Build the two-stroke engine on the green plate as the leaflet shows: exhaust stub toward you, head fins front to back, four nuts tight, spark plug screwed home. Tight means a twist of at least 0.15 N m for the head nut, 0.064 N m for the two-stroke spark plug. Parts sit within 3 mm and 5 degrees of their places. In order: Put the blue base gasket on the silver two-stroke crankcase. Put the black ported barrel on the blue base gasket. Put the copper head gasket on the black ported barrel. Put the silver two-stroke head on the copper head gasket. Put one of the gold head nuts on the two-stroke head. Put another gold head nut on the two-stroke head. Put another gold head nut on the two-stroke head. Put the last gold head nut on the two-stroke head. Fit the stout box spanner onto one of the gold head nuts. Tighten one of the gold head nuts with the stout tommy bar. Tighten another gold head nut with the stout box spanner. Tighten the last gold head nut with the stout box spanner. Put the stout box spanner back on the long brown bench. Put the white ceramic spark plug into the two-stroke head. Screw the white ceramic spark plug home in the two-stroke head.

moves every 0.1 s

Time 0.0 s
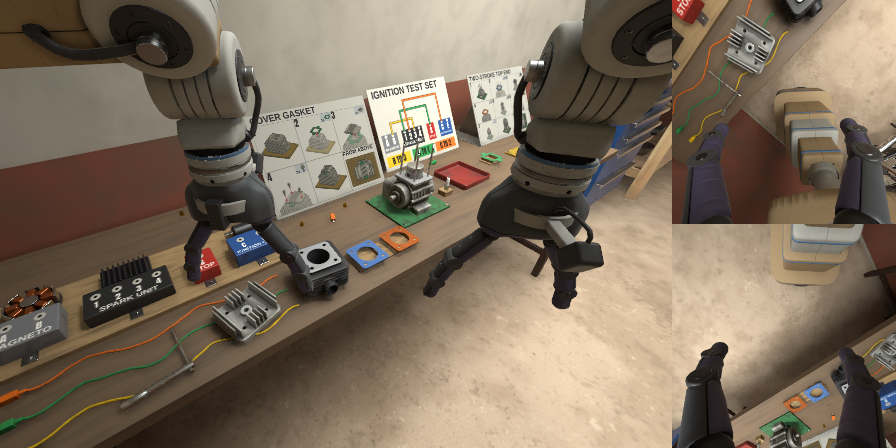C536 R545569312500600500401500512126t500426646i500574647e584496275 L470571320500600500599500488126t500575646i500426647e422498295 E507536

R500499499 L500499499
R500497499 L500497499
R500491498e498493500 L500491498e502493500
R500484498e499485500 L500484498e501485500
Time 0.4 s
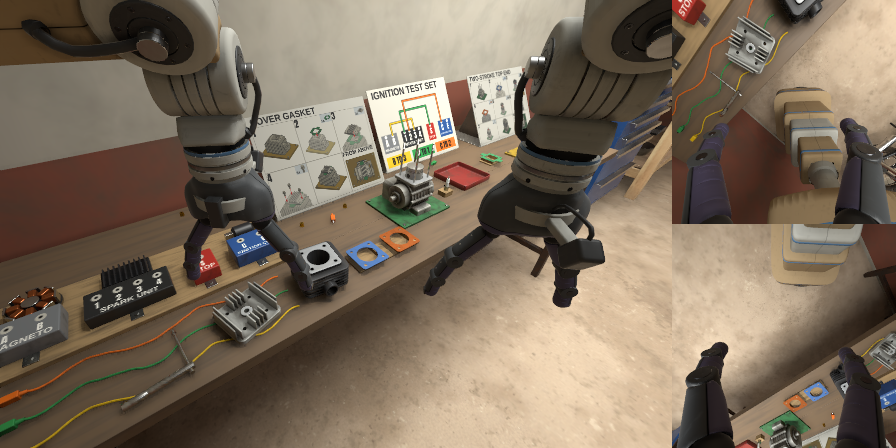C536 R545569312500600500401500512126t500426646i500574647e584497275 L470570320500600500599500488126t500575646i500426647e423498294 E507536

R500477498e498479500 L500477498e502479500
R500473498e497477499 L499473498e503477498
R500471499e496476498 L500471499e503476497
R500475499e497479500 L500475499e503478499
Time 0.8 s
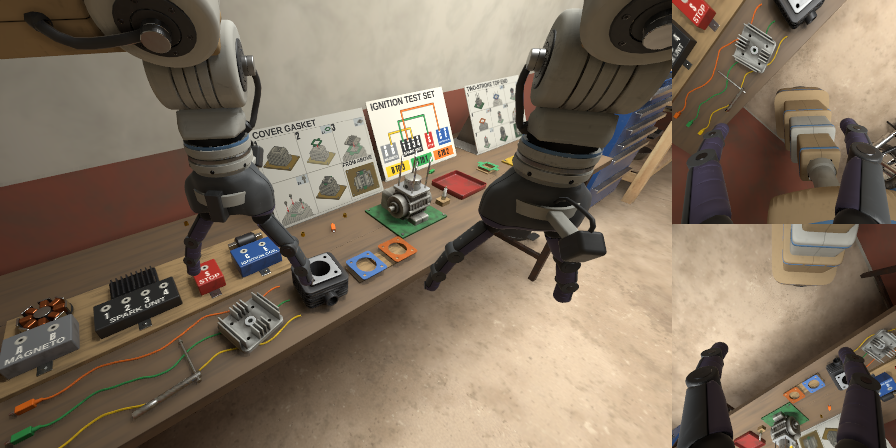C536 R545567313500600500401500512126t500426646i500574647e583496275 L470569321500600500599500488126t500575646i500426647e423498295 E507536

R500476499e497479500 L500477499e503479500
R499478499e498480500 L500478499e502480500
R499477498e498479500 L500477498e502479500
R500478498e498480501 L500478498e502479500
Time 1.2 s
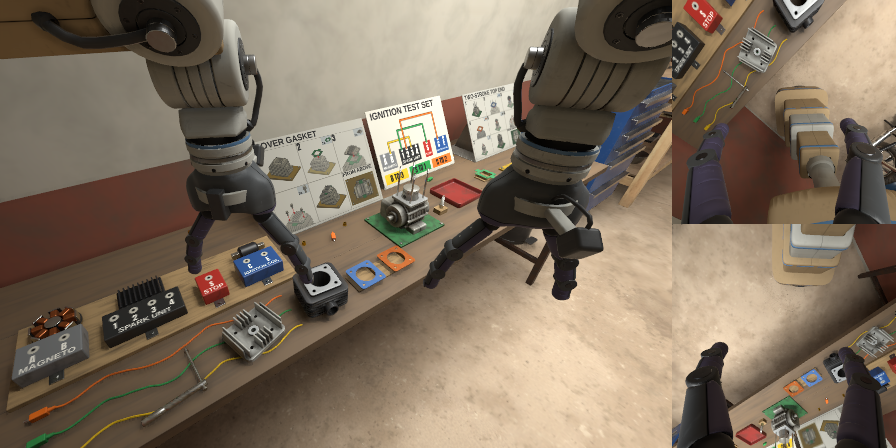C536 R545567313500600500401500512126t500426646i500574647e583497275 L470569322500600500599500488126t500575646i500426647e423498295 E507536

R500478498e498480501 L500478499e502479500
R500479499e498480501 L500478499e502480501
R500481499e499481502 L500481498e501482502
R500486499e500484503 L500486498e500485503
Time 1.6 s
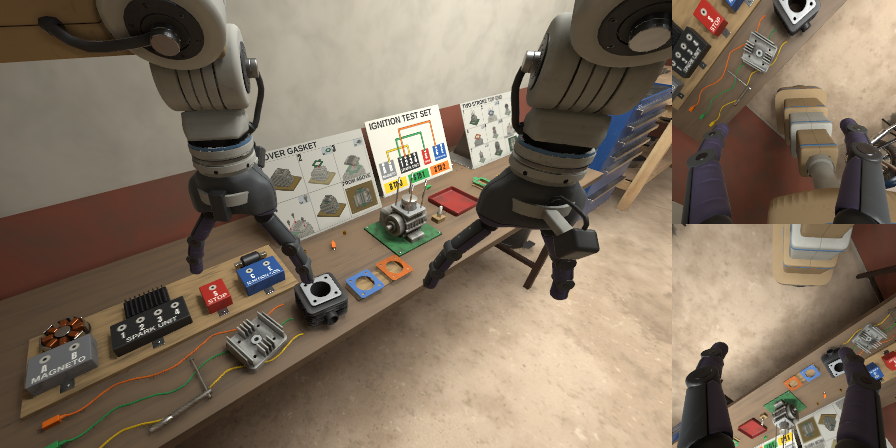C536 R545568314500600500401500512126t500426646i500574647e583496276 L470570322500600500599500488126t500575646i500426647e424497295 E507536

R500493498 L500493499
hold
hold
L499498498
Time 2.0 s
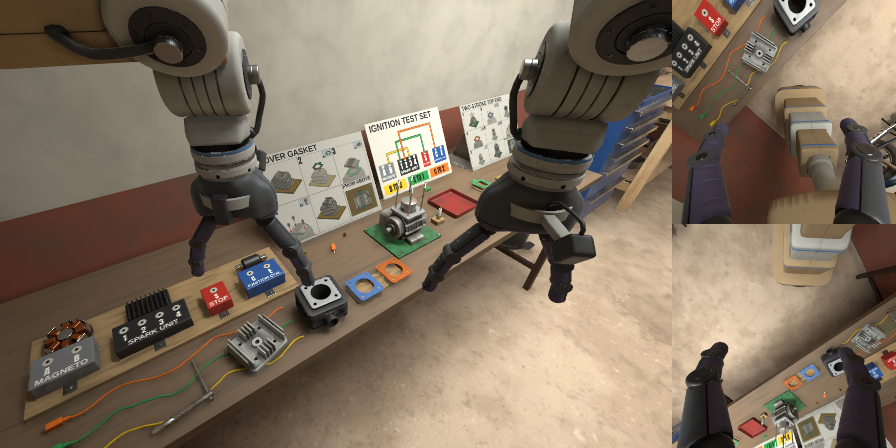C536 R545569314500600500401500512126t500426646i500574647e583496276 L470571323500600500599500488126t500575646i500426647e423498296 E507536

hold
E499501
E494515
E484538
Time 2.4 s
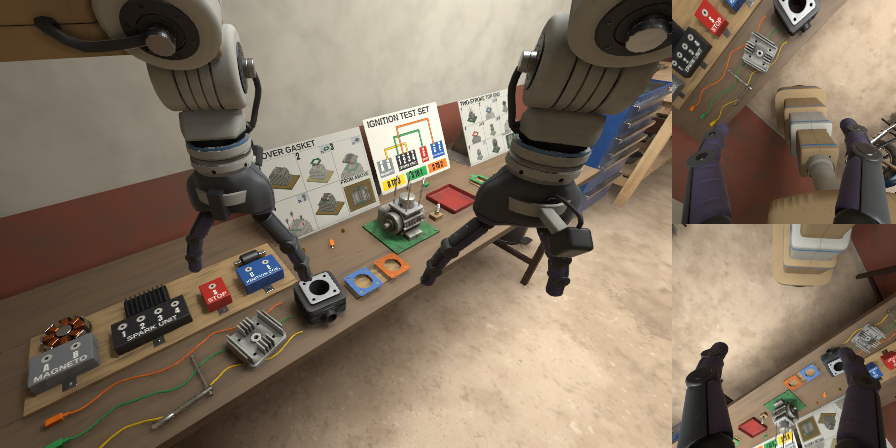C538 R544569315500600500401500511126t500426646i500574647e582496277 L469571322500600500599500490126t500575646i500426647e422497295 E506538

E476559
E474563
E481545
hold
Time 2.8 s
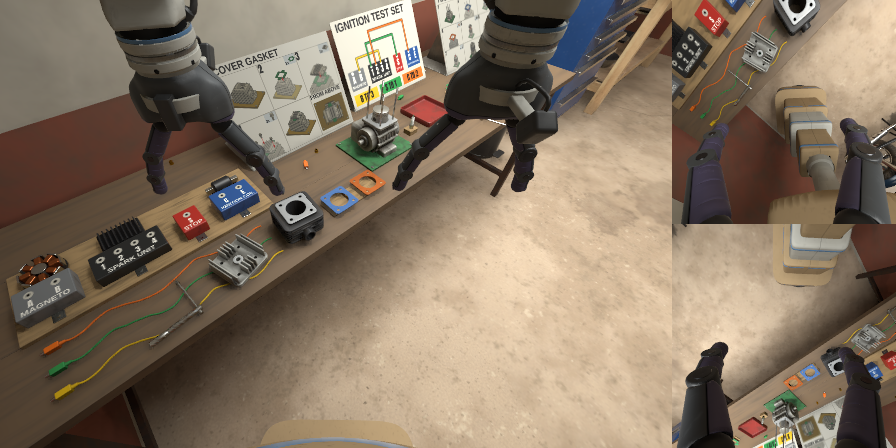C551 R535564322500600500400500501126t500426646i500574647e577491288 L460566322500600500600500499126t500575646i500426647e416493290 E500551

hold
hold
hold
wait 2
R499501498500494500500t500505500i500494500e497498499 L493501498500498500500e495498498
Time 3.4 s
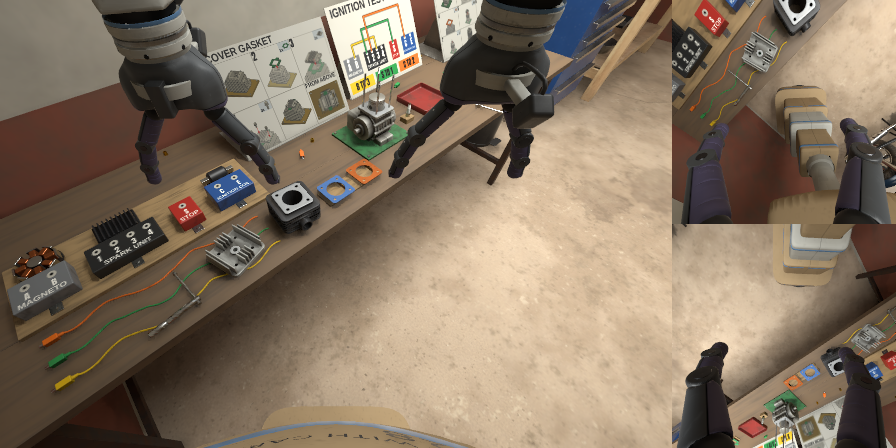C552 R535564322500600500400500500126t500426646i500574647e577491289 L459566322500600500600500500126t500575646i500426647e416492290 E500552

R497503497500487500500t500512500i500488500e496494496 L483504498500496500500e487496494
R494506495500476500500e495493495 L467507496500492500500e475495489
R493509494500466500500t500510499i500490499 L453511495500489500500e466495483
R491512494500459500500t500507500i500496500 L442514495500487500500e461497480
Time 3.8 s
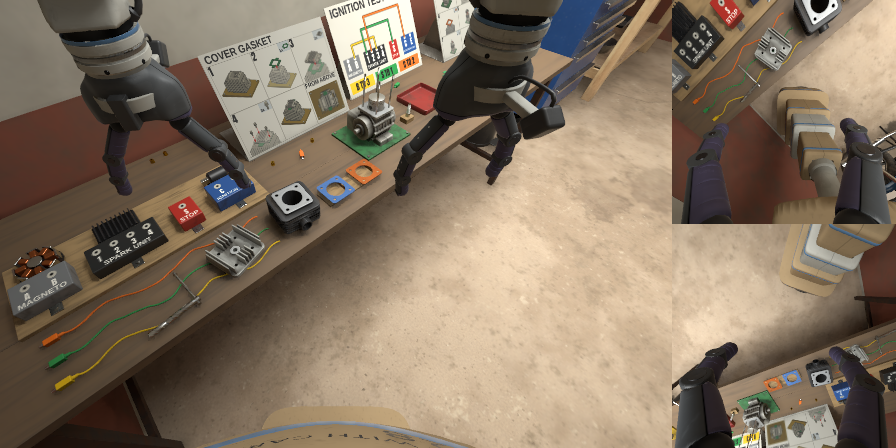C552 R533567321500600500405500467107t500438646i500561647e575488287 L446569321500600500599500511126t500575646i500426647e405490285 E500552

R491513494500455501500t500506500i500496500 L438516495500486500500e459504482
R491513493500453501500t500501501i500495501 L442515496500486500500e462510485
R492513493500453500500t500508502i500476500 L449513496500488501500
R492512493500456500500t500501500i500497500 L462509496500491501500
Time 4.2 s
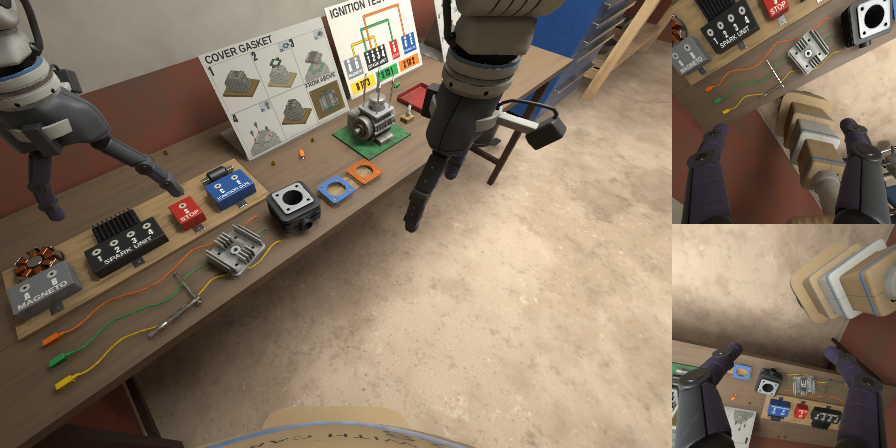C552 R529573319501600499447500415093t500443647i500553647e573489288 L422576320501600500595499530126t500575646i500426647e389493277 E500552

R493511494500461501500t500502500i500497500 L477505497500494501500
R496508496500472501500t500498498i500510499 L490501498
R499504497501482501500t500499499
R500501497
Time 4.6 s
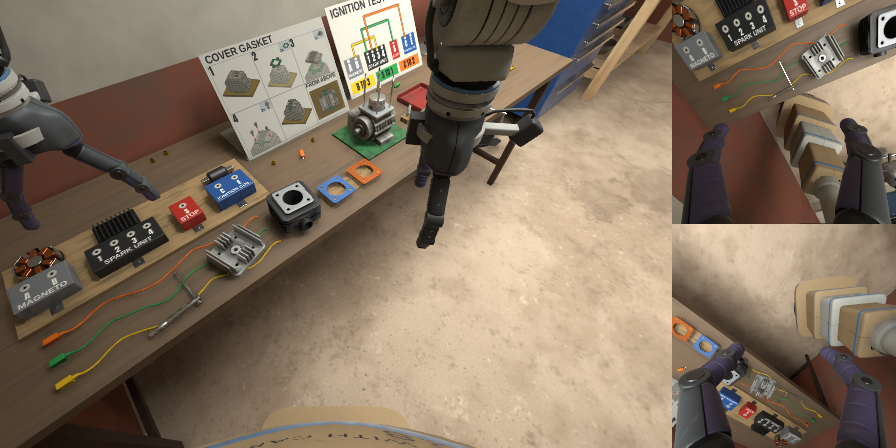C552 R526577318500600500489500401091t500445646i500553647e572489288 L415578320500600499594500535126t500575646i500426647e385495276 E500552

R501499498500498500500
hold
hold
hold
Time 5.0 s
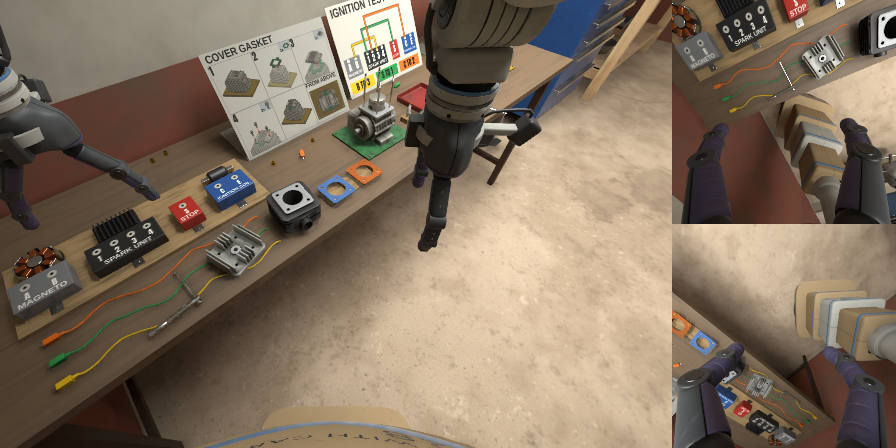C552 R526577318500600500491500400093t500445646i500555647e572489288 L415578320500600500594500535126t500575646i500426647e385495276 E500552

hold
L502498498
R502498497 L503497497
hold
hold
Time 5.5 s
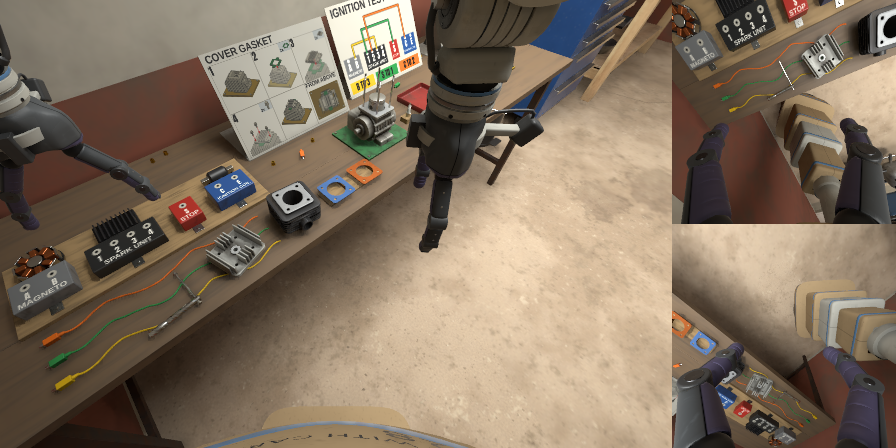C552 R526577317500600500490500400093t500445646i500555647e572489288 L416577319500600500594500535126t500575646i500426647e385495276 E500552

hold
hold
B502498503
B506493509
B512487518
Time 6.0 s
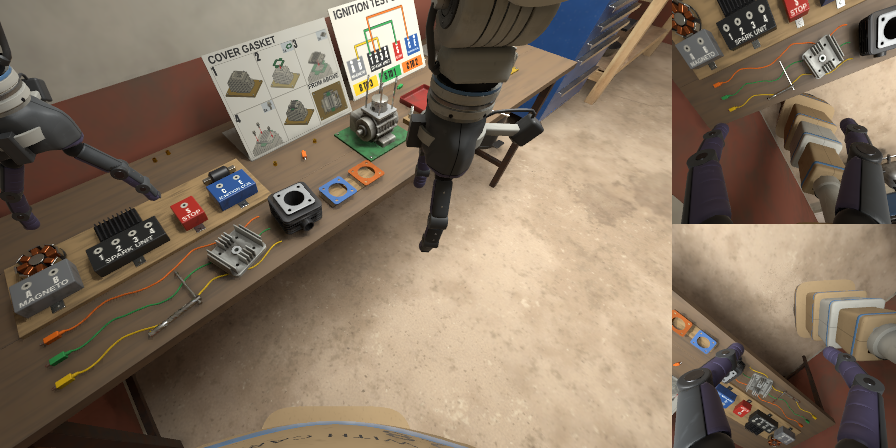C552 R527576318500600500490500400093t500445646i500555647e572489288 L416578320500600500594500535126t500575646i500426647e386495277 E500552

B517481527
B523475536
B528470543
B534465550
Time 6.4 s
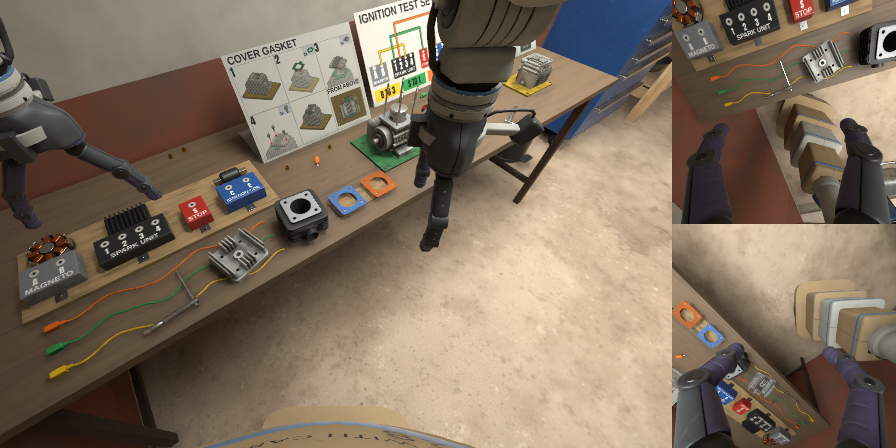C552 R527577318500600500490500400093t500445646i500555647e571489286 L416577320500600500594500535126t500575646i500426647e385495277 E500552

B538461556
B542458562
B543456565
B545454568
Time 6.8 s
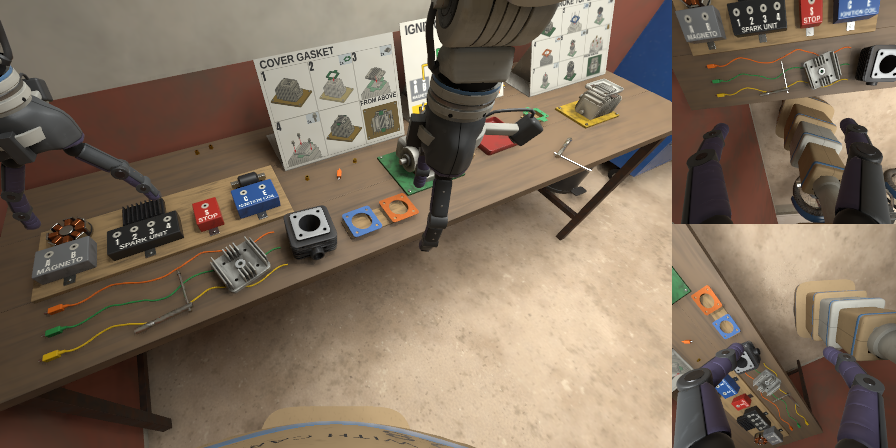C552 R526577318500600499490499400093t500445646i500555647e571489288 L416577320500600499594500535126t500575646i500426647e385495276 E500552

B548451572
B548451571
B548452570
B547453570
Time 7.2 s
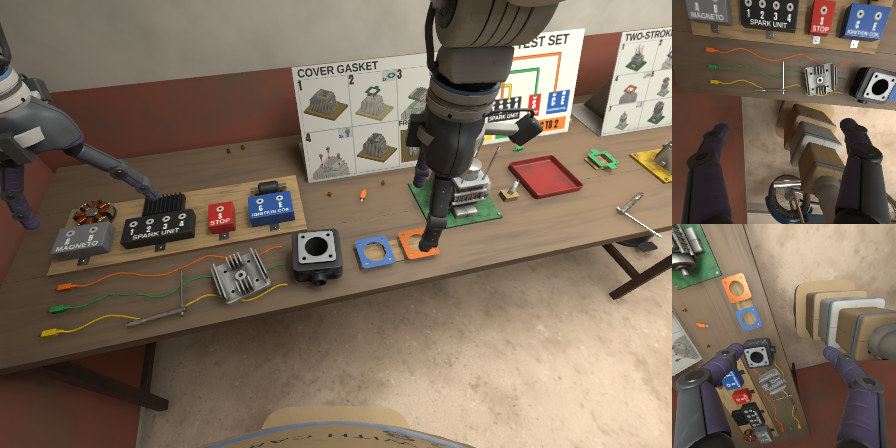C552 R526577318500600500490500400093t500445646i500555647e571489289 L415577320500600500594500535126t500575646i500426647e385495276 E500552

B545455566
B542457562
B539460558
B534465551
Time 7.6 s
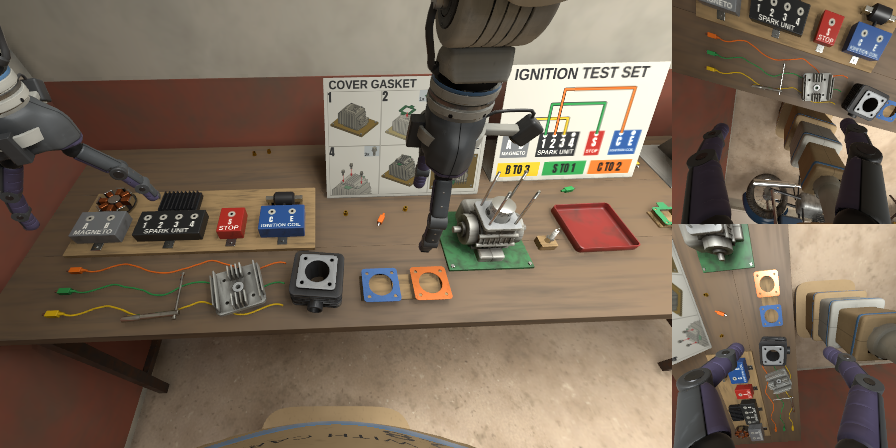C552 R526577317500600499490499400093t500445646i500555647e570489285 L415577319500600500594500535126t500575646i500426647e384495276 E500552

B530469545
B524475537
B519479530
B513486520
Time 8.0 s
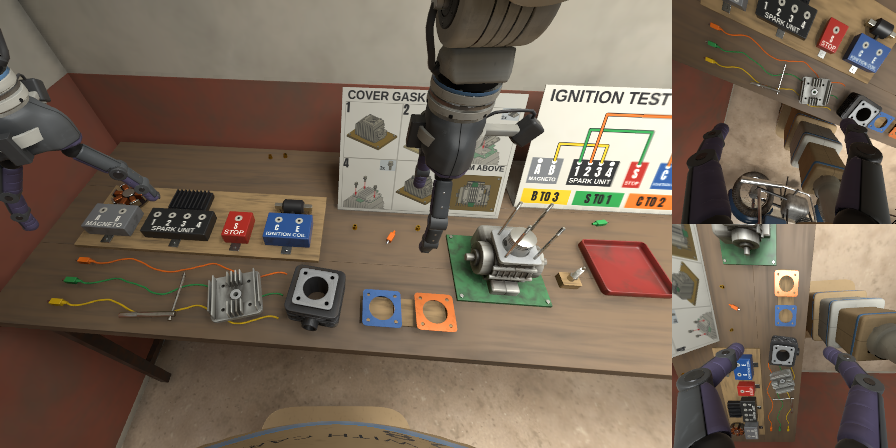C552 R526577317500600499490499400093t500445646i500555647e571489286 L415577319500600500594500535126t500575646i500426647e384495275 E500552

B507492511
hold
hold
hold
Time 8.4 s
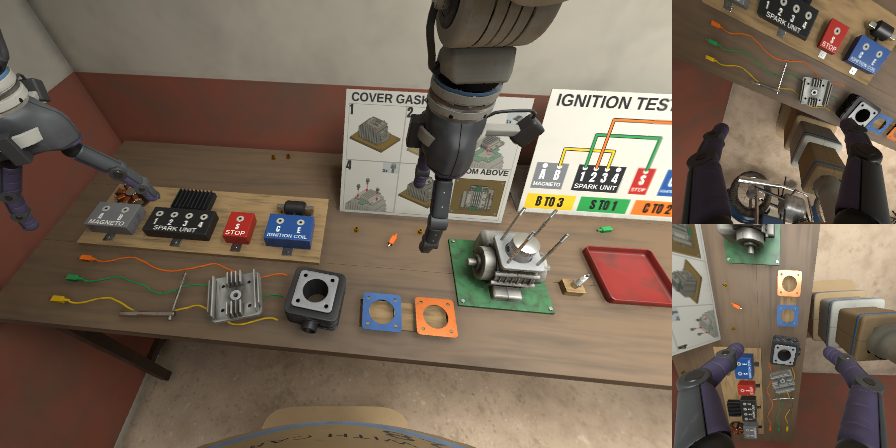C552 R526576317500600500490500400093t500445646i500555647e572489288 L415577319500600500594500535126t500575646i500426647e385495275 E500552

L501499500
hold
hold
hold
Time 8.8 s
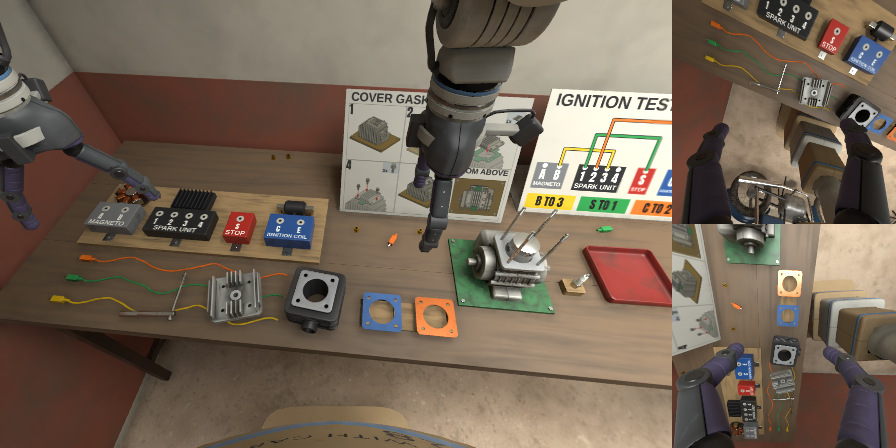C552 R526577317500600499490499400093t500445646i500555647e572489288 L416577319500600499594500535126t500575646i500426647e385495276 E500552

hold
R500506498
R500515498
R499529497
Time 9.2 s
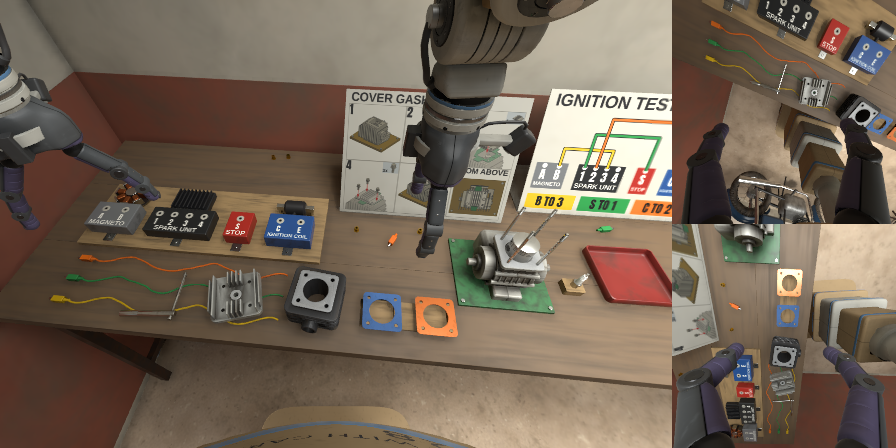C552 R526581317500600500490500400093t500445646i500555647e572491290 L416577319500600500594500535126t500575646i500426647e385495276 E500552

R498542496
R497551495
R496556494
R495557494e487535518
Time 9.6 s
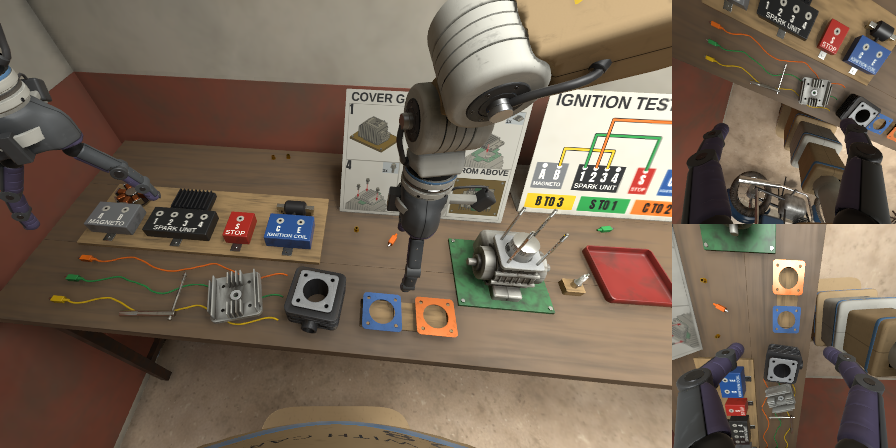C552 R524601316501600499490499400094t500445646i500555646e569503298 L416577319500600500594500535126t500575646i500426647e385495276 E500552

R495556495
R496552495502501501500
R497548495
R498534496
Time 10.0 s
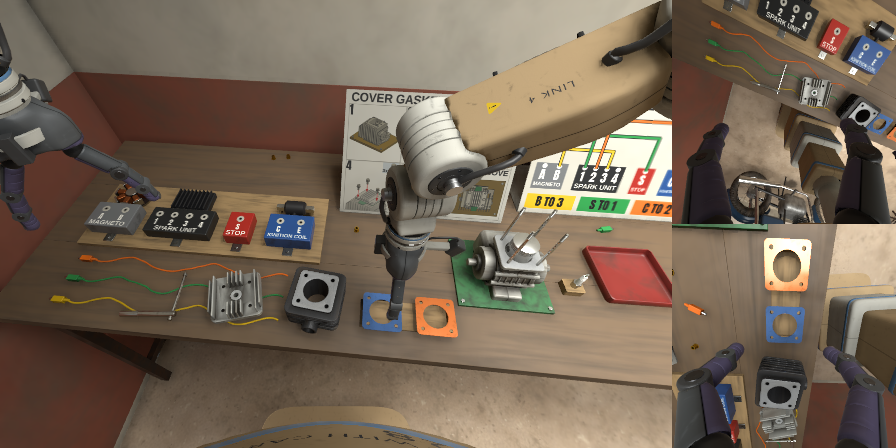C552 R522626314500600500490500401094t500445646i500555646e563518303 L416578319500600500594500535126t500575646i500426647e385495276 E500552

R499522497
R500509498
R501502499
hold
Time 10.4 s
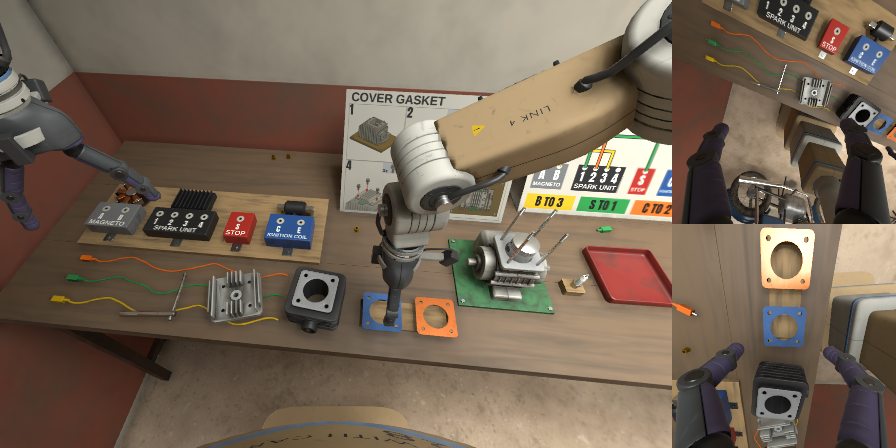C552 R522630314500600500490500401094t500445646i500555646e562523304 L416578319500600500594500535126t500575646i500426647e385495276 E500552

hold
R501499499
hold
R501503499
R501510499
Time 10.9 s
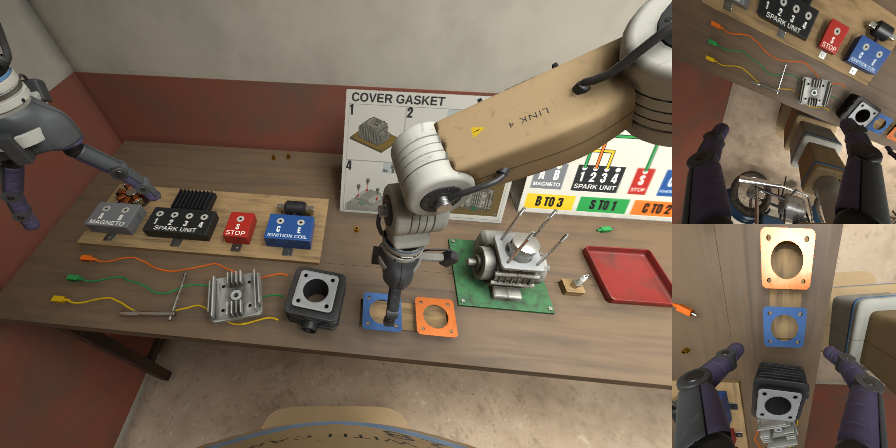C552 R522630314500600501490500401094t500445646i500555646e562524304 L416578319500600500594500535126t500575646i500426647e385495276 E500552

R501520498
R501530498500499500500
R502532499e497531503
R502525499e502529501
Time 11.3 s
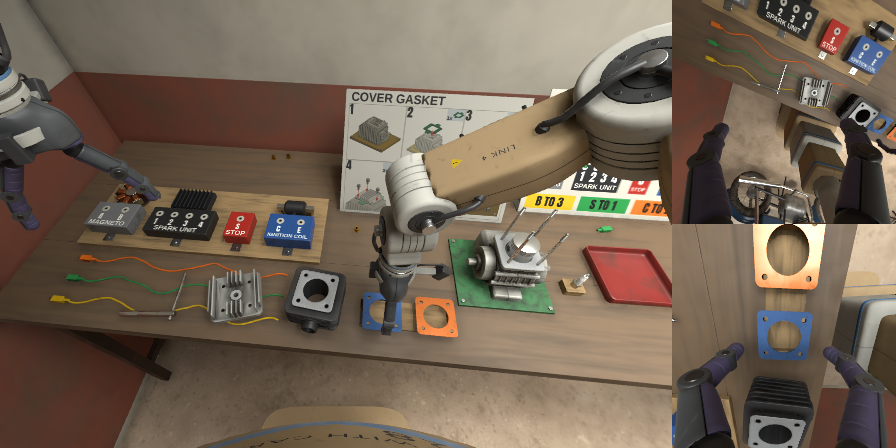C552 R522643313500600500490500400094t500445646i500555646e561533305 L416577319500600500594500535126t500575646i500426647e386495276 E500552

R502515498e501520501
Re501509500
R501500499
hold
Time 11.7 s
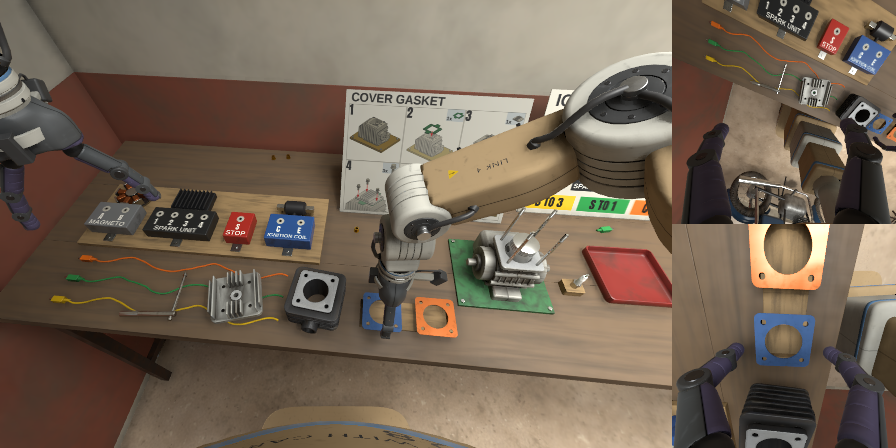C552 R522646313500600500490500400094t500445646i500555646e561538305 L416578319500600500594500535126t500575646i500426647e385495276 E500552

hold
hold
R501502499
R501507499
R500511498
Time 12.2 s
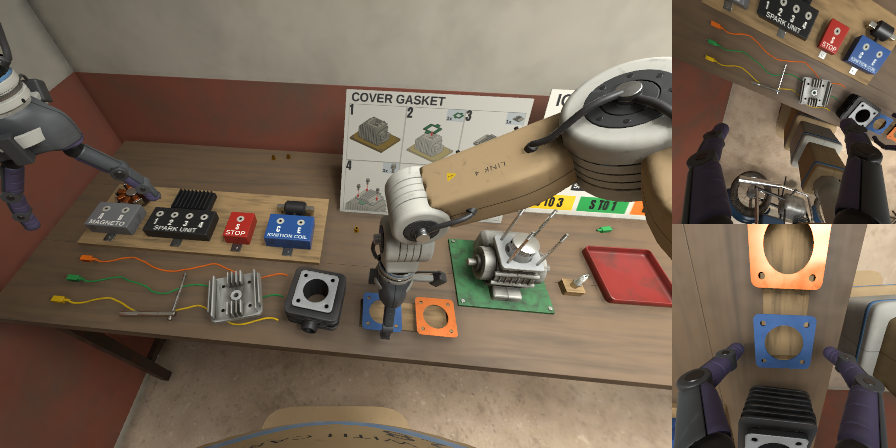C552 R522648313500600500490500400094t500445646i500555646e561540305 L416578319500600500594500535126t500575646i500426647e385495276 E500552

R500513499
R501511499e500515499
R501507499e503513499
Re503507499
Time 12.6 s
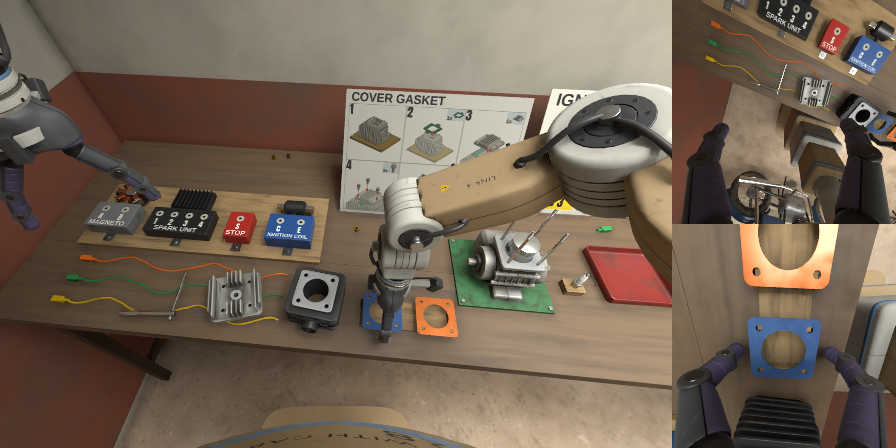C552 R522652313500600500490500400094t500445646i500555646e561545305 L416577319500600500594500535126t500575646i500426647e386495275 E500552

R501500499
hold
hold
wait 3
R500498499
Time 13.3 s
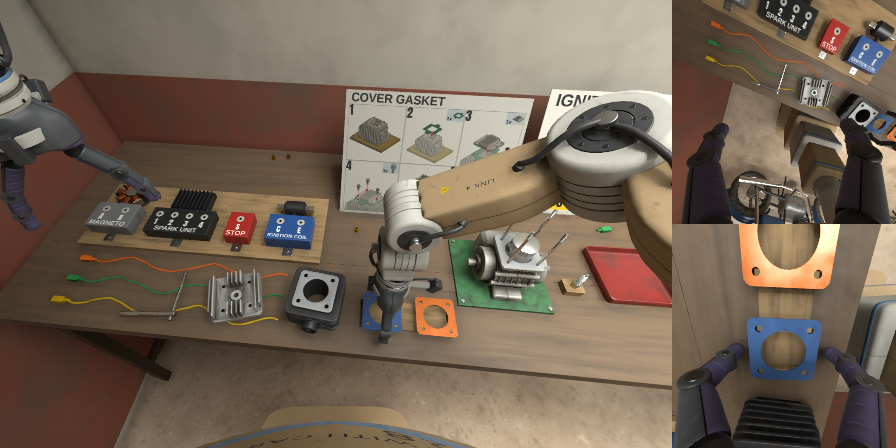C552 R522653313500600500490500400094t500445646i500555646e561546305 L416578319500600500594500535126t500575646i500426647e385495276 E500552

hold
hold
hold
Rt500508500i500489500
Re501505500
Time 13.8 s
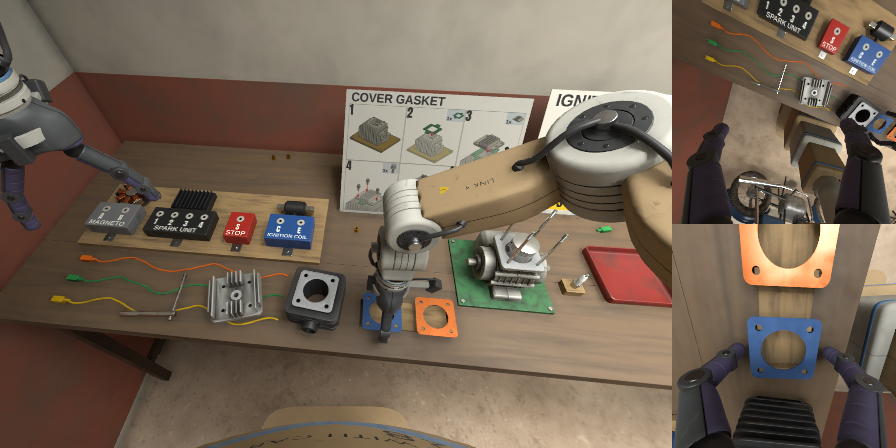C552 R522653313500600500490500400091t500446646i500553647e561546305 L416578319500600500594500535126t500575646i500426647e385495276 E500552

Rt500506500i500495500
R502499499t500501500i500496500e502506500
Rt500497500e503504499
hold
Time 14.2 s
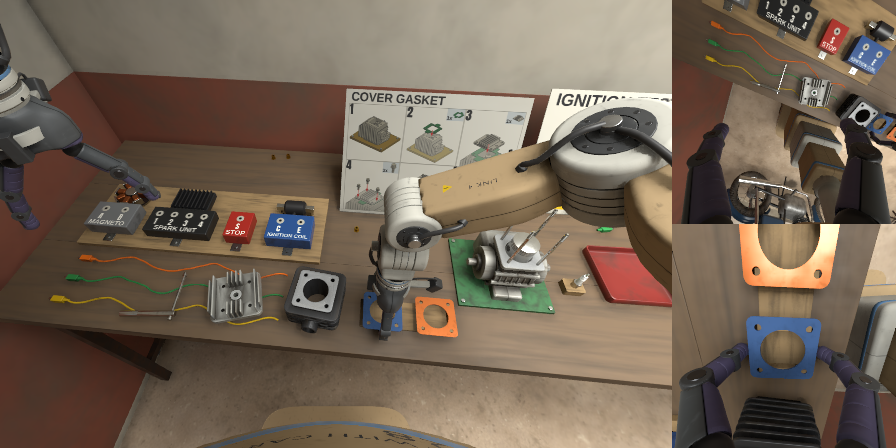C552 R522653313500600500490500400079t500450646i500545647e563548305 L416578319500600500594500535126t500575646i500426647e386495276 E500552

Rt500499500i500496500
Rt500502500i500496500
hold
Rt500503500i500497500
R501498499i500497500
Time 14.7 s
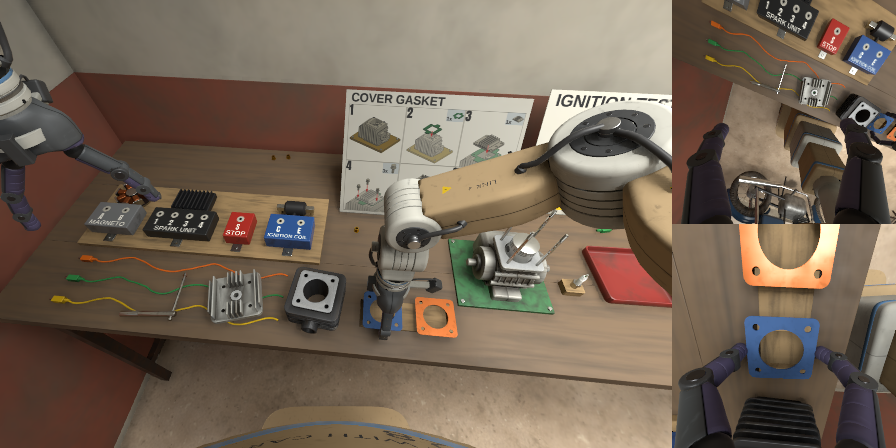C552 R522653313500600500490500400078t500449646i500543647e563548305 L416578319500600500594500535126t500575646i500426647e385495276 E500552

R501497499
R501494499
R501491499
R501487499
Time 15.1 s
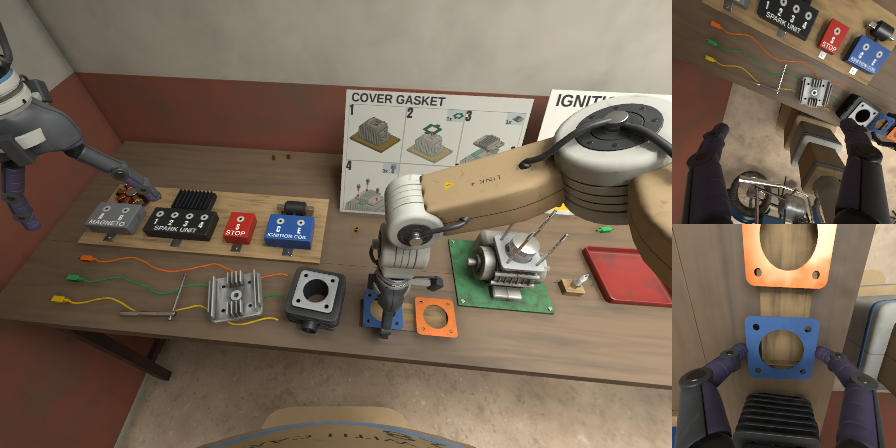C552 R522651313500600500490500400078t500450646i500543647e563547305 L416578319500600500594500535126t500575646i500426647e385495276 E500552

R501485499
R501487499
R501491499
R501494499
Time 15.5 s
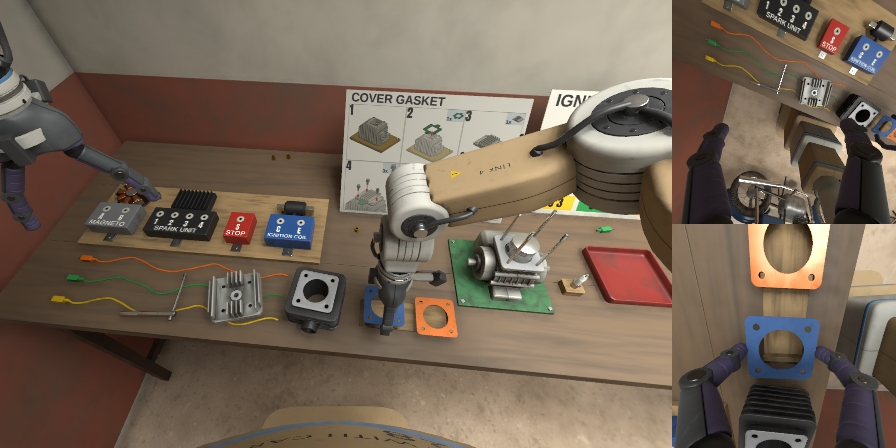C552 R522646313500600500490500400078t500450646i500543647e564543305 L416578319500600500594500535126t500575646i500426647e385495276 E500552

hold
R501499499
hold
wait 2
R501495499
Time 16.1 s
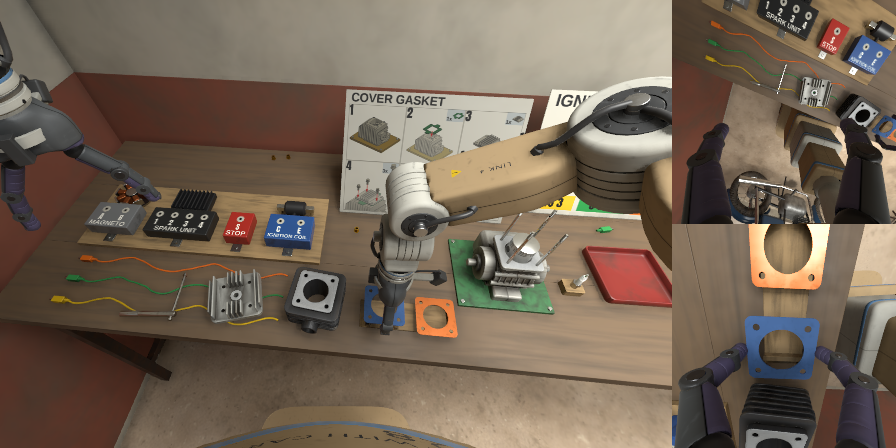C552 R522646313500600500490500400078t500450646i500543647e564543305 L416578319500600500594500535126t500575646i500426647e385495276 E500552

R501490499
R502484499
R504478500
R508471502
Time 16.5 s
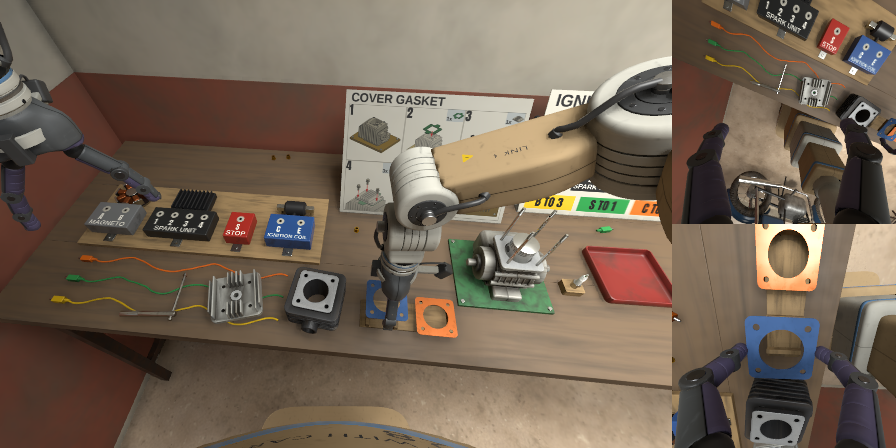C552 R522640314500600501491501400078t500450646i500543647e566539306 L416578319500600500594500535126t500575646i500426647e385495276 E500552

R514467503
R519466505
R524465506
R528466508
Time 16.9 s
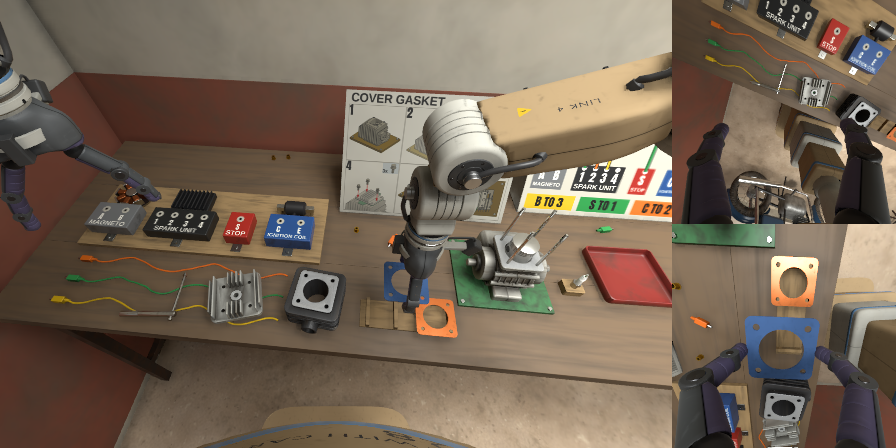C552 R531624316500600501490501400077t500450646i500543647e575529305 L416578319500600499594500535126t500575646i500426647e385495276 E500552

R531467509499500499500e524473492
R531468509
R531467509
R532468509
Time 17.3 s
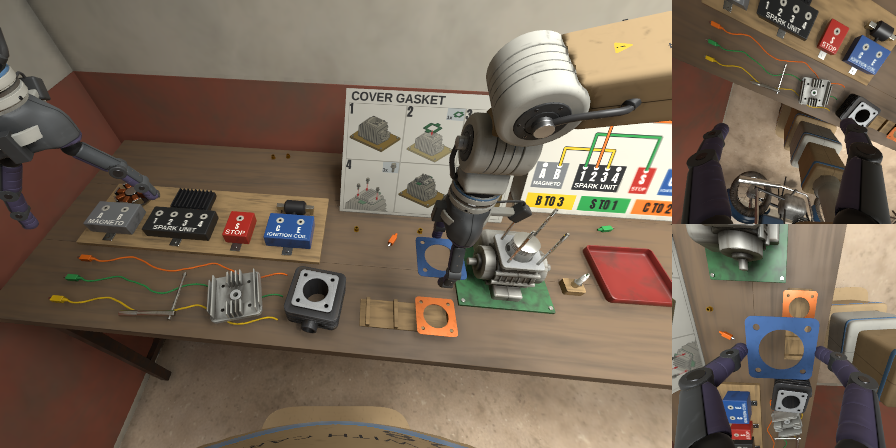C552 R542612320500600500490500400077t500450646i500543647e586517301 L415577319500600500594500535126t500575646i500426647e385495275 E500552

R533471509
R534474509
R536477510
R539482511
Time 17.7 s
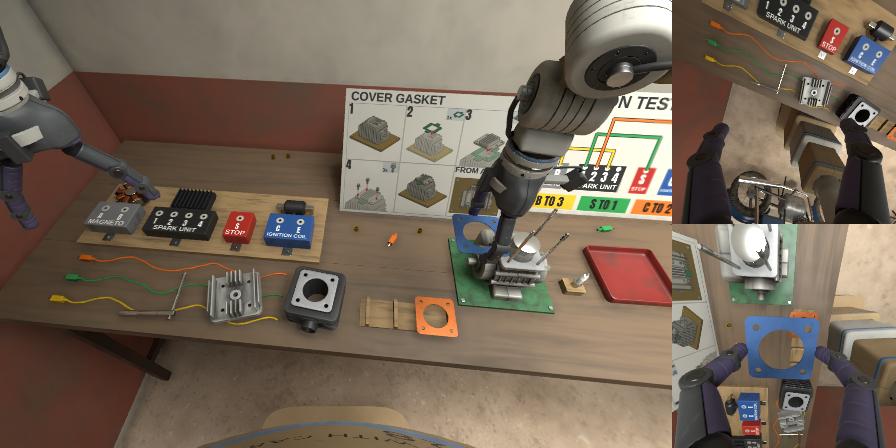C552 R558600325500600500490500400077t500450646i500543647e597511295 L415577319500600500594500535126t500575646i500426647e385495275 E500552

R540487511500500499500
R541492512
R541496512
R541500511
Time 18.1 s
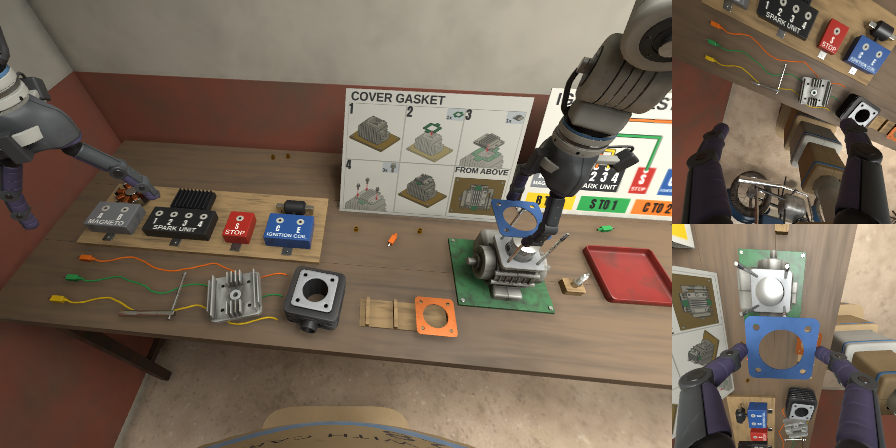C552 R573597330500600500491500400077t500450646i500543647e605510290 L415577319500600500594500535126t500575646i500426647e385495275 E500552

R538503510e508501496
R531504508500500499500
R524504506
R517504503
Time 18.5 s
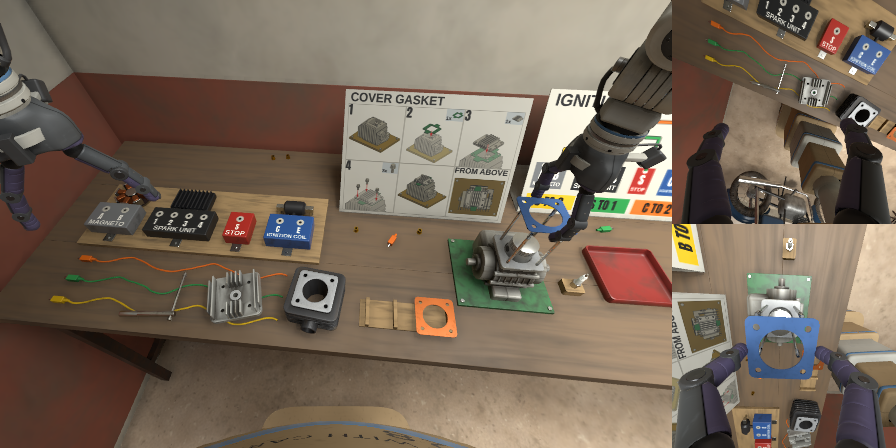C552 R588600334501600499491499400077t500450646i500543647e608512288 L415578319500600499594500535126t500575646i500426647e385495276 E500552

R510502501
R505500500
R501499499
hold
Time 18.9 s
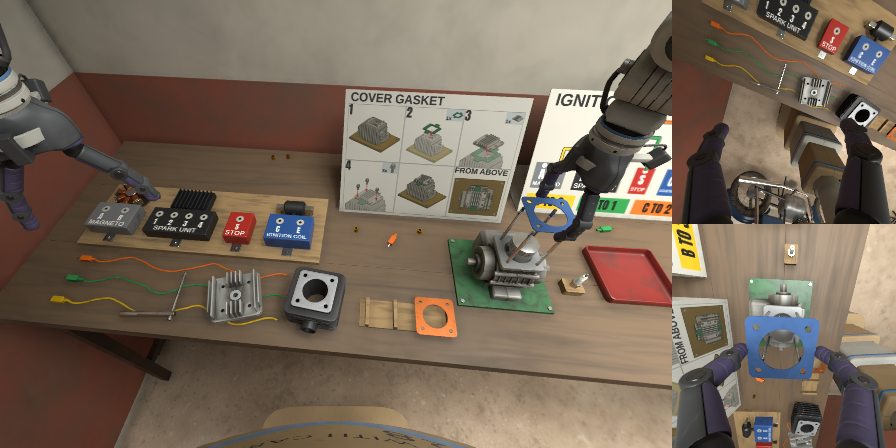C552 R590601335501600499491499400077t500450646i500543647e609512288 L415578319500600500594500535126t500575646i500426647e385495276 E500552

hold
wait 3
R499499498
hold
hold
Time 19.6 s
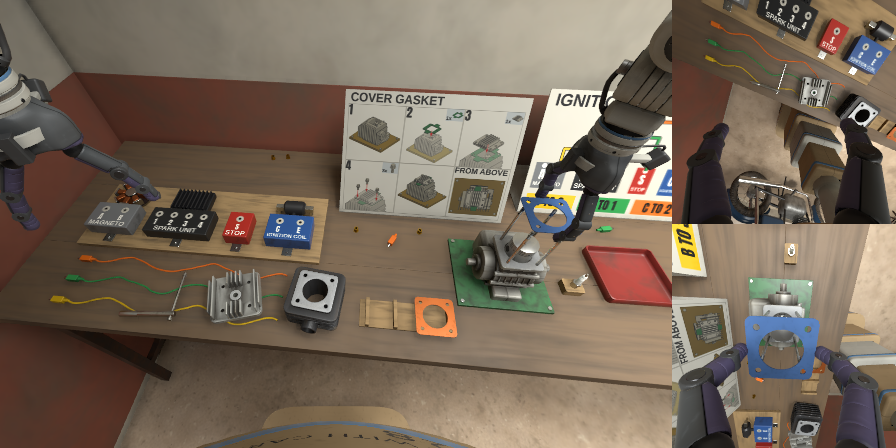C552 R590601335501600499491500400077t500450646i500543647e609512288 L415578319500600500594500535126t500575646i500426647e385495276 E500552

hold
R499500499
R499501499
R500503499
R501505499501500501500
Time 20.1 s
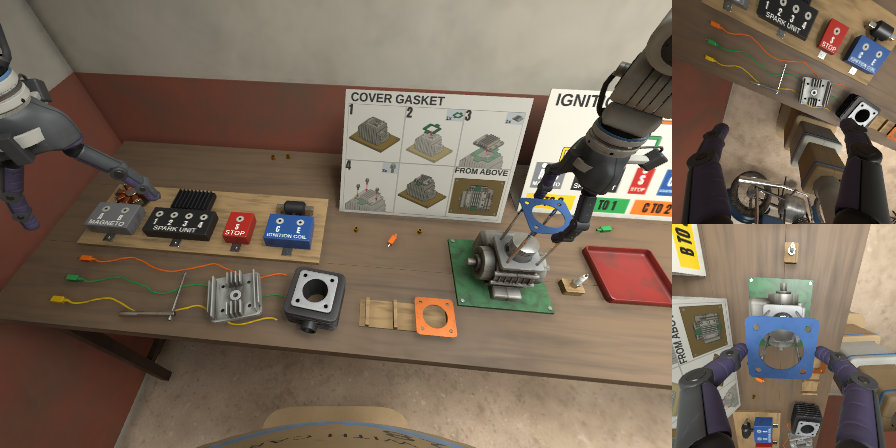C552 R590602335501600499491499400077t500450646i500543647e609513288 L415578319500600500594500535126t500575646i500426647e385495276 E500552

R500507499
R500507499
R500505499
R500504498
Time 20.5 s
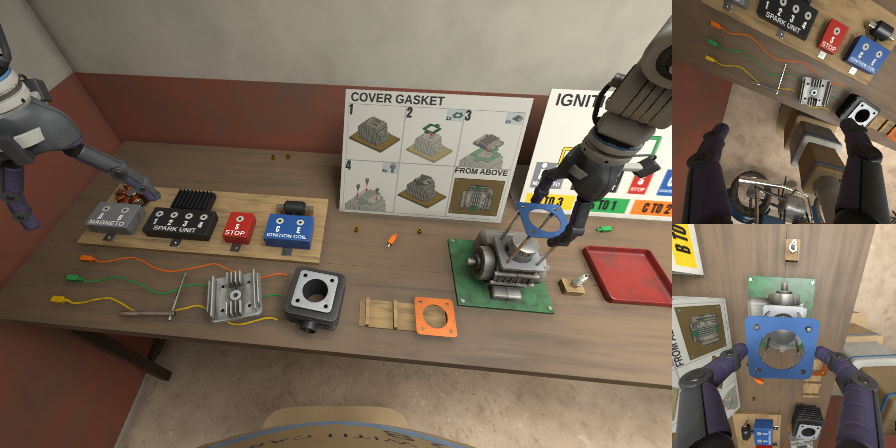C552 R590605335500600500491500400077t500450646i500544647e609515288 L415578319500600500594500535126t500575646i500426647e385495276 E500552

hold
R499501498
hold
R500499499
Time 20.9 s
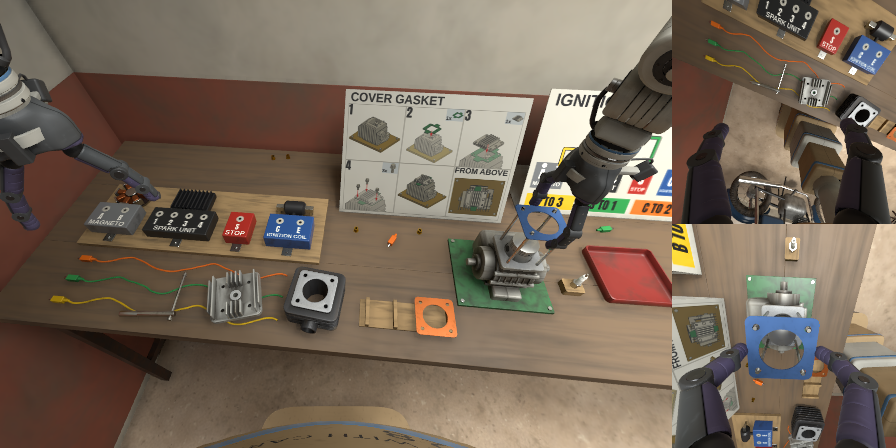C552 R590606335500600500491500400077t500450646i500543647e610515289 L415578319500600500594500535126t500575646i500426647e385495276 E500552

hold
hold
R500502499
R500507499
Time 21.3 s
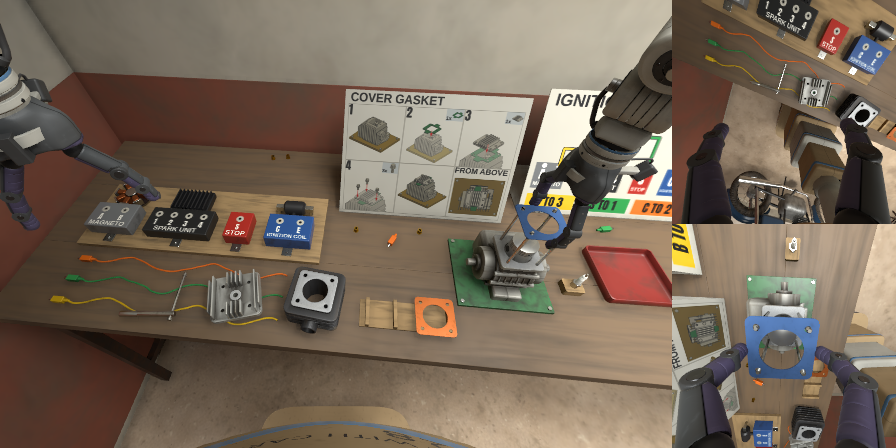C552 R590607335500600500491500400077t500450646i500543647e610516289 L415578319500600500594500535126t500575646i500426647e385495276 E500552

R500514498
R500520498
R500524499e501521505
R500526499
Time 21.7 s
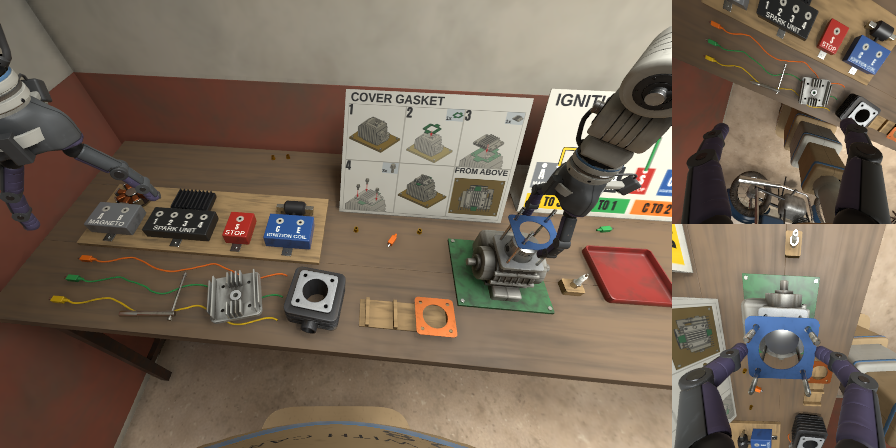C552 R590615335500600500491500400077t500450646i500543647e610521290 L415577319500600500594500535126t500575646i500426647e385495276 E500552

R500527498
R499526499
R499523499
R500516499
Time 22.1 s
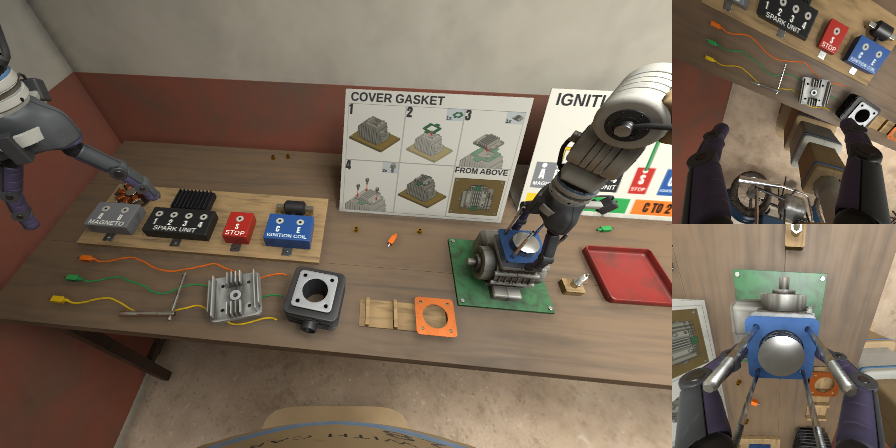C552 R590625335500600500491500400077t500450646i500543647e609529292 L415577319500600500594500535126t500575646i500426647e385495275 E500552

R500510499
R500505498
hold
hold
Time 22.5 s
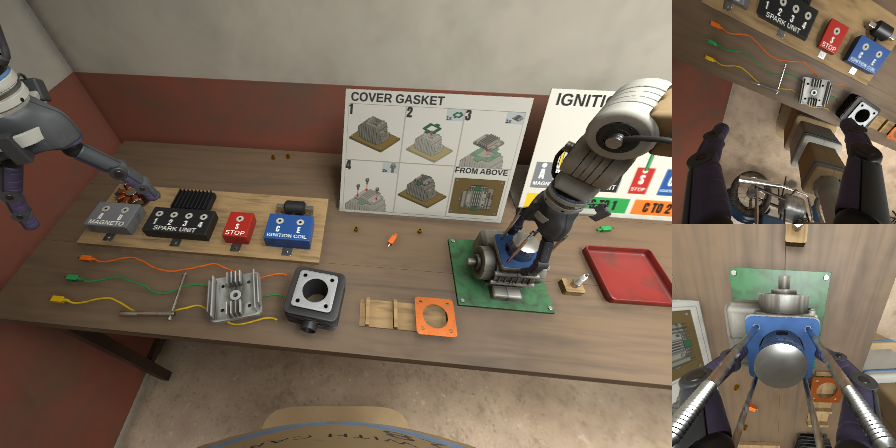C552 R590630335500600500491500400077t500450646i500544647e609531293 L415577319500600500594500535126t500575646i500426647e385495275 E500552

hold
Rt500501500i500498500
Rt500499500i500499500
Rt500498500i500502500
Rt500496500i500505500
Rt500493500i500511500
Rt500496500
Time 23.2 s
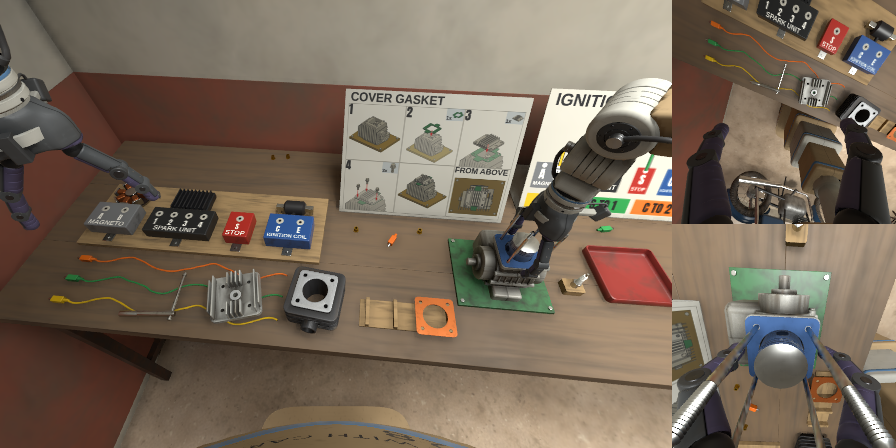C552 R590630335500600500491500400090t500444646i500550647e609531293 L415577319500600500594500535126t500575646i500426647e385495275 E500552

Rt500499500i500506500
hold
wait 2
R500493499t500496500i500505500
R500485499t500488500i500514500
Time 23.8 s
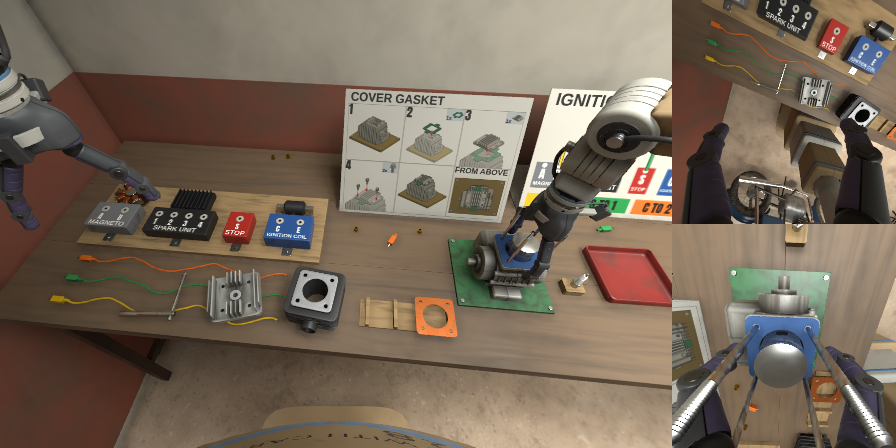C552 R590629335500600500491500400094t500444646i500555647e609530292 L415577319500600500594500535126t500575646i500426647e385495275 E500552

R499473499t500488500i500513500
R499462498
R499453499
R498450498
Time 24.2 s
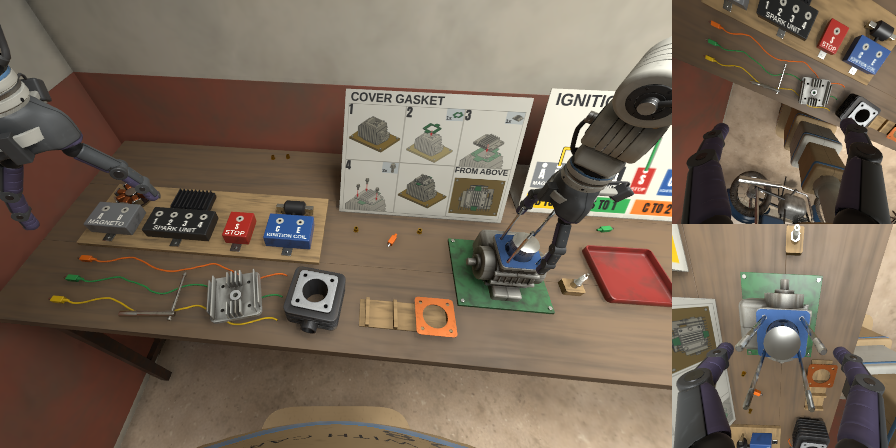C552 R590615335500600501491501400119t500432646i500567647e611522290 L415577319500600500594500535126t500575646i500426647e385495275 E500552

R491452498499501500500
R481459497499502500500
R465466497499503500500e478475506
R452474495499503500500e469475510
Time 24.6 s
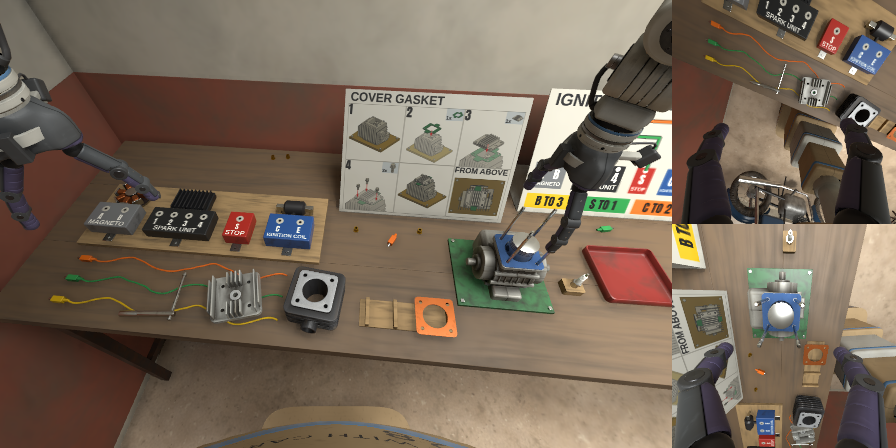C552 R581598335500600501488501401119t500432646i500567647e607512289 L415577319500600499594500535126t500575646i500426647e385495276 E500552

R443479494500504500500e465480512
R440481494500505500500e462483512
R440482494499505501500e458485512
R439482494499505501500e455488510
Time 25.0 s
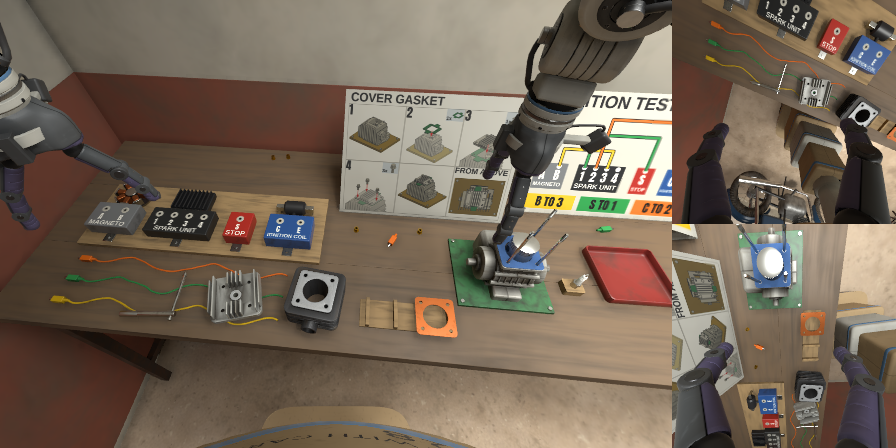C552 R557590333501600500481500402119t500432646i500567647e592504294 L415578319500600500594500535126t500575646i500426647e385495276 E500552

R438482494500505501500e452487506
R439481494500505501500e450488504
R445483494500504501500e453492502
R452485494500503501500
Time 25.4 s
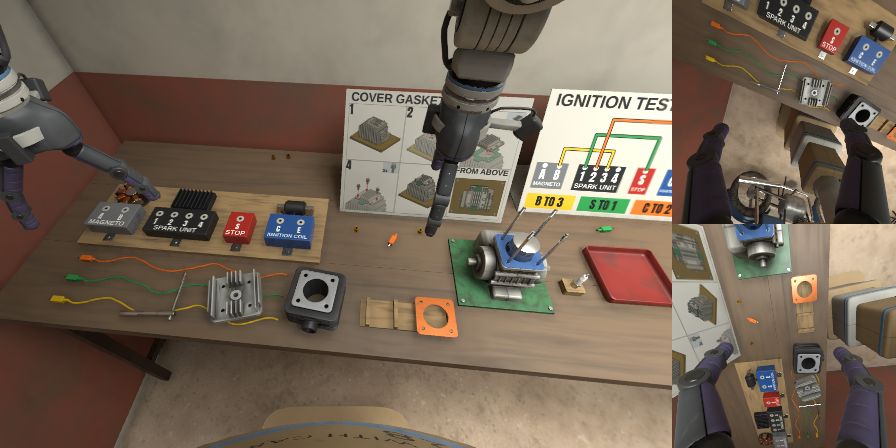C552 R532582331500600500474500403119t500432646i500567647e572498295 L416577319500600500594500535126t500575646i500426647e386495276 E500552

R464489495500503501500
R479493497e477495496
R491496498
hold
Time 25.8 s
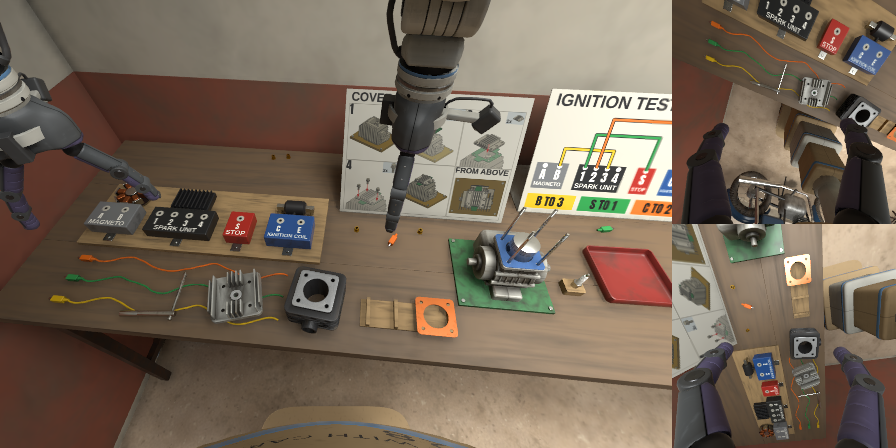C552 R521579330500600500472500404119t500432646i500567647e562496294 L416577319500600500594500535126t500575646i500426647e386495276 E500552

hold
hold
hold
hold
hold
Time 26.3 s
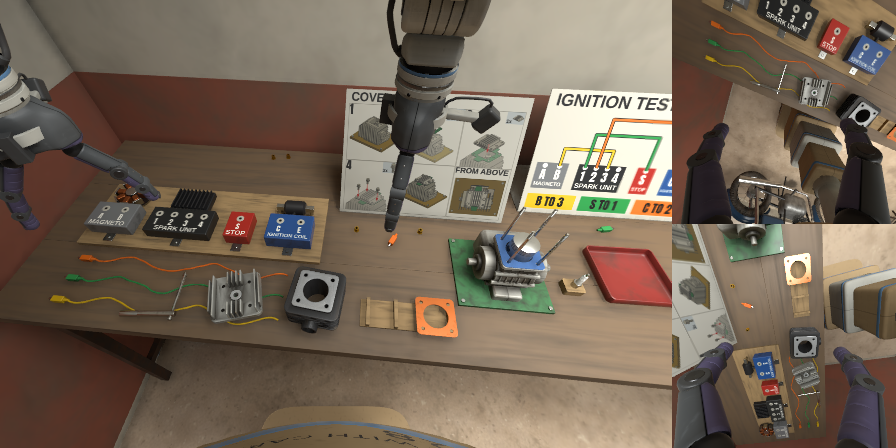C552 R521579330500600500472500404119t500432646i500567647e562496294 L416577319500600500594500535126t500575646i500426647e386495276 E500552

R503499499
hold
hold
hold
R501499498
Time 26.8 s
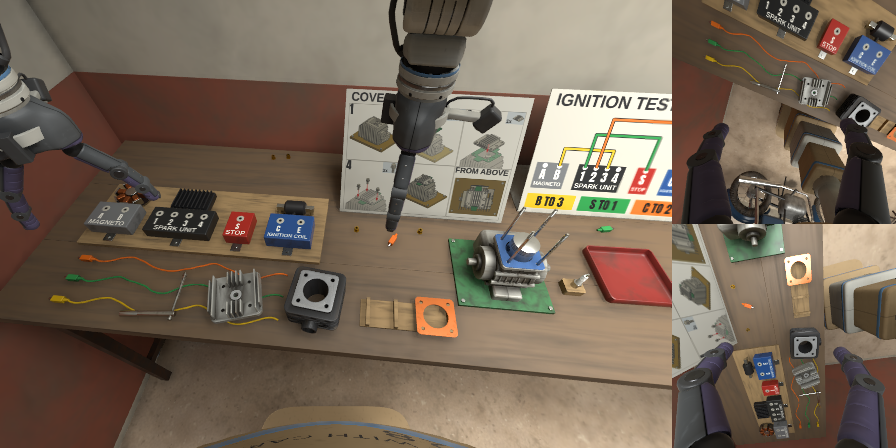C552 R521579330499600500472500404119t500432646i500567647e563496294 L416577319500600500594500535126t500575646i500426647e385495276 E500552

B497508506
B493520515
B489529522
B488532524
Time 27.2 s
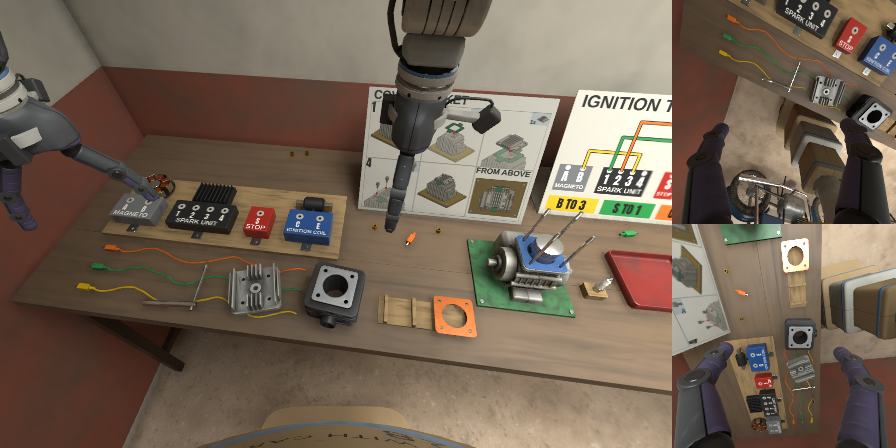C552 R520579329499600500472500404119t500432646i500567647e564496293 L415577319500600500594500535126t500575646i500426647e387495276 E500552

B489528521
B493518513
hold
hold
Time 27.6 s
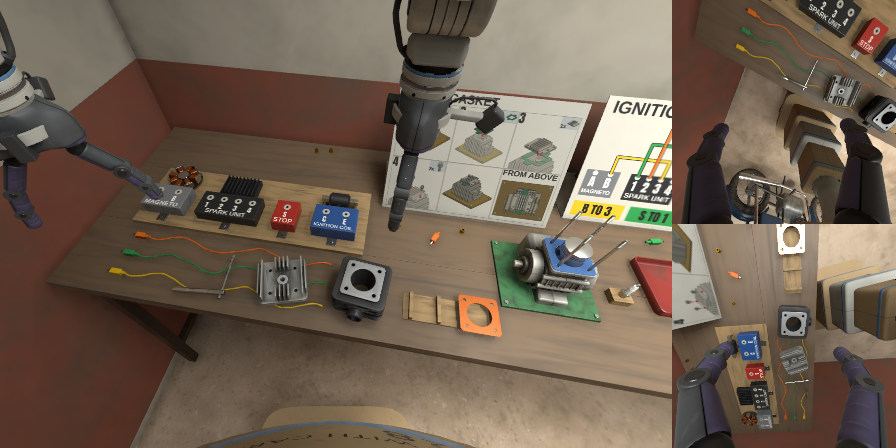C552 R522579330500600500472500404119t500432646i500567647e565496294 L417577320500600500594500535126t500575646i500426647e387495277 E500552

hold
hold
hold
hold
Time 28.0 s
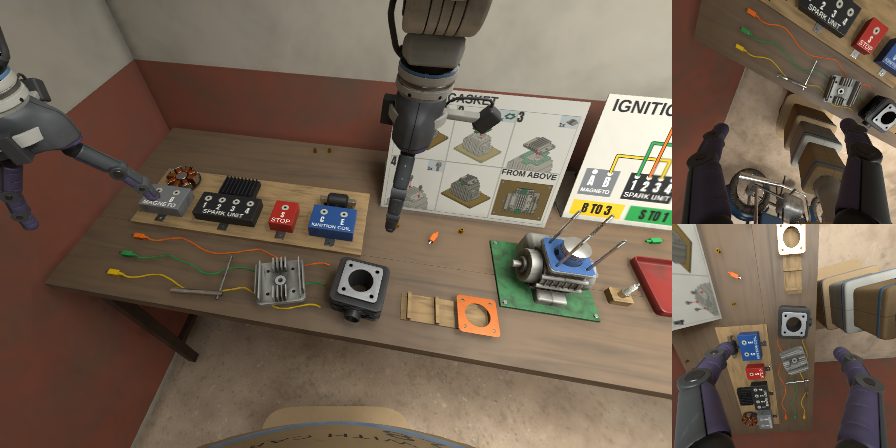C552 R521579330500600500472500404119t500432646i500567647e563496294 L416577319500600500594500535126t500575646i500426647e386495276 E500552

hold
hold
hold
hold
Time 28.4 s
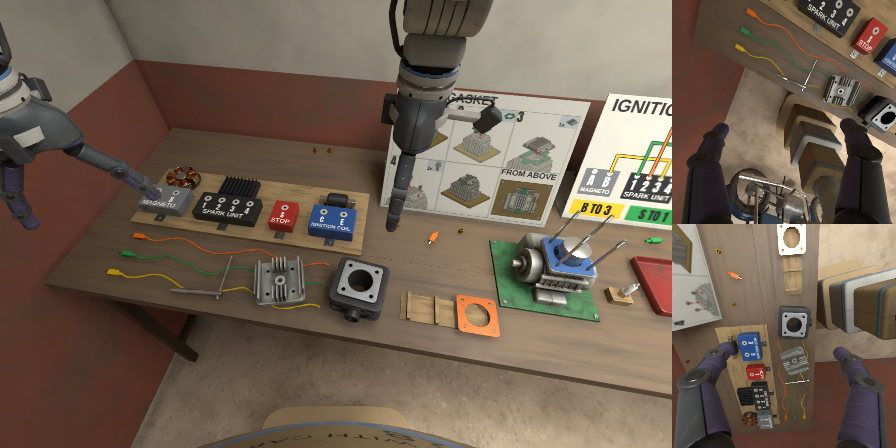C552 R521579330499600500472500404119t500432646i500567647e563496294 L416577319500600500594500535126t500575646i500426647e385495275 E500552

R499506497
R497515496
R495529495
R493541494
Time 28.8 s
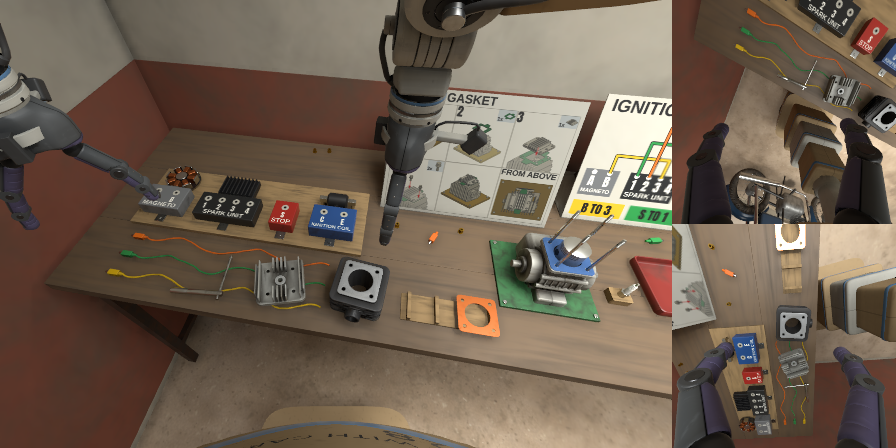C552 R519588329500600500472500404119t500432646i500567647e562500296 L416577319500600500594500535126t500575646i500426647e386495276 E500552

R490550493
R489555492
R489557491501500500500
R490557491
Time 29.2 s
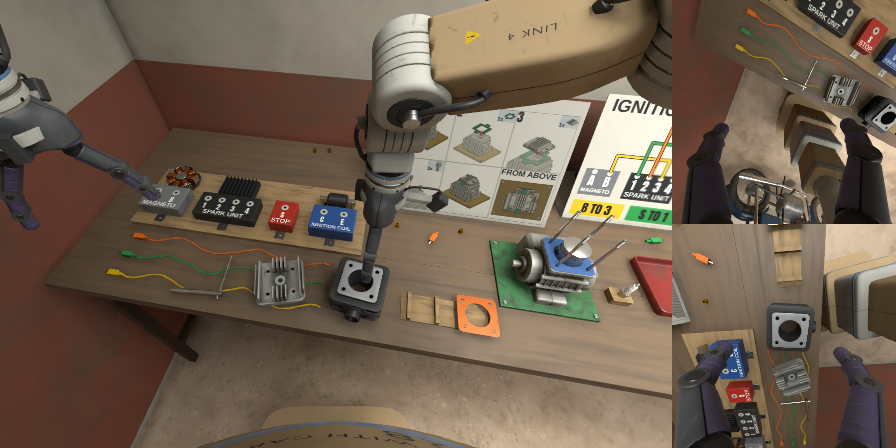C552 R514612326500600499472499404119t500432646i500567647e558515302 L416577319500600500594500535126t500575646i500426647e386495275 E500552

R491553492
R492547493
R495534494e489524501
R497521496e492514500
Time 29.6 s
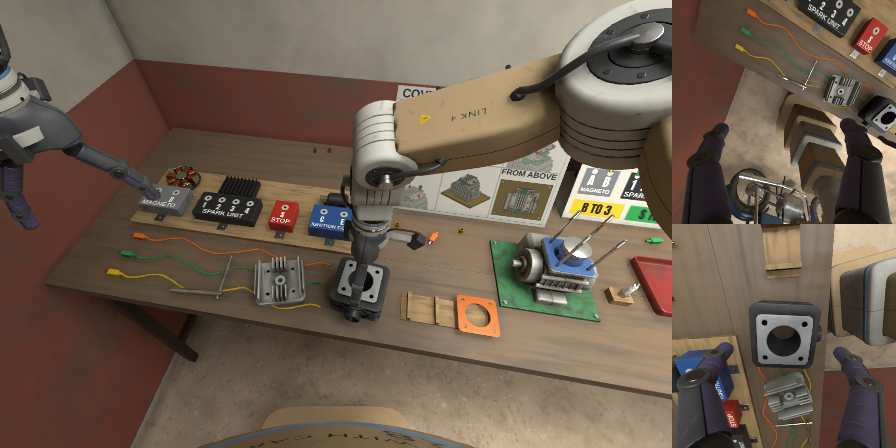C552 R511630323500600500472500404119t500432646i500567647e552528303 L416577319500600500594500535126t500575646i500426647e386495275 E500552

R499509498
hold
hold
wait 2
R501501499
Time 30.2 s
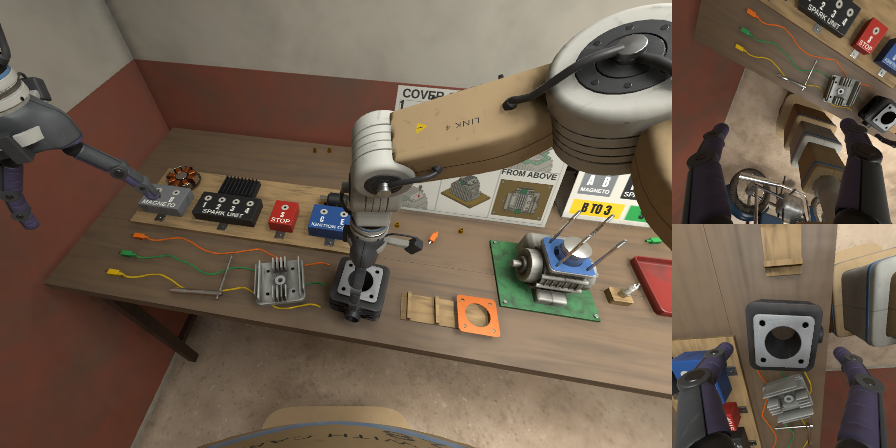C552 R511632324500600500472500404119t500432646i500567647e552530303 L416577319500600500594500535126t500575646i500426647e386495275 E500552

R501505499
R501511499e499516500
R501515500e498519500
R501516500e495517500
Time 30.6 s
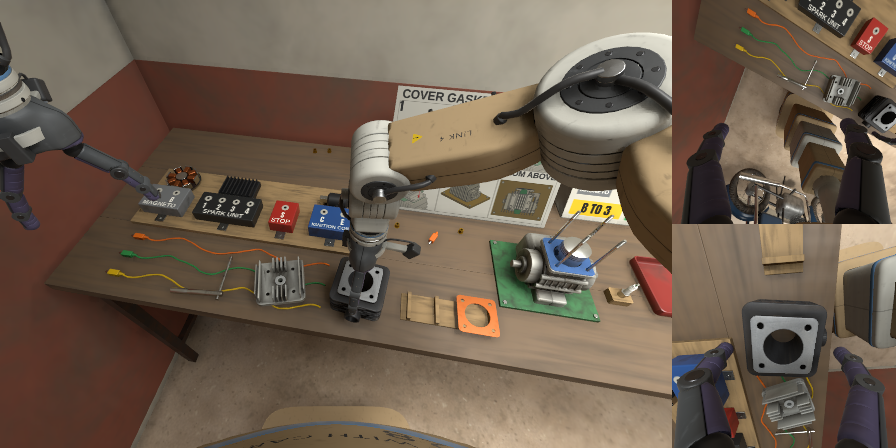C552 R511637324500600500472500404119t500432646i500567647e551535304 L416578319500600500594500535126t500575646i500426647e386495276 E500552

R501515499
R501511498
R501506499
hold
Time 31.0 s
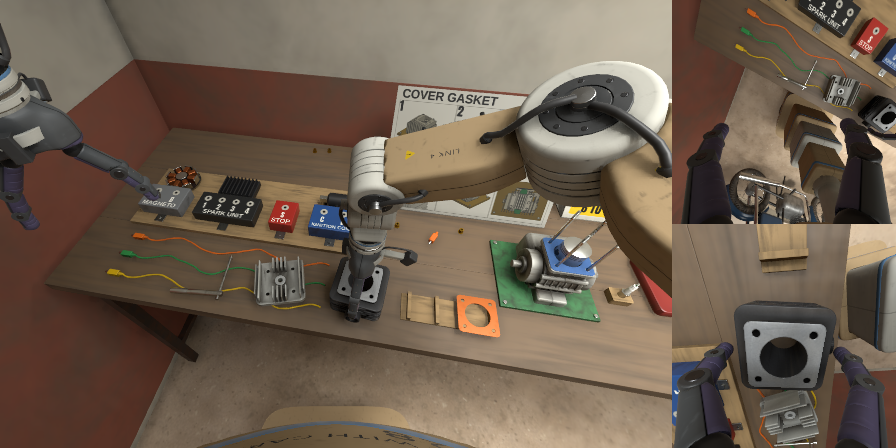C552 R511642324500600500472500404119t500432646i500567647e550539303 L416577319500600500594500535126t500575646i500426647e386495275 E500552

hold
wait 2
Rt500507500i500496500
hold
Ri500496500
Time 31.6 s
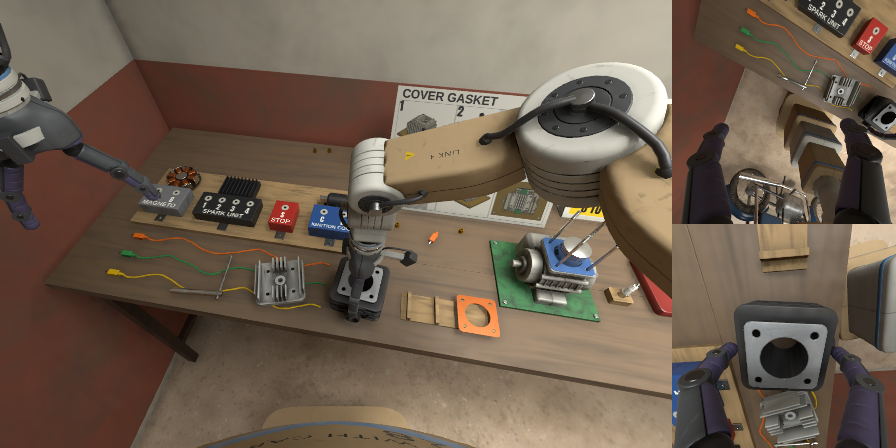C552 R511642324500600500472500404108t500439646i500563647e550539303 L416577319500600500594500535126t500575646i500426647e386495275 E500552

Ri500496500
R501499498i500496500
Rt500501500i500496500
Rt500502500i500496500
Rt500503500i500496500
Rt500502500i500496500
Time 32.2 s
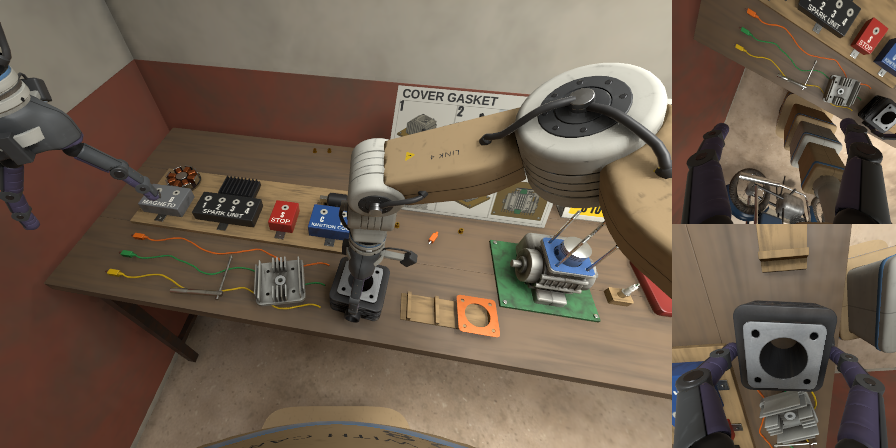C552 R510642324500600500472500404101t500440646i500558647e550539303 L416577319500600500594500535126t500575646i500426647e386495275 E500552

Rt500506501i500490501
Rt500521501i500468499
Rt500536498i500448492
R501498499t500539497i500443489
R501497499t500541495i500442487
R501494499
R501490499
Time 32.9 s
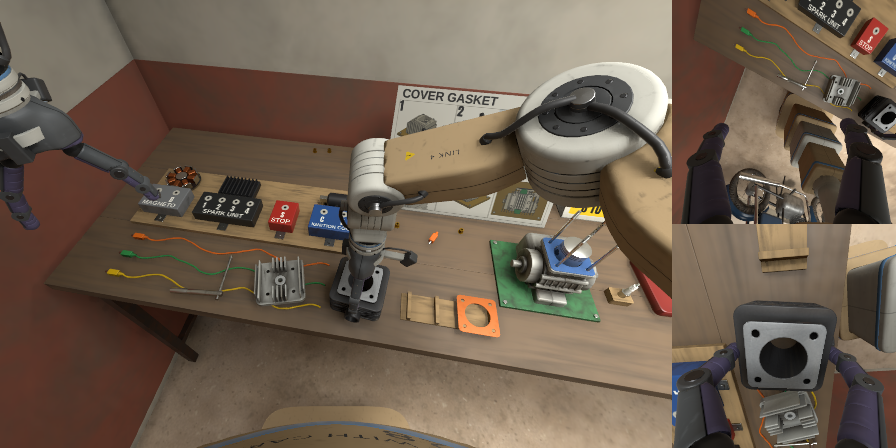C552 R511642324500600500472500404097t500443646i500556647e550539303 L416577319500600499594500535126t500575646i500426647e386495275 E500552

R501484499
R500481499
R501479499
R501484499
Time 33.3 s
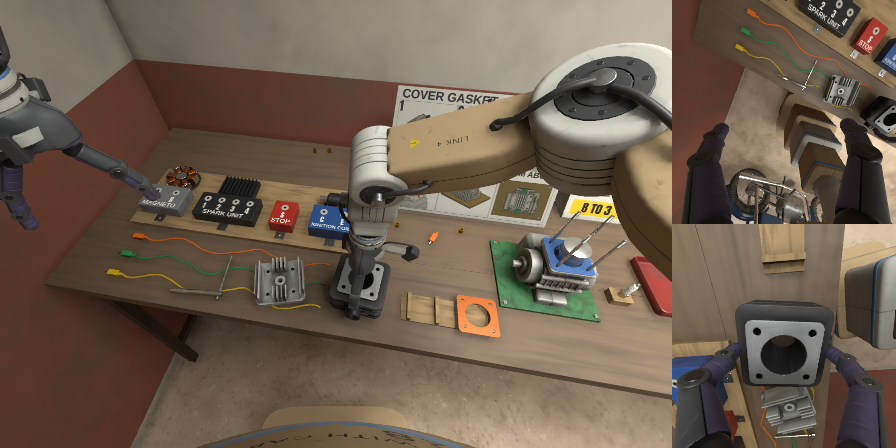C552 R510638324500600500472500404097t500443646i500556647e552535303 L416577319500600500594500535126t500575646i500426647e385495275 E500552

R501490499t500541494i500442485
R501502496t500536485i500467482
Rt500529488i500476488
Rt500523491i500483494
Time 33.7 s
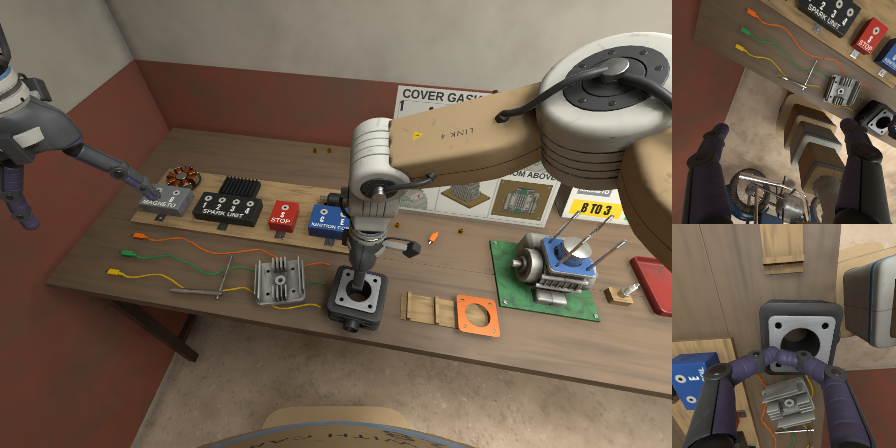C552 R510635324500600500472500404000t500488640i500499635e552534304 L416577319500600500594500535126t500575646i500426647e386495276 E500552

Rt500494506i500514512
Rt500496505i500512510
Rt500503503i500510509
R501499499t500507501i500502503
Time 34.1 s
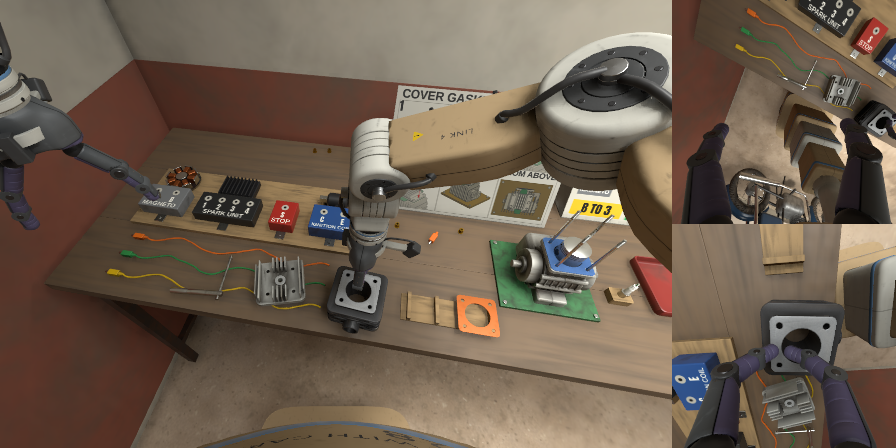C552 R510635324500600500472500404006t500486646i500509646e552534304 L416577319500600500594500535126t500575646i500426647e386495276 E500552

Rt500508500i500497501
R500497496t500492500i500508500
R498492486500499500500t500477500i500522500
R497488480500497500500t500467500i500533500
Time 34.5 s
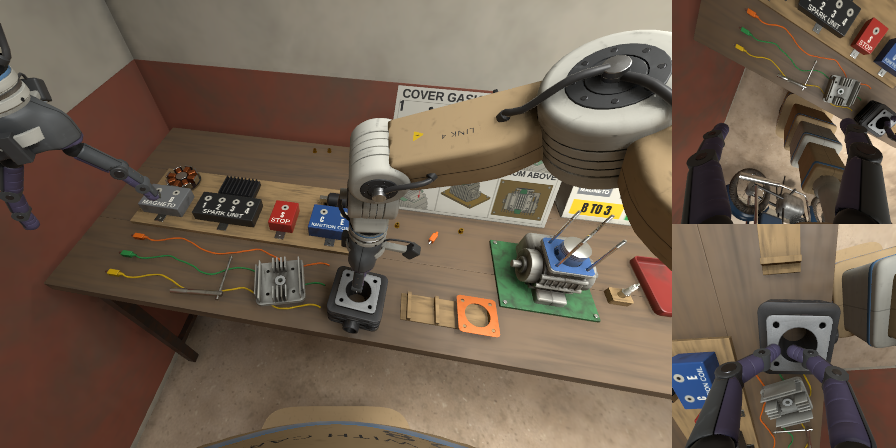C552 R510634322500600500472500404015t500483647i500515647e552534304 L416577319500600500594500535126t500575646i500426647e386495275 E500552

R498491485t500462499i500539500
Rt500462499i500540499
Rt500474500i500531499
Rt500485500
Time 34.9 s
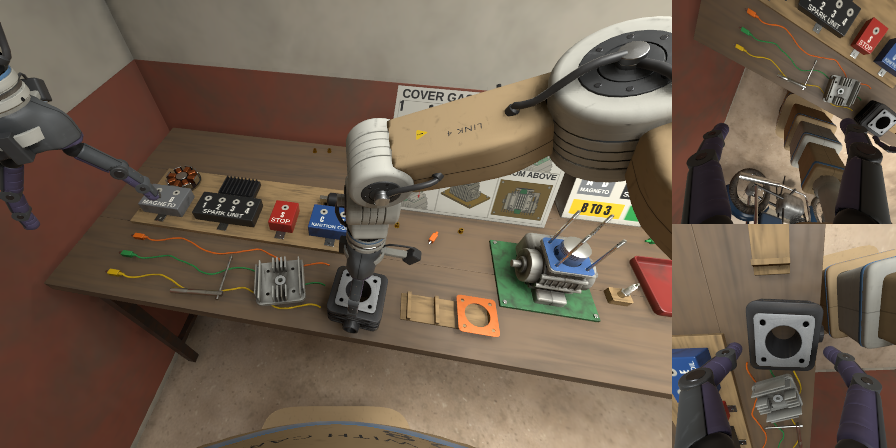C552 R509632318500600500474500403105t500438647i500560647e553532304 L416577319500600500594500535126t500575646i500426647e386495276 E500552

Rt500492499
hold
Rt500498500
Rt500501500
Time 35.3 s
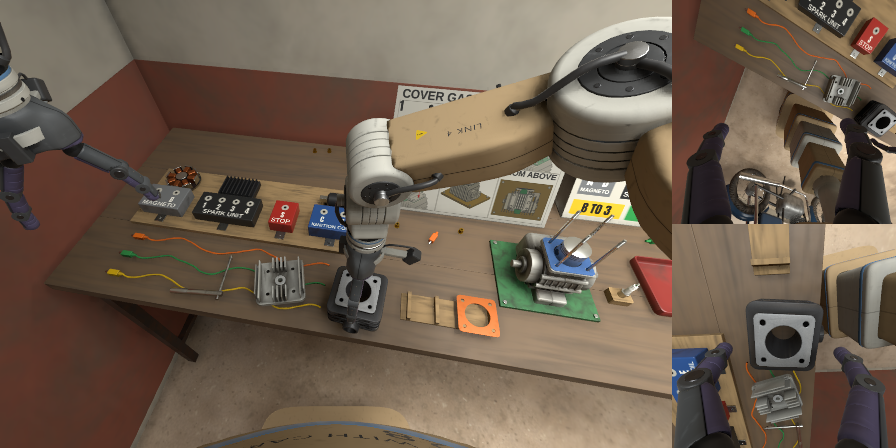C552 R509632318500600500474500403120t500431646i500567647e552532304 L416577319500600500594500535126t500575646i500426647e386495276 E500552

hold
Rt500501500
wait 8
R501502499
R501506499
R501511499
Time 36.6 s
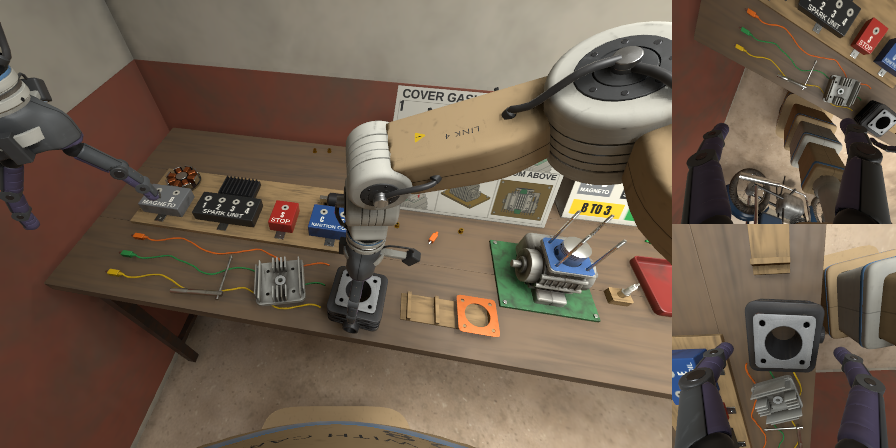C552 R509634318500600500474500403119t500432646i500568647e552533304 L416577319500600500594500535126t500575646i500426647e386495276 E500552

R501515499
R502517498
R501515498
R501510499
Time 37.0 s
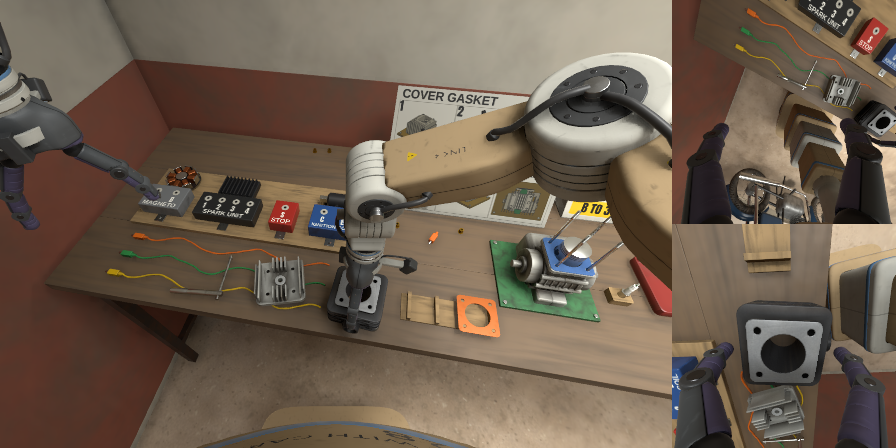C552 R509641318500600500474500403119t500432646i500568647e551538304 L416577319500600500594500535126t500575646i500426647e386495276 E500552

R501506499
hold
hold
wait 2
R501499499t500505500i500495500
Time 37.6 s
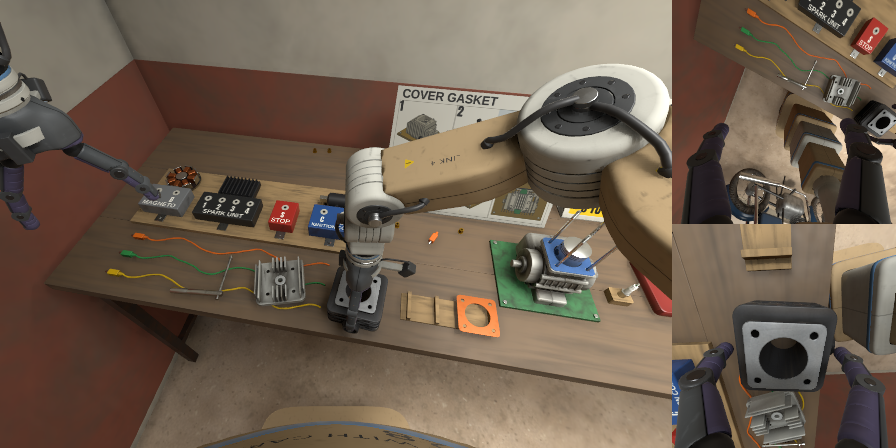C552 R509642318500600500474500403119t500432646i500567647e551540303 L416577319500600500594500535126t500575646i500426647e386495276 E500552

hold
Ri500495500
Rt500502500i500495500
Rt500502500i500495500
Rt500502500i500495500
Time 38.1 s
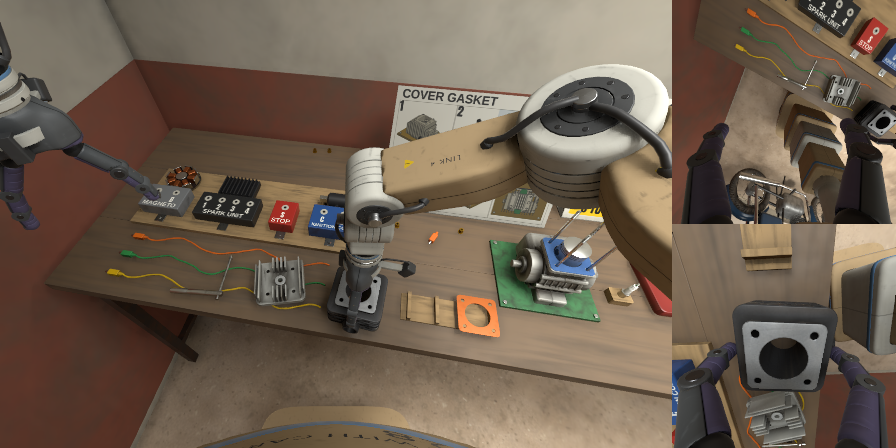C552 R509643318500600500474500403106t500438646i500560647e551540303 L416577319500600500594500535126t500575646i500426647e386495276 E500552

Rt500503500i500495500
Rt500503500i500501500
Rt500503500i500501500
Rt500504501i500491501
Rt500513502i500476501
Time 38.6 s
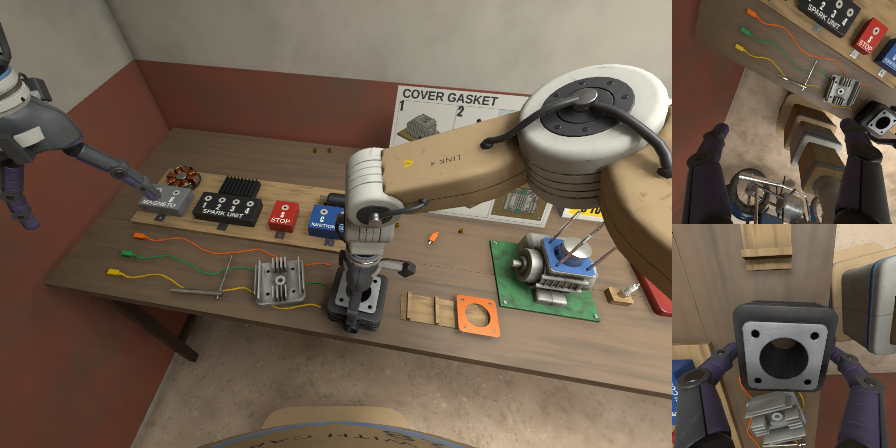C552 R509643318500600500474500403101t500441646i500558647e551540303 L416577319500600500594500535126t500575646i500426647e386495275 E500552

Rt500523501i500462498
Rt500526500i500461497
Rt500527499i500461496
hold
Rt500526499i500460496
hold
R501498499
R501497499
R501494499
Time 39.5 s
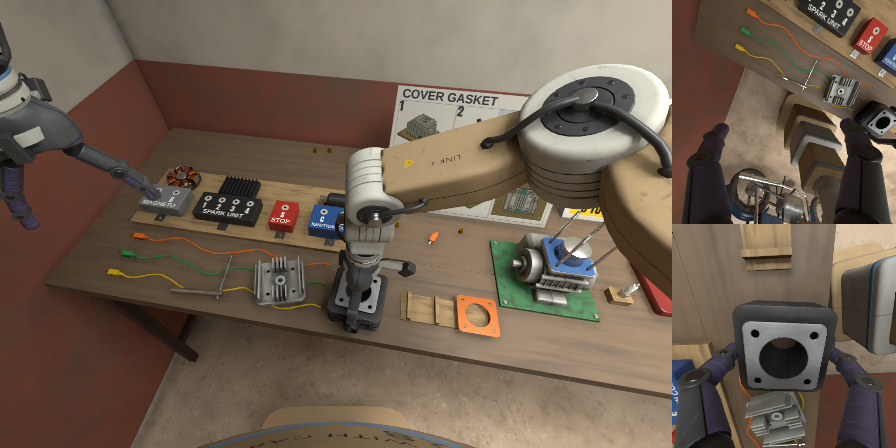C552 R509642318500600500474500403098t500442646i500556647e551540303 L416577319500600500594500535126t500575646i500426647e386495275 E500552

R501490499
R501484499
R501481498
R501483498
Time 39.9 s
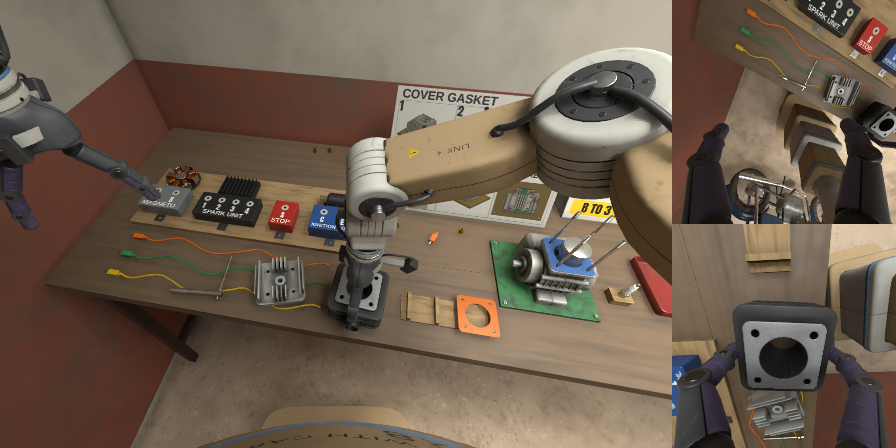C552 R509638318500600500474500403098t500442646i500556647e552537304 L416577319500600500594500535126t500575646i500426647e386495275 E500552

R501483499
hold
hold
hold
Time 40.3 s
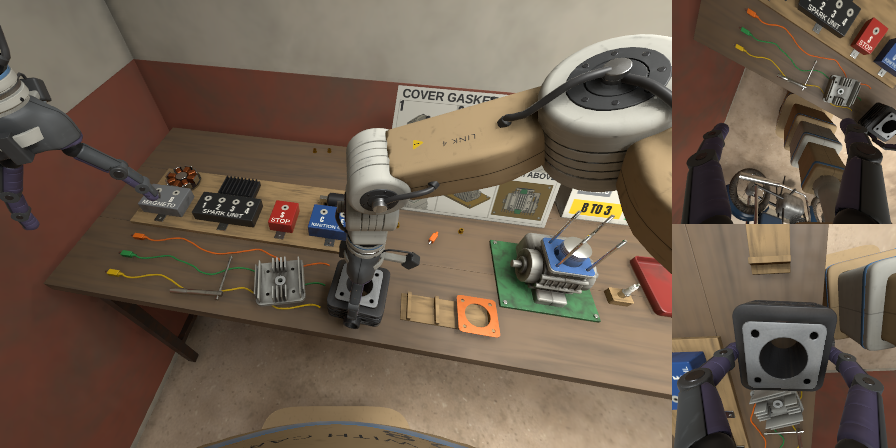C552 R509636318500600500474500403098t500442646i500556647e552535304 L416577319500600500594500535126t500575646i500426647e386495275 E500552

hold
R505488500
R511480502500499500500
R520468505500498500500e518473501
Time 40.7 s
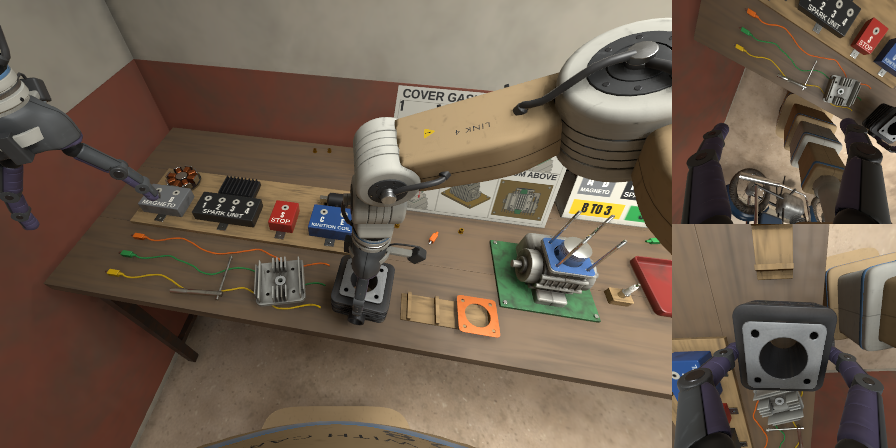C552 R512631319500600500475500403098t500442646i500556647e555532304 L416577319500600500594500535126t500575646i500426647e386495275 E500552

R529458507500497500500
R537451511500497500500
R544449512500496500500
R549451513500496500500
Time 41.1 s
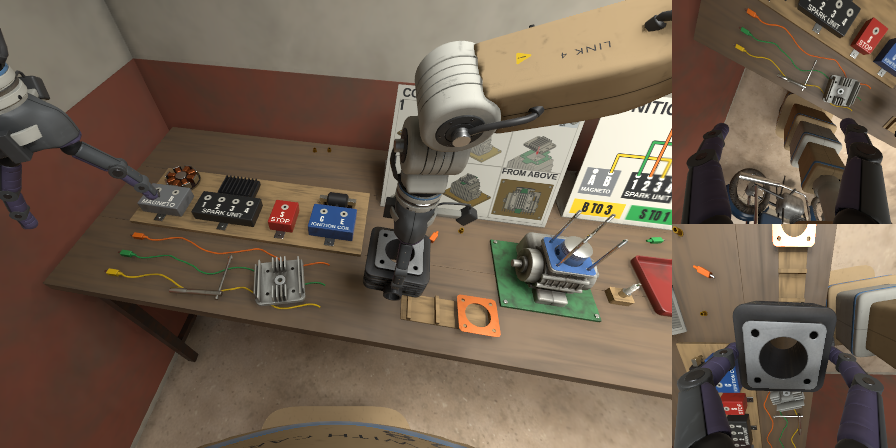C552 R528612324500600501480501402098t500442646i500556647e569517303 L416577319500600500594500535126t500575646i500426647e385494275 E500552

R551454513499497500500
R553455514499497500500
R553457514500496500500
R553458514500496499500e527478483
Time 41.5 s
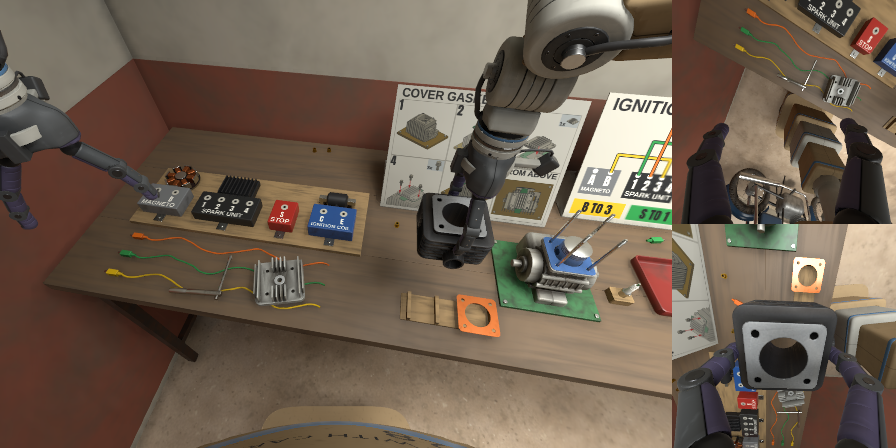C552 R550595330499600500486500401098t500442646i500556647e586506296 L415577319500600499594500535126t500575646i500426647e385495275 E500552

R553458514500497499500e521478482
R548461513500497500500e514481484
R542464511500497500500e508485487
R531471508e501489493
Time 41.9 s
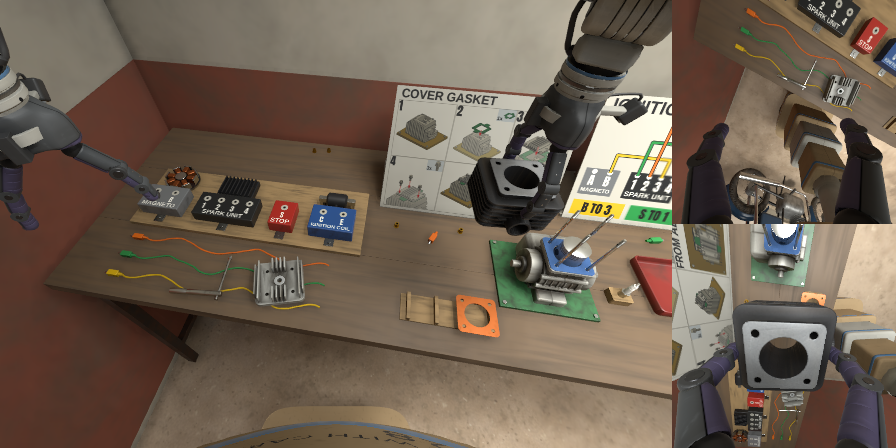C552 R569581336499600500490500400098t500442646i500556647e595499289 L415577319500600499594500535126t500575646i500426647e385495275 E500552

R519481504500499499500e497493497
R509489501e495497500
Re495499501
hold
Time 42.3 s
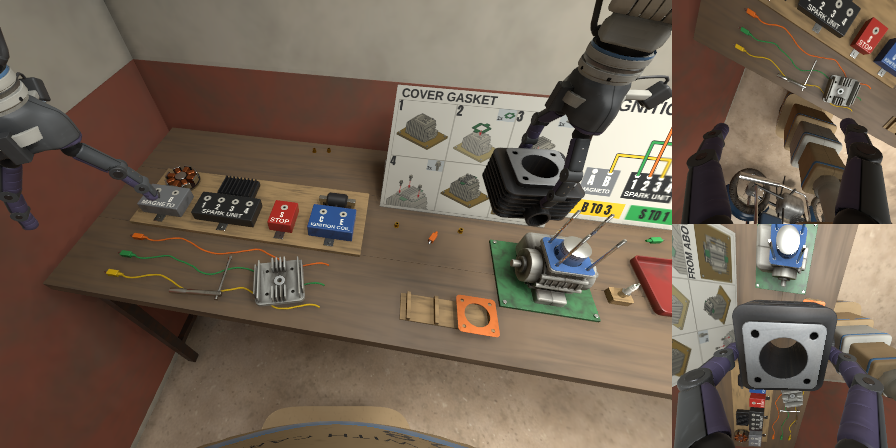C552 R573579337499600500491500400098t500442646i500556647e596497287 L415577319500600500594500535126t500575646i500426647e385495275 E500552

hold
B500499500
B501491497
B503477491
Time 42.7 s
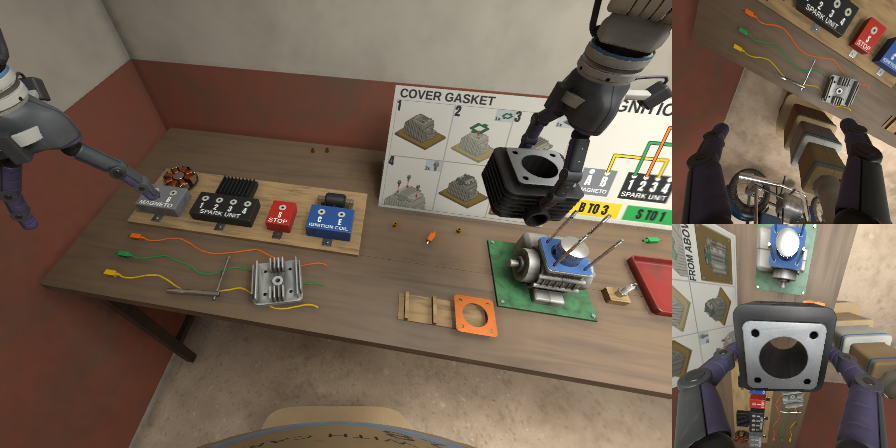C552 R573578337500600500491500400098t500442646i500556647e596497288 L416577319500600500594500535126t500575646i500426647e385495275 E500552

B505461485
B506451481
R506498499 B506447479
B505451481
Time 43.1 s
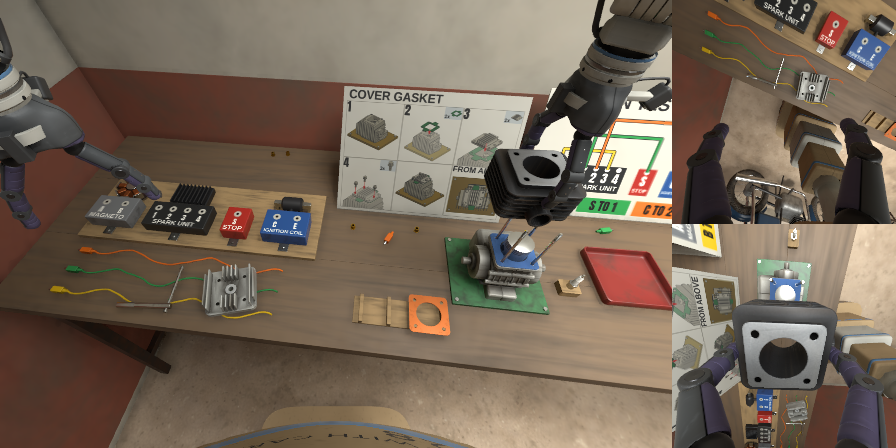C552 R573579337499600500491500400098t500442646i500556647e592497287 L416577319499600499594501535126t500575646i500426647e381494274 E500552

B504459484
B503474490
hold
hold
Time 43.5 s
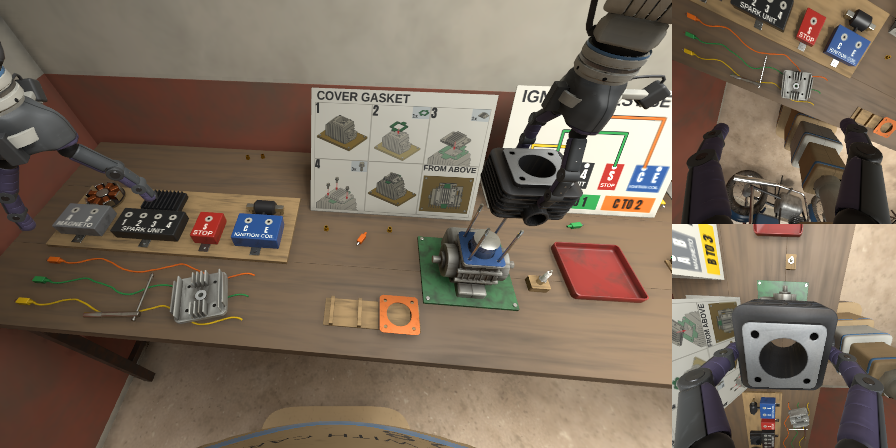C552 R571579337499600500491500400098t500442646i500556647e593497287 L414577319500600499594501535126t500575646i500426647e383495274 E500552

hold
hold
hold
R503510498500500499500 L502498499
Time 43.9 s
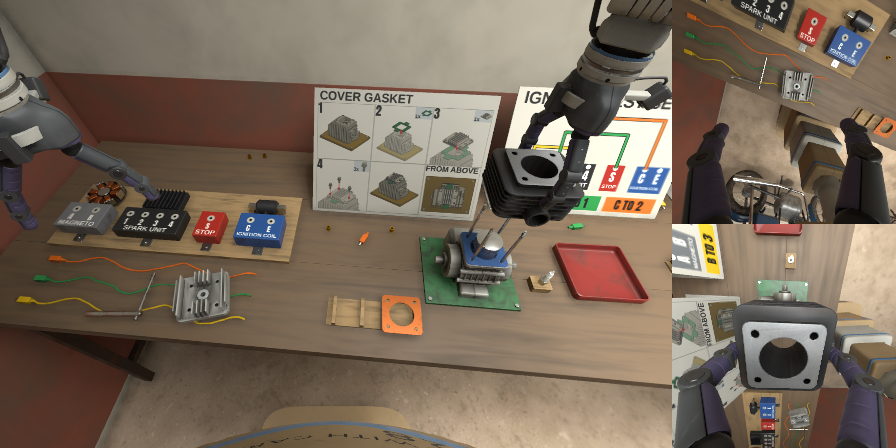C552 R573579337500600500491500400098t500442646i500556647e595497287 L415577319500600500594500535126t500575646i500426647e385495275 E500552

R502522497500500498500 L499499498
R501516497
hold
R499495498
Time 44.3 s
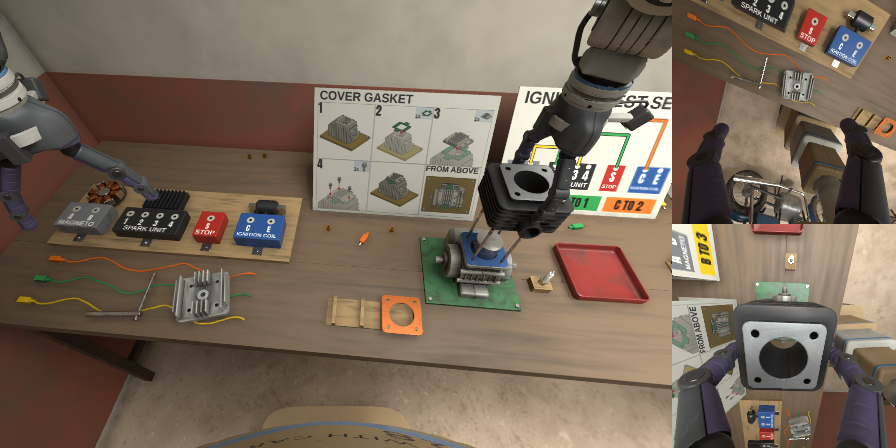C552 R573586337501600500491500400098t500442646i500556647e597501289 L415577319500600499594500535126t500575646i500426647e385495275 E500552

hold
hold
hold
L500499499
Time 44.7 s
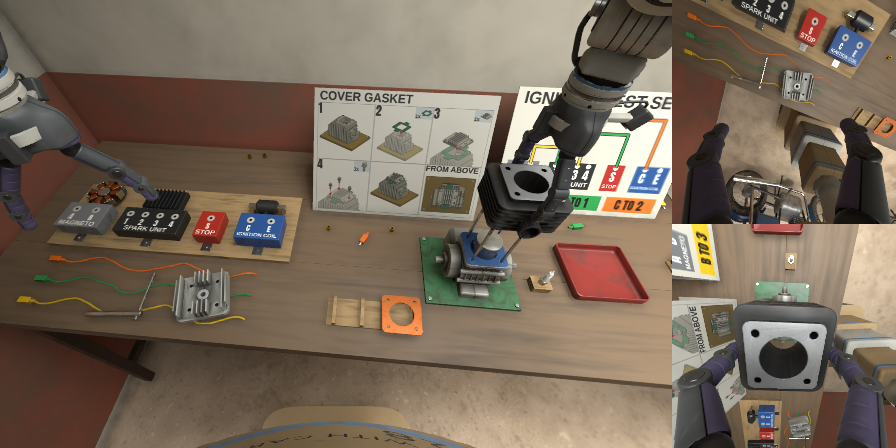C552 R573586337501600500491500400098t500442646i500556647e597501289 L415577319500600500594500535126t500575646i500426647e385495275 E500552

R499495498
hold
hold
hold
R500497498
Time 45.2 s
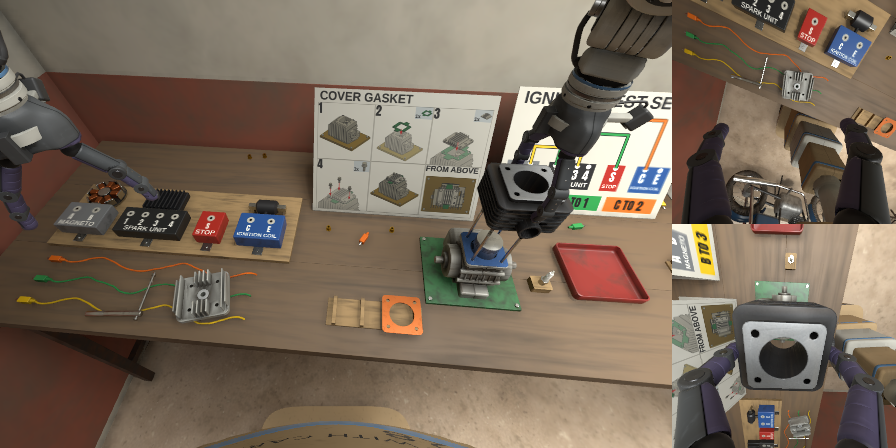C552 R573586337501600500491500400098t500442646i500556647e597501289 L415577319500600500594500535126t500575646i500426647e385495275 E500552

R499498498500500501500
R499500498
R499502498500500501500
R500503498500500501500
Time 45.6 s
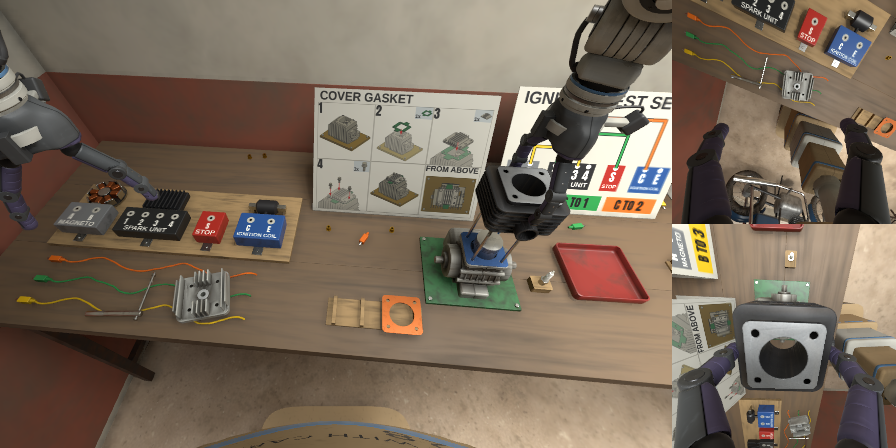C552 R573588337500600499491500400098t500442646i500556647e597502289 L415577319500600500594500535126t500575646i500426647e385495275 E500552

R500502498
R500501499
R499501499
R499499498
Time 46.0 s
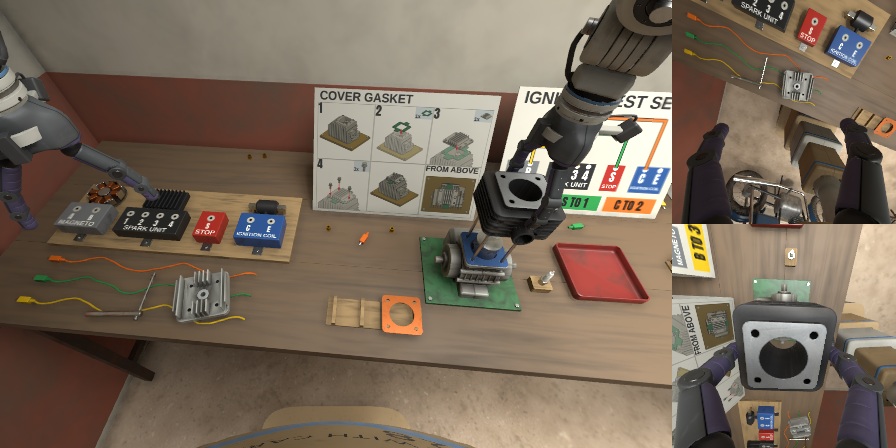C552 R573591337499600499491499400098t500442646i500556647e598503290 L415577319500600500594500535126t500575646i500426647e385495275 E500552

R499497498
hold
hold
hold
R500499498
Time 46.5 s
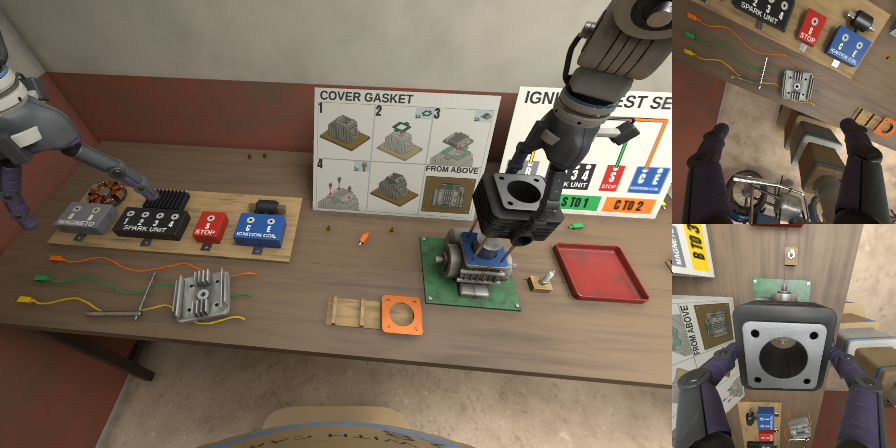C552 R573592337499600499491499400098t500442646i500556647e598504290 L415577319500600500594500535126t500575646i500426647e385495275 E500552

R500503498
R500510498
R500516498e503518507
R500521498e503521508
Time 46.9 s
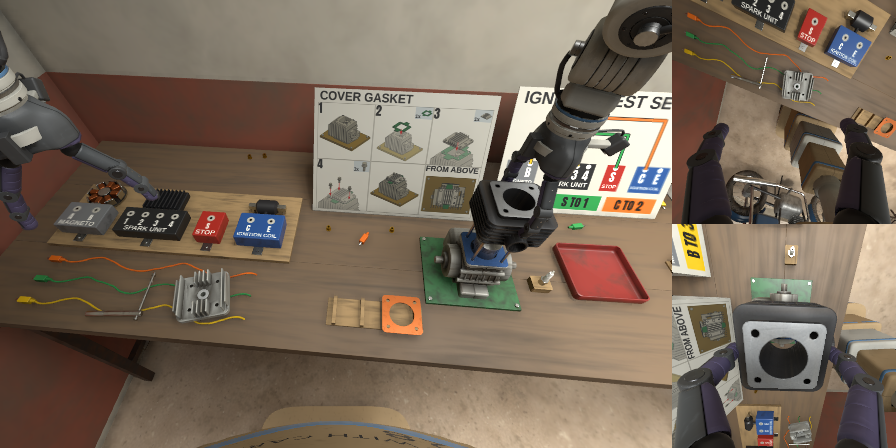C552 R573597337499600499491499400098t500442646i500556647e599508292 L415577319500600500594500535126t500575646i500426647e385495275 E500552

R500524498e501520508
R499523499e499516507
R499522499
R499518499
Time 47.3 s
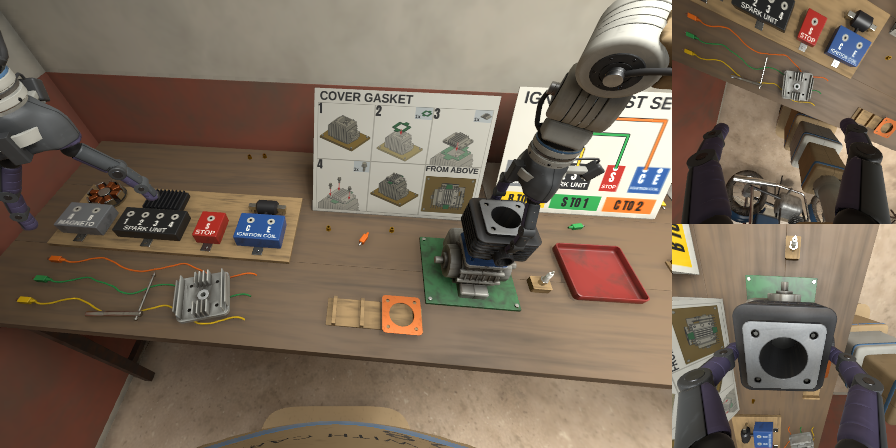C552 R573609337499600499491499400098t500442646i500556647e600516295 L415577319500600500594500535126t500575646i500426647e385495275 E500552

R500513498e501516504
R500506498501500501500e502512502
R500501498e499506502
Re497501502
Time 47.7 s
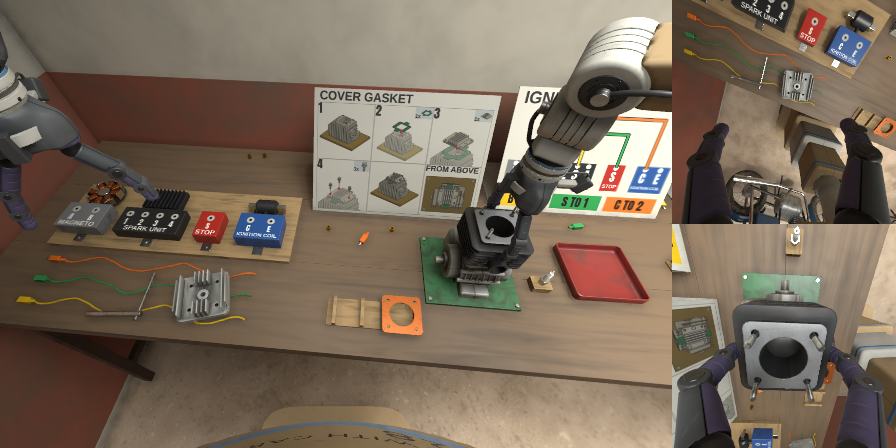C552 R573615336499600500491500400098t500442646i500556647e601521295 L415577319500600500594500535126t500575646i500426647e385495275 E500552

hold
hold
hold
R500499498t500520501i500470499
Rt500507501i500490501
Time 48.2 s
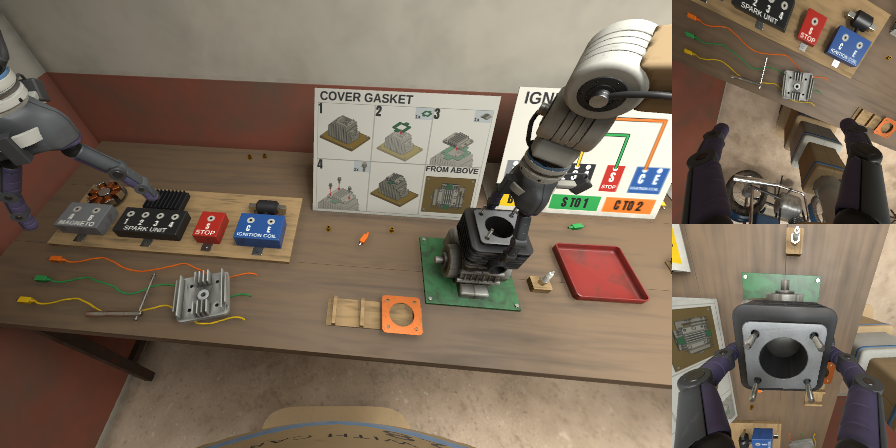C552 R573615337499600500491500400098t500442646i500556647e601521295 L415577319500600500594500535126t500575646i500426647e385495275 E500552

R500498498t500499500i500501500
Rt500497500i500503500
Rt500496500i500505500
Rt500493500i500508500
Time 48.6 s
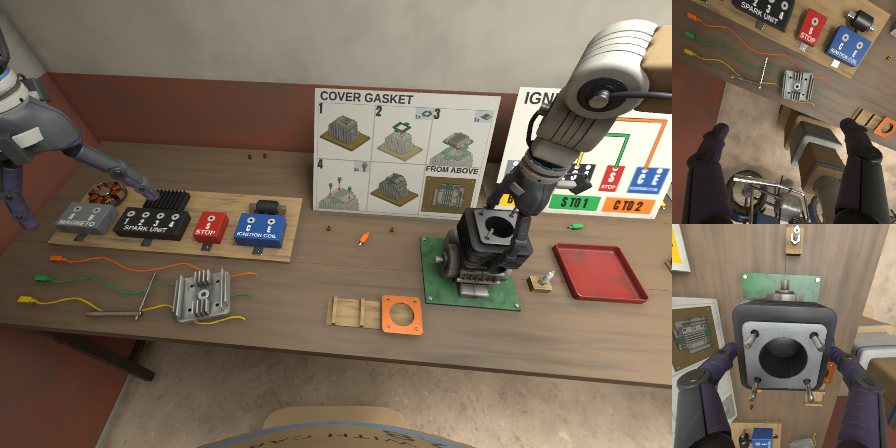C552 R573615337499600500491500400105t500438646i500559647e601521296 L415577319500600500594500535126t500575646i500426647e385495275 E500552

Ri500506500
Rt500498500
hold
hold
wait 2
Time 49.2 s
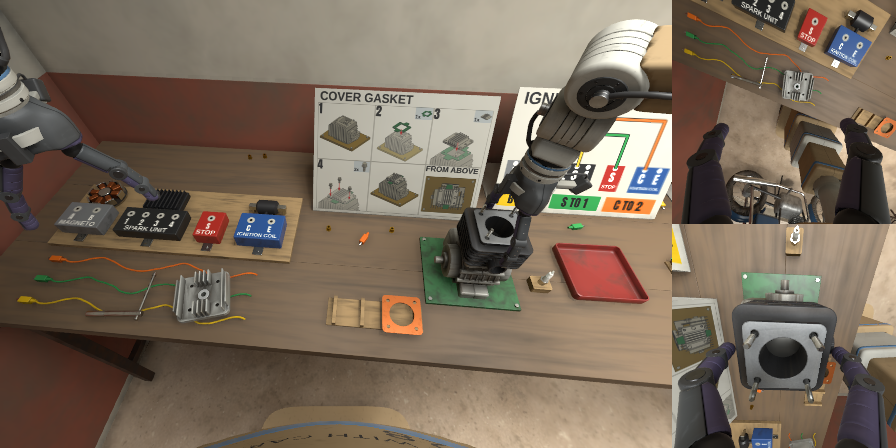C552 R573615337499600500491500400115t500434646i500565647e601521296 L415577319500600500594500535126t500575646i500426647e385495275 E500552

R500492499t500506500i500495500
R500485499i500497500
R498474497t500511501i500484502
R495466495t500501500i500496500
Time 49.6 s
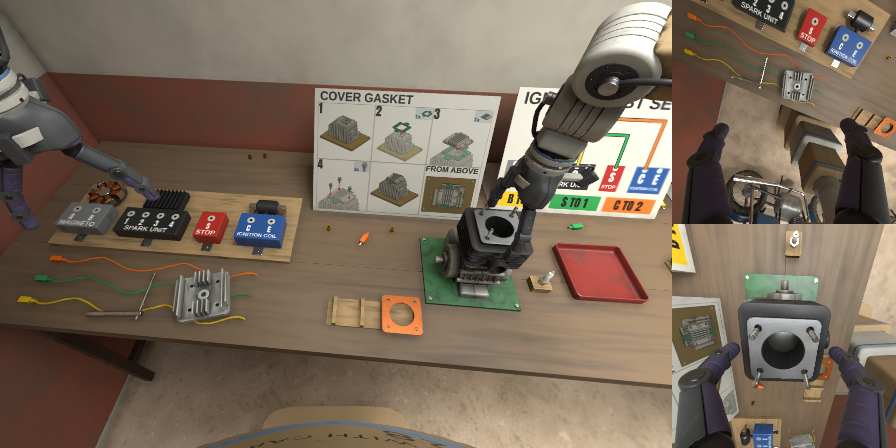C552 R573609337499600500491500400103t500441647i500560647e602518295 L415577319500600500594500535126t500575646i500426647e385495275 E500552

R486465490t500500499
R476470483t500498499i500500498e489480498
R462480475t500502499i500499499
R452491469499500499500t500502500i500497500
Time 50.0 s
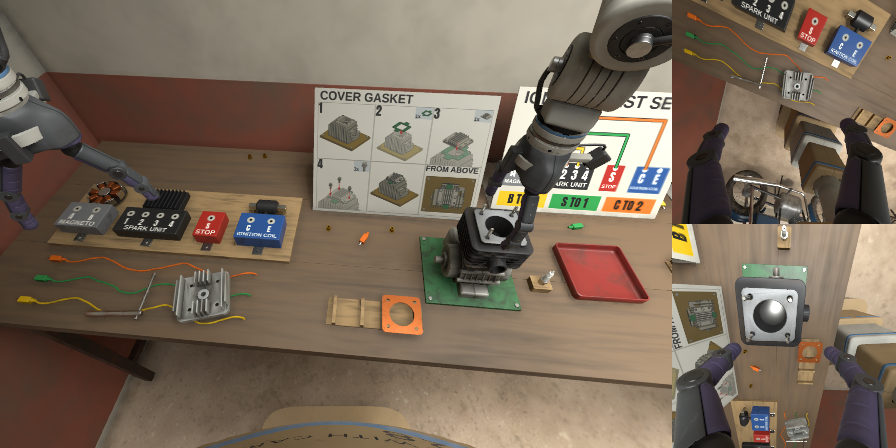C552 R563597330499600501491500400097t500442646i500555647e599510293 L415577319500600499594500535126t500575646i500426647e385495275 E500552

R448500466t500515500i500480500
R448506466t500501500i500499500
R454515471t500499500i500503500
R461526474
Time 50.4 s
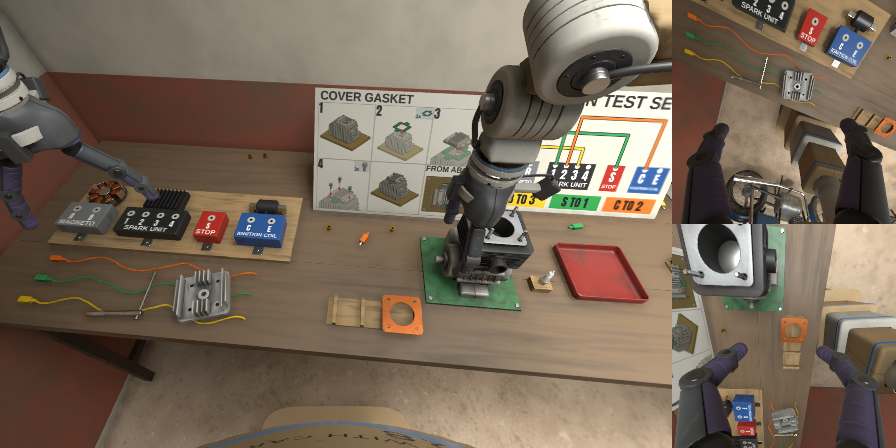C552 R542600317500600500491500400086t500447646i500550647e588511298 L415577319500600500594500535126t500575646i500426647e385495276 E500552

R473540482500500501500
R483551488e479532513
R490558493
R494561496
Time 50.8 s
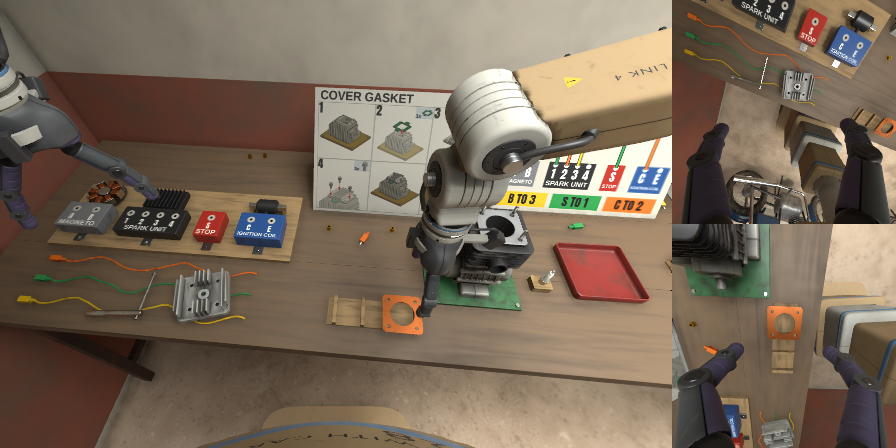C552 R533617312500600500491500400093t500444646i500554647e578523304 L415577319500600500594500535126t500575646i500426647e385495275 E500552

R498558498
R501552498
R502538499
R502523499
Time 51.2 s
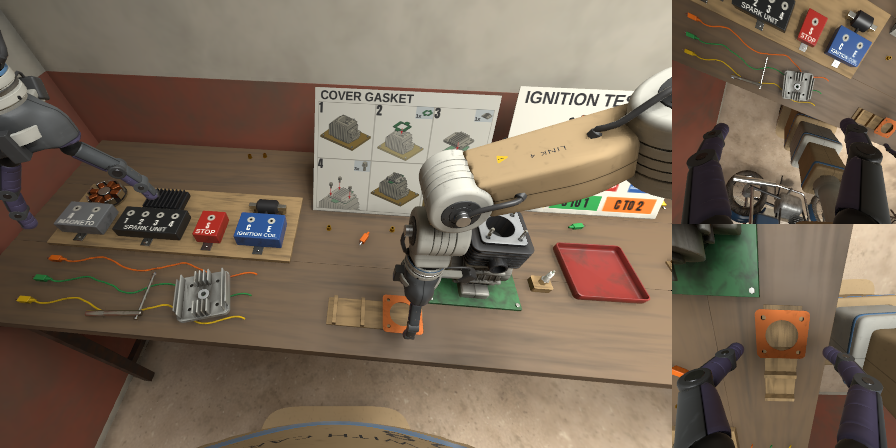C552 R531642311500600499491499400093t500444646i500554647e574539305 L415577319500600500594500535126t500575646i500426647e385495275 E500552

R502511499501500500500
hold
hold
hold
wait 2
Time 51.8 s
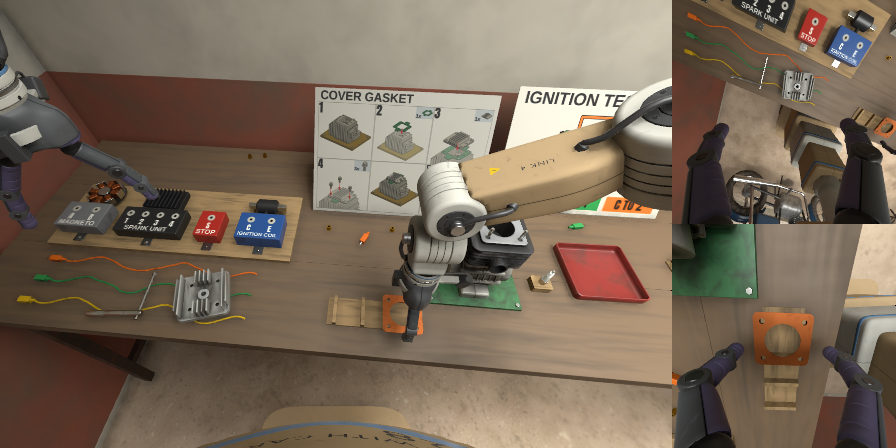C552 R532645311500600500491500400093t500444646i500554647e574542305 L415577319500600500594500535126t500575646i500426647e385495275 E500552

R502499500
hold
hold
hold
R501502499
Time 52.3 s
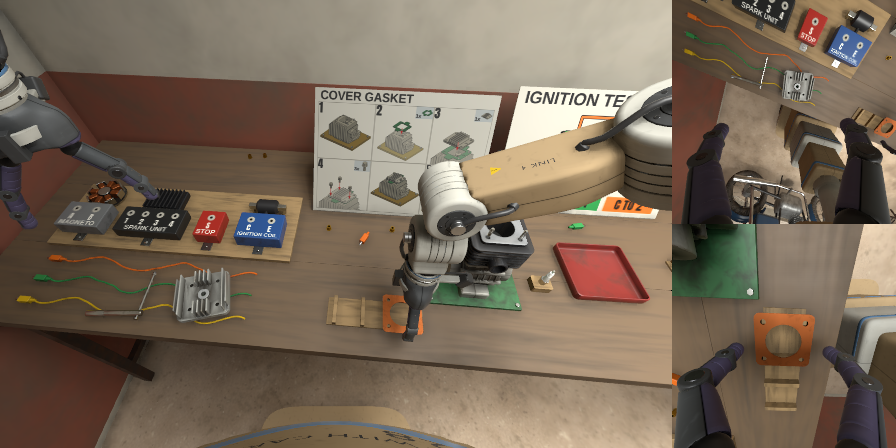C552 R532645312500600500491500400093t500444646i500554647e574542305 L415577319500600500594500535126t500575646i500426647e385495275 E500552

R501506499
R501511499
R501514499
R501512499
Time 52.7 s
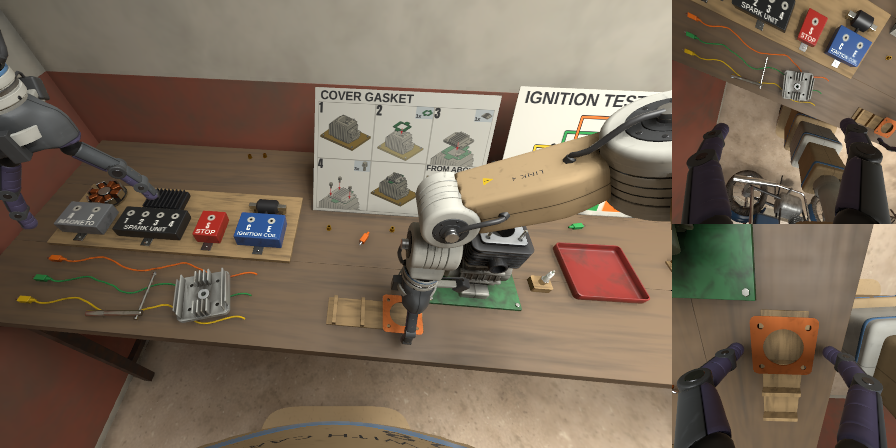C552 R532650312500600500491500400093t500444646i500554647e573545305 L415577319500600500594500535126t500575646i500426647e385495275 E500552

R501508499
hold
hold
hold
Rt500507500i500490500
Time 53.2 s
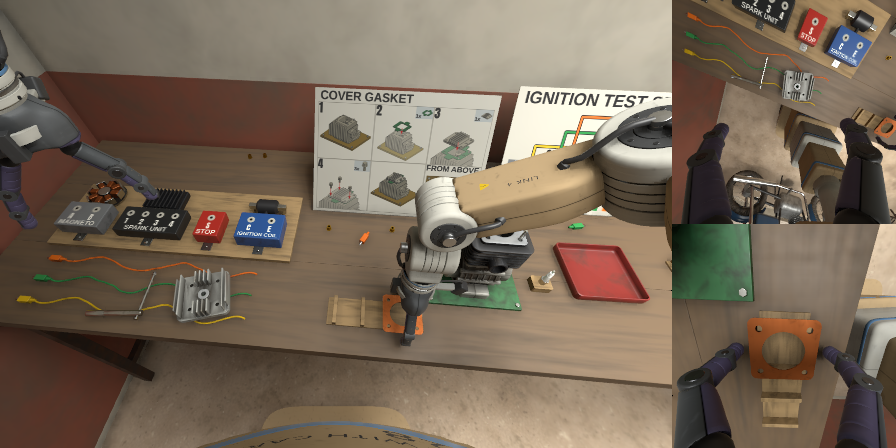C552 R532652312500600500491500400093t500444646i500554647e573547305 L415577319500600500594500535126t500575646i500426647e385495275 E500552

R501499499
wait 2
Ri500501500
Rt500496500i500500499
Rt500498500i500498499
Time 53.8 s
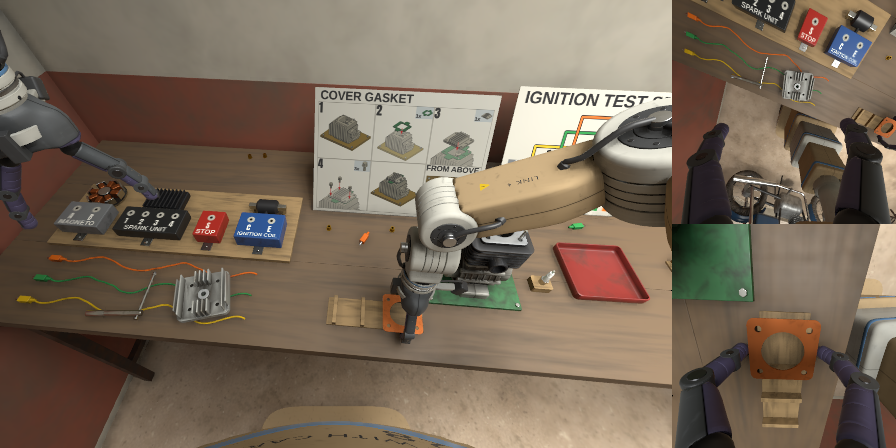C552 R532652312500600500491500400081t500449646i500546647e573547305 L415577319500600500594500535126t500575646i500426647e385495275 E500552

Rt500501500i500496500
Ri500495500
Rt500503500
R501498499i500496500
R501497499
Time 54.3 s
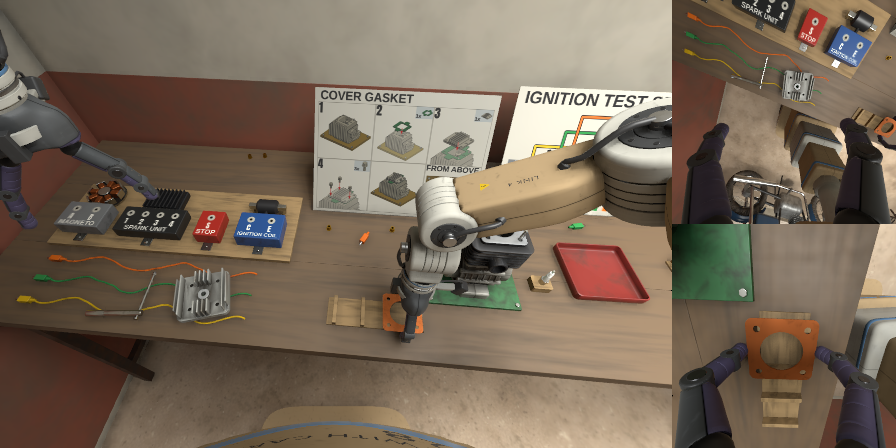C552 R532652312500600500491500400078t500450646i500544647e573547305 L415577319500600500594500535126t500575646i500426647e385495275 E500552

R501494499
R501491499
R501487499t500503500
R501485499
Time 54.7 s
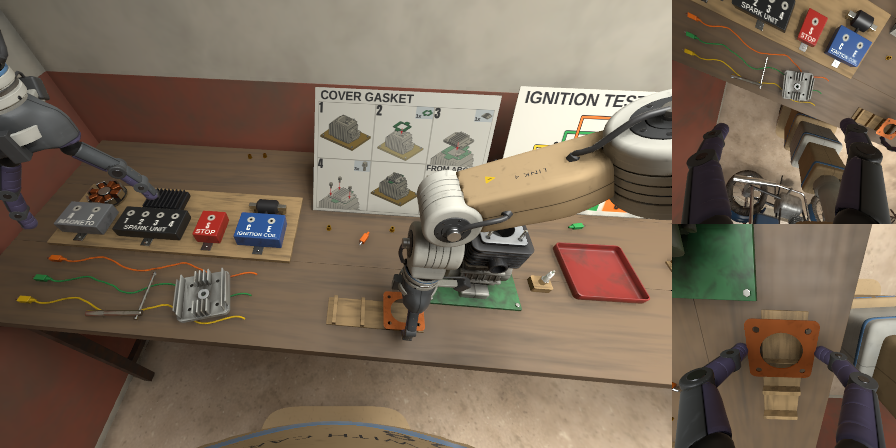C552 R532648312500600500491500400077t500450646i500544647e574545305 L415577319500600500594500535126t500575646i500426647e385495275 E500552

R501487499
R501490499
R501494499
hold
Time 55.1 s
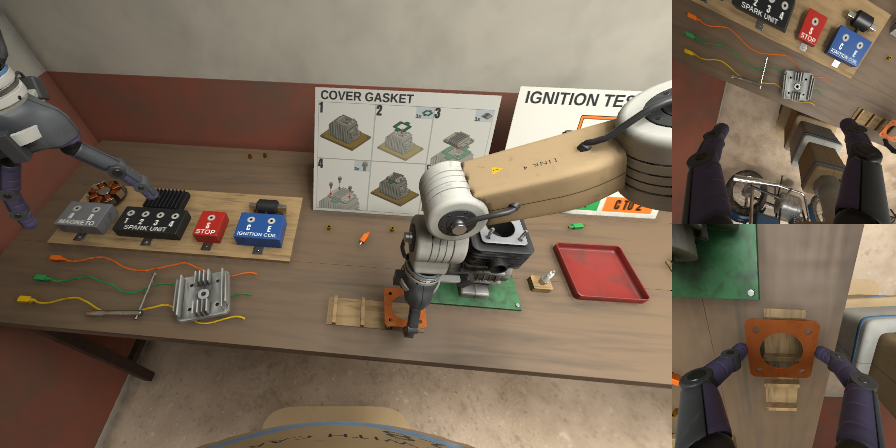C552 R532645312500600500491500400077t500450646i500544647e575542305 L415577319500600500594500535126t500575646i500426647e385495275 E500552

hold
R501495499
R501490499e498492501
R501482499e500486501
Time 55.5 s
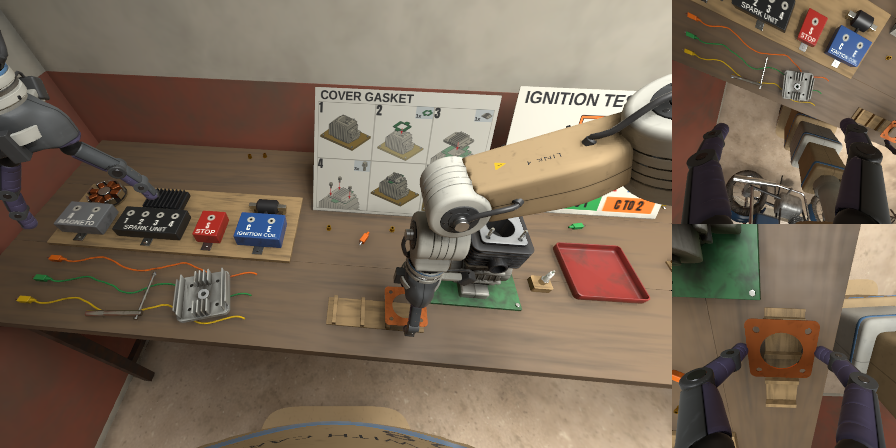C552 R532642312500600500491500400077t500450646i500544647e575540305 L415577319500600500594500535126t500575646i500426647e385495275 E500552

R501474499e502482501
R502465499e507475500
R503459500
R505455502500500501500
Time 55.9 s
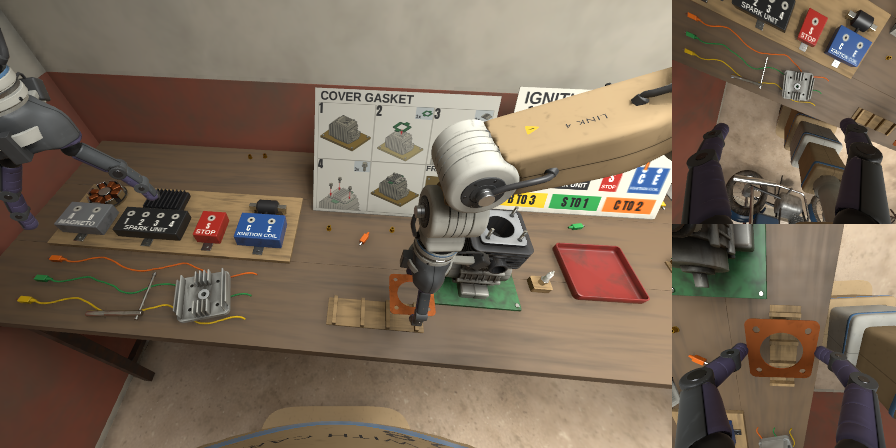C552 R533628312500600501491501400077t500450646i500544647e577531305 L415577319500600499594500535126t500575646i500426647e385495275 E500552

R508453503
R513452505500500501500
R516455508499500501500
R520460510499500502500
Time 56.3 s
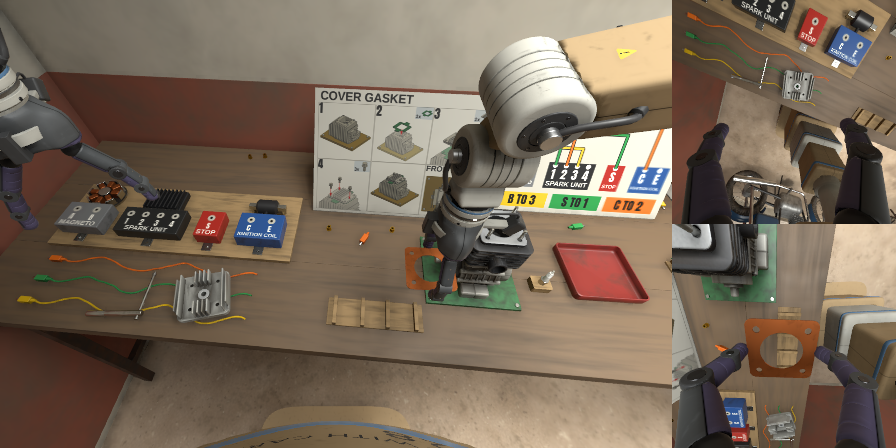C552 R538609315498600501491500400077t500450646i500544647e585518301 L415577319500600499594500535126t500575646i500426647e385495275 E500552

R525465514
R530472516500500502500
R534479519e523488486
R538486521500500501500
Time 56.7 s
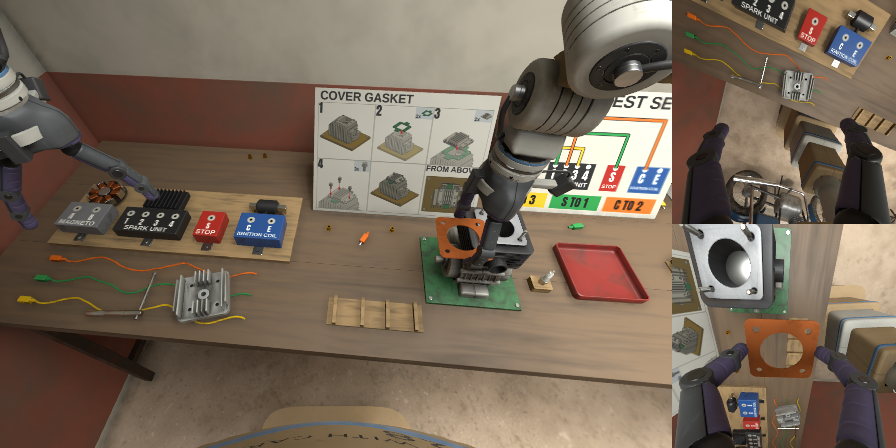C552 R551598323495600501491500400077t500450646i500544647e596511295 L415577319500600500594500535126t500575646i500426647e385495275 E500552

R541493523500500501500
R540499522500500502500
R538502521
R532504518501500501500
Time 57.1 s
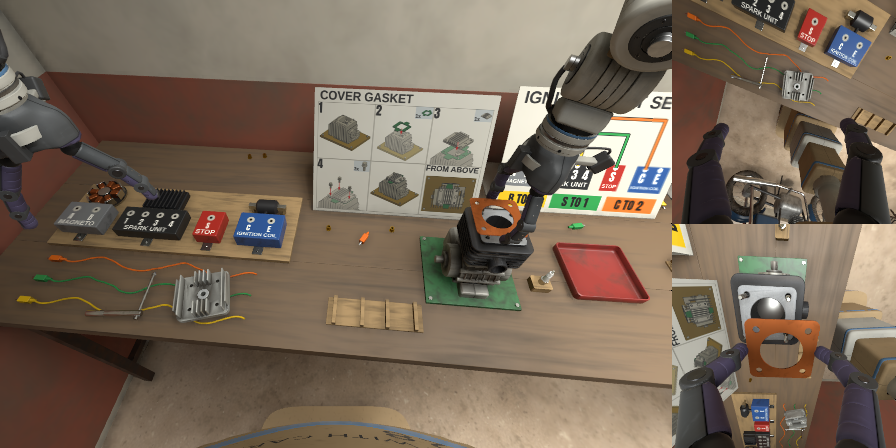C552 R567598333492600500491499400077t500450646i500544647e604512291 L415577319500600500594500535126t500575646i500426647e385495275 E500552

R524504513
R516503508
R510502505
hold
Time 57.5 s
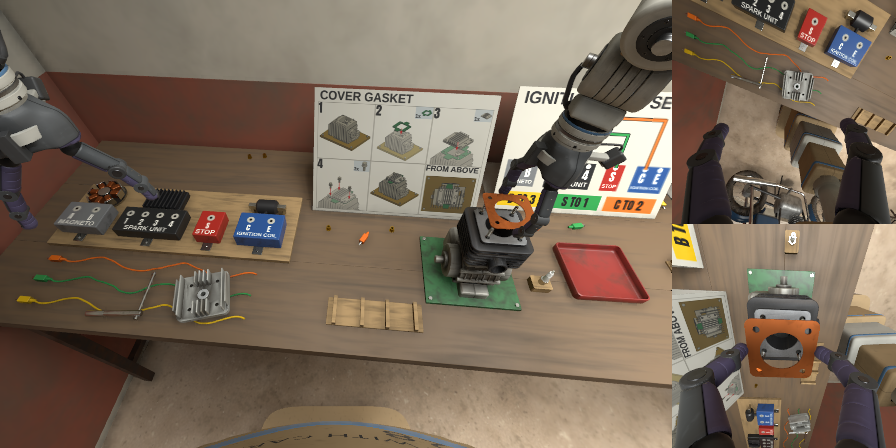C552 R573600336491600500491500400077t500450646i500544647e606513291 L415577319500600500594500535126t500575646i500426647e385495275 E500552

hold
hold
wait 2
R499499498
hold
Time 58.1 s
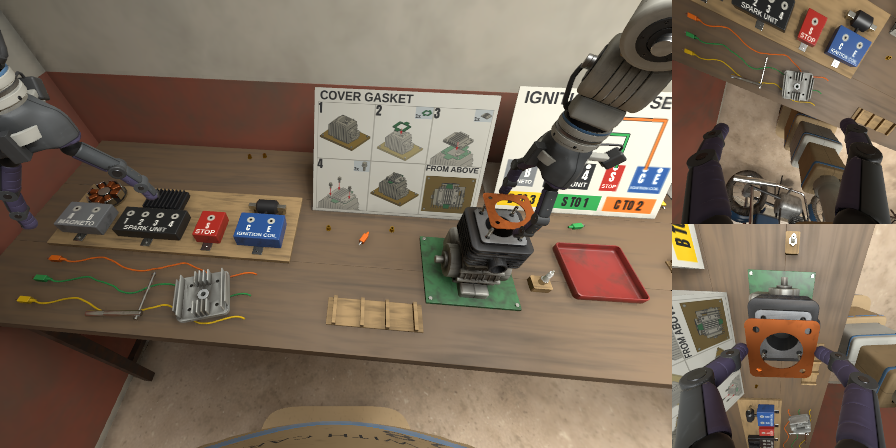C552 R573600336492600501491500400077t500450646i500544647e606514291 L415577319500600500594500535126t500575646i500426647e385495275 E500552

hold
hold
R500500498
R499501498
R499503499
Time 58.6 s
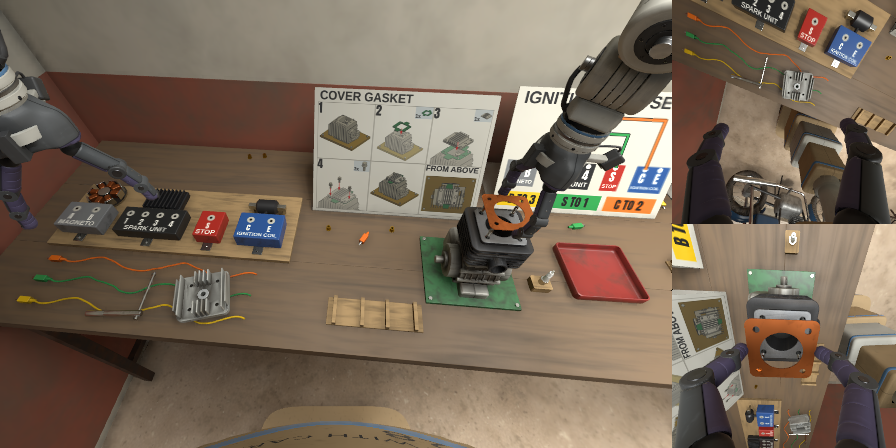C552 R573600336492600501491500400077t500450646i500544647e606514291 L415577319500600500594500535126t500575646i500426647e385495275 E500552

R500505499
R500506499
R500506498
R500506498
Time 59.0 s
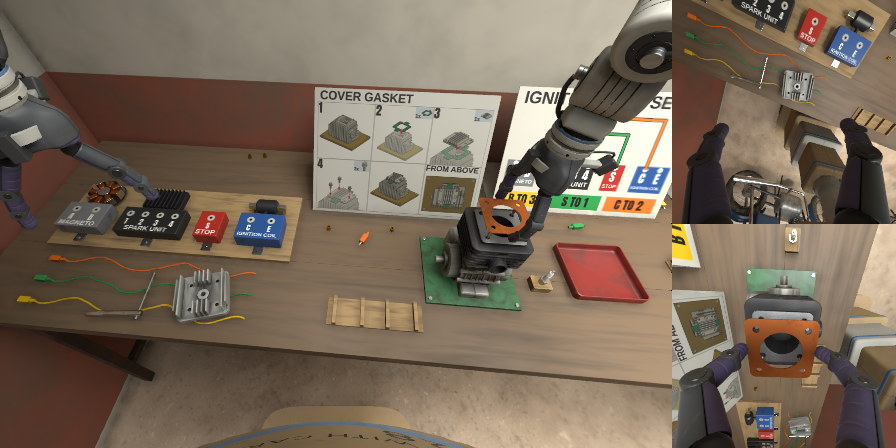C552 R573603336492600501491500400077t500450646i500544647e605516291 L415577319500600500594500535126t500575646i500426647e385495275 E500552

R500504499
R500502499
R500501499
hold
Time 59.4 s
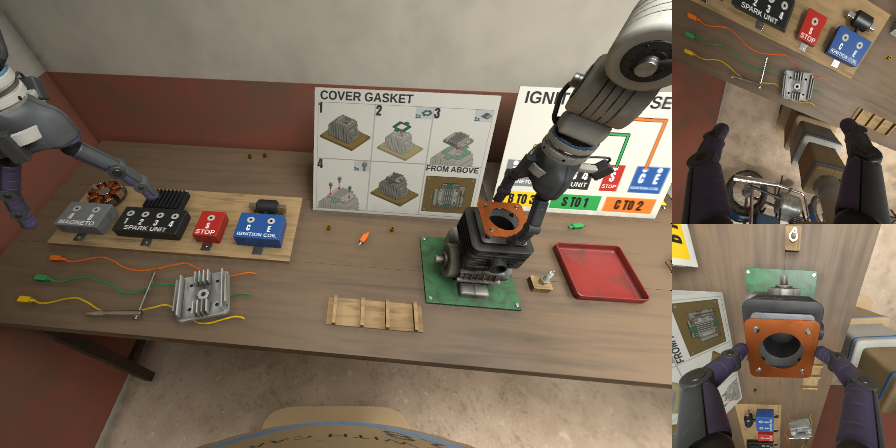C552 R573605336492600501491500400077t500450646i500544647e606517292 L415577319500600500594500535126t500575646i500426647e385495275 E500552

hold
hold
R500502498
R500505498
R500507498
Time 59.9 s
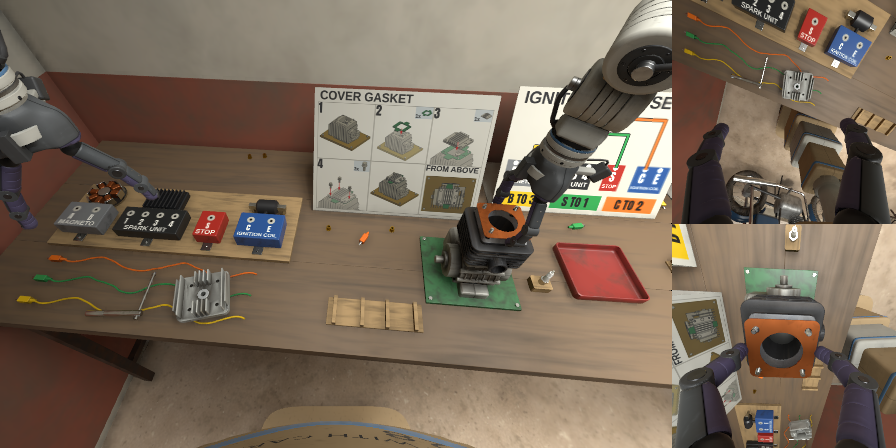C552 R573607336492600501491500400077t500450646i500544647e606517292 L415577319500600500594500535126t500575646i500426647e385495275 E500552

R500507499
R500506499
R500503499
hold
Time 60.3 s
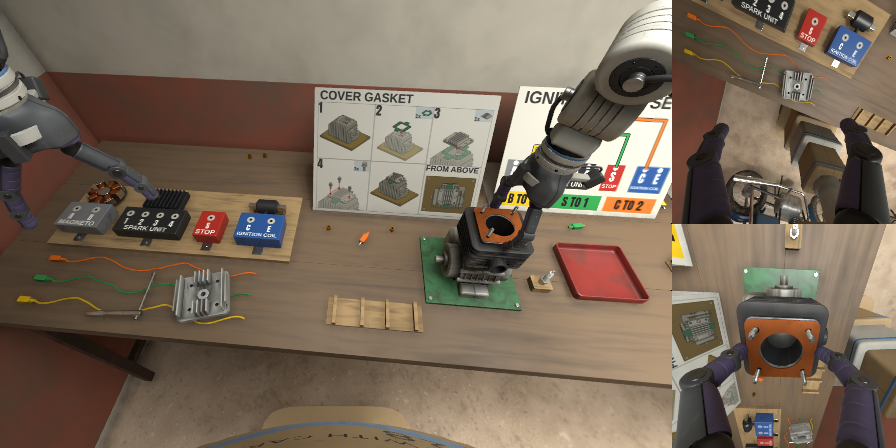C552 R573610336492600501491500400077t500450646i500544647e606519293 L415577319500600500594500535126t500575646i500426647e385495275 E500552

hold
hold
Rt500501500i500498500
Rt500501500i500500501
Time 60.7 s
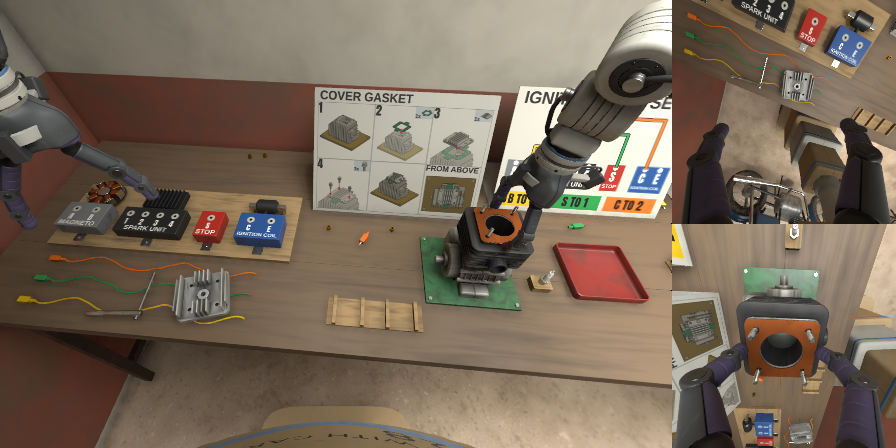C552 R573610336492600501491500400077t500450646i500544647e606519293 L415577319500600500594500535126t500575646i500426647e385495275 E500552

Rt500498500i500502500
Rt500495500i500504500
Rt500492500i500510499
Rt500495500
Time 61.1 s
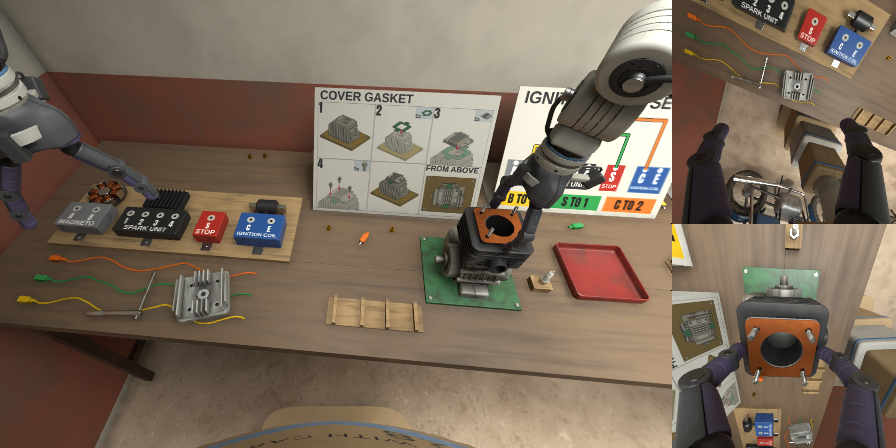C552 R573610336492600501491500400086t500445646i500548647e606519293 L415577319500600500594500535126t500575646i500426647e385495275 E500552

Rt500499500
Rt500502500
Ri500501500
hold
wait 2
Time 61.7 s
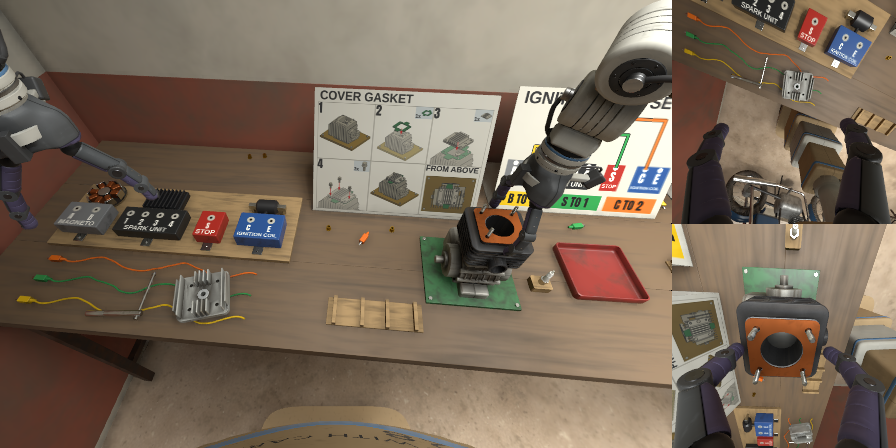C552 R573610336492600501491500400093t500445646i500555646e606519293 L415577319500600500594500535126t500575646i500426647e385495275 E500552

R500494498 L501505499t500495500i500505500
R500486498 L503514499500501500500
R501475496e499484496 L506528500500502500500t500495500i500505500
R503466492500501499500 L508540501500503500500t500496501i500506502
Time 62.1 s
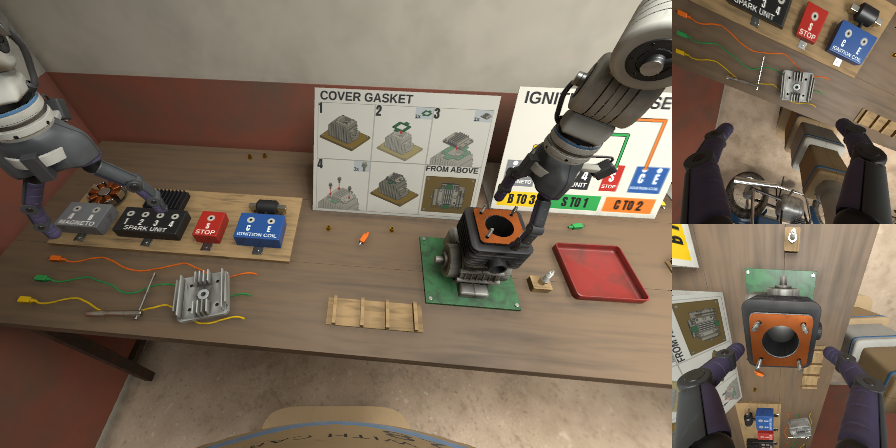C552 R573603335492600501491500400093t500445646i500555646e606516291 L417586320500600499594501533120t500569646i500432647e385498278 E500552

R507460483500501498500 L510548501501504500500t500488503i500519504
R510458475500500497500 L512554501501504500500t500497501i500506501e502536524
R512460470499499496500e507471479 L512555501501504499500t500492502i500514502e503543524
R512464469498500496500e503469478 L511557501501504499500t500507498i500489497e505544522
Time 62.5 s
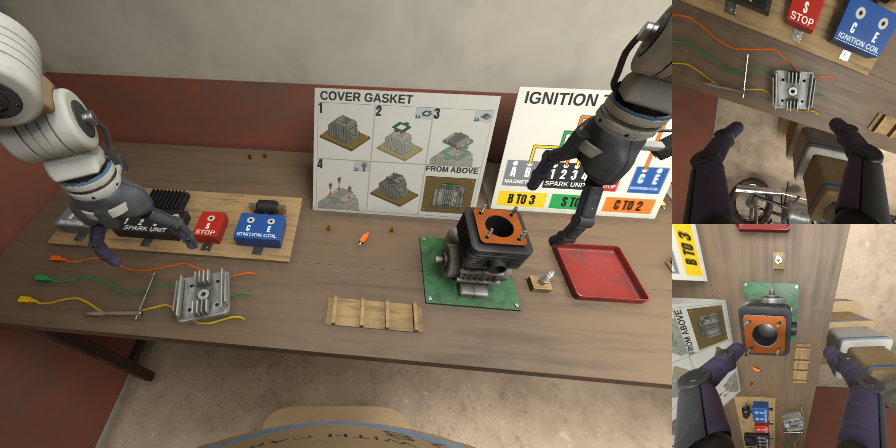C552 R577586325497600502491501400093t500445646i500555646e611505283 L422609321500600499596501528100t500561648i500444650e386512288 E500552

R509474476498500496500e500475482 L510556501502504500500
R505482483e498484489 L510557502502504500500
R502491492 L509551503501503499500e511538514
L508546502501503499500e508540510
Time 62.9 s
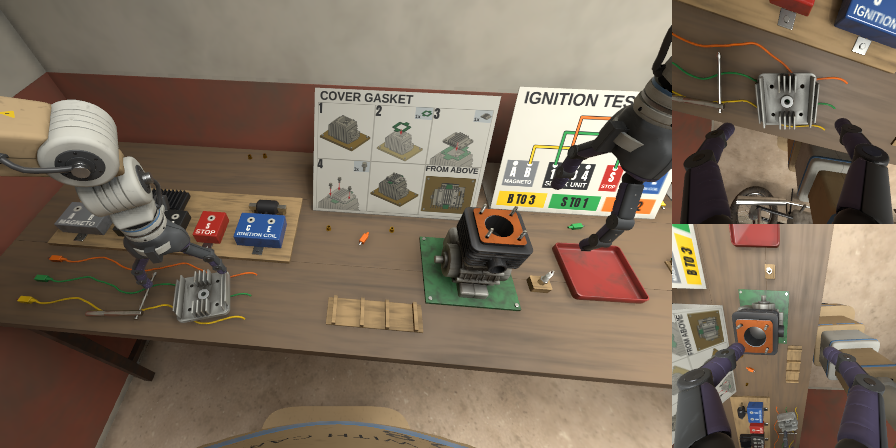C552 R580580320499600500491500400093t500445646i500555646e612498277 L426633322500600499597500523119t500569646i500432647e391528296 E500552

R500499498 L506533500
L503520499502502500500
L501508499
hold
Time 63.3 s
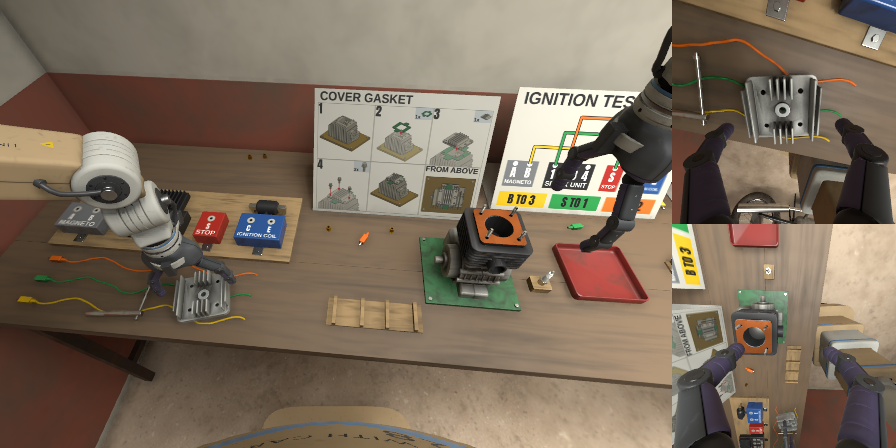C552 R580581320499600500491500400093t500445646i500555646e612498277 L427641322500600500598500520120t500569646i500432647e393536297 E500552

L500499499
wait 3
L499499499
hold
L499499499
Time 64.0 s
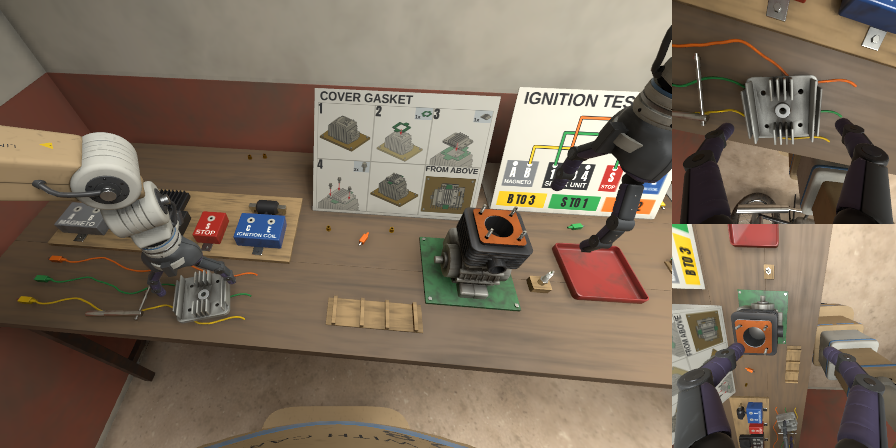C552 R580581320499600500491500400093t500445646i500555646e612498277 L427641322500600500598500520120t500569646i500432647e393537297 E500552

hold
hold
L499501500
L498505501
L498510501499500500500e503511501
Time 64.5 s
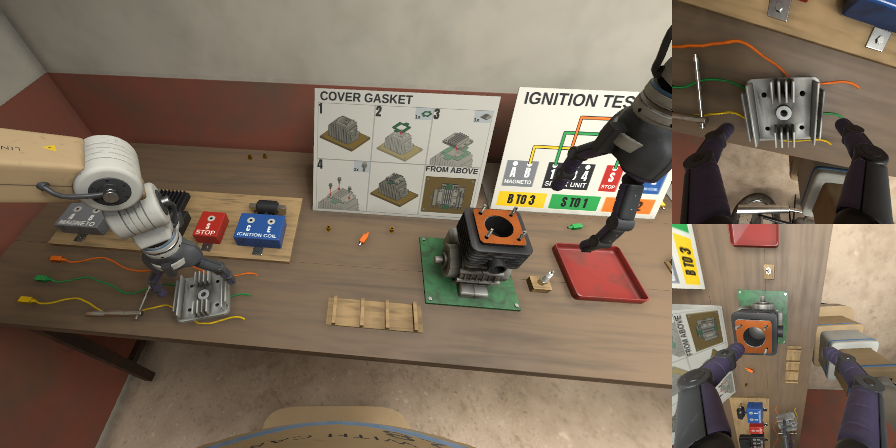C552 R580581320499600500491500400093t500445646i500555646e612498277 L426643323500600500598500520120t500569646i500432647e393537297 E500552

L499513501e503517501
L499513500e502516500
L499512500
L500509499
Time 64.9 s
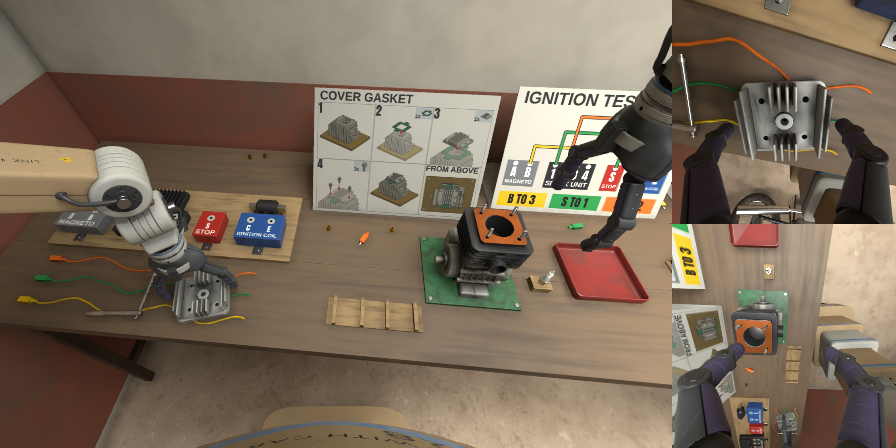C552 R580580320499600500491500400093t500445646i500555646e612498277 L426648323500600499598500520120t500569646i500432647e394543297 E500552

L500506499
hold
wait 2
Lt500494500i500505500
hold
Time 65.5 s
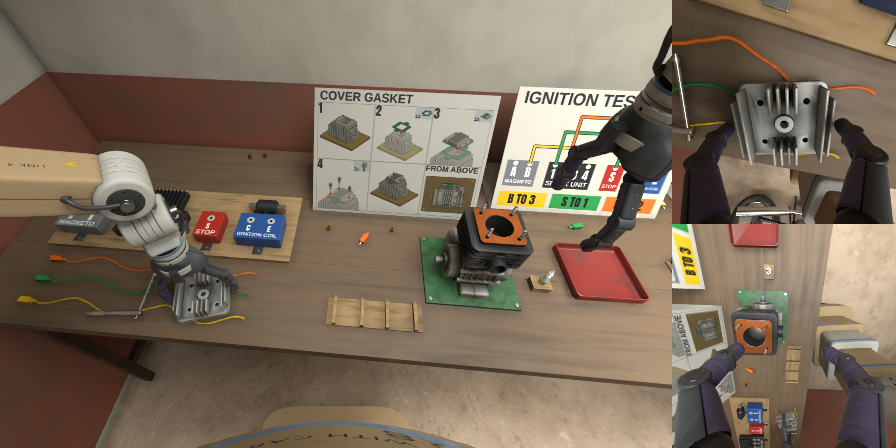C552 R580580320499600500491500400093t500445646i500555646e611498277 L426650323500600499598500520114t500566646i500435647e394544297 E500552

hold
Lt500498500i500504500
Lt500499500i500504500
Lt500503500i500504500
Li500504500
Li500504500
Lt500495501i500505501
Lt500486501i500516501
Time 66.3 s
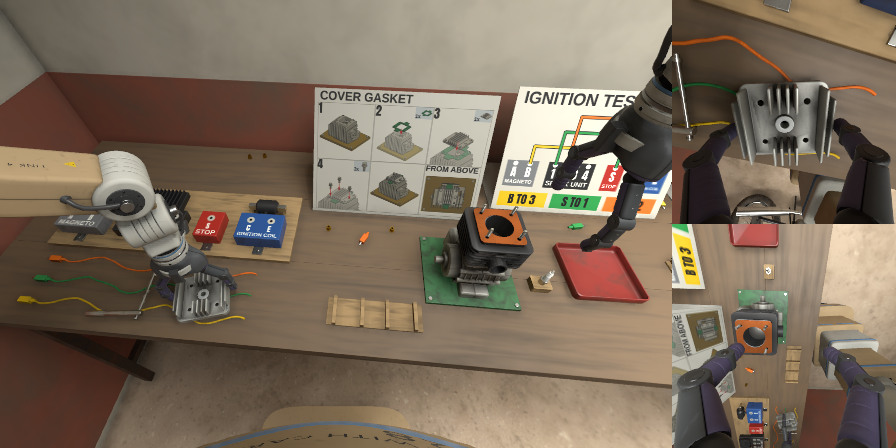C552 R580580320499600500491500400093t500445646i500555646e612498277 L426650323500600499598500520106t500565647i500441647e394544297 E500552

Lt500477501i500530500
Lt500475500i500538497
L500498499i500538498
L499497499t500475499i500540496
L499494499
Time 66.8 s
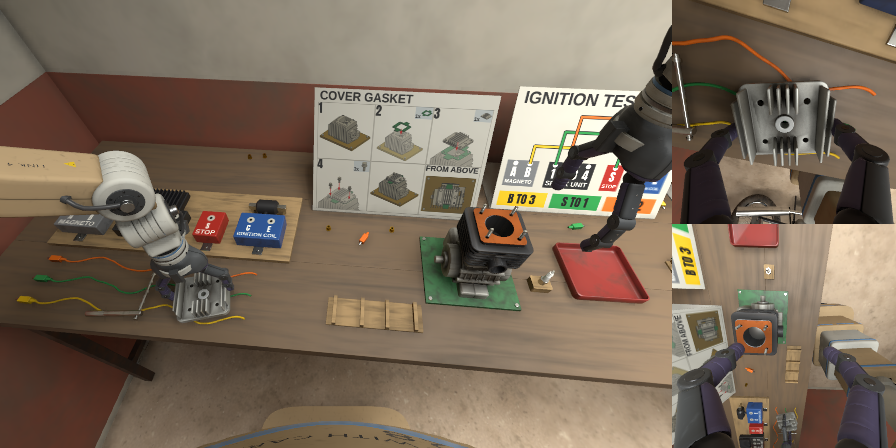C552 R580580320499600500491500400093t500445646i500555646e611498277 L426650323500600499598500520099t500559647i500443647e394544297 E500552

L500490499
L501485499
L500483499
L500484499
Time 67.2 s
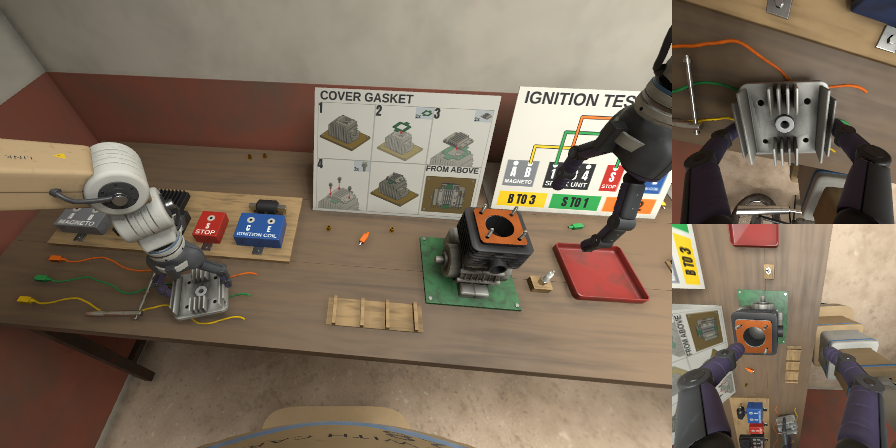C552 R580580320499600500491500400093t500445646i500555646e612498276 L426645323500600500598500520099t500559646i500443647e393541297 E500552

L500487499
hold
hold
hold
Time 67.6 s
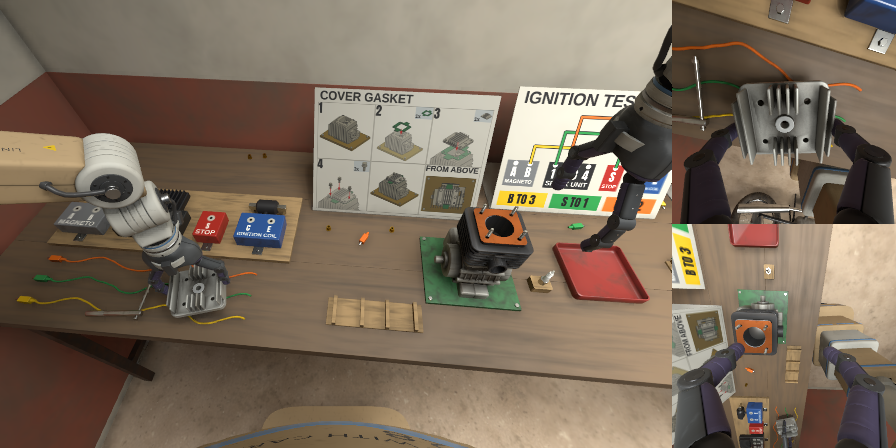C552 R580580320499600500491500400093t500445646i500555646e612498276 L426643323500600500598500520099t500559646i500443647e392540296 E500552

L503490500500498500500
L506481501500496500500
L512468504500493500500
L516457507500489500500
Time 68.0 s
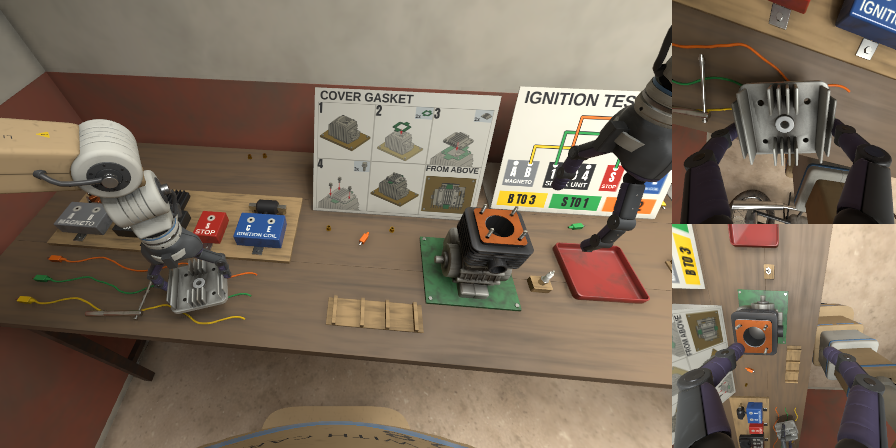C552 R580580320499600500491500400093t500445646i500555646e612498276 L428638324500600499597500524099t500559646i500443647e393536297 E500552

L519447509500487500500
L521443509500486500500e518468505
L522440509500485501500e523460504
L522438510500484500500e526455501
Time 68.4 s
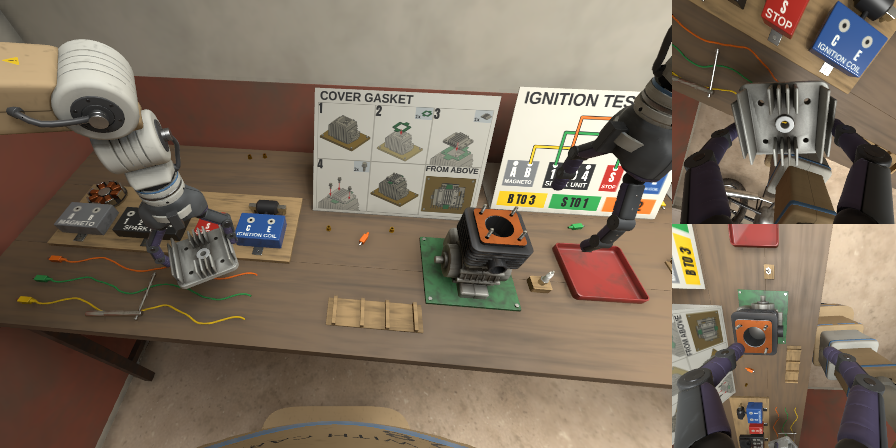C552 R580580320499600500491500400093t500445646i500555646e612498276 L437614329500600500589500545099t500559646i500443647e398522298 E500552

L521439509500485500500e527454497
L520440509500485500500e529457494
L518444509500486500500e530462493
L516451508500488500500e528469492
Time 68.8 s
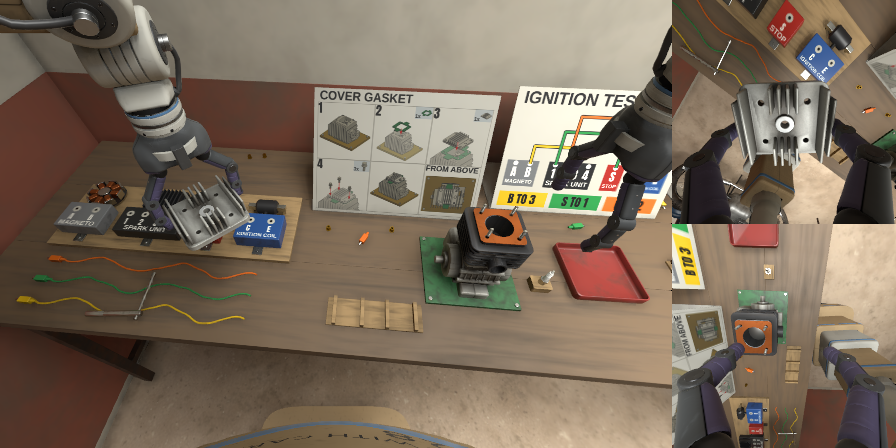C552 R580580320499600500491500400093t500445646i500555646e611498276 L445589333500600500577500564099t500559646i500443647e409504295 E500552

L511463505500491500500e523478494
L507476503500494500500e517486495
L502488501e510494498
Le505498500
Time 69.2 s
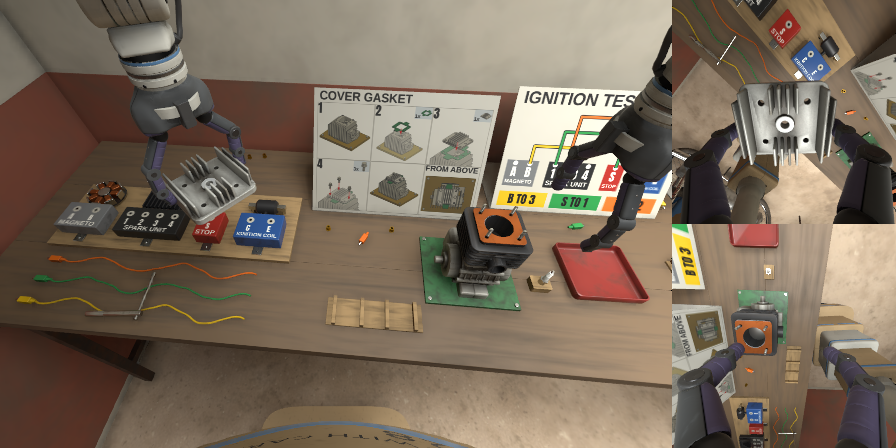C552 R580580320499600500491500400093t500445646i500555646e611498276 L449578335500600500570500571099t500559646i500444647e415497293 E500552

L499498498
hold
B500500499
B501499494
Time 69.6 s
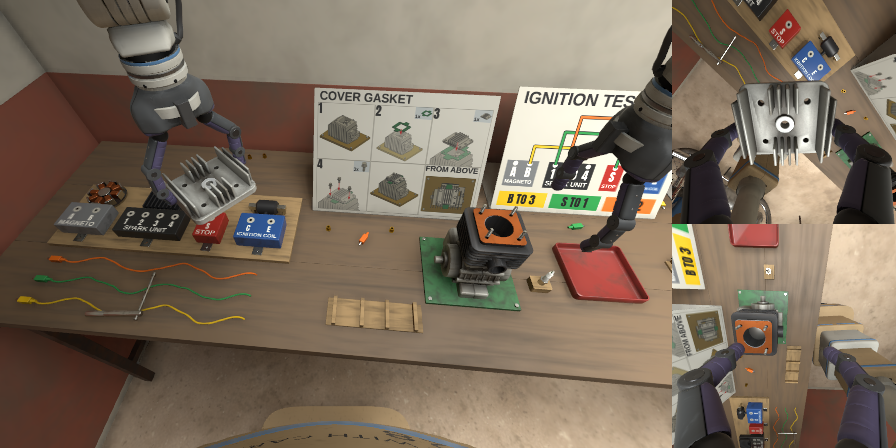C552 R580580320499600500491500400093t500445646i500555646e611498276 L449579335500600500571500571099t500559646i500444647e415497293 E500552

B502497485
B503495474
B504494464
B505493454
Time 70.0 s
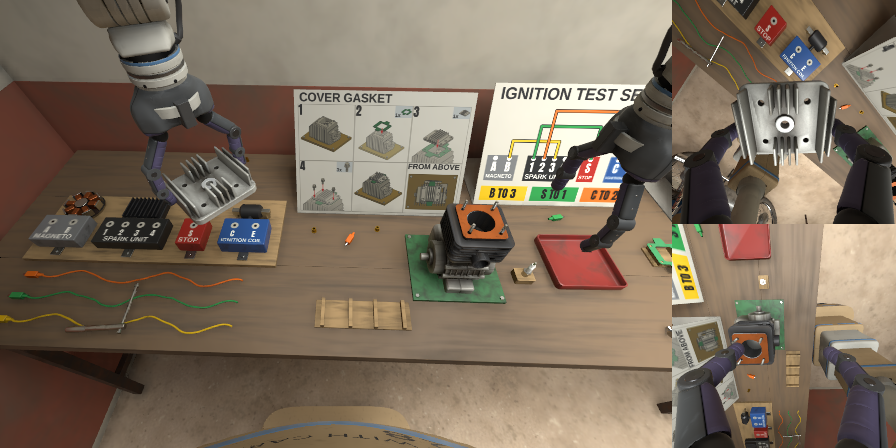C552 R580580320499600500491500400093t500445646i500555646e612498277 L449579335500600500571500571099t500559646i500444647e415497293 E500552

B506491445
B507489436
B507488430
B508487425
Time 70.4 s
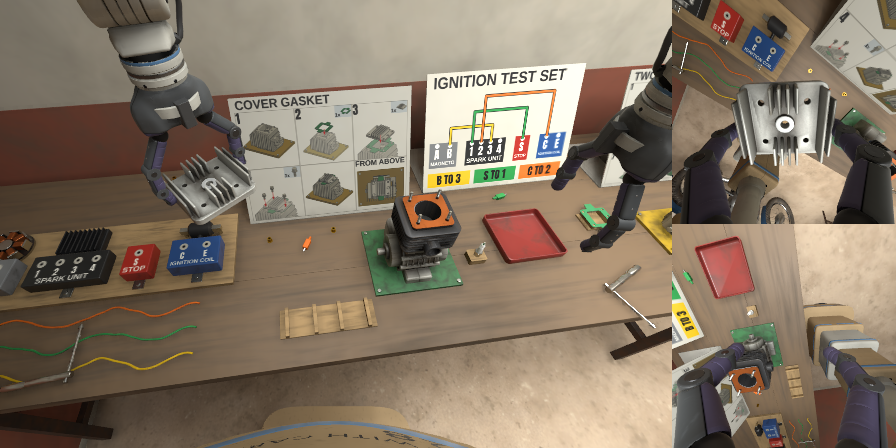C552 R580580320499600500491500400093t500445646i500555646e612498276 L449579335500600500571500571099t500559646i500444647e415497293 E500552

B508487421
B508487420
B509486418
B509486417
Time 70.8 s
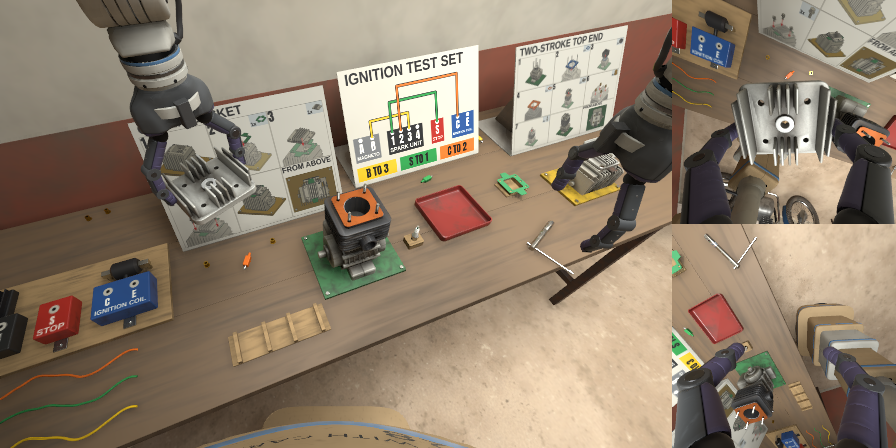C552 R580580319499600500491500400093t500445646i500555646e612498276 L449579335500600500571500571099t500559646i500444647e415497293 E500552

B508486421
B508487425
B507489432
B507490438
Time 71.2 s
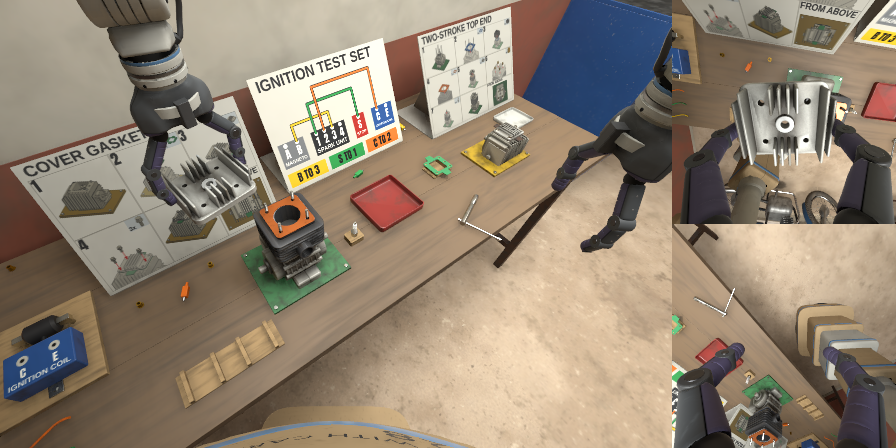C552 R580581319499600500491500400093t500445646i500555646e611498276 L449579335499600500571501571099t500559646i500444647e414497292 E500552

B506490445
B505492455
B504494465
B503496475
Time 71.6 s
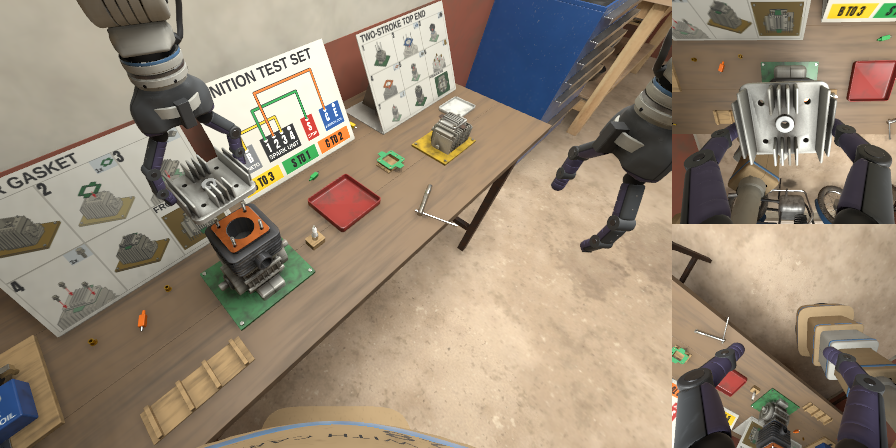C552 R580581319499600500491500400093t500445646i500555646e611498276 L449579335499600500571501571099t500559646i500444647e414497293 E500552

B501498487
Lt500474500i500539496
hold
hold
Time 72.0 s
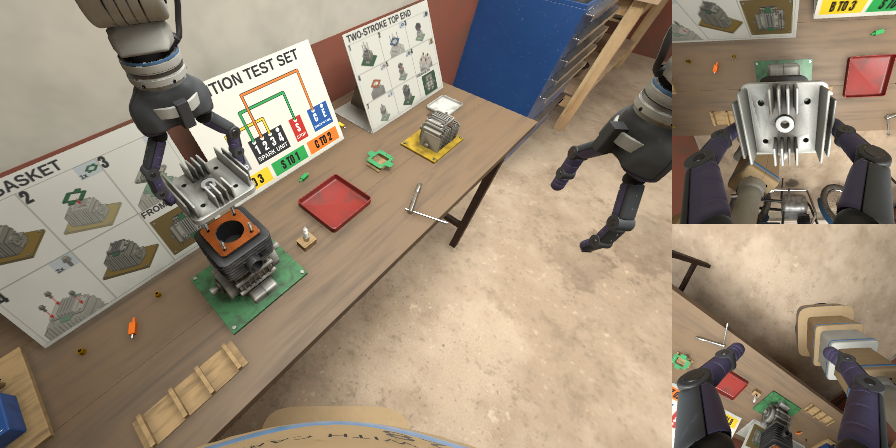C552 R579580320499600500491500400093t500445646i500555646e611498276 L449579335500600500571500571099t500559646i500444647e415497293 E500552

hold
L500512497
L500526496
L500534495
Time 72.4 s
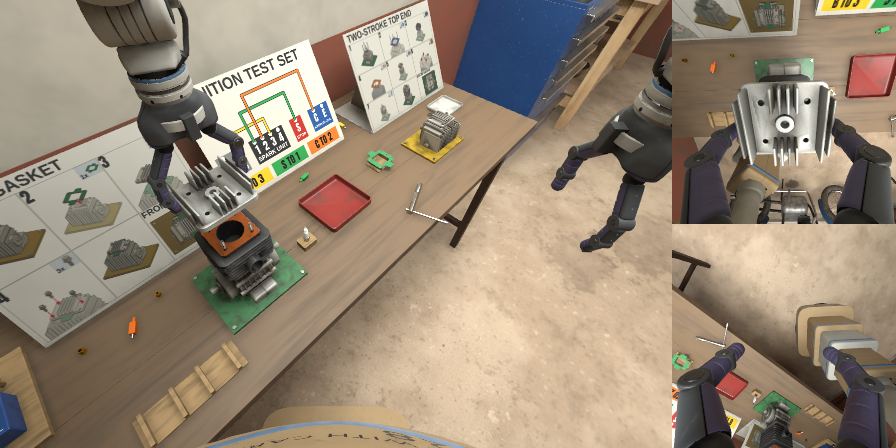C552 R580580320499600500491500400093t500445646i500555646e611498277 L449583335499600500571501571098t500559646i500444647e414500295 E500552

L500530495
L500518496
L500504498
hold
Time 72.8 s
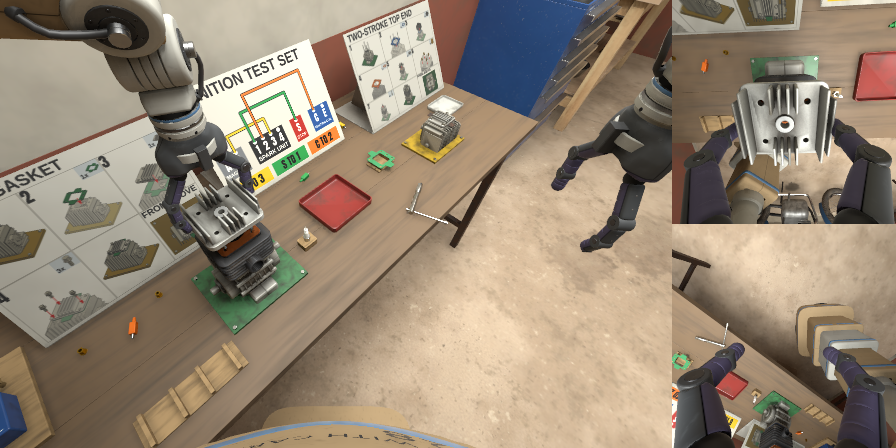C552 R580580319499600500491500400093t500445646i500555646e612498276 L450594334500600500571500571098t500559646i500444647e413505297 E500552

hold
L499499499499500500500
L499500499
L499503499
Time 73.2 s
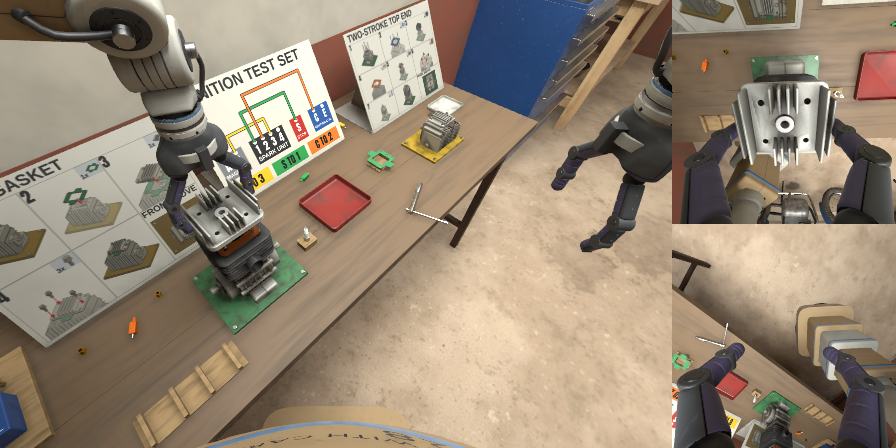C552 R580580320499600500491500400093t500445646i500555646e611498276 L450594334499600499571501571098t500559646i500444647e413506297 E500552

L499504499500500499500
L499505499
L499504499
L500504499
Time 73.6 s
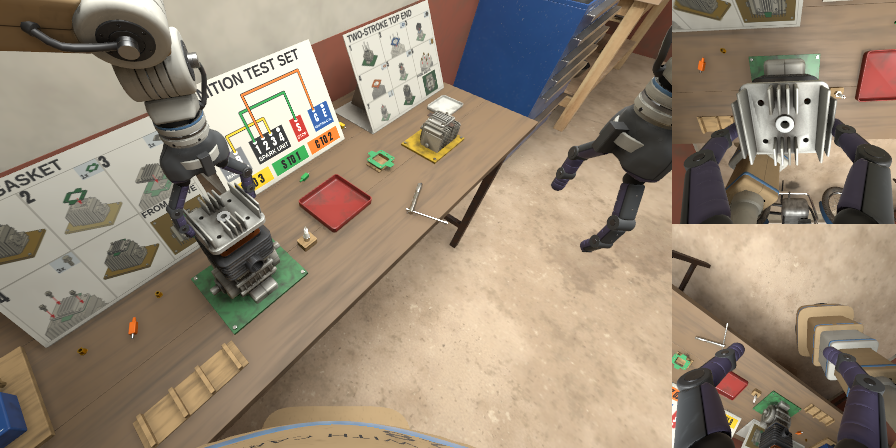C552 R580580320499600500491500400093t500445646i500555646e611498276 L450597334500600499571501571098t500559646i500444647e413507298 E500552

L500503499
L499501498
L499499498
hold
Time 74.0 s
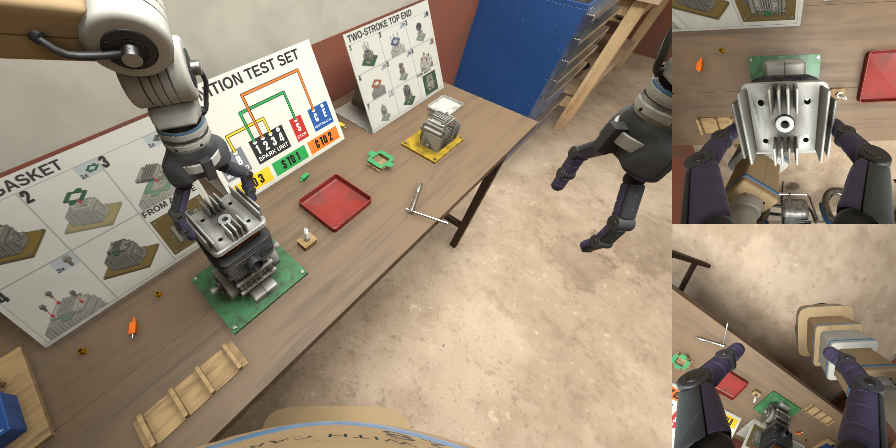C552 R580580319499600500491500400093t500445646i500555646e611498276 L449599334500600499571501571098t500559646i500444647e413508299 E500552

L500498499
hold
hold
L499500498
L499503498
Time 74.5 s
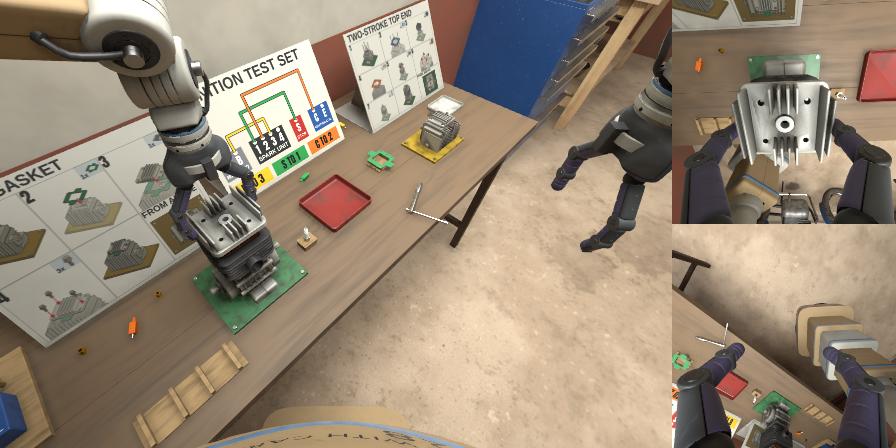C552 R580580320499600500491500400093t500445646i500555646e611498276 L450600334500600499571501571098t500559646i500444647e413509299 E500552

L499506498
L500506498
L500504498
L500501498
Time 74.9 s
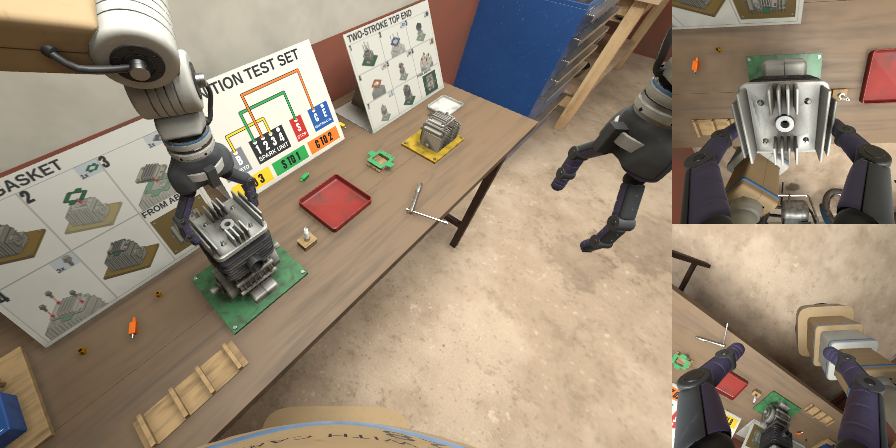C552 R580580320499600500491500400093t500445646i500555646e612498276 L450603334500600499571501571099t500559646i500444647e413511299 E500552

hold
hold
L500499498t500480501i500529499
Lt500493501i500510501
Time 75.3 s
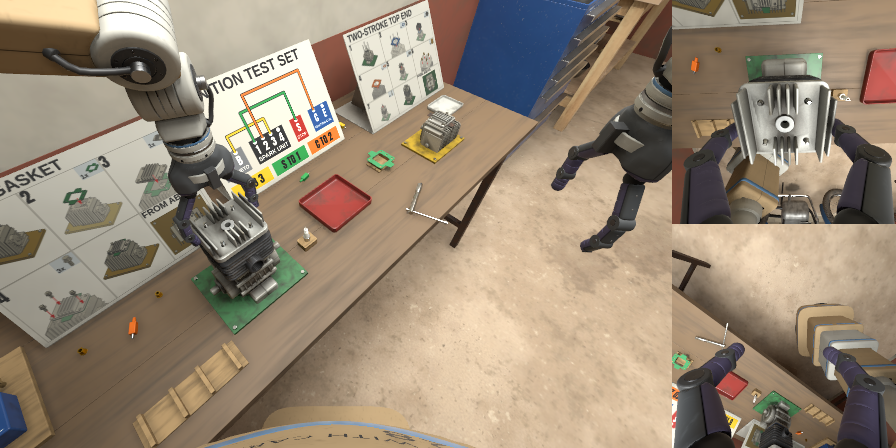C552 R580580319499600500491500400093t500445646i500555646e612498276 L450603334500600499571501571099t500559646i500443647e413511300 E500552

Lt500501500i500499500
Lt500503500i500497500
Lt500505500i500495500
L499499499t500507500i500492500
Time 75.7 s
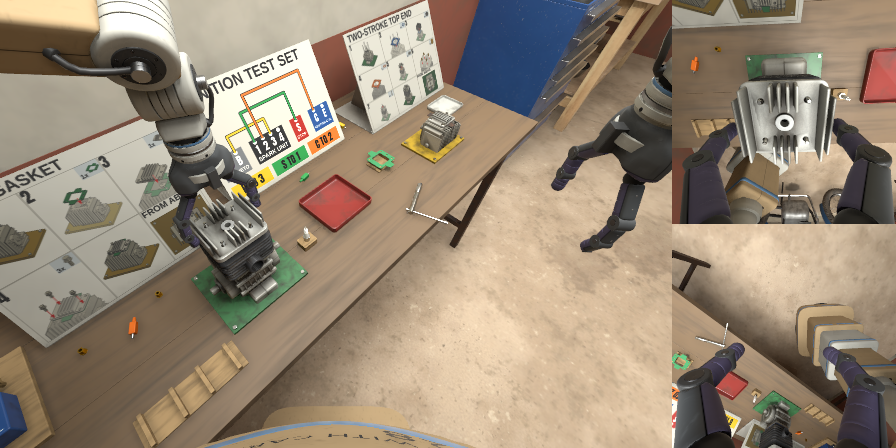C552 R580580320499600500491500400093t500445646i500555646e611498276 L450603334500600499571501571108t500564646i500439647e413511300 E500552

Lt500504500i500494500
Li500497500
Lt500499500
hold
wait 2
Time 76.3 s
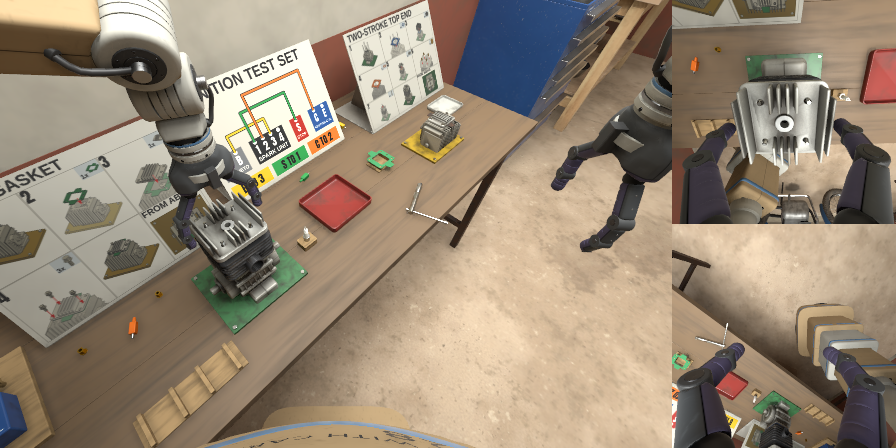C552 R580580320499600500491500400093t500445646i500555646e611498277 L450603334500600499571501571115t500566646i500434647e413511300 E500552

L499493498t500494500i500506500
L496486498t500488500i500512500
L487482496500497500500
L475482493500494500500t500499500i500511500
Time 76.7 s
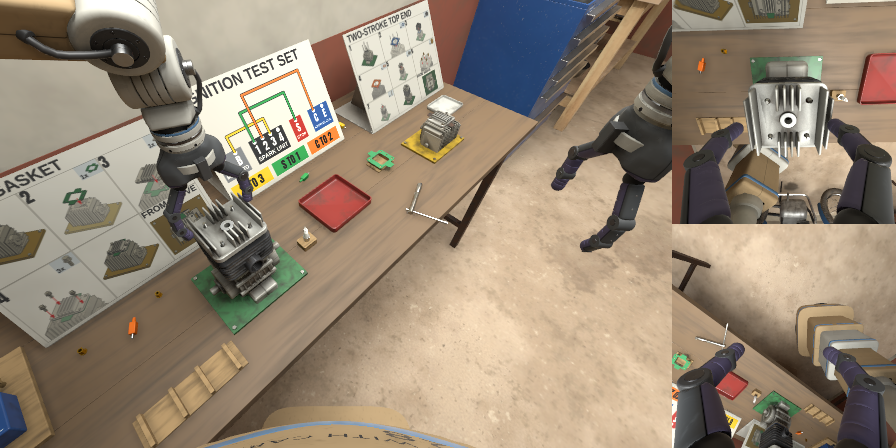C552 R580581320499600500491500400093t500445646i500555646e611498276 L446598333500600499569501573095t500557646i500445647e411508298 E500552

L458488490499489500500t500505500i500512500
L445496488500486500500t500508500i500512500
L437502487500484501500i500512500e456502480
L436507486500483501500i500512500e458505478
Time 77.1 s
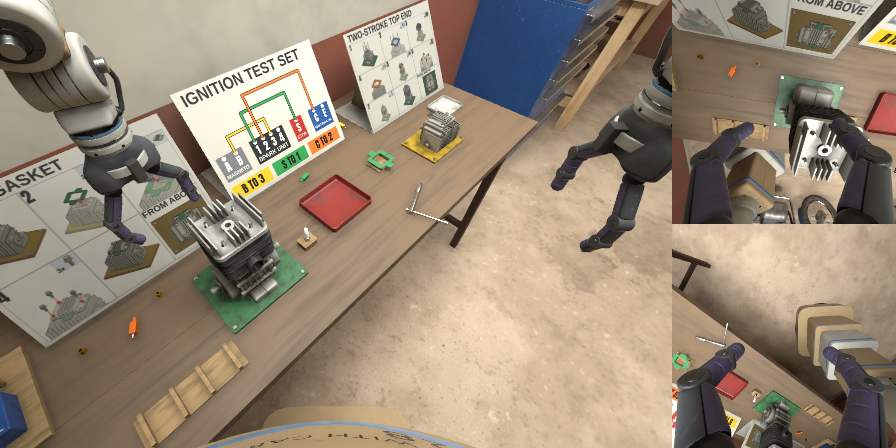C552 R580580320499600500491500400093t500445646i500555646e612498277 L423597329500600499552500585089t500565646i500458647e394508291 E500552

L442516487500482501500i500512500e464512481
L451527488500483500500i500512500
L463541491500483500500i500512500e477533494
L474552494500484501500i500512500e486537501
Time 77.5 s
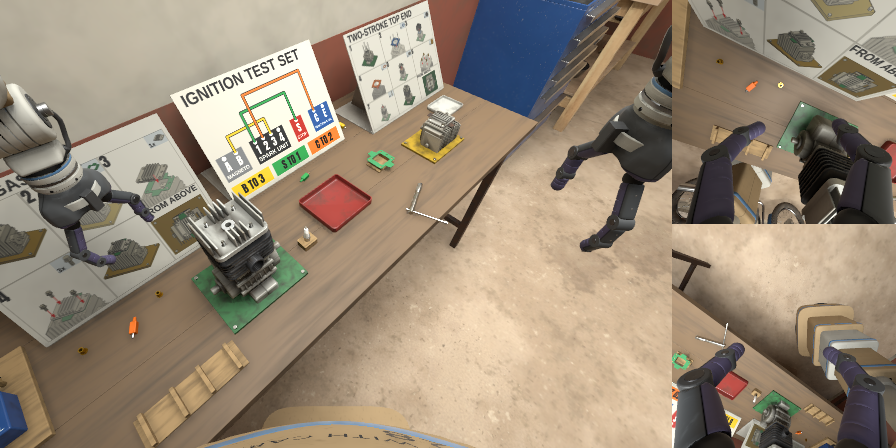C552 R580580320499600500491500400093t500445646i500555646e612498277 L405612325501600499529501596076t500565646i500472647e379516284 E500552

R500499499 L483560497500486501500t500487501i500505499e493544506
L490561497501490501500t500476500i500515495e498544507
L495560497501493501500t500482500i500504500
L499553498502496500500t500486499
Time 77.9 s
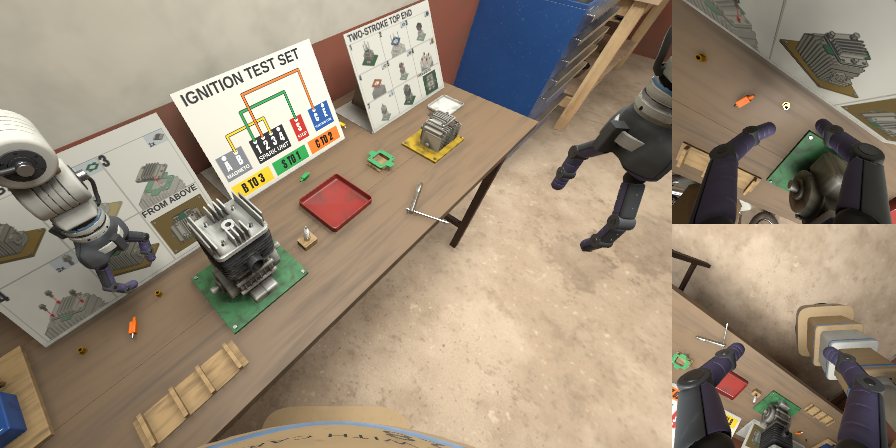C552 R580580320499600500491500400093t500445646i500555646e612498277 L400637324500600498515502599045t500544646i500482645e378533286 E500552

L502538500502498500500t500490499
L502523500t500488500
L502511500t500488500
Lt500488500
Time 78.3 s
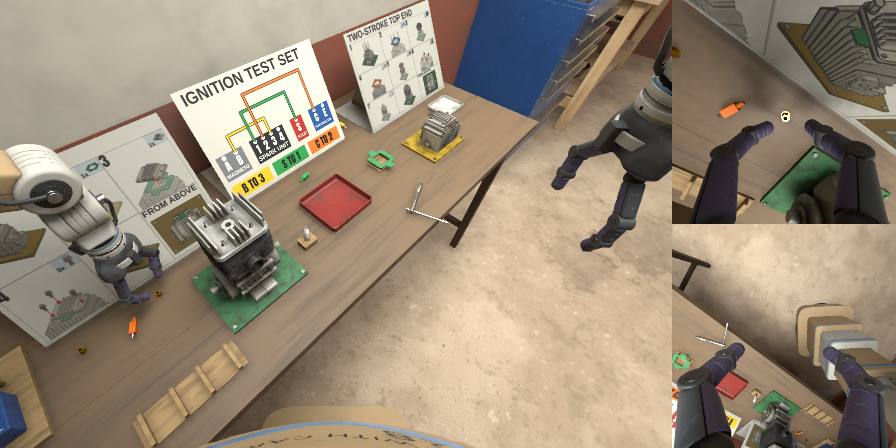C552 R580580320499600500491500400093t500445646i500555646e612498276 L400647324500600499514501599035t500533646i500480647e380541288 E500552

Lt500488500
Lt500492498i500513496
Lt500496500i500499500
Lt500498500i500498500
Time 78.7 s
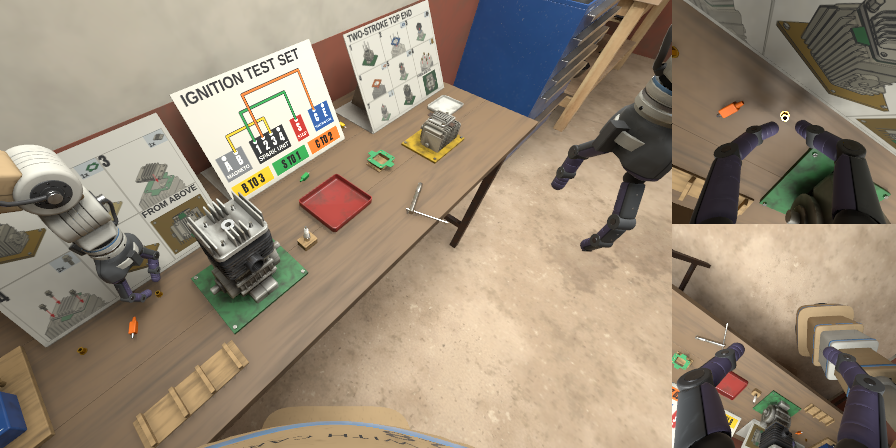C552 R580580320499600500491500400093t500445646i500555646e612498277 L400647325500600500514500599019t500521645i500485645e380541288 E500552

hold
L501498499i500497501
hold
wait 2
L500500499500495500500
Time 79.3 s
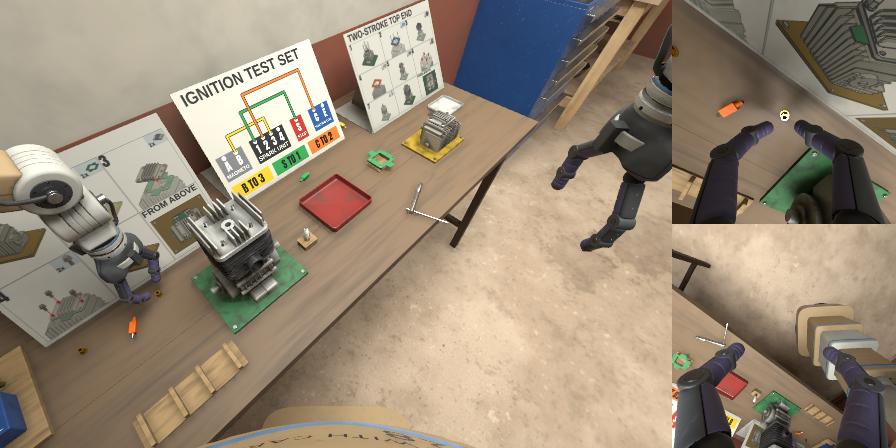C552 R580580320499600500491500400093t500445646i500555646e612498277 L400647325500600500514500599023t500520646i500480647e380541288 E500552

L500503499500489500500
L500506500500484500500
L500509500500482500500
L500511499500486500500
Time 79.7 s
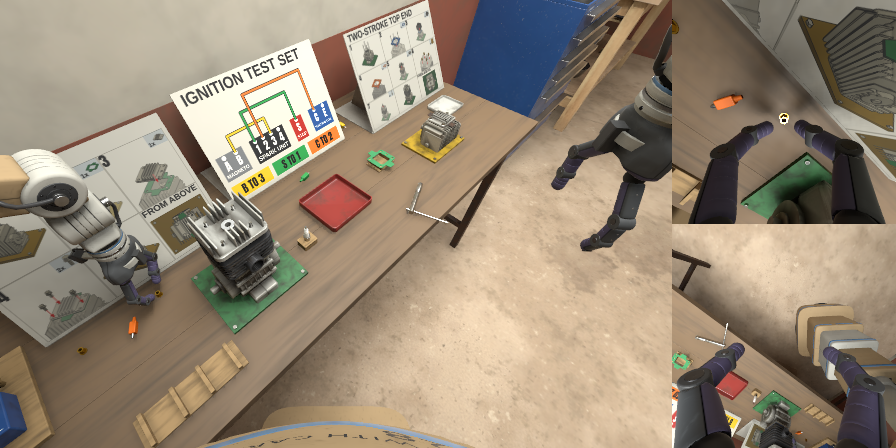C552 R580580320499600500491500400093t500445646i500555646e612498277 L400650325500600499493501600023t500520646i500480647e381544288 E500552

L500510498500492500500
L500507499
L500504499501499500500
L500501499
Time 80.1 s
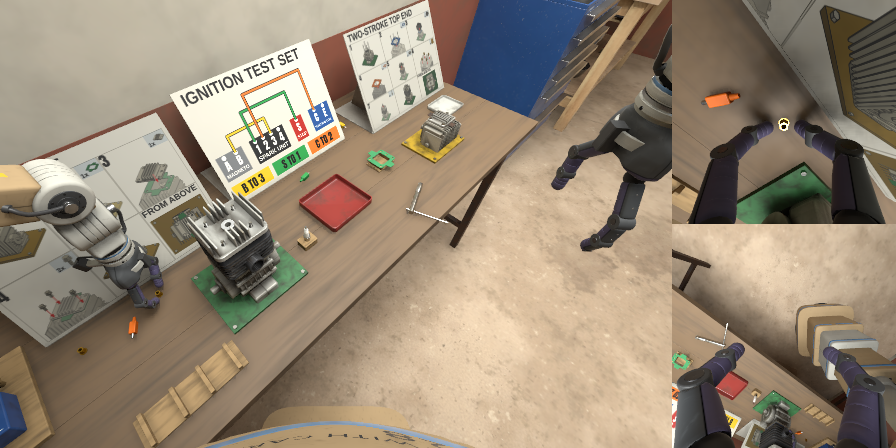C552 R580580320499600500491500400093t500445646i500555646e612498277 L400653325500600499486501599023t500520646i500480647e382547289 E500552

hold
hold
Lt500496500i500505500
hold
Lt500496500i500505500
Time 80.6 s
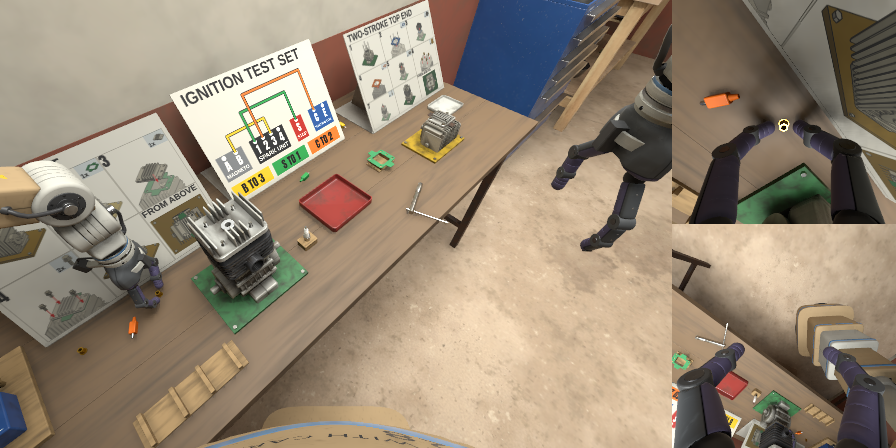C552 R580580320499600500491500400093t500445646i500555646e612498277 L400654325500600500486500599020t500518646i500482647e381547288 E500552

Lt500496500i500506500
Lt500496500i500505500
Lt500496501i500506500
Lt500496501i500506500
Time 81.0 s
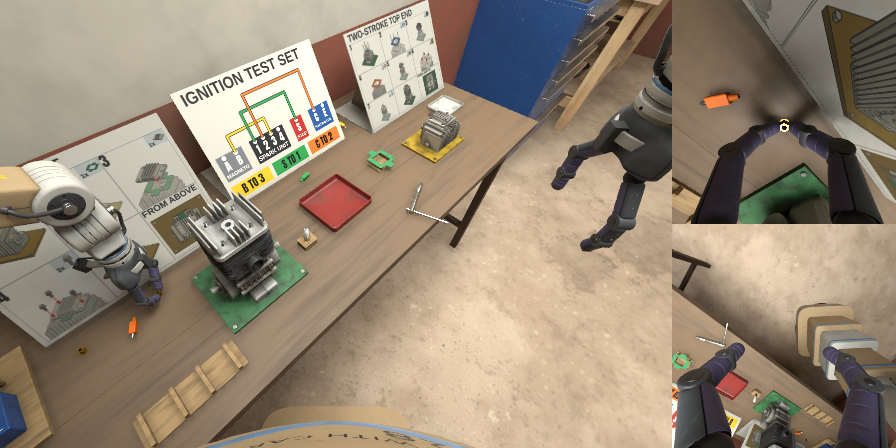C552 R580580320499600500491500400093t500445646i500555646e612498277 L400654325500600500486500599009t500514646i500488647e381547288 E500552

Lt500499500i500502499
Lt500497498i500506497
Lt500495497i500509496
hold
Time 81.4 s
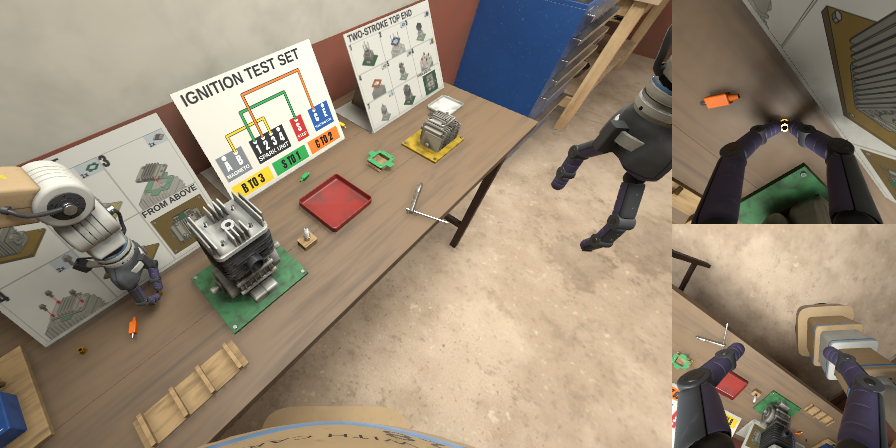C552 R580580320499600500491500400093t500445646i500555646e612498277 L400654325500600500486500599006t500513646i500490647e381547288 E500552

Lt500494498i500509497
hold
L500497499
L500494499
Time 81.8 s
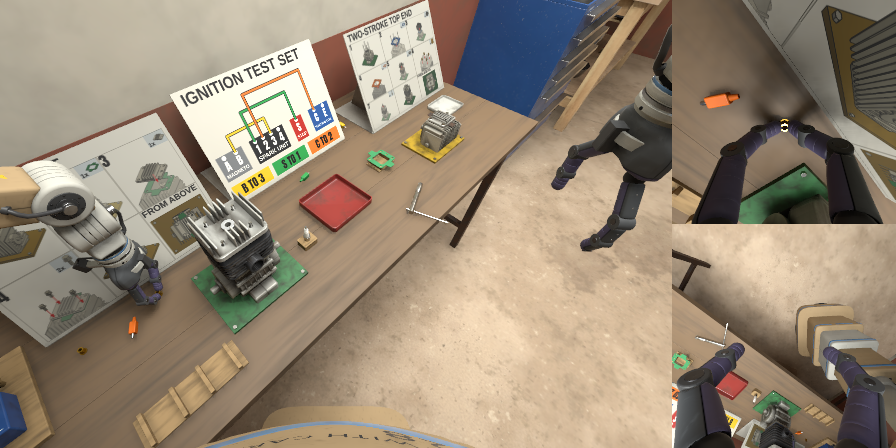C552 R580580320499600500491500400093t500445646i500555646e612498277 L400653325500600500486500599005t500512646i500490647e381546288 E500552

L501491499
L501487499
L500485499
L500486499
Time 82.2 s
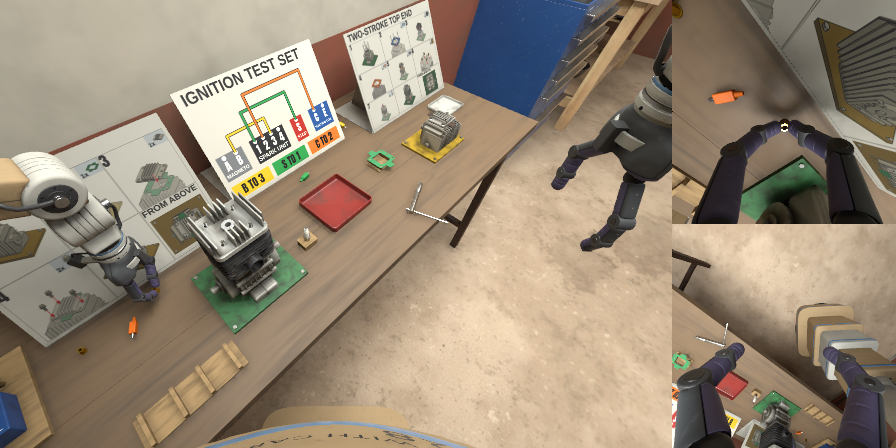C552 R580580320499600500491500400093t500445646i500555646e612498277 L400649325500600500486500599005t500512646i500490647e380544288 E500552

L500490499
hold
L500497499
hold
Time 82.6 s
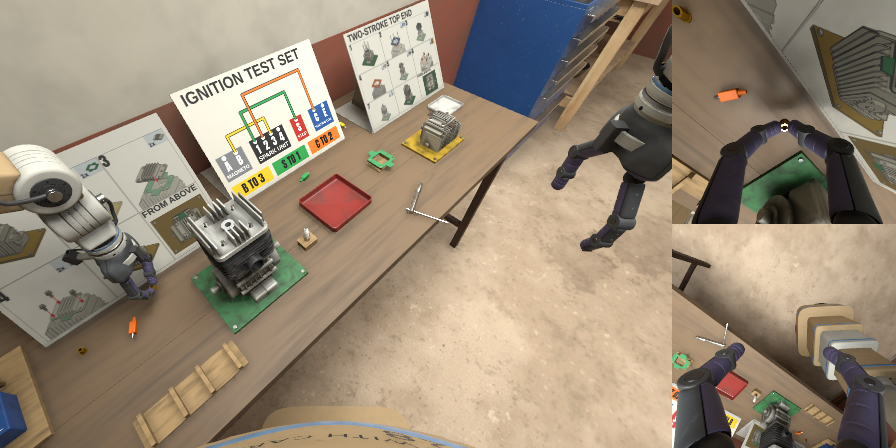C552 R580580320499600500491500400093t500445646i500555646e612498277 L400647325500600500486500599005t500512646i500490647e379543287 E500552

hold
L501490499
L501480499500499500500
L502465499500498500500e497478499
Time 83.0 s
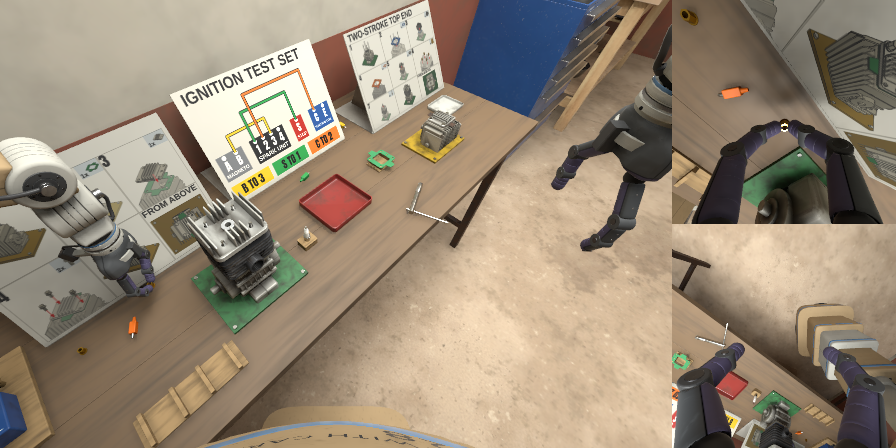C552 R580580320499600500491500400093t500445646i500555646e612498277 L400643325500600500485500599005t500512646i500490647e378540287 E500552

L505451499499496500500
L511440501499493500500
L518436503499489500500
L527437505499484500500e514465507
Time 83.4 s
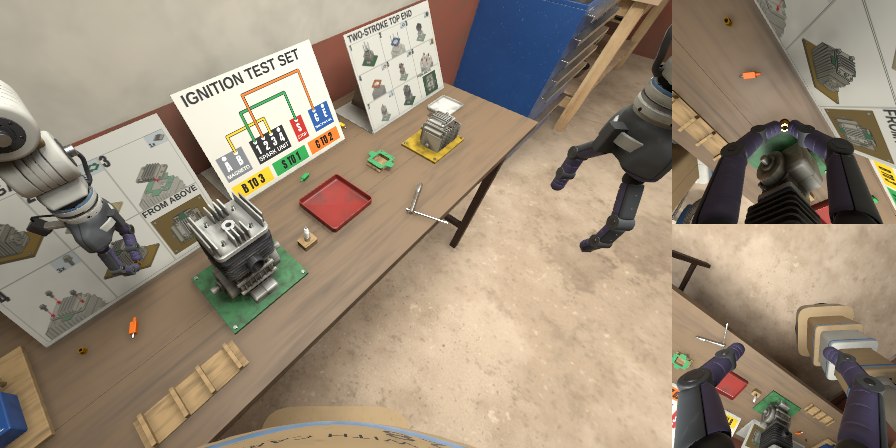C552 R580580320499600500491500400093t500445646i500555646e612498277 L405620326501600500475500597005t500512646i500490647e377528285 E500552

L536444507499481500500e526460513
L546452510499478500500e537461518
L554462511499477500500e544469520
L556473512499479500500e547479521
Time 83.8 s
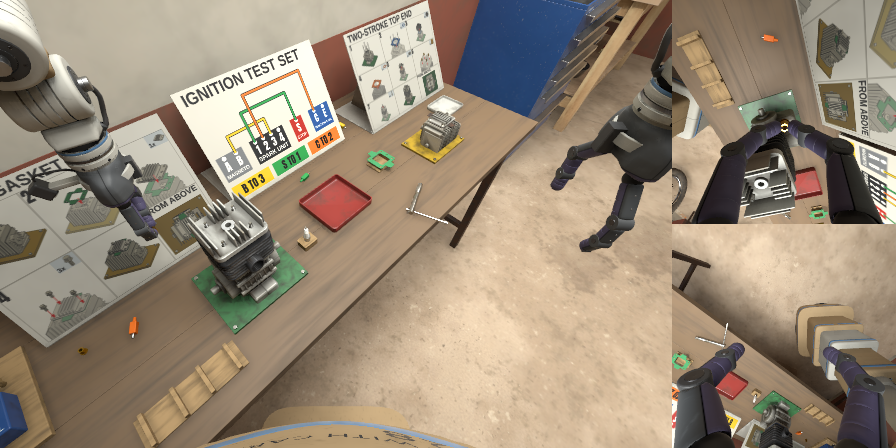C552 R580580320499600500491500400093t500445646i500555646e611498277 L423600330500600500447500585005t500512646i500490647e390513291 E500552

L552481511499481500500e547484518
L539488508500486500500e537490513
L525494504500491500500e523497508
L511497501500496499500
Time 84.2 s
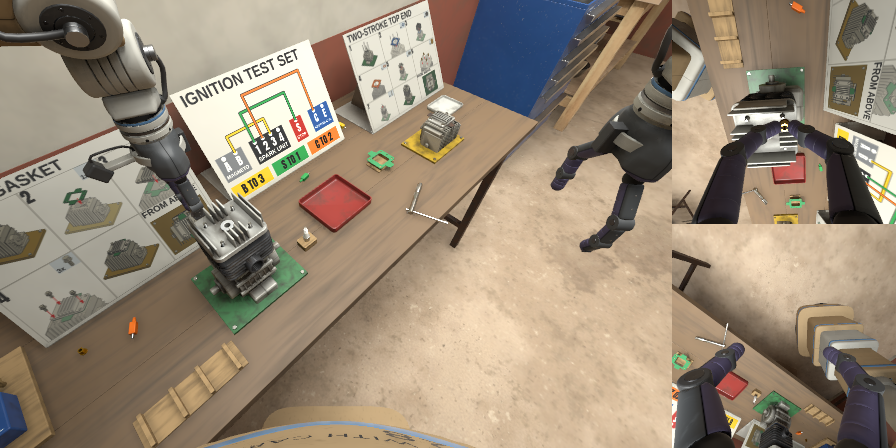C552 R580581320499600500491500400093t500445646i500555646e611498277 L438595334500600500431500573005t500512646i500490647e404508296 E500552

hold
L499499499
hold
hold
hold
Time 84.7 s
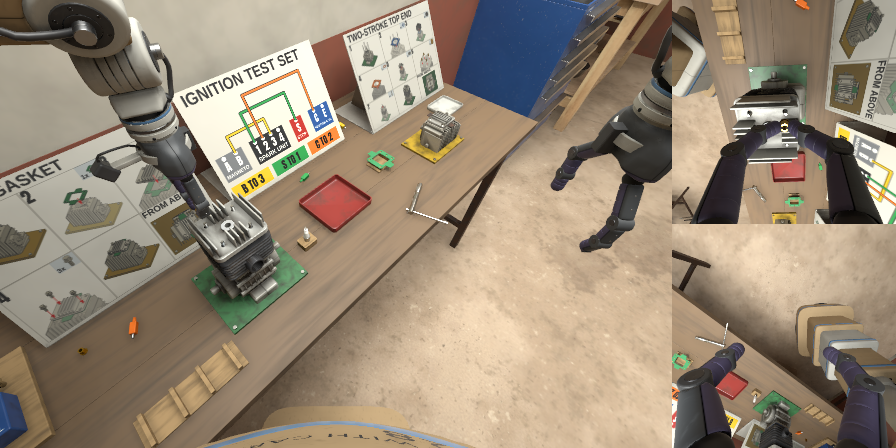C552 R580581320499600500491500400093t500445646i500555646e611498277 L441595334500600499430501571005t500512646i500490647e405508296 E500552

L498499498
hold
hold
L499499499
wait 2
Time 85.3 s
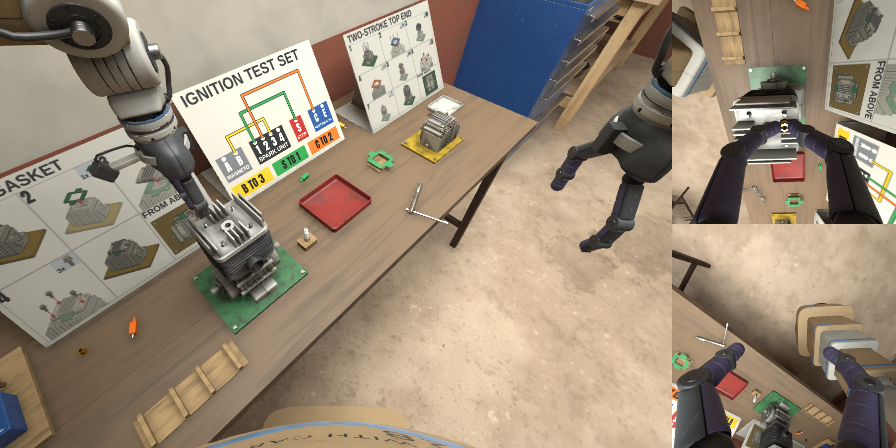C552 R580581320499600500491500400093t500445646i500555646e611498277 L440595334500600499430501571005t500512646i500490647e405508296 E500552

L499502498
L499505498
L499510499
L500513499501499500500
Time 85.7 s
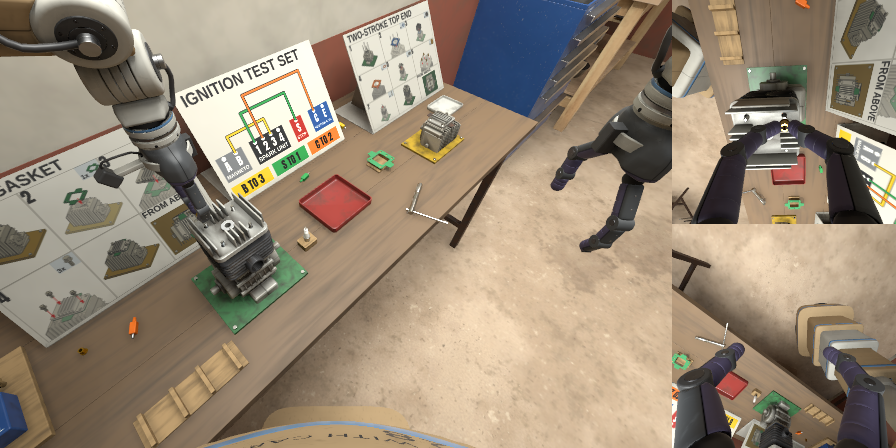C552 R580581320499600500491500400093t500445646i500555646e611498277 L440599334500600499430501571005t500512646i500490647e404510297 E500552

L500512499
L499509498
L499506498
L500504498
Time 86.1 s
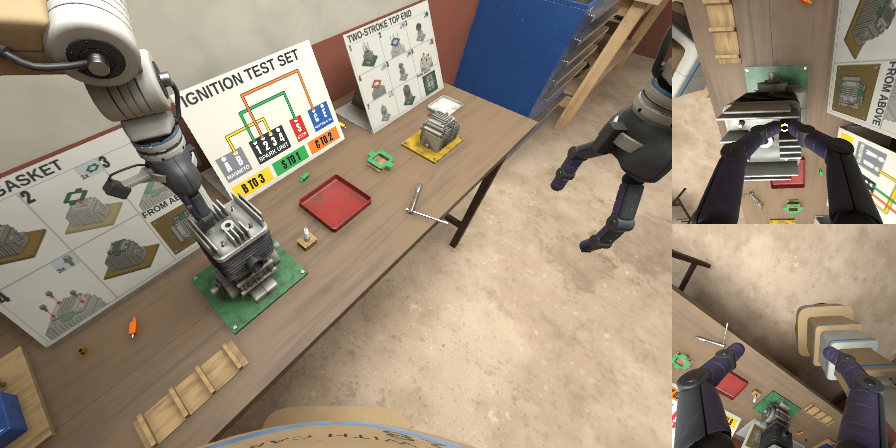C552 R580581320499600500491500400093t500445646i500555646e611498277 L440603334500600500429500571005t500512646i500490647e404513298 E500552

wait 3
Lt500497499i500504499
Lt500499500i500500501
Lt500502500i500498500
Lt500504500i500496500
L499499499t500508499i500491499
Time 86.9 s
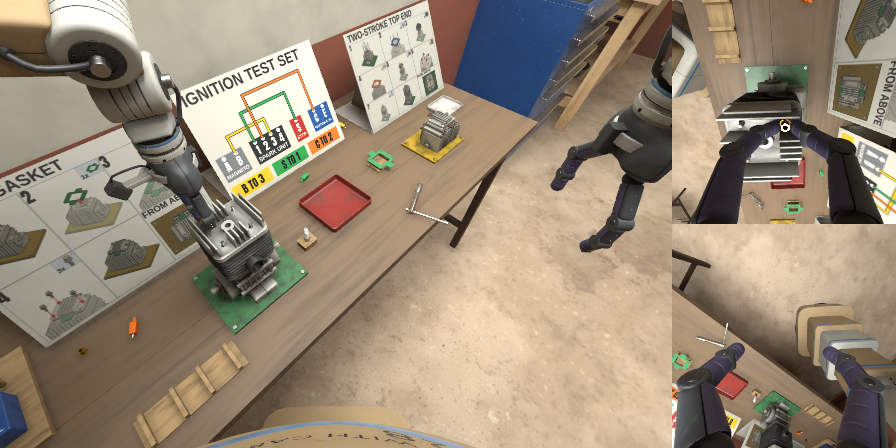C552 R580581320499600500491500400093t500445646i500555646e611498277 L440603334500600500429500571009t500515647i500488647e404513298 E500552

Lt500507499
Lt500503500
Li500498500
hold
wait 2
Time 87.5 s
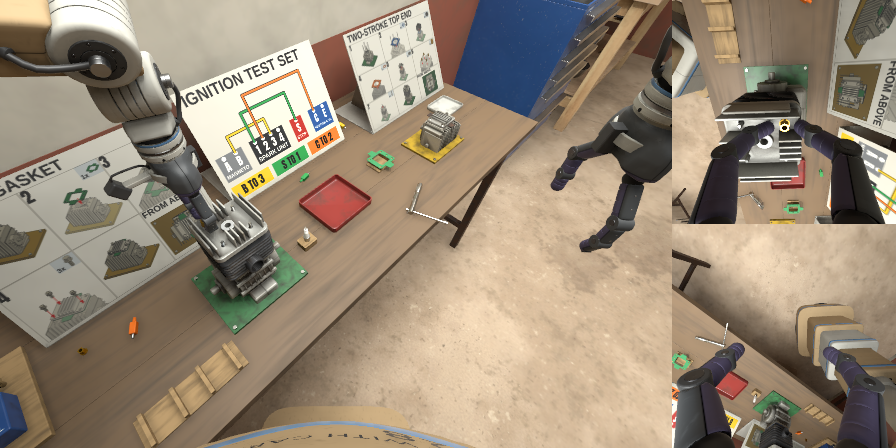C552 R580581320499600500491500400093t500445646i500555646e611498277 L440603334500600500429500571022t500520646i500481647e404513298 E500552

L499493498t500501500i500499500
L498486498500498500500
L493478499500491500500
L485474500500481500500e496487493
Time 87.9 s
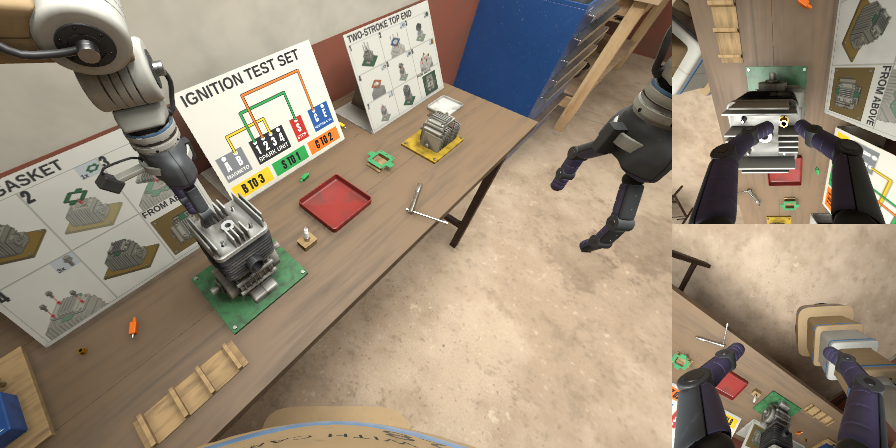C552 R580581320499600500491500400093t500445646i500555646e611498277 L439599334500600500427500569023t500521646i500480647e403510296 E500552

L475475501500468500500e491484489
L466478501500457500500e487487488
L460480502500449500500e485489487
L459482502499448500500e486493489
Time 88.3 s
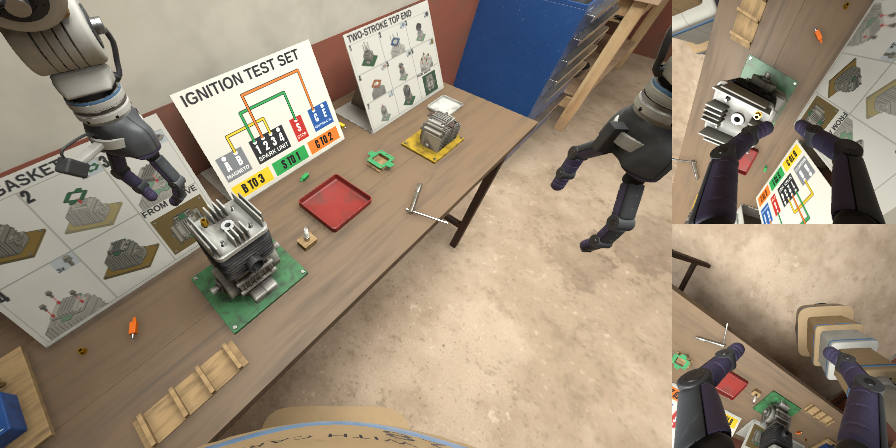C552 R580580320499600500491500400093t500445646i500555646e611498277 L426588335500600501401500515024t500521646i500480647e397504291 E500552

L458482502499445500500e488493489
L459484501500446500500e489496491
L462485501500450501500e493495492
L466487501500456501500e497496495
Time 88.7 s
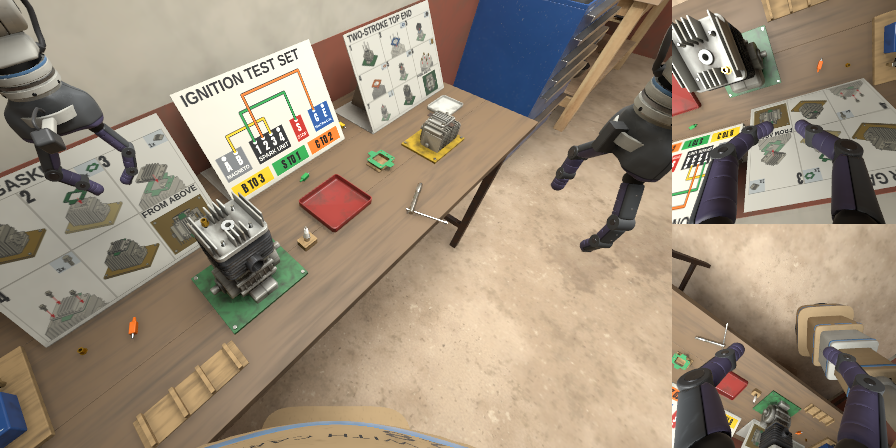C552 R580580320499600500491500400093t500445646i500555646e612498277 L409582337501600500419501441024t500521646i500480647e391501286 E500552

L475489500500467501500e499498498
L485493499500480501500
L493496499500490501500
L498498499
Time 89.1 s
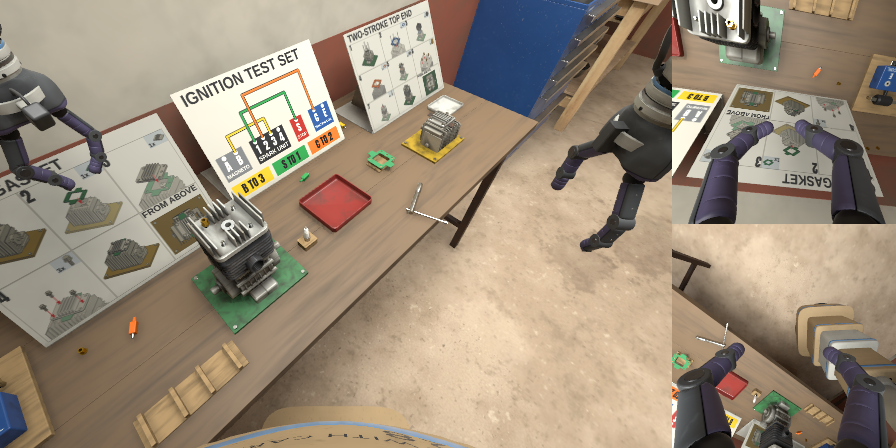C552 R580580320499600500491500400093t500445646i500555646e612498277 L401579337500600500444500417024t500521646i500480647e390501284 E500552

hold
hold
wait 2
L501499498
hold
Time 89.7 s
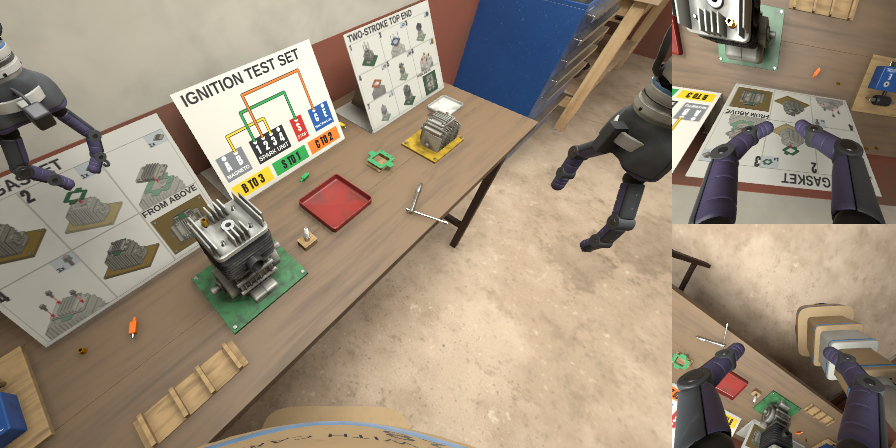C552 R580580320499600500491500400093t500445646i500555646e612498277 L401579337500600500444500417024t500521646i500480647e390501284 E500552

L501499499
hold
hold
hold
B499501499
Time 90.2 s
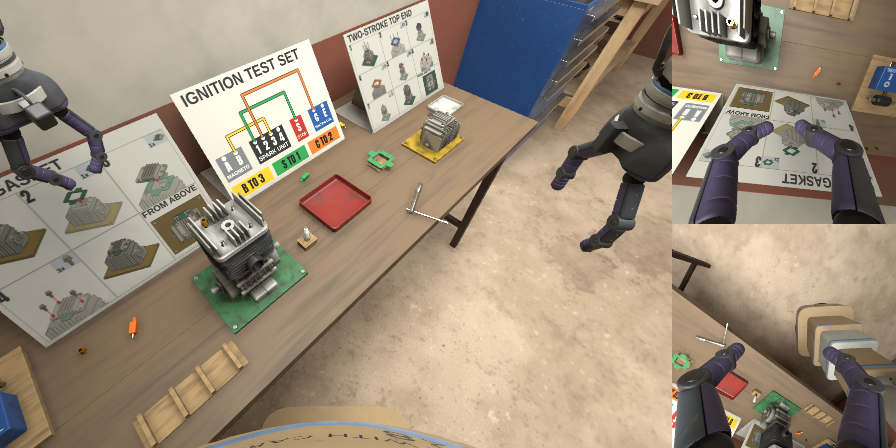C552 R580580320499600500491500400093t500445646i500555646e612498277 L401579337500600500444500417024t500521646i500480647e390501285 E500552

B494506498
B488513497
B481520496
L497499496 B475526495
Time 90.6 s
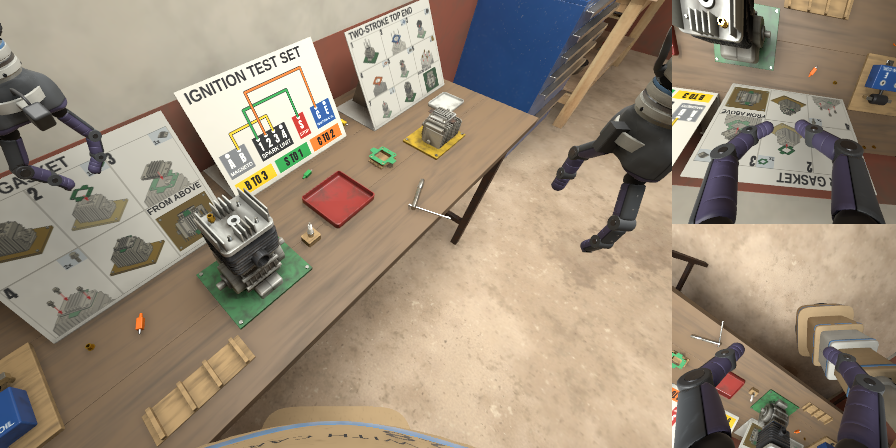C552 R579580319499600500491500400093t500445646i500555646e611498275 L401579337499600500444499417024t500521646i500480647e389501283 E500552

B469532494
B465536493
B462540492
B460543492
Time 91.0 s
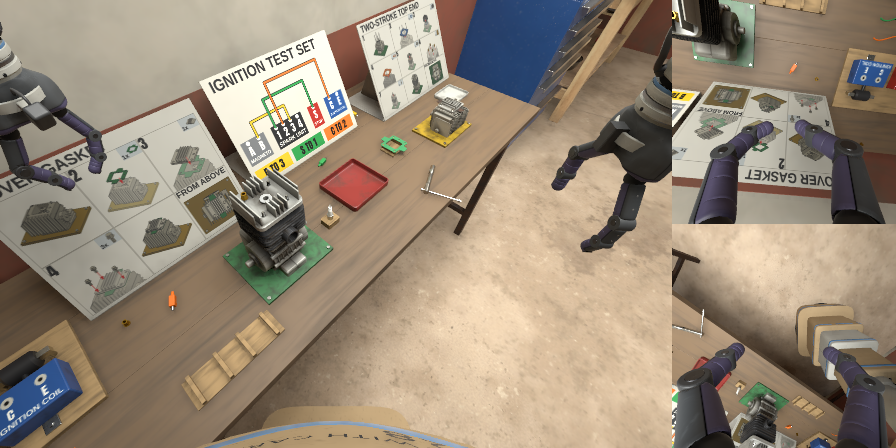C552 R580580319499600500491500400093t500445646i500555646e610498274 L401579337500600500444500417024t500521646i500480647e388501283 E500552

B457545491
B457545491
B456546491
B459542492
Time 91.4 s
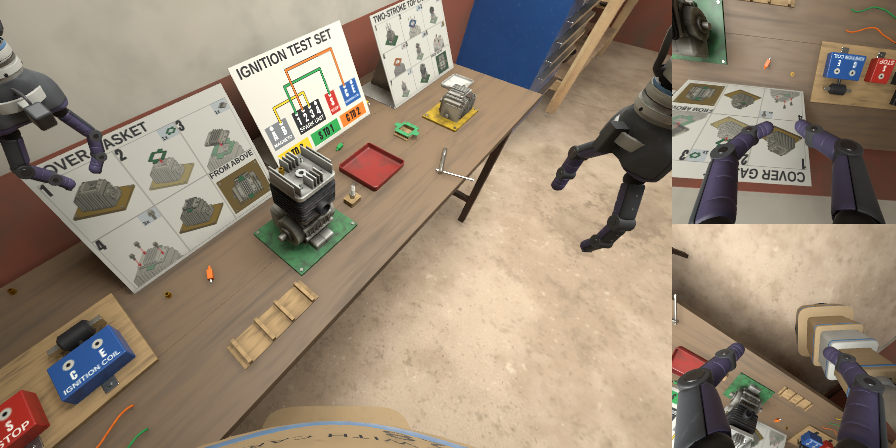C552 R580580320499600500491500400093t500445646i500555646e612498277 L401579337500600500444500417024t500521646i500480647e390501285 E500552

B463539492
B466536493
B471531494
B477524495
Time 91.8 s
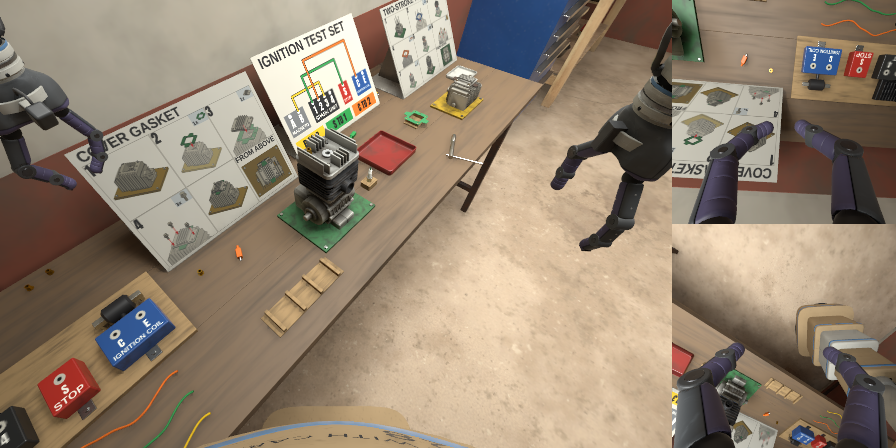C552 R580580320499600500491500400093t500445646i500555646e612498277 L402579338500600500444500417024t500521646i500480647e391501285 E500552

B483518496
B489512498
hold
hold
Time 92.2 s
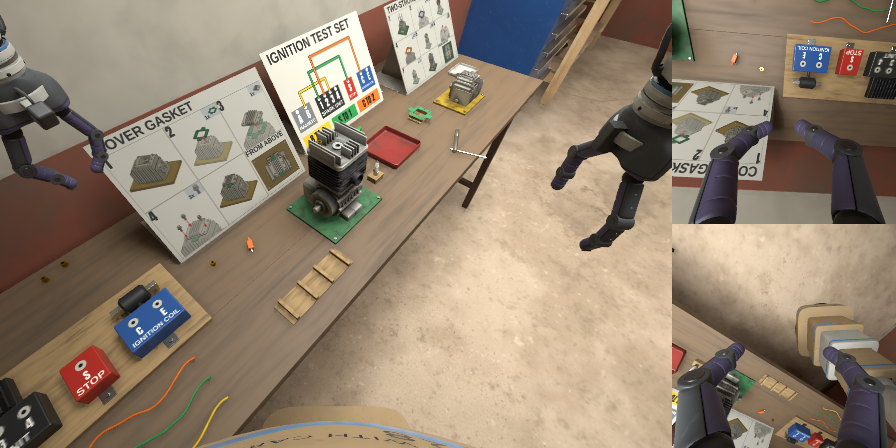C552 R580580320499600500491500400093t500445646i500555646e612498278 L402579338500600500444500417024t500521646i500480647e391501286 E500552

hold
hold
hold
L493504497501500501500
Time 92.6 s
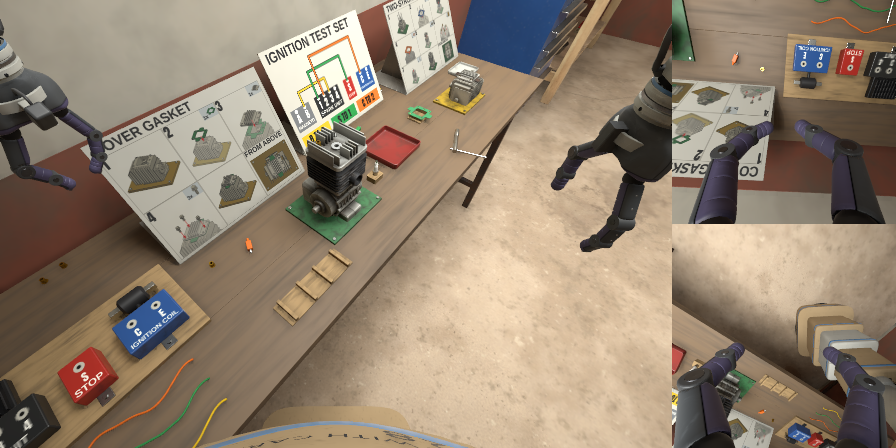C552 R580580320499600500491500400093t500445646i500555646e611498277 L401579337500600500444500417024t500521646i500480647e390501284 E500552

L485511499502500503500
L473521500503500505500
L462530500505500507500
L454537499506500508500
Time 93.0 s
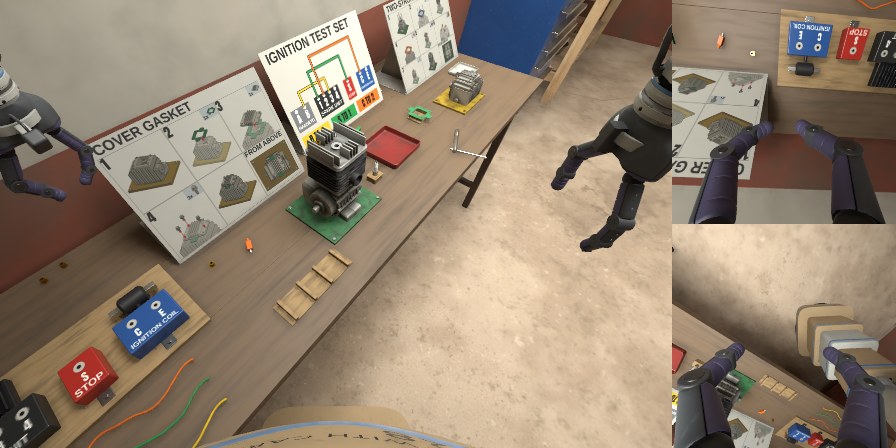C552 R580580320499600500491500400093t500445646i500555646e611498277 L390588338493600504444499417024t500521646i500480647e384505283 E500552

L450542499507500509500
L450547500507500509500e476537494
L454549500507501509500e477544494
L456554500507500510500e480549493
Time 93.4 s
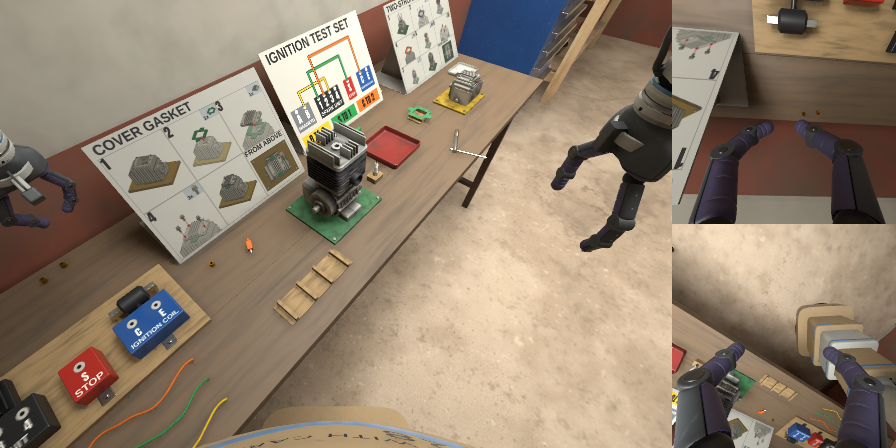C552 R580580320499600500491500400093t500445646i500555646e612498277 L370607339481597512444500417024t500521646i500480647e375520280 E500552

L459556500508500511500e486548495
Re498500502 L462557499508500511500e491544495
L464556499508500510500e496540496
L466552499507500509500e501536499
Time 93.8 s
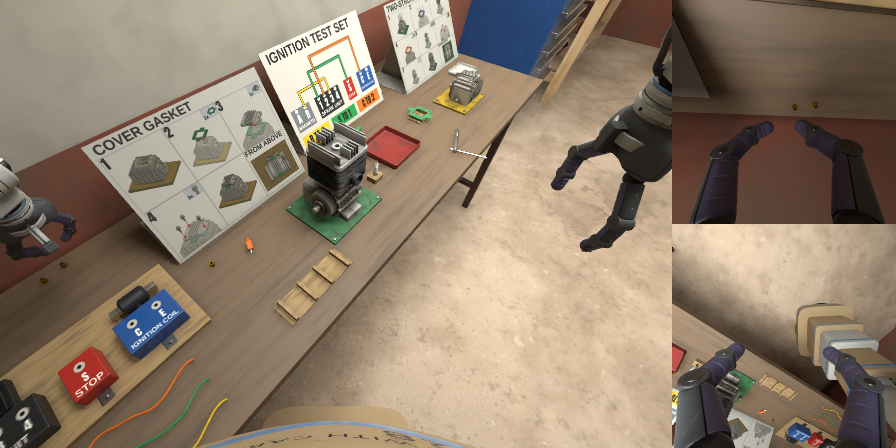C552 R580580320499600500491500400093t500445646i500555646e612498277 L355629339469593520444499417024t500521646i500480647e371538278 E500552

L470547499507501508500e505533503
L479535499506501506500e507523505
L487521500504500504500e506517502
L495508500e504510502
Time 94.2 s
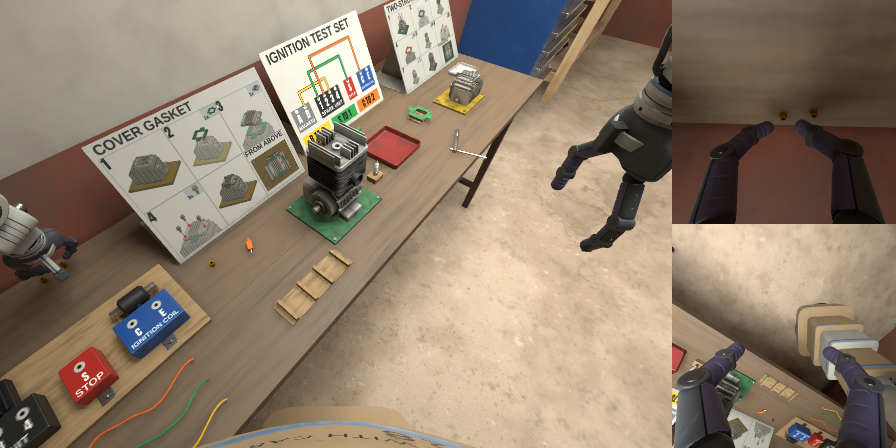C552 R580580320499600500491500400093t500445646i500555646e612498277 L343647340460587527444500417024t500521646i500480647e373548279 E500552

L499502499501500501500
L501498499
hold
L501498499500501500500
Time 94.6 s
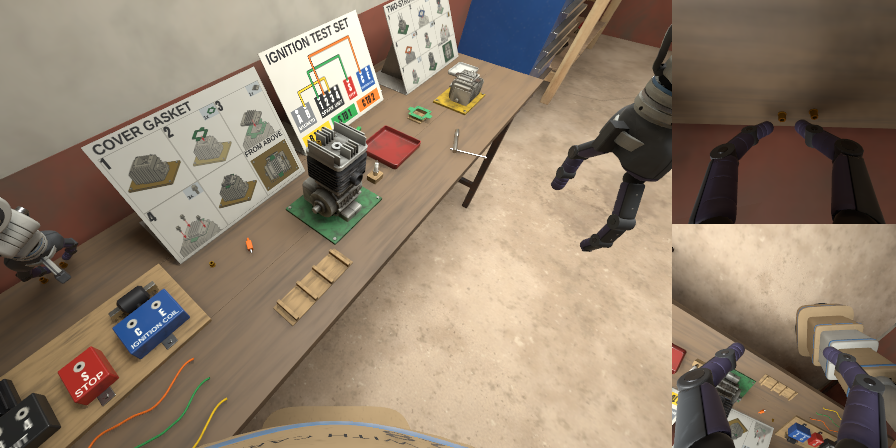C552 R580580320499600500491500400093t500445646i500555646e612498277 L342648340459587528444500417024t500521646i500480647e373549279 E500552

L500499499499505499500
L499499499497510498500e497503495
L497499500496518497500
L496500500494526496500
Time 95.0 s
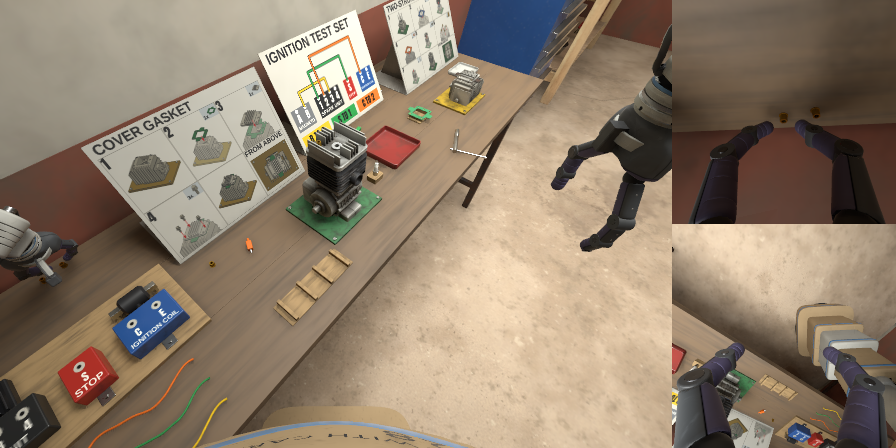C552 R580580320499600500491500400093t500445646i500555646e612498277 L342649340466589530432499426024t500521646i500480647e371549277 E500552

L496502501495529495500
L496504502496527495500
L496506502498520497500
L498506502500511499500
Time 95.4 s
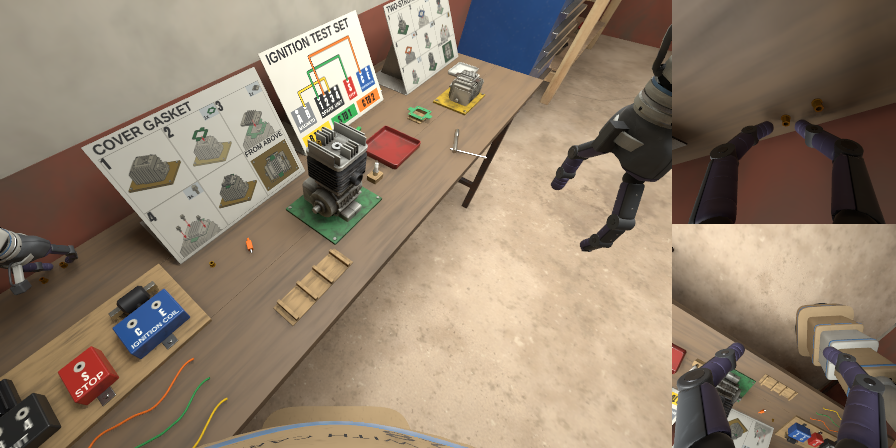C552 R580580320499600500491500400093t500445646i500555646e612498277 L340651341483593534410500456024t500521646i500480647e371551277 E500552

L500505502500505500500
L500503500
hold
L501498499
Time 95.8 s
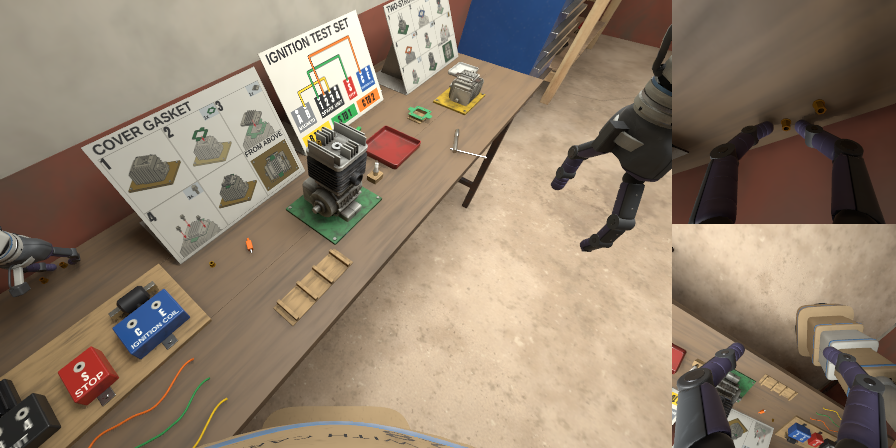C552 R580580320499600500491500400093t500445646i500555646e612498277 L340653342485593534408500460024t500521646i500480647e373554278 E500552

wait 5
L501497498
hold
hold
hold
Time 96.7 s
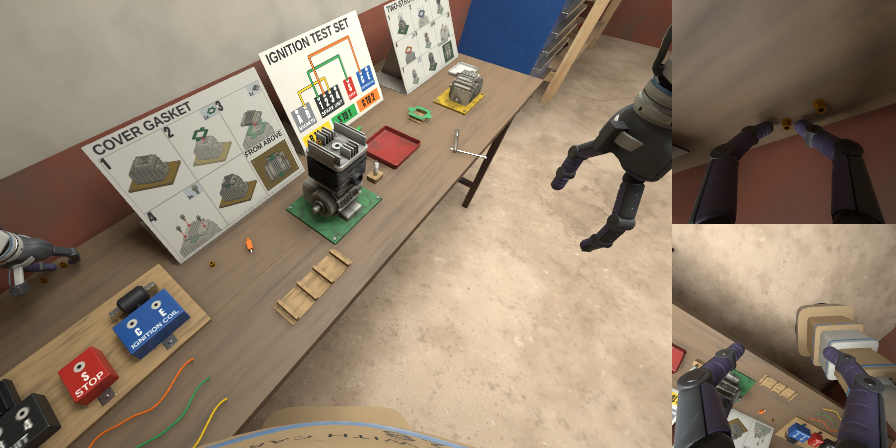C552 R580580320499600500491500400093t500445646i500555646e612498277 L340653342485593534408500460024t500521646i500480647e373554278 E500552

L499499499
L498500500500501500500
hold
hold
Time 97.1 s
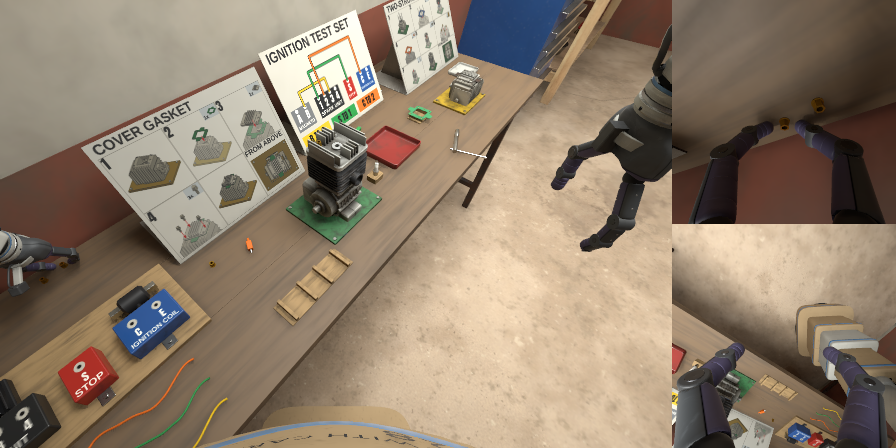C552 R580580320499600500491500400093t500445646i500555646e612498277 L339654342485593534408500461024t500521646i500480647e374555278 E500552

hold
Lt500494500i500505500
hold
Lt500494500i500505500
Lt500494500i500505500
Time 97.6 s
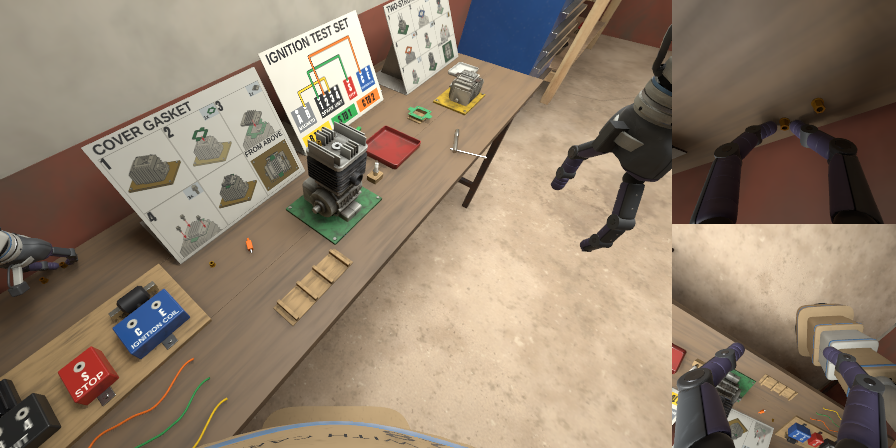C552 R580580320499600500491500400093t500445646i500555646e612498277 L339654342485593534408500461013t500515646i500485647e374555278 E500552

Lt500494500i500505500
Lt500494500i500505500
Li500503500
Lt500496498i500506497
Lt500495497i500510496
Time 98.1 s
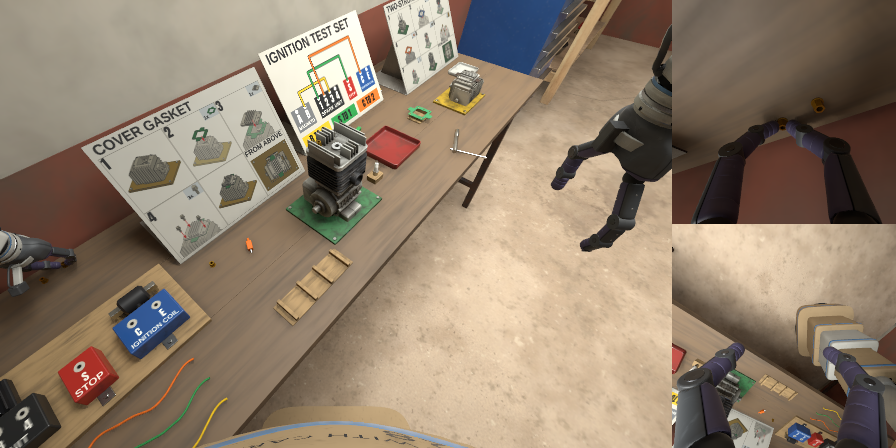C552 R580580320499600500491500400093t500445646i500555646e612498277 L339654342485593534408500461006t500510647i500487647e374555278 E500552

Lt500495497
Lt500494498
Lt500495499i500506498
hold
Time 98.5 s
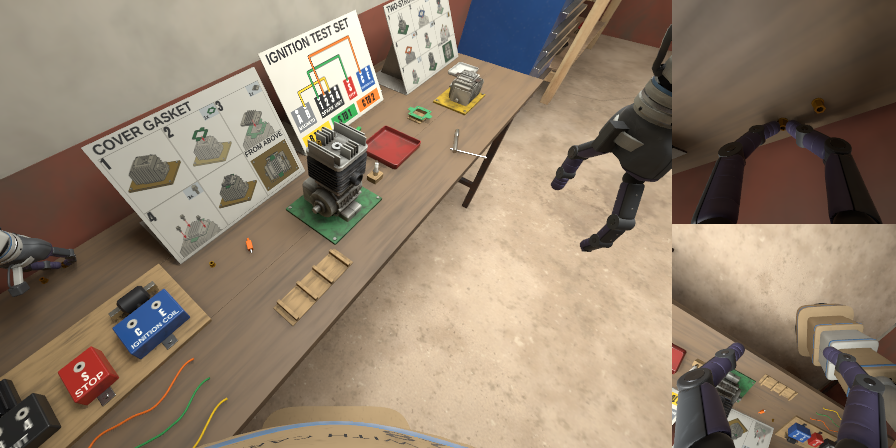C552 R580580320499600500491500400093t500445646i500555646e612498277 L339654342485593534408500461005t500510646i500488647e374555278 E500552

L501496499t500495498
L501494499
L501490498
L501486498
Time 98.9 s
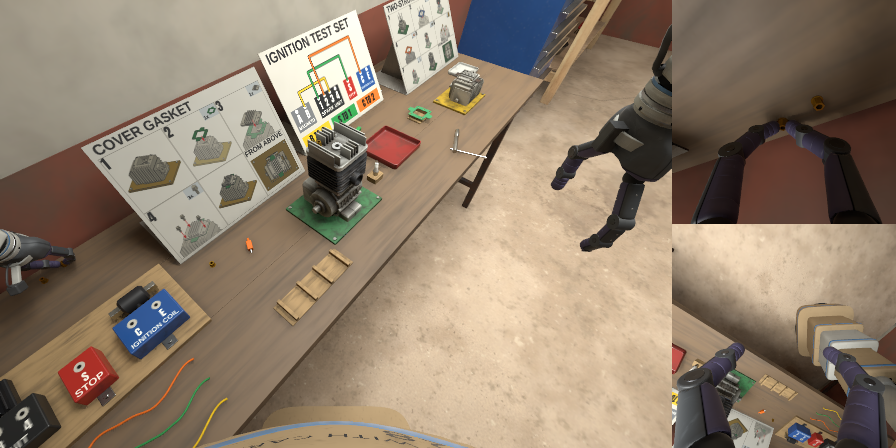C552 R580580320499600500491500400093t500445646i500555646e612498277 L339653342485593534408500461006t500510646i500488647e373553278 E500552

L500483498
L501485499
L501489499
hold
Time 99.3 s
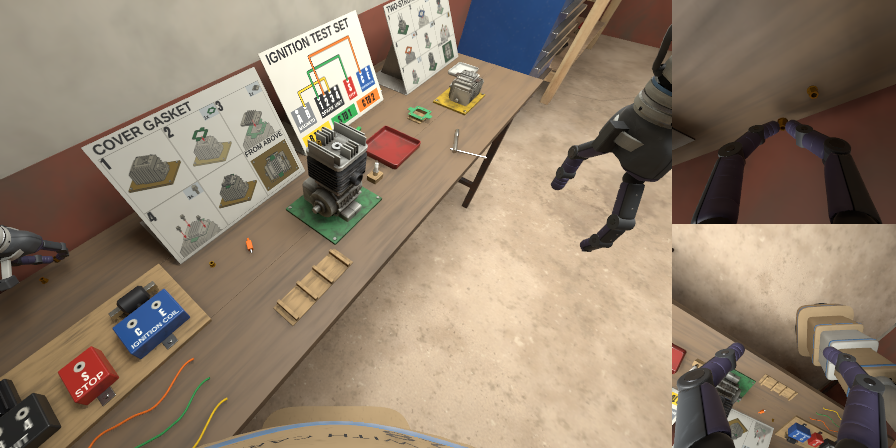C552 R580580320499600500491500400093t500445646i500555646e612498277 L339647342485593535408500461006t500510646i500488647e370549276 E500552

hold
hold
L502491496
L504482493
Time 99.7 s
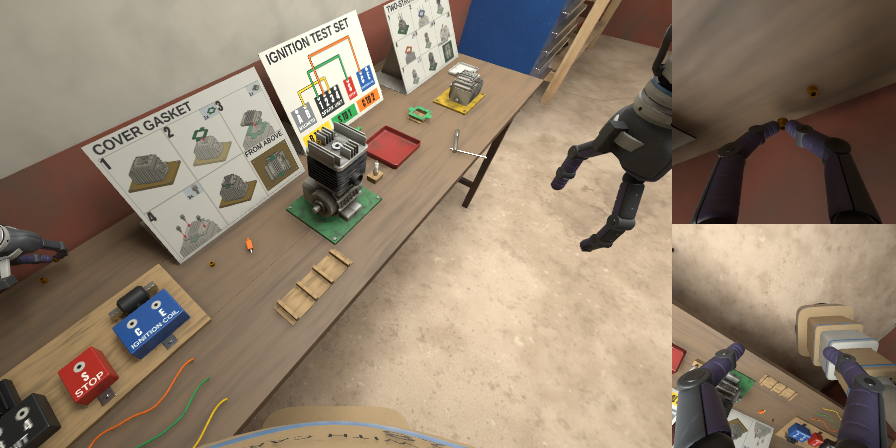C552 R580580320499600500491500400093t500445646i500555646e612498277 L339646342485593535408500461006t500510646i500488647e370548275 E500552

L507469488
L512459485499502500500
L522455484498505500500
L533456487496507500500i500508497e491482482
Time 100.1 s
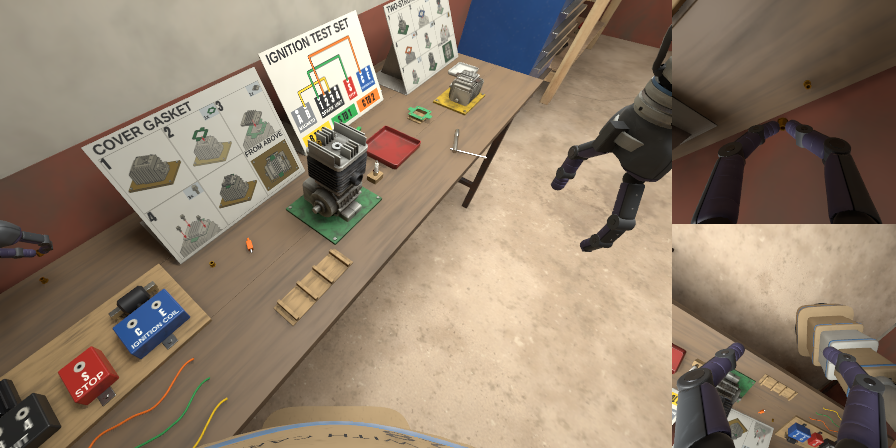C552 R580580320499600500491500400093t500445646i500555646e612498277 L344631337486593534407499464005t500510646i500488647e362537265 E500552

L545459491493511501500t500495498i500509497
L553464494492514502500t500494497i500510496
L558466496491515502500
L560467496491516502500
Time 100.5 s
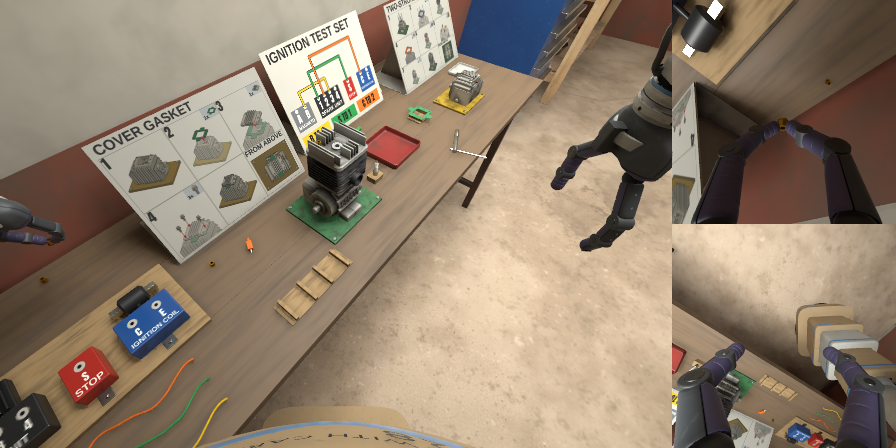C552 R580580320499600500491500400093t500445646i500555646e612498277 L365616334489595528402494481005t500510646i500488647e362531265 E500552

L561467495491516501500e517477526
L561467495491517500500e522473529
L561467495491517500500e527466529
L560468495491516500500e532465529
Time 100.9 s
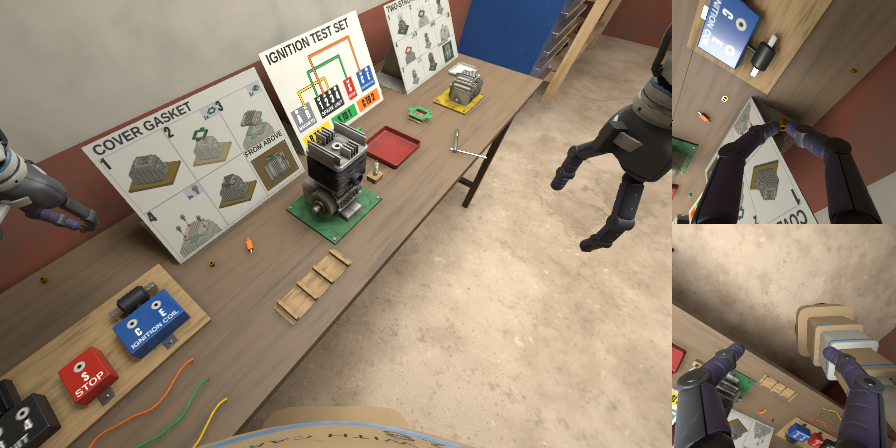C552 R580580320499600500491500400093t500445646i500555646e612498277 L390603332493598519401491506005t500510646i500488647e370520274 E500552

L560468495491516500500e536465527
L560468495491517499500e540464524
L560468495492517498500e542467521
L559469495492516498500e542473518
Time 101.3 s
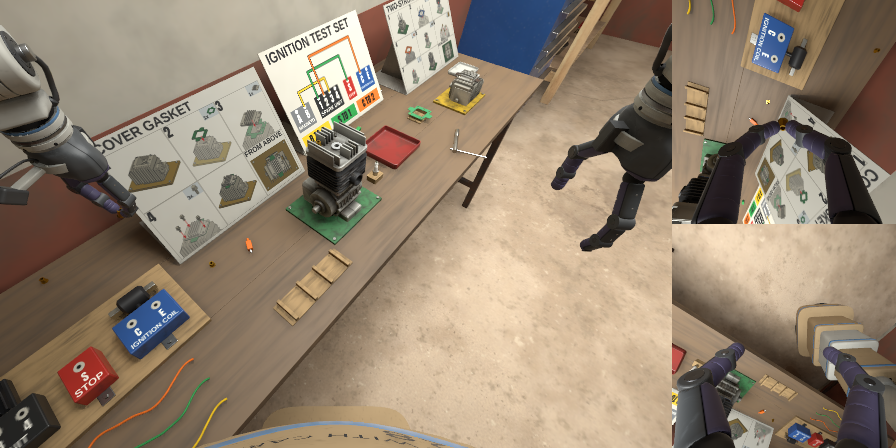C552 R580580320499600500491500400093t500445646i500555646e611498277 L414590330496599509405494531005t500510646i500488647e385506283 E500552

L556471495493515498500e543475515
L550474496494514498500e541477510
L536480497496510498500e531485507
L522488497497506498500e519493505
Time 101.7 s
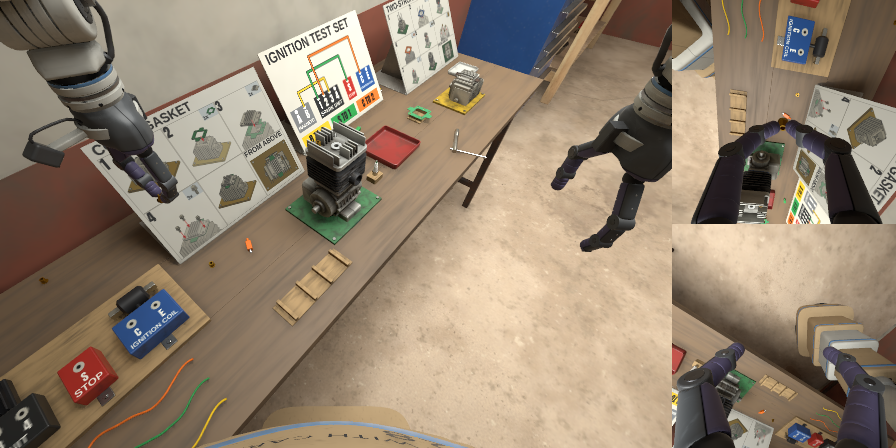C552 R580580320499600500491500400093t500445646i500555646e611498277 L434580329499600502413498549005t500510646i500488647e400496287 E500552

L511494498498503498500t500495498
Lt500496499i500507498
L499499498
hold
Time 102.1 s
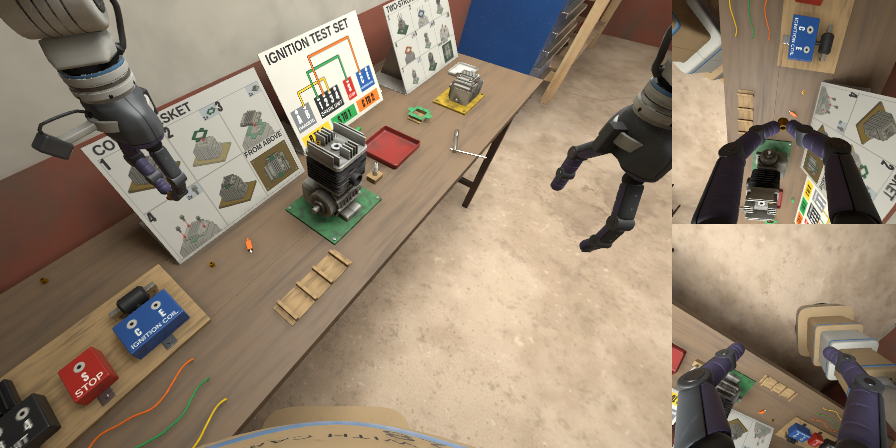C552 R580580320499600500491500400093t500445646i500555646e611498277 L437579329500600500414500551006t500510647i500488647e402496288 E500552

Li500507497
B503497498
L500499499 B510491494
B518484489
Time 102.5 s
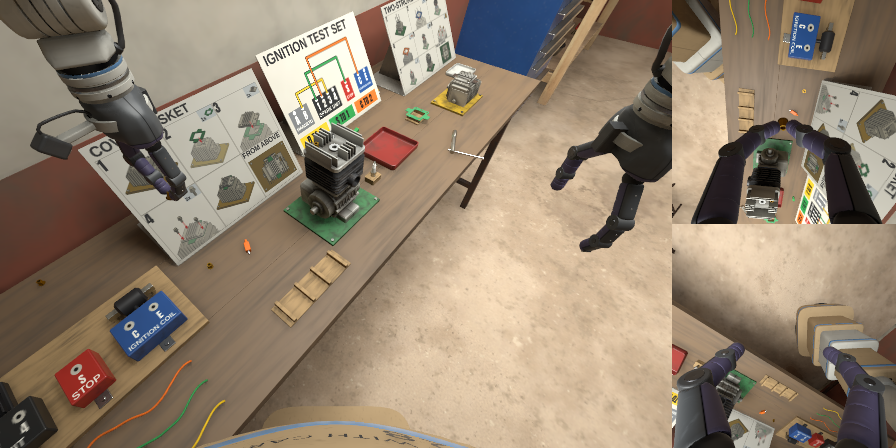C552 R580580320499600500491500400093t500445646i500555646e613498278 L437578329501600500414501551006t500510647i500488647e403496290 E500552

B525478485
B530473482
B535468479
B539465477
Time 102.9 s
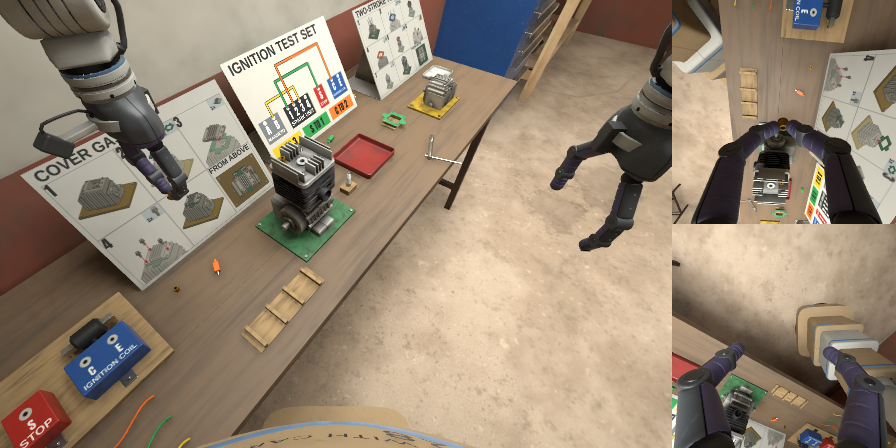C552 R580580320499600500491500400093t500445646i500555646e612498277 L438579329501600500414501551006t500510647i500488647e402496288 E500552

B541463476
B541463476
B539464477
B536467479
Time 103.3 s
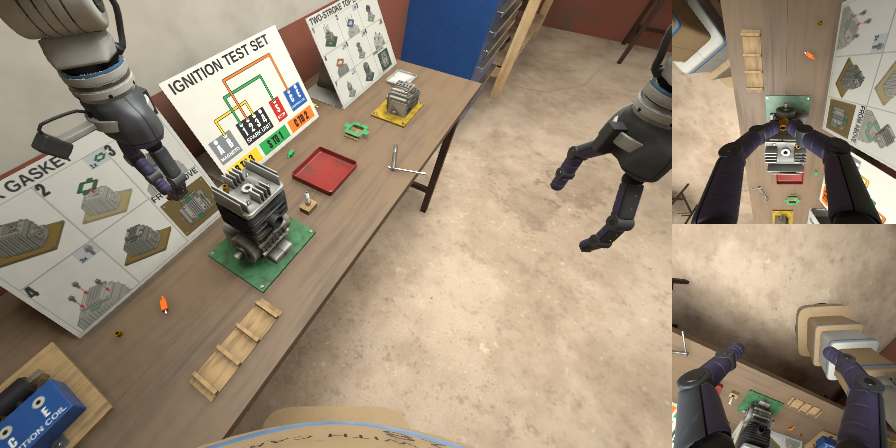C552 R580581319499600500491500400093t500445646i500555646e611498276 L437579329500600500414500551006t500510647i500488647e402496287 E500552

B532471481
B526476484
B521481488
B514488492
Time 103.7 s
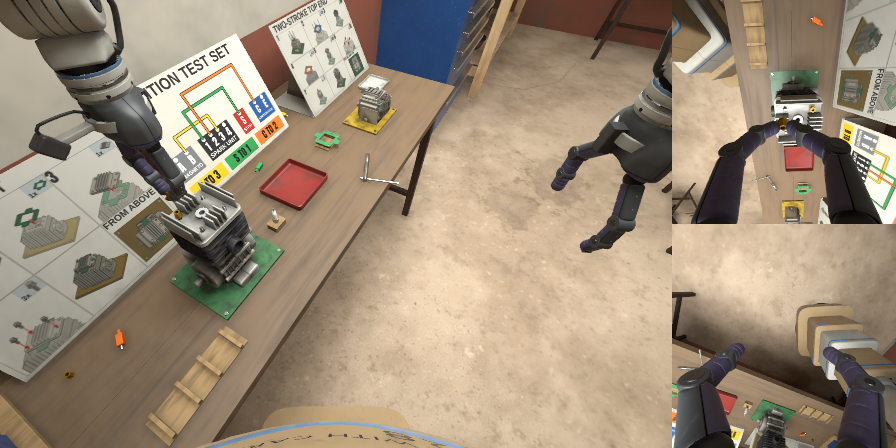C552 R579580319499600500491500400093t500445646i500555646e612498276 L437578328500600500414500551006t500510647i500488647e402495288 E500552

hold
hold
hold
hold
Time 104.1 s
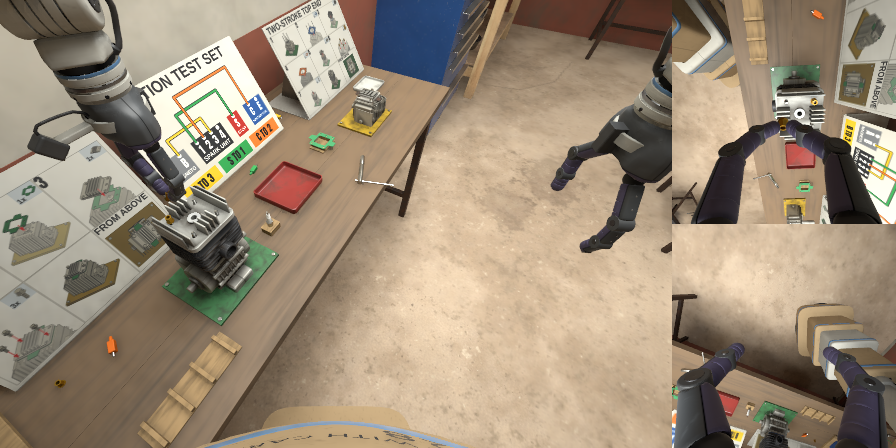C552 R579580319499600500491500400093t500445646i500555646e612498277 L437578328501600500414500551006t500510647i500488647e401496288 E500552

hold
hold
hold
hold
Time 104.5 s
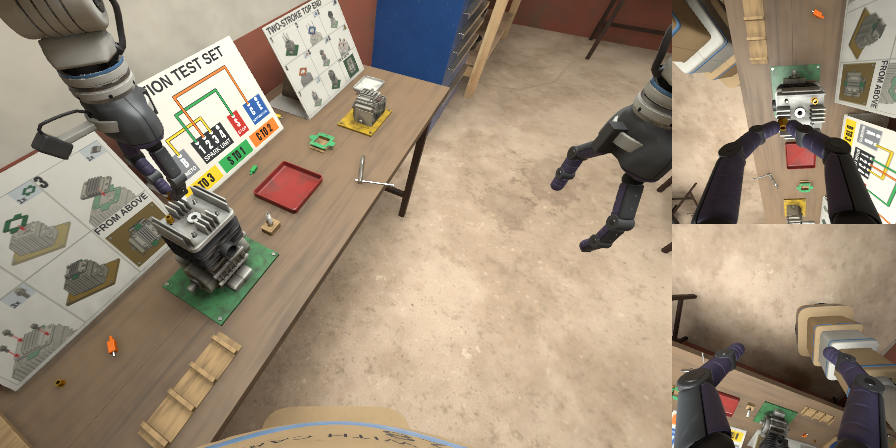C552 R580581320499600500491500400093t500445646i500555646e611498277 L437579329500600500414500551006t500510647i500488647e402496288 E500552

L498503498503500499500
L498509498506500497500
L498518497510500494500
L497524497514500491500
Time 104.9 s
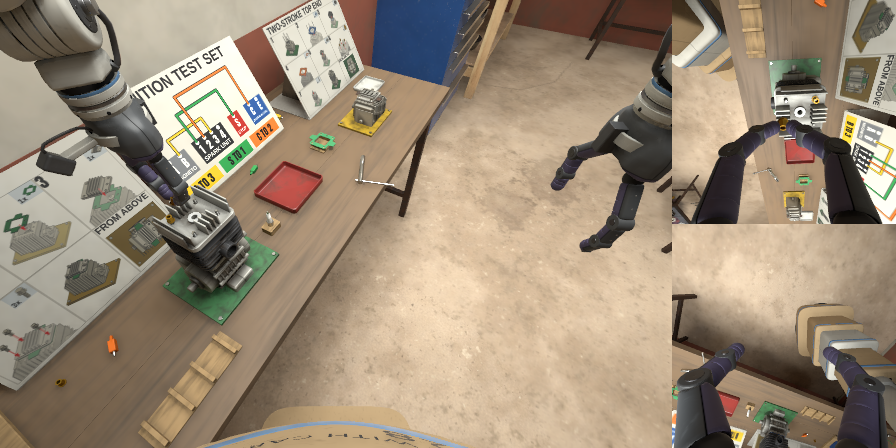C552 R580580320499600500491500400093t500445646i500555646e611498277 L437583329504600508414500551006t500510647i500488647e395499287 E500552

L497527496517500490500
L497525496517499490500
L498520496513499492500t500495498
L499512497508500495500t500494497i500508497
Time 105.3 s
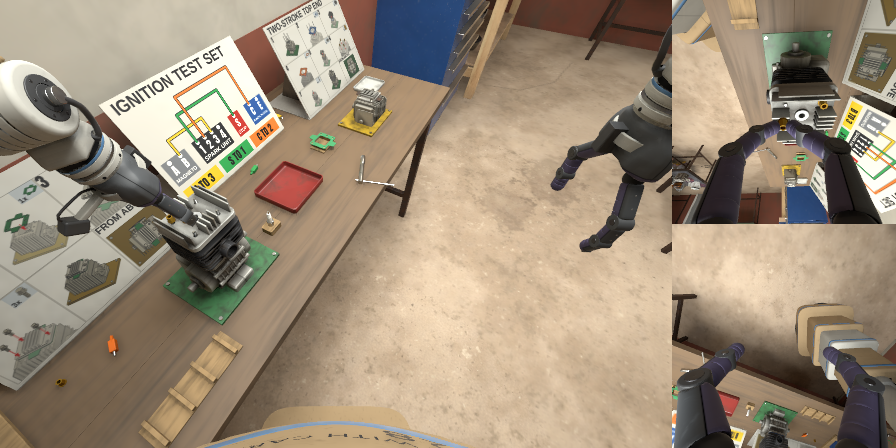C552 R580580320499600500491500400093t500445646i500555646e612498277 L437594328517594530413500550006t500510647i500488647e381509282 E500552

L500505498t500495498i500507498
hold
hold
hold
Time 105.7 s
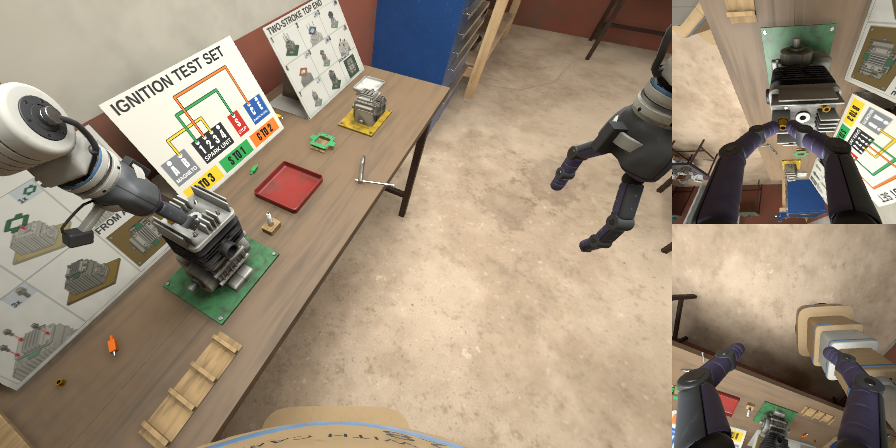C552 R580580320499600500491500400093t500445646i500555646e611498277 L437595328519593532414500550006t500510646i500488647e379511281 E500552

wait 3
L499499500
hold
hold
L500499498
hold
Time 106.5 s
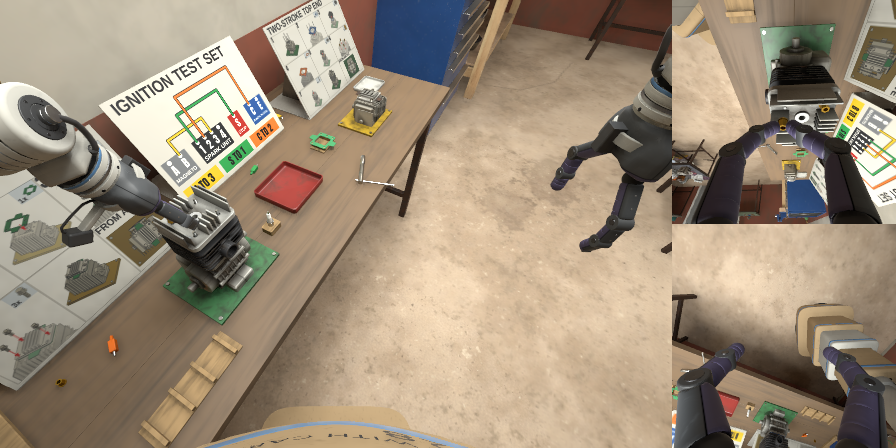C552 R580580320499600500491500400093t500445646i500555646e611498277 L436595329519593532414500550006t500510646i500488647e379511281 E500552

L500500499
L500503500
L499507500
L499512499
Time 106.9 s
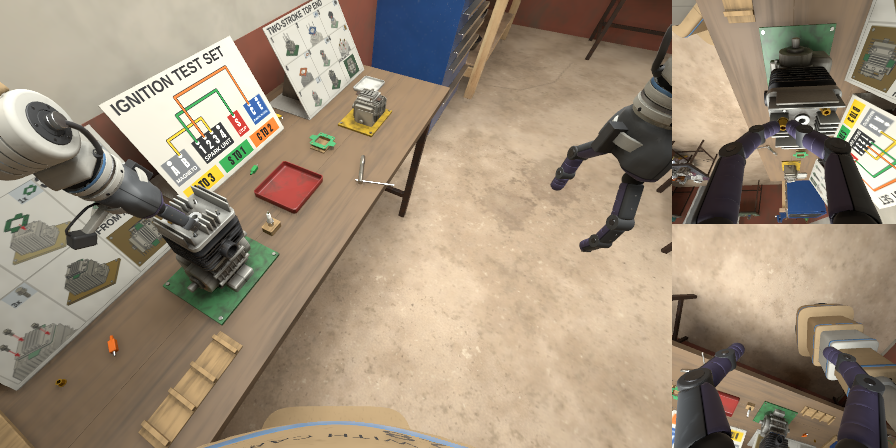C552 R580580320499600500491500400093t500445646i500555646e611498277 L436598329519593532414500550006t500510646i500488647e379512282 E500552

L499513499
L500511499
L500508499e502502503
L500504499
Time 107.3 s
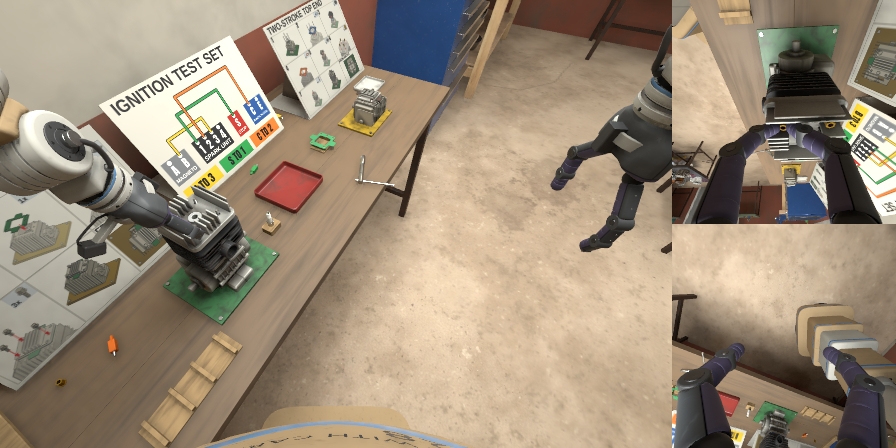C552 R580580320499600500491500400093t500445646i500555646e612498277 L436603329519593532414500550006t500511647i500488647e379515283 E500552

L500501499
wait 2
Lt500498499i500503499
Lt500501500i500501500
Lt500502500i500498500
Lt500504500i500495500
Lt500509499i500491499
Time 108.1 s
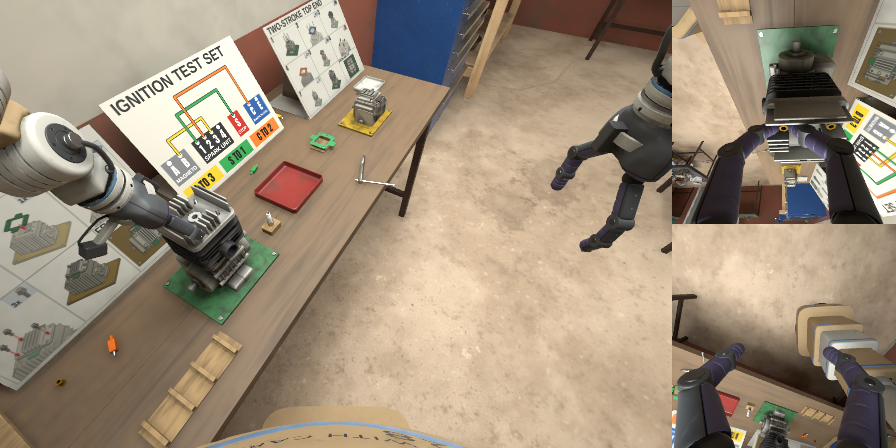C552 R580580320499600500491500400093t500445646i500555646e611498277 L436603329519593532414500550012t500514647i500485647e379515283 E500552

Li500493499
Lt500505500i500496500
Lt500501500i500499500
Lt500499500
Li500501500
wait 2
L500493499t500501500i500499500
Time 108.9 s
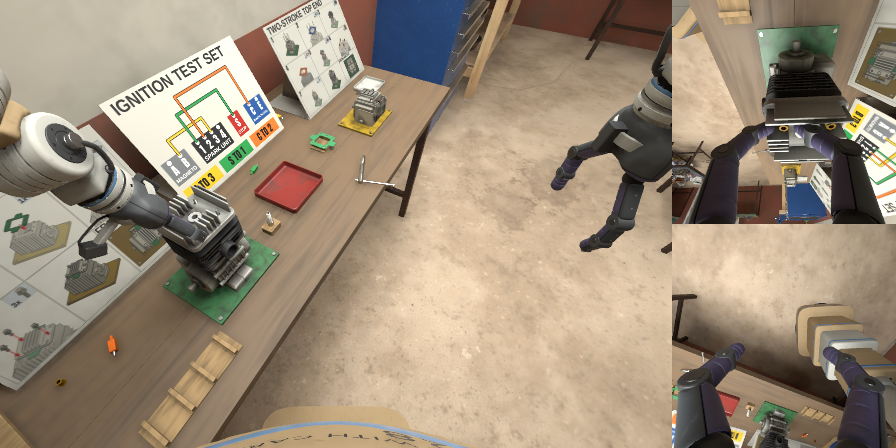C552 R580580320499600500491500400093t500445646i500555646e611498277 L436603329519593532414500550022t500520646i500481647e379515283 E500552

L497485499500501501500i500499500
L489475498498506504500
L478469497495512508500
L463467498492521512500
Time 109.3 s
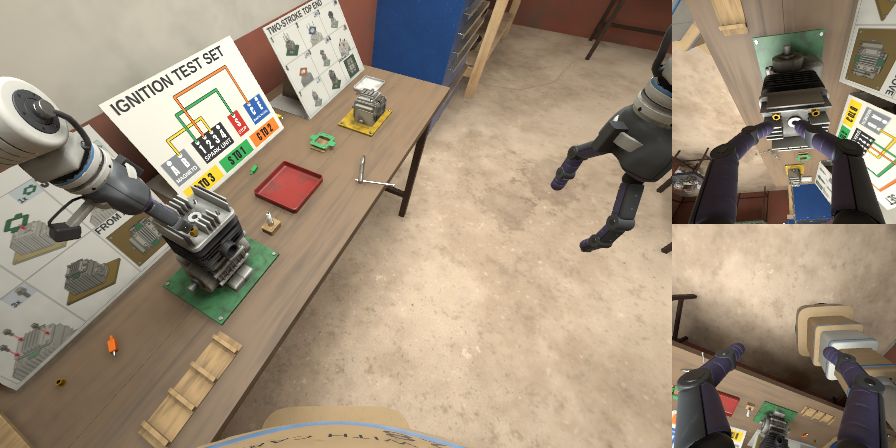C552 R580580320499600500491500400093t500445646i500555646e611498277 L431594329516595528418497558024t500521646i500480647e378510279 E500552

L451467497489527515500
L447470496487530515500e512476496
L452474496486528512500
L464480497489521509500
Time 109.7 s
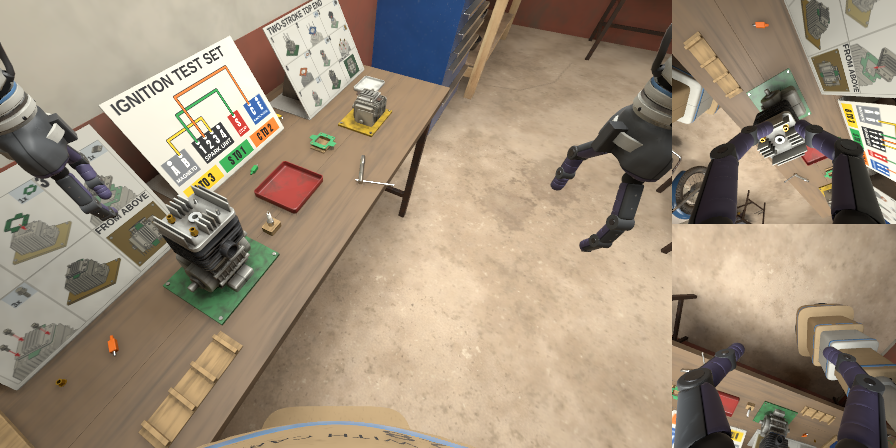C552 R580580320499600500491500400093t500445646i500555646e612498277 L413584327506599510445495583024t500521646i500480647e380501276 E500552

L478487498493513506500
L489493498496507503500
hold
hold
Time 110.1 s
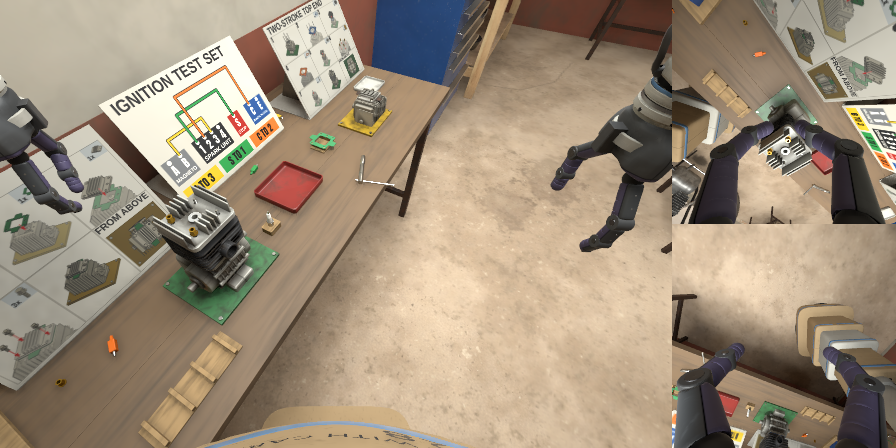C552 R580580320499600500491500400093t500445646i500555646e611498277 L404579327501600500460501592024t500521646i500480647e383498277 E500552

hold
B501499503
B505495513
B510491527
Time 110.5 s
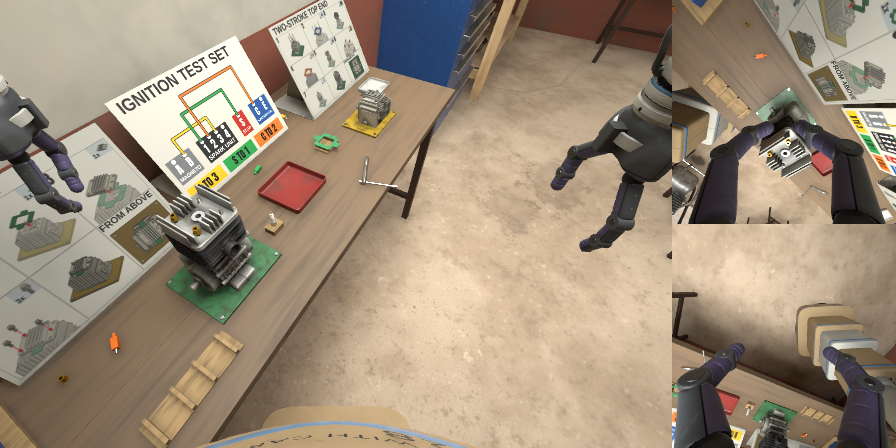C552 R580580320499600500491500400093t500445646i500555646e612498276 L404579327501600500460500592024t500521646i500480647e384498278 E500552

B515487541
B520483553
B524480563
B526478571
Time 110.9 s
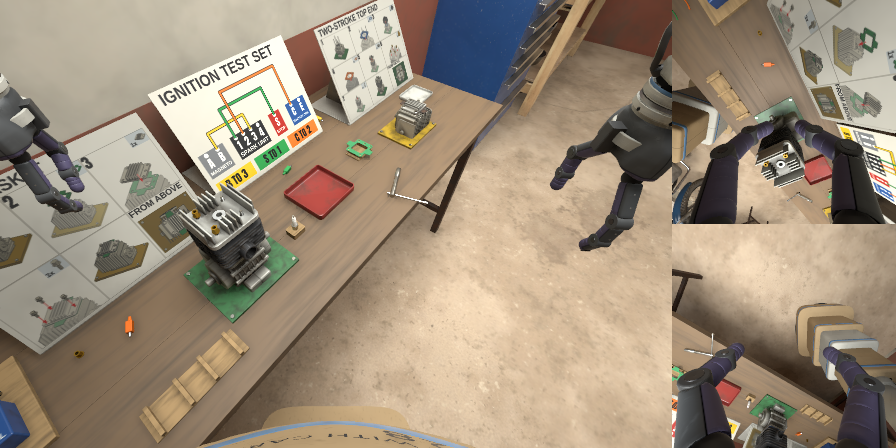C552 R580580320499600500491500400093t500445646i500555646e611498273 L404579327501600500460501592024t500521646i500480647e384498279 E500552

B527477574
B528477575
B528477573
B525479567
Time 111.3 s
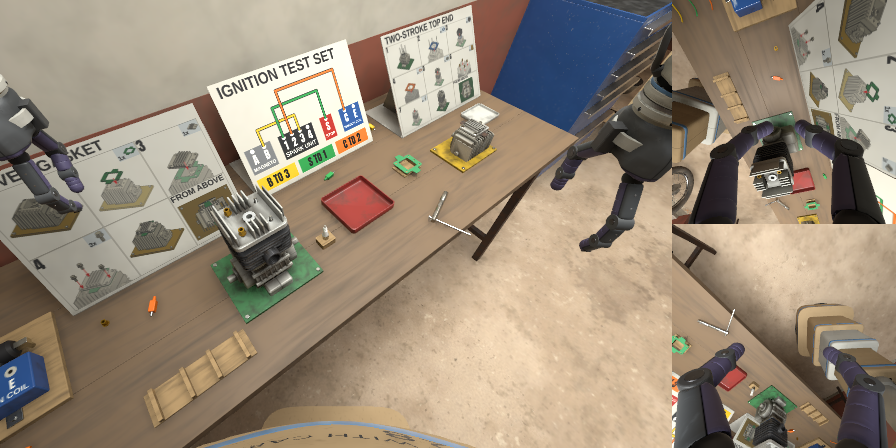C552 R580580320499600500491500400093t500445646i500555646e611498277 L404579327501600500460500592024t500521646i500480647e383498277 E500552

B521482558
B517485547
B512489533
B507494519
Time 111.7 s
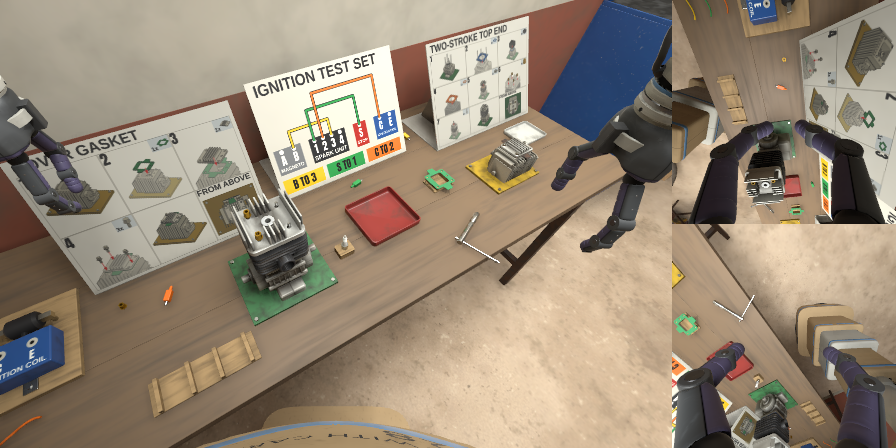C552 R580580319499600500491500400093t500445646i500555646e611498275 L404579326501600500460500592024t500521646i500480647e383498277 E500552

hold
hold
hold
hold
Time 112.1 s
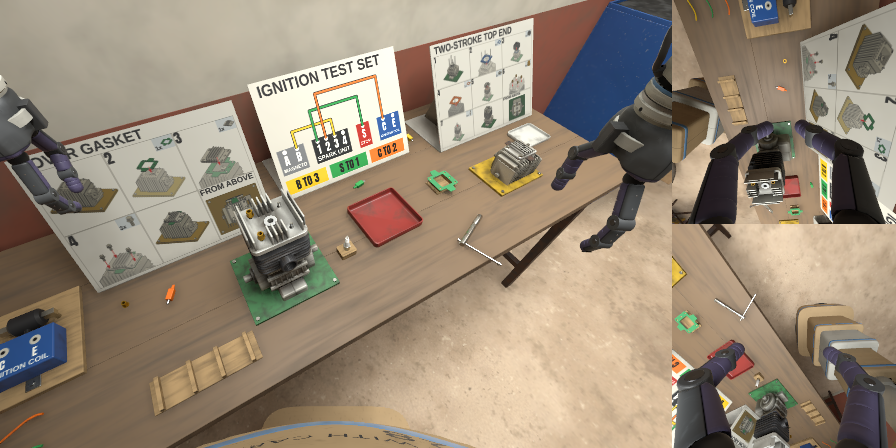C552 R580580320499600500491500400093t500445646i500555646e612498277 L404579327501600500460500592024t500521646i500480647e383498277 E500552

hold
L498506498
L495515496
L490530495
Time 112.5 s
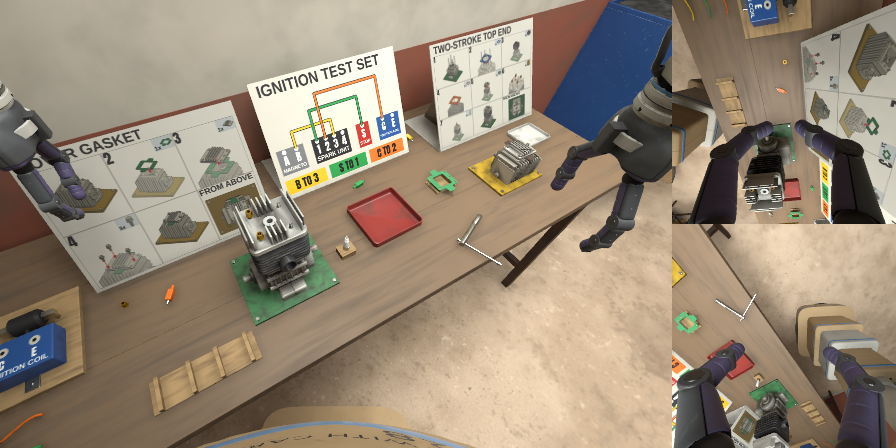C552 R580580320499600500491500400093t500445646i500555646e611498277 L403582326501600500460501592024t500521646i500480647e382500277 E500552

L485542494
L482553493
L481559491e481542503
L481559491e482546502
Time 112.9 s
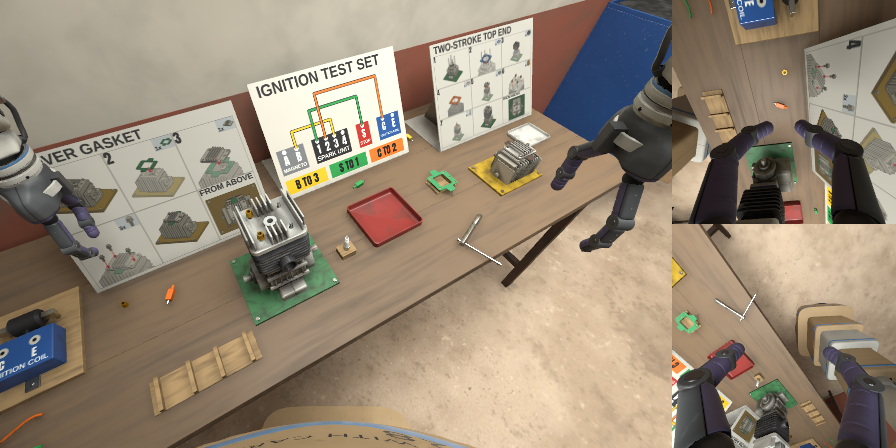C552 R580580320499600500491500400093t500445646i500555646e612498277 L395607323501600499460501592024t500521646i500480647e375513278 E500552

L480559491e485547500
L480561491e490545500
L482558492e494540500
L484555493502501501500e497538500
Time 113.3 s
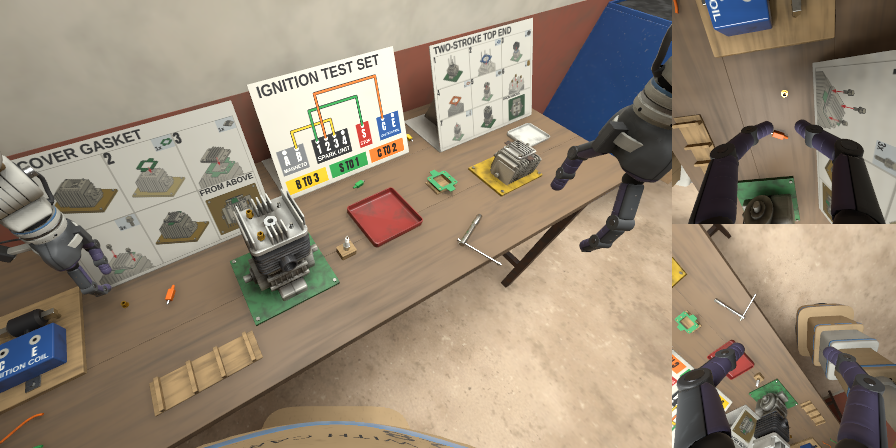C552 R580580320499600500491500400093t500445646i500555646e612498277 L387633320501600499460501592024t500521646i500480647e371532278 E500552

L487548494e501531503
L492536496
L497522498501500500500
L500509499
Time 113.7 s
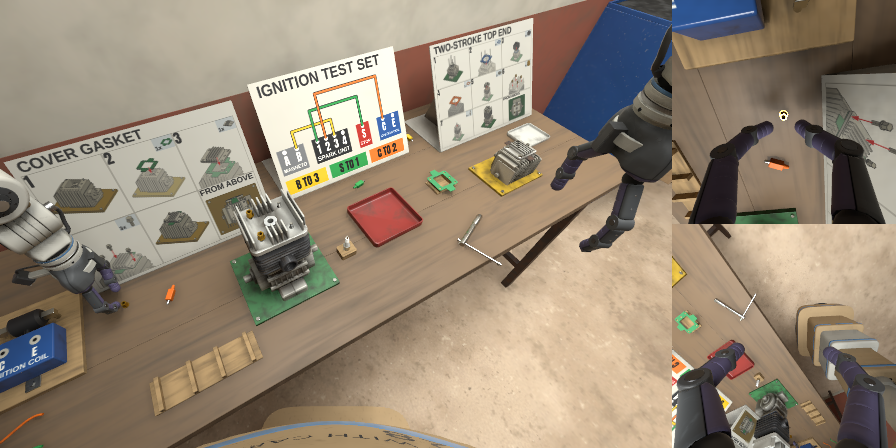C552 R580580320499600500491500400093t500445646i500555646e612498277 L384647319500600499461501592024t500521646i500480647e372541279 E500552

L501502499
hold
hold
L500502499500502500500
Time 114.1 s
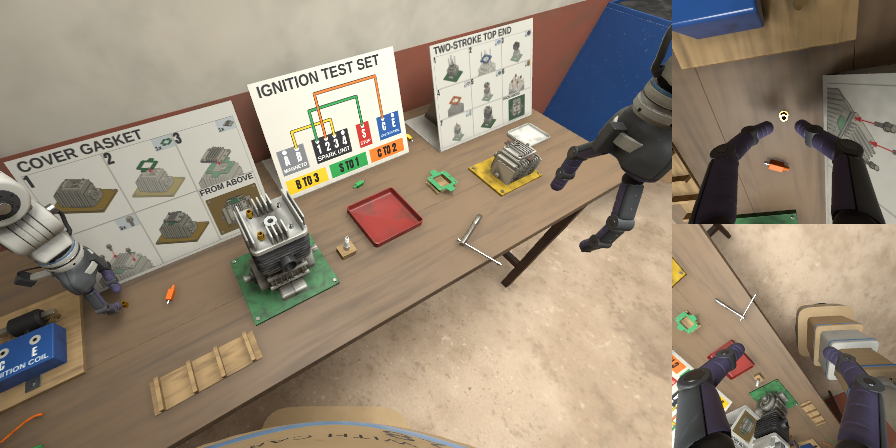C552 R580580320499600500491500400093t500445646i500555646e612498277 L384648319500600500461500592024t500521646i500480647e372542279 E500552

L500506498500504500500
L500510498501504500500
L500512498501504500500
L501510498
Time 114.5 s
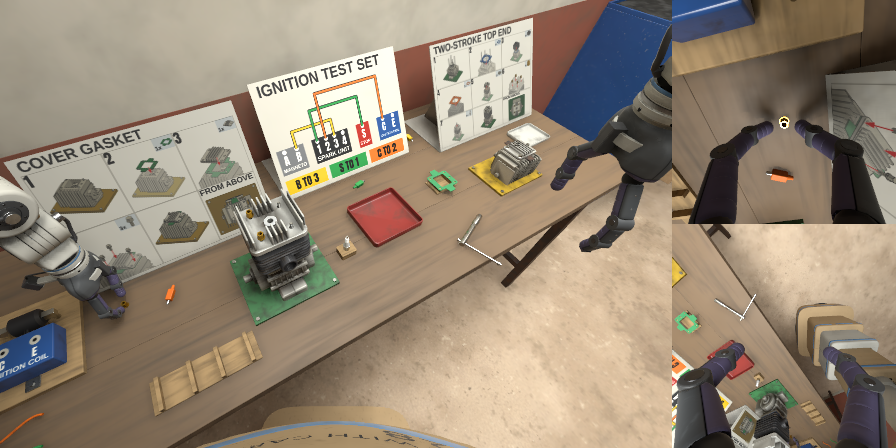C552 R580580320499600500491500400093t500445646i500555646e612498277 L384653319500600500466500594024t500521646i500480647e372544280 E500552

L501506499
L501502499
hold
hold
Lt500495500i500505500
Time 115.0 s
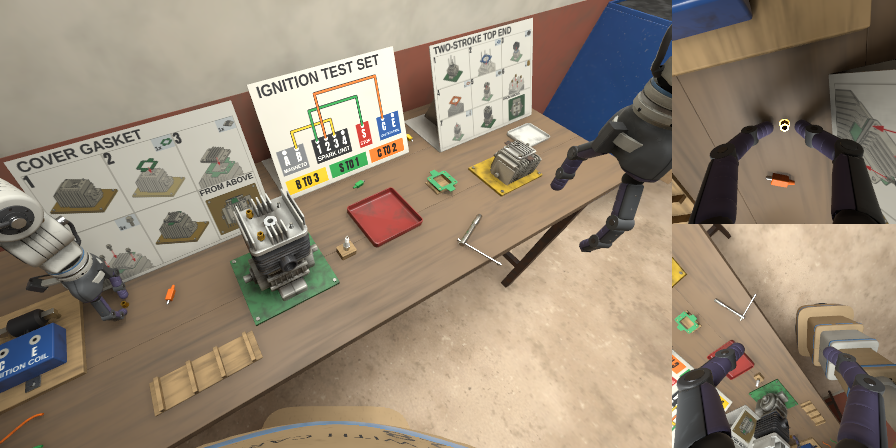C552 R580580320499600500491500400093t500445646i500555646e612498277 L384654319500600500467500594024t500521646i500480647e373546280 E500552

hold
Lt500495500i500505500
Lt500495500i500506500
Lt500495500i500505500
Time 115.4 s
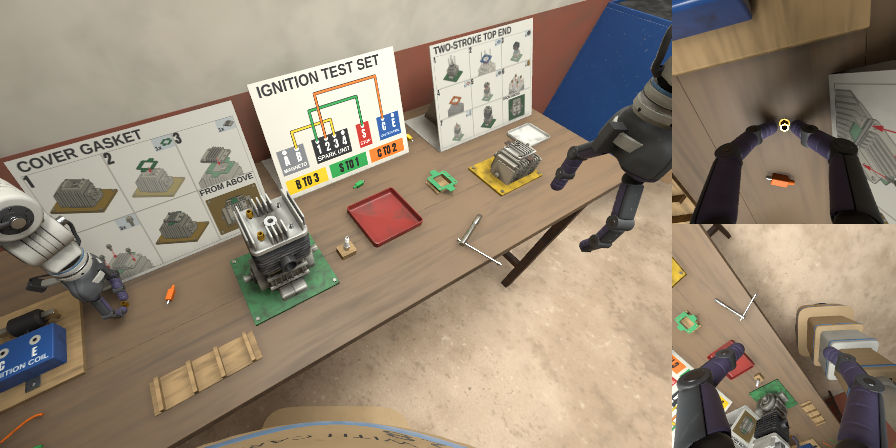C552 R580580320499600500491500400093t500445646i500555646e612498277 L384654319500600500467500594013t500515646i500485647e373546280 E500552

Lt500495500i500506500
Lt500495500i500506500
Lt500498499i500504498
Lt500495497i500508496
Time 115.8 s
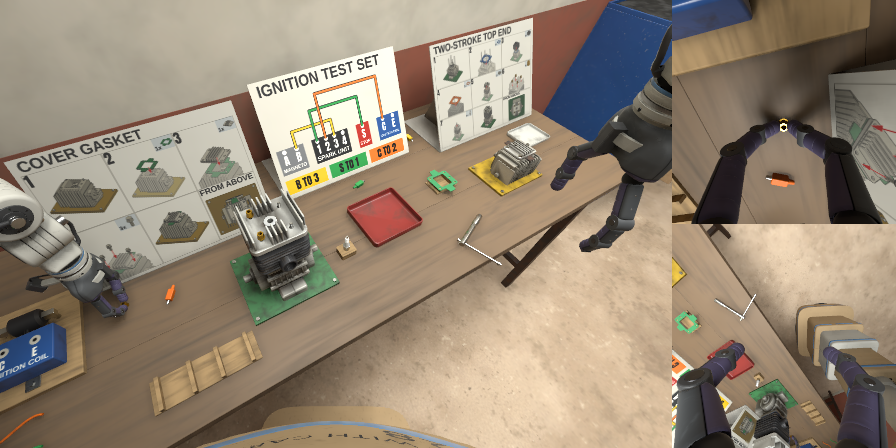C552 R580580320499600500491500400093t500445646i500555646e612498277 L384654319500600500467500594006t500512647i500488647e373545280 E500552

L500499499i500509495
Lt500493497i500509496
Li500509497
hold
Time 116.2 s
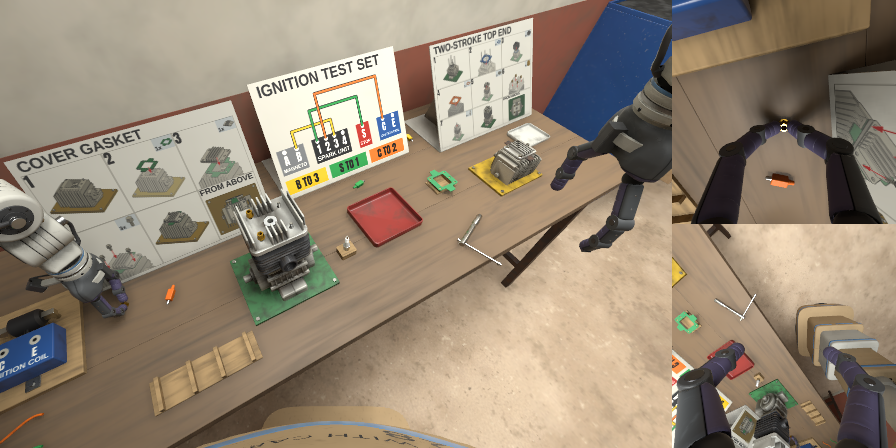C552 R580580320499600500491500400093t500445646i500555646e612498277 L384654319500600500467500594005t500511646i500489646e373546280 E500552

L501497499
L501494499
L500490499
L500486499
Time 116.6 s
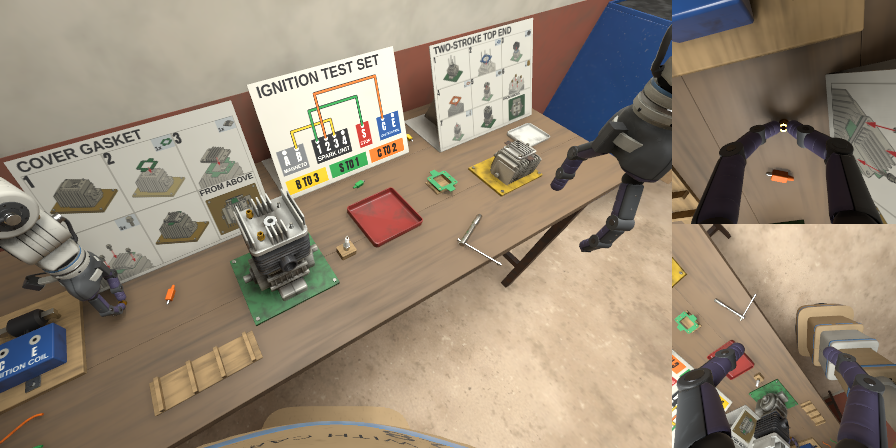C552 R580580320499600500491500400093t500445646i500555646e612498277 L384652319500600500467500594005t500511646i500489647e372544280 E500552

L501484498
L501487499
L500491499
L500494499
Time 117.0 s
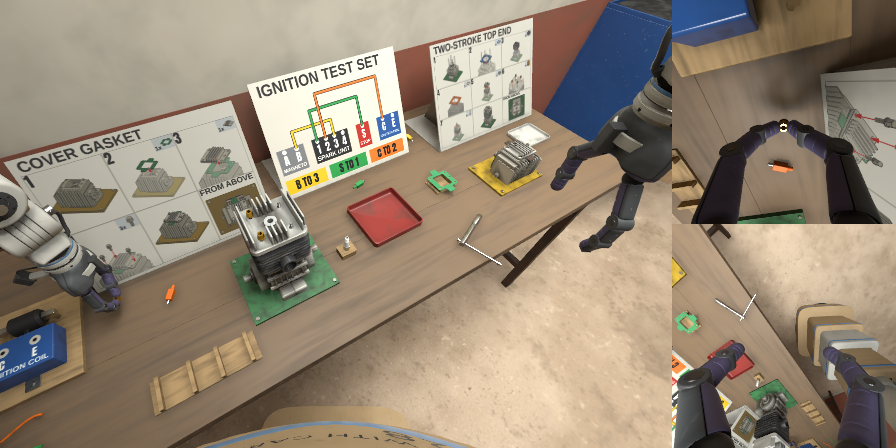C552 R580580320499600500491500400093t500445646i500555646e612498277 L384647319500600500467500594005t500511646i500489647e371542279 E500552

hold
hold
hold
L503492500
L507484501
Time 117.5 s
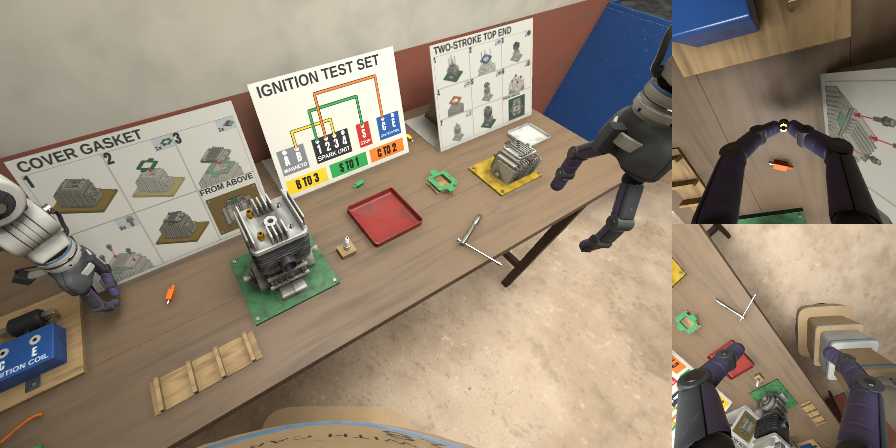C552 R580580320499600500491500400093t500445646i500555646e612498277 L384646319500600500467500594005t500511646i500489647e371541278 E500552

L515473504500499500500
L526465507500498500500
L536460510500498500500
L544459513499497500500e519480521
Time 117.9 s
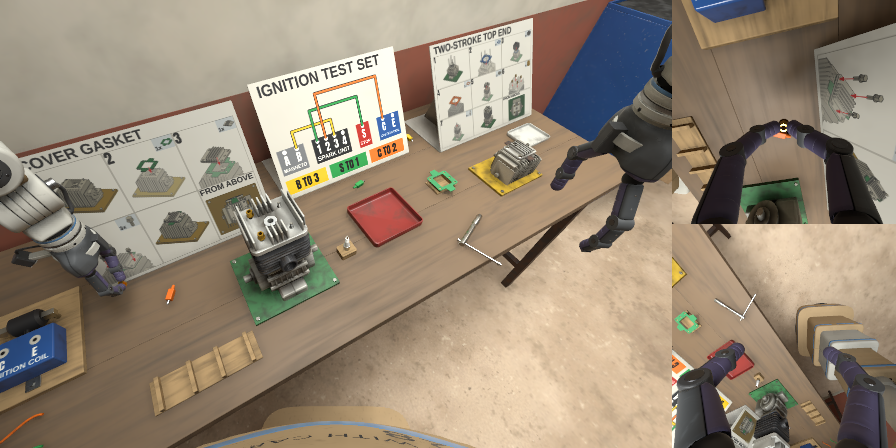C552 R580580320499600500491500400093t500445646i500555646e612498277 L394633322500600501465499593005t500511646i500489647e372535280 E500552

L547460514499497500500e526477525
L550460515499497501500e530478526
L550461515499497500500e534477525
L551462514499497500500e538474523
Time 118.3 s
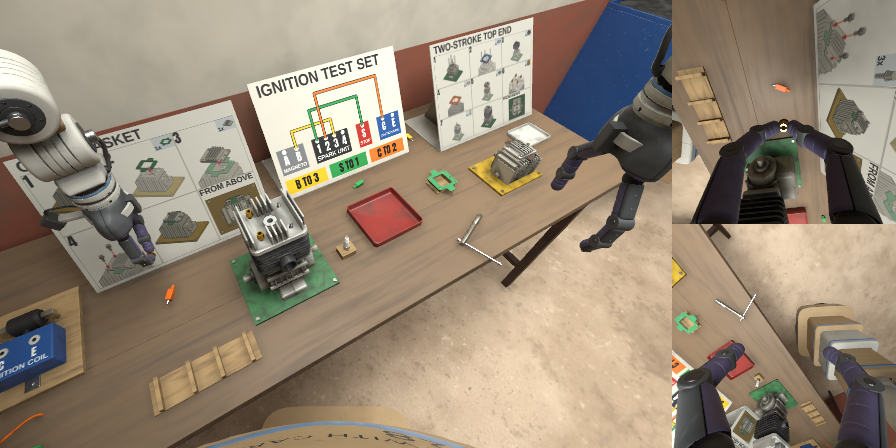C552 R580580320499600500491500400093t500445646i500555646e611498277 L412618328500600501461499592005t500511646i500489647e383525290 E500552

L551461515500497500500e542469520
L550464514500497500500e544473517
L552467515500497499500e549478516
L553473515500497499500e554482514
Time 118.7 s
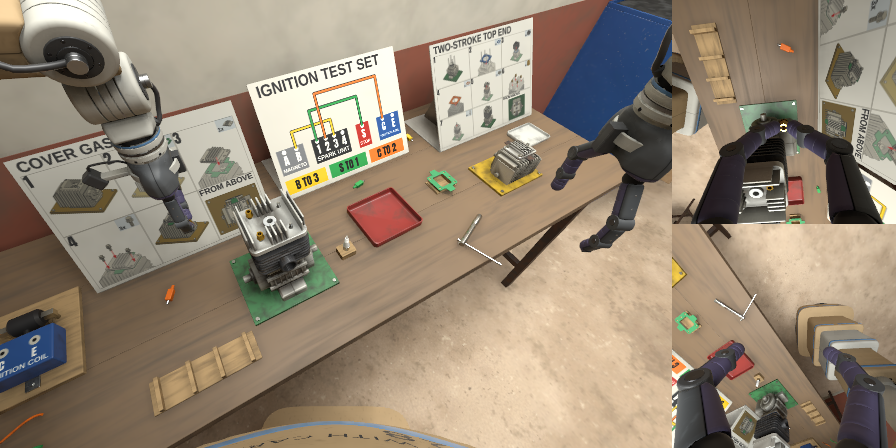C552 R580580320499600500491500400093t500445646i500555646e611498277 L436602335500600500456500590005t500511646i500489647e402514297 E500552

L555480516500497500500e558489512
L557487517500497500500e563497510
L555492516
L548495514500498499500
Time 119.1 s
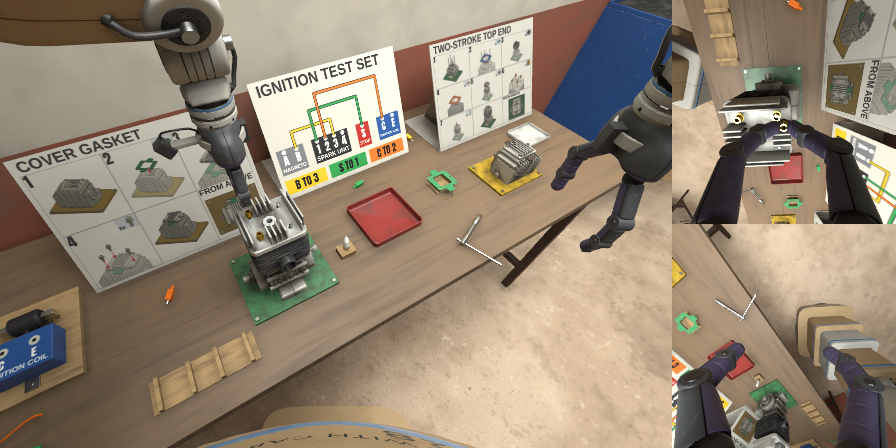C552 R580580320499600500491500400093t500445646i500555646e611498277 L457596342499600500453500588005t500511646i500489647e427511301 E500552

L535497509501498499500
L522498506
L508498502
hold
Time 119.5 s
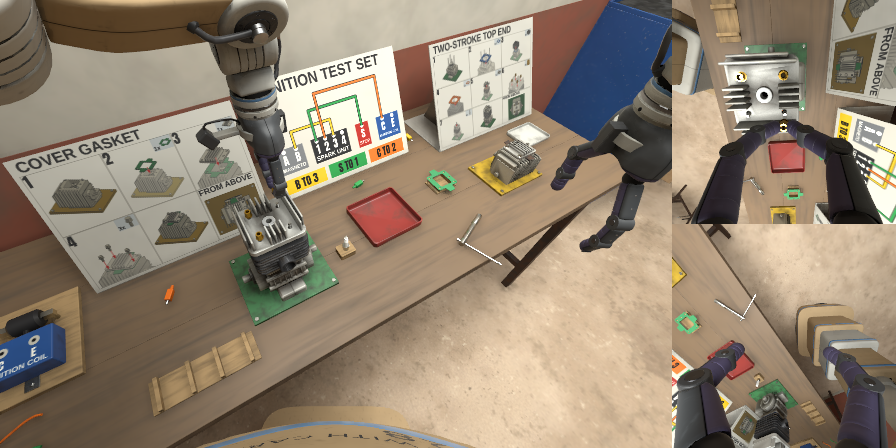C552 R579580320499600500491500400093t500445646i500555646e611498277 L471595346500600500451500587005t500511646i500489647e440513301 E500552

hold
Lt500495499i500510496
hold
hold
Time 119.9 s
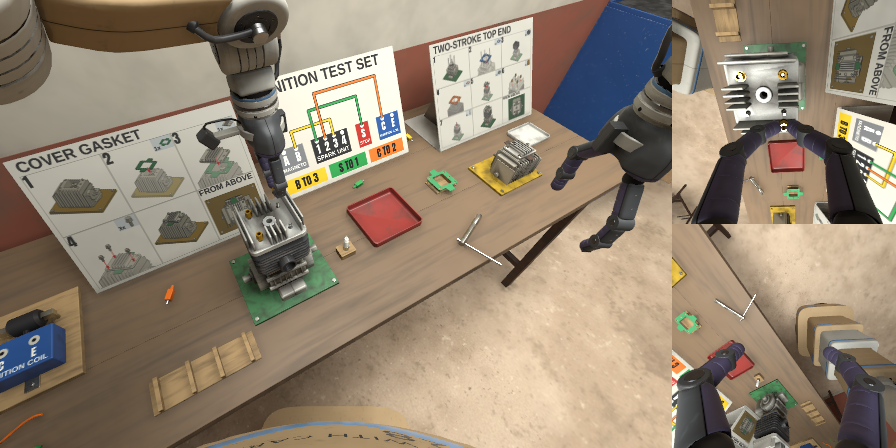C552 R579580320499600500491500400093t500445646i500555646e611498276 L471595346500600500451500587005t500511646i500489647e440513301 E500552

L498499497
L497500497
hold
hold
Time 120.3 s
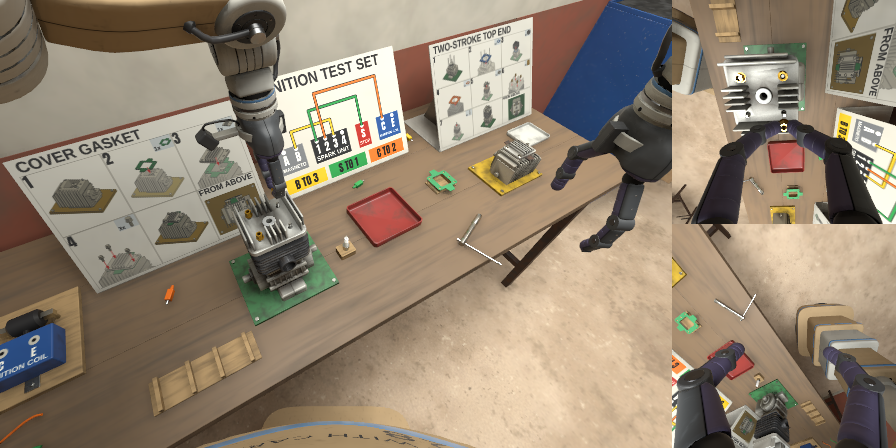C552 R579580320499600500491500400093t500445646i500555646e611498276 L470595346500600500451500587005t500511647i500489647e439513301 E500552

L498499498
hold
L498500498
L499503498
L499506498
L499510498
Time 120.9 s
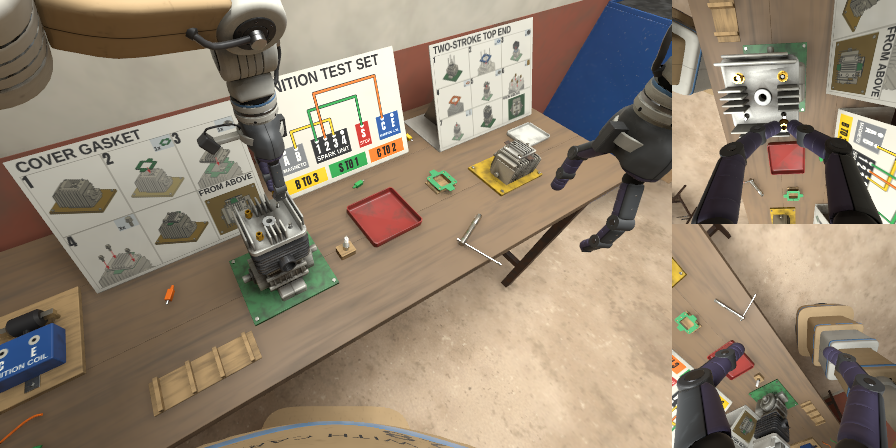C552 R579580320499600500491500400093t500445646i500555646e611498277 L470597346500600500451500587005t500511647i500489647e439514301 E500552

L498513499
L498512498
L498509498
L499505498
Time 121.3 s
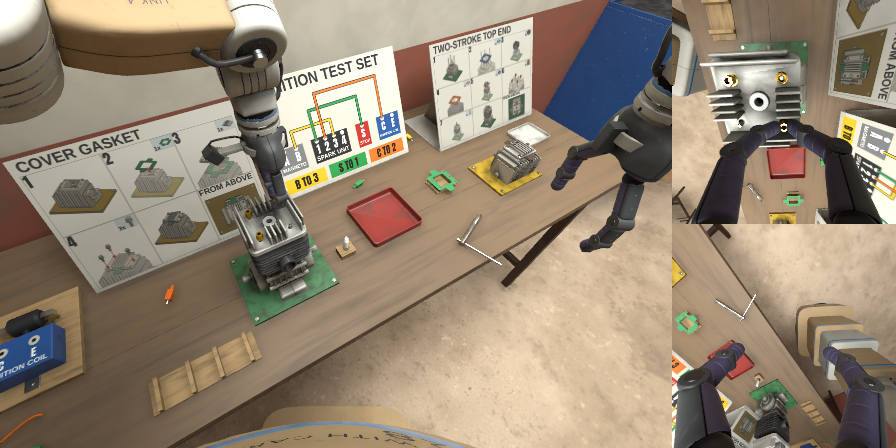C552 R579580320499600500491500400093t500445646i500555646e611498276 L470602346500600500451500587005t500511647i500489647e439517302 E500552

L499502498
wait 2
Lt500496499i500506498
Lt500499500i500501500
Lt500502500i500498500
Lt500504500i500496500
Lt500508499i500492499
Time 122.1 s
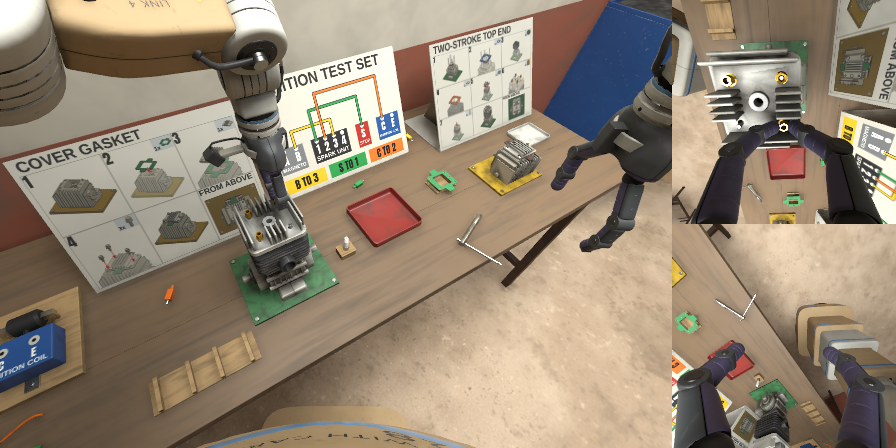C552 R579580320499600500491500400093t500445646i500555646e611498277 L470603346500600500451500587009t500513647i500487647e439518302 E500552

Lt500507499
Li500495500
Lt500501500i500498500
hold
hold
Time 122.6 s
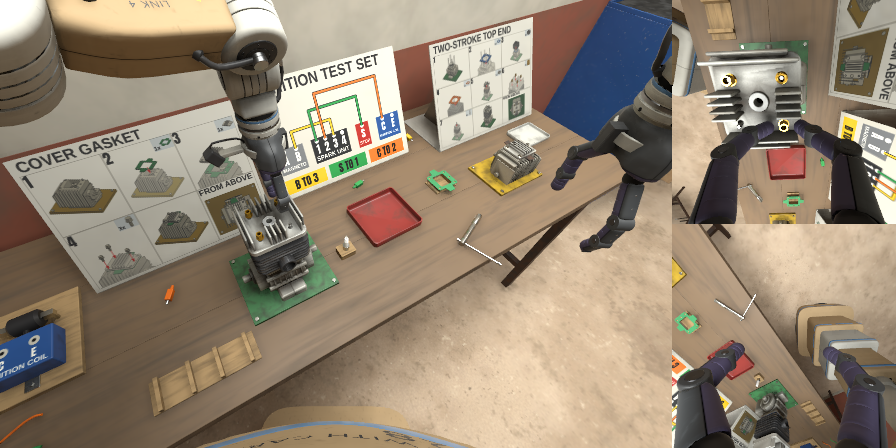C552 R579580320499600500491500400093t500445646i500555646e611498276 L470603346500600500451500587022t500520646i500481647e439518302 E500552

L498493498500499500500t500501500i500499500
L496486498500497500500
L488479496500490500500
L476475495500480500500e482484498
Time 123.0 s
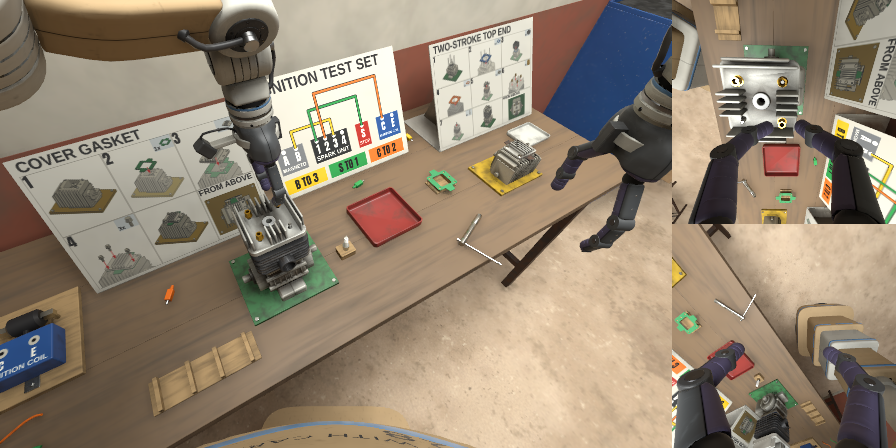C552 R579580320499600500491500400093t500445646i500555646e611498276 L467597346500600500442500582024t500521646i500480647e437515302 E500552

L461476493500467500500e468479496
L449479491500455500500e458478493
L443484490499449500500e455486492
L440485490499445500500e455489489
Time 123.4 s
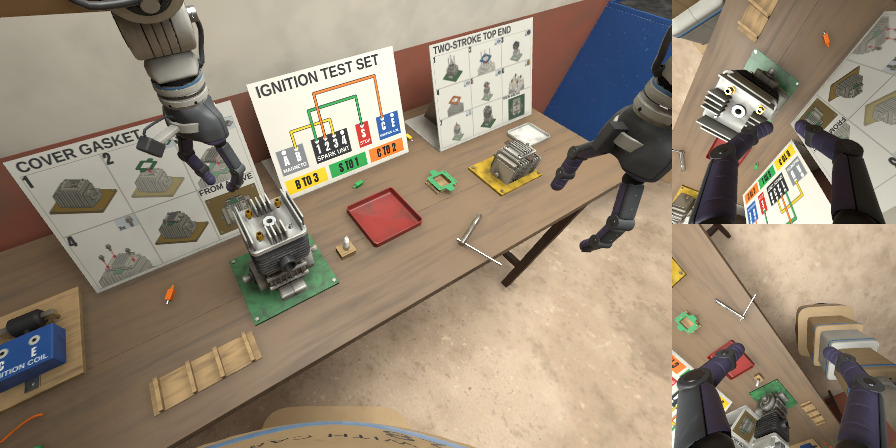C552 R579580320499600500491500400093t500445646i500555646e611498277 L447589343500600500404500529024t500521646i500480647e419506299 E500552

L440486491499445500500e459490487
L439486491499444500500e461492485
L439486490500444500500e465492483
L440487490500445500500e469495483
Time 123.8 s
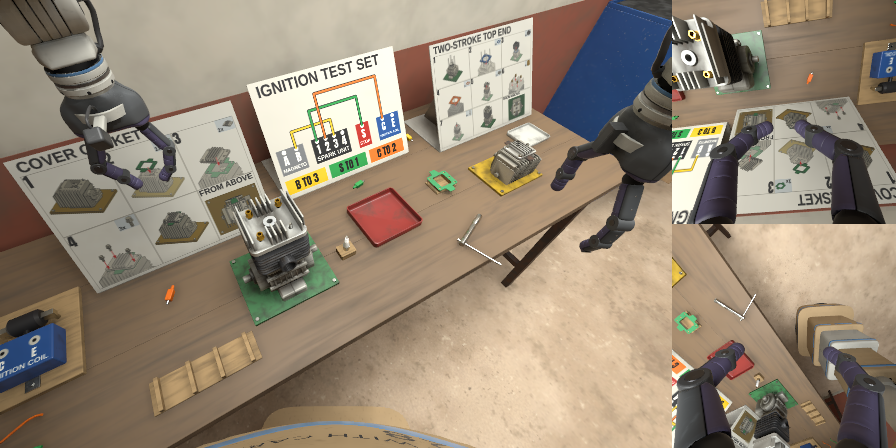C552 R580580320499600500491500400093t500445646i500555646e612498277 L421583340500600500413501450024t500521646i500480647e400502291 E500552

L446487491499450500500e477496485
L451488492499454501500e483497488
L464491494500466501500e489499493
L478494495500479501500
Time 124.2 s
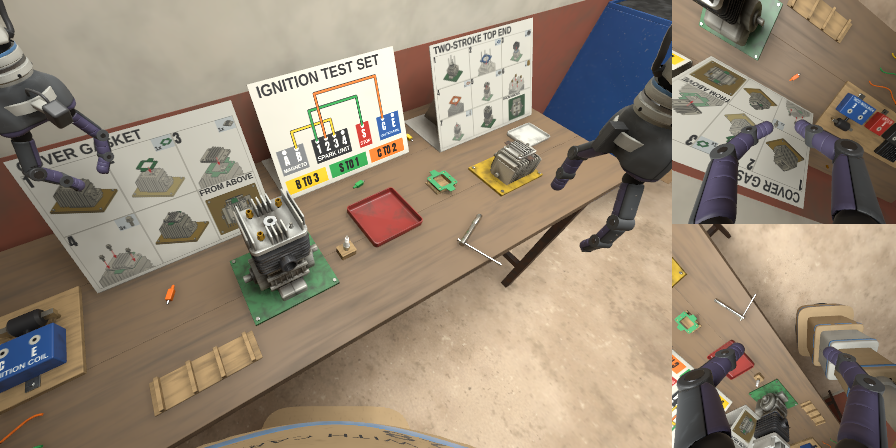C552 R580580320499600500491500400093t500445646i500555646e612498277 L403579337501600500456500410024t500521646i500480647e391501285 E500552

L490496497500490501500
L497498498
L500499499
L501499499500500500500
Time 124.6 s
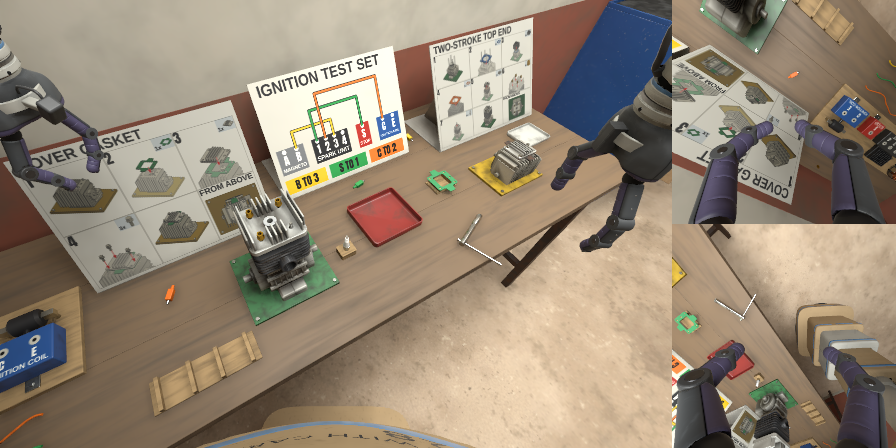C552 R580580320499600500491500400093t500445646i500555646e611498277 L401579337500600500461500408024t500521646i500480647e390501284 E500552

hold
B498503499
B494509495
B489515490
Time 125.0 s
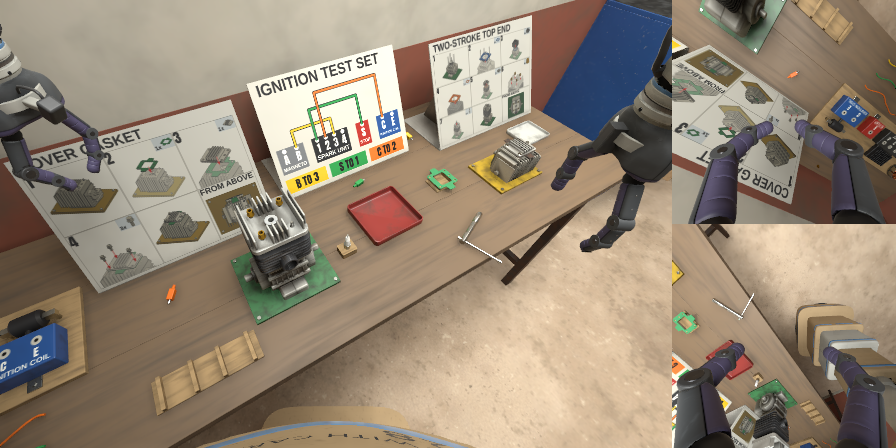C552 R579581319499600500491500400093t500445646i500555646e611498277 L401579337500600499461499408024t500521646i500480647e390501284 E500552

B484521486
B480527483
B475533479
B472537477
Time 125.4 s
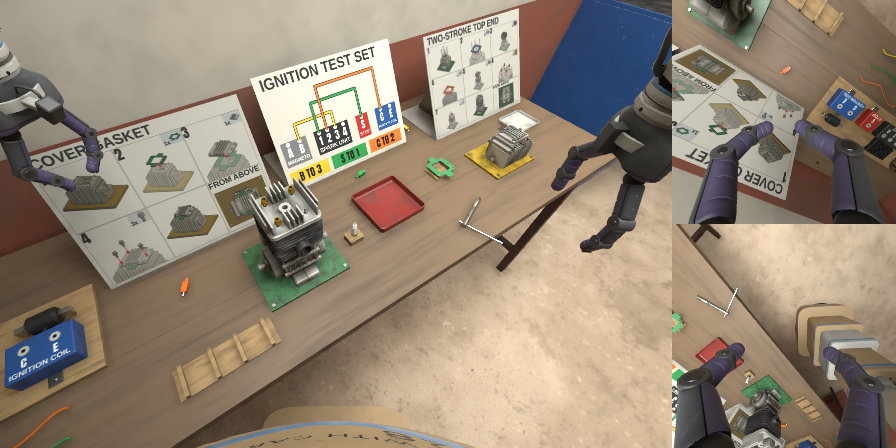C552 R579580319499600500491500400093t500445646i500555646e613498279 L401579337500600500461500408024t500521646i500480647e391501285 E500552

B470541474
B467547471
B465549470
B464550469
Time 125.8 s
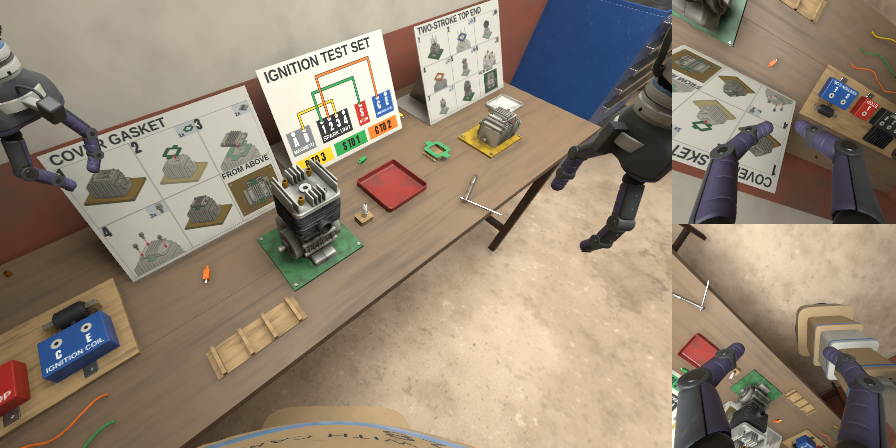C552 R579580320499600500491500400093t500445646i500555646e611498276 L401579337500600500461500408024t500521646i500480647e390501284 E500552

B463551468
B463552467
B464550469
B464549470
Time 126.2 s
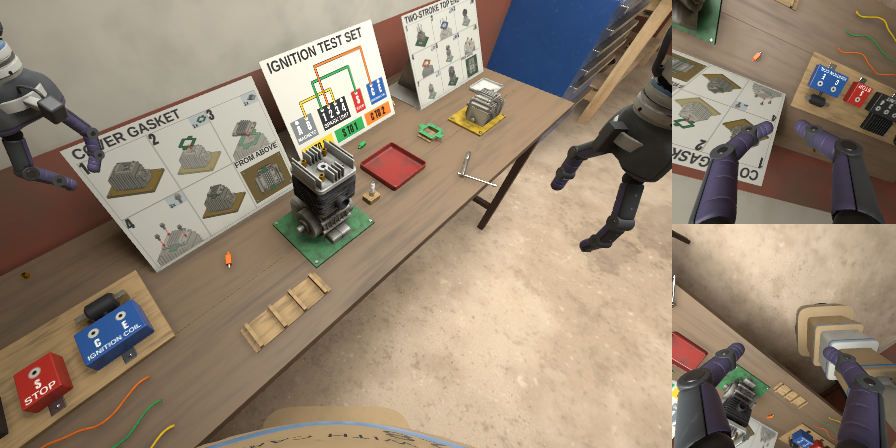C552 R580580320499600500491500400093t500445646i500555646e614498280 L401579337500600500461500408024t500521646i500480647e392501286 E500552

B467546471
B470543473
B471540475
B475534478
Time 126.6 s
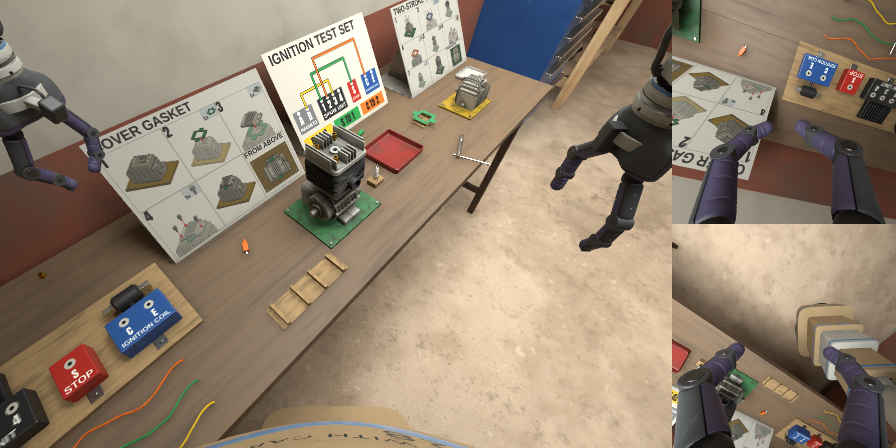C552 R580580320499600500491500400093t500445646i500555646e613498279 L401579338500600500461500408024t500521646i500480647e392501286 E500552

B479529482
B482524486
B487517489
B492510493
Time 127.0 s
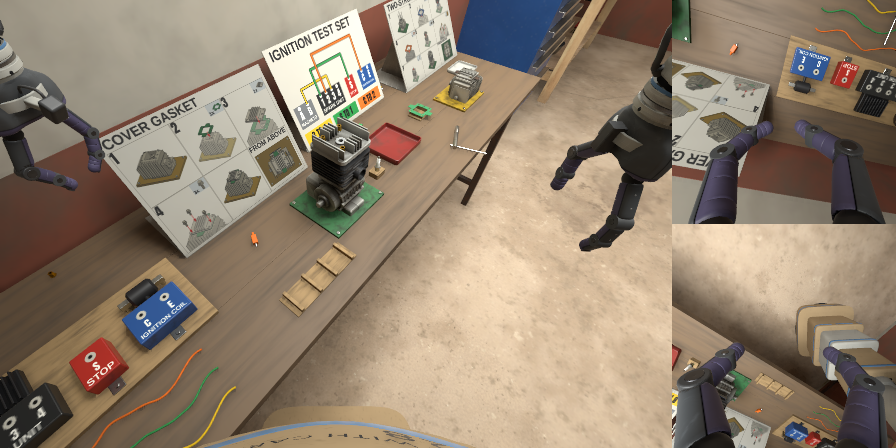C552 R580580320500600500491500400093t500445646i500555646e613498278 L402579338500600500461500408024t500521646i500480647e391501286 E500552

hold
hold
hold
hold
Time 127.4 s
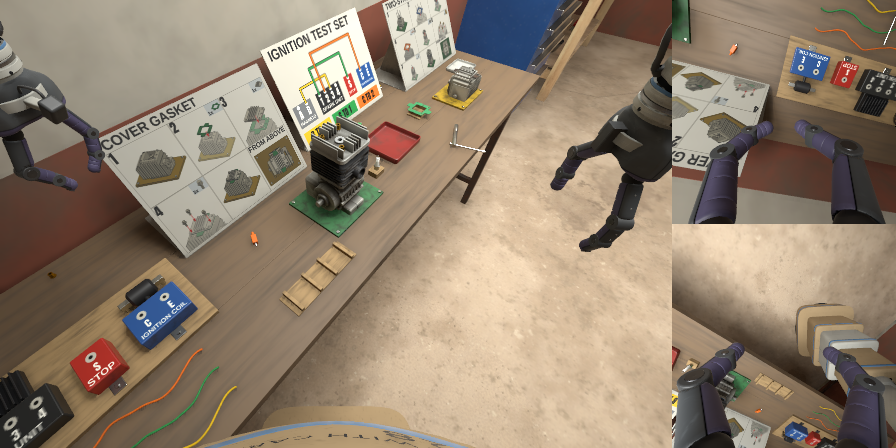C552 R580581320499600500491500400093t500445646i500555646e611498277 L401579337500600499461500408024t500521646i500480647e390501284 E500552

hold
L495504497
L489511498501500502500
L478521498502500504500
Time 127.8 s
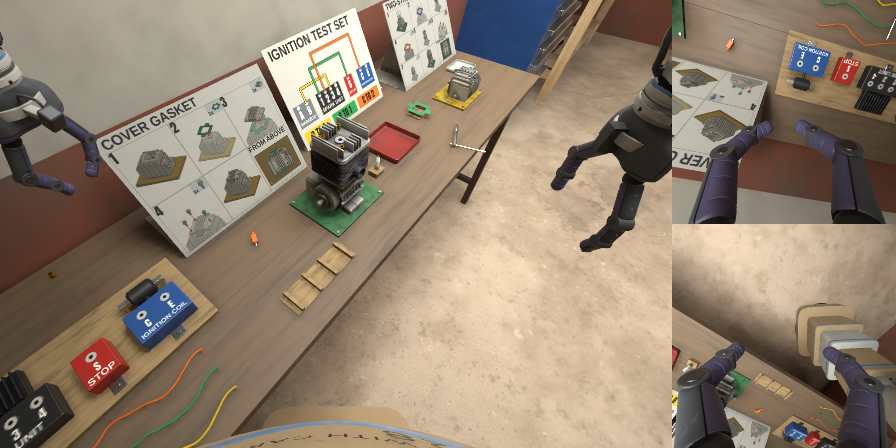C552 R580580320499600500491500400093t500445646i500555646e612498277 L398582337498600501461500408024t500521646i500480647e389502284 E500552

L470529497502500504500
L462537496502500505500
L458541496503500506500
L457543496503500506500
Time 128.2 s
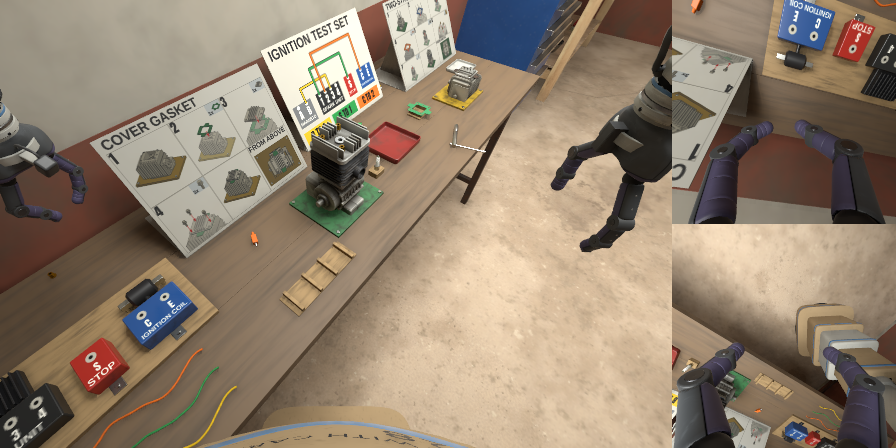C552 R580580320499600500491500400093t500445646i500555646e612498277 L382599336491600503461499408024t500521646i500480647e381510283 E500552

L458541497504500506500e483533498
L457542497504500507500e483538497
L457542497504500507500e486538497
L458541497504501507500e490535497
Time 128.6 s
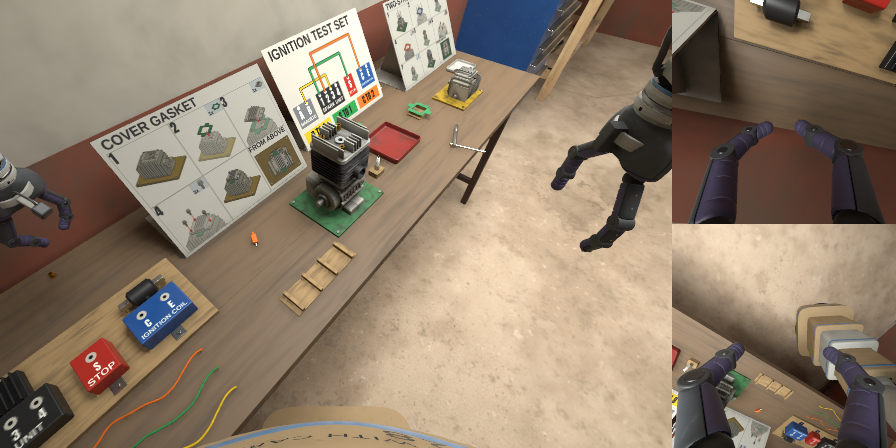C552 R580580320499600500491500400093t500445646i500555646e612498277 L363617336483598507461500408024t500521646i500480647e375524281 E500552

L458542496504501507500e494535498
Re498502503 L461543497503500506500e498533500
L463544497504500506500e501534503
L466543498504500507500e505535503
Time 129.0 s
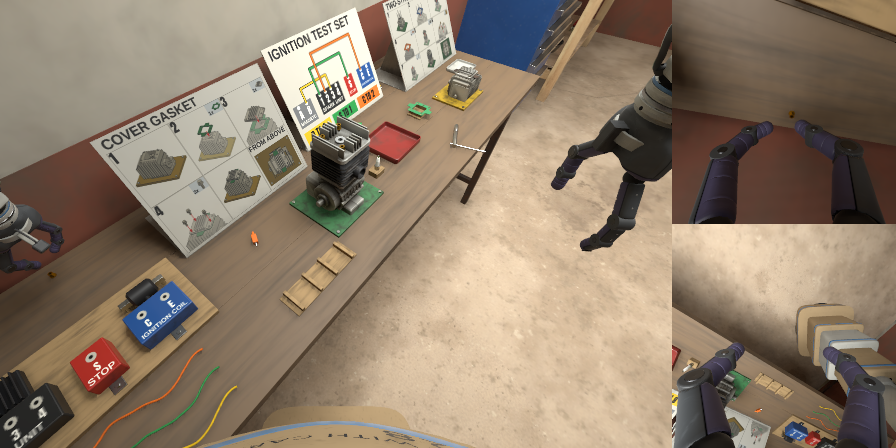C552 R580580320499600500491500400093t500445646i500555646e612498277 L346636335474596511461500408024t500521646i500480647e373539281 E500552

L472538497503500506500
L480529498503501504500
L488517499502501503500
L495507499
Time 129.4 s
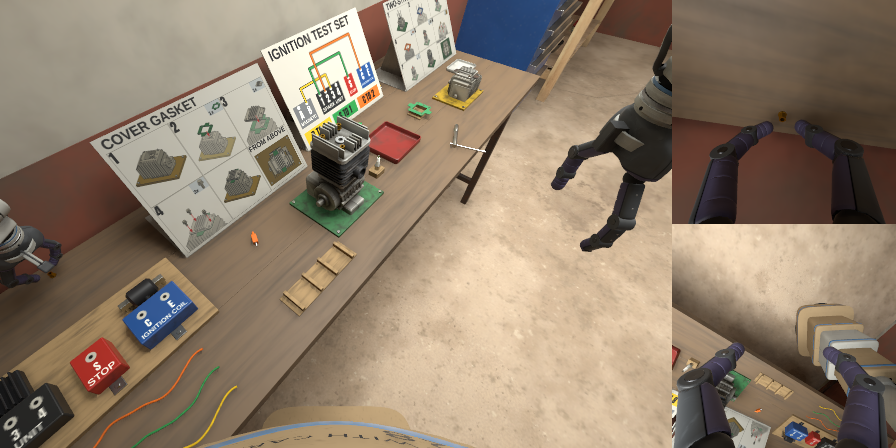C552 R580580320499600500491500400093t500445646i500555646e612498277 L338647335469594513460500408024t500521646i500480647e376549282 E500552

L500500500501500501500
L501498499
hold
hold
hold
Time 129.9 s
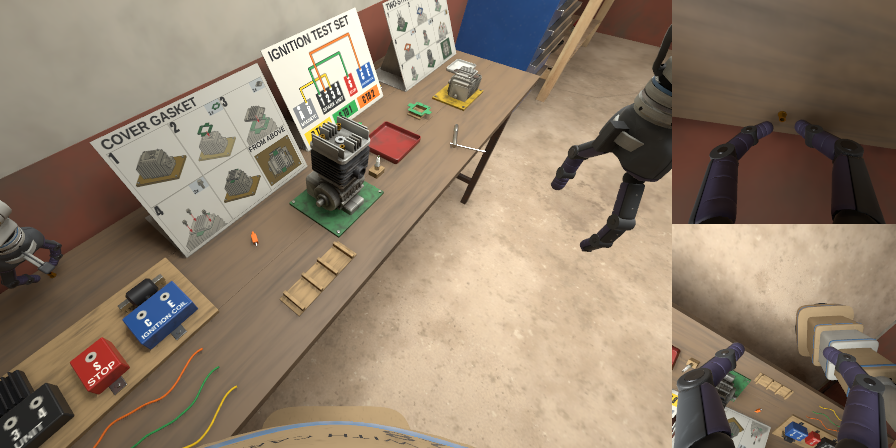C552 R580580320499600500491500400093t500445646i500555646e612498277 L338648335469594514460500408024t500521646i500480647e376550282 E500552

L502498499
L504497499
L504497499
hold
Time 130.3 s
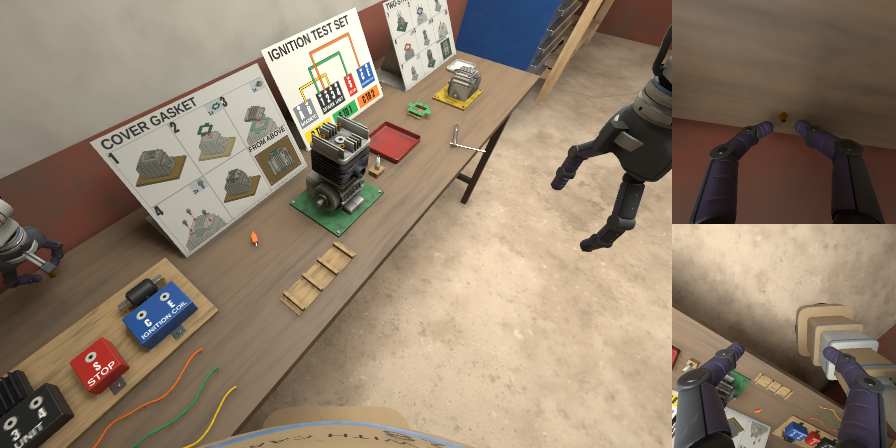C552 R580580320499600500491500400093t500445646i500555646e612498277 L339647335469594514460500408024t500521646i500480647e376549282 E500552

hold
L500501500
L498505501
L496509502
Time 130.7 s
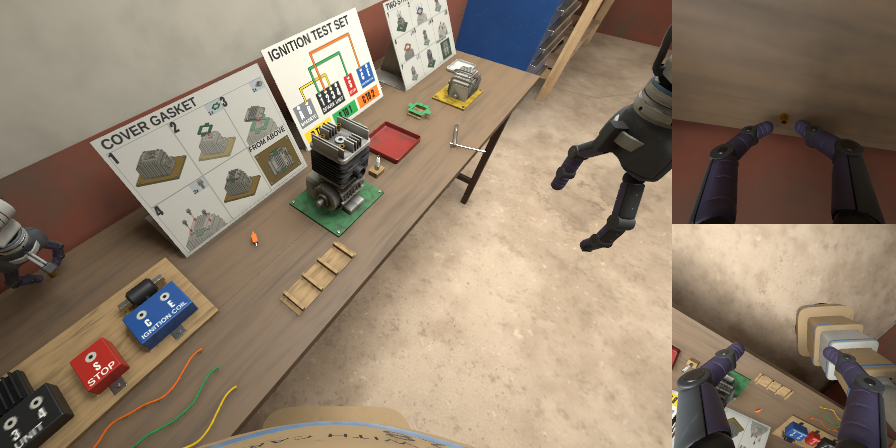C552 R580580320499600500491500400093t500445646i500555646e612498277 L338649336469594514460500408024t500521646i500480647e377551283 E500552

L495512502
L496510501
L499505500
L500501499
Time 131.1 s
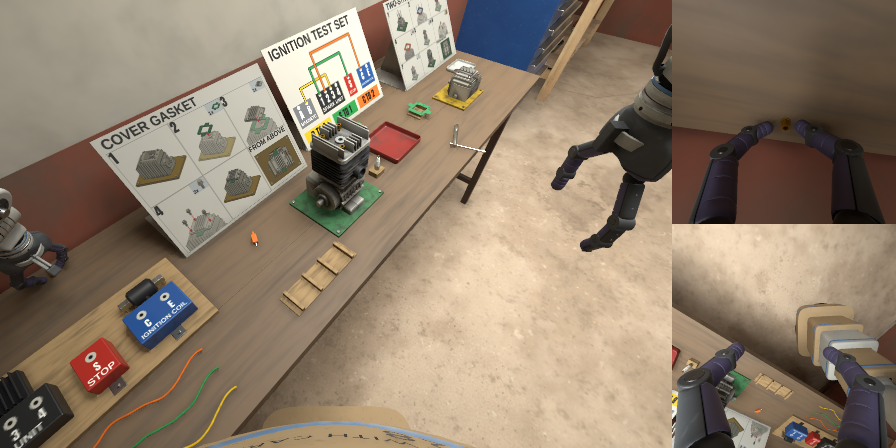C552 R580580320499600500491500400093t500445646i500555646e612498277 L336654337469594514460500408024t500521646i500480647e382558286 E500552

hold
hold
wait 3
L500498497
hold
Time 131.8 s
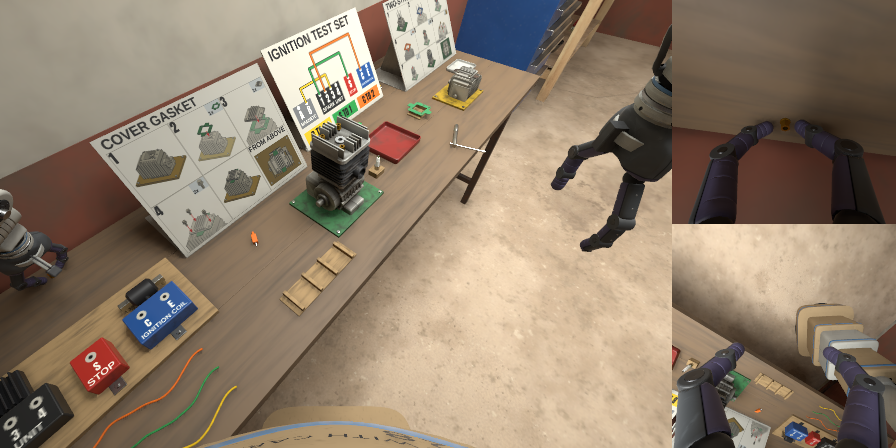C552 R580580320499600500491500400093t500445646i500555646e612498277 L336654337469594514460500408024t500521646i500480647e383558286 E500552

L501498497
hold
hold
Lt500495500i500505500
hold
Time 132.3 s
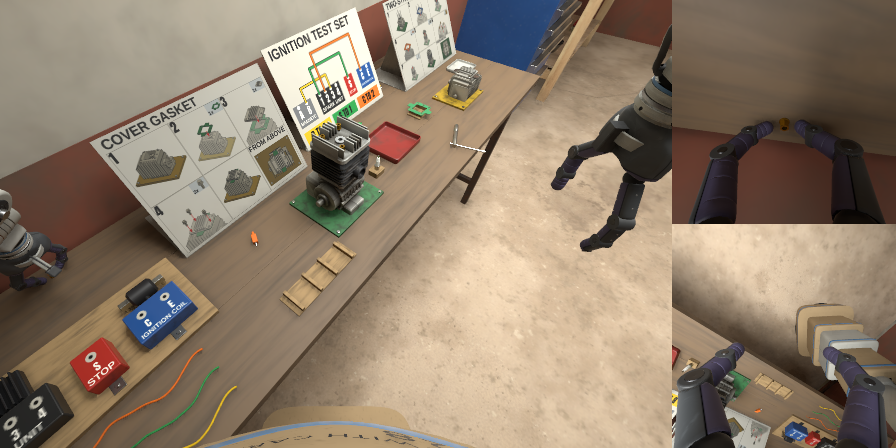C552 R580580320499600500491500400093t500445646i500555646e612498277 L336654336469594514460500408023t500520646i500480647e382558286 E500552

Lt500495500i500505500
Lt500495500i500505500
Lt500495500i500505500
Lt500495500i500505500
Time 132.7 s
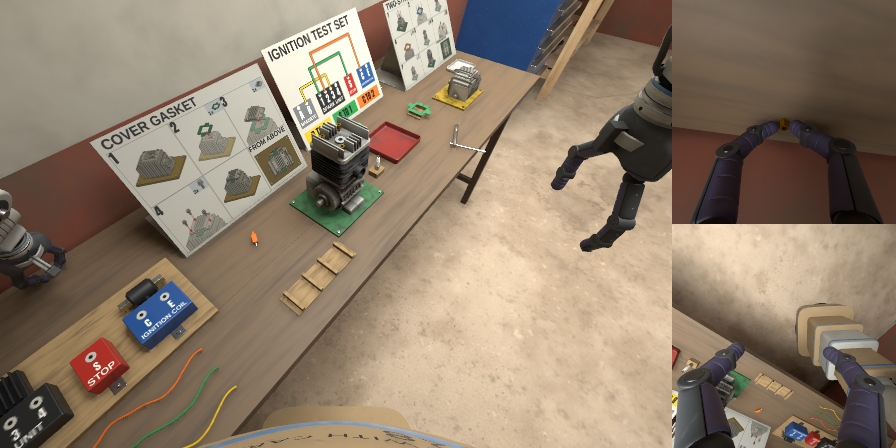C552 R580580320499600500491500400093t500445646i500555646e612498277 L336654336469594514460500408010t500513646i500486647e382558286 E500552

Lt500495500i500505500
Lt500499499i500502499
Lt500496498i500507497
Lt500495497i500509496
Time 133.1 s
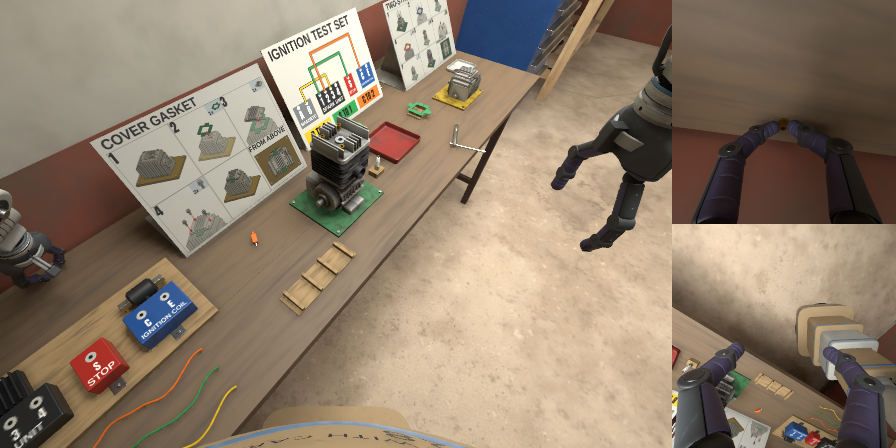C552 R580580320499600500491500400093t500445646i500555646e612498277 L336654336469594514460500408007t500512646i500488647e382558286 E500552

Lt500494498
Lt500496499i500505498
L501497498t500497499
L501496498
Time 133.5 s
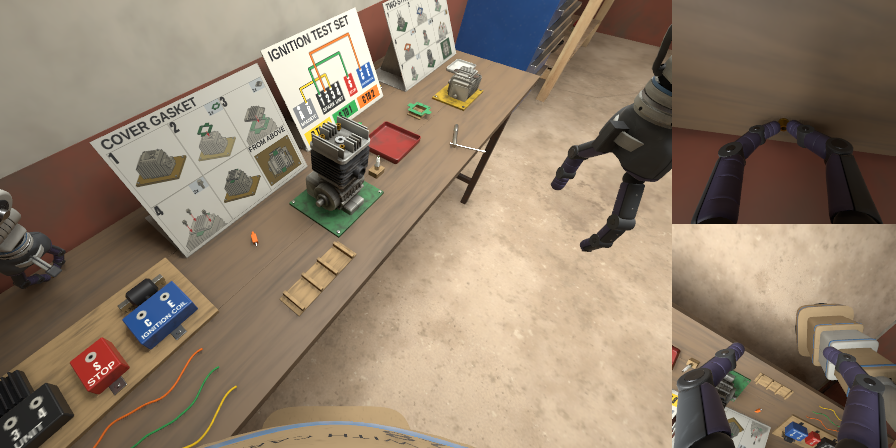C552 R580580320499600500491500400093t500445646i500555646e612498277 L336654336469594514460500408006t500511646i500488646e382558286 E500552

L501494498
L501490498
L501486498
L501483498
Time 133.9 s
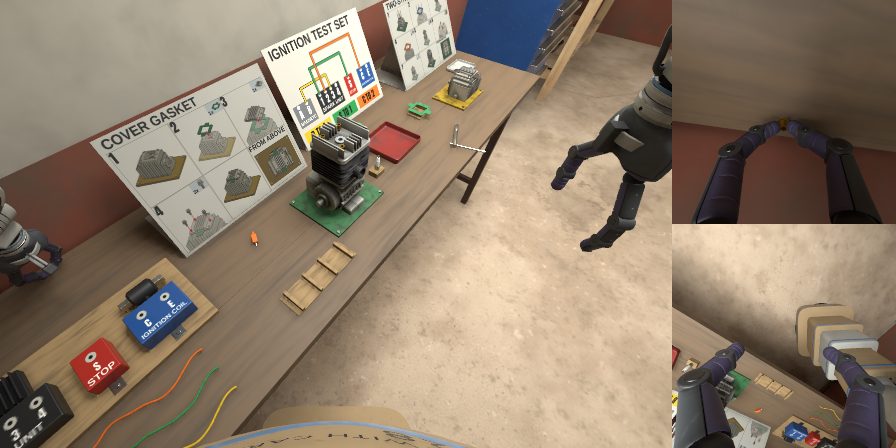C552 R580580320499600500491500400093t500445646i500555646e612498277 L336651336469594514460500408006t500511646i500488646e380555285 E500552

L502485498
L502489498
hold
hold
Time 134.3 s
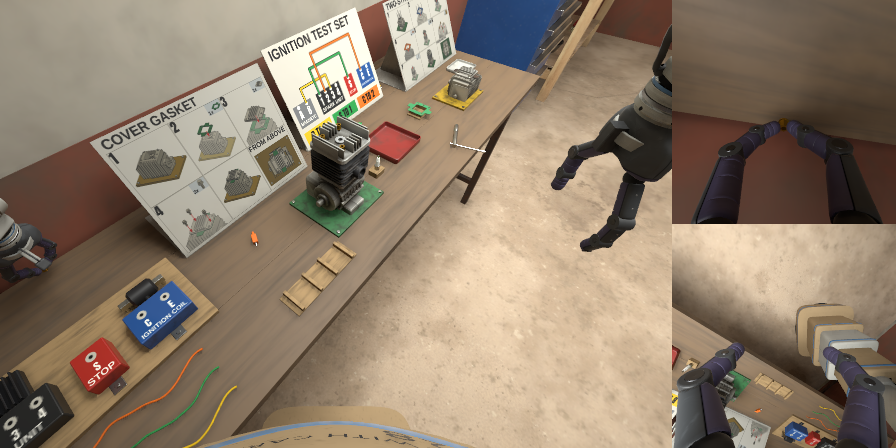C552 R580580320499600500491500400093t500445646i500555646e612498277 L336647336469594514460500408006t500511646i500488646e377551284 E500552

hold
L503491497
L506482496500501500500
L512469494
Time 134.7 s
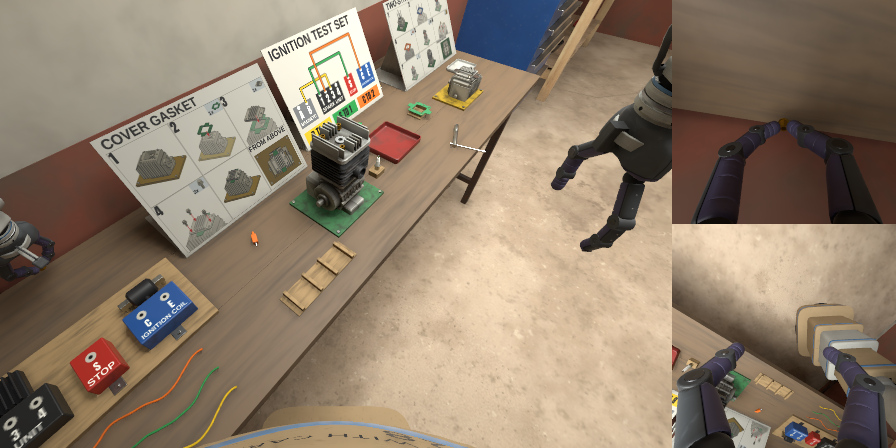C552 R580580320499600500491500400093t500445646i500555646e612498277 L337644336469594514460500409006t500511646i500488646e375548282 E500552

L520459493499503500500
L531454493496509500500
L541457493493515500500
L553463494491523500500t500496498
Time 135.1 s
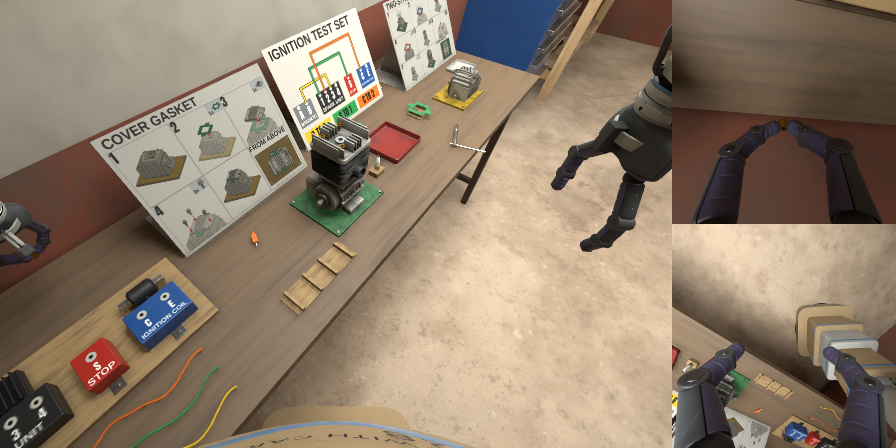C552 R580580320499600500491500400093t500445646i500555646e612498277 L349627334470594514449496414006t500511646i500488646e369536276 E500552

L559470495489528500500t500495498i500506498
L563474496488531499500i500507497e514481516
L564475496489532499500t500495498i500508497e517479518
L565474495489533499500e521477520
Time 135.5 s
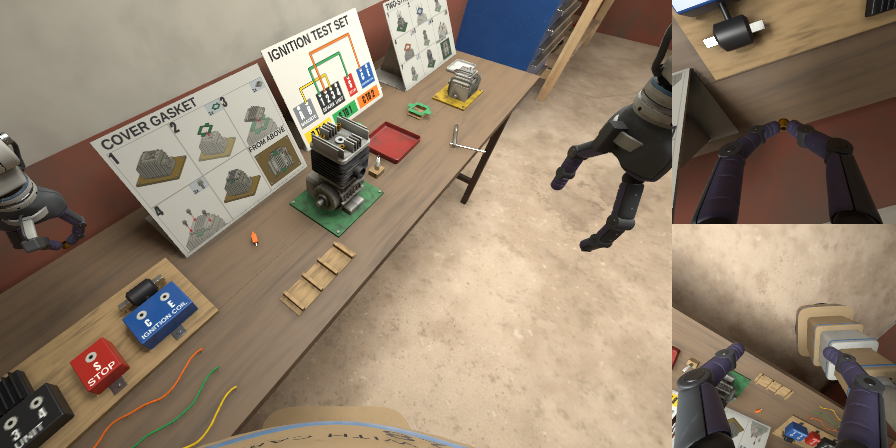C552 R580580320499600500491500400093t500445646i500555646e612498277 L374616332476596512418486445006t500511646i500489646e372528279 E500552

L566474495489533498500e526472521
L565474496490532498500e531468521
L565474495490533498500e535470521
L565475495491533498500e536475519
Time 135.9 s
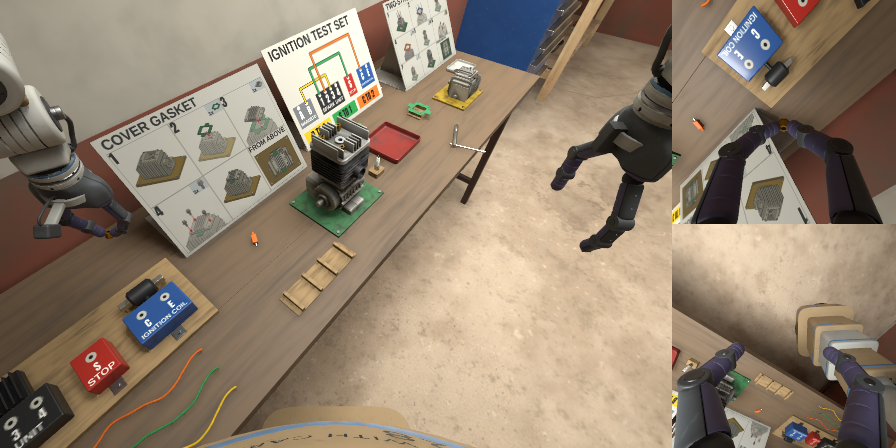C552 R580580320499600500491500400093t500445646i500555646e612498277 L398607331481598509403483485006t500511646i500489646e383515287 E500552

L564476496492533497500e539474516
L565475496492534497500e541475514
L564474496493533497500e541479512
L564475495494533496500e541483510
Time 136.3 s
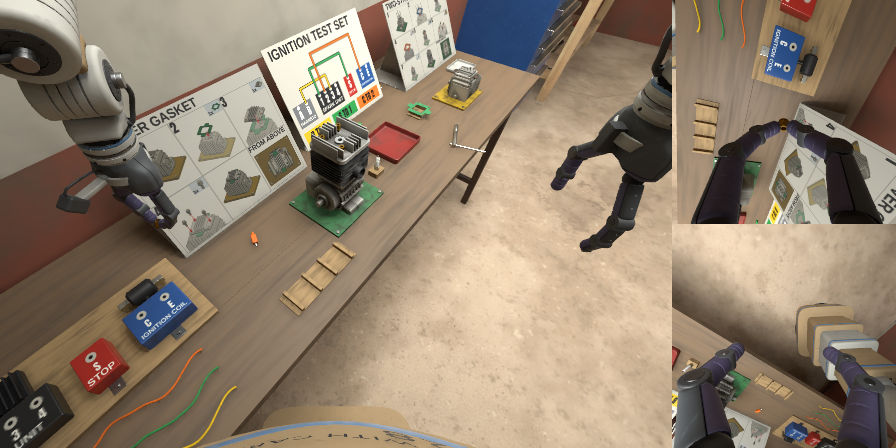C552 R580580320499600500491500400093t500445646i500555646e611498277 L425597329488599506407486534005t500511646i500489646e399505292 E500552

L565475495494534496500e543484508
L564475496495534496500e545486505
L562476496496533496500e545488503
L557477496497530496500e543489500
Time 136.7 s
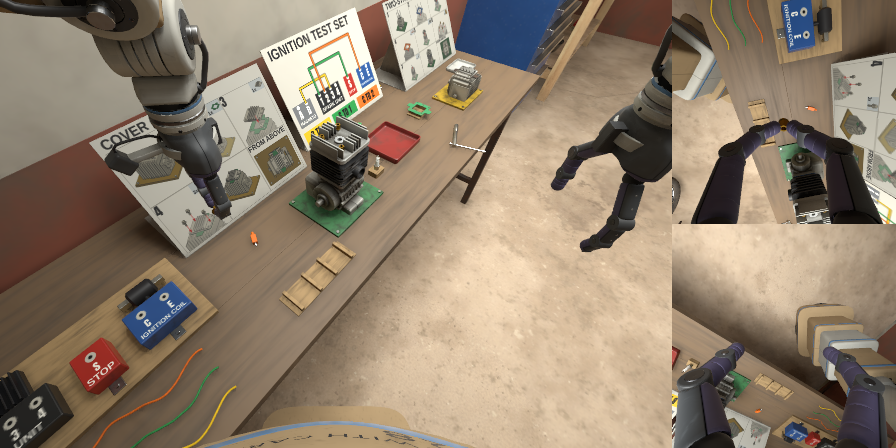C552 R580580320499600500491500400093t500445646i500555646e611498277 L455585328495600502439495579005t500511646i500489646e417498294 E500552

L551479496497527496500i500507497
L537485497498520496500
L523490497499513497500i500507498
L510495498t500497499i500504499
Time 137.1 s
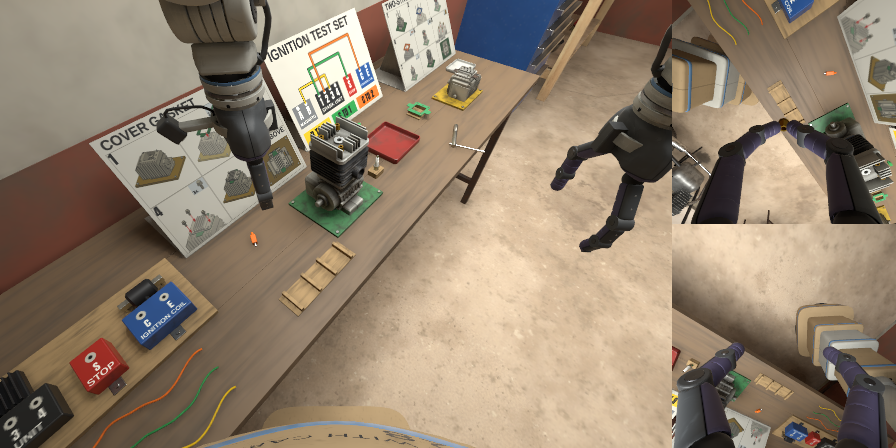C552 R579581320499600500491500400093t500445646i500555646e611498277 L472579327500600500466500594005t500511646i500489646e429495293 E500552

hold
Li500505498
hold
hold
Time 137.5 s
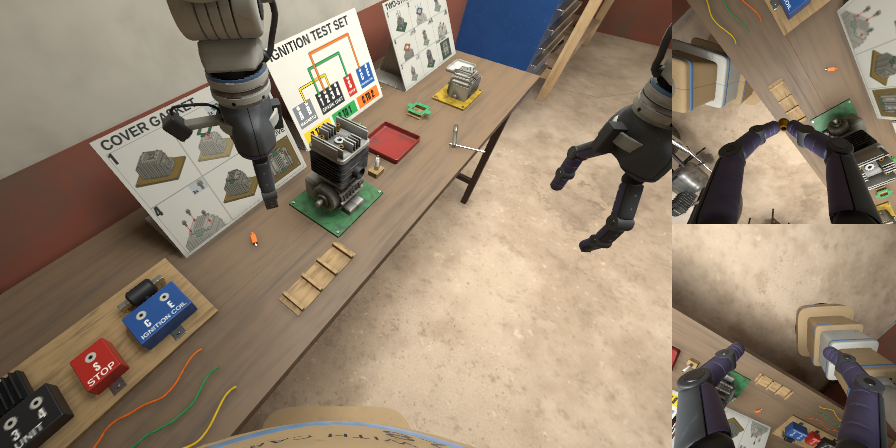C552 R579580320499600500491500400093t500445646i500555646e611498277 L473579327500600500467500594006t500511646i500488647e430495293 E500552

hold
L497499499
L496499499
hold
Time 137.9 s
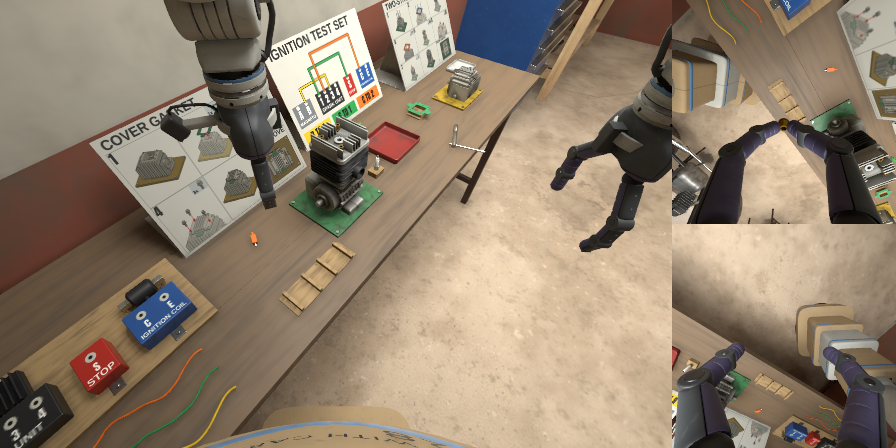C552 R579580320499600500491500400093t500445646i500555646e611498277 L473579327500600500466500594006t500511646i500488647e430495293 E500552

L498499499500501500500
hold
hold
hold
B503495504
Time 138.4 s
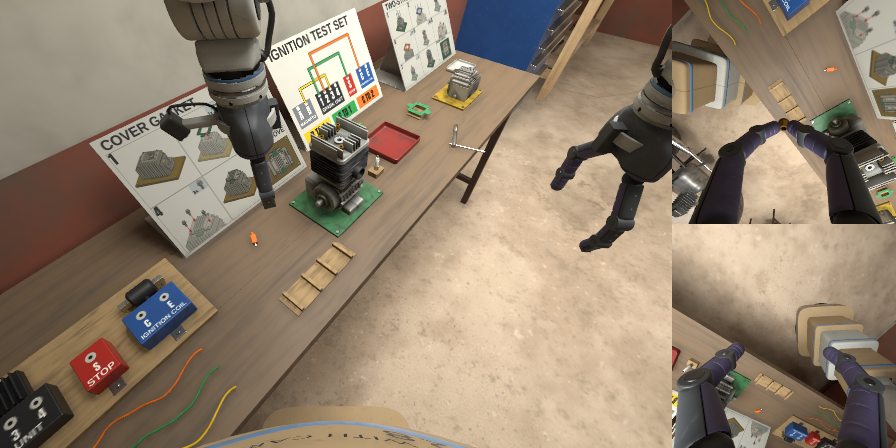C552 R579581320499600500491500400093t500445646i500555646e611498277 L473579327500600500467500595006t500511646i500488647e430495293 E500552

B508488509
B513481514
B518475519
B523468525
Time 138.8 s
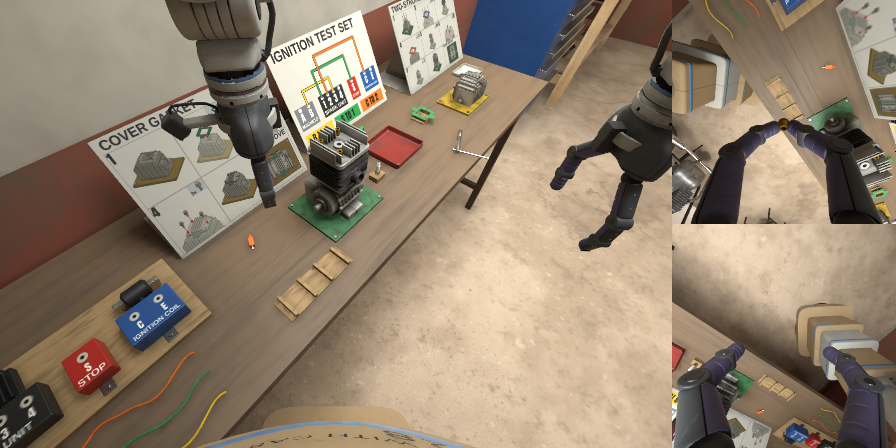C552 R580580320499600500491500400093t500445646i500555646e611498278 L473579328500600500467500594006t500511646i500488647e430495294 E500552

B527462530
B530457533
B534452536
B537449539
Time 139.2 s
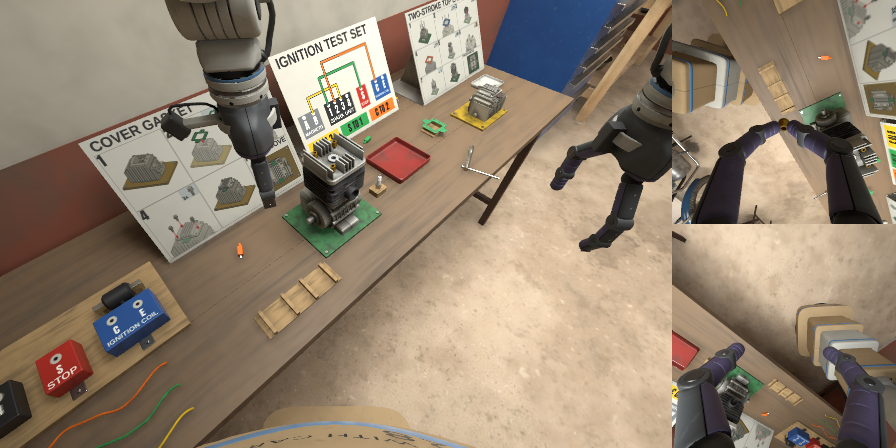C552 R580580320499600500491500400093t500445646i500555646e611498278 L473579327500600500467500594006t500511646i500488647e430495294 E500552

B540446542
B542442545
B543441546
B544441546
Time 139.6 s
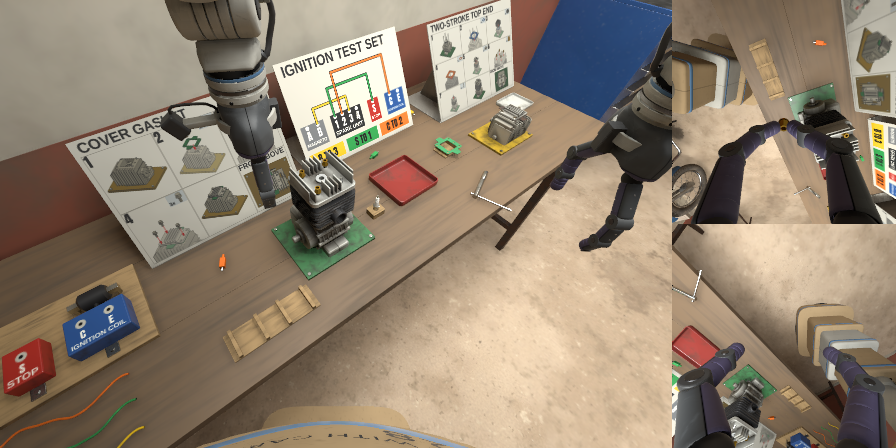C552 R580581320499600500491500400093t500445646i500555646e611498277 L473579327500600500467500594006t500511646i500488647e430495294 E500552

B543442545
L497499498 B542442545
B540444543
B537449539
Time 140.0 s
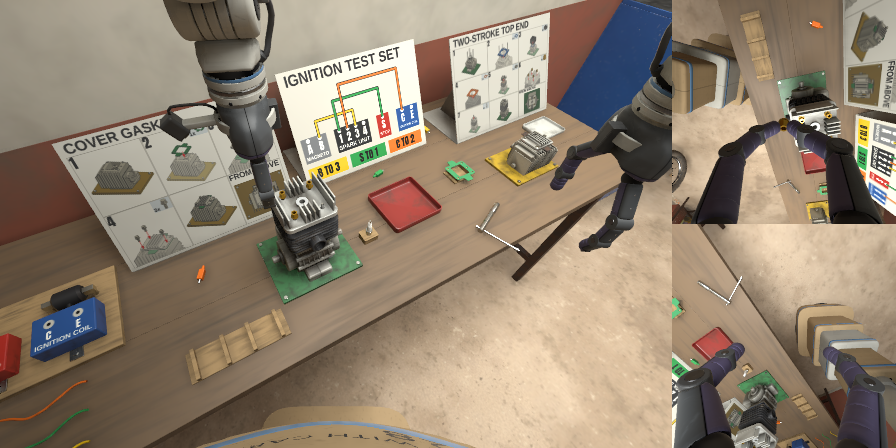C552 R579581320499600500491500400093t500445646i500555646e610498277 L472579327500600500467500595006t500511646i500488647e429495293 E500552

B536451538
B532456534
B528461530
B524466526
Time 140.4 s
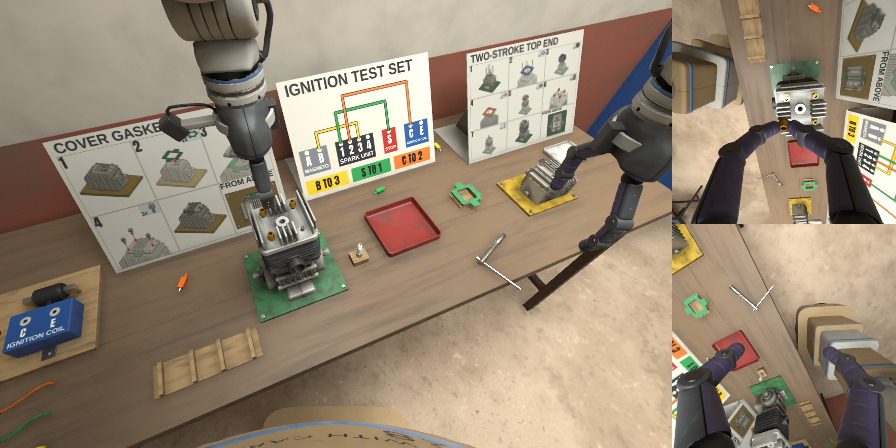C552 R579581319499600500491500400093t500445646i500555646e610498277 L472579327500600500467500594006t500511646i500488647e429495293 E500552

B519473521
B514480515
B509487510
B504494505
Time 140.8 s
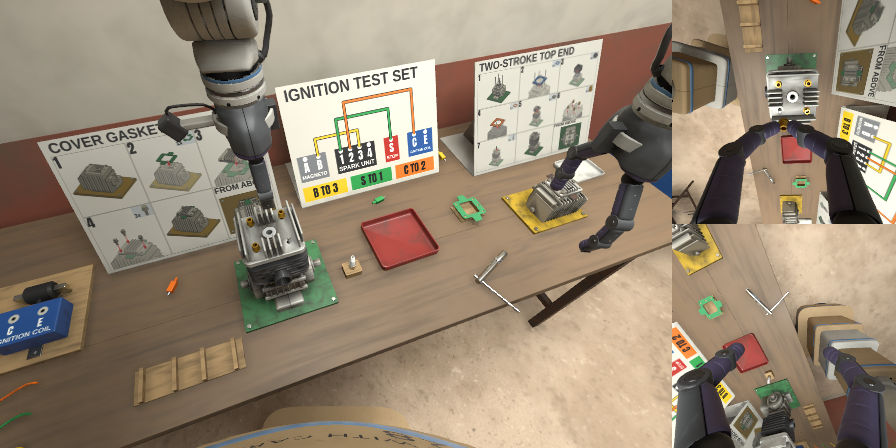C552 R579581319499600500491500400093t500445646i500555646e610498276 L472579327500600500467500594006t500511646i500488647e428495292 E500552

hold
hold
hold
hold
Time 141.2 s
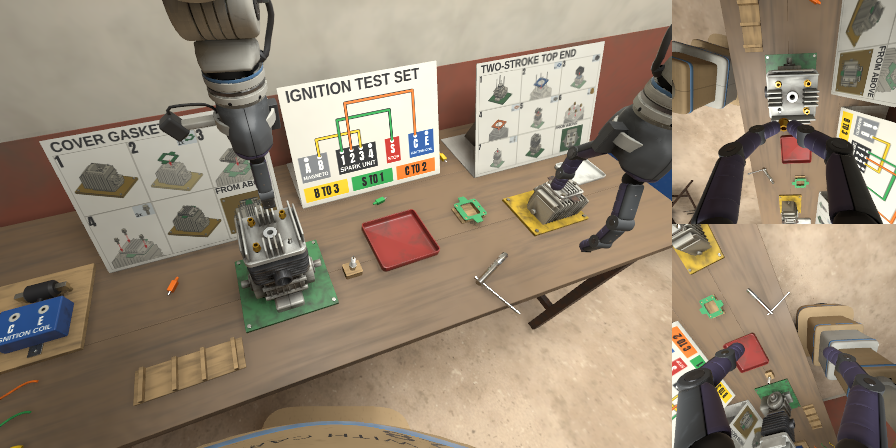C552 R579580320499600500491500400093t500445646i500555646e611498277 L473579327500600500467500595006t500511646i500488647e430495293 E500552

L501504499501500498500
L501509498502500494500
L502517497504500489500
L504523497505500485500
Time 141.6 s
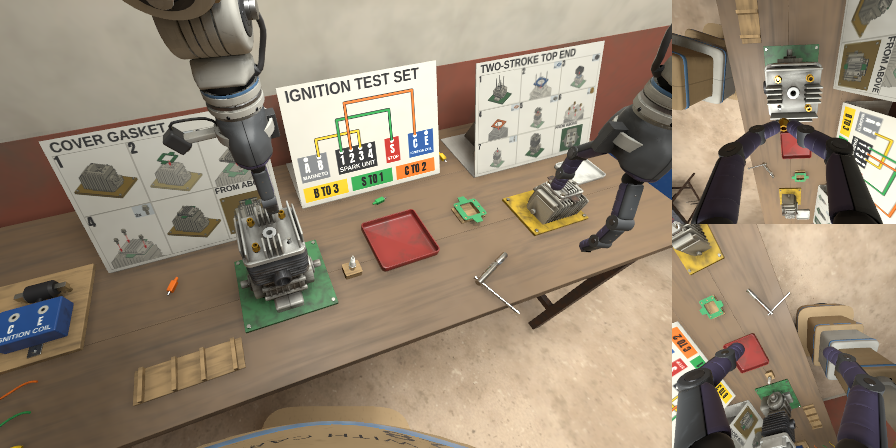C552 R579581320499600500491500400093t500445646i500555646e611498277 L474583327508600503467500595006t500511646i500488647e423498295 E500552

L505527497506500484500
L506526497506500484500
L505520497504501487500i500506498
L503513498503500491500t500496498i500507497
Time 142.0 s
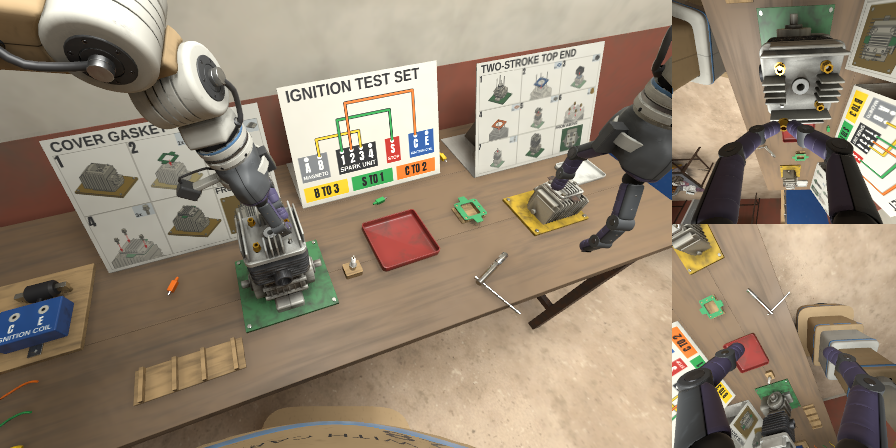C552 R580580320499600500491500400093t500445646i500555646e612498277 L477594326529595510468500595006t500511646i500488647e409509298 E500552

L501505498t500496499i500506498
Lt500497499i500505498
hold
hold
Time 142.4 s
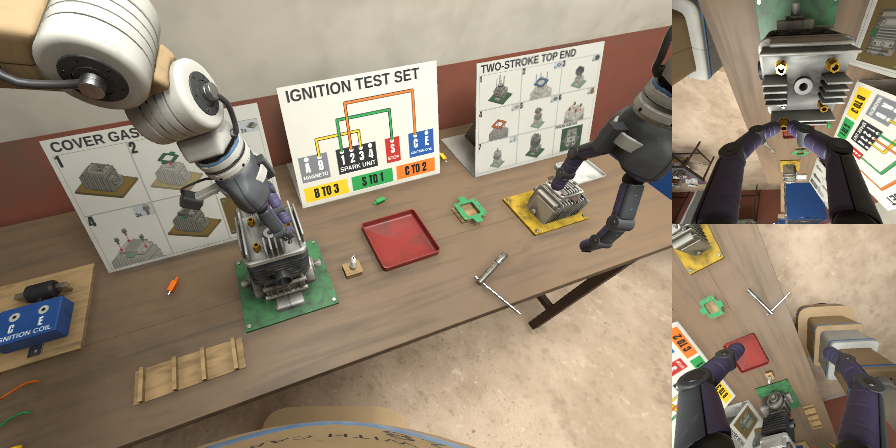C552 R580580320499600500491500400093t500445646i500555646e611498277 L478596326532594511468500595006t500511646i500489647e407511298 E500552

hold
hold
L500498500
hold
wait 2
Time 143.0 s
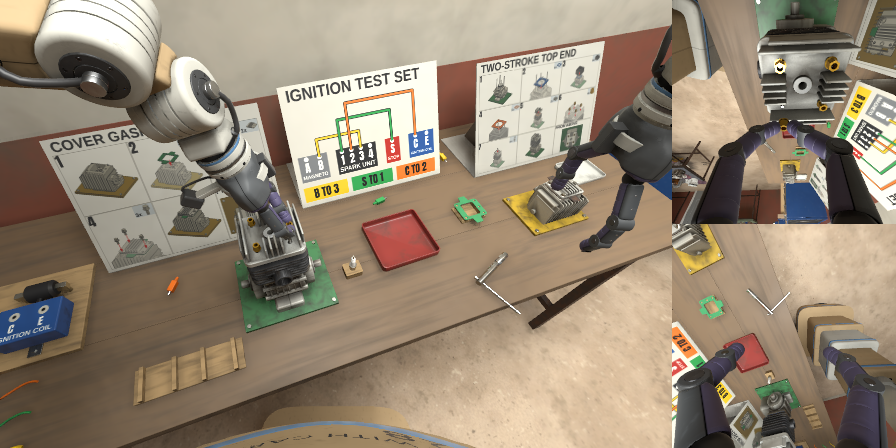C552 R580580320499600500491500400093t500445646i500555646e611498277 L478595327532594511468500595006t500511646i500489647e407511298 E500552

L499502498
L499506498500501499500
L498510498
L498512498
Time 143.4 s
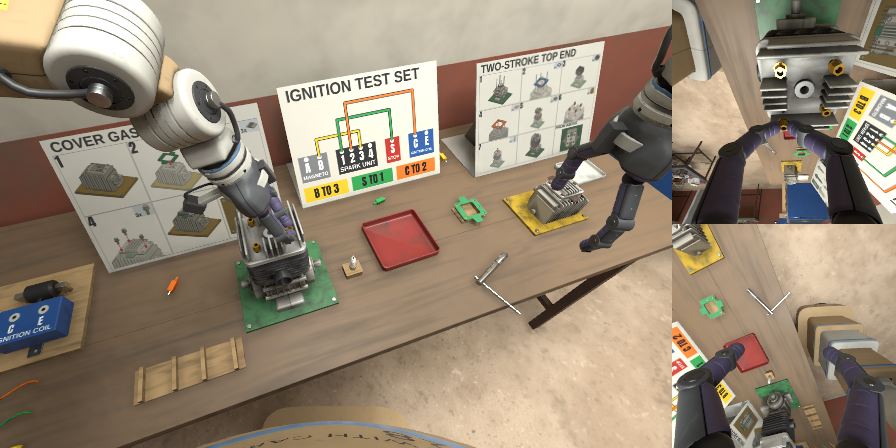C552 R580580320499600500491500400093t500445646i500555646e611498277 L478599326533594511468500595006t500511646i500489647e407513299 E500552

L498513498
L499511498
L499506499
L499503499
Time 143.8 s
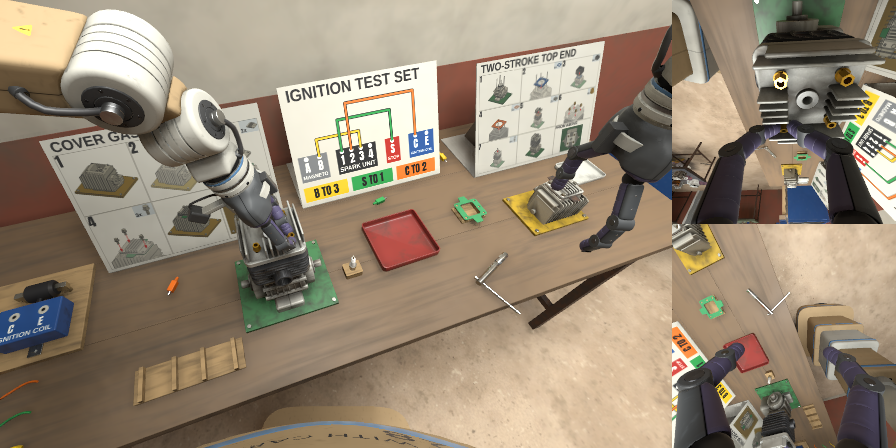C552 R580580320499600500491500400093t500445646i500555646e611498277 L478603326533594511468500595006t500511646i500489646e407516300 E500552

hold
hold
hold
Lt500498499i500502499
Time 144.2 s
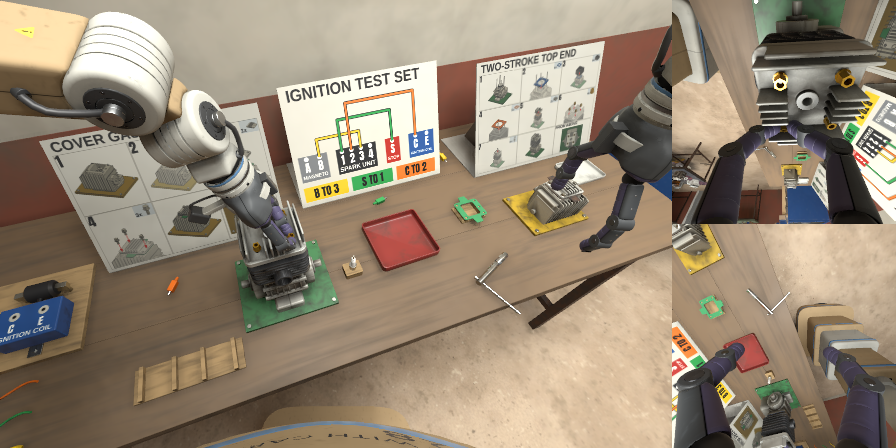C552 R580580320499600500491500400093t500445646i500555646e611498277 L478603326533594511468500595006t500511646i500489646e407516300 E500552

Lt500499500i500501500
Lt500502500i500498500
Lt500505500i500496500
Lt500508500i500493500
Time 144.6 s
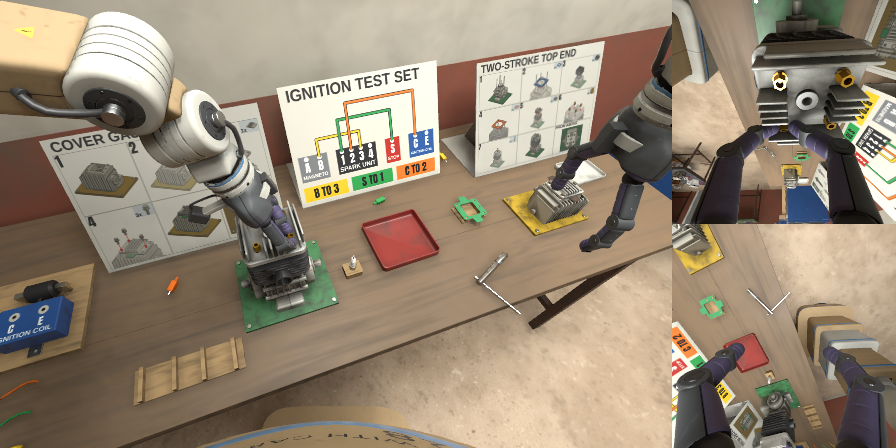C552 R580580320499600500491500400093t500445646i500555646e611498277 L478603326533594511468500595010t500513646i500487647e407516300 E500552

hold
Li500496500
Lt500501500
hold
hold
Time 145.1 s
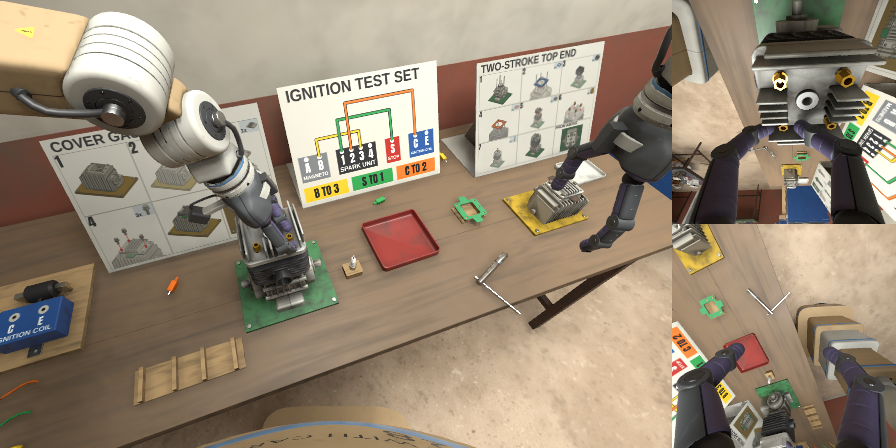C552 R580580320499600500491500400093t500445646i500555646e611498277 L478603326533594511468500595022t500520646i500481647e407516300 E500552

R500504500500506500500t500511500i500487500 L499493498
R500512502500514500500t500512500 L497486498500500501500
R501524506500525500500i500487500 L487479498499500502500e495484493
R503535509500536500500t500505500i500488500 L475474497499500504500e488479488
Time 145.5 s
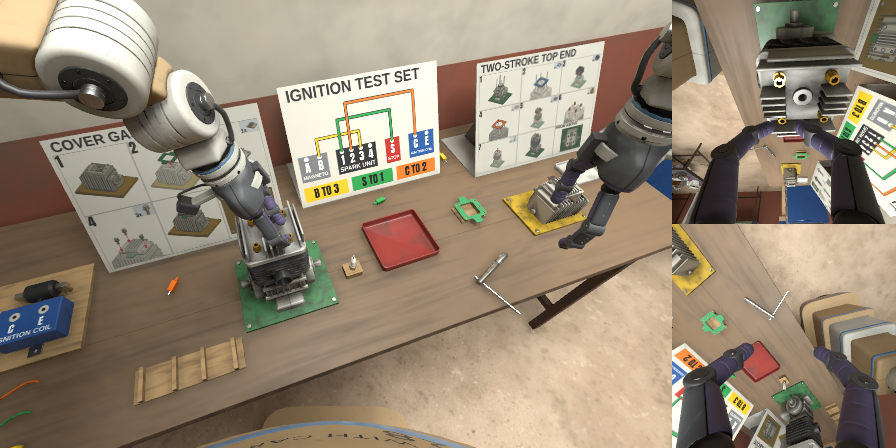C552 R580588322499600500465499406069t500457646i500542646e612502279 L474597326531594510468500595022t500520646i500481647e406513298 E500552

R503543511500544500500t500503500i500488500 L459475495498500506500e480479484
R503547512500549499500t500504500i500488500 L446478493497500508500
R503549512501552499500t500509500i500488500 L437481492496500510500
R504549513501552499500t500512500i500489500 L434483492496500511500
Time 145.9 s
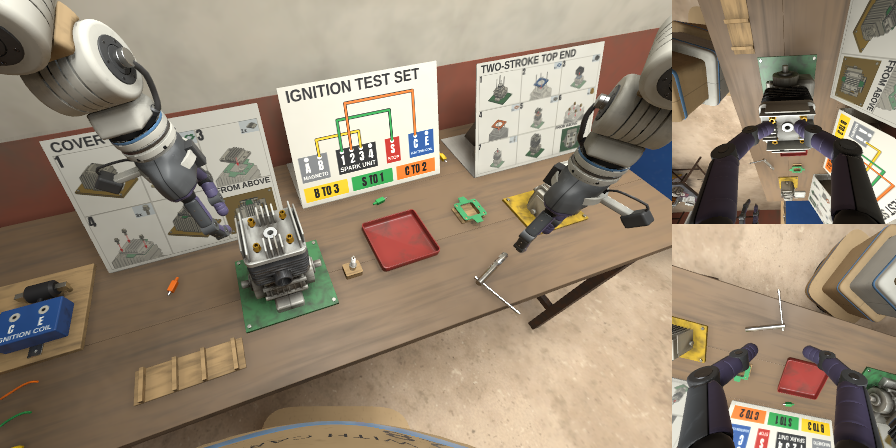C552 R582609327500600499412499453048t500463646i500528646e611514287 L451589324520598507468500595022t500520646i500481647e395505290 E500552

R504548513501551500500t500512500i500495500 L434484492496500511500
R504548513501550500500t500512500i500496500e492534514 L435484492496500511500e482488479
R505549512501551500500t500502499i500496499e490535513 L438485492496500510500e487488481
R505549513501551499500t500504500i500498500 L445486493496500509500
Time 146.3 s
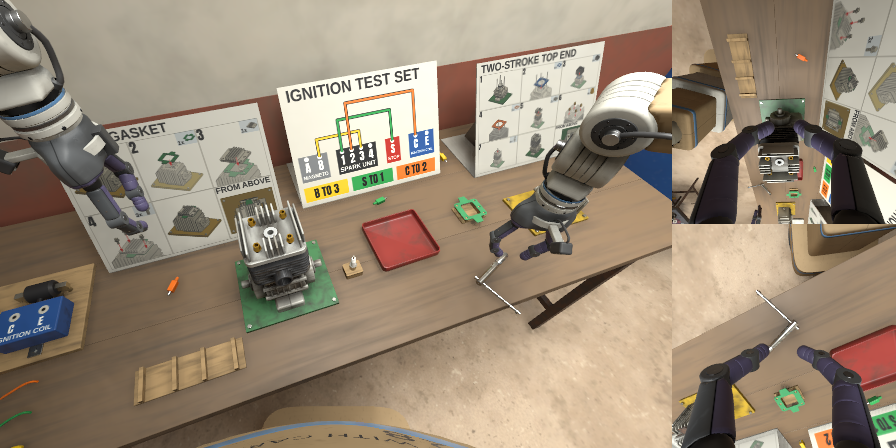C552 R584627332500600499401500516032t500475646i500523646e608529293 L428583321508600503468500595022t500520646i500481647e385500280 E500552

R504545512501548499500i500497500 L459490494497500507500
R503539510502542500500t500503500 L474493496498500506500
R502528507502530500500 L488496497
R503518504501520500500t500501500i500501500 L496498498
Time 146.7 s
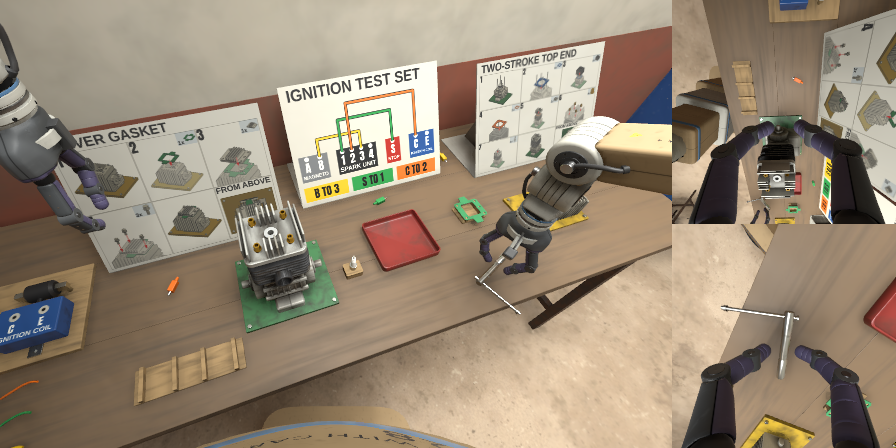C552 R586645337500600499430501571027t500477646i500520646e603543296 L415580319501600500468500595022t500520646i500481647e383498277 E500552

R501508502501510500500
hold
hold
hold
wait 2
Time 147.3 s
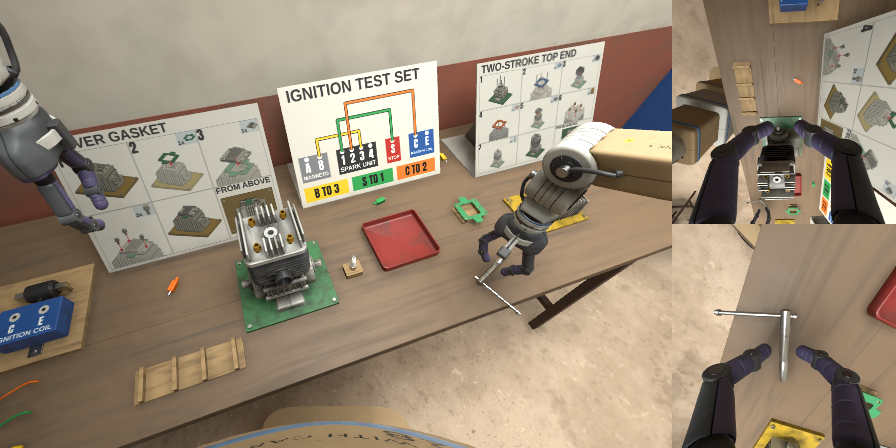C552 R586647338500600500434500575028t500477646i500522646e603546296 L415580320500600500468500595022t500520646i500481647e383498277 E500552

R500498499
R500498500 L501499499
hold
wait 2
R500501498
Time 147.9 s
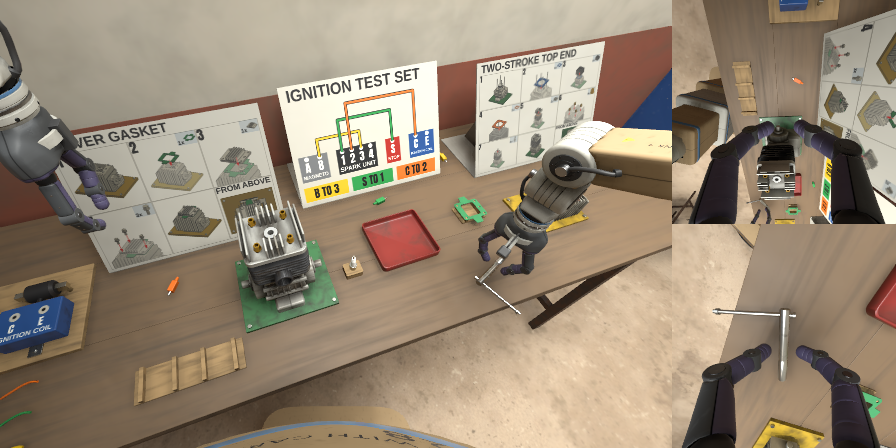C552 R586647338500600500434500575028t500477646i500522646e602546296 L415581320500600500468500595022t500520646i500481647e384498277 E500552

R500504498
R499509498
R499511498501499500500
R500511498
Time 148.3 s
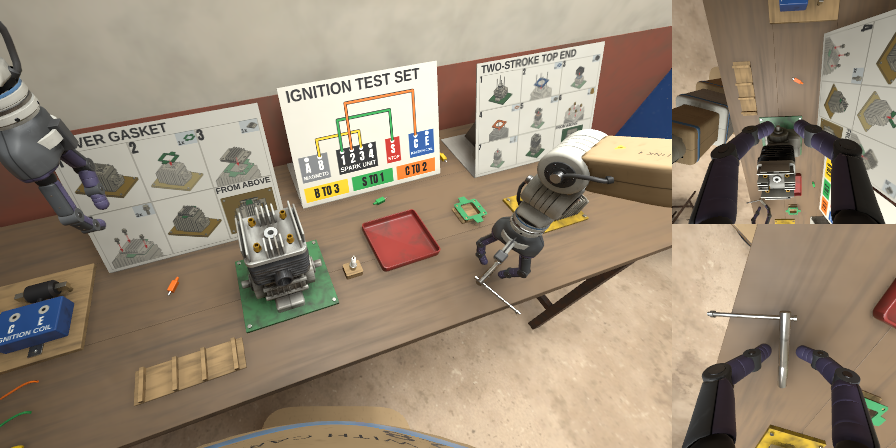C552 R586650338500600500434500575028t500477646i500522646e601548296 L415581320500600500468500595022t500520646i500481647e384498277 E500552

R500510498
R500507499500500500500
R500504499
hold
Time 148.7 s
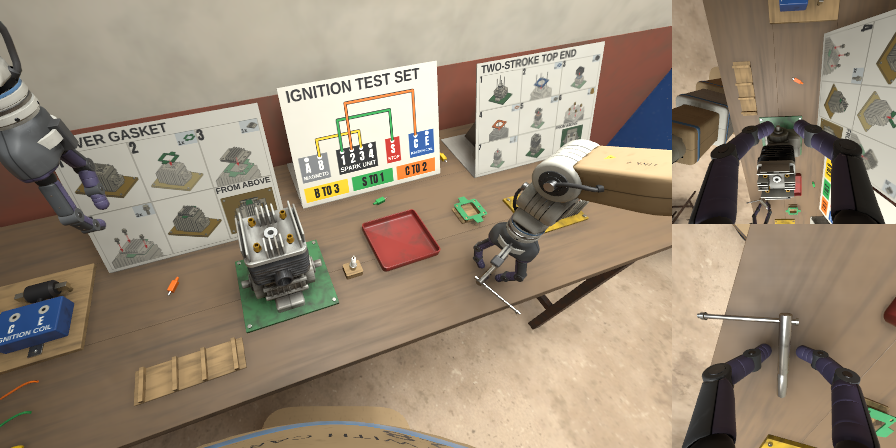C552 R586654338500600500433500575028t500477646i500522646e600551296 L415581320500600500468500595022t500520646i500481647e384498277 E500552

R500500498
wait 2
Rt500505500i500496500
hold
Ri500496500
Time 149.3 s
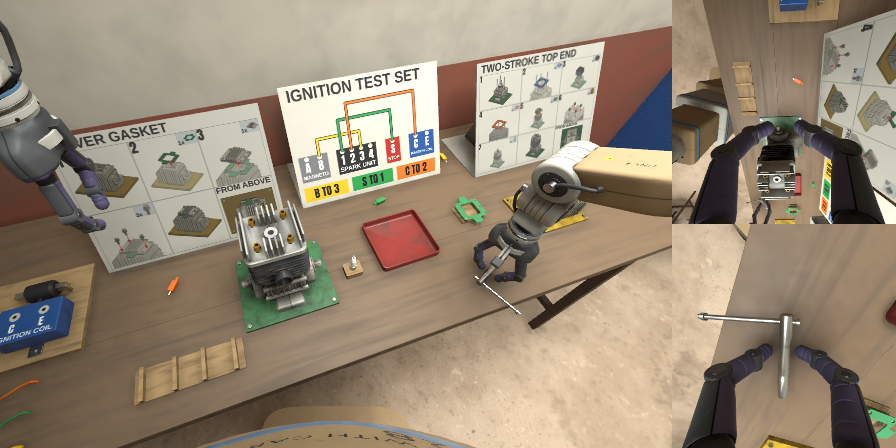C552 R586655338500600500433500575023t500480646i500520646e600551296 L415581320500600500468500595022t500520646i500481647e384498277 E500552

Rt500505500i500496500
Rt500505500i500496500
Rt500505500i500496500
Rt500505500i500496500
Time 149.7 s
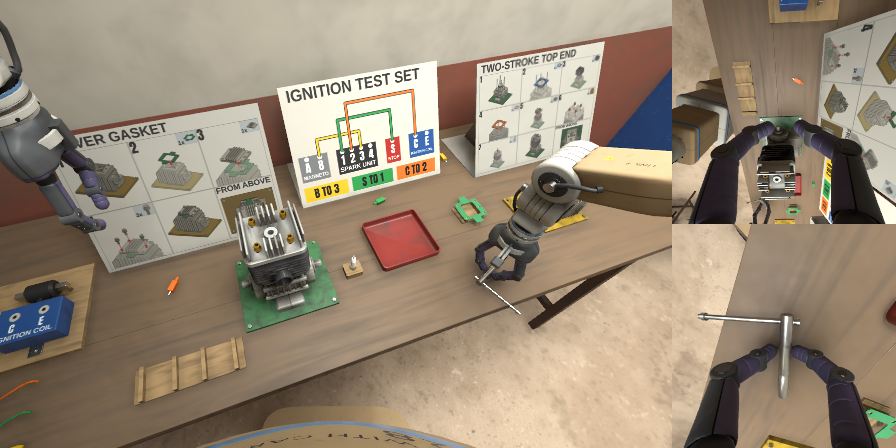C552 R586655338500600500433500575015t500485646i500516646e600551296 L415581320500600500468500595022t500520646i500481647e384498277 E500552

Rt500505500i500501500
Rt500503500i500501500
Rt500504498i500493498
Rt500507496i500487495
Rt500510495i500482493
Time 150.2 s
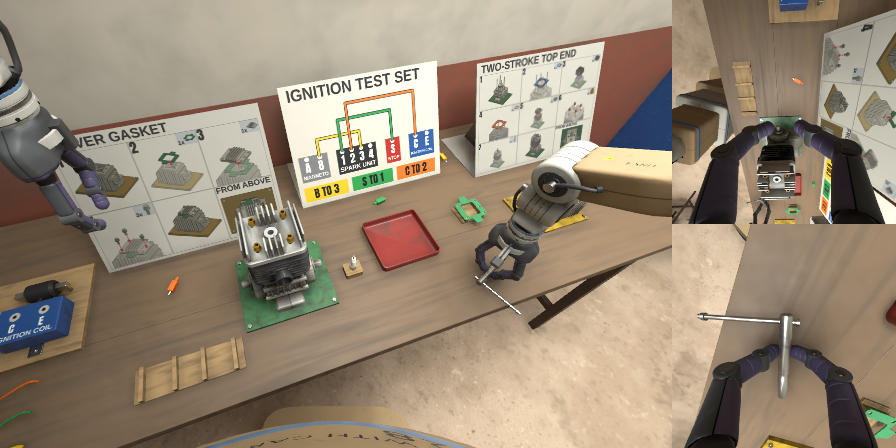C552 R586655338500600500433500575010t500487646i500514646e600551296 L415581320500600500468500595022t500520646i500481647e384498277 E500552

R499498499i500485494
R500497499t500510496
R500494499
R500491499
R500486498
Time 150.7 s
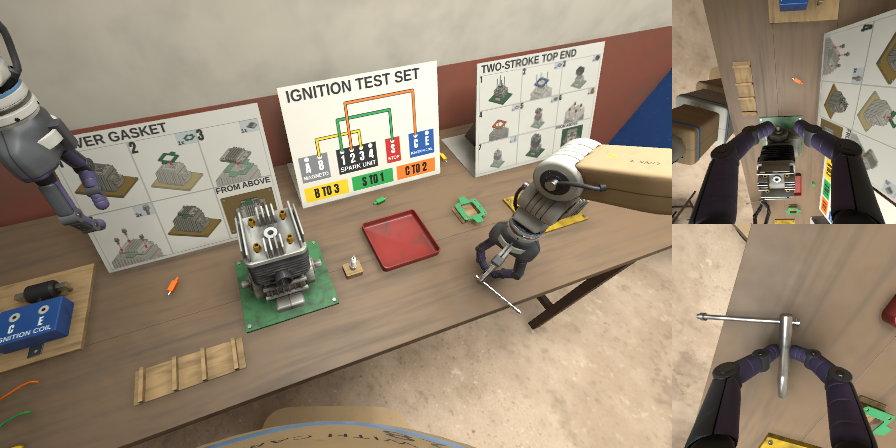C552 R586653338500600500433500575010t500488645i500514646e601550296 L415580320500600500468500595022t500520646i500481647e384498277 E500552

R500484498
R500485499
R500490499
hold
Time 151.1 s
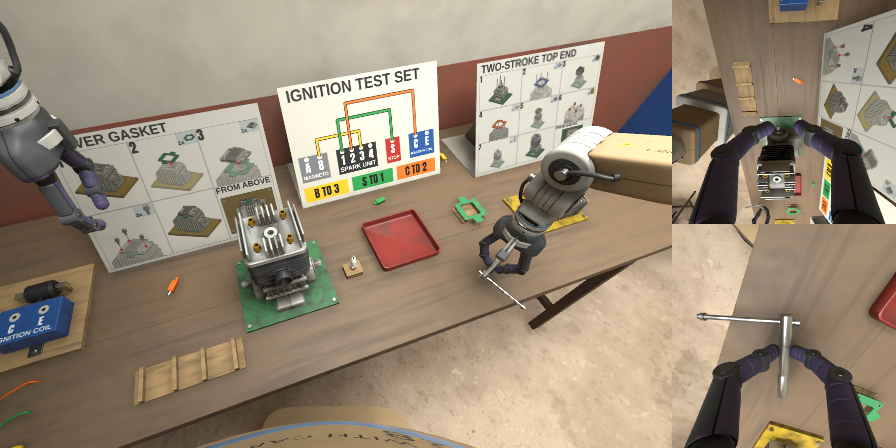C552 R586648338500600500433500575010t500488645i500514646e603547296 L415580320500600500468500595022t500520646i500481647e384498277 E500552

R500497498
hold
hold
R498490499e497492503
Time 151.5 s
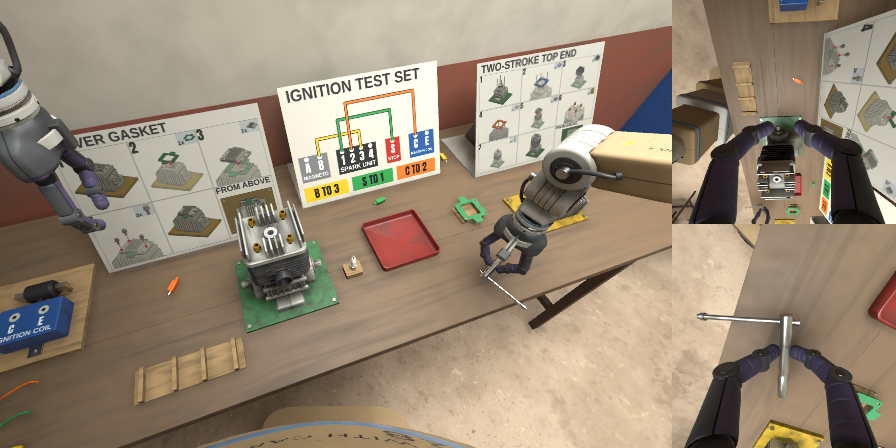C552 R586648338500600500433500575010t500487646i500514646e603546296 L415580320500600500468500595022t500520646i500481647e384498277 E500552

R496479499
R494463499 L500498498
R492449498
R490438498
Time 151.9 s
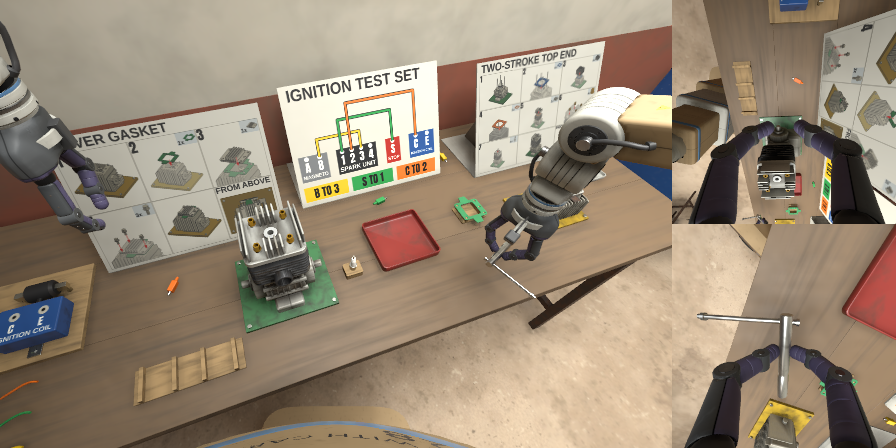C552 R583631338500600501433499575010t500488646i500514646e605537295 L415580319500600500468500595022t500520646i500481647e383498277 E500552

R489431498e497460499
R488430499e492452498
R488431499499500501500e489449495
R488435498501500504500e497462491
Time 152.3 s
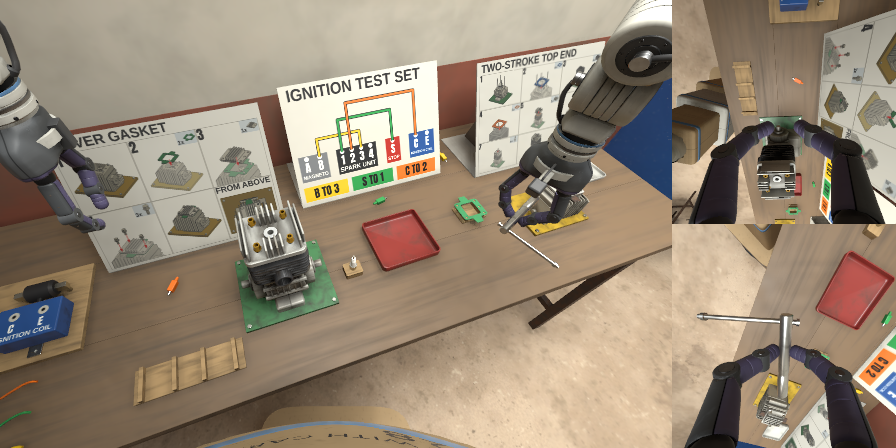C552 R579605338499600501433499575010t500488646i500514646e605518293 L415580320500600500468501595022t500520646i500481647e384498277 E500552

R487445497504500508500
R485458497508500514500
R483469497511500520500
R481477497513500524500
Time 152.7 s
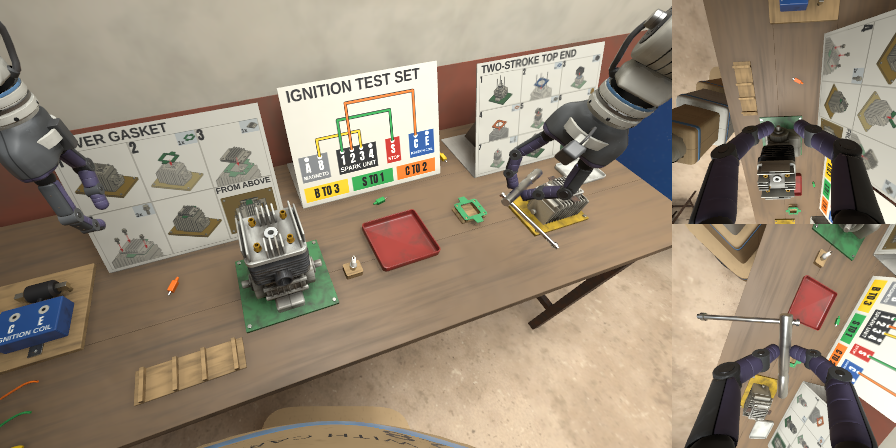C552 R571586338477596514437474573010t500488646i500514646e614513284 L415580320500600500468501595022t500520646i500481647e384498277 E500552

R480481497514500527500
R480483498515500528500
R480484498515501528500
R480487498511506530500
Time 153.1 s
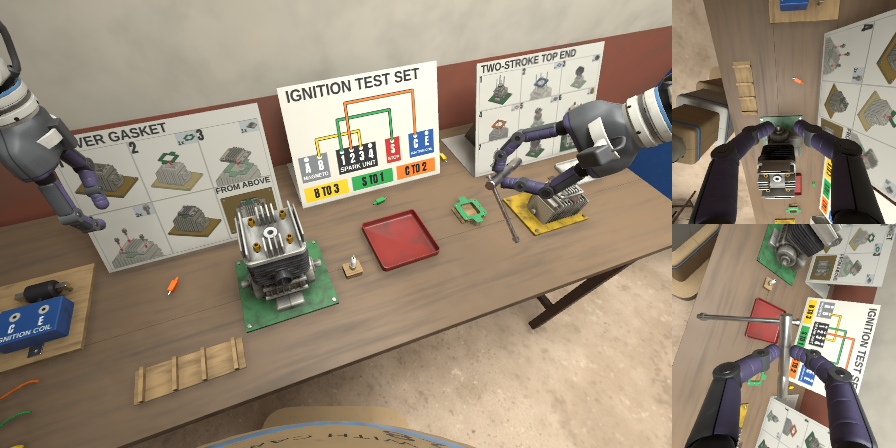C552 R561579338443576533455438564010t500487646i500513646e629524269 L415580320500600500468500595022t500520646i500481647e383498277 E500552

R481489497505512533500
R482493498494518538500
R483497498485521543500
R483500498478521547500e506522485
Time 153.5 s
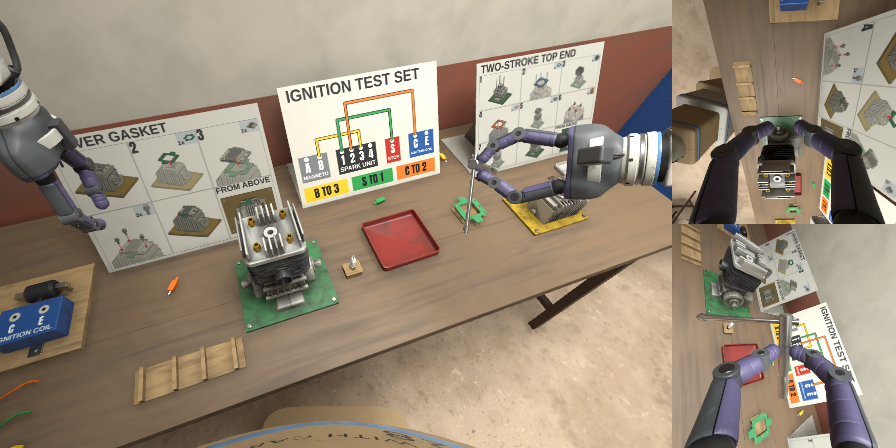C552 R553577338421542545511437577010t500487646i500513646e636536258 L415580320500600500468500595022t500520646i500481647e383498277 E500552

R485501498475518547500e500520497
R485502498474513546500
R487502498477509541500
R490502499483505531500
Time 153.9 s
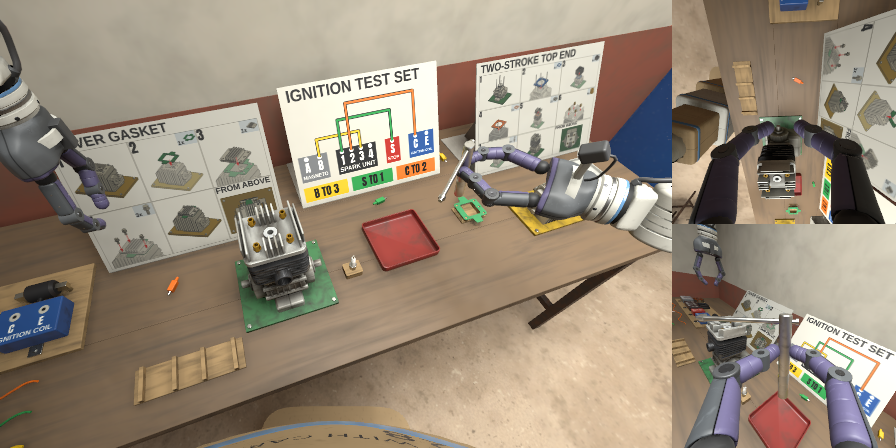C552 R547577337414508551550487586010t500487646i500513646e636544258 L415580320500600500468500595022t500520646i500481647e383498277 E500552

R493501499489502521500
R497500498495500510500
hold
hold
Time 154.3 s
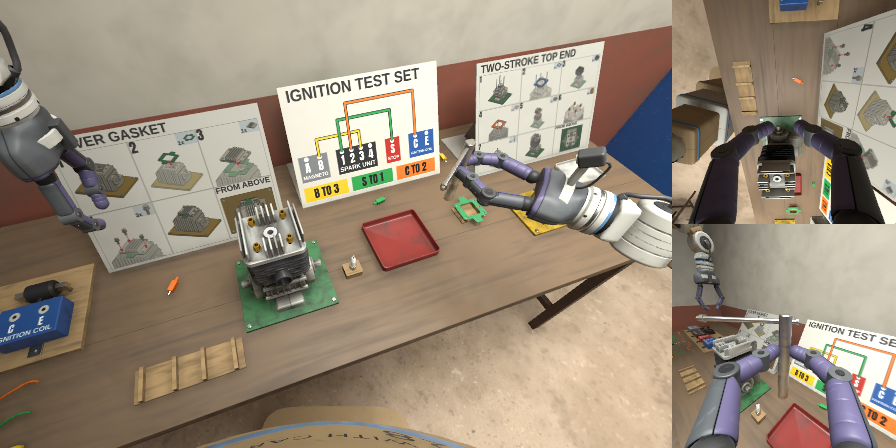C552 R546577337414500551551500586010t500487646i500513646e634549260 L415580320500600500468500595022t500520646i500481647e383498277 E500552

R499499499
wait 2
R499498499
hold
R499498499
hold
R499499499
hold
B500503505
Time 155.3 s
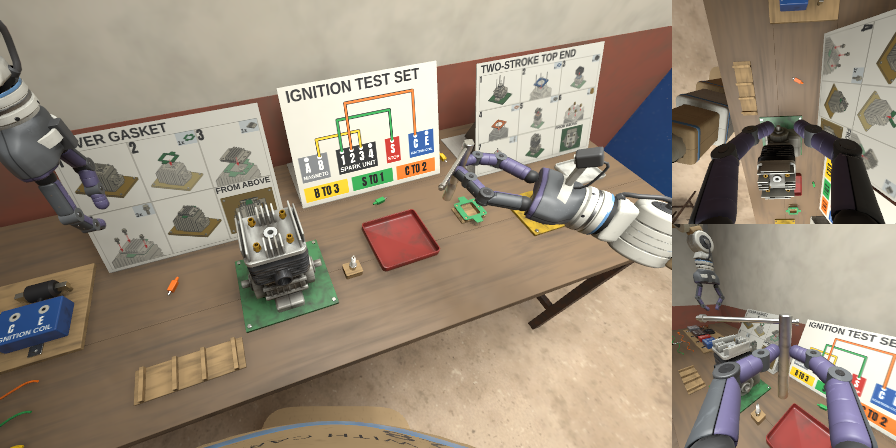C552 R545577338414500551551500586010t500487646i500513646e634549260 L415580320500600500468500595022t500520646i500481647e384498277 E500552

B500511517
B499522534
B498533549
B497540560
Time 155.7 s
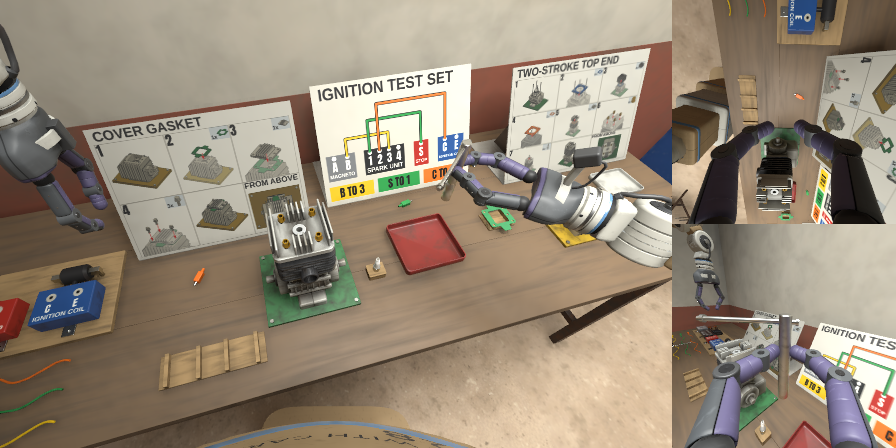C552 R544577337414500551551500586010t500488646i500513646e629549263 L414580320500600500468500595022t500520646i500481647e378498274 E500552

B497543566
B497542564
B497538557
B498529543
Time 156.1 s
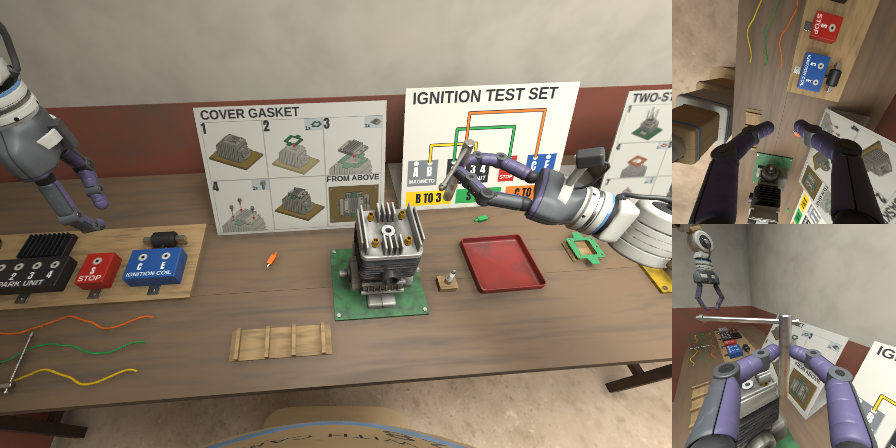C552 R546577337414500551551500586010t500488646i500513646e635549259 L416580320501600500468500595022t500520646i500481647e384498277 E500552

B499517526
R504499499
hold
hold
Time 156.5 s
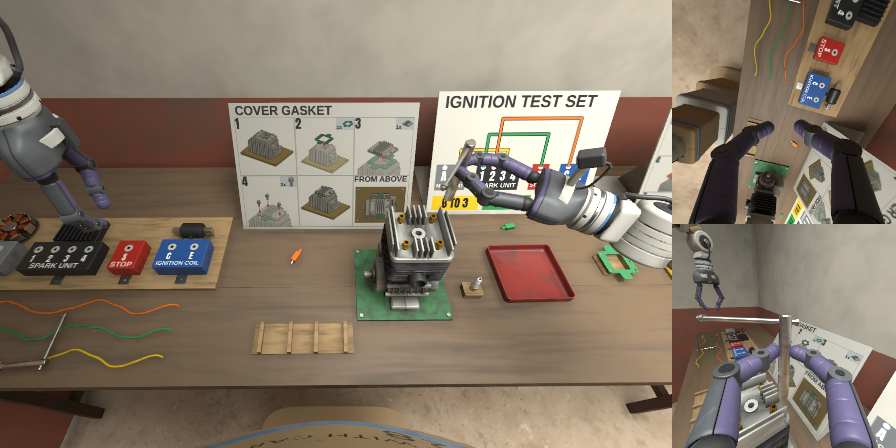C552 R546577338414500551551500586010t500488646i500513646e635549260 L416580320500600500468500595022t500520646i500481647e384498278 E500552

hold
R497497499500500500500
R498498499
hold
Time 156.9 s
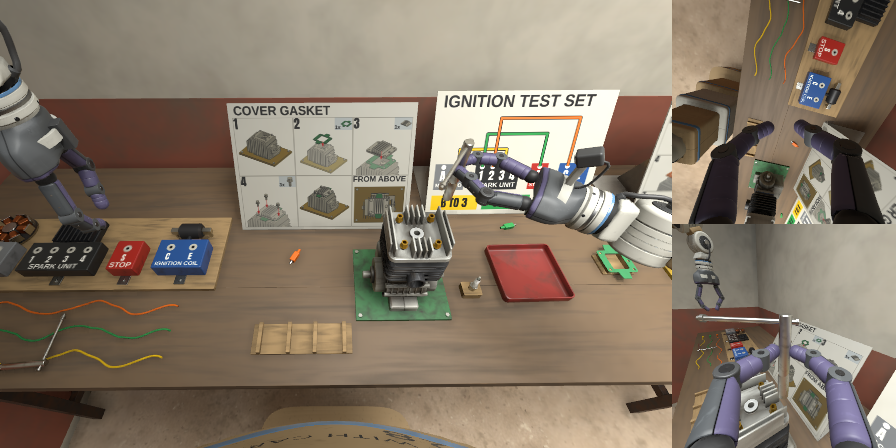C552 R546577338414500551551500586010t500488646i500513646e634549260 L415580320500600500468500595022t500520646i500481647e384498277 E500552

hold
hold
hold
R495502497500498500500
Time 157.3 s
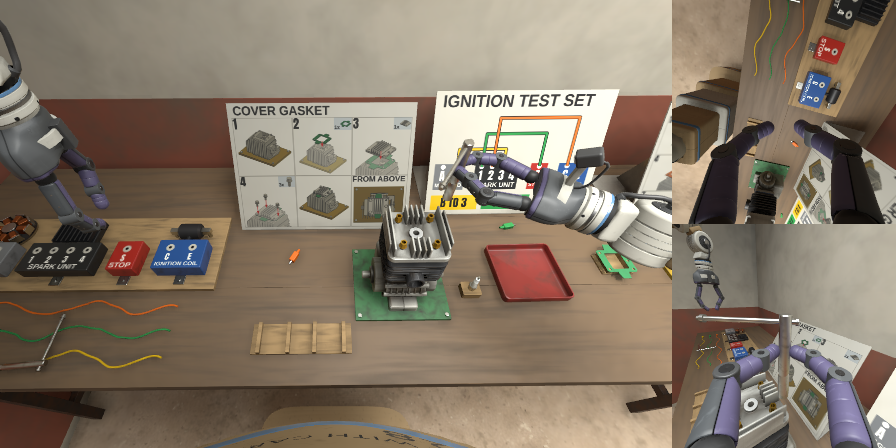C552 R545577338414500551551500586010t500488646i500513646e634549260 L415580320500600500468500595022t500520646i500481647e383498277 E500552

R491506496499496500500
R489508496499495500500
R490507496500496501500
R494504497500498500500
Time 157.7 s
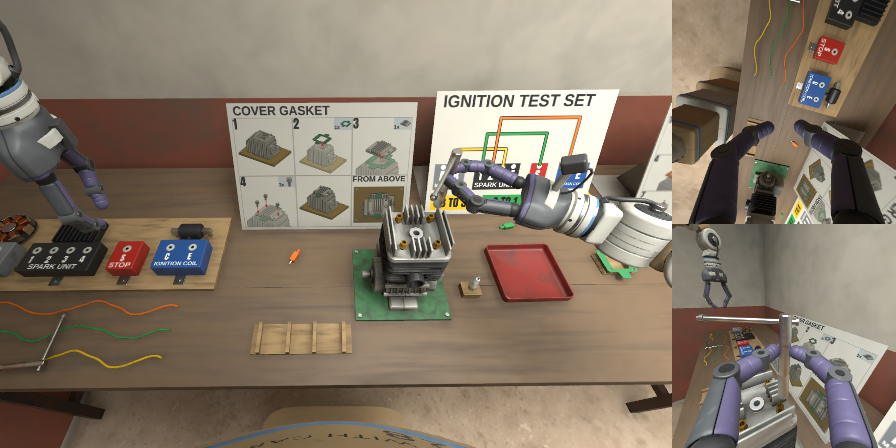C552 R542581336411500546546501589010t500488646i500513646e632551263 L415580320500600500468500595022t500520646i500481647e384498277 E500552

R497500497500499500500
hold
hold
R500503499
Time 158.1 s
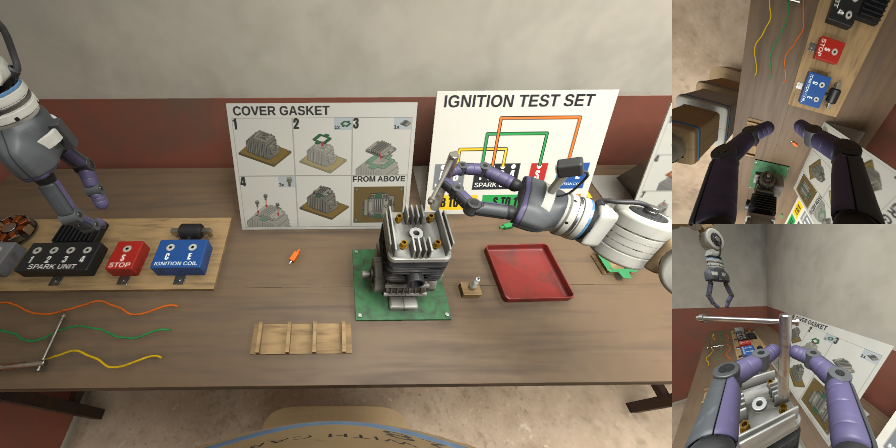C552 R541581336411500545545501589010t500488646i500513646e632551263 L415580320500600500468500595022t500520646i500481647e383498277 E500552

R500508499
R500510499500501500500
R499508499
R499504498
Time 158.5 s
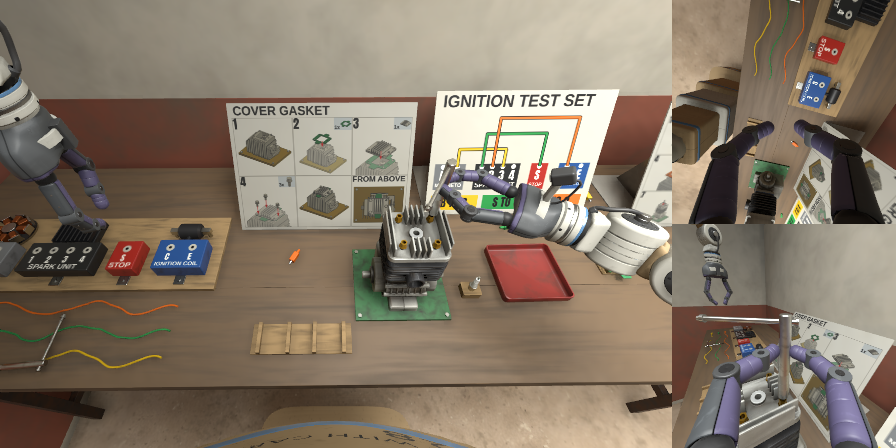C552 R541585336411500546546501589010t500488646i500513646e631553264 L415580320500600500468500595022t500520646i500481647e384498277 E500552

hold
hold
hold
R500500499
R500501499
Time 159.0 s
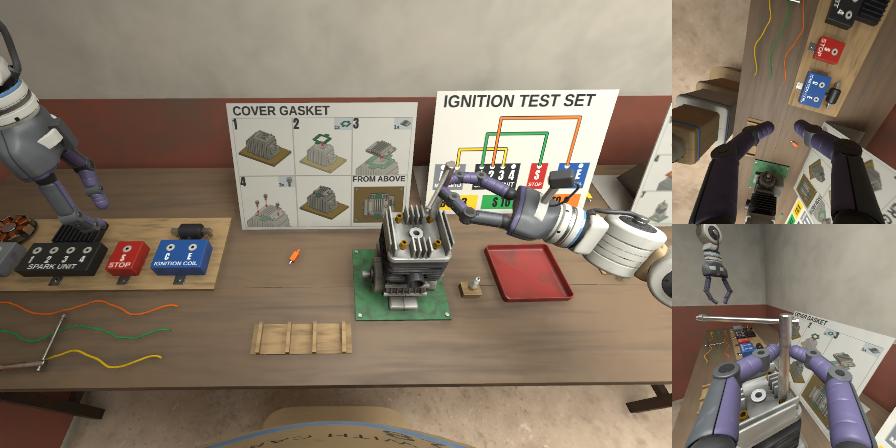C552 R541586336411500546546501589010t500488646i500513646e631554264 L415580320500600500468500595022t500520646i500481647e384498277 E500552

R499503499i500485493
R499503499
R500502499
R500502499
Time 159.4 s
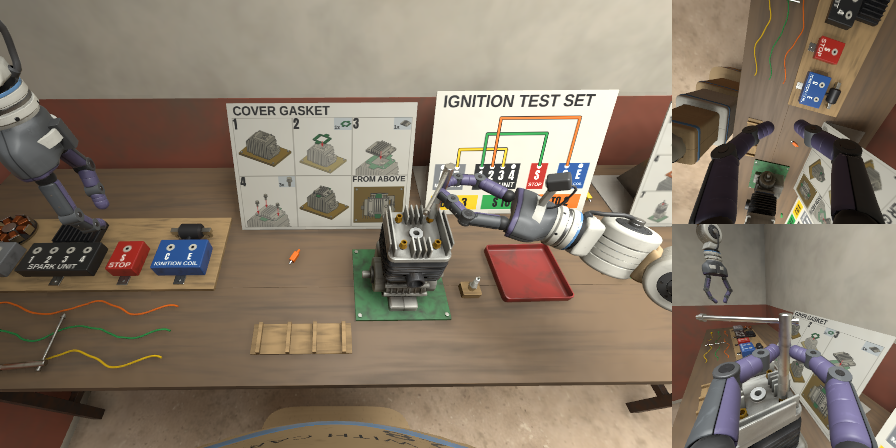C552 R541587336411499546546501589009t500487646i500513646e631554264 L415580320500600500468500595022t500520646i500481647e384498278 E500552

hold
hold
R500498499
R500496499
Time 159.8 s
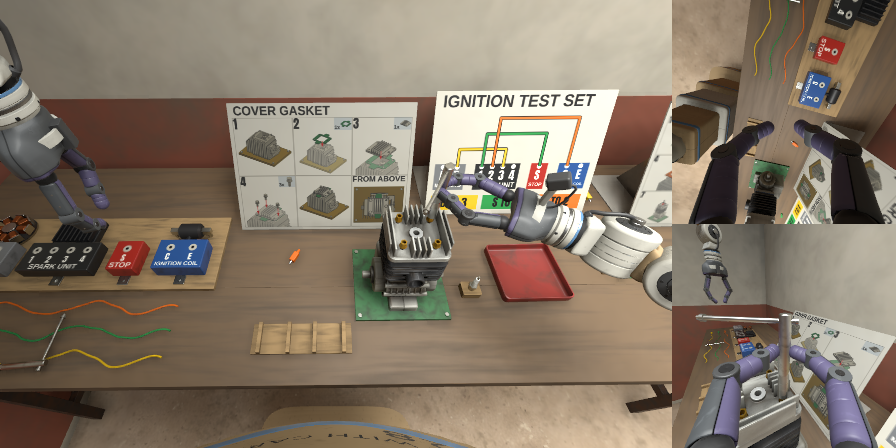C552 R541587336411500546546501589009t500487646i500513646e631554264 L415580320500600500468500595022t500520646i500481647e384498278 E500552

R500496499
R499498499500499500500
R499501498
R500502498
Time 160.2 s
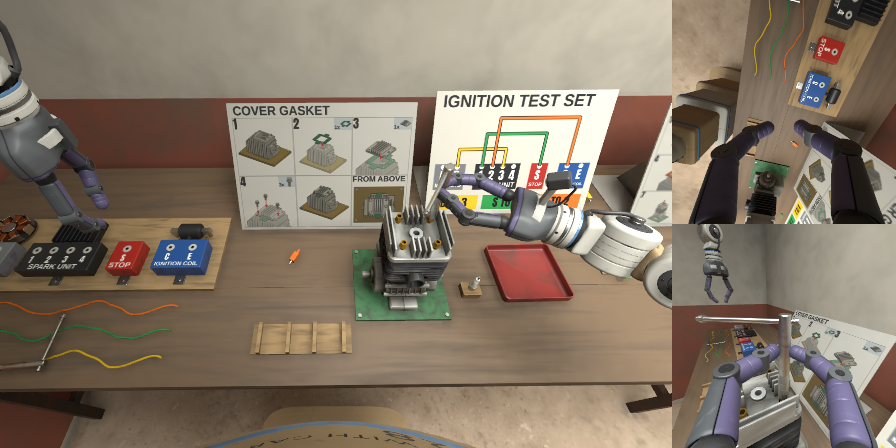C552 R541587336411500545545501589009t500487646i500513646e631554264 L415580320500600500468500595022t500520646i500481647e384498277 E500552

R500502499
hold
hold
hold
R499500498
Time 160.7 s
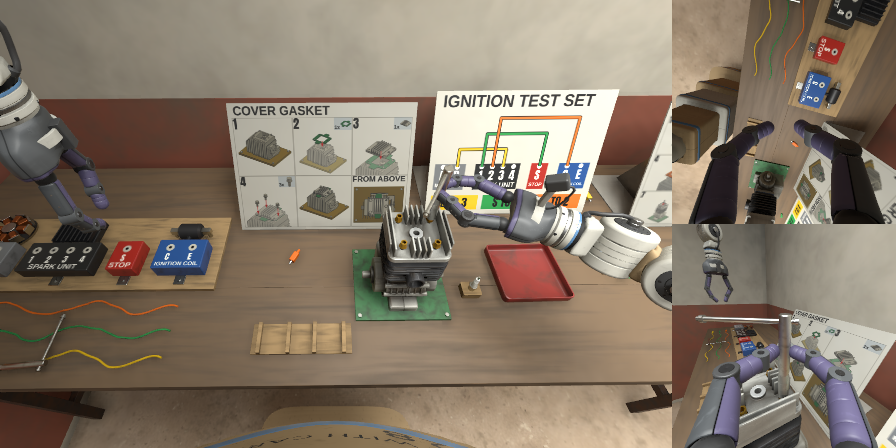C552 R541588336411500545545501589009t500487646i500513646e631555264 L415580320500600500468500595022t500520646i500481647e384498277 E500552

R500502498
R500502499
hold
hold
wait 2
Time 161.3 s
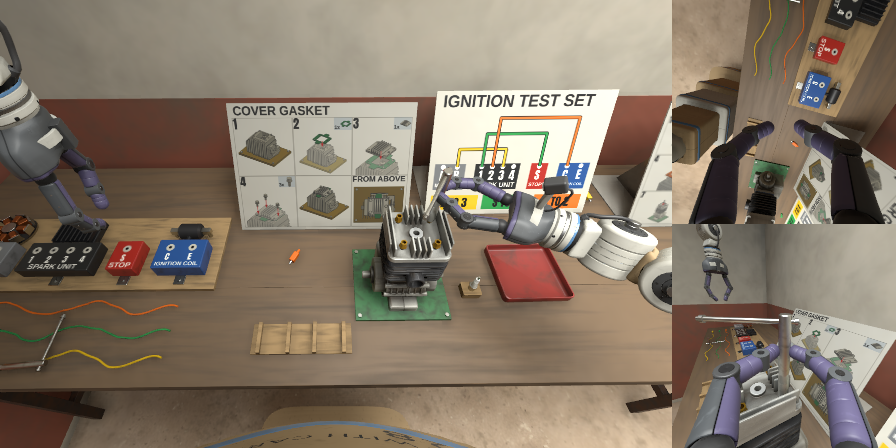C552 R541589336411500545545501589009t500487646i500513646e630555265 L415580320500600500468500595022t500520646i500481647e384498277 E500552

hold
R499498498
hold
hold
R500498499
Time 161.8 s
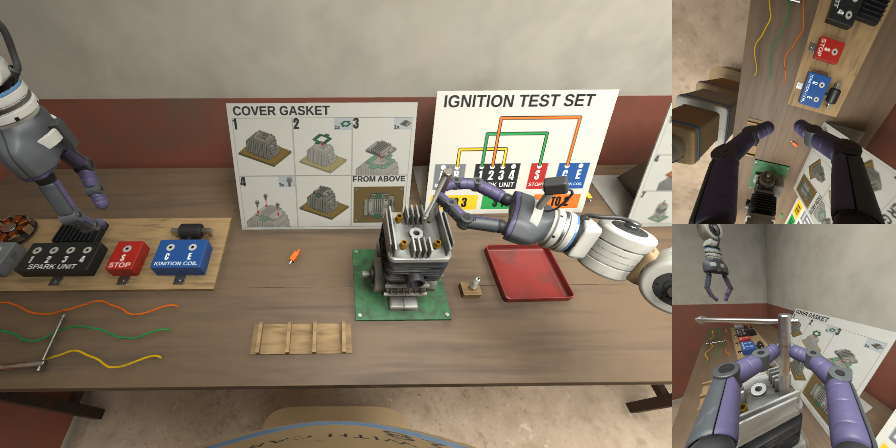C552 R541589336411500545545501589009t500487646i500513646e630555264 L415580320500600500468500595022t500520646i500481647e384498277 E500552

hold
Rt500508497i500489496
Rt500503499i500496499
Rt500499500i500501500
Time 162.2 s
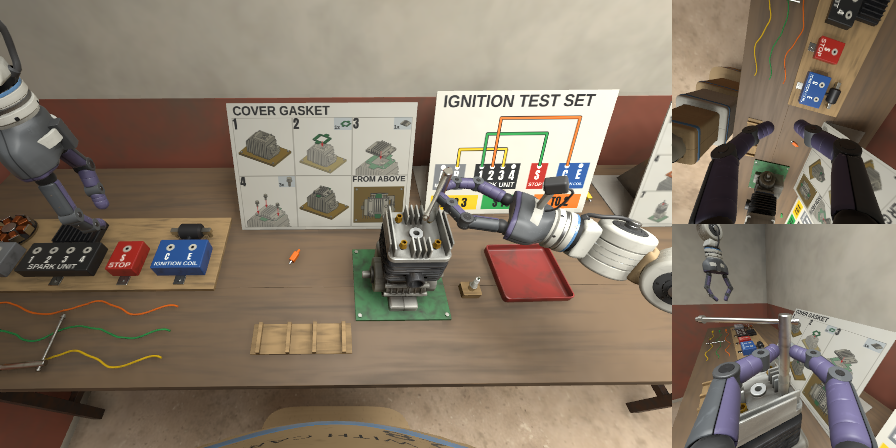C552 R541589336411500545545501589010t500487646i500514646e630555264 L415580320500600500468500595022t500520646i500481647e384498277 E500552

Rt500497500i500503500
Rt500495500i500505500
Rt500490500i500509500
Rt500492500i500507500
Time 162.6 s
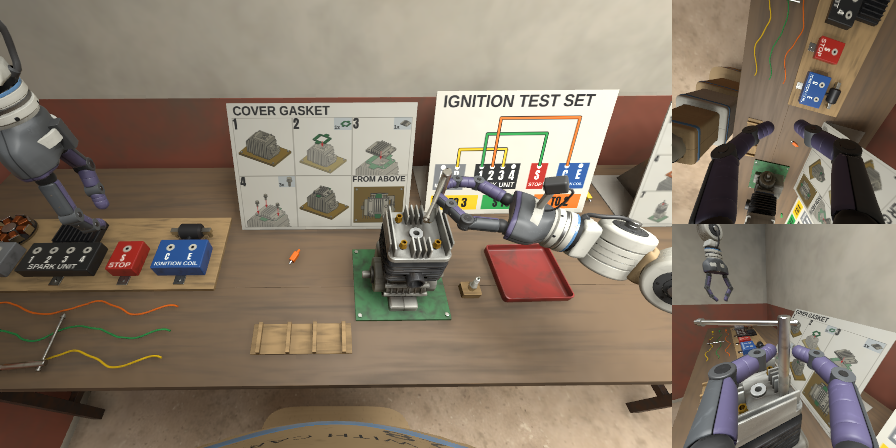C552 R541589336411500545545501589020t500482646i500518646e630555265 L415580320500600500468500595022t500520646i500481647e384498277 E500552

hold
hold
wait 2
R504497496
R508495494501500499500
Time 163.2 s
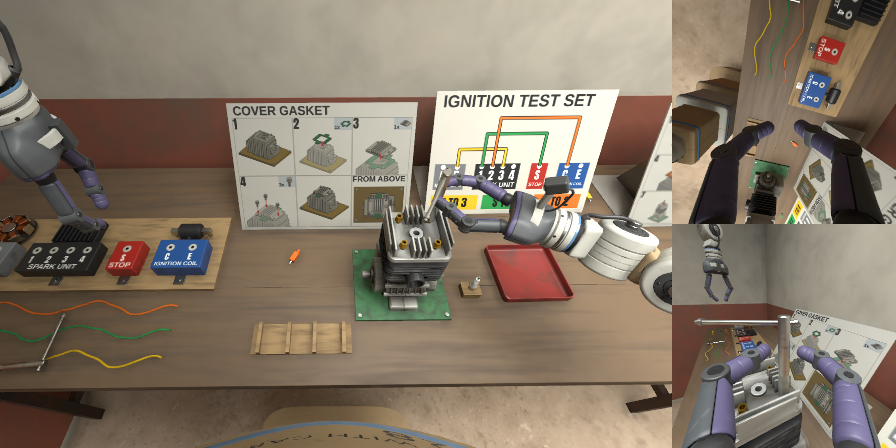C552 R542588335411500545545501589030t500476646i500523646e631555264 L415580320500600500468500595022t500520646i500481647e384498277 E500552

R514491492503500496500
R517486490506499490500
R515479492511497479500
R510474495517494469500
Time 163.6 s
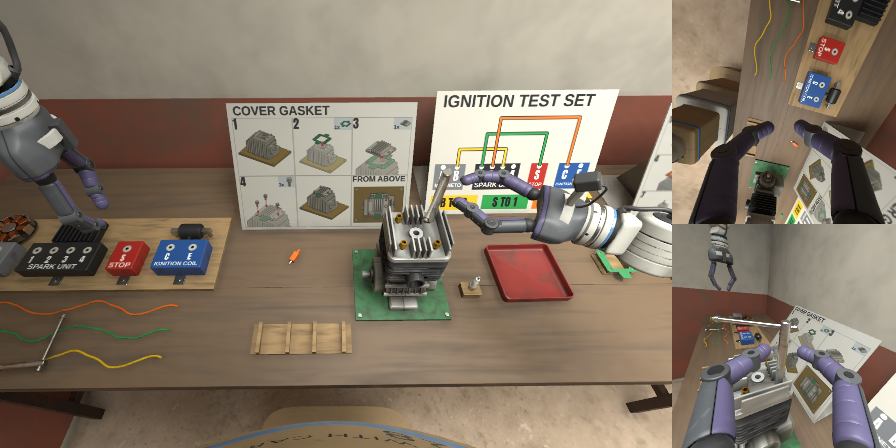C552 R548583333411510544543486589030t500476646i500523646e635547257 L415580320500600500468500595022t500520646i500481647e383498277 E500552

R505473498522490461500
R501474499523485457500
R499478500523480455500e493467522
R499484501522477456500
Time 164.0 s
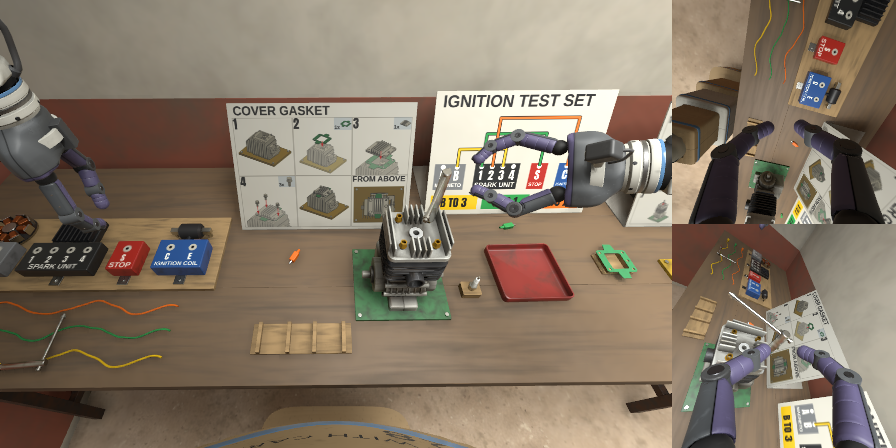C552 R550574332420547537503442581030t500476646i500523646e636534258 L415580320500600500468500595022t500520646i500481647e384498278 E500552

R498490501520473457500
R497494500517469458500
R496495500515464458500
R496497500511462461500e450450543
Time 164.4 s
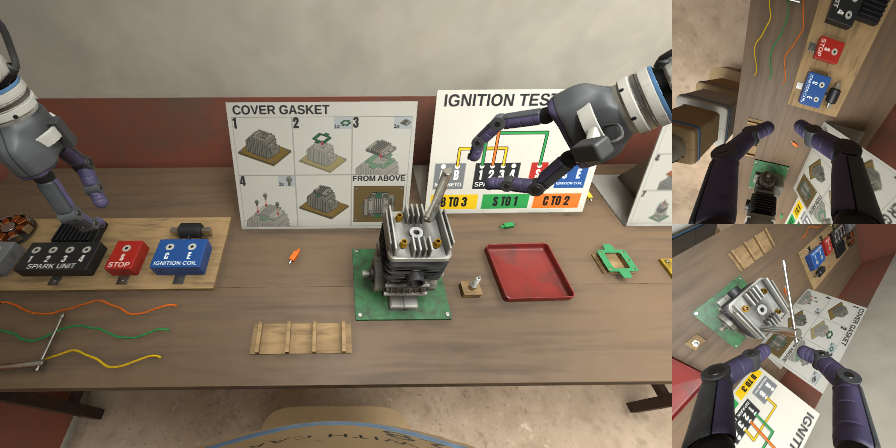C552 R550572332446580524435442549030t500476646i500523646e625518274 L415580320500600500468500595022t500520646i500481647e384498277 E500552

R495497500507459463500
R495498500503458465500
R495499499499460469500e428457524
R496499499497463473500e428464517
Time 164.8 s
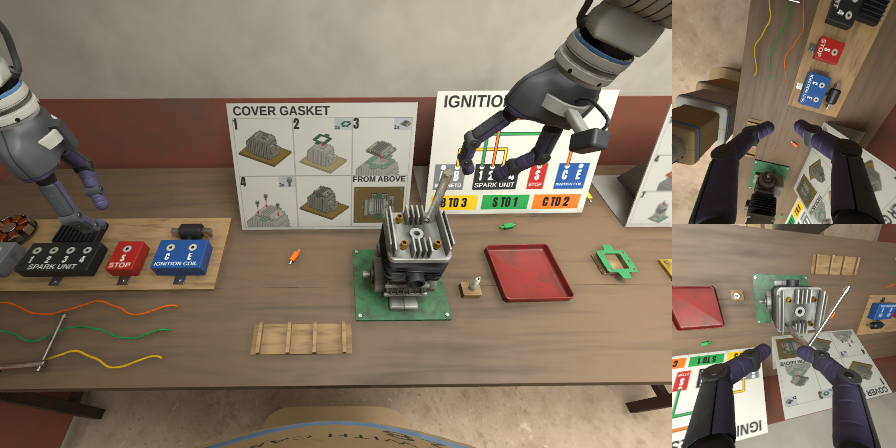C552 R550573332481598507402482495030t500476646i500523646e600499286 L415580320500600500468500595022t500520646i500481647e384498277 E500552

R497498500496472481500e442478511
R498499499496482488500
R500499499498491494500
hold
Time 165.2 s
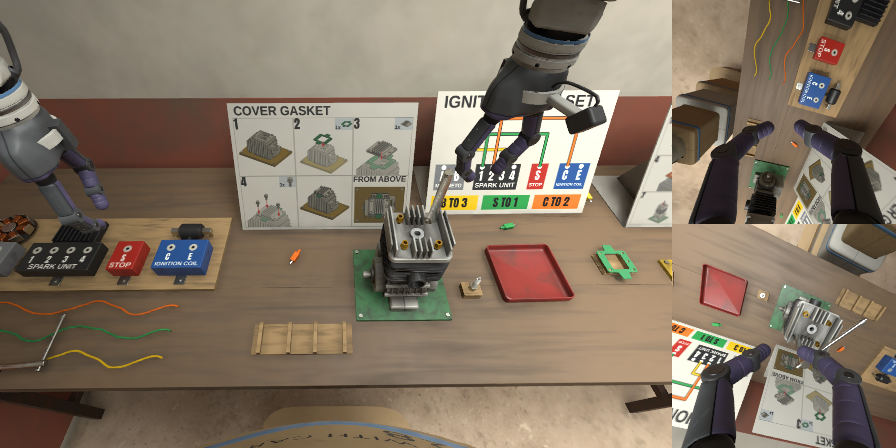C552 R550573332500600500406500466030t500476646i500523646e584493289 L416581320500600500468500595022t500520646i500481647e384498277 E500552

hold
hold
hold
hold
R501500498
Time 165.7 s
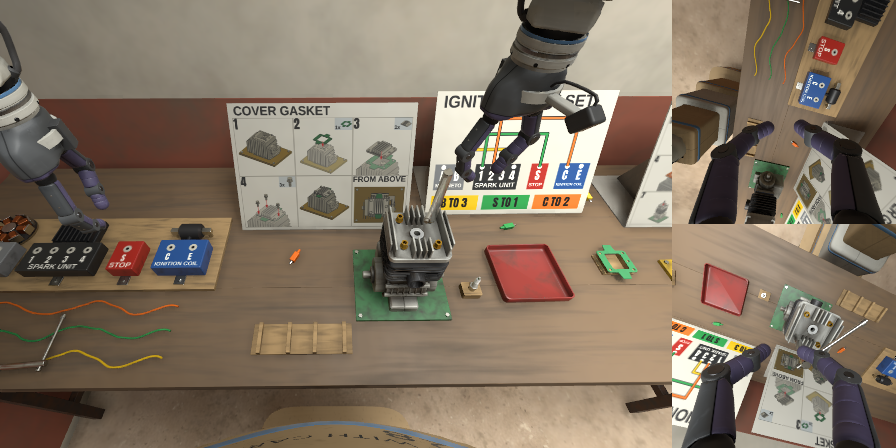C552 R550573332500600500406500466030t500476646i500523646e583493289 L416580320500600500468500595022t500520646i500481647e384498277 E500552

R502501498
hold
hold
hold
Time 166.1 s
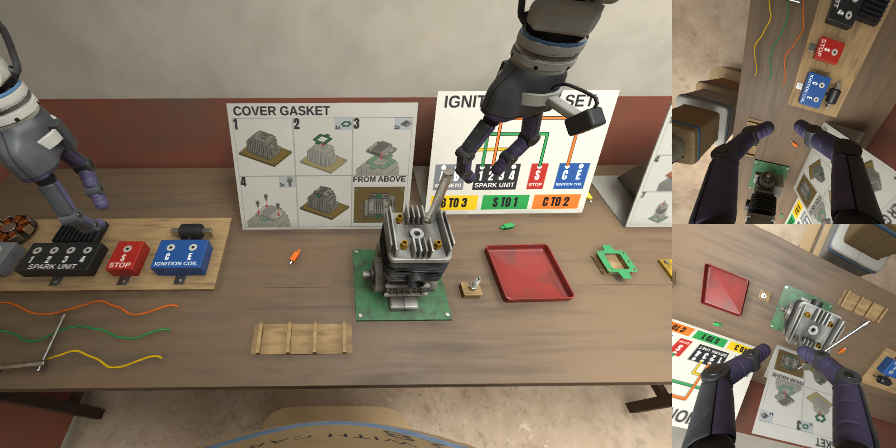C552 R550573332500600500406500466030t500476646i500523646e584493289 L415580320500600500468500595022t500520646i500481647e384498277 E500552

R502500505500499500500t500506500i500495500
R504502510t500512500i500489500
R501508503500498501500
R497513490t500502499i500497499
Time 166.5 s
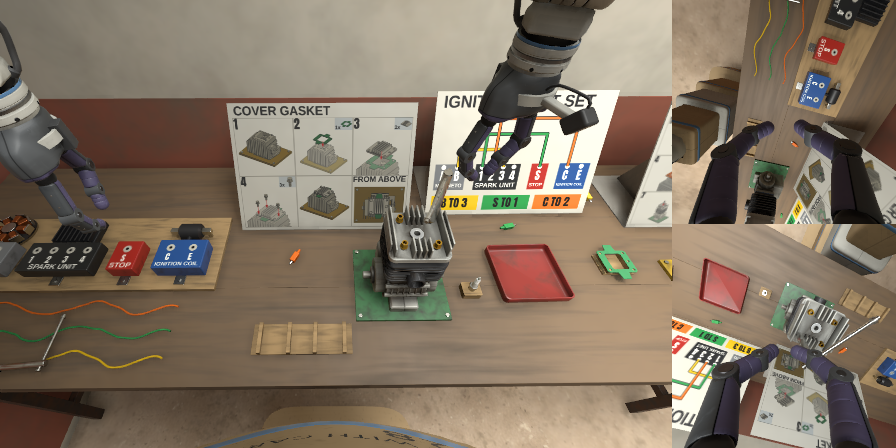C552 R550576334500600499407500464011t500487646i500514646e583494291 L416581320500600500468501595022t500520646i500481647e384498277 E500552

R495513482t500505498i500491497
R491510481t500501500i500499500
R475506482t500506499i500493499
R457502486500500500500t500508497i500490496
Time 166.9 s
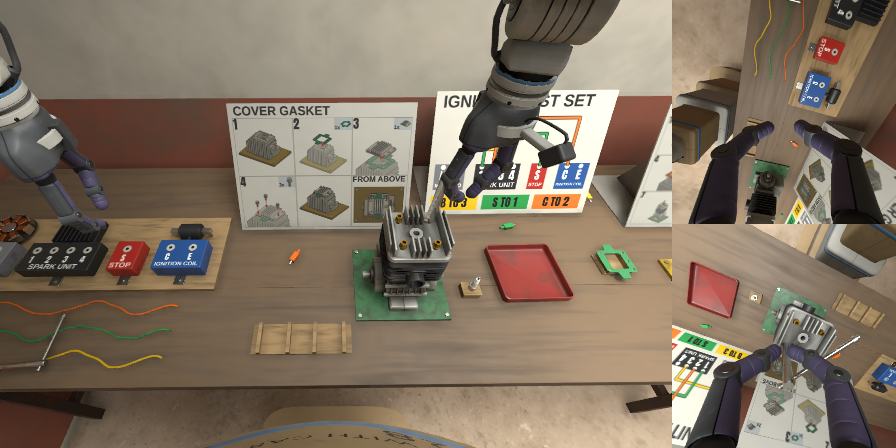C552 R542580327500600500407500464003t500490645i500510645e584496292 L415580320500600500468500595022t500520646i500481647e383498277 E500552

R451500506t500500501i500500501
R458499528t500500501i500499500
R482500545t500496502i500505503
R508500549
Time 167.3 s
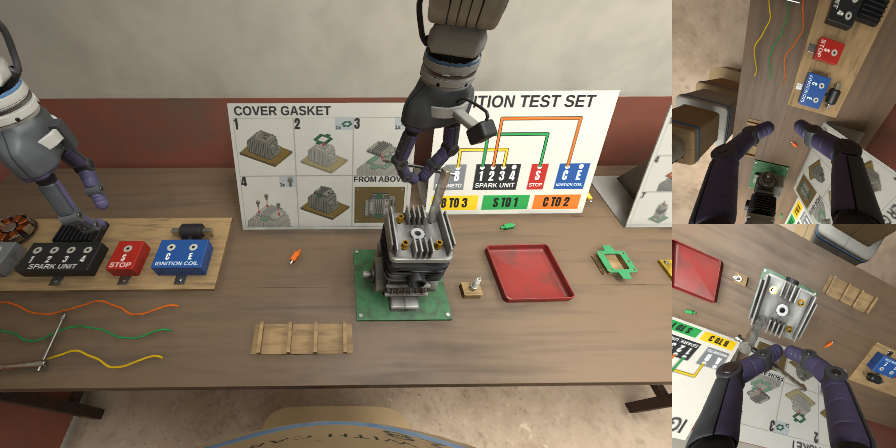C552 R530580340500600499407500464002t500490645i500509646e565499296 L416581320500600500468500595022t500520646i500481647e385498277 E500552

R534499538t500497501
R550498518
R553498490e546489495
R541498466e557484487
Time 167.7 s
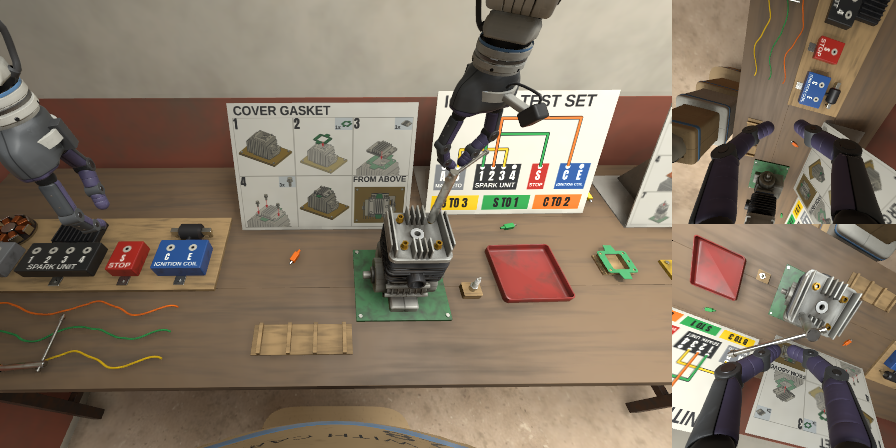C552 R548580343500600500407499464006t500488646i500511647e571500295 L416580319500600500468501595022t500520646i500481647e384498277 E500552

R516498451e547487485
R491498448
R467500462
R452500482
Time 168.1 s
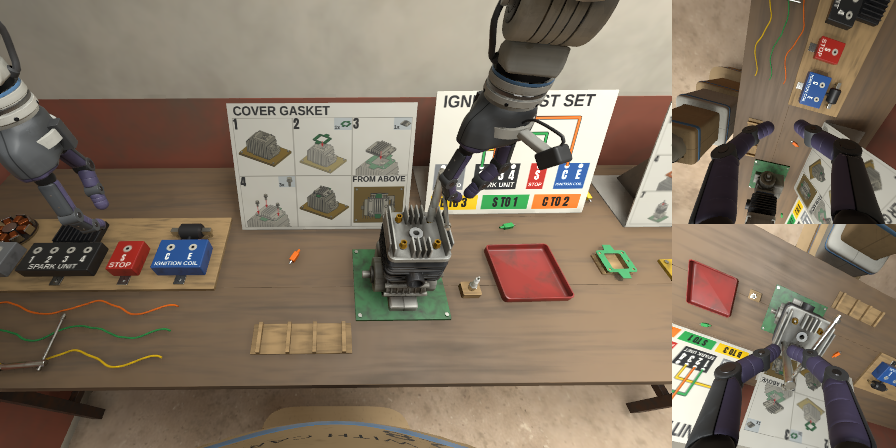C552 R541580327500600501407500464006t500488646i500511646e584496292 L415580320500600500468500595022t500520646i500481647e383498277 E500552

R451500510
R462500533
R487500545
R513499548t500501500
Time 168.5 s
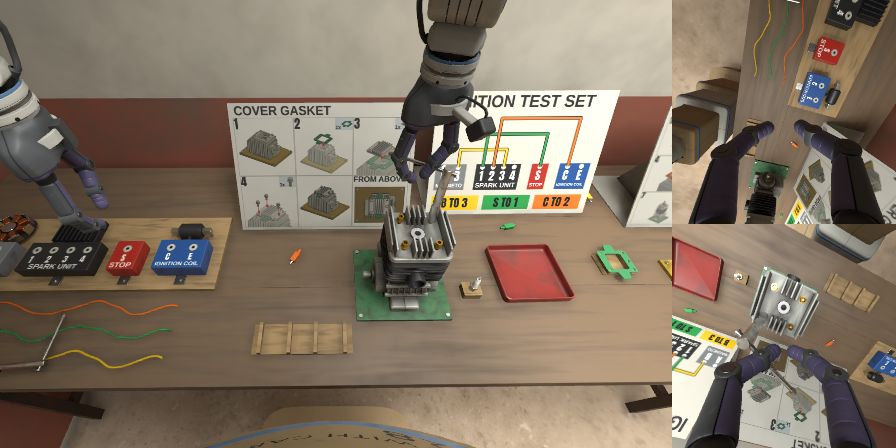C552 R529580339500600499407500464007t500488646i500511647e564499296 L416581320500600500468501595022t500520646i500481647e385498277 E500552

R538499533
R551499512
R551499485e549488493
R538499462t500499500e556484486
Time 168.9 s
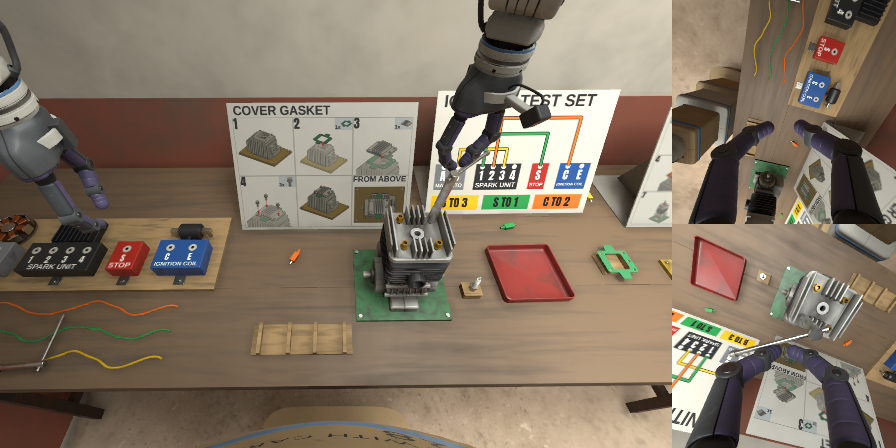C552 R546580345500600500407499464005t500489646i500511647e572499295 L416580319500600500468500595022t500520646i500481647e384498277 E500552

R512498448e544487485
R486498449e521493491
R463500466e488497501
R450500488
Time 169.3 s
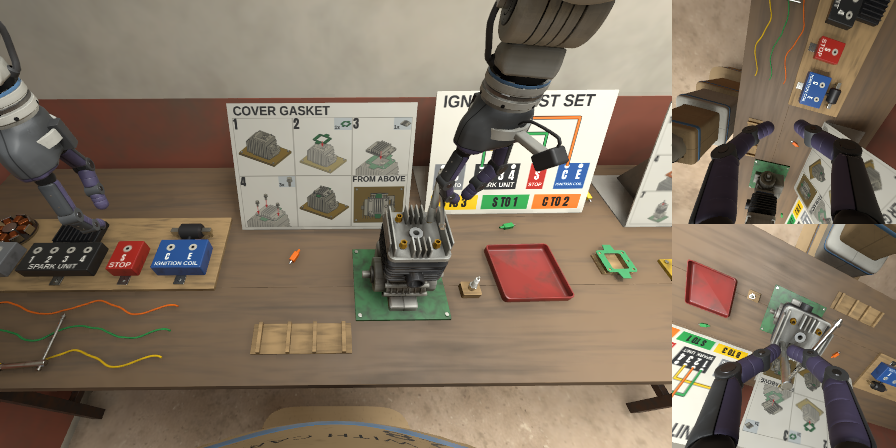C552 R540580327500600501407500464006t500488646i500511646e583495291 L415580320500600500468500595022t500520646i500481647e383498277 E500552

R452500515
R466500536
R493500546
R518499546
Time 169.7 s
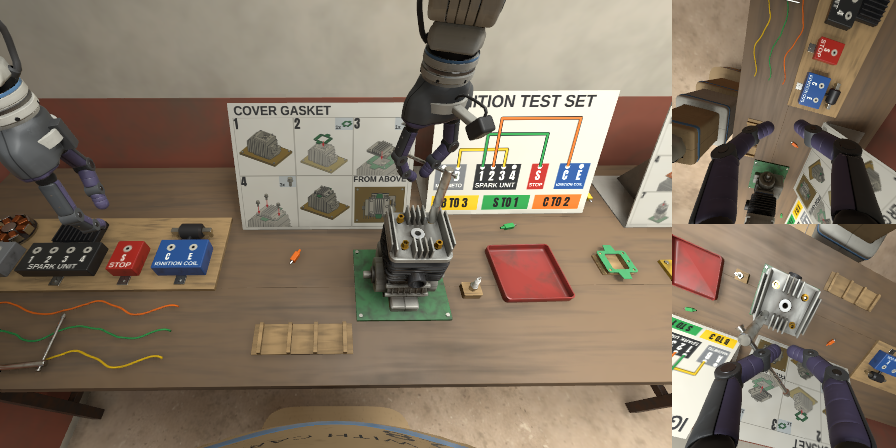C552 R530581340500600499407500464006t500488646i500511647e563499295 L416581320500600500468500595022t500520646i500481647e385498277 E500552

R541499529
R553499508
R548499479
R533498458e555484485
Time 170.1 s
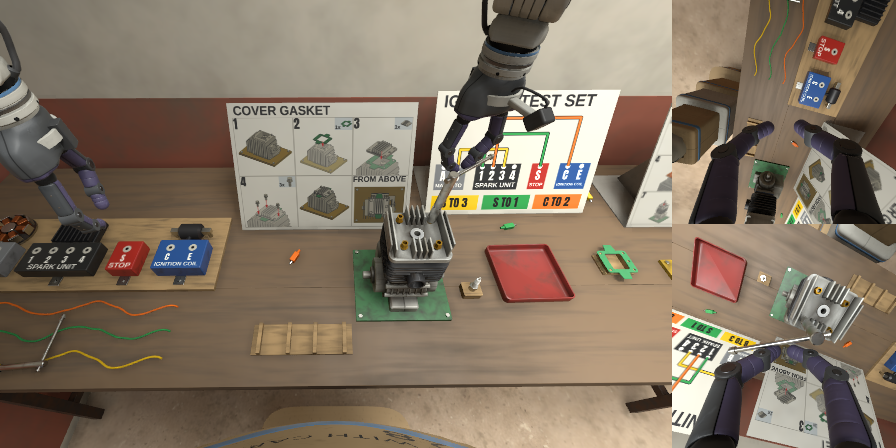C552 R549581342499600500407499464006t500488646i500511647e574499295 L416580319500600500468501595022t500520646i500481647e384498277 E500552

R507498448
R481499450
R460499470
R449499494
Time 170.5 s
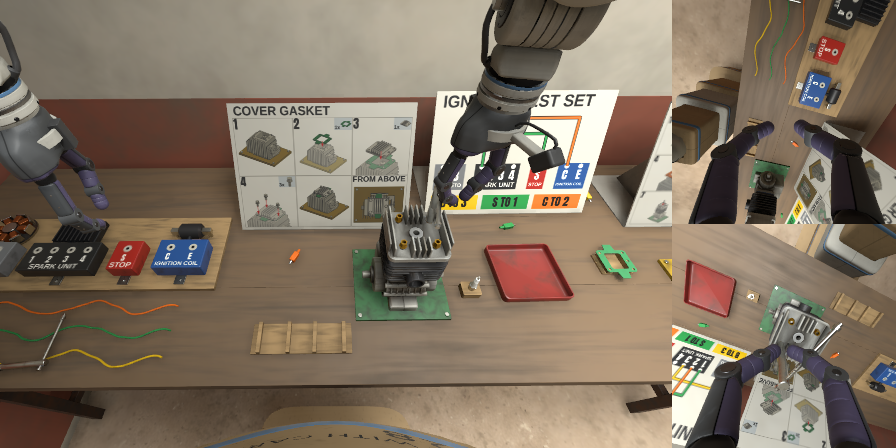C552 R539580327500600501407500464006t500488646i500511646e582495292 L415580320500600500468500595022t500520646i500481647e383498278 E500552

R453500520
R470500539
R497500547
R523499545
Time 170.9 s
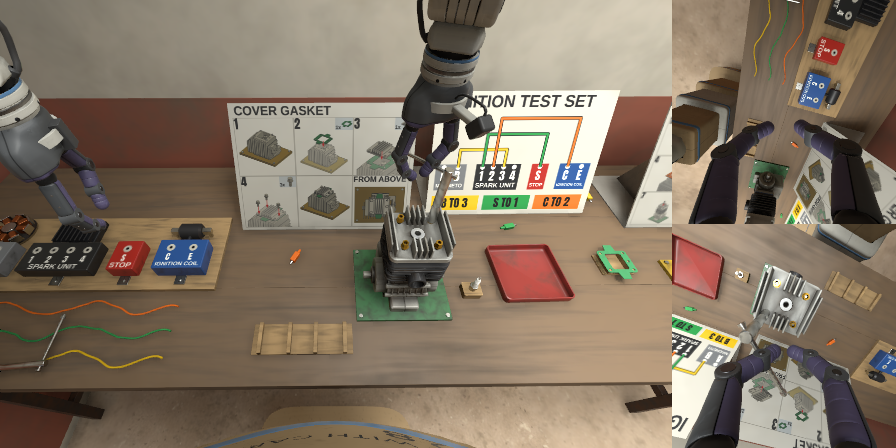C552 R531581343500600499407500464006t500488646i500511647e563500296 L416581320500600500468500595022t500520646i500481647e385498277 E500552

R545499527
R554499502e536493498
R546499474
R529498455
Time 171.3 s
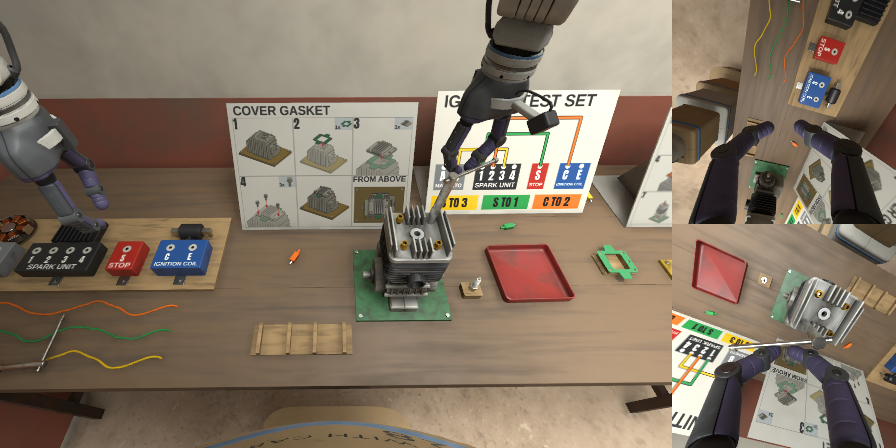C552 R549581341499600500407499464006t500488646i500511647e575498294 L416580319500600500468501595022t500520646i500481647e384498277 E500552

R501498449
R476499454
R457499475
R449500499e454501510
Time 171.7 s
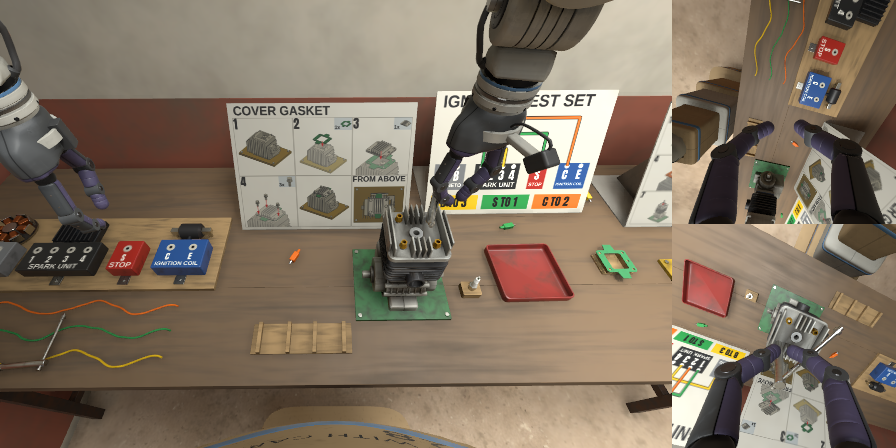C552 R538581327500600501407500464006t500488646i500511646e581495292 L415580320500600500468500595022t500520646i500481647e384498278 E500552

R456500524
R474500542
R503499548
R528499542
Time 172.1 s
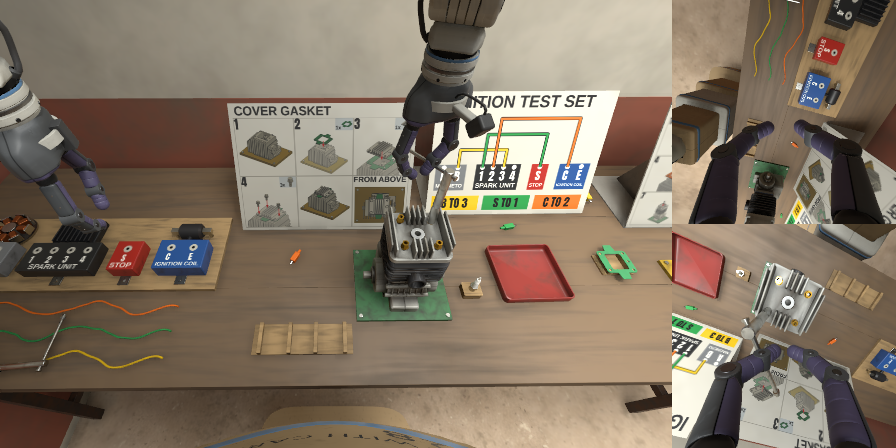C552 R532581344500600499407500464006t500489646i500511647e562500295 L416581320500600500468500595022t500520646i500481647e385498277 E500552

R547499521
R553499496
R542499470
R524499453
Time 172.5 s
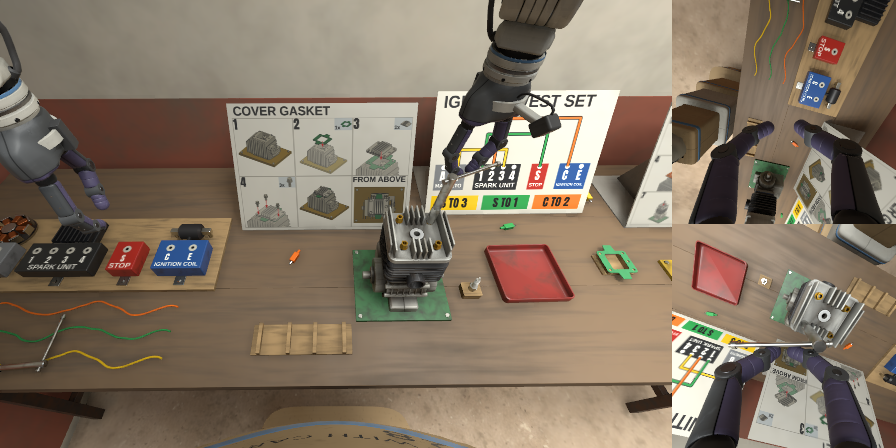C552 R549581340499600500407499464006t500488646i500511647e576498294 L416580319500600500468500595022t500520646i500481647e384498277 E500552

R496498449
R473499455
R463499473
R464500489
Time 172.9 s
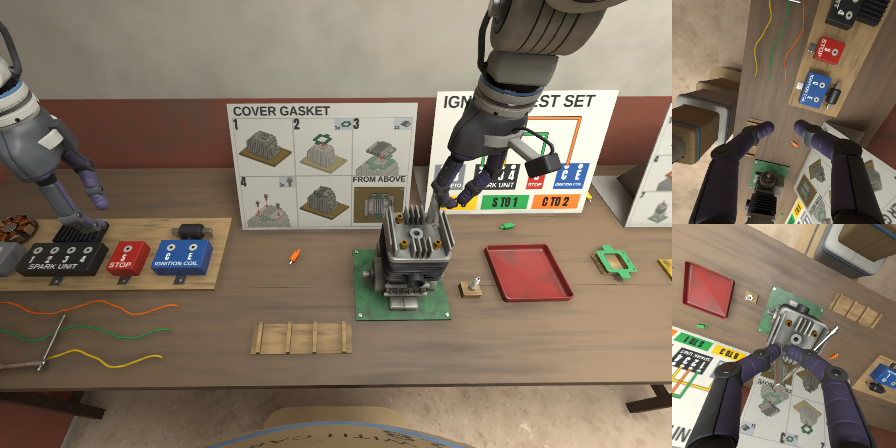C552 R541581326500600501407500464005t500488646i500510646e582496292 L415580320500600500468500595022t500520646i500481647e384498278 E500552

R479500498
R492500499
Ri500505502
hold
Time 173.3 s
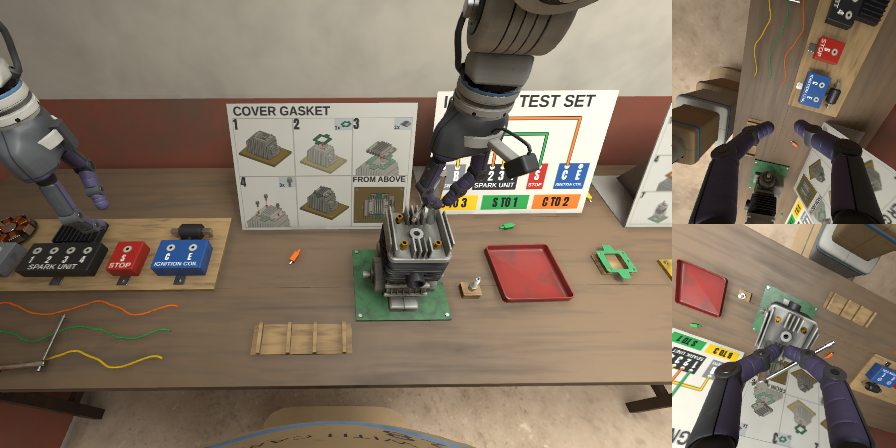C552 R536581325500600500407500464003t500488646i500508645e578496293 L415581320500600500468500595022t500520646i500481647e384498277 E500552

R499499500i500506502
R493499503i500507502
R486499507
R485499510i500507502
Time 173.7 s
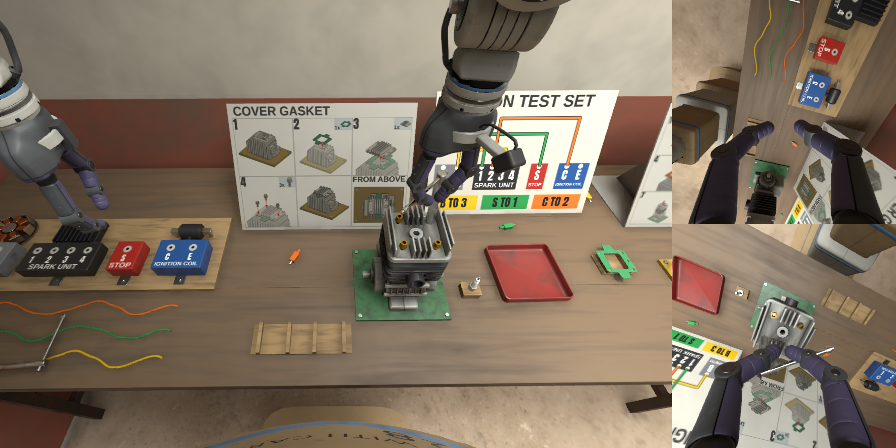C552 R532581328500600500407500464004t500488646i500508646e575496294 L415581320500600500468500595022t500520646i500481647e384498277 E500552

R487500511i500508503
R490500511
R492499511i500509503
R495499508i500509503
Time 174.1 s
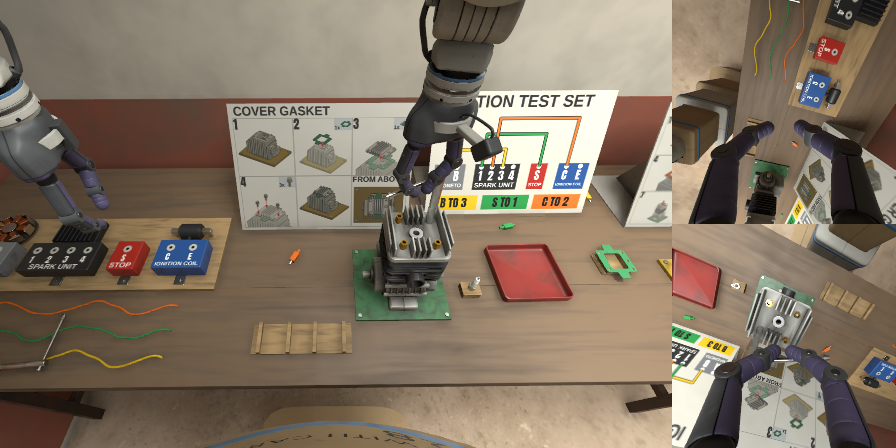C552 R529581332500600499407500464005t500488646i500509646e568498295 L415581320500600500468500595022t500520646i500481647e384498278 E500552

Ri500509503
R498499502i500508502
Ri500507502
Rt500494500i500513501
R500497499t500486500i500521500
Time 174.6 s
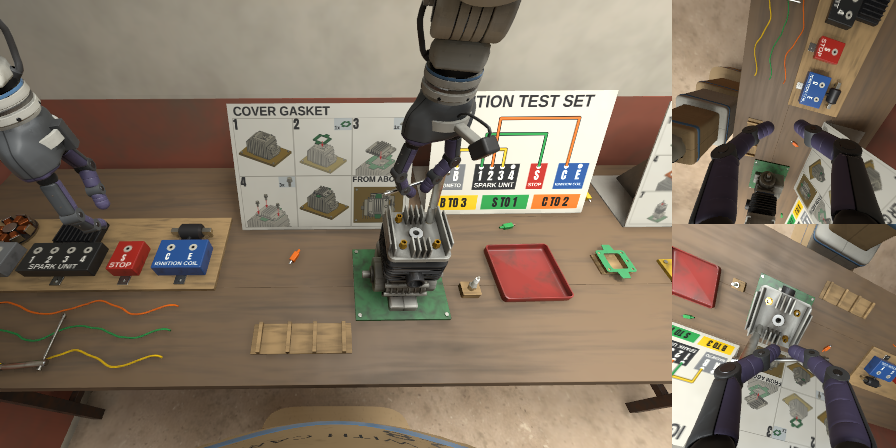C552 R529581333500600499407500464010t500487646i500514647e567498295 L415581320500600500468500595022t500520646i500481647e384498278 E500552

R502494496501499500500t500484500i500521500
R505489494501496500500t500486500i500517499e504490493
R508485493500490500500t500492499
R510484496500478500500t500504499i500493498
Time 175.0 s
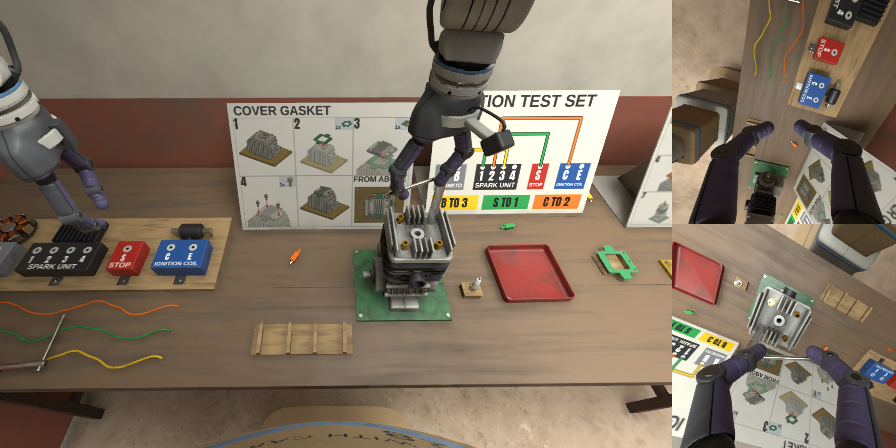C552 R530578330500600500410500457048t500471646i500535647e570494292 L416580320500600500468501595022t500520646i500481647e384498277 E500552

R510487501500465500500t500512498i500481497
R510492505500454500500t500503501i500490500
R511496508500446500500t500500501
R512498509500443500500t500500501i500499500
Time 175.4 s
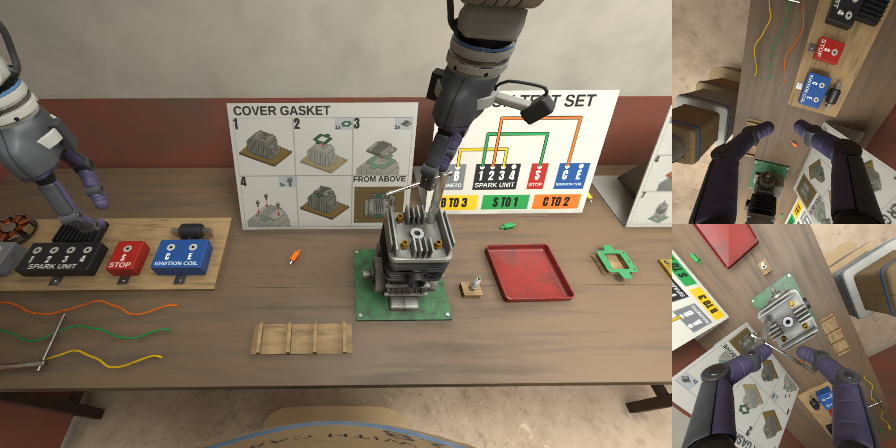C552 R534574333500600500452500412031t500476646i500523646e570490289 L416580320500600500468500595022t500520646i500481647e384498277 E500552

R512499508500443500500t500500501i500500501e497502502
R510502507500449500500e500508506
R509507506501457500500t500499500e502510508
R507516503501470500500e504514510
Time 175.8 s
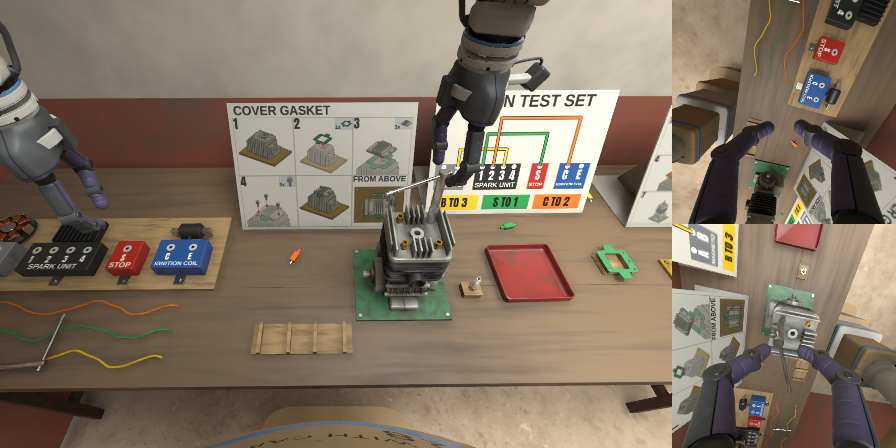C552 R538576336500600500523500403030t500476647i500523647e570492290 L416580320500600500468500595022t500520646i500481647e384498277 E500552

R505525500500482500500e505517512
R503530498500492500500
R502530498
R502523497
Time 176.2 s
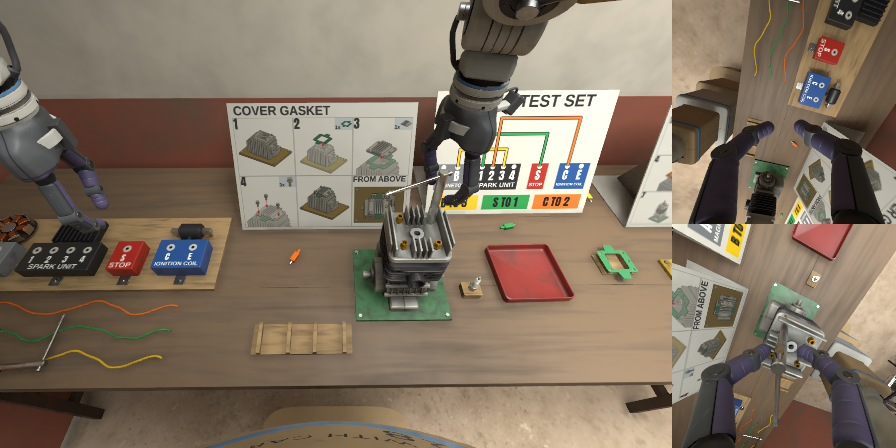C552 R539588337500600499540499408030t500476646i500523647e573498295 L416580320500600500468500595022t500520646i500481647e384498277 E500552

R502514497
R501506498
hold
hold
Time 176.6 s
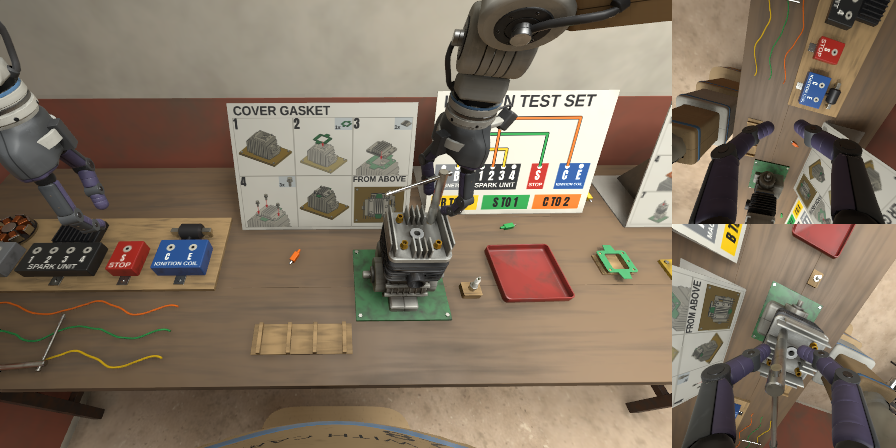C552 R539592336500600500539500408030t500476646i500523647e573501296 L416580320500600500468500595022t500520646i500481647e384498277 E500552

hold
hold
hold
R502498499
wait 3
Rt500505500i500494500
hold
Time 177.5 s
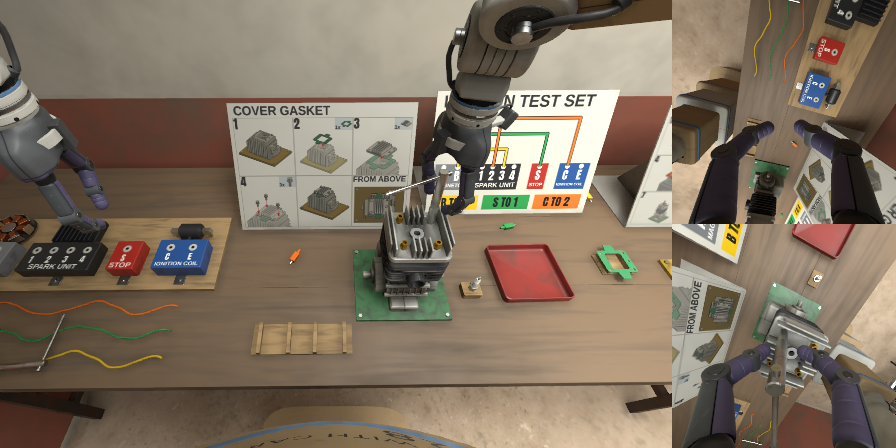C552 R539592337500600500539500408030t500476646i500523647e573500296 L416580320500600500468500595022t500520646i500481647e384498277 E500552

Rt500505500i500494499
Rt500505500i500494499
Rt500505500i500494500
Rt500505500i500495500
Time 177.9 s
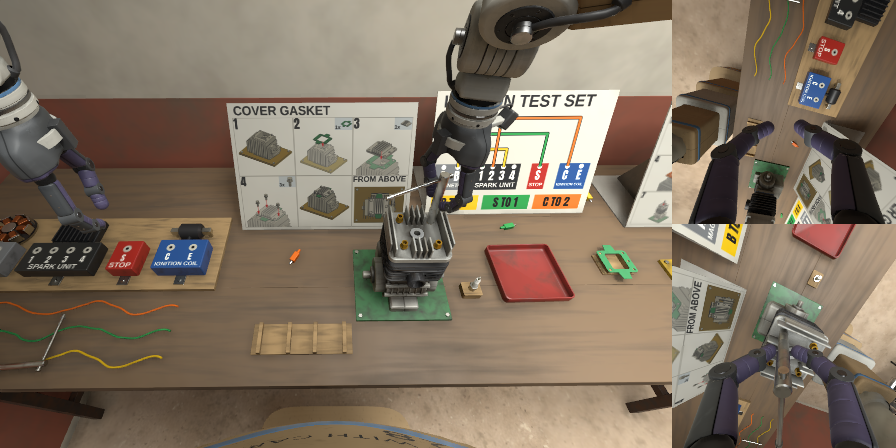C552 R539592337500600500539500408015t500484646i500515646e573500296 L416580320500600500468500595022t500520646i500481647e384498277 E500552

Rt500505500i500495500
R501499498t500505498i500493497
Rt500514493i500479489
Rt500522488i500467480
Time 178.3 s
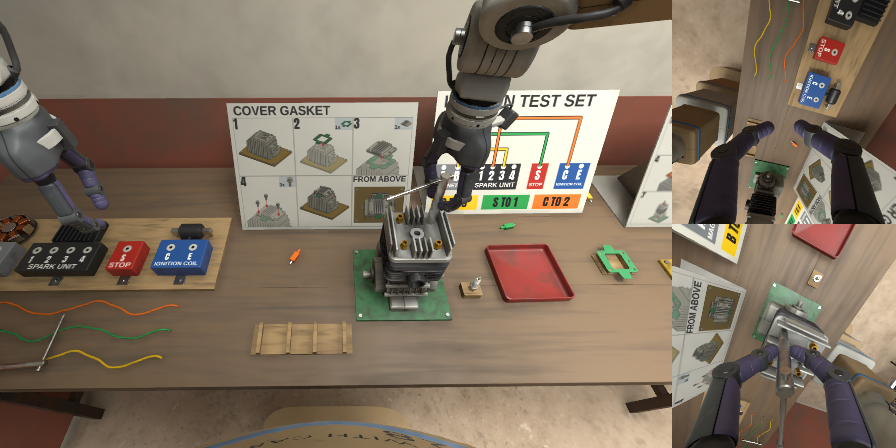C552 R539592336500600500539500408011t500486646i500514647e574500296 L416580320500600500468500595022t500520646i500481647e384498277 E500552

Rt500524486i500465478
Rt500524487
hold
Rt500518491i500472485
Rt500512495i500481491
Rt500510496i500483493
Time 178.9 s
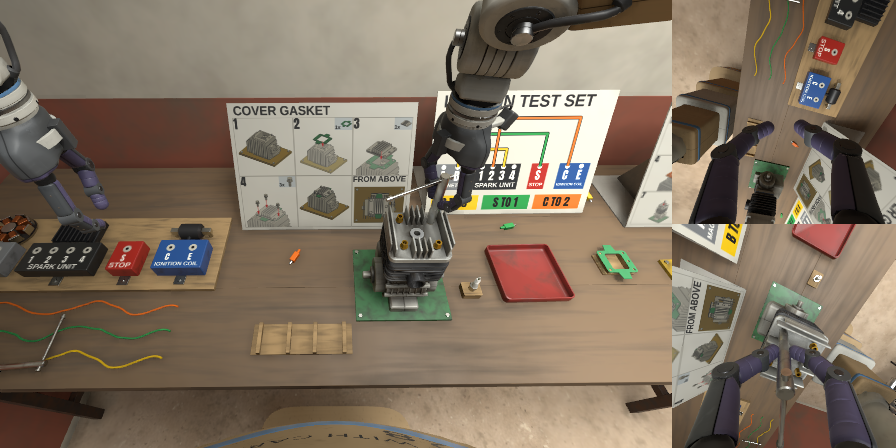C552 R539592336500600500539500408009t500487645i500512646e574501296 L416580320500600500468500595022t500520646i500481647e384498277 E500552

hold
R501496498
R501493499
R501489499t500513494i500481491
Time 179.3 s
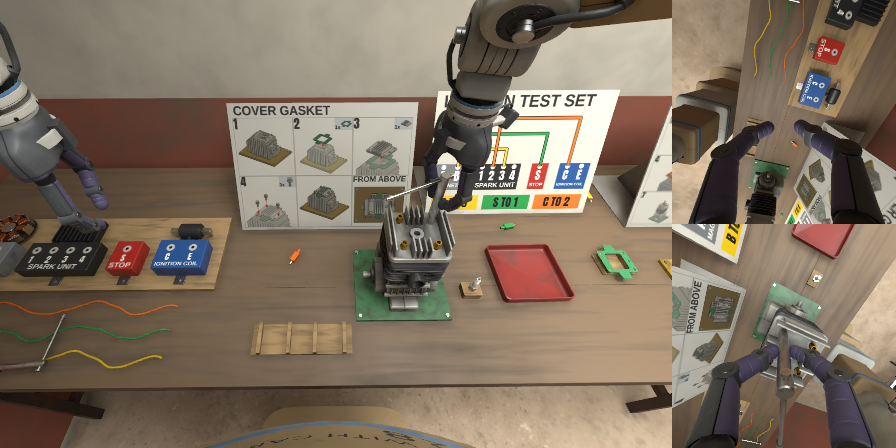C552 R539591336500600499539499408010t500486646i500513646e574500296 L416580320500600500468500595022t500520646i500481647e384498277 E500552

R501485498t500511495i500483492
R501482498
R501483499t500512495i500481492
R501486499t500515493i500478489
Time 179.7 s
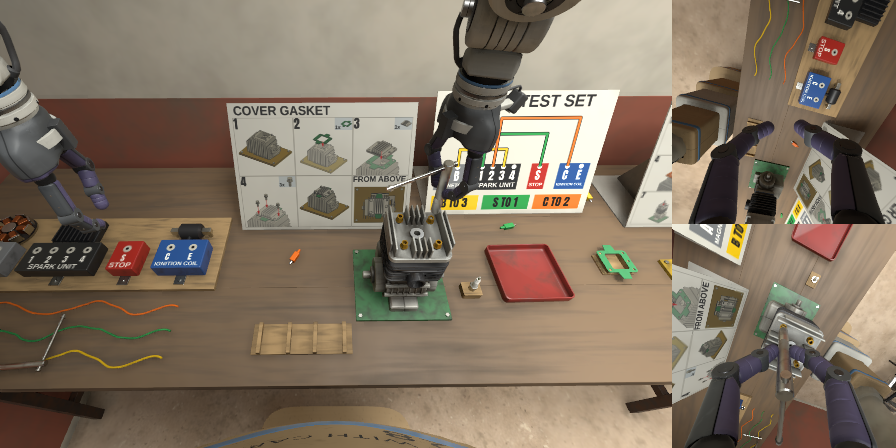C552 R539585336500600500539500408010t500486646i500513646e573497294 L416580320500600500468500595022t500520646i500481647e384498277 E500552

R501491499t500517492i500474487
Rt500520490i500471484
Rt500522489i500468482
R501499498t500524487i500466479
hold
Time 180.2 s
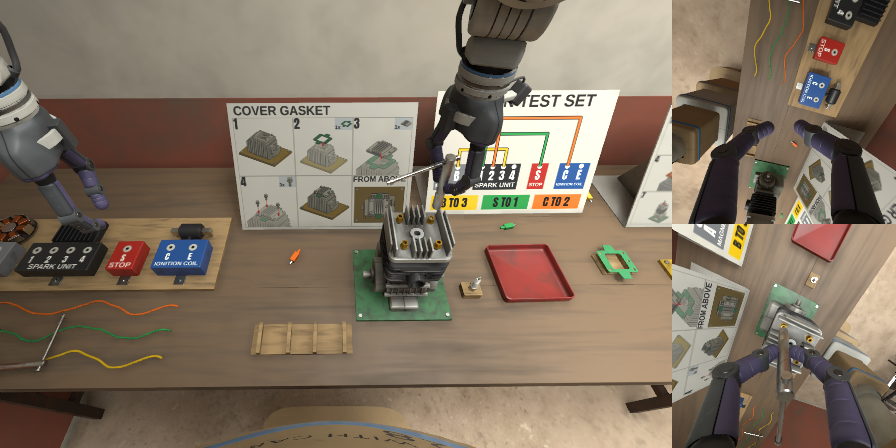C552 R539583337500600500539500408009t500487645i500512646e573496293 L416580320500600500468500595022t500520646i500481647e384498277 E500552

hold
R500499496500493500500
R497499494500484499500
R493498491499471499500
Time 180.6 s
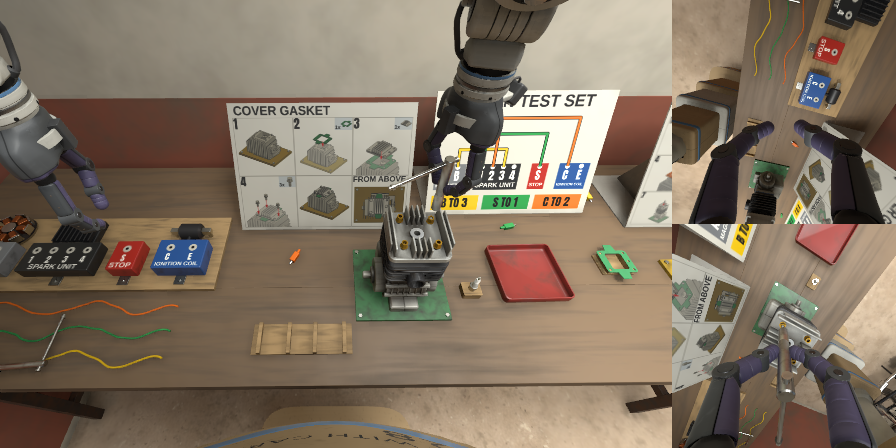C552 R539583336501600500549499413009t500487645i500512646e572495293 L416580320500600500468500595022t500520646i500481647e384498277 E500552

R490498488497460499500e488498499
R487498485497450499500
R486499484496445500500
R486498483495443500500e483497497
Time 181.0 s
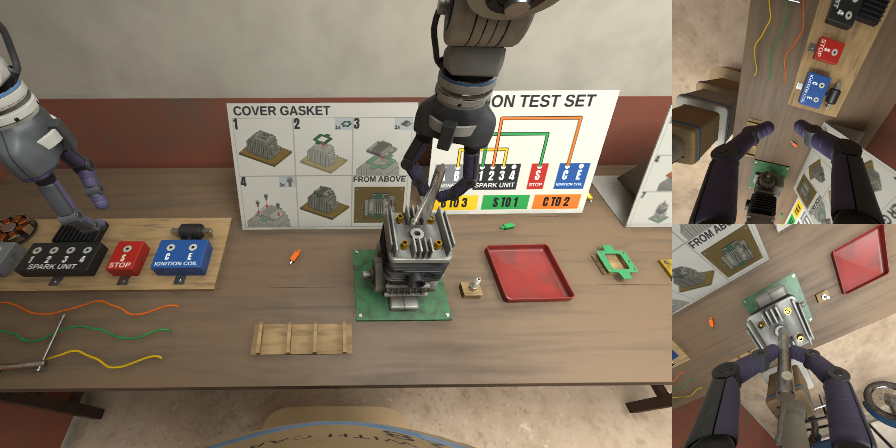C552 R533583330504600497593495463009t500487645i500512646e567493291 L416580320500600500468500595022t500520646i500481647e384498277 E500552

R486498483495443500500
R487499485495447501500
R489499487495453501500e485498497
R493499489496465501500e490500499
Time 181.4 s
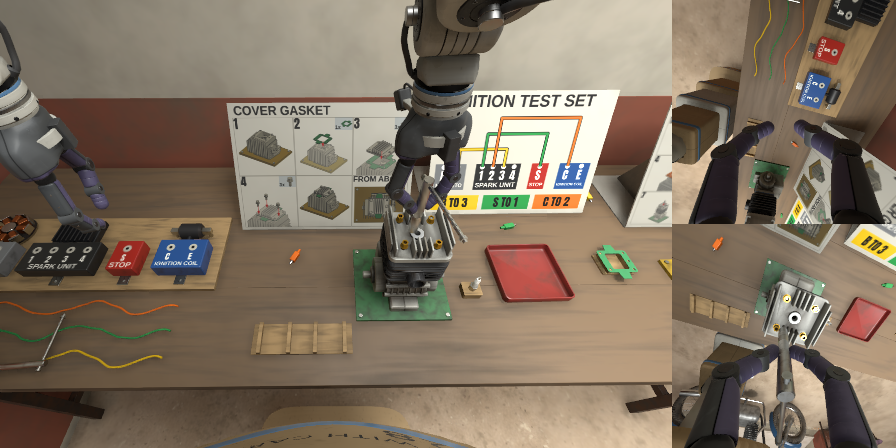C552 R528583324507600493592496539009t500487645i500512646e560491289 L416580320500600500468500595022t500520646i500481647e384498277 E500552

R496499493497479501500
R499498496498490501500
hold
hold
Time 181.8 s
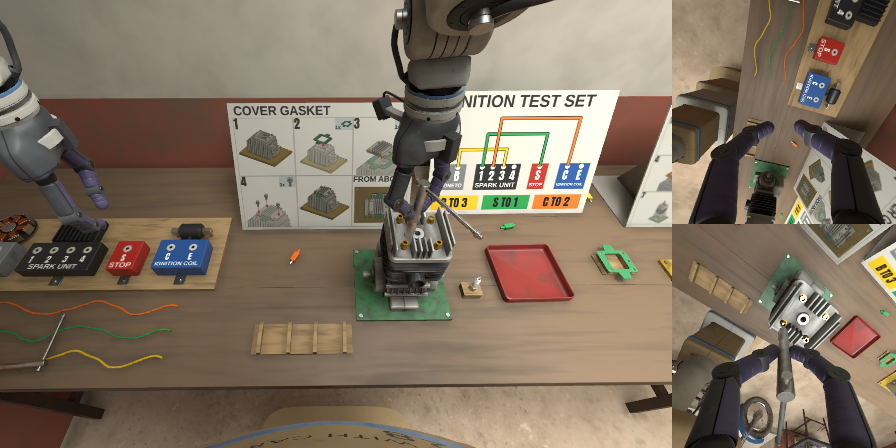C552 R526583323508599492582498557009t500487645i500512646e559490289 L416580320500600500468500595022t500520646i500481647e384498277 E500552

hold
R501501499501500500500
R501504499
R500507499500499499500
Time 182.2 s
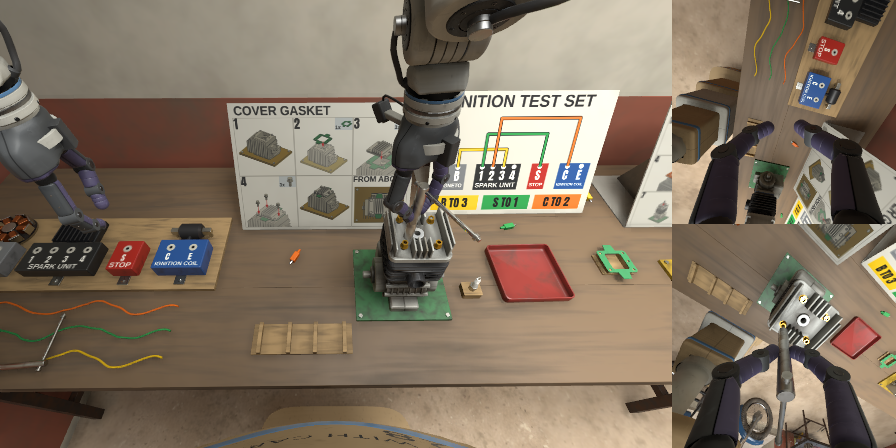C552 R526584323508599493582497557009t500487645i500512646e559491289 L416580320500600500468500595022t500520646i500481647e384498277 E500552

R500508499
R501506499
R502504498
hold
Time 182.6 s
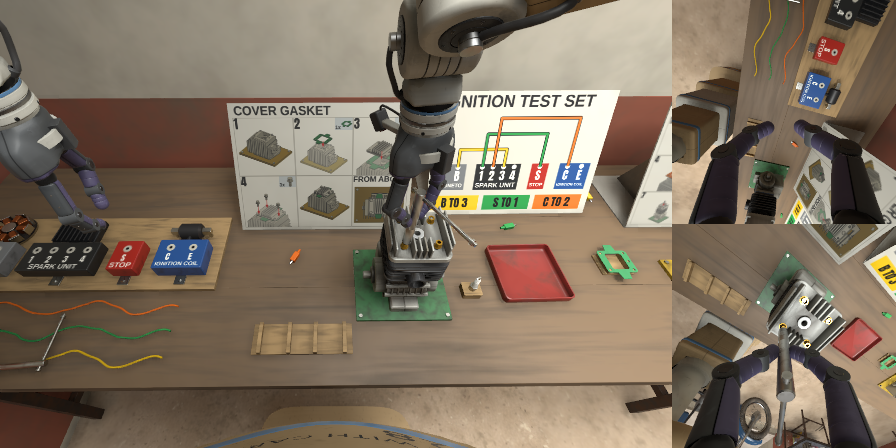C552 R526587323509599492582497557009t500487645i500512646e558492290 L416580320500600500468500595022t500520646i500481647e384498277 E500552

hold
hold
R501500499501499500500
hold
R501501499
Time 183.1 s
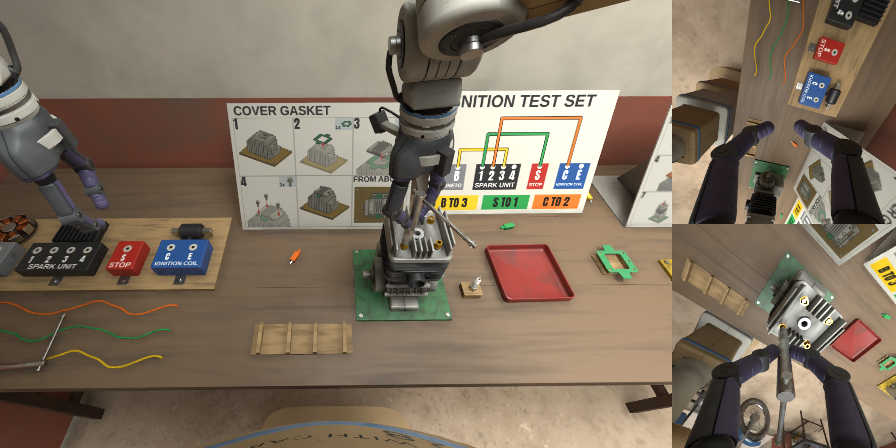C552 R526588323509599493581496558009t500487645i500512646e558493290 L416580320500600500468500595022t500520646i500481647e384498277 E500552

R501502499
R501503499
R501502498
R501502498
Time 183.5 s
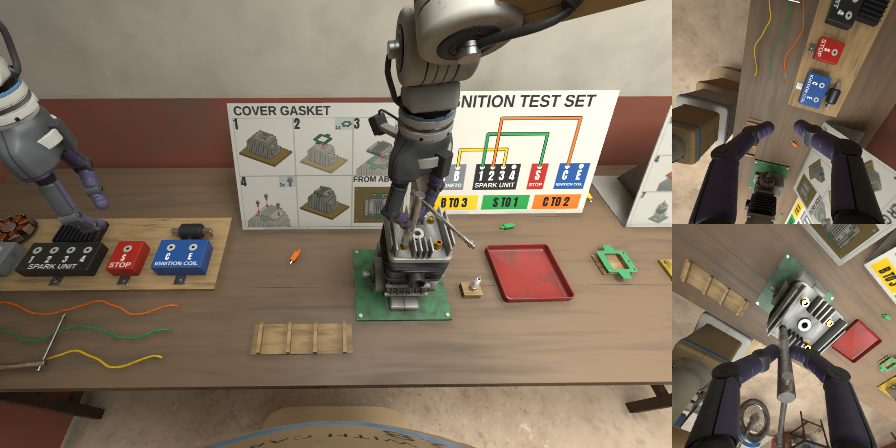C552 R526588323509599493581496558008t500488645i500512646e558493291 L416580320500600500468500595022t500520646i500481647e384498277 E500552

hold
hold
R501499499
R501496498
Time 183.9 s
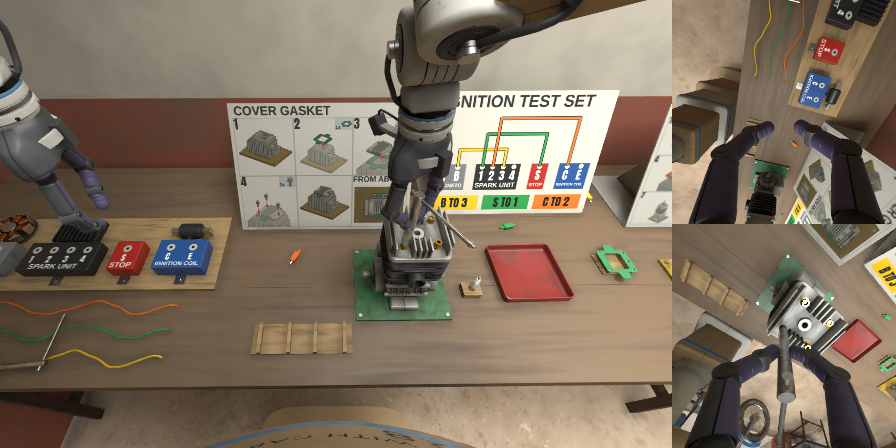C552 R526588323509599493581496558008t500488645i500512646e558493291 L416580320500600500468501595022t500520646i500481647e384498277 E500552

hold
R501498498500499501500t500523488i500465478
R501501499
R502503499
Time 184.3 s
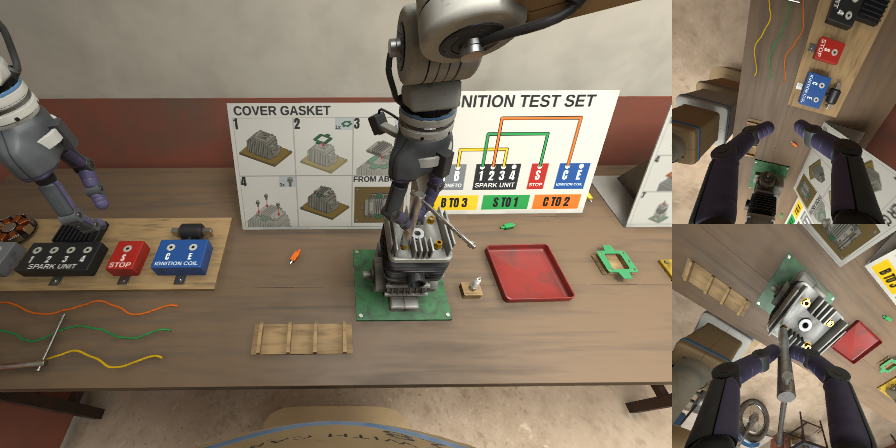C552 R526588323508599493581497559008t500487645i500512646e558493291 L416580320500600500468500595022t500520646i500481647e384498277 E500552

R502502499
hold
hold
R502499498
R502496498
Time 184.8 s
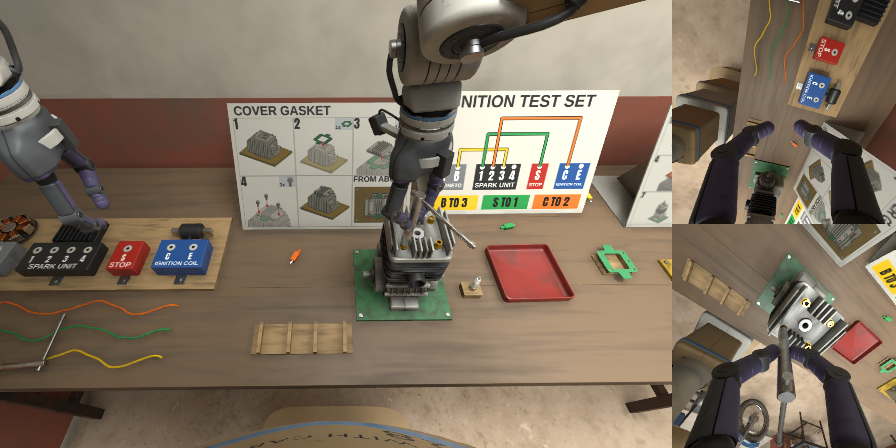C552 R526588323508599493581497559008t500487645i500512646e559493291 L416580320500600500468501595022t500520646i500481647e384498277 E500552

R501496499500501500500
R501498499
R501502498500501500500
R501503498
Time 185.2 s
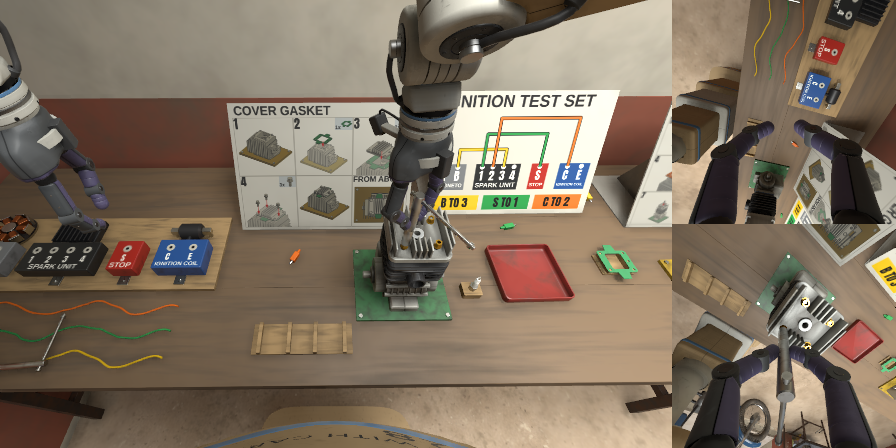C552 R526589323508599493582497558008t500487645i500512646e559493291 L416580320500600500468500595022t500520646i500481647e384498277 E500552

R501502498
hold
hold
hold
R501501499
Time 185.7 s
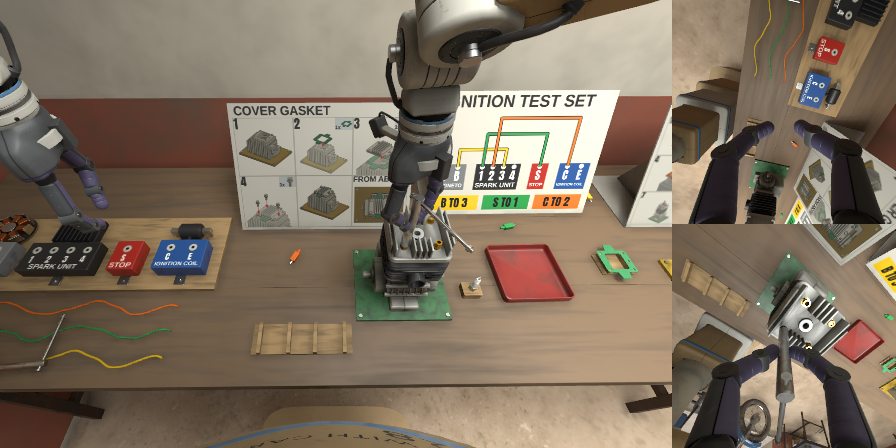C552 R526589323508599493582497558008t500487645i500512646e558494291 L416580320500600500468500595022t500520646i500481647e384498277 E500552

R501503499
hold
hold
hold
R501499498t500512495i500481491
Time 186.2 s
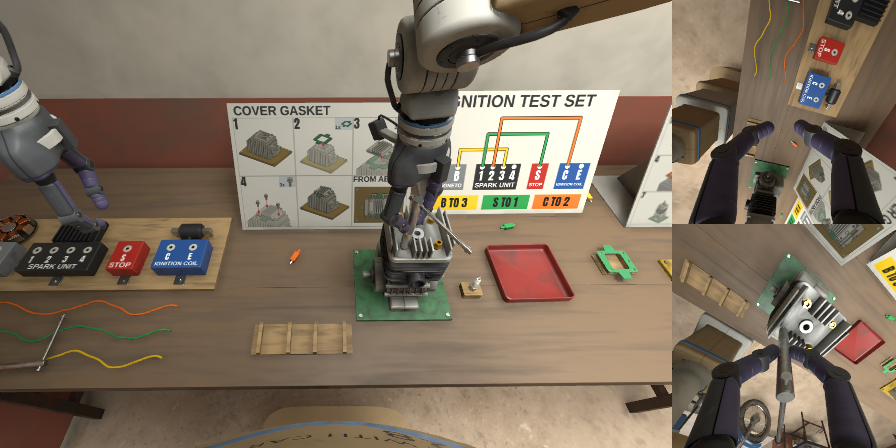C552 R526591323508599493582497558008t500487645i500512646e558494292 L416580320500600500468500595022t500520646i500481647e384498277 E500552

Rt500501500i500499500
Rt500498500i500502500
Rt500496500i500504500
Rt500491500i500509500
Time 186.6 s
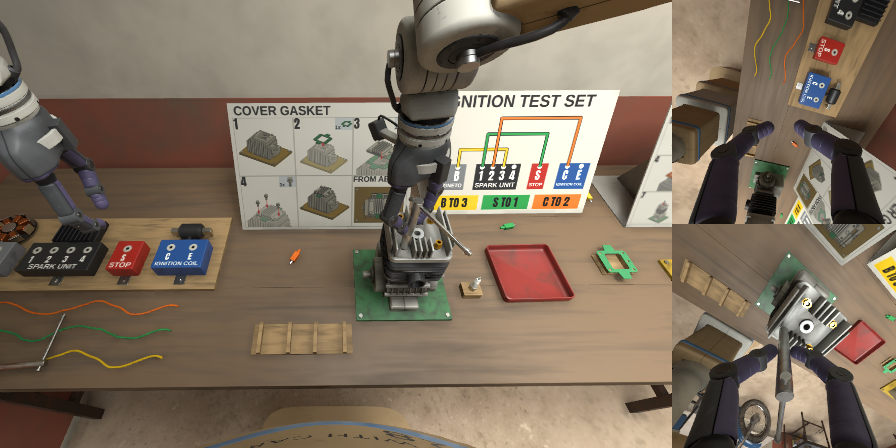C552 R526591323508599493582497558015t500484646i500515646e558494292 L416580320500600500468500595022t500520646i500481647e384498277 E500552

Rt500490500i500510500
Rt500494500i500507500
Ri500503500
hold
hold
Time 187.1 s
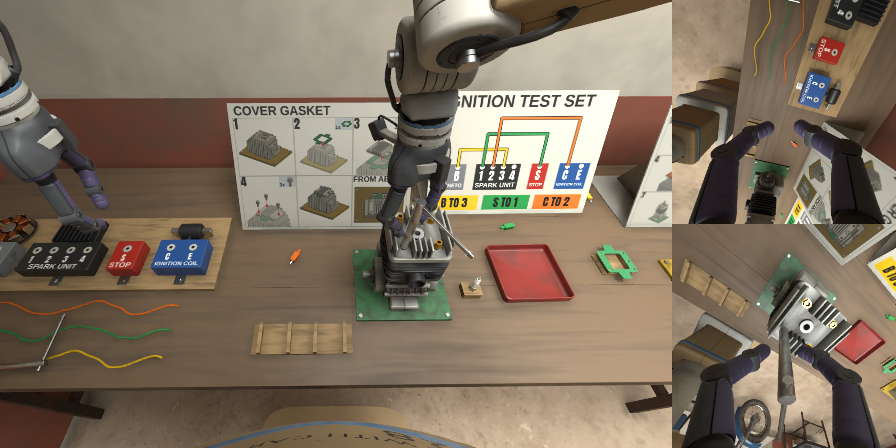C552 R526591323508599493582497558031t500476646i500523646e558494292 L416580320500600500468500595022t500520646i500481647e384498277 E500552

R501491499501500501500
R502482499502500502500
R502470498503500504500
R502462498504500506500
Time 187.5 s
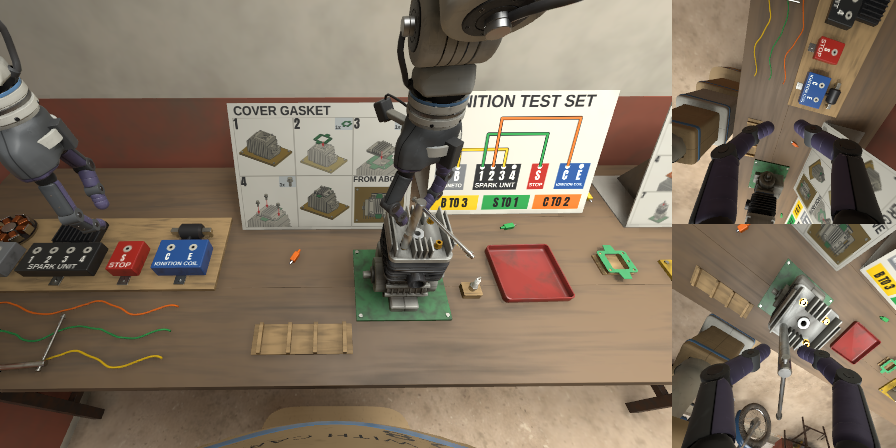C552 R526584323505600496582498558031t500476646i500523646e562490289 L416580320500600500468501595022t500520646i500481647e384498277 E500552

R502467498504500505500
R502477498503500503500
R501487498
hold
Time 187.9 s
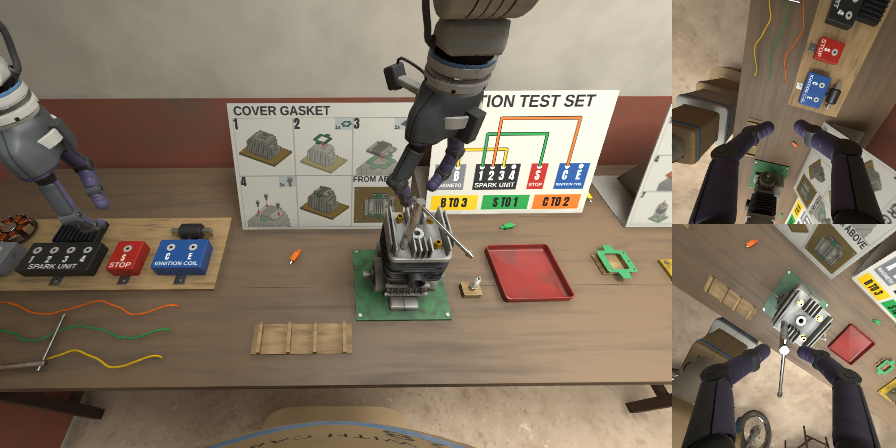C552 R526573323500600500582500558031t500476646i500523646e567485285 L416580320500600500468501595022t500520646i500481647e384498277 E500552

hold
hold
R503499503500509501500t500505500i500494500
R505500508500520501500t500511500i500488500
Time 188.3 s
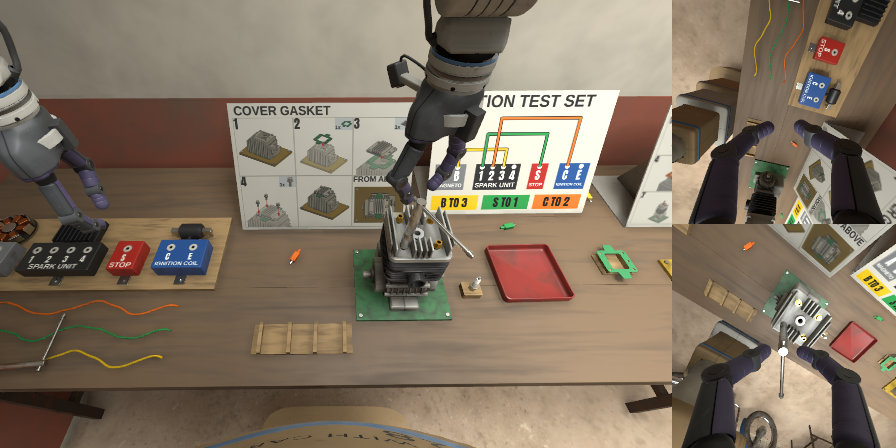C552 R526573324499600500587500550026t500478646i500521647e567485285 L416580320500600500468500595022t500520646i500481647e384498277 E500552

R507500514500532500500t500511500
R508500517500540500500t500503499i500495498
R509501517500543500500t500511496i500483493
R511502513501540500500t500504499i500494498
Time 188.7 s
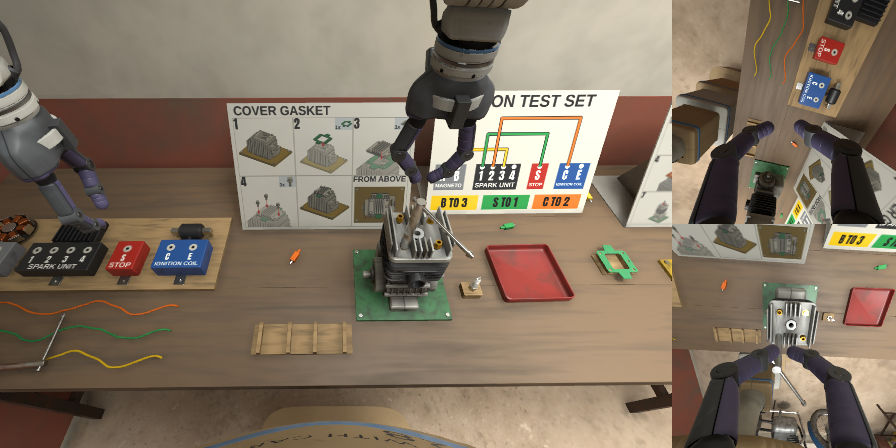C552 R529574331499600500600501495001t500490644i500507643e567489289 L416580320500600500468500595022t500520646i500481647e384498277 E500552

R515507501501528500500t500512495i500483493
R519511489501516500500t500497503i500506504
R519512484500506499500t500504499i500494498
R514510482500504500500t500496502i500506503
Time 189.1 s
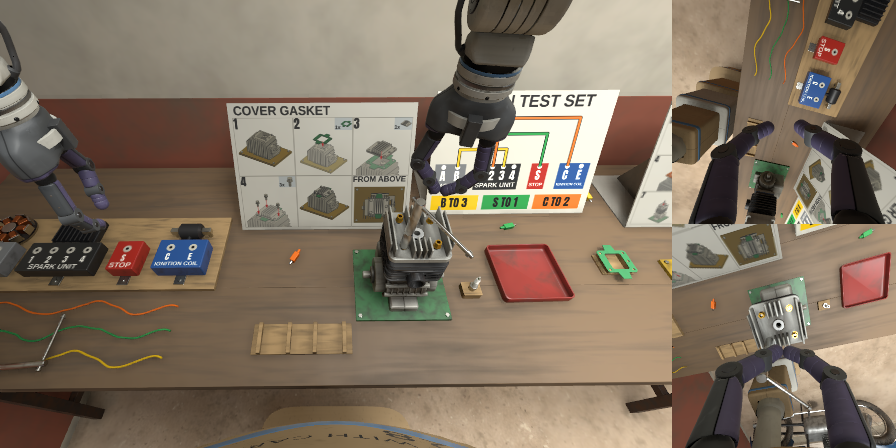C552 R536579328500600501596500474000t500491645i500505644e575492290 L416580320500600500468500595022t500520646i500481647e384498277 E500552

R503506468500519500500t500498501
R490502454500537500500
R471499459500546500500e489501503
R455498477499547500500e465503507
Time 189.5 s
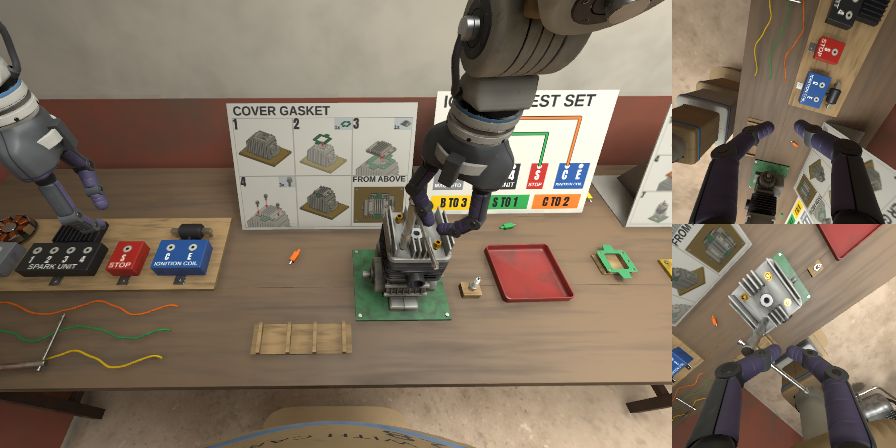C552 R528580313500600501570501429005t500489646i500510646e578492290 L415580320500600500468500595022t500520646i500481647e383498277 E500552

R450499504499548500500
R458500528499548500500
R481500545500548501500
R507500549500545501500e480512505
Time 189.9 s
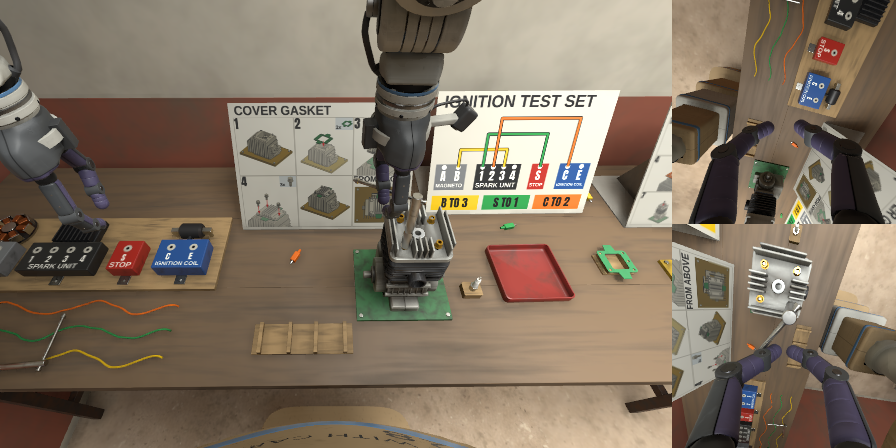C552 R516580326501600499508499400005t500489646i500510646e561497294 L416581320500600500468501595022t500520646i500481647e385498277 E500552

R534499537501531501500e507503503
R550498517502514500500
R552498490501505500500
R541499467
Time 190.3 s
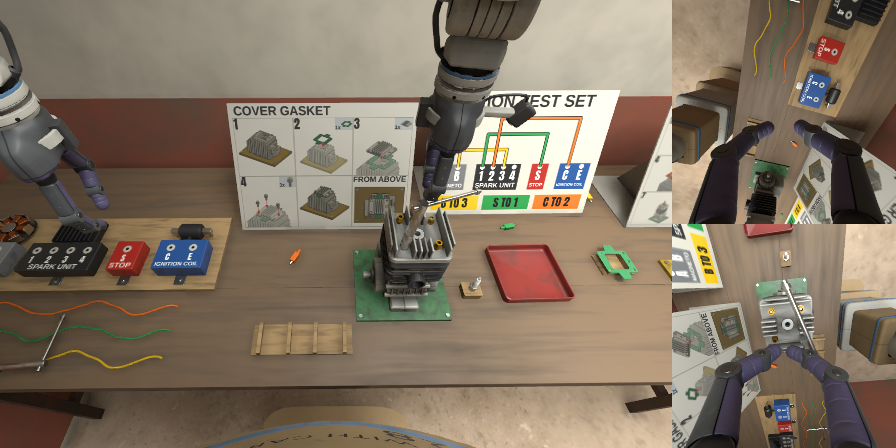C552 R534580330500600500486500401005t500489646i500510646e571497294 L416580319500600500468500595022t500520646i500481647e384498277 E500552

R516499452
R491499449
R467499461e482496500
R452499482e460498504
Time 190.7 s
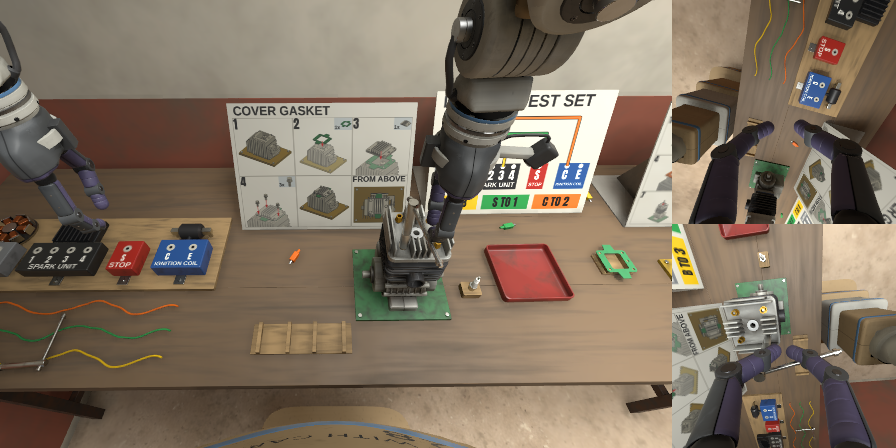C552 R528580313500600501487501401005t500489646i500510646e578495292 L415580320500600500468500595022t500520646i500481647e383498277 E500552

R450499509e449503505
R461499532e450508504
R487500546e465510504
R513499548
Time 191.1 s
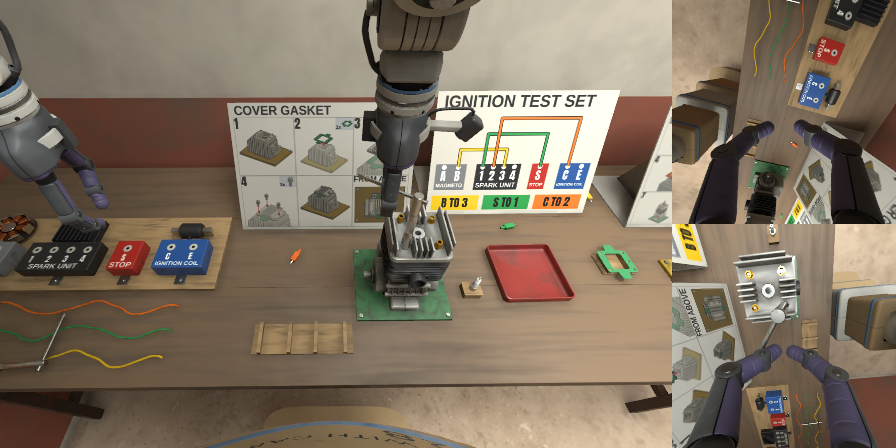C552 R517581327501600499487499401005t500489646i500510646e560497293 L416580320500600500468500595022t500520646i500481647e385498277 E500552

R538499534
R551499513
R549499485
R537498462
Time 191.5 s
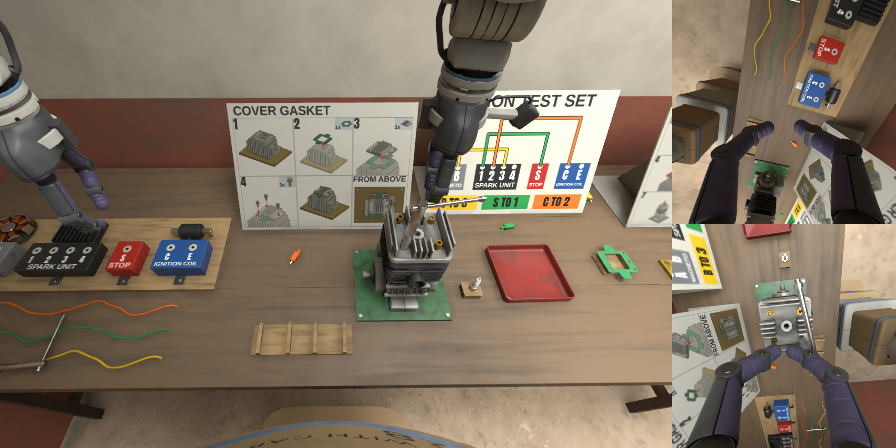C552 R533581331500600500487500401005t500489646i500510646e572496293 L416580319500600500468500595022t500520646i500481647e384498277 E500552

R512499450
R486499451e505494495
R463500466i500501501e476496501
R450500487e456500505
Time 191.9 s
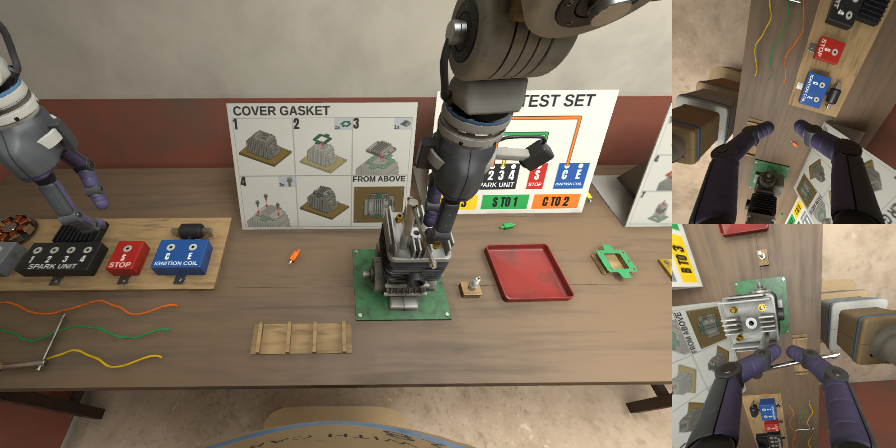C552 R529581314500600501487501401005t500489646i500510646e577494292 L415580320500600500468500595022t500520646i500481647e383498278 E500552

R452499514
R466499536
R492499548
R518499547
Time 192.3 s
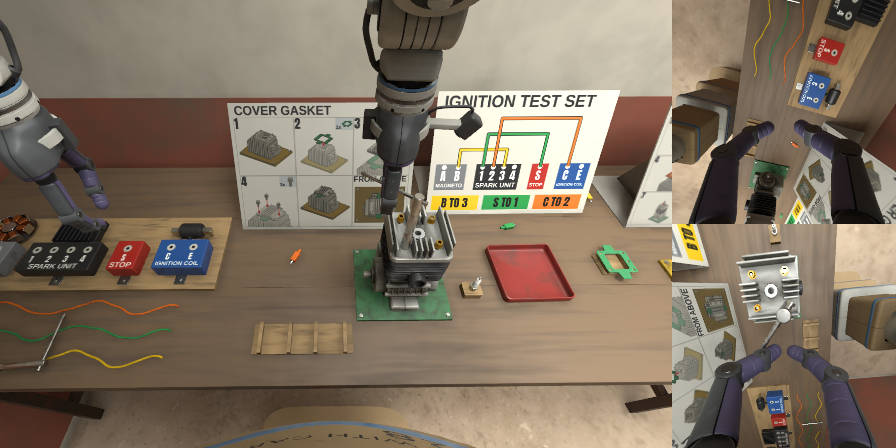C552 R517581328501600499487499401006t500489646i500511647e559497293 L416581320500600500468500595022t500520646i500481647e385498277 E500552

R541499529
R553499508
R549499481
R533499459e546490489
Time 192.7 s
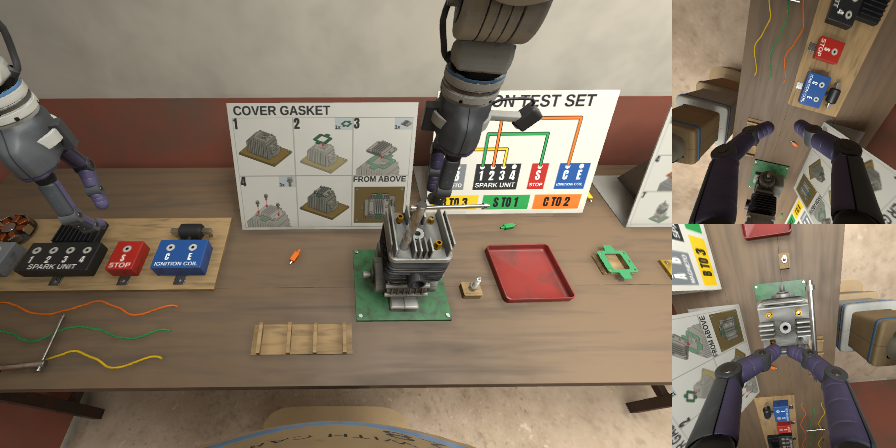C552 R535581328500600500487500401005t500489646i500511647e573496293 L416580319500600500468501595022t500520646i500481647e384498277 E500552

R507499449e526491490
R481499451
R459499470
R449499493
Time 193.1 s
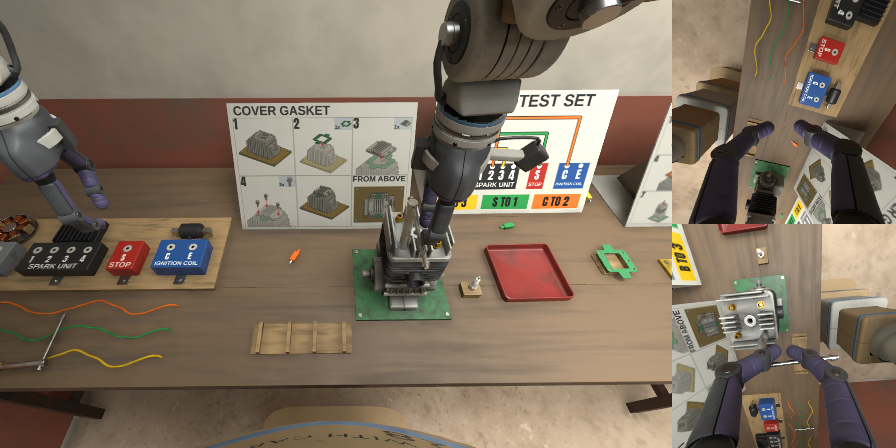C552 R525581313501600501487501401005t500489646i500510647e575493291 L415580320500600500468500595022t500520646i500481647e384498278 E500552

R455500519
R470500539
R498499548
R524499545
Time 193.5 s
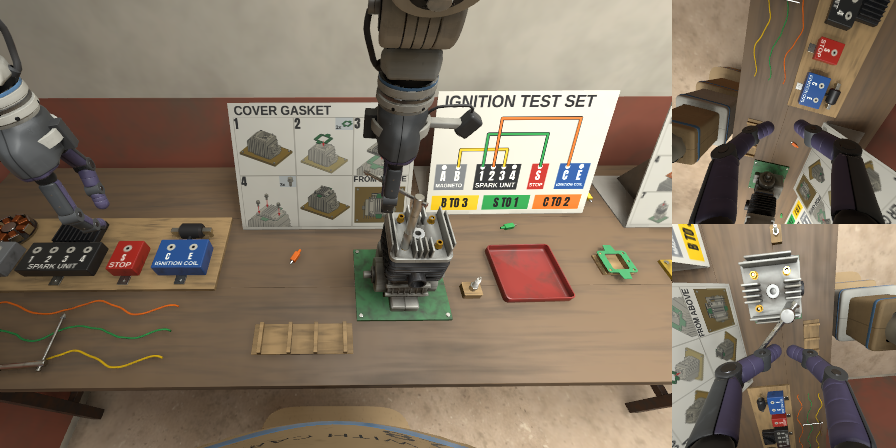C552 R516581327501600499487499401005t500489646i500511647e559497293 L416580320500600500468500595022t500520646i500481647e385498277 E500552

R545499526
R553499502
R544499475
R529499455i500501500
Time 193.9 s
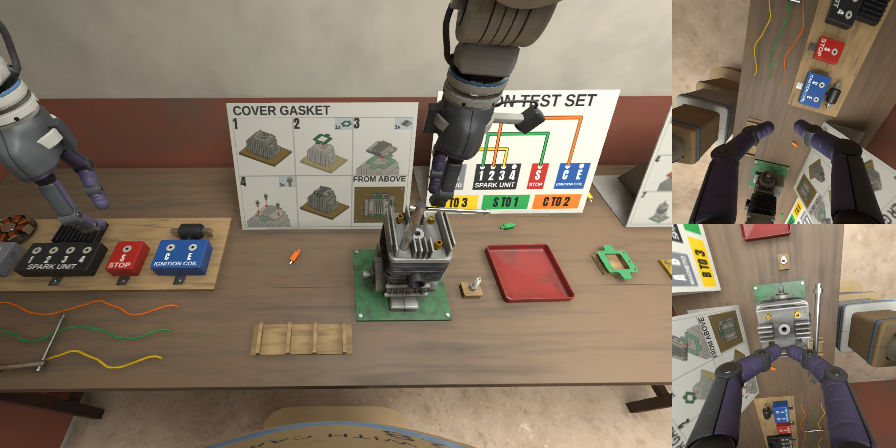C552 R534581329500600500487500401005t500489646i500510647e574496293 L416580319500600500468501595022t500520646i500481647e384498277 E500552

R502498448
R477499453
R457500475e467498503
R448500498
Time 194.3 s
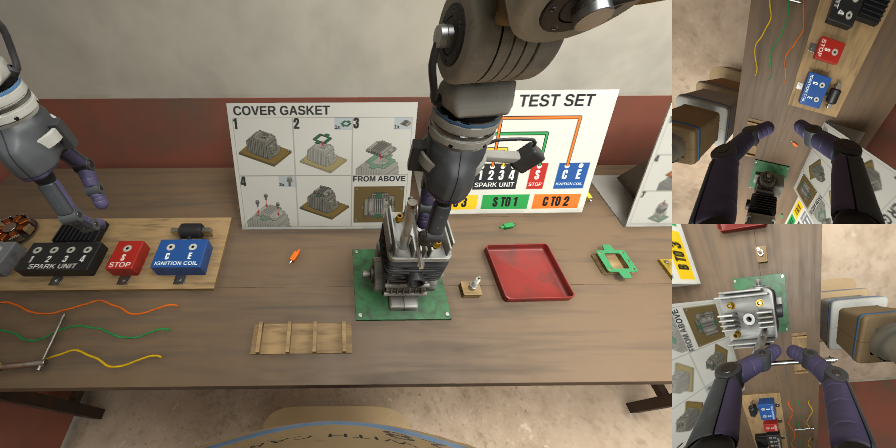C552 R524581313501600501487501401006t500489646i500511647e575493292 L415580320500600500468500595022t500520646i500481647e384498277 E500552

R457499524
R475499541
R503499548
R529499542
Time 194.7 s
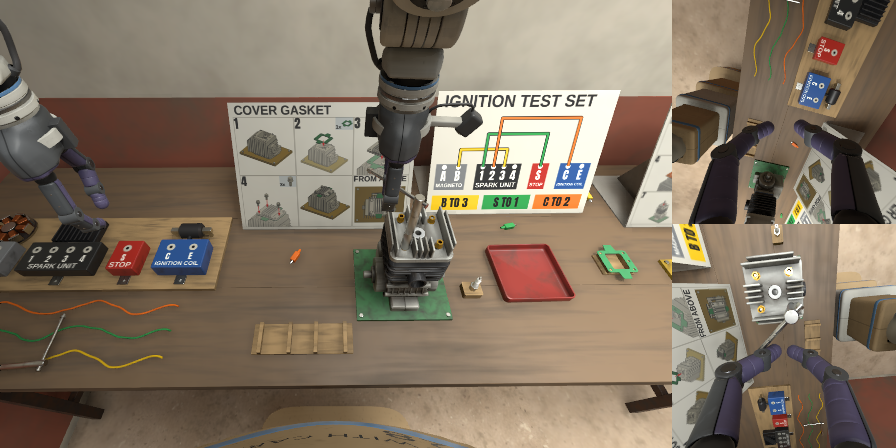C552 R518581330501600499487499401006t500489646i500511647e559497293 L416580320500600500468500595022t500520646i500481647e385498277 E500552

R547499522
R553499498
R542499471e549489492
R527499453
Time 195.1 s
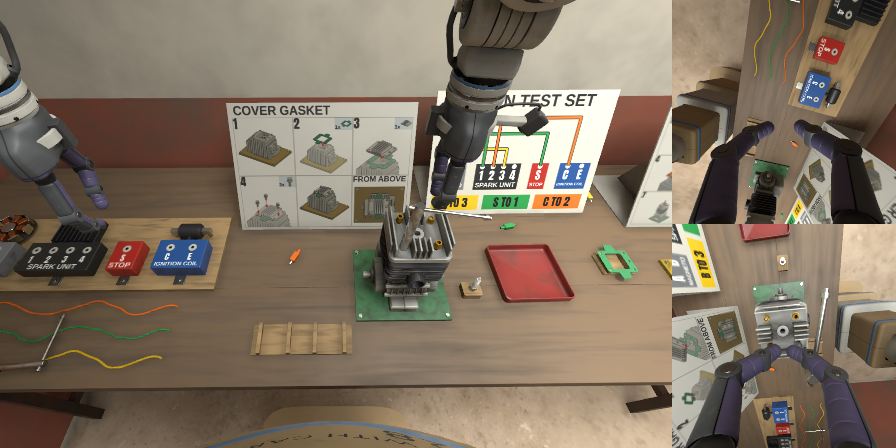C552 R536581326500600500487500401005t500489646i500510647e575495292 L416580319500600500468500595022t500520646i500481647e384498277 E500552

R505498453
R492499465
R491500480
Ri500503501
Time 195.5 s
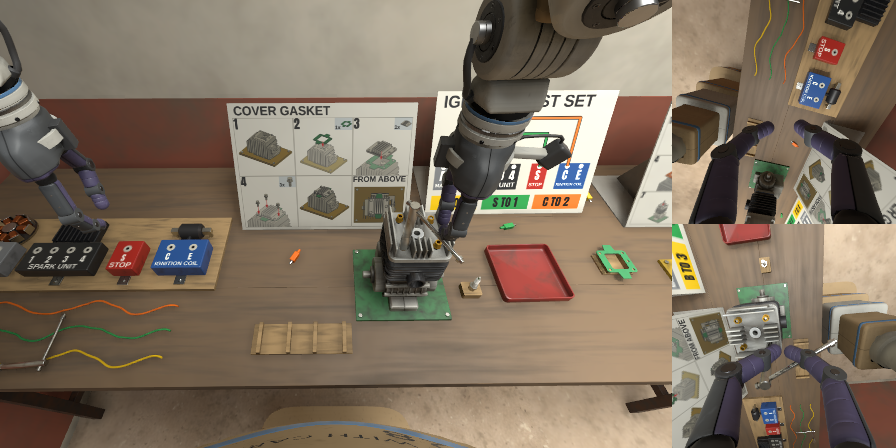C552 R534581315501600501487501401002t500489646i500507645e581493290 L416581320500600500468501595022t500520646i500481647e384498277 E500552

Ri500504501
R500500498i500506502
R499500497
R493499493i500507502
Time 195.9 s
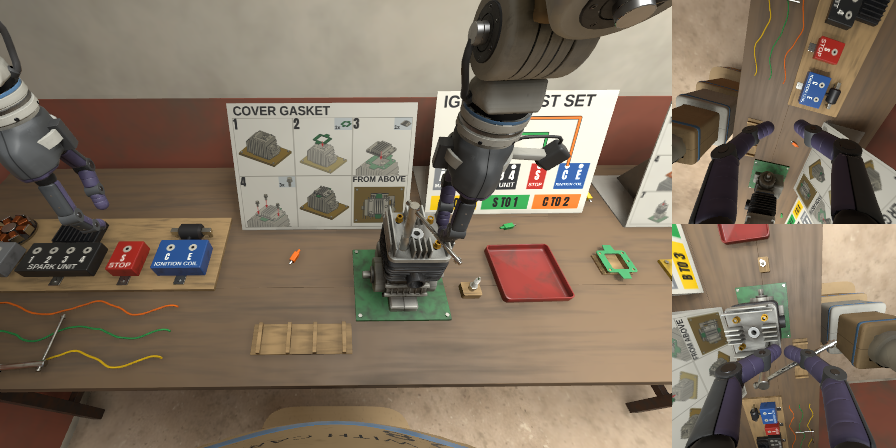C552 R534581314500600500487500401002t500489646i500508645e580493290 L415580320500600500468500595022t500520646i500481647e384498277 E500552

R486499490
R483500490i500508502
R483500493i500508503
R484499496i500509503
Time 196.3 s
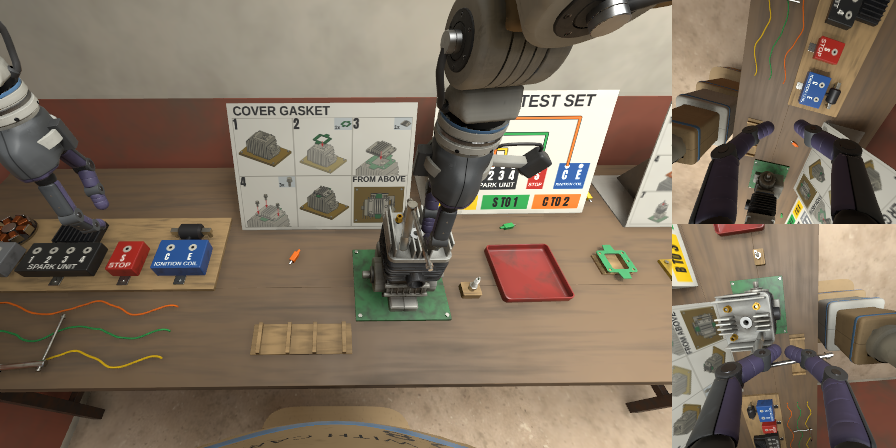C552 R528581311501600500487500401003t500489646i500509646e576493291 L415580320500600500468500595022t500520646i500481647e384498277 E500552

R485499497
R489499498i500509503
hold
R496499498i500509503
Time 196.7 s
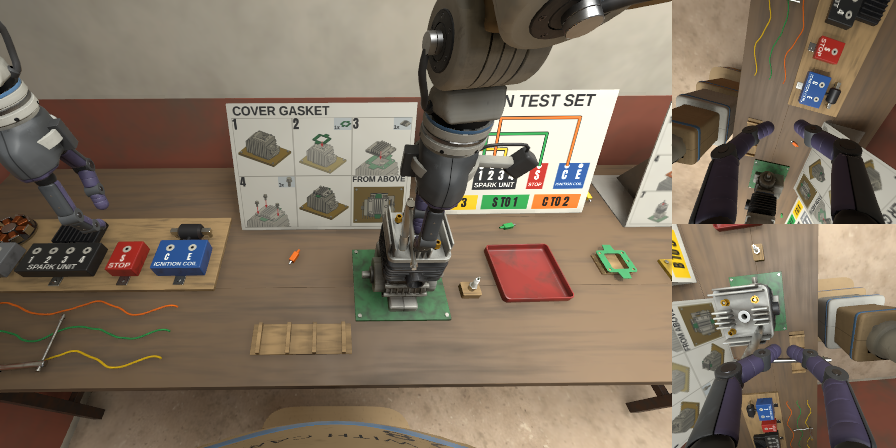C552 R525581311501600500487500401006t500489646i500511647e572493291 L415580320500600500468500595022t500520646i500481647e383498277 E500552

hold
Rt500494500i500514502
R499497498t500485500i500522500
R502494499501499501500t500483500i500522500
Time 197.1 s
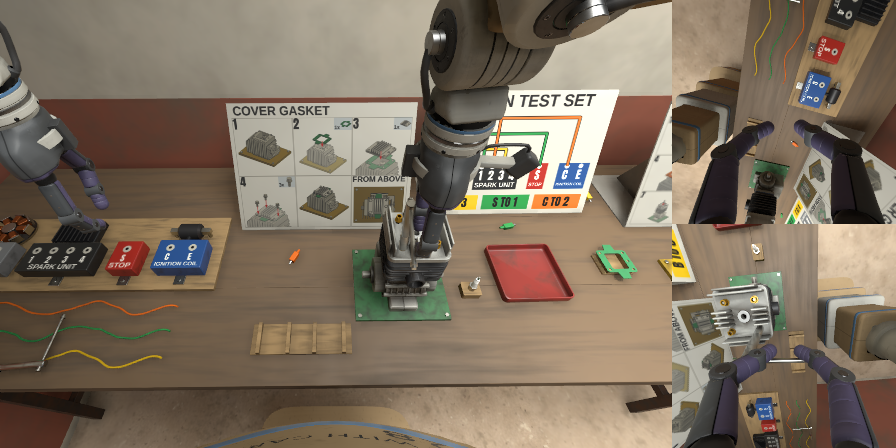C552 R525581311501600500487500401027t500480646i500523648e573493291 L415580320500600500468500595022t500520646i500481647e384498277 E500552

R506489500501495500500t500485500i500518499
R508485502500490500500t500492499
R506485505500478500500t500506499i500491498e500489491
R503487508500465500500t500519496i500472493
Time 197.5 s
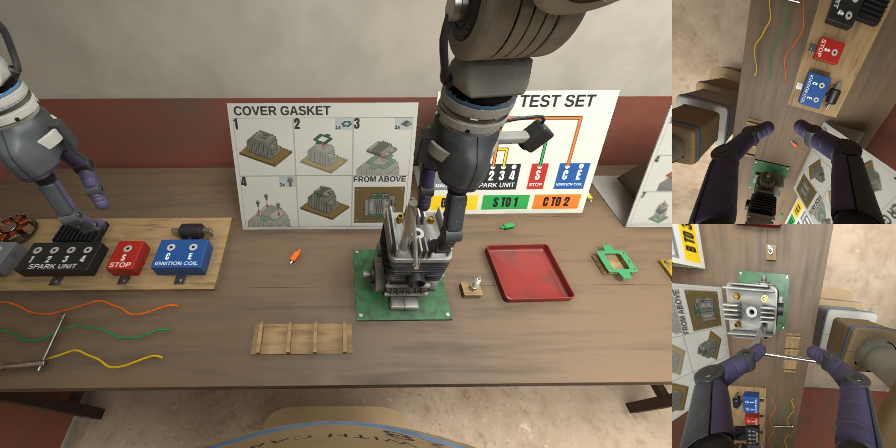C552 R528576313500600500512500401041t500473645i500531647e576490288 L416580320500600500468500595022t500520646i500481647e384498277 E500552

R500492510500454500500t500504501i500490500
R498496511500447500500t500499501i500498501
R497498512500443500500
R497499511501443500500e485494496
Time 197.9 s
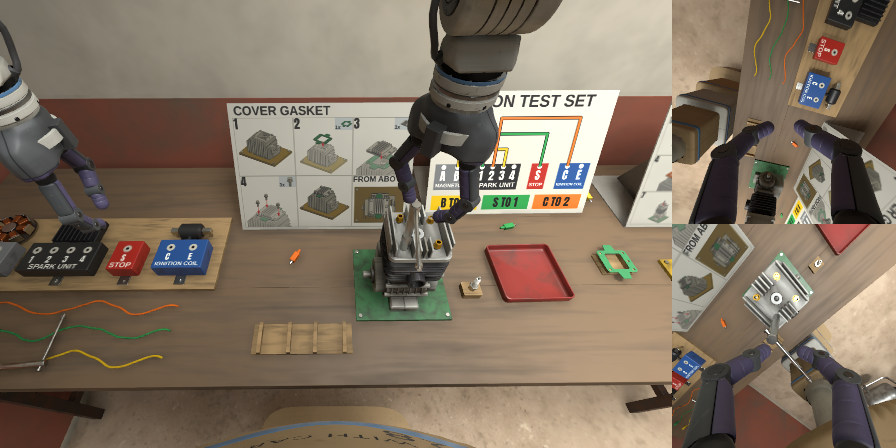C552 R527575318500600500577499437030t500477646i500523647e571487286 L416580320500600500468500595022t500520646i500481647e384498277 E500552

R498502510501449500500i500501500e487496497
R499506509501457501500e489500500
R500516505500470501500
R501524502500483500500
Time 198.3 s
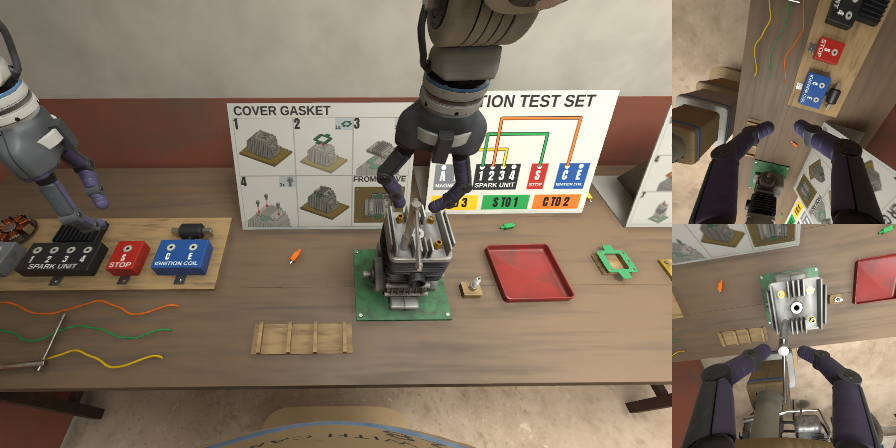C552 R526580322500600500599500487031t500476646i500524646e567486286 L416580320500600500468500595022t500520646i500481647e384498277 E500552

R502530500500492500500
R503529499
R503523499
R502515499
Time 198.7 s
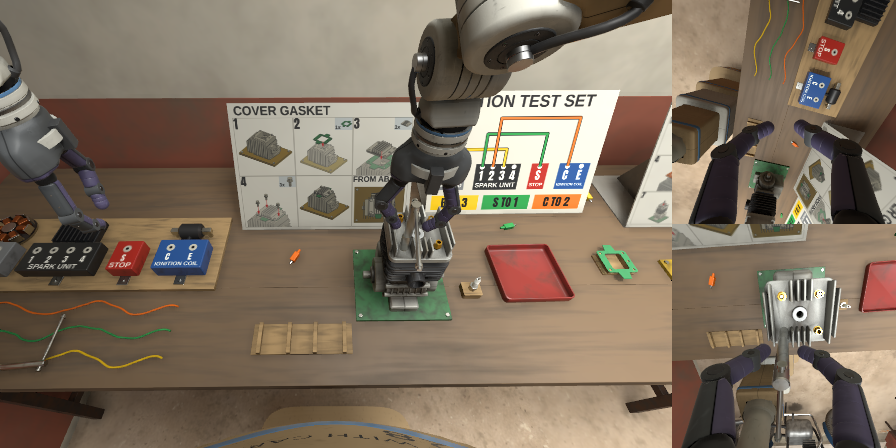C552 R526591322500600500600500491031t500476646i500524646e566492291 L416580320500600500468500595022t500520646i500481647e384498277 E500552

hold
R501501498
hold
hold
Rt500504500i500495500
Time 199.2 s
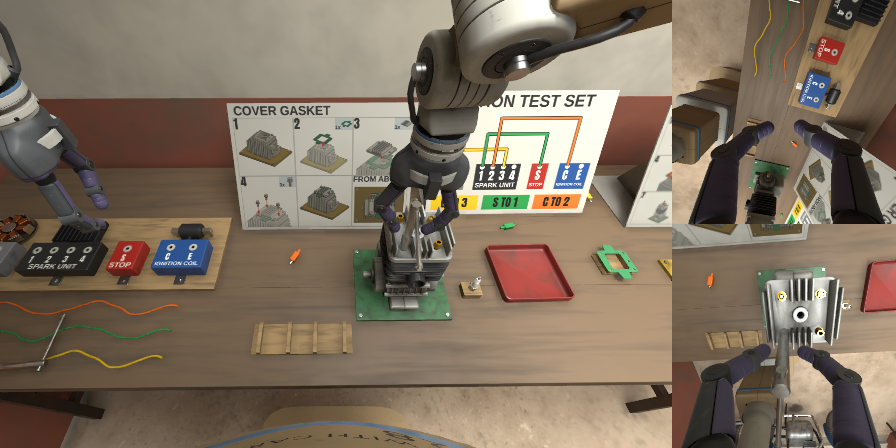C552 R526592322500600500600500491031t500476646i500524646e567493292 L416580320500600500468500595022t500520646i500481647e384498277 E500552

hold
Rt500504500
R501499499t500504500i500495500
Rt500504500i500495500
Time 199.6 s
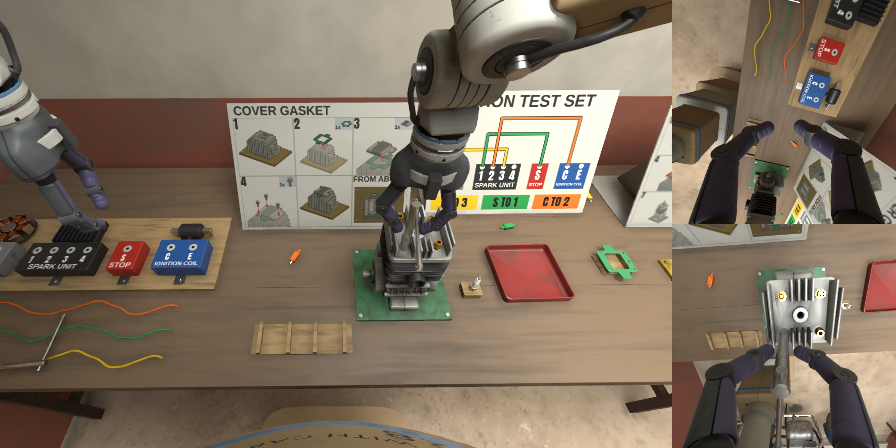C552 R526592322500600500600500491021t500481646i500519646e567493292 L416580320500600500468500595022t500520646i500481647e384498277 E500552

Rt500504500i500495500
Rt500504500i500495500
Rt500504500i500495500
Rt500501500i500499500
Rt500509496i500486494
Rt500518491i500473485
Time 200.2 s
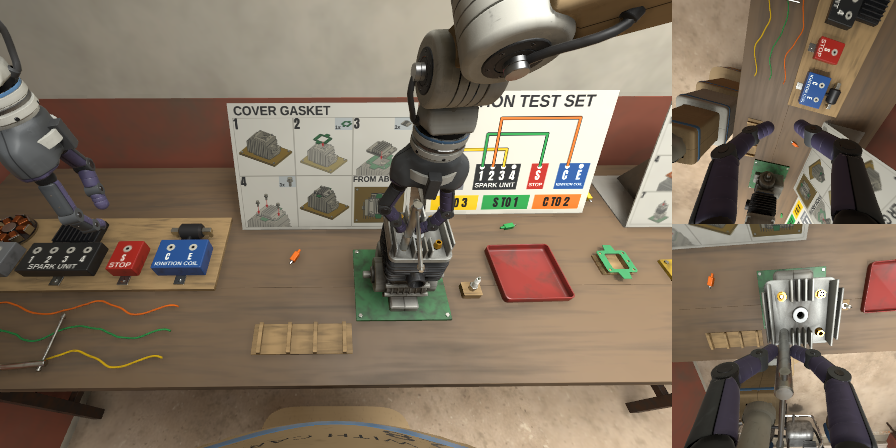C552 R526592322500600500600500491012t500486646i500514647e566494292 L416580320500600500468500595022t500520646i500481647e384498277 E500552

Rt500524487i500465478
hold
Rt500523488
Rt500520490i500470483
R501497499t500514494i500478490
R501495499t500510496i500484493
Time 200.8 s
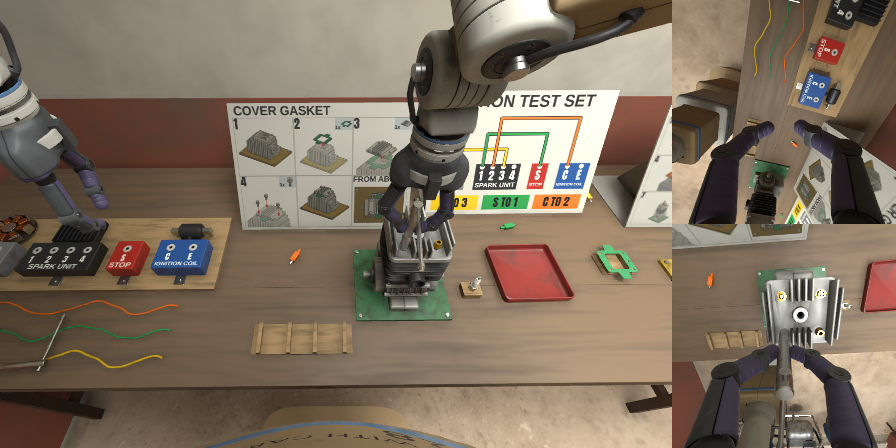C552 R526592322500600500600500491009t500487645i500512646e566493292 L416580320500600500468500595022t500520646i500481647e384498277 E500552

R501491499
R501487499
R501483499
R501481498t500512495i500482492
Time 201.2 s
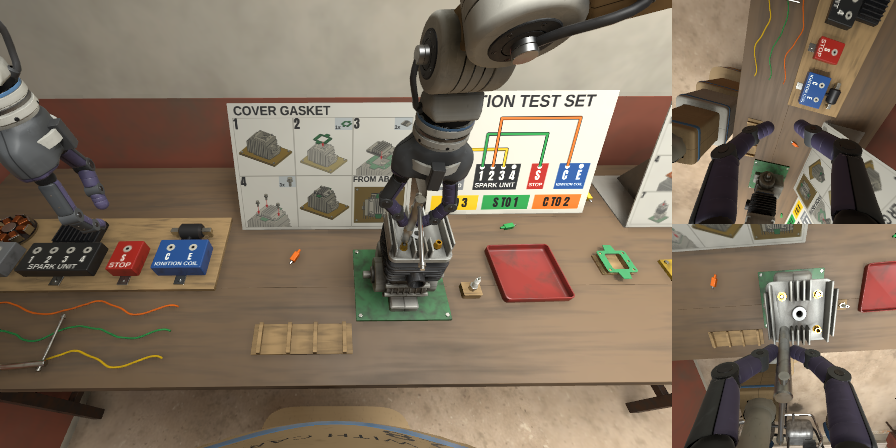C552 R526588322500600500600500491010t500486645i500513646e567491290 L416580320500600500468500595022t500520646i500481647e384498277 E500552

R501484498t500514494i500478490
R501489499t500517492i500475487
R501494499t500519491i500472485
Rt500521489i500469482
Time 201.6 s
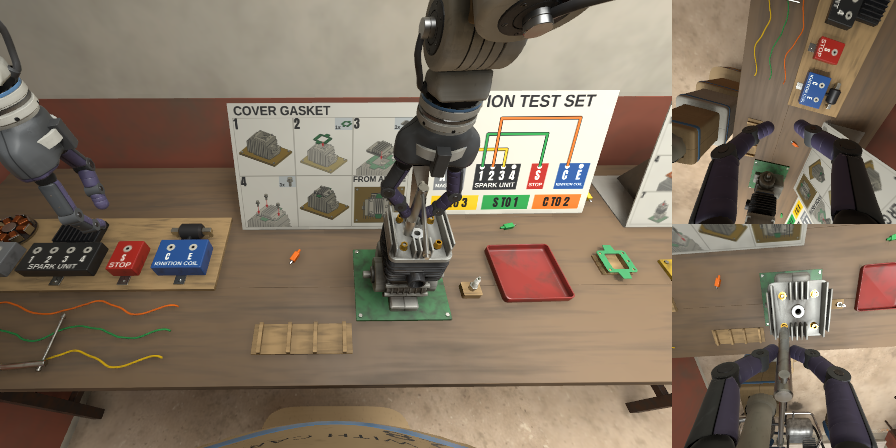C552 R526583322500600500600500491009t500487645i500512646e567489288 L416580320500600500468500595022t500520646i500481647e384498277 E500552

Rt500523487i500466479
hold
R502499499500499500500t500523488
R505499499500494500500
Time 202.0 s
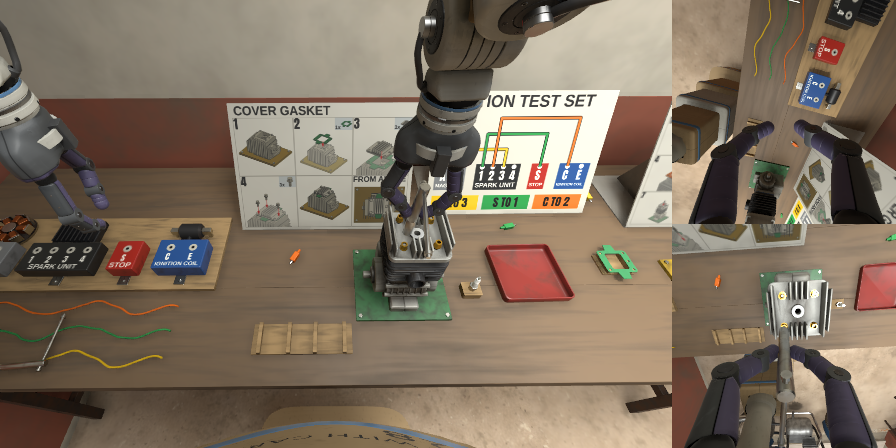C552 R526583322500600500600500491008t500488645i500512646e567489288 L416580320500600500468500595022t500520646i500481647e384498277 E500552

R509498499499488499500
R516498500497477498500e504502502
R522498501496466498500e507506505
R526499501494461498500e509508506
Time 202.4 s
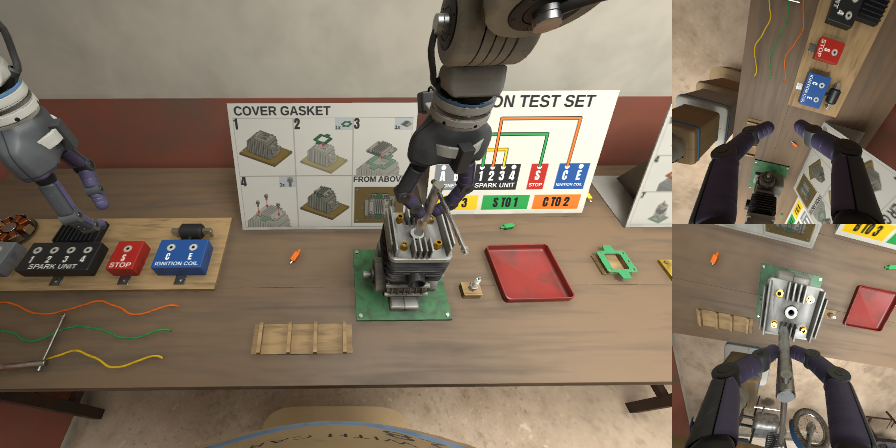C552 R532583323503600497597498523008t500488645i500512646e570489289 L416580320500600500468500595022t500520646i500481647e384498277 E500552

R525499500494462498500e507507505
R518499500496472499500e504505504
R512498499497481500500e501503502
R507498499498490500500
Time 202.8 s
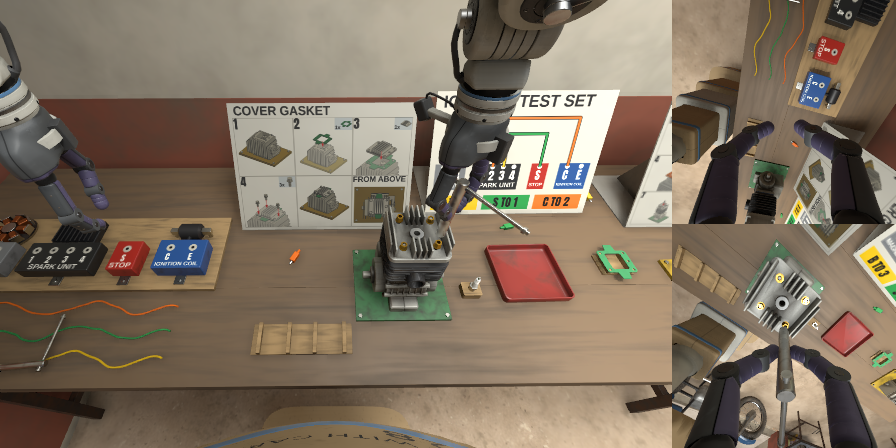C552 R540583323506599492579500562008t500488645i500512646e572491290 L416580320500600500468500595022t500520646i500481647e384498277 E500552

hold
hold
hold
R501501498501500499500
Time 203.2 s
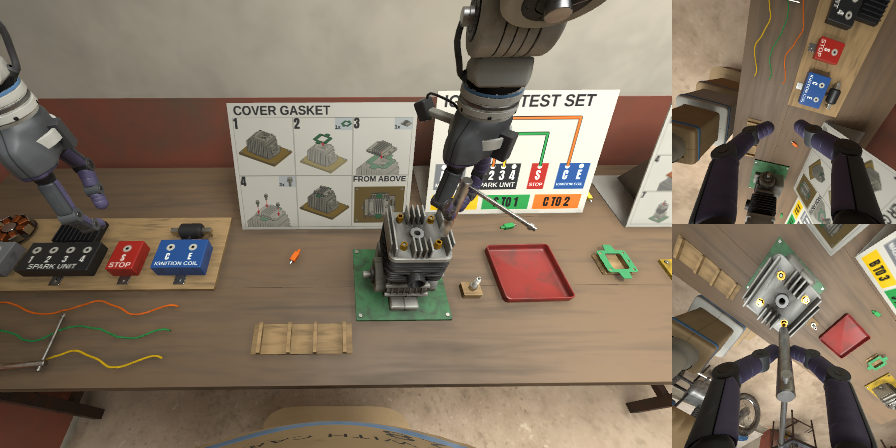C552 R540583323507599492577500564008t500488645i500512646e572491290 L416580320500600500468500595022t500520646i500481647e384498277 E500552

R500504498
R500507498501500499500
R500508498
R501507499501500500500
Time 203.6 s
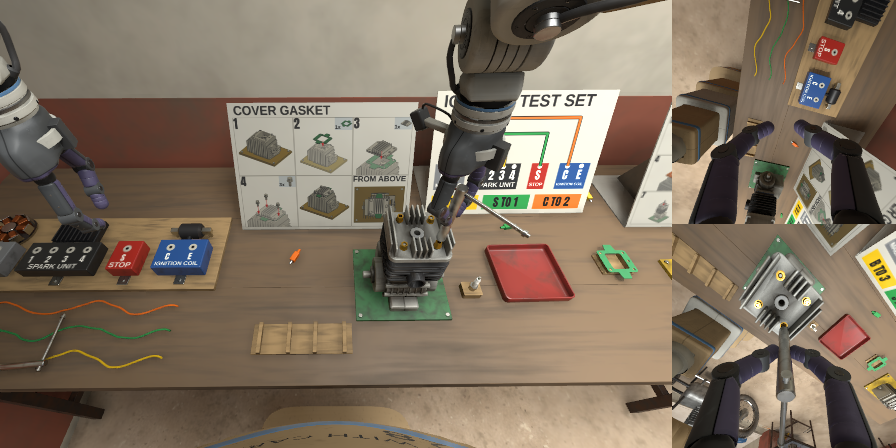C552 R540586323508599493577498564008t500488645i500512646e572492291 L416580320500600500468500595022t500520646i500481647e384498277 E500552

R501504499
hold
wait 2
R501500498
R502502498
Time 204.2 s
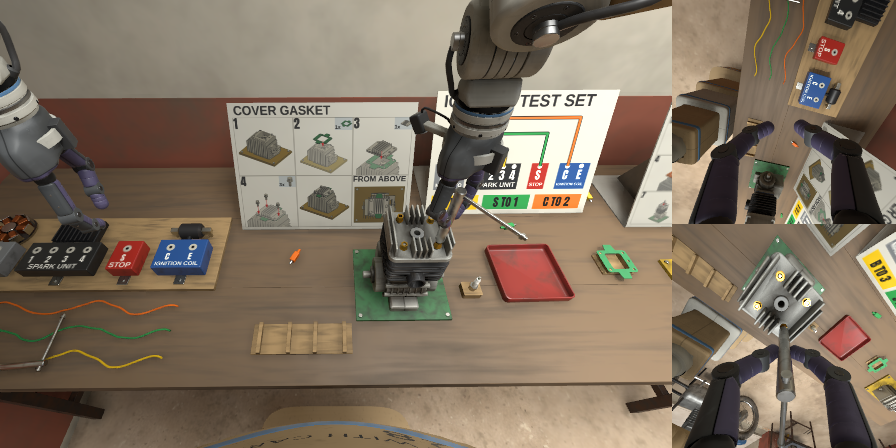C552 R540587323508599493577498564008t500488645i500512646e572493291 L416580320500600500468500595022t500520646i500481647e384498277 E500552

R502504499
R501504499
hold
R501500498
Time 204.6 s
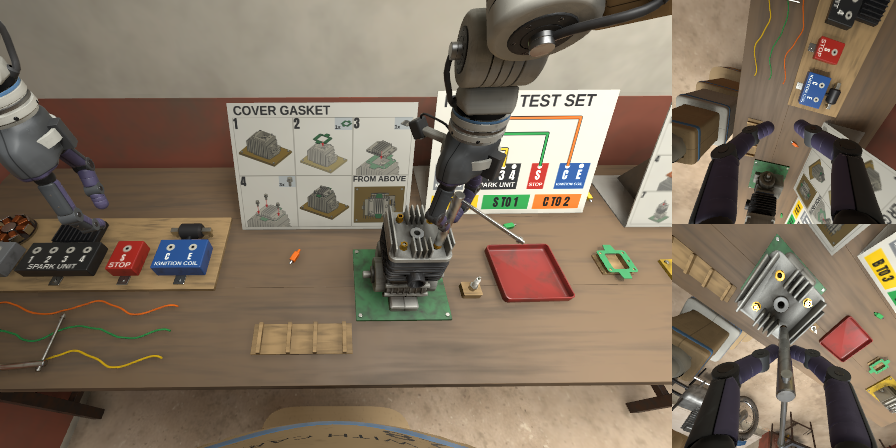C552 R540589323508599493577498564008t500488645i500512646e572494292 L416580320500600500468500595022t500520646i500481647e384498277 E500552

hold
hold
R501501499
R501503499
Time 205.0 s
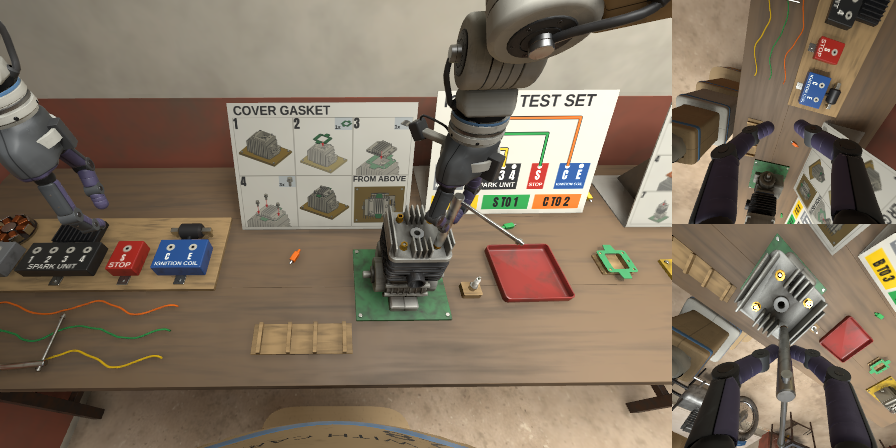C552 R540590323508599493577498564008t500488645i500512646e572494292 L416580320500600500468500595022t500520646i500481647e384498277 E500552

hold
hold
hold
Rt500512495i500481491
Rt500500499i500499500
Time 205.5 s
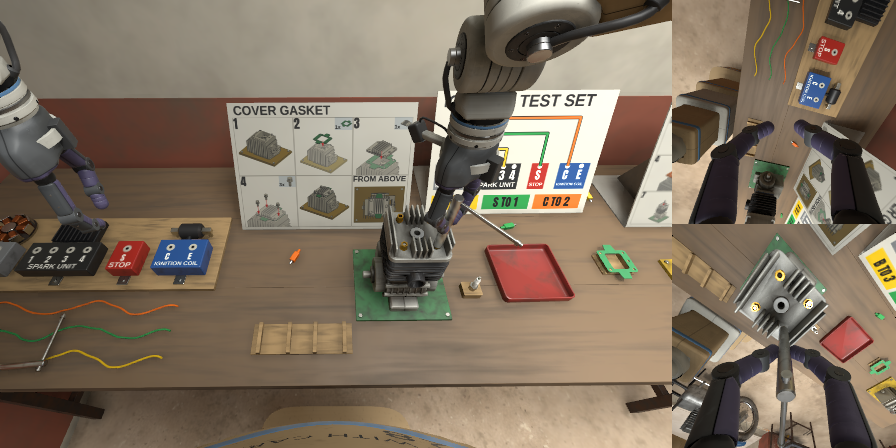C552 R540591323508599493577498564009t500487645i500512646e572495293 L416580320500600500468500595022t500520646i500481647e384498277 E500552

Rt500498500i500502500
Rt500496500i500504500
Rt500492500i500509500
Rt500490501i500509500
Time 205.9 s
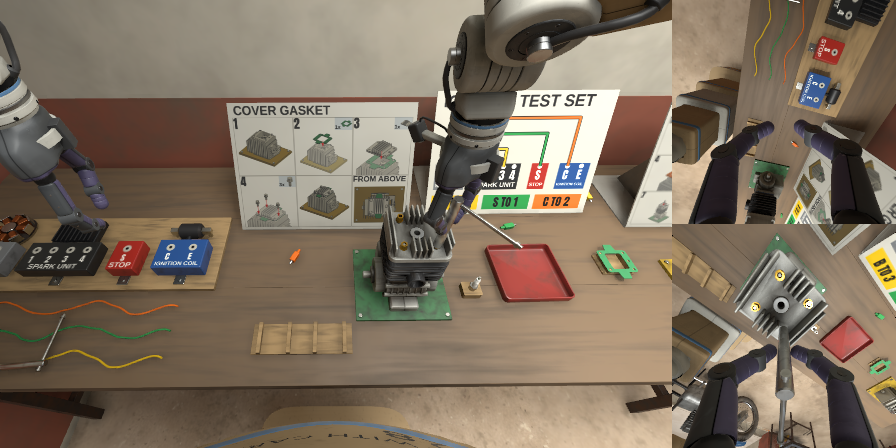C552 R540591323508599493577498564015t500484645i500516646e572495293 L416580320500600500468500595022t500520646i500481647e384498277 E500552

Rt500494500i500506500
Rt500498500
hold
hold
R501492498501500501500
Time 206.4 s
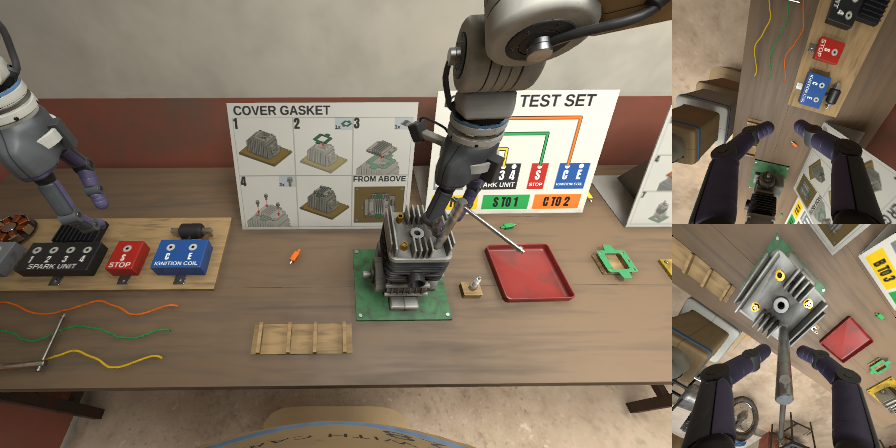C552 R540591323508599493577498564030t500476645i500523646e572495293 L416580320500600500468500595022t500520646i500481647e384498277 E500552

R501482498502500502500
R502469498504500504500
R502462498504500505500
R502467498503500505500
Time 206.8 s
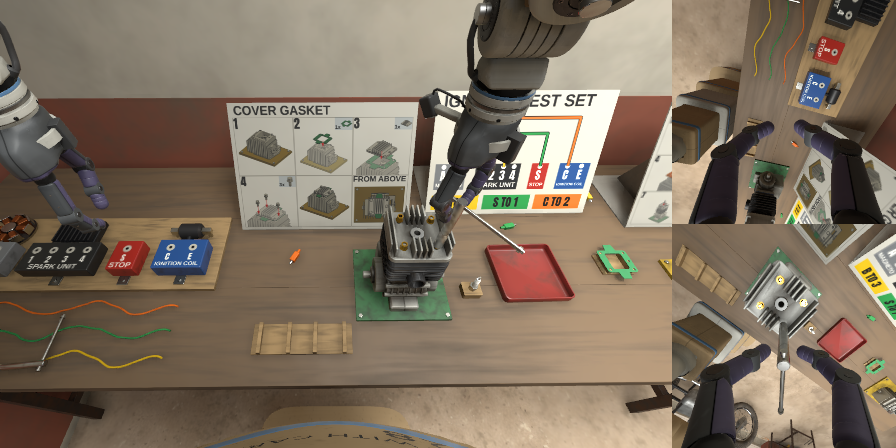C552 R540579323503600498577499564030t500476645i500523646e577489287 L416580320500600500468501595022t500520646i500481647e384498277 E500552

R501476499502500503500
R501488499
R501495499
hold
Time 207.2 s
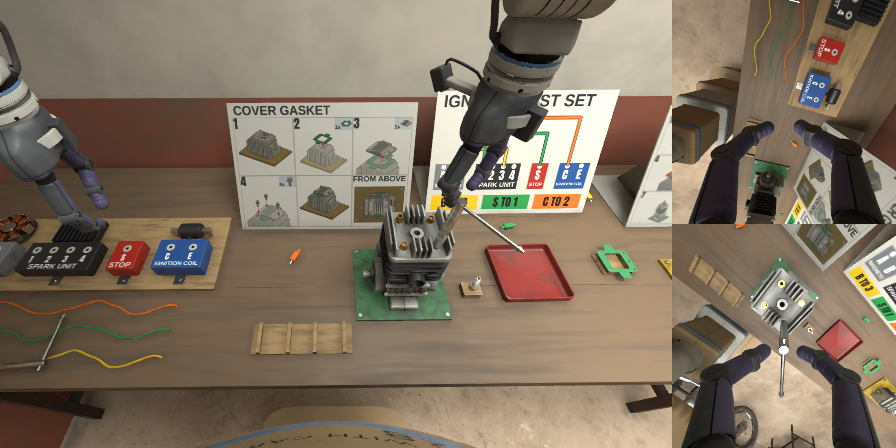C552 R540573323500600500577500564030t500476645i500523646e579486284 L416580320500600500468501595022t500520646i500481647e384498277 E500552

hold
R502499503500509501500t500505500i500495500
R503500508500520501500t500511500i500489500
R505500514500532500500i500489500
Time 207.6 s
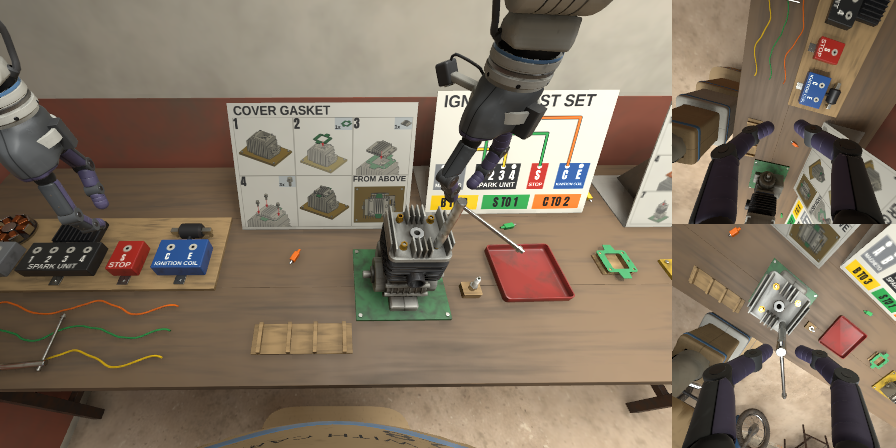C552 R541573325499600500585501553022t500481645i500519646e580487286 L416580320500600500468500595022t500520646i500481647e384498277 E500552

R506500518501539500500t500502500i500495499
R506501518501542500500t500510496i500484493
R508502515500541500500t500503499i500495498
R514507503500529500500t500512495i500484493
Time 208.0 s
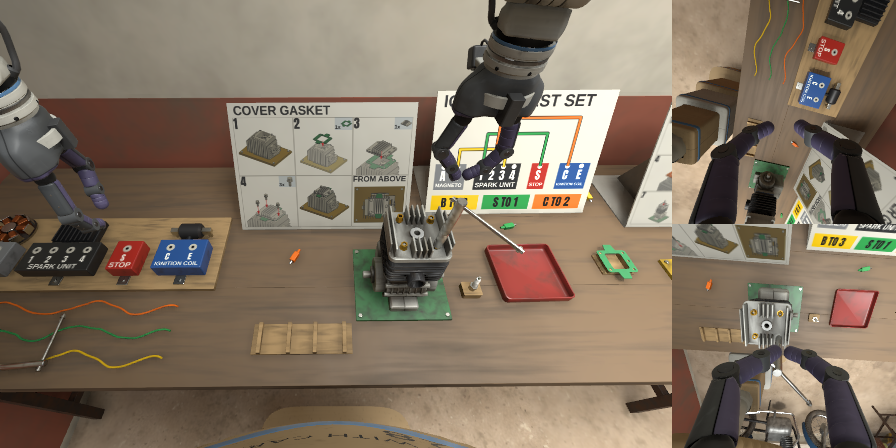C552 R543574333499600500600501496000t500491643i500506643e578491289 L416580320500600500468500595022t500520646i500481647e384498277 E500552

R519512491501515499500t500498503i500505504
R520512486t500504499i500494498
R515509483500505500500t500497502i500506503
R506505468500519500500t500498501i500505502e521501494
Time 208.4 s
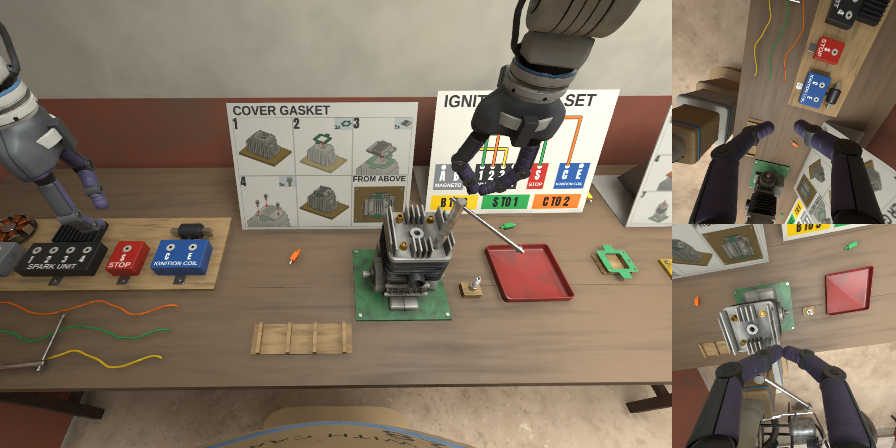C552 R550579328500600500598500480000t500491644i500505644e587494289 L415580320500600500468500595022t500520646i500481647e384498277 E500552

R495502453500536500500e519499492
R476499457500545500500e499499500
R458499473499548500500e475502511
R450500499499548500500e457505517
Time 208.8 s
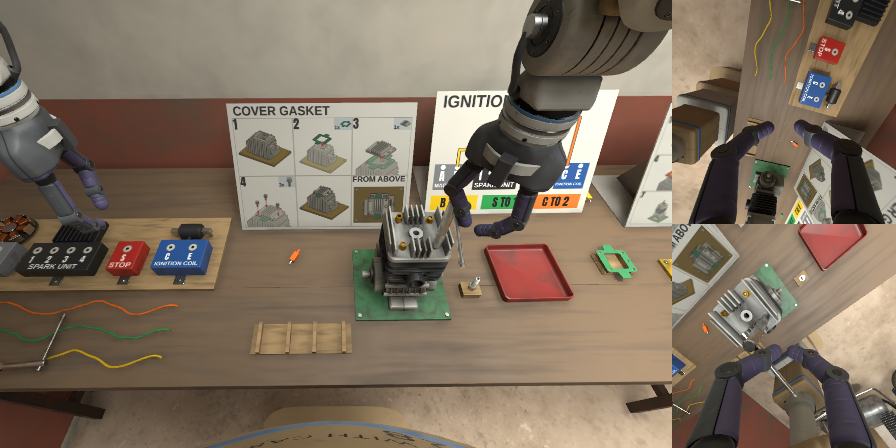C552 R541580313500600501570501428005t500489646i500511646e587493289 L415580320500600500468500595022t500520646i500481647e383498278 E500552

R455500524499547500500
R476499541499548501500e460508512
R500499549500546501500e474507508
R529499540502529501500
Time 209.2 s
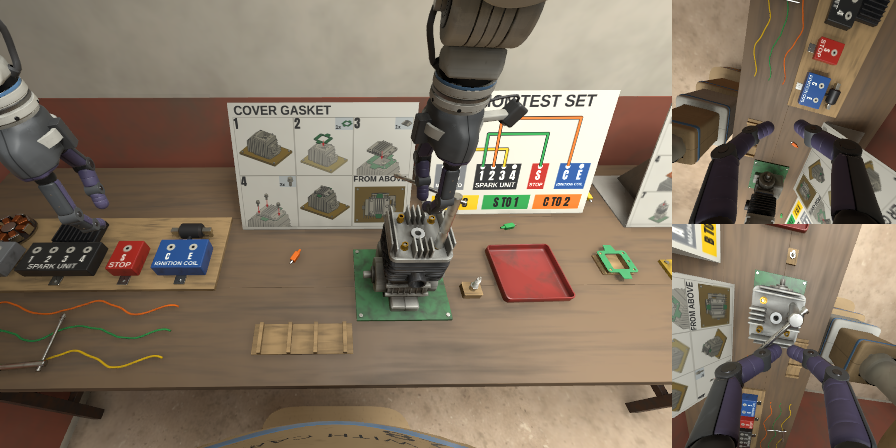C552 R530580328501600499508499400005t500489646i500511646e572496294 L416580320500600500468501595022t500520646i500481647e385498277 E500552

R548499522502511500500
R553499496
R545499472
R522499454
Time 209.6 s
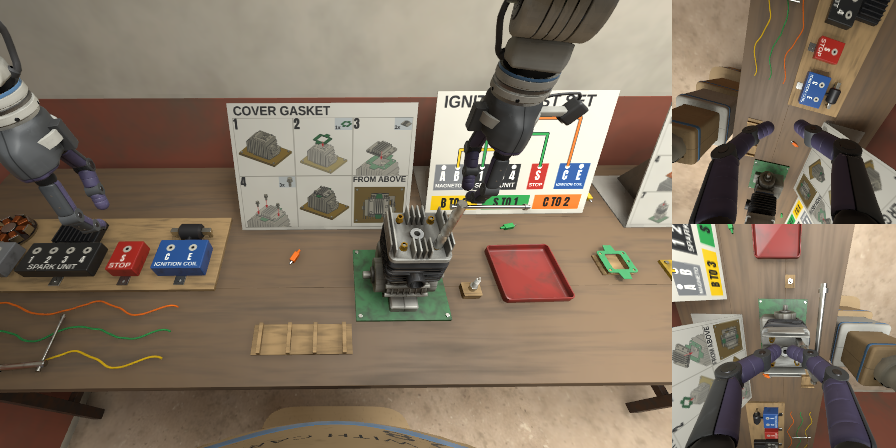C552 R549581328500600500498500400005t500489646i500511646e587496290 L416580319500600500468501595022t500520646i500481647e384498277 E500552

R497498448e520494488
R472499459e492494499
R454499476e468496509
R449500504e453500514
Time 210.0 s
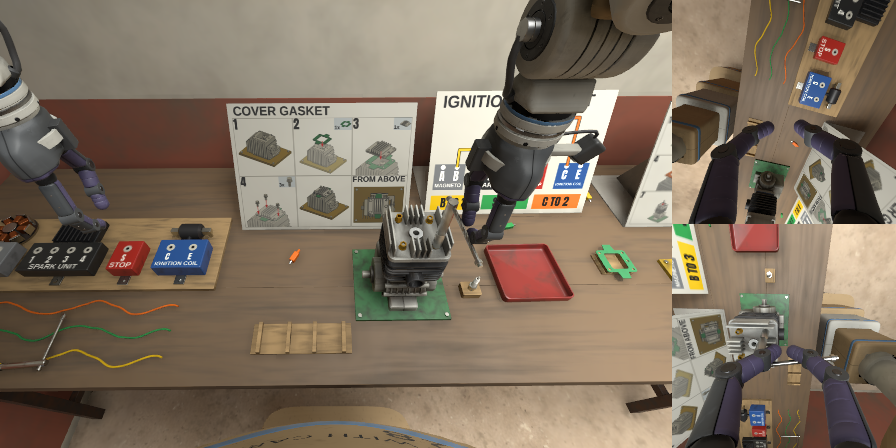C552 R540580313501600501499501400005t500489646i500511646e586494290 L415580320500600500468500595022t500520646i500481647e384498278 E500552

R457500528
R481499544
R507499548
R534499537
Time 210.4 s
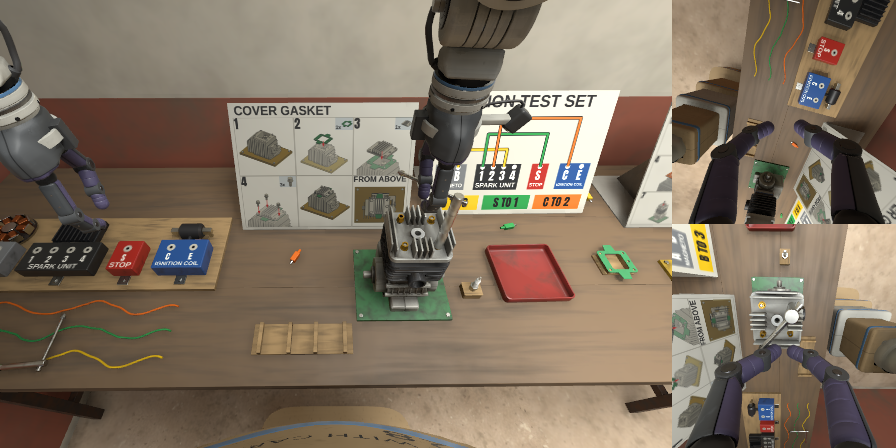C552 R531581329501600499499499400005t500489646i500511646e572496294 L416581320500600500468500595022t500520646i500481647e385498277 E500552

R550499518
R553499491
R541499467
R518498451e536493483
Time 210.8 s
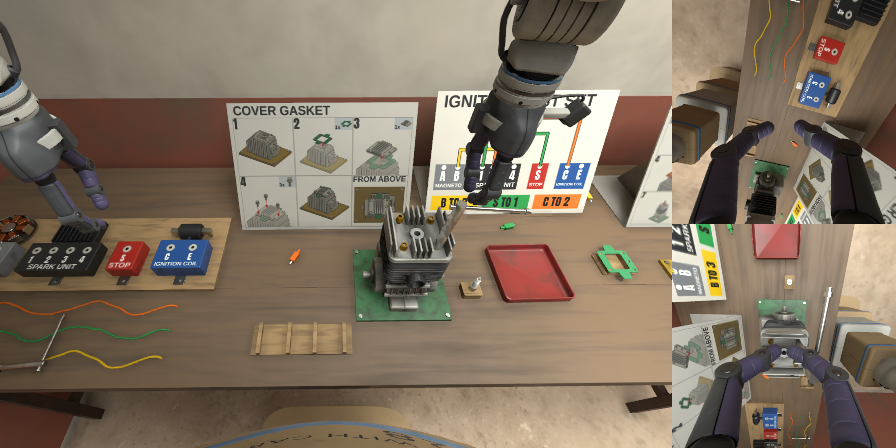C552 R549581328500600501499501400005t500489646i500511646e587496290 L416580319500600500468501595022t500520646i500481647e384498277 E500552

R492498448e515492489
R467499461e487495501
R451499482e464498511
R450500510e452502515
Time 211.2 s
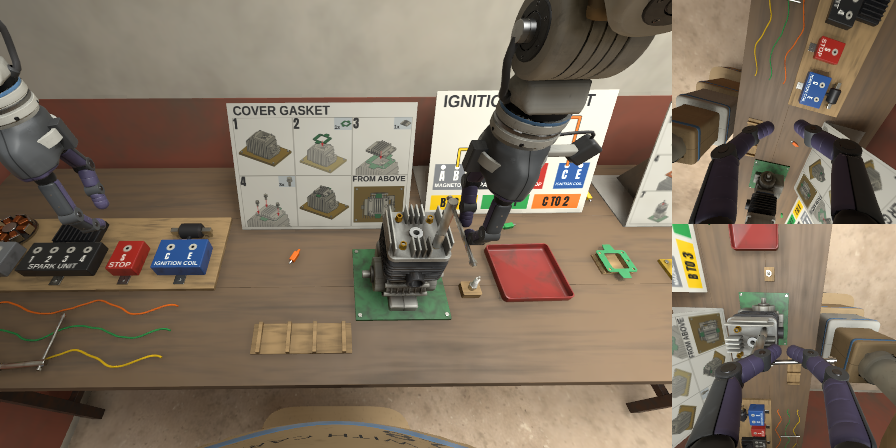C552 R539580313501600501499501400006t500489646i500511646e585493289 L415580320500600500468500595022t500520646i500481647e384498278 E500552

R460499532e452505514
R487500545e467508510
R513499547e485511508
R537499533
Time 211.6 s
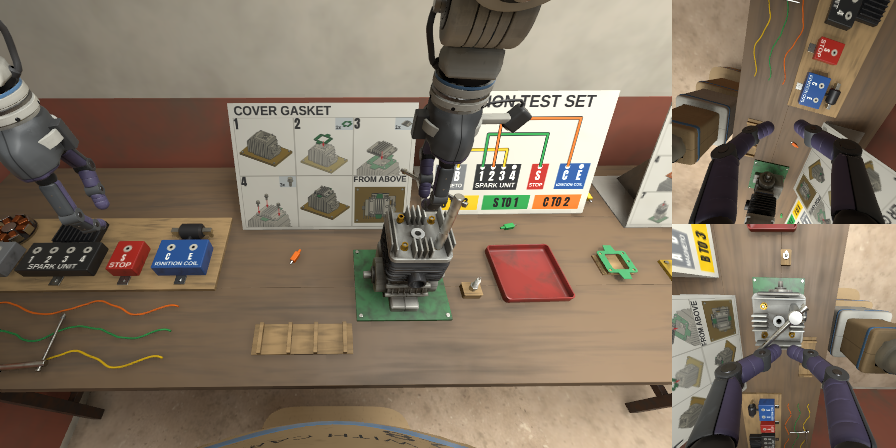C552 R530581327501600500499500400005t500489646i500511646e572496293 L416581320500600500468501595022t500520646i500481647e385498277 E500552

R551499514
R550499486
R538499463
R512499451
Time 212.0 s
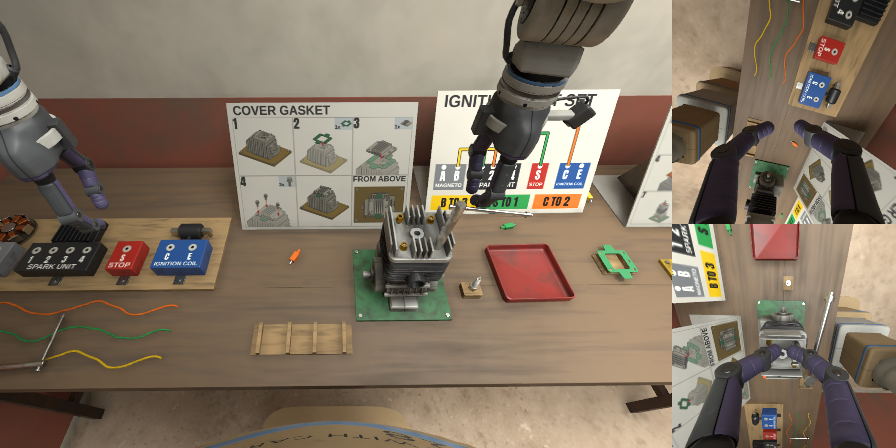C552 R550581327500600501499501400005t500489646i500511646e588495289 L416580319500600500468501595022t500520646i500481647e384498277 E500552

R487499450
R463499466
R450499487e460496511
R452500514
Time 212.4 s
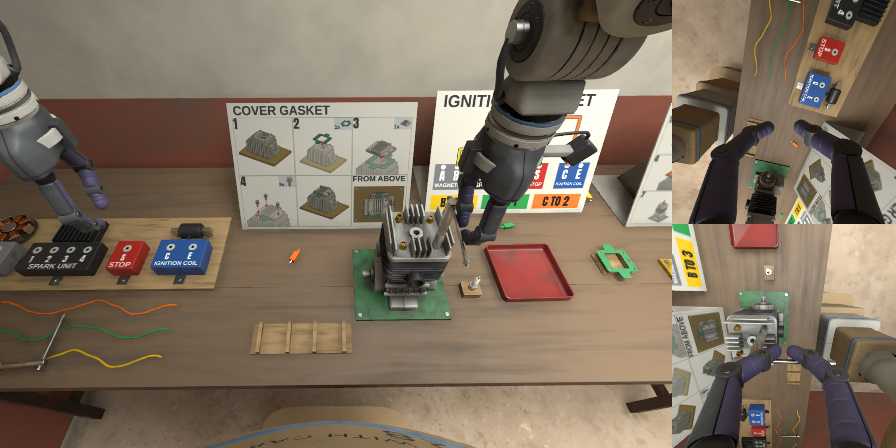C552 R538581314501600501499501400006t500489646i500511646e584493290 L415580320500600500468500595022t500520646i500481647e384498278 E500552

R464500535
R492499546
R518499546
R541499531
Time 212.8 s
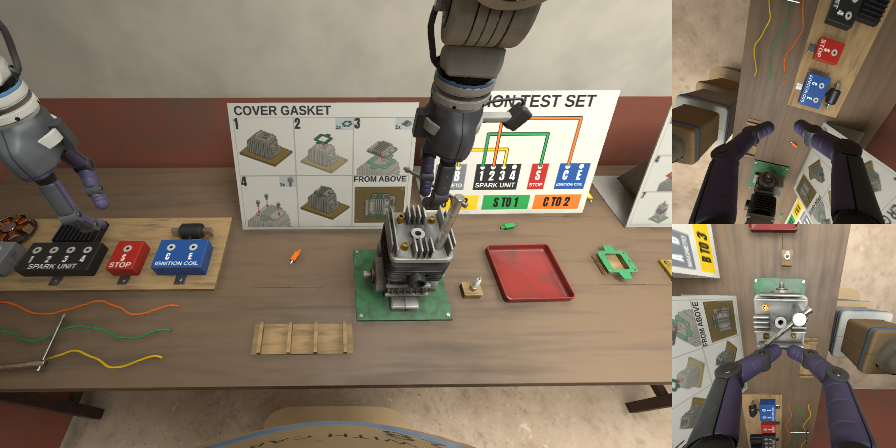C552 R533581330501600499499499400005t500489646i500511646e572496294 L416580320500600500468500595022t500520646i500481647e385498277 E500552

R552499509
R549499481e546494487
R535499459e545492482
R507499449500500500500e528494486
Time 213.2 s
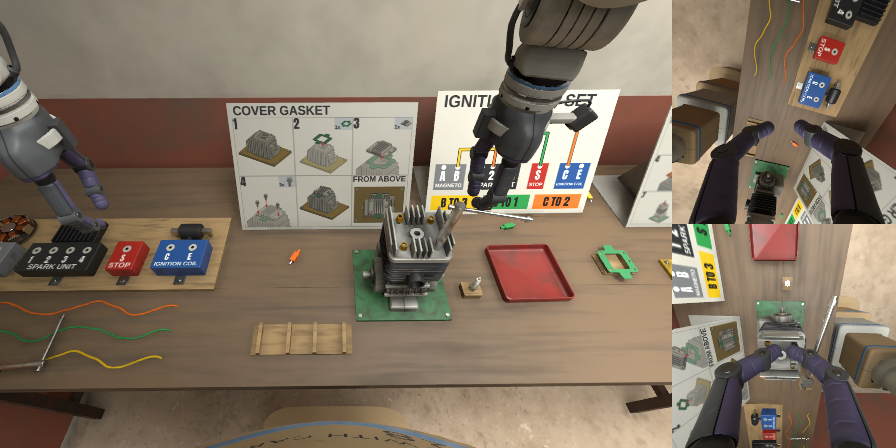C552 R549581328500600500499500400005t500489646i500511646e589494288 L416580319500600500468501595022t500520646i500481647e384498277 E500552

R482499451e505495494
R460499469
R448499492
R453500519
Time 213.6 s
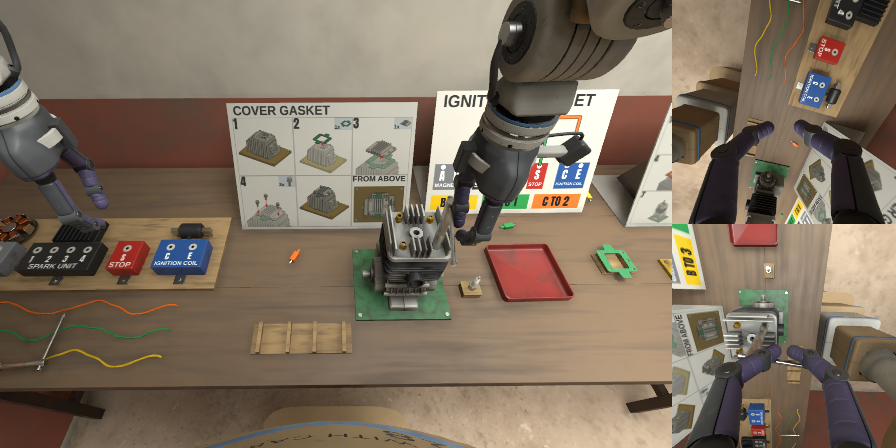C552 R536581314501600501499501400006t500489646i500511646e582493290 L415580320500600500468500595022t500520646i500481647e384498278 E500552

R470499538
R497499547
R522499544
R544499526
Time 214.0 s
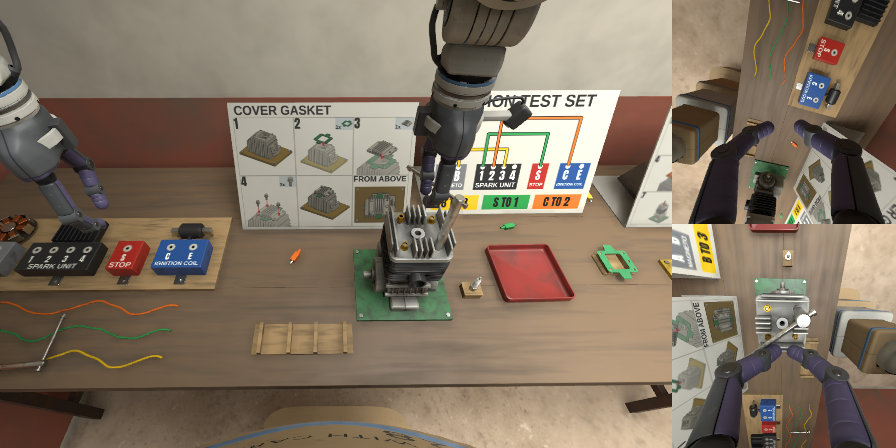C552 R531581329501600499499499400005t500489646i500511646e572496293 L416580320500600500468500595022t500520646i500481647e385498277 E500552

R554499504e536496493
R547499476
R531499456
R511499455
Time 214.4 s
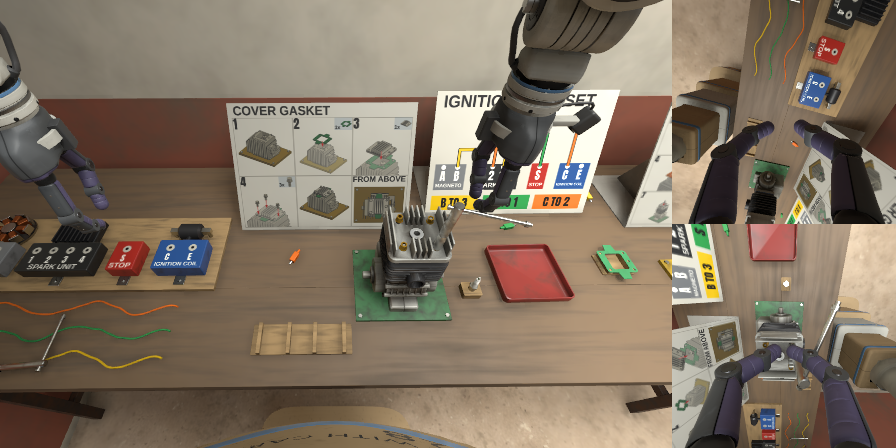C552 R550581325500600501499501400005t500489646i500511646e589494288 L415580319500600500468500595022t500520646i500481647e383498277 E500552

R496499464
R493499480
hold
Ri500501501
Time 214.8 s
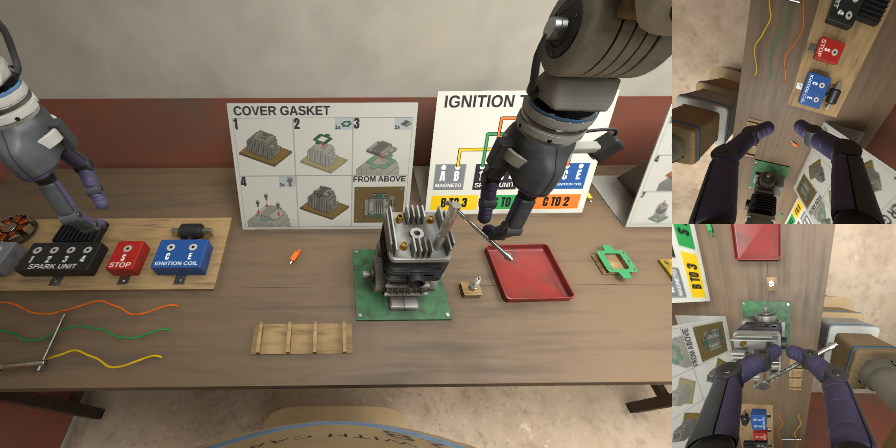C552 R549581316501600501499501400005t500489646i500510646e593493286 L416580320500600500468501595022t500520646i500481647e384498277 E500552

hold
R500499498i500501501
hold
R496499496
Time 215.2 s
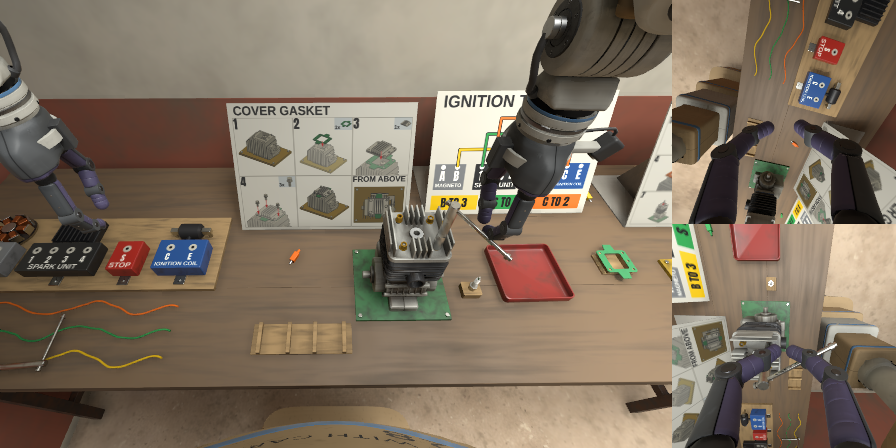C552 R549581315500600500499500400005t500489646i500510647e592493286 L415580320500600500468500595022t500520646i500481647e384498277 E500552

R490499491i500502500
R486499488
R485499489i500503501
R485499492
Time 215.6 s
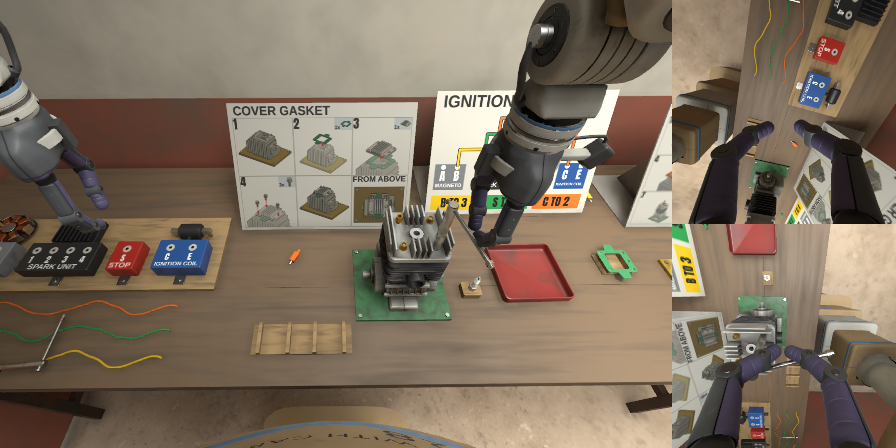C552 R544581312501600500499500400003t500489646i500508645e589492287 L415580320500600500468500595022t500520646i500481647e384498277 E500552

R485499495i500505502
R488499497i500507502
R492499497
Ri500508502
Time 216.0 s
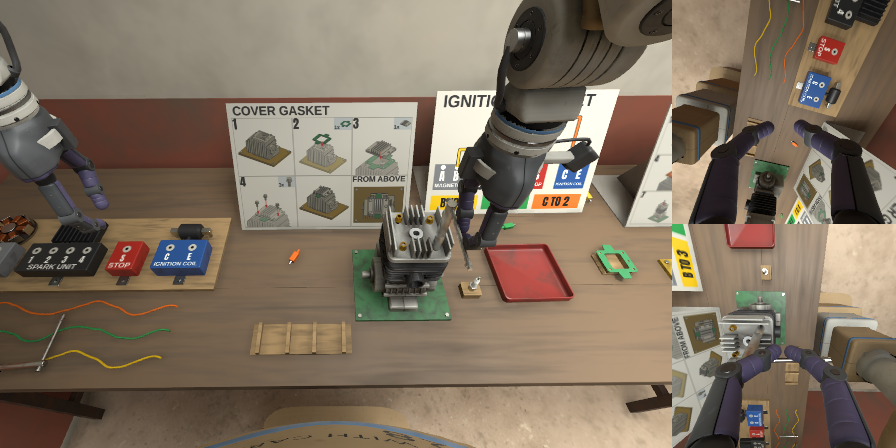C552 R540581311501600500499500400003t500489646i500508646e586492288 L415580320500600500468500595022t500520646i500481647e383498277 E500552

R496499498i500508502
Ri500507502
R498498499t500487500i500520501
R501496499t500484500i500522501e500497497
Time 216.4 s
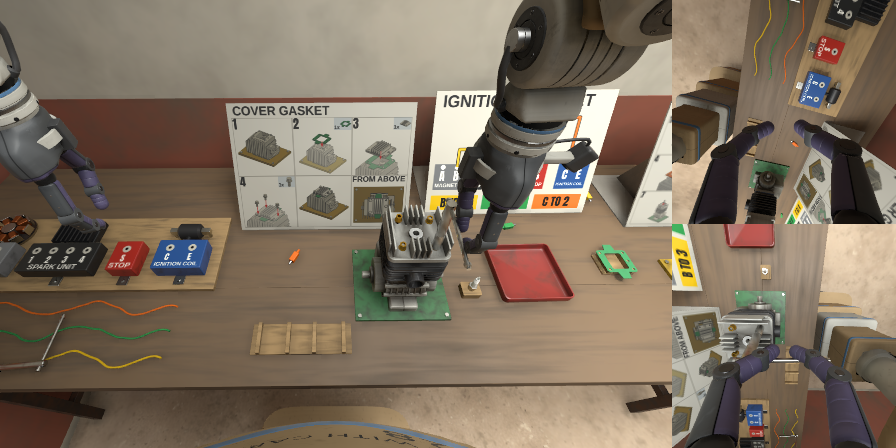C552 R540581311501600500499500400018t500483646i500518647e586492288 L415580320500600500468500595022t500520646i500481647e383498277 E500552

R504492500500497500500t500483500i500522500
R507487502500494500500t500489499i500514499
R507485504500484500500t500497499i500503499
R504486506500471500500t500512498i500481496
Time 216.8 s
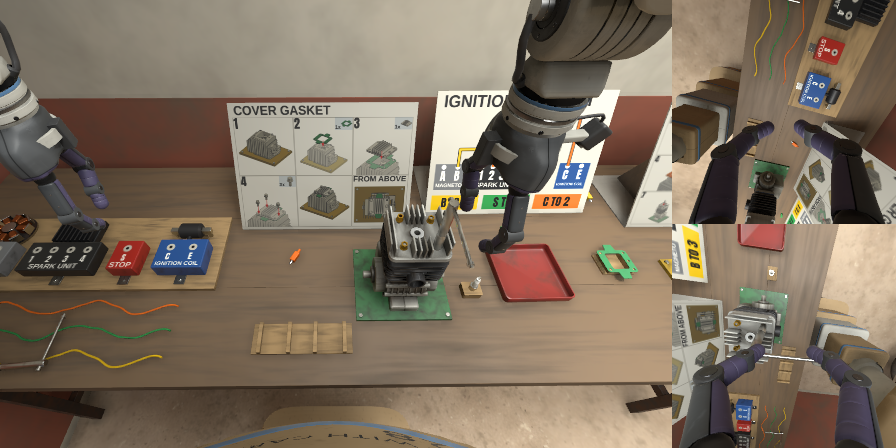C552 R543576313500600500516500401047t500470645i500534646e588489285 L416580320500600500468500595022t500520646i500481647e384498277 E500552

R500489509500460500500t500503501i500496500
R497494510500450500500t500503501i500496501
R495498511500444500500t500501500i500497500e486494499
R495499511501444500500t500513496i500481494e485494499
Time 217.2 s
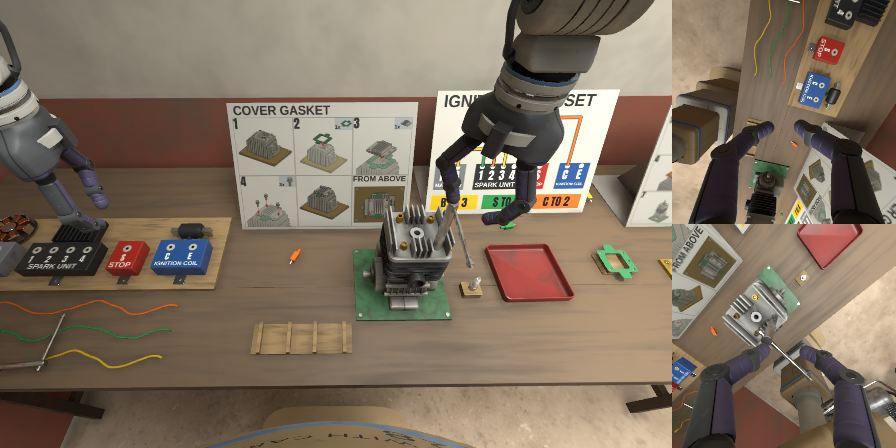C552 R541574318500600500578499438031t500477645i500524646e584487284 L416580320500600500468500595022t500520646i500481647e384498277 E500552

R496500510501447500500t500503499i500495499e486496500
R497503509501451500500t500509498i500487496e488499502
R498511507500462500500t500492503i500509504e491503506
R500521504500477501500e496510511
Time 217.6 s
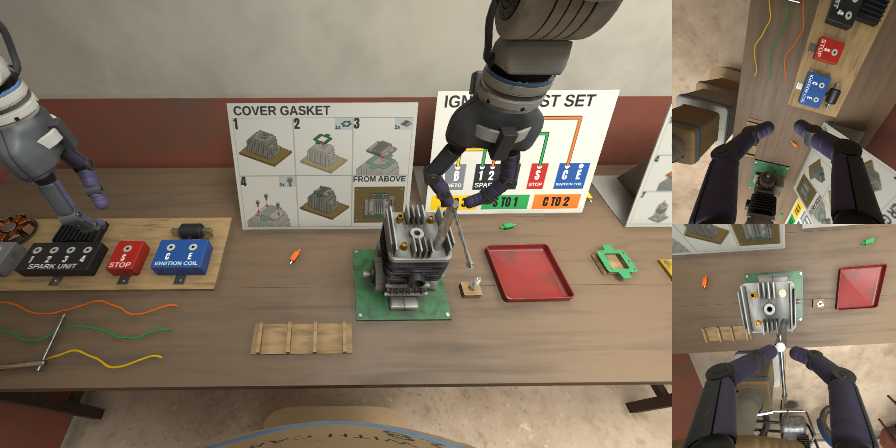C552 R540578322500600500600500496019t500481645i500516645e579486285 L416580320500600500468500595022t500520646i500481647e384498277 E500552

R501528502500488501500t500492502e502519516
R503531500e504523518
R503527499501499500500e503519515
R502518498
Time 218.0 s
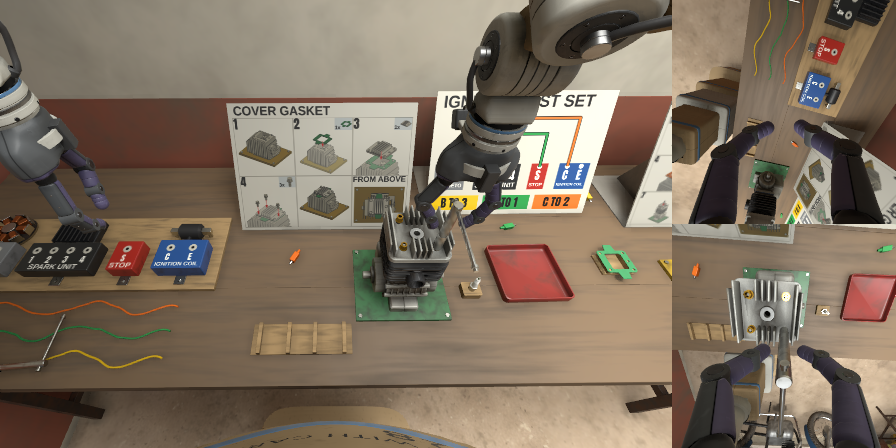C552 R540590322500600500600500503031t500476646i500523647e580494291 L415581320500600500468500595022t500520646i500481647e384498277 E500552

R501509498
R501503498
hold
R501499499
hold
Rt500505500i500494500
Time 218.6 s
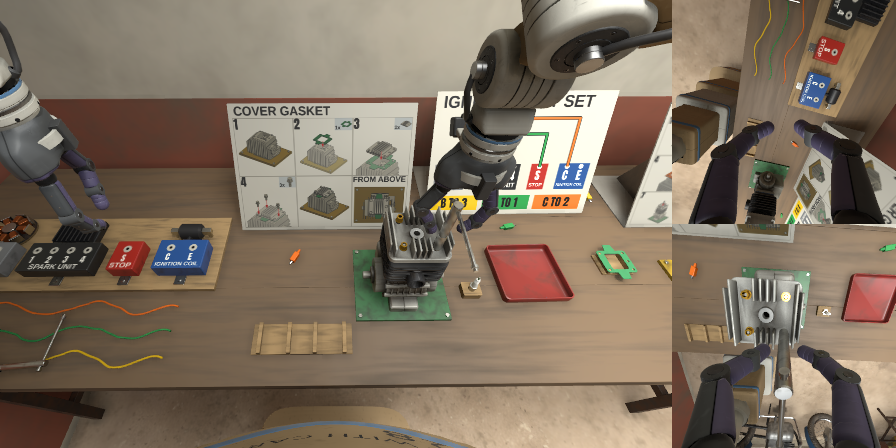C552 R540592322500600500600500503031t500476646i500523647e580495292 L416581320500600500468500595022t500520646i500481647e384498277 E500552

hold
Rt500505500i500494500
Rt500505500i500494499
Rt500505500i500494500
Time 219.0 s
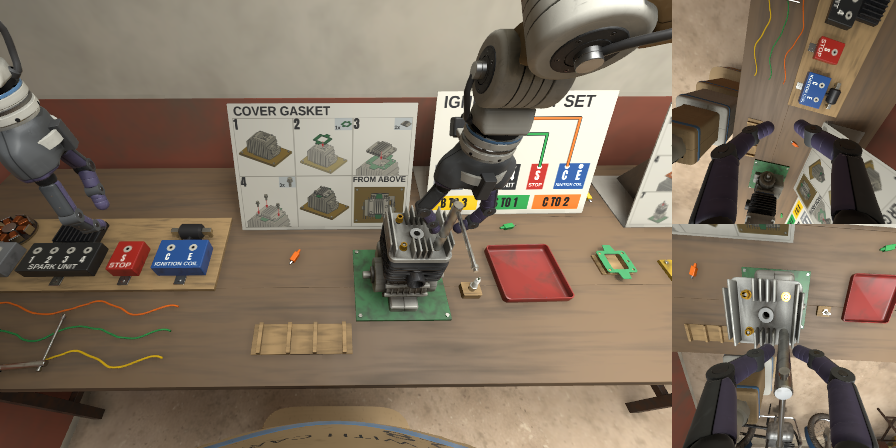C552 R540592322500600500600500503019t500482646i500517647e580495292 L416581320500600500468500595022t500520646i500481647e384498277 E500552

Rt500505500i500494500
Rt500505500i500495500
Rt500504498i500493497
Rt500513494i500479490
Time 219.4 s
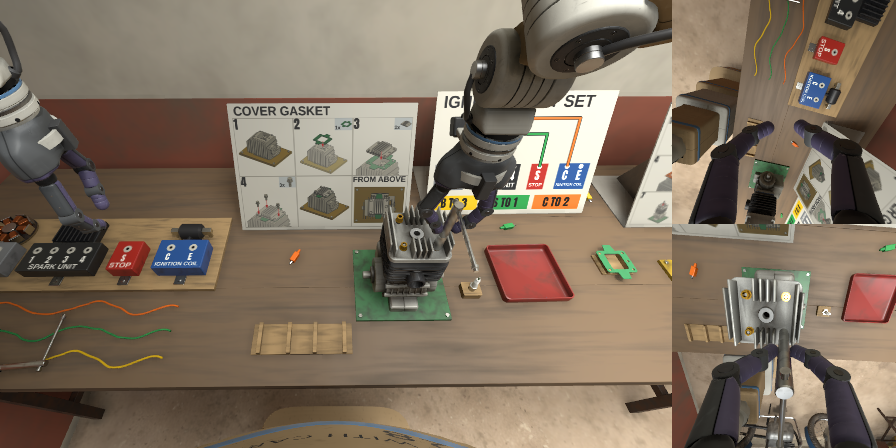C552 R540592322500600500600500503012t500486646i500514647e580495292 L416581320500600500468500595022t500520646i500481647e384498277 E500552

Rt500522488i500467480
Rt500524487i500465478
Rt500525487
Rt500524487
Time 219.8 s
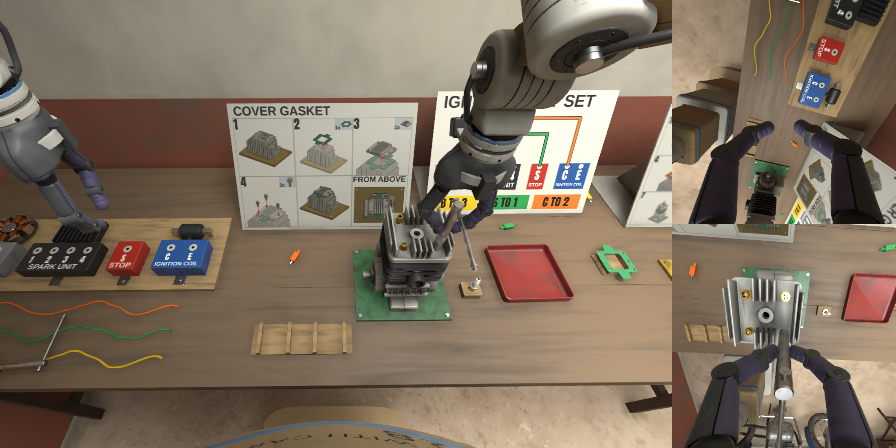C552 R540592322500600500600500503009t500487645i500512646e580495292 L416581320500600500468500595022t500520646i500481647e384498277 E500552

Rt500519491i500472485
Rt500512495i500481491
R501498499t500510496i500483493
R501496499
R501493499
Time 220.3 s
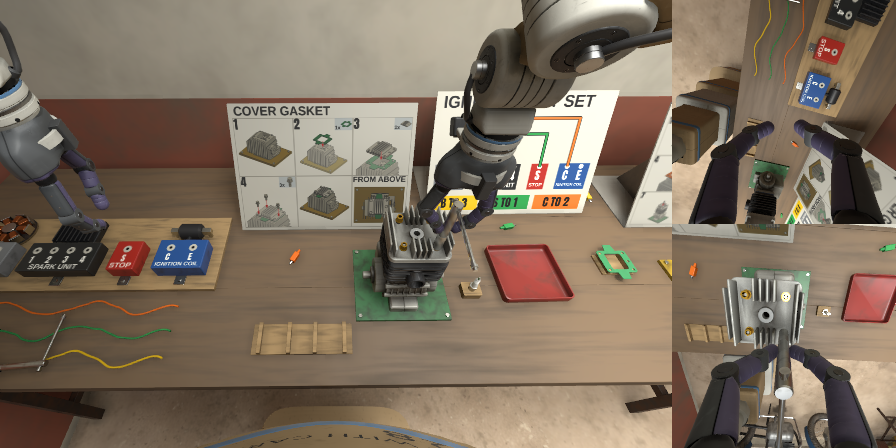C552 R540592322500600500600500503010t500486646i500512646e580495292 L416581320500600500468500595022t500520646i500481647e384498277 E500552

R500489499
R500485499
R501482498
R501483498t500514494i500479490
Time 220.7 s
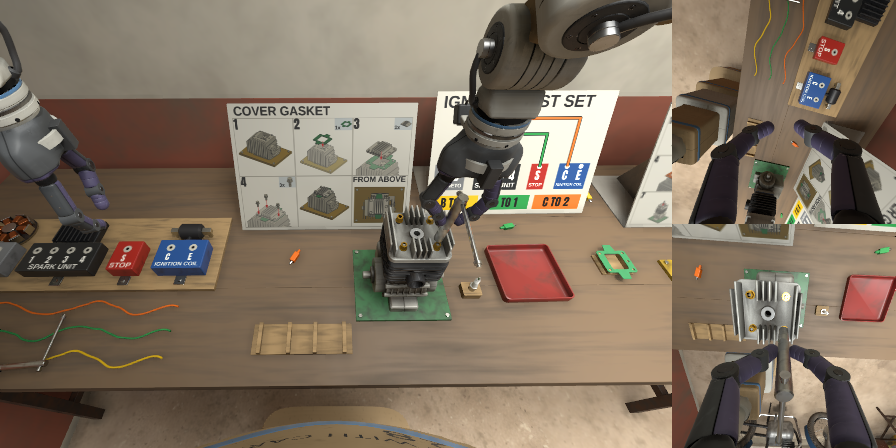C552 R540587322500600501600500503010t500486646i500512646e580492290 L416581320500600500468500595022t500520646i500481647e384498277 E500552

R501487499t500516493i500476488
R501492499t500519491i500472485
Rt500521489i500469482
Rt500523488i500466480
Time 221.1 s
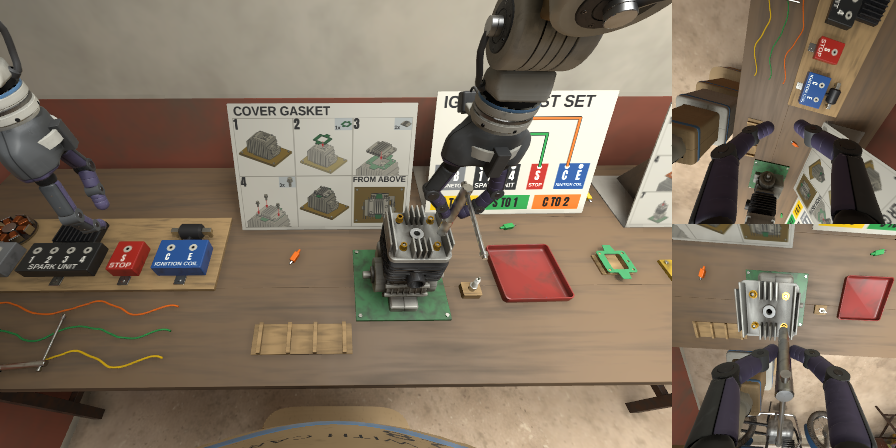C552 R540583322500600501600500503009t500487645i500512646e581491288 L416581320500600500468500595022t500520646i500481647e384498277 E500552

Rt500524487i500465478
hold
R499498501500498500500
R495498504499494500500
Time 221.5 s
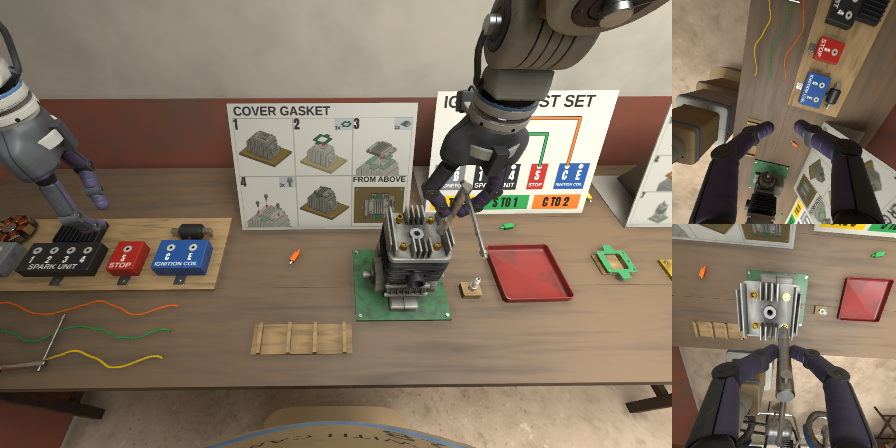C552 R540583323500600500600500505008t500487645i500512646e580491289 L416581320500600500468500595022t500520646i500481647e384498277 E500552

R489499510498488499500
R482499518497480498500
R478498523496475497500
R476498524496474497500e449517509
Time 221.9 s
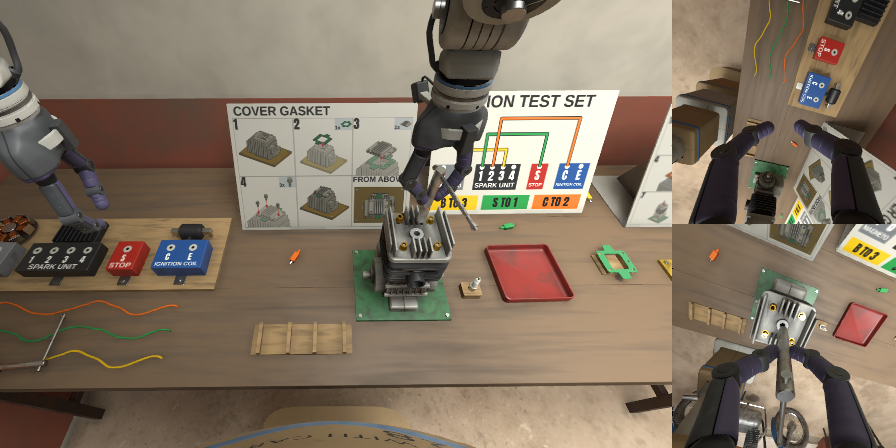C552 R532583331504600495594498534008t500487645i500512646e566493291 L416581320500600500468500595022t500520646i500481647e384498277 E500552

R479498521496477499500e456520508
R486499514497483500500e467517505
R494499507499490500500e480510502
R499499501
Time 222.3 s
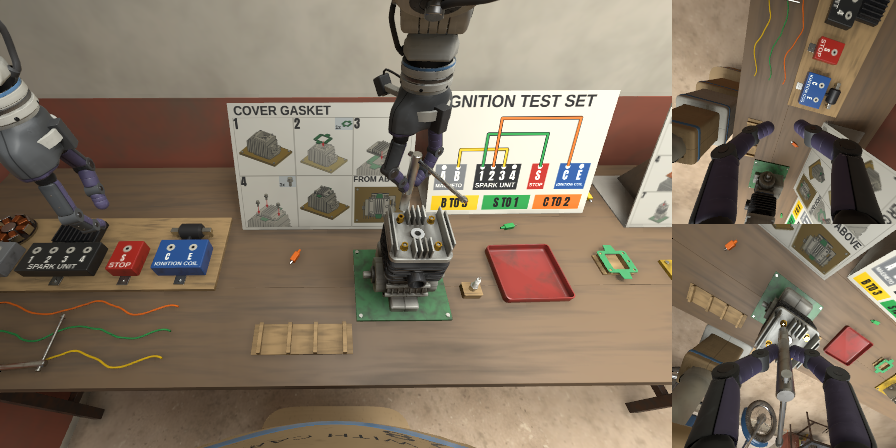C552 R526583337506599492584499554008t500487645i500512646e553498293 L416580319500600500468500595022t500520646i500481647e384498277 E500552

hold
R501498498
hold
R501501499
R501506498501500499500
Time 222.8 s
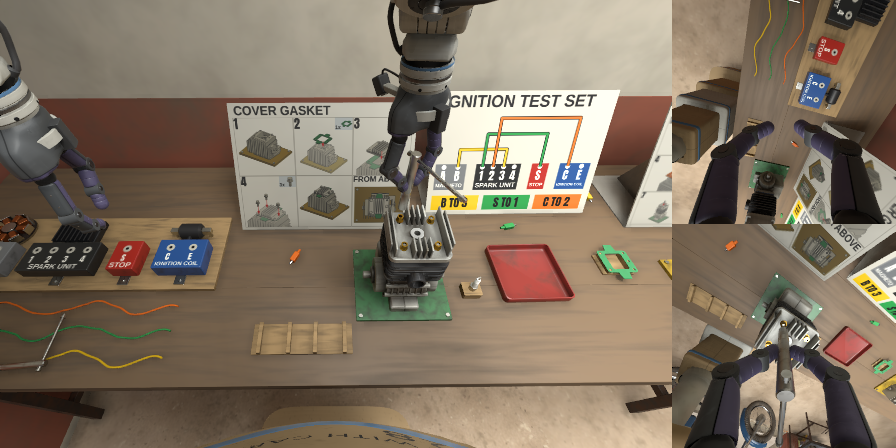C552 R526583337506600492584499554008t500487645i500512646e552499293 L416580320500600500468500595022t500520646i500481647e384498277 E500552

R501509498
R501509498
R502506498
R502502498500501500500
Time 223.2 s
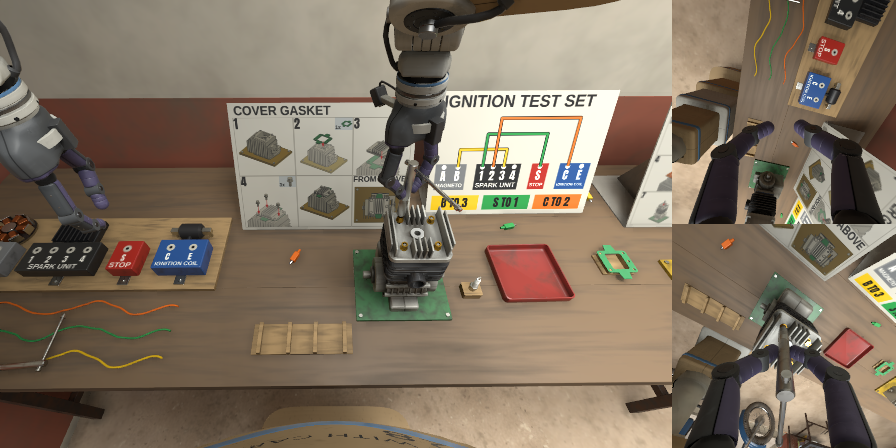C552 R526587337507599493584498554008t500487645i500512646e553500294 L416580320500600500468500595022t500520646i500481647e384498277 E500552

hold
R501499498500500500500
hold
hold
R502500498
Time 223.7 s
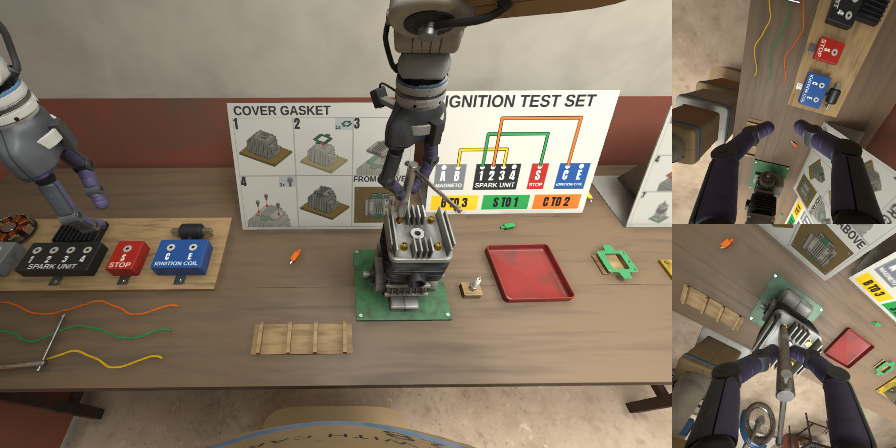C552 R526588337507599493585497553008t500487645i500512646e552501294 L416580320500600500468500595022t500520646i500481647e384498277 E500552

R502502498
R502504498
R501503498
R501501499
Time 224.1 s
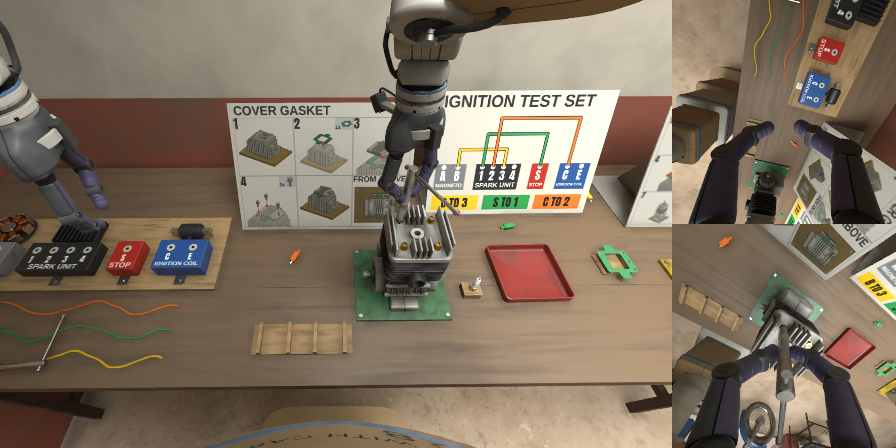C552 R526589337507599493585498553008t500487645i500512646e553501295 L416580320500600500468500595022t500520646i500481647e384498277 E500552

hold
hold
hold
R501501498
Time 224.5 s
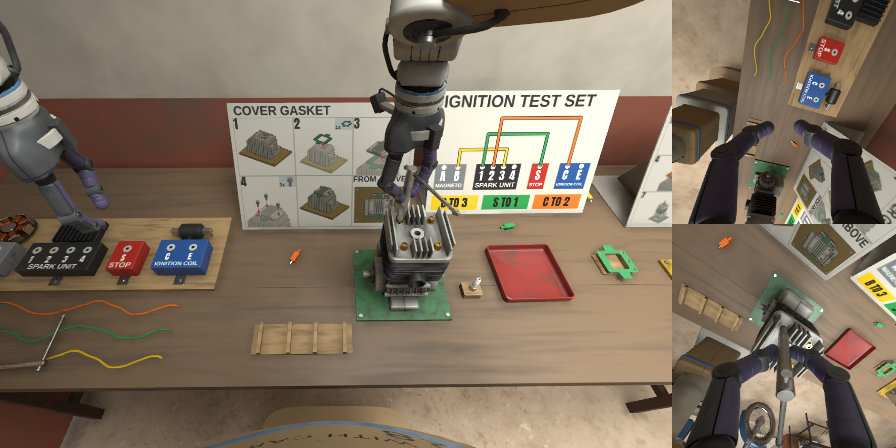C552 R526590337507599493585497553008t500487645i500512646e553502295 L416580320500600500468500595022t500520646i500481647e384498277 E500552

R501503498
hold
hold
hold
Rt500512495i500481491
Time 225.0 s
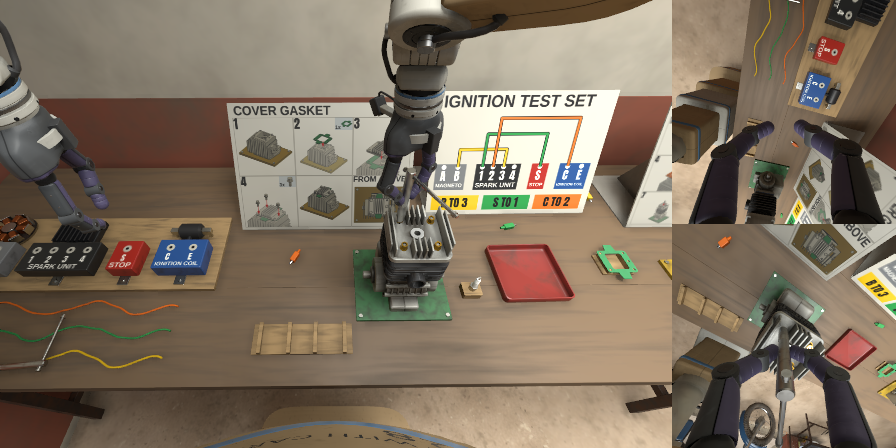C552 R526591337507599493585497553008t500487645i500512646e553502295 L416580320500600500468500595022t500520646i500481647e384498277 E500552

Rt500500499i500499500
Rt500498500i500502500
Rt500496500i500504500
Rt500492500i500510499
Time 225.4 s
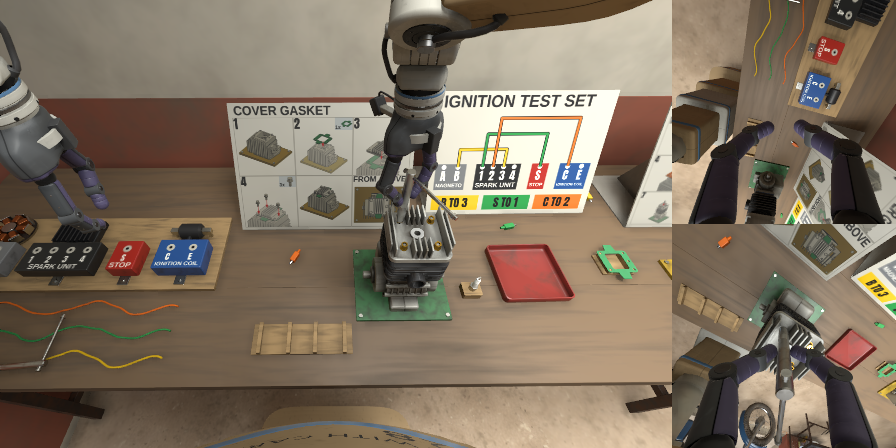C552 R526591337507599493585497553016t500483645i500515647e553502295 L416580320500600500468500595022t500520646i500481647e384498277 E500552

Rt500490500i500510499
Rt500494500i500507500
hold
hold
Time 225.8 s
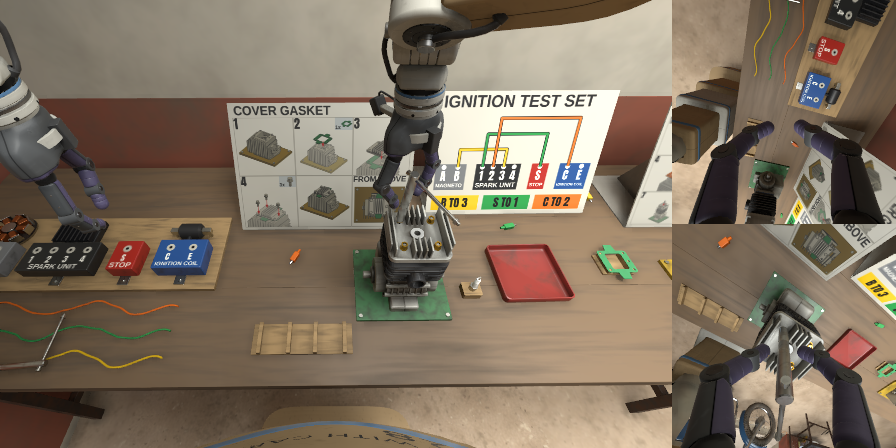C552 R526591337507599493585497553031t500476645i500524646e553502295 L416580320500600500468500595022t500520646i500481647e384498277 E500552

R502492498501500501500
R502483498502500502500i500499500
R502469498503500504500
R502461497504500505500e514482491
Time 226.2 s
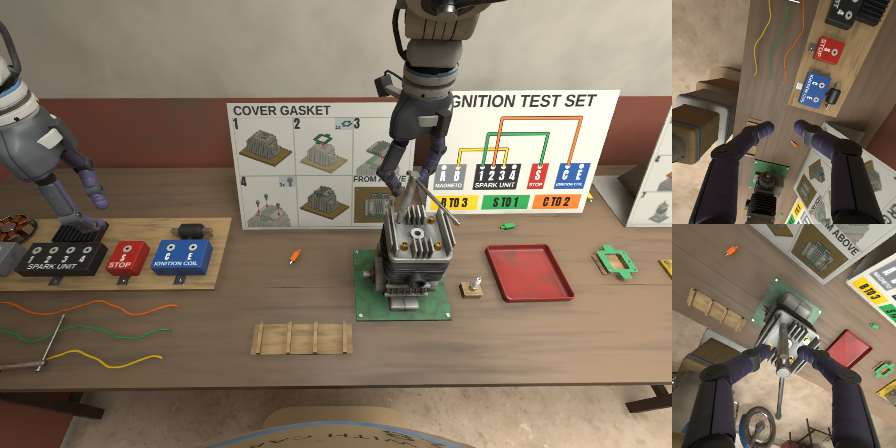C552 R526581337503600497585499553031t500476645i500523646e556497293 L416580320500600500468501595022t500520646i500481647e384498277 E500552

R502467497504500504500
R502477498503500503500
R501487499
hold
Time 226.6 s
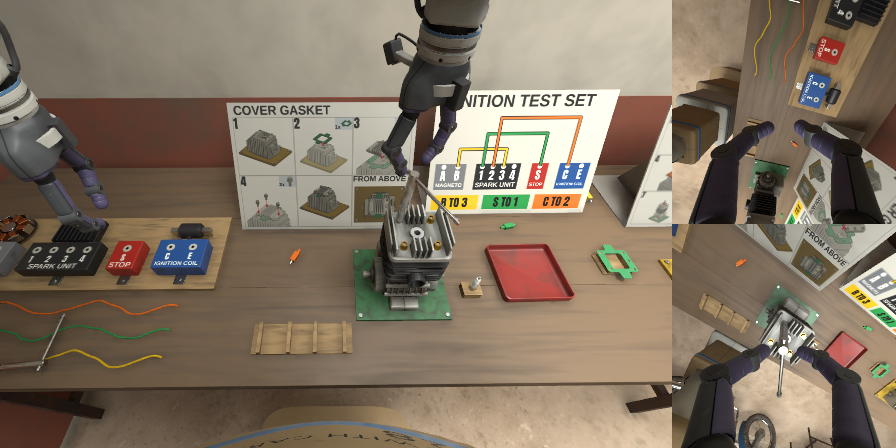C552 R526573337500600501585500553030t500476645i500523646e561492290 L416580320500600500468500595022t500520646i500481647e384498277 E500552

hold
hold
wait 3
R502500498
hold
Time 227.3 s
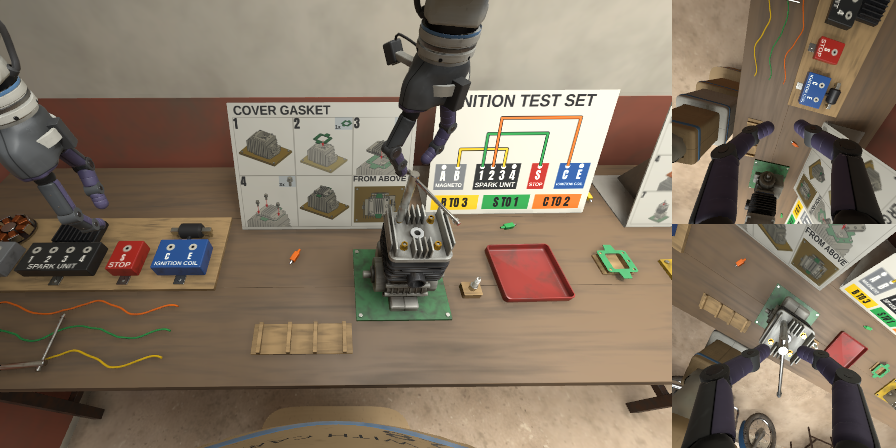C552 R526573337500600500585500553030t500476645i500523646e561492290 L416580320500600500468500595022t500520646i500481647e384498277 E500552

R501499498
hold
hold
R503499502500510500500t500511500i500489500
R505499507500520500500
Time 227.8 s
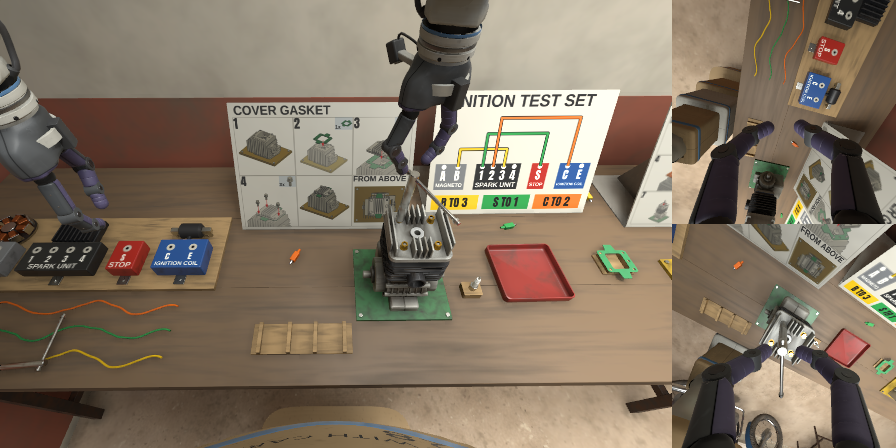C552 R526573337500600500587500549027t500478646i500521646e560492291 L416580320500600500468500595022t500520646i500481647e384498277 E500552

R508500513500532500500t500511500i500490500
R509500517500540500500t500505498i500491497
R510501518500543500500t500502500i500498500
R511503513500539500500t500506498i500489496
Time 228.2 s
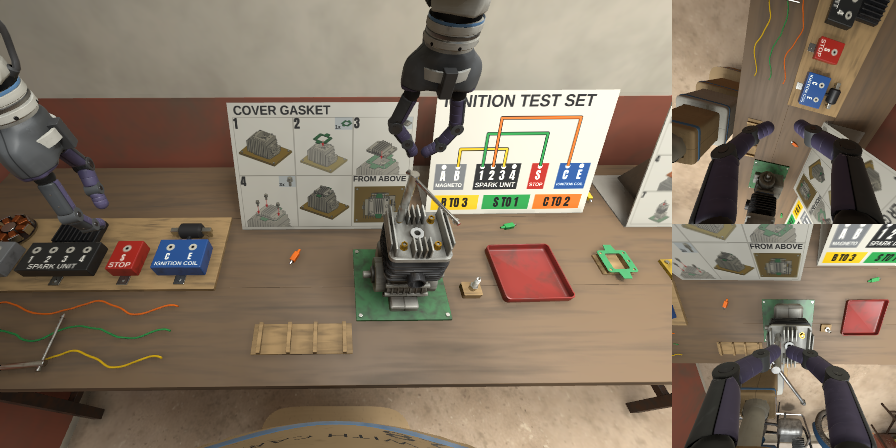C552 R529574344500600499600500497005t500488645i500510645e557498294 L416580320500600500468500595022t500520646i500481647e384498277 E500552

R515507500501528500500t500500501i500501501
R519511488501516500500t500505498i500490496e529499504
R519512483t500498502i500505502
R513510480500505500500
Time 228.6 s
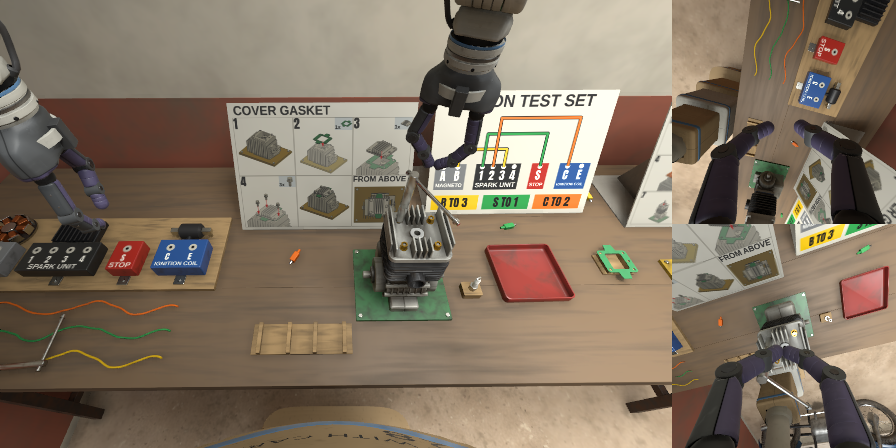C552 R537579341500600500595500469000t500490645i500507645e566499295 L416580319500600500468500595022t500520646i500481647e384498277 E500552

R501506467500519500500e524496497
R487501455500536500500t500499500e517491494
R469499461500545500500e493494497
R454499478499549500500e467500501
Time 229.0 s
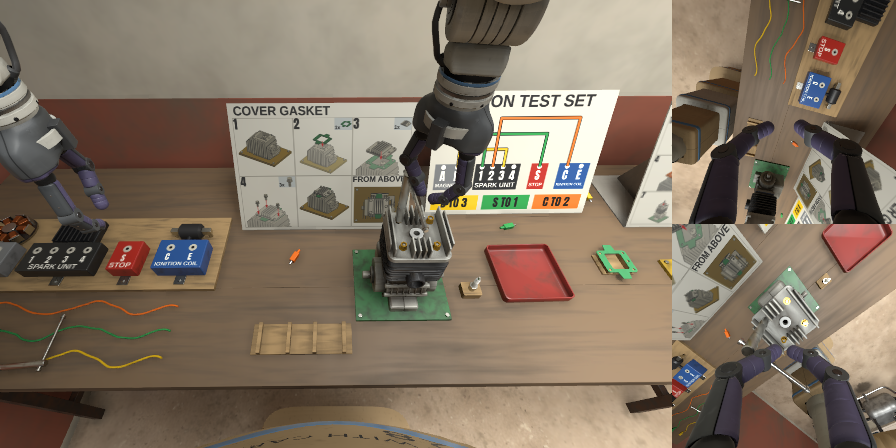C552 R528580327500600501567501425005t500489646i500511646e573496294 L415580320500600500468500595022t500520646i500481647e383498277 E500552

R451500506499549500500e446508504
R461499531499547500500e440518503
R483500545500548501500e445525504
R510500548501545501500e461526503
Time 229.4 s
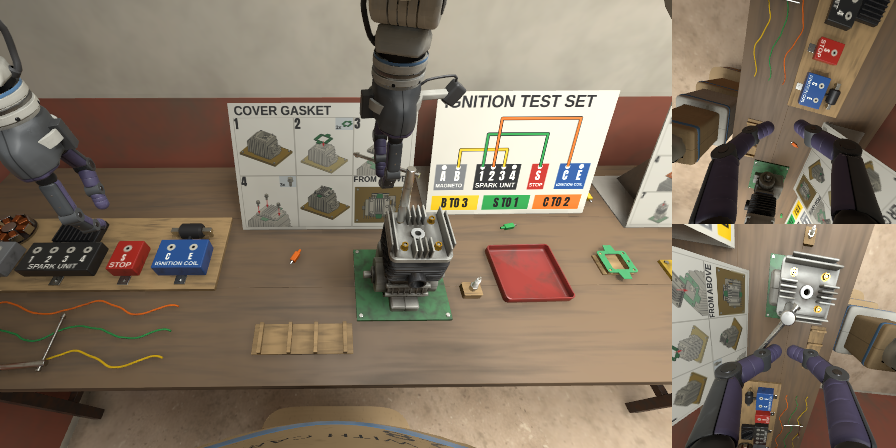C552 R516581340501600499503499400005t500489646i500511646e551502295 L416581320500600500468501595022t500520646i500481647e385498277 E500552

R536498535502530501500
R551498515501514500500
R553499488
R539499465501501500500e565479496
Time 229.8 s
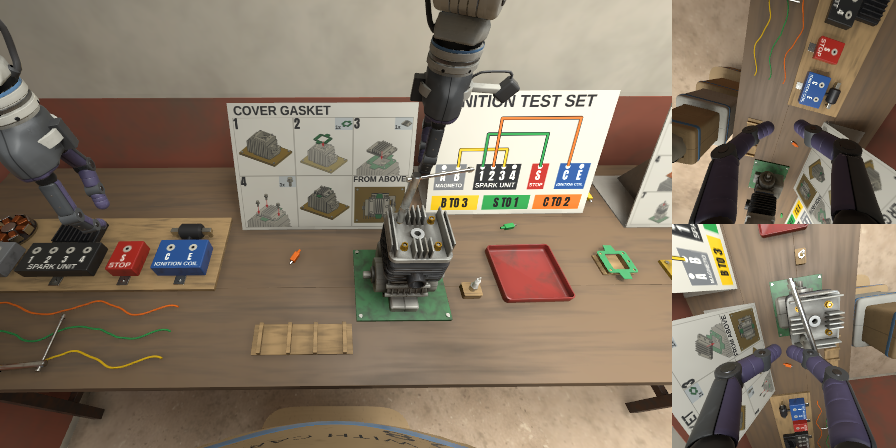C552 R534581343500600500482500402005t500489646i500511646e560503297 L416580319500600500468501595022t500520646i500481647e384498277 E500552

R514498450e551481491
R489498447e523489493
R465499462e487494497
R451499484e459497499
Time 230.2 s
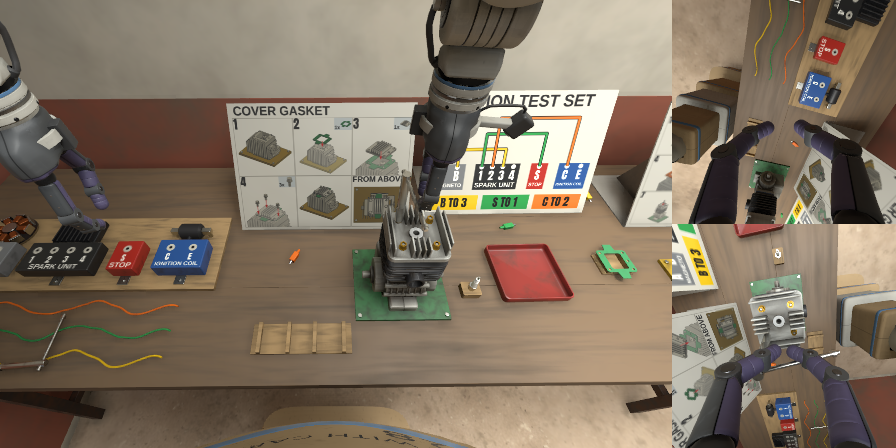C552 R527580327500600501482501402005t500489646i500511646e572497294 L415580320500600500468500595022t500520646i500481647e383498277 E500552

R452500512e444505500
R464500534
R490500546
R515499548
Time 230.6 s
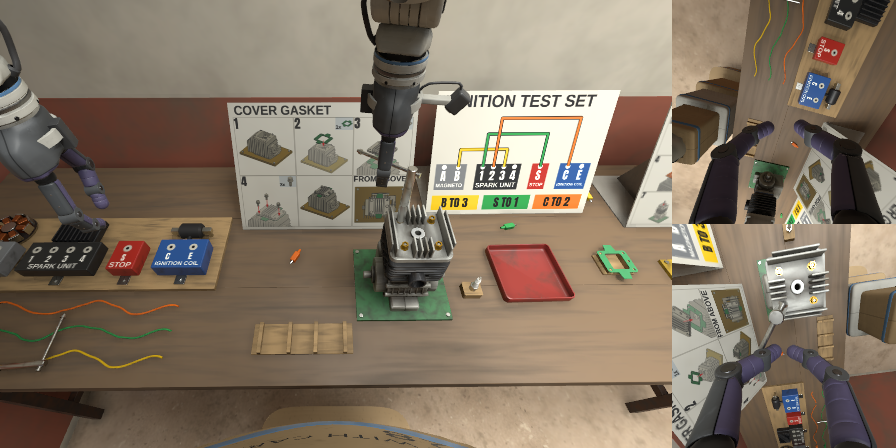C552 R517580342501600499482499402005t500489646i500511646e550501294 L416580320500600500468500595022t500520646i500481647e385498277 E500552

R539499533
R552499510
R551499483
R537499460
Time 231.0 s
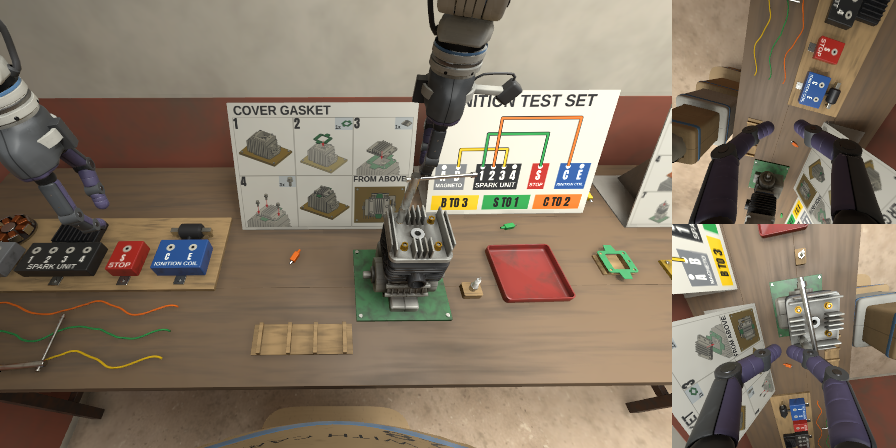C552 R533581345500600500482500402005t500489646i500511646e562500295 L416580319500600500468500595022t500520646i500481647e384498277 E500552

R510498449
R484498450
R461499466e482496499
R450500489e456502502
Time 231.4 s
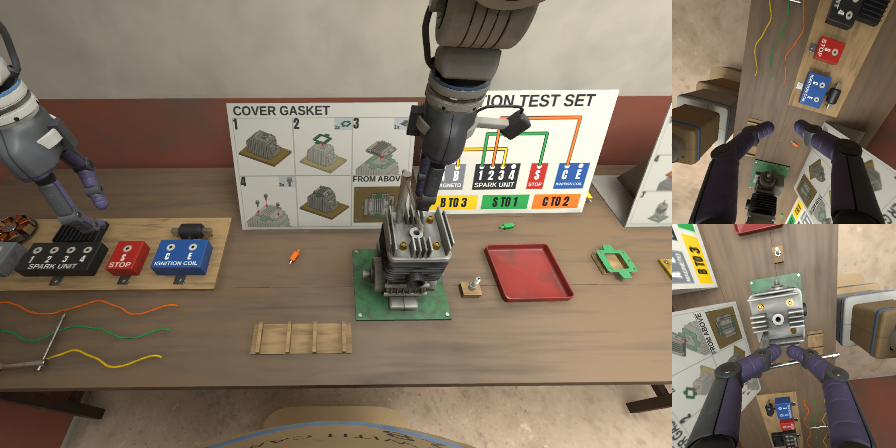C552 R525581327500600501482501402005t500489646i500511646e571496294 L415580320500600500468500595022t500520646i500481647e384498277 E500552

R454500517e443510503
R469500537
R495500547
R520500545
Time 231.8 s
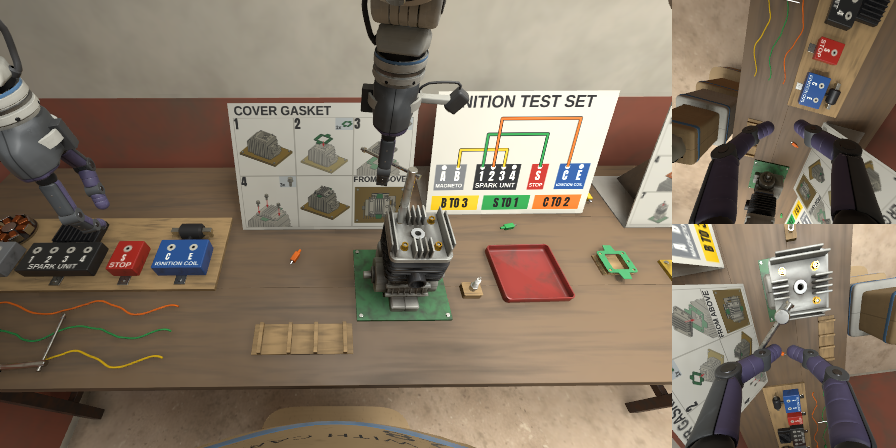C552 R516581340501600499482499402005t500489646i500511646e549502294 L416581320500600500468500595022t500520646i500481647e385498277 E500552

R542498528
R554498505
R548499478
R532499457
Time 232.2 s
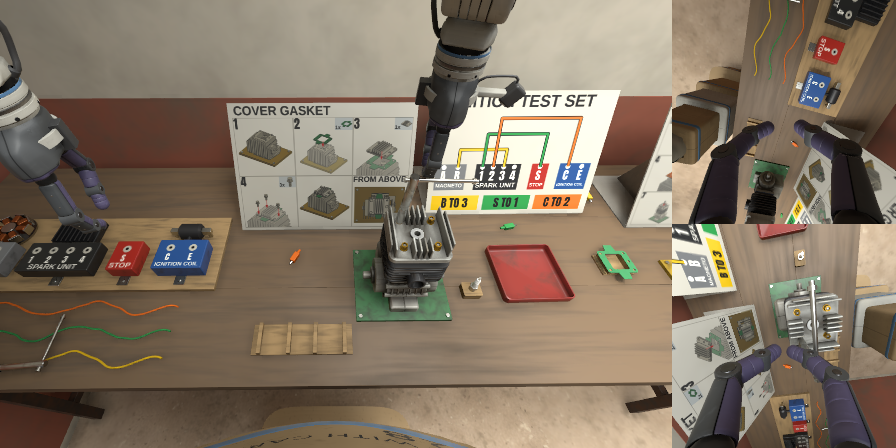C552 R535581342500600500482500402005t500489646i500511646e563500296 L416580319500600500468501595022t500520646i500481647e384498277 E500552

R504498448
R479499451e508492494
R458500471
R449500494
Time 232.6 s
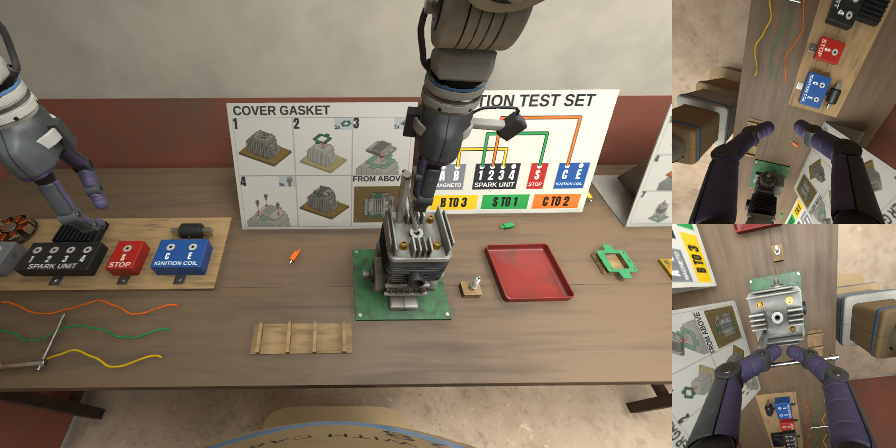C552 R528581327500600501482501402005t500489646i500511646e570496294 L415580320500600500468500595022t500520646i500481647e384498277 E500552

R456500522
R472500540
R499499548
R525499544
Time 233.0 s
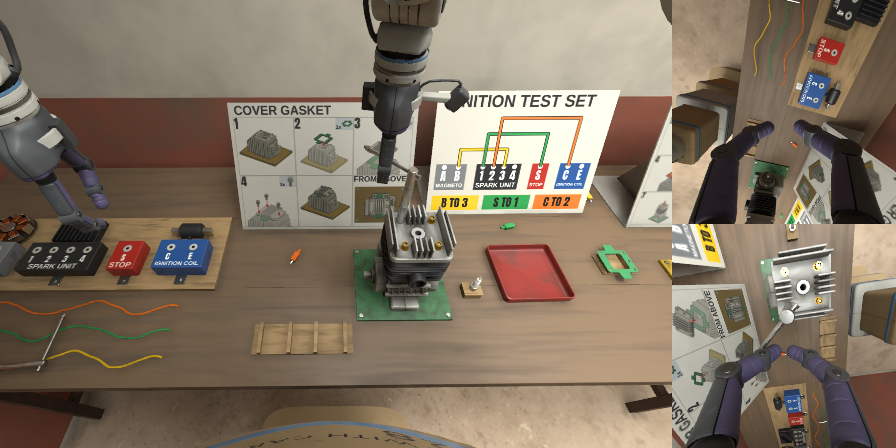C552 R518581343501600499482499402005t500489646i500511646e549502294 L416580320500600500468500595022t500520646i500481647e385498277 E500552

R546498524
R554499500
R545499472
R527499453
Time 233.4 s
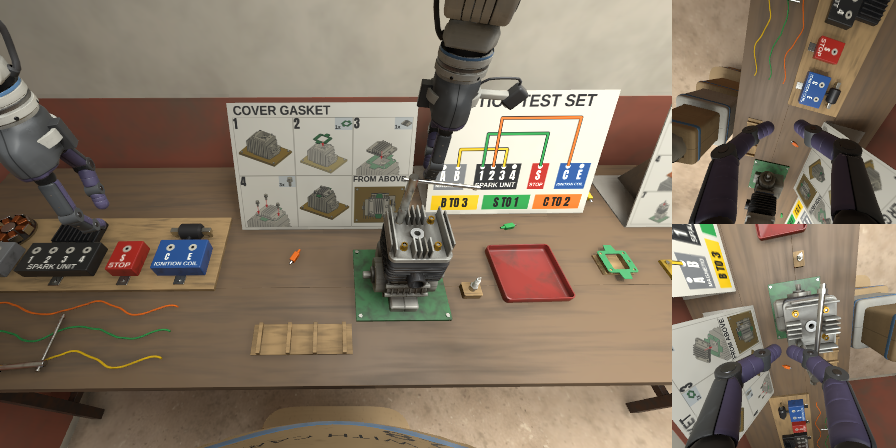C552 R534581343500600500482500402005t500489646i500511646e565500295 L416580319500600500468500595022t500520646i500481647e384498277 E500552

R499498448e532486491
R474499455
R456499476
R449499499
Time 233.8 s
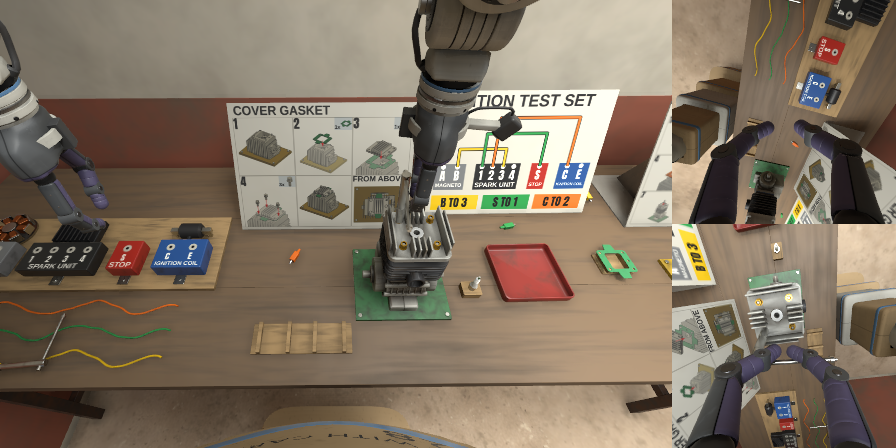C552 R524581327500600501482501402006t500489646i500511646e569496294 L415580320500600500468500595022t500520646i500481647e384498277 E500552

R459500526
R478501543
R505499548
R530498540
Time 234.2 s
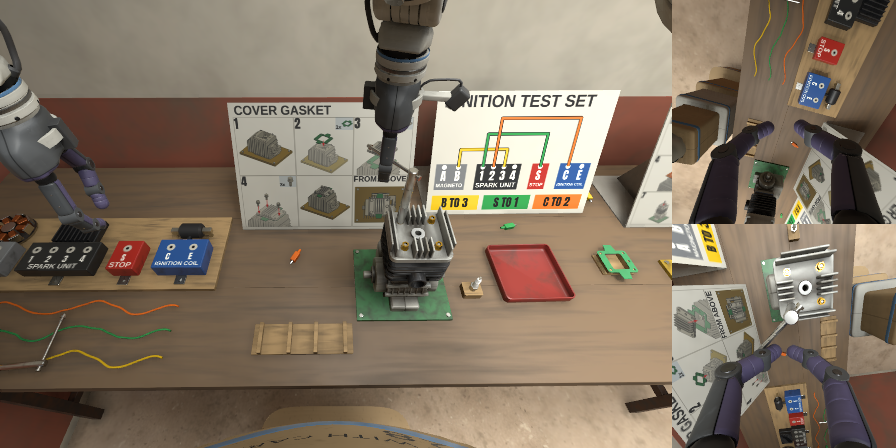C552 R518581344500600499482499402005t500489646i500511646e549503294 L416580320500600500468500595022t500520646i500481647e385498277 E500552

R549499520
R555499495
R543499468
R523499452
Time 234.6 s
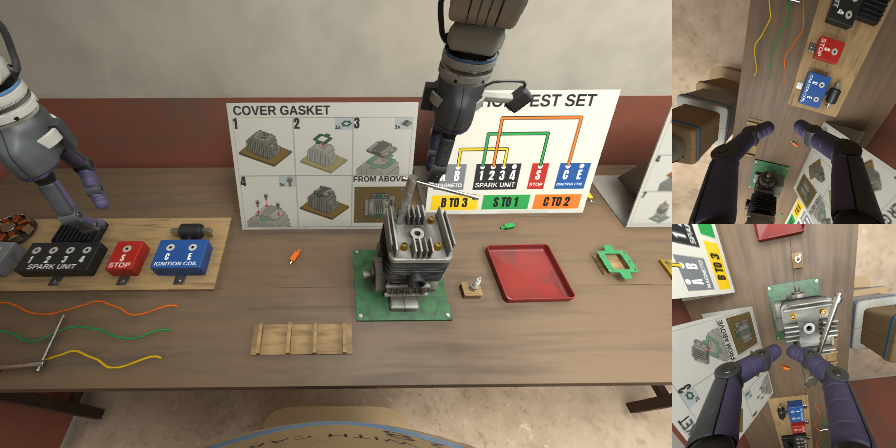C552 R536581339500600501482500402005t500489646i500511646e567499295 L416580319500600500468501595022t500520646i500481647e384498277 E500552

R502498455e528488492
R489499466e506492495
R489499480
hold
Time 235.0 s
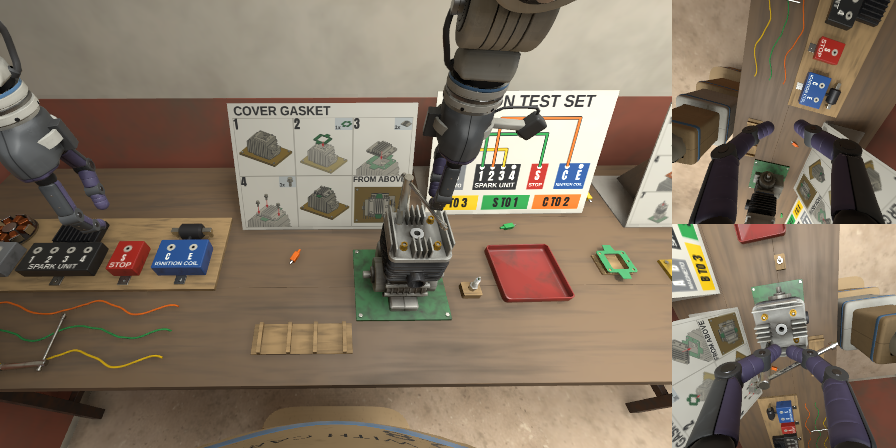C552 R534581328500600501482501402004t500489646i500510646e575496293 L416581320500600500468501595022t500520646i500481647e384498277 E500552

hold
Ri500502501
R500499497
R494499494
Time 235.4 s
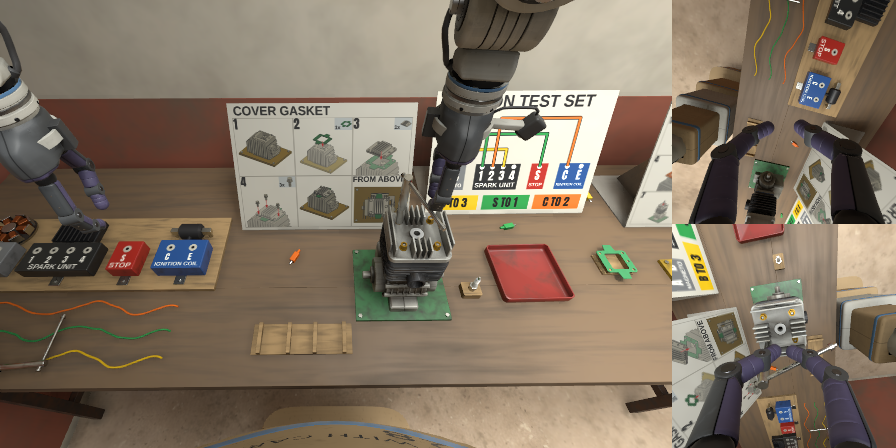C552 R533581327500600500482500402005t500489646i500510646e575496293 L415580320500600500468500595022t500520646i500481647e384498277 E500552

R487500491i500502501
R484500491
R484499493
R484499496i500505502
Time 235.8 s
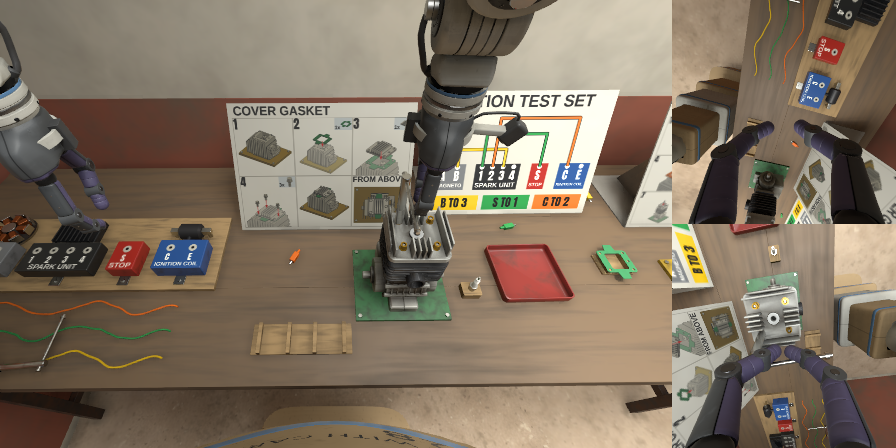C552 R527581325500600500482500402003t500489646i500508646e571496293 L415580320500600500468500595022t500520646i500481647e384498277 E500552

R486499498i500506502
R490499498
Ri500507502
Ri500508502
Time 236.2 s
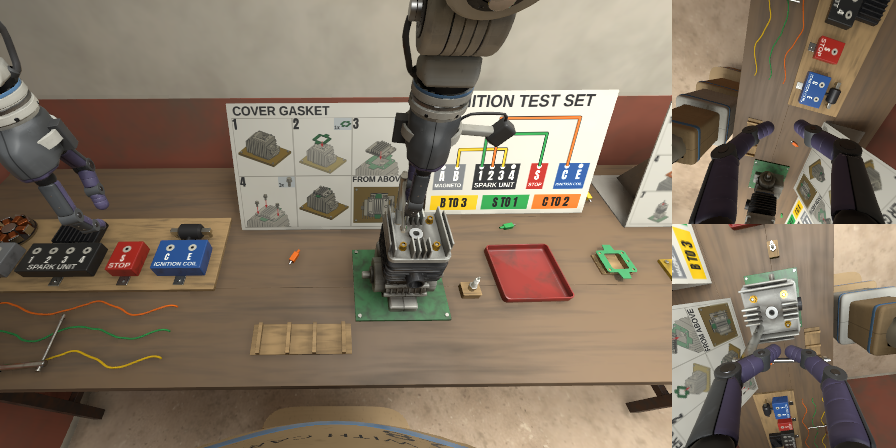C552 R524582325501600500482500402004t500488646i500509646e567496294 L415580320500600500468500595022t500520646i500481647e383498277 E500552

hold
R497499499t500494500i500513502
R500498499t500484500i500522501
R503495499t500482500i500524500
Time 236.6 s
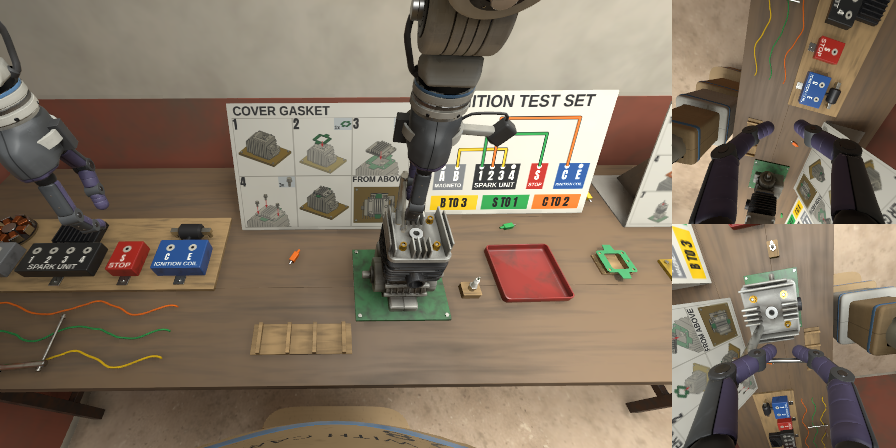C552 R524581325500600500482500402018t500483646i500518647e568496294 L415580320500600500468500595022t500520646i500481647e383498277 E500552

R507489499500503502500t500484500i500520499
R511485500500508504500t500491500i500512499
R512485502500518508500t500502500i500500499
R512487503500528513500t500506500i500491500
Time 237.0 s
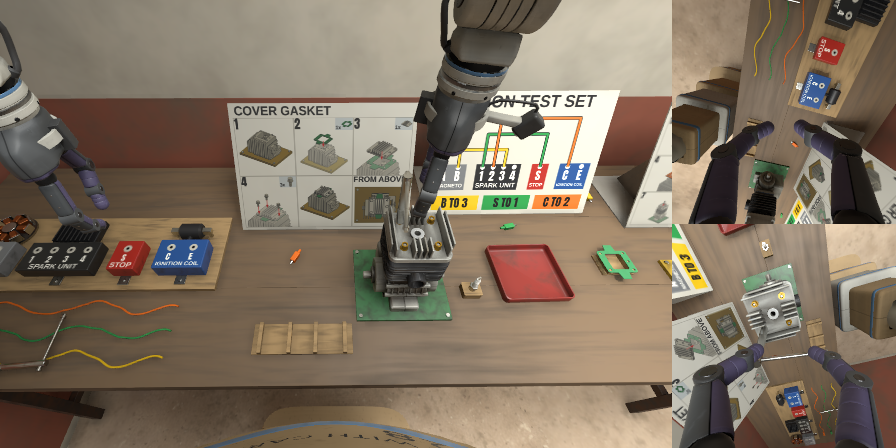C552 R528576326494600501469499405052t500468646i500536646e576495292 L416581320500600500468501595022t500520646i500481647e384498277 E500552

R511493504497538518500i500489500
R510497505493545521500i500491500
R510499506489548523500e553530495
R510500506486546524500t500501500e549532491
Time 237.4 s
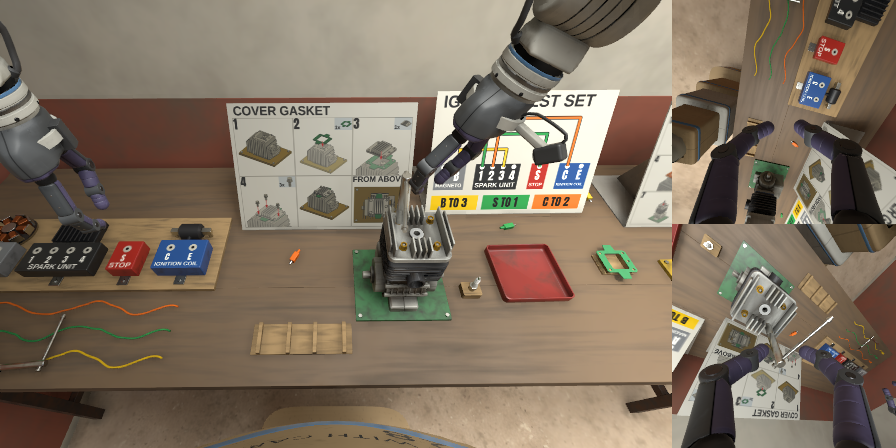C552 R531575329463593505420471448034t500474646i500525646e597504291 L415580320500600500468501595022t500520646i500481647e384498277 E500552

R509500505482545525500e546537489
R509500505478543525500e541538487
R510500506475541526500e536537484
R509500506473538526500
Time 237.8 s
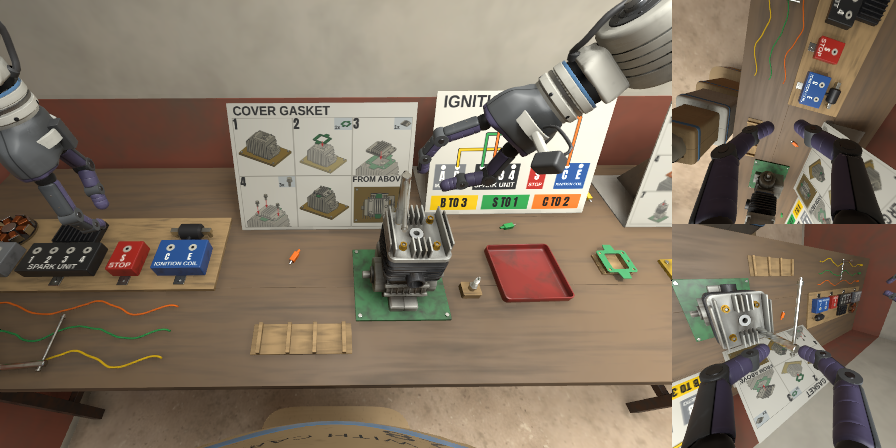C552 R534575332436576509425435516033t500475646i500525646e615519285 L415580320500600500468500595022t500520646i500481647e384498277 E500552

R508501506469536527500
R508502506467532527500
R507506505465528528500
R504511504464524530500
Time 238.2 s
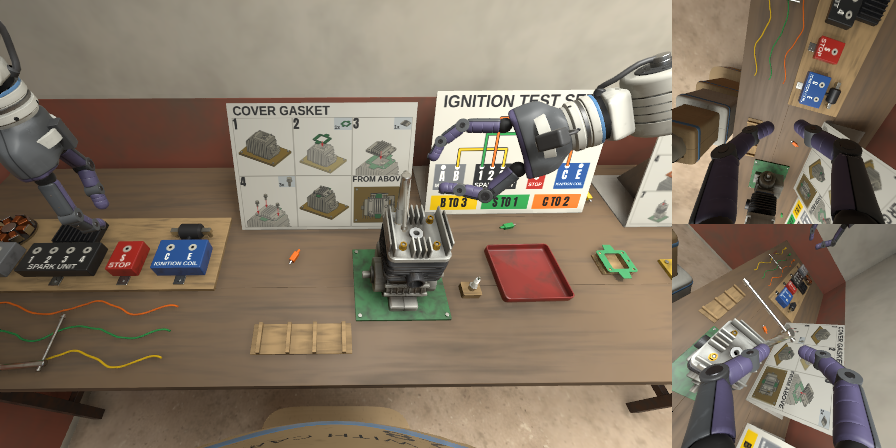C552 R537576335414551511473439574033t500475646i500524646e625535278 L415580320500600500468500595022t500520646i500481647e383498277 E500552

R501519502464520531500
R498525501465515532500
R496528500468510531500
R495527499471507528500
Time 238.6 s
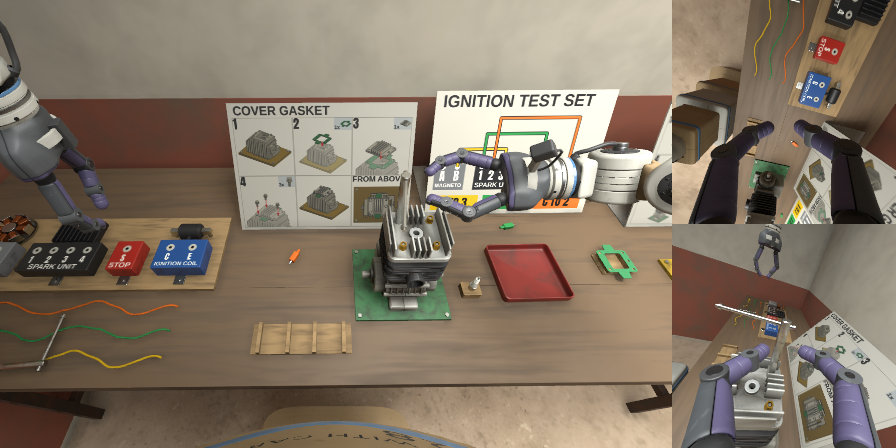C552 R536586336402515513510481598033t500475646i500524646e626553273 L415580320500600500468500595022t500520646i500481647e383498277 E500552

R495522498478504522500
R496513498487502514500
R497506498494501507500
hold
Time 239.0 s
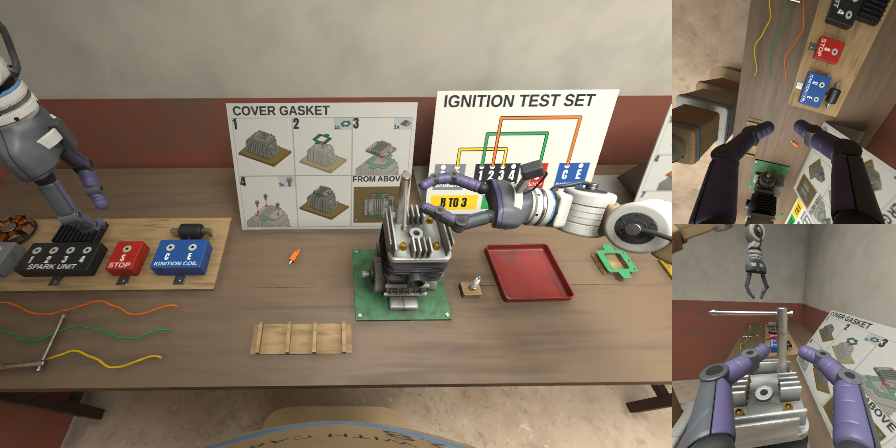C552 R535591336401500514514500599033t500475646i500524646e622565271 L415580320500600500468500595022t500520646i500481647e383498277 E500552

hold
hold
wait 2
R498497499
R497497500
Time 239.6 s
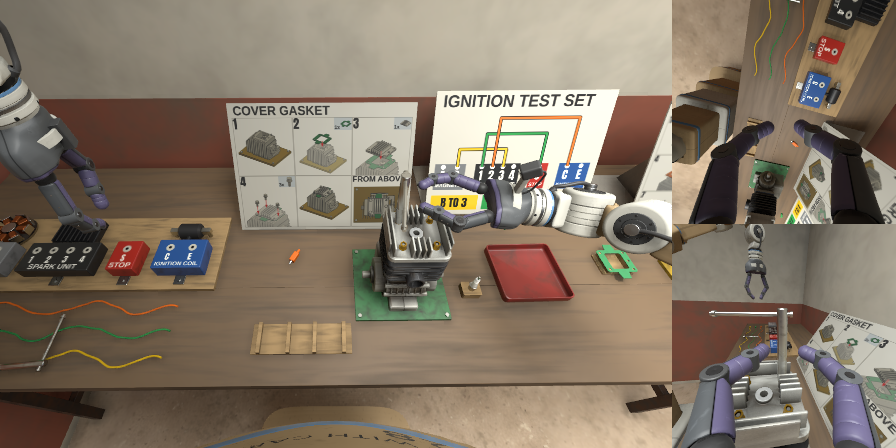C552 R534590336401500514514500599033t500475646i500524646e622565271 L415580320500600500468500595022t500520646i500481647e384498277 E500552

hold
hold
hold
R497499499
R492498499
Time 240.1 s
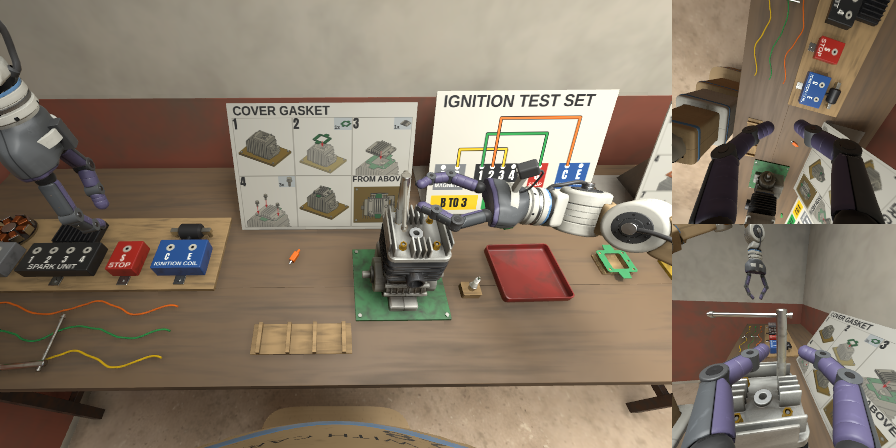C552 R533591336401500514514500599033t500475646i500524646e622566272 L415580320500600500468500595022t500520646i500481647e384498277 E500552

R486498499e494500508
R483498499
R484498499
R489499499
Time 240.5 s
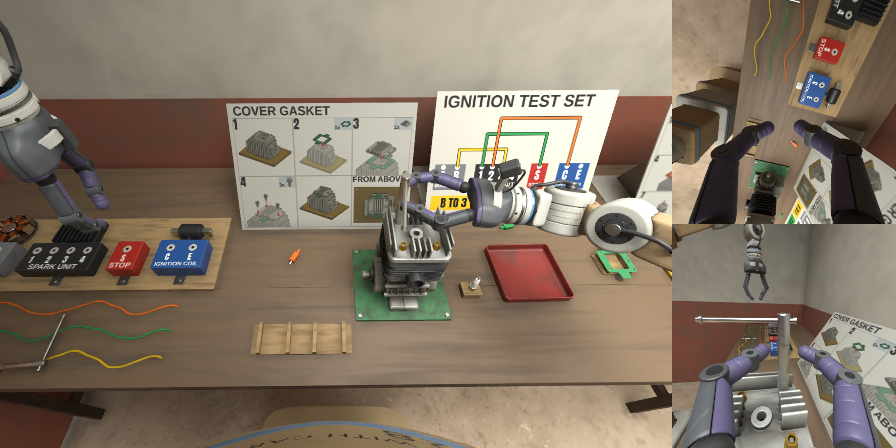C552 R527590336401500514514500599033t500475646i500524646e620566274 L415580320500600500468500595022t500520646i500481647e384498277 E500552

R495499499
hold
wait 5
R501499499
hold
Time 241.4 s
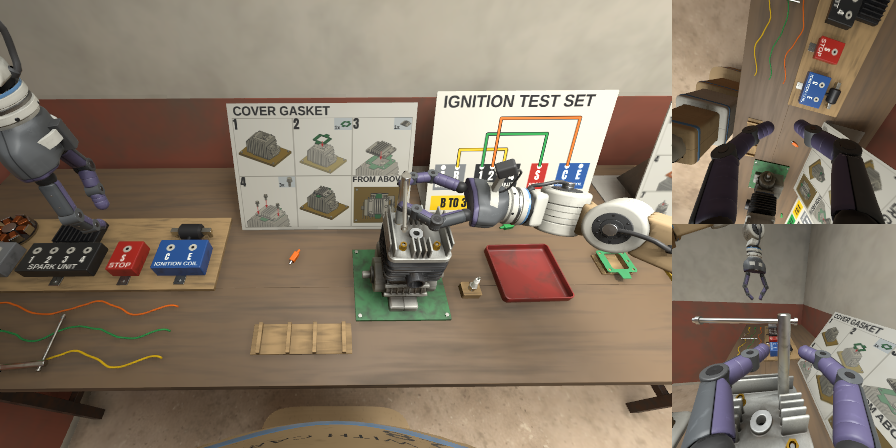C552 R526591336401500514514500599033t500475646i500524646e619567274 L415580320500600500468500595022t500520646i500481647e384498277 E500552

hold
hold
Rt500504500i500496500
hold
Rt500504500i500496500
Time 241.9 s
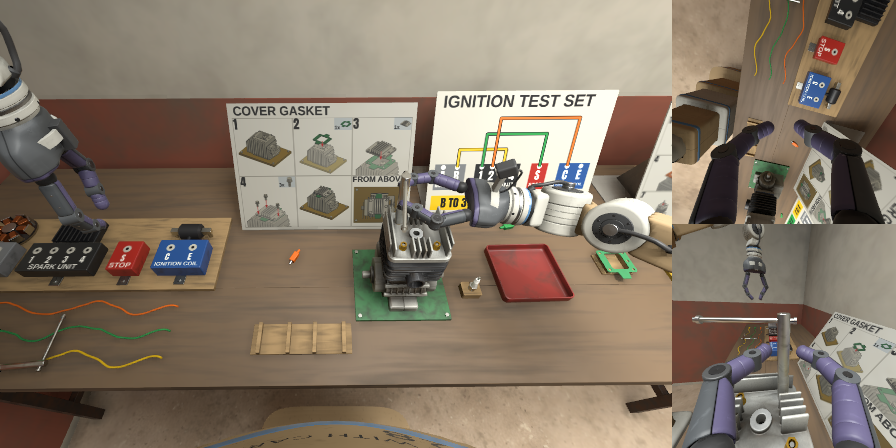C552 R526591336401500514514500599027t500478646i500522646e619567274 L415580320500600500468500595022t500520646i500481647e384498277 E500552

Rt500504500i500496500
Rt500504500i500496500
Rt500504500i500496500
Rt500504500i500496500
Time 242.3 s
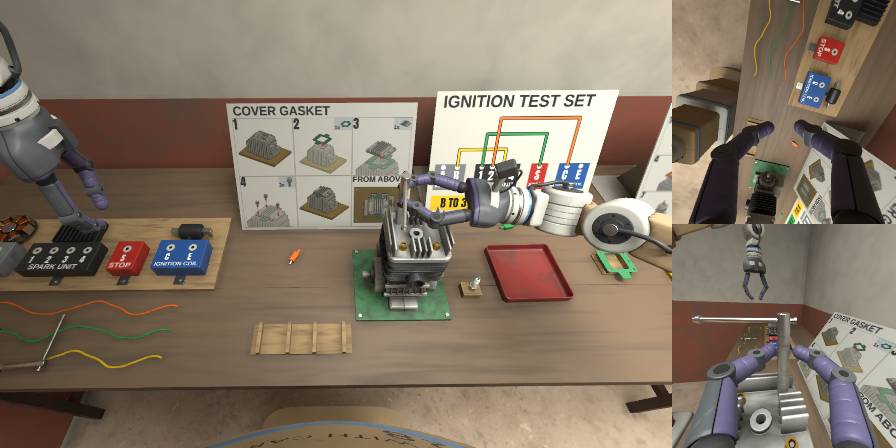C552 R526591336401500514514500599018t500483646i500517646e619567274 L415580320500600500468500595022t500520646i500481647e384498277 E500552

Rt500504500i500496500
Rt500504500i500496500
Rt500504500i500496500
Rt500502499i500497499
Rt500506497i500490496
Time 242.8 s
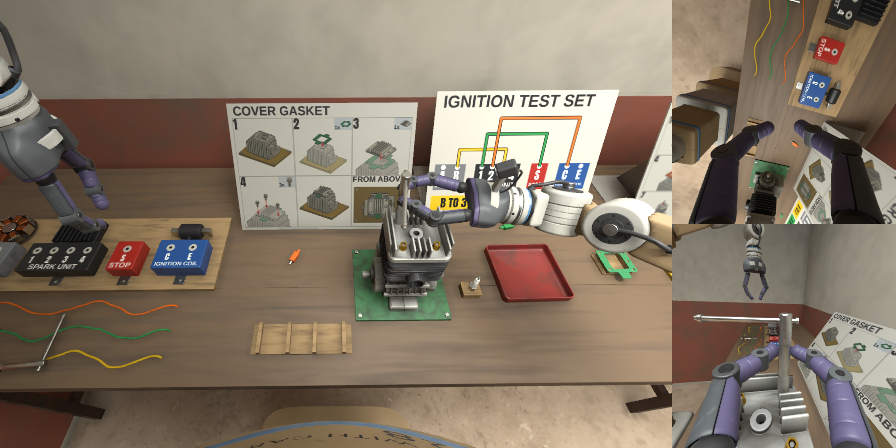C552 R526591336401500514514500599012t500486646i500515647e619567274 L415580320500600500468500595022t500520646i500481647e384498277 E500552

Rt500511495i500483492
Rt500512495i500482492
R499497499t500512495i500482492
R499495499
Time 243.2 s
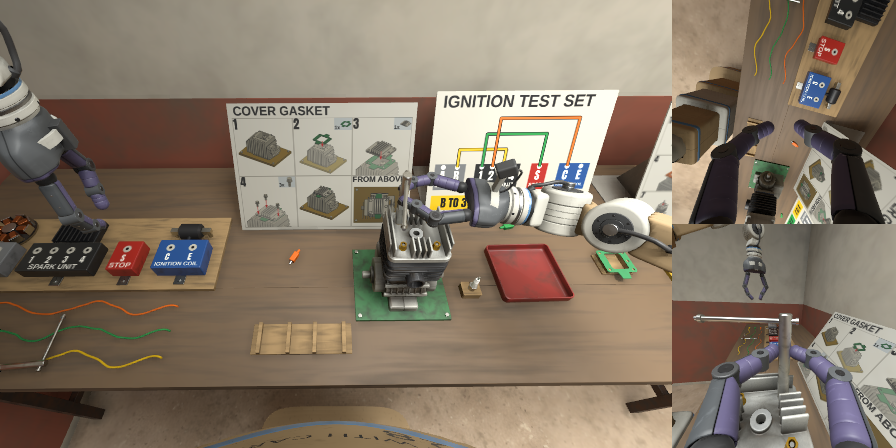C552 R526591336401500514514500599010t500487645i500513646e619566274 L415580320500600500468500595022t500520646i500481647e384498277 E500552

R500489498
R500483498
R500479499
R500477499500499500500
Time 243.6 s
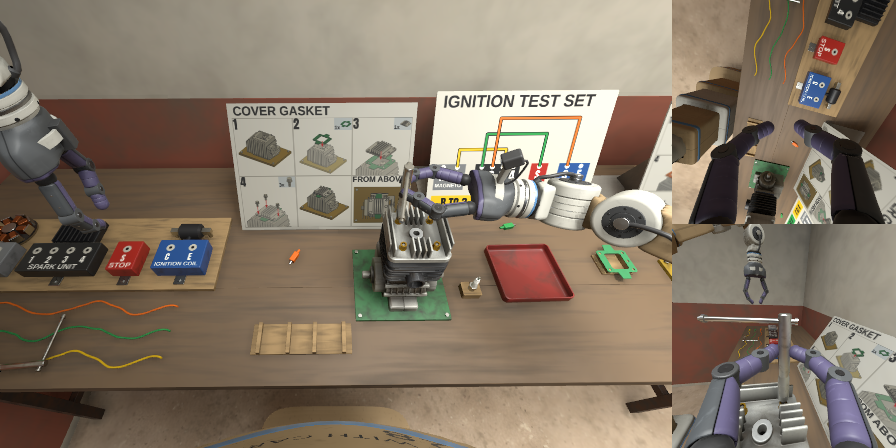C552 R526585336401500514514500599010t500487645i500513646e621564274 L415580320500600500468500595022t500520646i500481647e384498277 E500552

R500480499
R500486499
R500492499
hold
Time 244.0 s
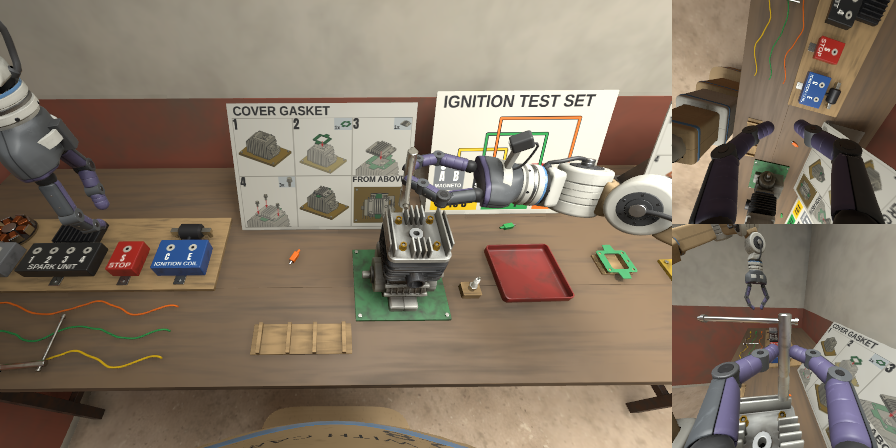C552 R526579336401500513513500599010t500487645i500513646e622562274 L415580320500600500468500595022t500520646i500481647e384498277 E500552

hold
hold
R502498498504500497500
R506496497510500491500
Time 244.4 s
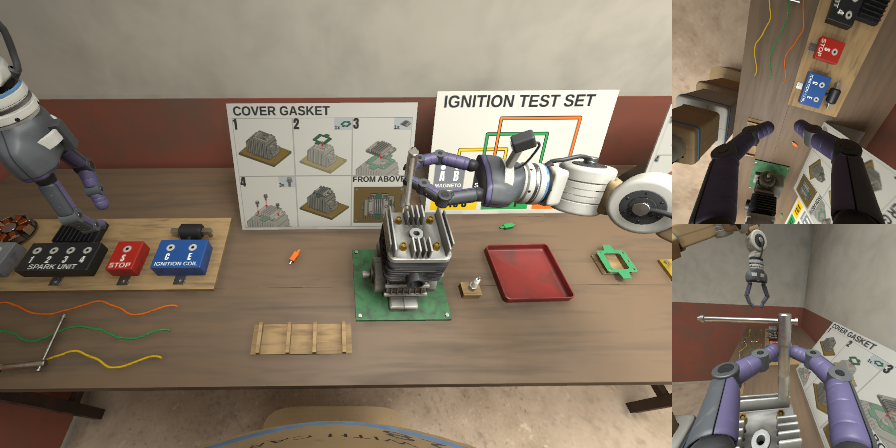C552 R527579336401503513513496599010t500487645i500513646e622562274 L415580320500600500468500595022t500520646i500481647e384498277 E500552

R511492497518498483500
R515490495525495476500
R518488495530492471500
R519488495531489469500
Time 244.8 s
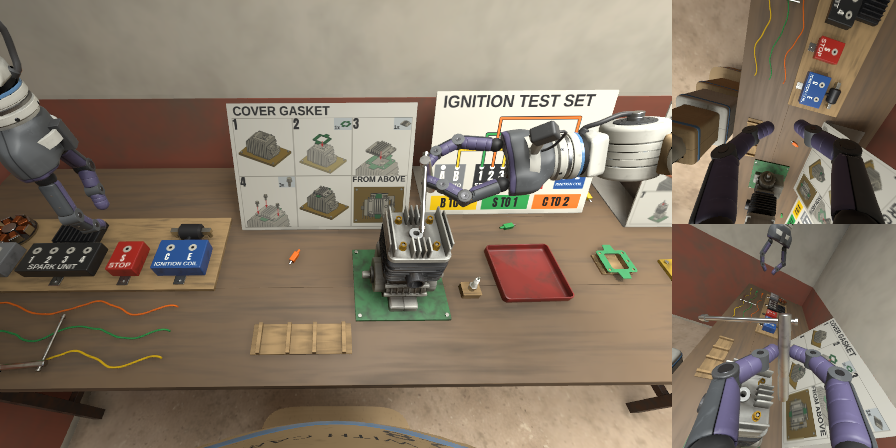C552 R534576335406533513497457590010t500487646i500513646e627548274 L415580320500600500468500595022t500520646i500481647e383498277 E500552

R518490496525487468500
R516493496516488469500e490457515
R513495496507492470500
R510497496501496470500
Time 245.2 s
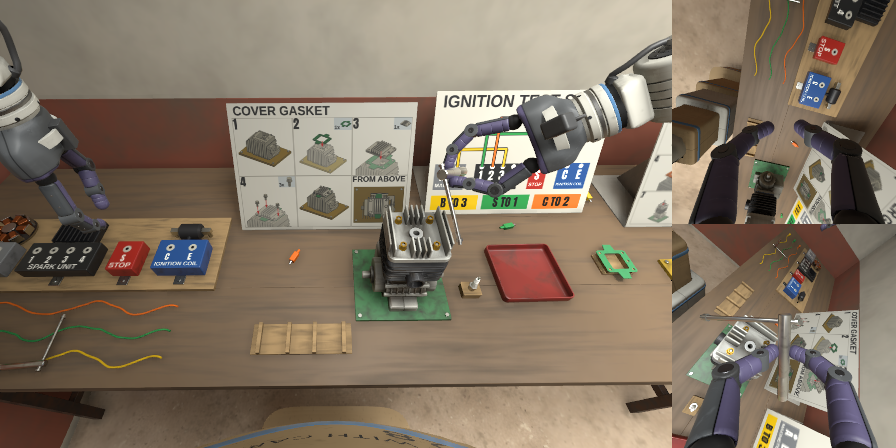C552 R541575334427567510463448577010t500487646i500513646e625531278 L415580320500600500468500595022t500520646i500481647e384498277 E500552

R509499497497498470500
R508500497496500471500
R507500497495501471500e460462523
R508500496495501471500e453457520
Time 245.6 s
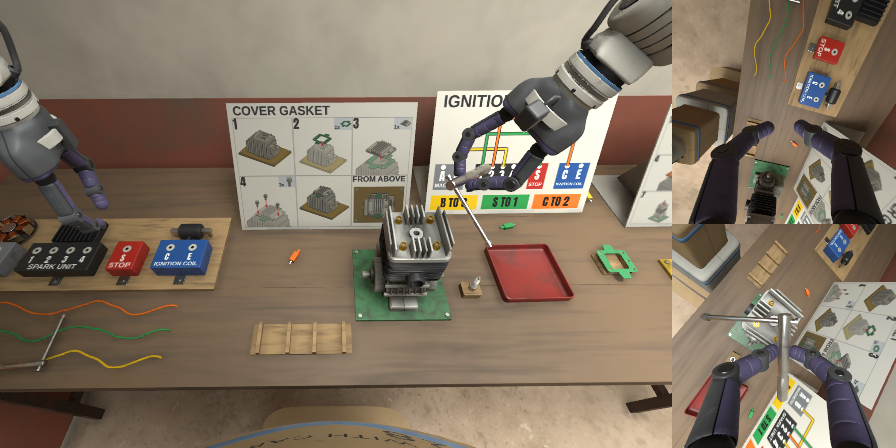C552 R546577333460591505446472579010t500487646i500513646e612516287 L415580320500600500468500595022t500520646i500481647e384498277 E500552

R508501495496500471500e449457515
R510501494497500472500e449462511
R513502489497501478500e462472504
R516502485498501484500e476479499
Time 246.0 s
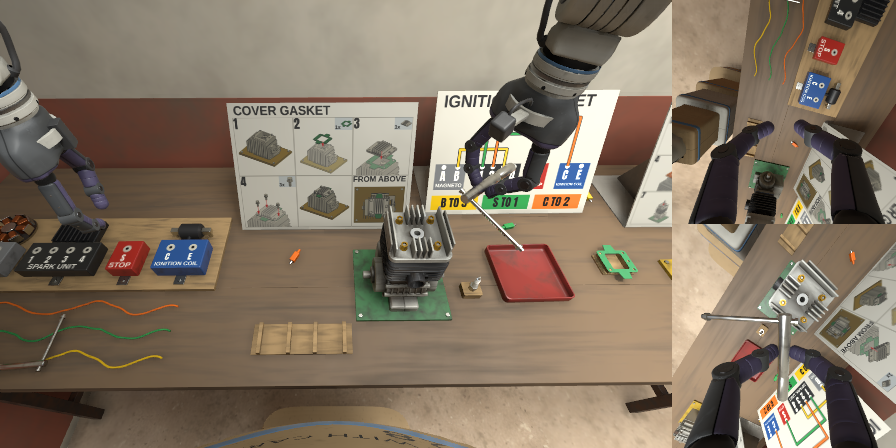C552 R552578329494600501440496580010t500487646i500513645e595501290 L416580320500600500468500595022t500520646i500481647e384498277 E500552

R515503484499501491500e492486495
R512502486499500496500e499490494
R507500491t500513494i500484493e500495496
R502499496
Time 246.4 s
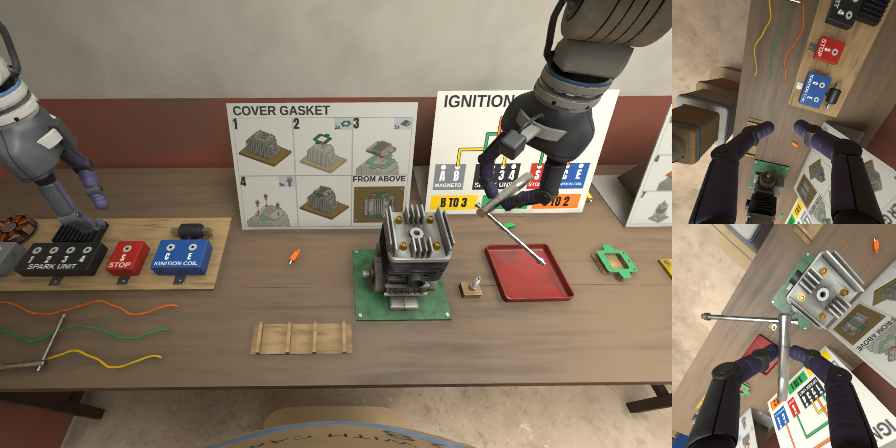C552 R556579325500600500440500580010t500487646i500513646e594496288 L415580320500600500468500595022t500520646i500481647e384498277 E500552

hold
hold
hold
B500494496
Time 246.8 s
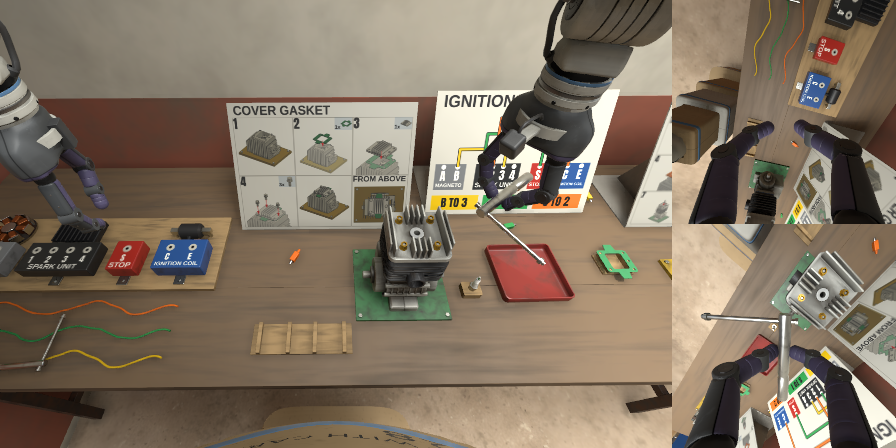C552 R556579325500600499440500580010t500487646i500513646e594496288 L416580320500600500468500595022t500520646i500481647e384498277 E500552

B501482490
B502470483
B502459477
B503448471
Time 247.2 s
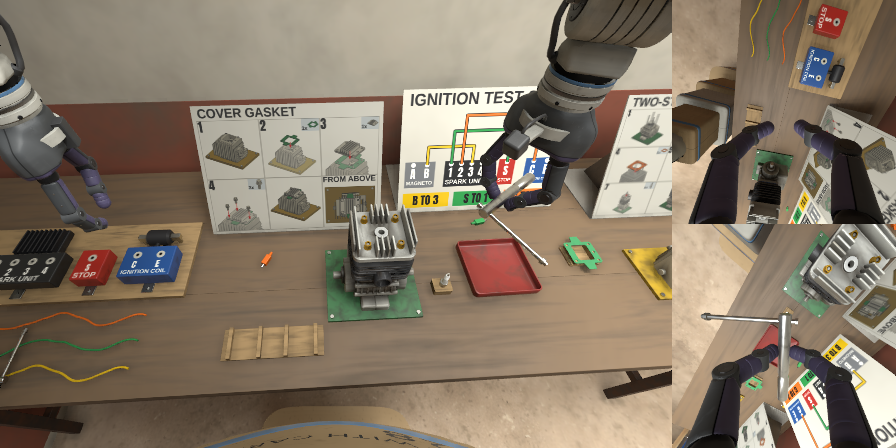C552 R557579325500600499440500580010t500487646i500513646e593496288 L417580320500600500468501595022t500520646i500481647e382498276 E500552

B503442467
B503438465
B503435464
B502434463
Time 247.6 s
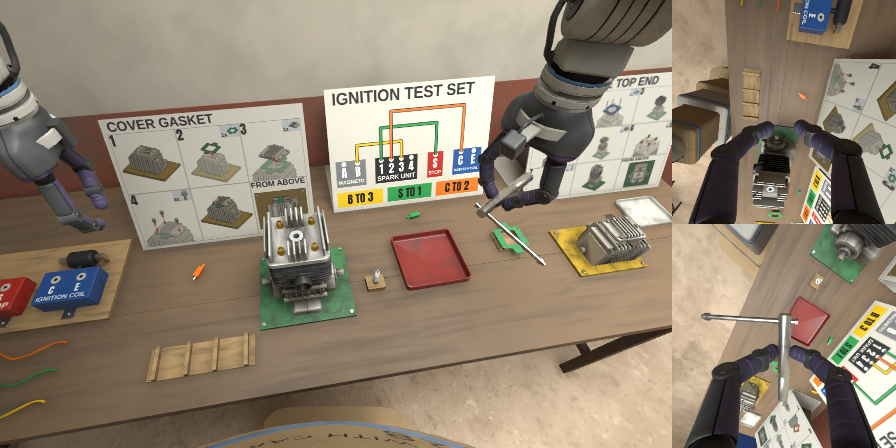C552 R556579325500600499440500580010t500487646i500513646e590496289 L416580319501600500468501595022t500520646i500481647e380498275 E500552

B502438465
B502446469
B502454474
B502465480
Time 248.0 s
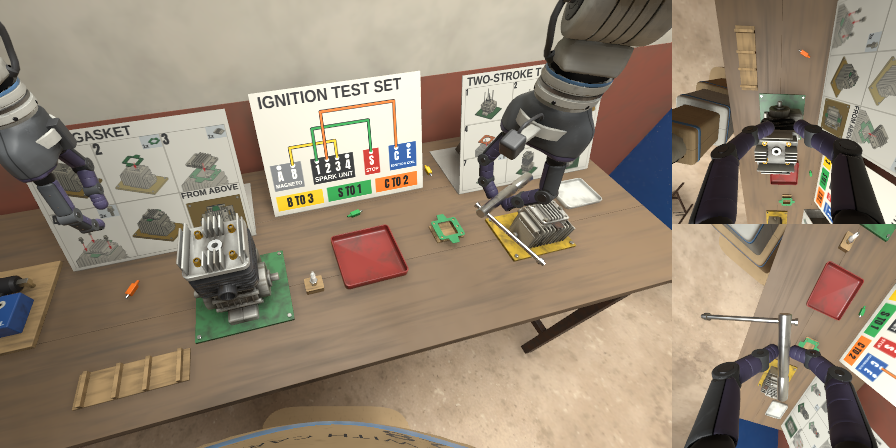C552 R555579325499600499440500580010t500487646i500513646e590496288 L415580319500600500468500595022t500520646i500481647e380498276 E500552

B502476486
B501489494
hold
hold
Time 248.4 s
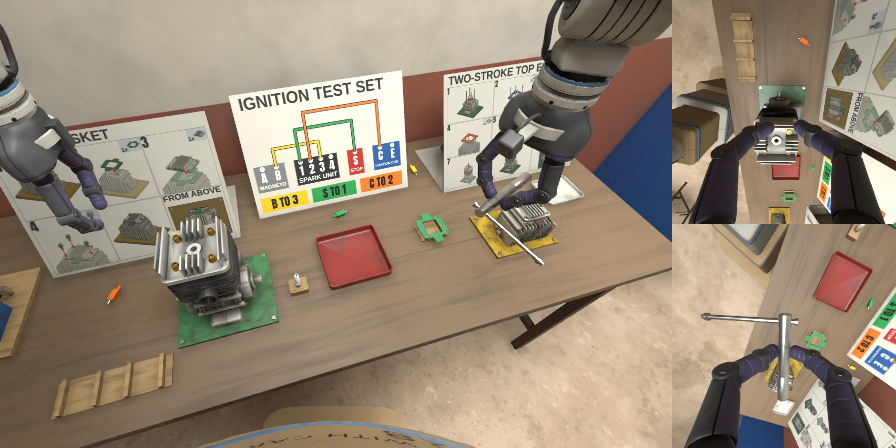C552 R555579325499600499440500580010t500487646i500513646e593496288 L415580320500600500468501595022t500520646i500481647e383498277 E500552

hold
hold
hold
hold
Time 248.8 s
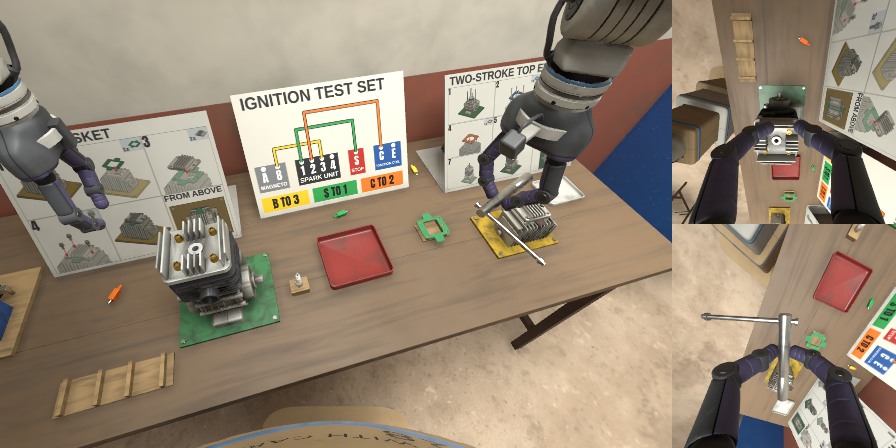C552 R556579325499600499440500580010t500487646i500513646e594496288 L415580320500600500468500595022t500520646i500481647e384498277 E500552

hold
R500505498
R500514499
R501528499
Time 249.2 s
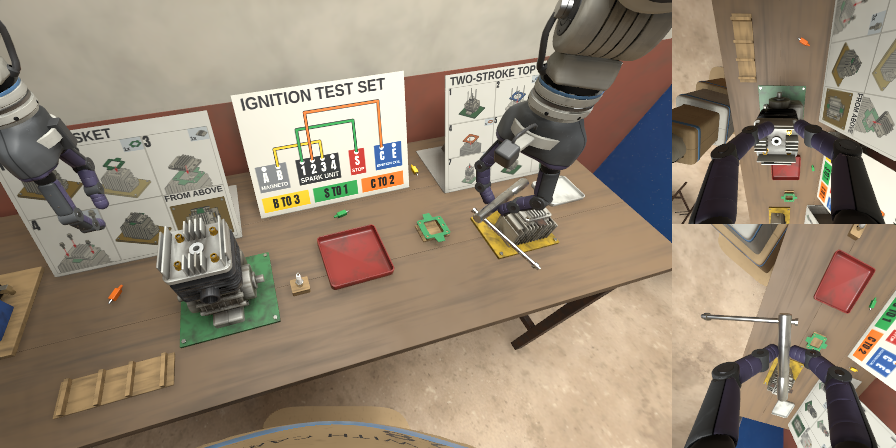C552 R556583326500600499440500580010t500487646i500513646e595498289 L416580320500600500468500595022t500520646i500481647e384498277 E500552

R501541499499500501500i500485494
R501551498
R501555499e499532516
R500556498500500501500e497533515
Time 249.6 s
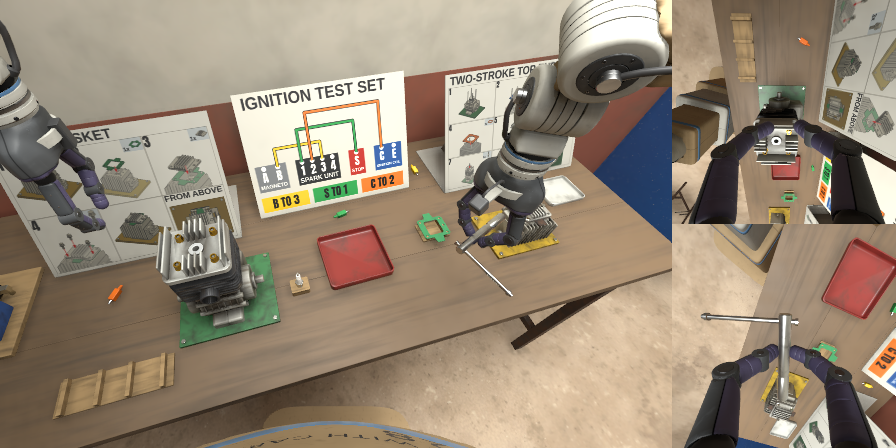C552 R556606325499600498440501580010t500487646i500513646e595510295 L415580320500600500468500595022t500520646i500481647e384498277 E500552

R500557498e496536514
R500557499500500501500e493538513
R501557499500499501500e493541511
R500552499500499501500e496544508
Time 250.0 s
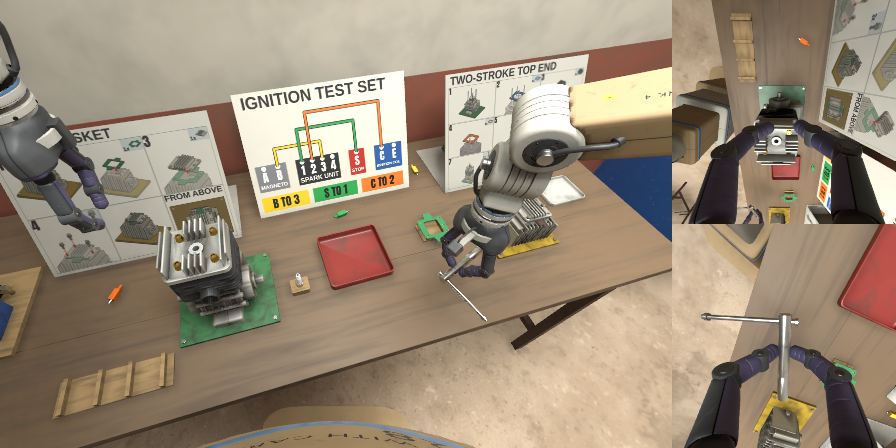C552 R556631325498600496440502580010t500487646i500513646e593525300 L415580320500600500468500595022t500520646i500481647e384498277 E500552

R501546499
R501533499501500501500
R500519499501500501500
R500509498
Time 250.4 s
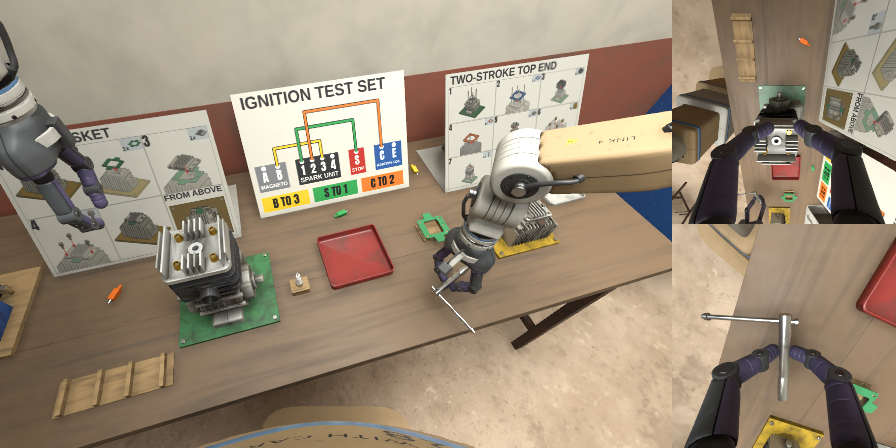C552 R556644325497600496440501580010t500487646i500513646e591538302 L415580319500600500468500595022t500520646i500481647e384498277 E500552

hold
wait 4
R501498499
R502498500
hold
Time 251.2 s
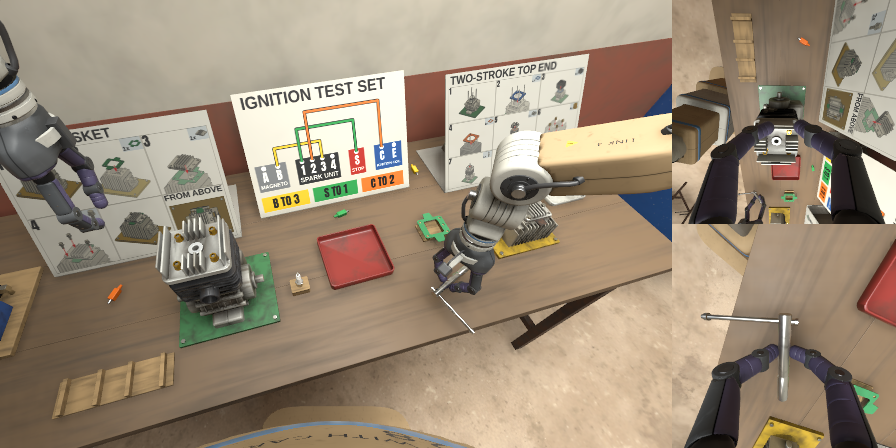C552 R556644325497600497440501580010t500487646i500513646e592538302 L415580320500600500468500595022t500520646i500481647e384498277 E500552

hold
hold
R500501498
R500504498499500499500
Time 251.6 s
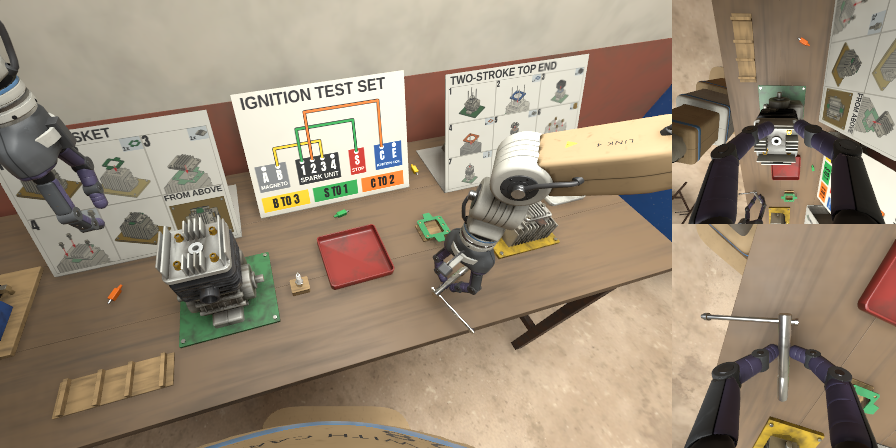C552 R556645325497600496440501580010t500487646i500513646e592539302 L415580320500600500468500595022t500520646i500481647e384498277 E500552

R499509499498499498500
R499512499498499497500
R499514499498499497500
R499513500
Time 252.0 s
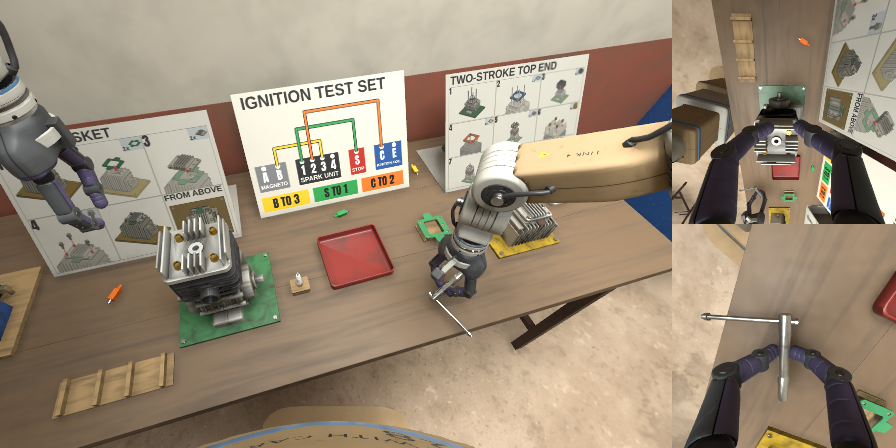C552 R556650325501600493439506579010t500487646i500513646e587543303 L415580320500600500468500595022t500520646i500481647e384498277 E500552

R499511500499500499500
R501507499e496512499
R501504498
R501502498
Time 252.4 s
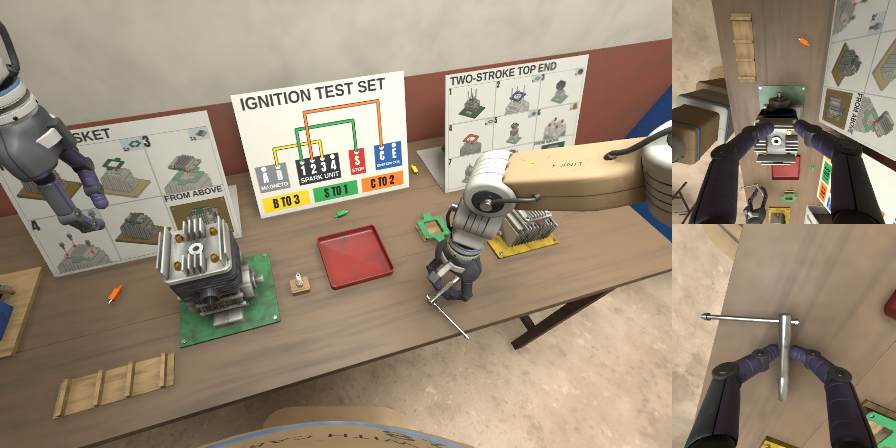C552 R556654325501600492439507579010t500487646i500513646e585547303 L415580320500600500468500595022t500520646i500481647e384498277 E500552

R500500499
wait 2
Rt500507497i500492498
Rt500501500i500499500
Rt500498500i500502500
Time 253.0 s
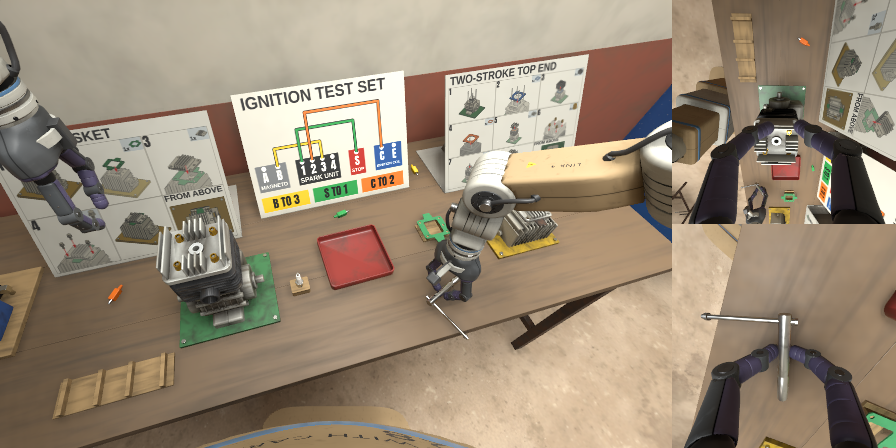C552 R556654325501600492439507579011t500486646i500513646e585548303 L415580320500600500468500595022t500520646i500481647e384498277 E500552

Rt500496500i500504500
Rt500493499i500508500
Rt500493500i500509501
Ri500508501
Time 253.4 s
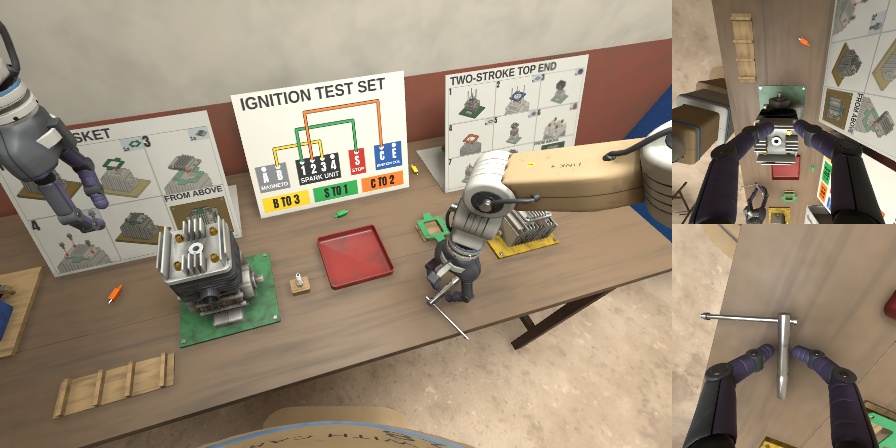C552 R556654325501600492439507579020t500480646i500517645e585548303 L415580320500600500468500595022t500520646i500481647e384498277 E500552

Rt500498500i500507501
Ri500507501
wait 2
Ri500505502
L502499499500499500500t500502500i500498500
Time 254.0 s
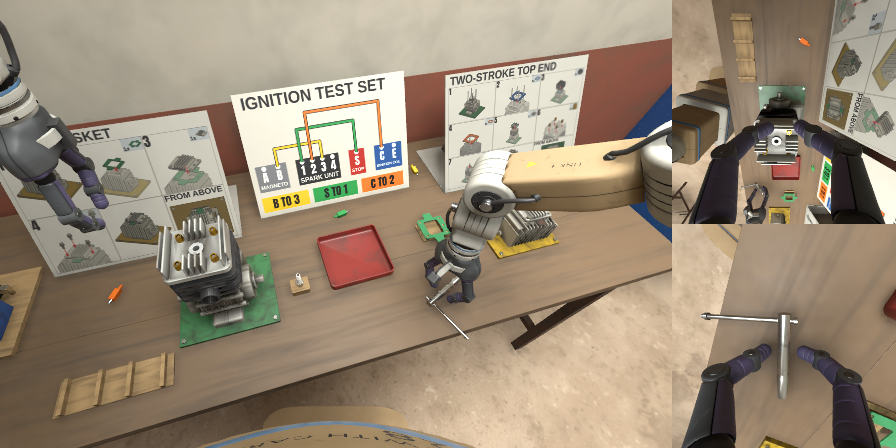C552 R556654326501600492439507579029t500477646i500523646e585547303 L415580320500600500468500595022t500520646i500481647e384498277 E500552

R501494499 L508501500500494500500
R501486498 L516504501500486500500
R504473498500499500500i500499500 L529508503500473500500
R509461497501498500500i500496499 L542513505500460500500
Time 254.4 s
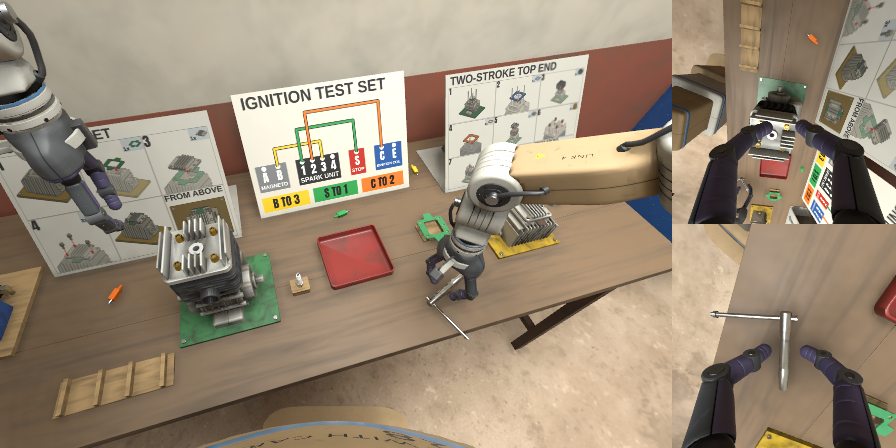C552 R557648325502600493439507579033t500477646i500527648e587544303 L422582321500600499449501586026t500522646i500479647e388499281 E500552

R514451495501497501500 L551516506500452501500
R517445494501496501500e524461491 L556518507501447500500e541510530
R519442494501495500500i500498500 L559519508501444500500e547507527
R520441493501495500500 L558519507501444500500e549512525
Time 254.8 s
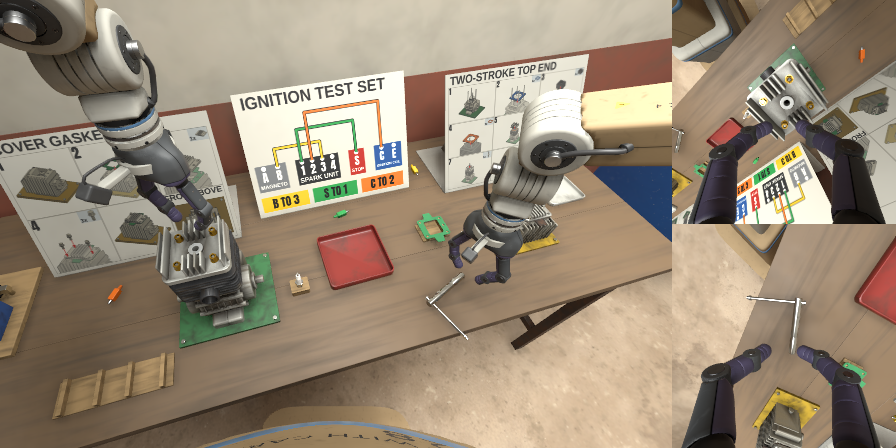C552 R563627324501600496434504575029t500477646i500523647e598528298 L445591324499600499404500528026t500522646i500479647e404503293 E500552

R520441493500495501500 L556519507501445500500e548520523
R520442493500495500500 L555521507501445499500e548526520
R520442494501495500500 L550527507501447499500e545527515
R520442494501495500500e512464475 L543535506501450499500e544528511
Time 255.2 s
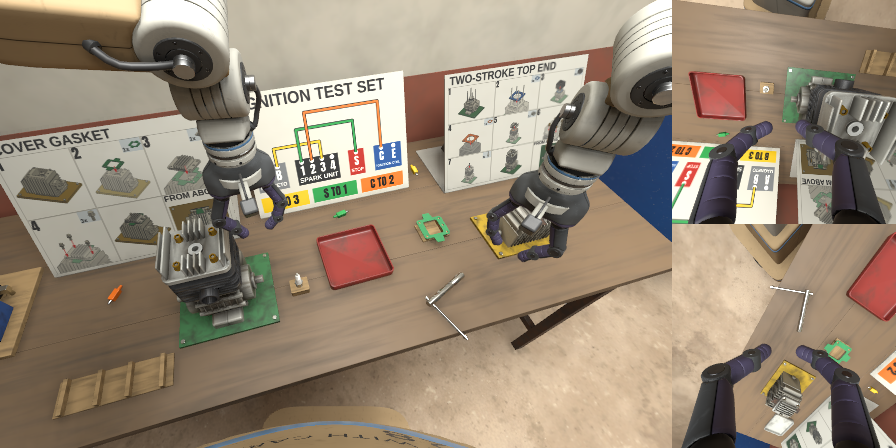C552 R571603322500600498429501570028t500477646i500522647e608513289 L468601327499600499413499451026t500522646i500479647e424512301 E500552

R519445494501495500500e508464476 L531544504501459499500e534534508
R516451494500496500500e502467478 L519552502502469499500
R510464495500497500500e499477484 L507555501502480499500
R506477497e498487492 L500551501501489500500
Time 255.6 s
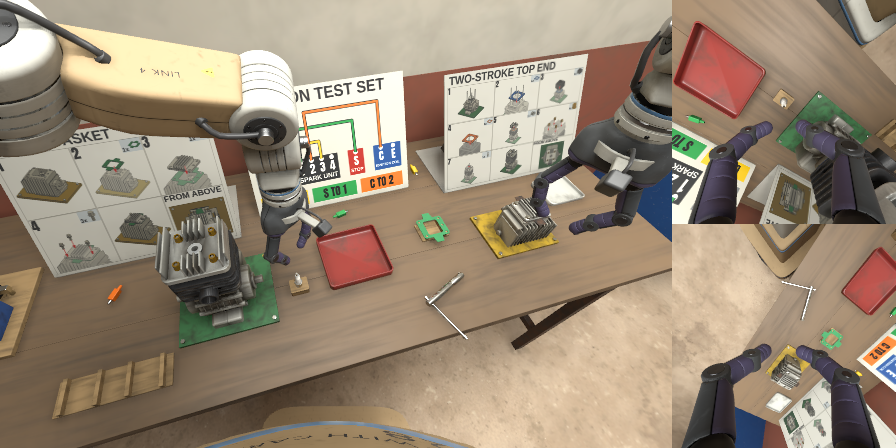C552 R578583320499600500425499566028t500477646i500522647e611500278 L478622329500600499445499417026t500522646i500479647e435528305 E500552

R503488498 L498539501501494500500
L498524500502497500500
L498511499
R498499498500499500500
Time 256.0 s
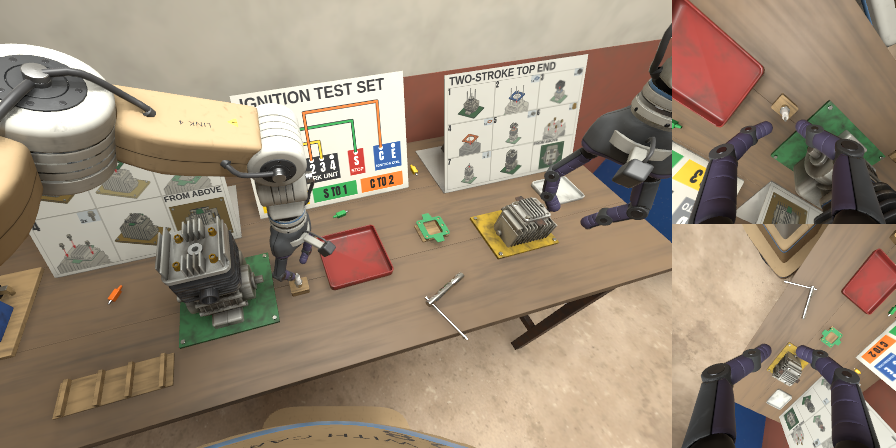C552 R579581320499600500424500565028t500477646i500522647e611498277 L478634329499600500450500413026t500522646i500479647e438537305 E500552

L497499499500500499500
hold
R499498499
hold
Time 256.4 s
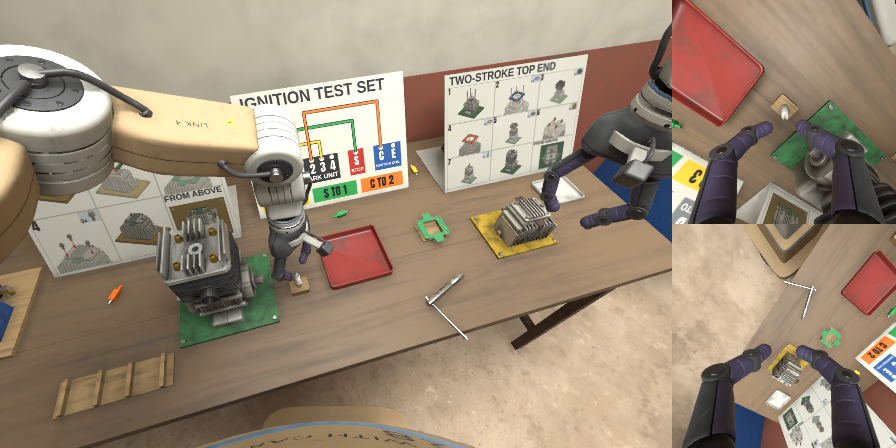C552 R579581320499600500424499565028t500477646i500522647e611498277 L478634329500600500450500413026t500522646i500479647e437537305 E500552

hold
hold
R497498498 L498498499
hold
hold
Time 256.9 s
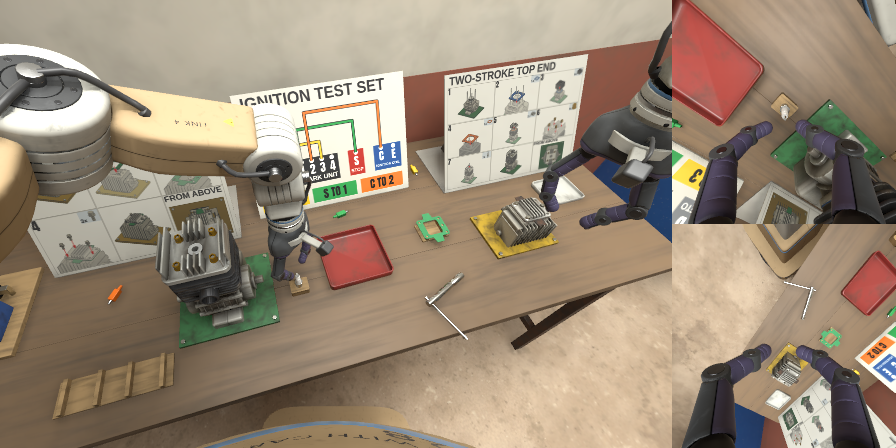C552 R579581319499600500424499565028t500477646i500522647e611498277 L477634329500600500450500413026t500522646i500479647e437537305 E500552

R499499499
hold
L499501498
L499504498500499500500
L499508498
L499513498
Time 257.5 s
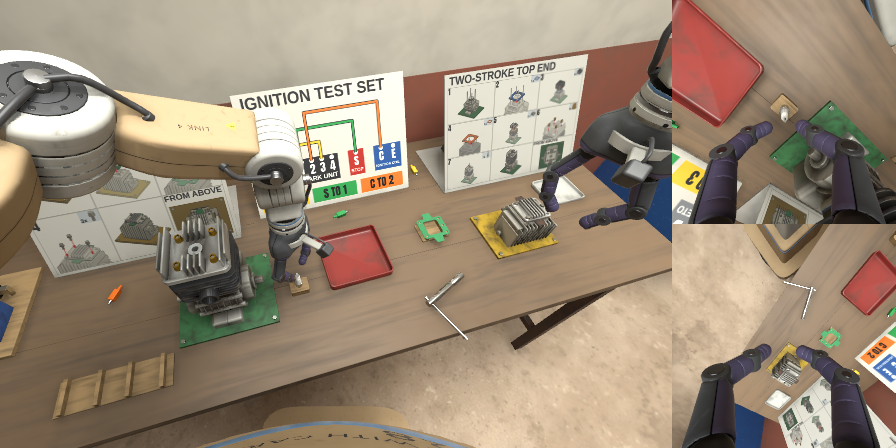C552 R579581320499600500424499565028t500477646i500522647e611498277 L477636329500600500451500413026t500522646i500479647e437538305 E500552

L499516498501500500500
L499516499
L499513499
L499509498
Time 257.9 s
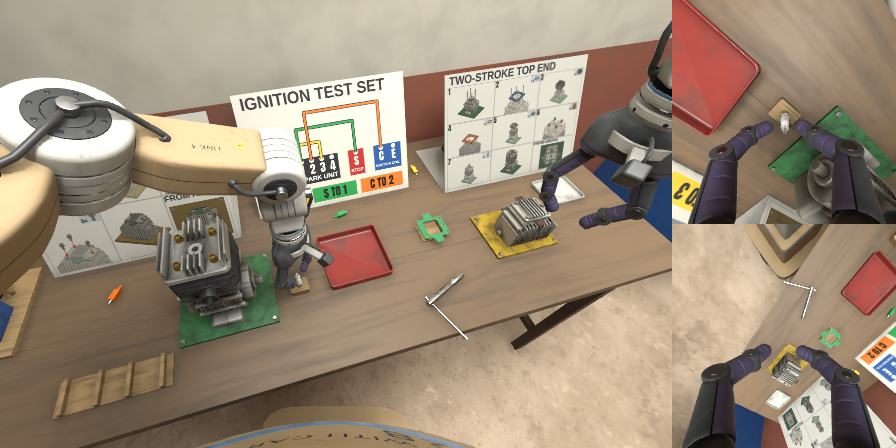C552 R579581320499600500424499565028t500477646i500522647e611498277 L477643329500600500451500413026t500522646i500479647e439543304 E500552

L499504499
hold
hold
L499499498
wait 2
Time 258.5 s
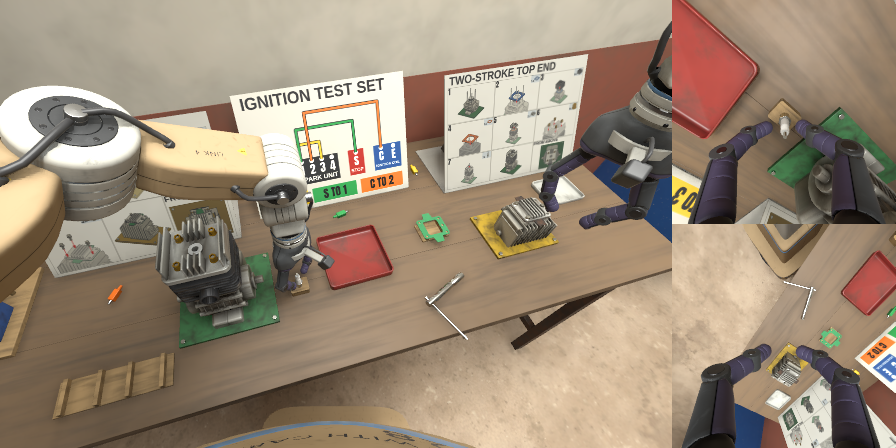C552 R579581320499600500424499565028t500477646i500522647e611498277 L477645329500600500451500413026t500522646i500479647e439544304 E500552

Lt500494500i500505500
hold
Lt500494500i500505500
Lt500494500i500505500
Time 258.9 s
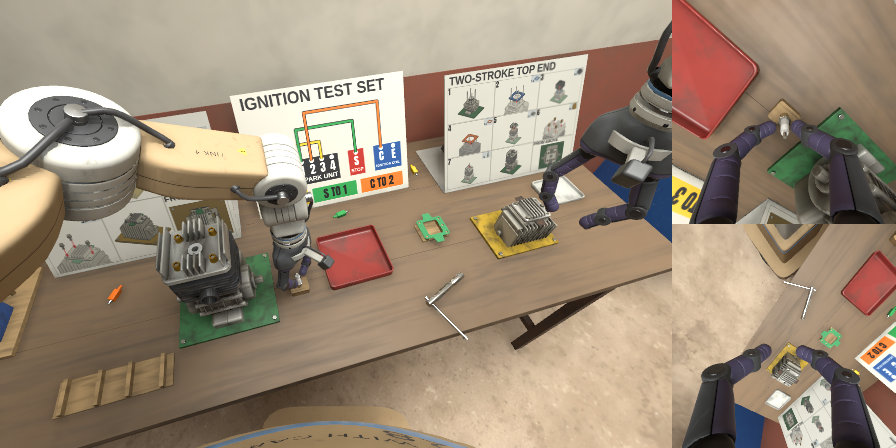C552 R579581320499600500424499565028t500477646i500522647e611498277 L477645329500600500451500413015t500516646i500484647e439544304 E500552

Lt500494500i500505500
Lt500494500i500505500
Lt500494500i500505500
Lt500497499i500504499
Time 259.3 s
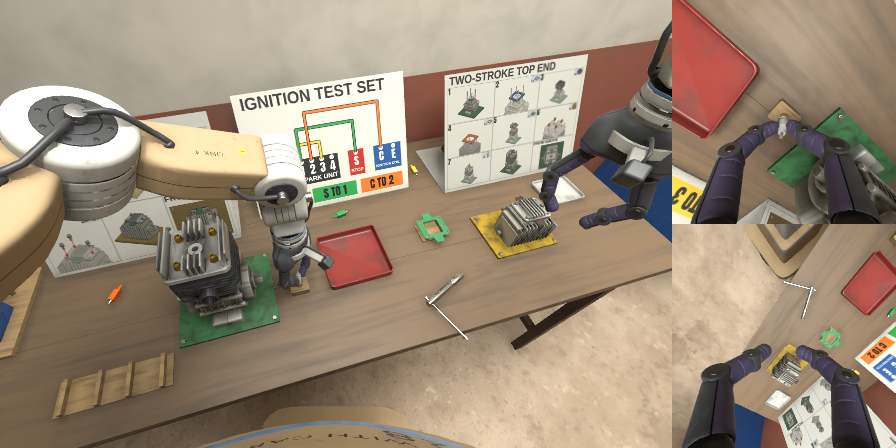C552 R579581320499600500424499565028t500477646i500522647e611498277 L477645329500600500451500413006t500510647i500487648e439544304 E500552

Lt500493496i500511495
Lt500489494i500518491
Lt500487493i500520490
Lt500487494
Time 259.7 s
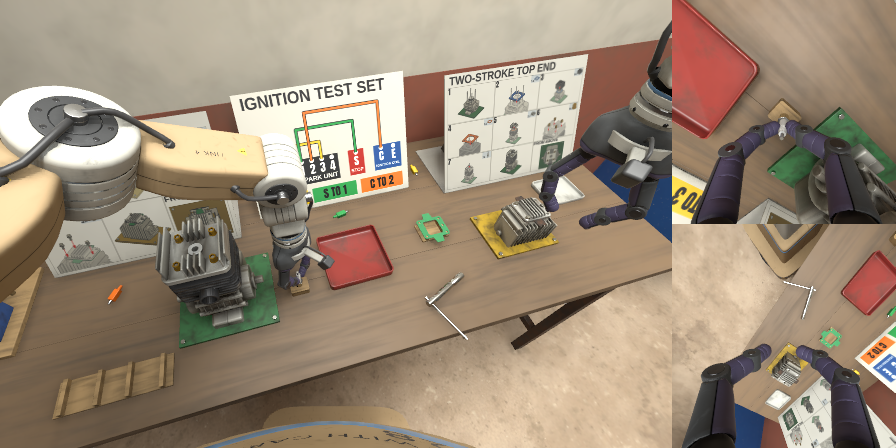C552 R579581320499600500424500565028t500477646i500522647e611498277 L477645329500600500451500413004t500509646i500488646e439544304 E500552

L499497498
L499496499t500491496i500513494
L499492499t500495498i500509497
L499488499
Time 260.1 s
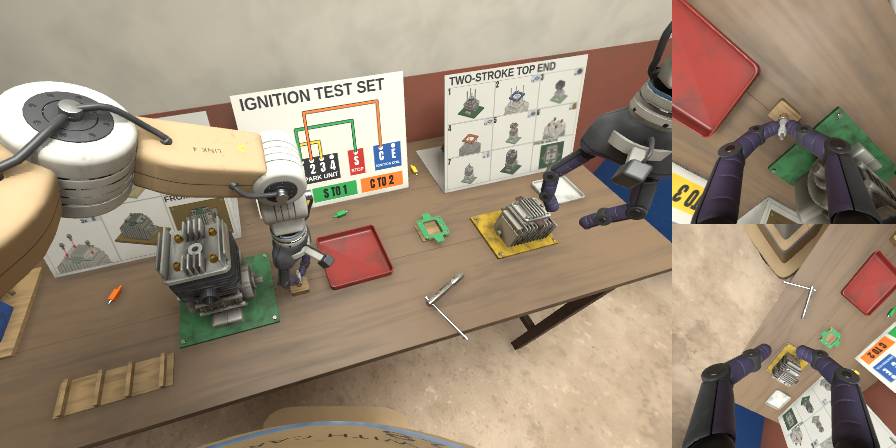C552 R579581319499600500424499565028t500477646i500522647e611498277 L478643329500600500451500413005t500510646i500488646e439544304 E500552

L498484499
L499482499
L499484498
L499488498
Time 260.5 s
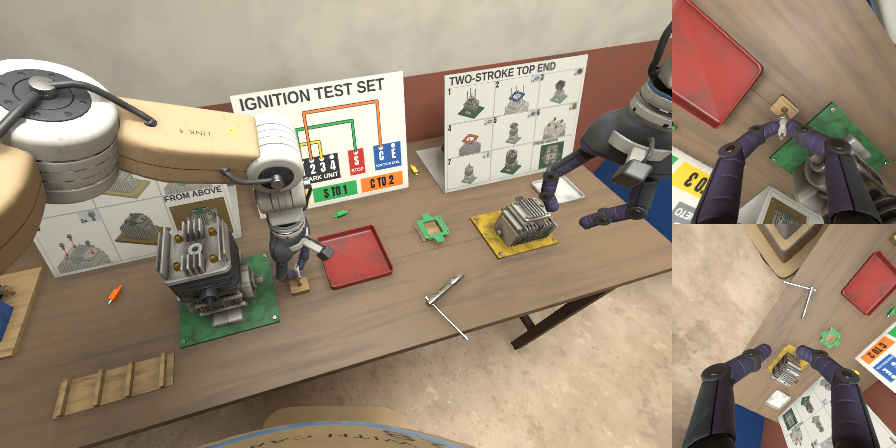C552 R579581320499600500424499565028t500477646i500522647e611498277 L477637329500600501451500413005t500510646i500488647e437539305 E500552

L499494499
hold
hold
hold
L499490498
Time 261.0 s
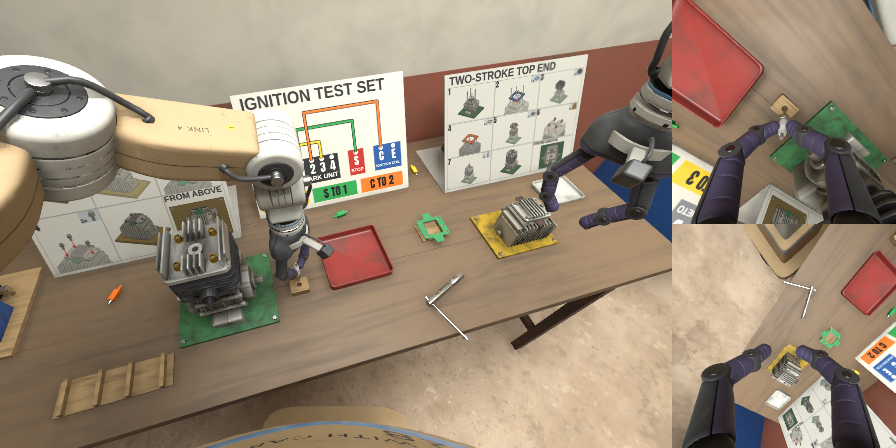C552 R579581320499600500424499565028t500477646i500522647e611498277 L477636329500600500451500413005t500510646i500488647e437539305 E500552

L499479498
L498463499500499500500
L498450499
L494439498500498501500t500493498i500510496e493459496
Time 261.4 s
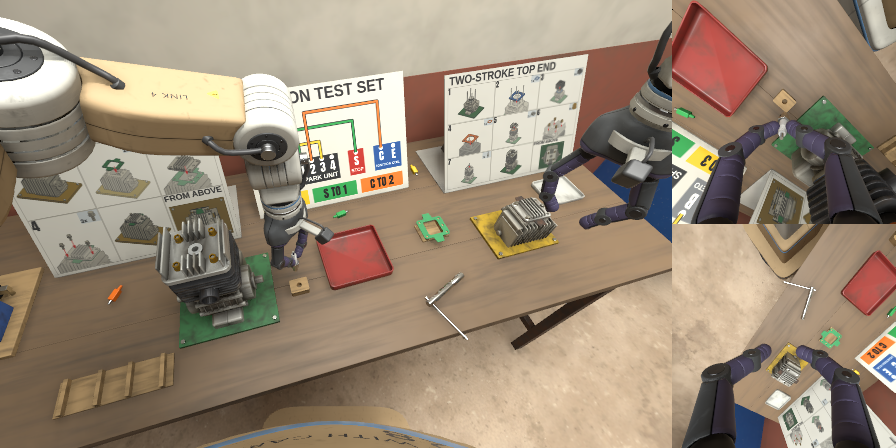C552 R579581319499600500424500565028t500477646i500522647e611498277 L477625329500600501451501413005t500510646i500488647e434530305 E500552

L487434496499497501500t500492497i500512495e488451492
L476437493499496500500t500491496i500514494e477449488
L466444492499495500500t500490495i500516493e469454485
L453454490499494500500t500488495i500518492e460464483
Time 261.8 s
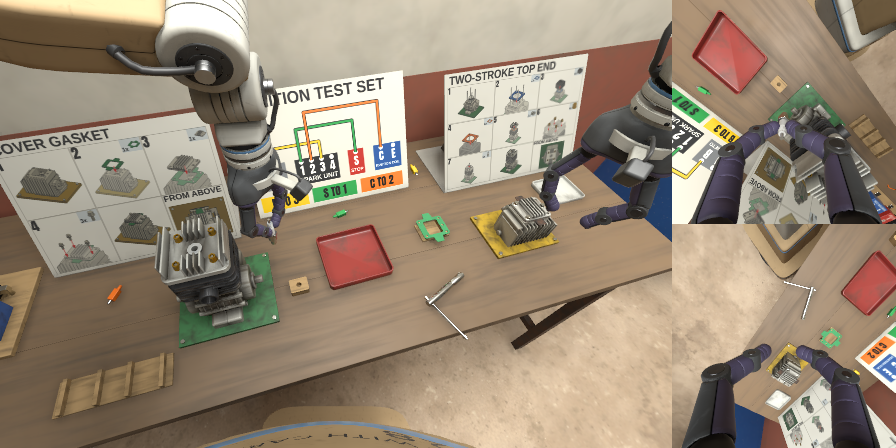C552 R579581319499600500424499565028t500477646i500522647e611498277 L468597327500600501456501410004t500509646i500488647e424509300 E500552

L445467488499494500500t500488494i500520491e455471480
L443480487499494500500e455481480
L445489488499494501500e457490482
L458495490499496501500
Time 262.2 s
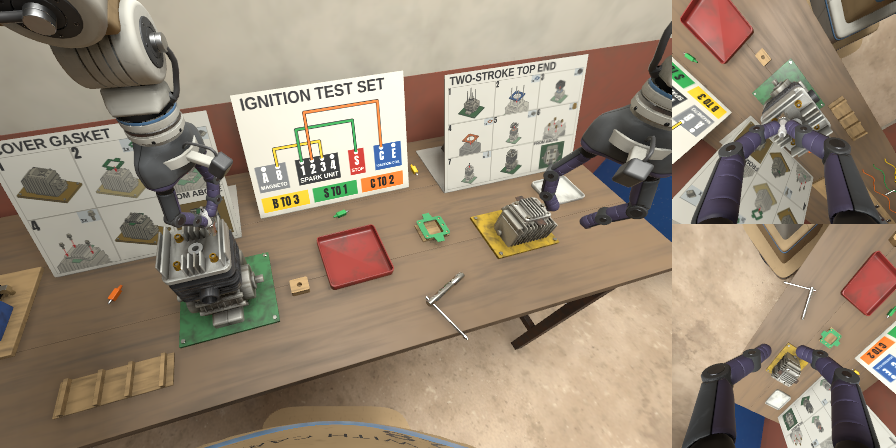C552 R579581320499600500424499565028t500477646i500522647e611498277 L446587323500600501464501407003t500509646i500489646e404500292 E500552

L473498493
L487499496499499500500t500490495i500516492
Lt500494497i500511495
Lt500495498i500509496
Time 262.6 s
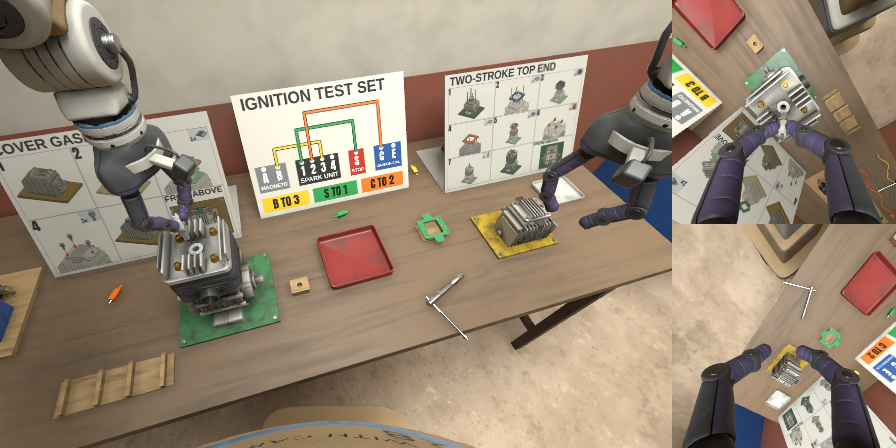C552 R579581320499600500424500565028t500477646i500522647e611499277 L439587322500600500466500406004t500510646i500489646e398501289 E500552

L500499499500500501500
hold
hold
hold
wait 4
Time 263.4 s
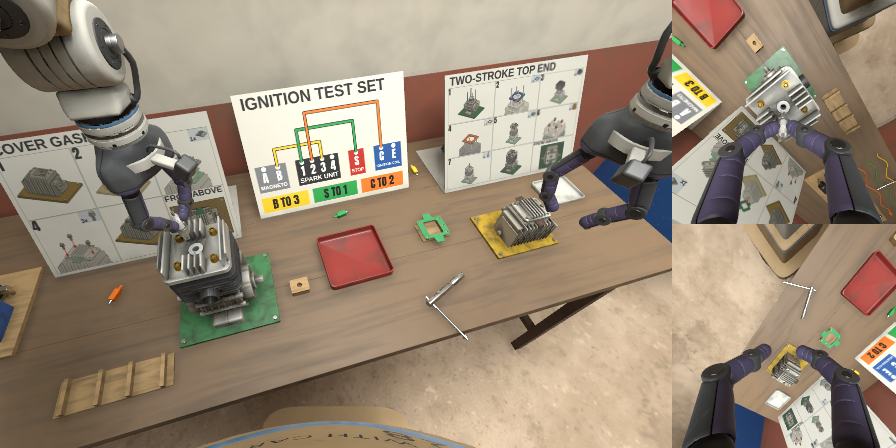C552 R579581320499600500424500565028t500477646i500522647e611498277 L439587322499600500466500406005t500510646i500488646e398501290 E500552

L500502498
L500505498501500499500
L500509498
L500511498501500499500
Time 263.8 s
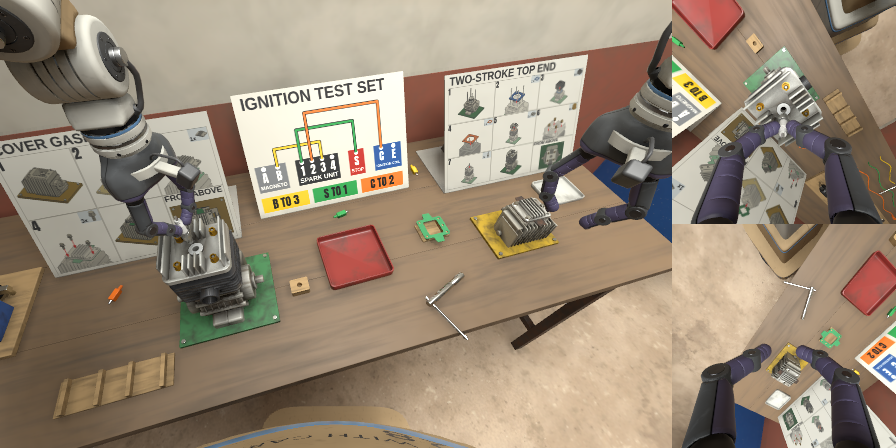C552 R579581320499600500424500565028t500477646i500522647e611498277 L439590321500600501466501406005t500510646i500489646e397502290 E500552

L500510498501500500500
L500507498502500500500
L500503498
hold
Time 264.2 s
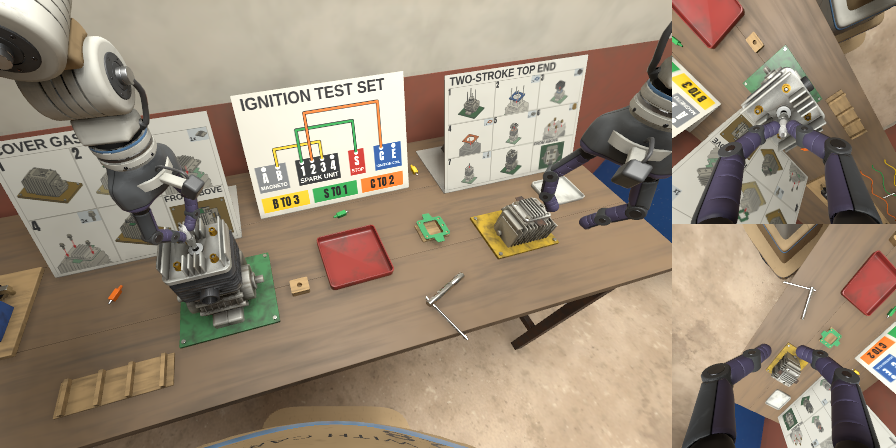C552 R579581320499600500424500565028t500477646i500522647e611498277 L440593321500600503466503406005t500510646i500489646e397504291 E500552

hold
L500500499
L500501499
L499503499
L499504499500500499500
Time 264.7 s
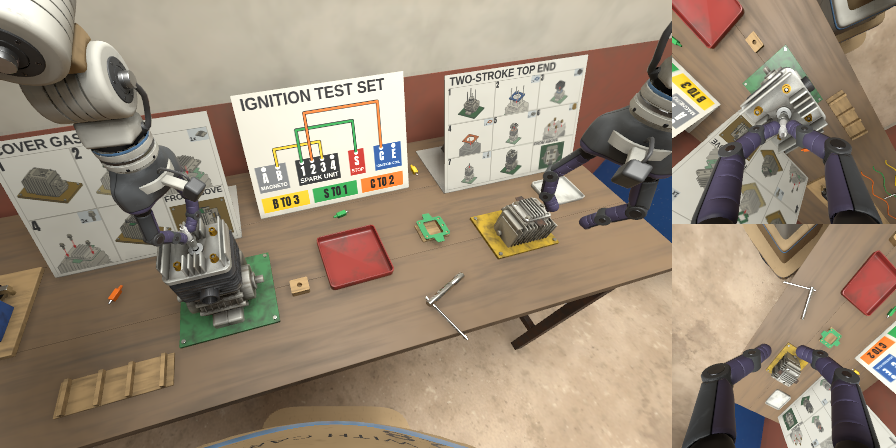C552 R579581320499600500424500565028t500477646i500522647e611498277 L439594321500600503466503406005t500510646i500489646e397505291 E500552

L499504499
L499503499
hold
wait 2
L500500499
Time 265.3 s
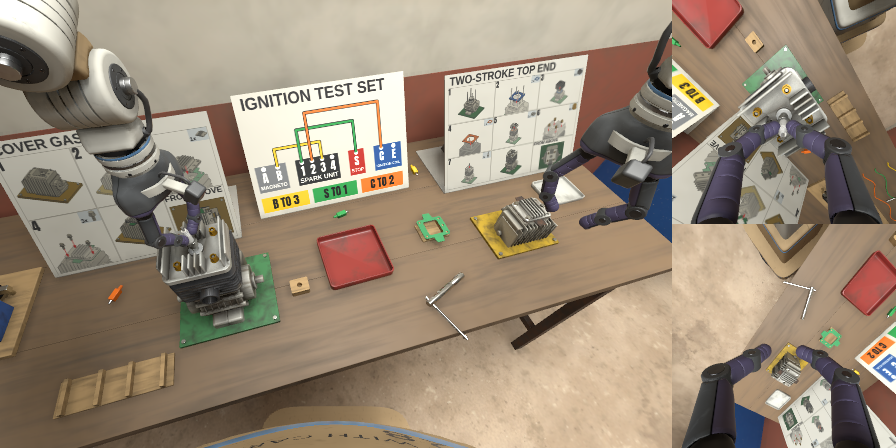C552 R579581320499600500424500565028t500477646i500522647e611498277 L439596321501600502466503406005t500510646i500489646e396506292 E500552

L500501499
L500502498
L500502498
hold
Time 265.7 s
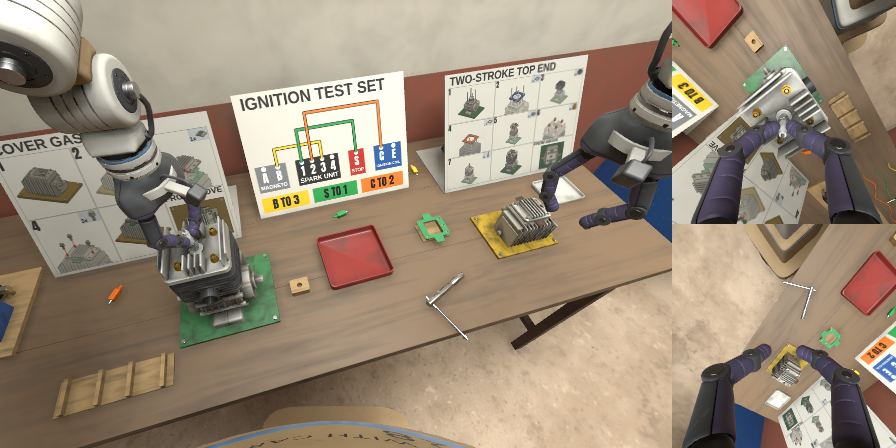C552 R579581320499600500424500565028t500477646i500522647e611498277 L439597321501600503466503406004t500510646i500489646e396507292 E500552

Lt500492497i500510496
Lt500491496i500512495
Lt500490495i500514494
L500499499500504500500t500488495i500517493
L499499499500523500500t500487494i500519492e503496499
L499499499500544500500
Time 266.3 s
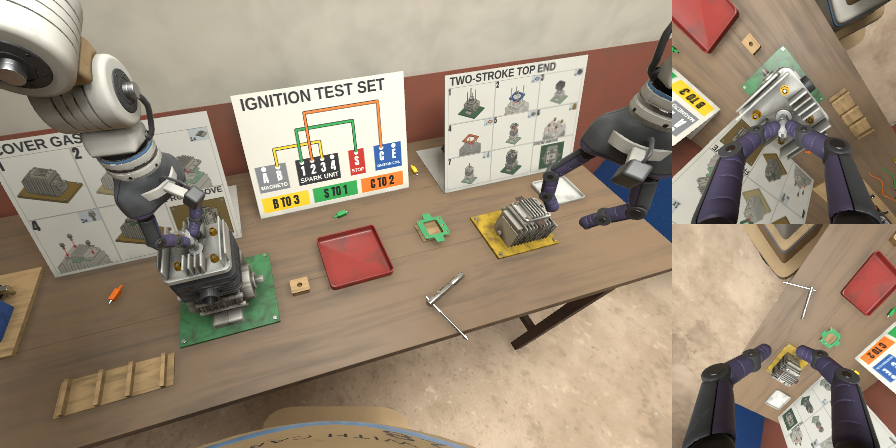C552 R579581320499600500424500565028t500477646i500522647e611498277 L439597321502600502454503411003t500509646i500489646e397506292 E500552

L498499499500555500500t500488495i500516493
L498499500500556500500t500487494i500518492
L499499500500557500500e505493499
L499499500500557500500
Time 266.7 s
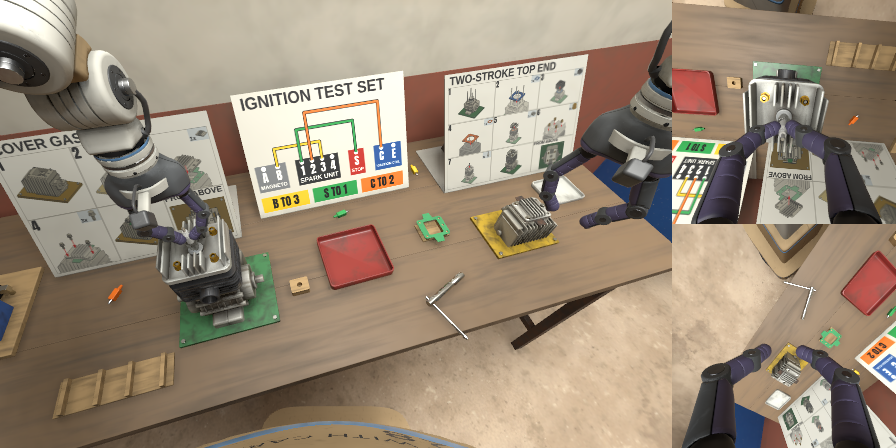C552 R579581320499600500424500565028t500477646i500522647e611498277 L439597321503600500404503472003t500509646i500489646e397504291 E500552

L499499501500558500500
L500499501501558500500e504502503
L500499501501557500500
L500499501500556500500e504503504
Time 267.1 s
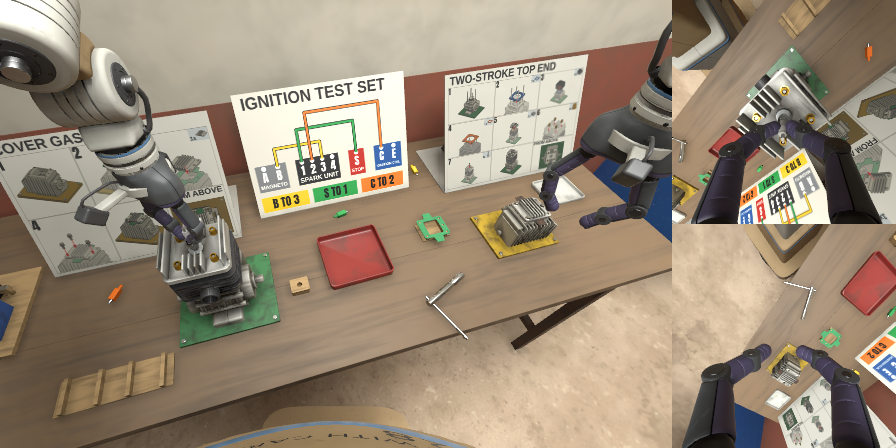C552 R579581320499600500424500565028t500477646i500522647e611498278 L439597322502600499415503552003t500509646i500489646e399503291 E500552

L501499501500558500500
L502499501501557500500
L502499501501557500500e506501503
L502499500500556500500
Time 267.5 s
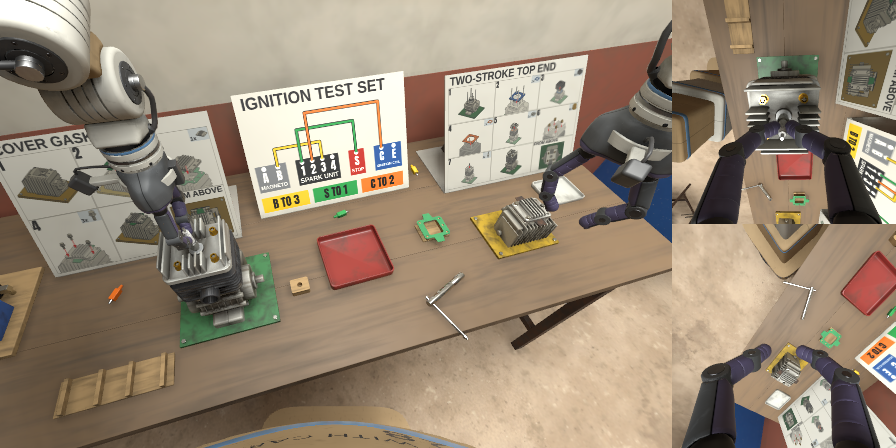C552 R579581320499600500424500565028t500477646i500522647e611498278 L439597322500600498482502598003t500509646i500489646e401503292 E500552

L502499500500556500500
L503499500500557500500e504500502
L503499499501557499500
L503499498500557499500
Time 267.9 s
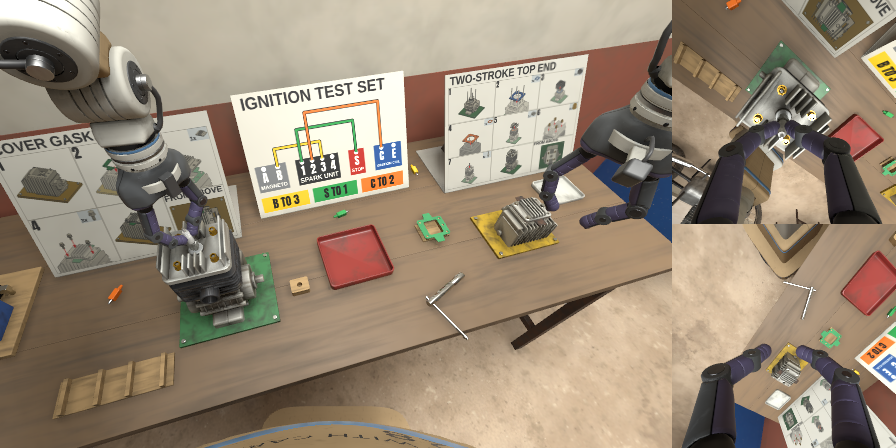C552 R579581320499600500424500565028t500477646i500522647e611498277 L439597323498600498561503579003t500509646i500488646e402502292 E500552

L503499498500556500500e503501502
L502499498500556500500
L502499497500557499500
L502499497500557499500e500502501
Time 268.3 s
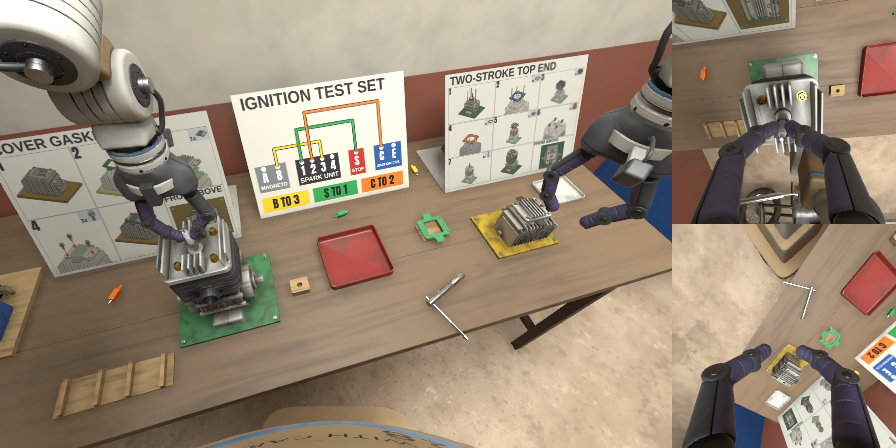C552 R579581320499600500424500565028t500477646i500522647e611498277 L440597322498600500599502510003t500508646i500488647e403501292 E500552

L501499497500558500500
L501499497500557500500
L500499497500558500500
L500499497500553499500
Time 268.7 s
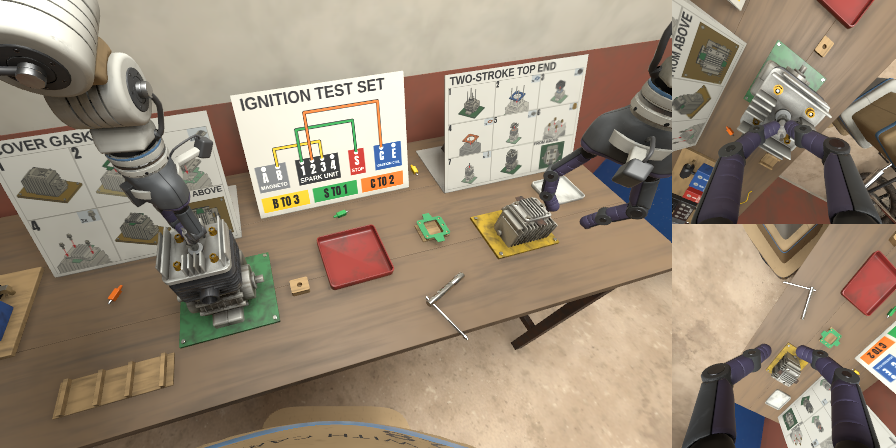C552 R579581320499600500424500565028t500477646i500522647e611498277 L440597322498600502574503432003t500508646i500488647e403500291 E500552

L500499497500534499500
L500499498
L500499498500502500500
hold
Lt500493497i500513495
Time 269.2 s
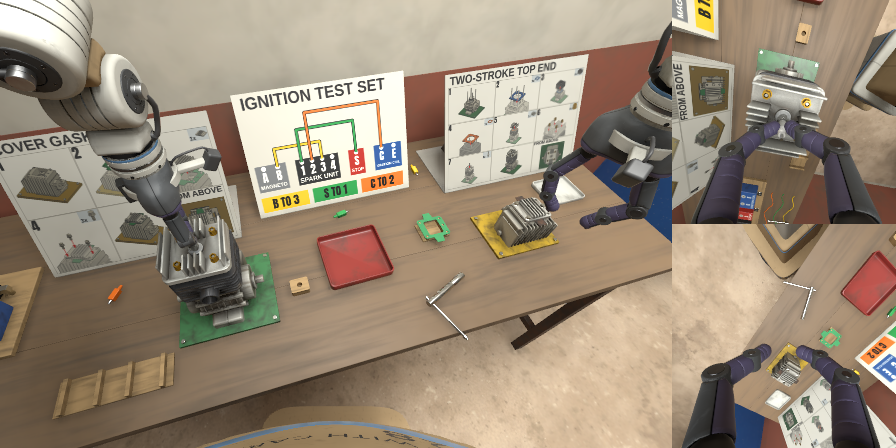C552 R579581320499600500424500565028t500477646i500522647e611498277 L440597322499600502550502414003t500508646i500488647e402499291 E500552

L499499499499500499500t500498499i500505498
L498499500498500499500t500501500i500499500
L498499500498500499500t500503500i500497500
L498499499499496500500t500504500i500495500
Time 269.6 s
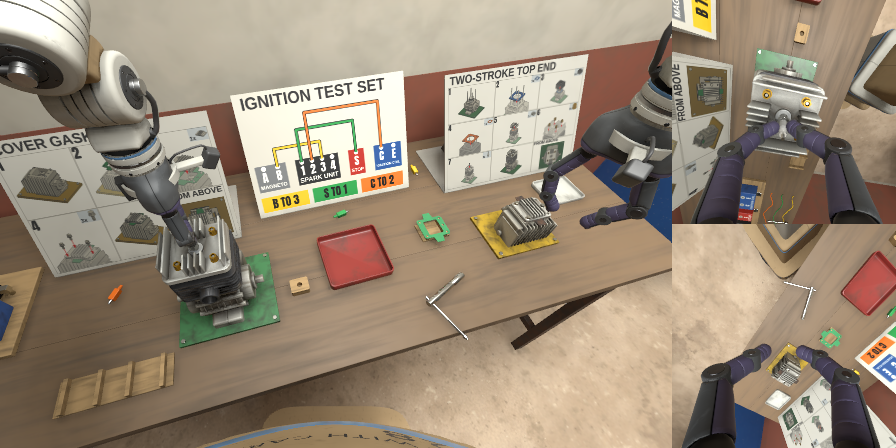C552 R579581320499600500424499565028t500477646i500522647e611498277 L440597322500600500550500413007t500511646i500487647e402500291 E500552

L498499499500476500500t500507500i500494500
L499499499500455500500t500507500i500497500
L500499499500445500500t500504500
L499499499500443500500t500501500e498506503
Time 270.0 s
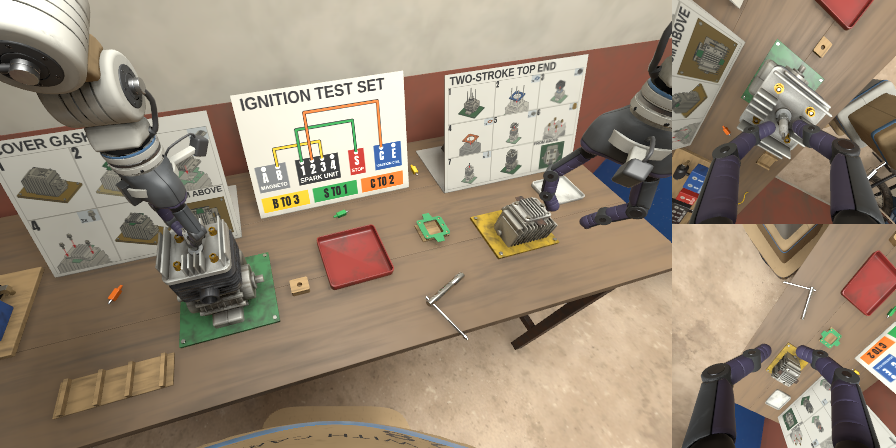C552 R579581320499600500424500565028t500477646i500522647e611498277 L439597322500600500582500442018t500518646i500482647e400502291 E500552

L499499498500442500500
L500499498500443500500
L500499499500443500500
L500499499500443500500
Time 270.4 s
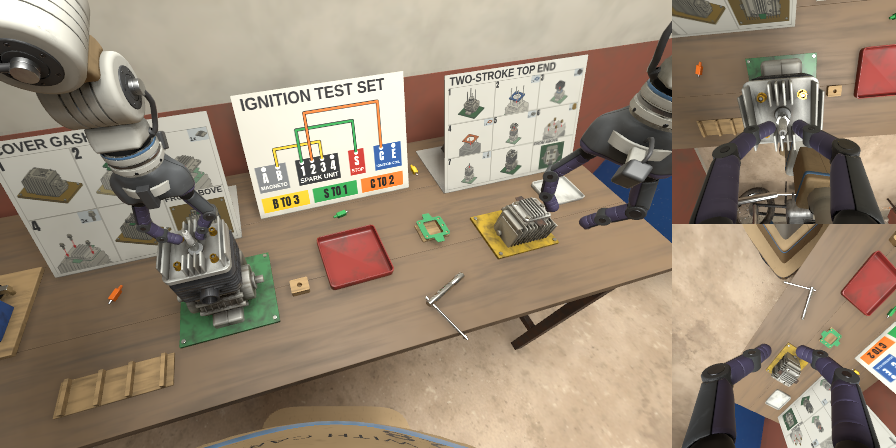C552 R579581320499600500424500565028t500477646i500522647e611498277 L439597322501600500594499534018t500518646i500482647e398505292 E500552

L500499499500443500500e500505502
L499499499500442501500
L499498498500443501500
L500498498500442500500
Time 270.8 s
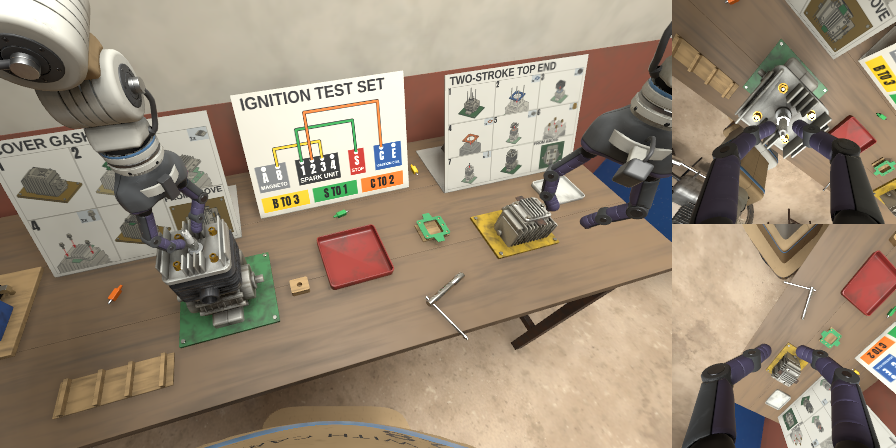C552 R579581320499600500424500565028t500477646i500522647e611498277 L439597322500600500539500592018t500518646i500482647e397507293 E500552

L500499499500442500500e500503502
L500499499500443500500e503497500
L500499499500441500500
L500499498500442500500e501502501
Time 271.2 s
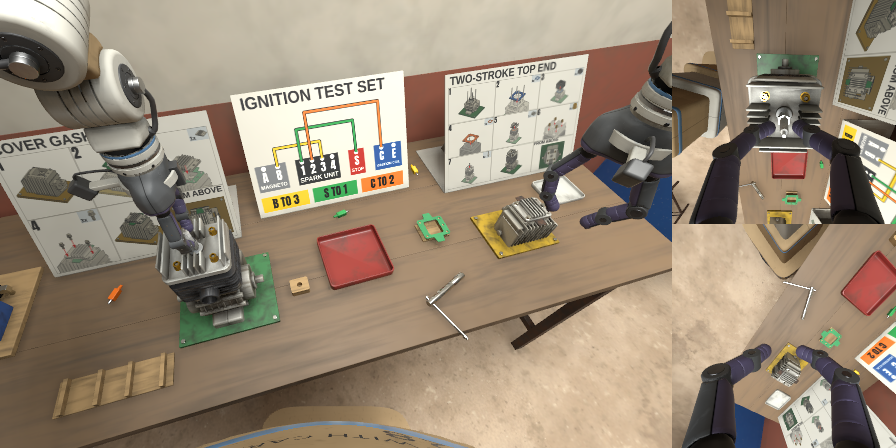C552 R579580320499600500424500565028t500477646i500522647e611498277 L439597322500600500456500590018t500518646i500482647e397508293 E500552

L499499499500442500500e502497500
L499498499500443500500
L500498499500442500500
L500499498500442500500e502500501
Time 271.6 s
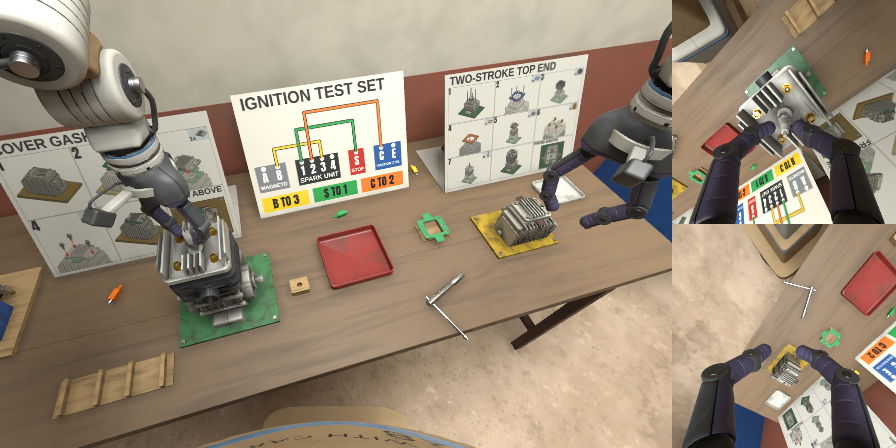C552 R579581320499600500424500565028t500477646i500522647e611498277 L439597322500600500404500527018t500518646i500482647e397509293 E500552

L499499498500443500500
L499499499500443500500e501501501
L500499499500441500500e502499501
L500499499500442500500e504498501
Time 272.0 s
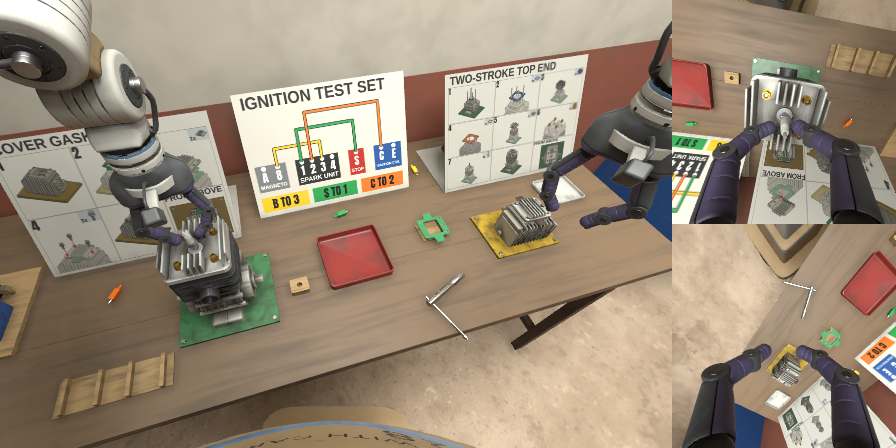C552 R579581320499600500424500565028t500477646i500522647e611498277 L439597322500600500411500455018t500518646i500482647e398508293 E500552

L500499499500443500500
L499499498500446500500
L499498498500466500500
hold
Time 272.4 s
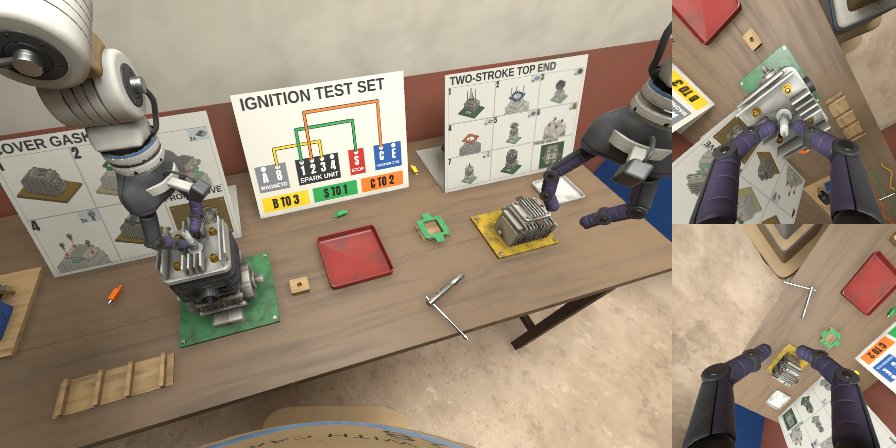C552 R579581320499600500424500565028t500477646i500522647e611498277 L439597322500600500471499404018t500518646i500482647e397509294 E500552

L500499499
L500499499501500500500
hold
hold
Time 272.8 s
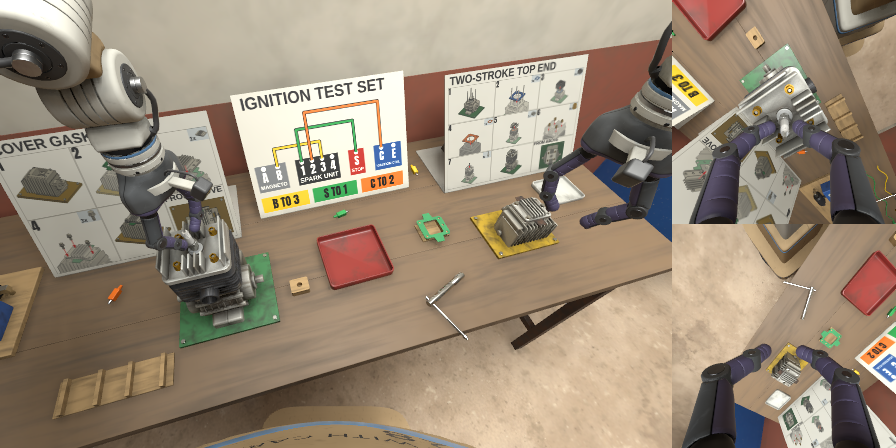C552 R579581320499600500424500565028t500477646i500522647e611498277 L439597322500600500473500404018t500518646i500482647e397509294 E500552

Lt500495500i500505500
hold
L499499499t500495500i500505500
Lt500495500i500505500
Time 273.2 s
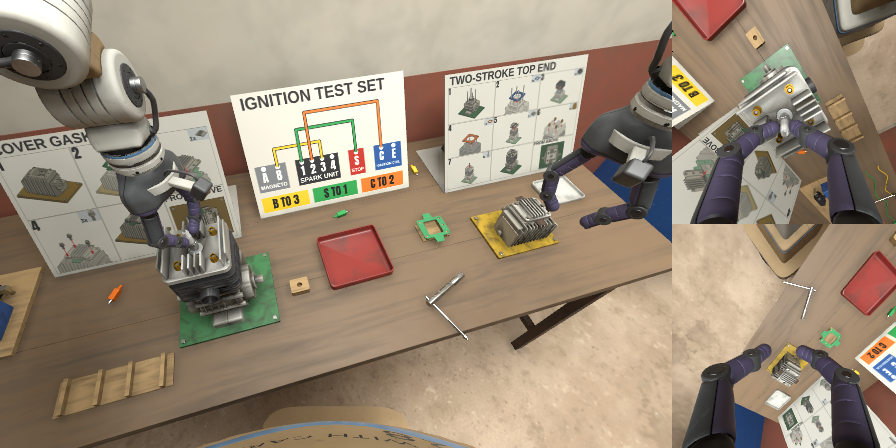C552 R579581320499600500424500565028t500477646i500522647e611498277 L439597322500600500473500404010t500514646i500487647e397509294 E500552

Lt500499500i500505500
L500499499500504499500i500505500
L500499499500524499500t500496498i500504498e503495499
L499499499500546500500t500490496i500510495
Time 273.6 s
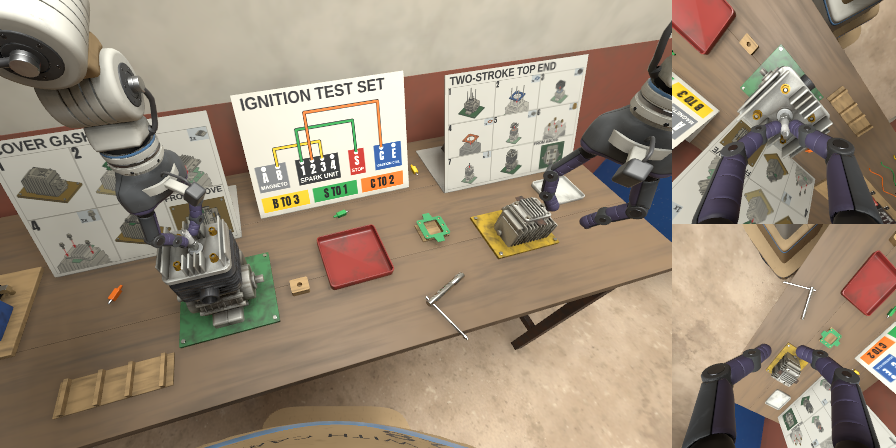C552 R579581320499600500424500565028t500477646i500522647e611498277 L439597322500600500451500413006t500513646i500490647e397508293 E500552

L499499498500556500500t500485494i500516492
L500499499500559500500t500485494i500518491
L500499499500560500500e506492499
L500499499500560500500i500518491
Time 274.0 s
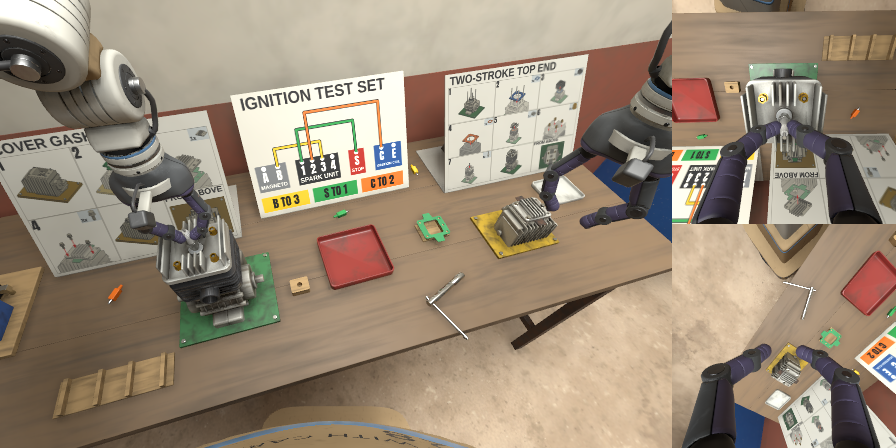C552 R579580320499600500424500565028t500477646i500522647e611498277 L439597322500600500402500480003t500511646i500490646e398506293 E500552

L500498499500559500500
L500498500501560500500
L500499500501560500500e506492498
L500499499500560500500
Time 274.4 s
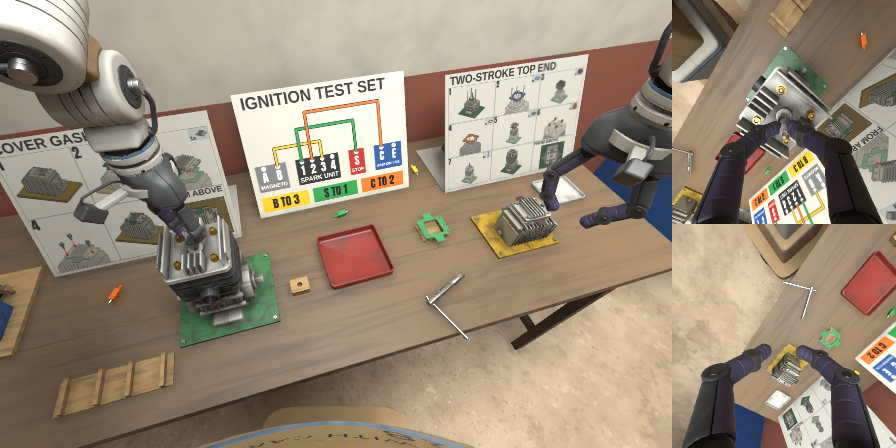C552 R579580320499600500424500565028t500477646i500522647e611498277 L439597322500600500422500563003t500510646i500490646e400503292 E500552

L501498499500560500500e502499501
L501499499500559500500
L501499499500559500500
L501498499500560500500e500502501
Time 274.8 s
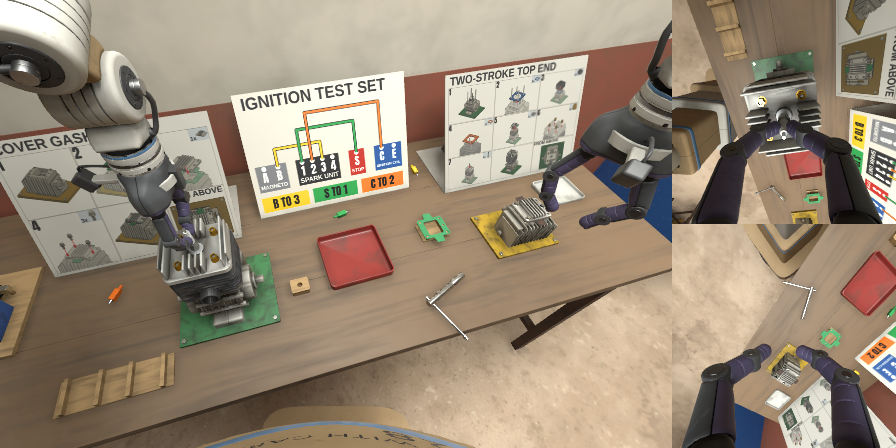C552 R579581320499600500424500565028t500477646i500522647e612498277 L439597322500600500497500600003t500510646i500490646e401502291 E500552

L501499499500561499500
L501499499500560499500
L501498499501559500500e501501501
L501499498501560500500
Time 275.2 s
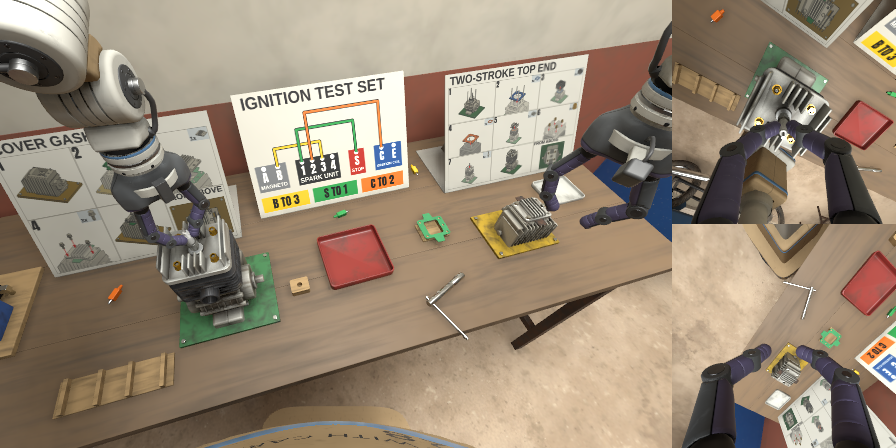C552 R579580320499600500424500565028t500477646i500522647e611498277 L439597322500600500575500566003t500510646i500489646e400502291 E500552

L500499498500560500500e500503502
L500498498500559500500
L500499499500559500500
L500499499500559500500e501501501
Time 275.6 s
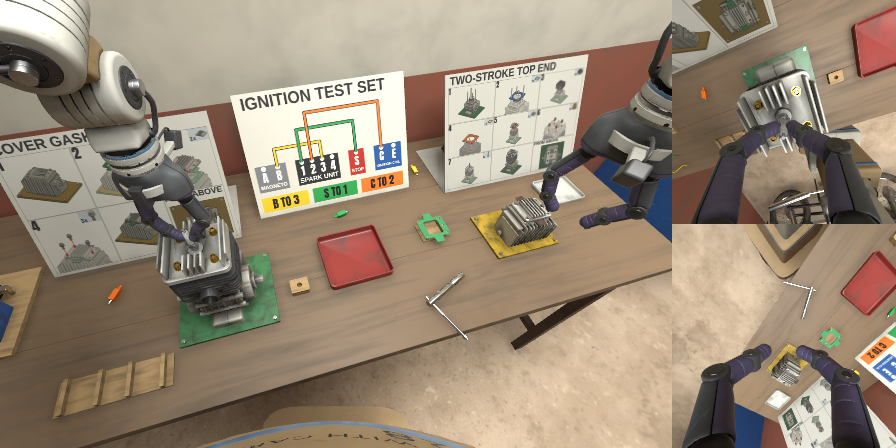C552 R579581320499600500424500565028t500477646i500522647e611498277 L439597322500600500599500486003t500510646i500490646e400502291 E500552

L500498498500559500500
L500499499500559499500
L500499499500560500500
L500498499500556500500
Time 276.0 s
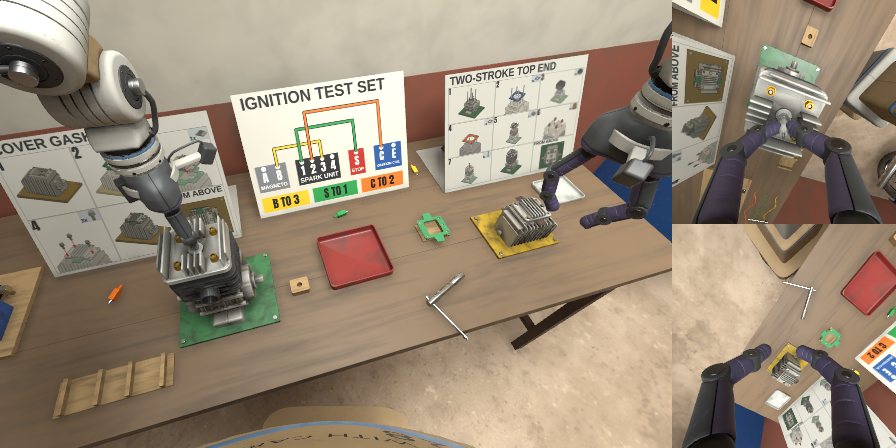C552 R579581320499600500424500565028t500477646i500522647e611498277 L439597322500600500554500416003t500510646i500490646e401501291 E500552

L500499499500536500500
hold
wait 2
Lt500494497i500510496
Lt500499500i500501500
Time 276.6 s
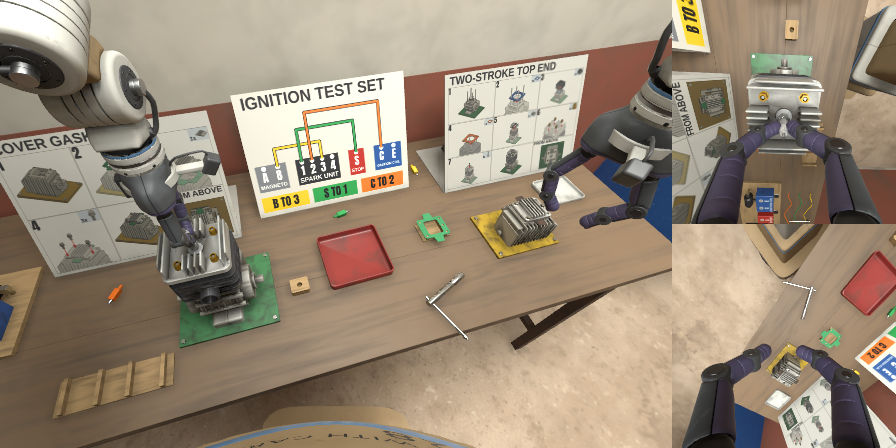C552 R579581320499600500424500565028t500477646i500522647e611498277 L439597322500600500535500406004t500511646i500489647e402500291 E500552

Lt500502500i500498500
Lt500504500i500496500
Lt500506500i500494500
Lt500506500i500494500
Lt500503500i500497500
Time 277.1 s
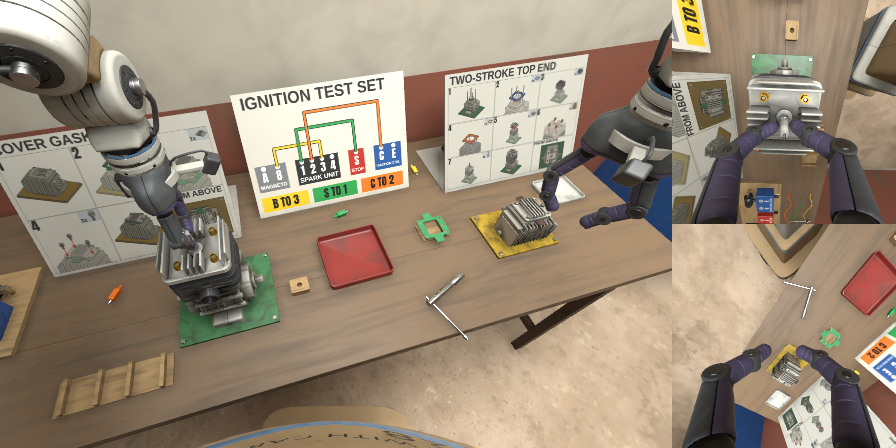C552 R579581320499600500424500565028t500477646i500522647e611498277 L439597322500600500535500406014t500516646i500485647e402500291 E500552

hold
hold
hold
L499498499500488500500
L499498499500465500500
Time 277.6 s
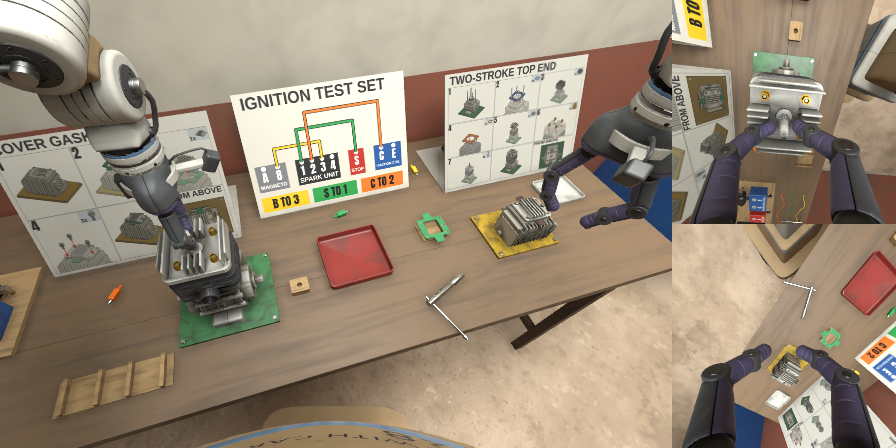C552 R579581320499600500424499565028t500477646i500522647e611498277 L439597322500600500546500411018t500518646i500483647e402500291 E500552

L499499498500447500500
L500499499500440500500
L500499499500441500500
L500499499500441500500
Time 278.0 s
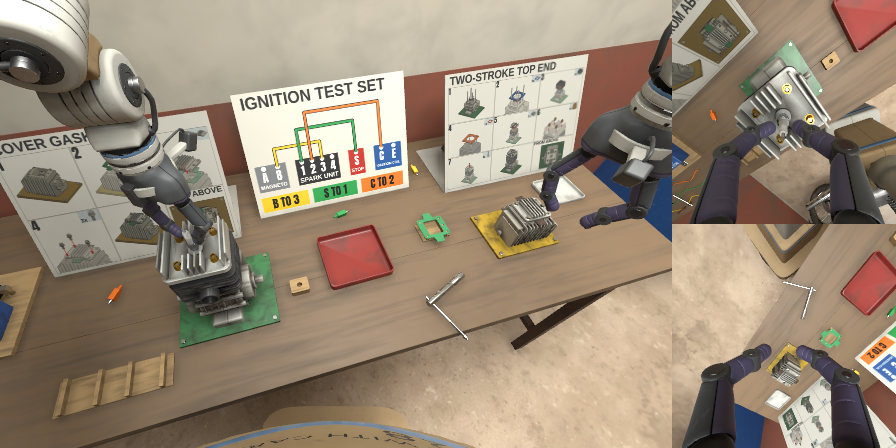C552 R579581320499600500424500565028t500477646i500522647e611498277 L439597322501600500597499477018t500518646i500483647e399504292 E500552

L499499498500440500500e499507503
L499499498500441501500
L500499498500441500500
L500499499500441500500
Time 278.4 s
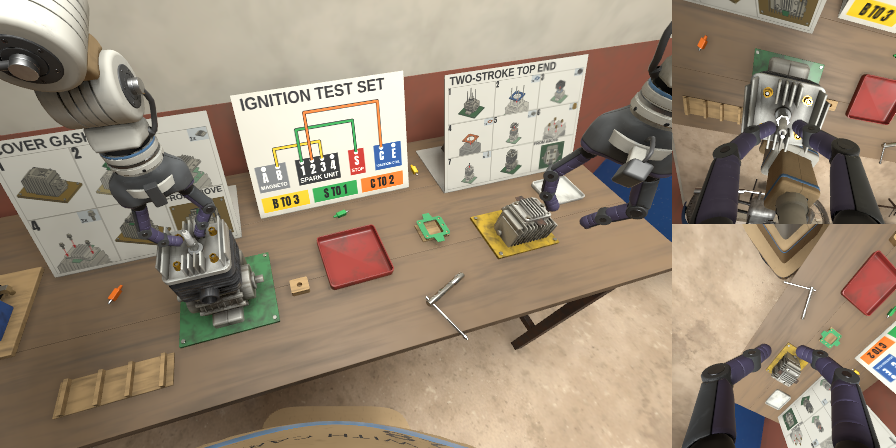C552 R579581320499600500424499565028t500477646i500522647e611498277 L439597322501600500587500550018t500518646i500483647e398507293 E500552

L499498499500440500500e501506503
L499499499500440501500
L500499499500441500500e503499501
L500499498500441500500
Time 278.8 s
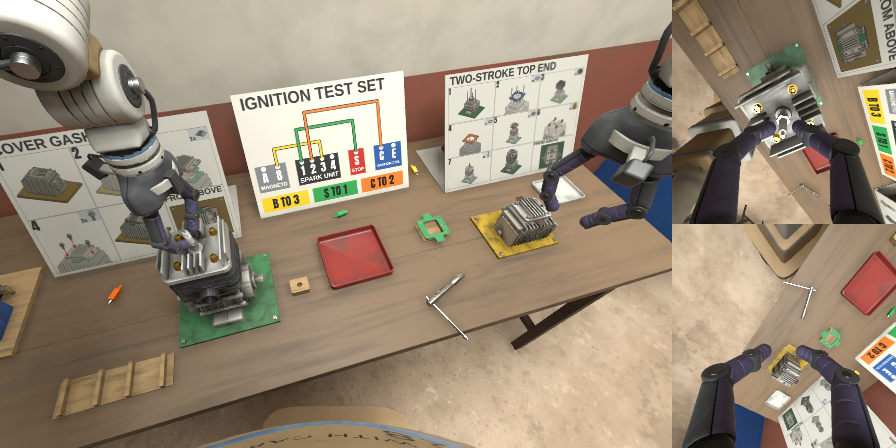C552 R579581320499600500424500565028t500477646i500522647e611498277 L439597322500600500506500600018t500518646i500483647e397508293 E500552

L500498498500441500500
L500499499500440500500e503499501
L499499499500440500500
L499498498500441500500e502501501
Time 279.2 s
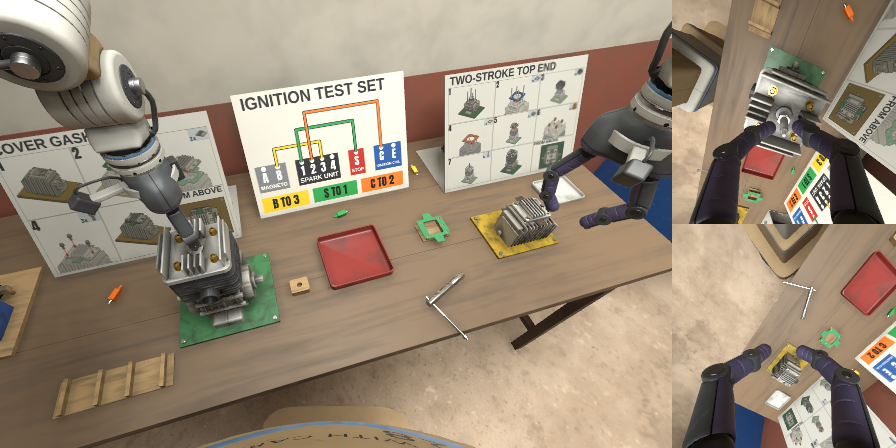C552 R579581320499600500424500565028t500477646i500522647e611498277 L439597322500600500427500569018t500518646i500483647e397508293 E500552

L500499498500440500500e502500501
L500499499500441500500e504498501
L499498499500441500500
L499499499500441500500e501501501
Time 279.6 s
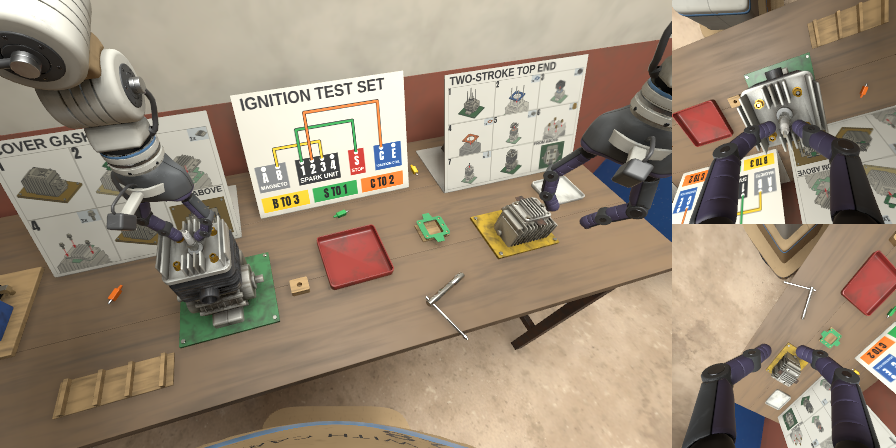C552 R579581320499600500424500565028t500477646i500522647e611498277 L439597322500600500401500489018t500518646i500483647e397508293 E500552

L500499499500441500500e502498500
L500499499500441500500
L500499498500441500500e499503501
L499499498500441499500e501498500
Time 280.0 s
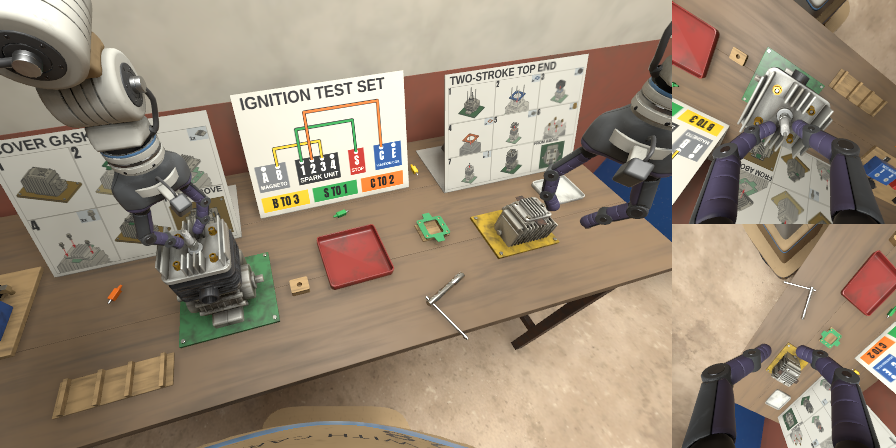C552 R579580320499600500424500565028t500477646i500522647e611498277 L439597322500600500436500423018t500518646i500483647e398508293 E500552

L499498499500454500500
L499498499500476500500
hold
hold
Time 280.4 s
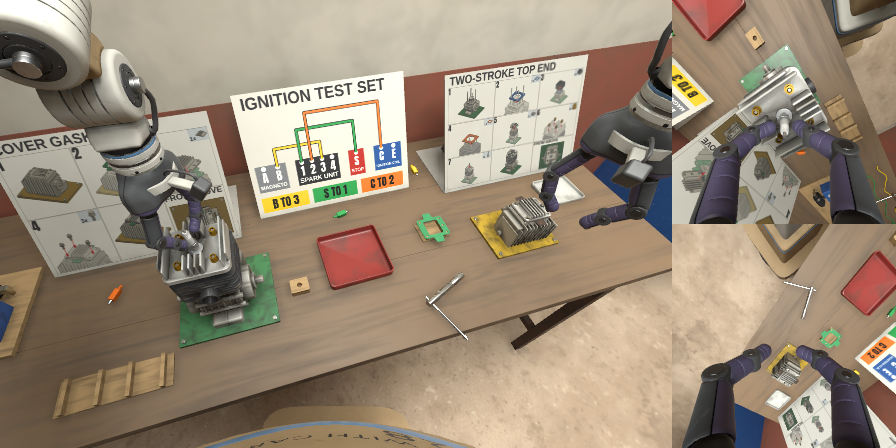C552 R579581320499600500424500565028t500477646i500522647e611498277 L439597322500600500473500404018t500518646i500483647e397508293 E500552

Lt500494500i500505500
hold
Lt500494500i500505500
Lt500494500i500505500
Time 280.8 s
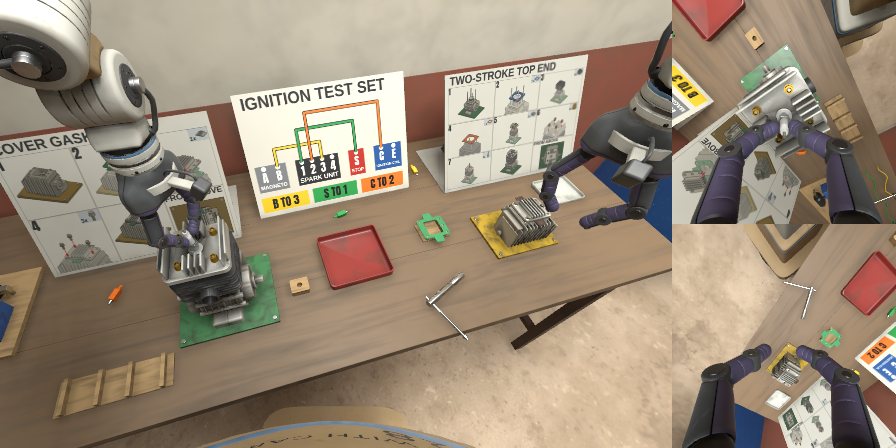C552 R579581320499600500424500565028t500477646i500522647e611498277 L439597322500600500472500404008t500512647i500488647e397508293 E500552

L500499499t500499500i500505500
L500499499501503500500t500500499i500503500
L500499499501523500500t500493497i500507497
L500499499500545500500t500487494i500513493e504494499
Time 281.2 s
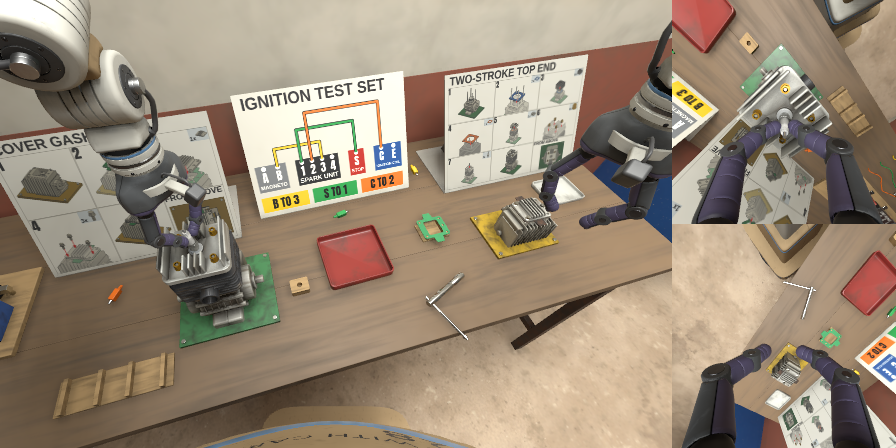C552 R579581320499600500424500565028t500477646i500522647e611498277 L439597322500600500452500412005t500512646i500490647e397508293 E500552

L500499498500555500500t500484493i500518490
L500499499500557500500
L500499499500557500500e505493499
L500498499500557500500
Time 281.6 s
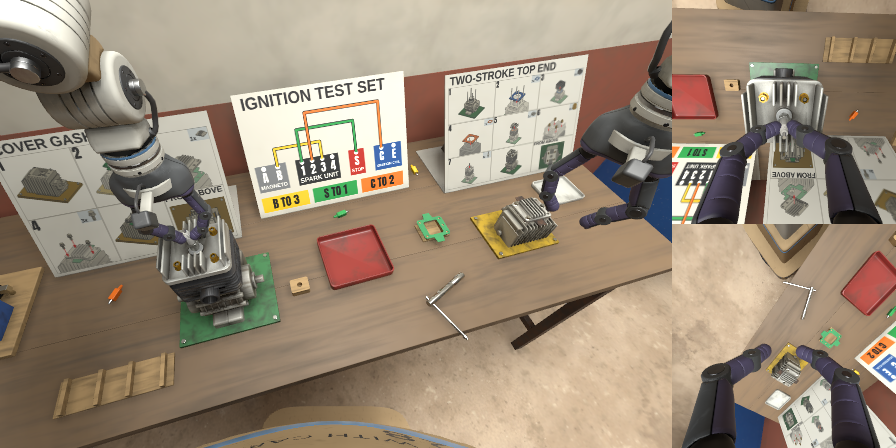C552 R579581320499600500424500565028t500477646i500522647e611498277 L439597322500600500403500478003t500511646i500490646e399505292 E500552

L500498499500558500500
L500499499500557500500
L500498499500557500500
L501498499500558500500
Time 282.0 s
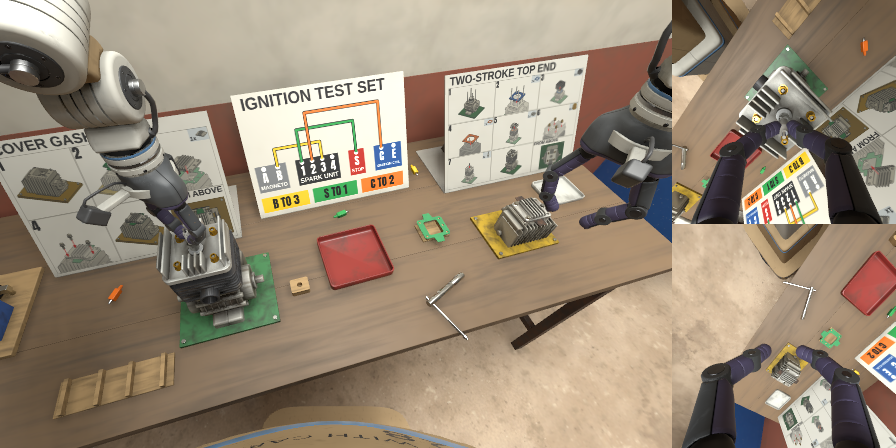C552 R579581320499600500424500565028t500477646i500522647e611498277 L439597322500600500418500558003t500510646i500490646e400502292 E500552

L501498499500558499500
L501498499500557499500e500502501
L501499499501558500500
L501499499501558500500
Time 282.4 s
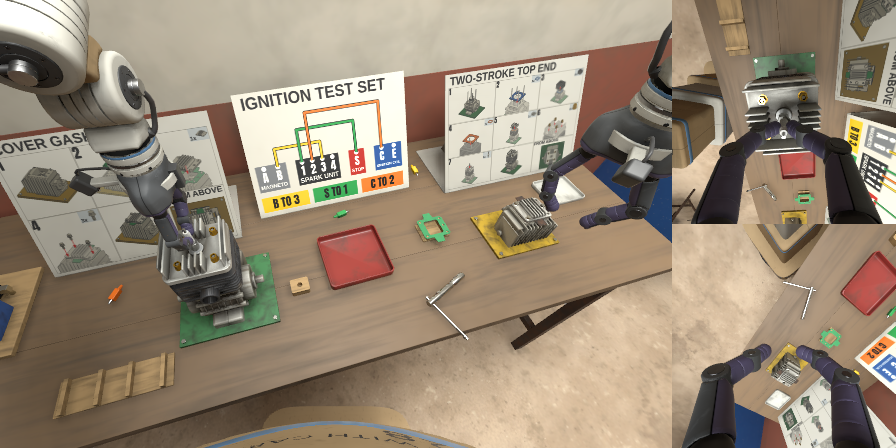C552 R579581320499600500424500565028t500477646i500522647e612498277 L439597322500600500488500599003t500510646i500490646e400502291 E500552

L501498499500558500500e500503502
L501498498500558500500
L501499498500558500500
L501498498500558500500e501502501
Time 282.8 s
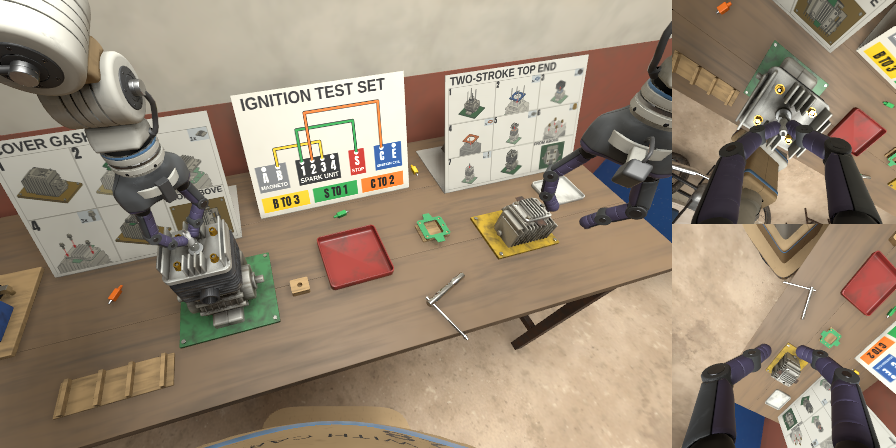C552 R579581320499600500424500565028t500477646i500522647e612498277 L439597322500600500567500574003t500510646i500489646e401502291 E500552

L501498498500557500500
L500499498500558500500
L500498498500557500500e500502502
L500498498500557500500
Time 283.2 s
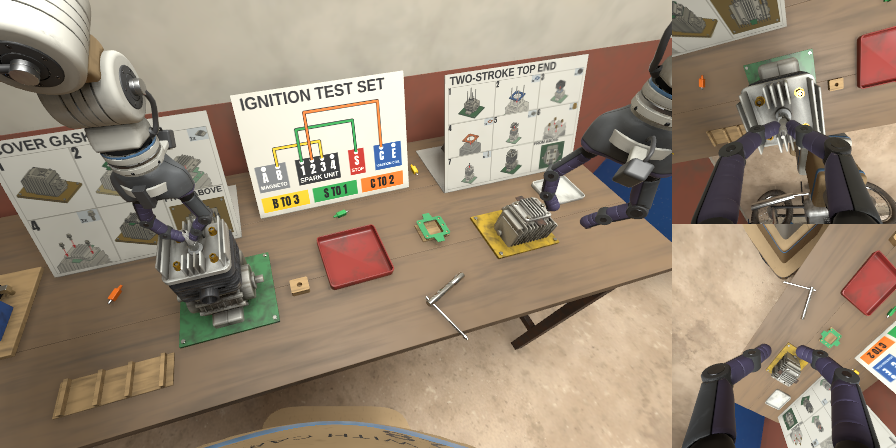C552 R579581320499600500424500565028t500477646i500522647e611498277 L439597322500600500600500500003t500509646i500489646e400502291 E500552

L500499499500557499500
L500498499500558500500e500502501
L500498499500558500500
L499499499500553500500
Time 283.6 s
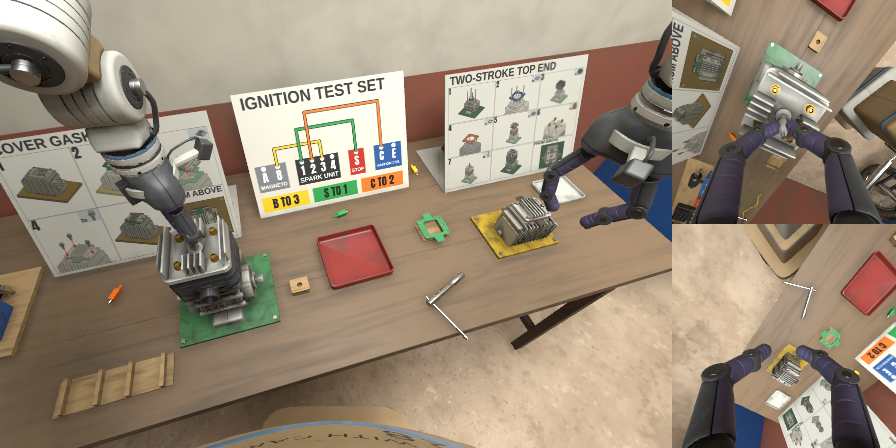C552 R579581320499600500424500565028t500477646i500522647e611498277 L439597322500600500574500433003t500509646i500489646e400502292 E500552

L499498499500534500500i500520491
L500498499500513500500
hold
hold
Lt500491496i500515494
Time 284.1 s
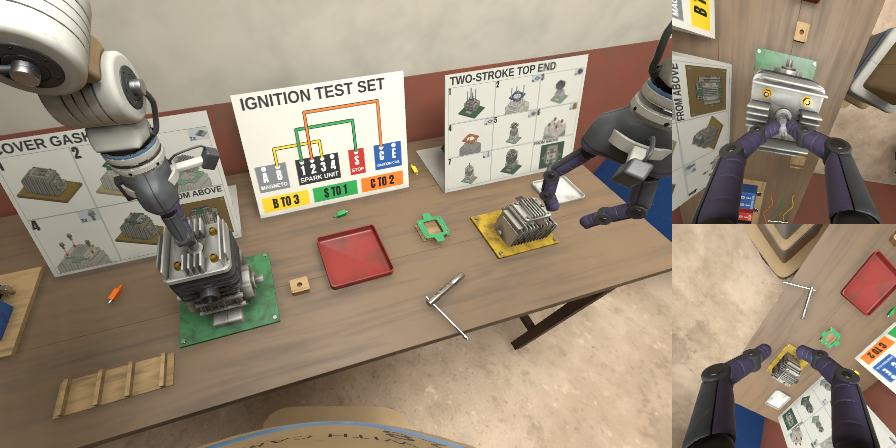C552 R579581320499600500424500565028t500477646i500522647e611498277 L439597322500600500550500413004t500510646i500489646e401501291 E500552

Lt500497499i500505498
Lt500501500i500499500
Lt500503500i500497500
Lt500505500i500495500
Lt500506500i500494500
Li500496500
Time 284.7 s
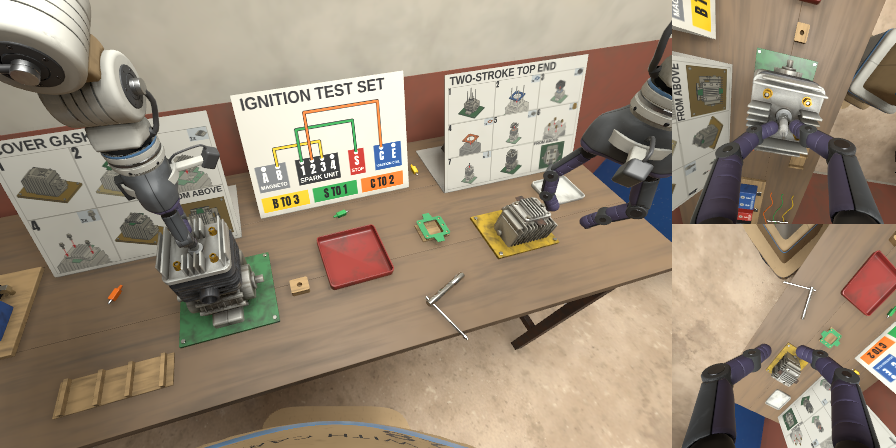C552 R579581320499600500424500565028t500477646i500522647e611498277 L439597322500600500550500413014t500515646i500485647e401501291 E500552

hold
hold
hold
L499499499500496500500
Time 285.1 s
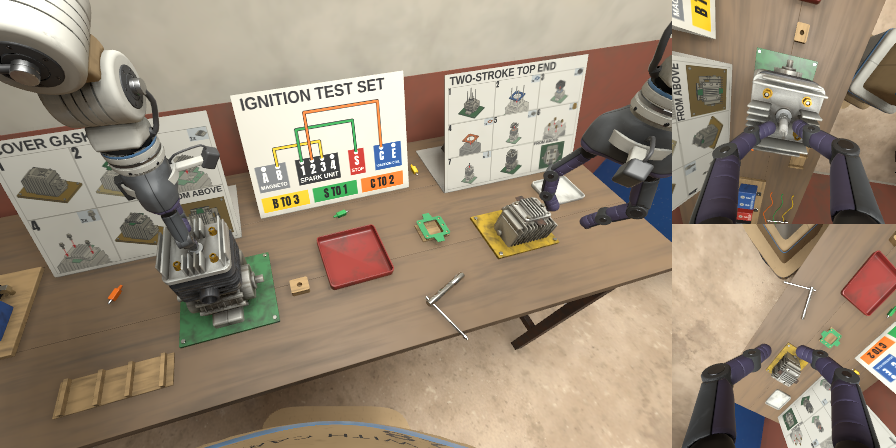C552 R579581320499600500424500565028t500477646i500522647e611498277 L439597322500600500550500413018t500518646i500483647e401501291 E500552

L499499499500476500500
L499499498500455500500
L499499498500444500500
L500499499501443500500
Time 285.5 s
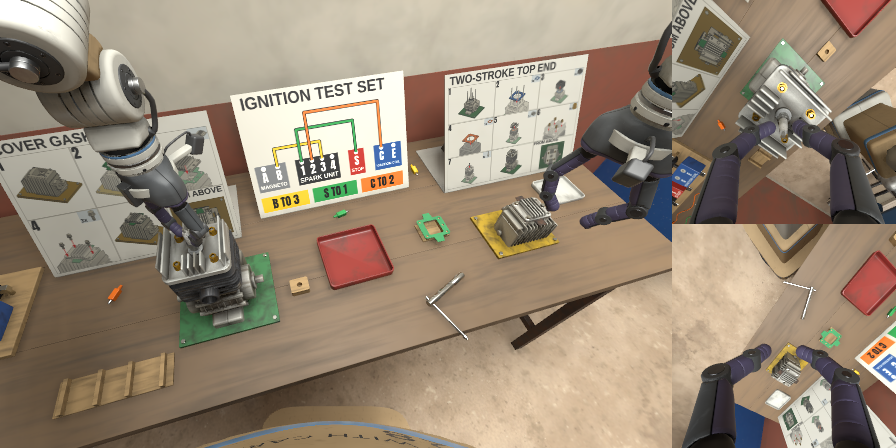C552 R579581320499600500424500565028t500477646i500522647e611498277 L439597322500600500592500461018t500518646i500483647e399504292 E500552

L500499499500442500500e499506503
L500499499500443500500
L500499499500442500500
L499499498500442500500
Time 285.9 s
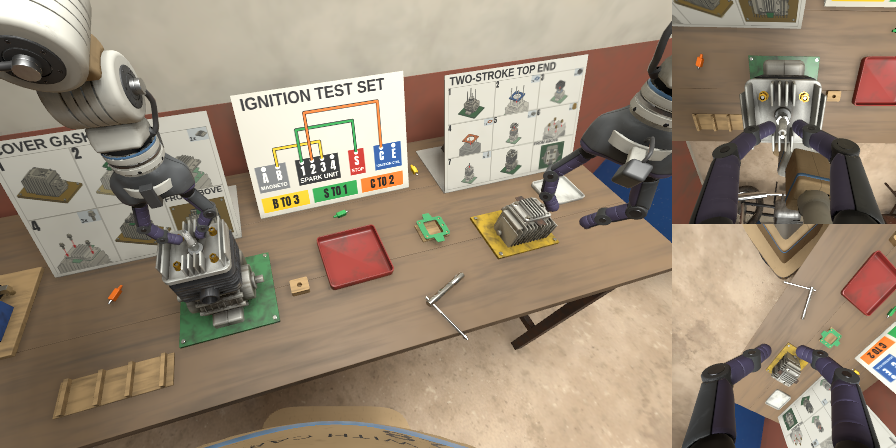C552 R579581320499600500424500565028t500477646i500522647e611498277 L439597322500600500591500542018t500518646i500483647e398507293 E500552

L499498498500442500500
L499499498500442500500e500505502
L500499499500442500500e502498500
L500499499500443500500
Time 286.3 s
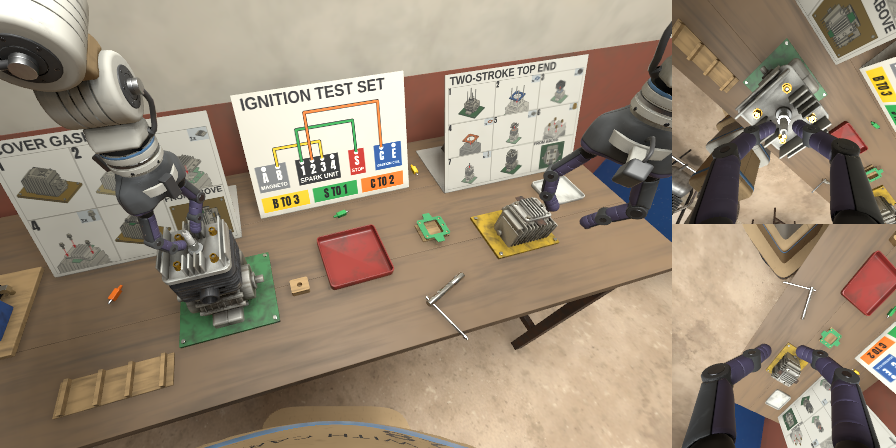C552 R579581320499600500424500565028t500477646i500522647e611498277 L439597322501600500528500596018t500518646i500483647e397508293 E500552

L500498499500442500500e502500501
L500499499500442500500e503499501
L499499499500443500500e504498501
L499499499500442500500
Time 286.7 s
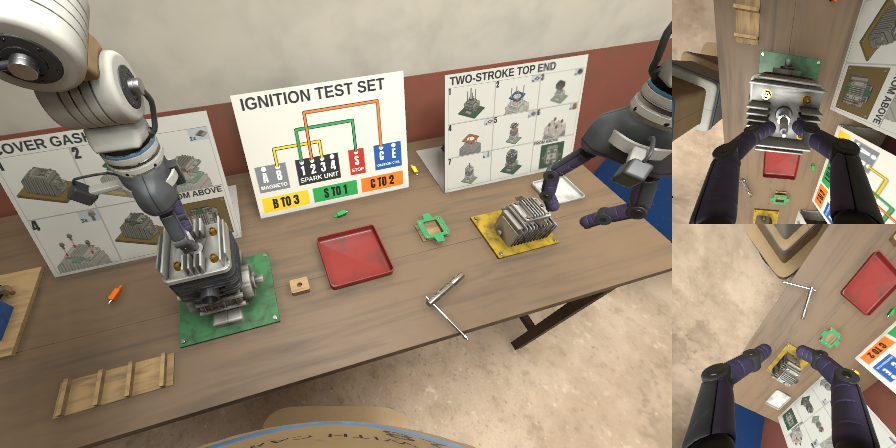C552 R579581320499600500424500565028t500477646i500522647e611498277 L439597322500600501447500585018t500518646i500483647e397508293 E500552

L500498498500442500500
L500499498500443500500e503499501
L500499498499443500500
L500498499500443500500e501501501
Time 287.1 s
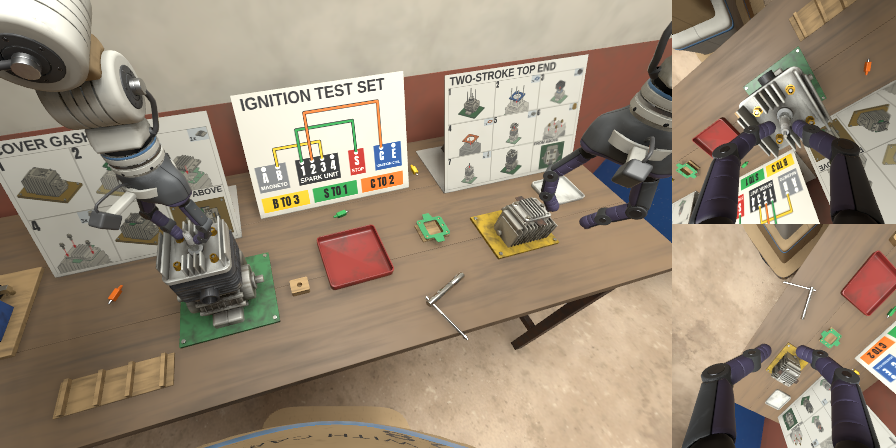C552 R579581320499600500424500565028t500477646i500522647e611498277 L439597322500600500401500517018t500518646i500483647e397508293 E500552

L499499499500443500500e502498500
L499499499500443500500
L500498499500442500500e500504502
L500499499500442500500e502500501
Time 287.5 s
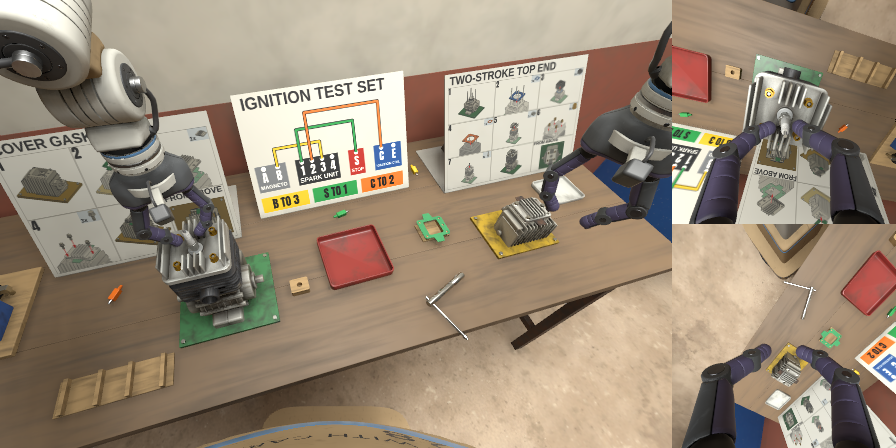C552 R579581320499600500424500565028t500477646i500522647e611498277 L439597322500600500422500438018t500518646i500483647e397508293 E500552

L499499498500443500500e502497500
L499499498500446500500
L499499499500465500500
L500499499
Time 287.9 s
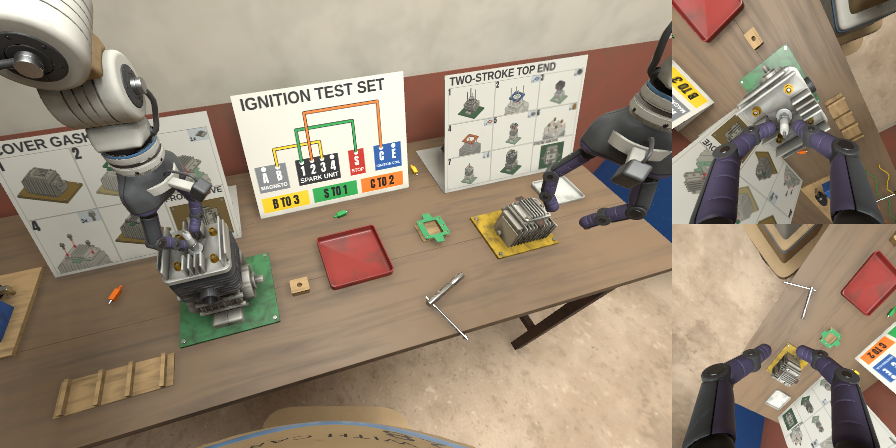C552 R579581320499600500424500565028t500477646i500522647e611498277 L439597322500600500473499404018t500518646i500483647e397509294 E500552

L500499499501498500500
hold
hold
Lt500494500i500505500
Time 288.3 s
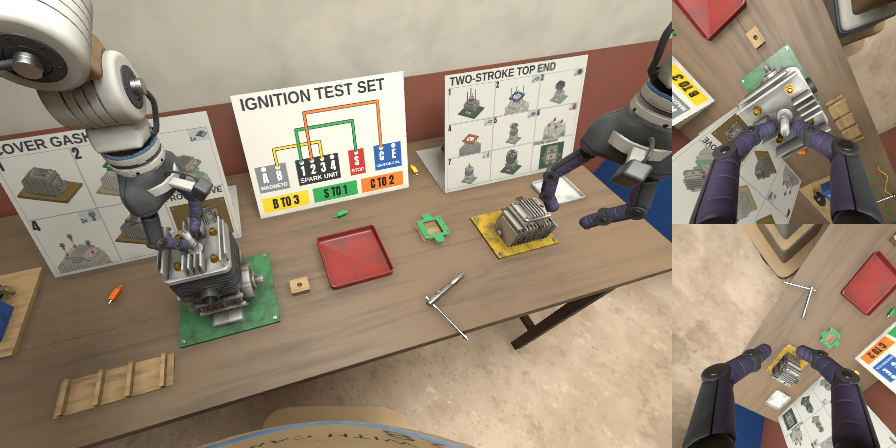C552 R579581320499600500424500565028t500477646i500522647e611498277 L439597322500600500473500404018t500518646i500483647e397509293 E500552

hold
Lt500494500i500505500
L499499498500500499500t500494500i500505500
Lt500499499i500505500
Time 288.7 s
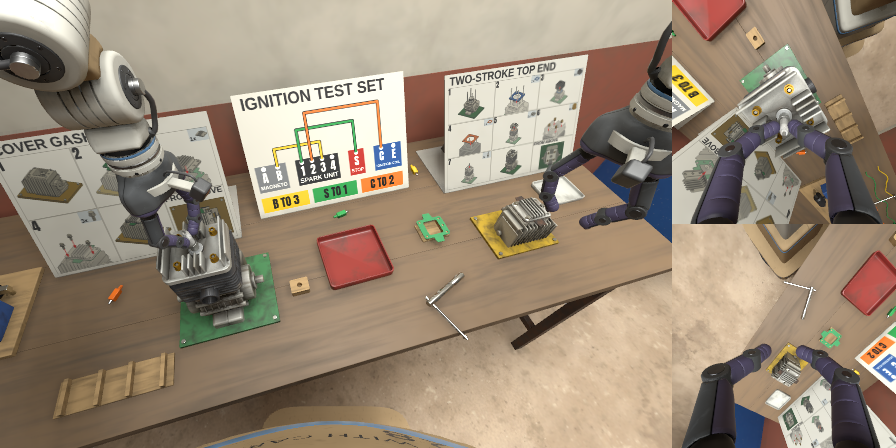C552 R579581320499600500424499565028t500477646i500522647e611498277 L439597322500600500473500404006t500511647i500488647e397509293 E500552

L500499499500504500500t500500499i500505500
L500499500500523500500t500495498i500505498
L500499499500545500500t500488496i500511495e505493499
L499499498500556500500t500483493i500517491
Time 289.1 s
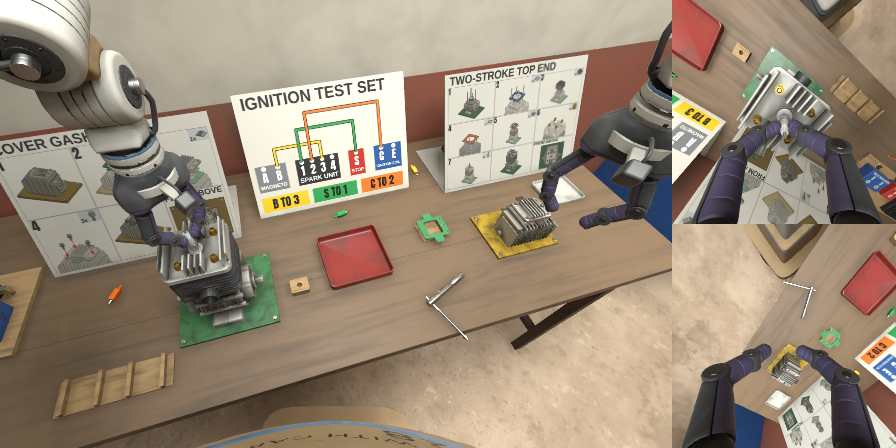C552 R579581320499600500424500565028t500477646i500522647e611498277 L439597322500600500434500425004t500511647i500490647e397508293 E500552

L500498499500557500500i500518491
L500498500500557500500
L500498500500557500500e506491498
L500498499501558500500
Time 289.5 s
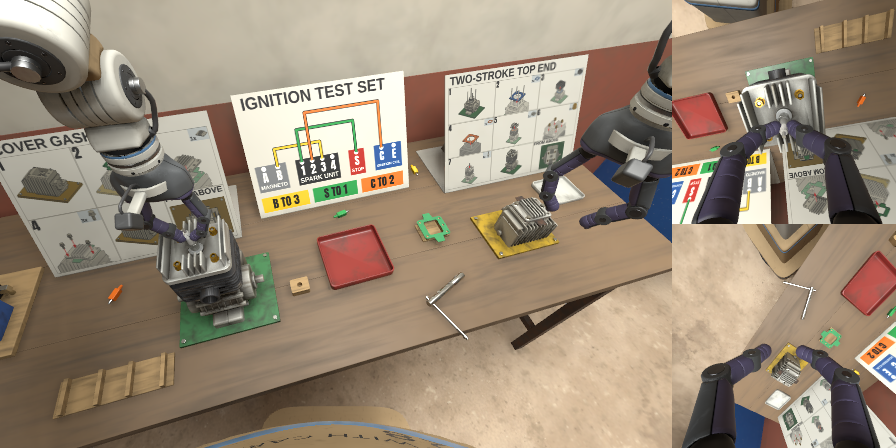C552 R579581320499600500424500565028t500477646i500522647e611498277 L439597322500600500400500499003t500510646i500490647e399504292 E500552

L501498499501557500500
L501498500500556500500
L501498500500558500500
L501498499500557500500e501500501
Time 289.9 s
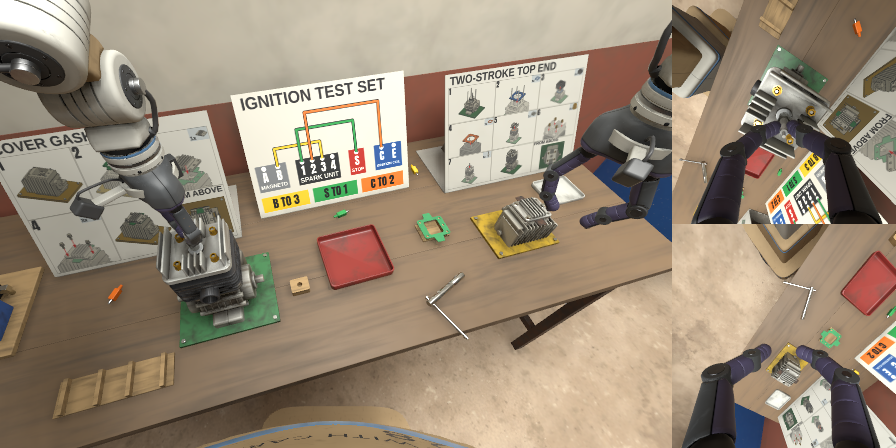C552 R579580320499600500424500565028t500477646i500522647e611498277 L439597322500600500424500565003t500510646i500490647e401502292 E500552

L501498499500559500500
L501498499500558499500
L501498499501558499500e500501500
L501498499501558500500
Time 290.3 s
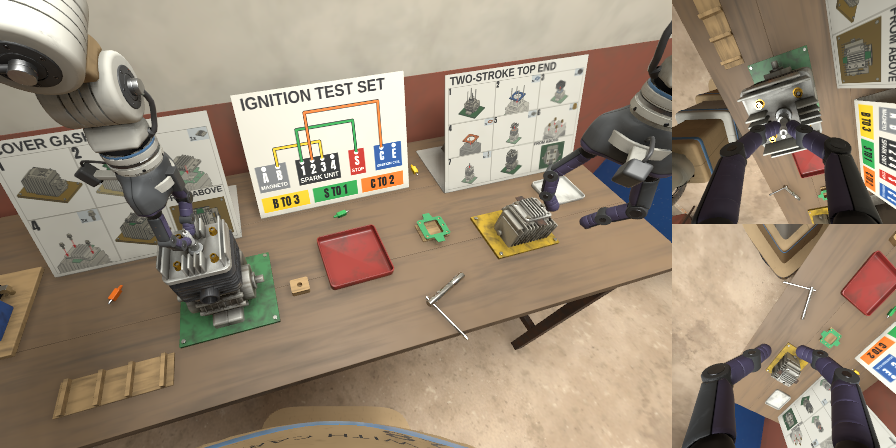C552 R579581320499600500424500565028t500477646i500522647e611498277 L439597322500600500499500600003t500510646i500490647e400502291 E500552

L501498499500558500500e501502502
L501498499500559500500
L501498499500558500500
L500498498500558500500e500502501
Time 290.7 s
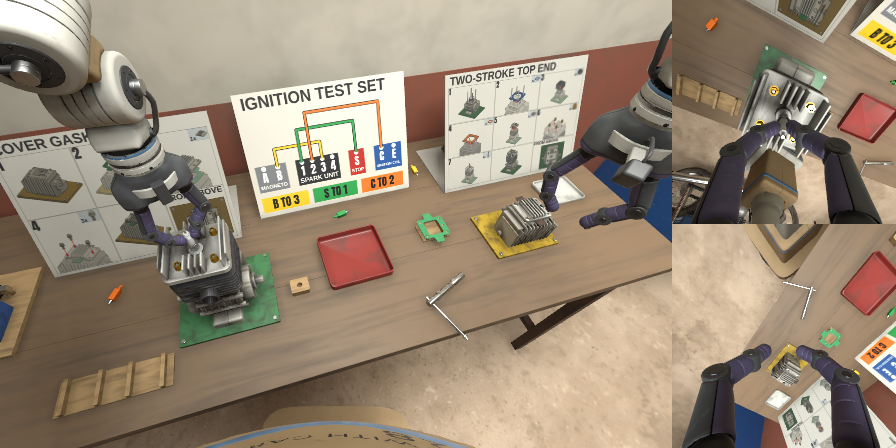C552 R579581320499600500424500565028t500477646i500522647e612498277 L439597322500600500574500568003t500510646i500489647e401502291 E500552

L500498498500558500500
L500499498500557499500t500487494i500520490
L500498498500558499500e500502501
L500498498500557500500
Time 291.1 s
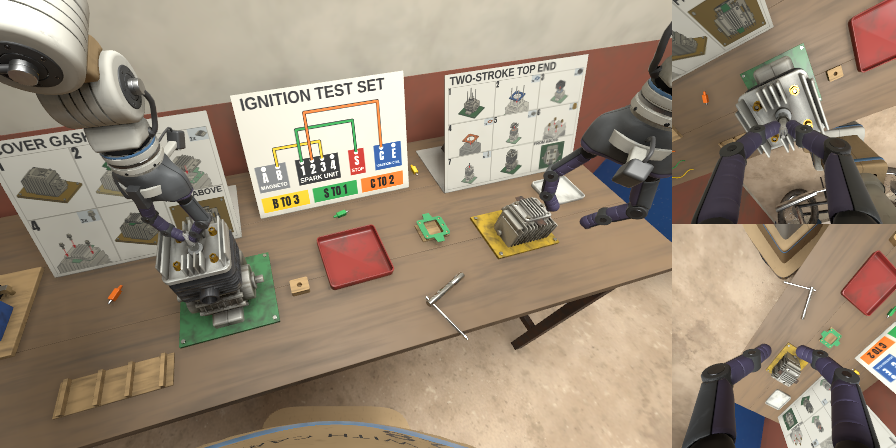C552 R579581320499600500424500565028t500477646i500522647e611498277 L439597322500600500598500479003t500510646i500489647e400502291 E500552

L500499499501558500500
L500498499501557500500
L500498499500555500500
L500498499500534500500
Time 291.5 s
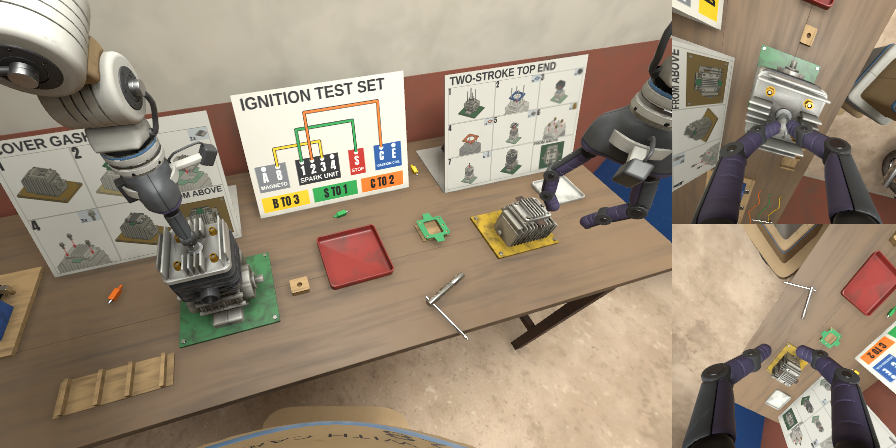C552 R579581320499600500424500565028t500477646i500522647e611498277 L439597322500600500554500416003t500510646i500489647e401500291 E500552

L500498499500513500500
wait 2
Lt500490496i500515493
Lt500497499i500505498
Lt500501500i500499500
Lt500503500i500497500
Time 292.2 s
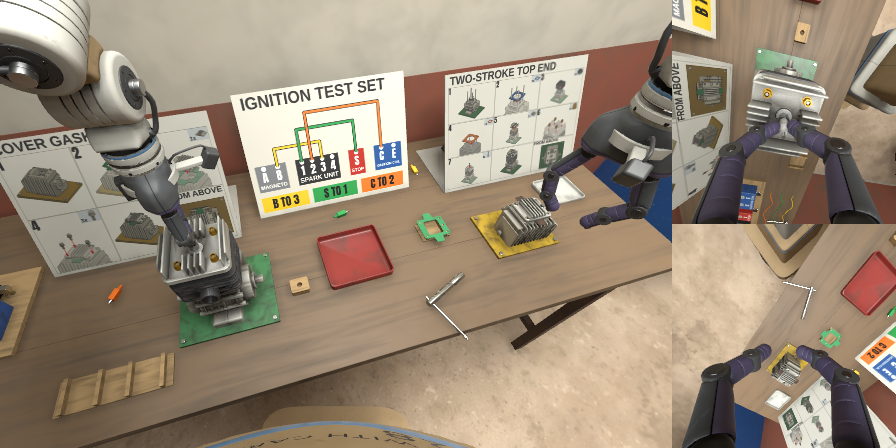C552 R579581320499600500424500565028t500477646i500522647e611498277 L439597322500600500550500413007t500511647i500488647e402500291 E500552

Lt500505500i500495500
L499499499t500507499i500494499
Lt500505500i500496500
Li500498500
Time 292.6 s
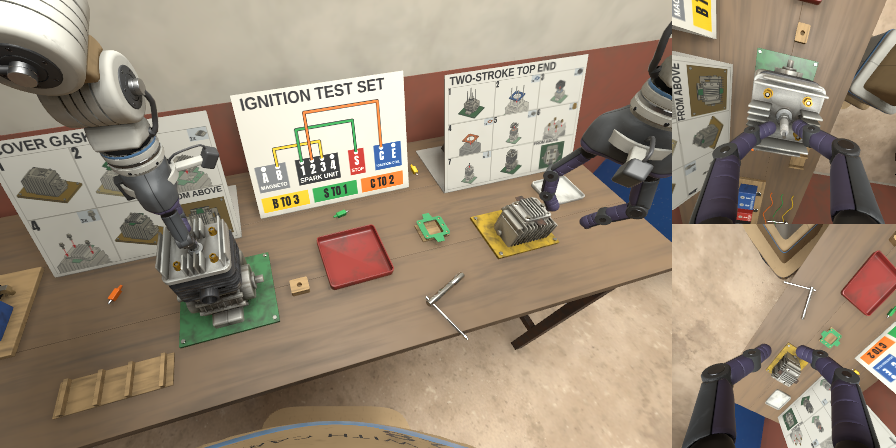C552 R579581320499600500424500565028t500477646i500522647e611498277 L439597322500600500550500414019t500518646i500483647e402500291 E500552

hold
Lt500499500
L500499498500496500500
L500499499500477500500
L499499499500456500500
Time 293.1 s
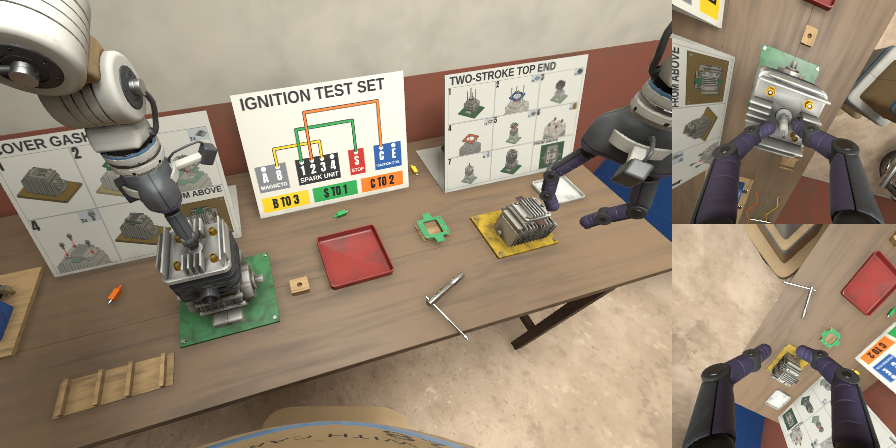C552 R579581320499600500424499565028t500477646i500522647e611498277 L439597322500600500568500427018t500517646i500483647e401500291 E500552

L499499499500444500500
L499499498500442500500e497506502
L500498498500443500500
L500498499500442500500
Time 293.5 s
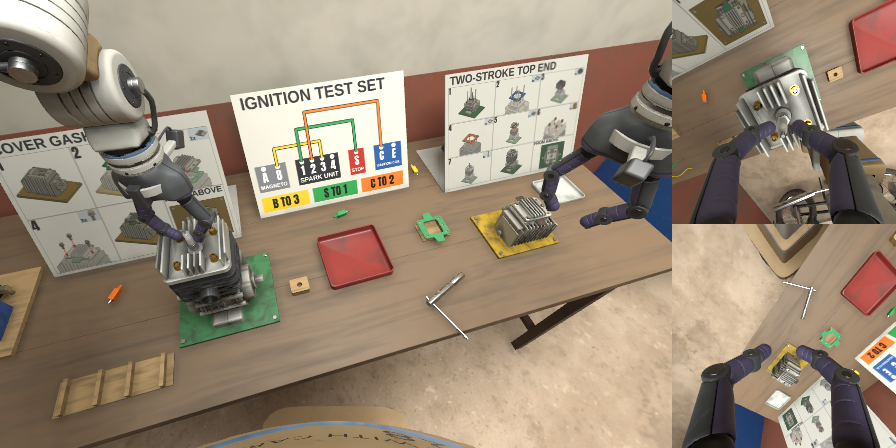C552 R579580320499600500424500565028t500477646i500522647e611498277 L439597322500600500600500501018t500517646i500483647e399503292 E500552

L500499499500442500500
L500499499500442500500
L499499499500442500500e498505502
L499499498500443500500
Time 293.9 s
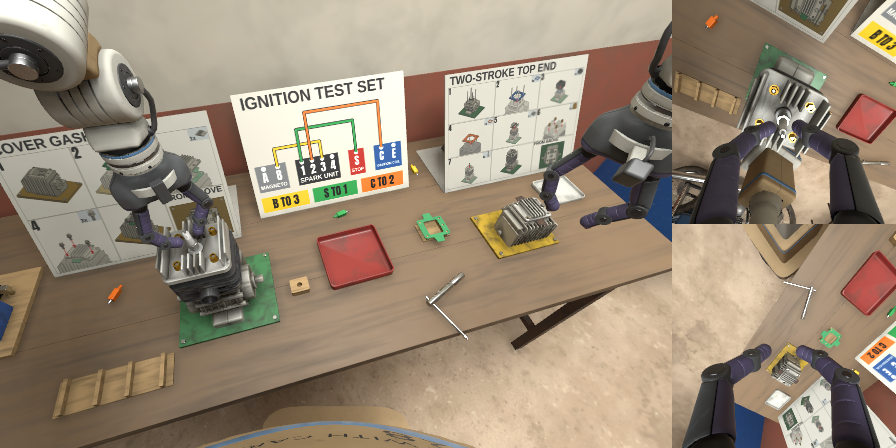C552 R579581320499600500424500565028t500477646i500522647e611498277 L439597322501600500565500576018t500517646i500483647e398506292 E500552

L500499498500442501500
L500499499500443501500
L500499499500442500500e502500501
L500499499500442500500
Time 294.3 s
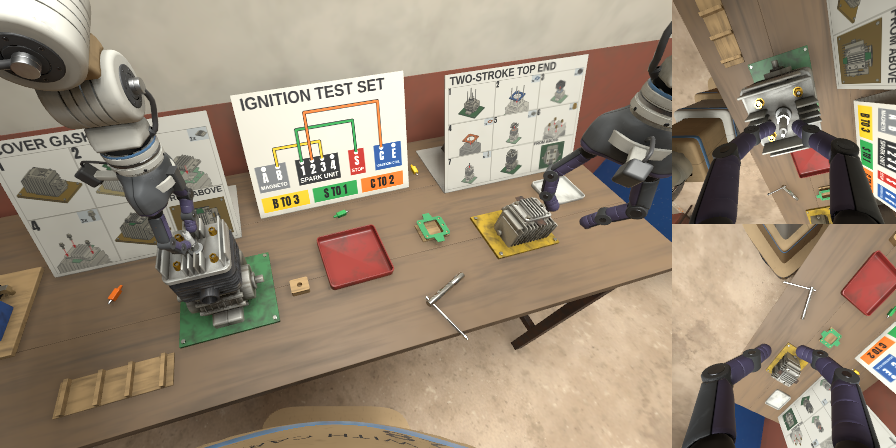C552 R579581320499600500424500565028t500477646i500522647e611498277 L439597322500600500497500600018t500517646i500483647e397508293 E500552

L500498498500442500500e501501501
L499498499500443500500e502498500
L499499499500442500500
L500499499500443500500e501503502
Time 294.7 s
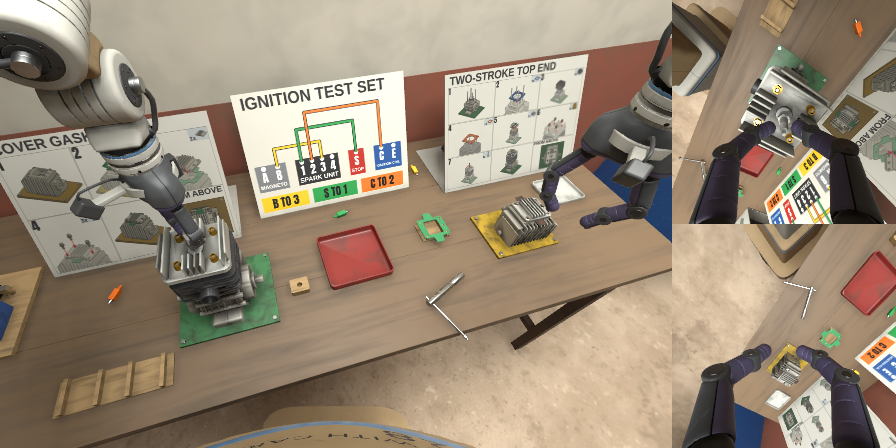C552 R579581320499600500424500565028t500477646i500522647e611498277 L439597322500600500417500555018t500517646i500483647e397508293 E500552

L500499498500442500500
L500499498500443500500e503497500
L499499498500443500500
L499498499500443500500
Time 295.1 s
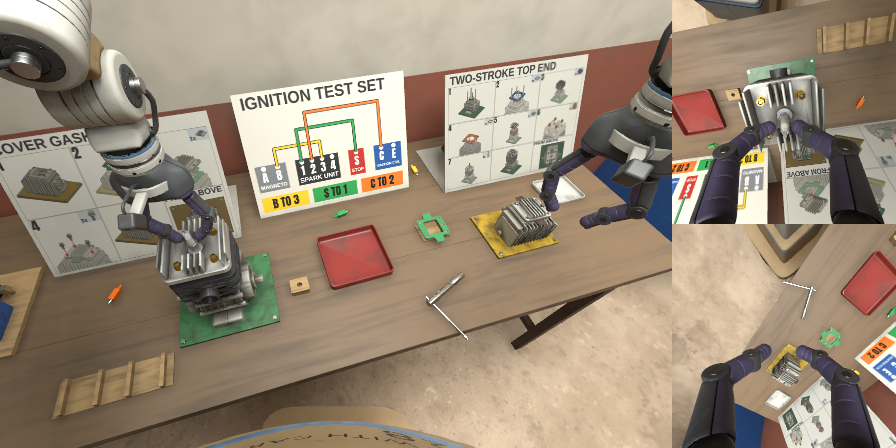C552 R579581320499600500424500565028t500477646i500522647e611498277 L439597322500600500403500475018t500517646i500483647e397508293 E500552

L499499499500443500500e502500501
L499499499500443500500e503496500
L500498499500443500500
L500498499500445499500
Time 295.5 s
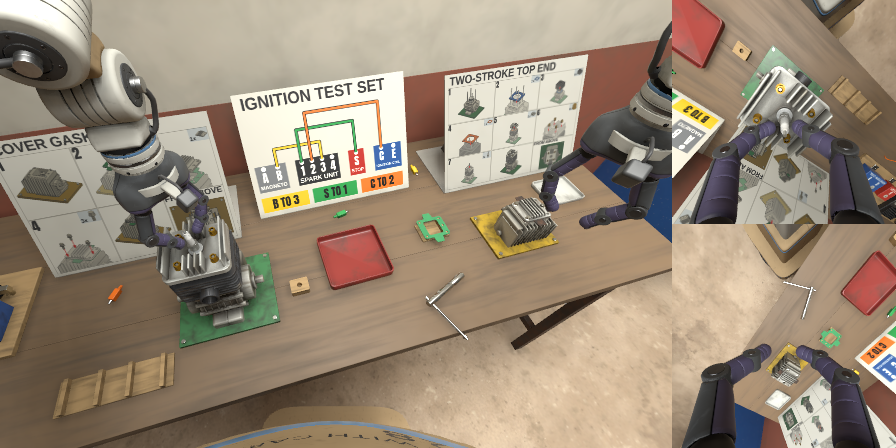C552 R579581320499600500424500565028t500477646i500522647e611498277 L439597322500600500453500412018t500517646i500483647e397508293 E500552

L500499499500465499500
L499499498500487500500
hold
hold
Lt500494500i500505500
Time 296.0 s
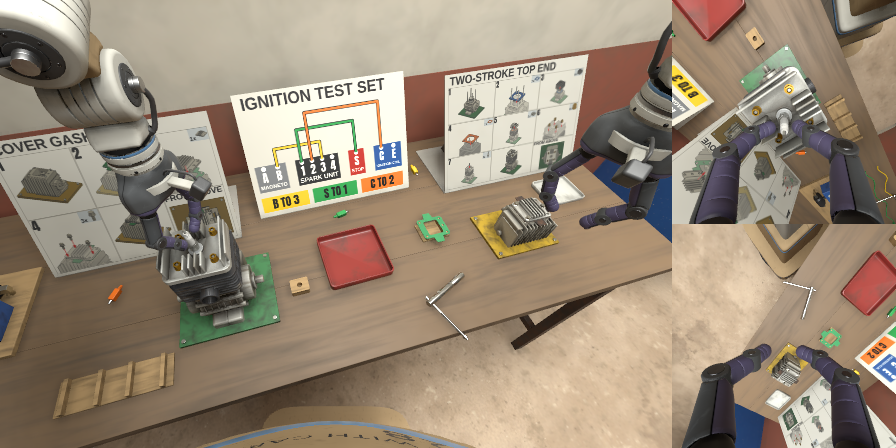C552 R579581320499600500424500565028t500477646i500522647e611498277 L439597322500600500473500404018t500517646i500483647e397510294 E500552

L500499498501500500500
Lt500494500i500505500
Lt500494500i500505500
Lt500499499i500505500
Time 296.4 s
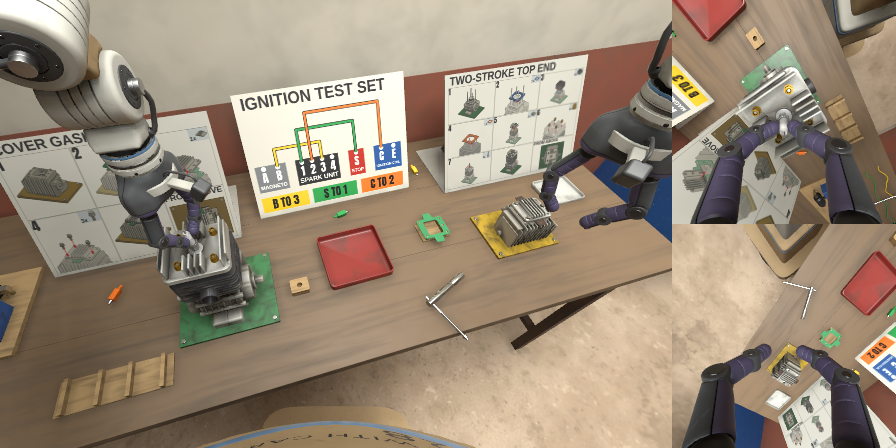C552 R579581320499600500424500565028t500477646i500522647e611498277 L439597322500600500473500404007t500511647i500487647e396510294 E500552

L499499499500504500500t500498499i500501500
L499499500500523500500t500493496i500508496e504496500
L499499499500544500500t500487495i500515493
L500499499500555500500t500484493i500518491
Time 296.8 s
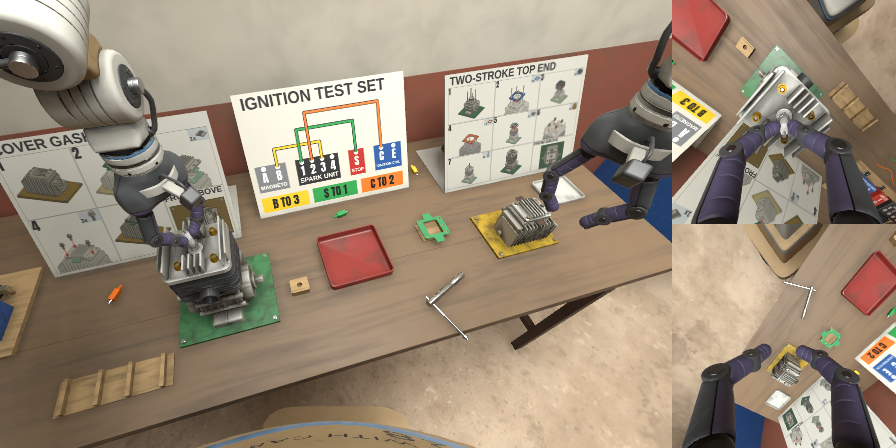C552 R579581320499600500424500565028t500477646i500522647e611498277 L439597322500600500443500418005t500511646i500489646e397508293 E500552

L500499499500557500500e505493499
L500499500500558500500i500518491
L500499500500558500500t500486494
L500498499501557500500
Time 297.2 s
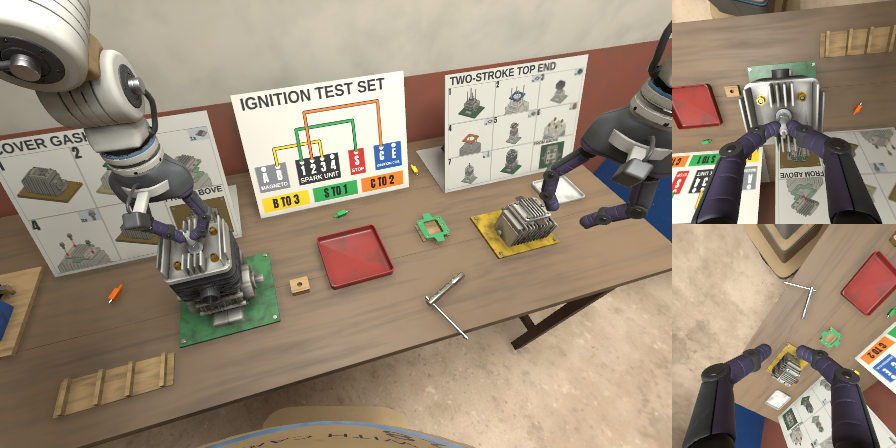C552 R579580320499600500424500565028t500477646i500522647e611498277 L439597322500600500401500488004t500510646i500490646e398506293 E500552

L500498499501557500500e505492498
L501499499500558500500
L501499499500557500500
L501499499500558500500
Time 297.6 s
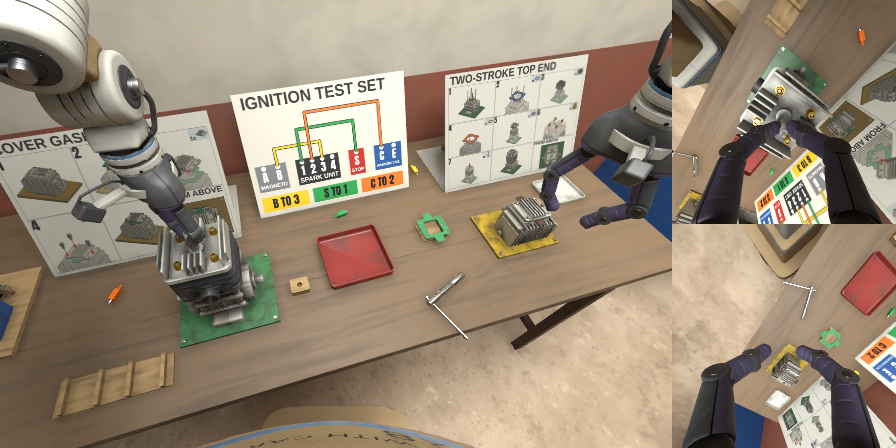C552 R579580320499600500424500565028t500477646i500522647e611498277 L439597322500600500425500566003t500510646i500490646e400503292 E500552

L501499499500558500500
L501498499500557500500
L501499499500557499500e501501501
L501499498500558499500e498505502
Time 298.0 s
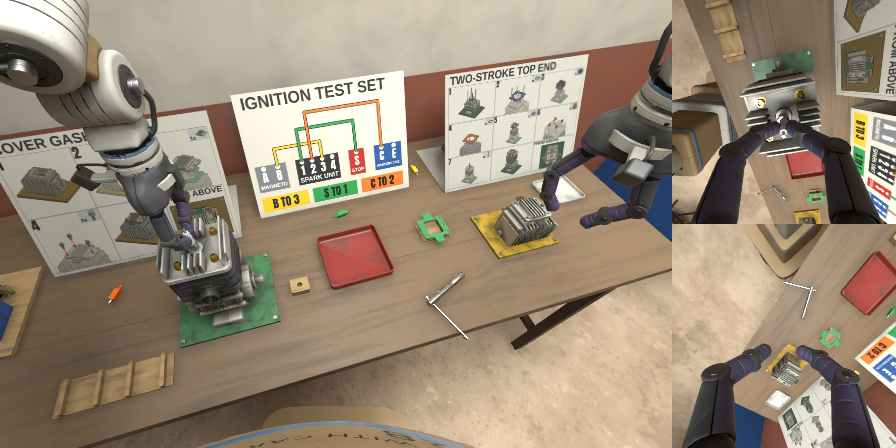C552 R579580320499600500424500565028t500477646i500522647e611498277 L439597322500600500499500600003t500510646i500489646e400501291 E500552

L501499498500558500500
L501499498500558500500
L501498498500558500500e500502502
L501499498500558500500
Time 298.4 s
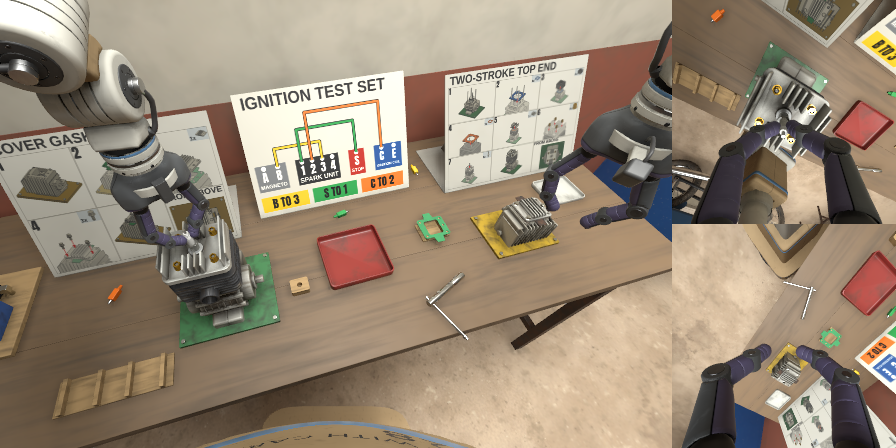C552 R579581320499600500424500565028t500477646i500522647e611498277 L439597322500600500574500567004t500510646i500489646e400502291 E500552

L500499498500558500500e500502501
L500498497500558500500
L500499497500558500500
L500499498500559500500e500503502
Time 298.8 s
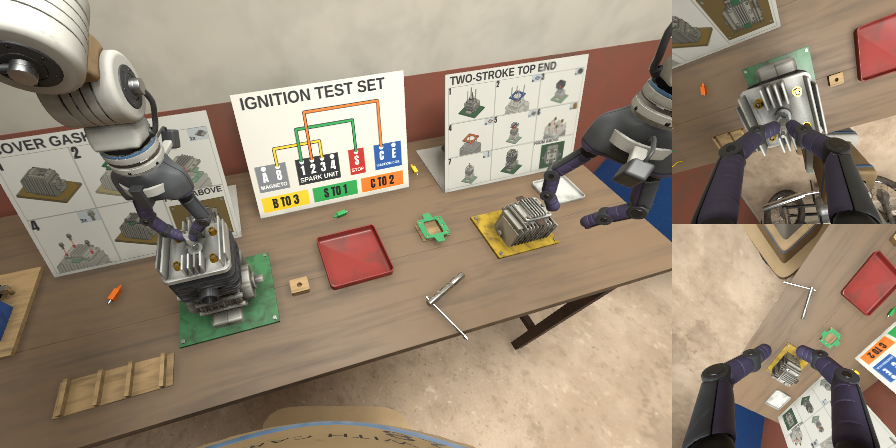C552 R579580319499600500424500565028t500477646i500522647e611498277 L439597322500600500600500500004t500509646i500489646e401501291 E500552

L499499498500558500500
L499499498500557499500
L499499498500553500500
L499499499500534500500
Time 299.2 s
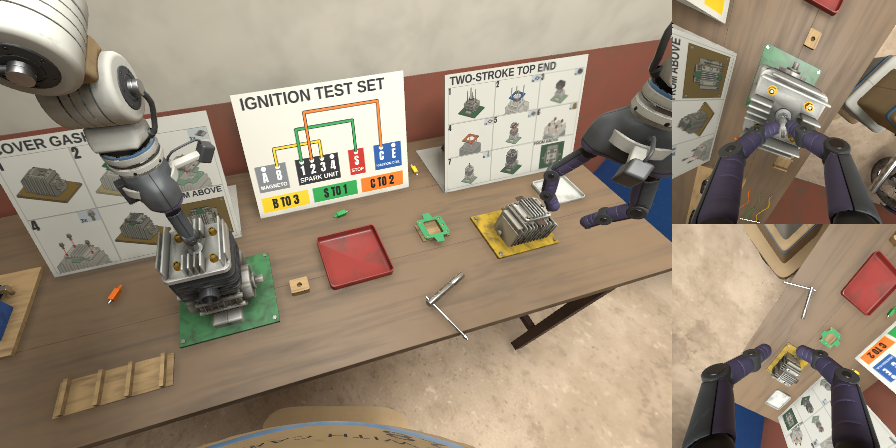C552 R579580320499600500424499565028t500477646i500522647e611498277 L439597322500600500560500420003t500509646i500489646e401501291 E500552

L499499499500513500500
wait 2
Lt500490496i500514494
Lt500497498i500505498
Lt500501500i500499500
Lt500503500i500497500
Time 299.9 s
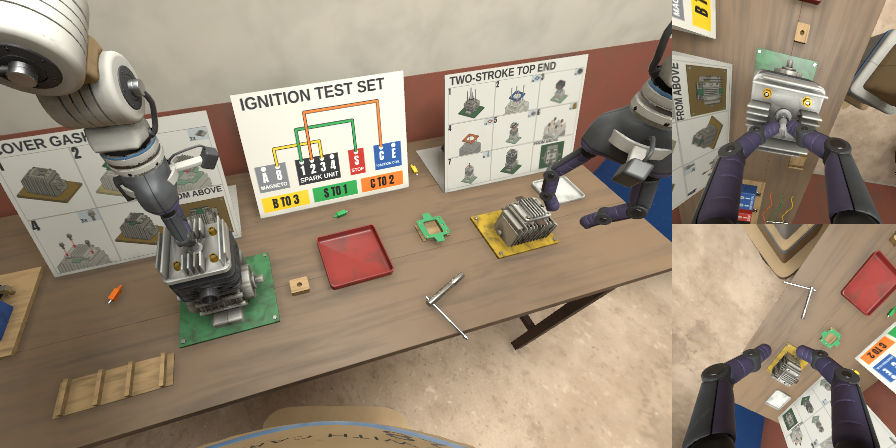C552 R579581320499600500424500565028t500477646i500522647e611498277 L439597322500600500550500414006t500511646i500488646e401501291 E500552

Lt500505500i500495500
Lt500507500i500493500
Li500496500
Li500499500
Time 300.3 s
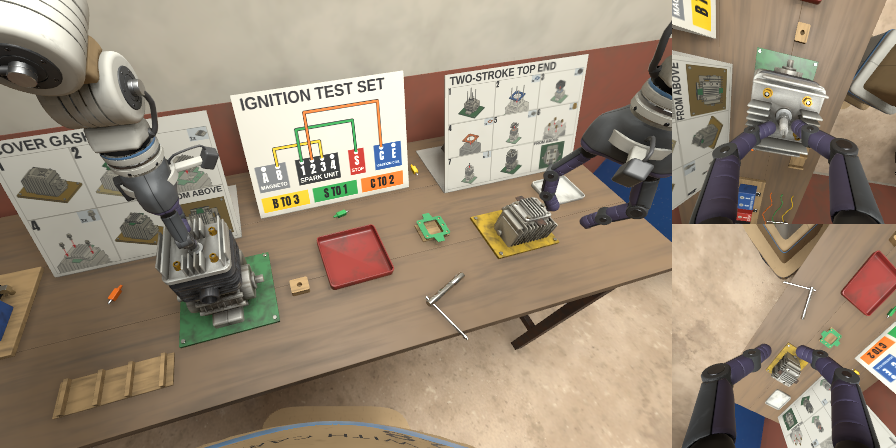C552 R579581320499600500424500565028t500477646i500522647e611498277 L439597322500600500550500414018t500517646i500482646e401501291 E500552

Lt500500499
hold
L500498499500496500500t500499500
L500498499500477500500
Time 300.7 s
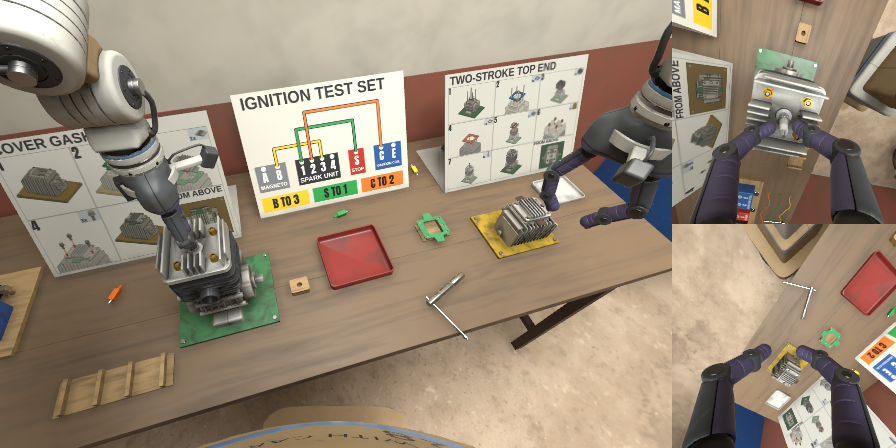C552 R579580320499600500424500565028t500477646i500522647e611498277 L439597322500600500555500417017t500517646i500483646e401501291 E500552

L499499498500456500500
L499499498500444500500
L499499499500442500500
L500499499500443500500
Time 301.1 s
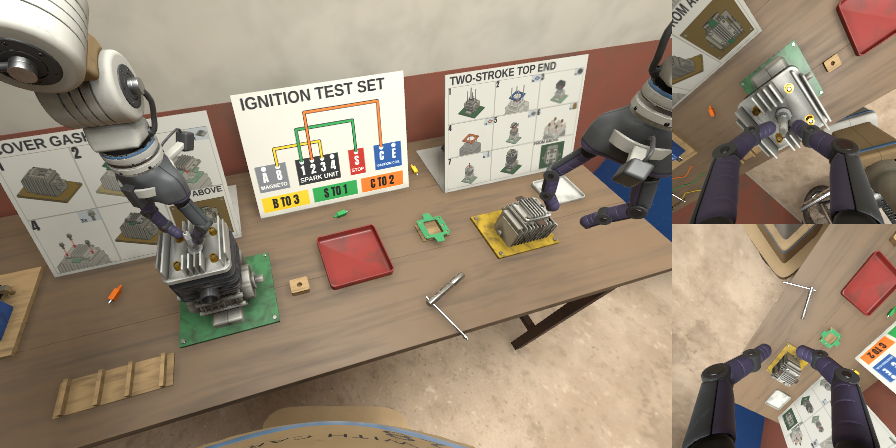C552 R579580320499600500424500565028t500477646i500522647e611498277 L439597322500600500596500471017t500517646i500483646e399504292 E500552

L500499499500443500500
L499499499500442500500e499505502
L499499498500442500500
L500498498500443500500
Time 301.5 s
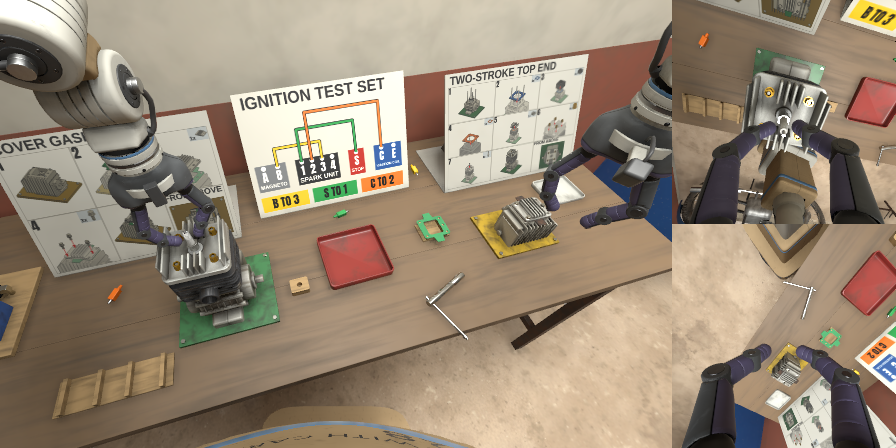C552 R579580320499600500424500565028t500477646i500522647e611498277 L439597322501600500579500561017t500517646i500483646e398506292 E500552

L500499499500443500500
L500499499500443500500e501505503
L500499499500443500500e503498501
L499499498500443500500
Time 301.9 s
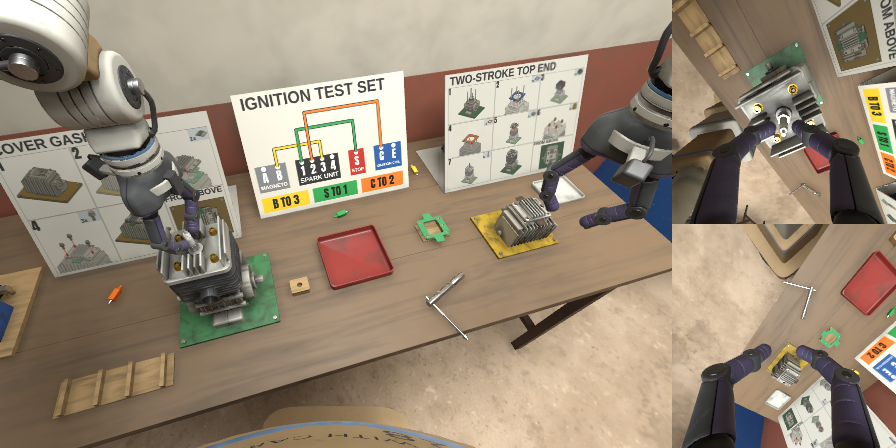C552 R579581320499600500424500565028t500477646i500522647e611498277 L439597322500600500507500600017t500517646i500483646e397508293 E500552

L499498498500443500500
L500499499500443500500e503499501
L500499499499443500500
L500498499499443500500e502501501
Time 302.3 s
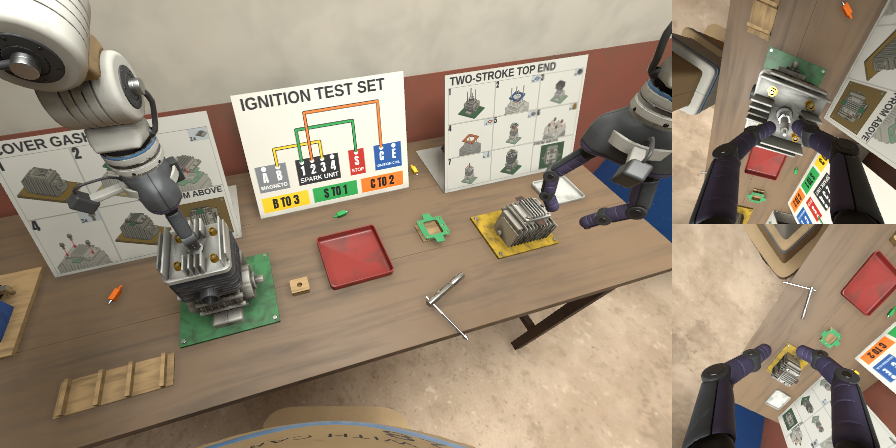C552 R579581320499600500424500565028t500477646i500522647e611498277 L439597322500600500431500572017t500517646i500483646e397508293 E500552

L499499499500443500500e502499500
L499499498500441500500e503497500
L500498498500442500500
L500499499500443500500e501502502
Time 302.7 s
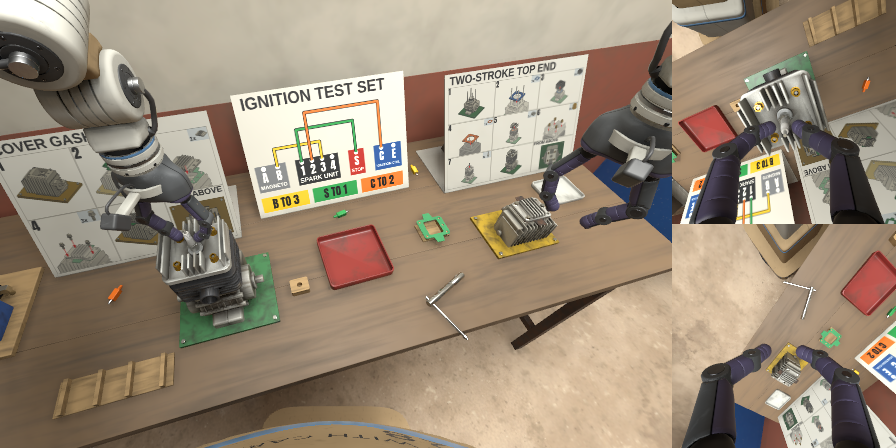C552 R579581320499600500424500565028t500477646i500522647e611498277 L439597322500600500400500496017t500517646i500483646e397508293 E500552

L499499499500442500500e502498500
L499499499500443500500
L500499499500442500500
L500499499500441500500e502499501
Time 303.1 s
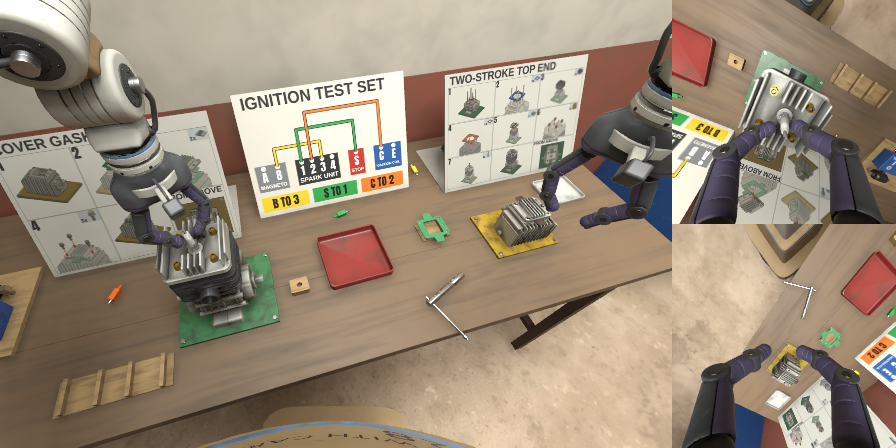C552 R579581320499600500424500565028t500477646i500522647e611498277 L439597322500600500436500423017t500517646i500483646e397509293 E500552

L500499498500445500500
L500498498500465500500
hold
L499499499
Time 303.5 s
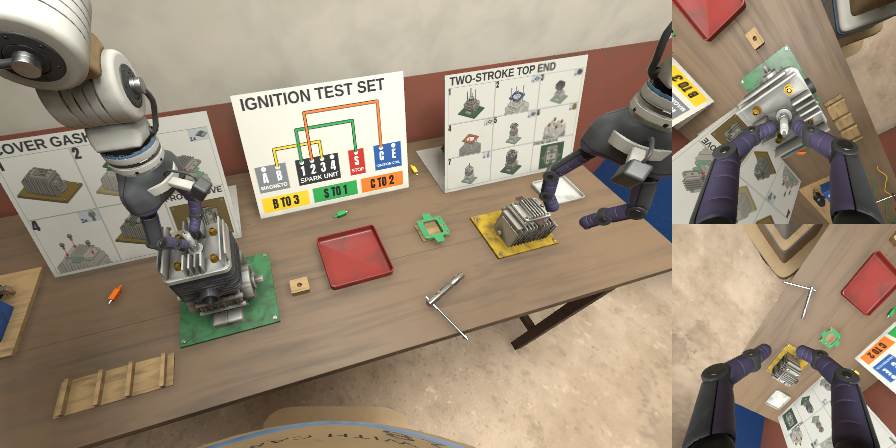C552 R579581320499600500424500565028t500477646i500522647e611498277 L439597322500600500473500404017t500517646i500483646e397508293 E500552

hold
Lt500494500i500504501
hold
L500499499501500500500t500494500i500505500
Lt500494500i500506500
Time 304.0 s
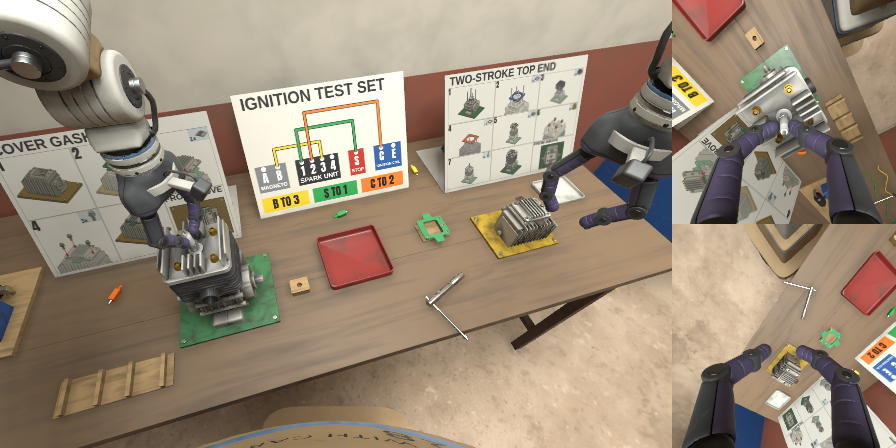C552 R579581320499600500424500565028t500477646i500522647e611498277 L439597322500600500472500404009t500512647i500486647e397509293 E500552

Lt500499499i500506499
Lt500500499i500506500
L499499499500503500500t500493497i500507497
L499499498500523500500t500487495i500513494e503496499
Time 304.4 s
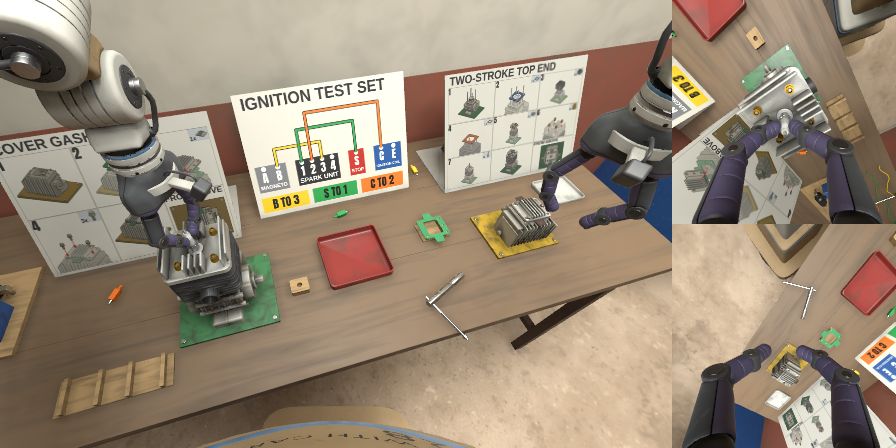C552 R579581320499600500424500565028t500477646i500522647e611498277 L439597322500600501471500404006t500513647i500490647e397509293 E500552

L499499498500544500500t500483493i500518490
L499499499500555500500i500519490
L500499500500556500500e505493499
L500498500500556500500
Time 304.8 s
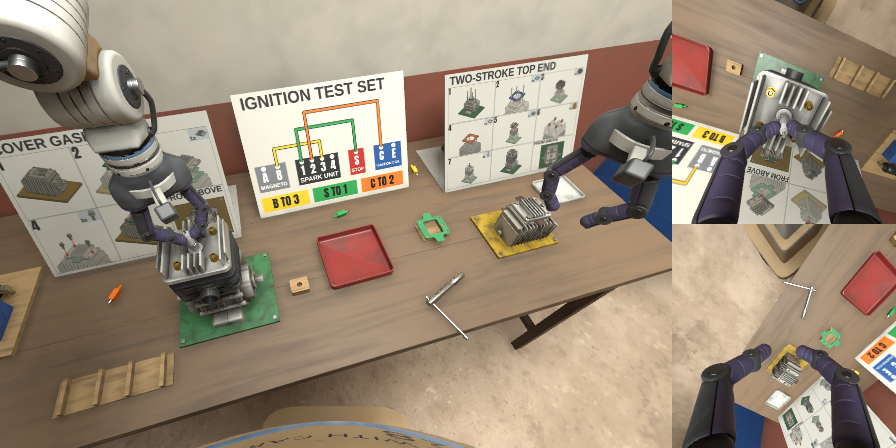C552 R579580320499600500424499565028t500477646i500522647e611498277 L439597322500600500415500447003t500510646i500490647e398506292 E500552

L500498499500557500500
L500498500500557500500
L500498500501556500500e505493499
L500498499501555499500
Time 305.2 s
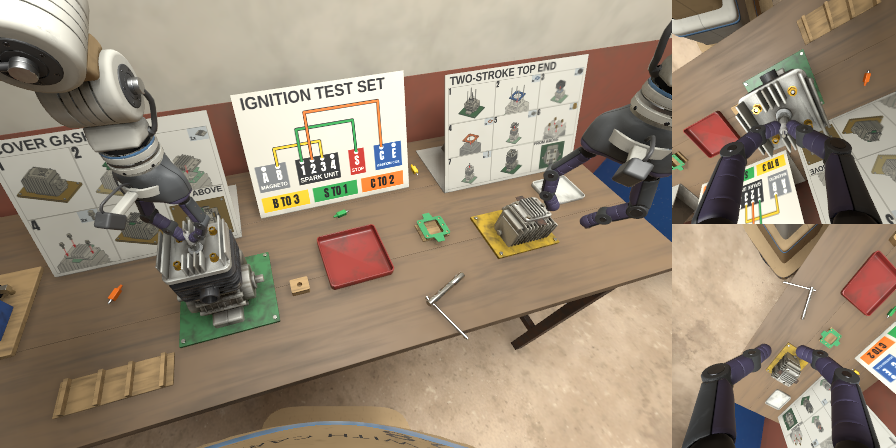C552 R579580320499600500424500565028t500477646i500522647e611498277 L439597322500600500401500516004t500510646i500490647e400503292 E500552

L501498499500557500500e502499501
L501498499500557500500
L501498499500557500500
L501498499501556500500e501501501
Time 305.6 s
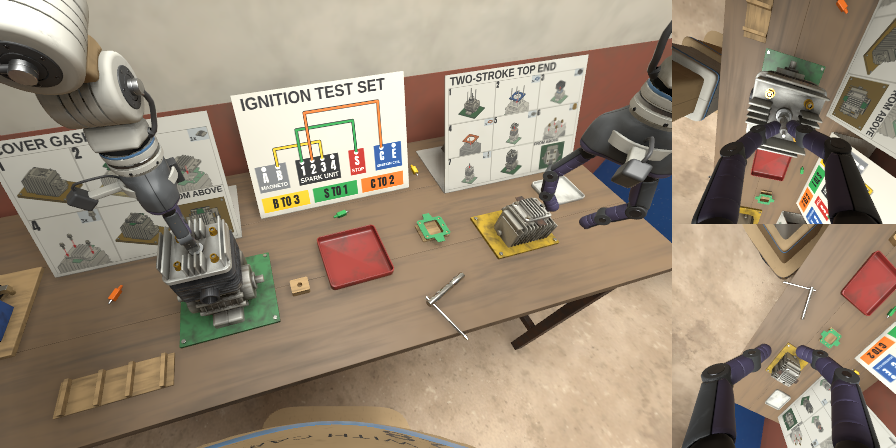C552 R579581320499600500424500565028t500477646i500522647e612498277 L439597322500600500453500588004t500510646i500490647e400502291 E500552

L501498499501557500500
L501499499500556500500
L501498499500556500500e502502502
L501498498500556500500
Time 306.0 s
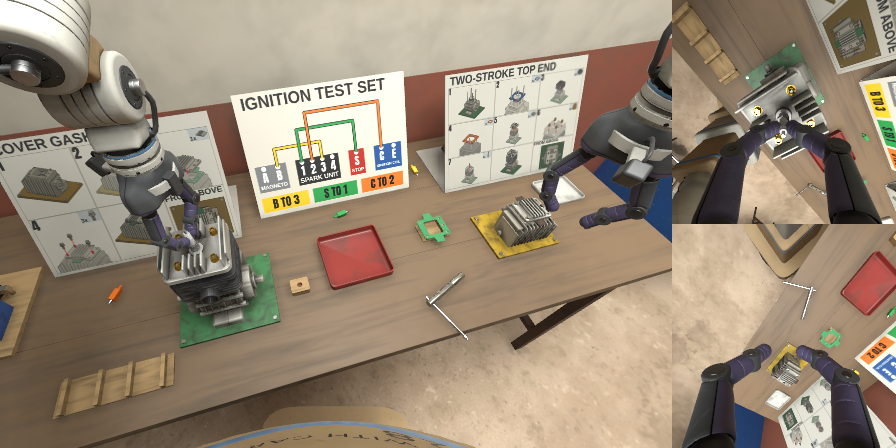C552 R579581320499600500424500565028t500477646i500522647e611498277 L439597322500600500534500594004t500510646i500489647e400502292 E500552

L500499498500556500500
L500498498500556500500e501501501
L500498498500556500500
L500499498500556499500
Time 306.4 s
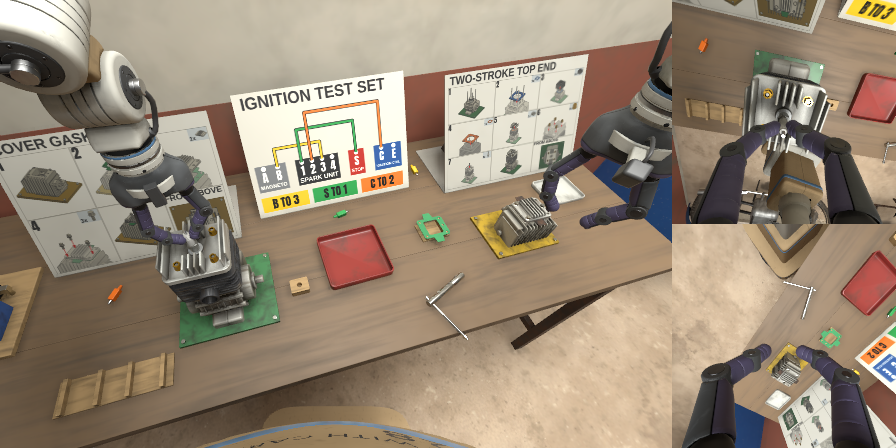C552 R579581320499600500424500565028t500477646i500522647e611498277 L439597322500600500592500539004t500510646i500489647e400502291 E500552

L500499498500557500500e500502501
L500498498500558500500
L500498498500554500500
L499499498500534500500e501501501
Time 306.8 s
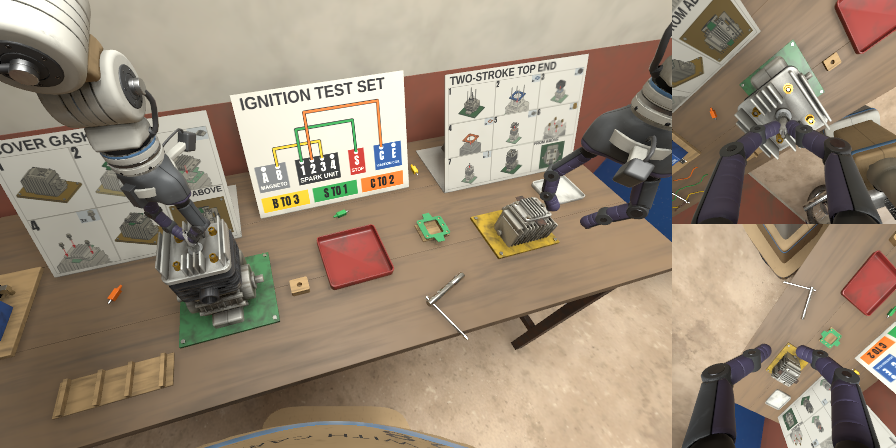C552 R579580319499600500424500565028t500477646i500522647e611498277 L439597322500600500592500460003t500510646i500489647e401501291 E500552

L499499499500513500500t500489495i500518491
Lt500490496i500516493
Lt500489495i500518491
Lt500491496i500514493
Lt500497499i500505498
Lt500501500i500499500
Lt500503500i500497500
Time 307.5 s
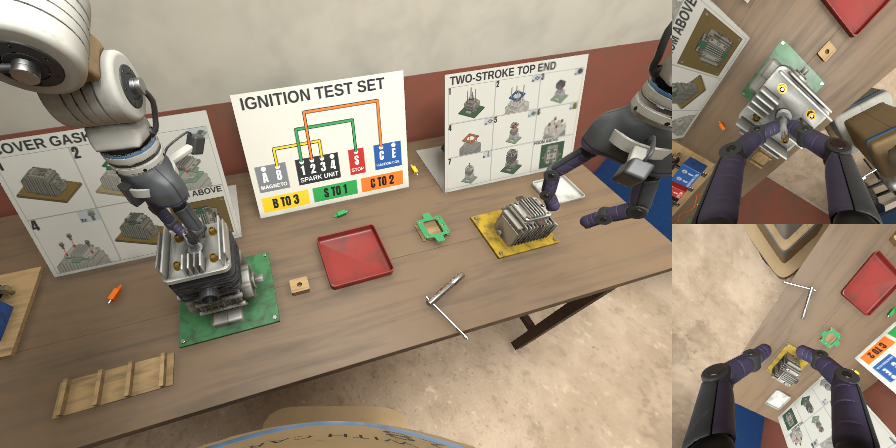C552 R579580320499600500424500565028t500477646i500522647e611498277 L439597322500600500587500450006t500511647i500488647e400502291 E500552

Lt500505500i500495500
Lt500511499i500489499
Li500492500
Lt500506500
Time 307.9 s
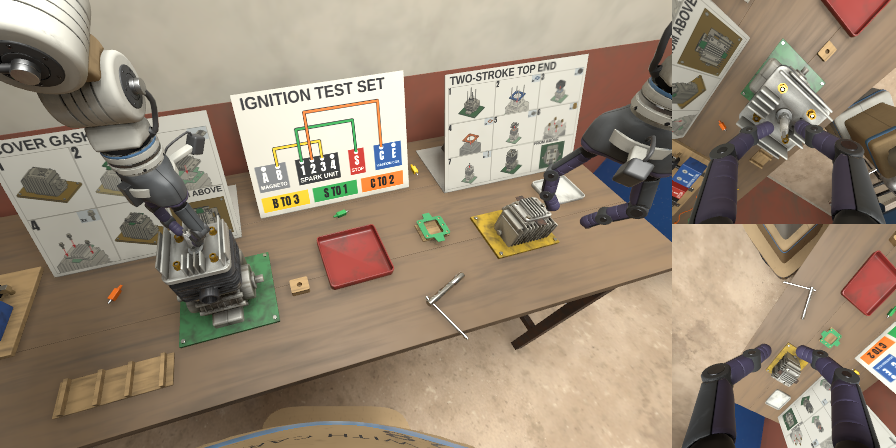C552 R579580320499600500424500565028t500477646i500522647e611498277 L439597322500600500587500450025t500522646i500480646e400502291 E500552

Lt500501500
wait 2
L500498498500493500500
L500498498500484500500
L499499499500471500500
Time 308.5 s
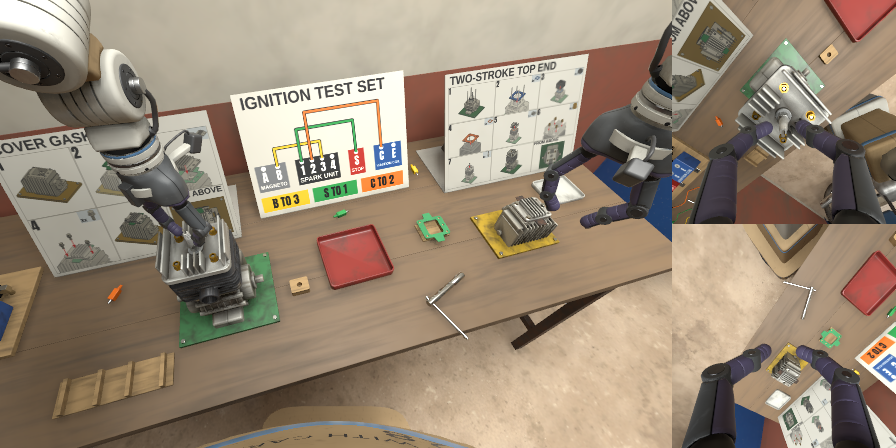C552 R579580320499600500424500565028t500477646i500522647e611498277 L439597322500600500591500459026t500522646i500479647e400502292 E500552

L499499499500459500500
L500499499500451500500
L500500499501447500500
L500501499501448500500
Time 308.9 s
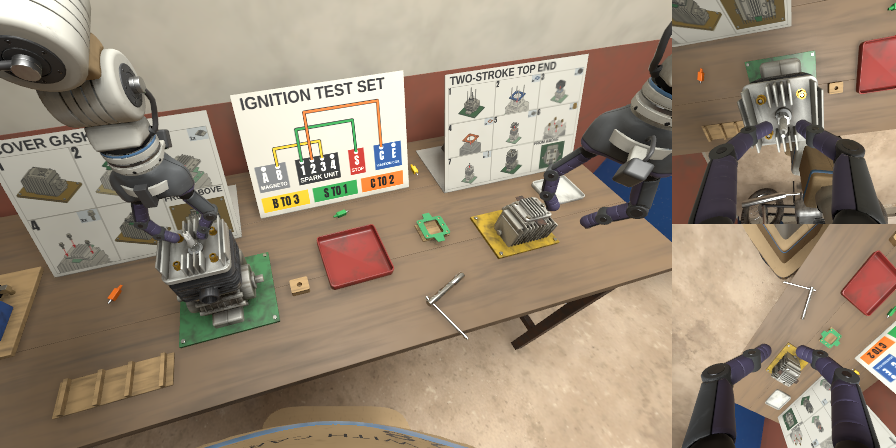C552 R579580320499600500424500565028t500477646i500522647e611498277 L439597322500600500596500527026t500522646i500479647e398505292 E500552

L499504498500455500500e499506503
L500507498500467500500
L500510499500480500500
L500509499500491500500
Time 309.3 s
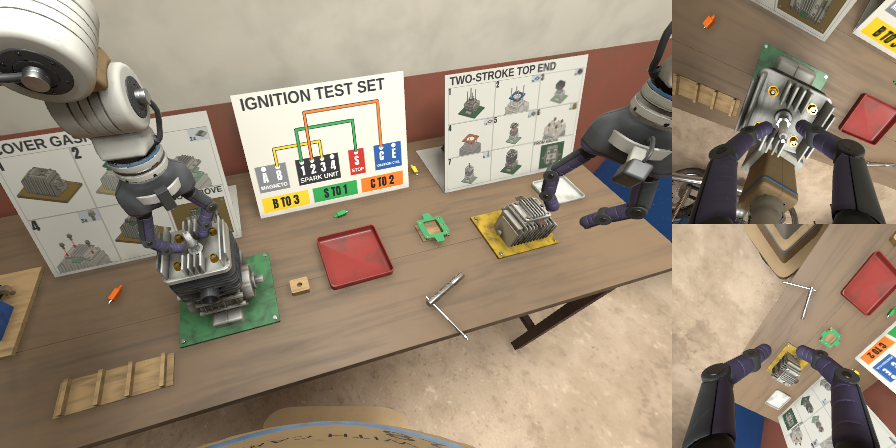C552 R579581320499600500424500565028t500477646i500522647e611498277 L439600322500600500572500570026t500522646i500479647e398509294 E500552

L499507499
L499503498
hold
hold
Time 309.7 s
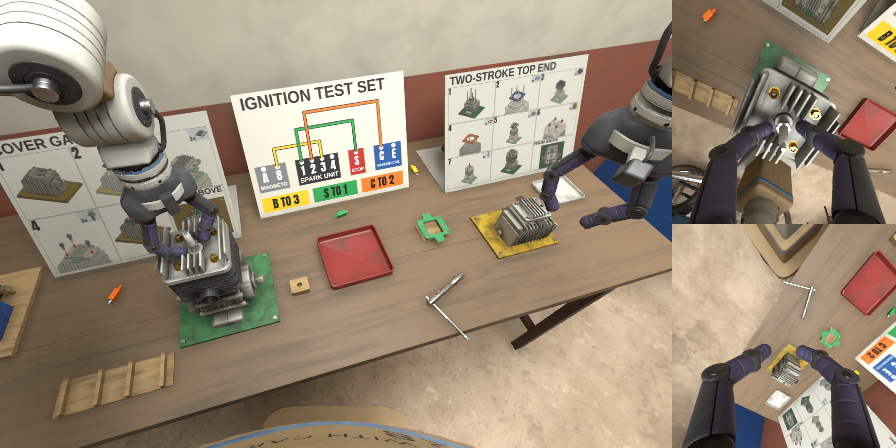C552 R579581320499600500424500565028t500477646i500522647e611498277 L439602322500600500570500571026t500522646i500479647e398510294 E500552

hold
Lt500495500i500505500
hold
Li500505500
Lt500495500i500505500
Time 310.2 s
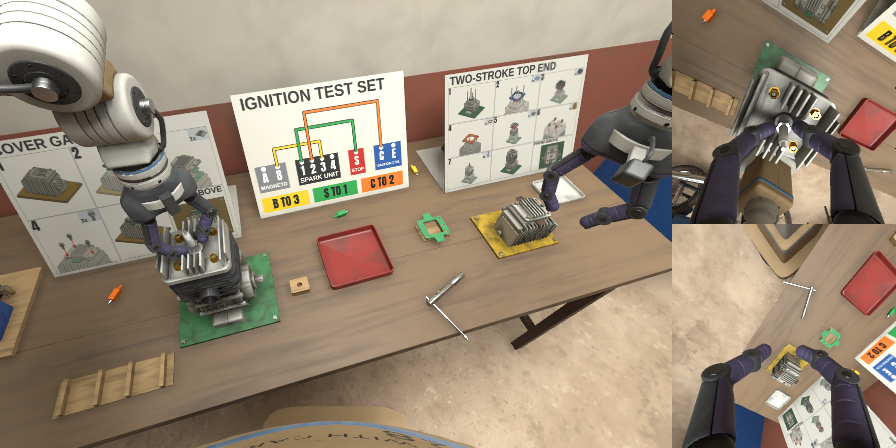C552 R579581320499600500424500565028t500477646i500522647e611498277 L439602322500600500570500571018t500517646i500483647e398510294 E500552

Lt500495500i500505500
Lt500499500i500501500
Lt500492496i500514494
Lt500482491i500528485
Lt500475487i500536478
Lt500477487i500535479
Lt500476488
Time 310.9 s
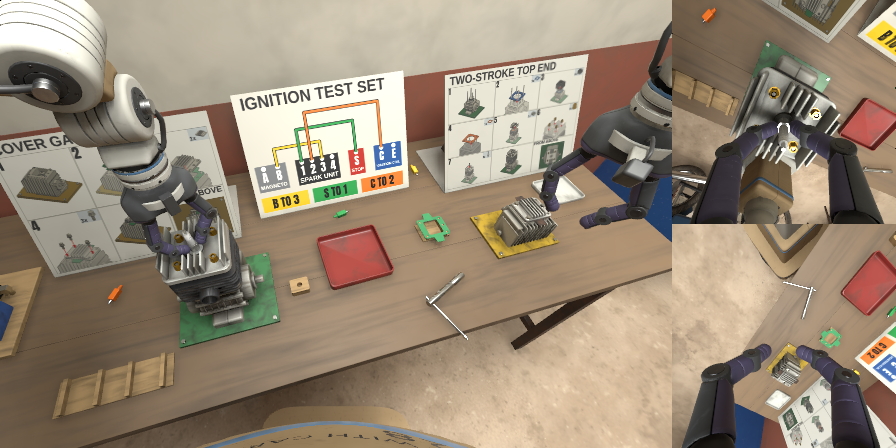C552 R579581320499600500424500565028t500477646i500522647e611498277 L439603322500600500570500571011t500514645i500486646e398510294 E500552

hold
Lt500477488
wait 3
L499497499
hold
hold
L499498499500508500500
L499498499500518500500
L499497499500531500500
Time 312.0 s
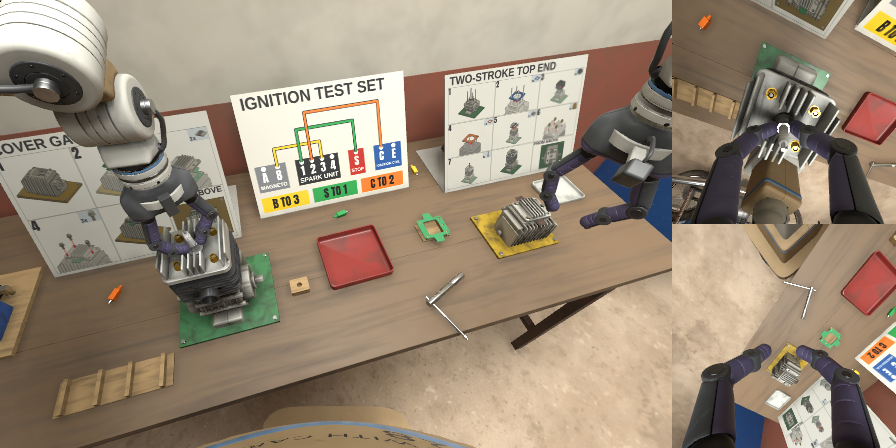C552 R579581320499600500424500565028t500477646i500522647e611498277 L439603322500600500578500562011t500514645i500486646e398510294 E500552

L499498499500539500500
L499498499501534500500
L500498499501525499500
L500497498500513499500
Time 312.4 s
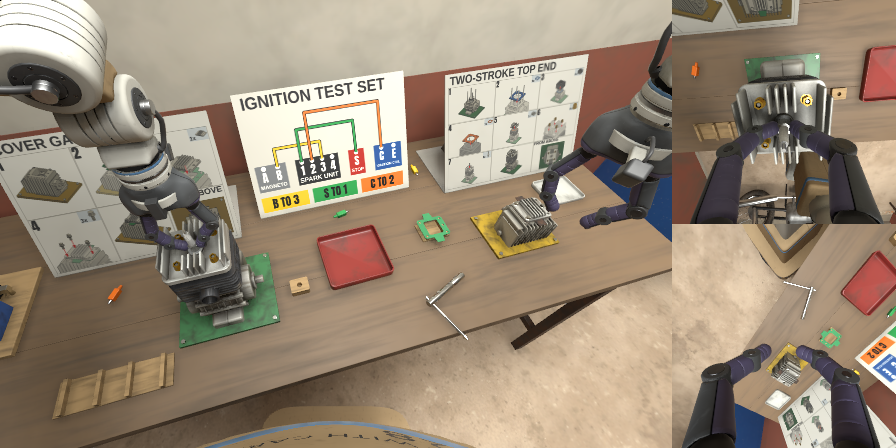C552 R579581320499600500424500565028t500477646i500522647e611498277 L439603322500600500598500520009t500513645i500487646e399508294 E500552

hold
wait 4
L501497498
hold
hold
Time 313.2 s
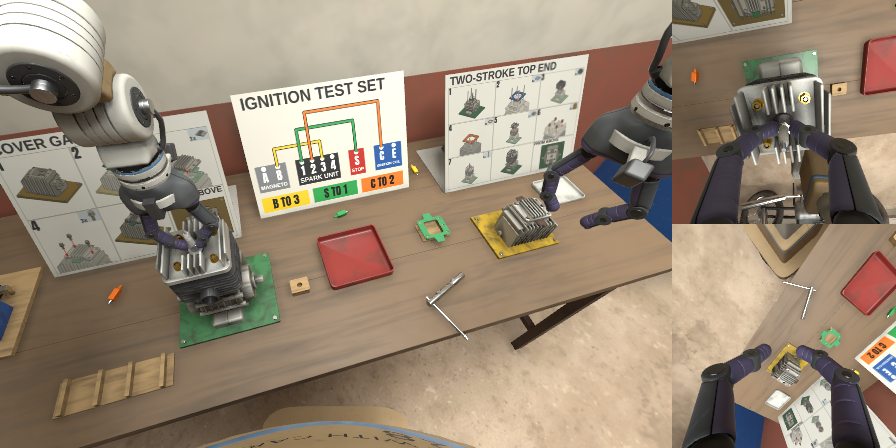C552 R579581319499600500424500565028t500477646i500522647e612498277 L439603322500600500599500517009t500513645i500487646e399508294 E500552

L501497498500512500500
L501497498500522500500
L501497498500517500500
L500497499500507500500
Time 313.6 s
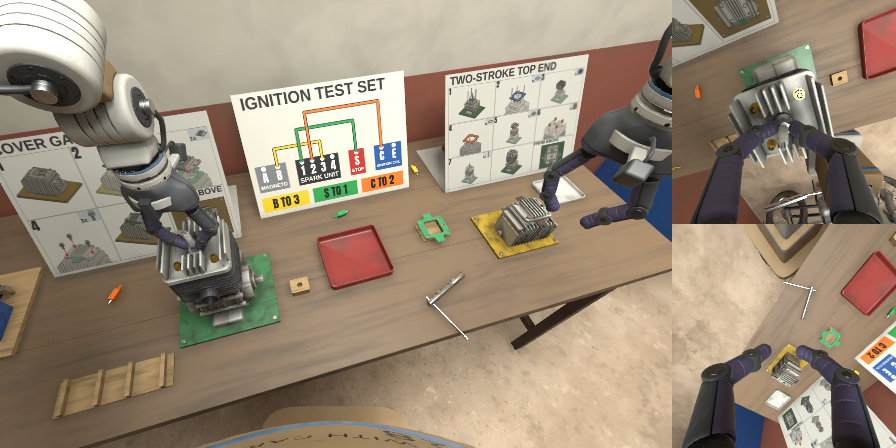C552 R579581319499600500424500565028t500477646i500522647e612498277 L439603322500600500600500497009t500513645i500487646e399508294 E500552

hold
hold
hold
hold
L500497499501512500500e504495499
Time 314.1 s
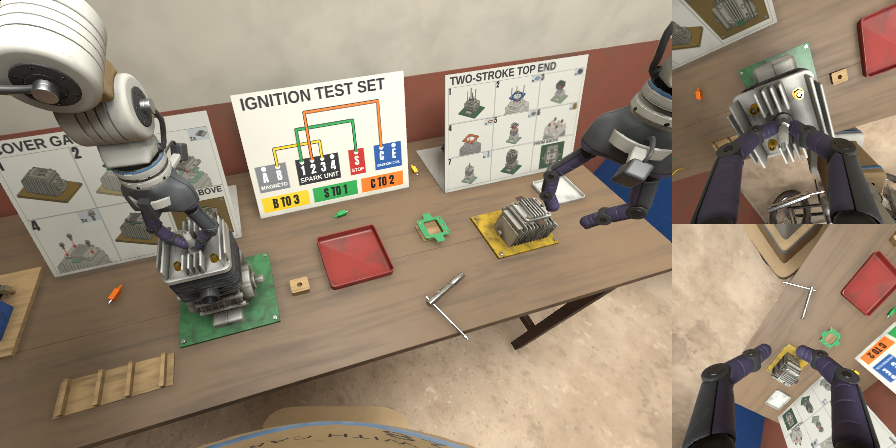C552 R579581320499600500424500565028t500477646i500522647e611498277 L439602322500600499600500496009t500513645i500487646e399508294 E500552

L500497499501522500500
L501497499500517500500
L500497499500507500500
hold
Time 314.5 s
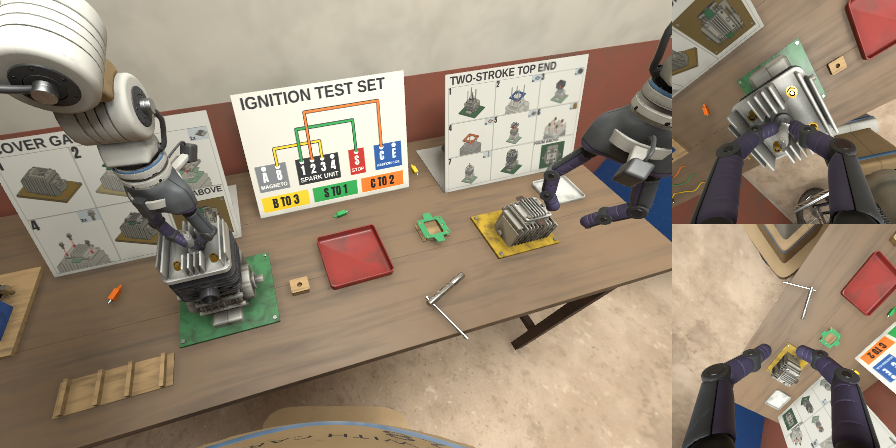C552 R579580320499600500424500565028t500477646i500522647e611498277 L439602322500600500597500476009t500513645i500487646e400506293 E500552

hold
Lt500483492i500526487
Lt500494498i500510497
Lt500501500i500499500
Lt500503500i500497500
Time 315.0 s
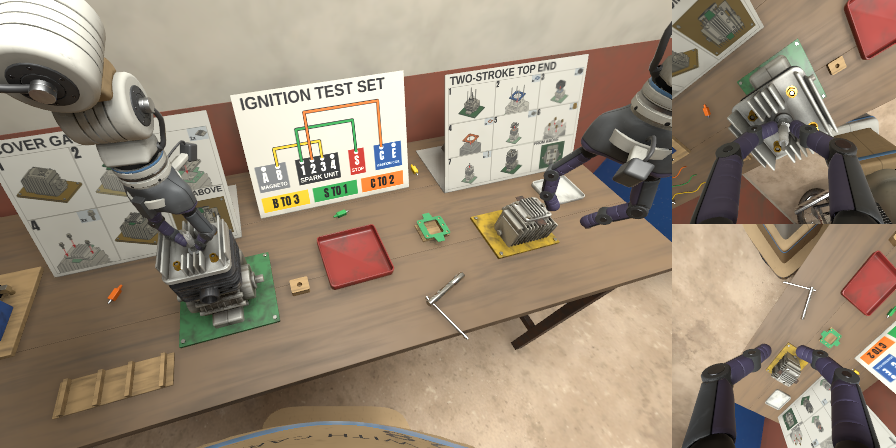C552 R579580320499600500424500565028t500477646i500522647e611498277 L439602322500600500597500475013t500515646i500485647e400506293 E500552

Lt500505499i500496499
L500499498t500507500i500494500
Li500494500
hold
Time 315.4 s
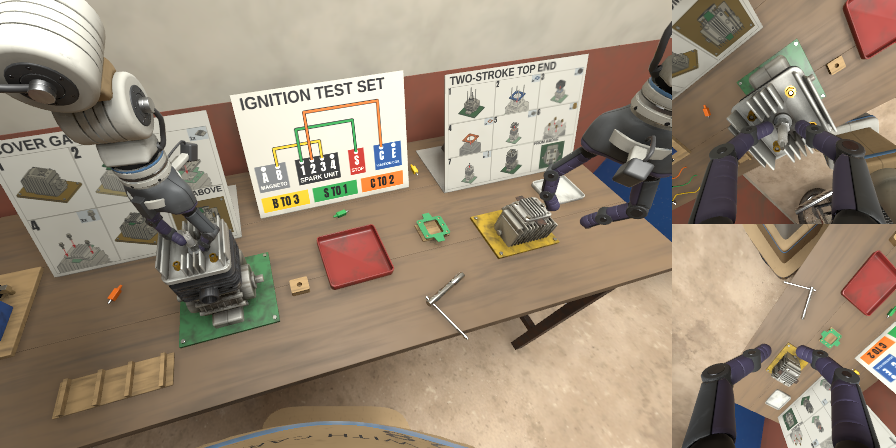C552 R579580320499600500424500565028t500477646i500522647e611498277 L439602322500600500597500475025t500521645i500479646e400506293 E500552

Li500498500
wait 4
L499500499
hold
hold
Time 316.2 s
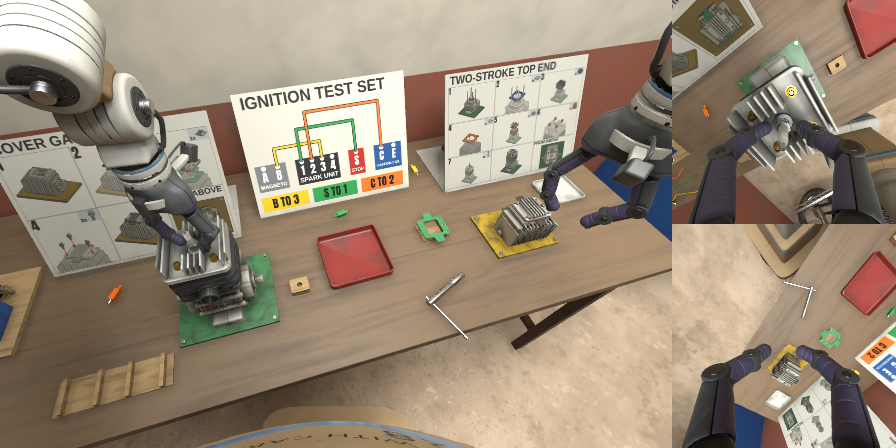C552 R579580320499600500424500565028t500477646i500522647e611498277 L439602322500600500597500475027t500522646i500478646e400506293 E500552

hold
L500499499500495500500
L500499499500488500500
L499499499500478500500
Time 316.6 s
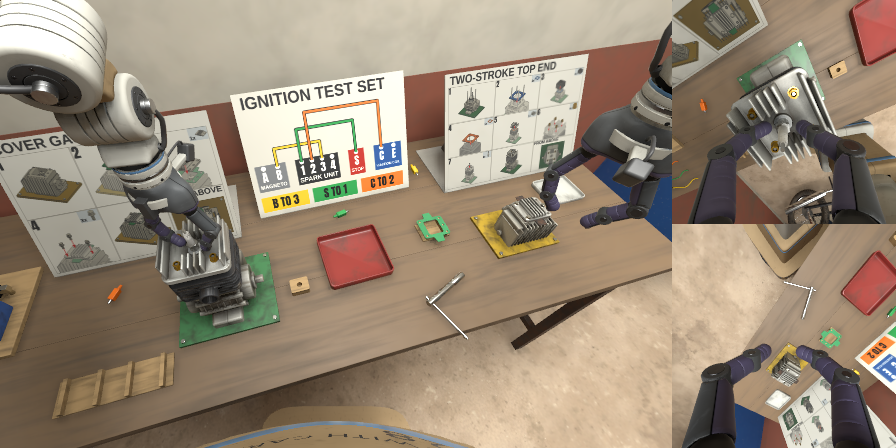C552 R579580320499600500424500565028t500477646i500522647e611498277 L439602322500600500598500483027t500522646i500478646e400506294 E500552

L499499499500468500500
L499499498500461500500
L499499498500458500500
L500499498500459500500
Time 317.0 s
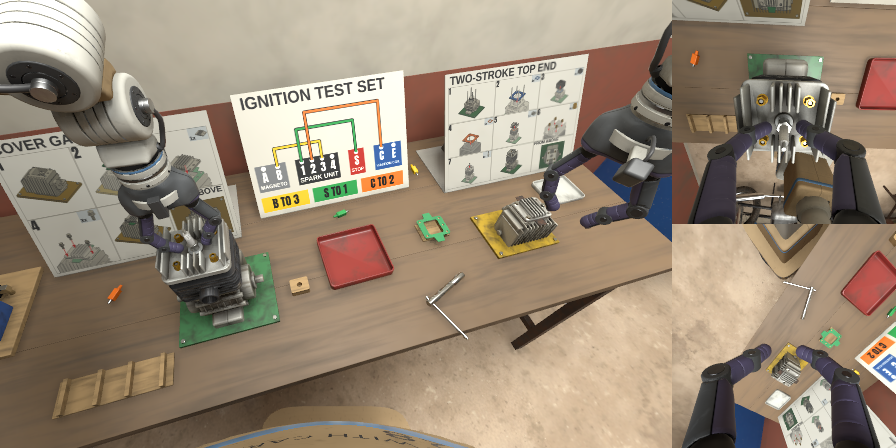C552 R579580320499600500424500565028t500477646i500522647e611498277 L439602322500600500591500542027t500522646i500478646e398509294 E500552

L500499499500463500500
L500499499500473500500e501501501
L499498498500483500500
L499498498500491500500
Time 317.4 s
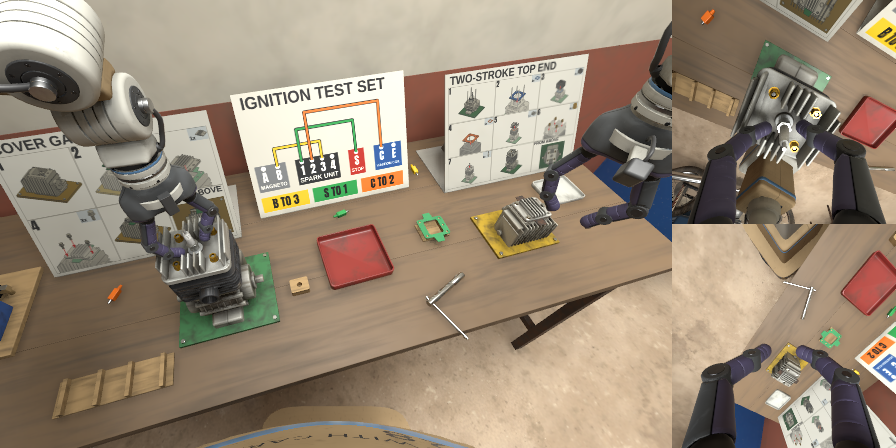C552 R579580320499600500424500565028t500477646i500522647e611498277 L439602322500600500571500571027t500522646i500478646e398510294 E500552

hold
hold
Lt500496500i500504500
hold
Li500504500
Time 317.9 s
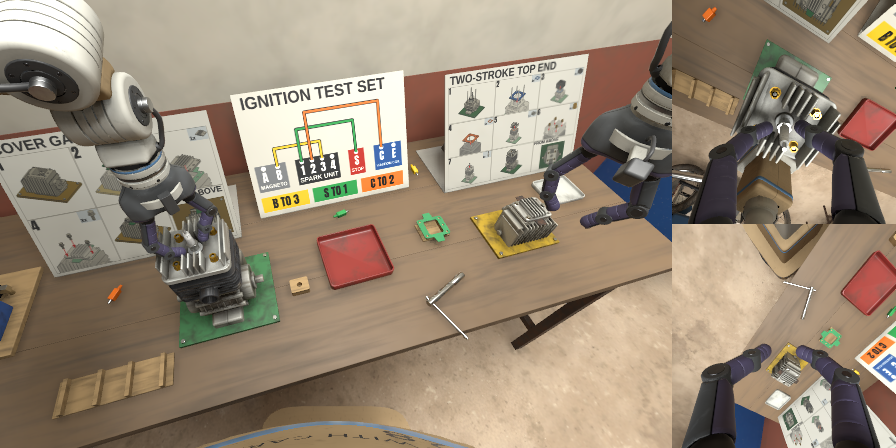C552 R579580320499600500424500565028t500477646i500522647e611498277 L439602322500600500570500572022t500519646i500480646e398510294 E500552

Lt500496500i500504500
Li500504500
Lt500496500i500504500
Lt500501500i500504500
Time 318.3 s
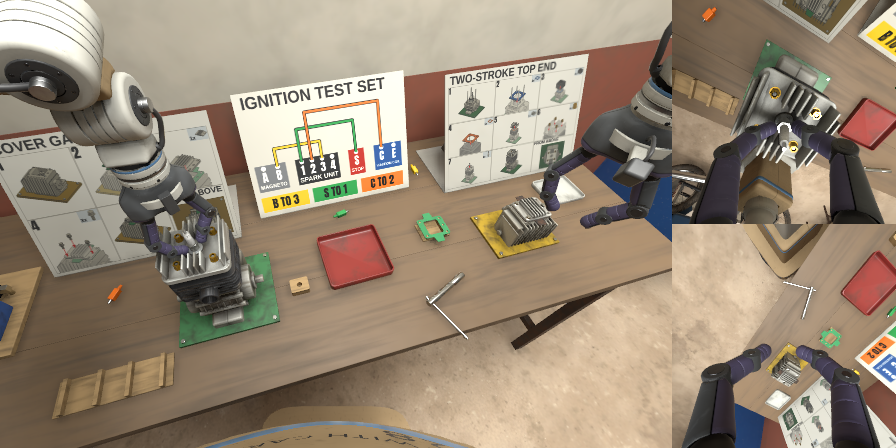C552 R579580320499600500424500565028t500477646i500522647e611498277 L439602322500600500570500571014t500516646i500485646e398510294 E500552

Li500504500
Lt500495499i500507498
Lt500485494i500520490
Lt500481492i500525487
L500499499i500525487
L500499499501502500500t500479490i500529484
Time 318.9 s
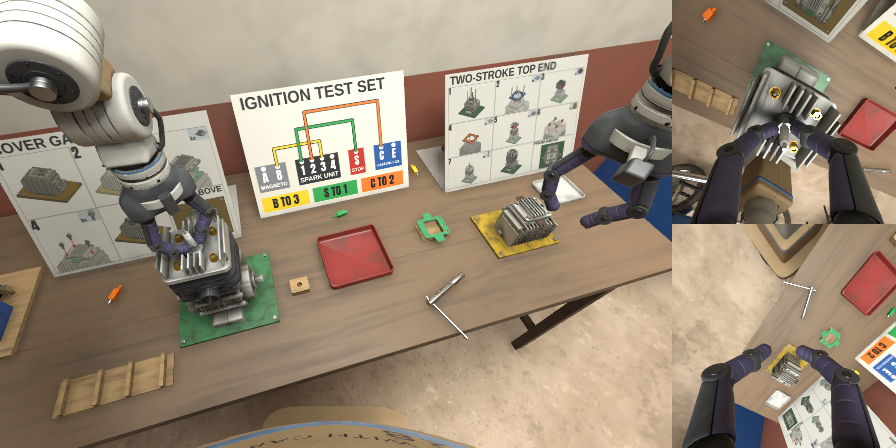C552 R579580320499600500424500565028t500477646i500522647e611498277 L439602322500600500570500571010t500514645i500487646e398510294 E500552

L500499499501512500500t500477489i500532481
L500498499500523500500t500476487i500534479
L500498499500528500500
L499499499500526500500i500534480
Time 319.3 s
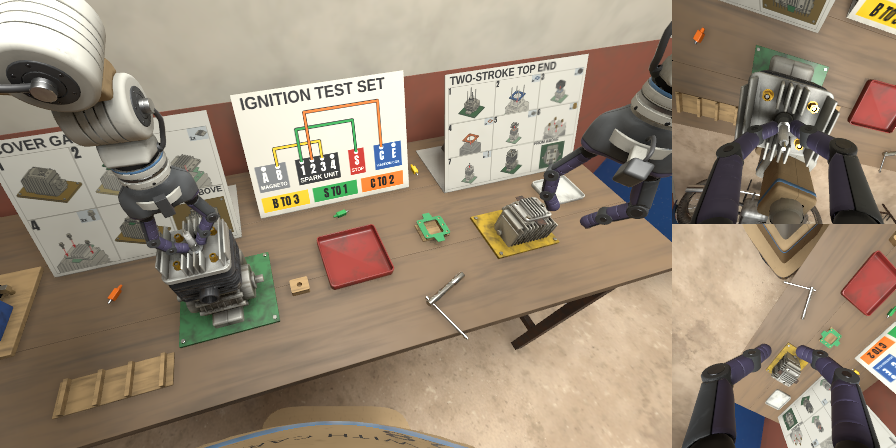C552 R579580320499600500424500565028t500477646i500522647e611498277 L439602322500600500586500550010t500514645i500487646e398509294 E500552

L499499500500517500500
hold
L498498502501501500500
hold
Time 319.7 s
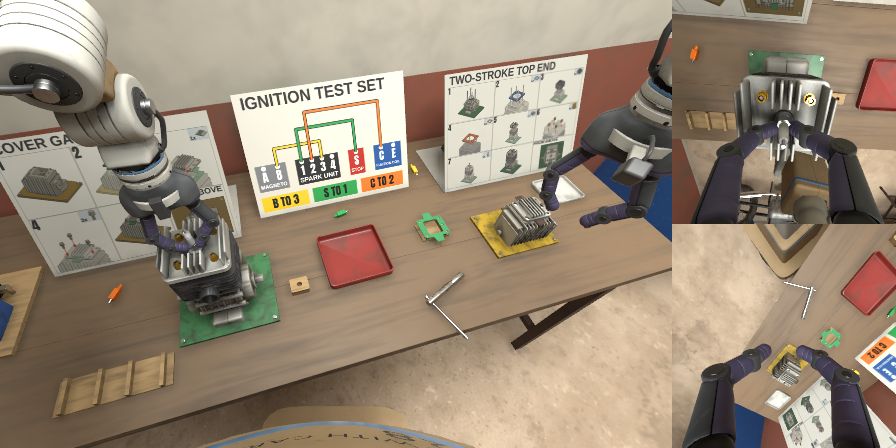C552 R579580320499600500424499565028t500477646i500522647e611498278 L439602322500600499593500537008t500513645i500487646e398509295 E500552

hold
Lt500483492i500526486
Lt500494498i500510497
Lt500501500i500499500
Lt500503500i500497500
Lt500504499i500496499
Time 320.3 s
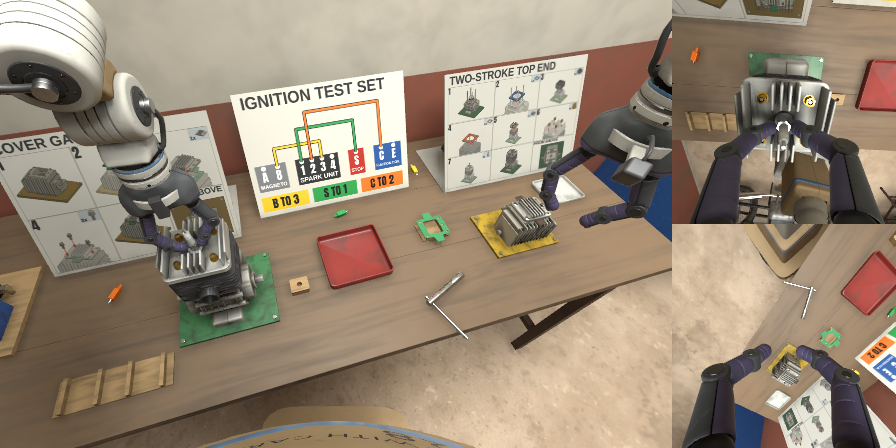C552 R579580320499600500424500565028t500477646i500522647e611498278 L439602322500600500593500537015t500516645i500484646e398509294 E500552

L499499500t500507500i500494500
Lt500508501i500493500
Lt500504501i500496500
hold
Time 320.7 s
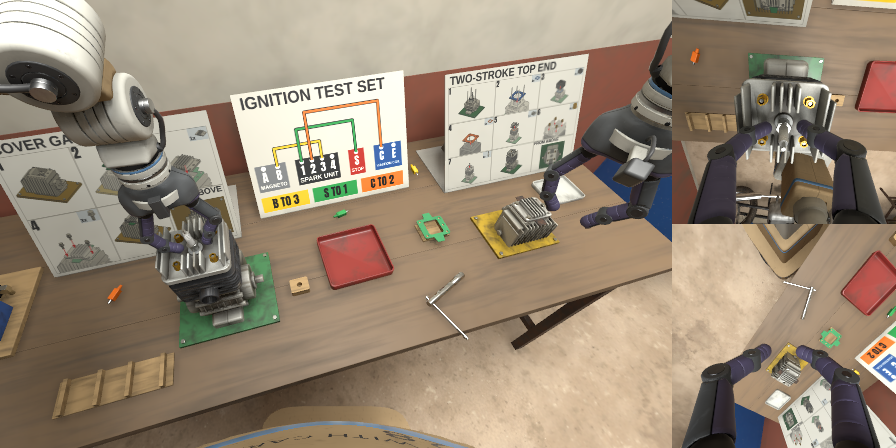C552 R579580320499600500424500565028t500477646i500522647e611498277 L439602322500600500593500537028t500523646i500478646e398509294 E500552

hold
hold
L499493499
L499485498
L497474498
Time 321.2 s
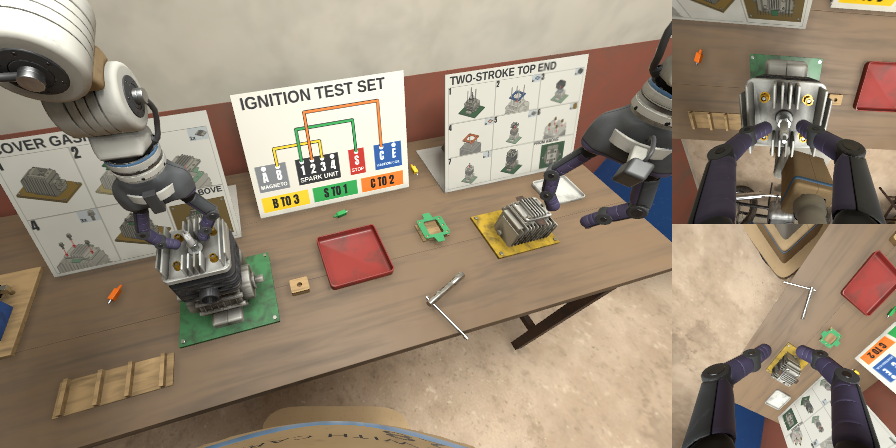C552 R579580320499600500424500565028t500477646i500522647e611498277 L439598322500600500593500537027t500522646i500478646e398507293 E500552

L492467498
L480465497
L467468496
L457475495e477488477
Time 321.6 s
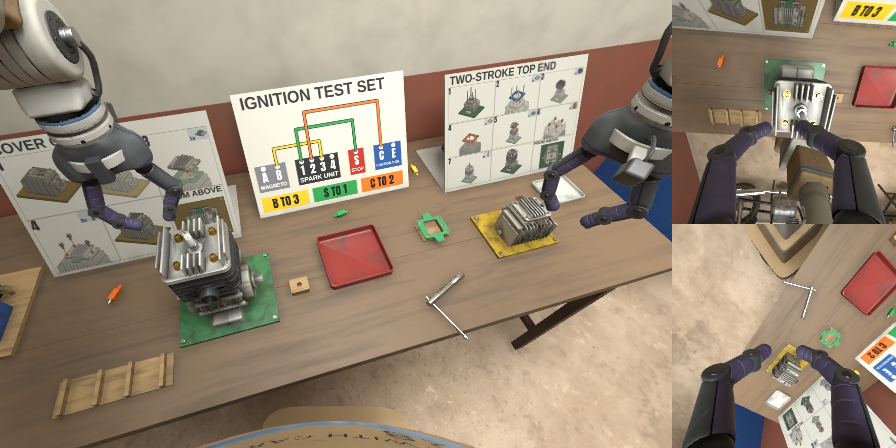C552 R579580320499600500424499565028t500477646i500522647e611498277 L429585321501600500593499537027t500522646i500478646e392500286 E500552

L455482494
L464488495
L477493497
L488496498
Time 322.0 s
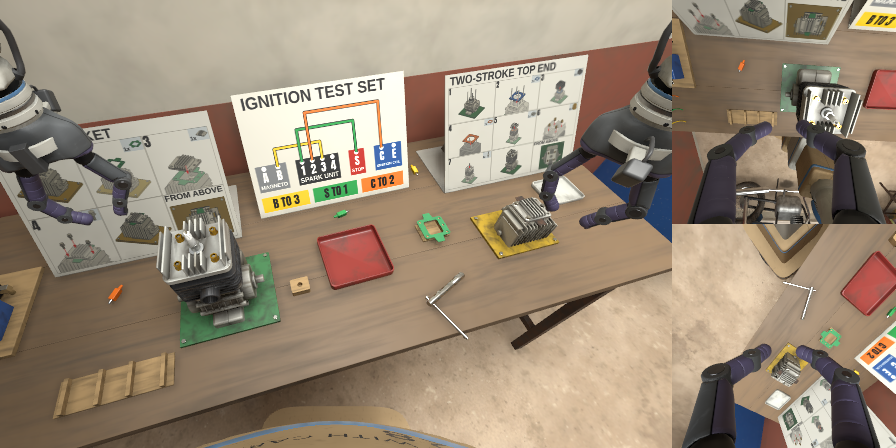C552 R579581320499600500424500565028t500477646i500522647e612498277 L416581320501600500593499537027t500522646i500478646e384499278 E500552

hold
hold
hold
hold
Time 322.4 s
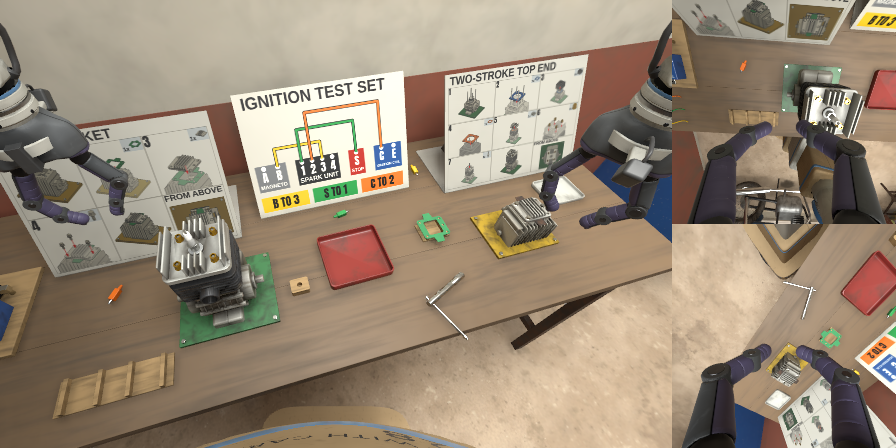C552 R579581320499600500424500565028t500477646i500522647e611498277 L415581320500600500593500537027t500522646i500478646e383499277 E500552

hold
hold
hold
hold
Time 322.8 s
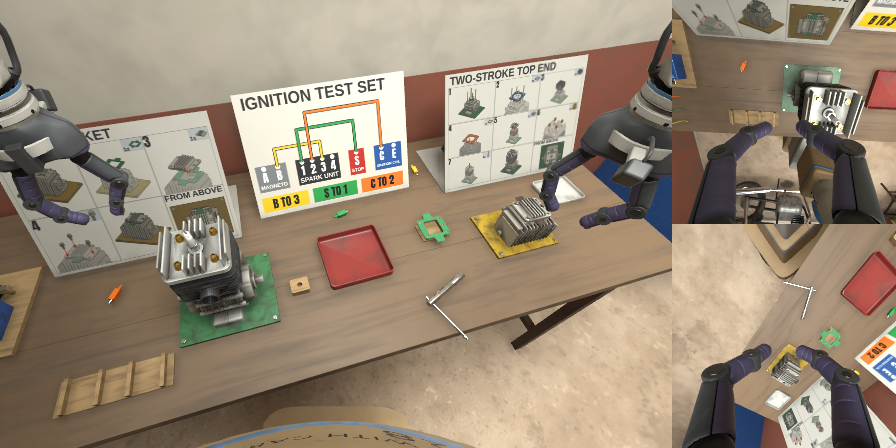C552 R579581320499600500424500565028t500477646i500522647e611498277 L415581320500600500593500537027t500522646i500478646e383499277 E500552

hold
hold
hold
hold
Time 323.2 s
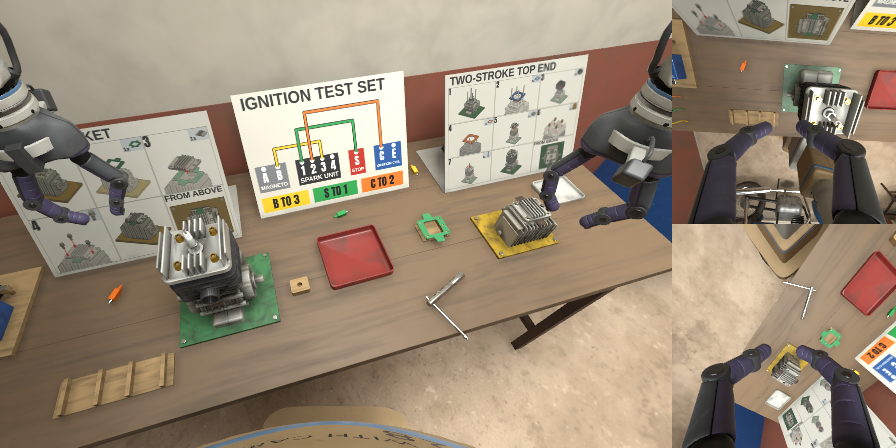C552 R579581320499600500424500565028t500477646i500522647e611498277 L415581320500600500593500537027t500522646i500478646e383499277 E500552

done
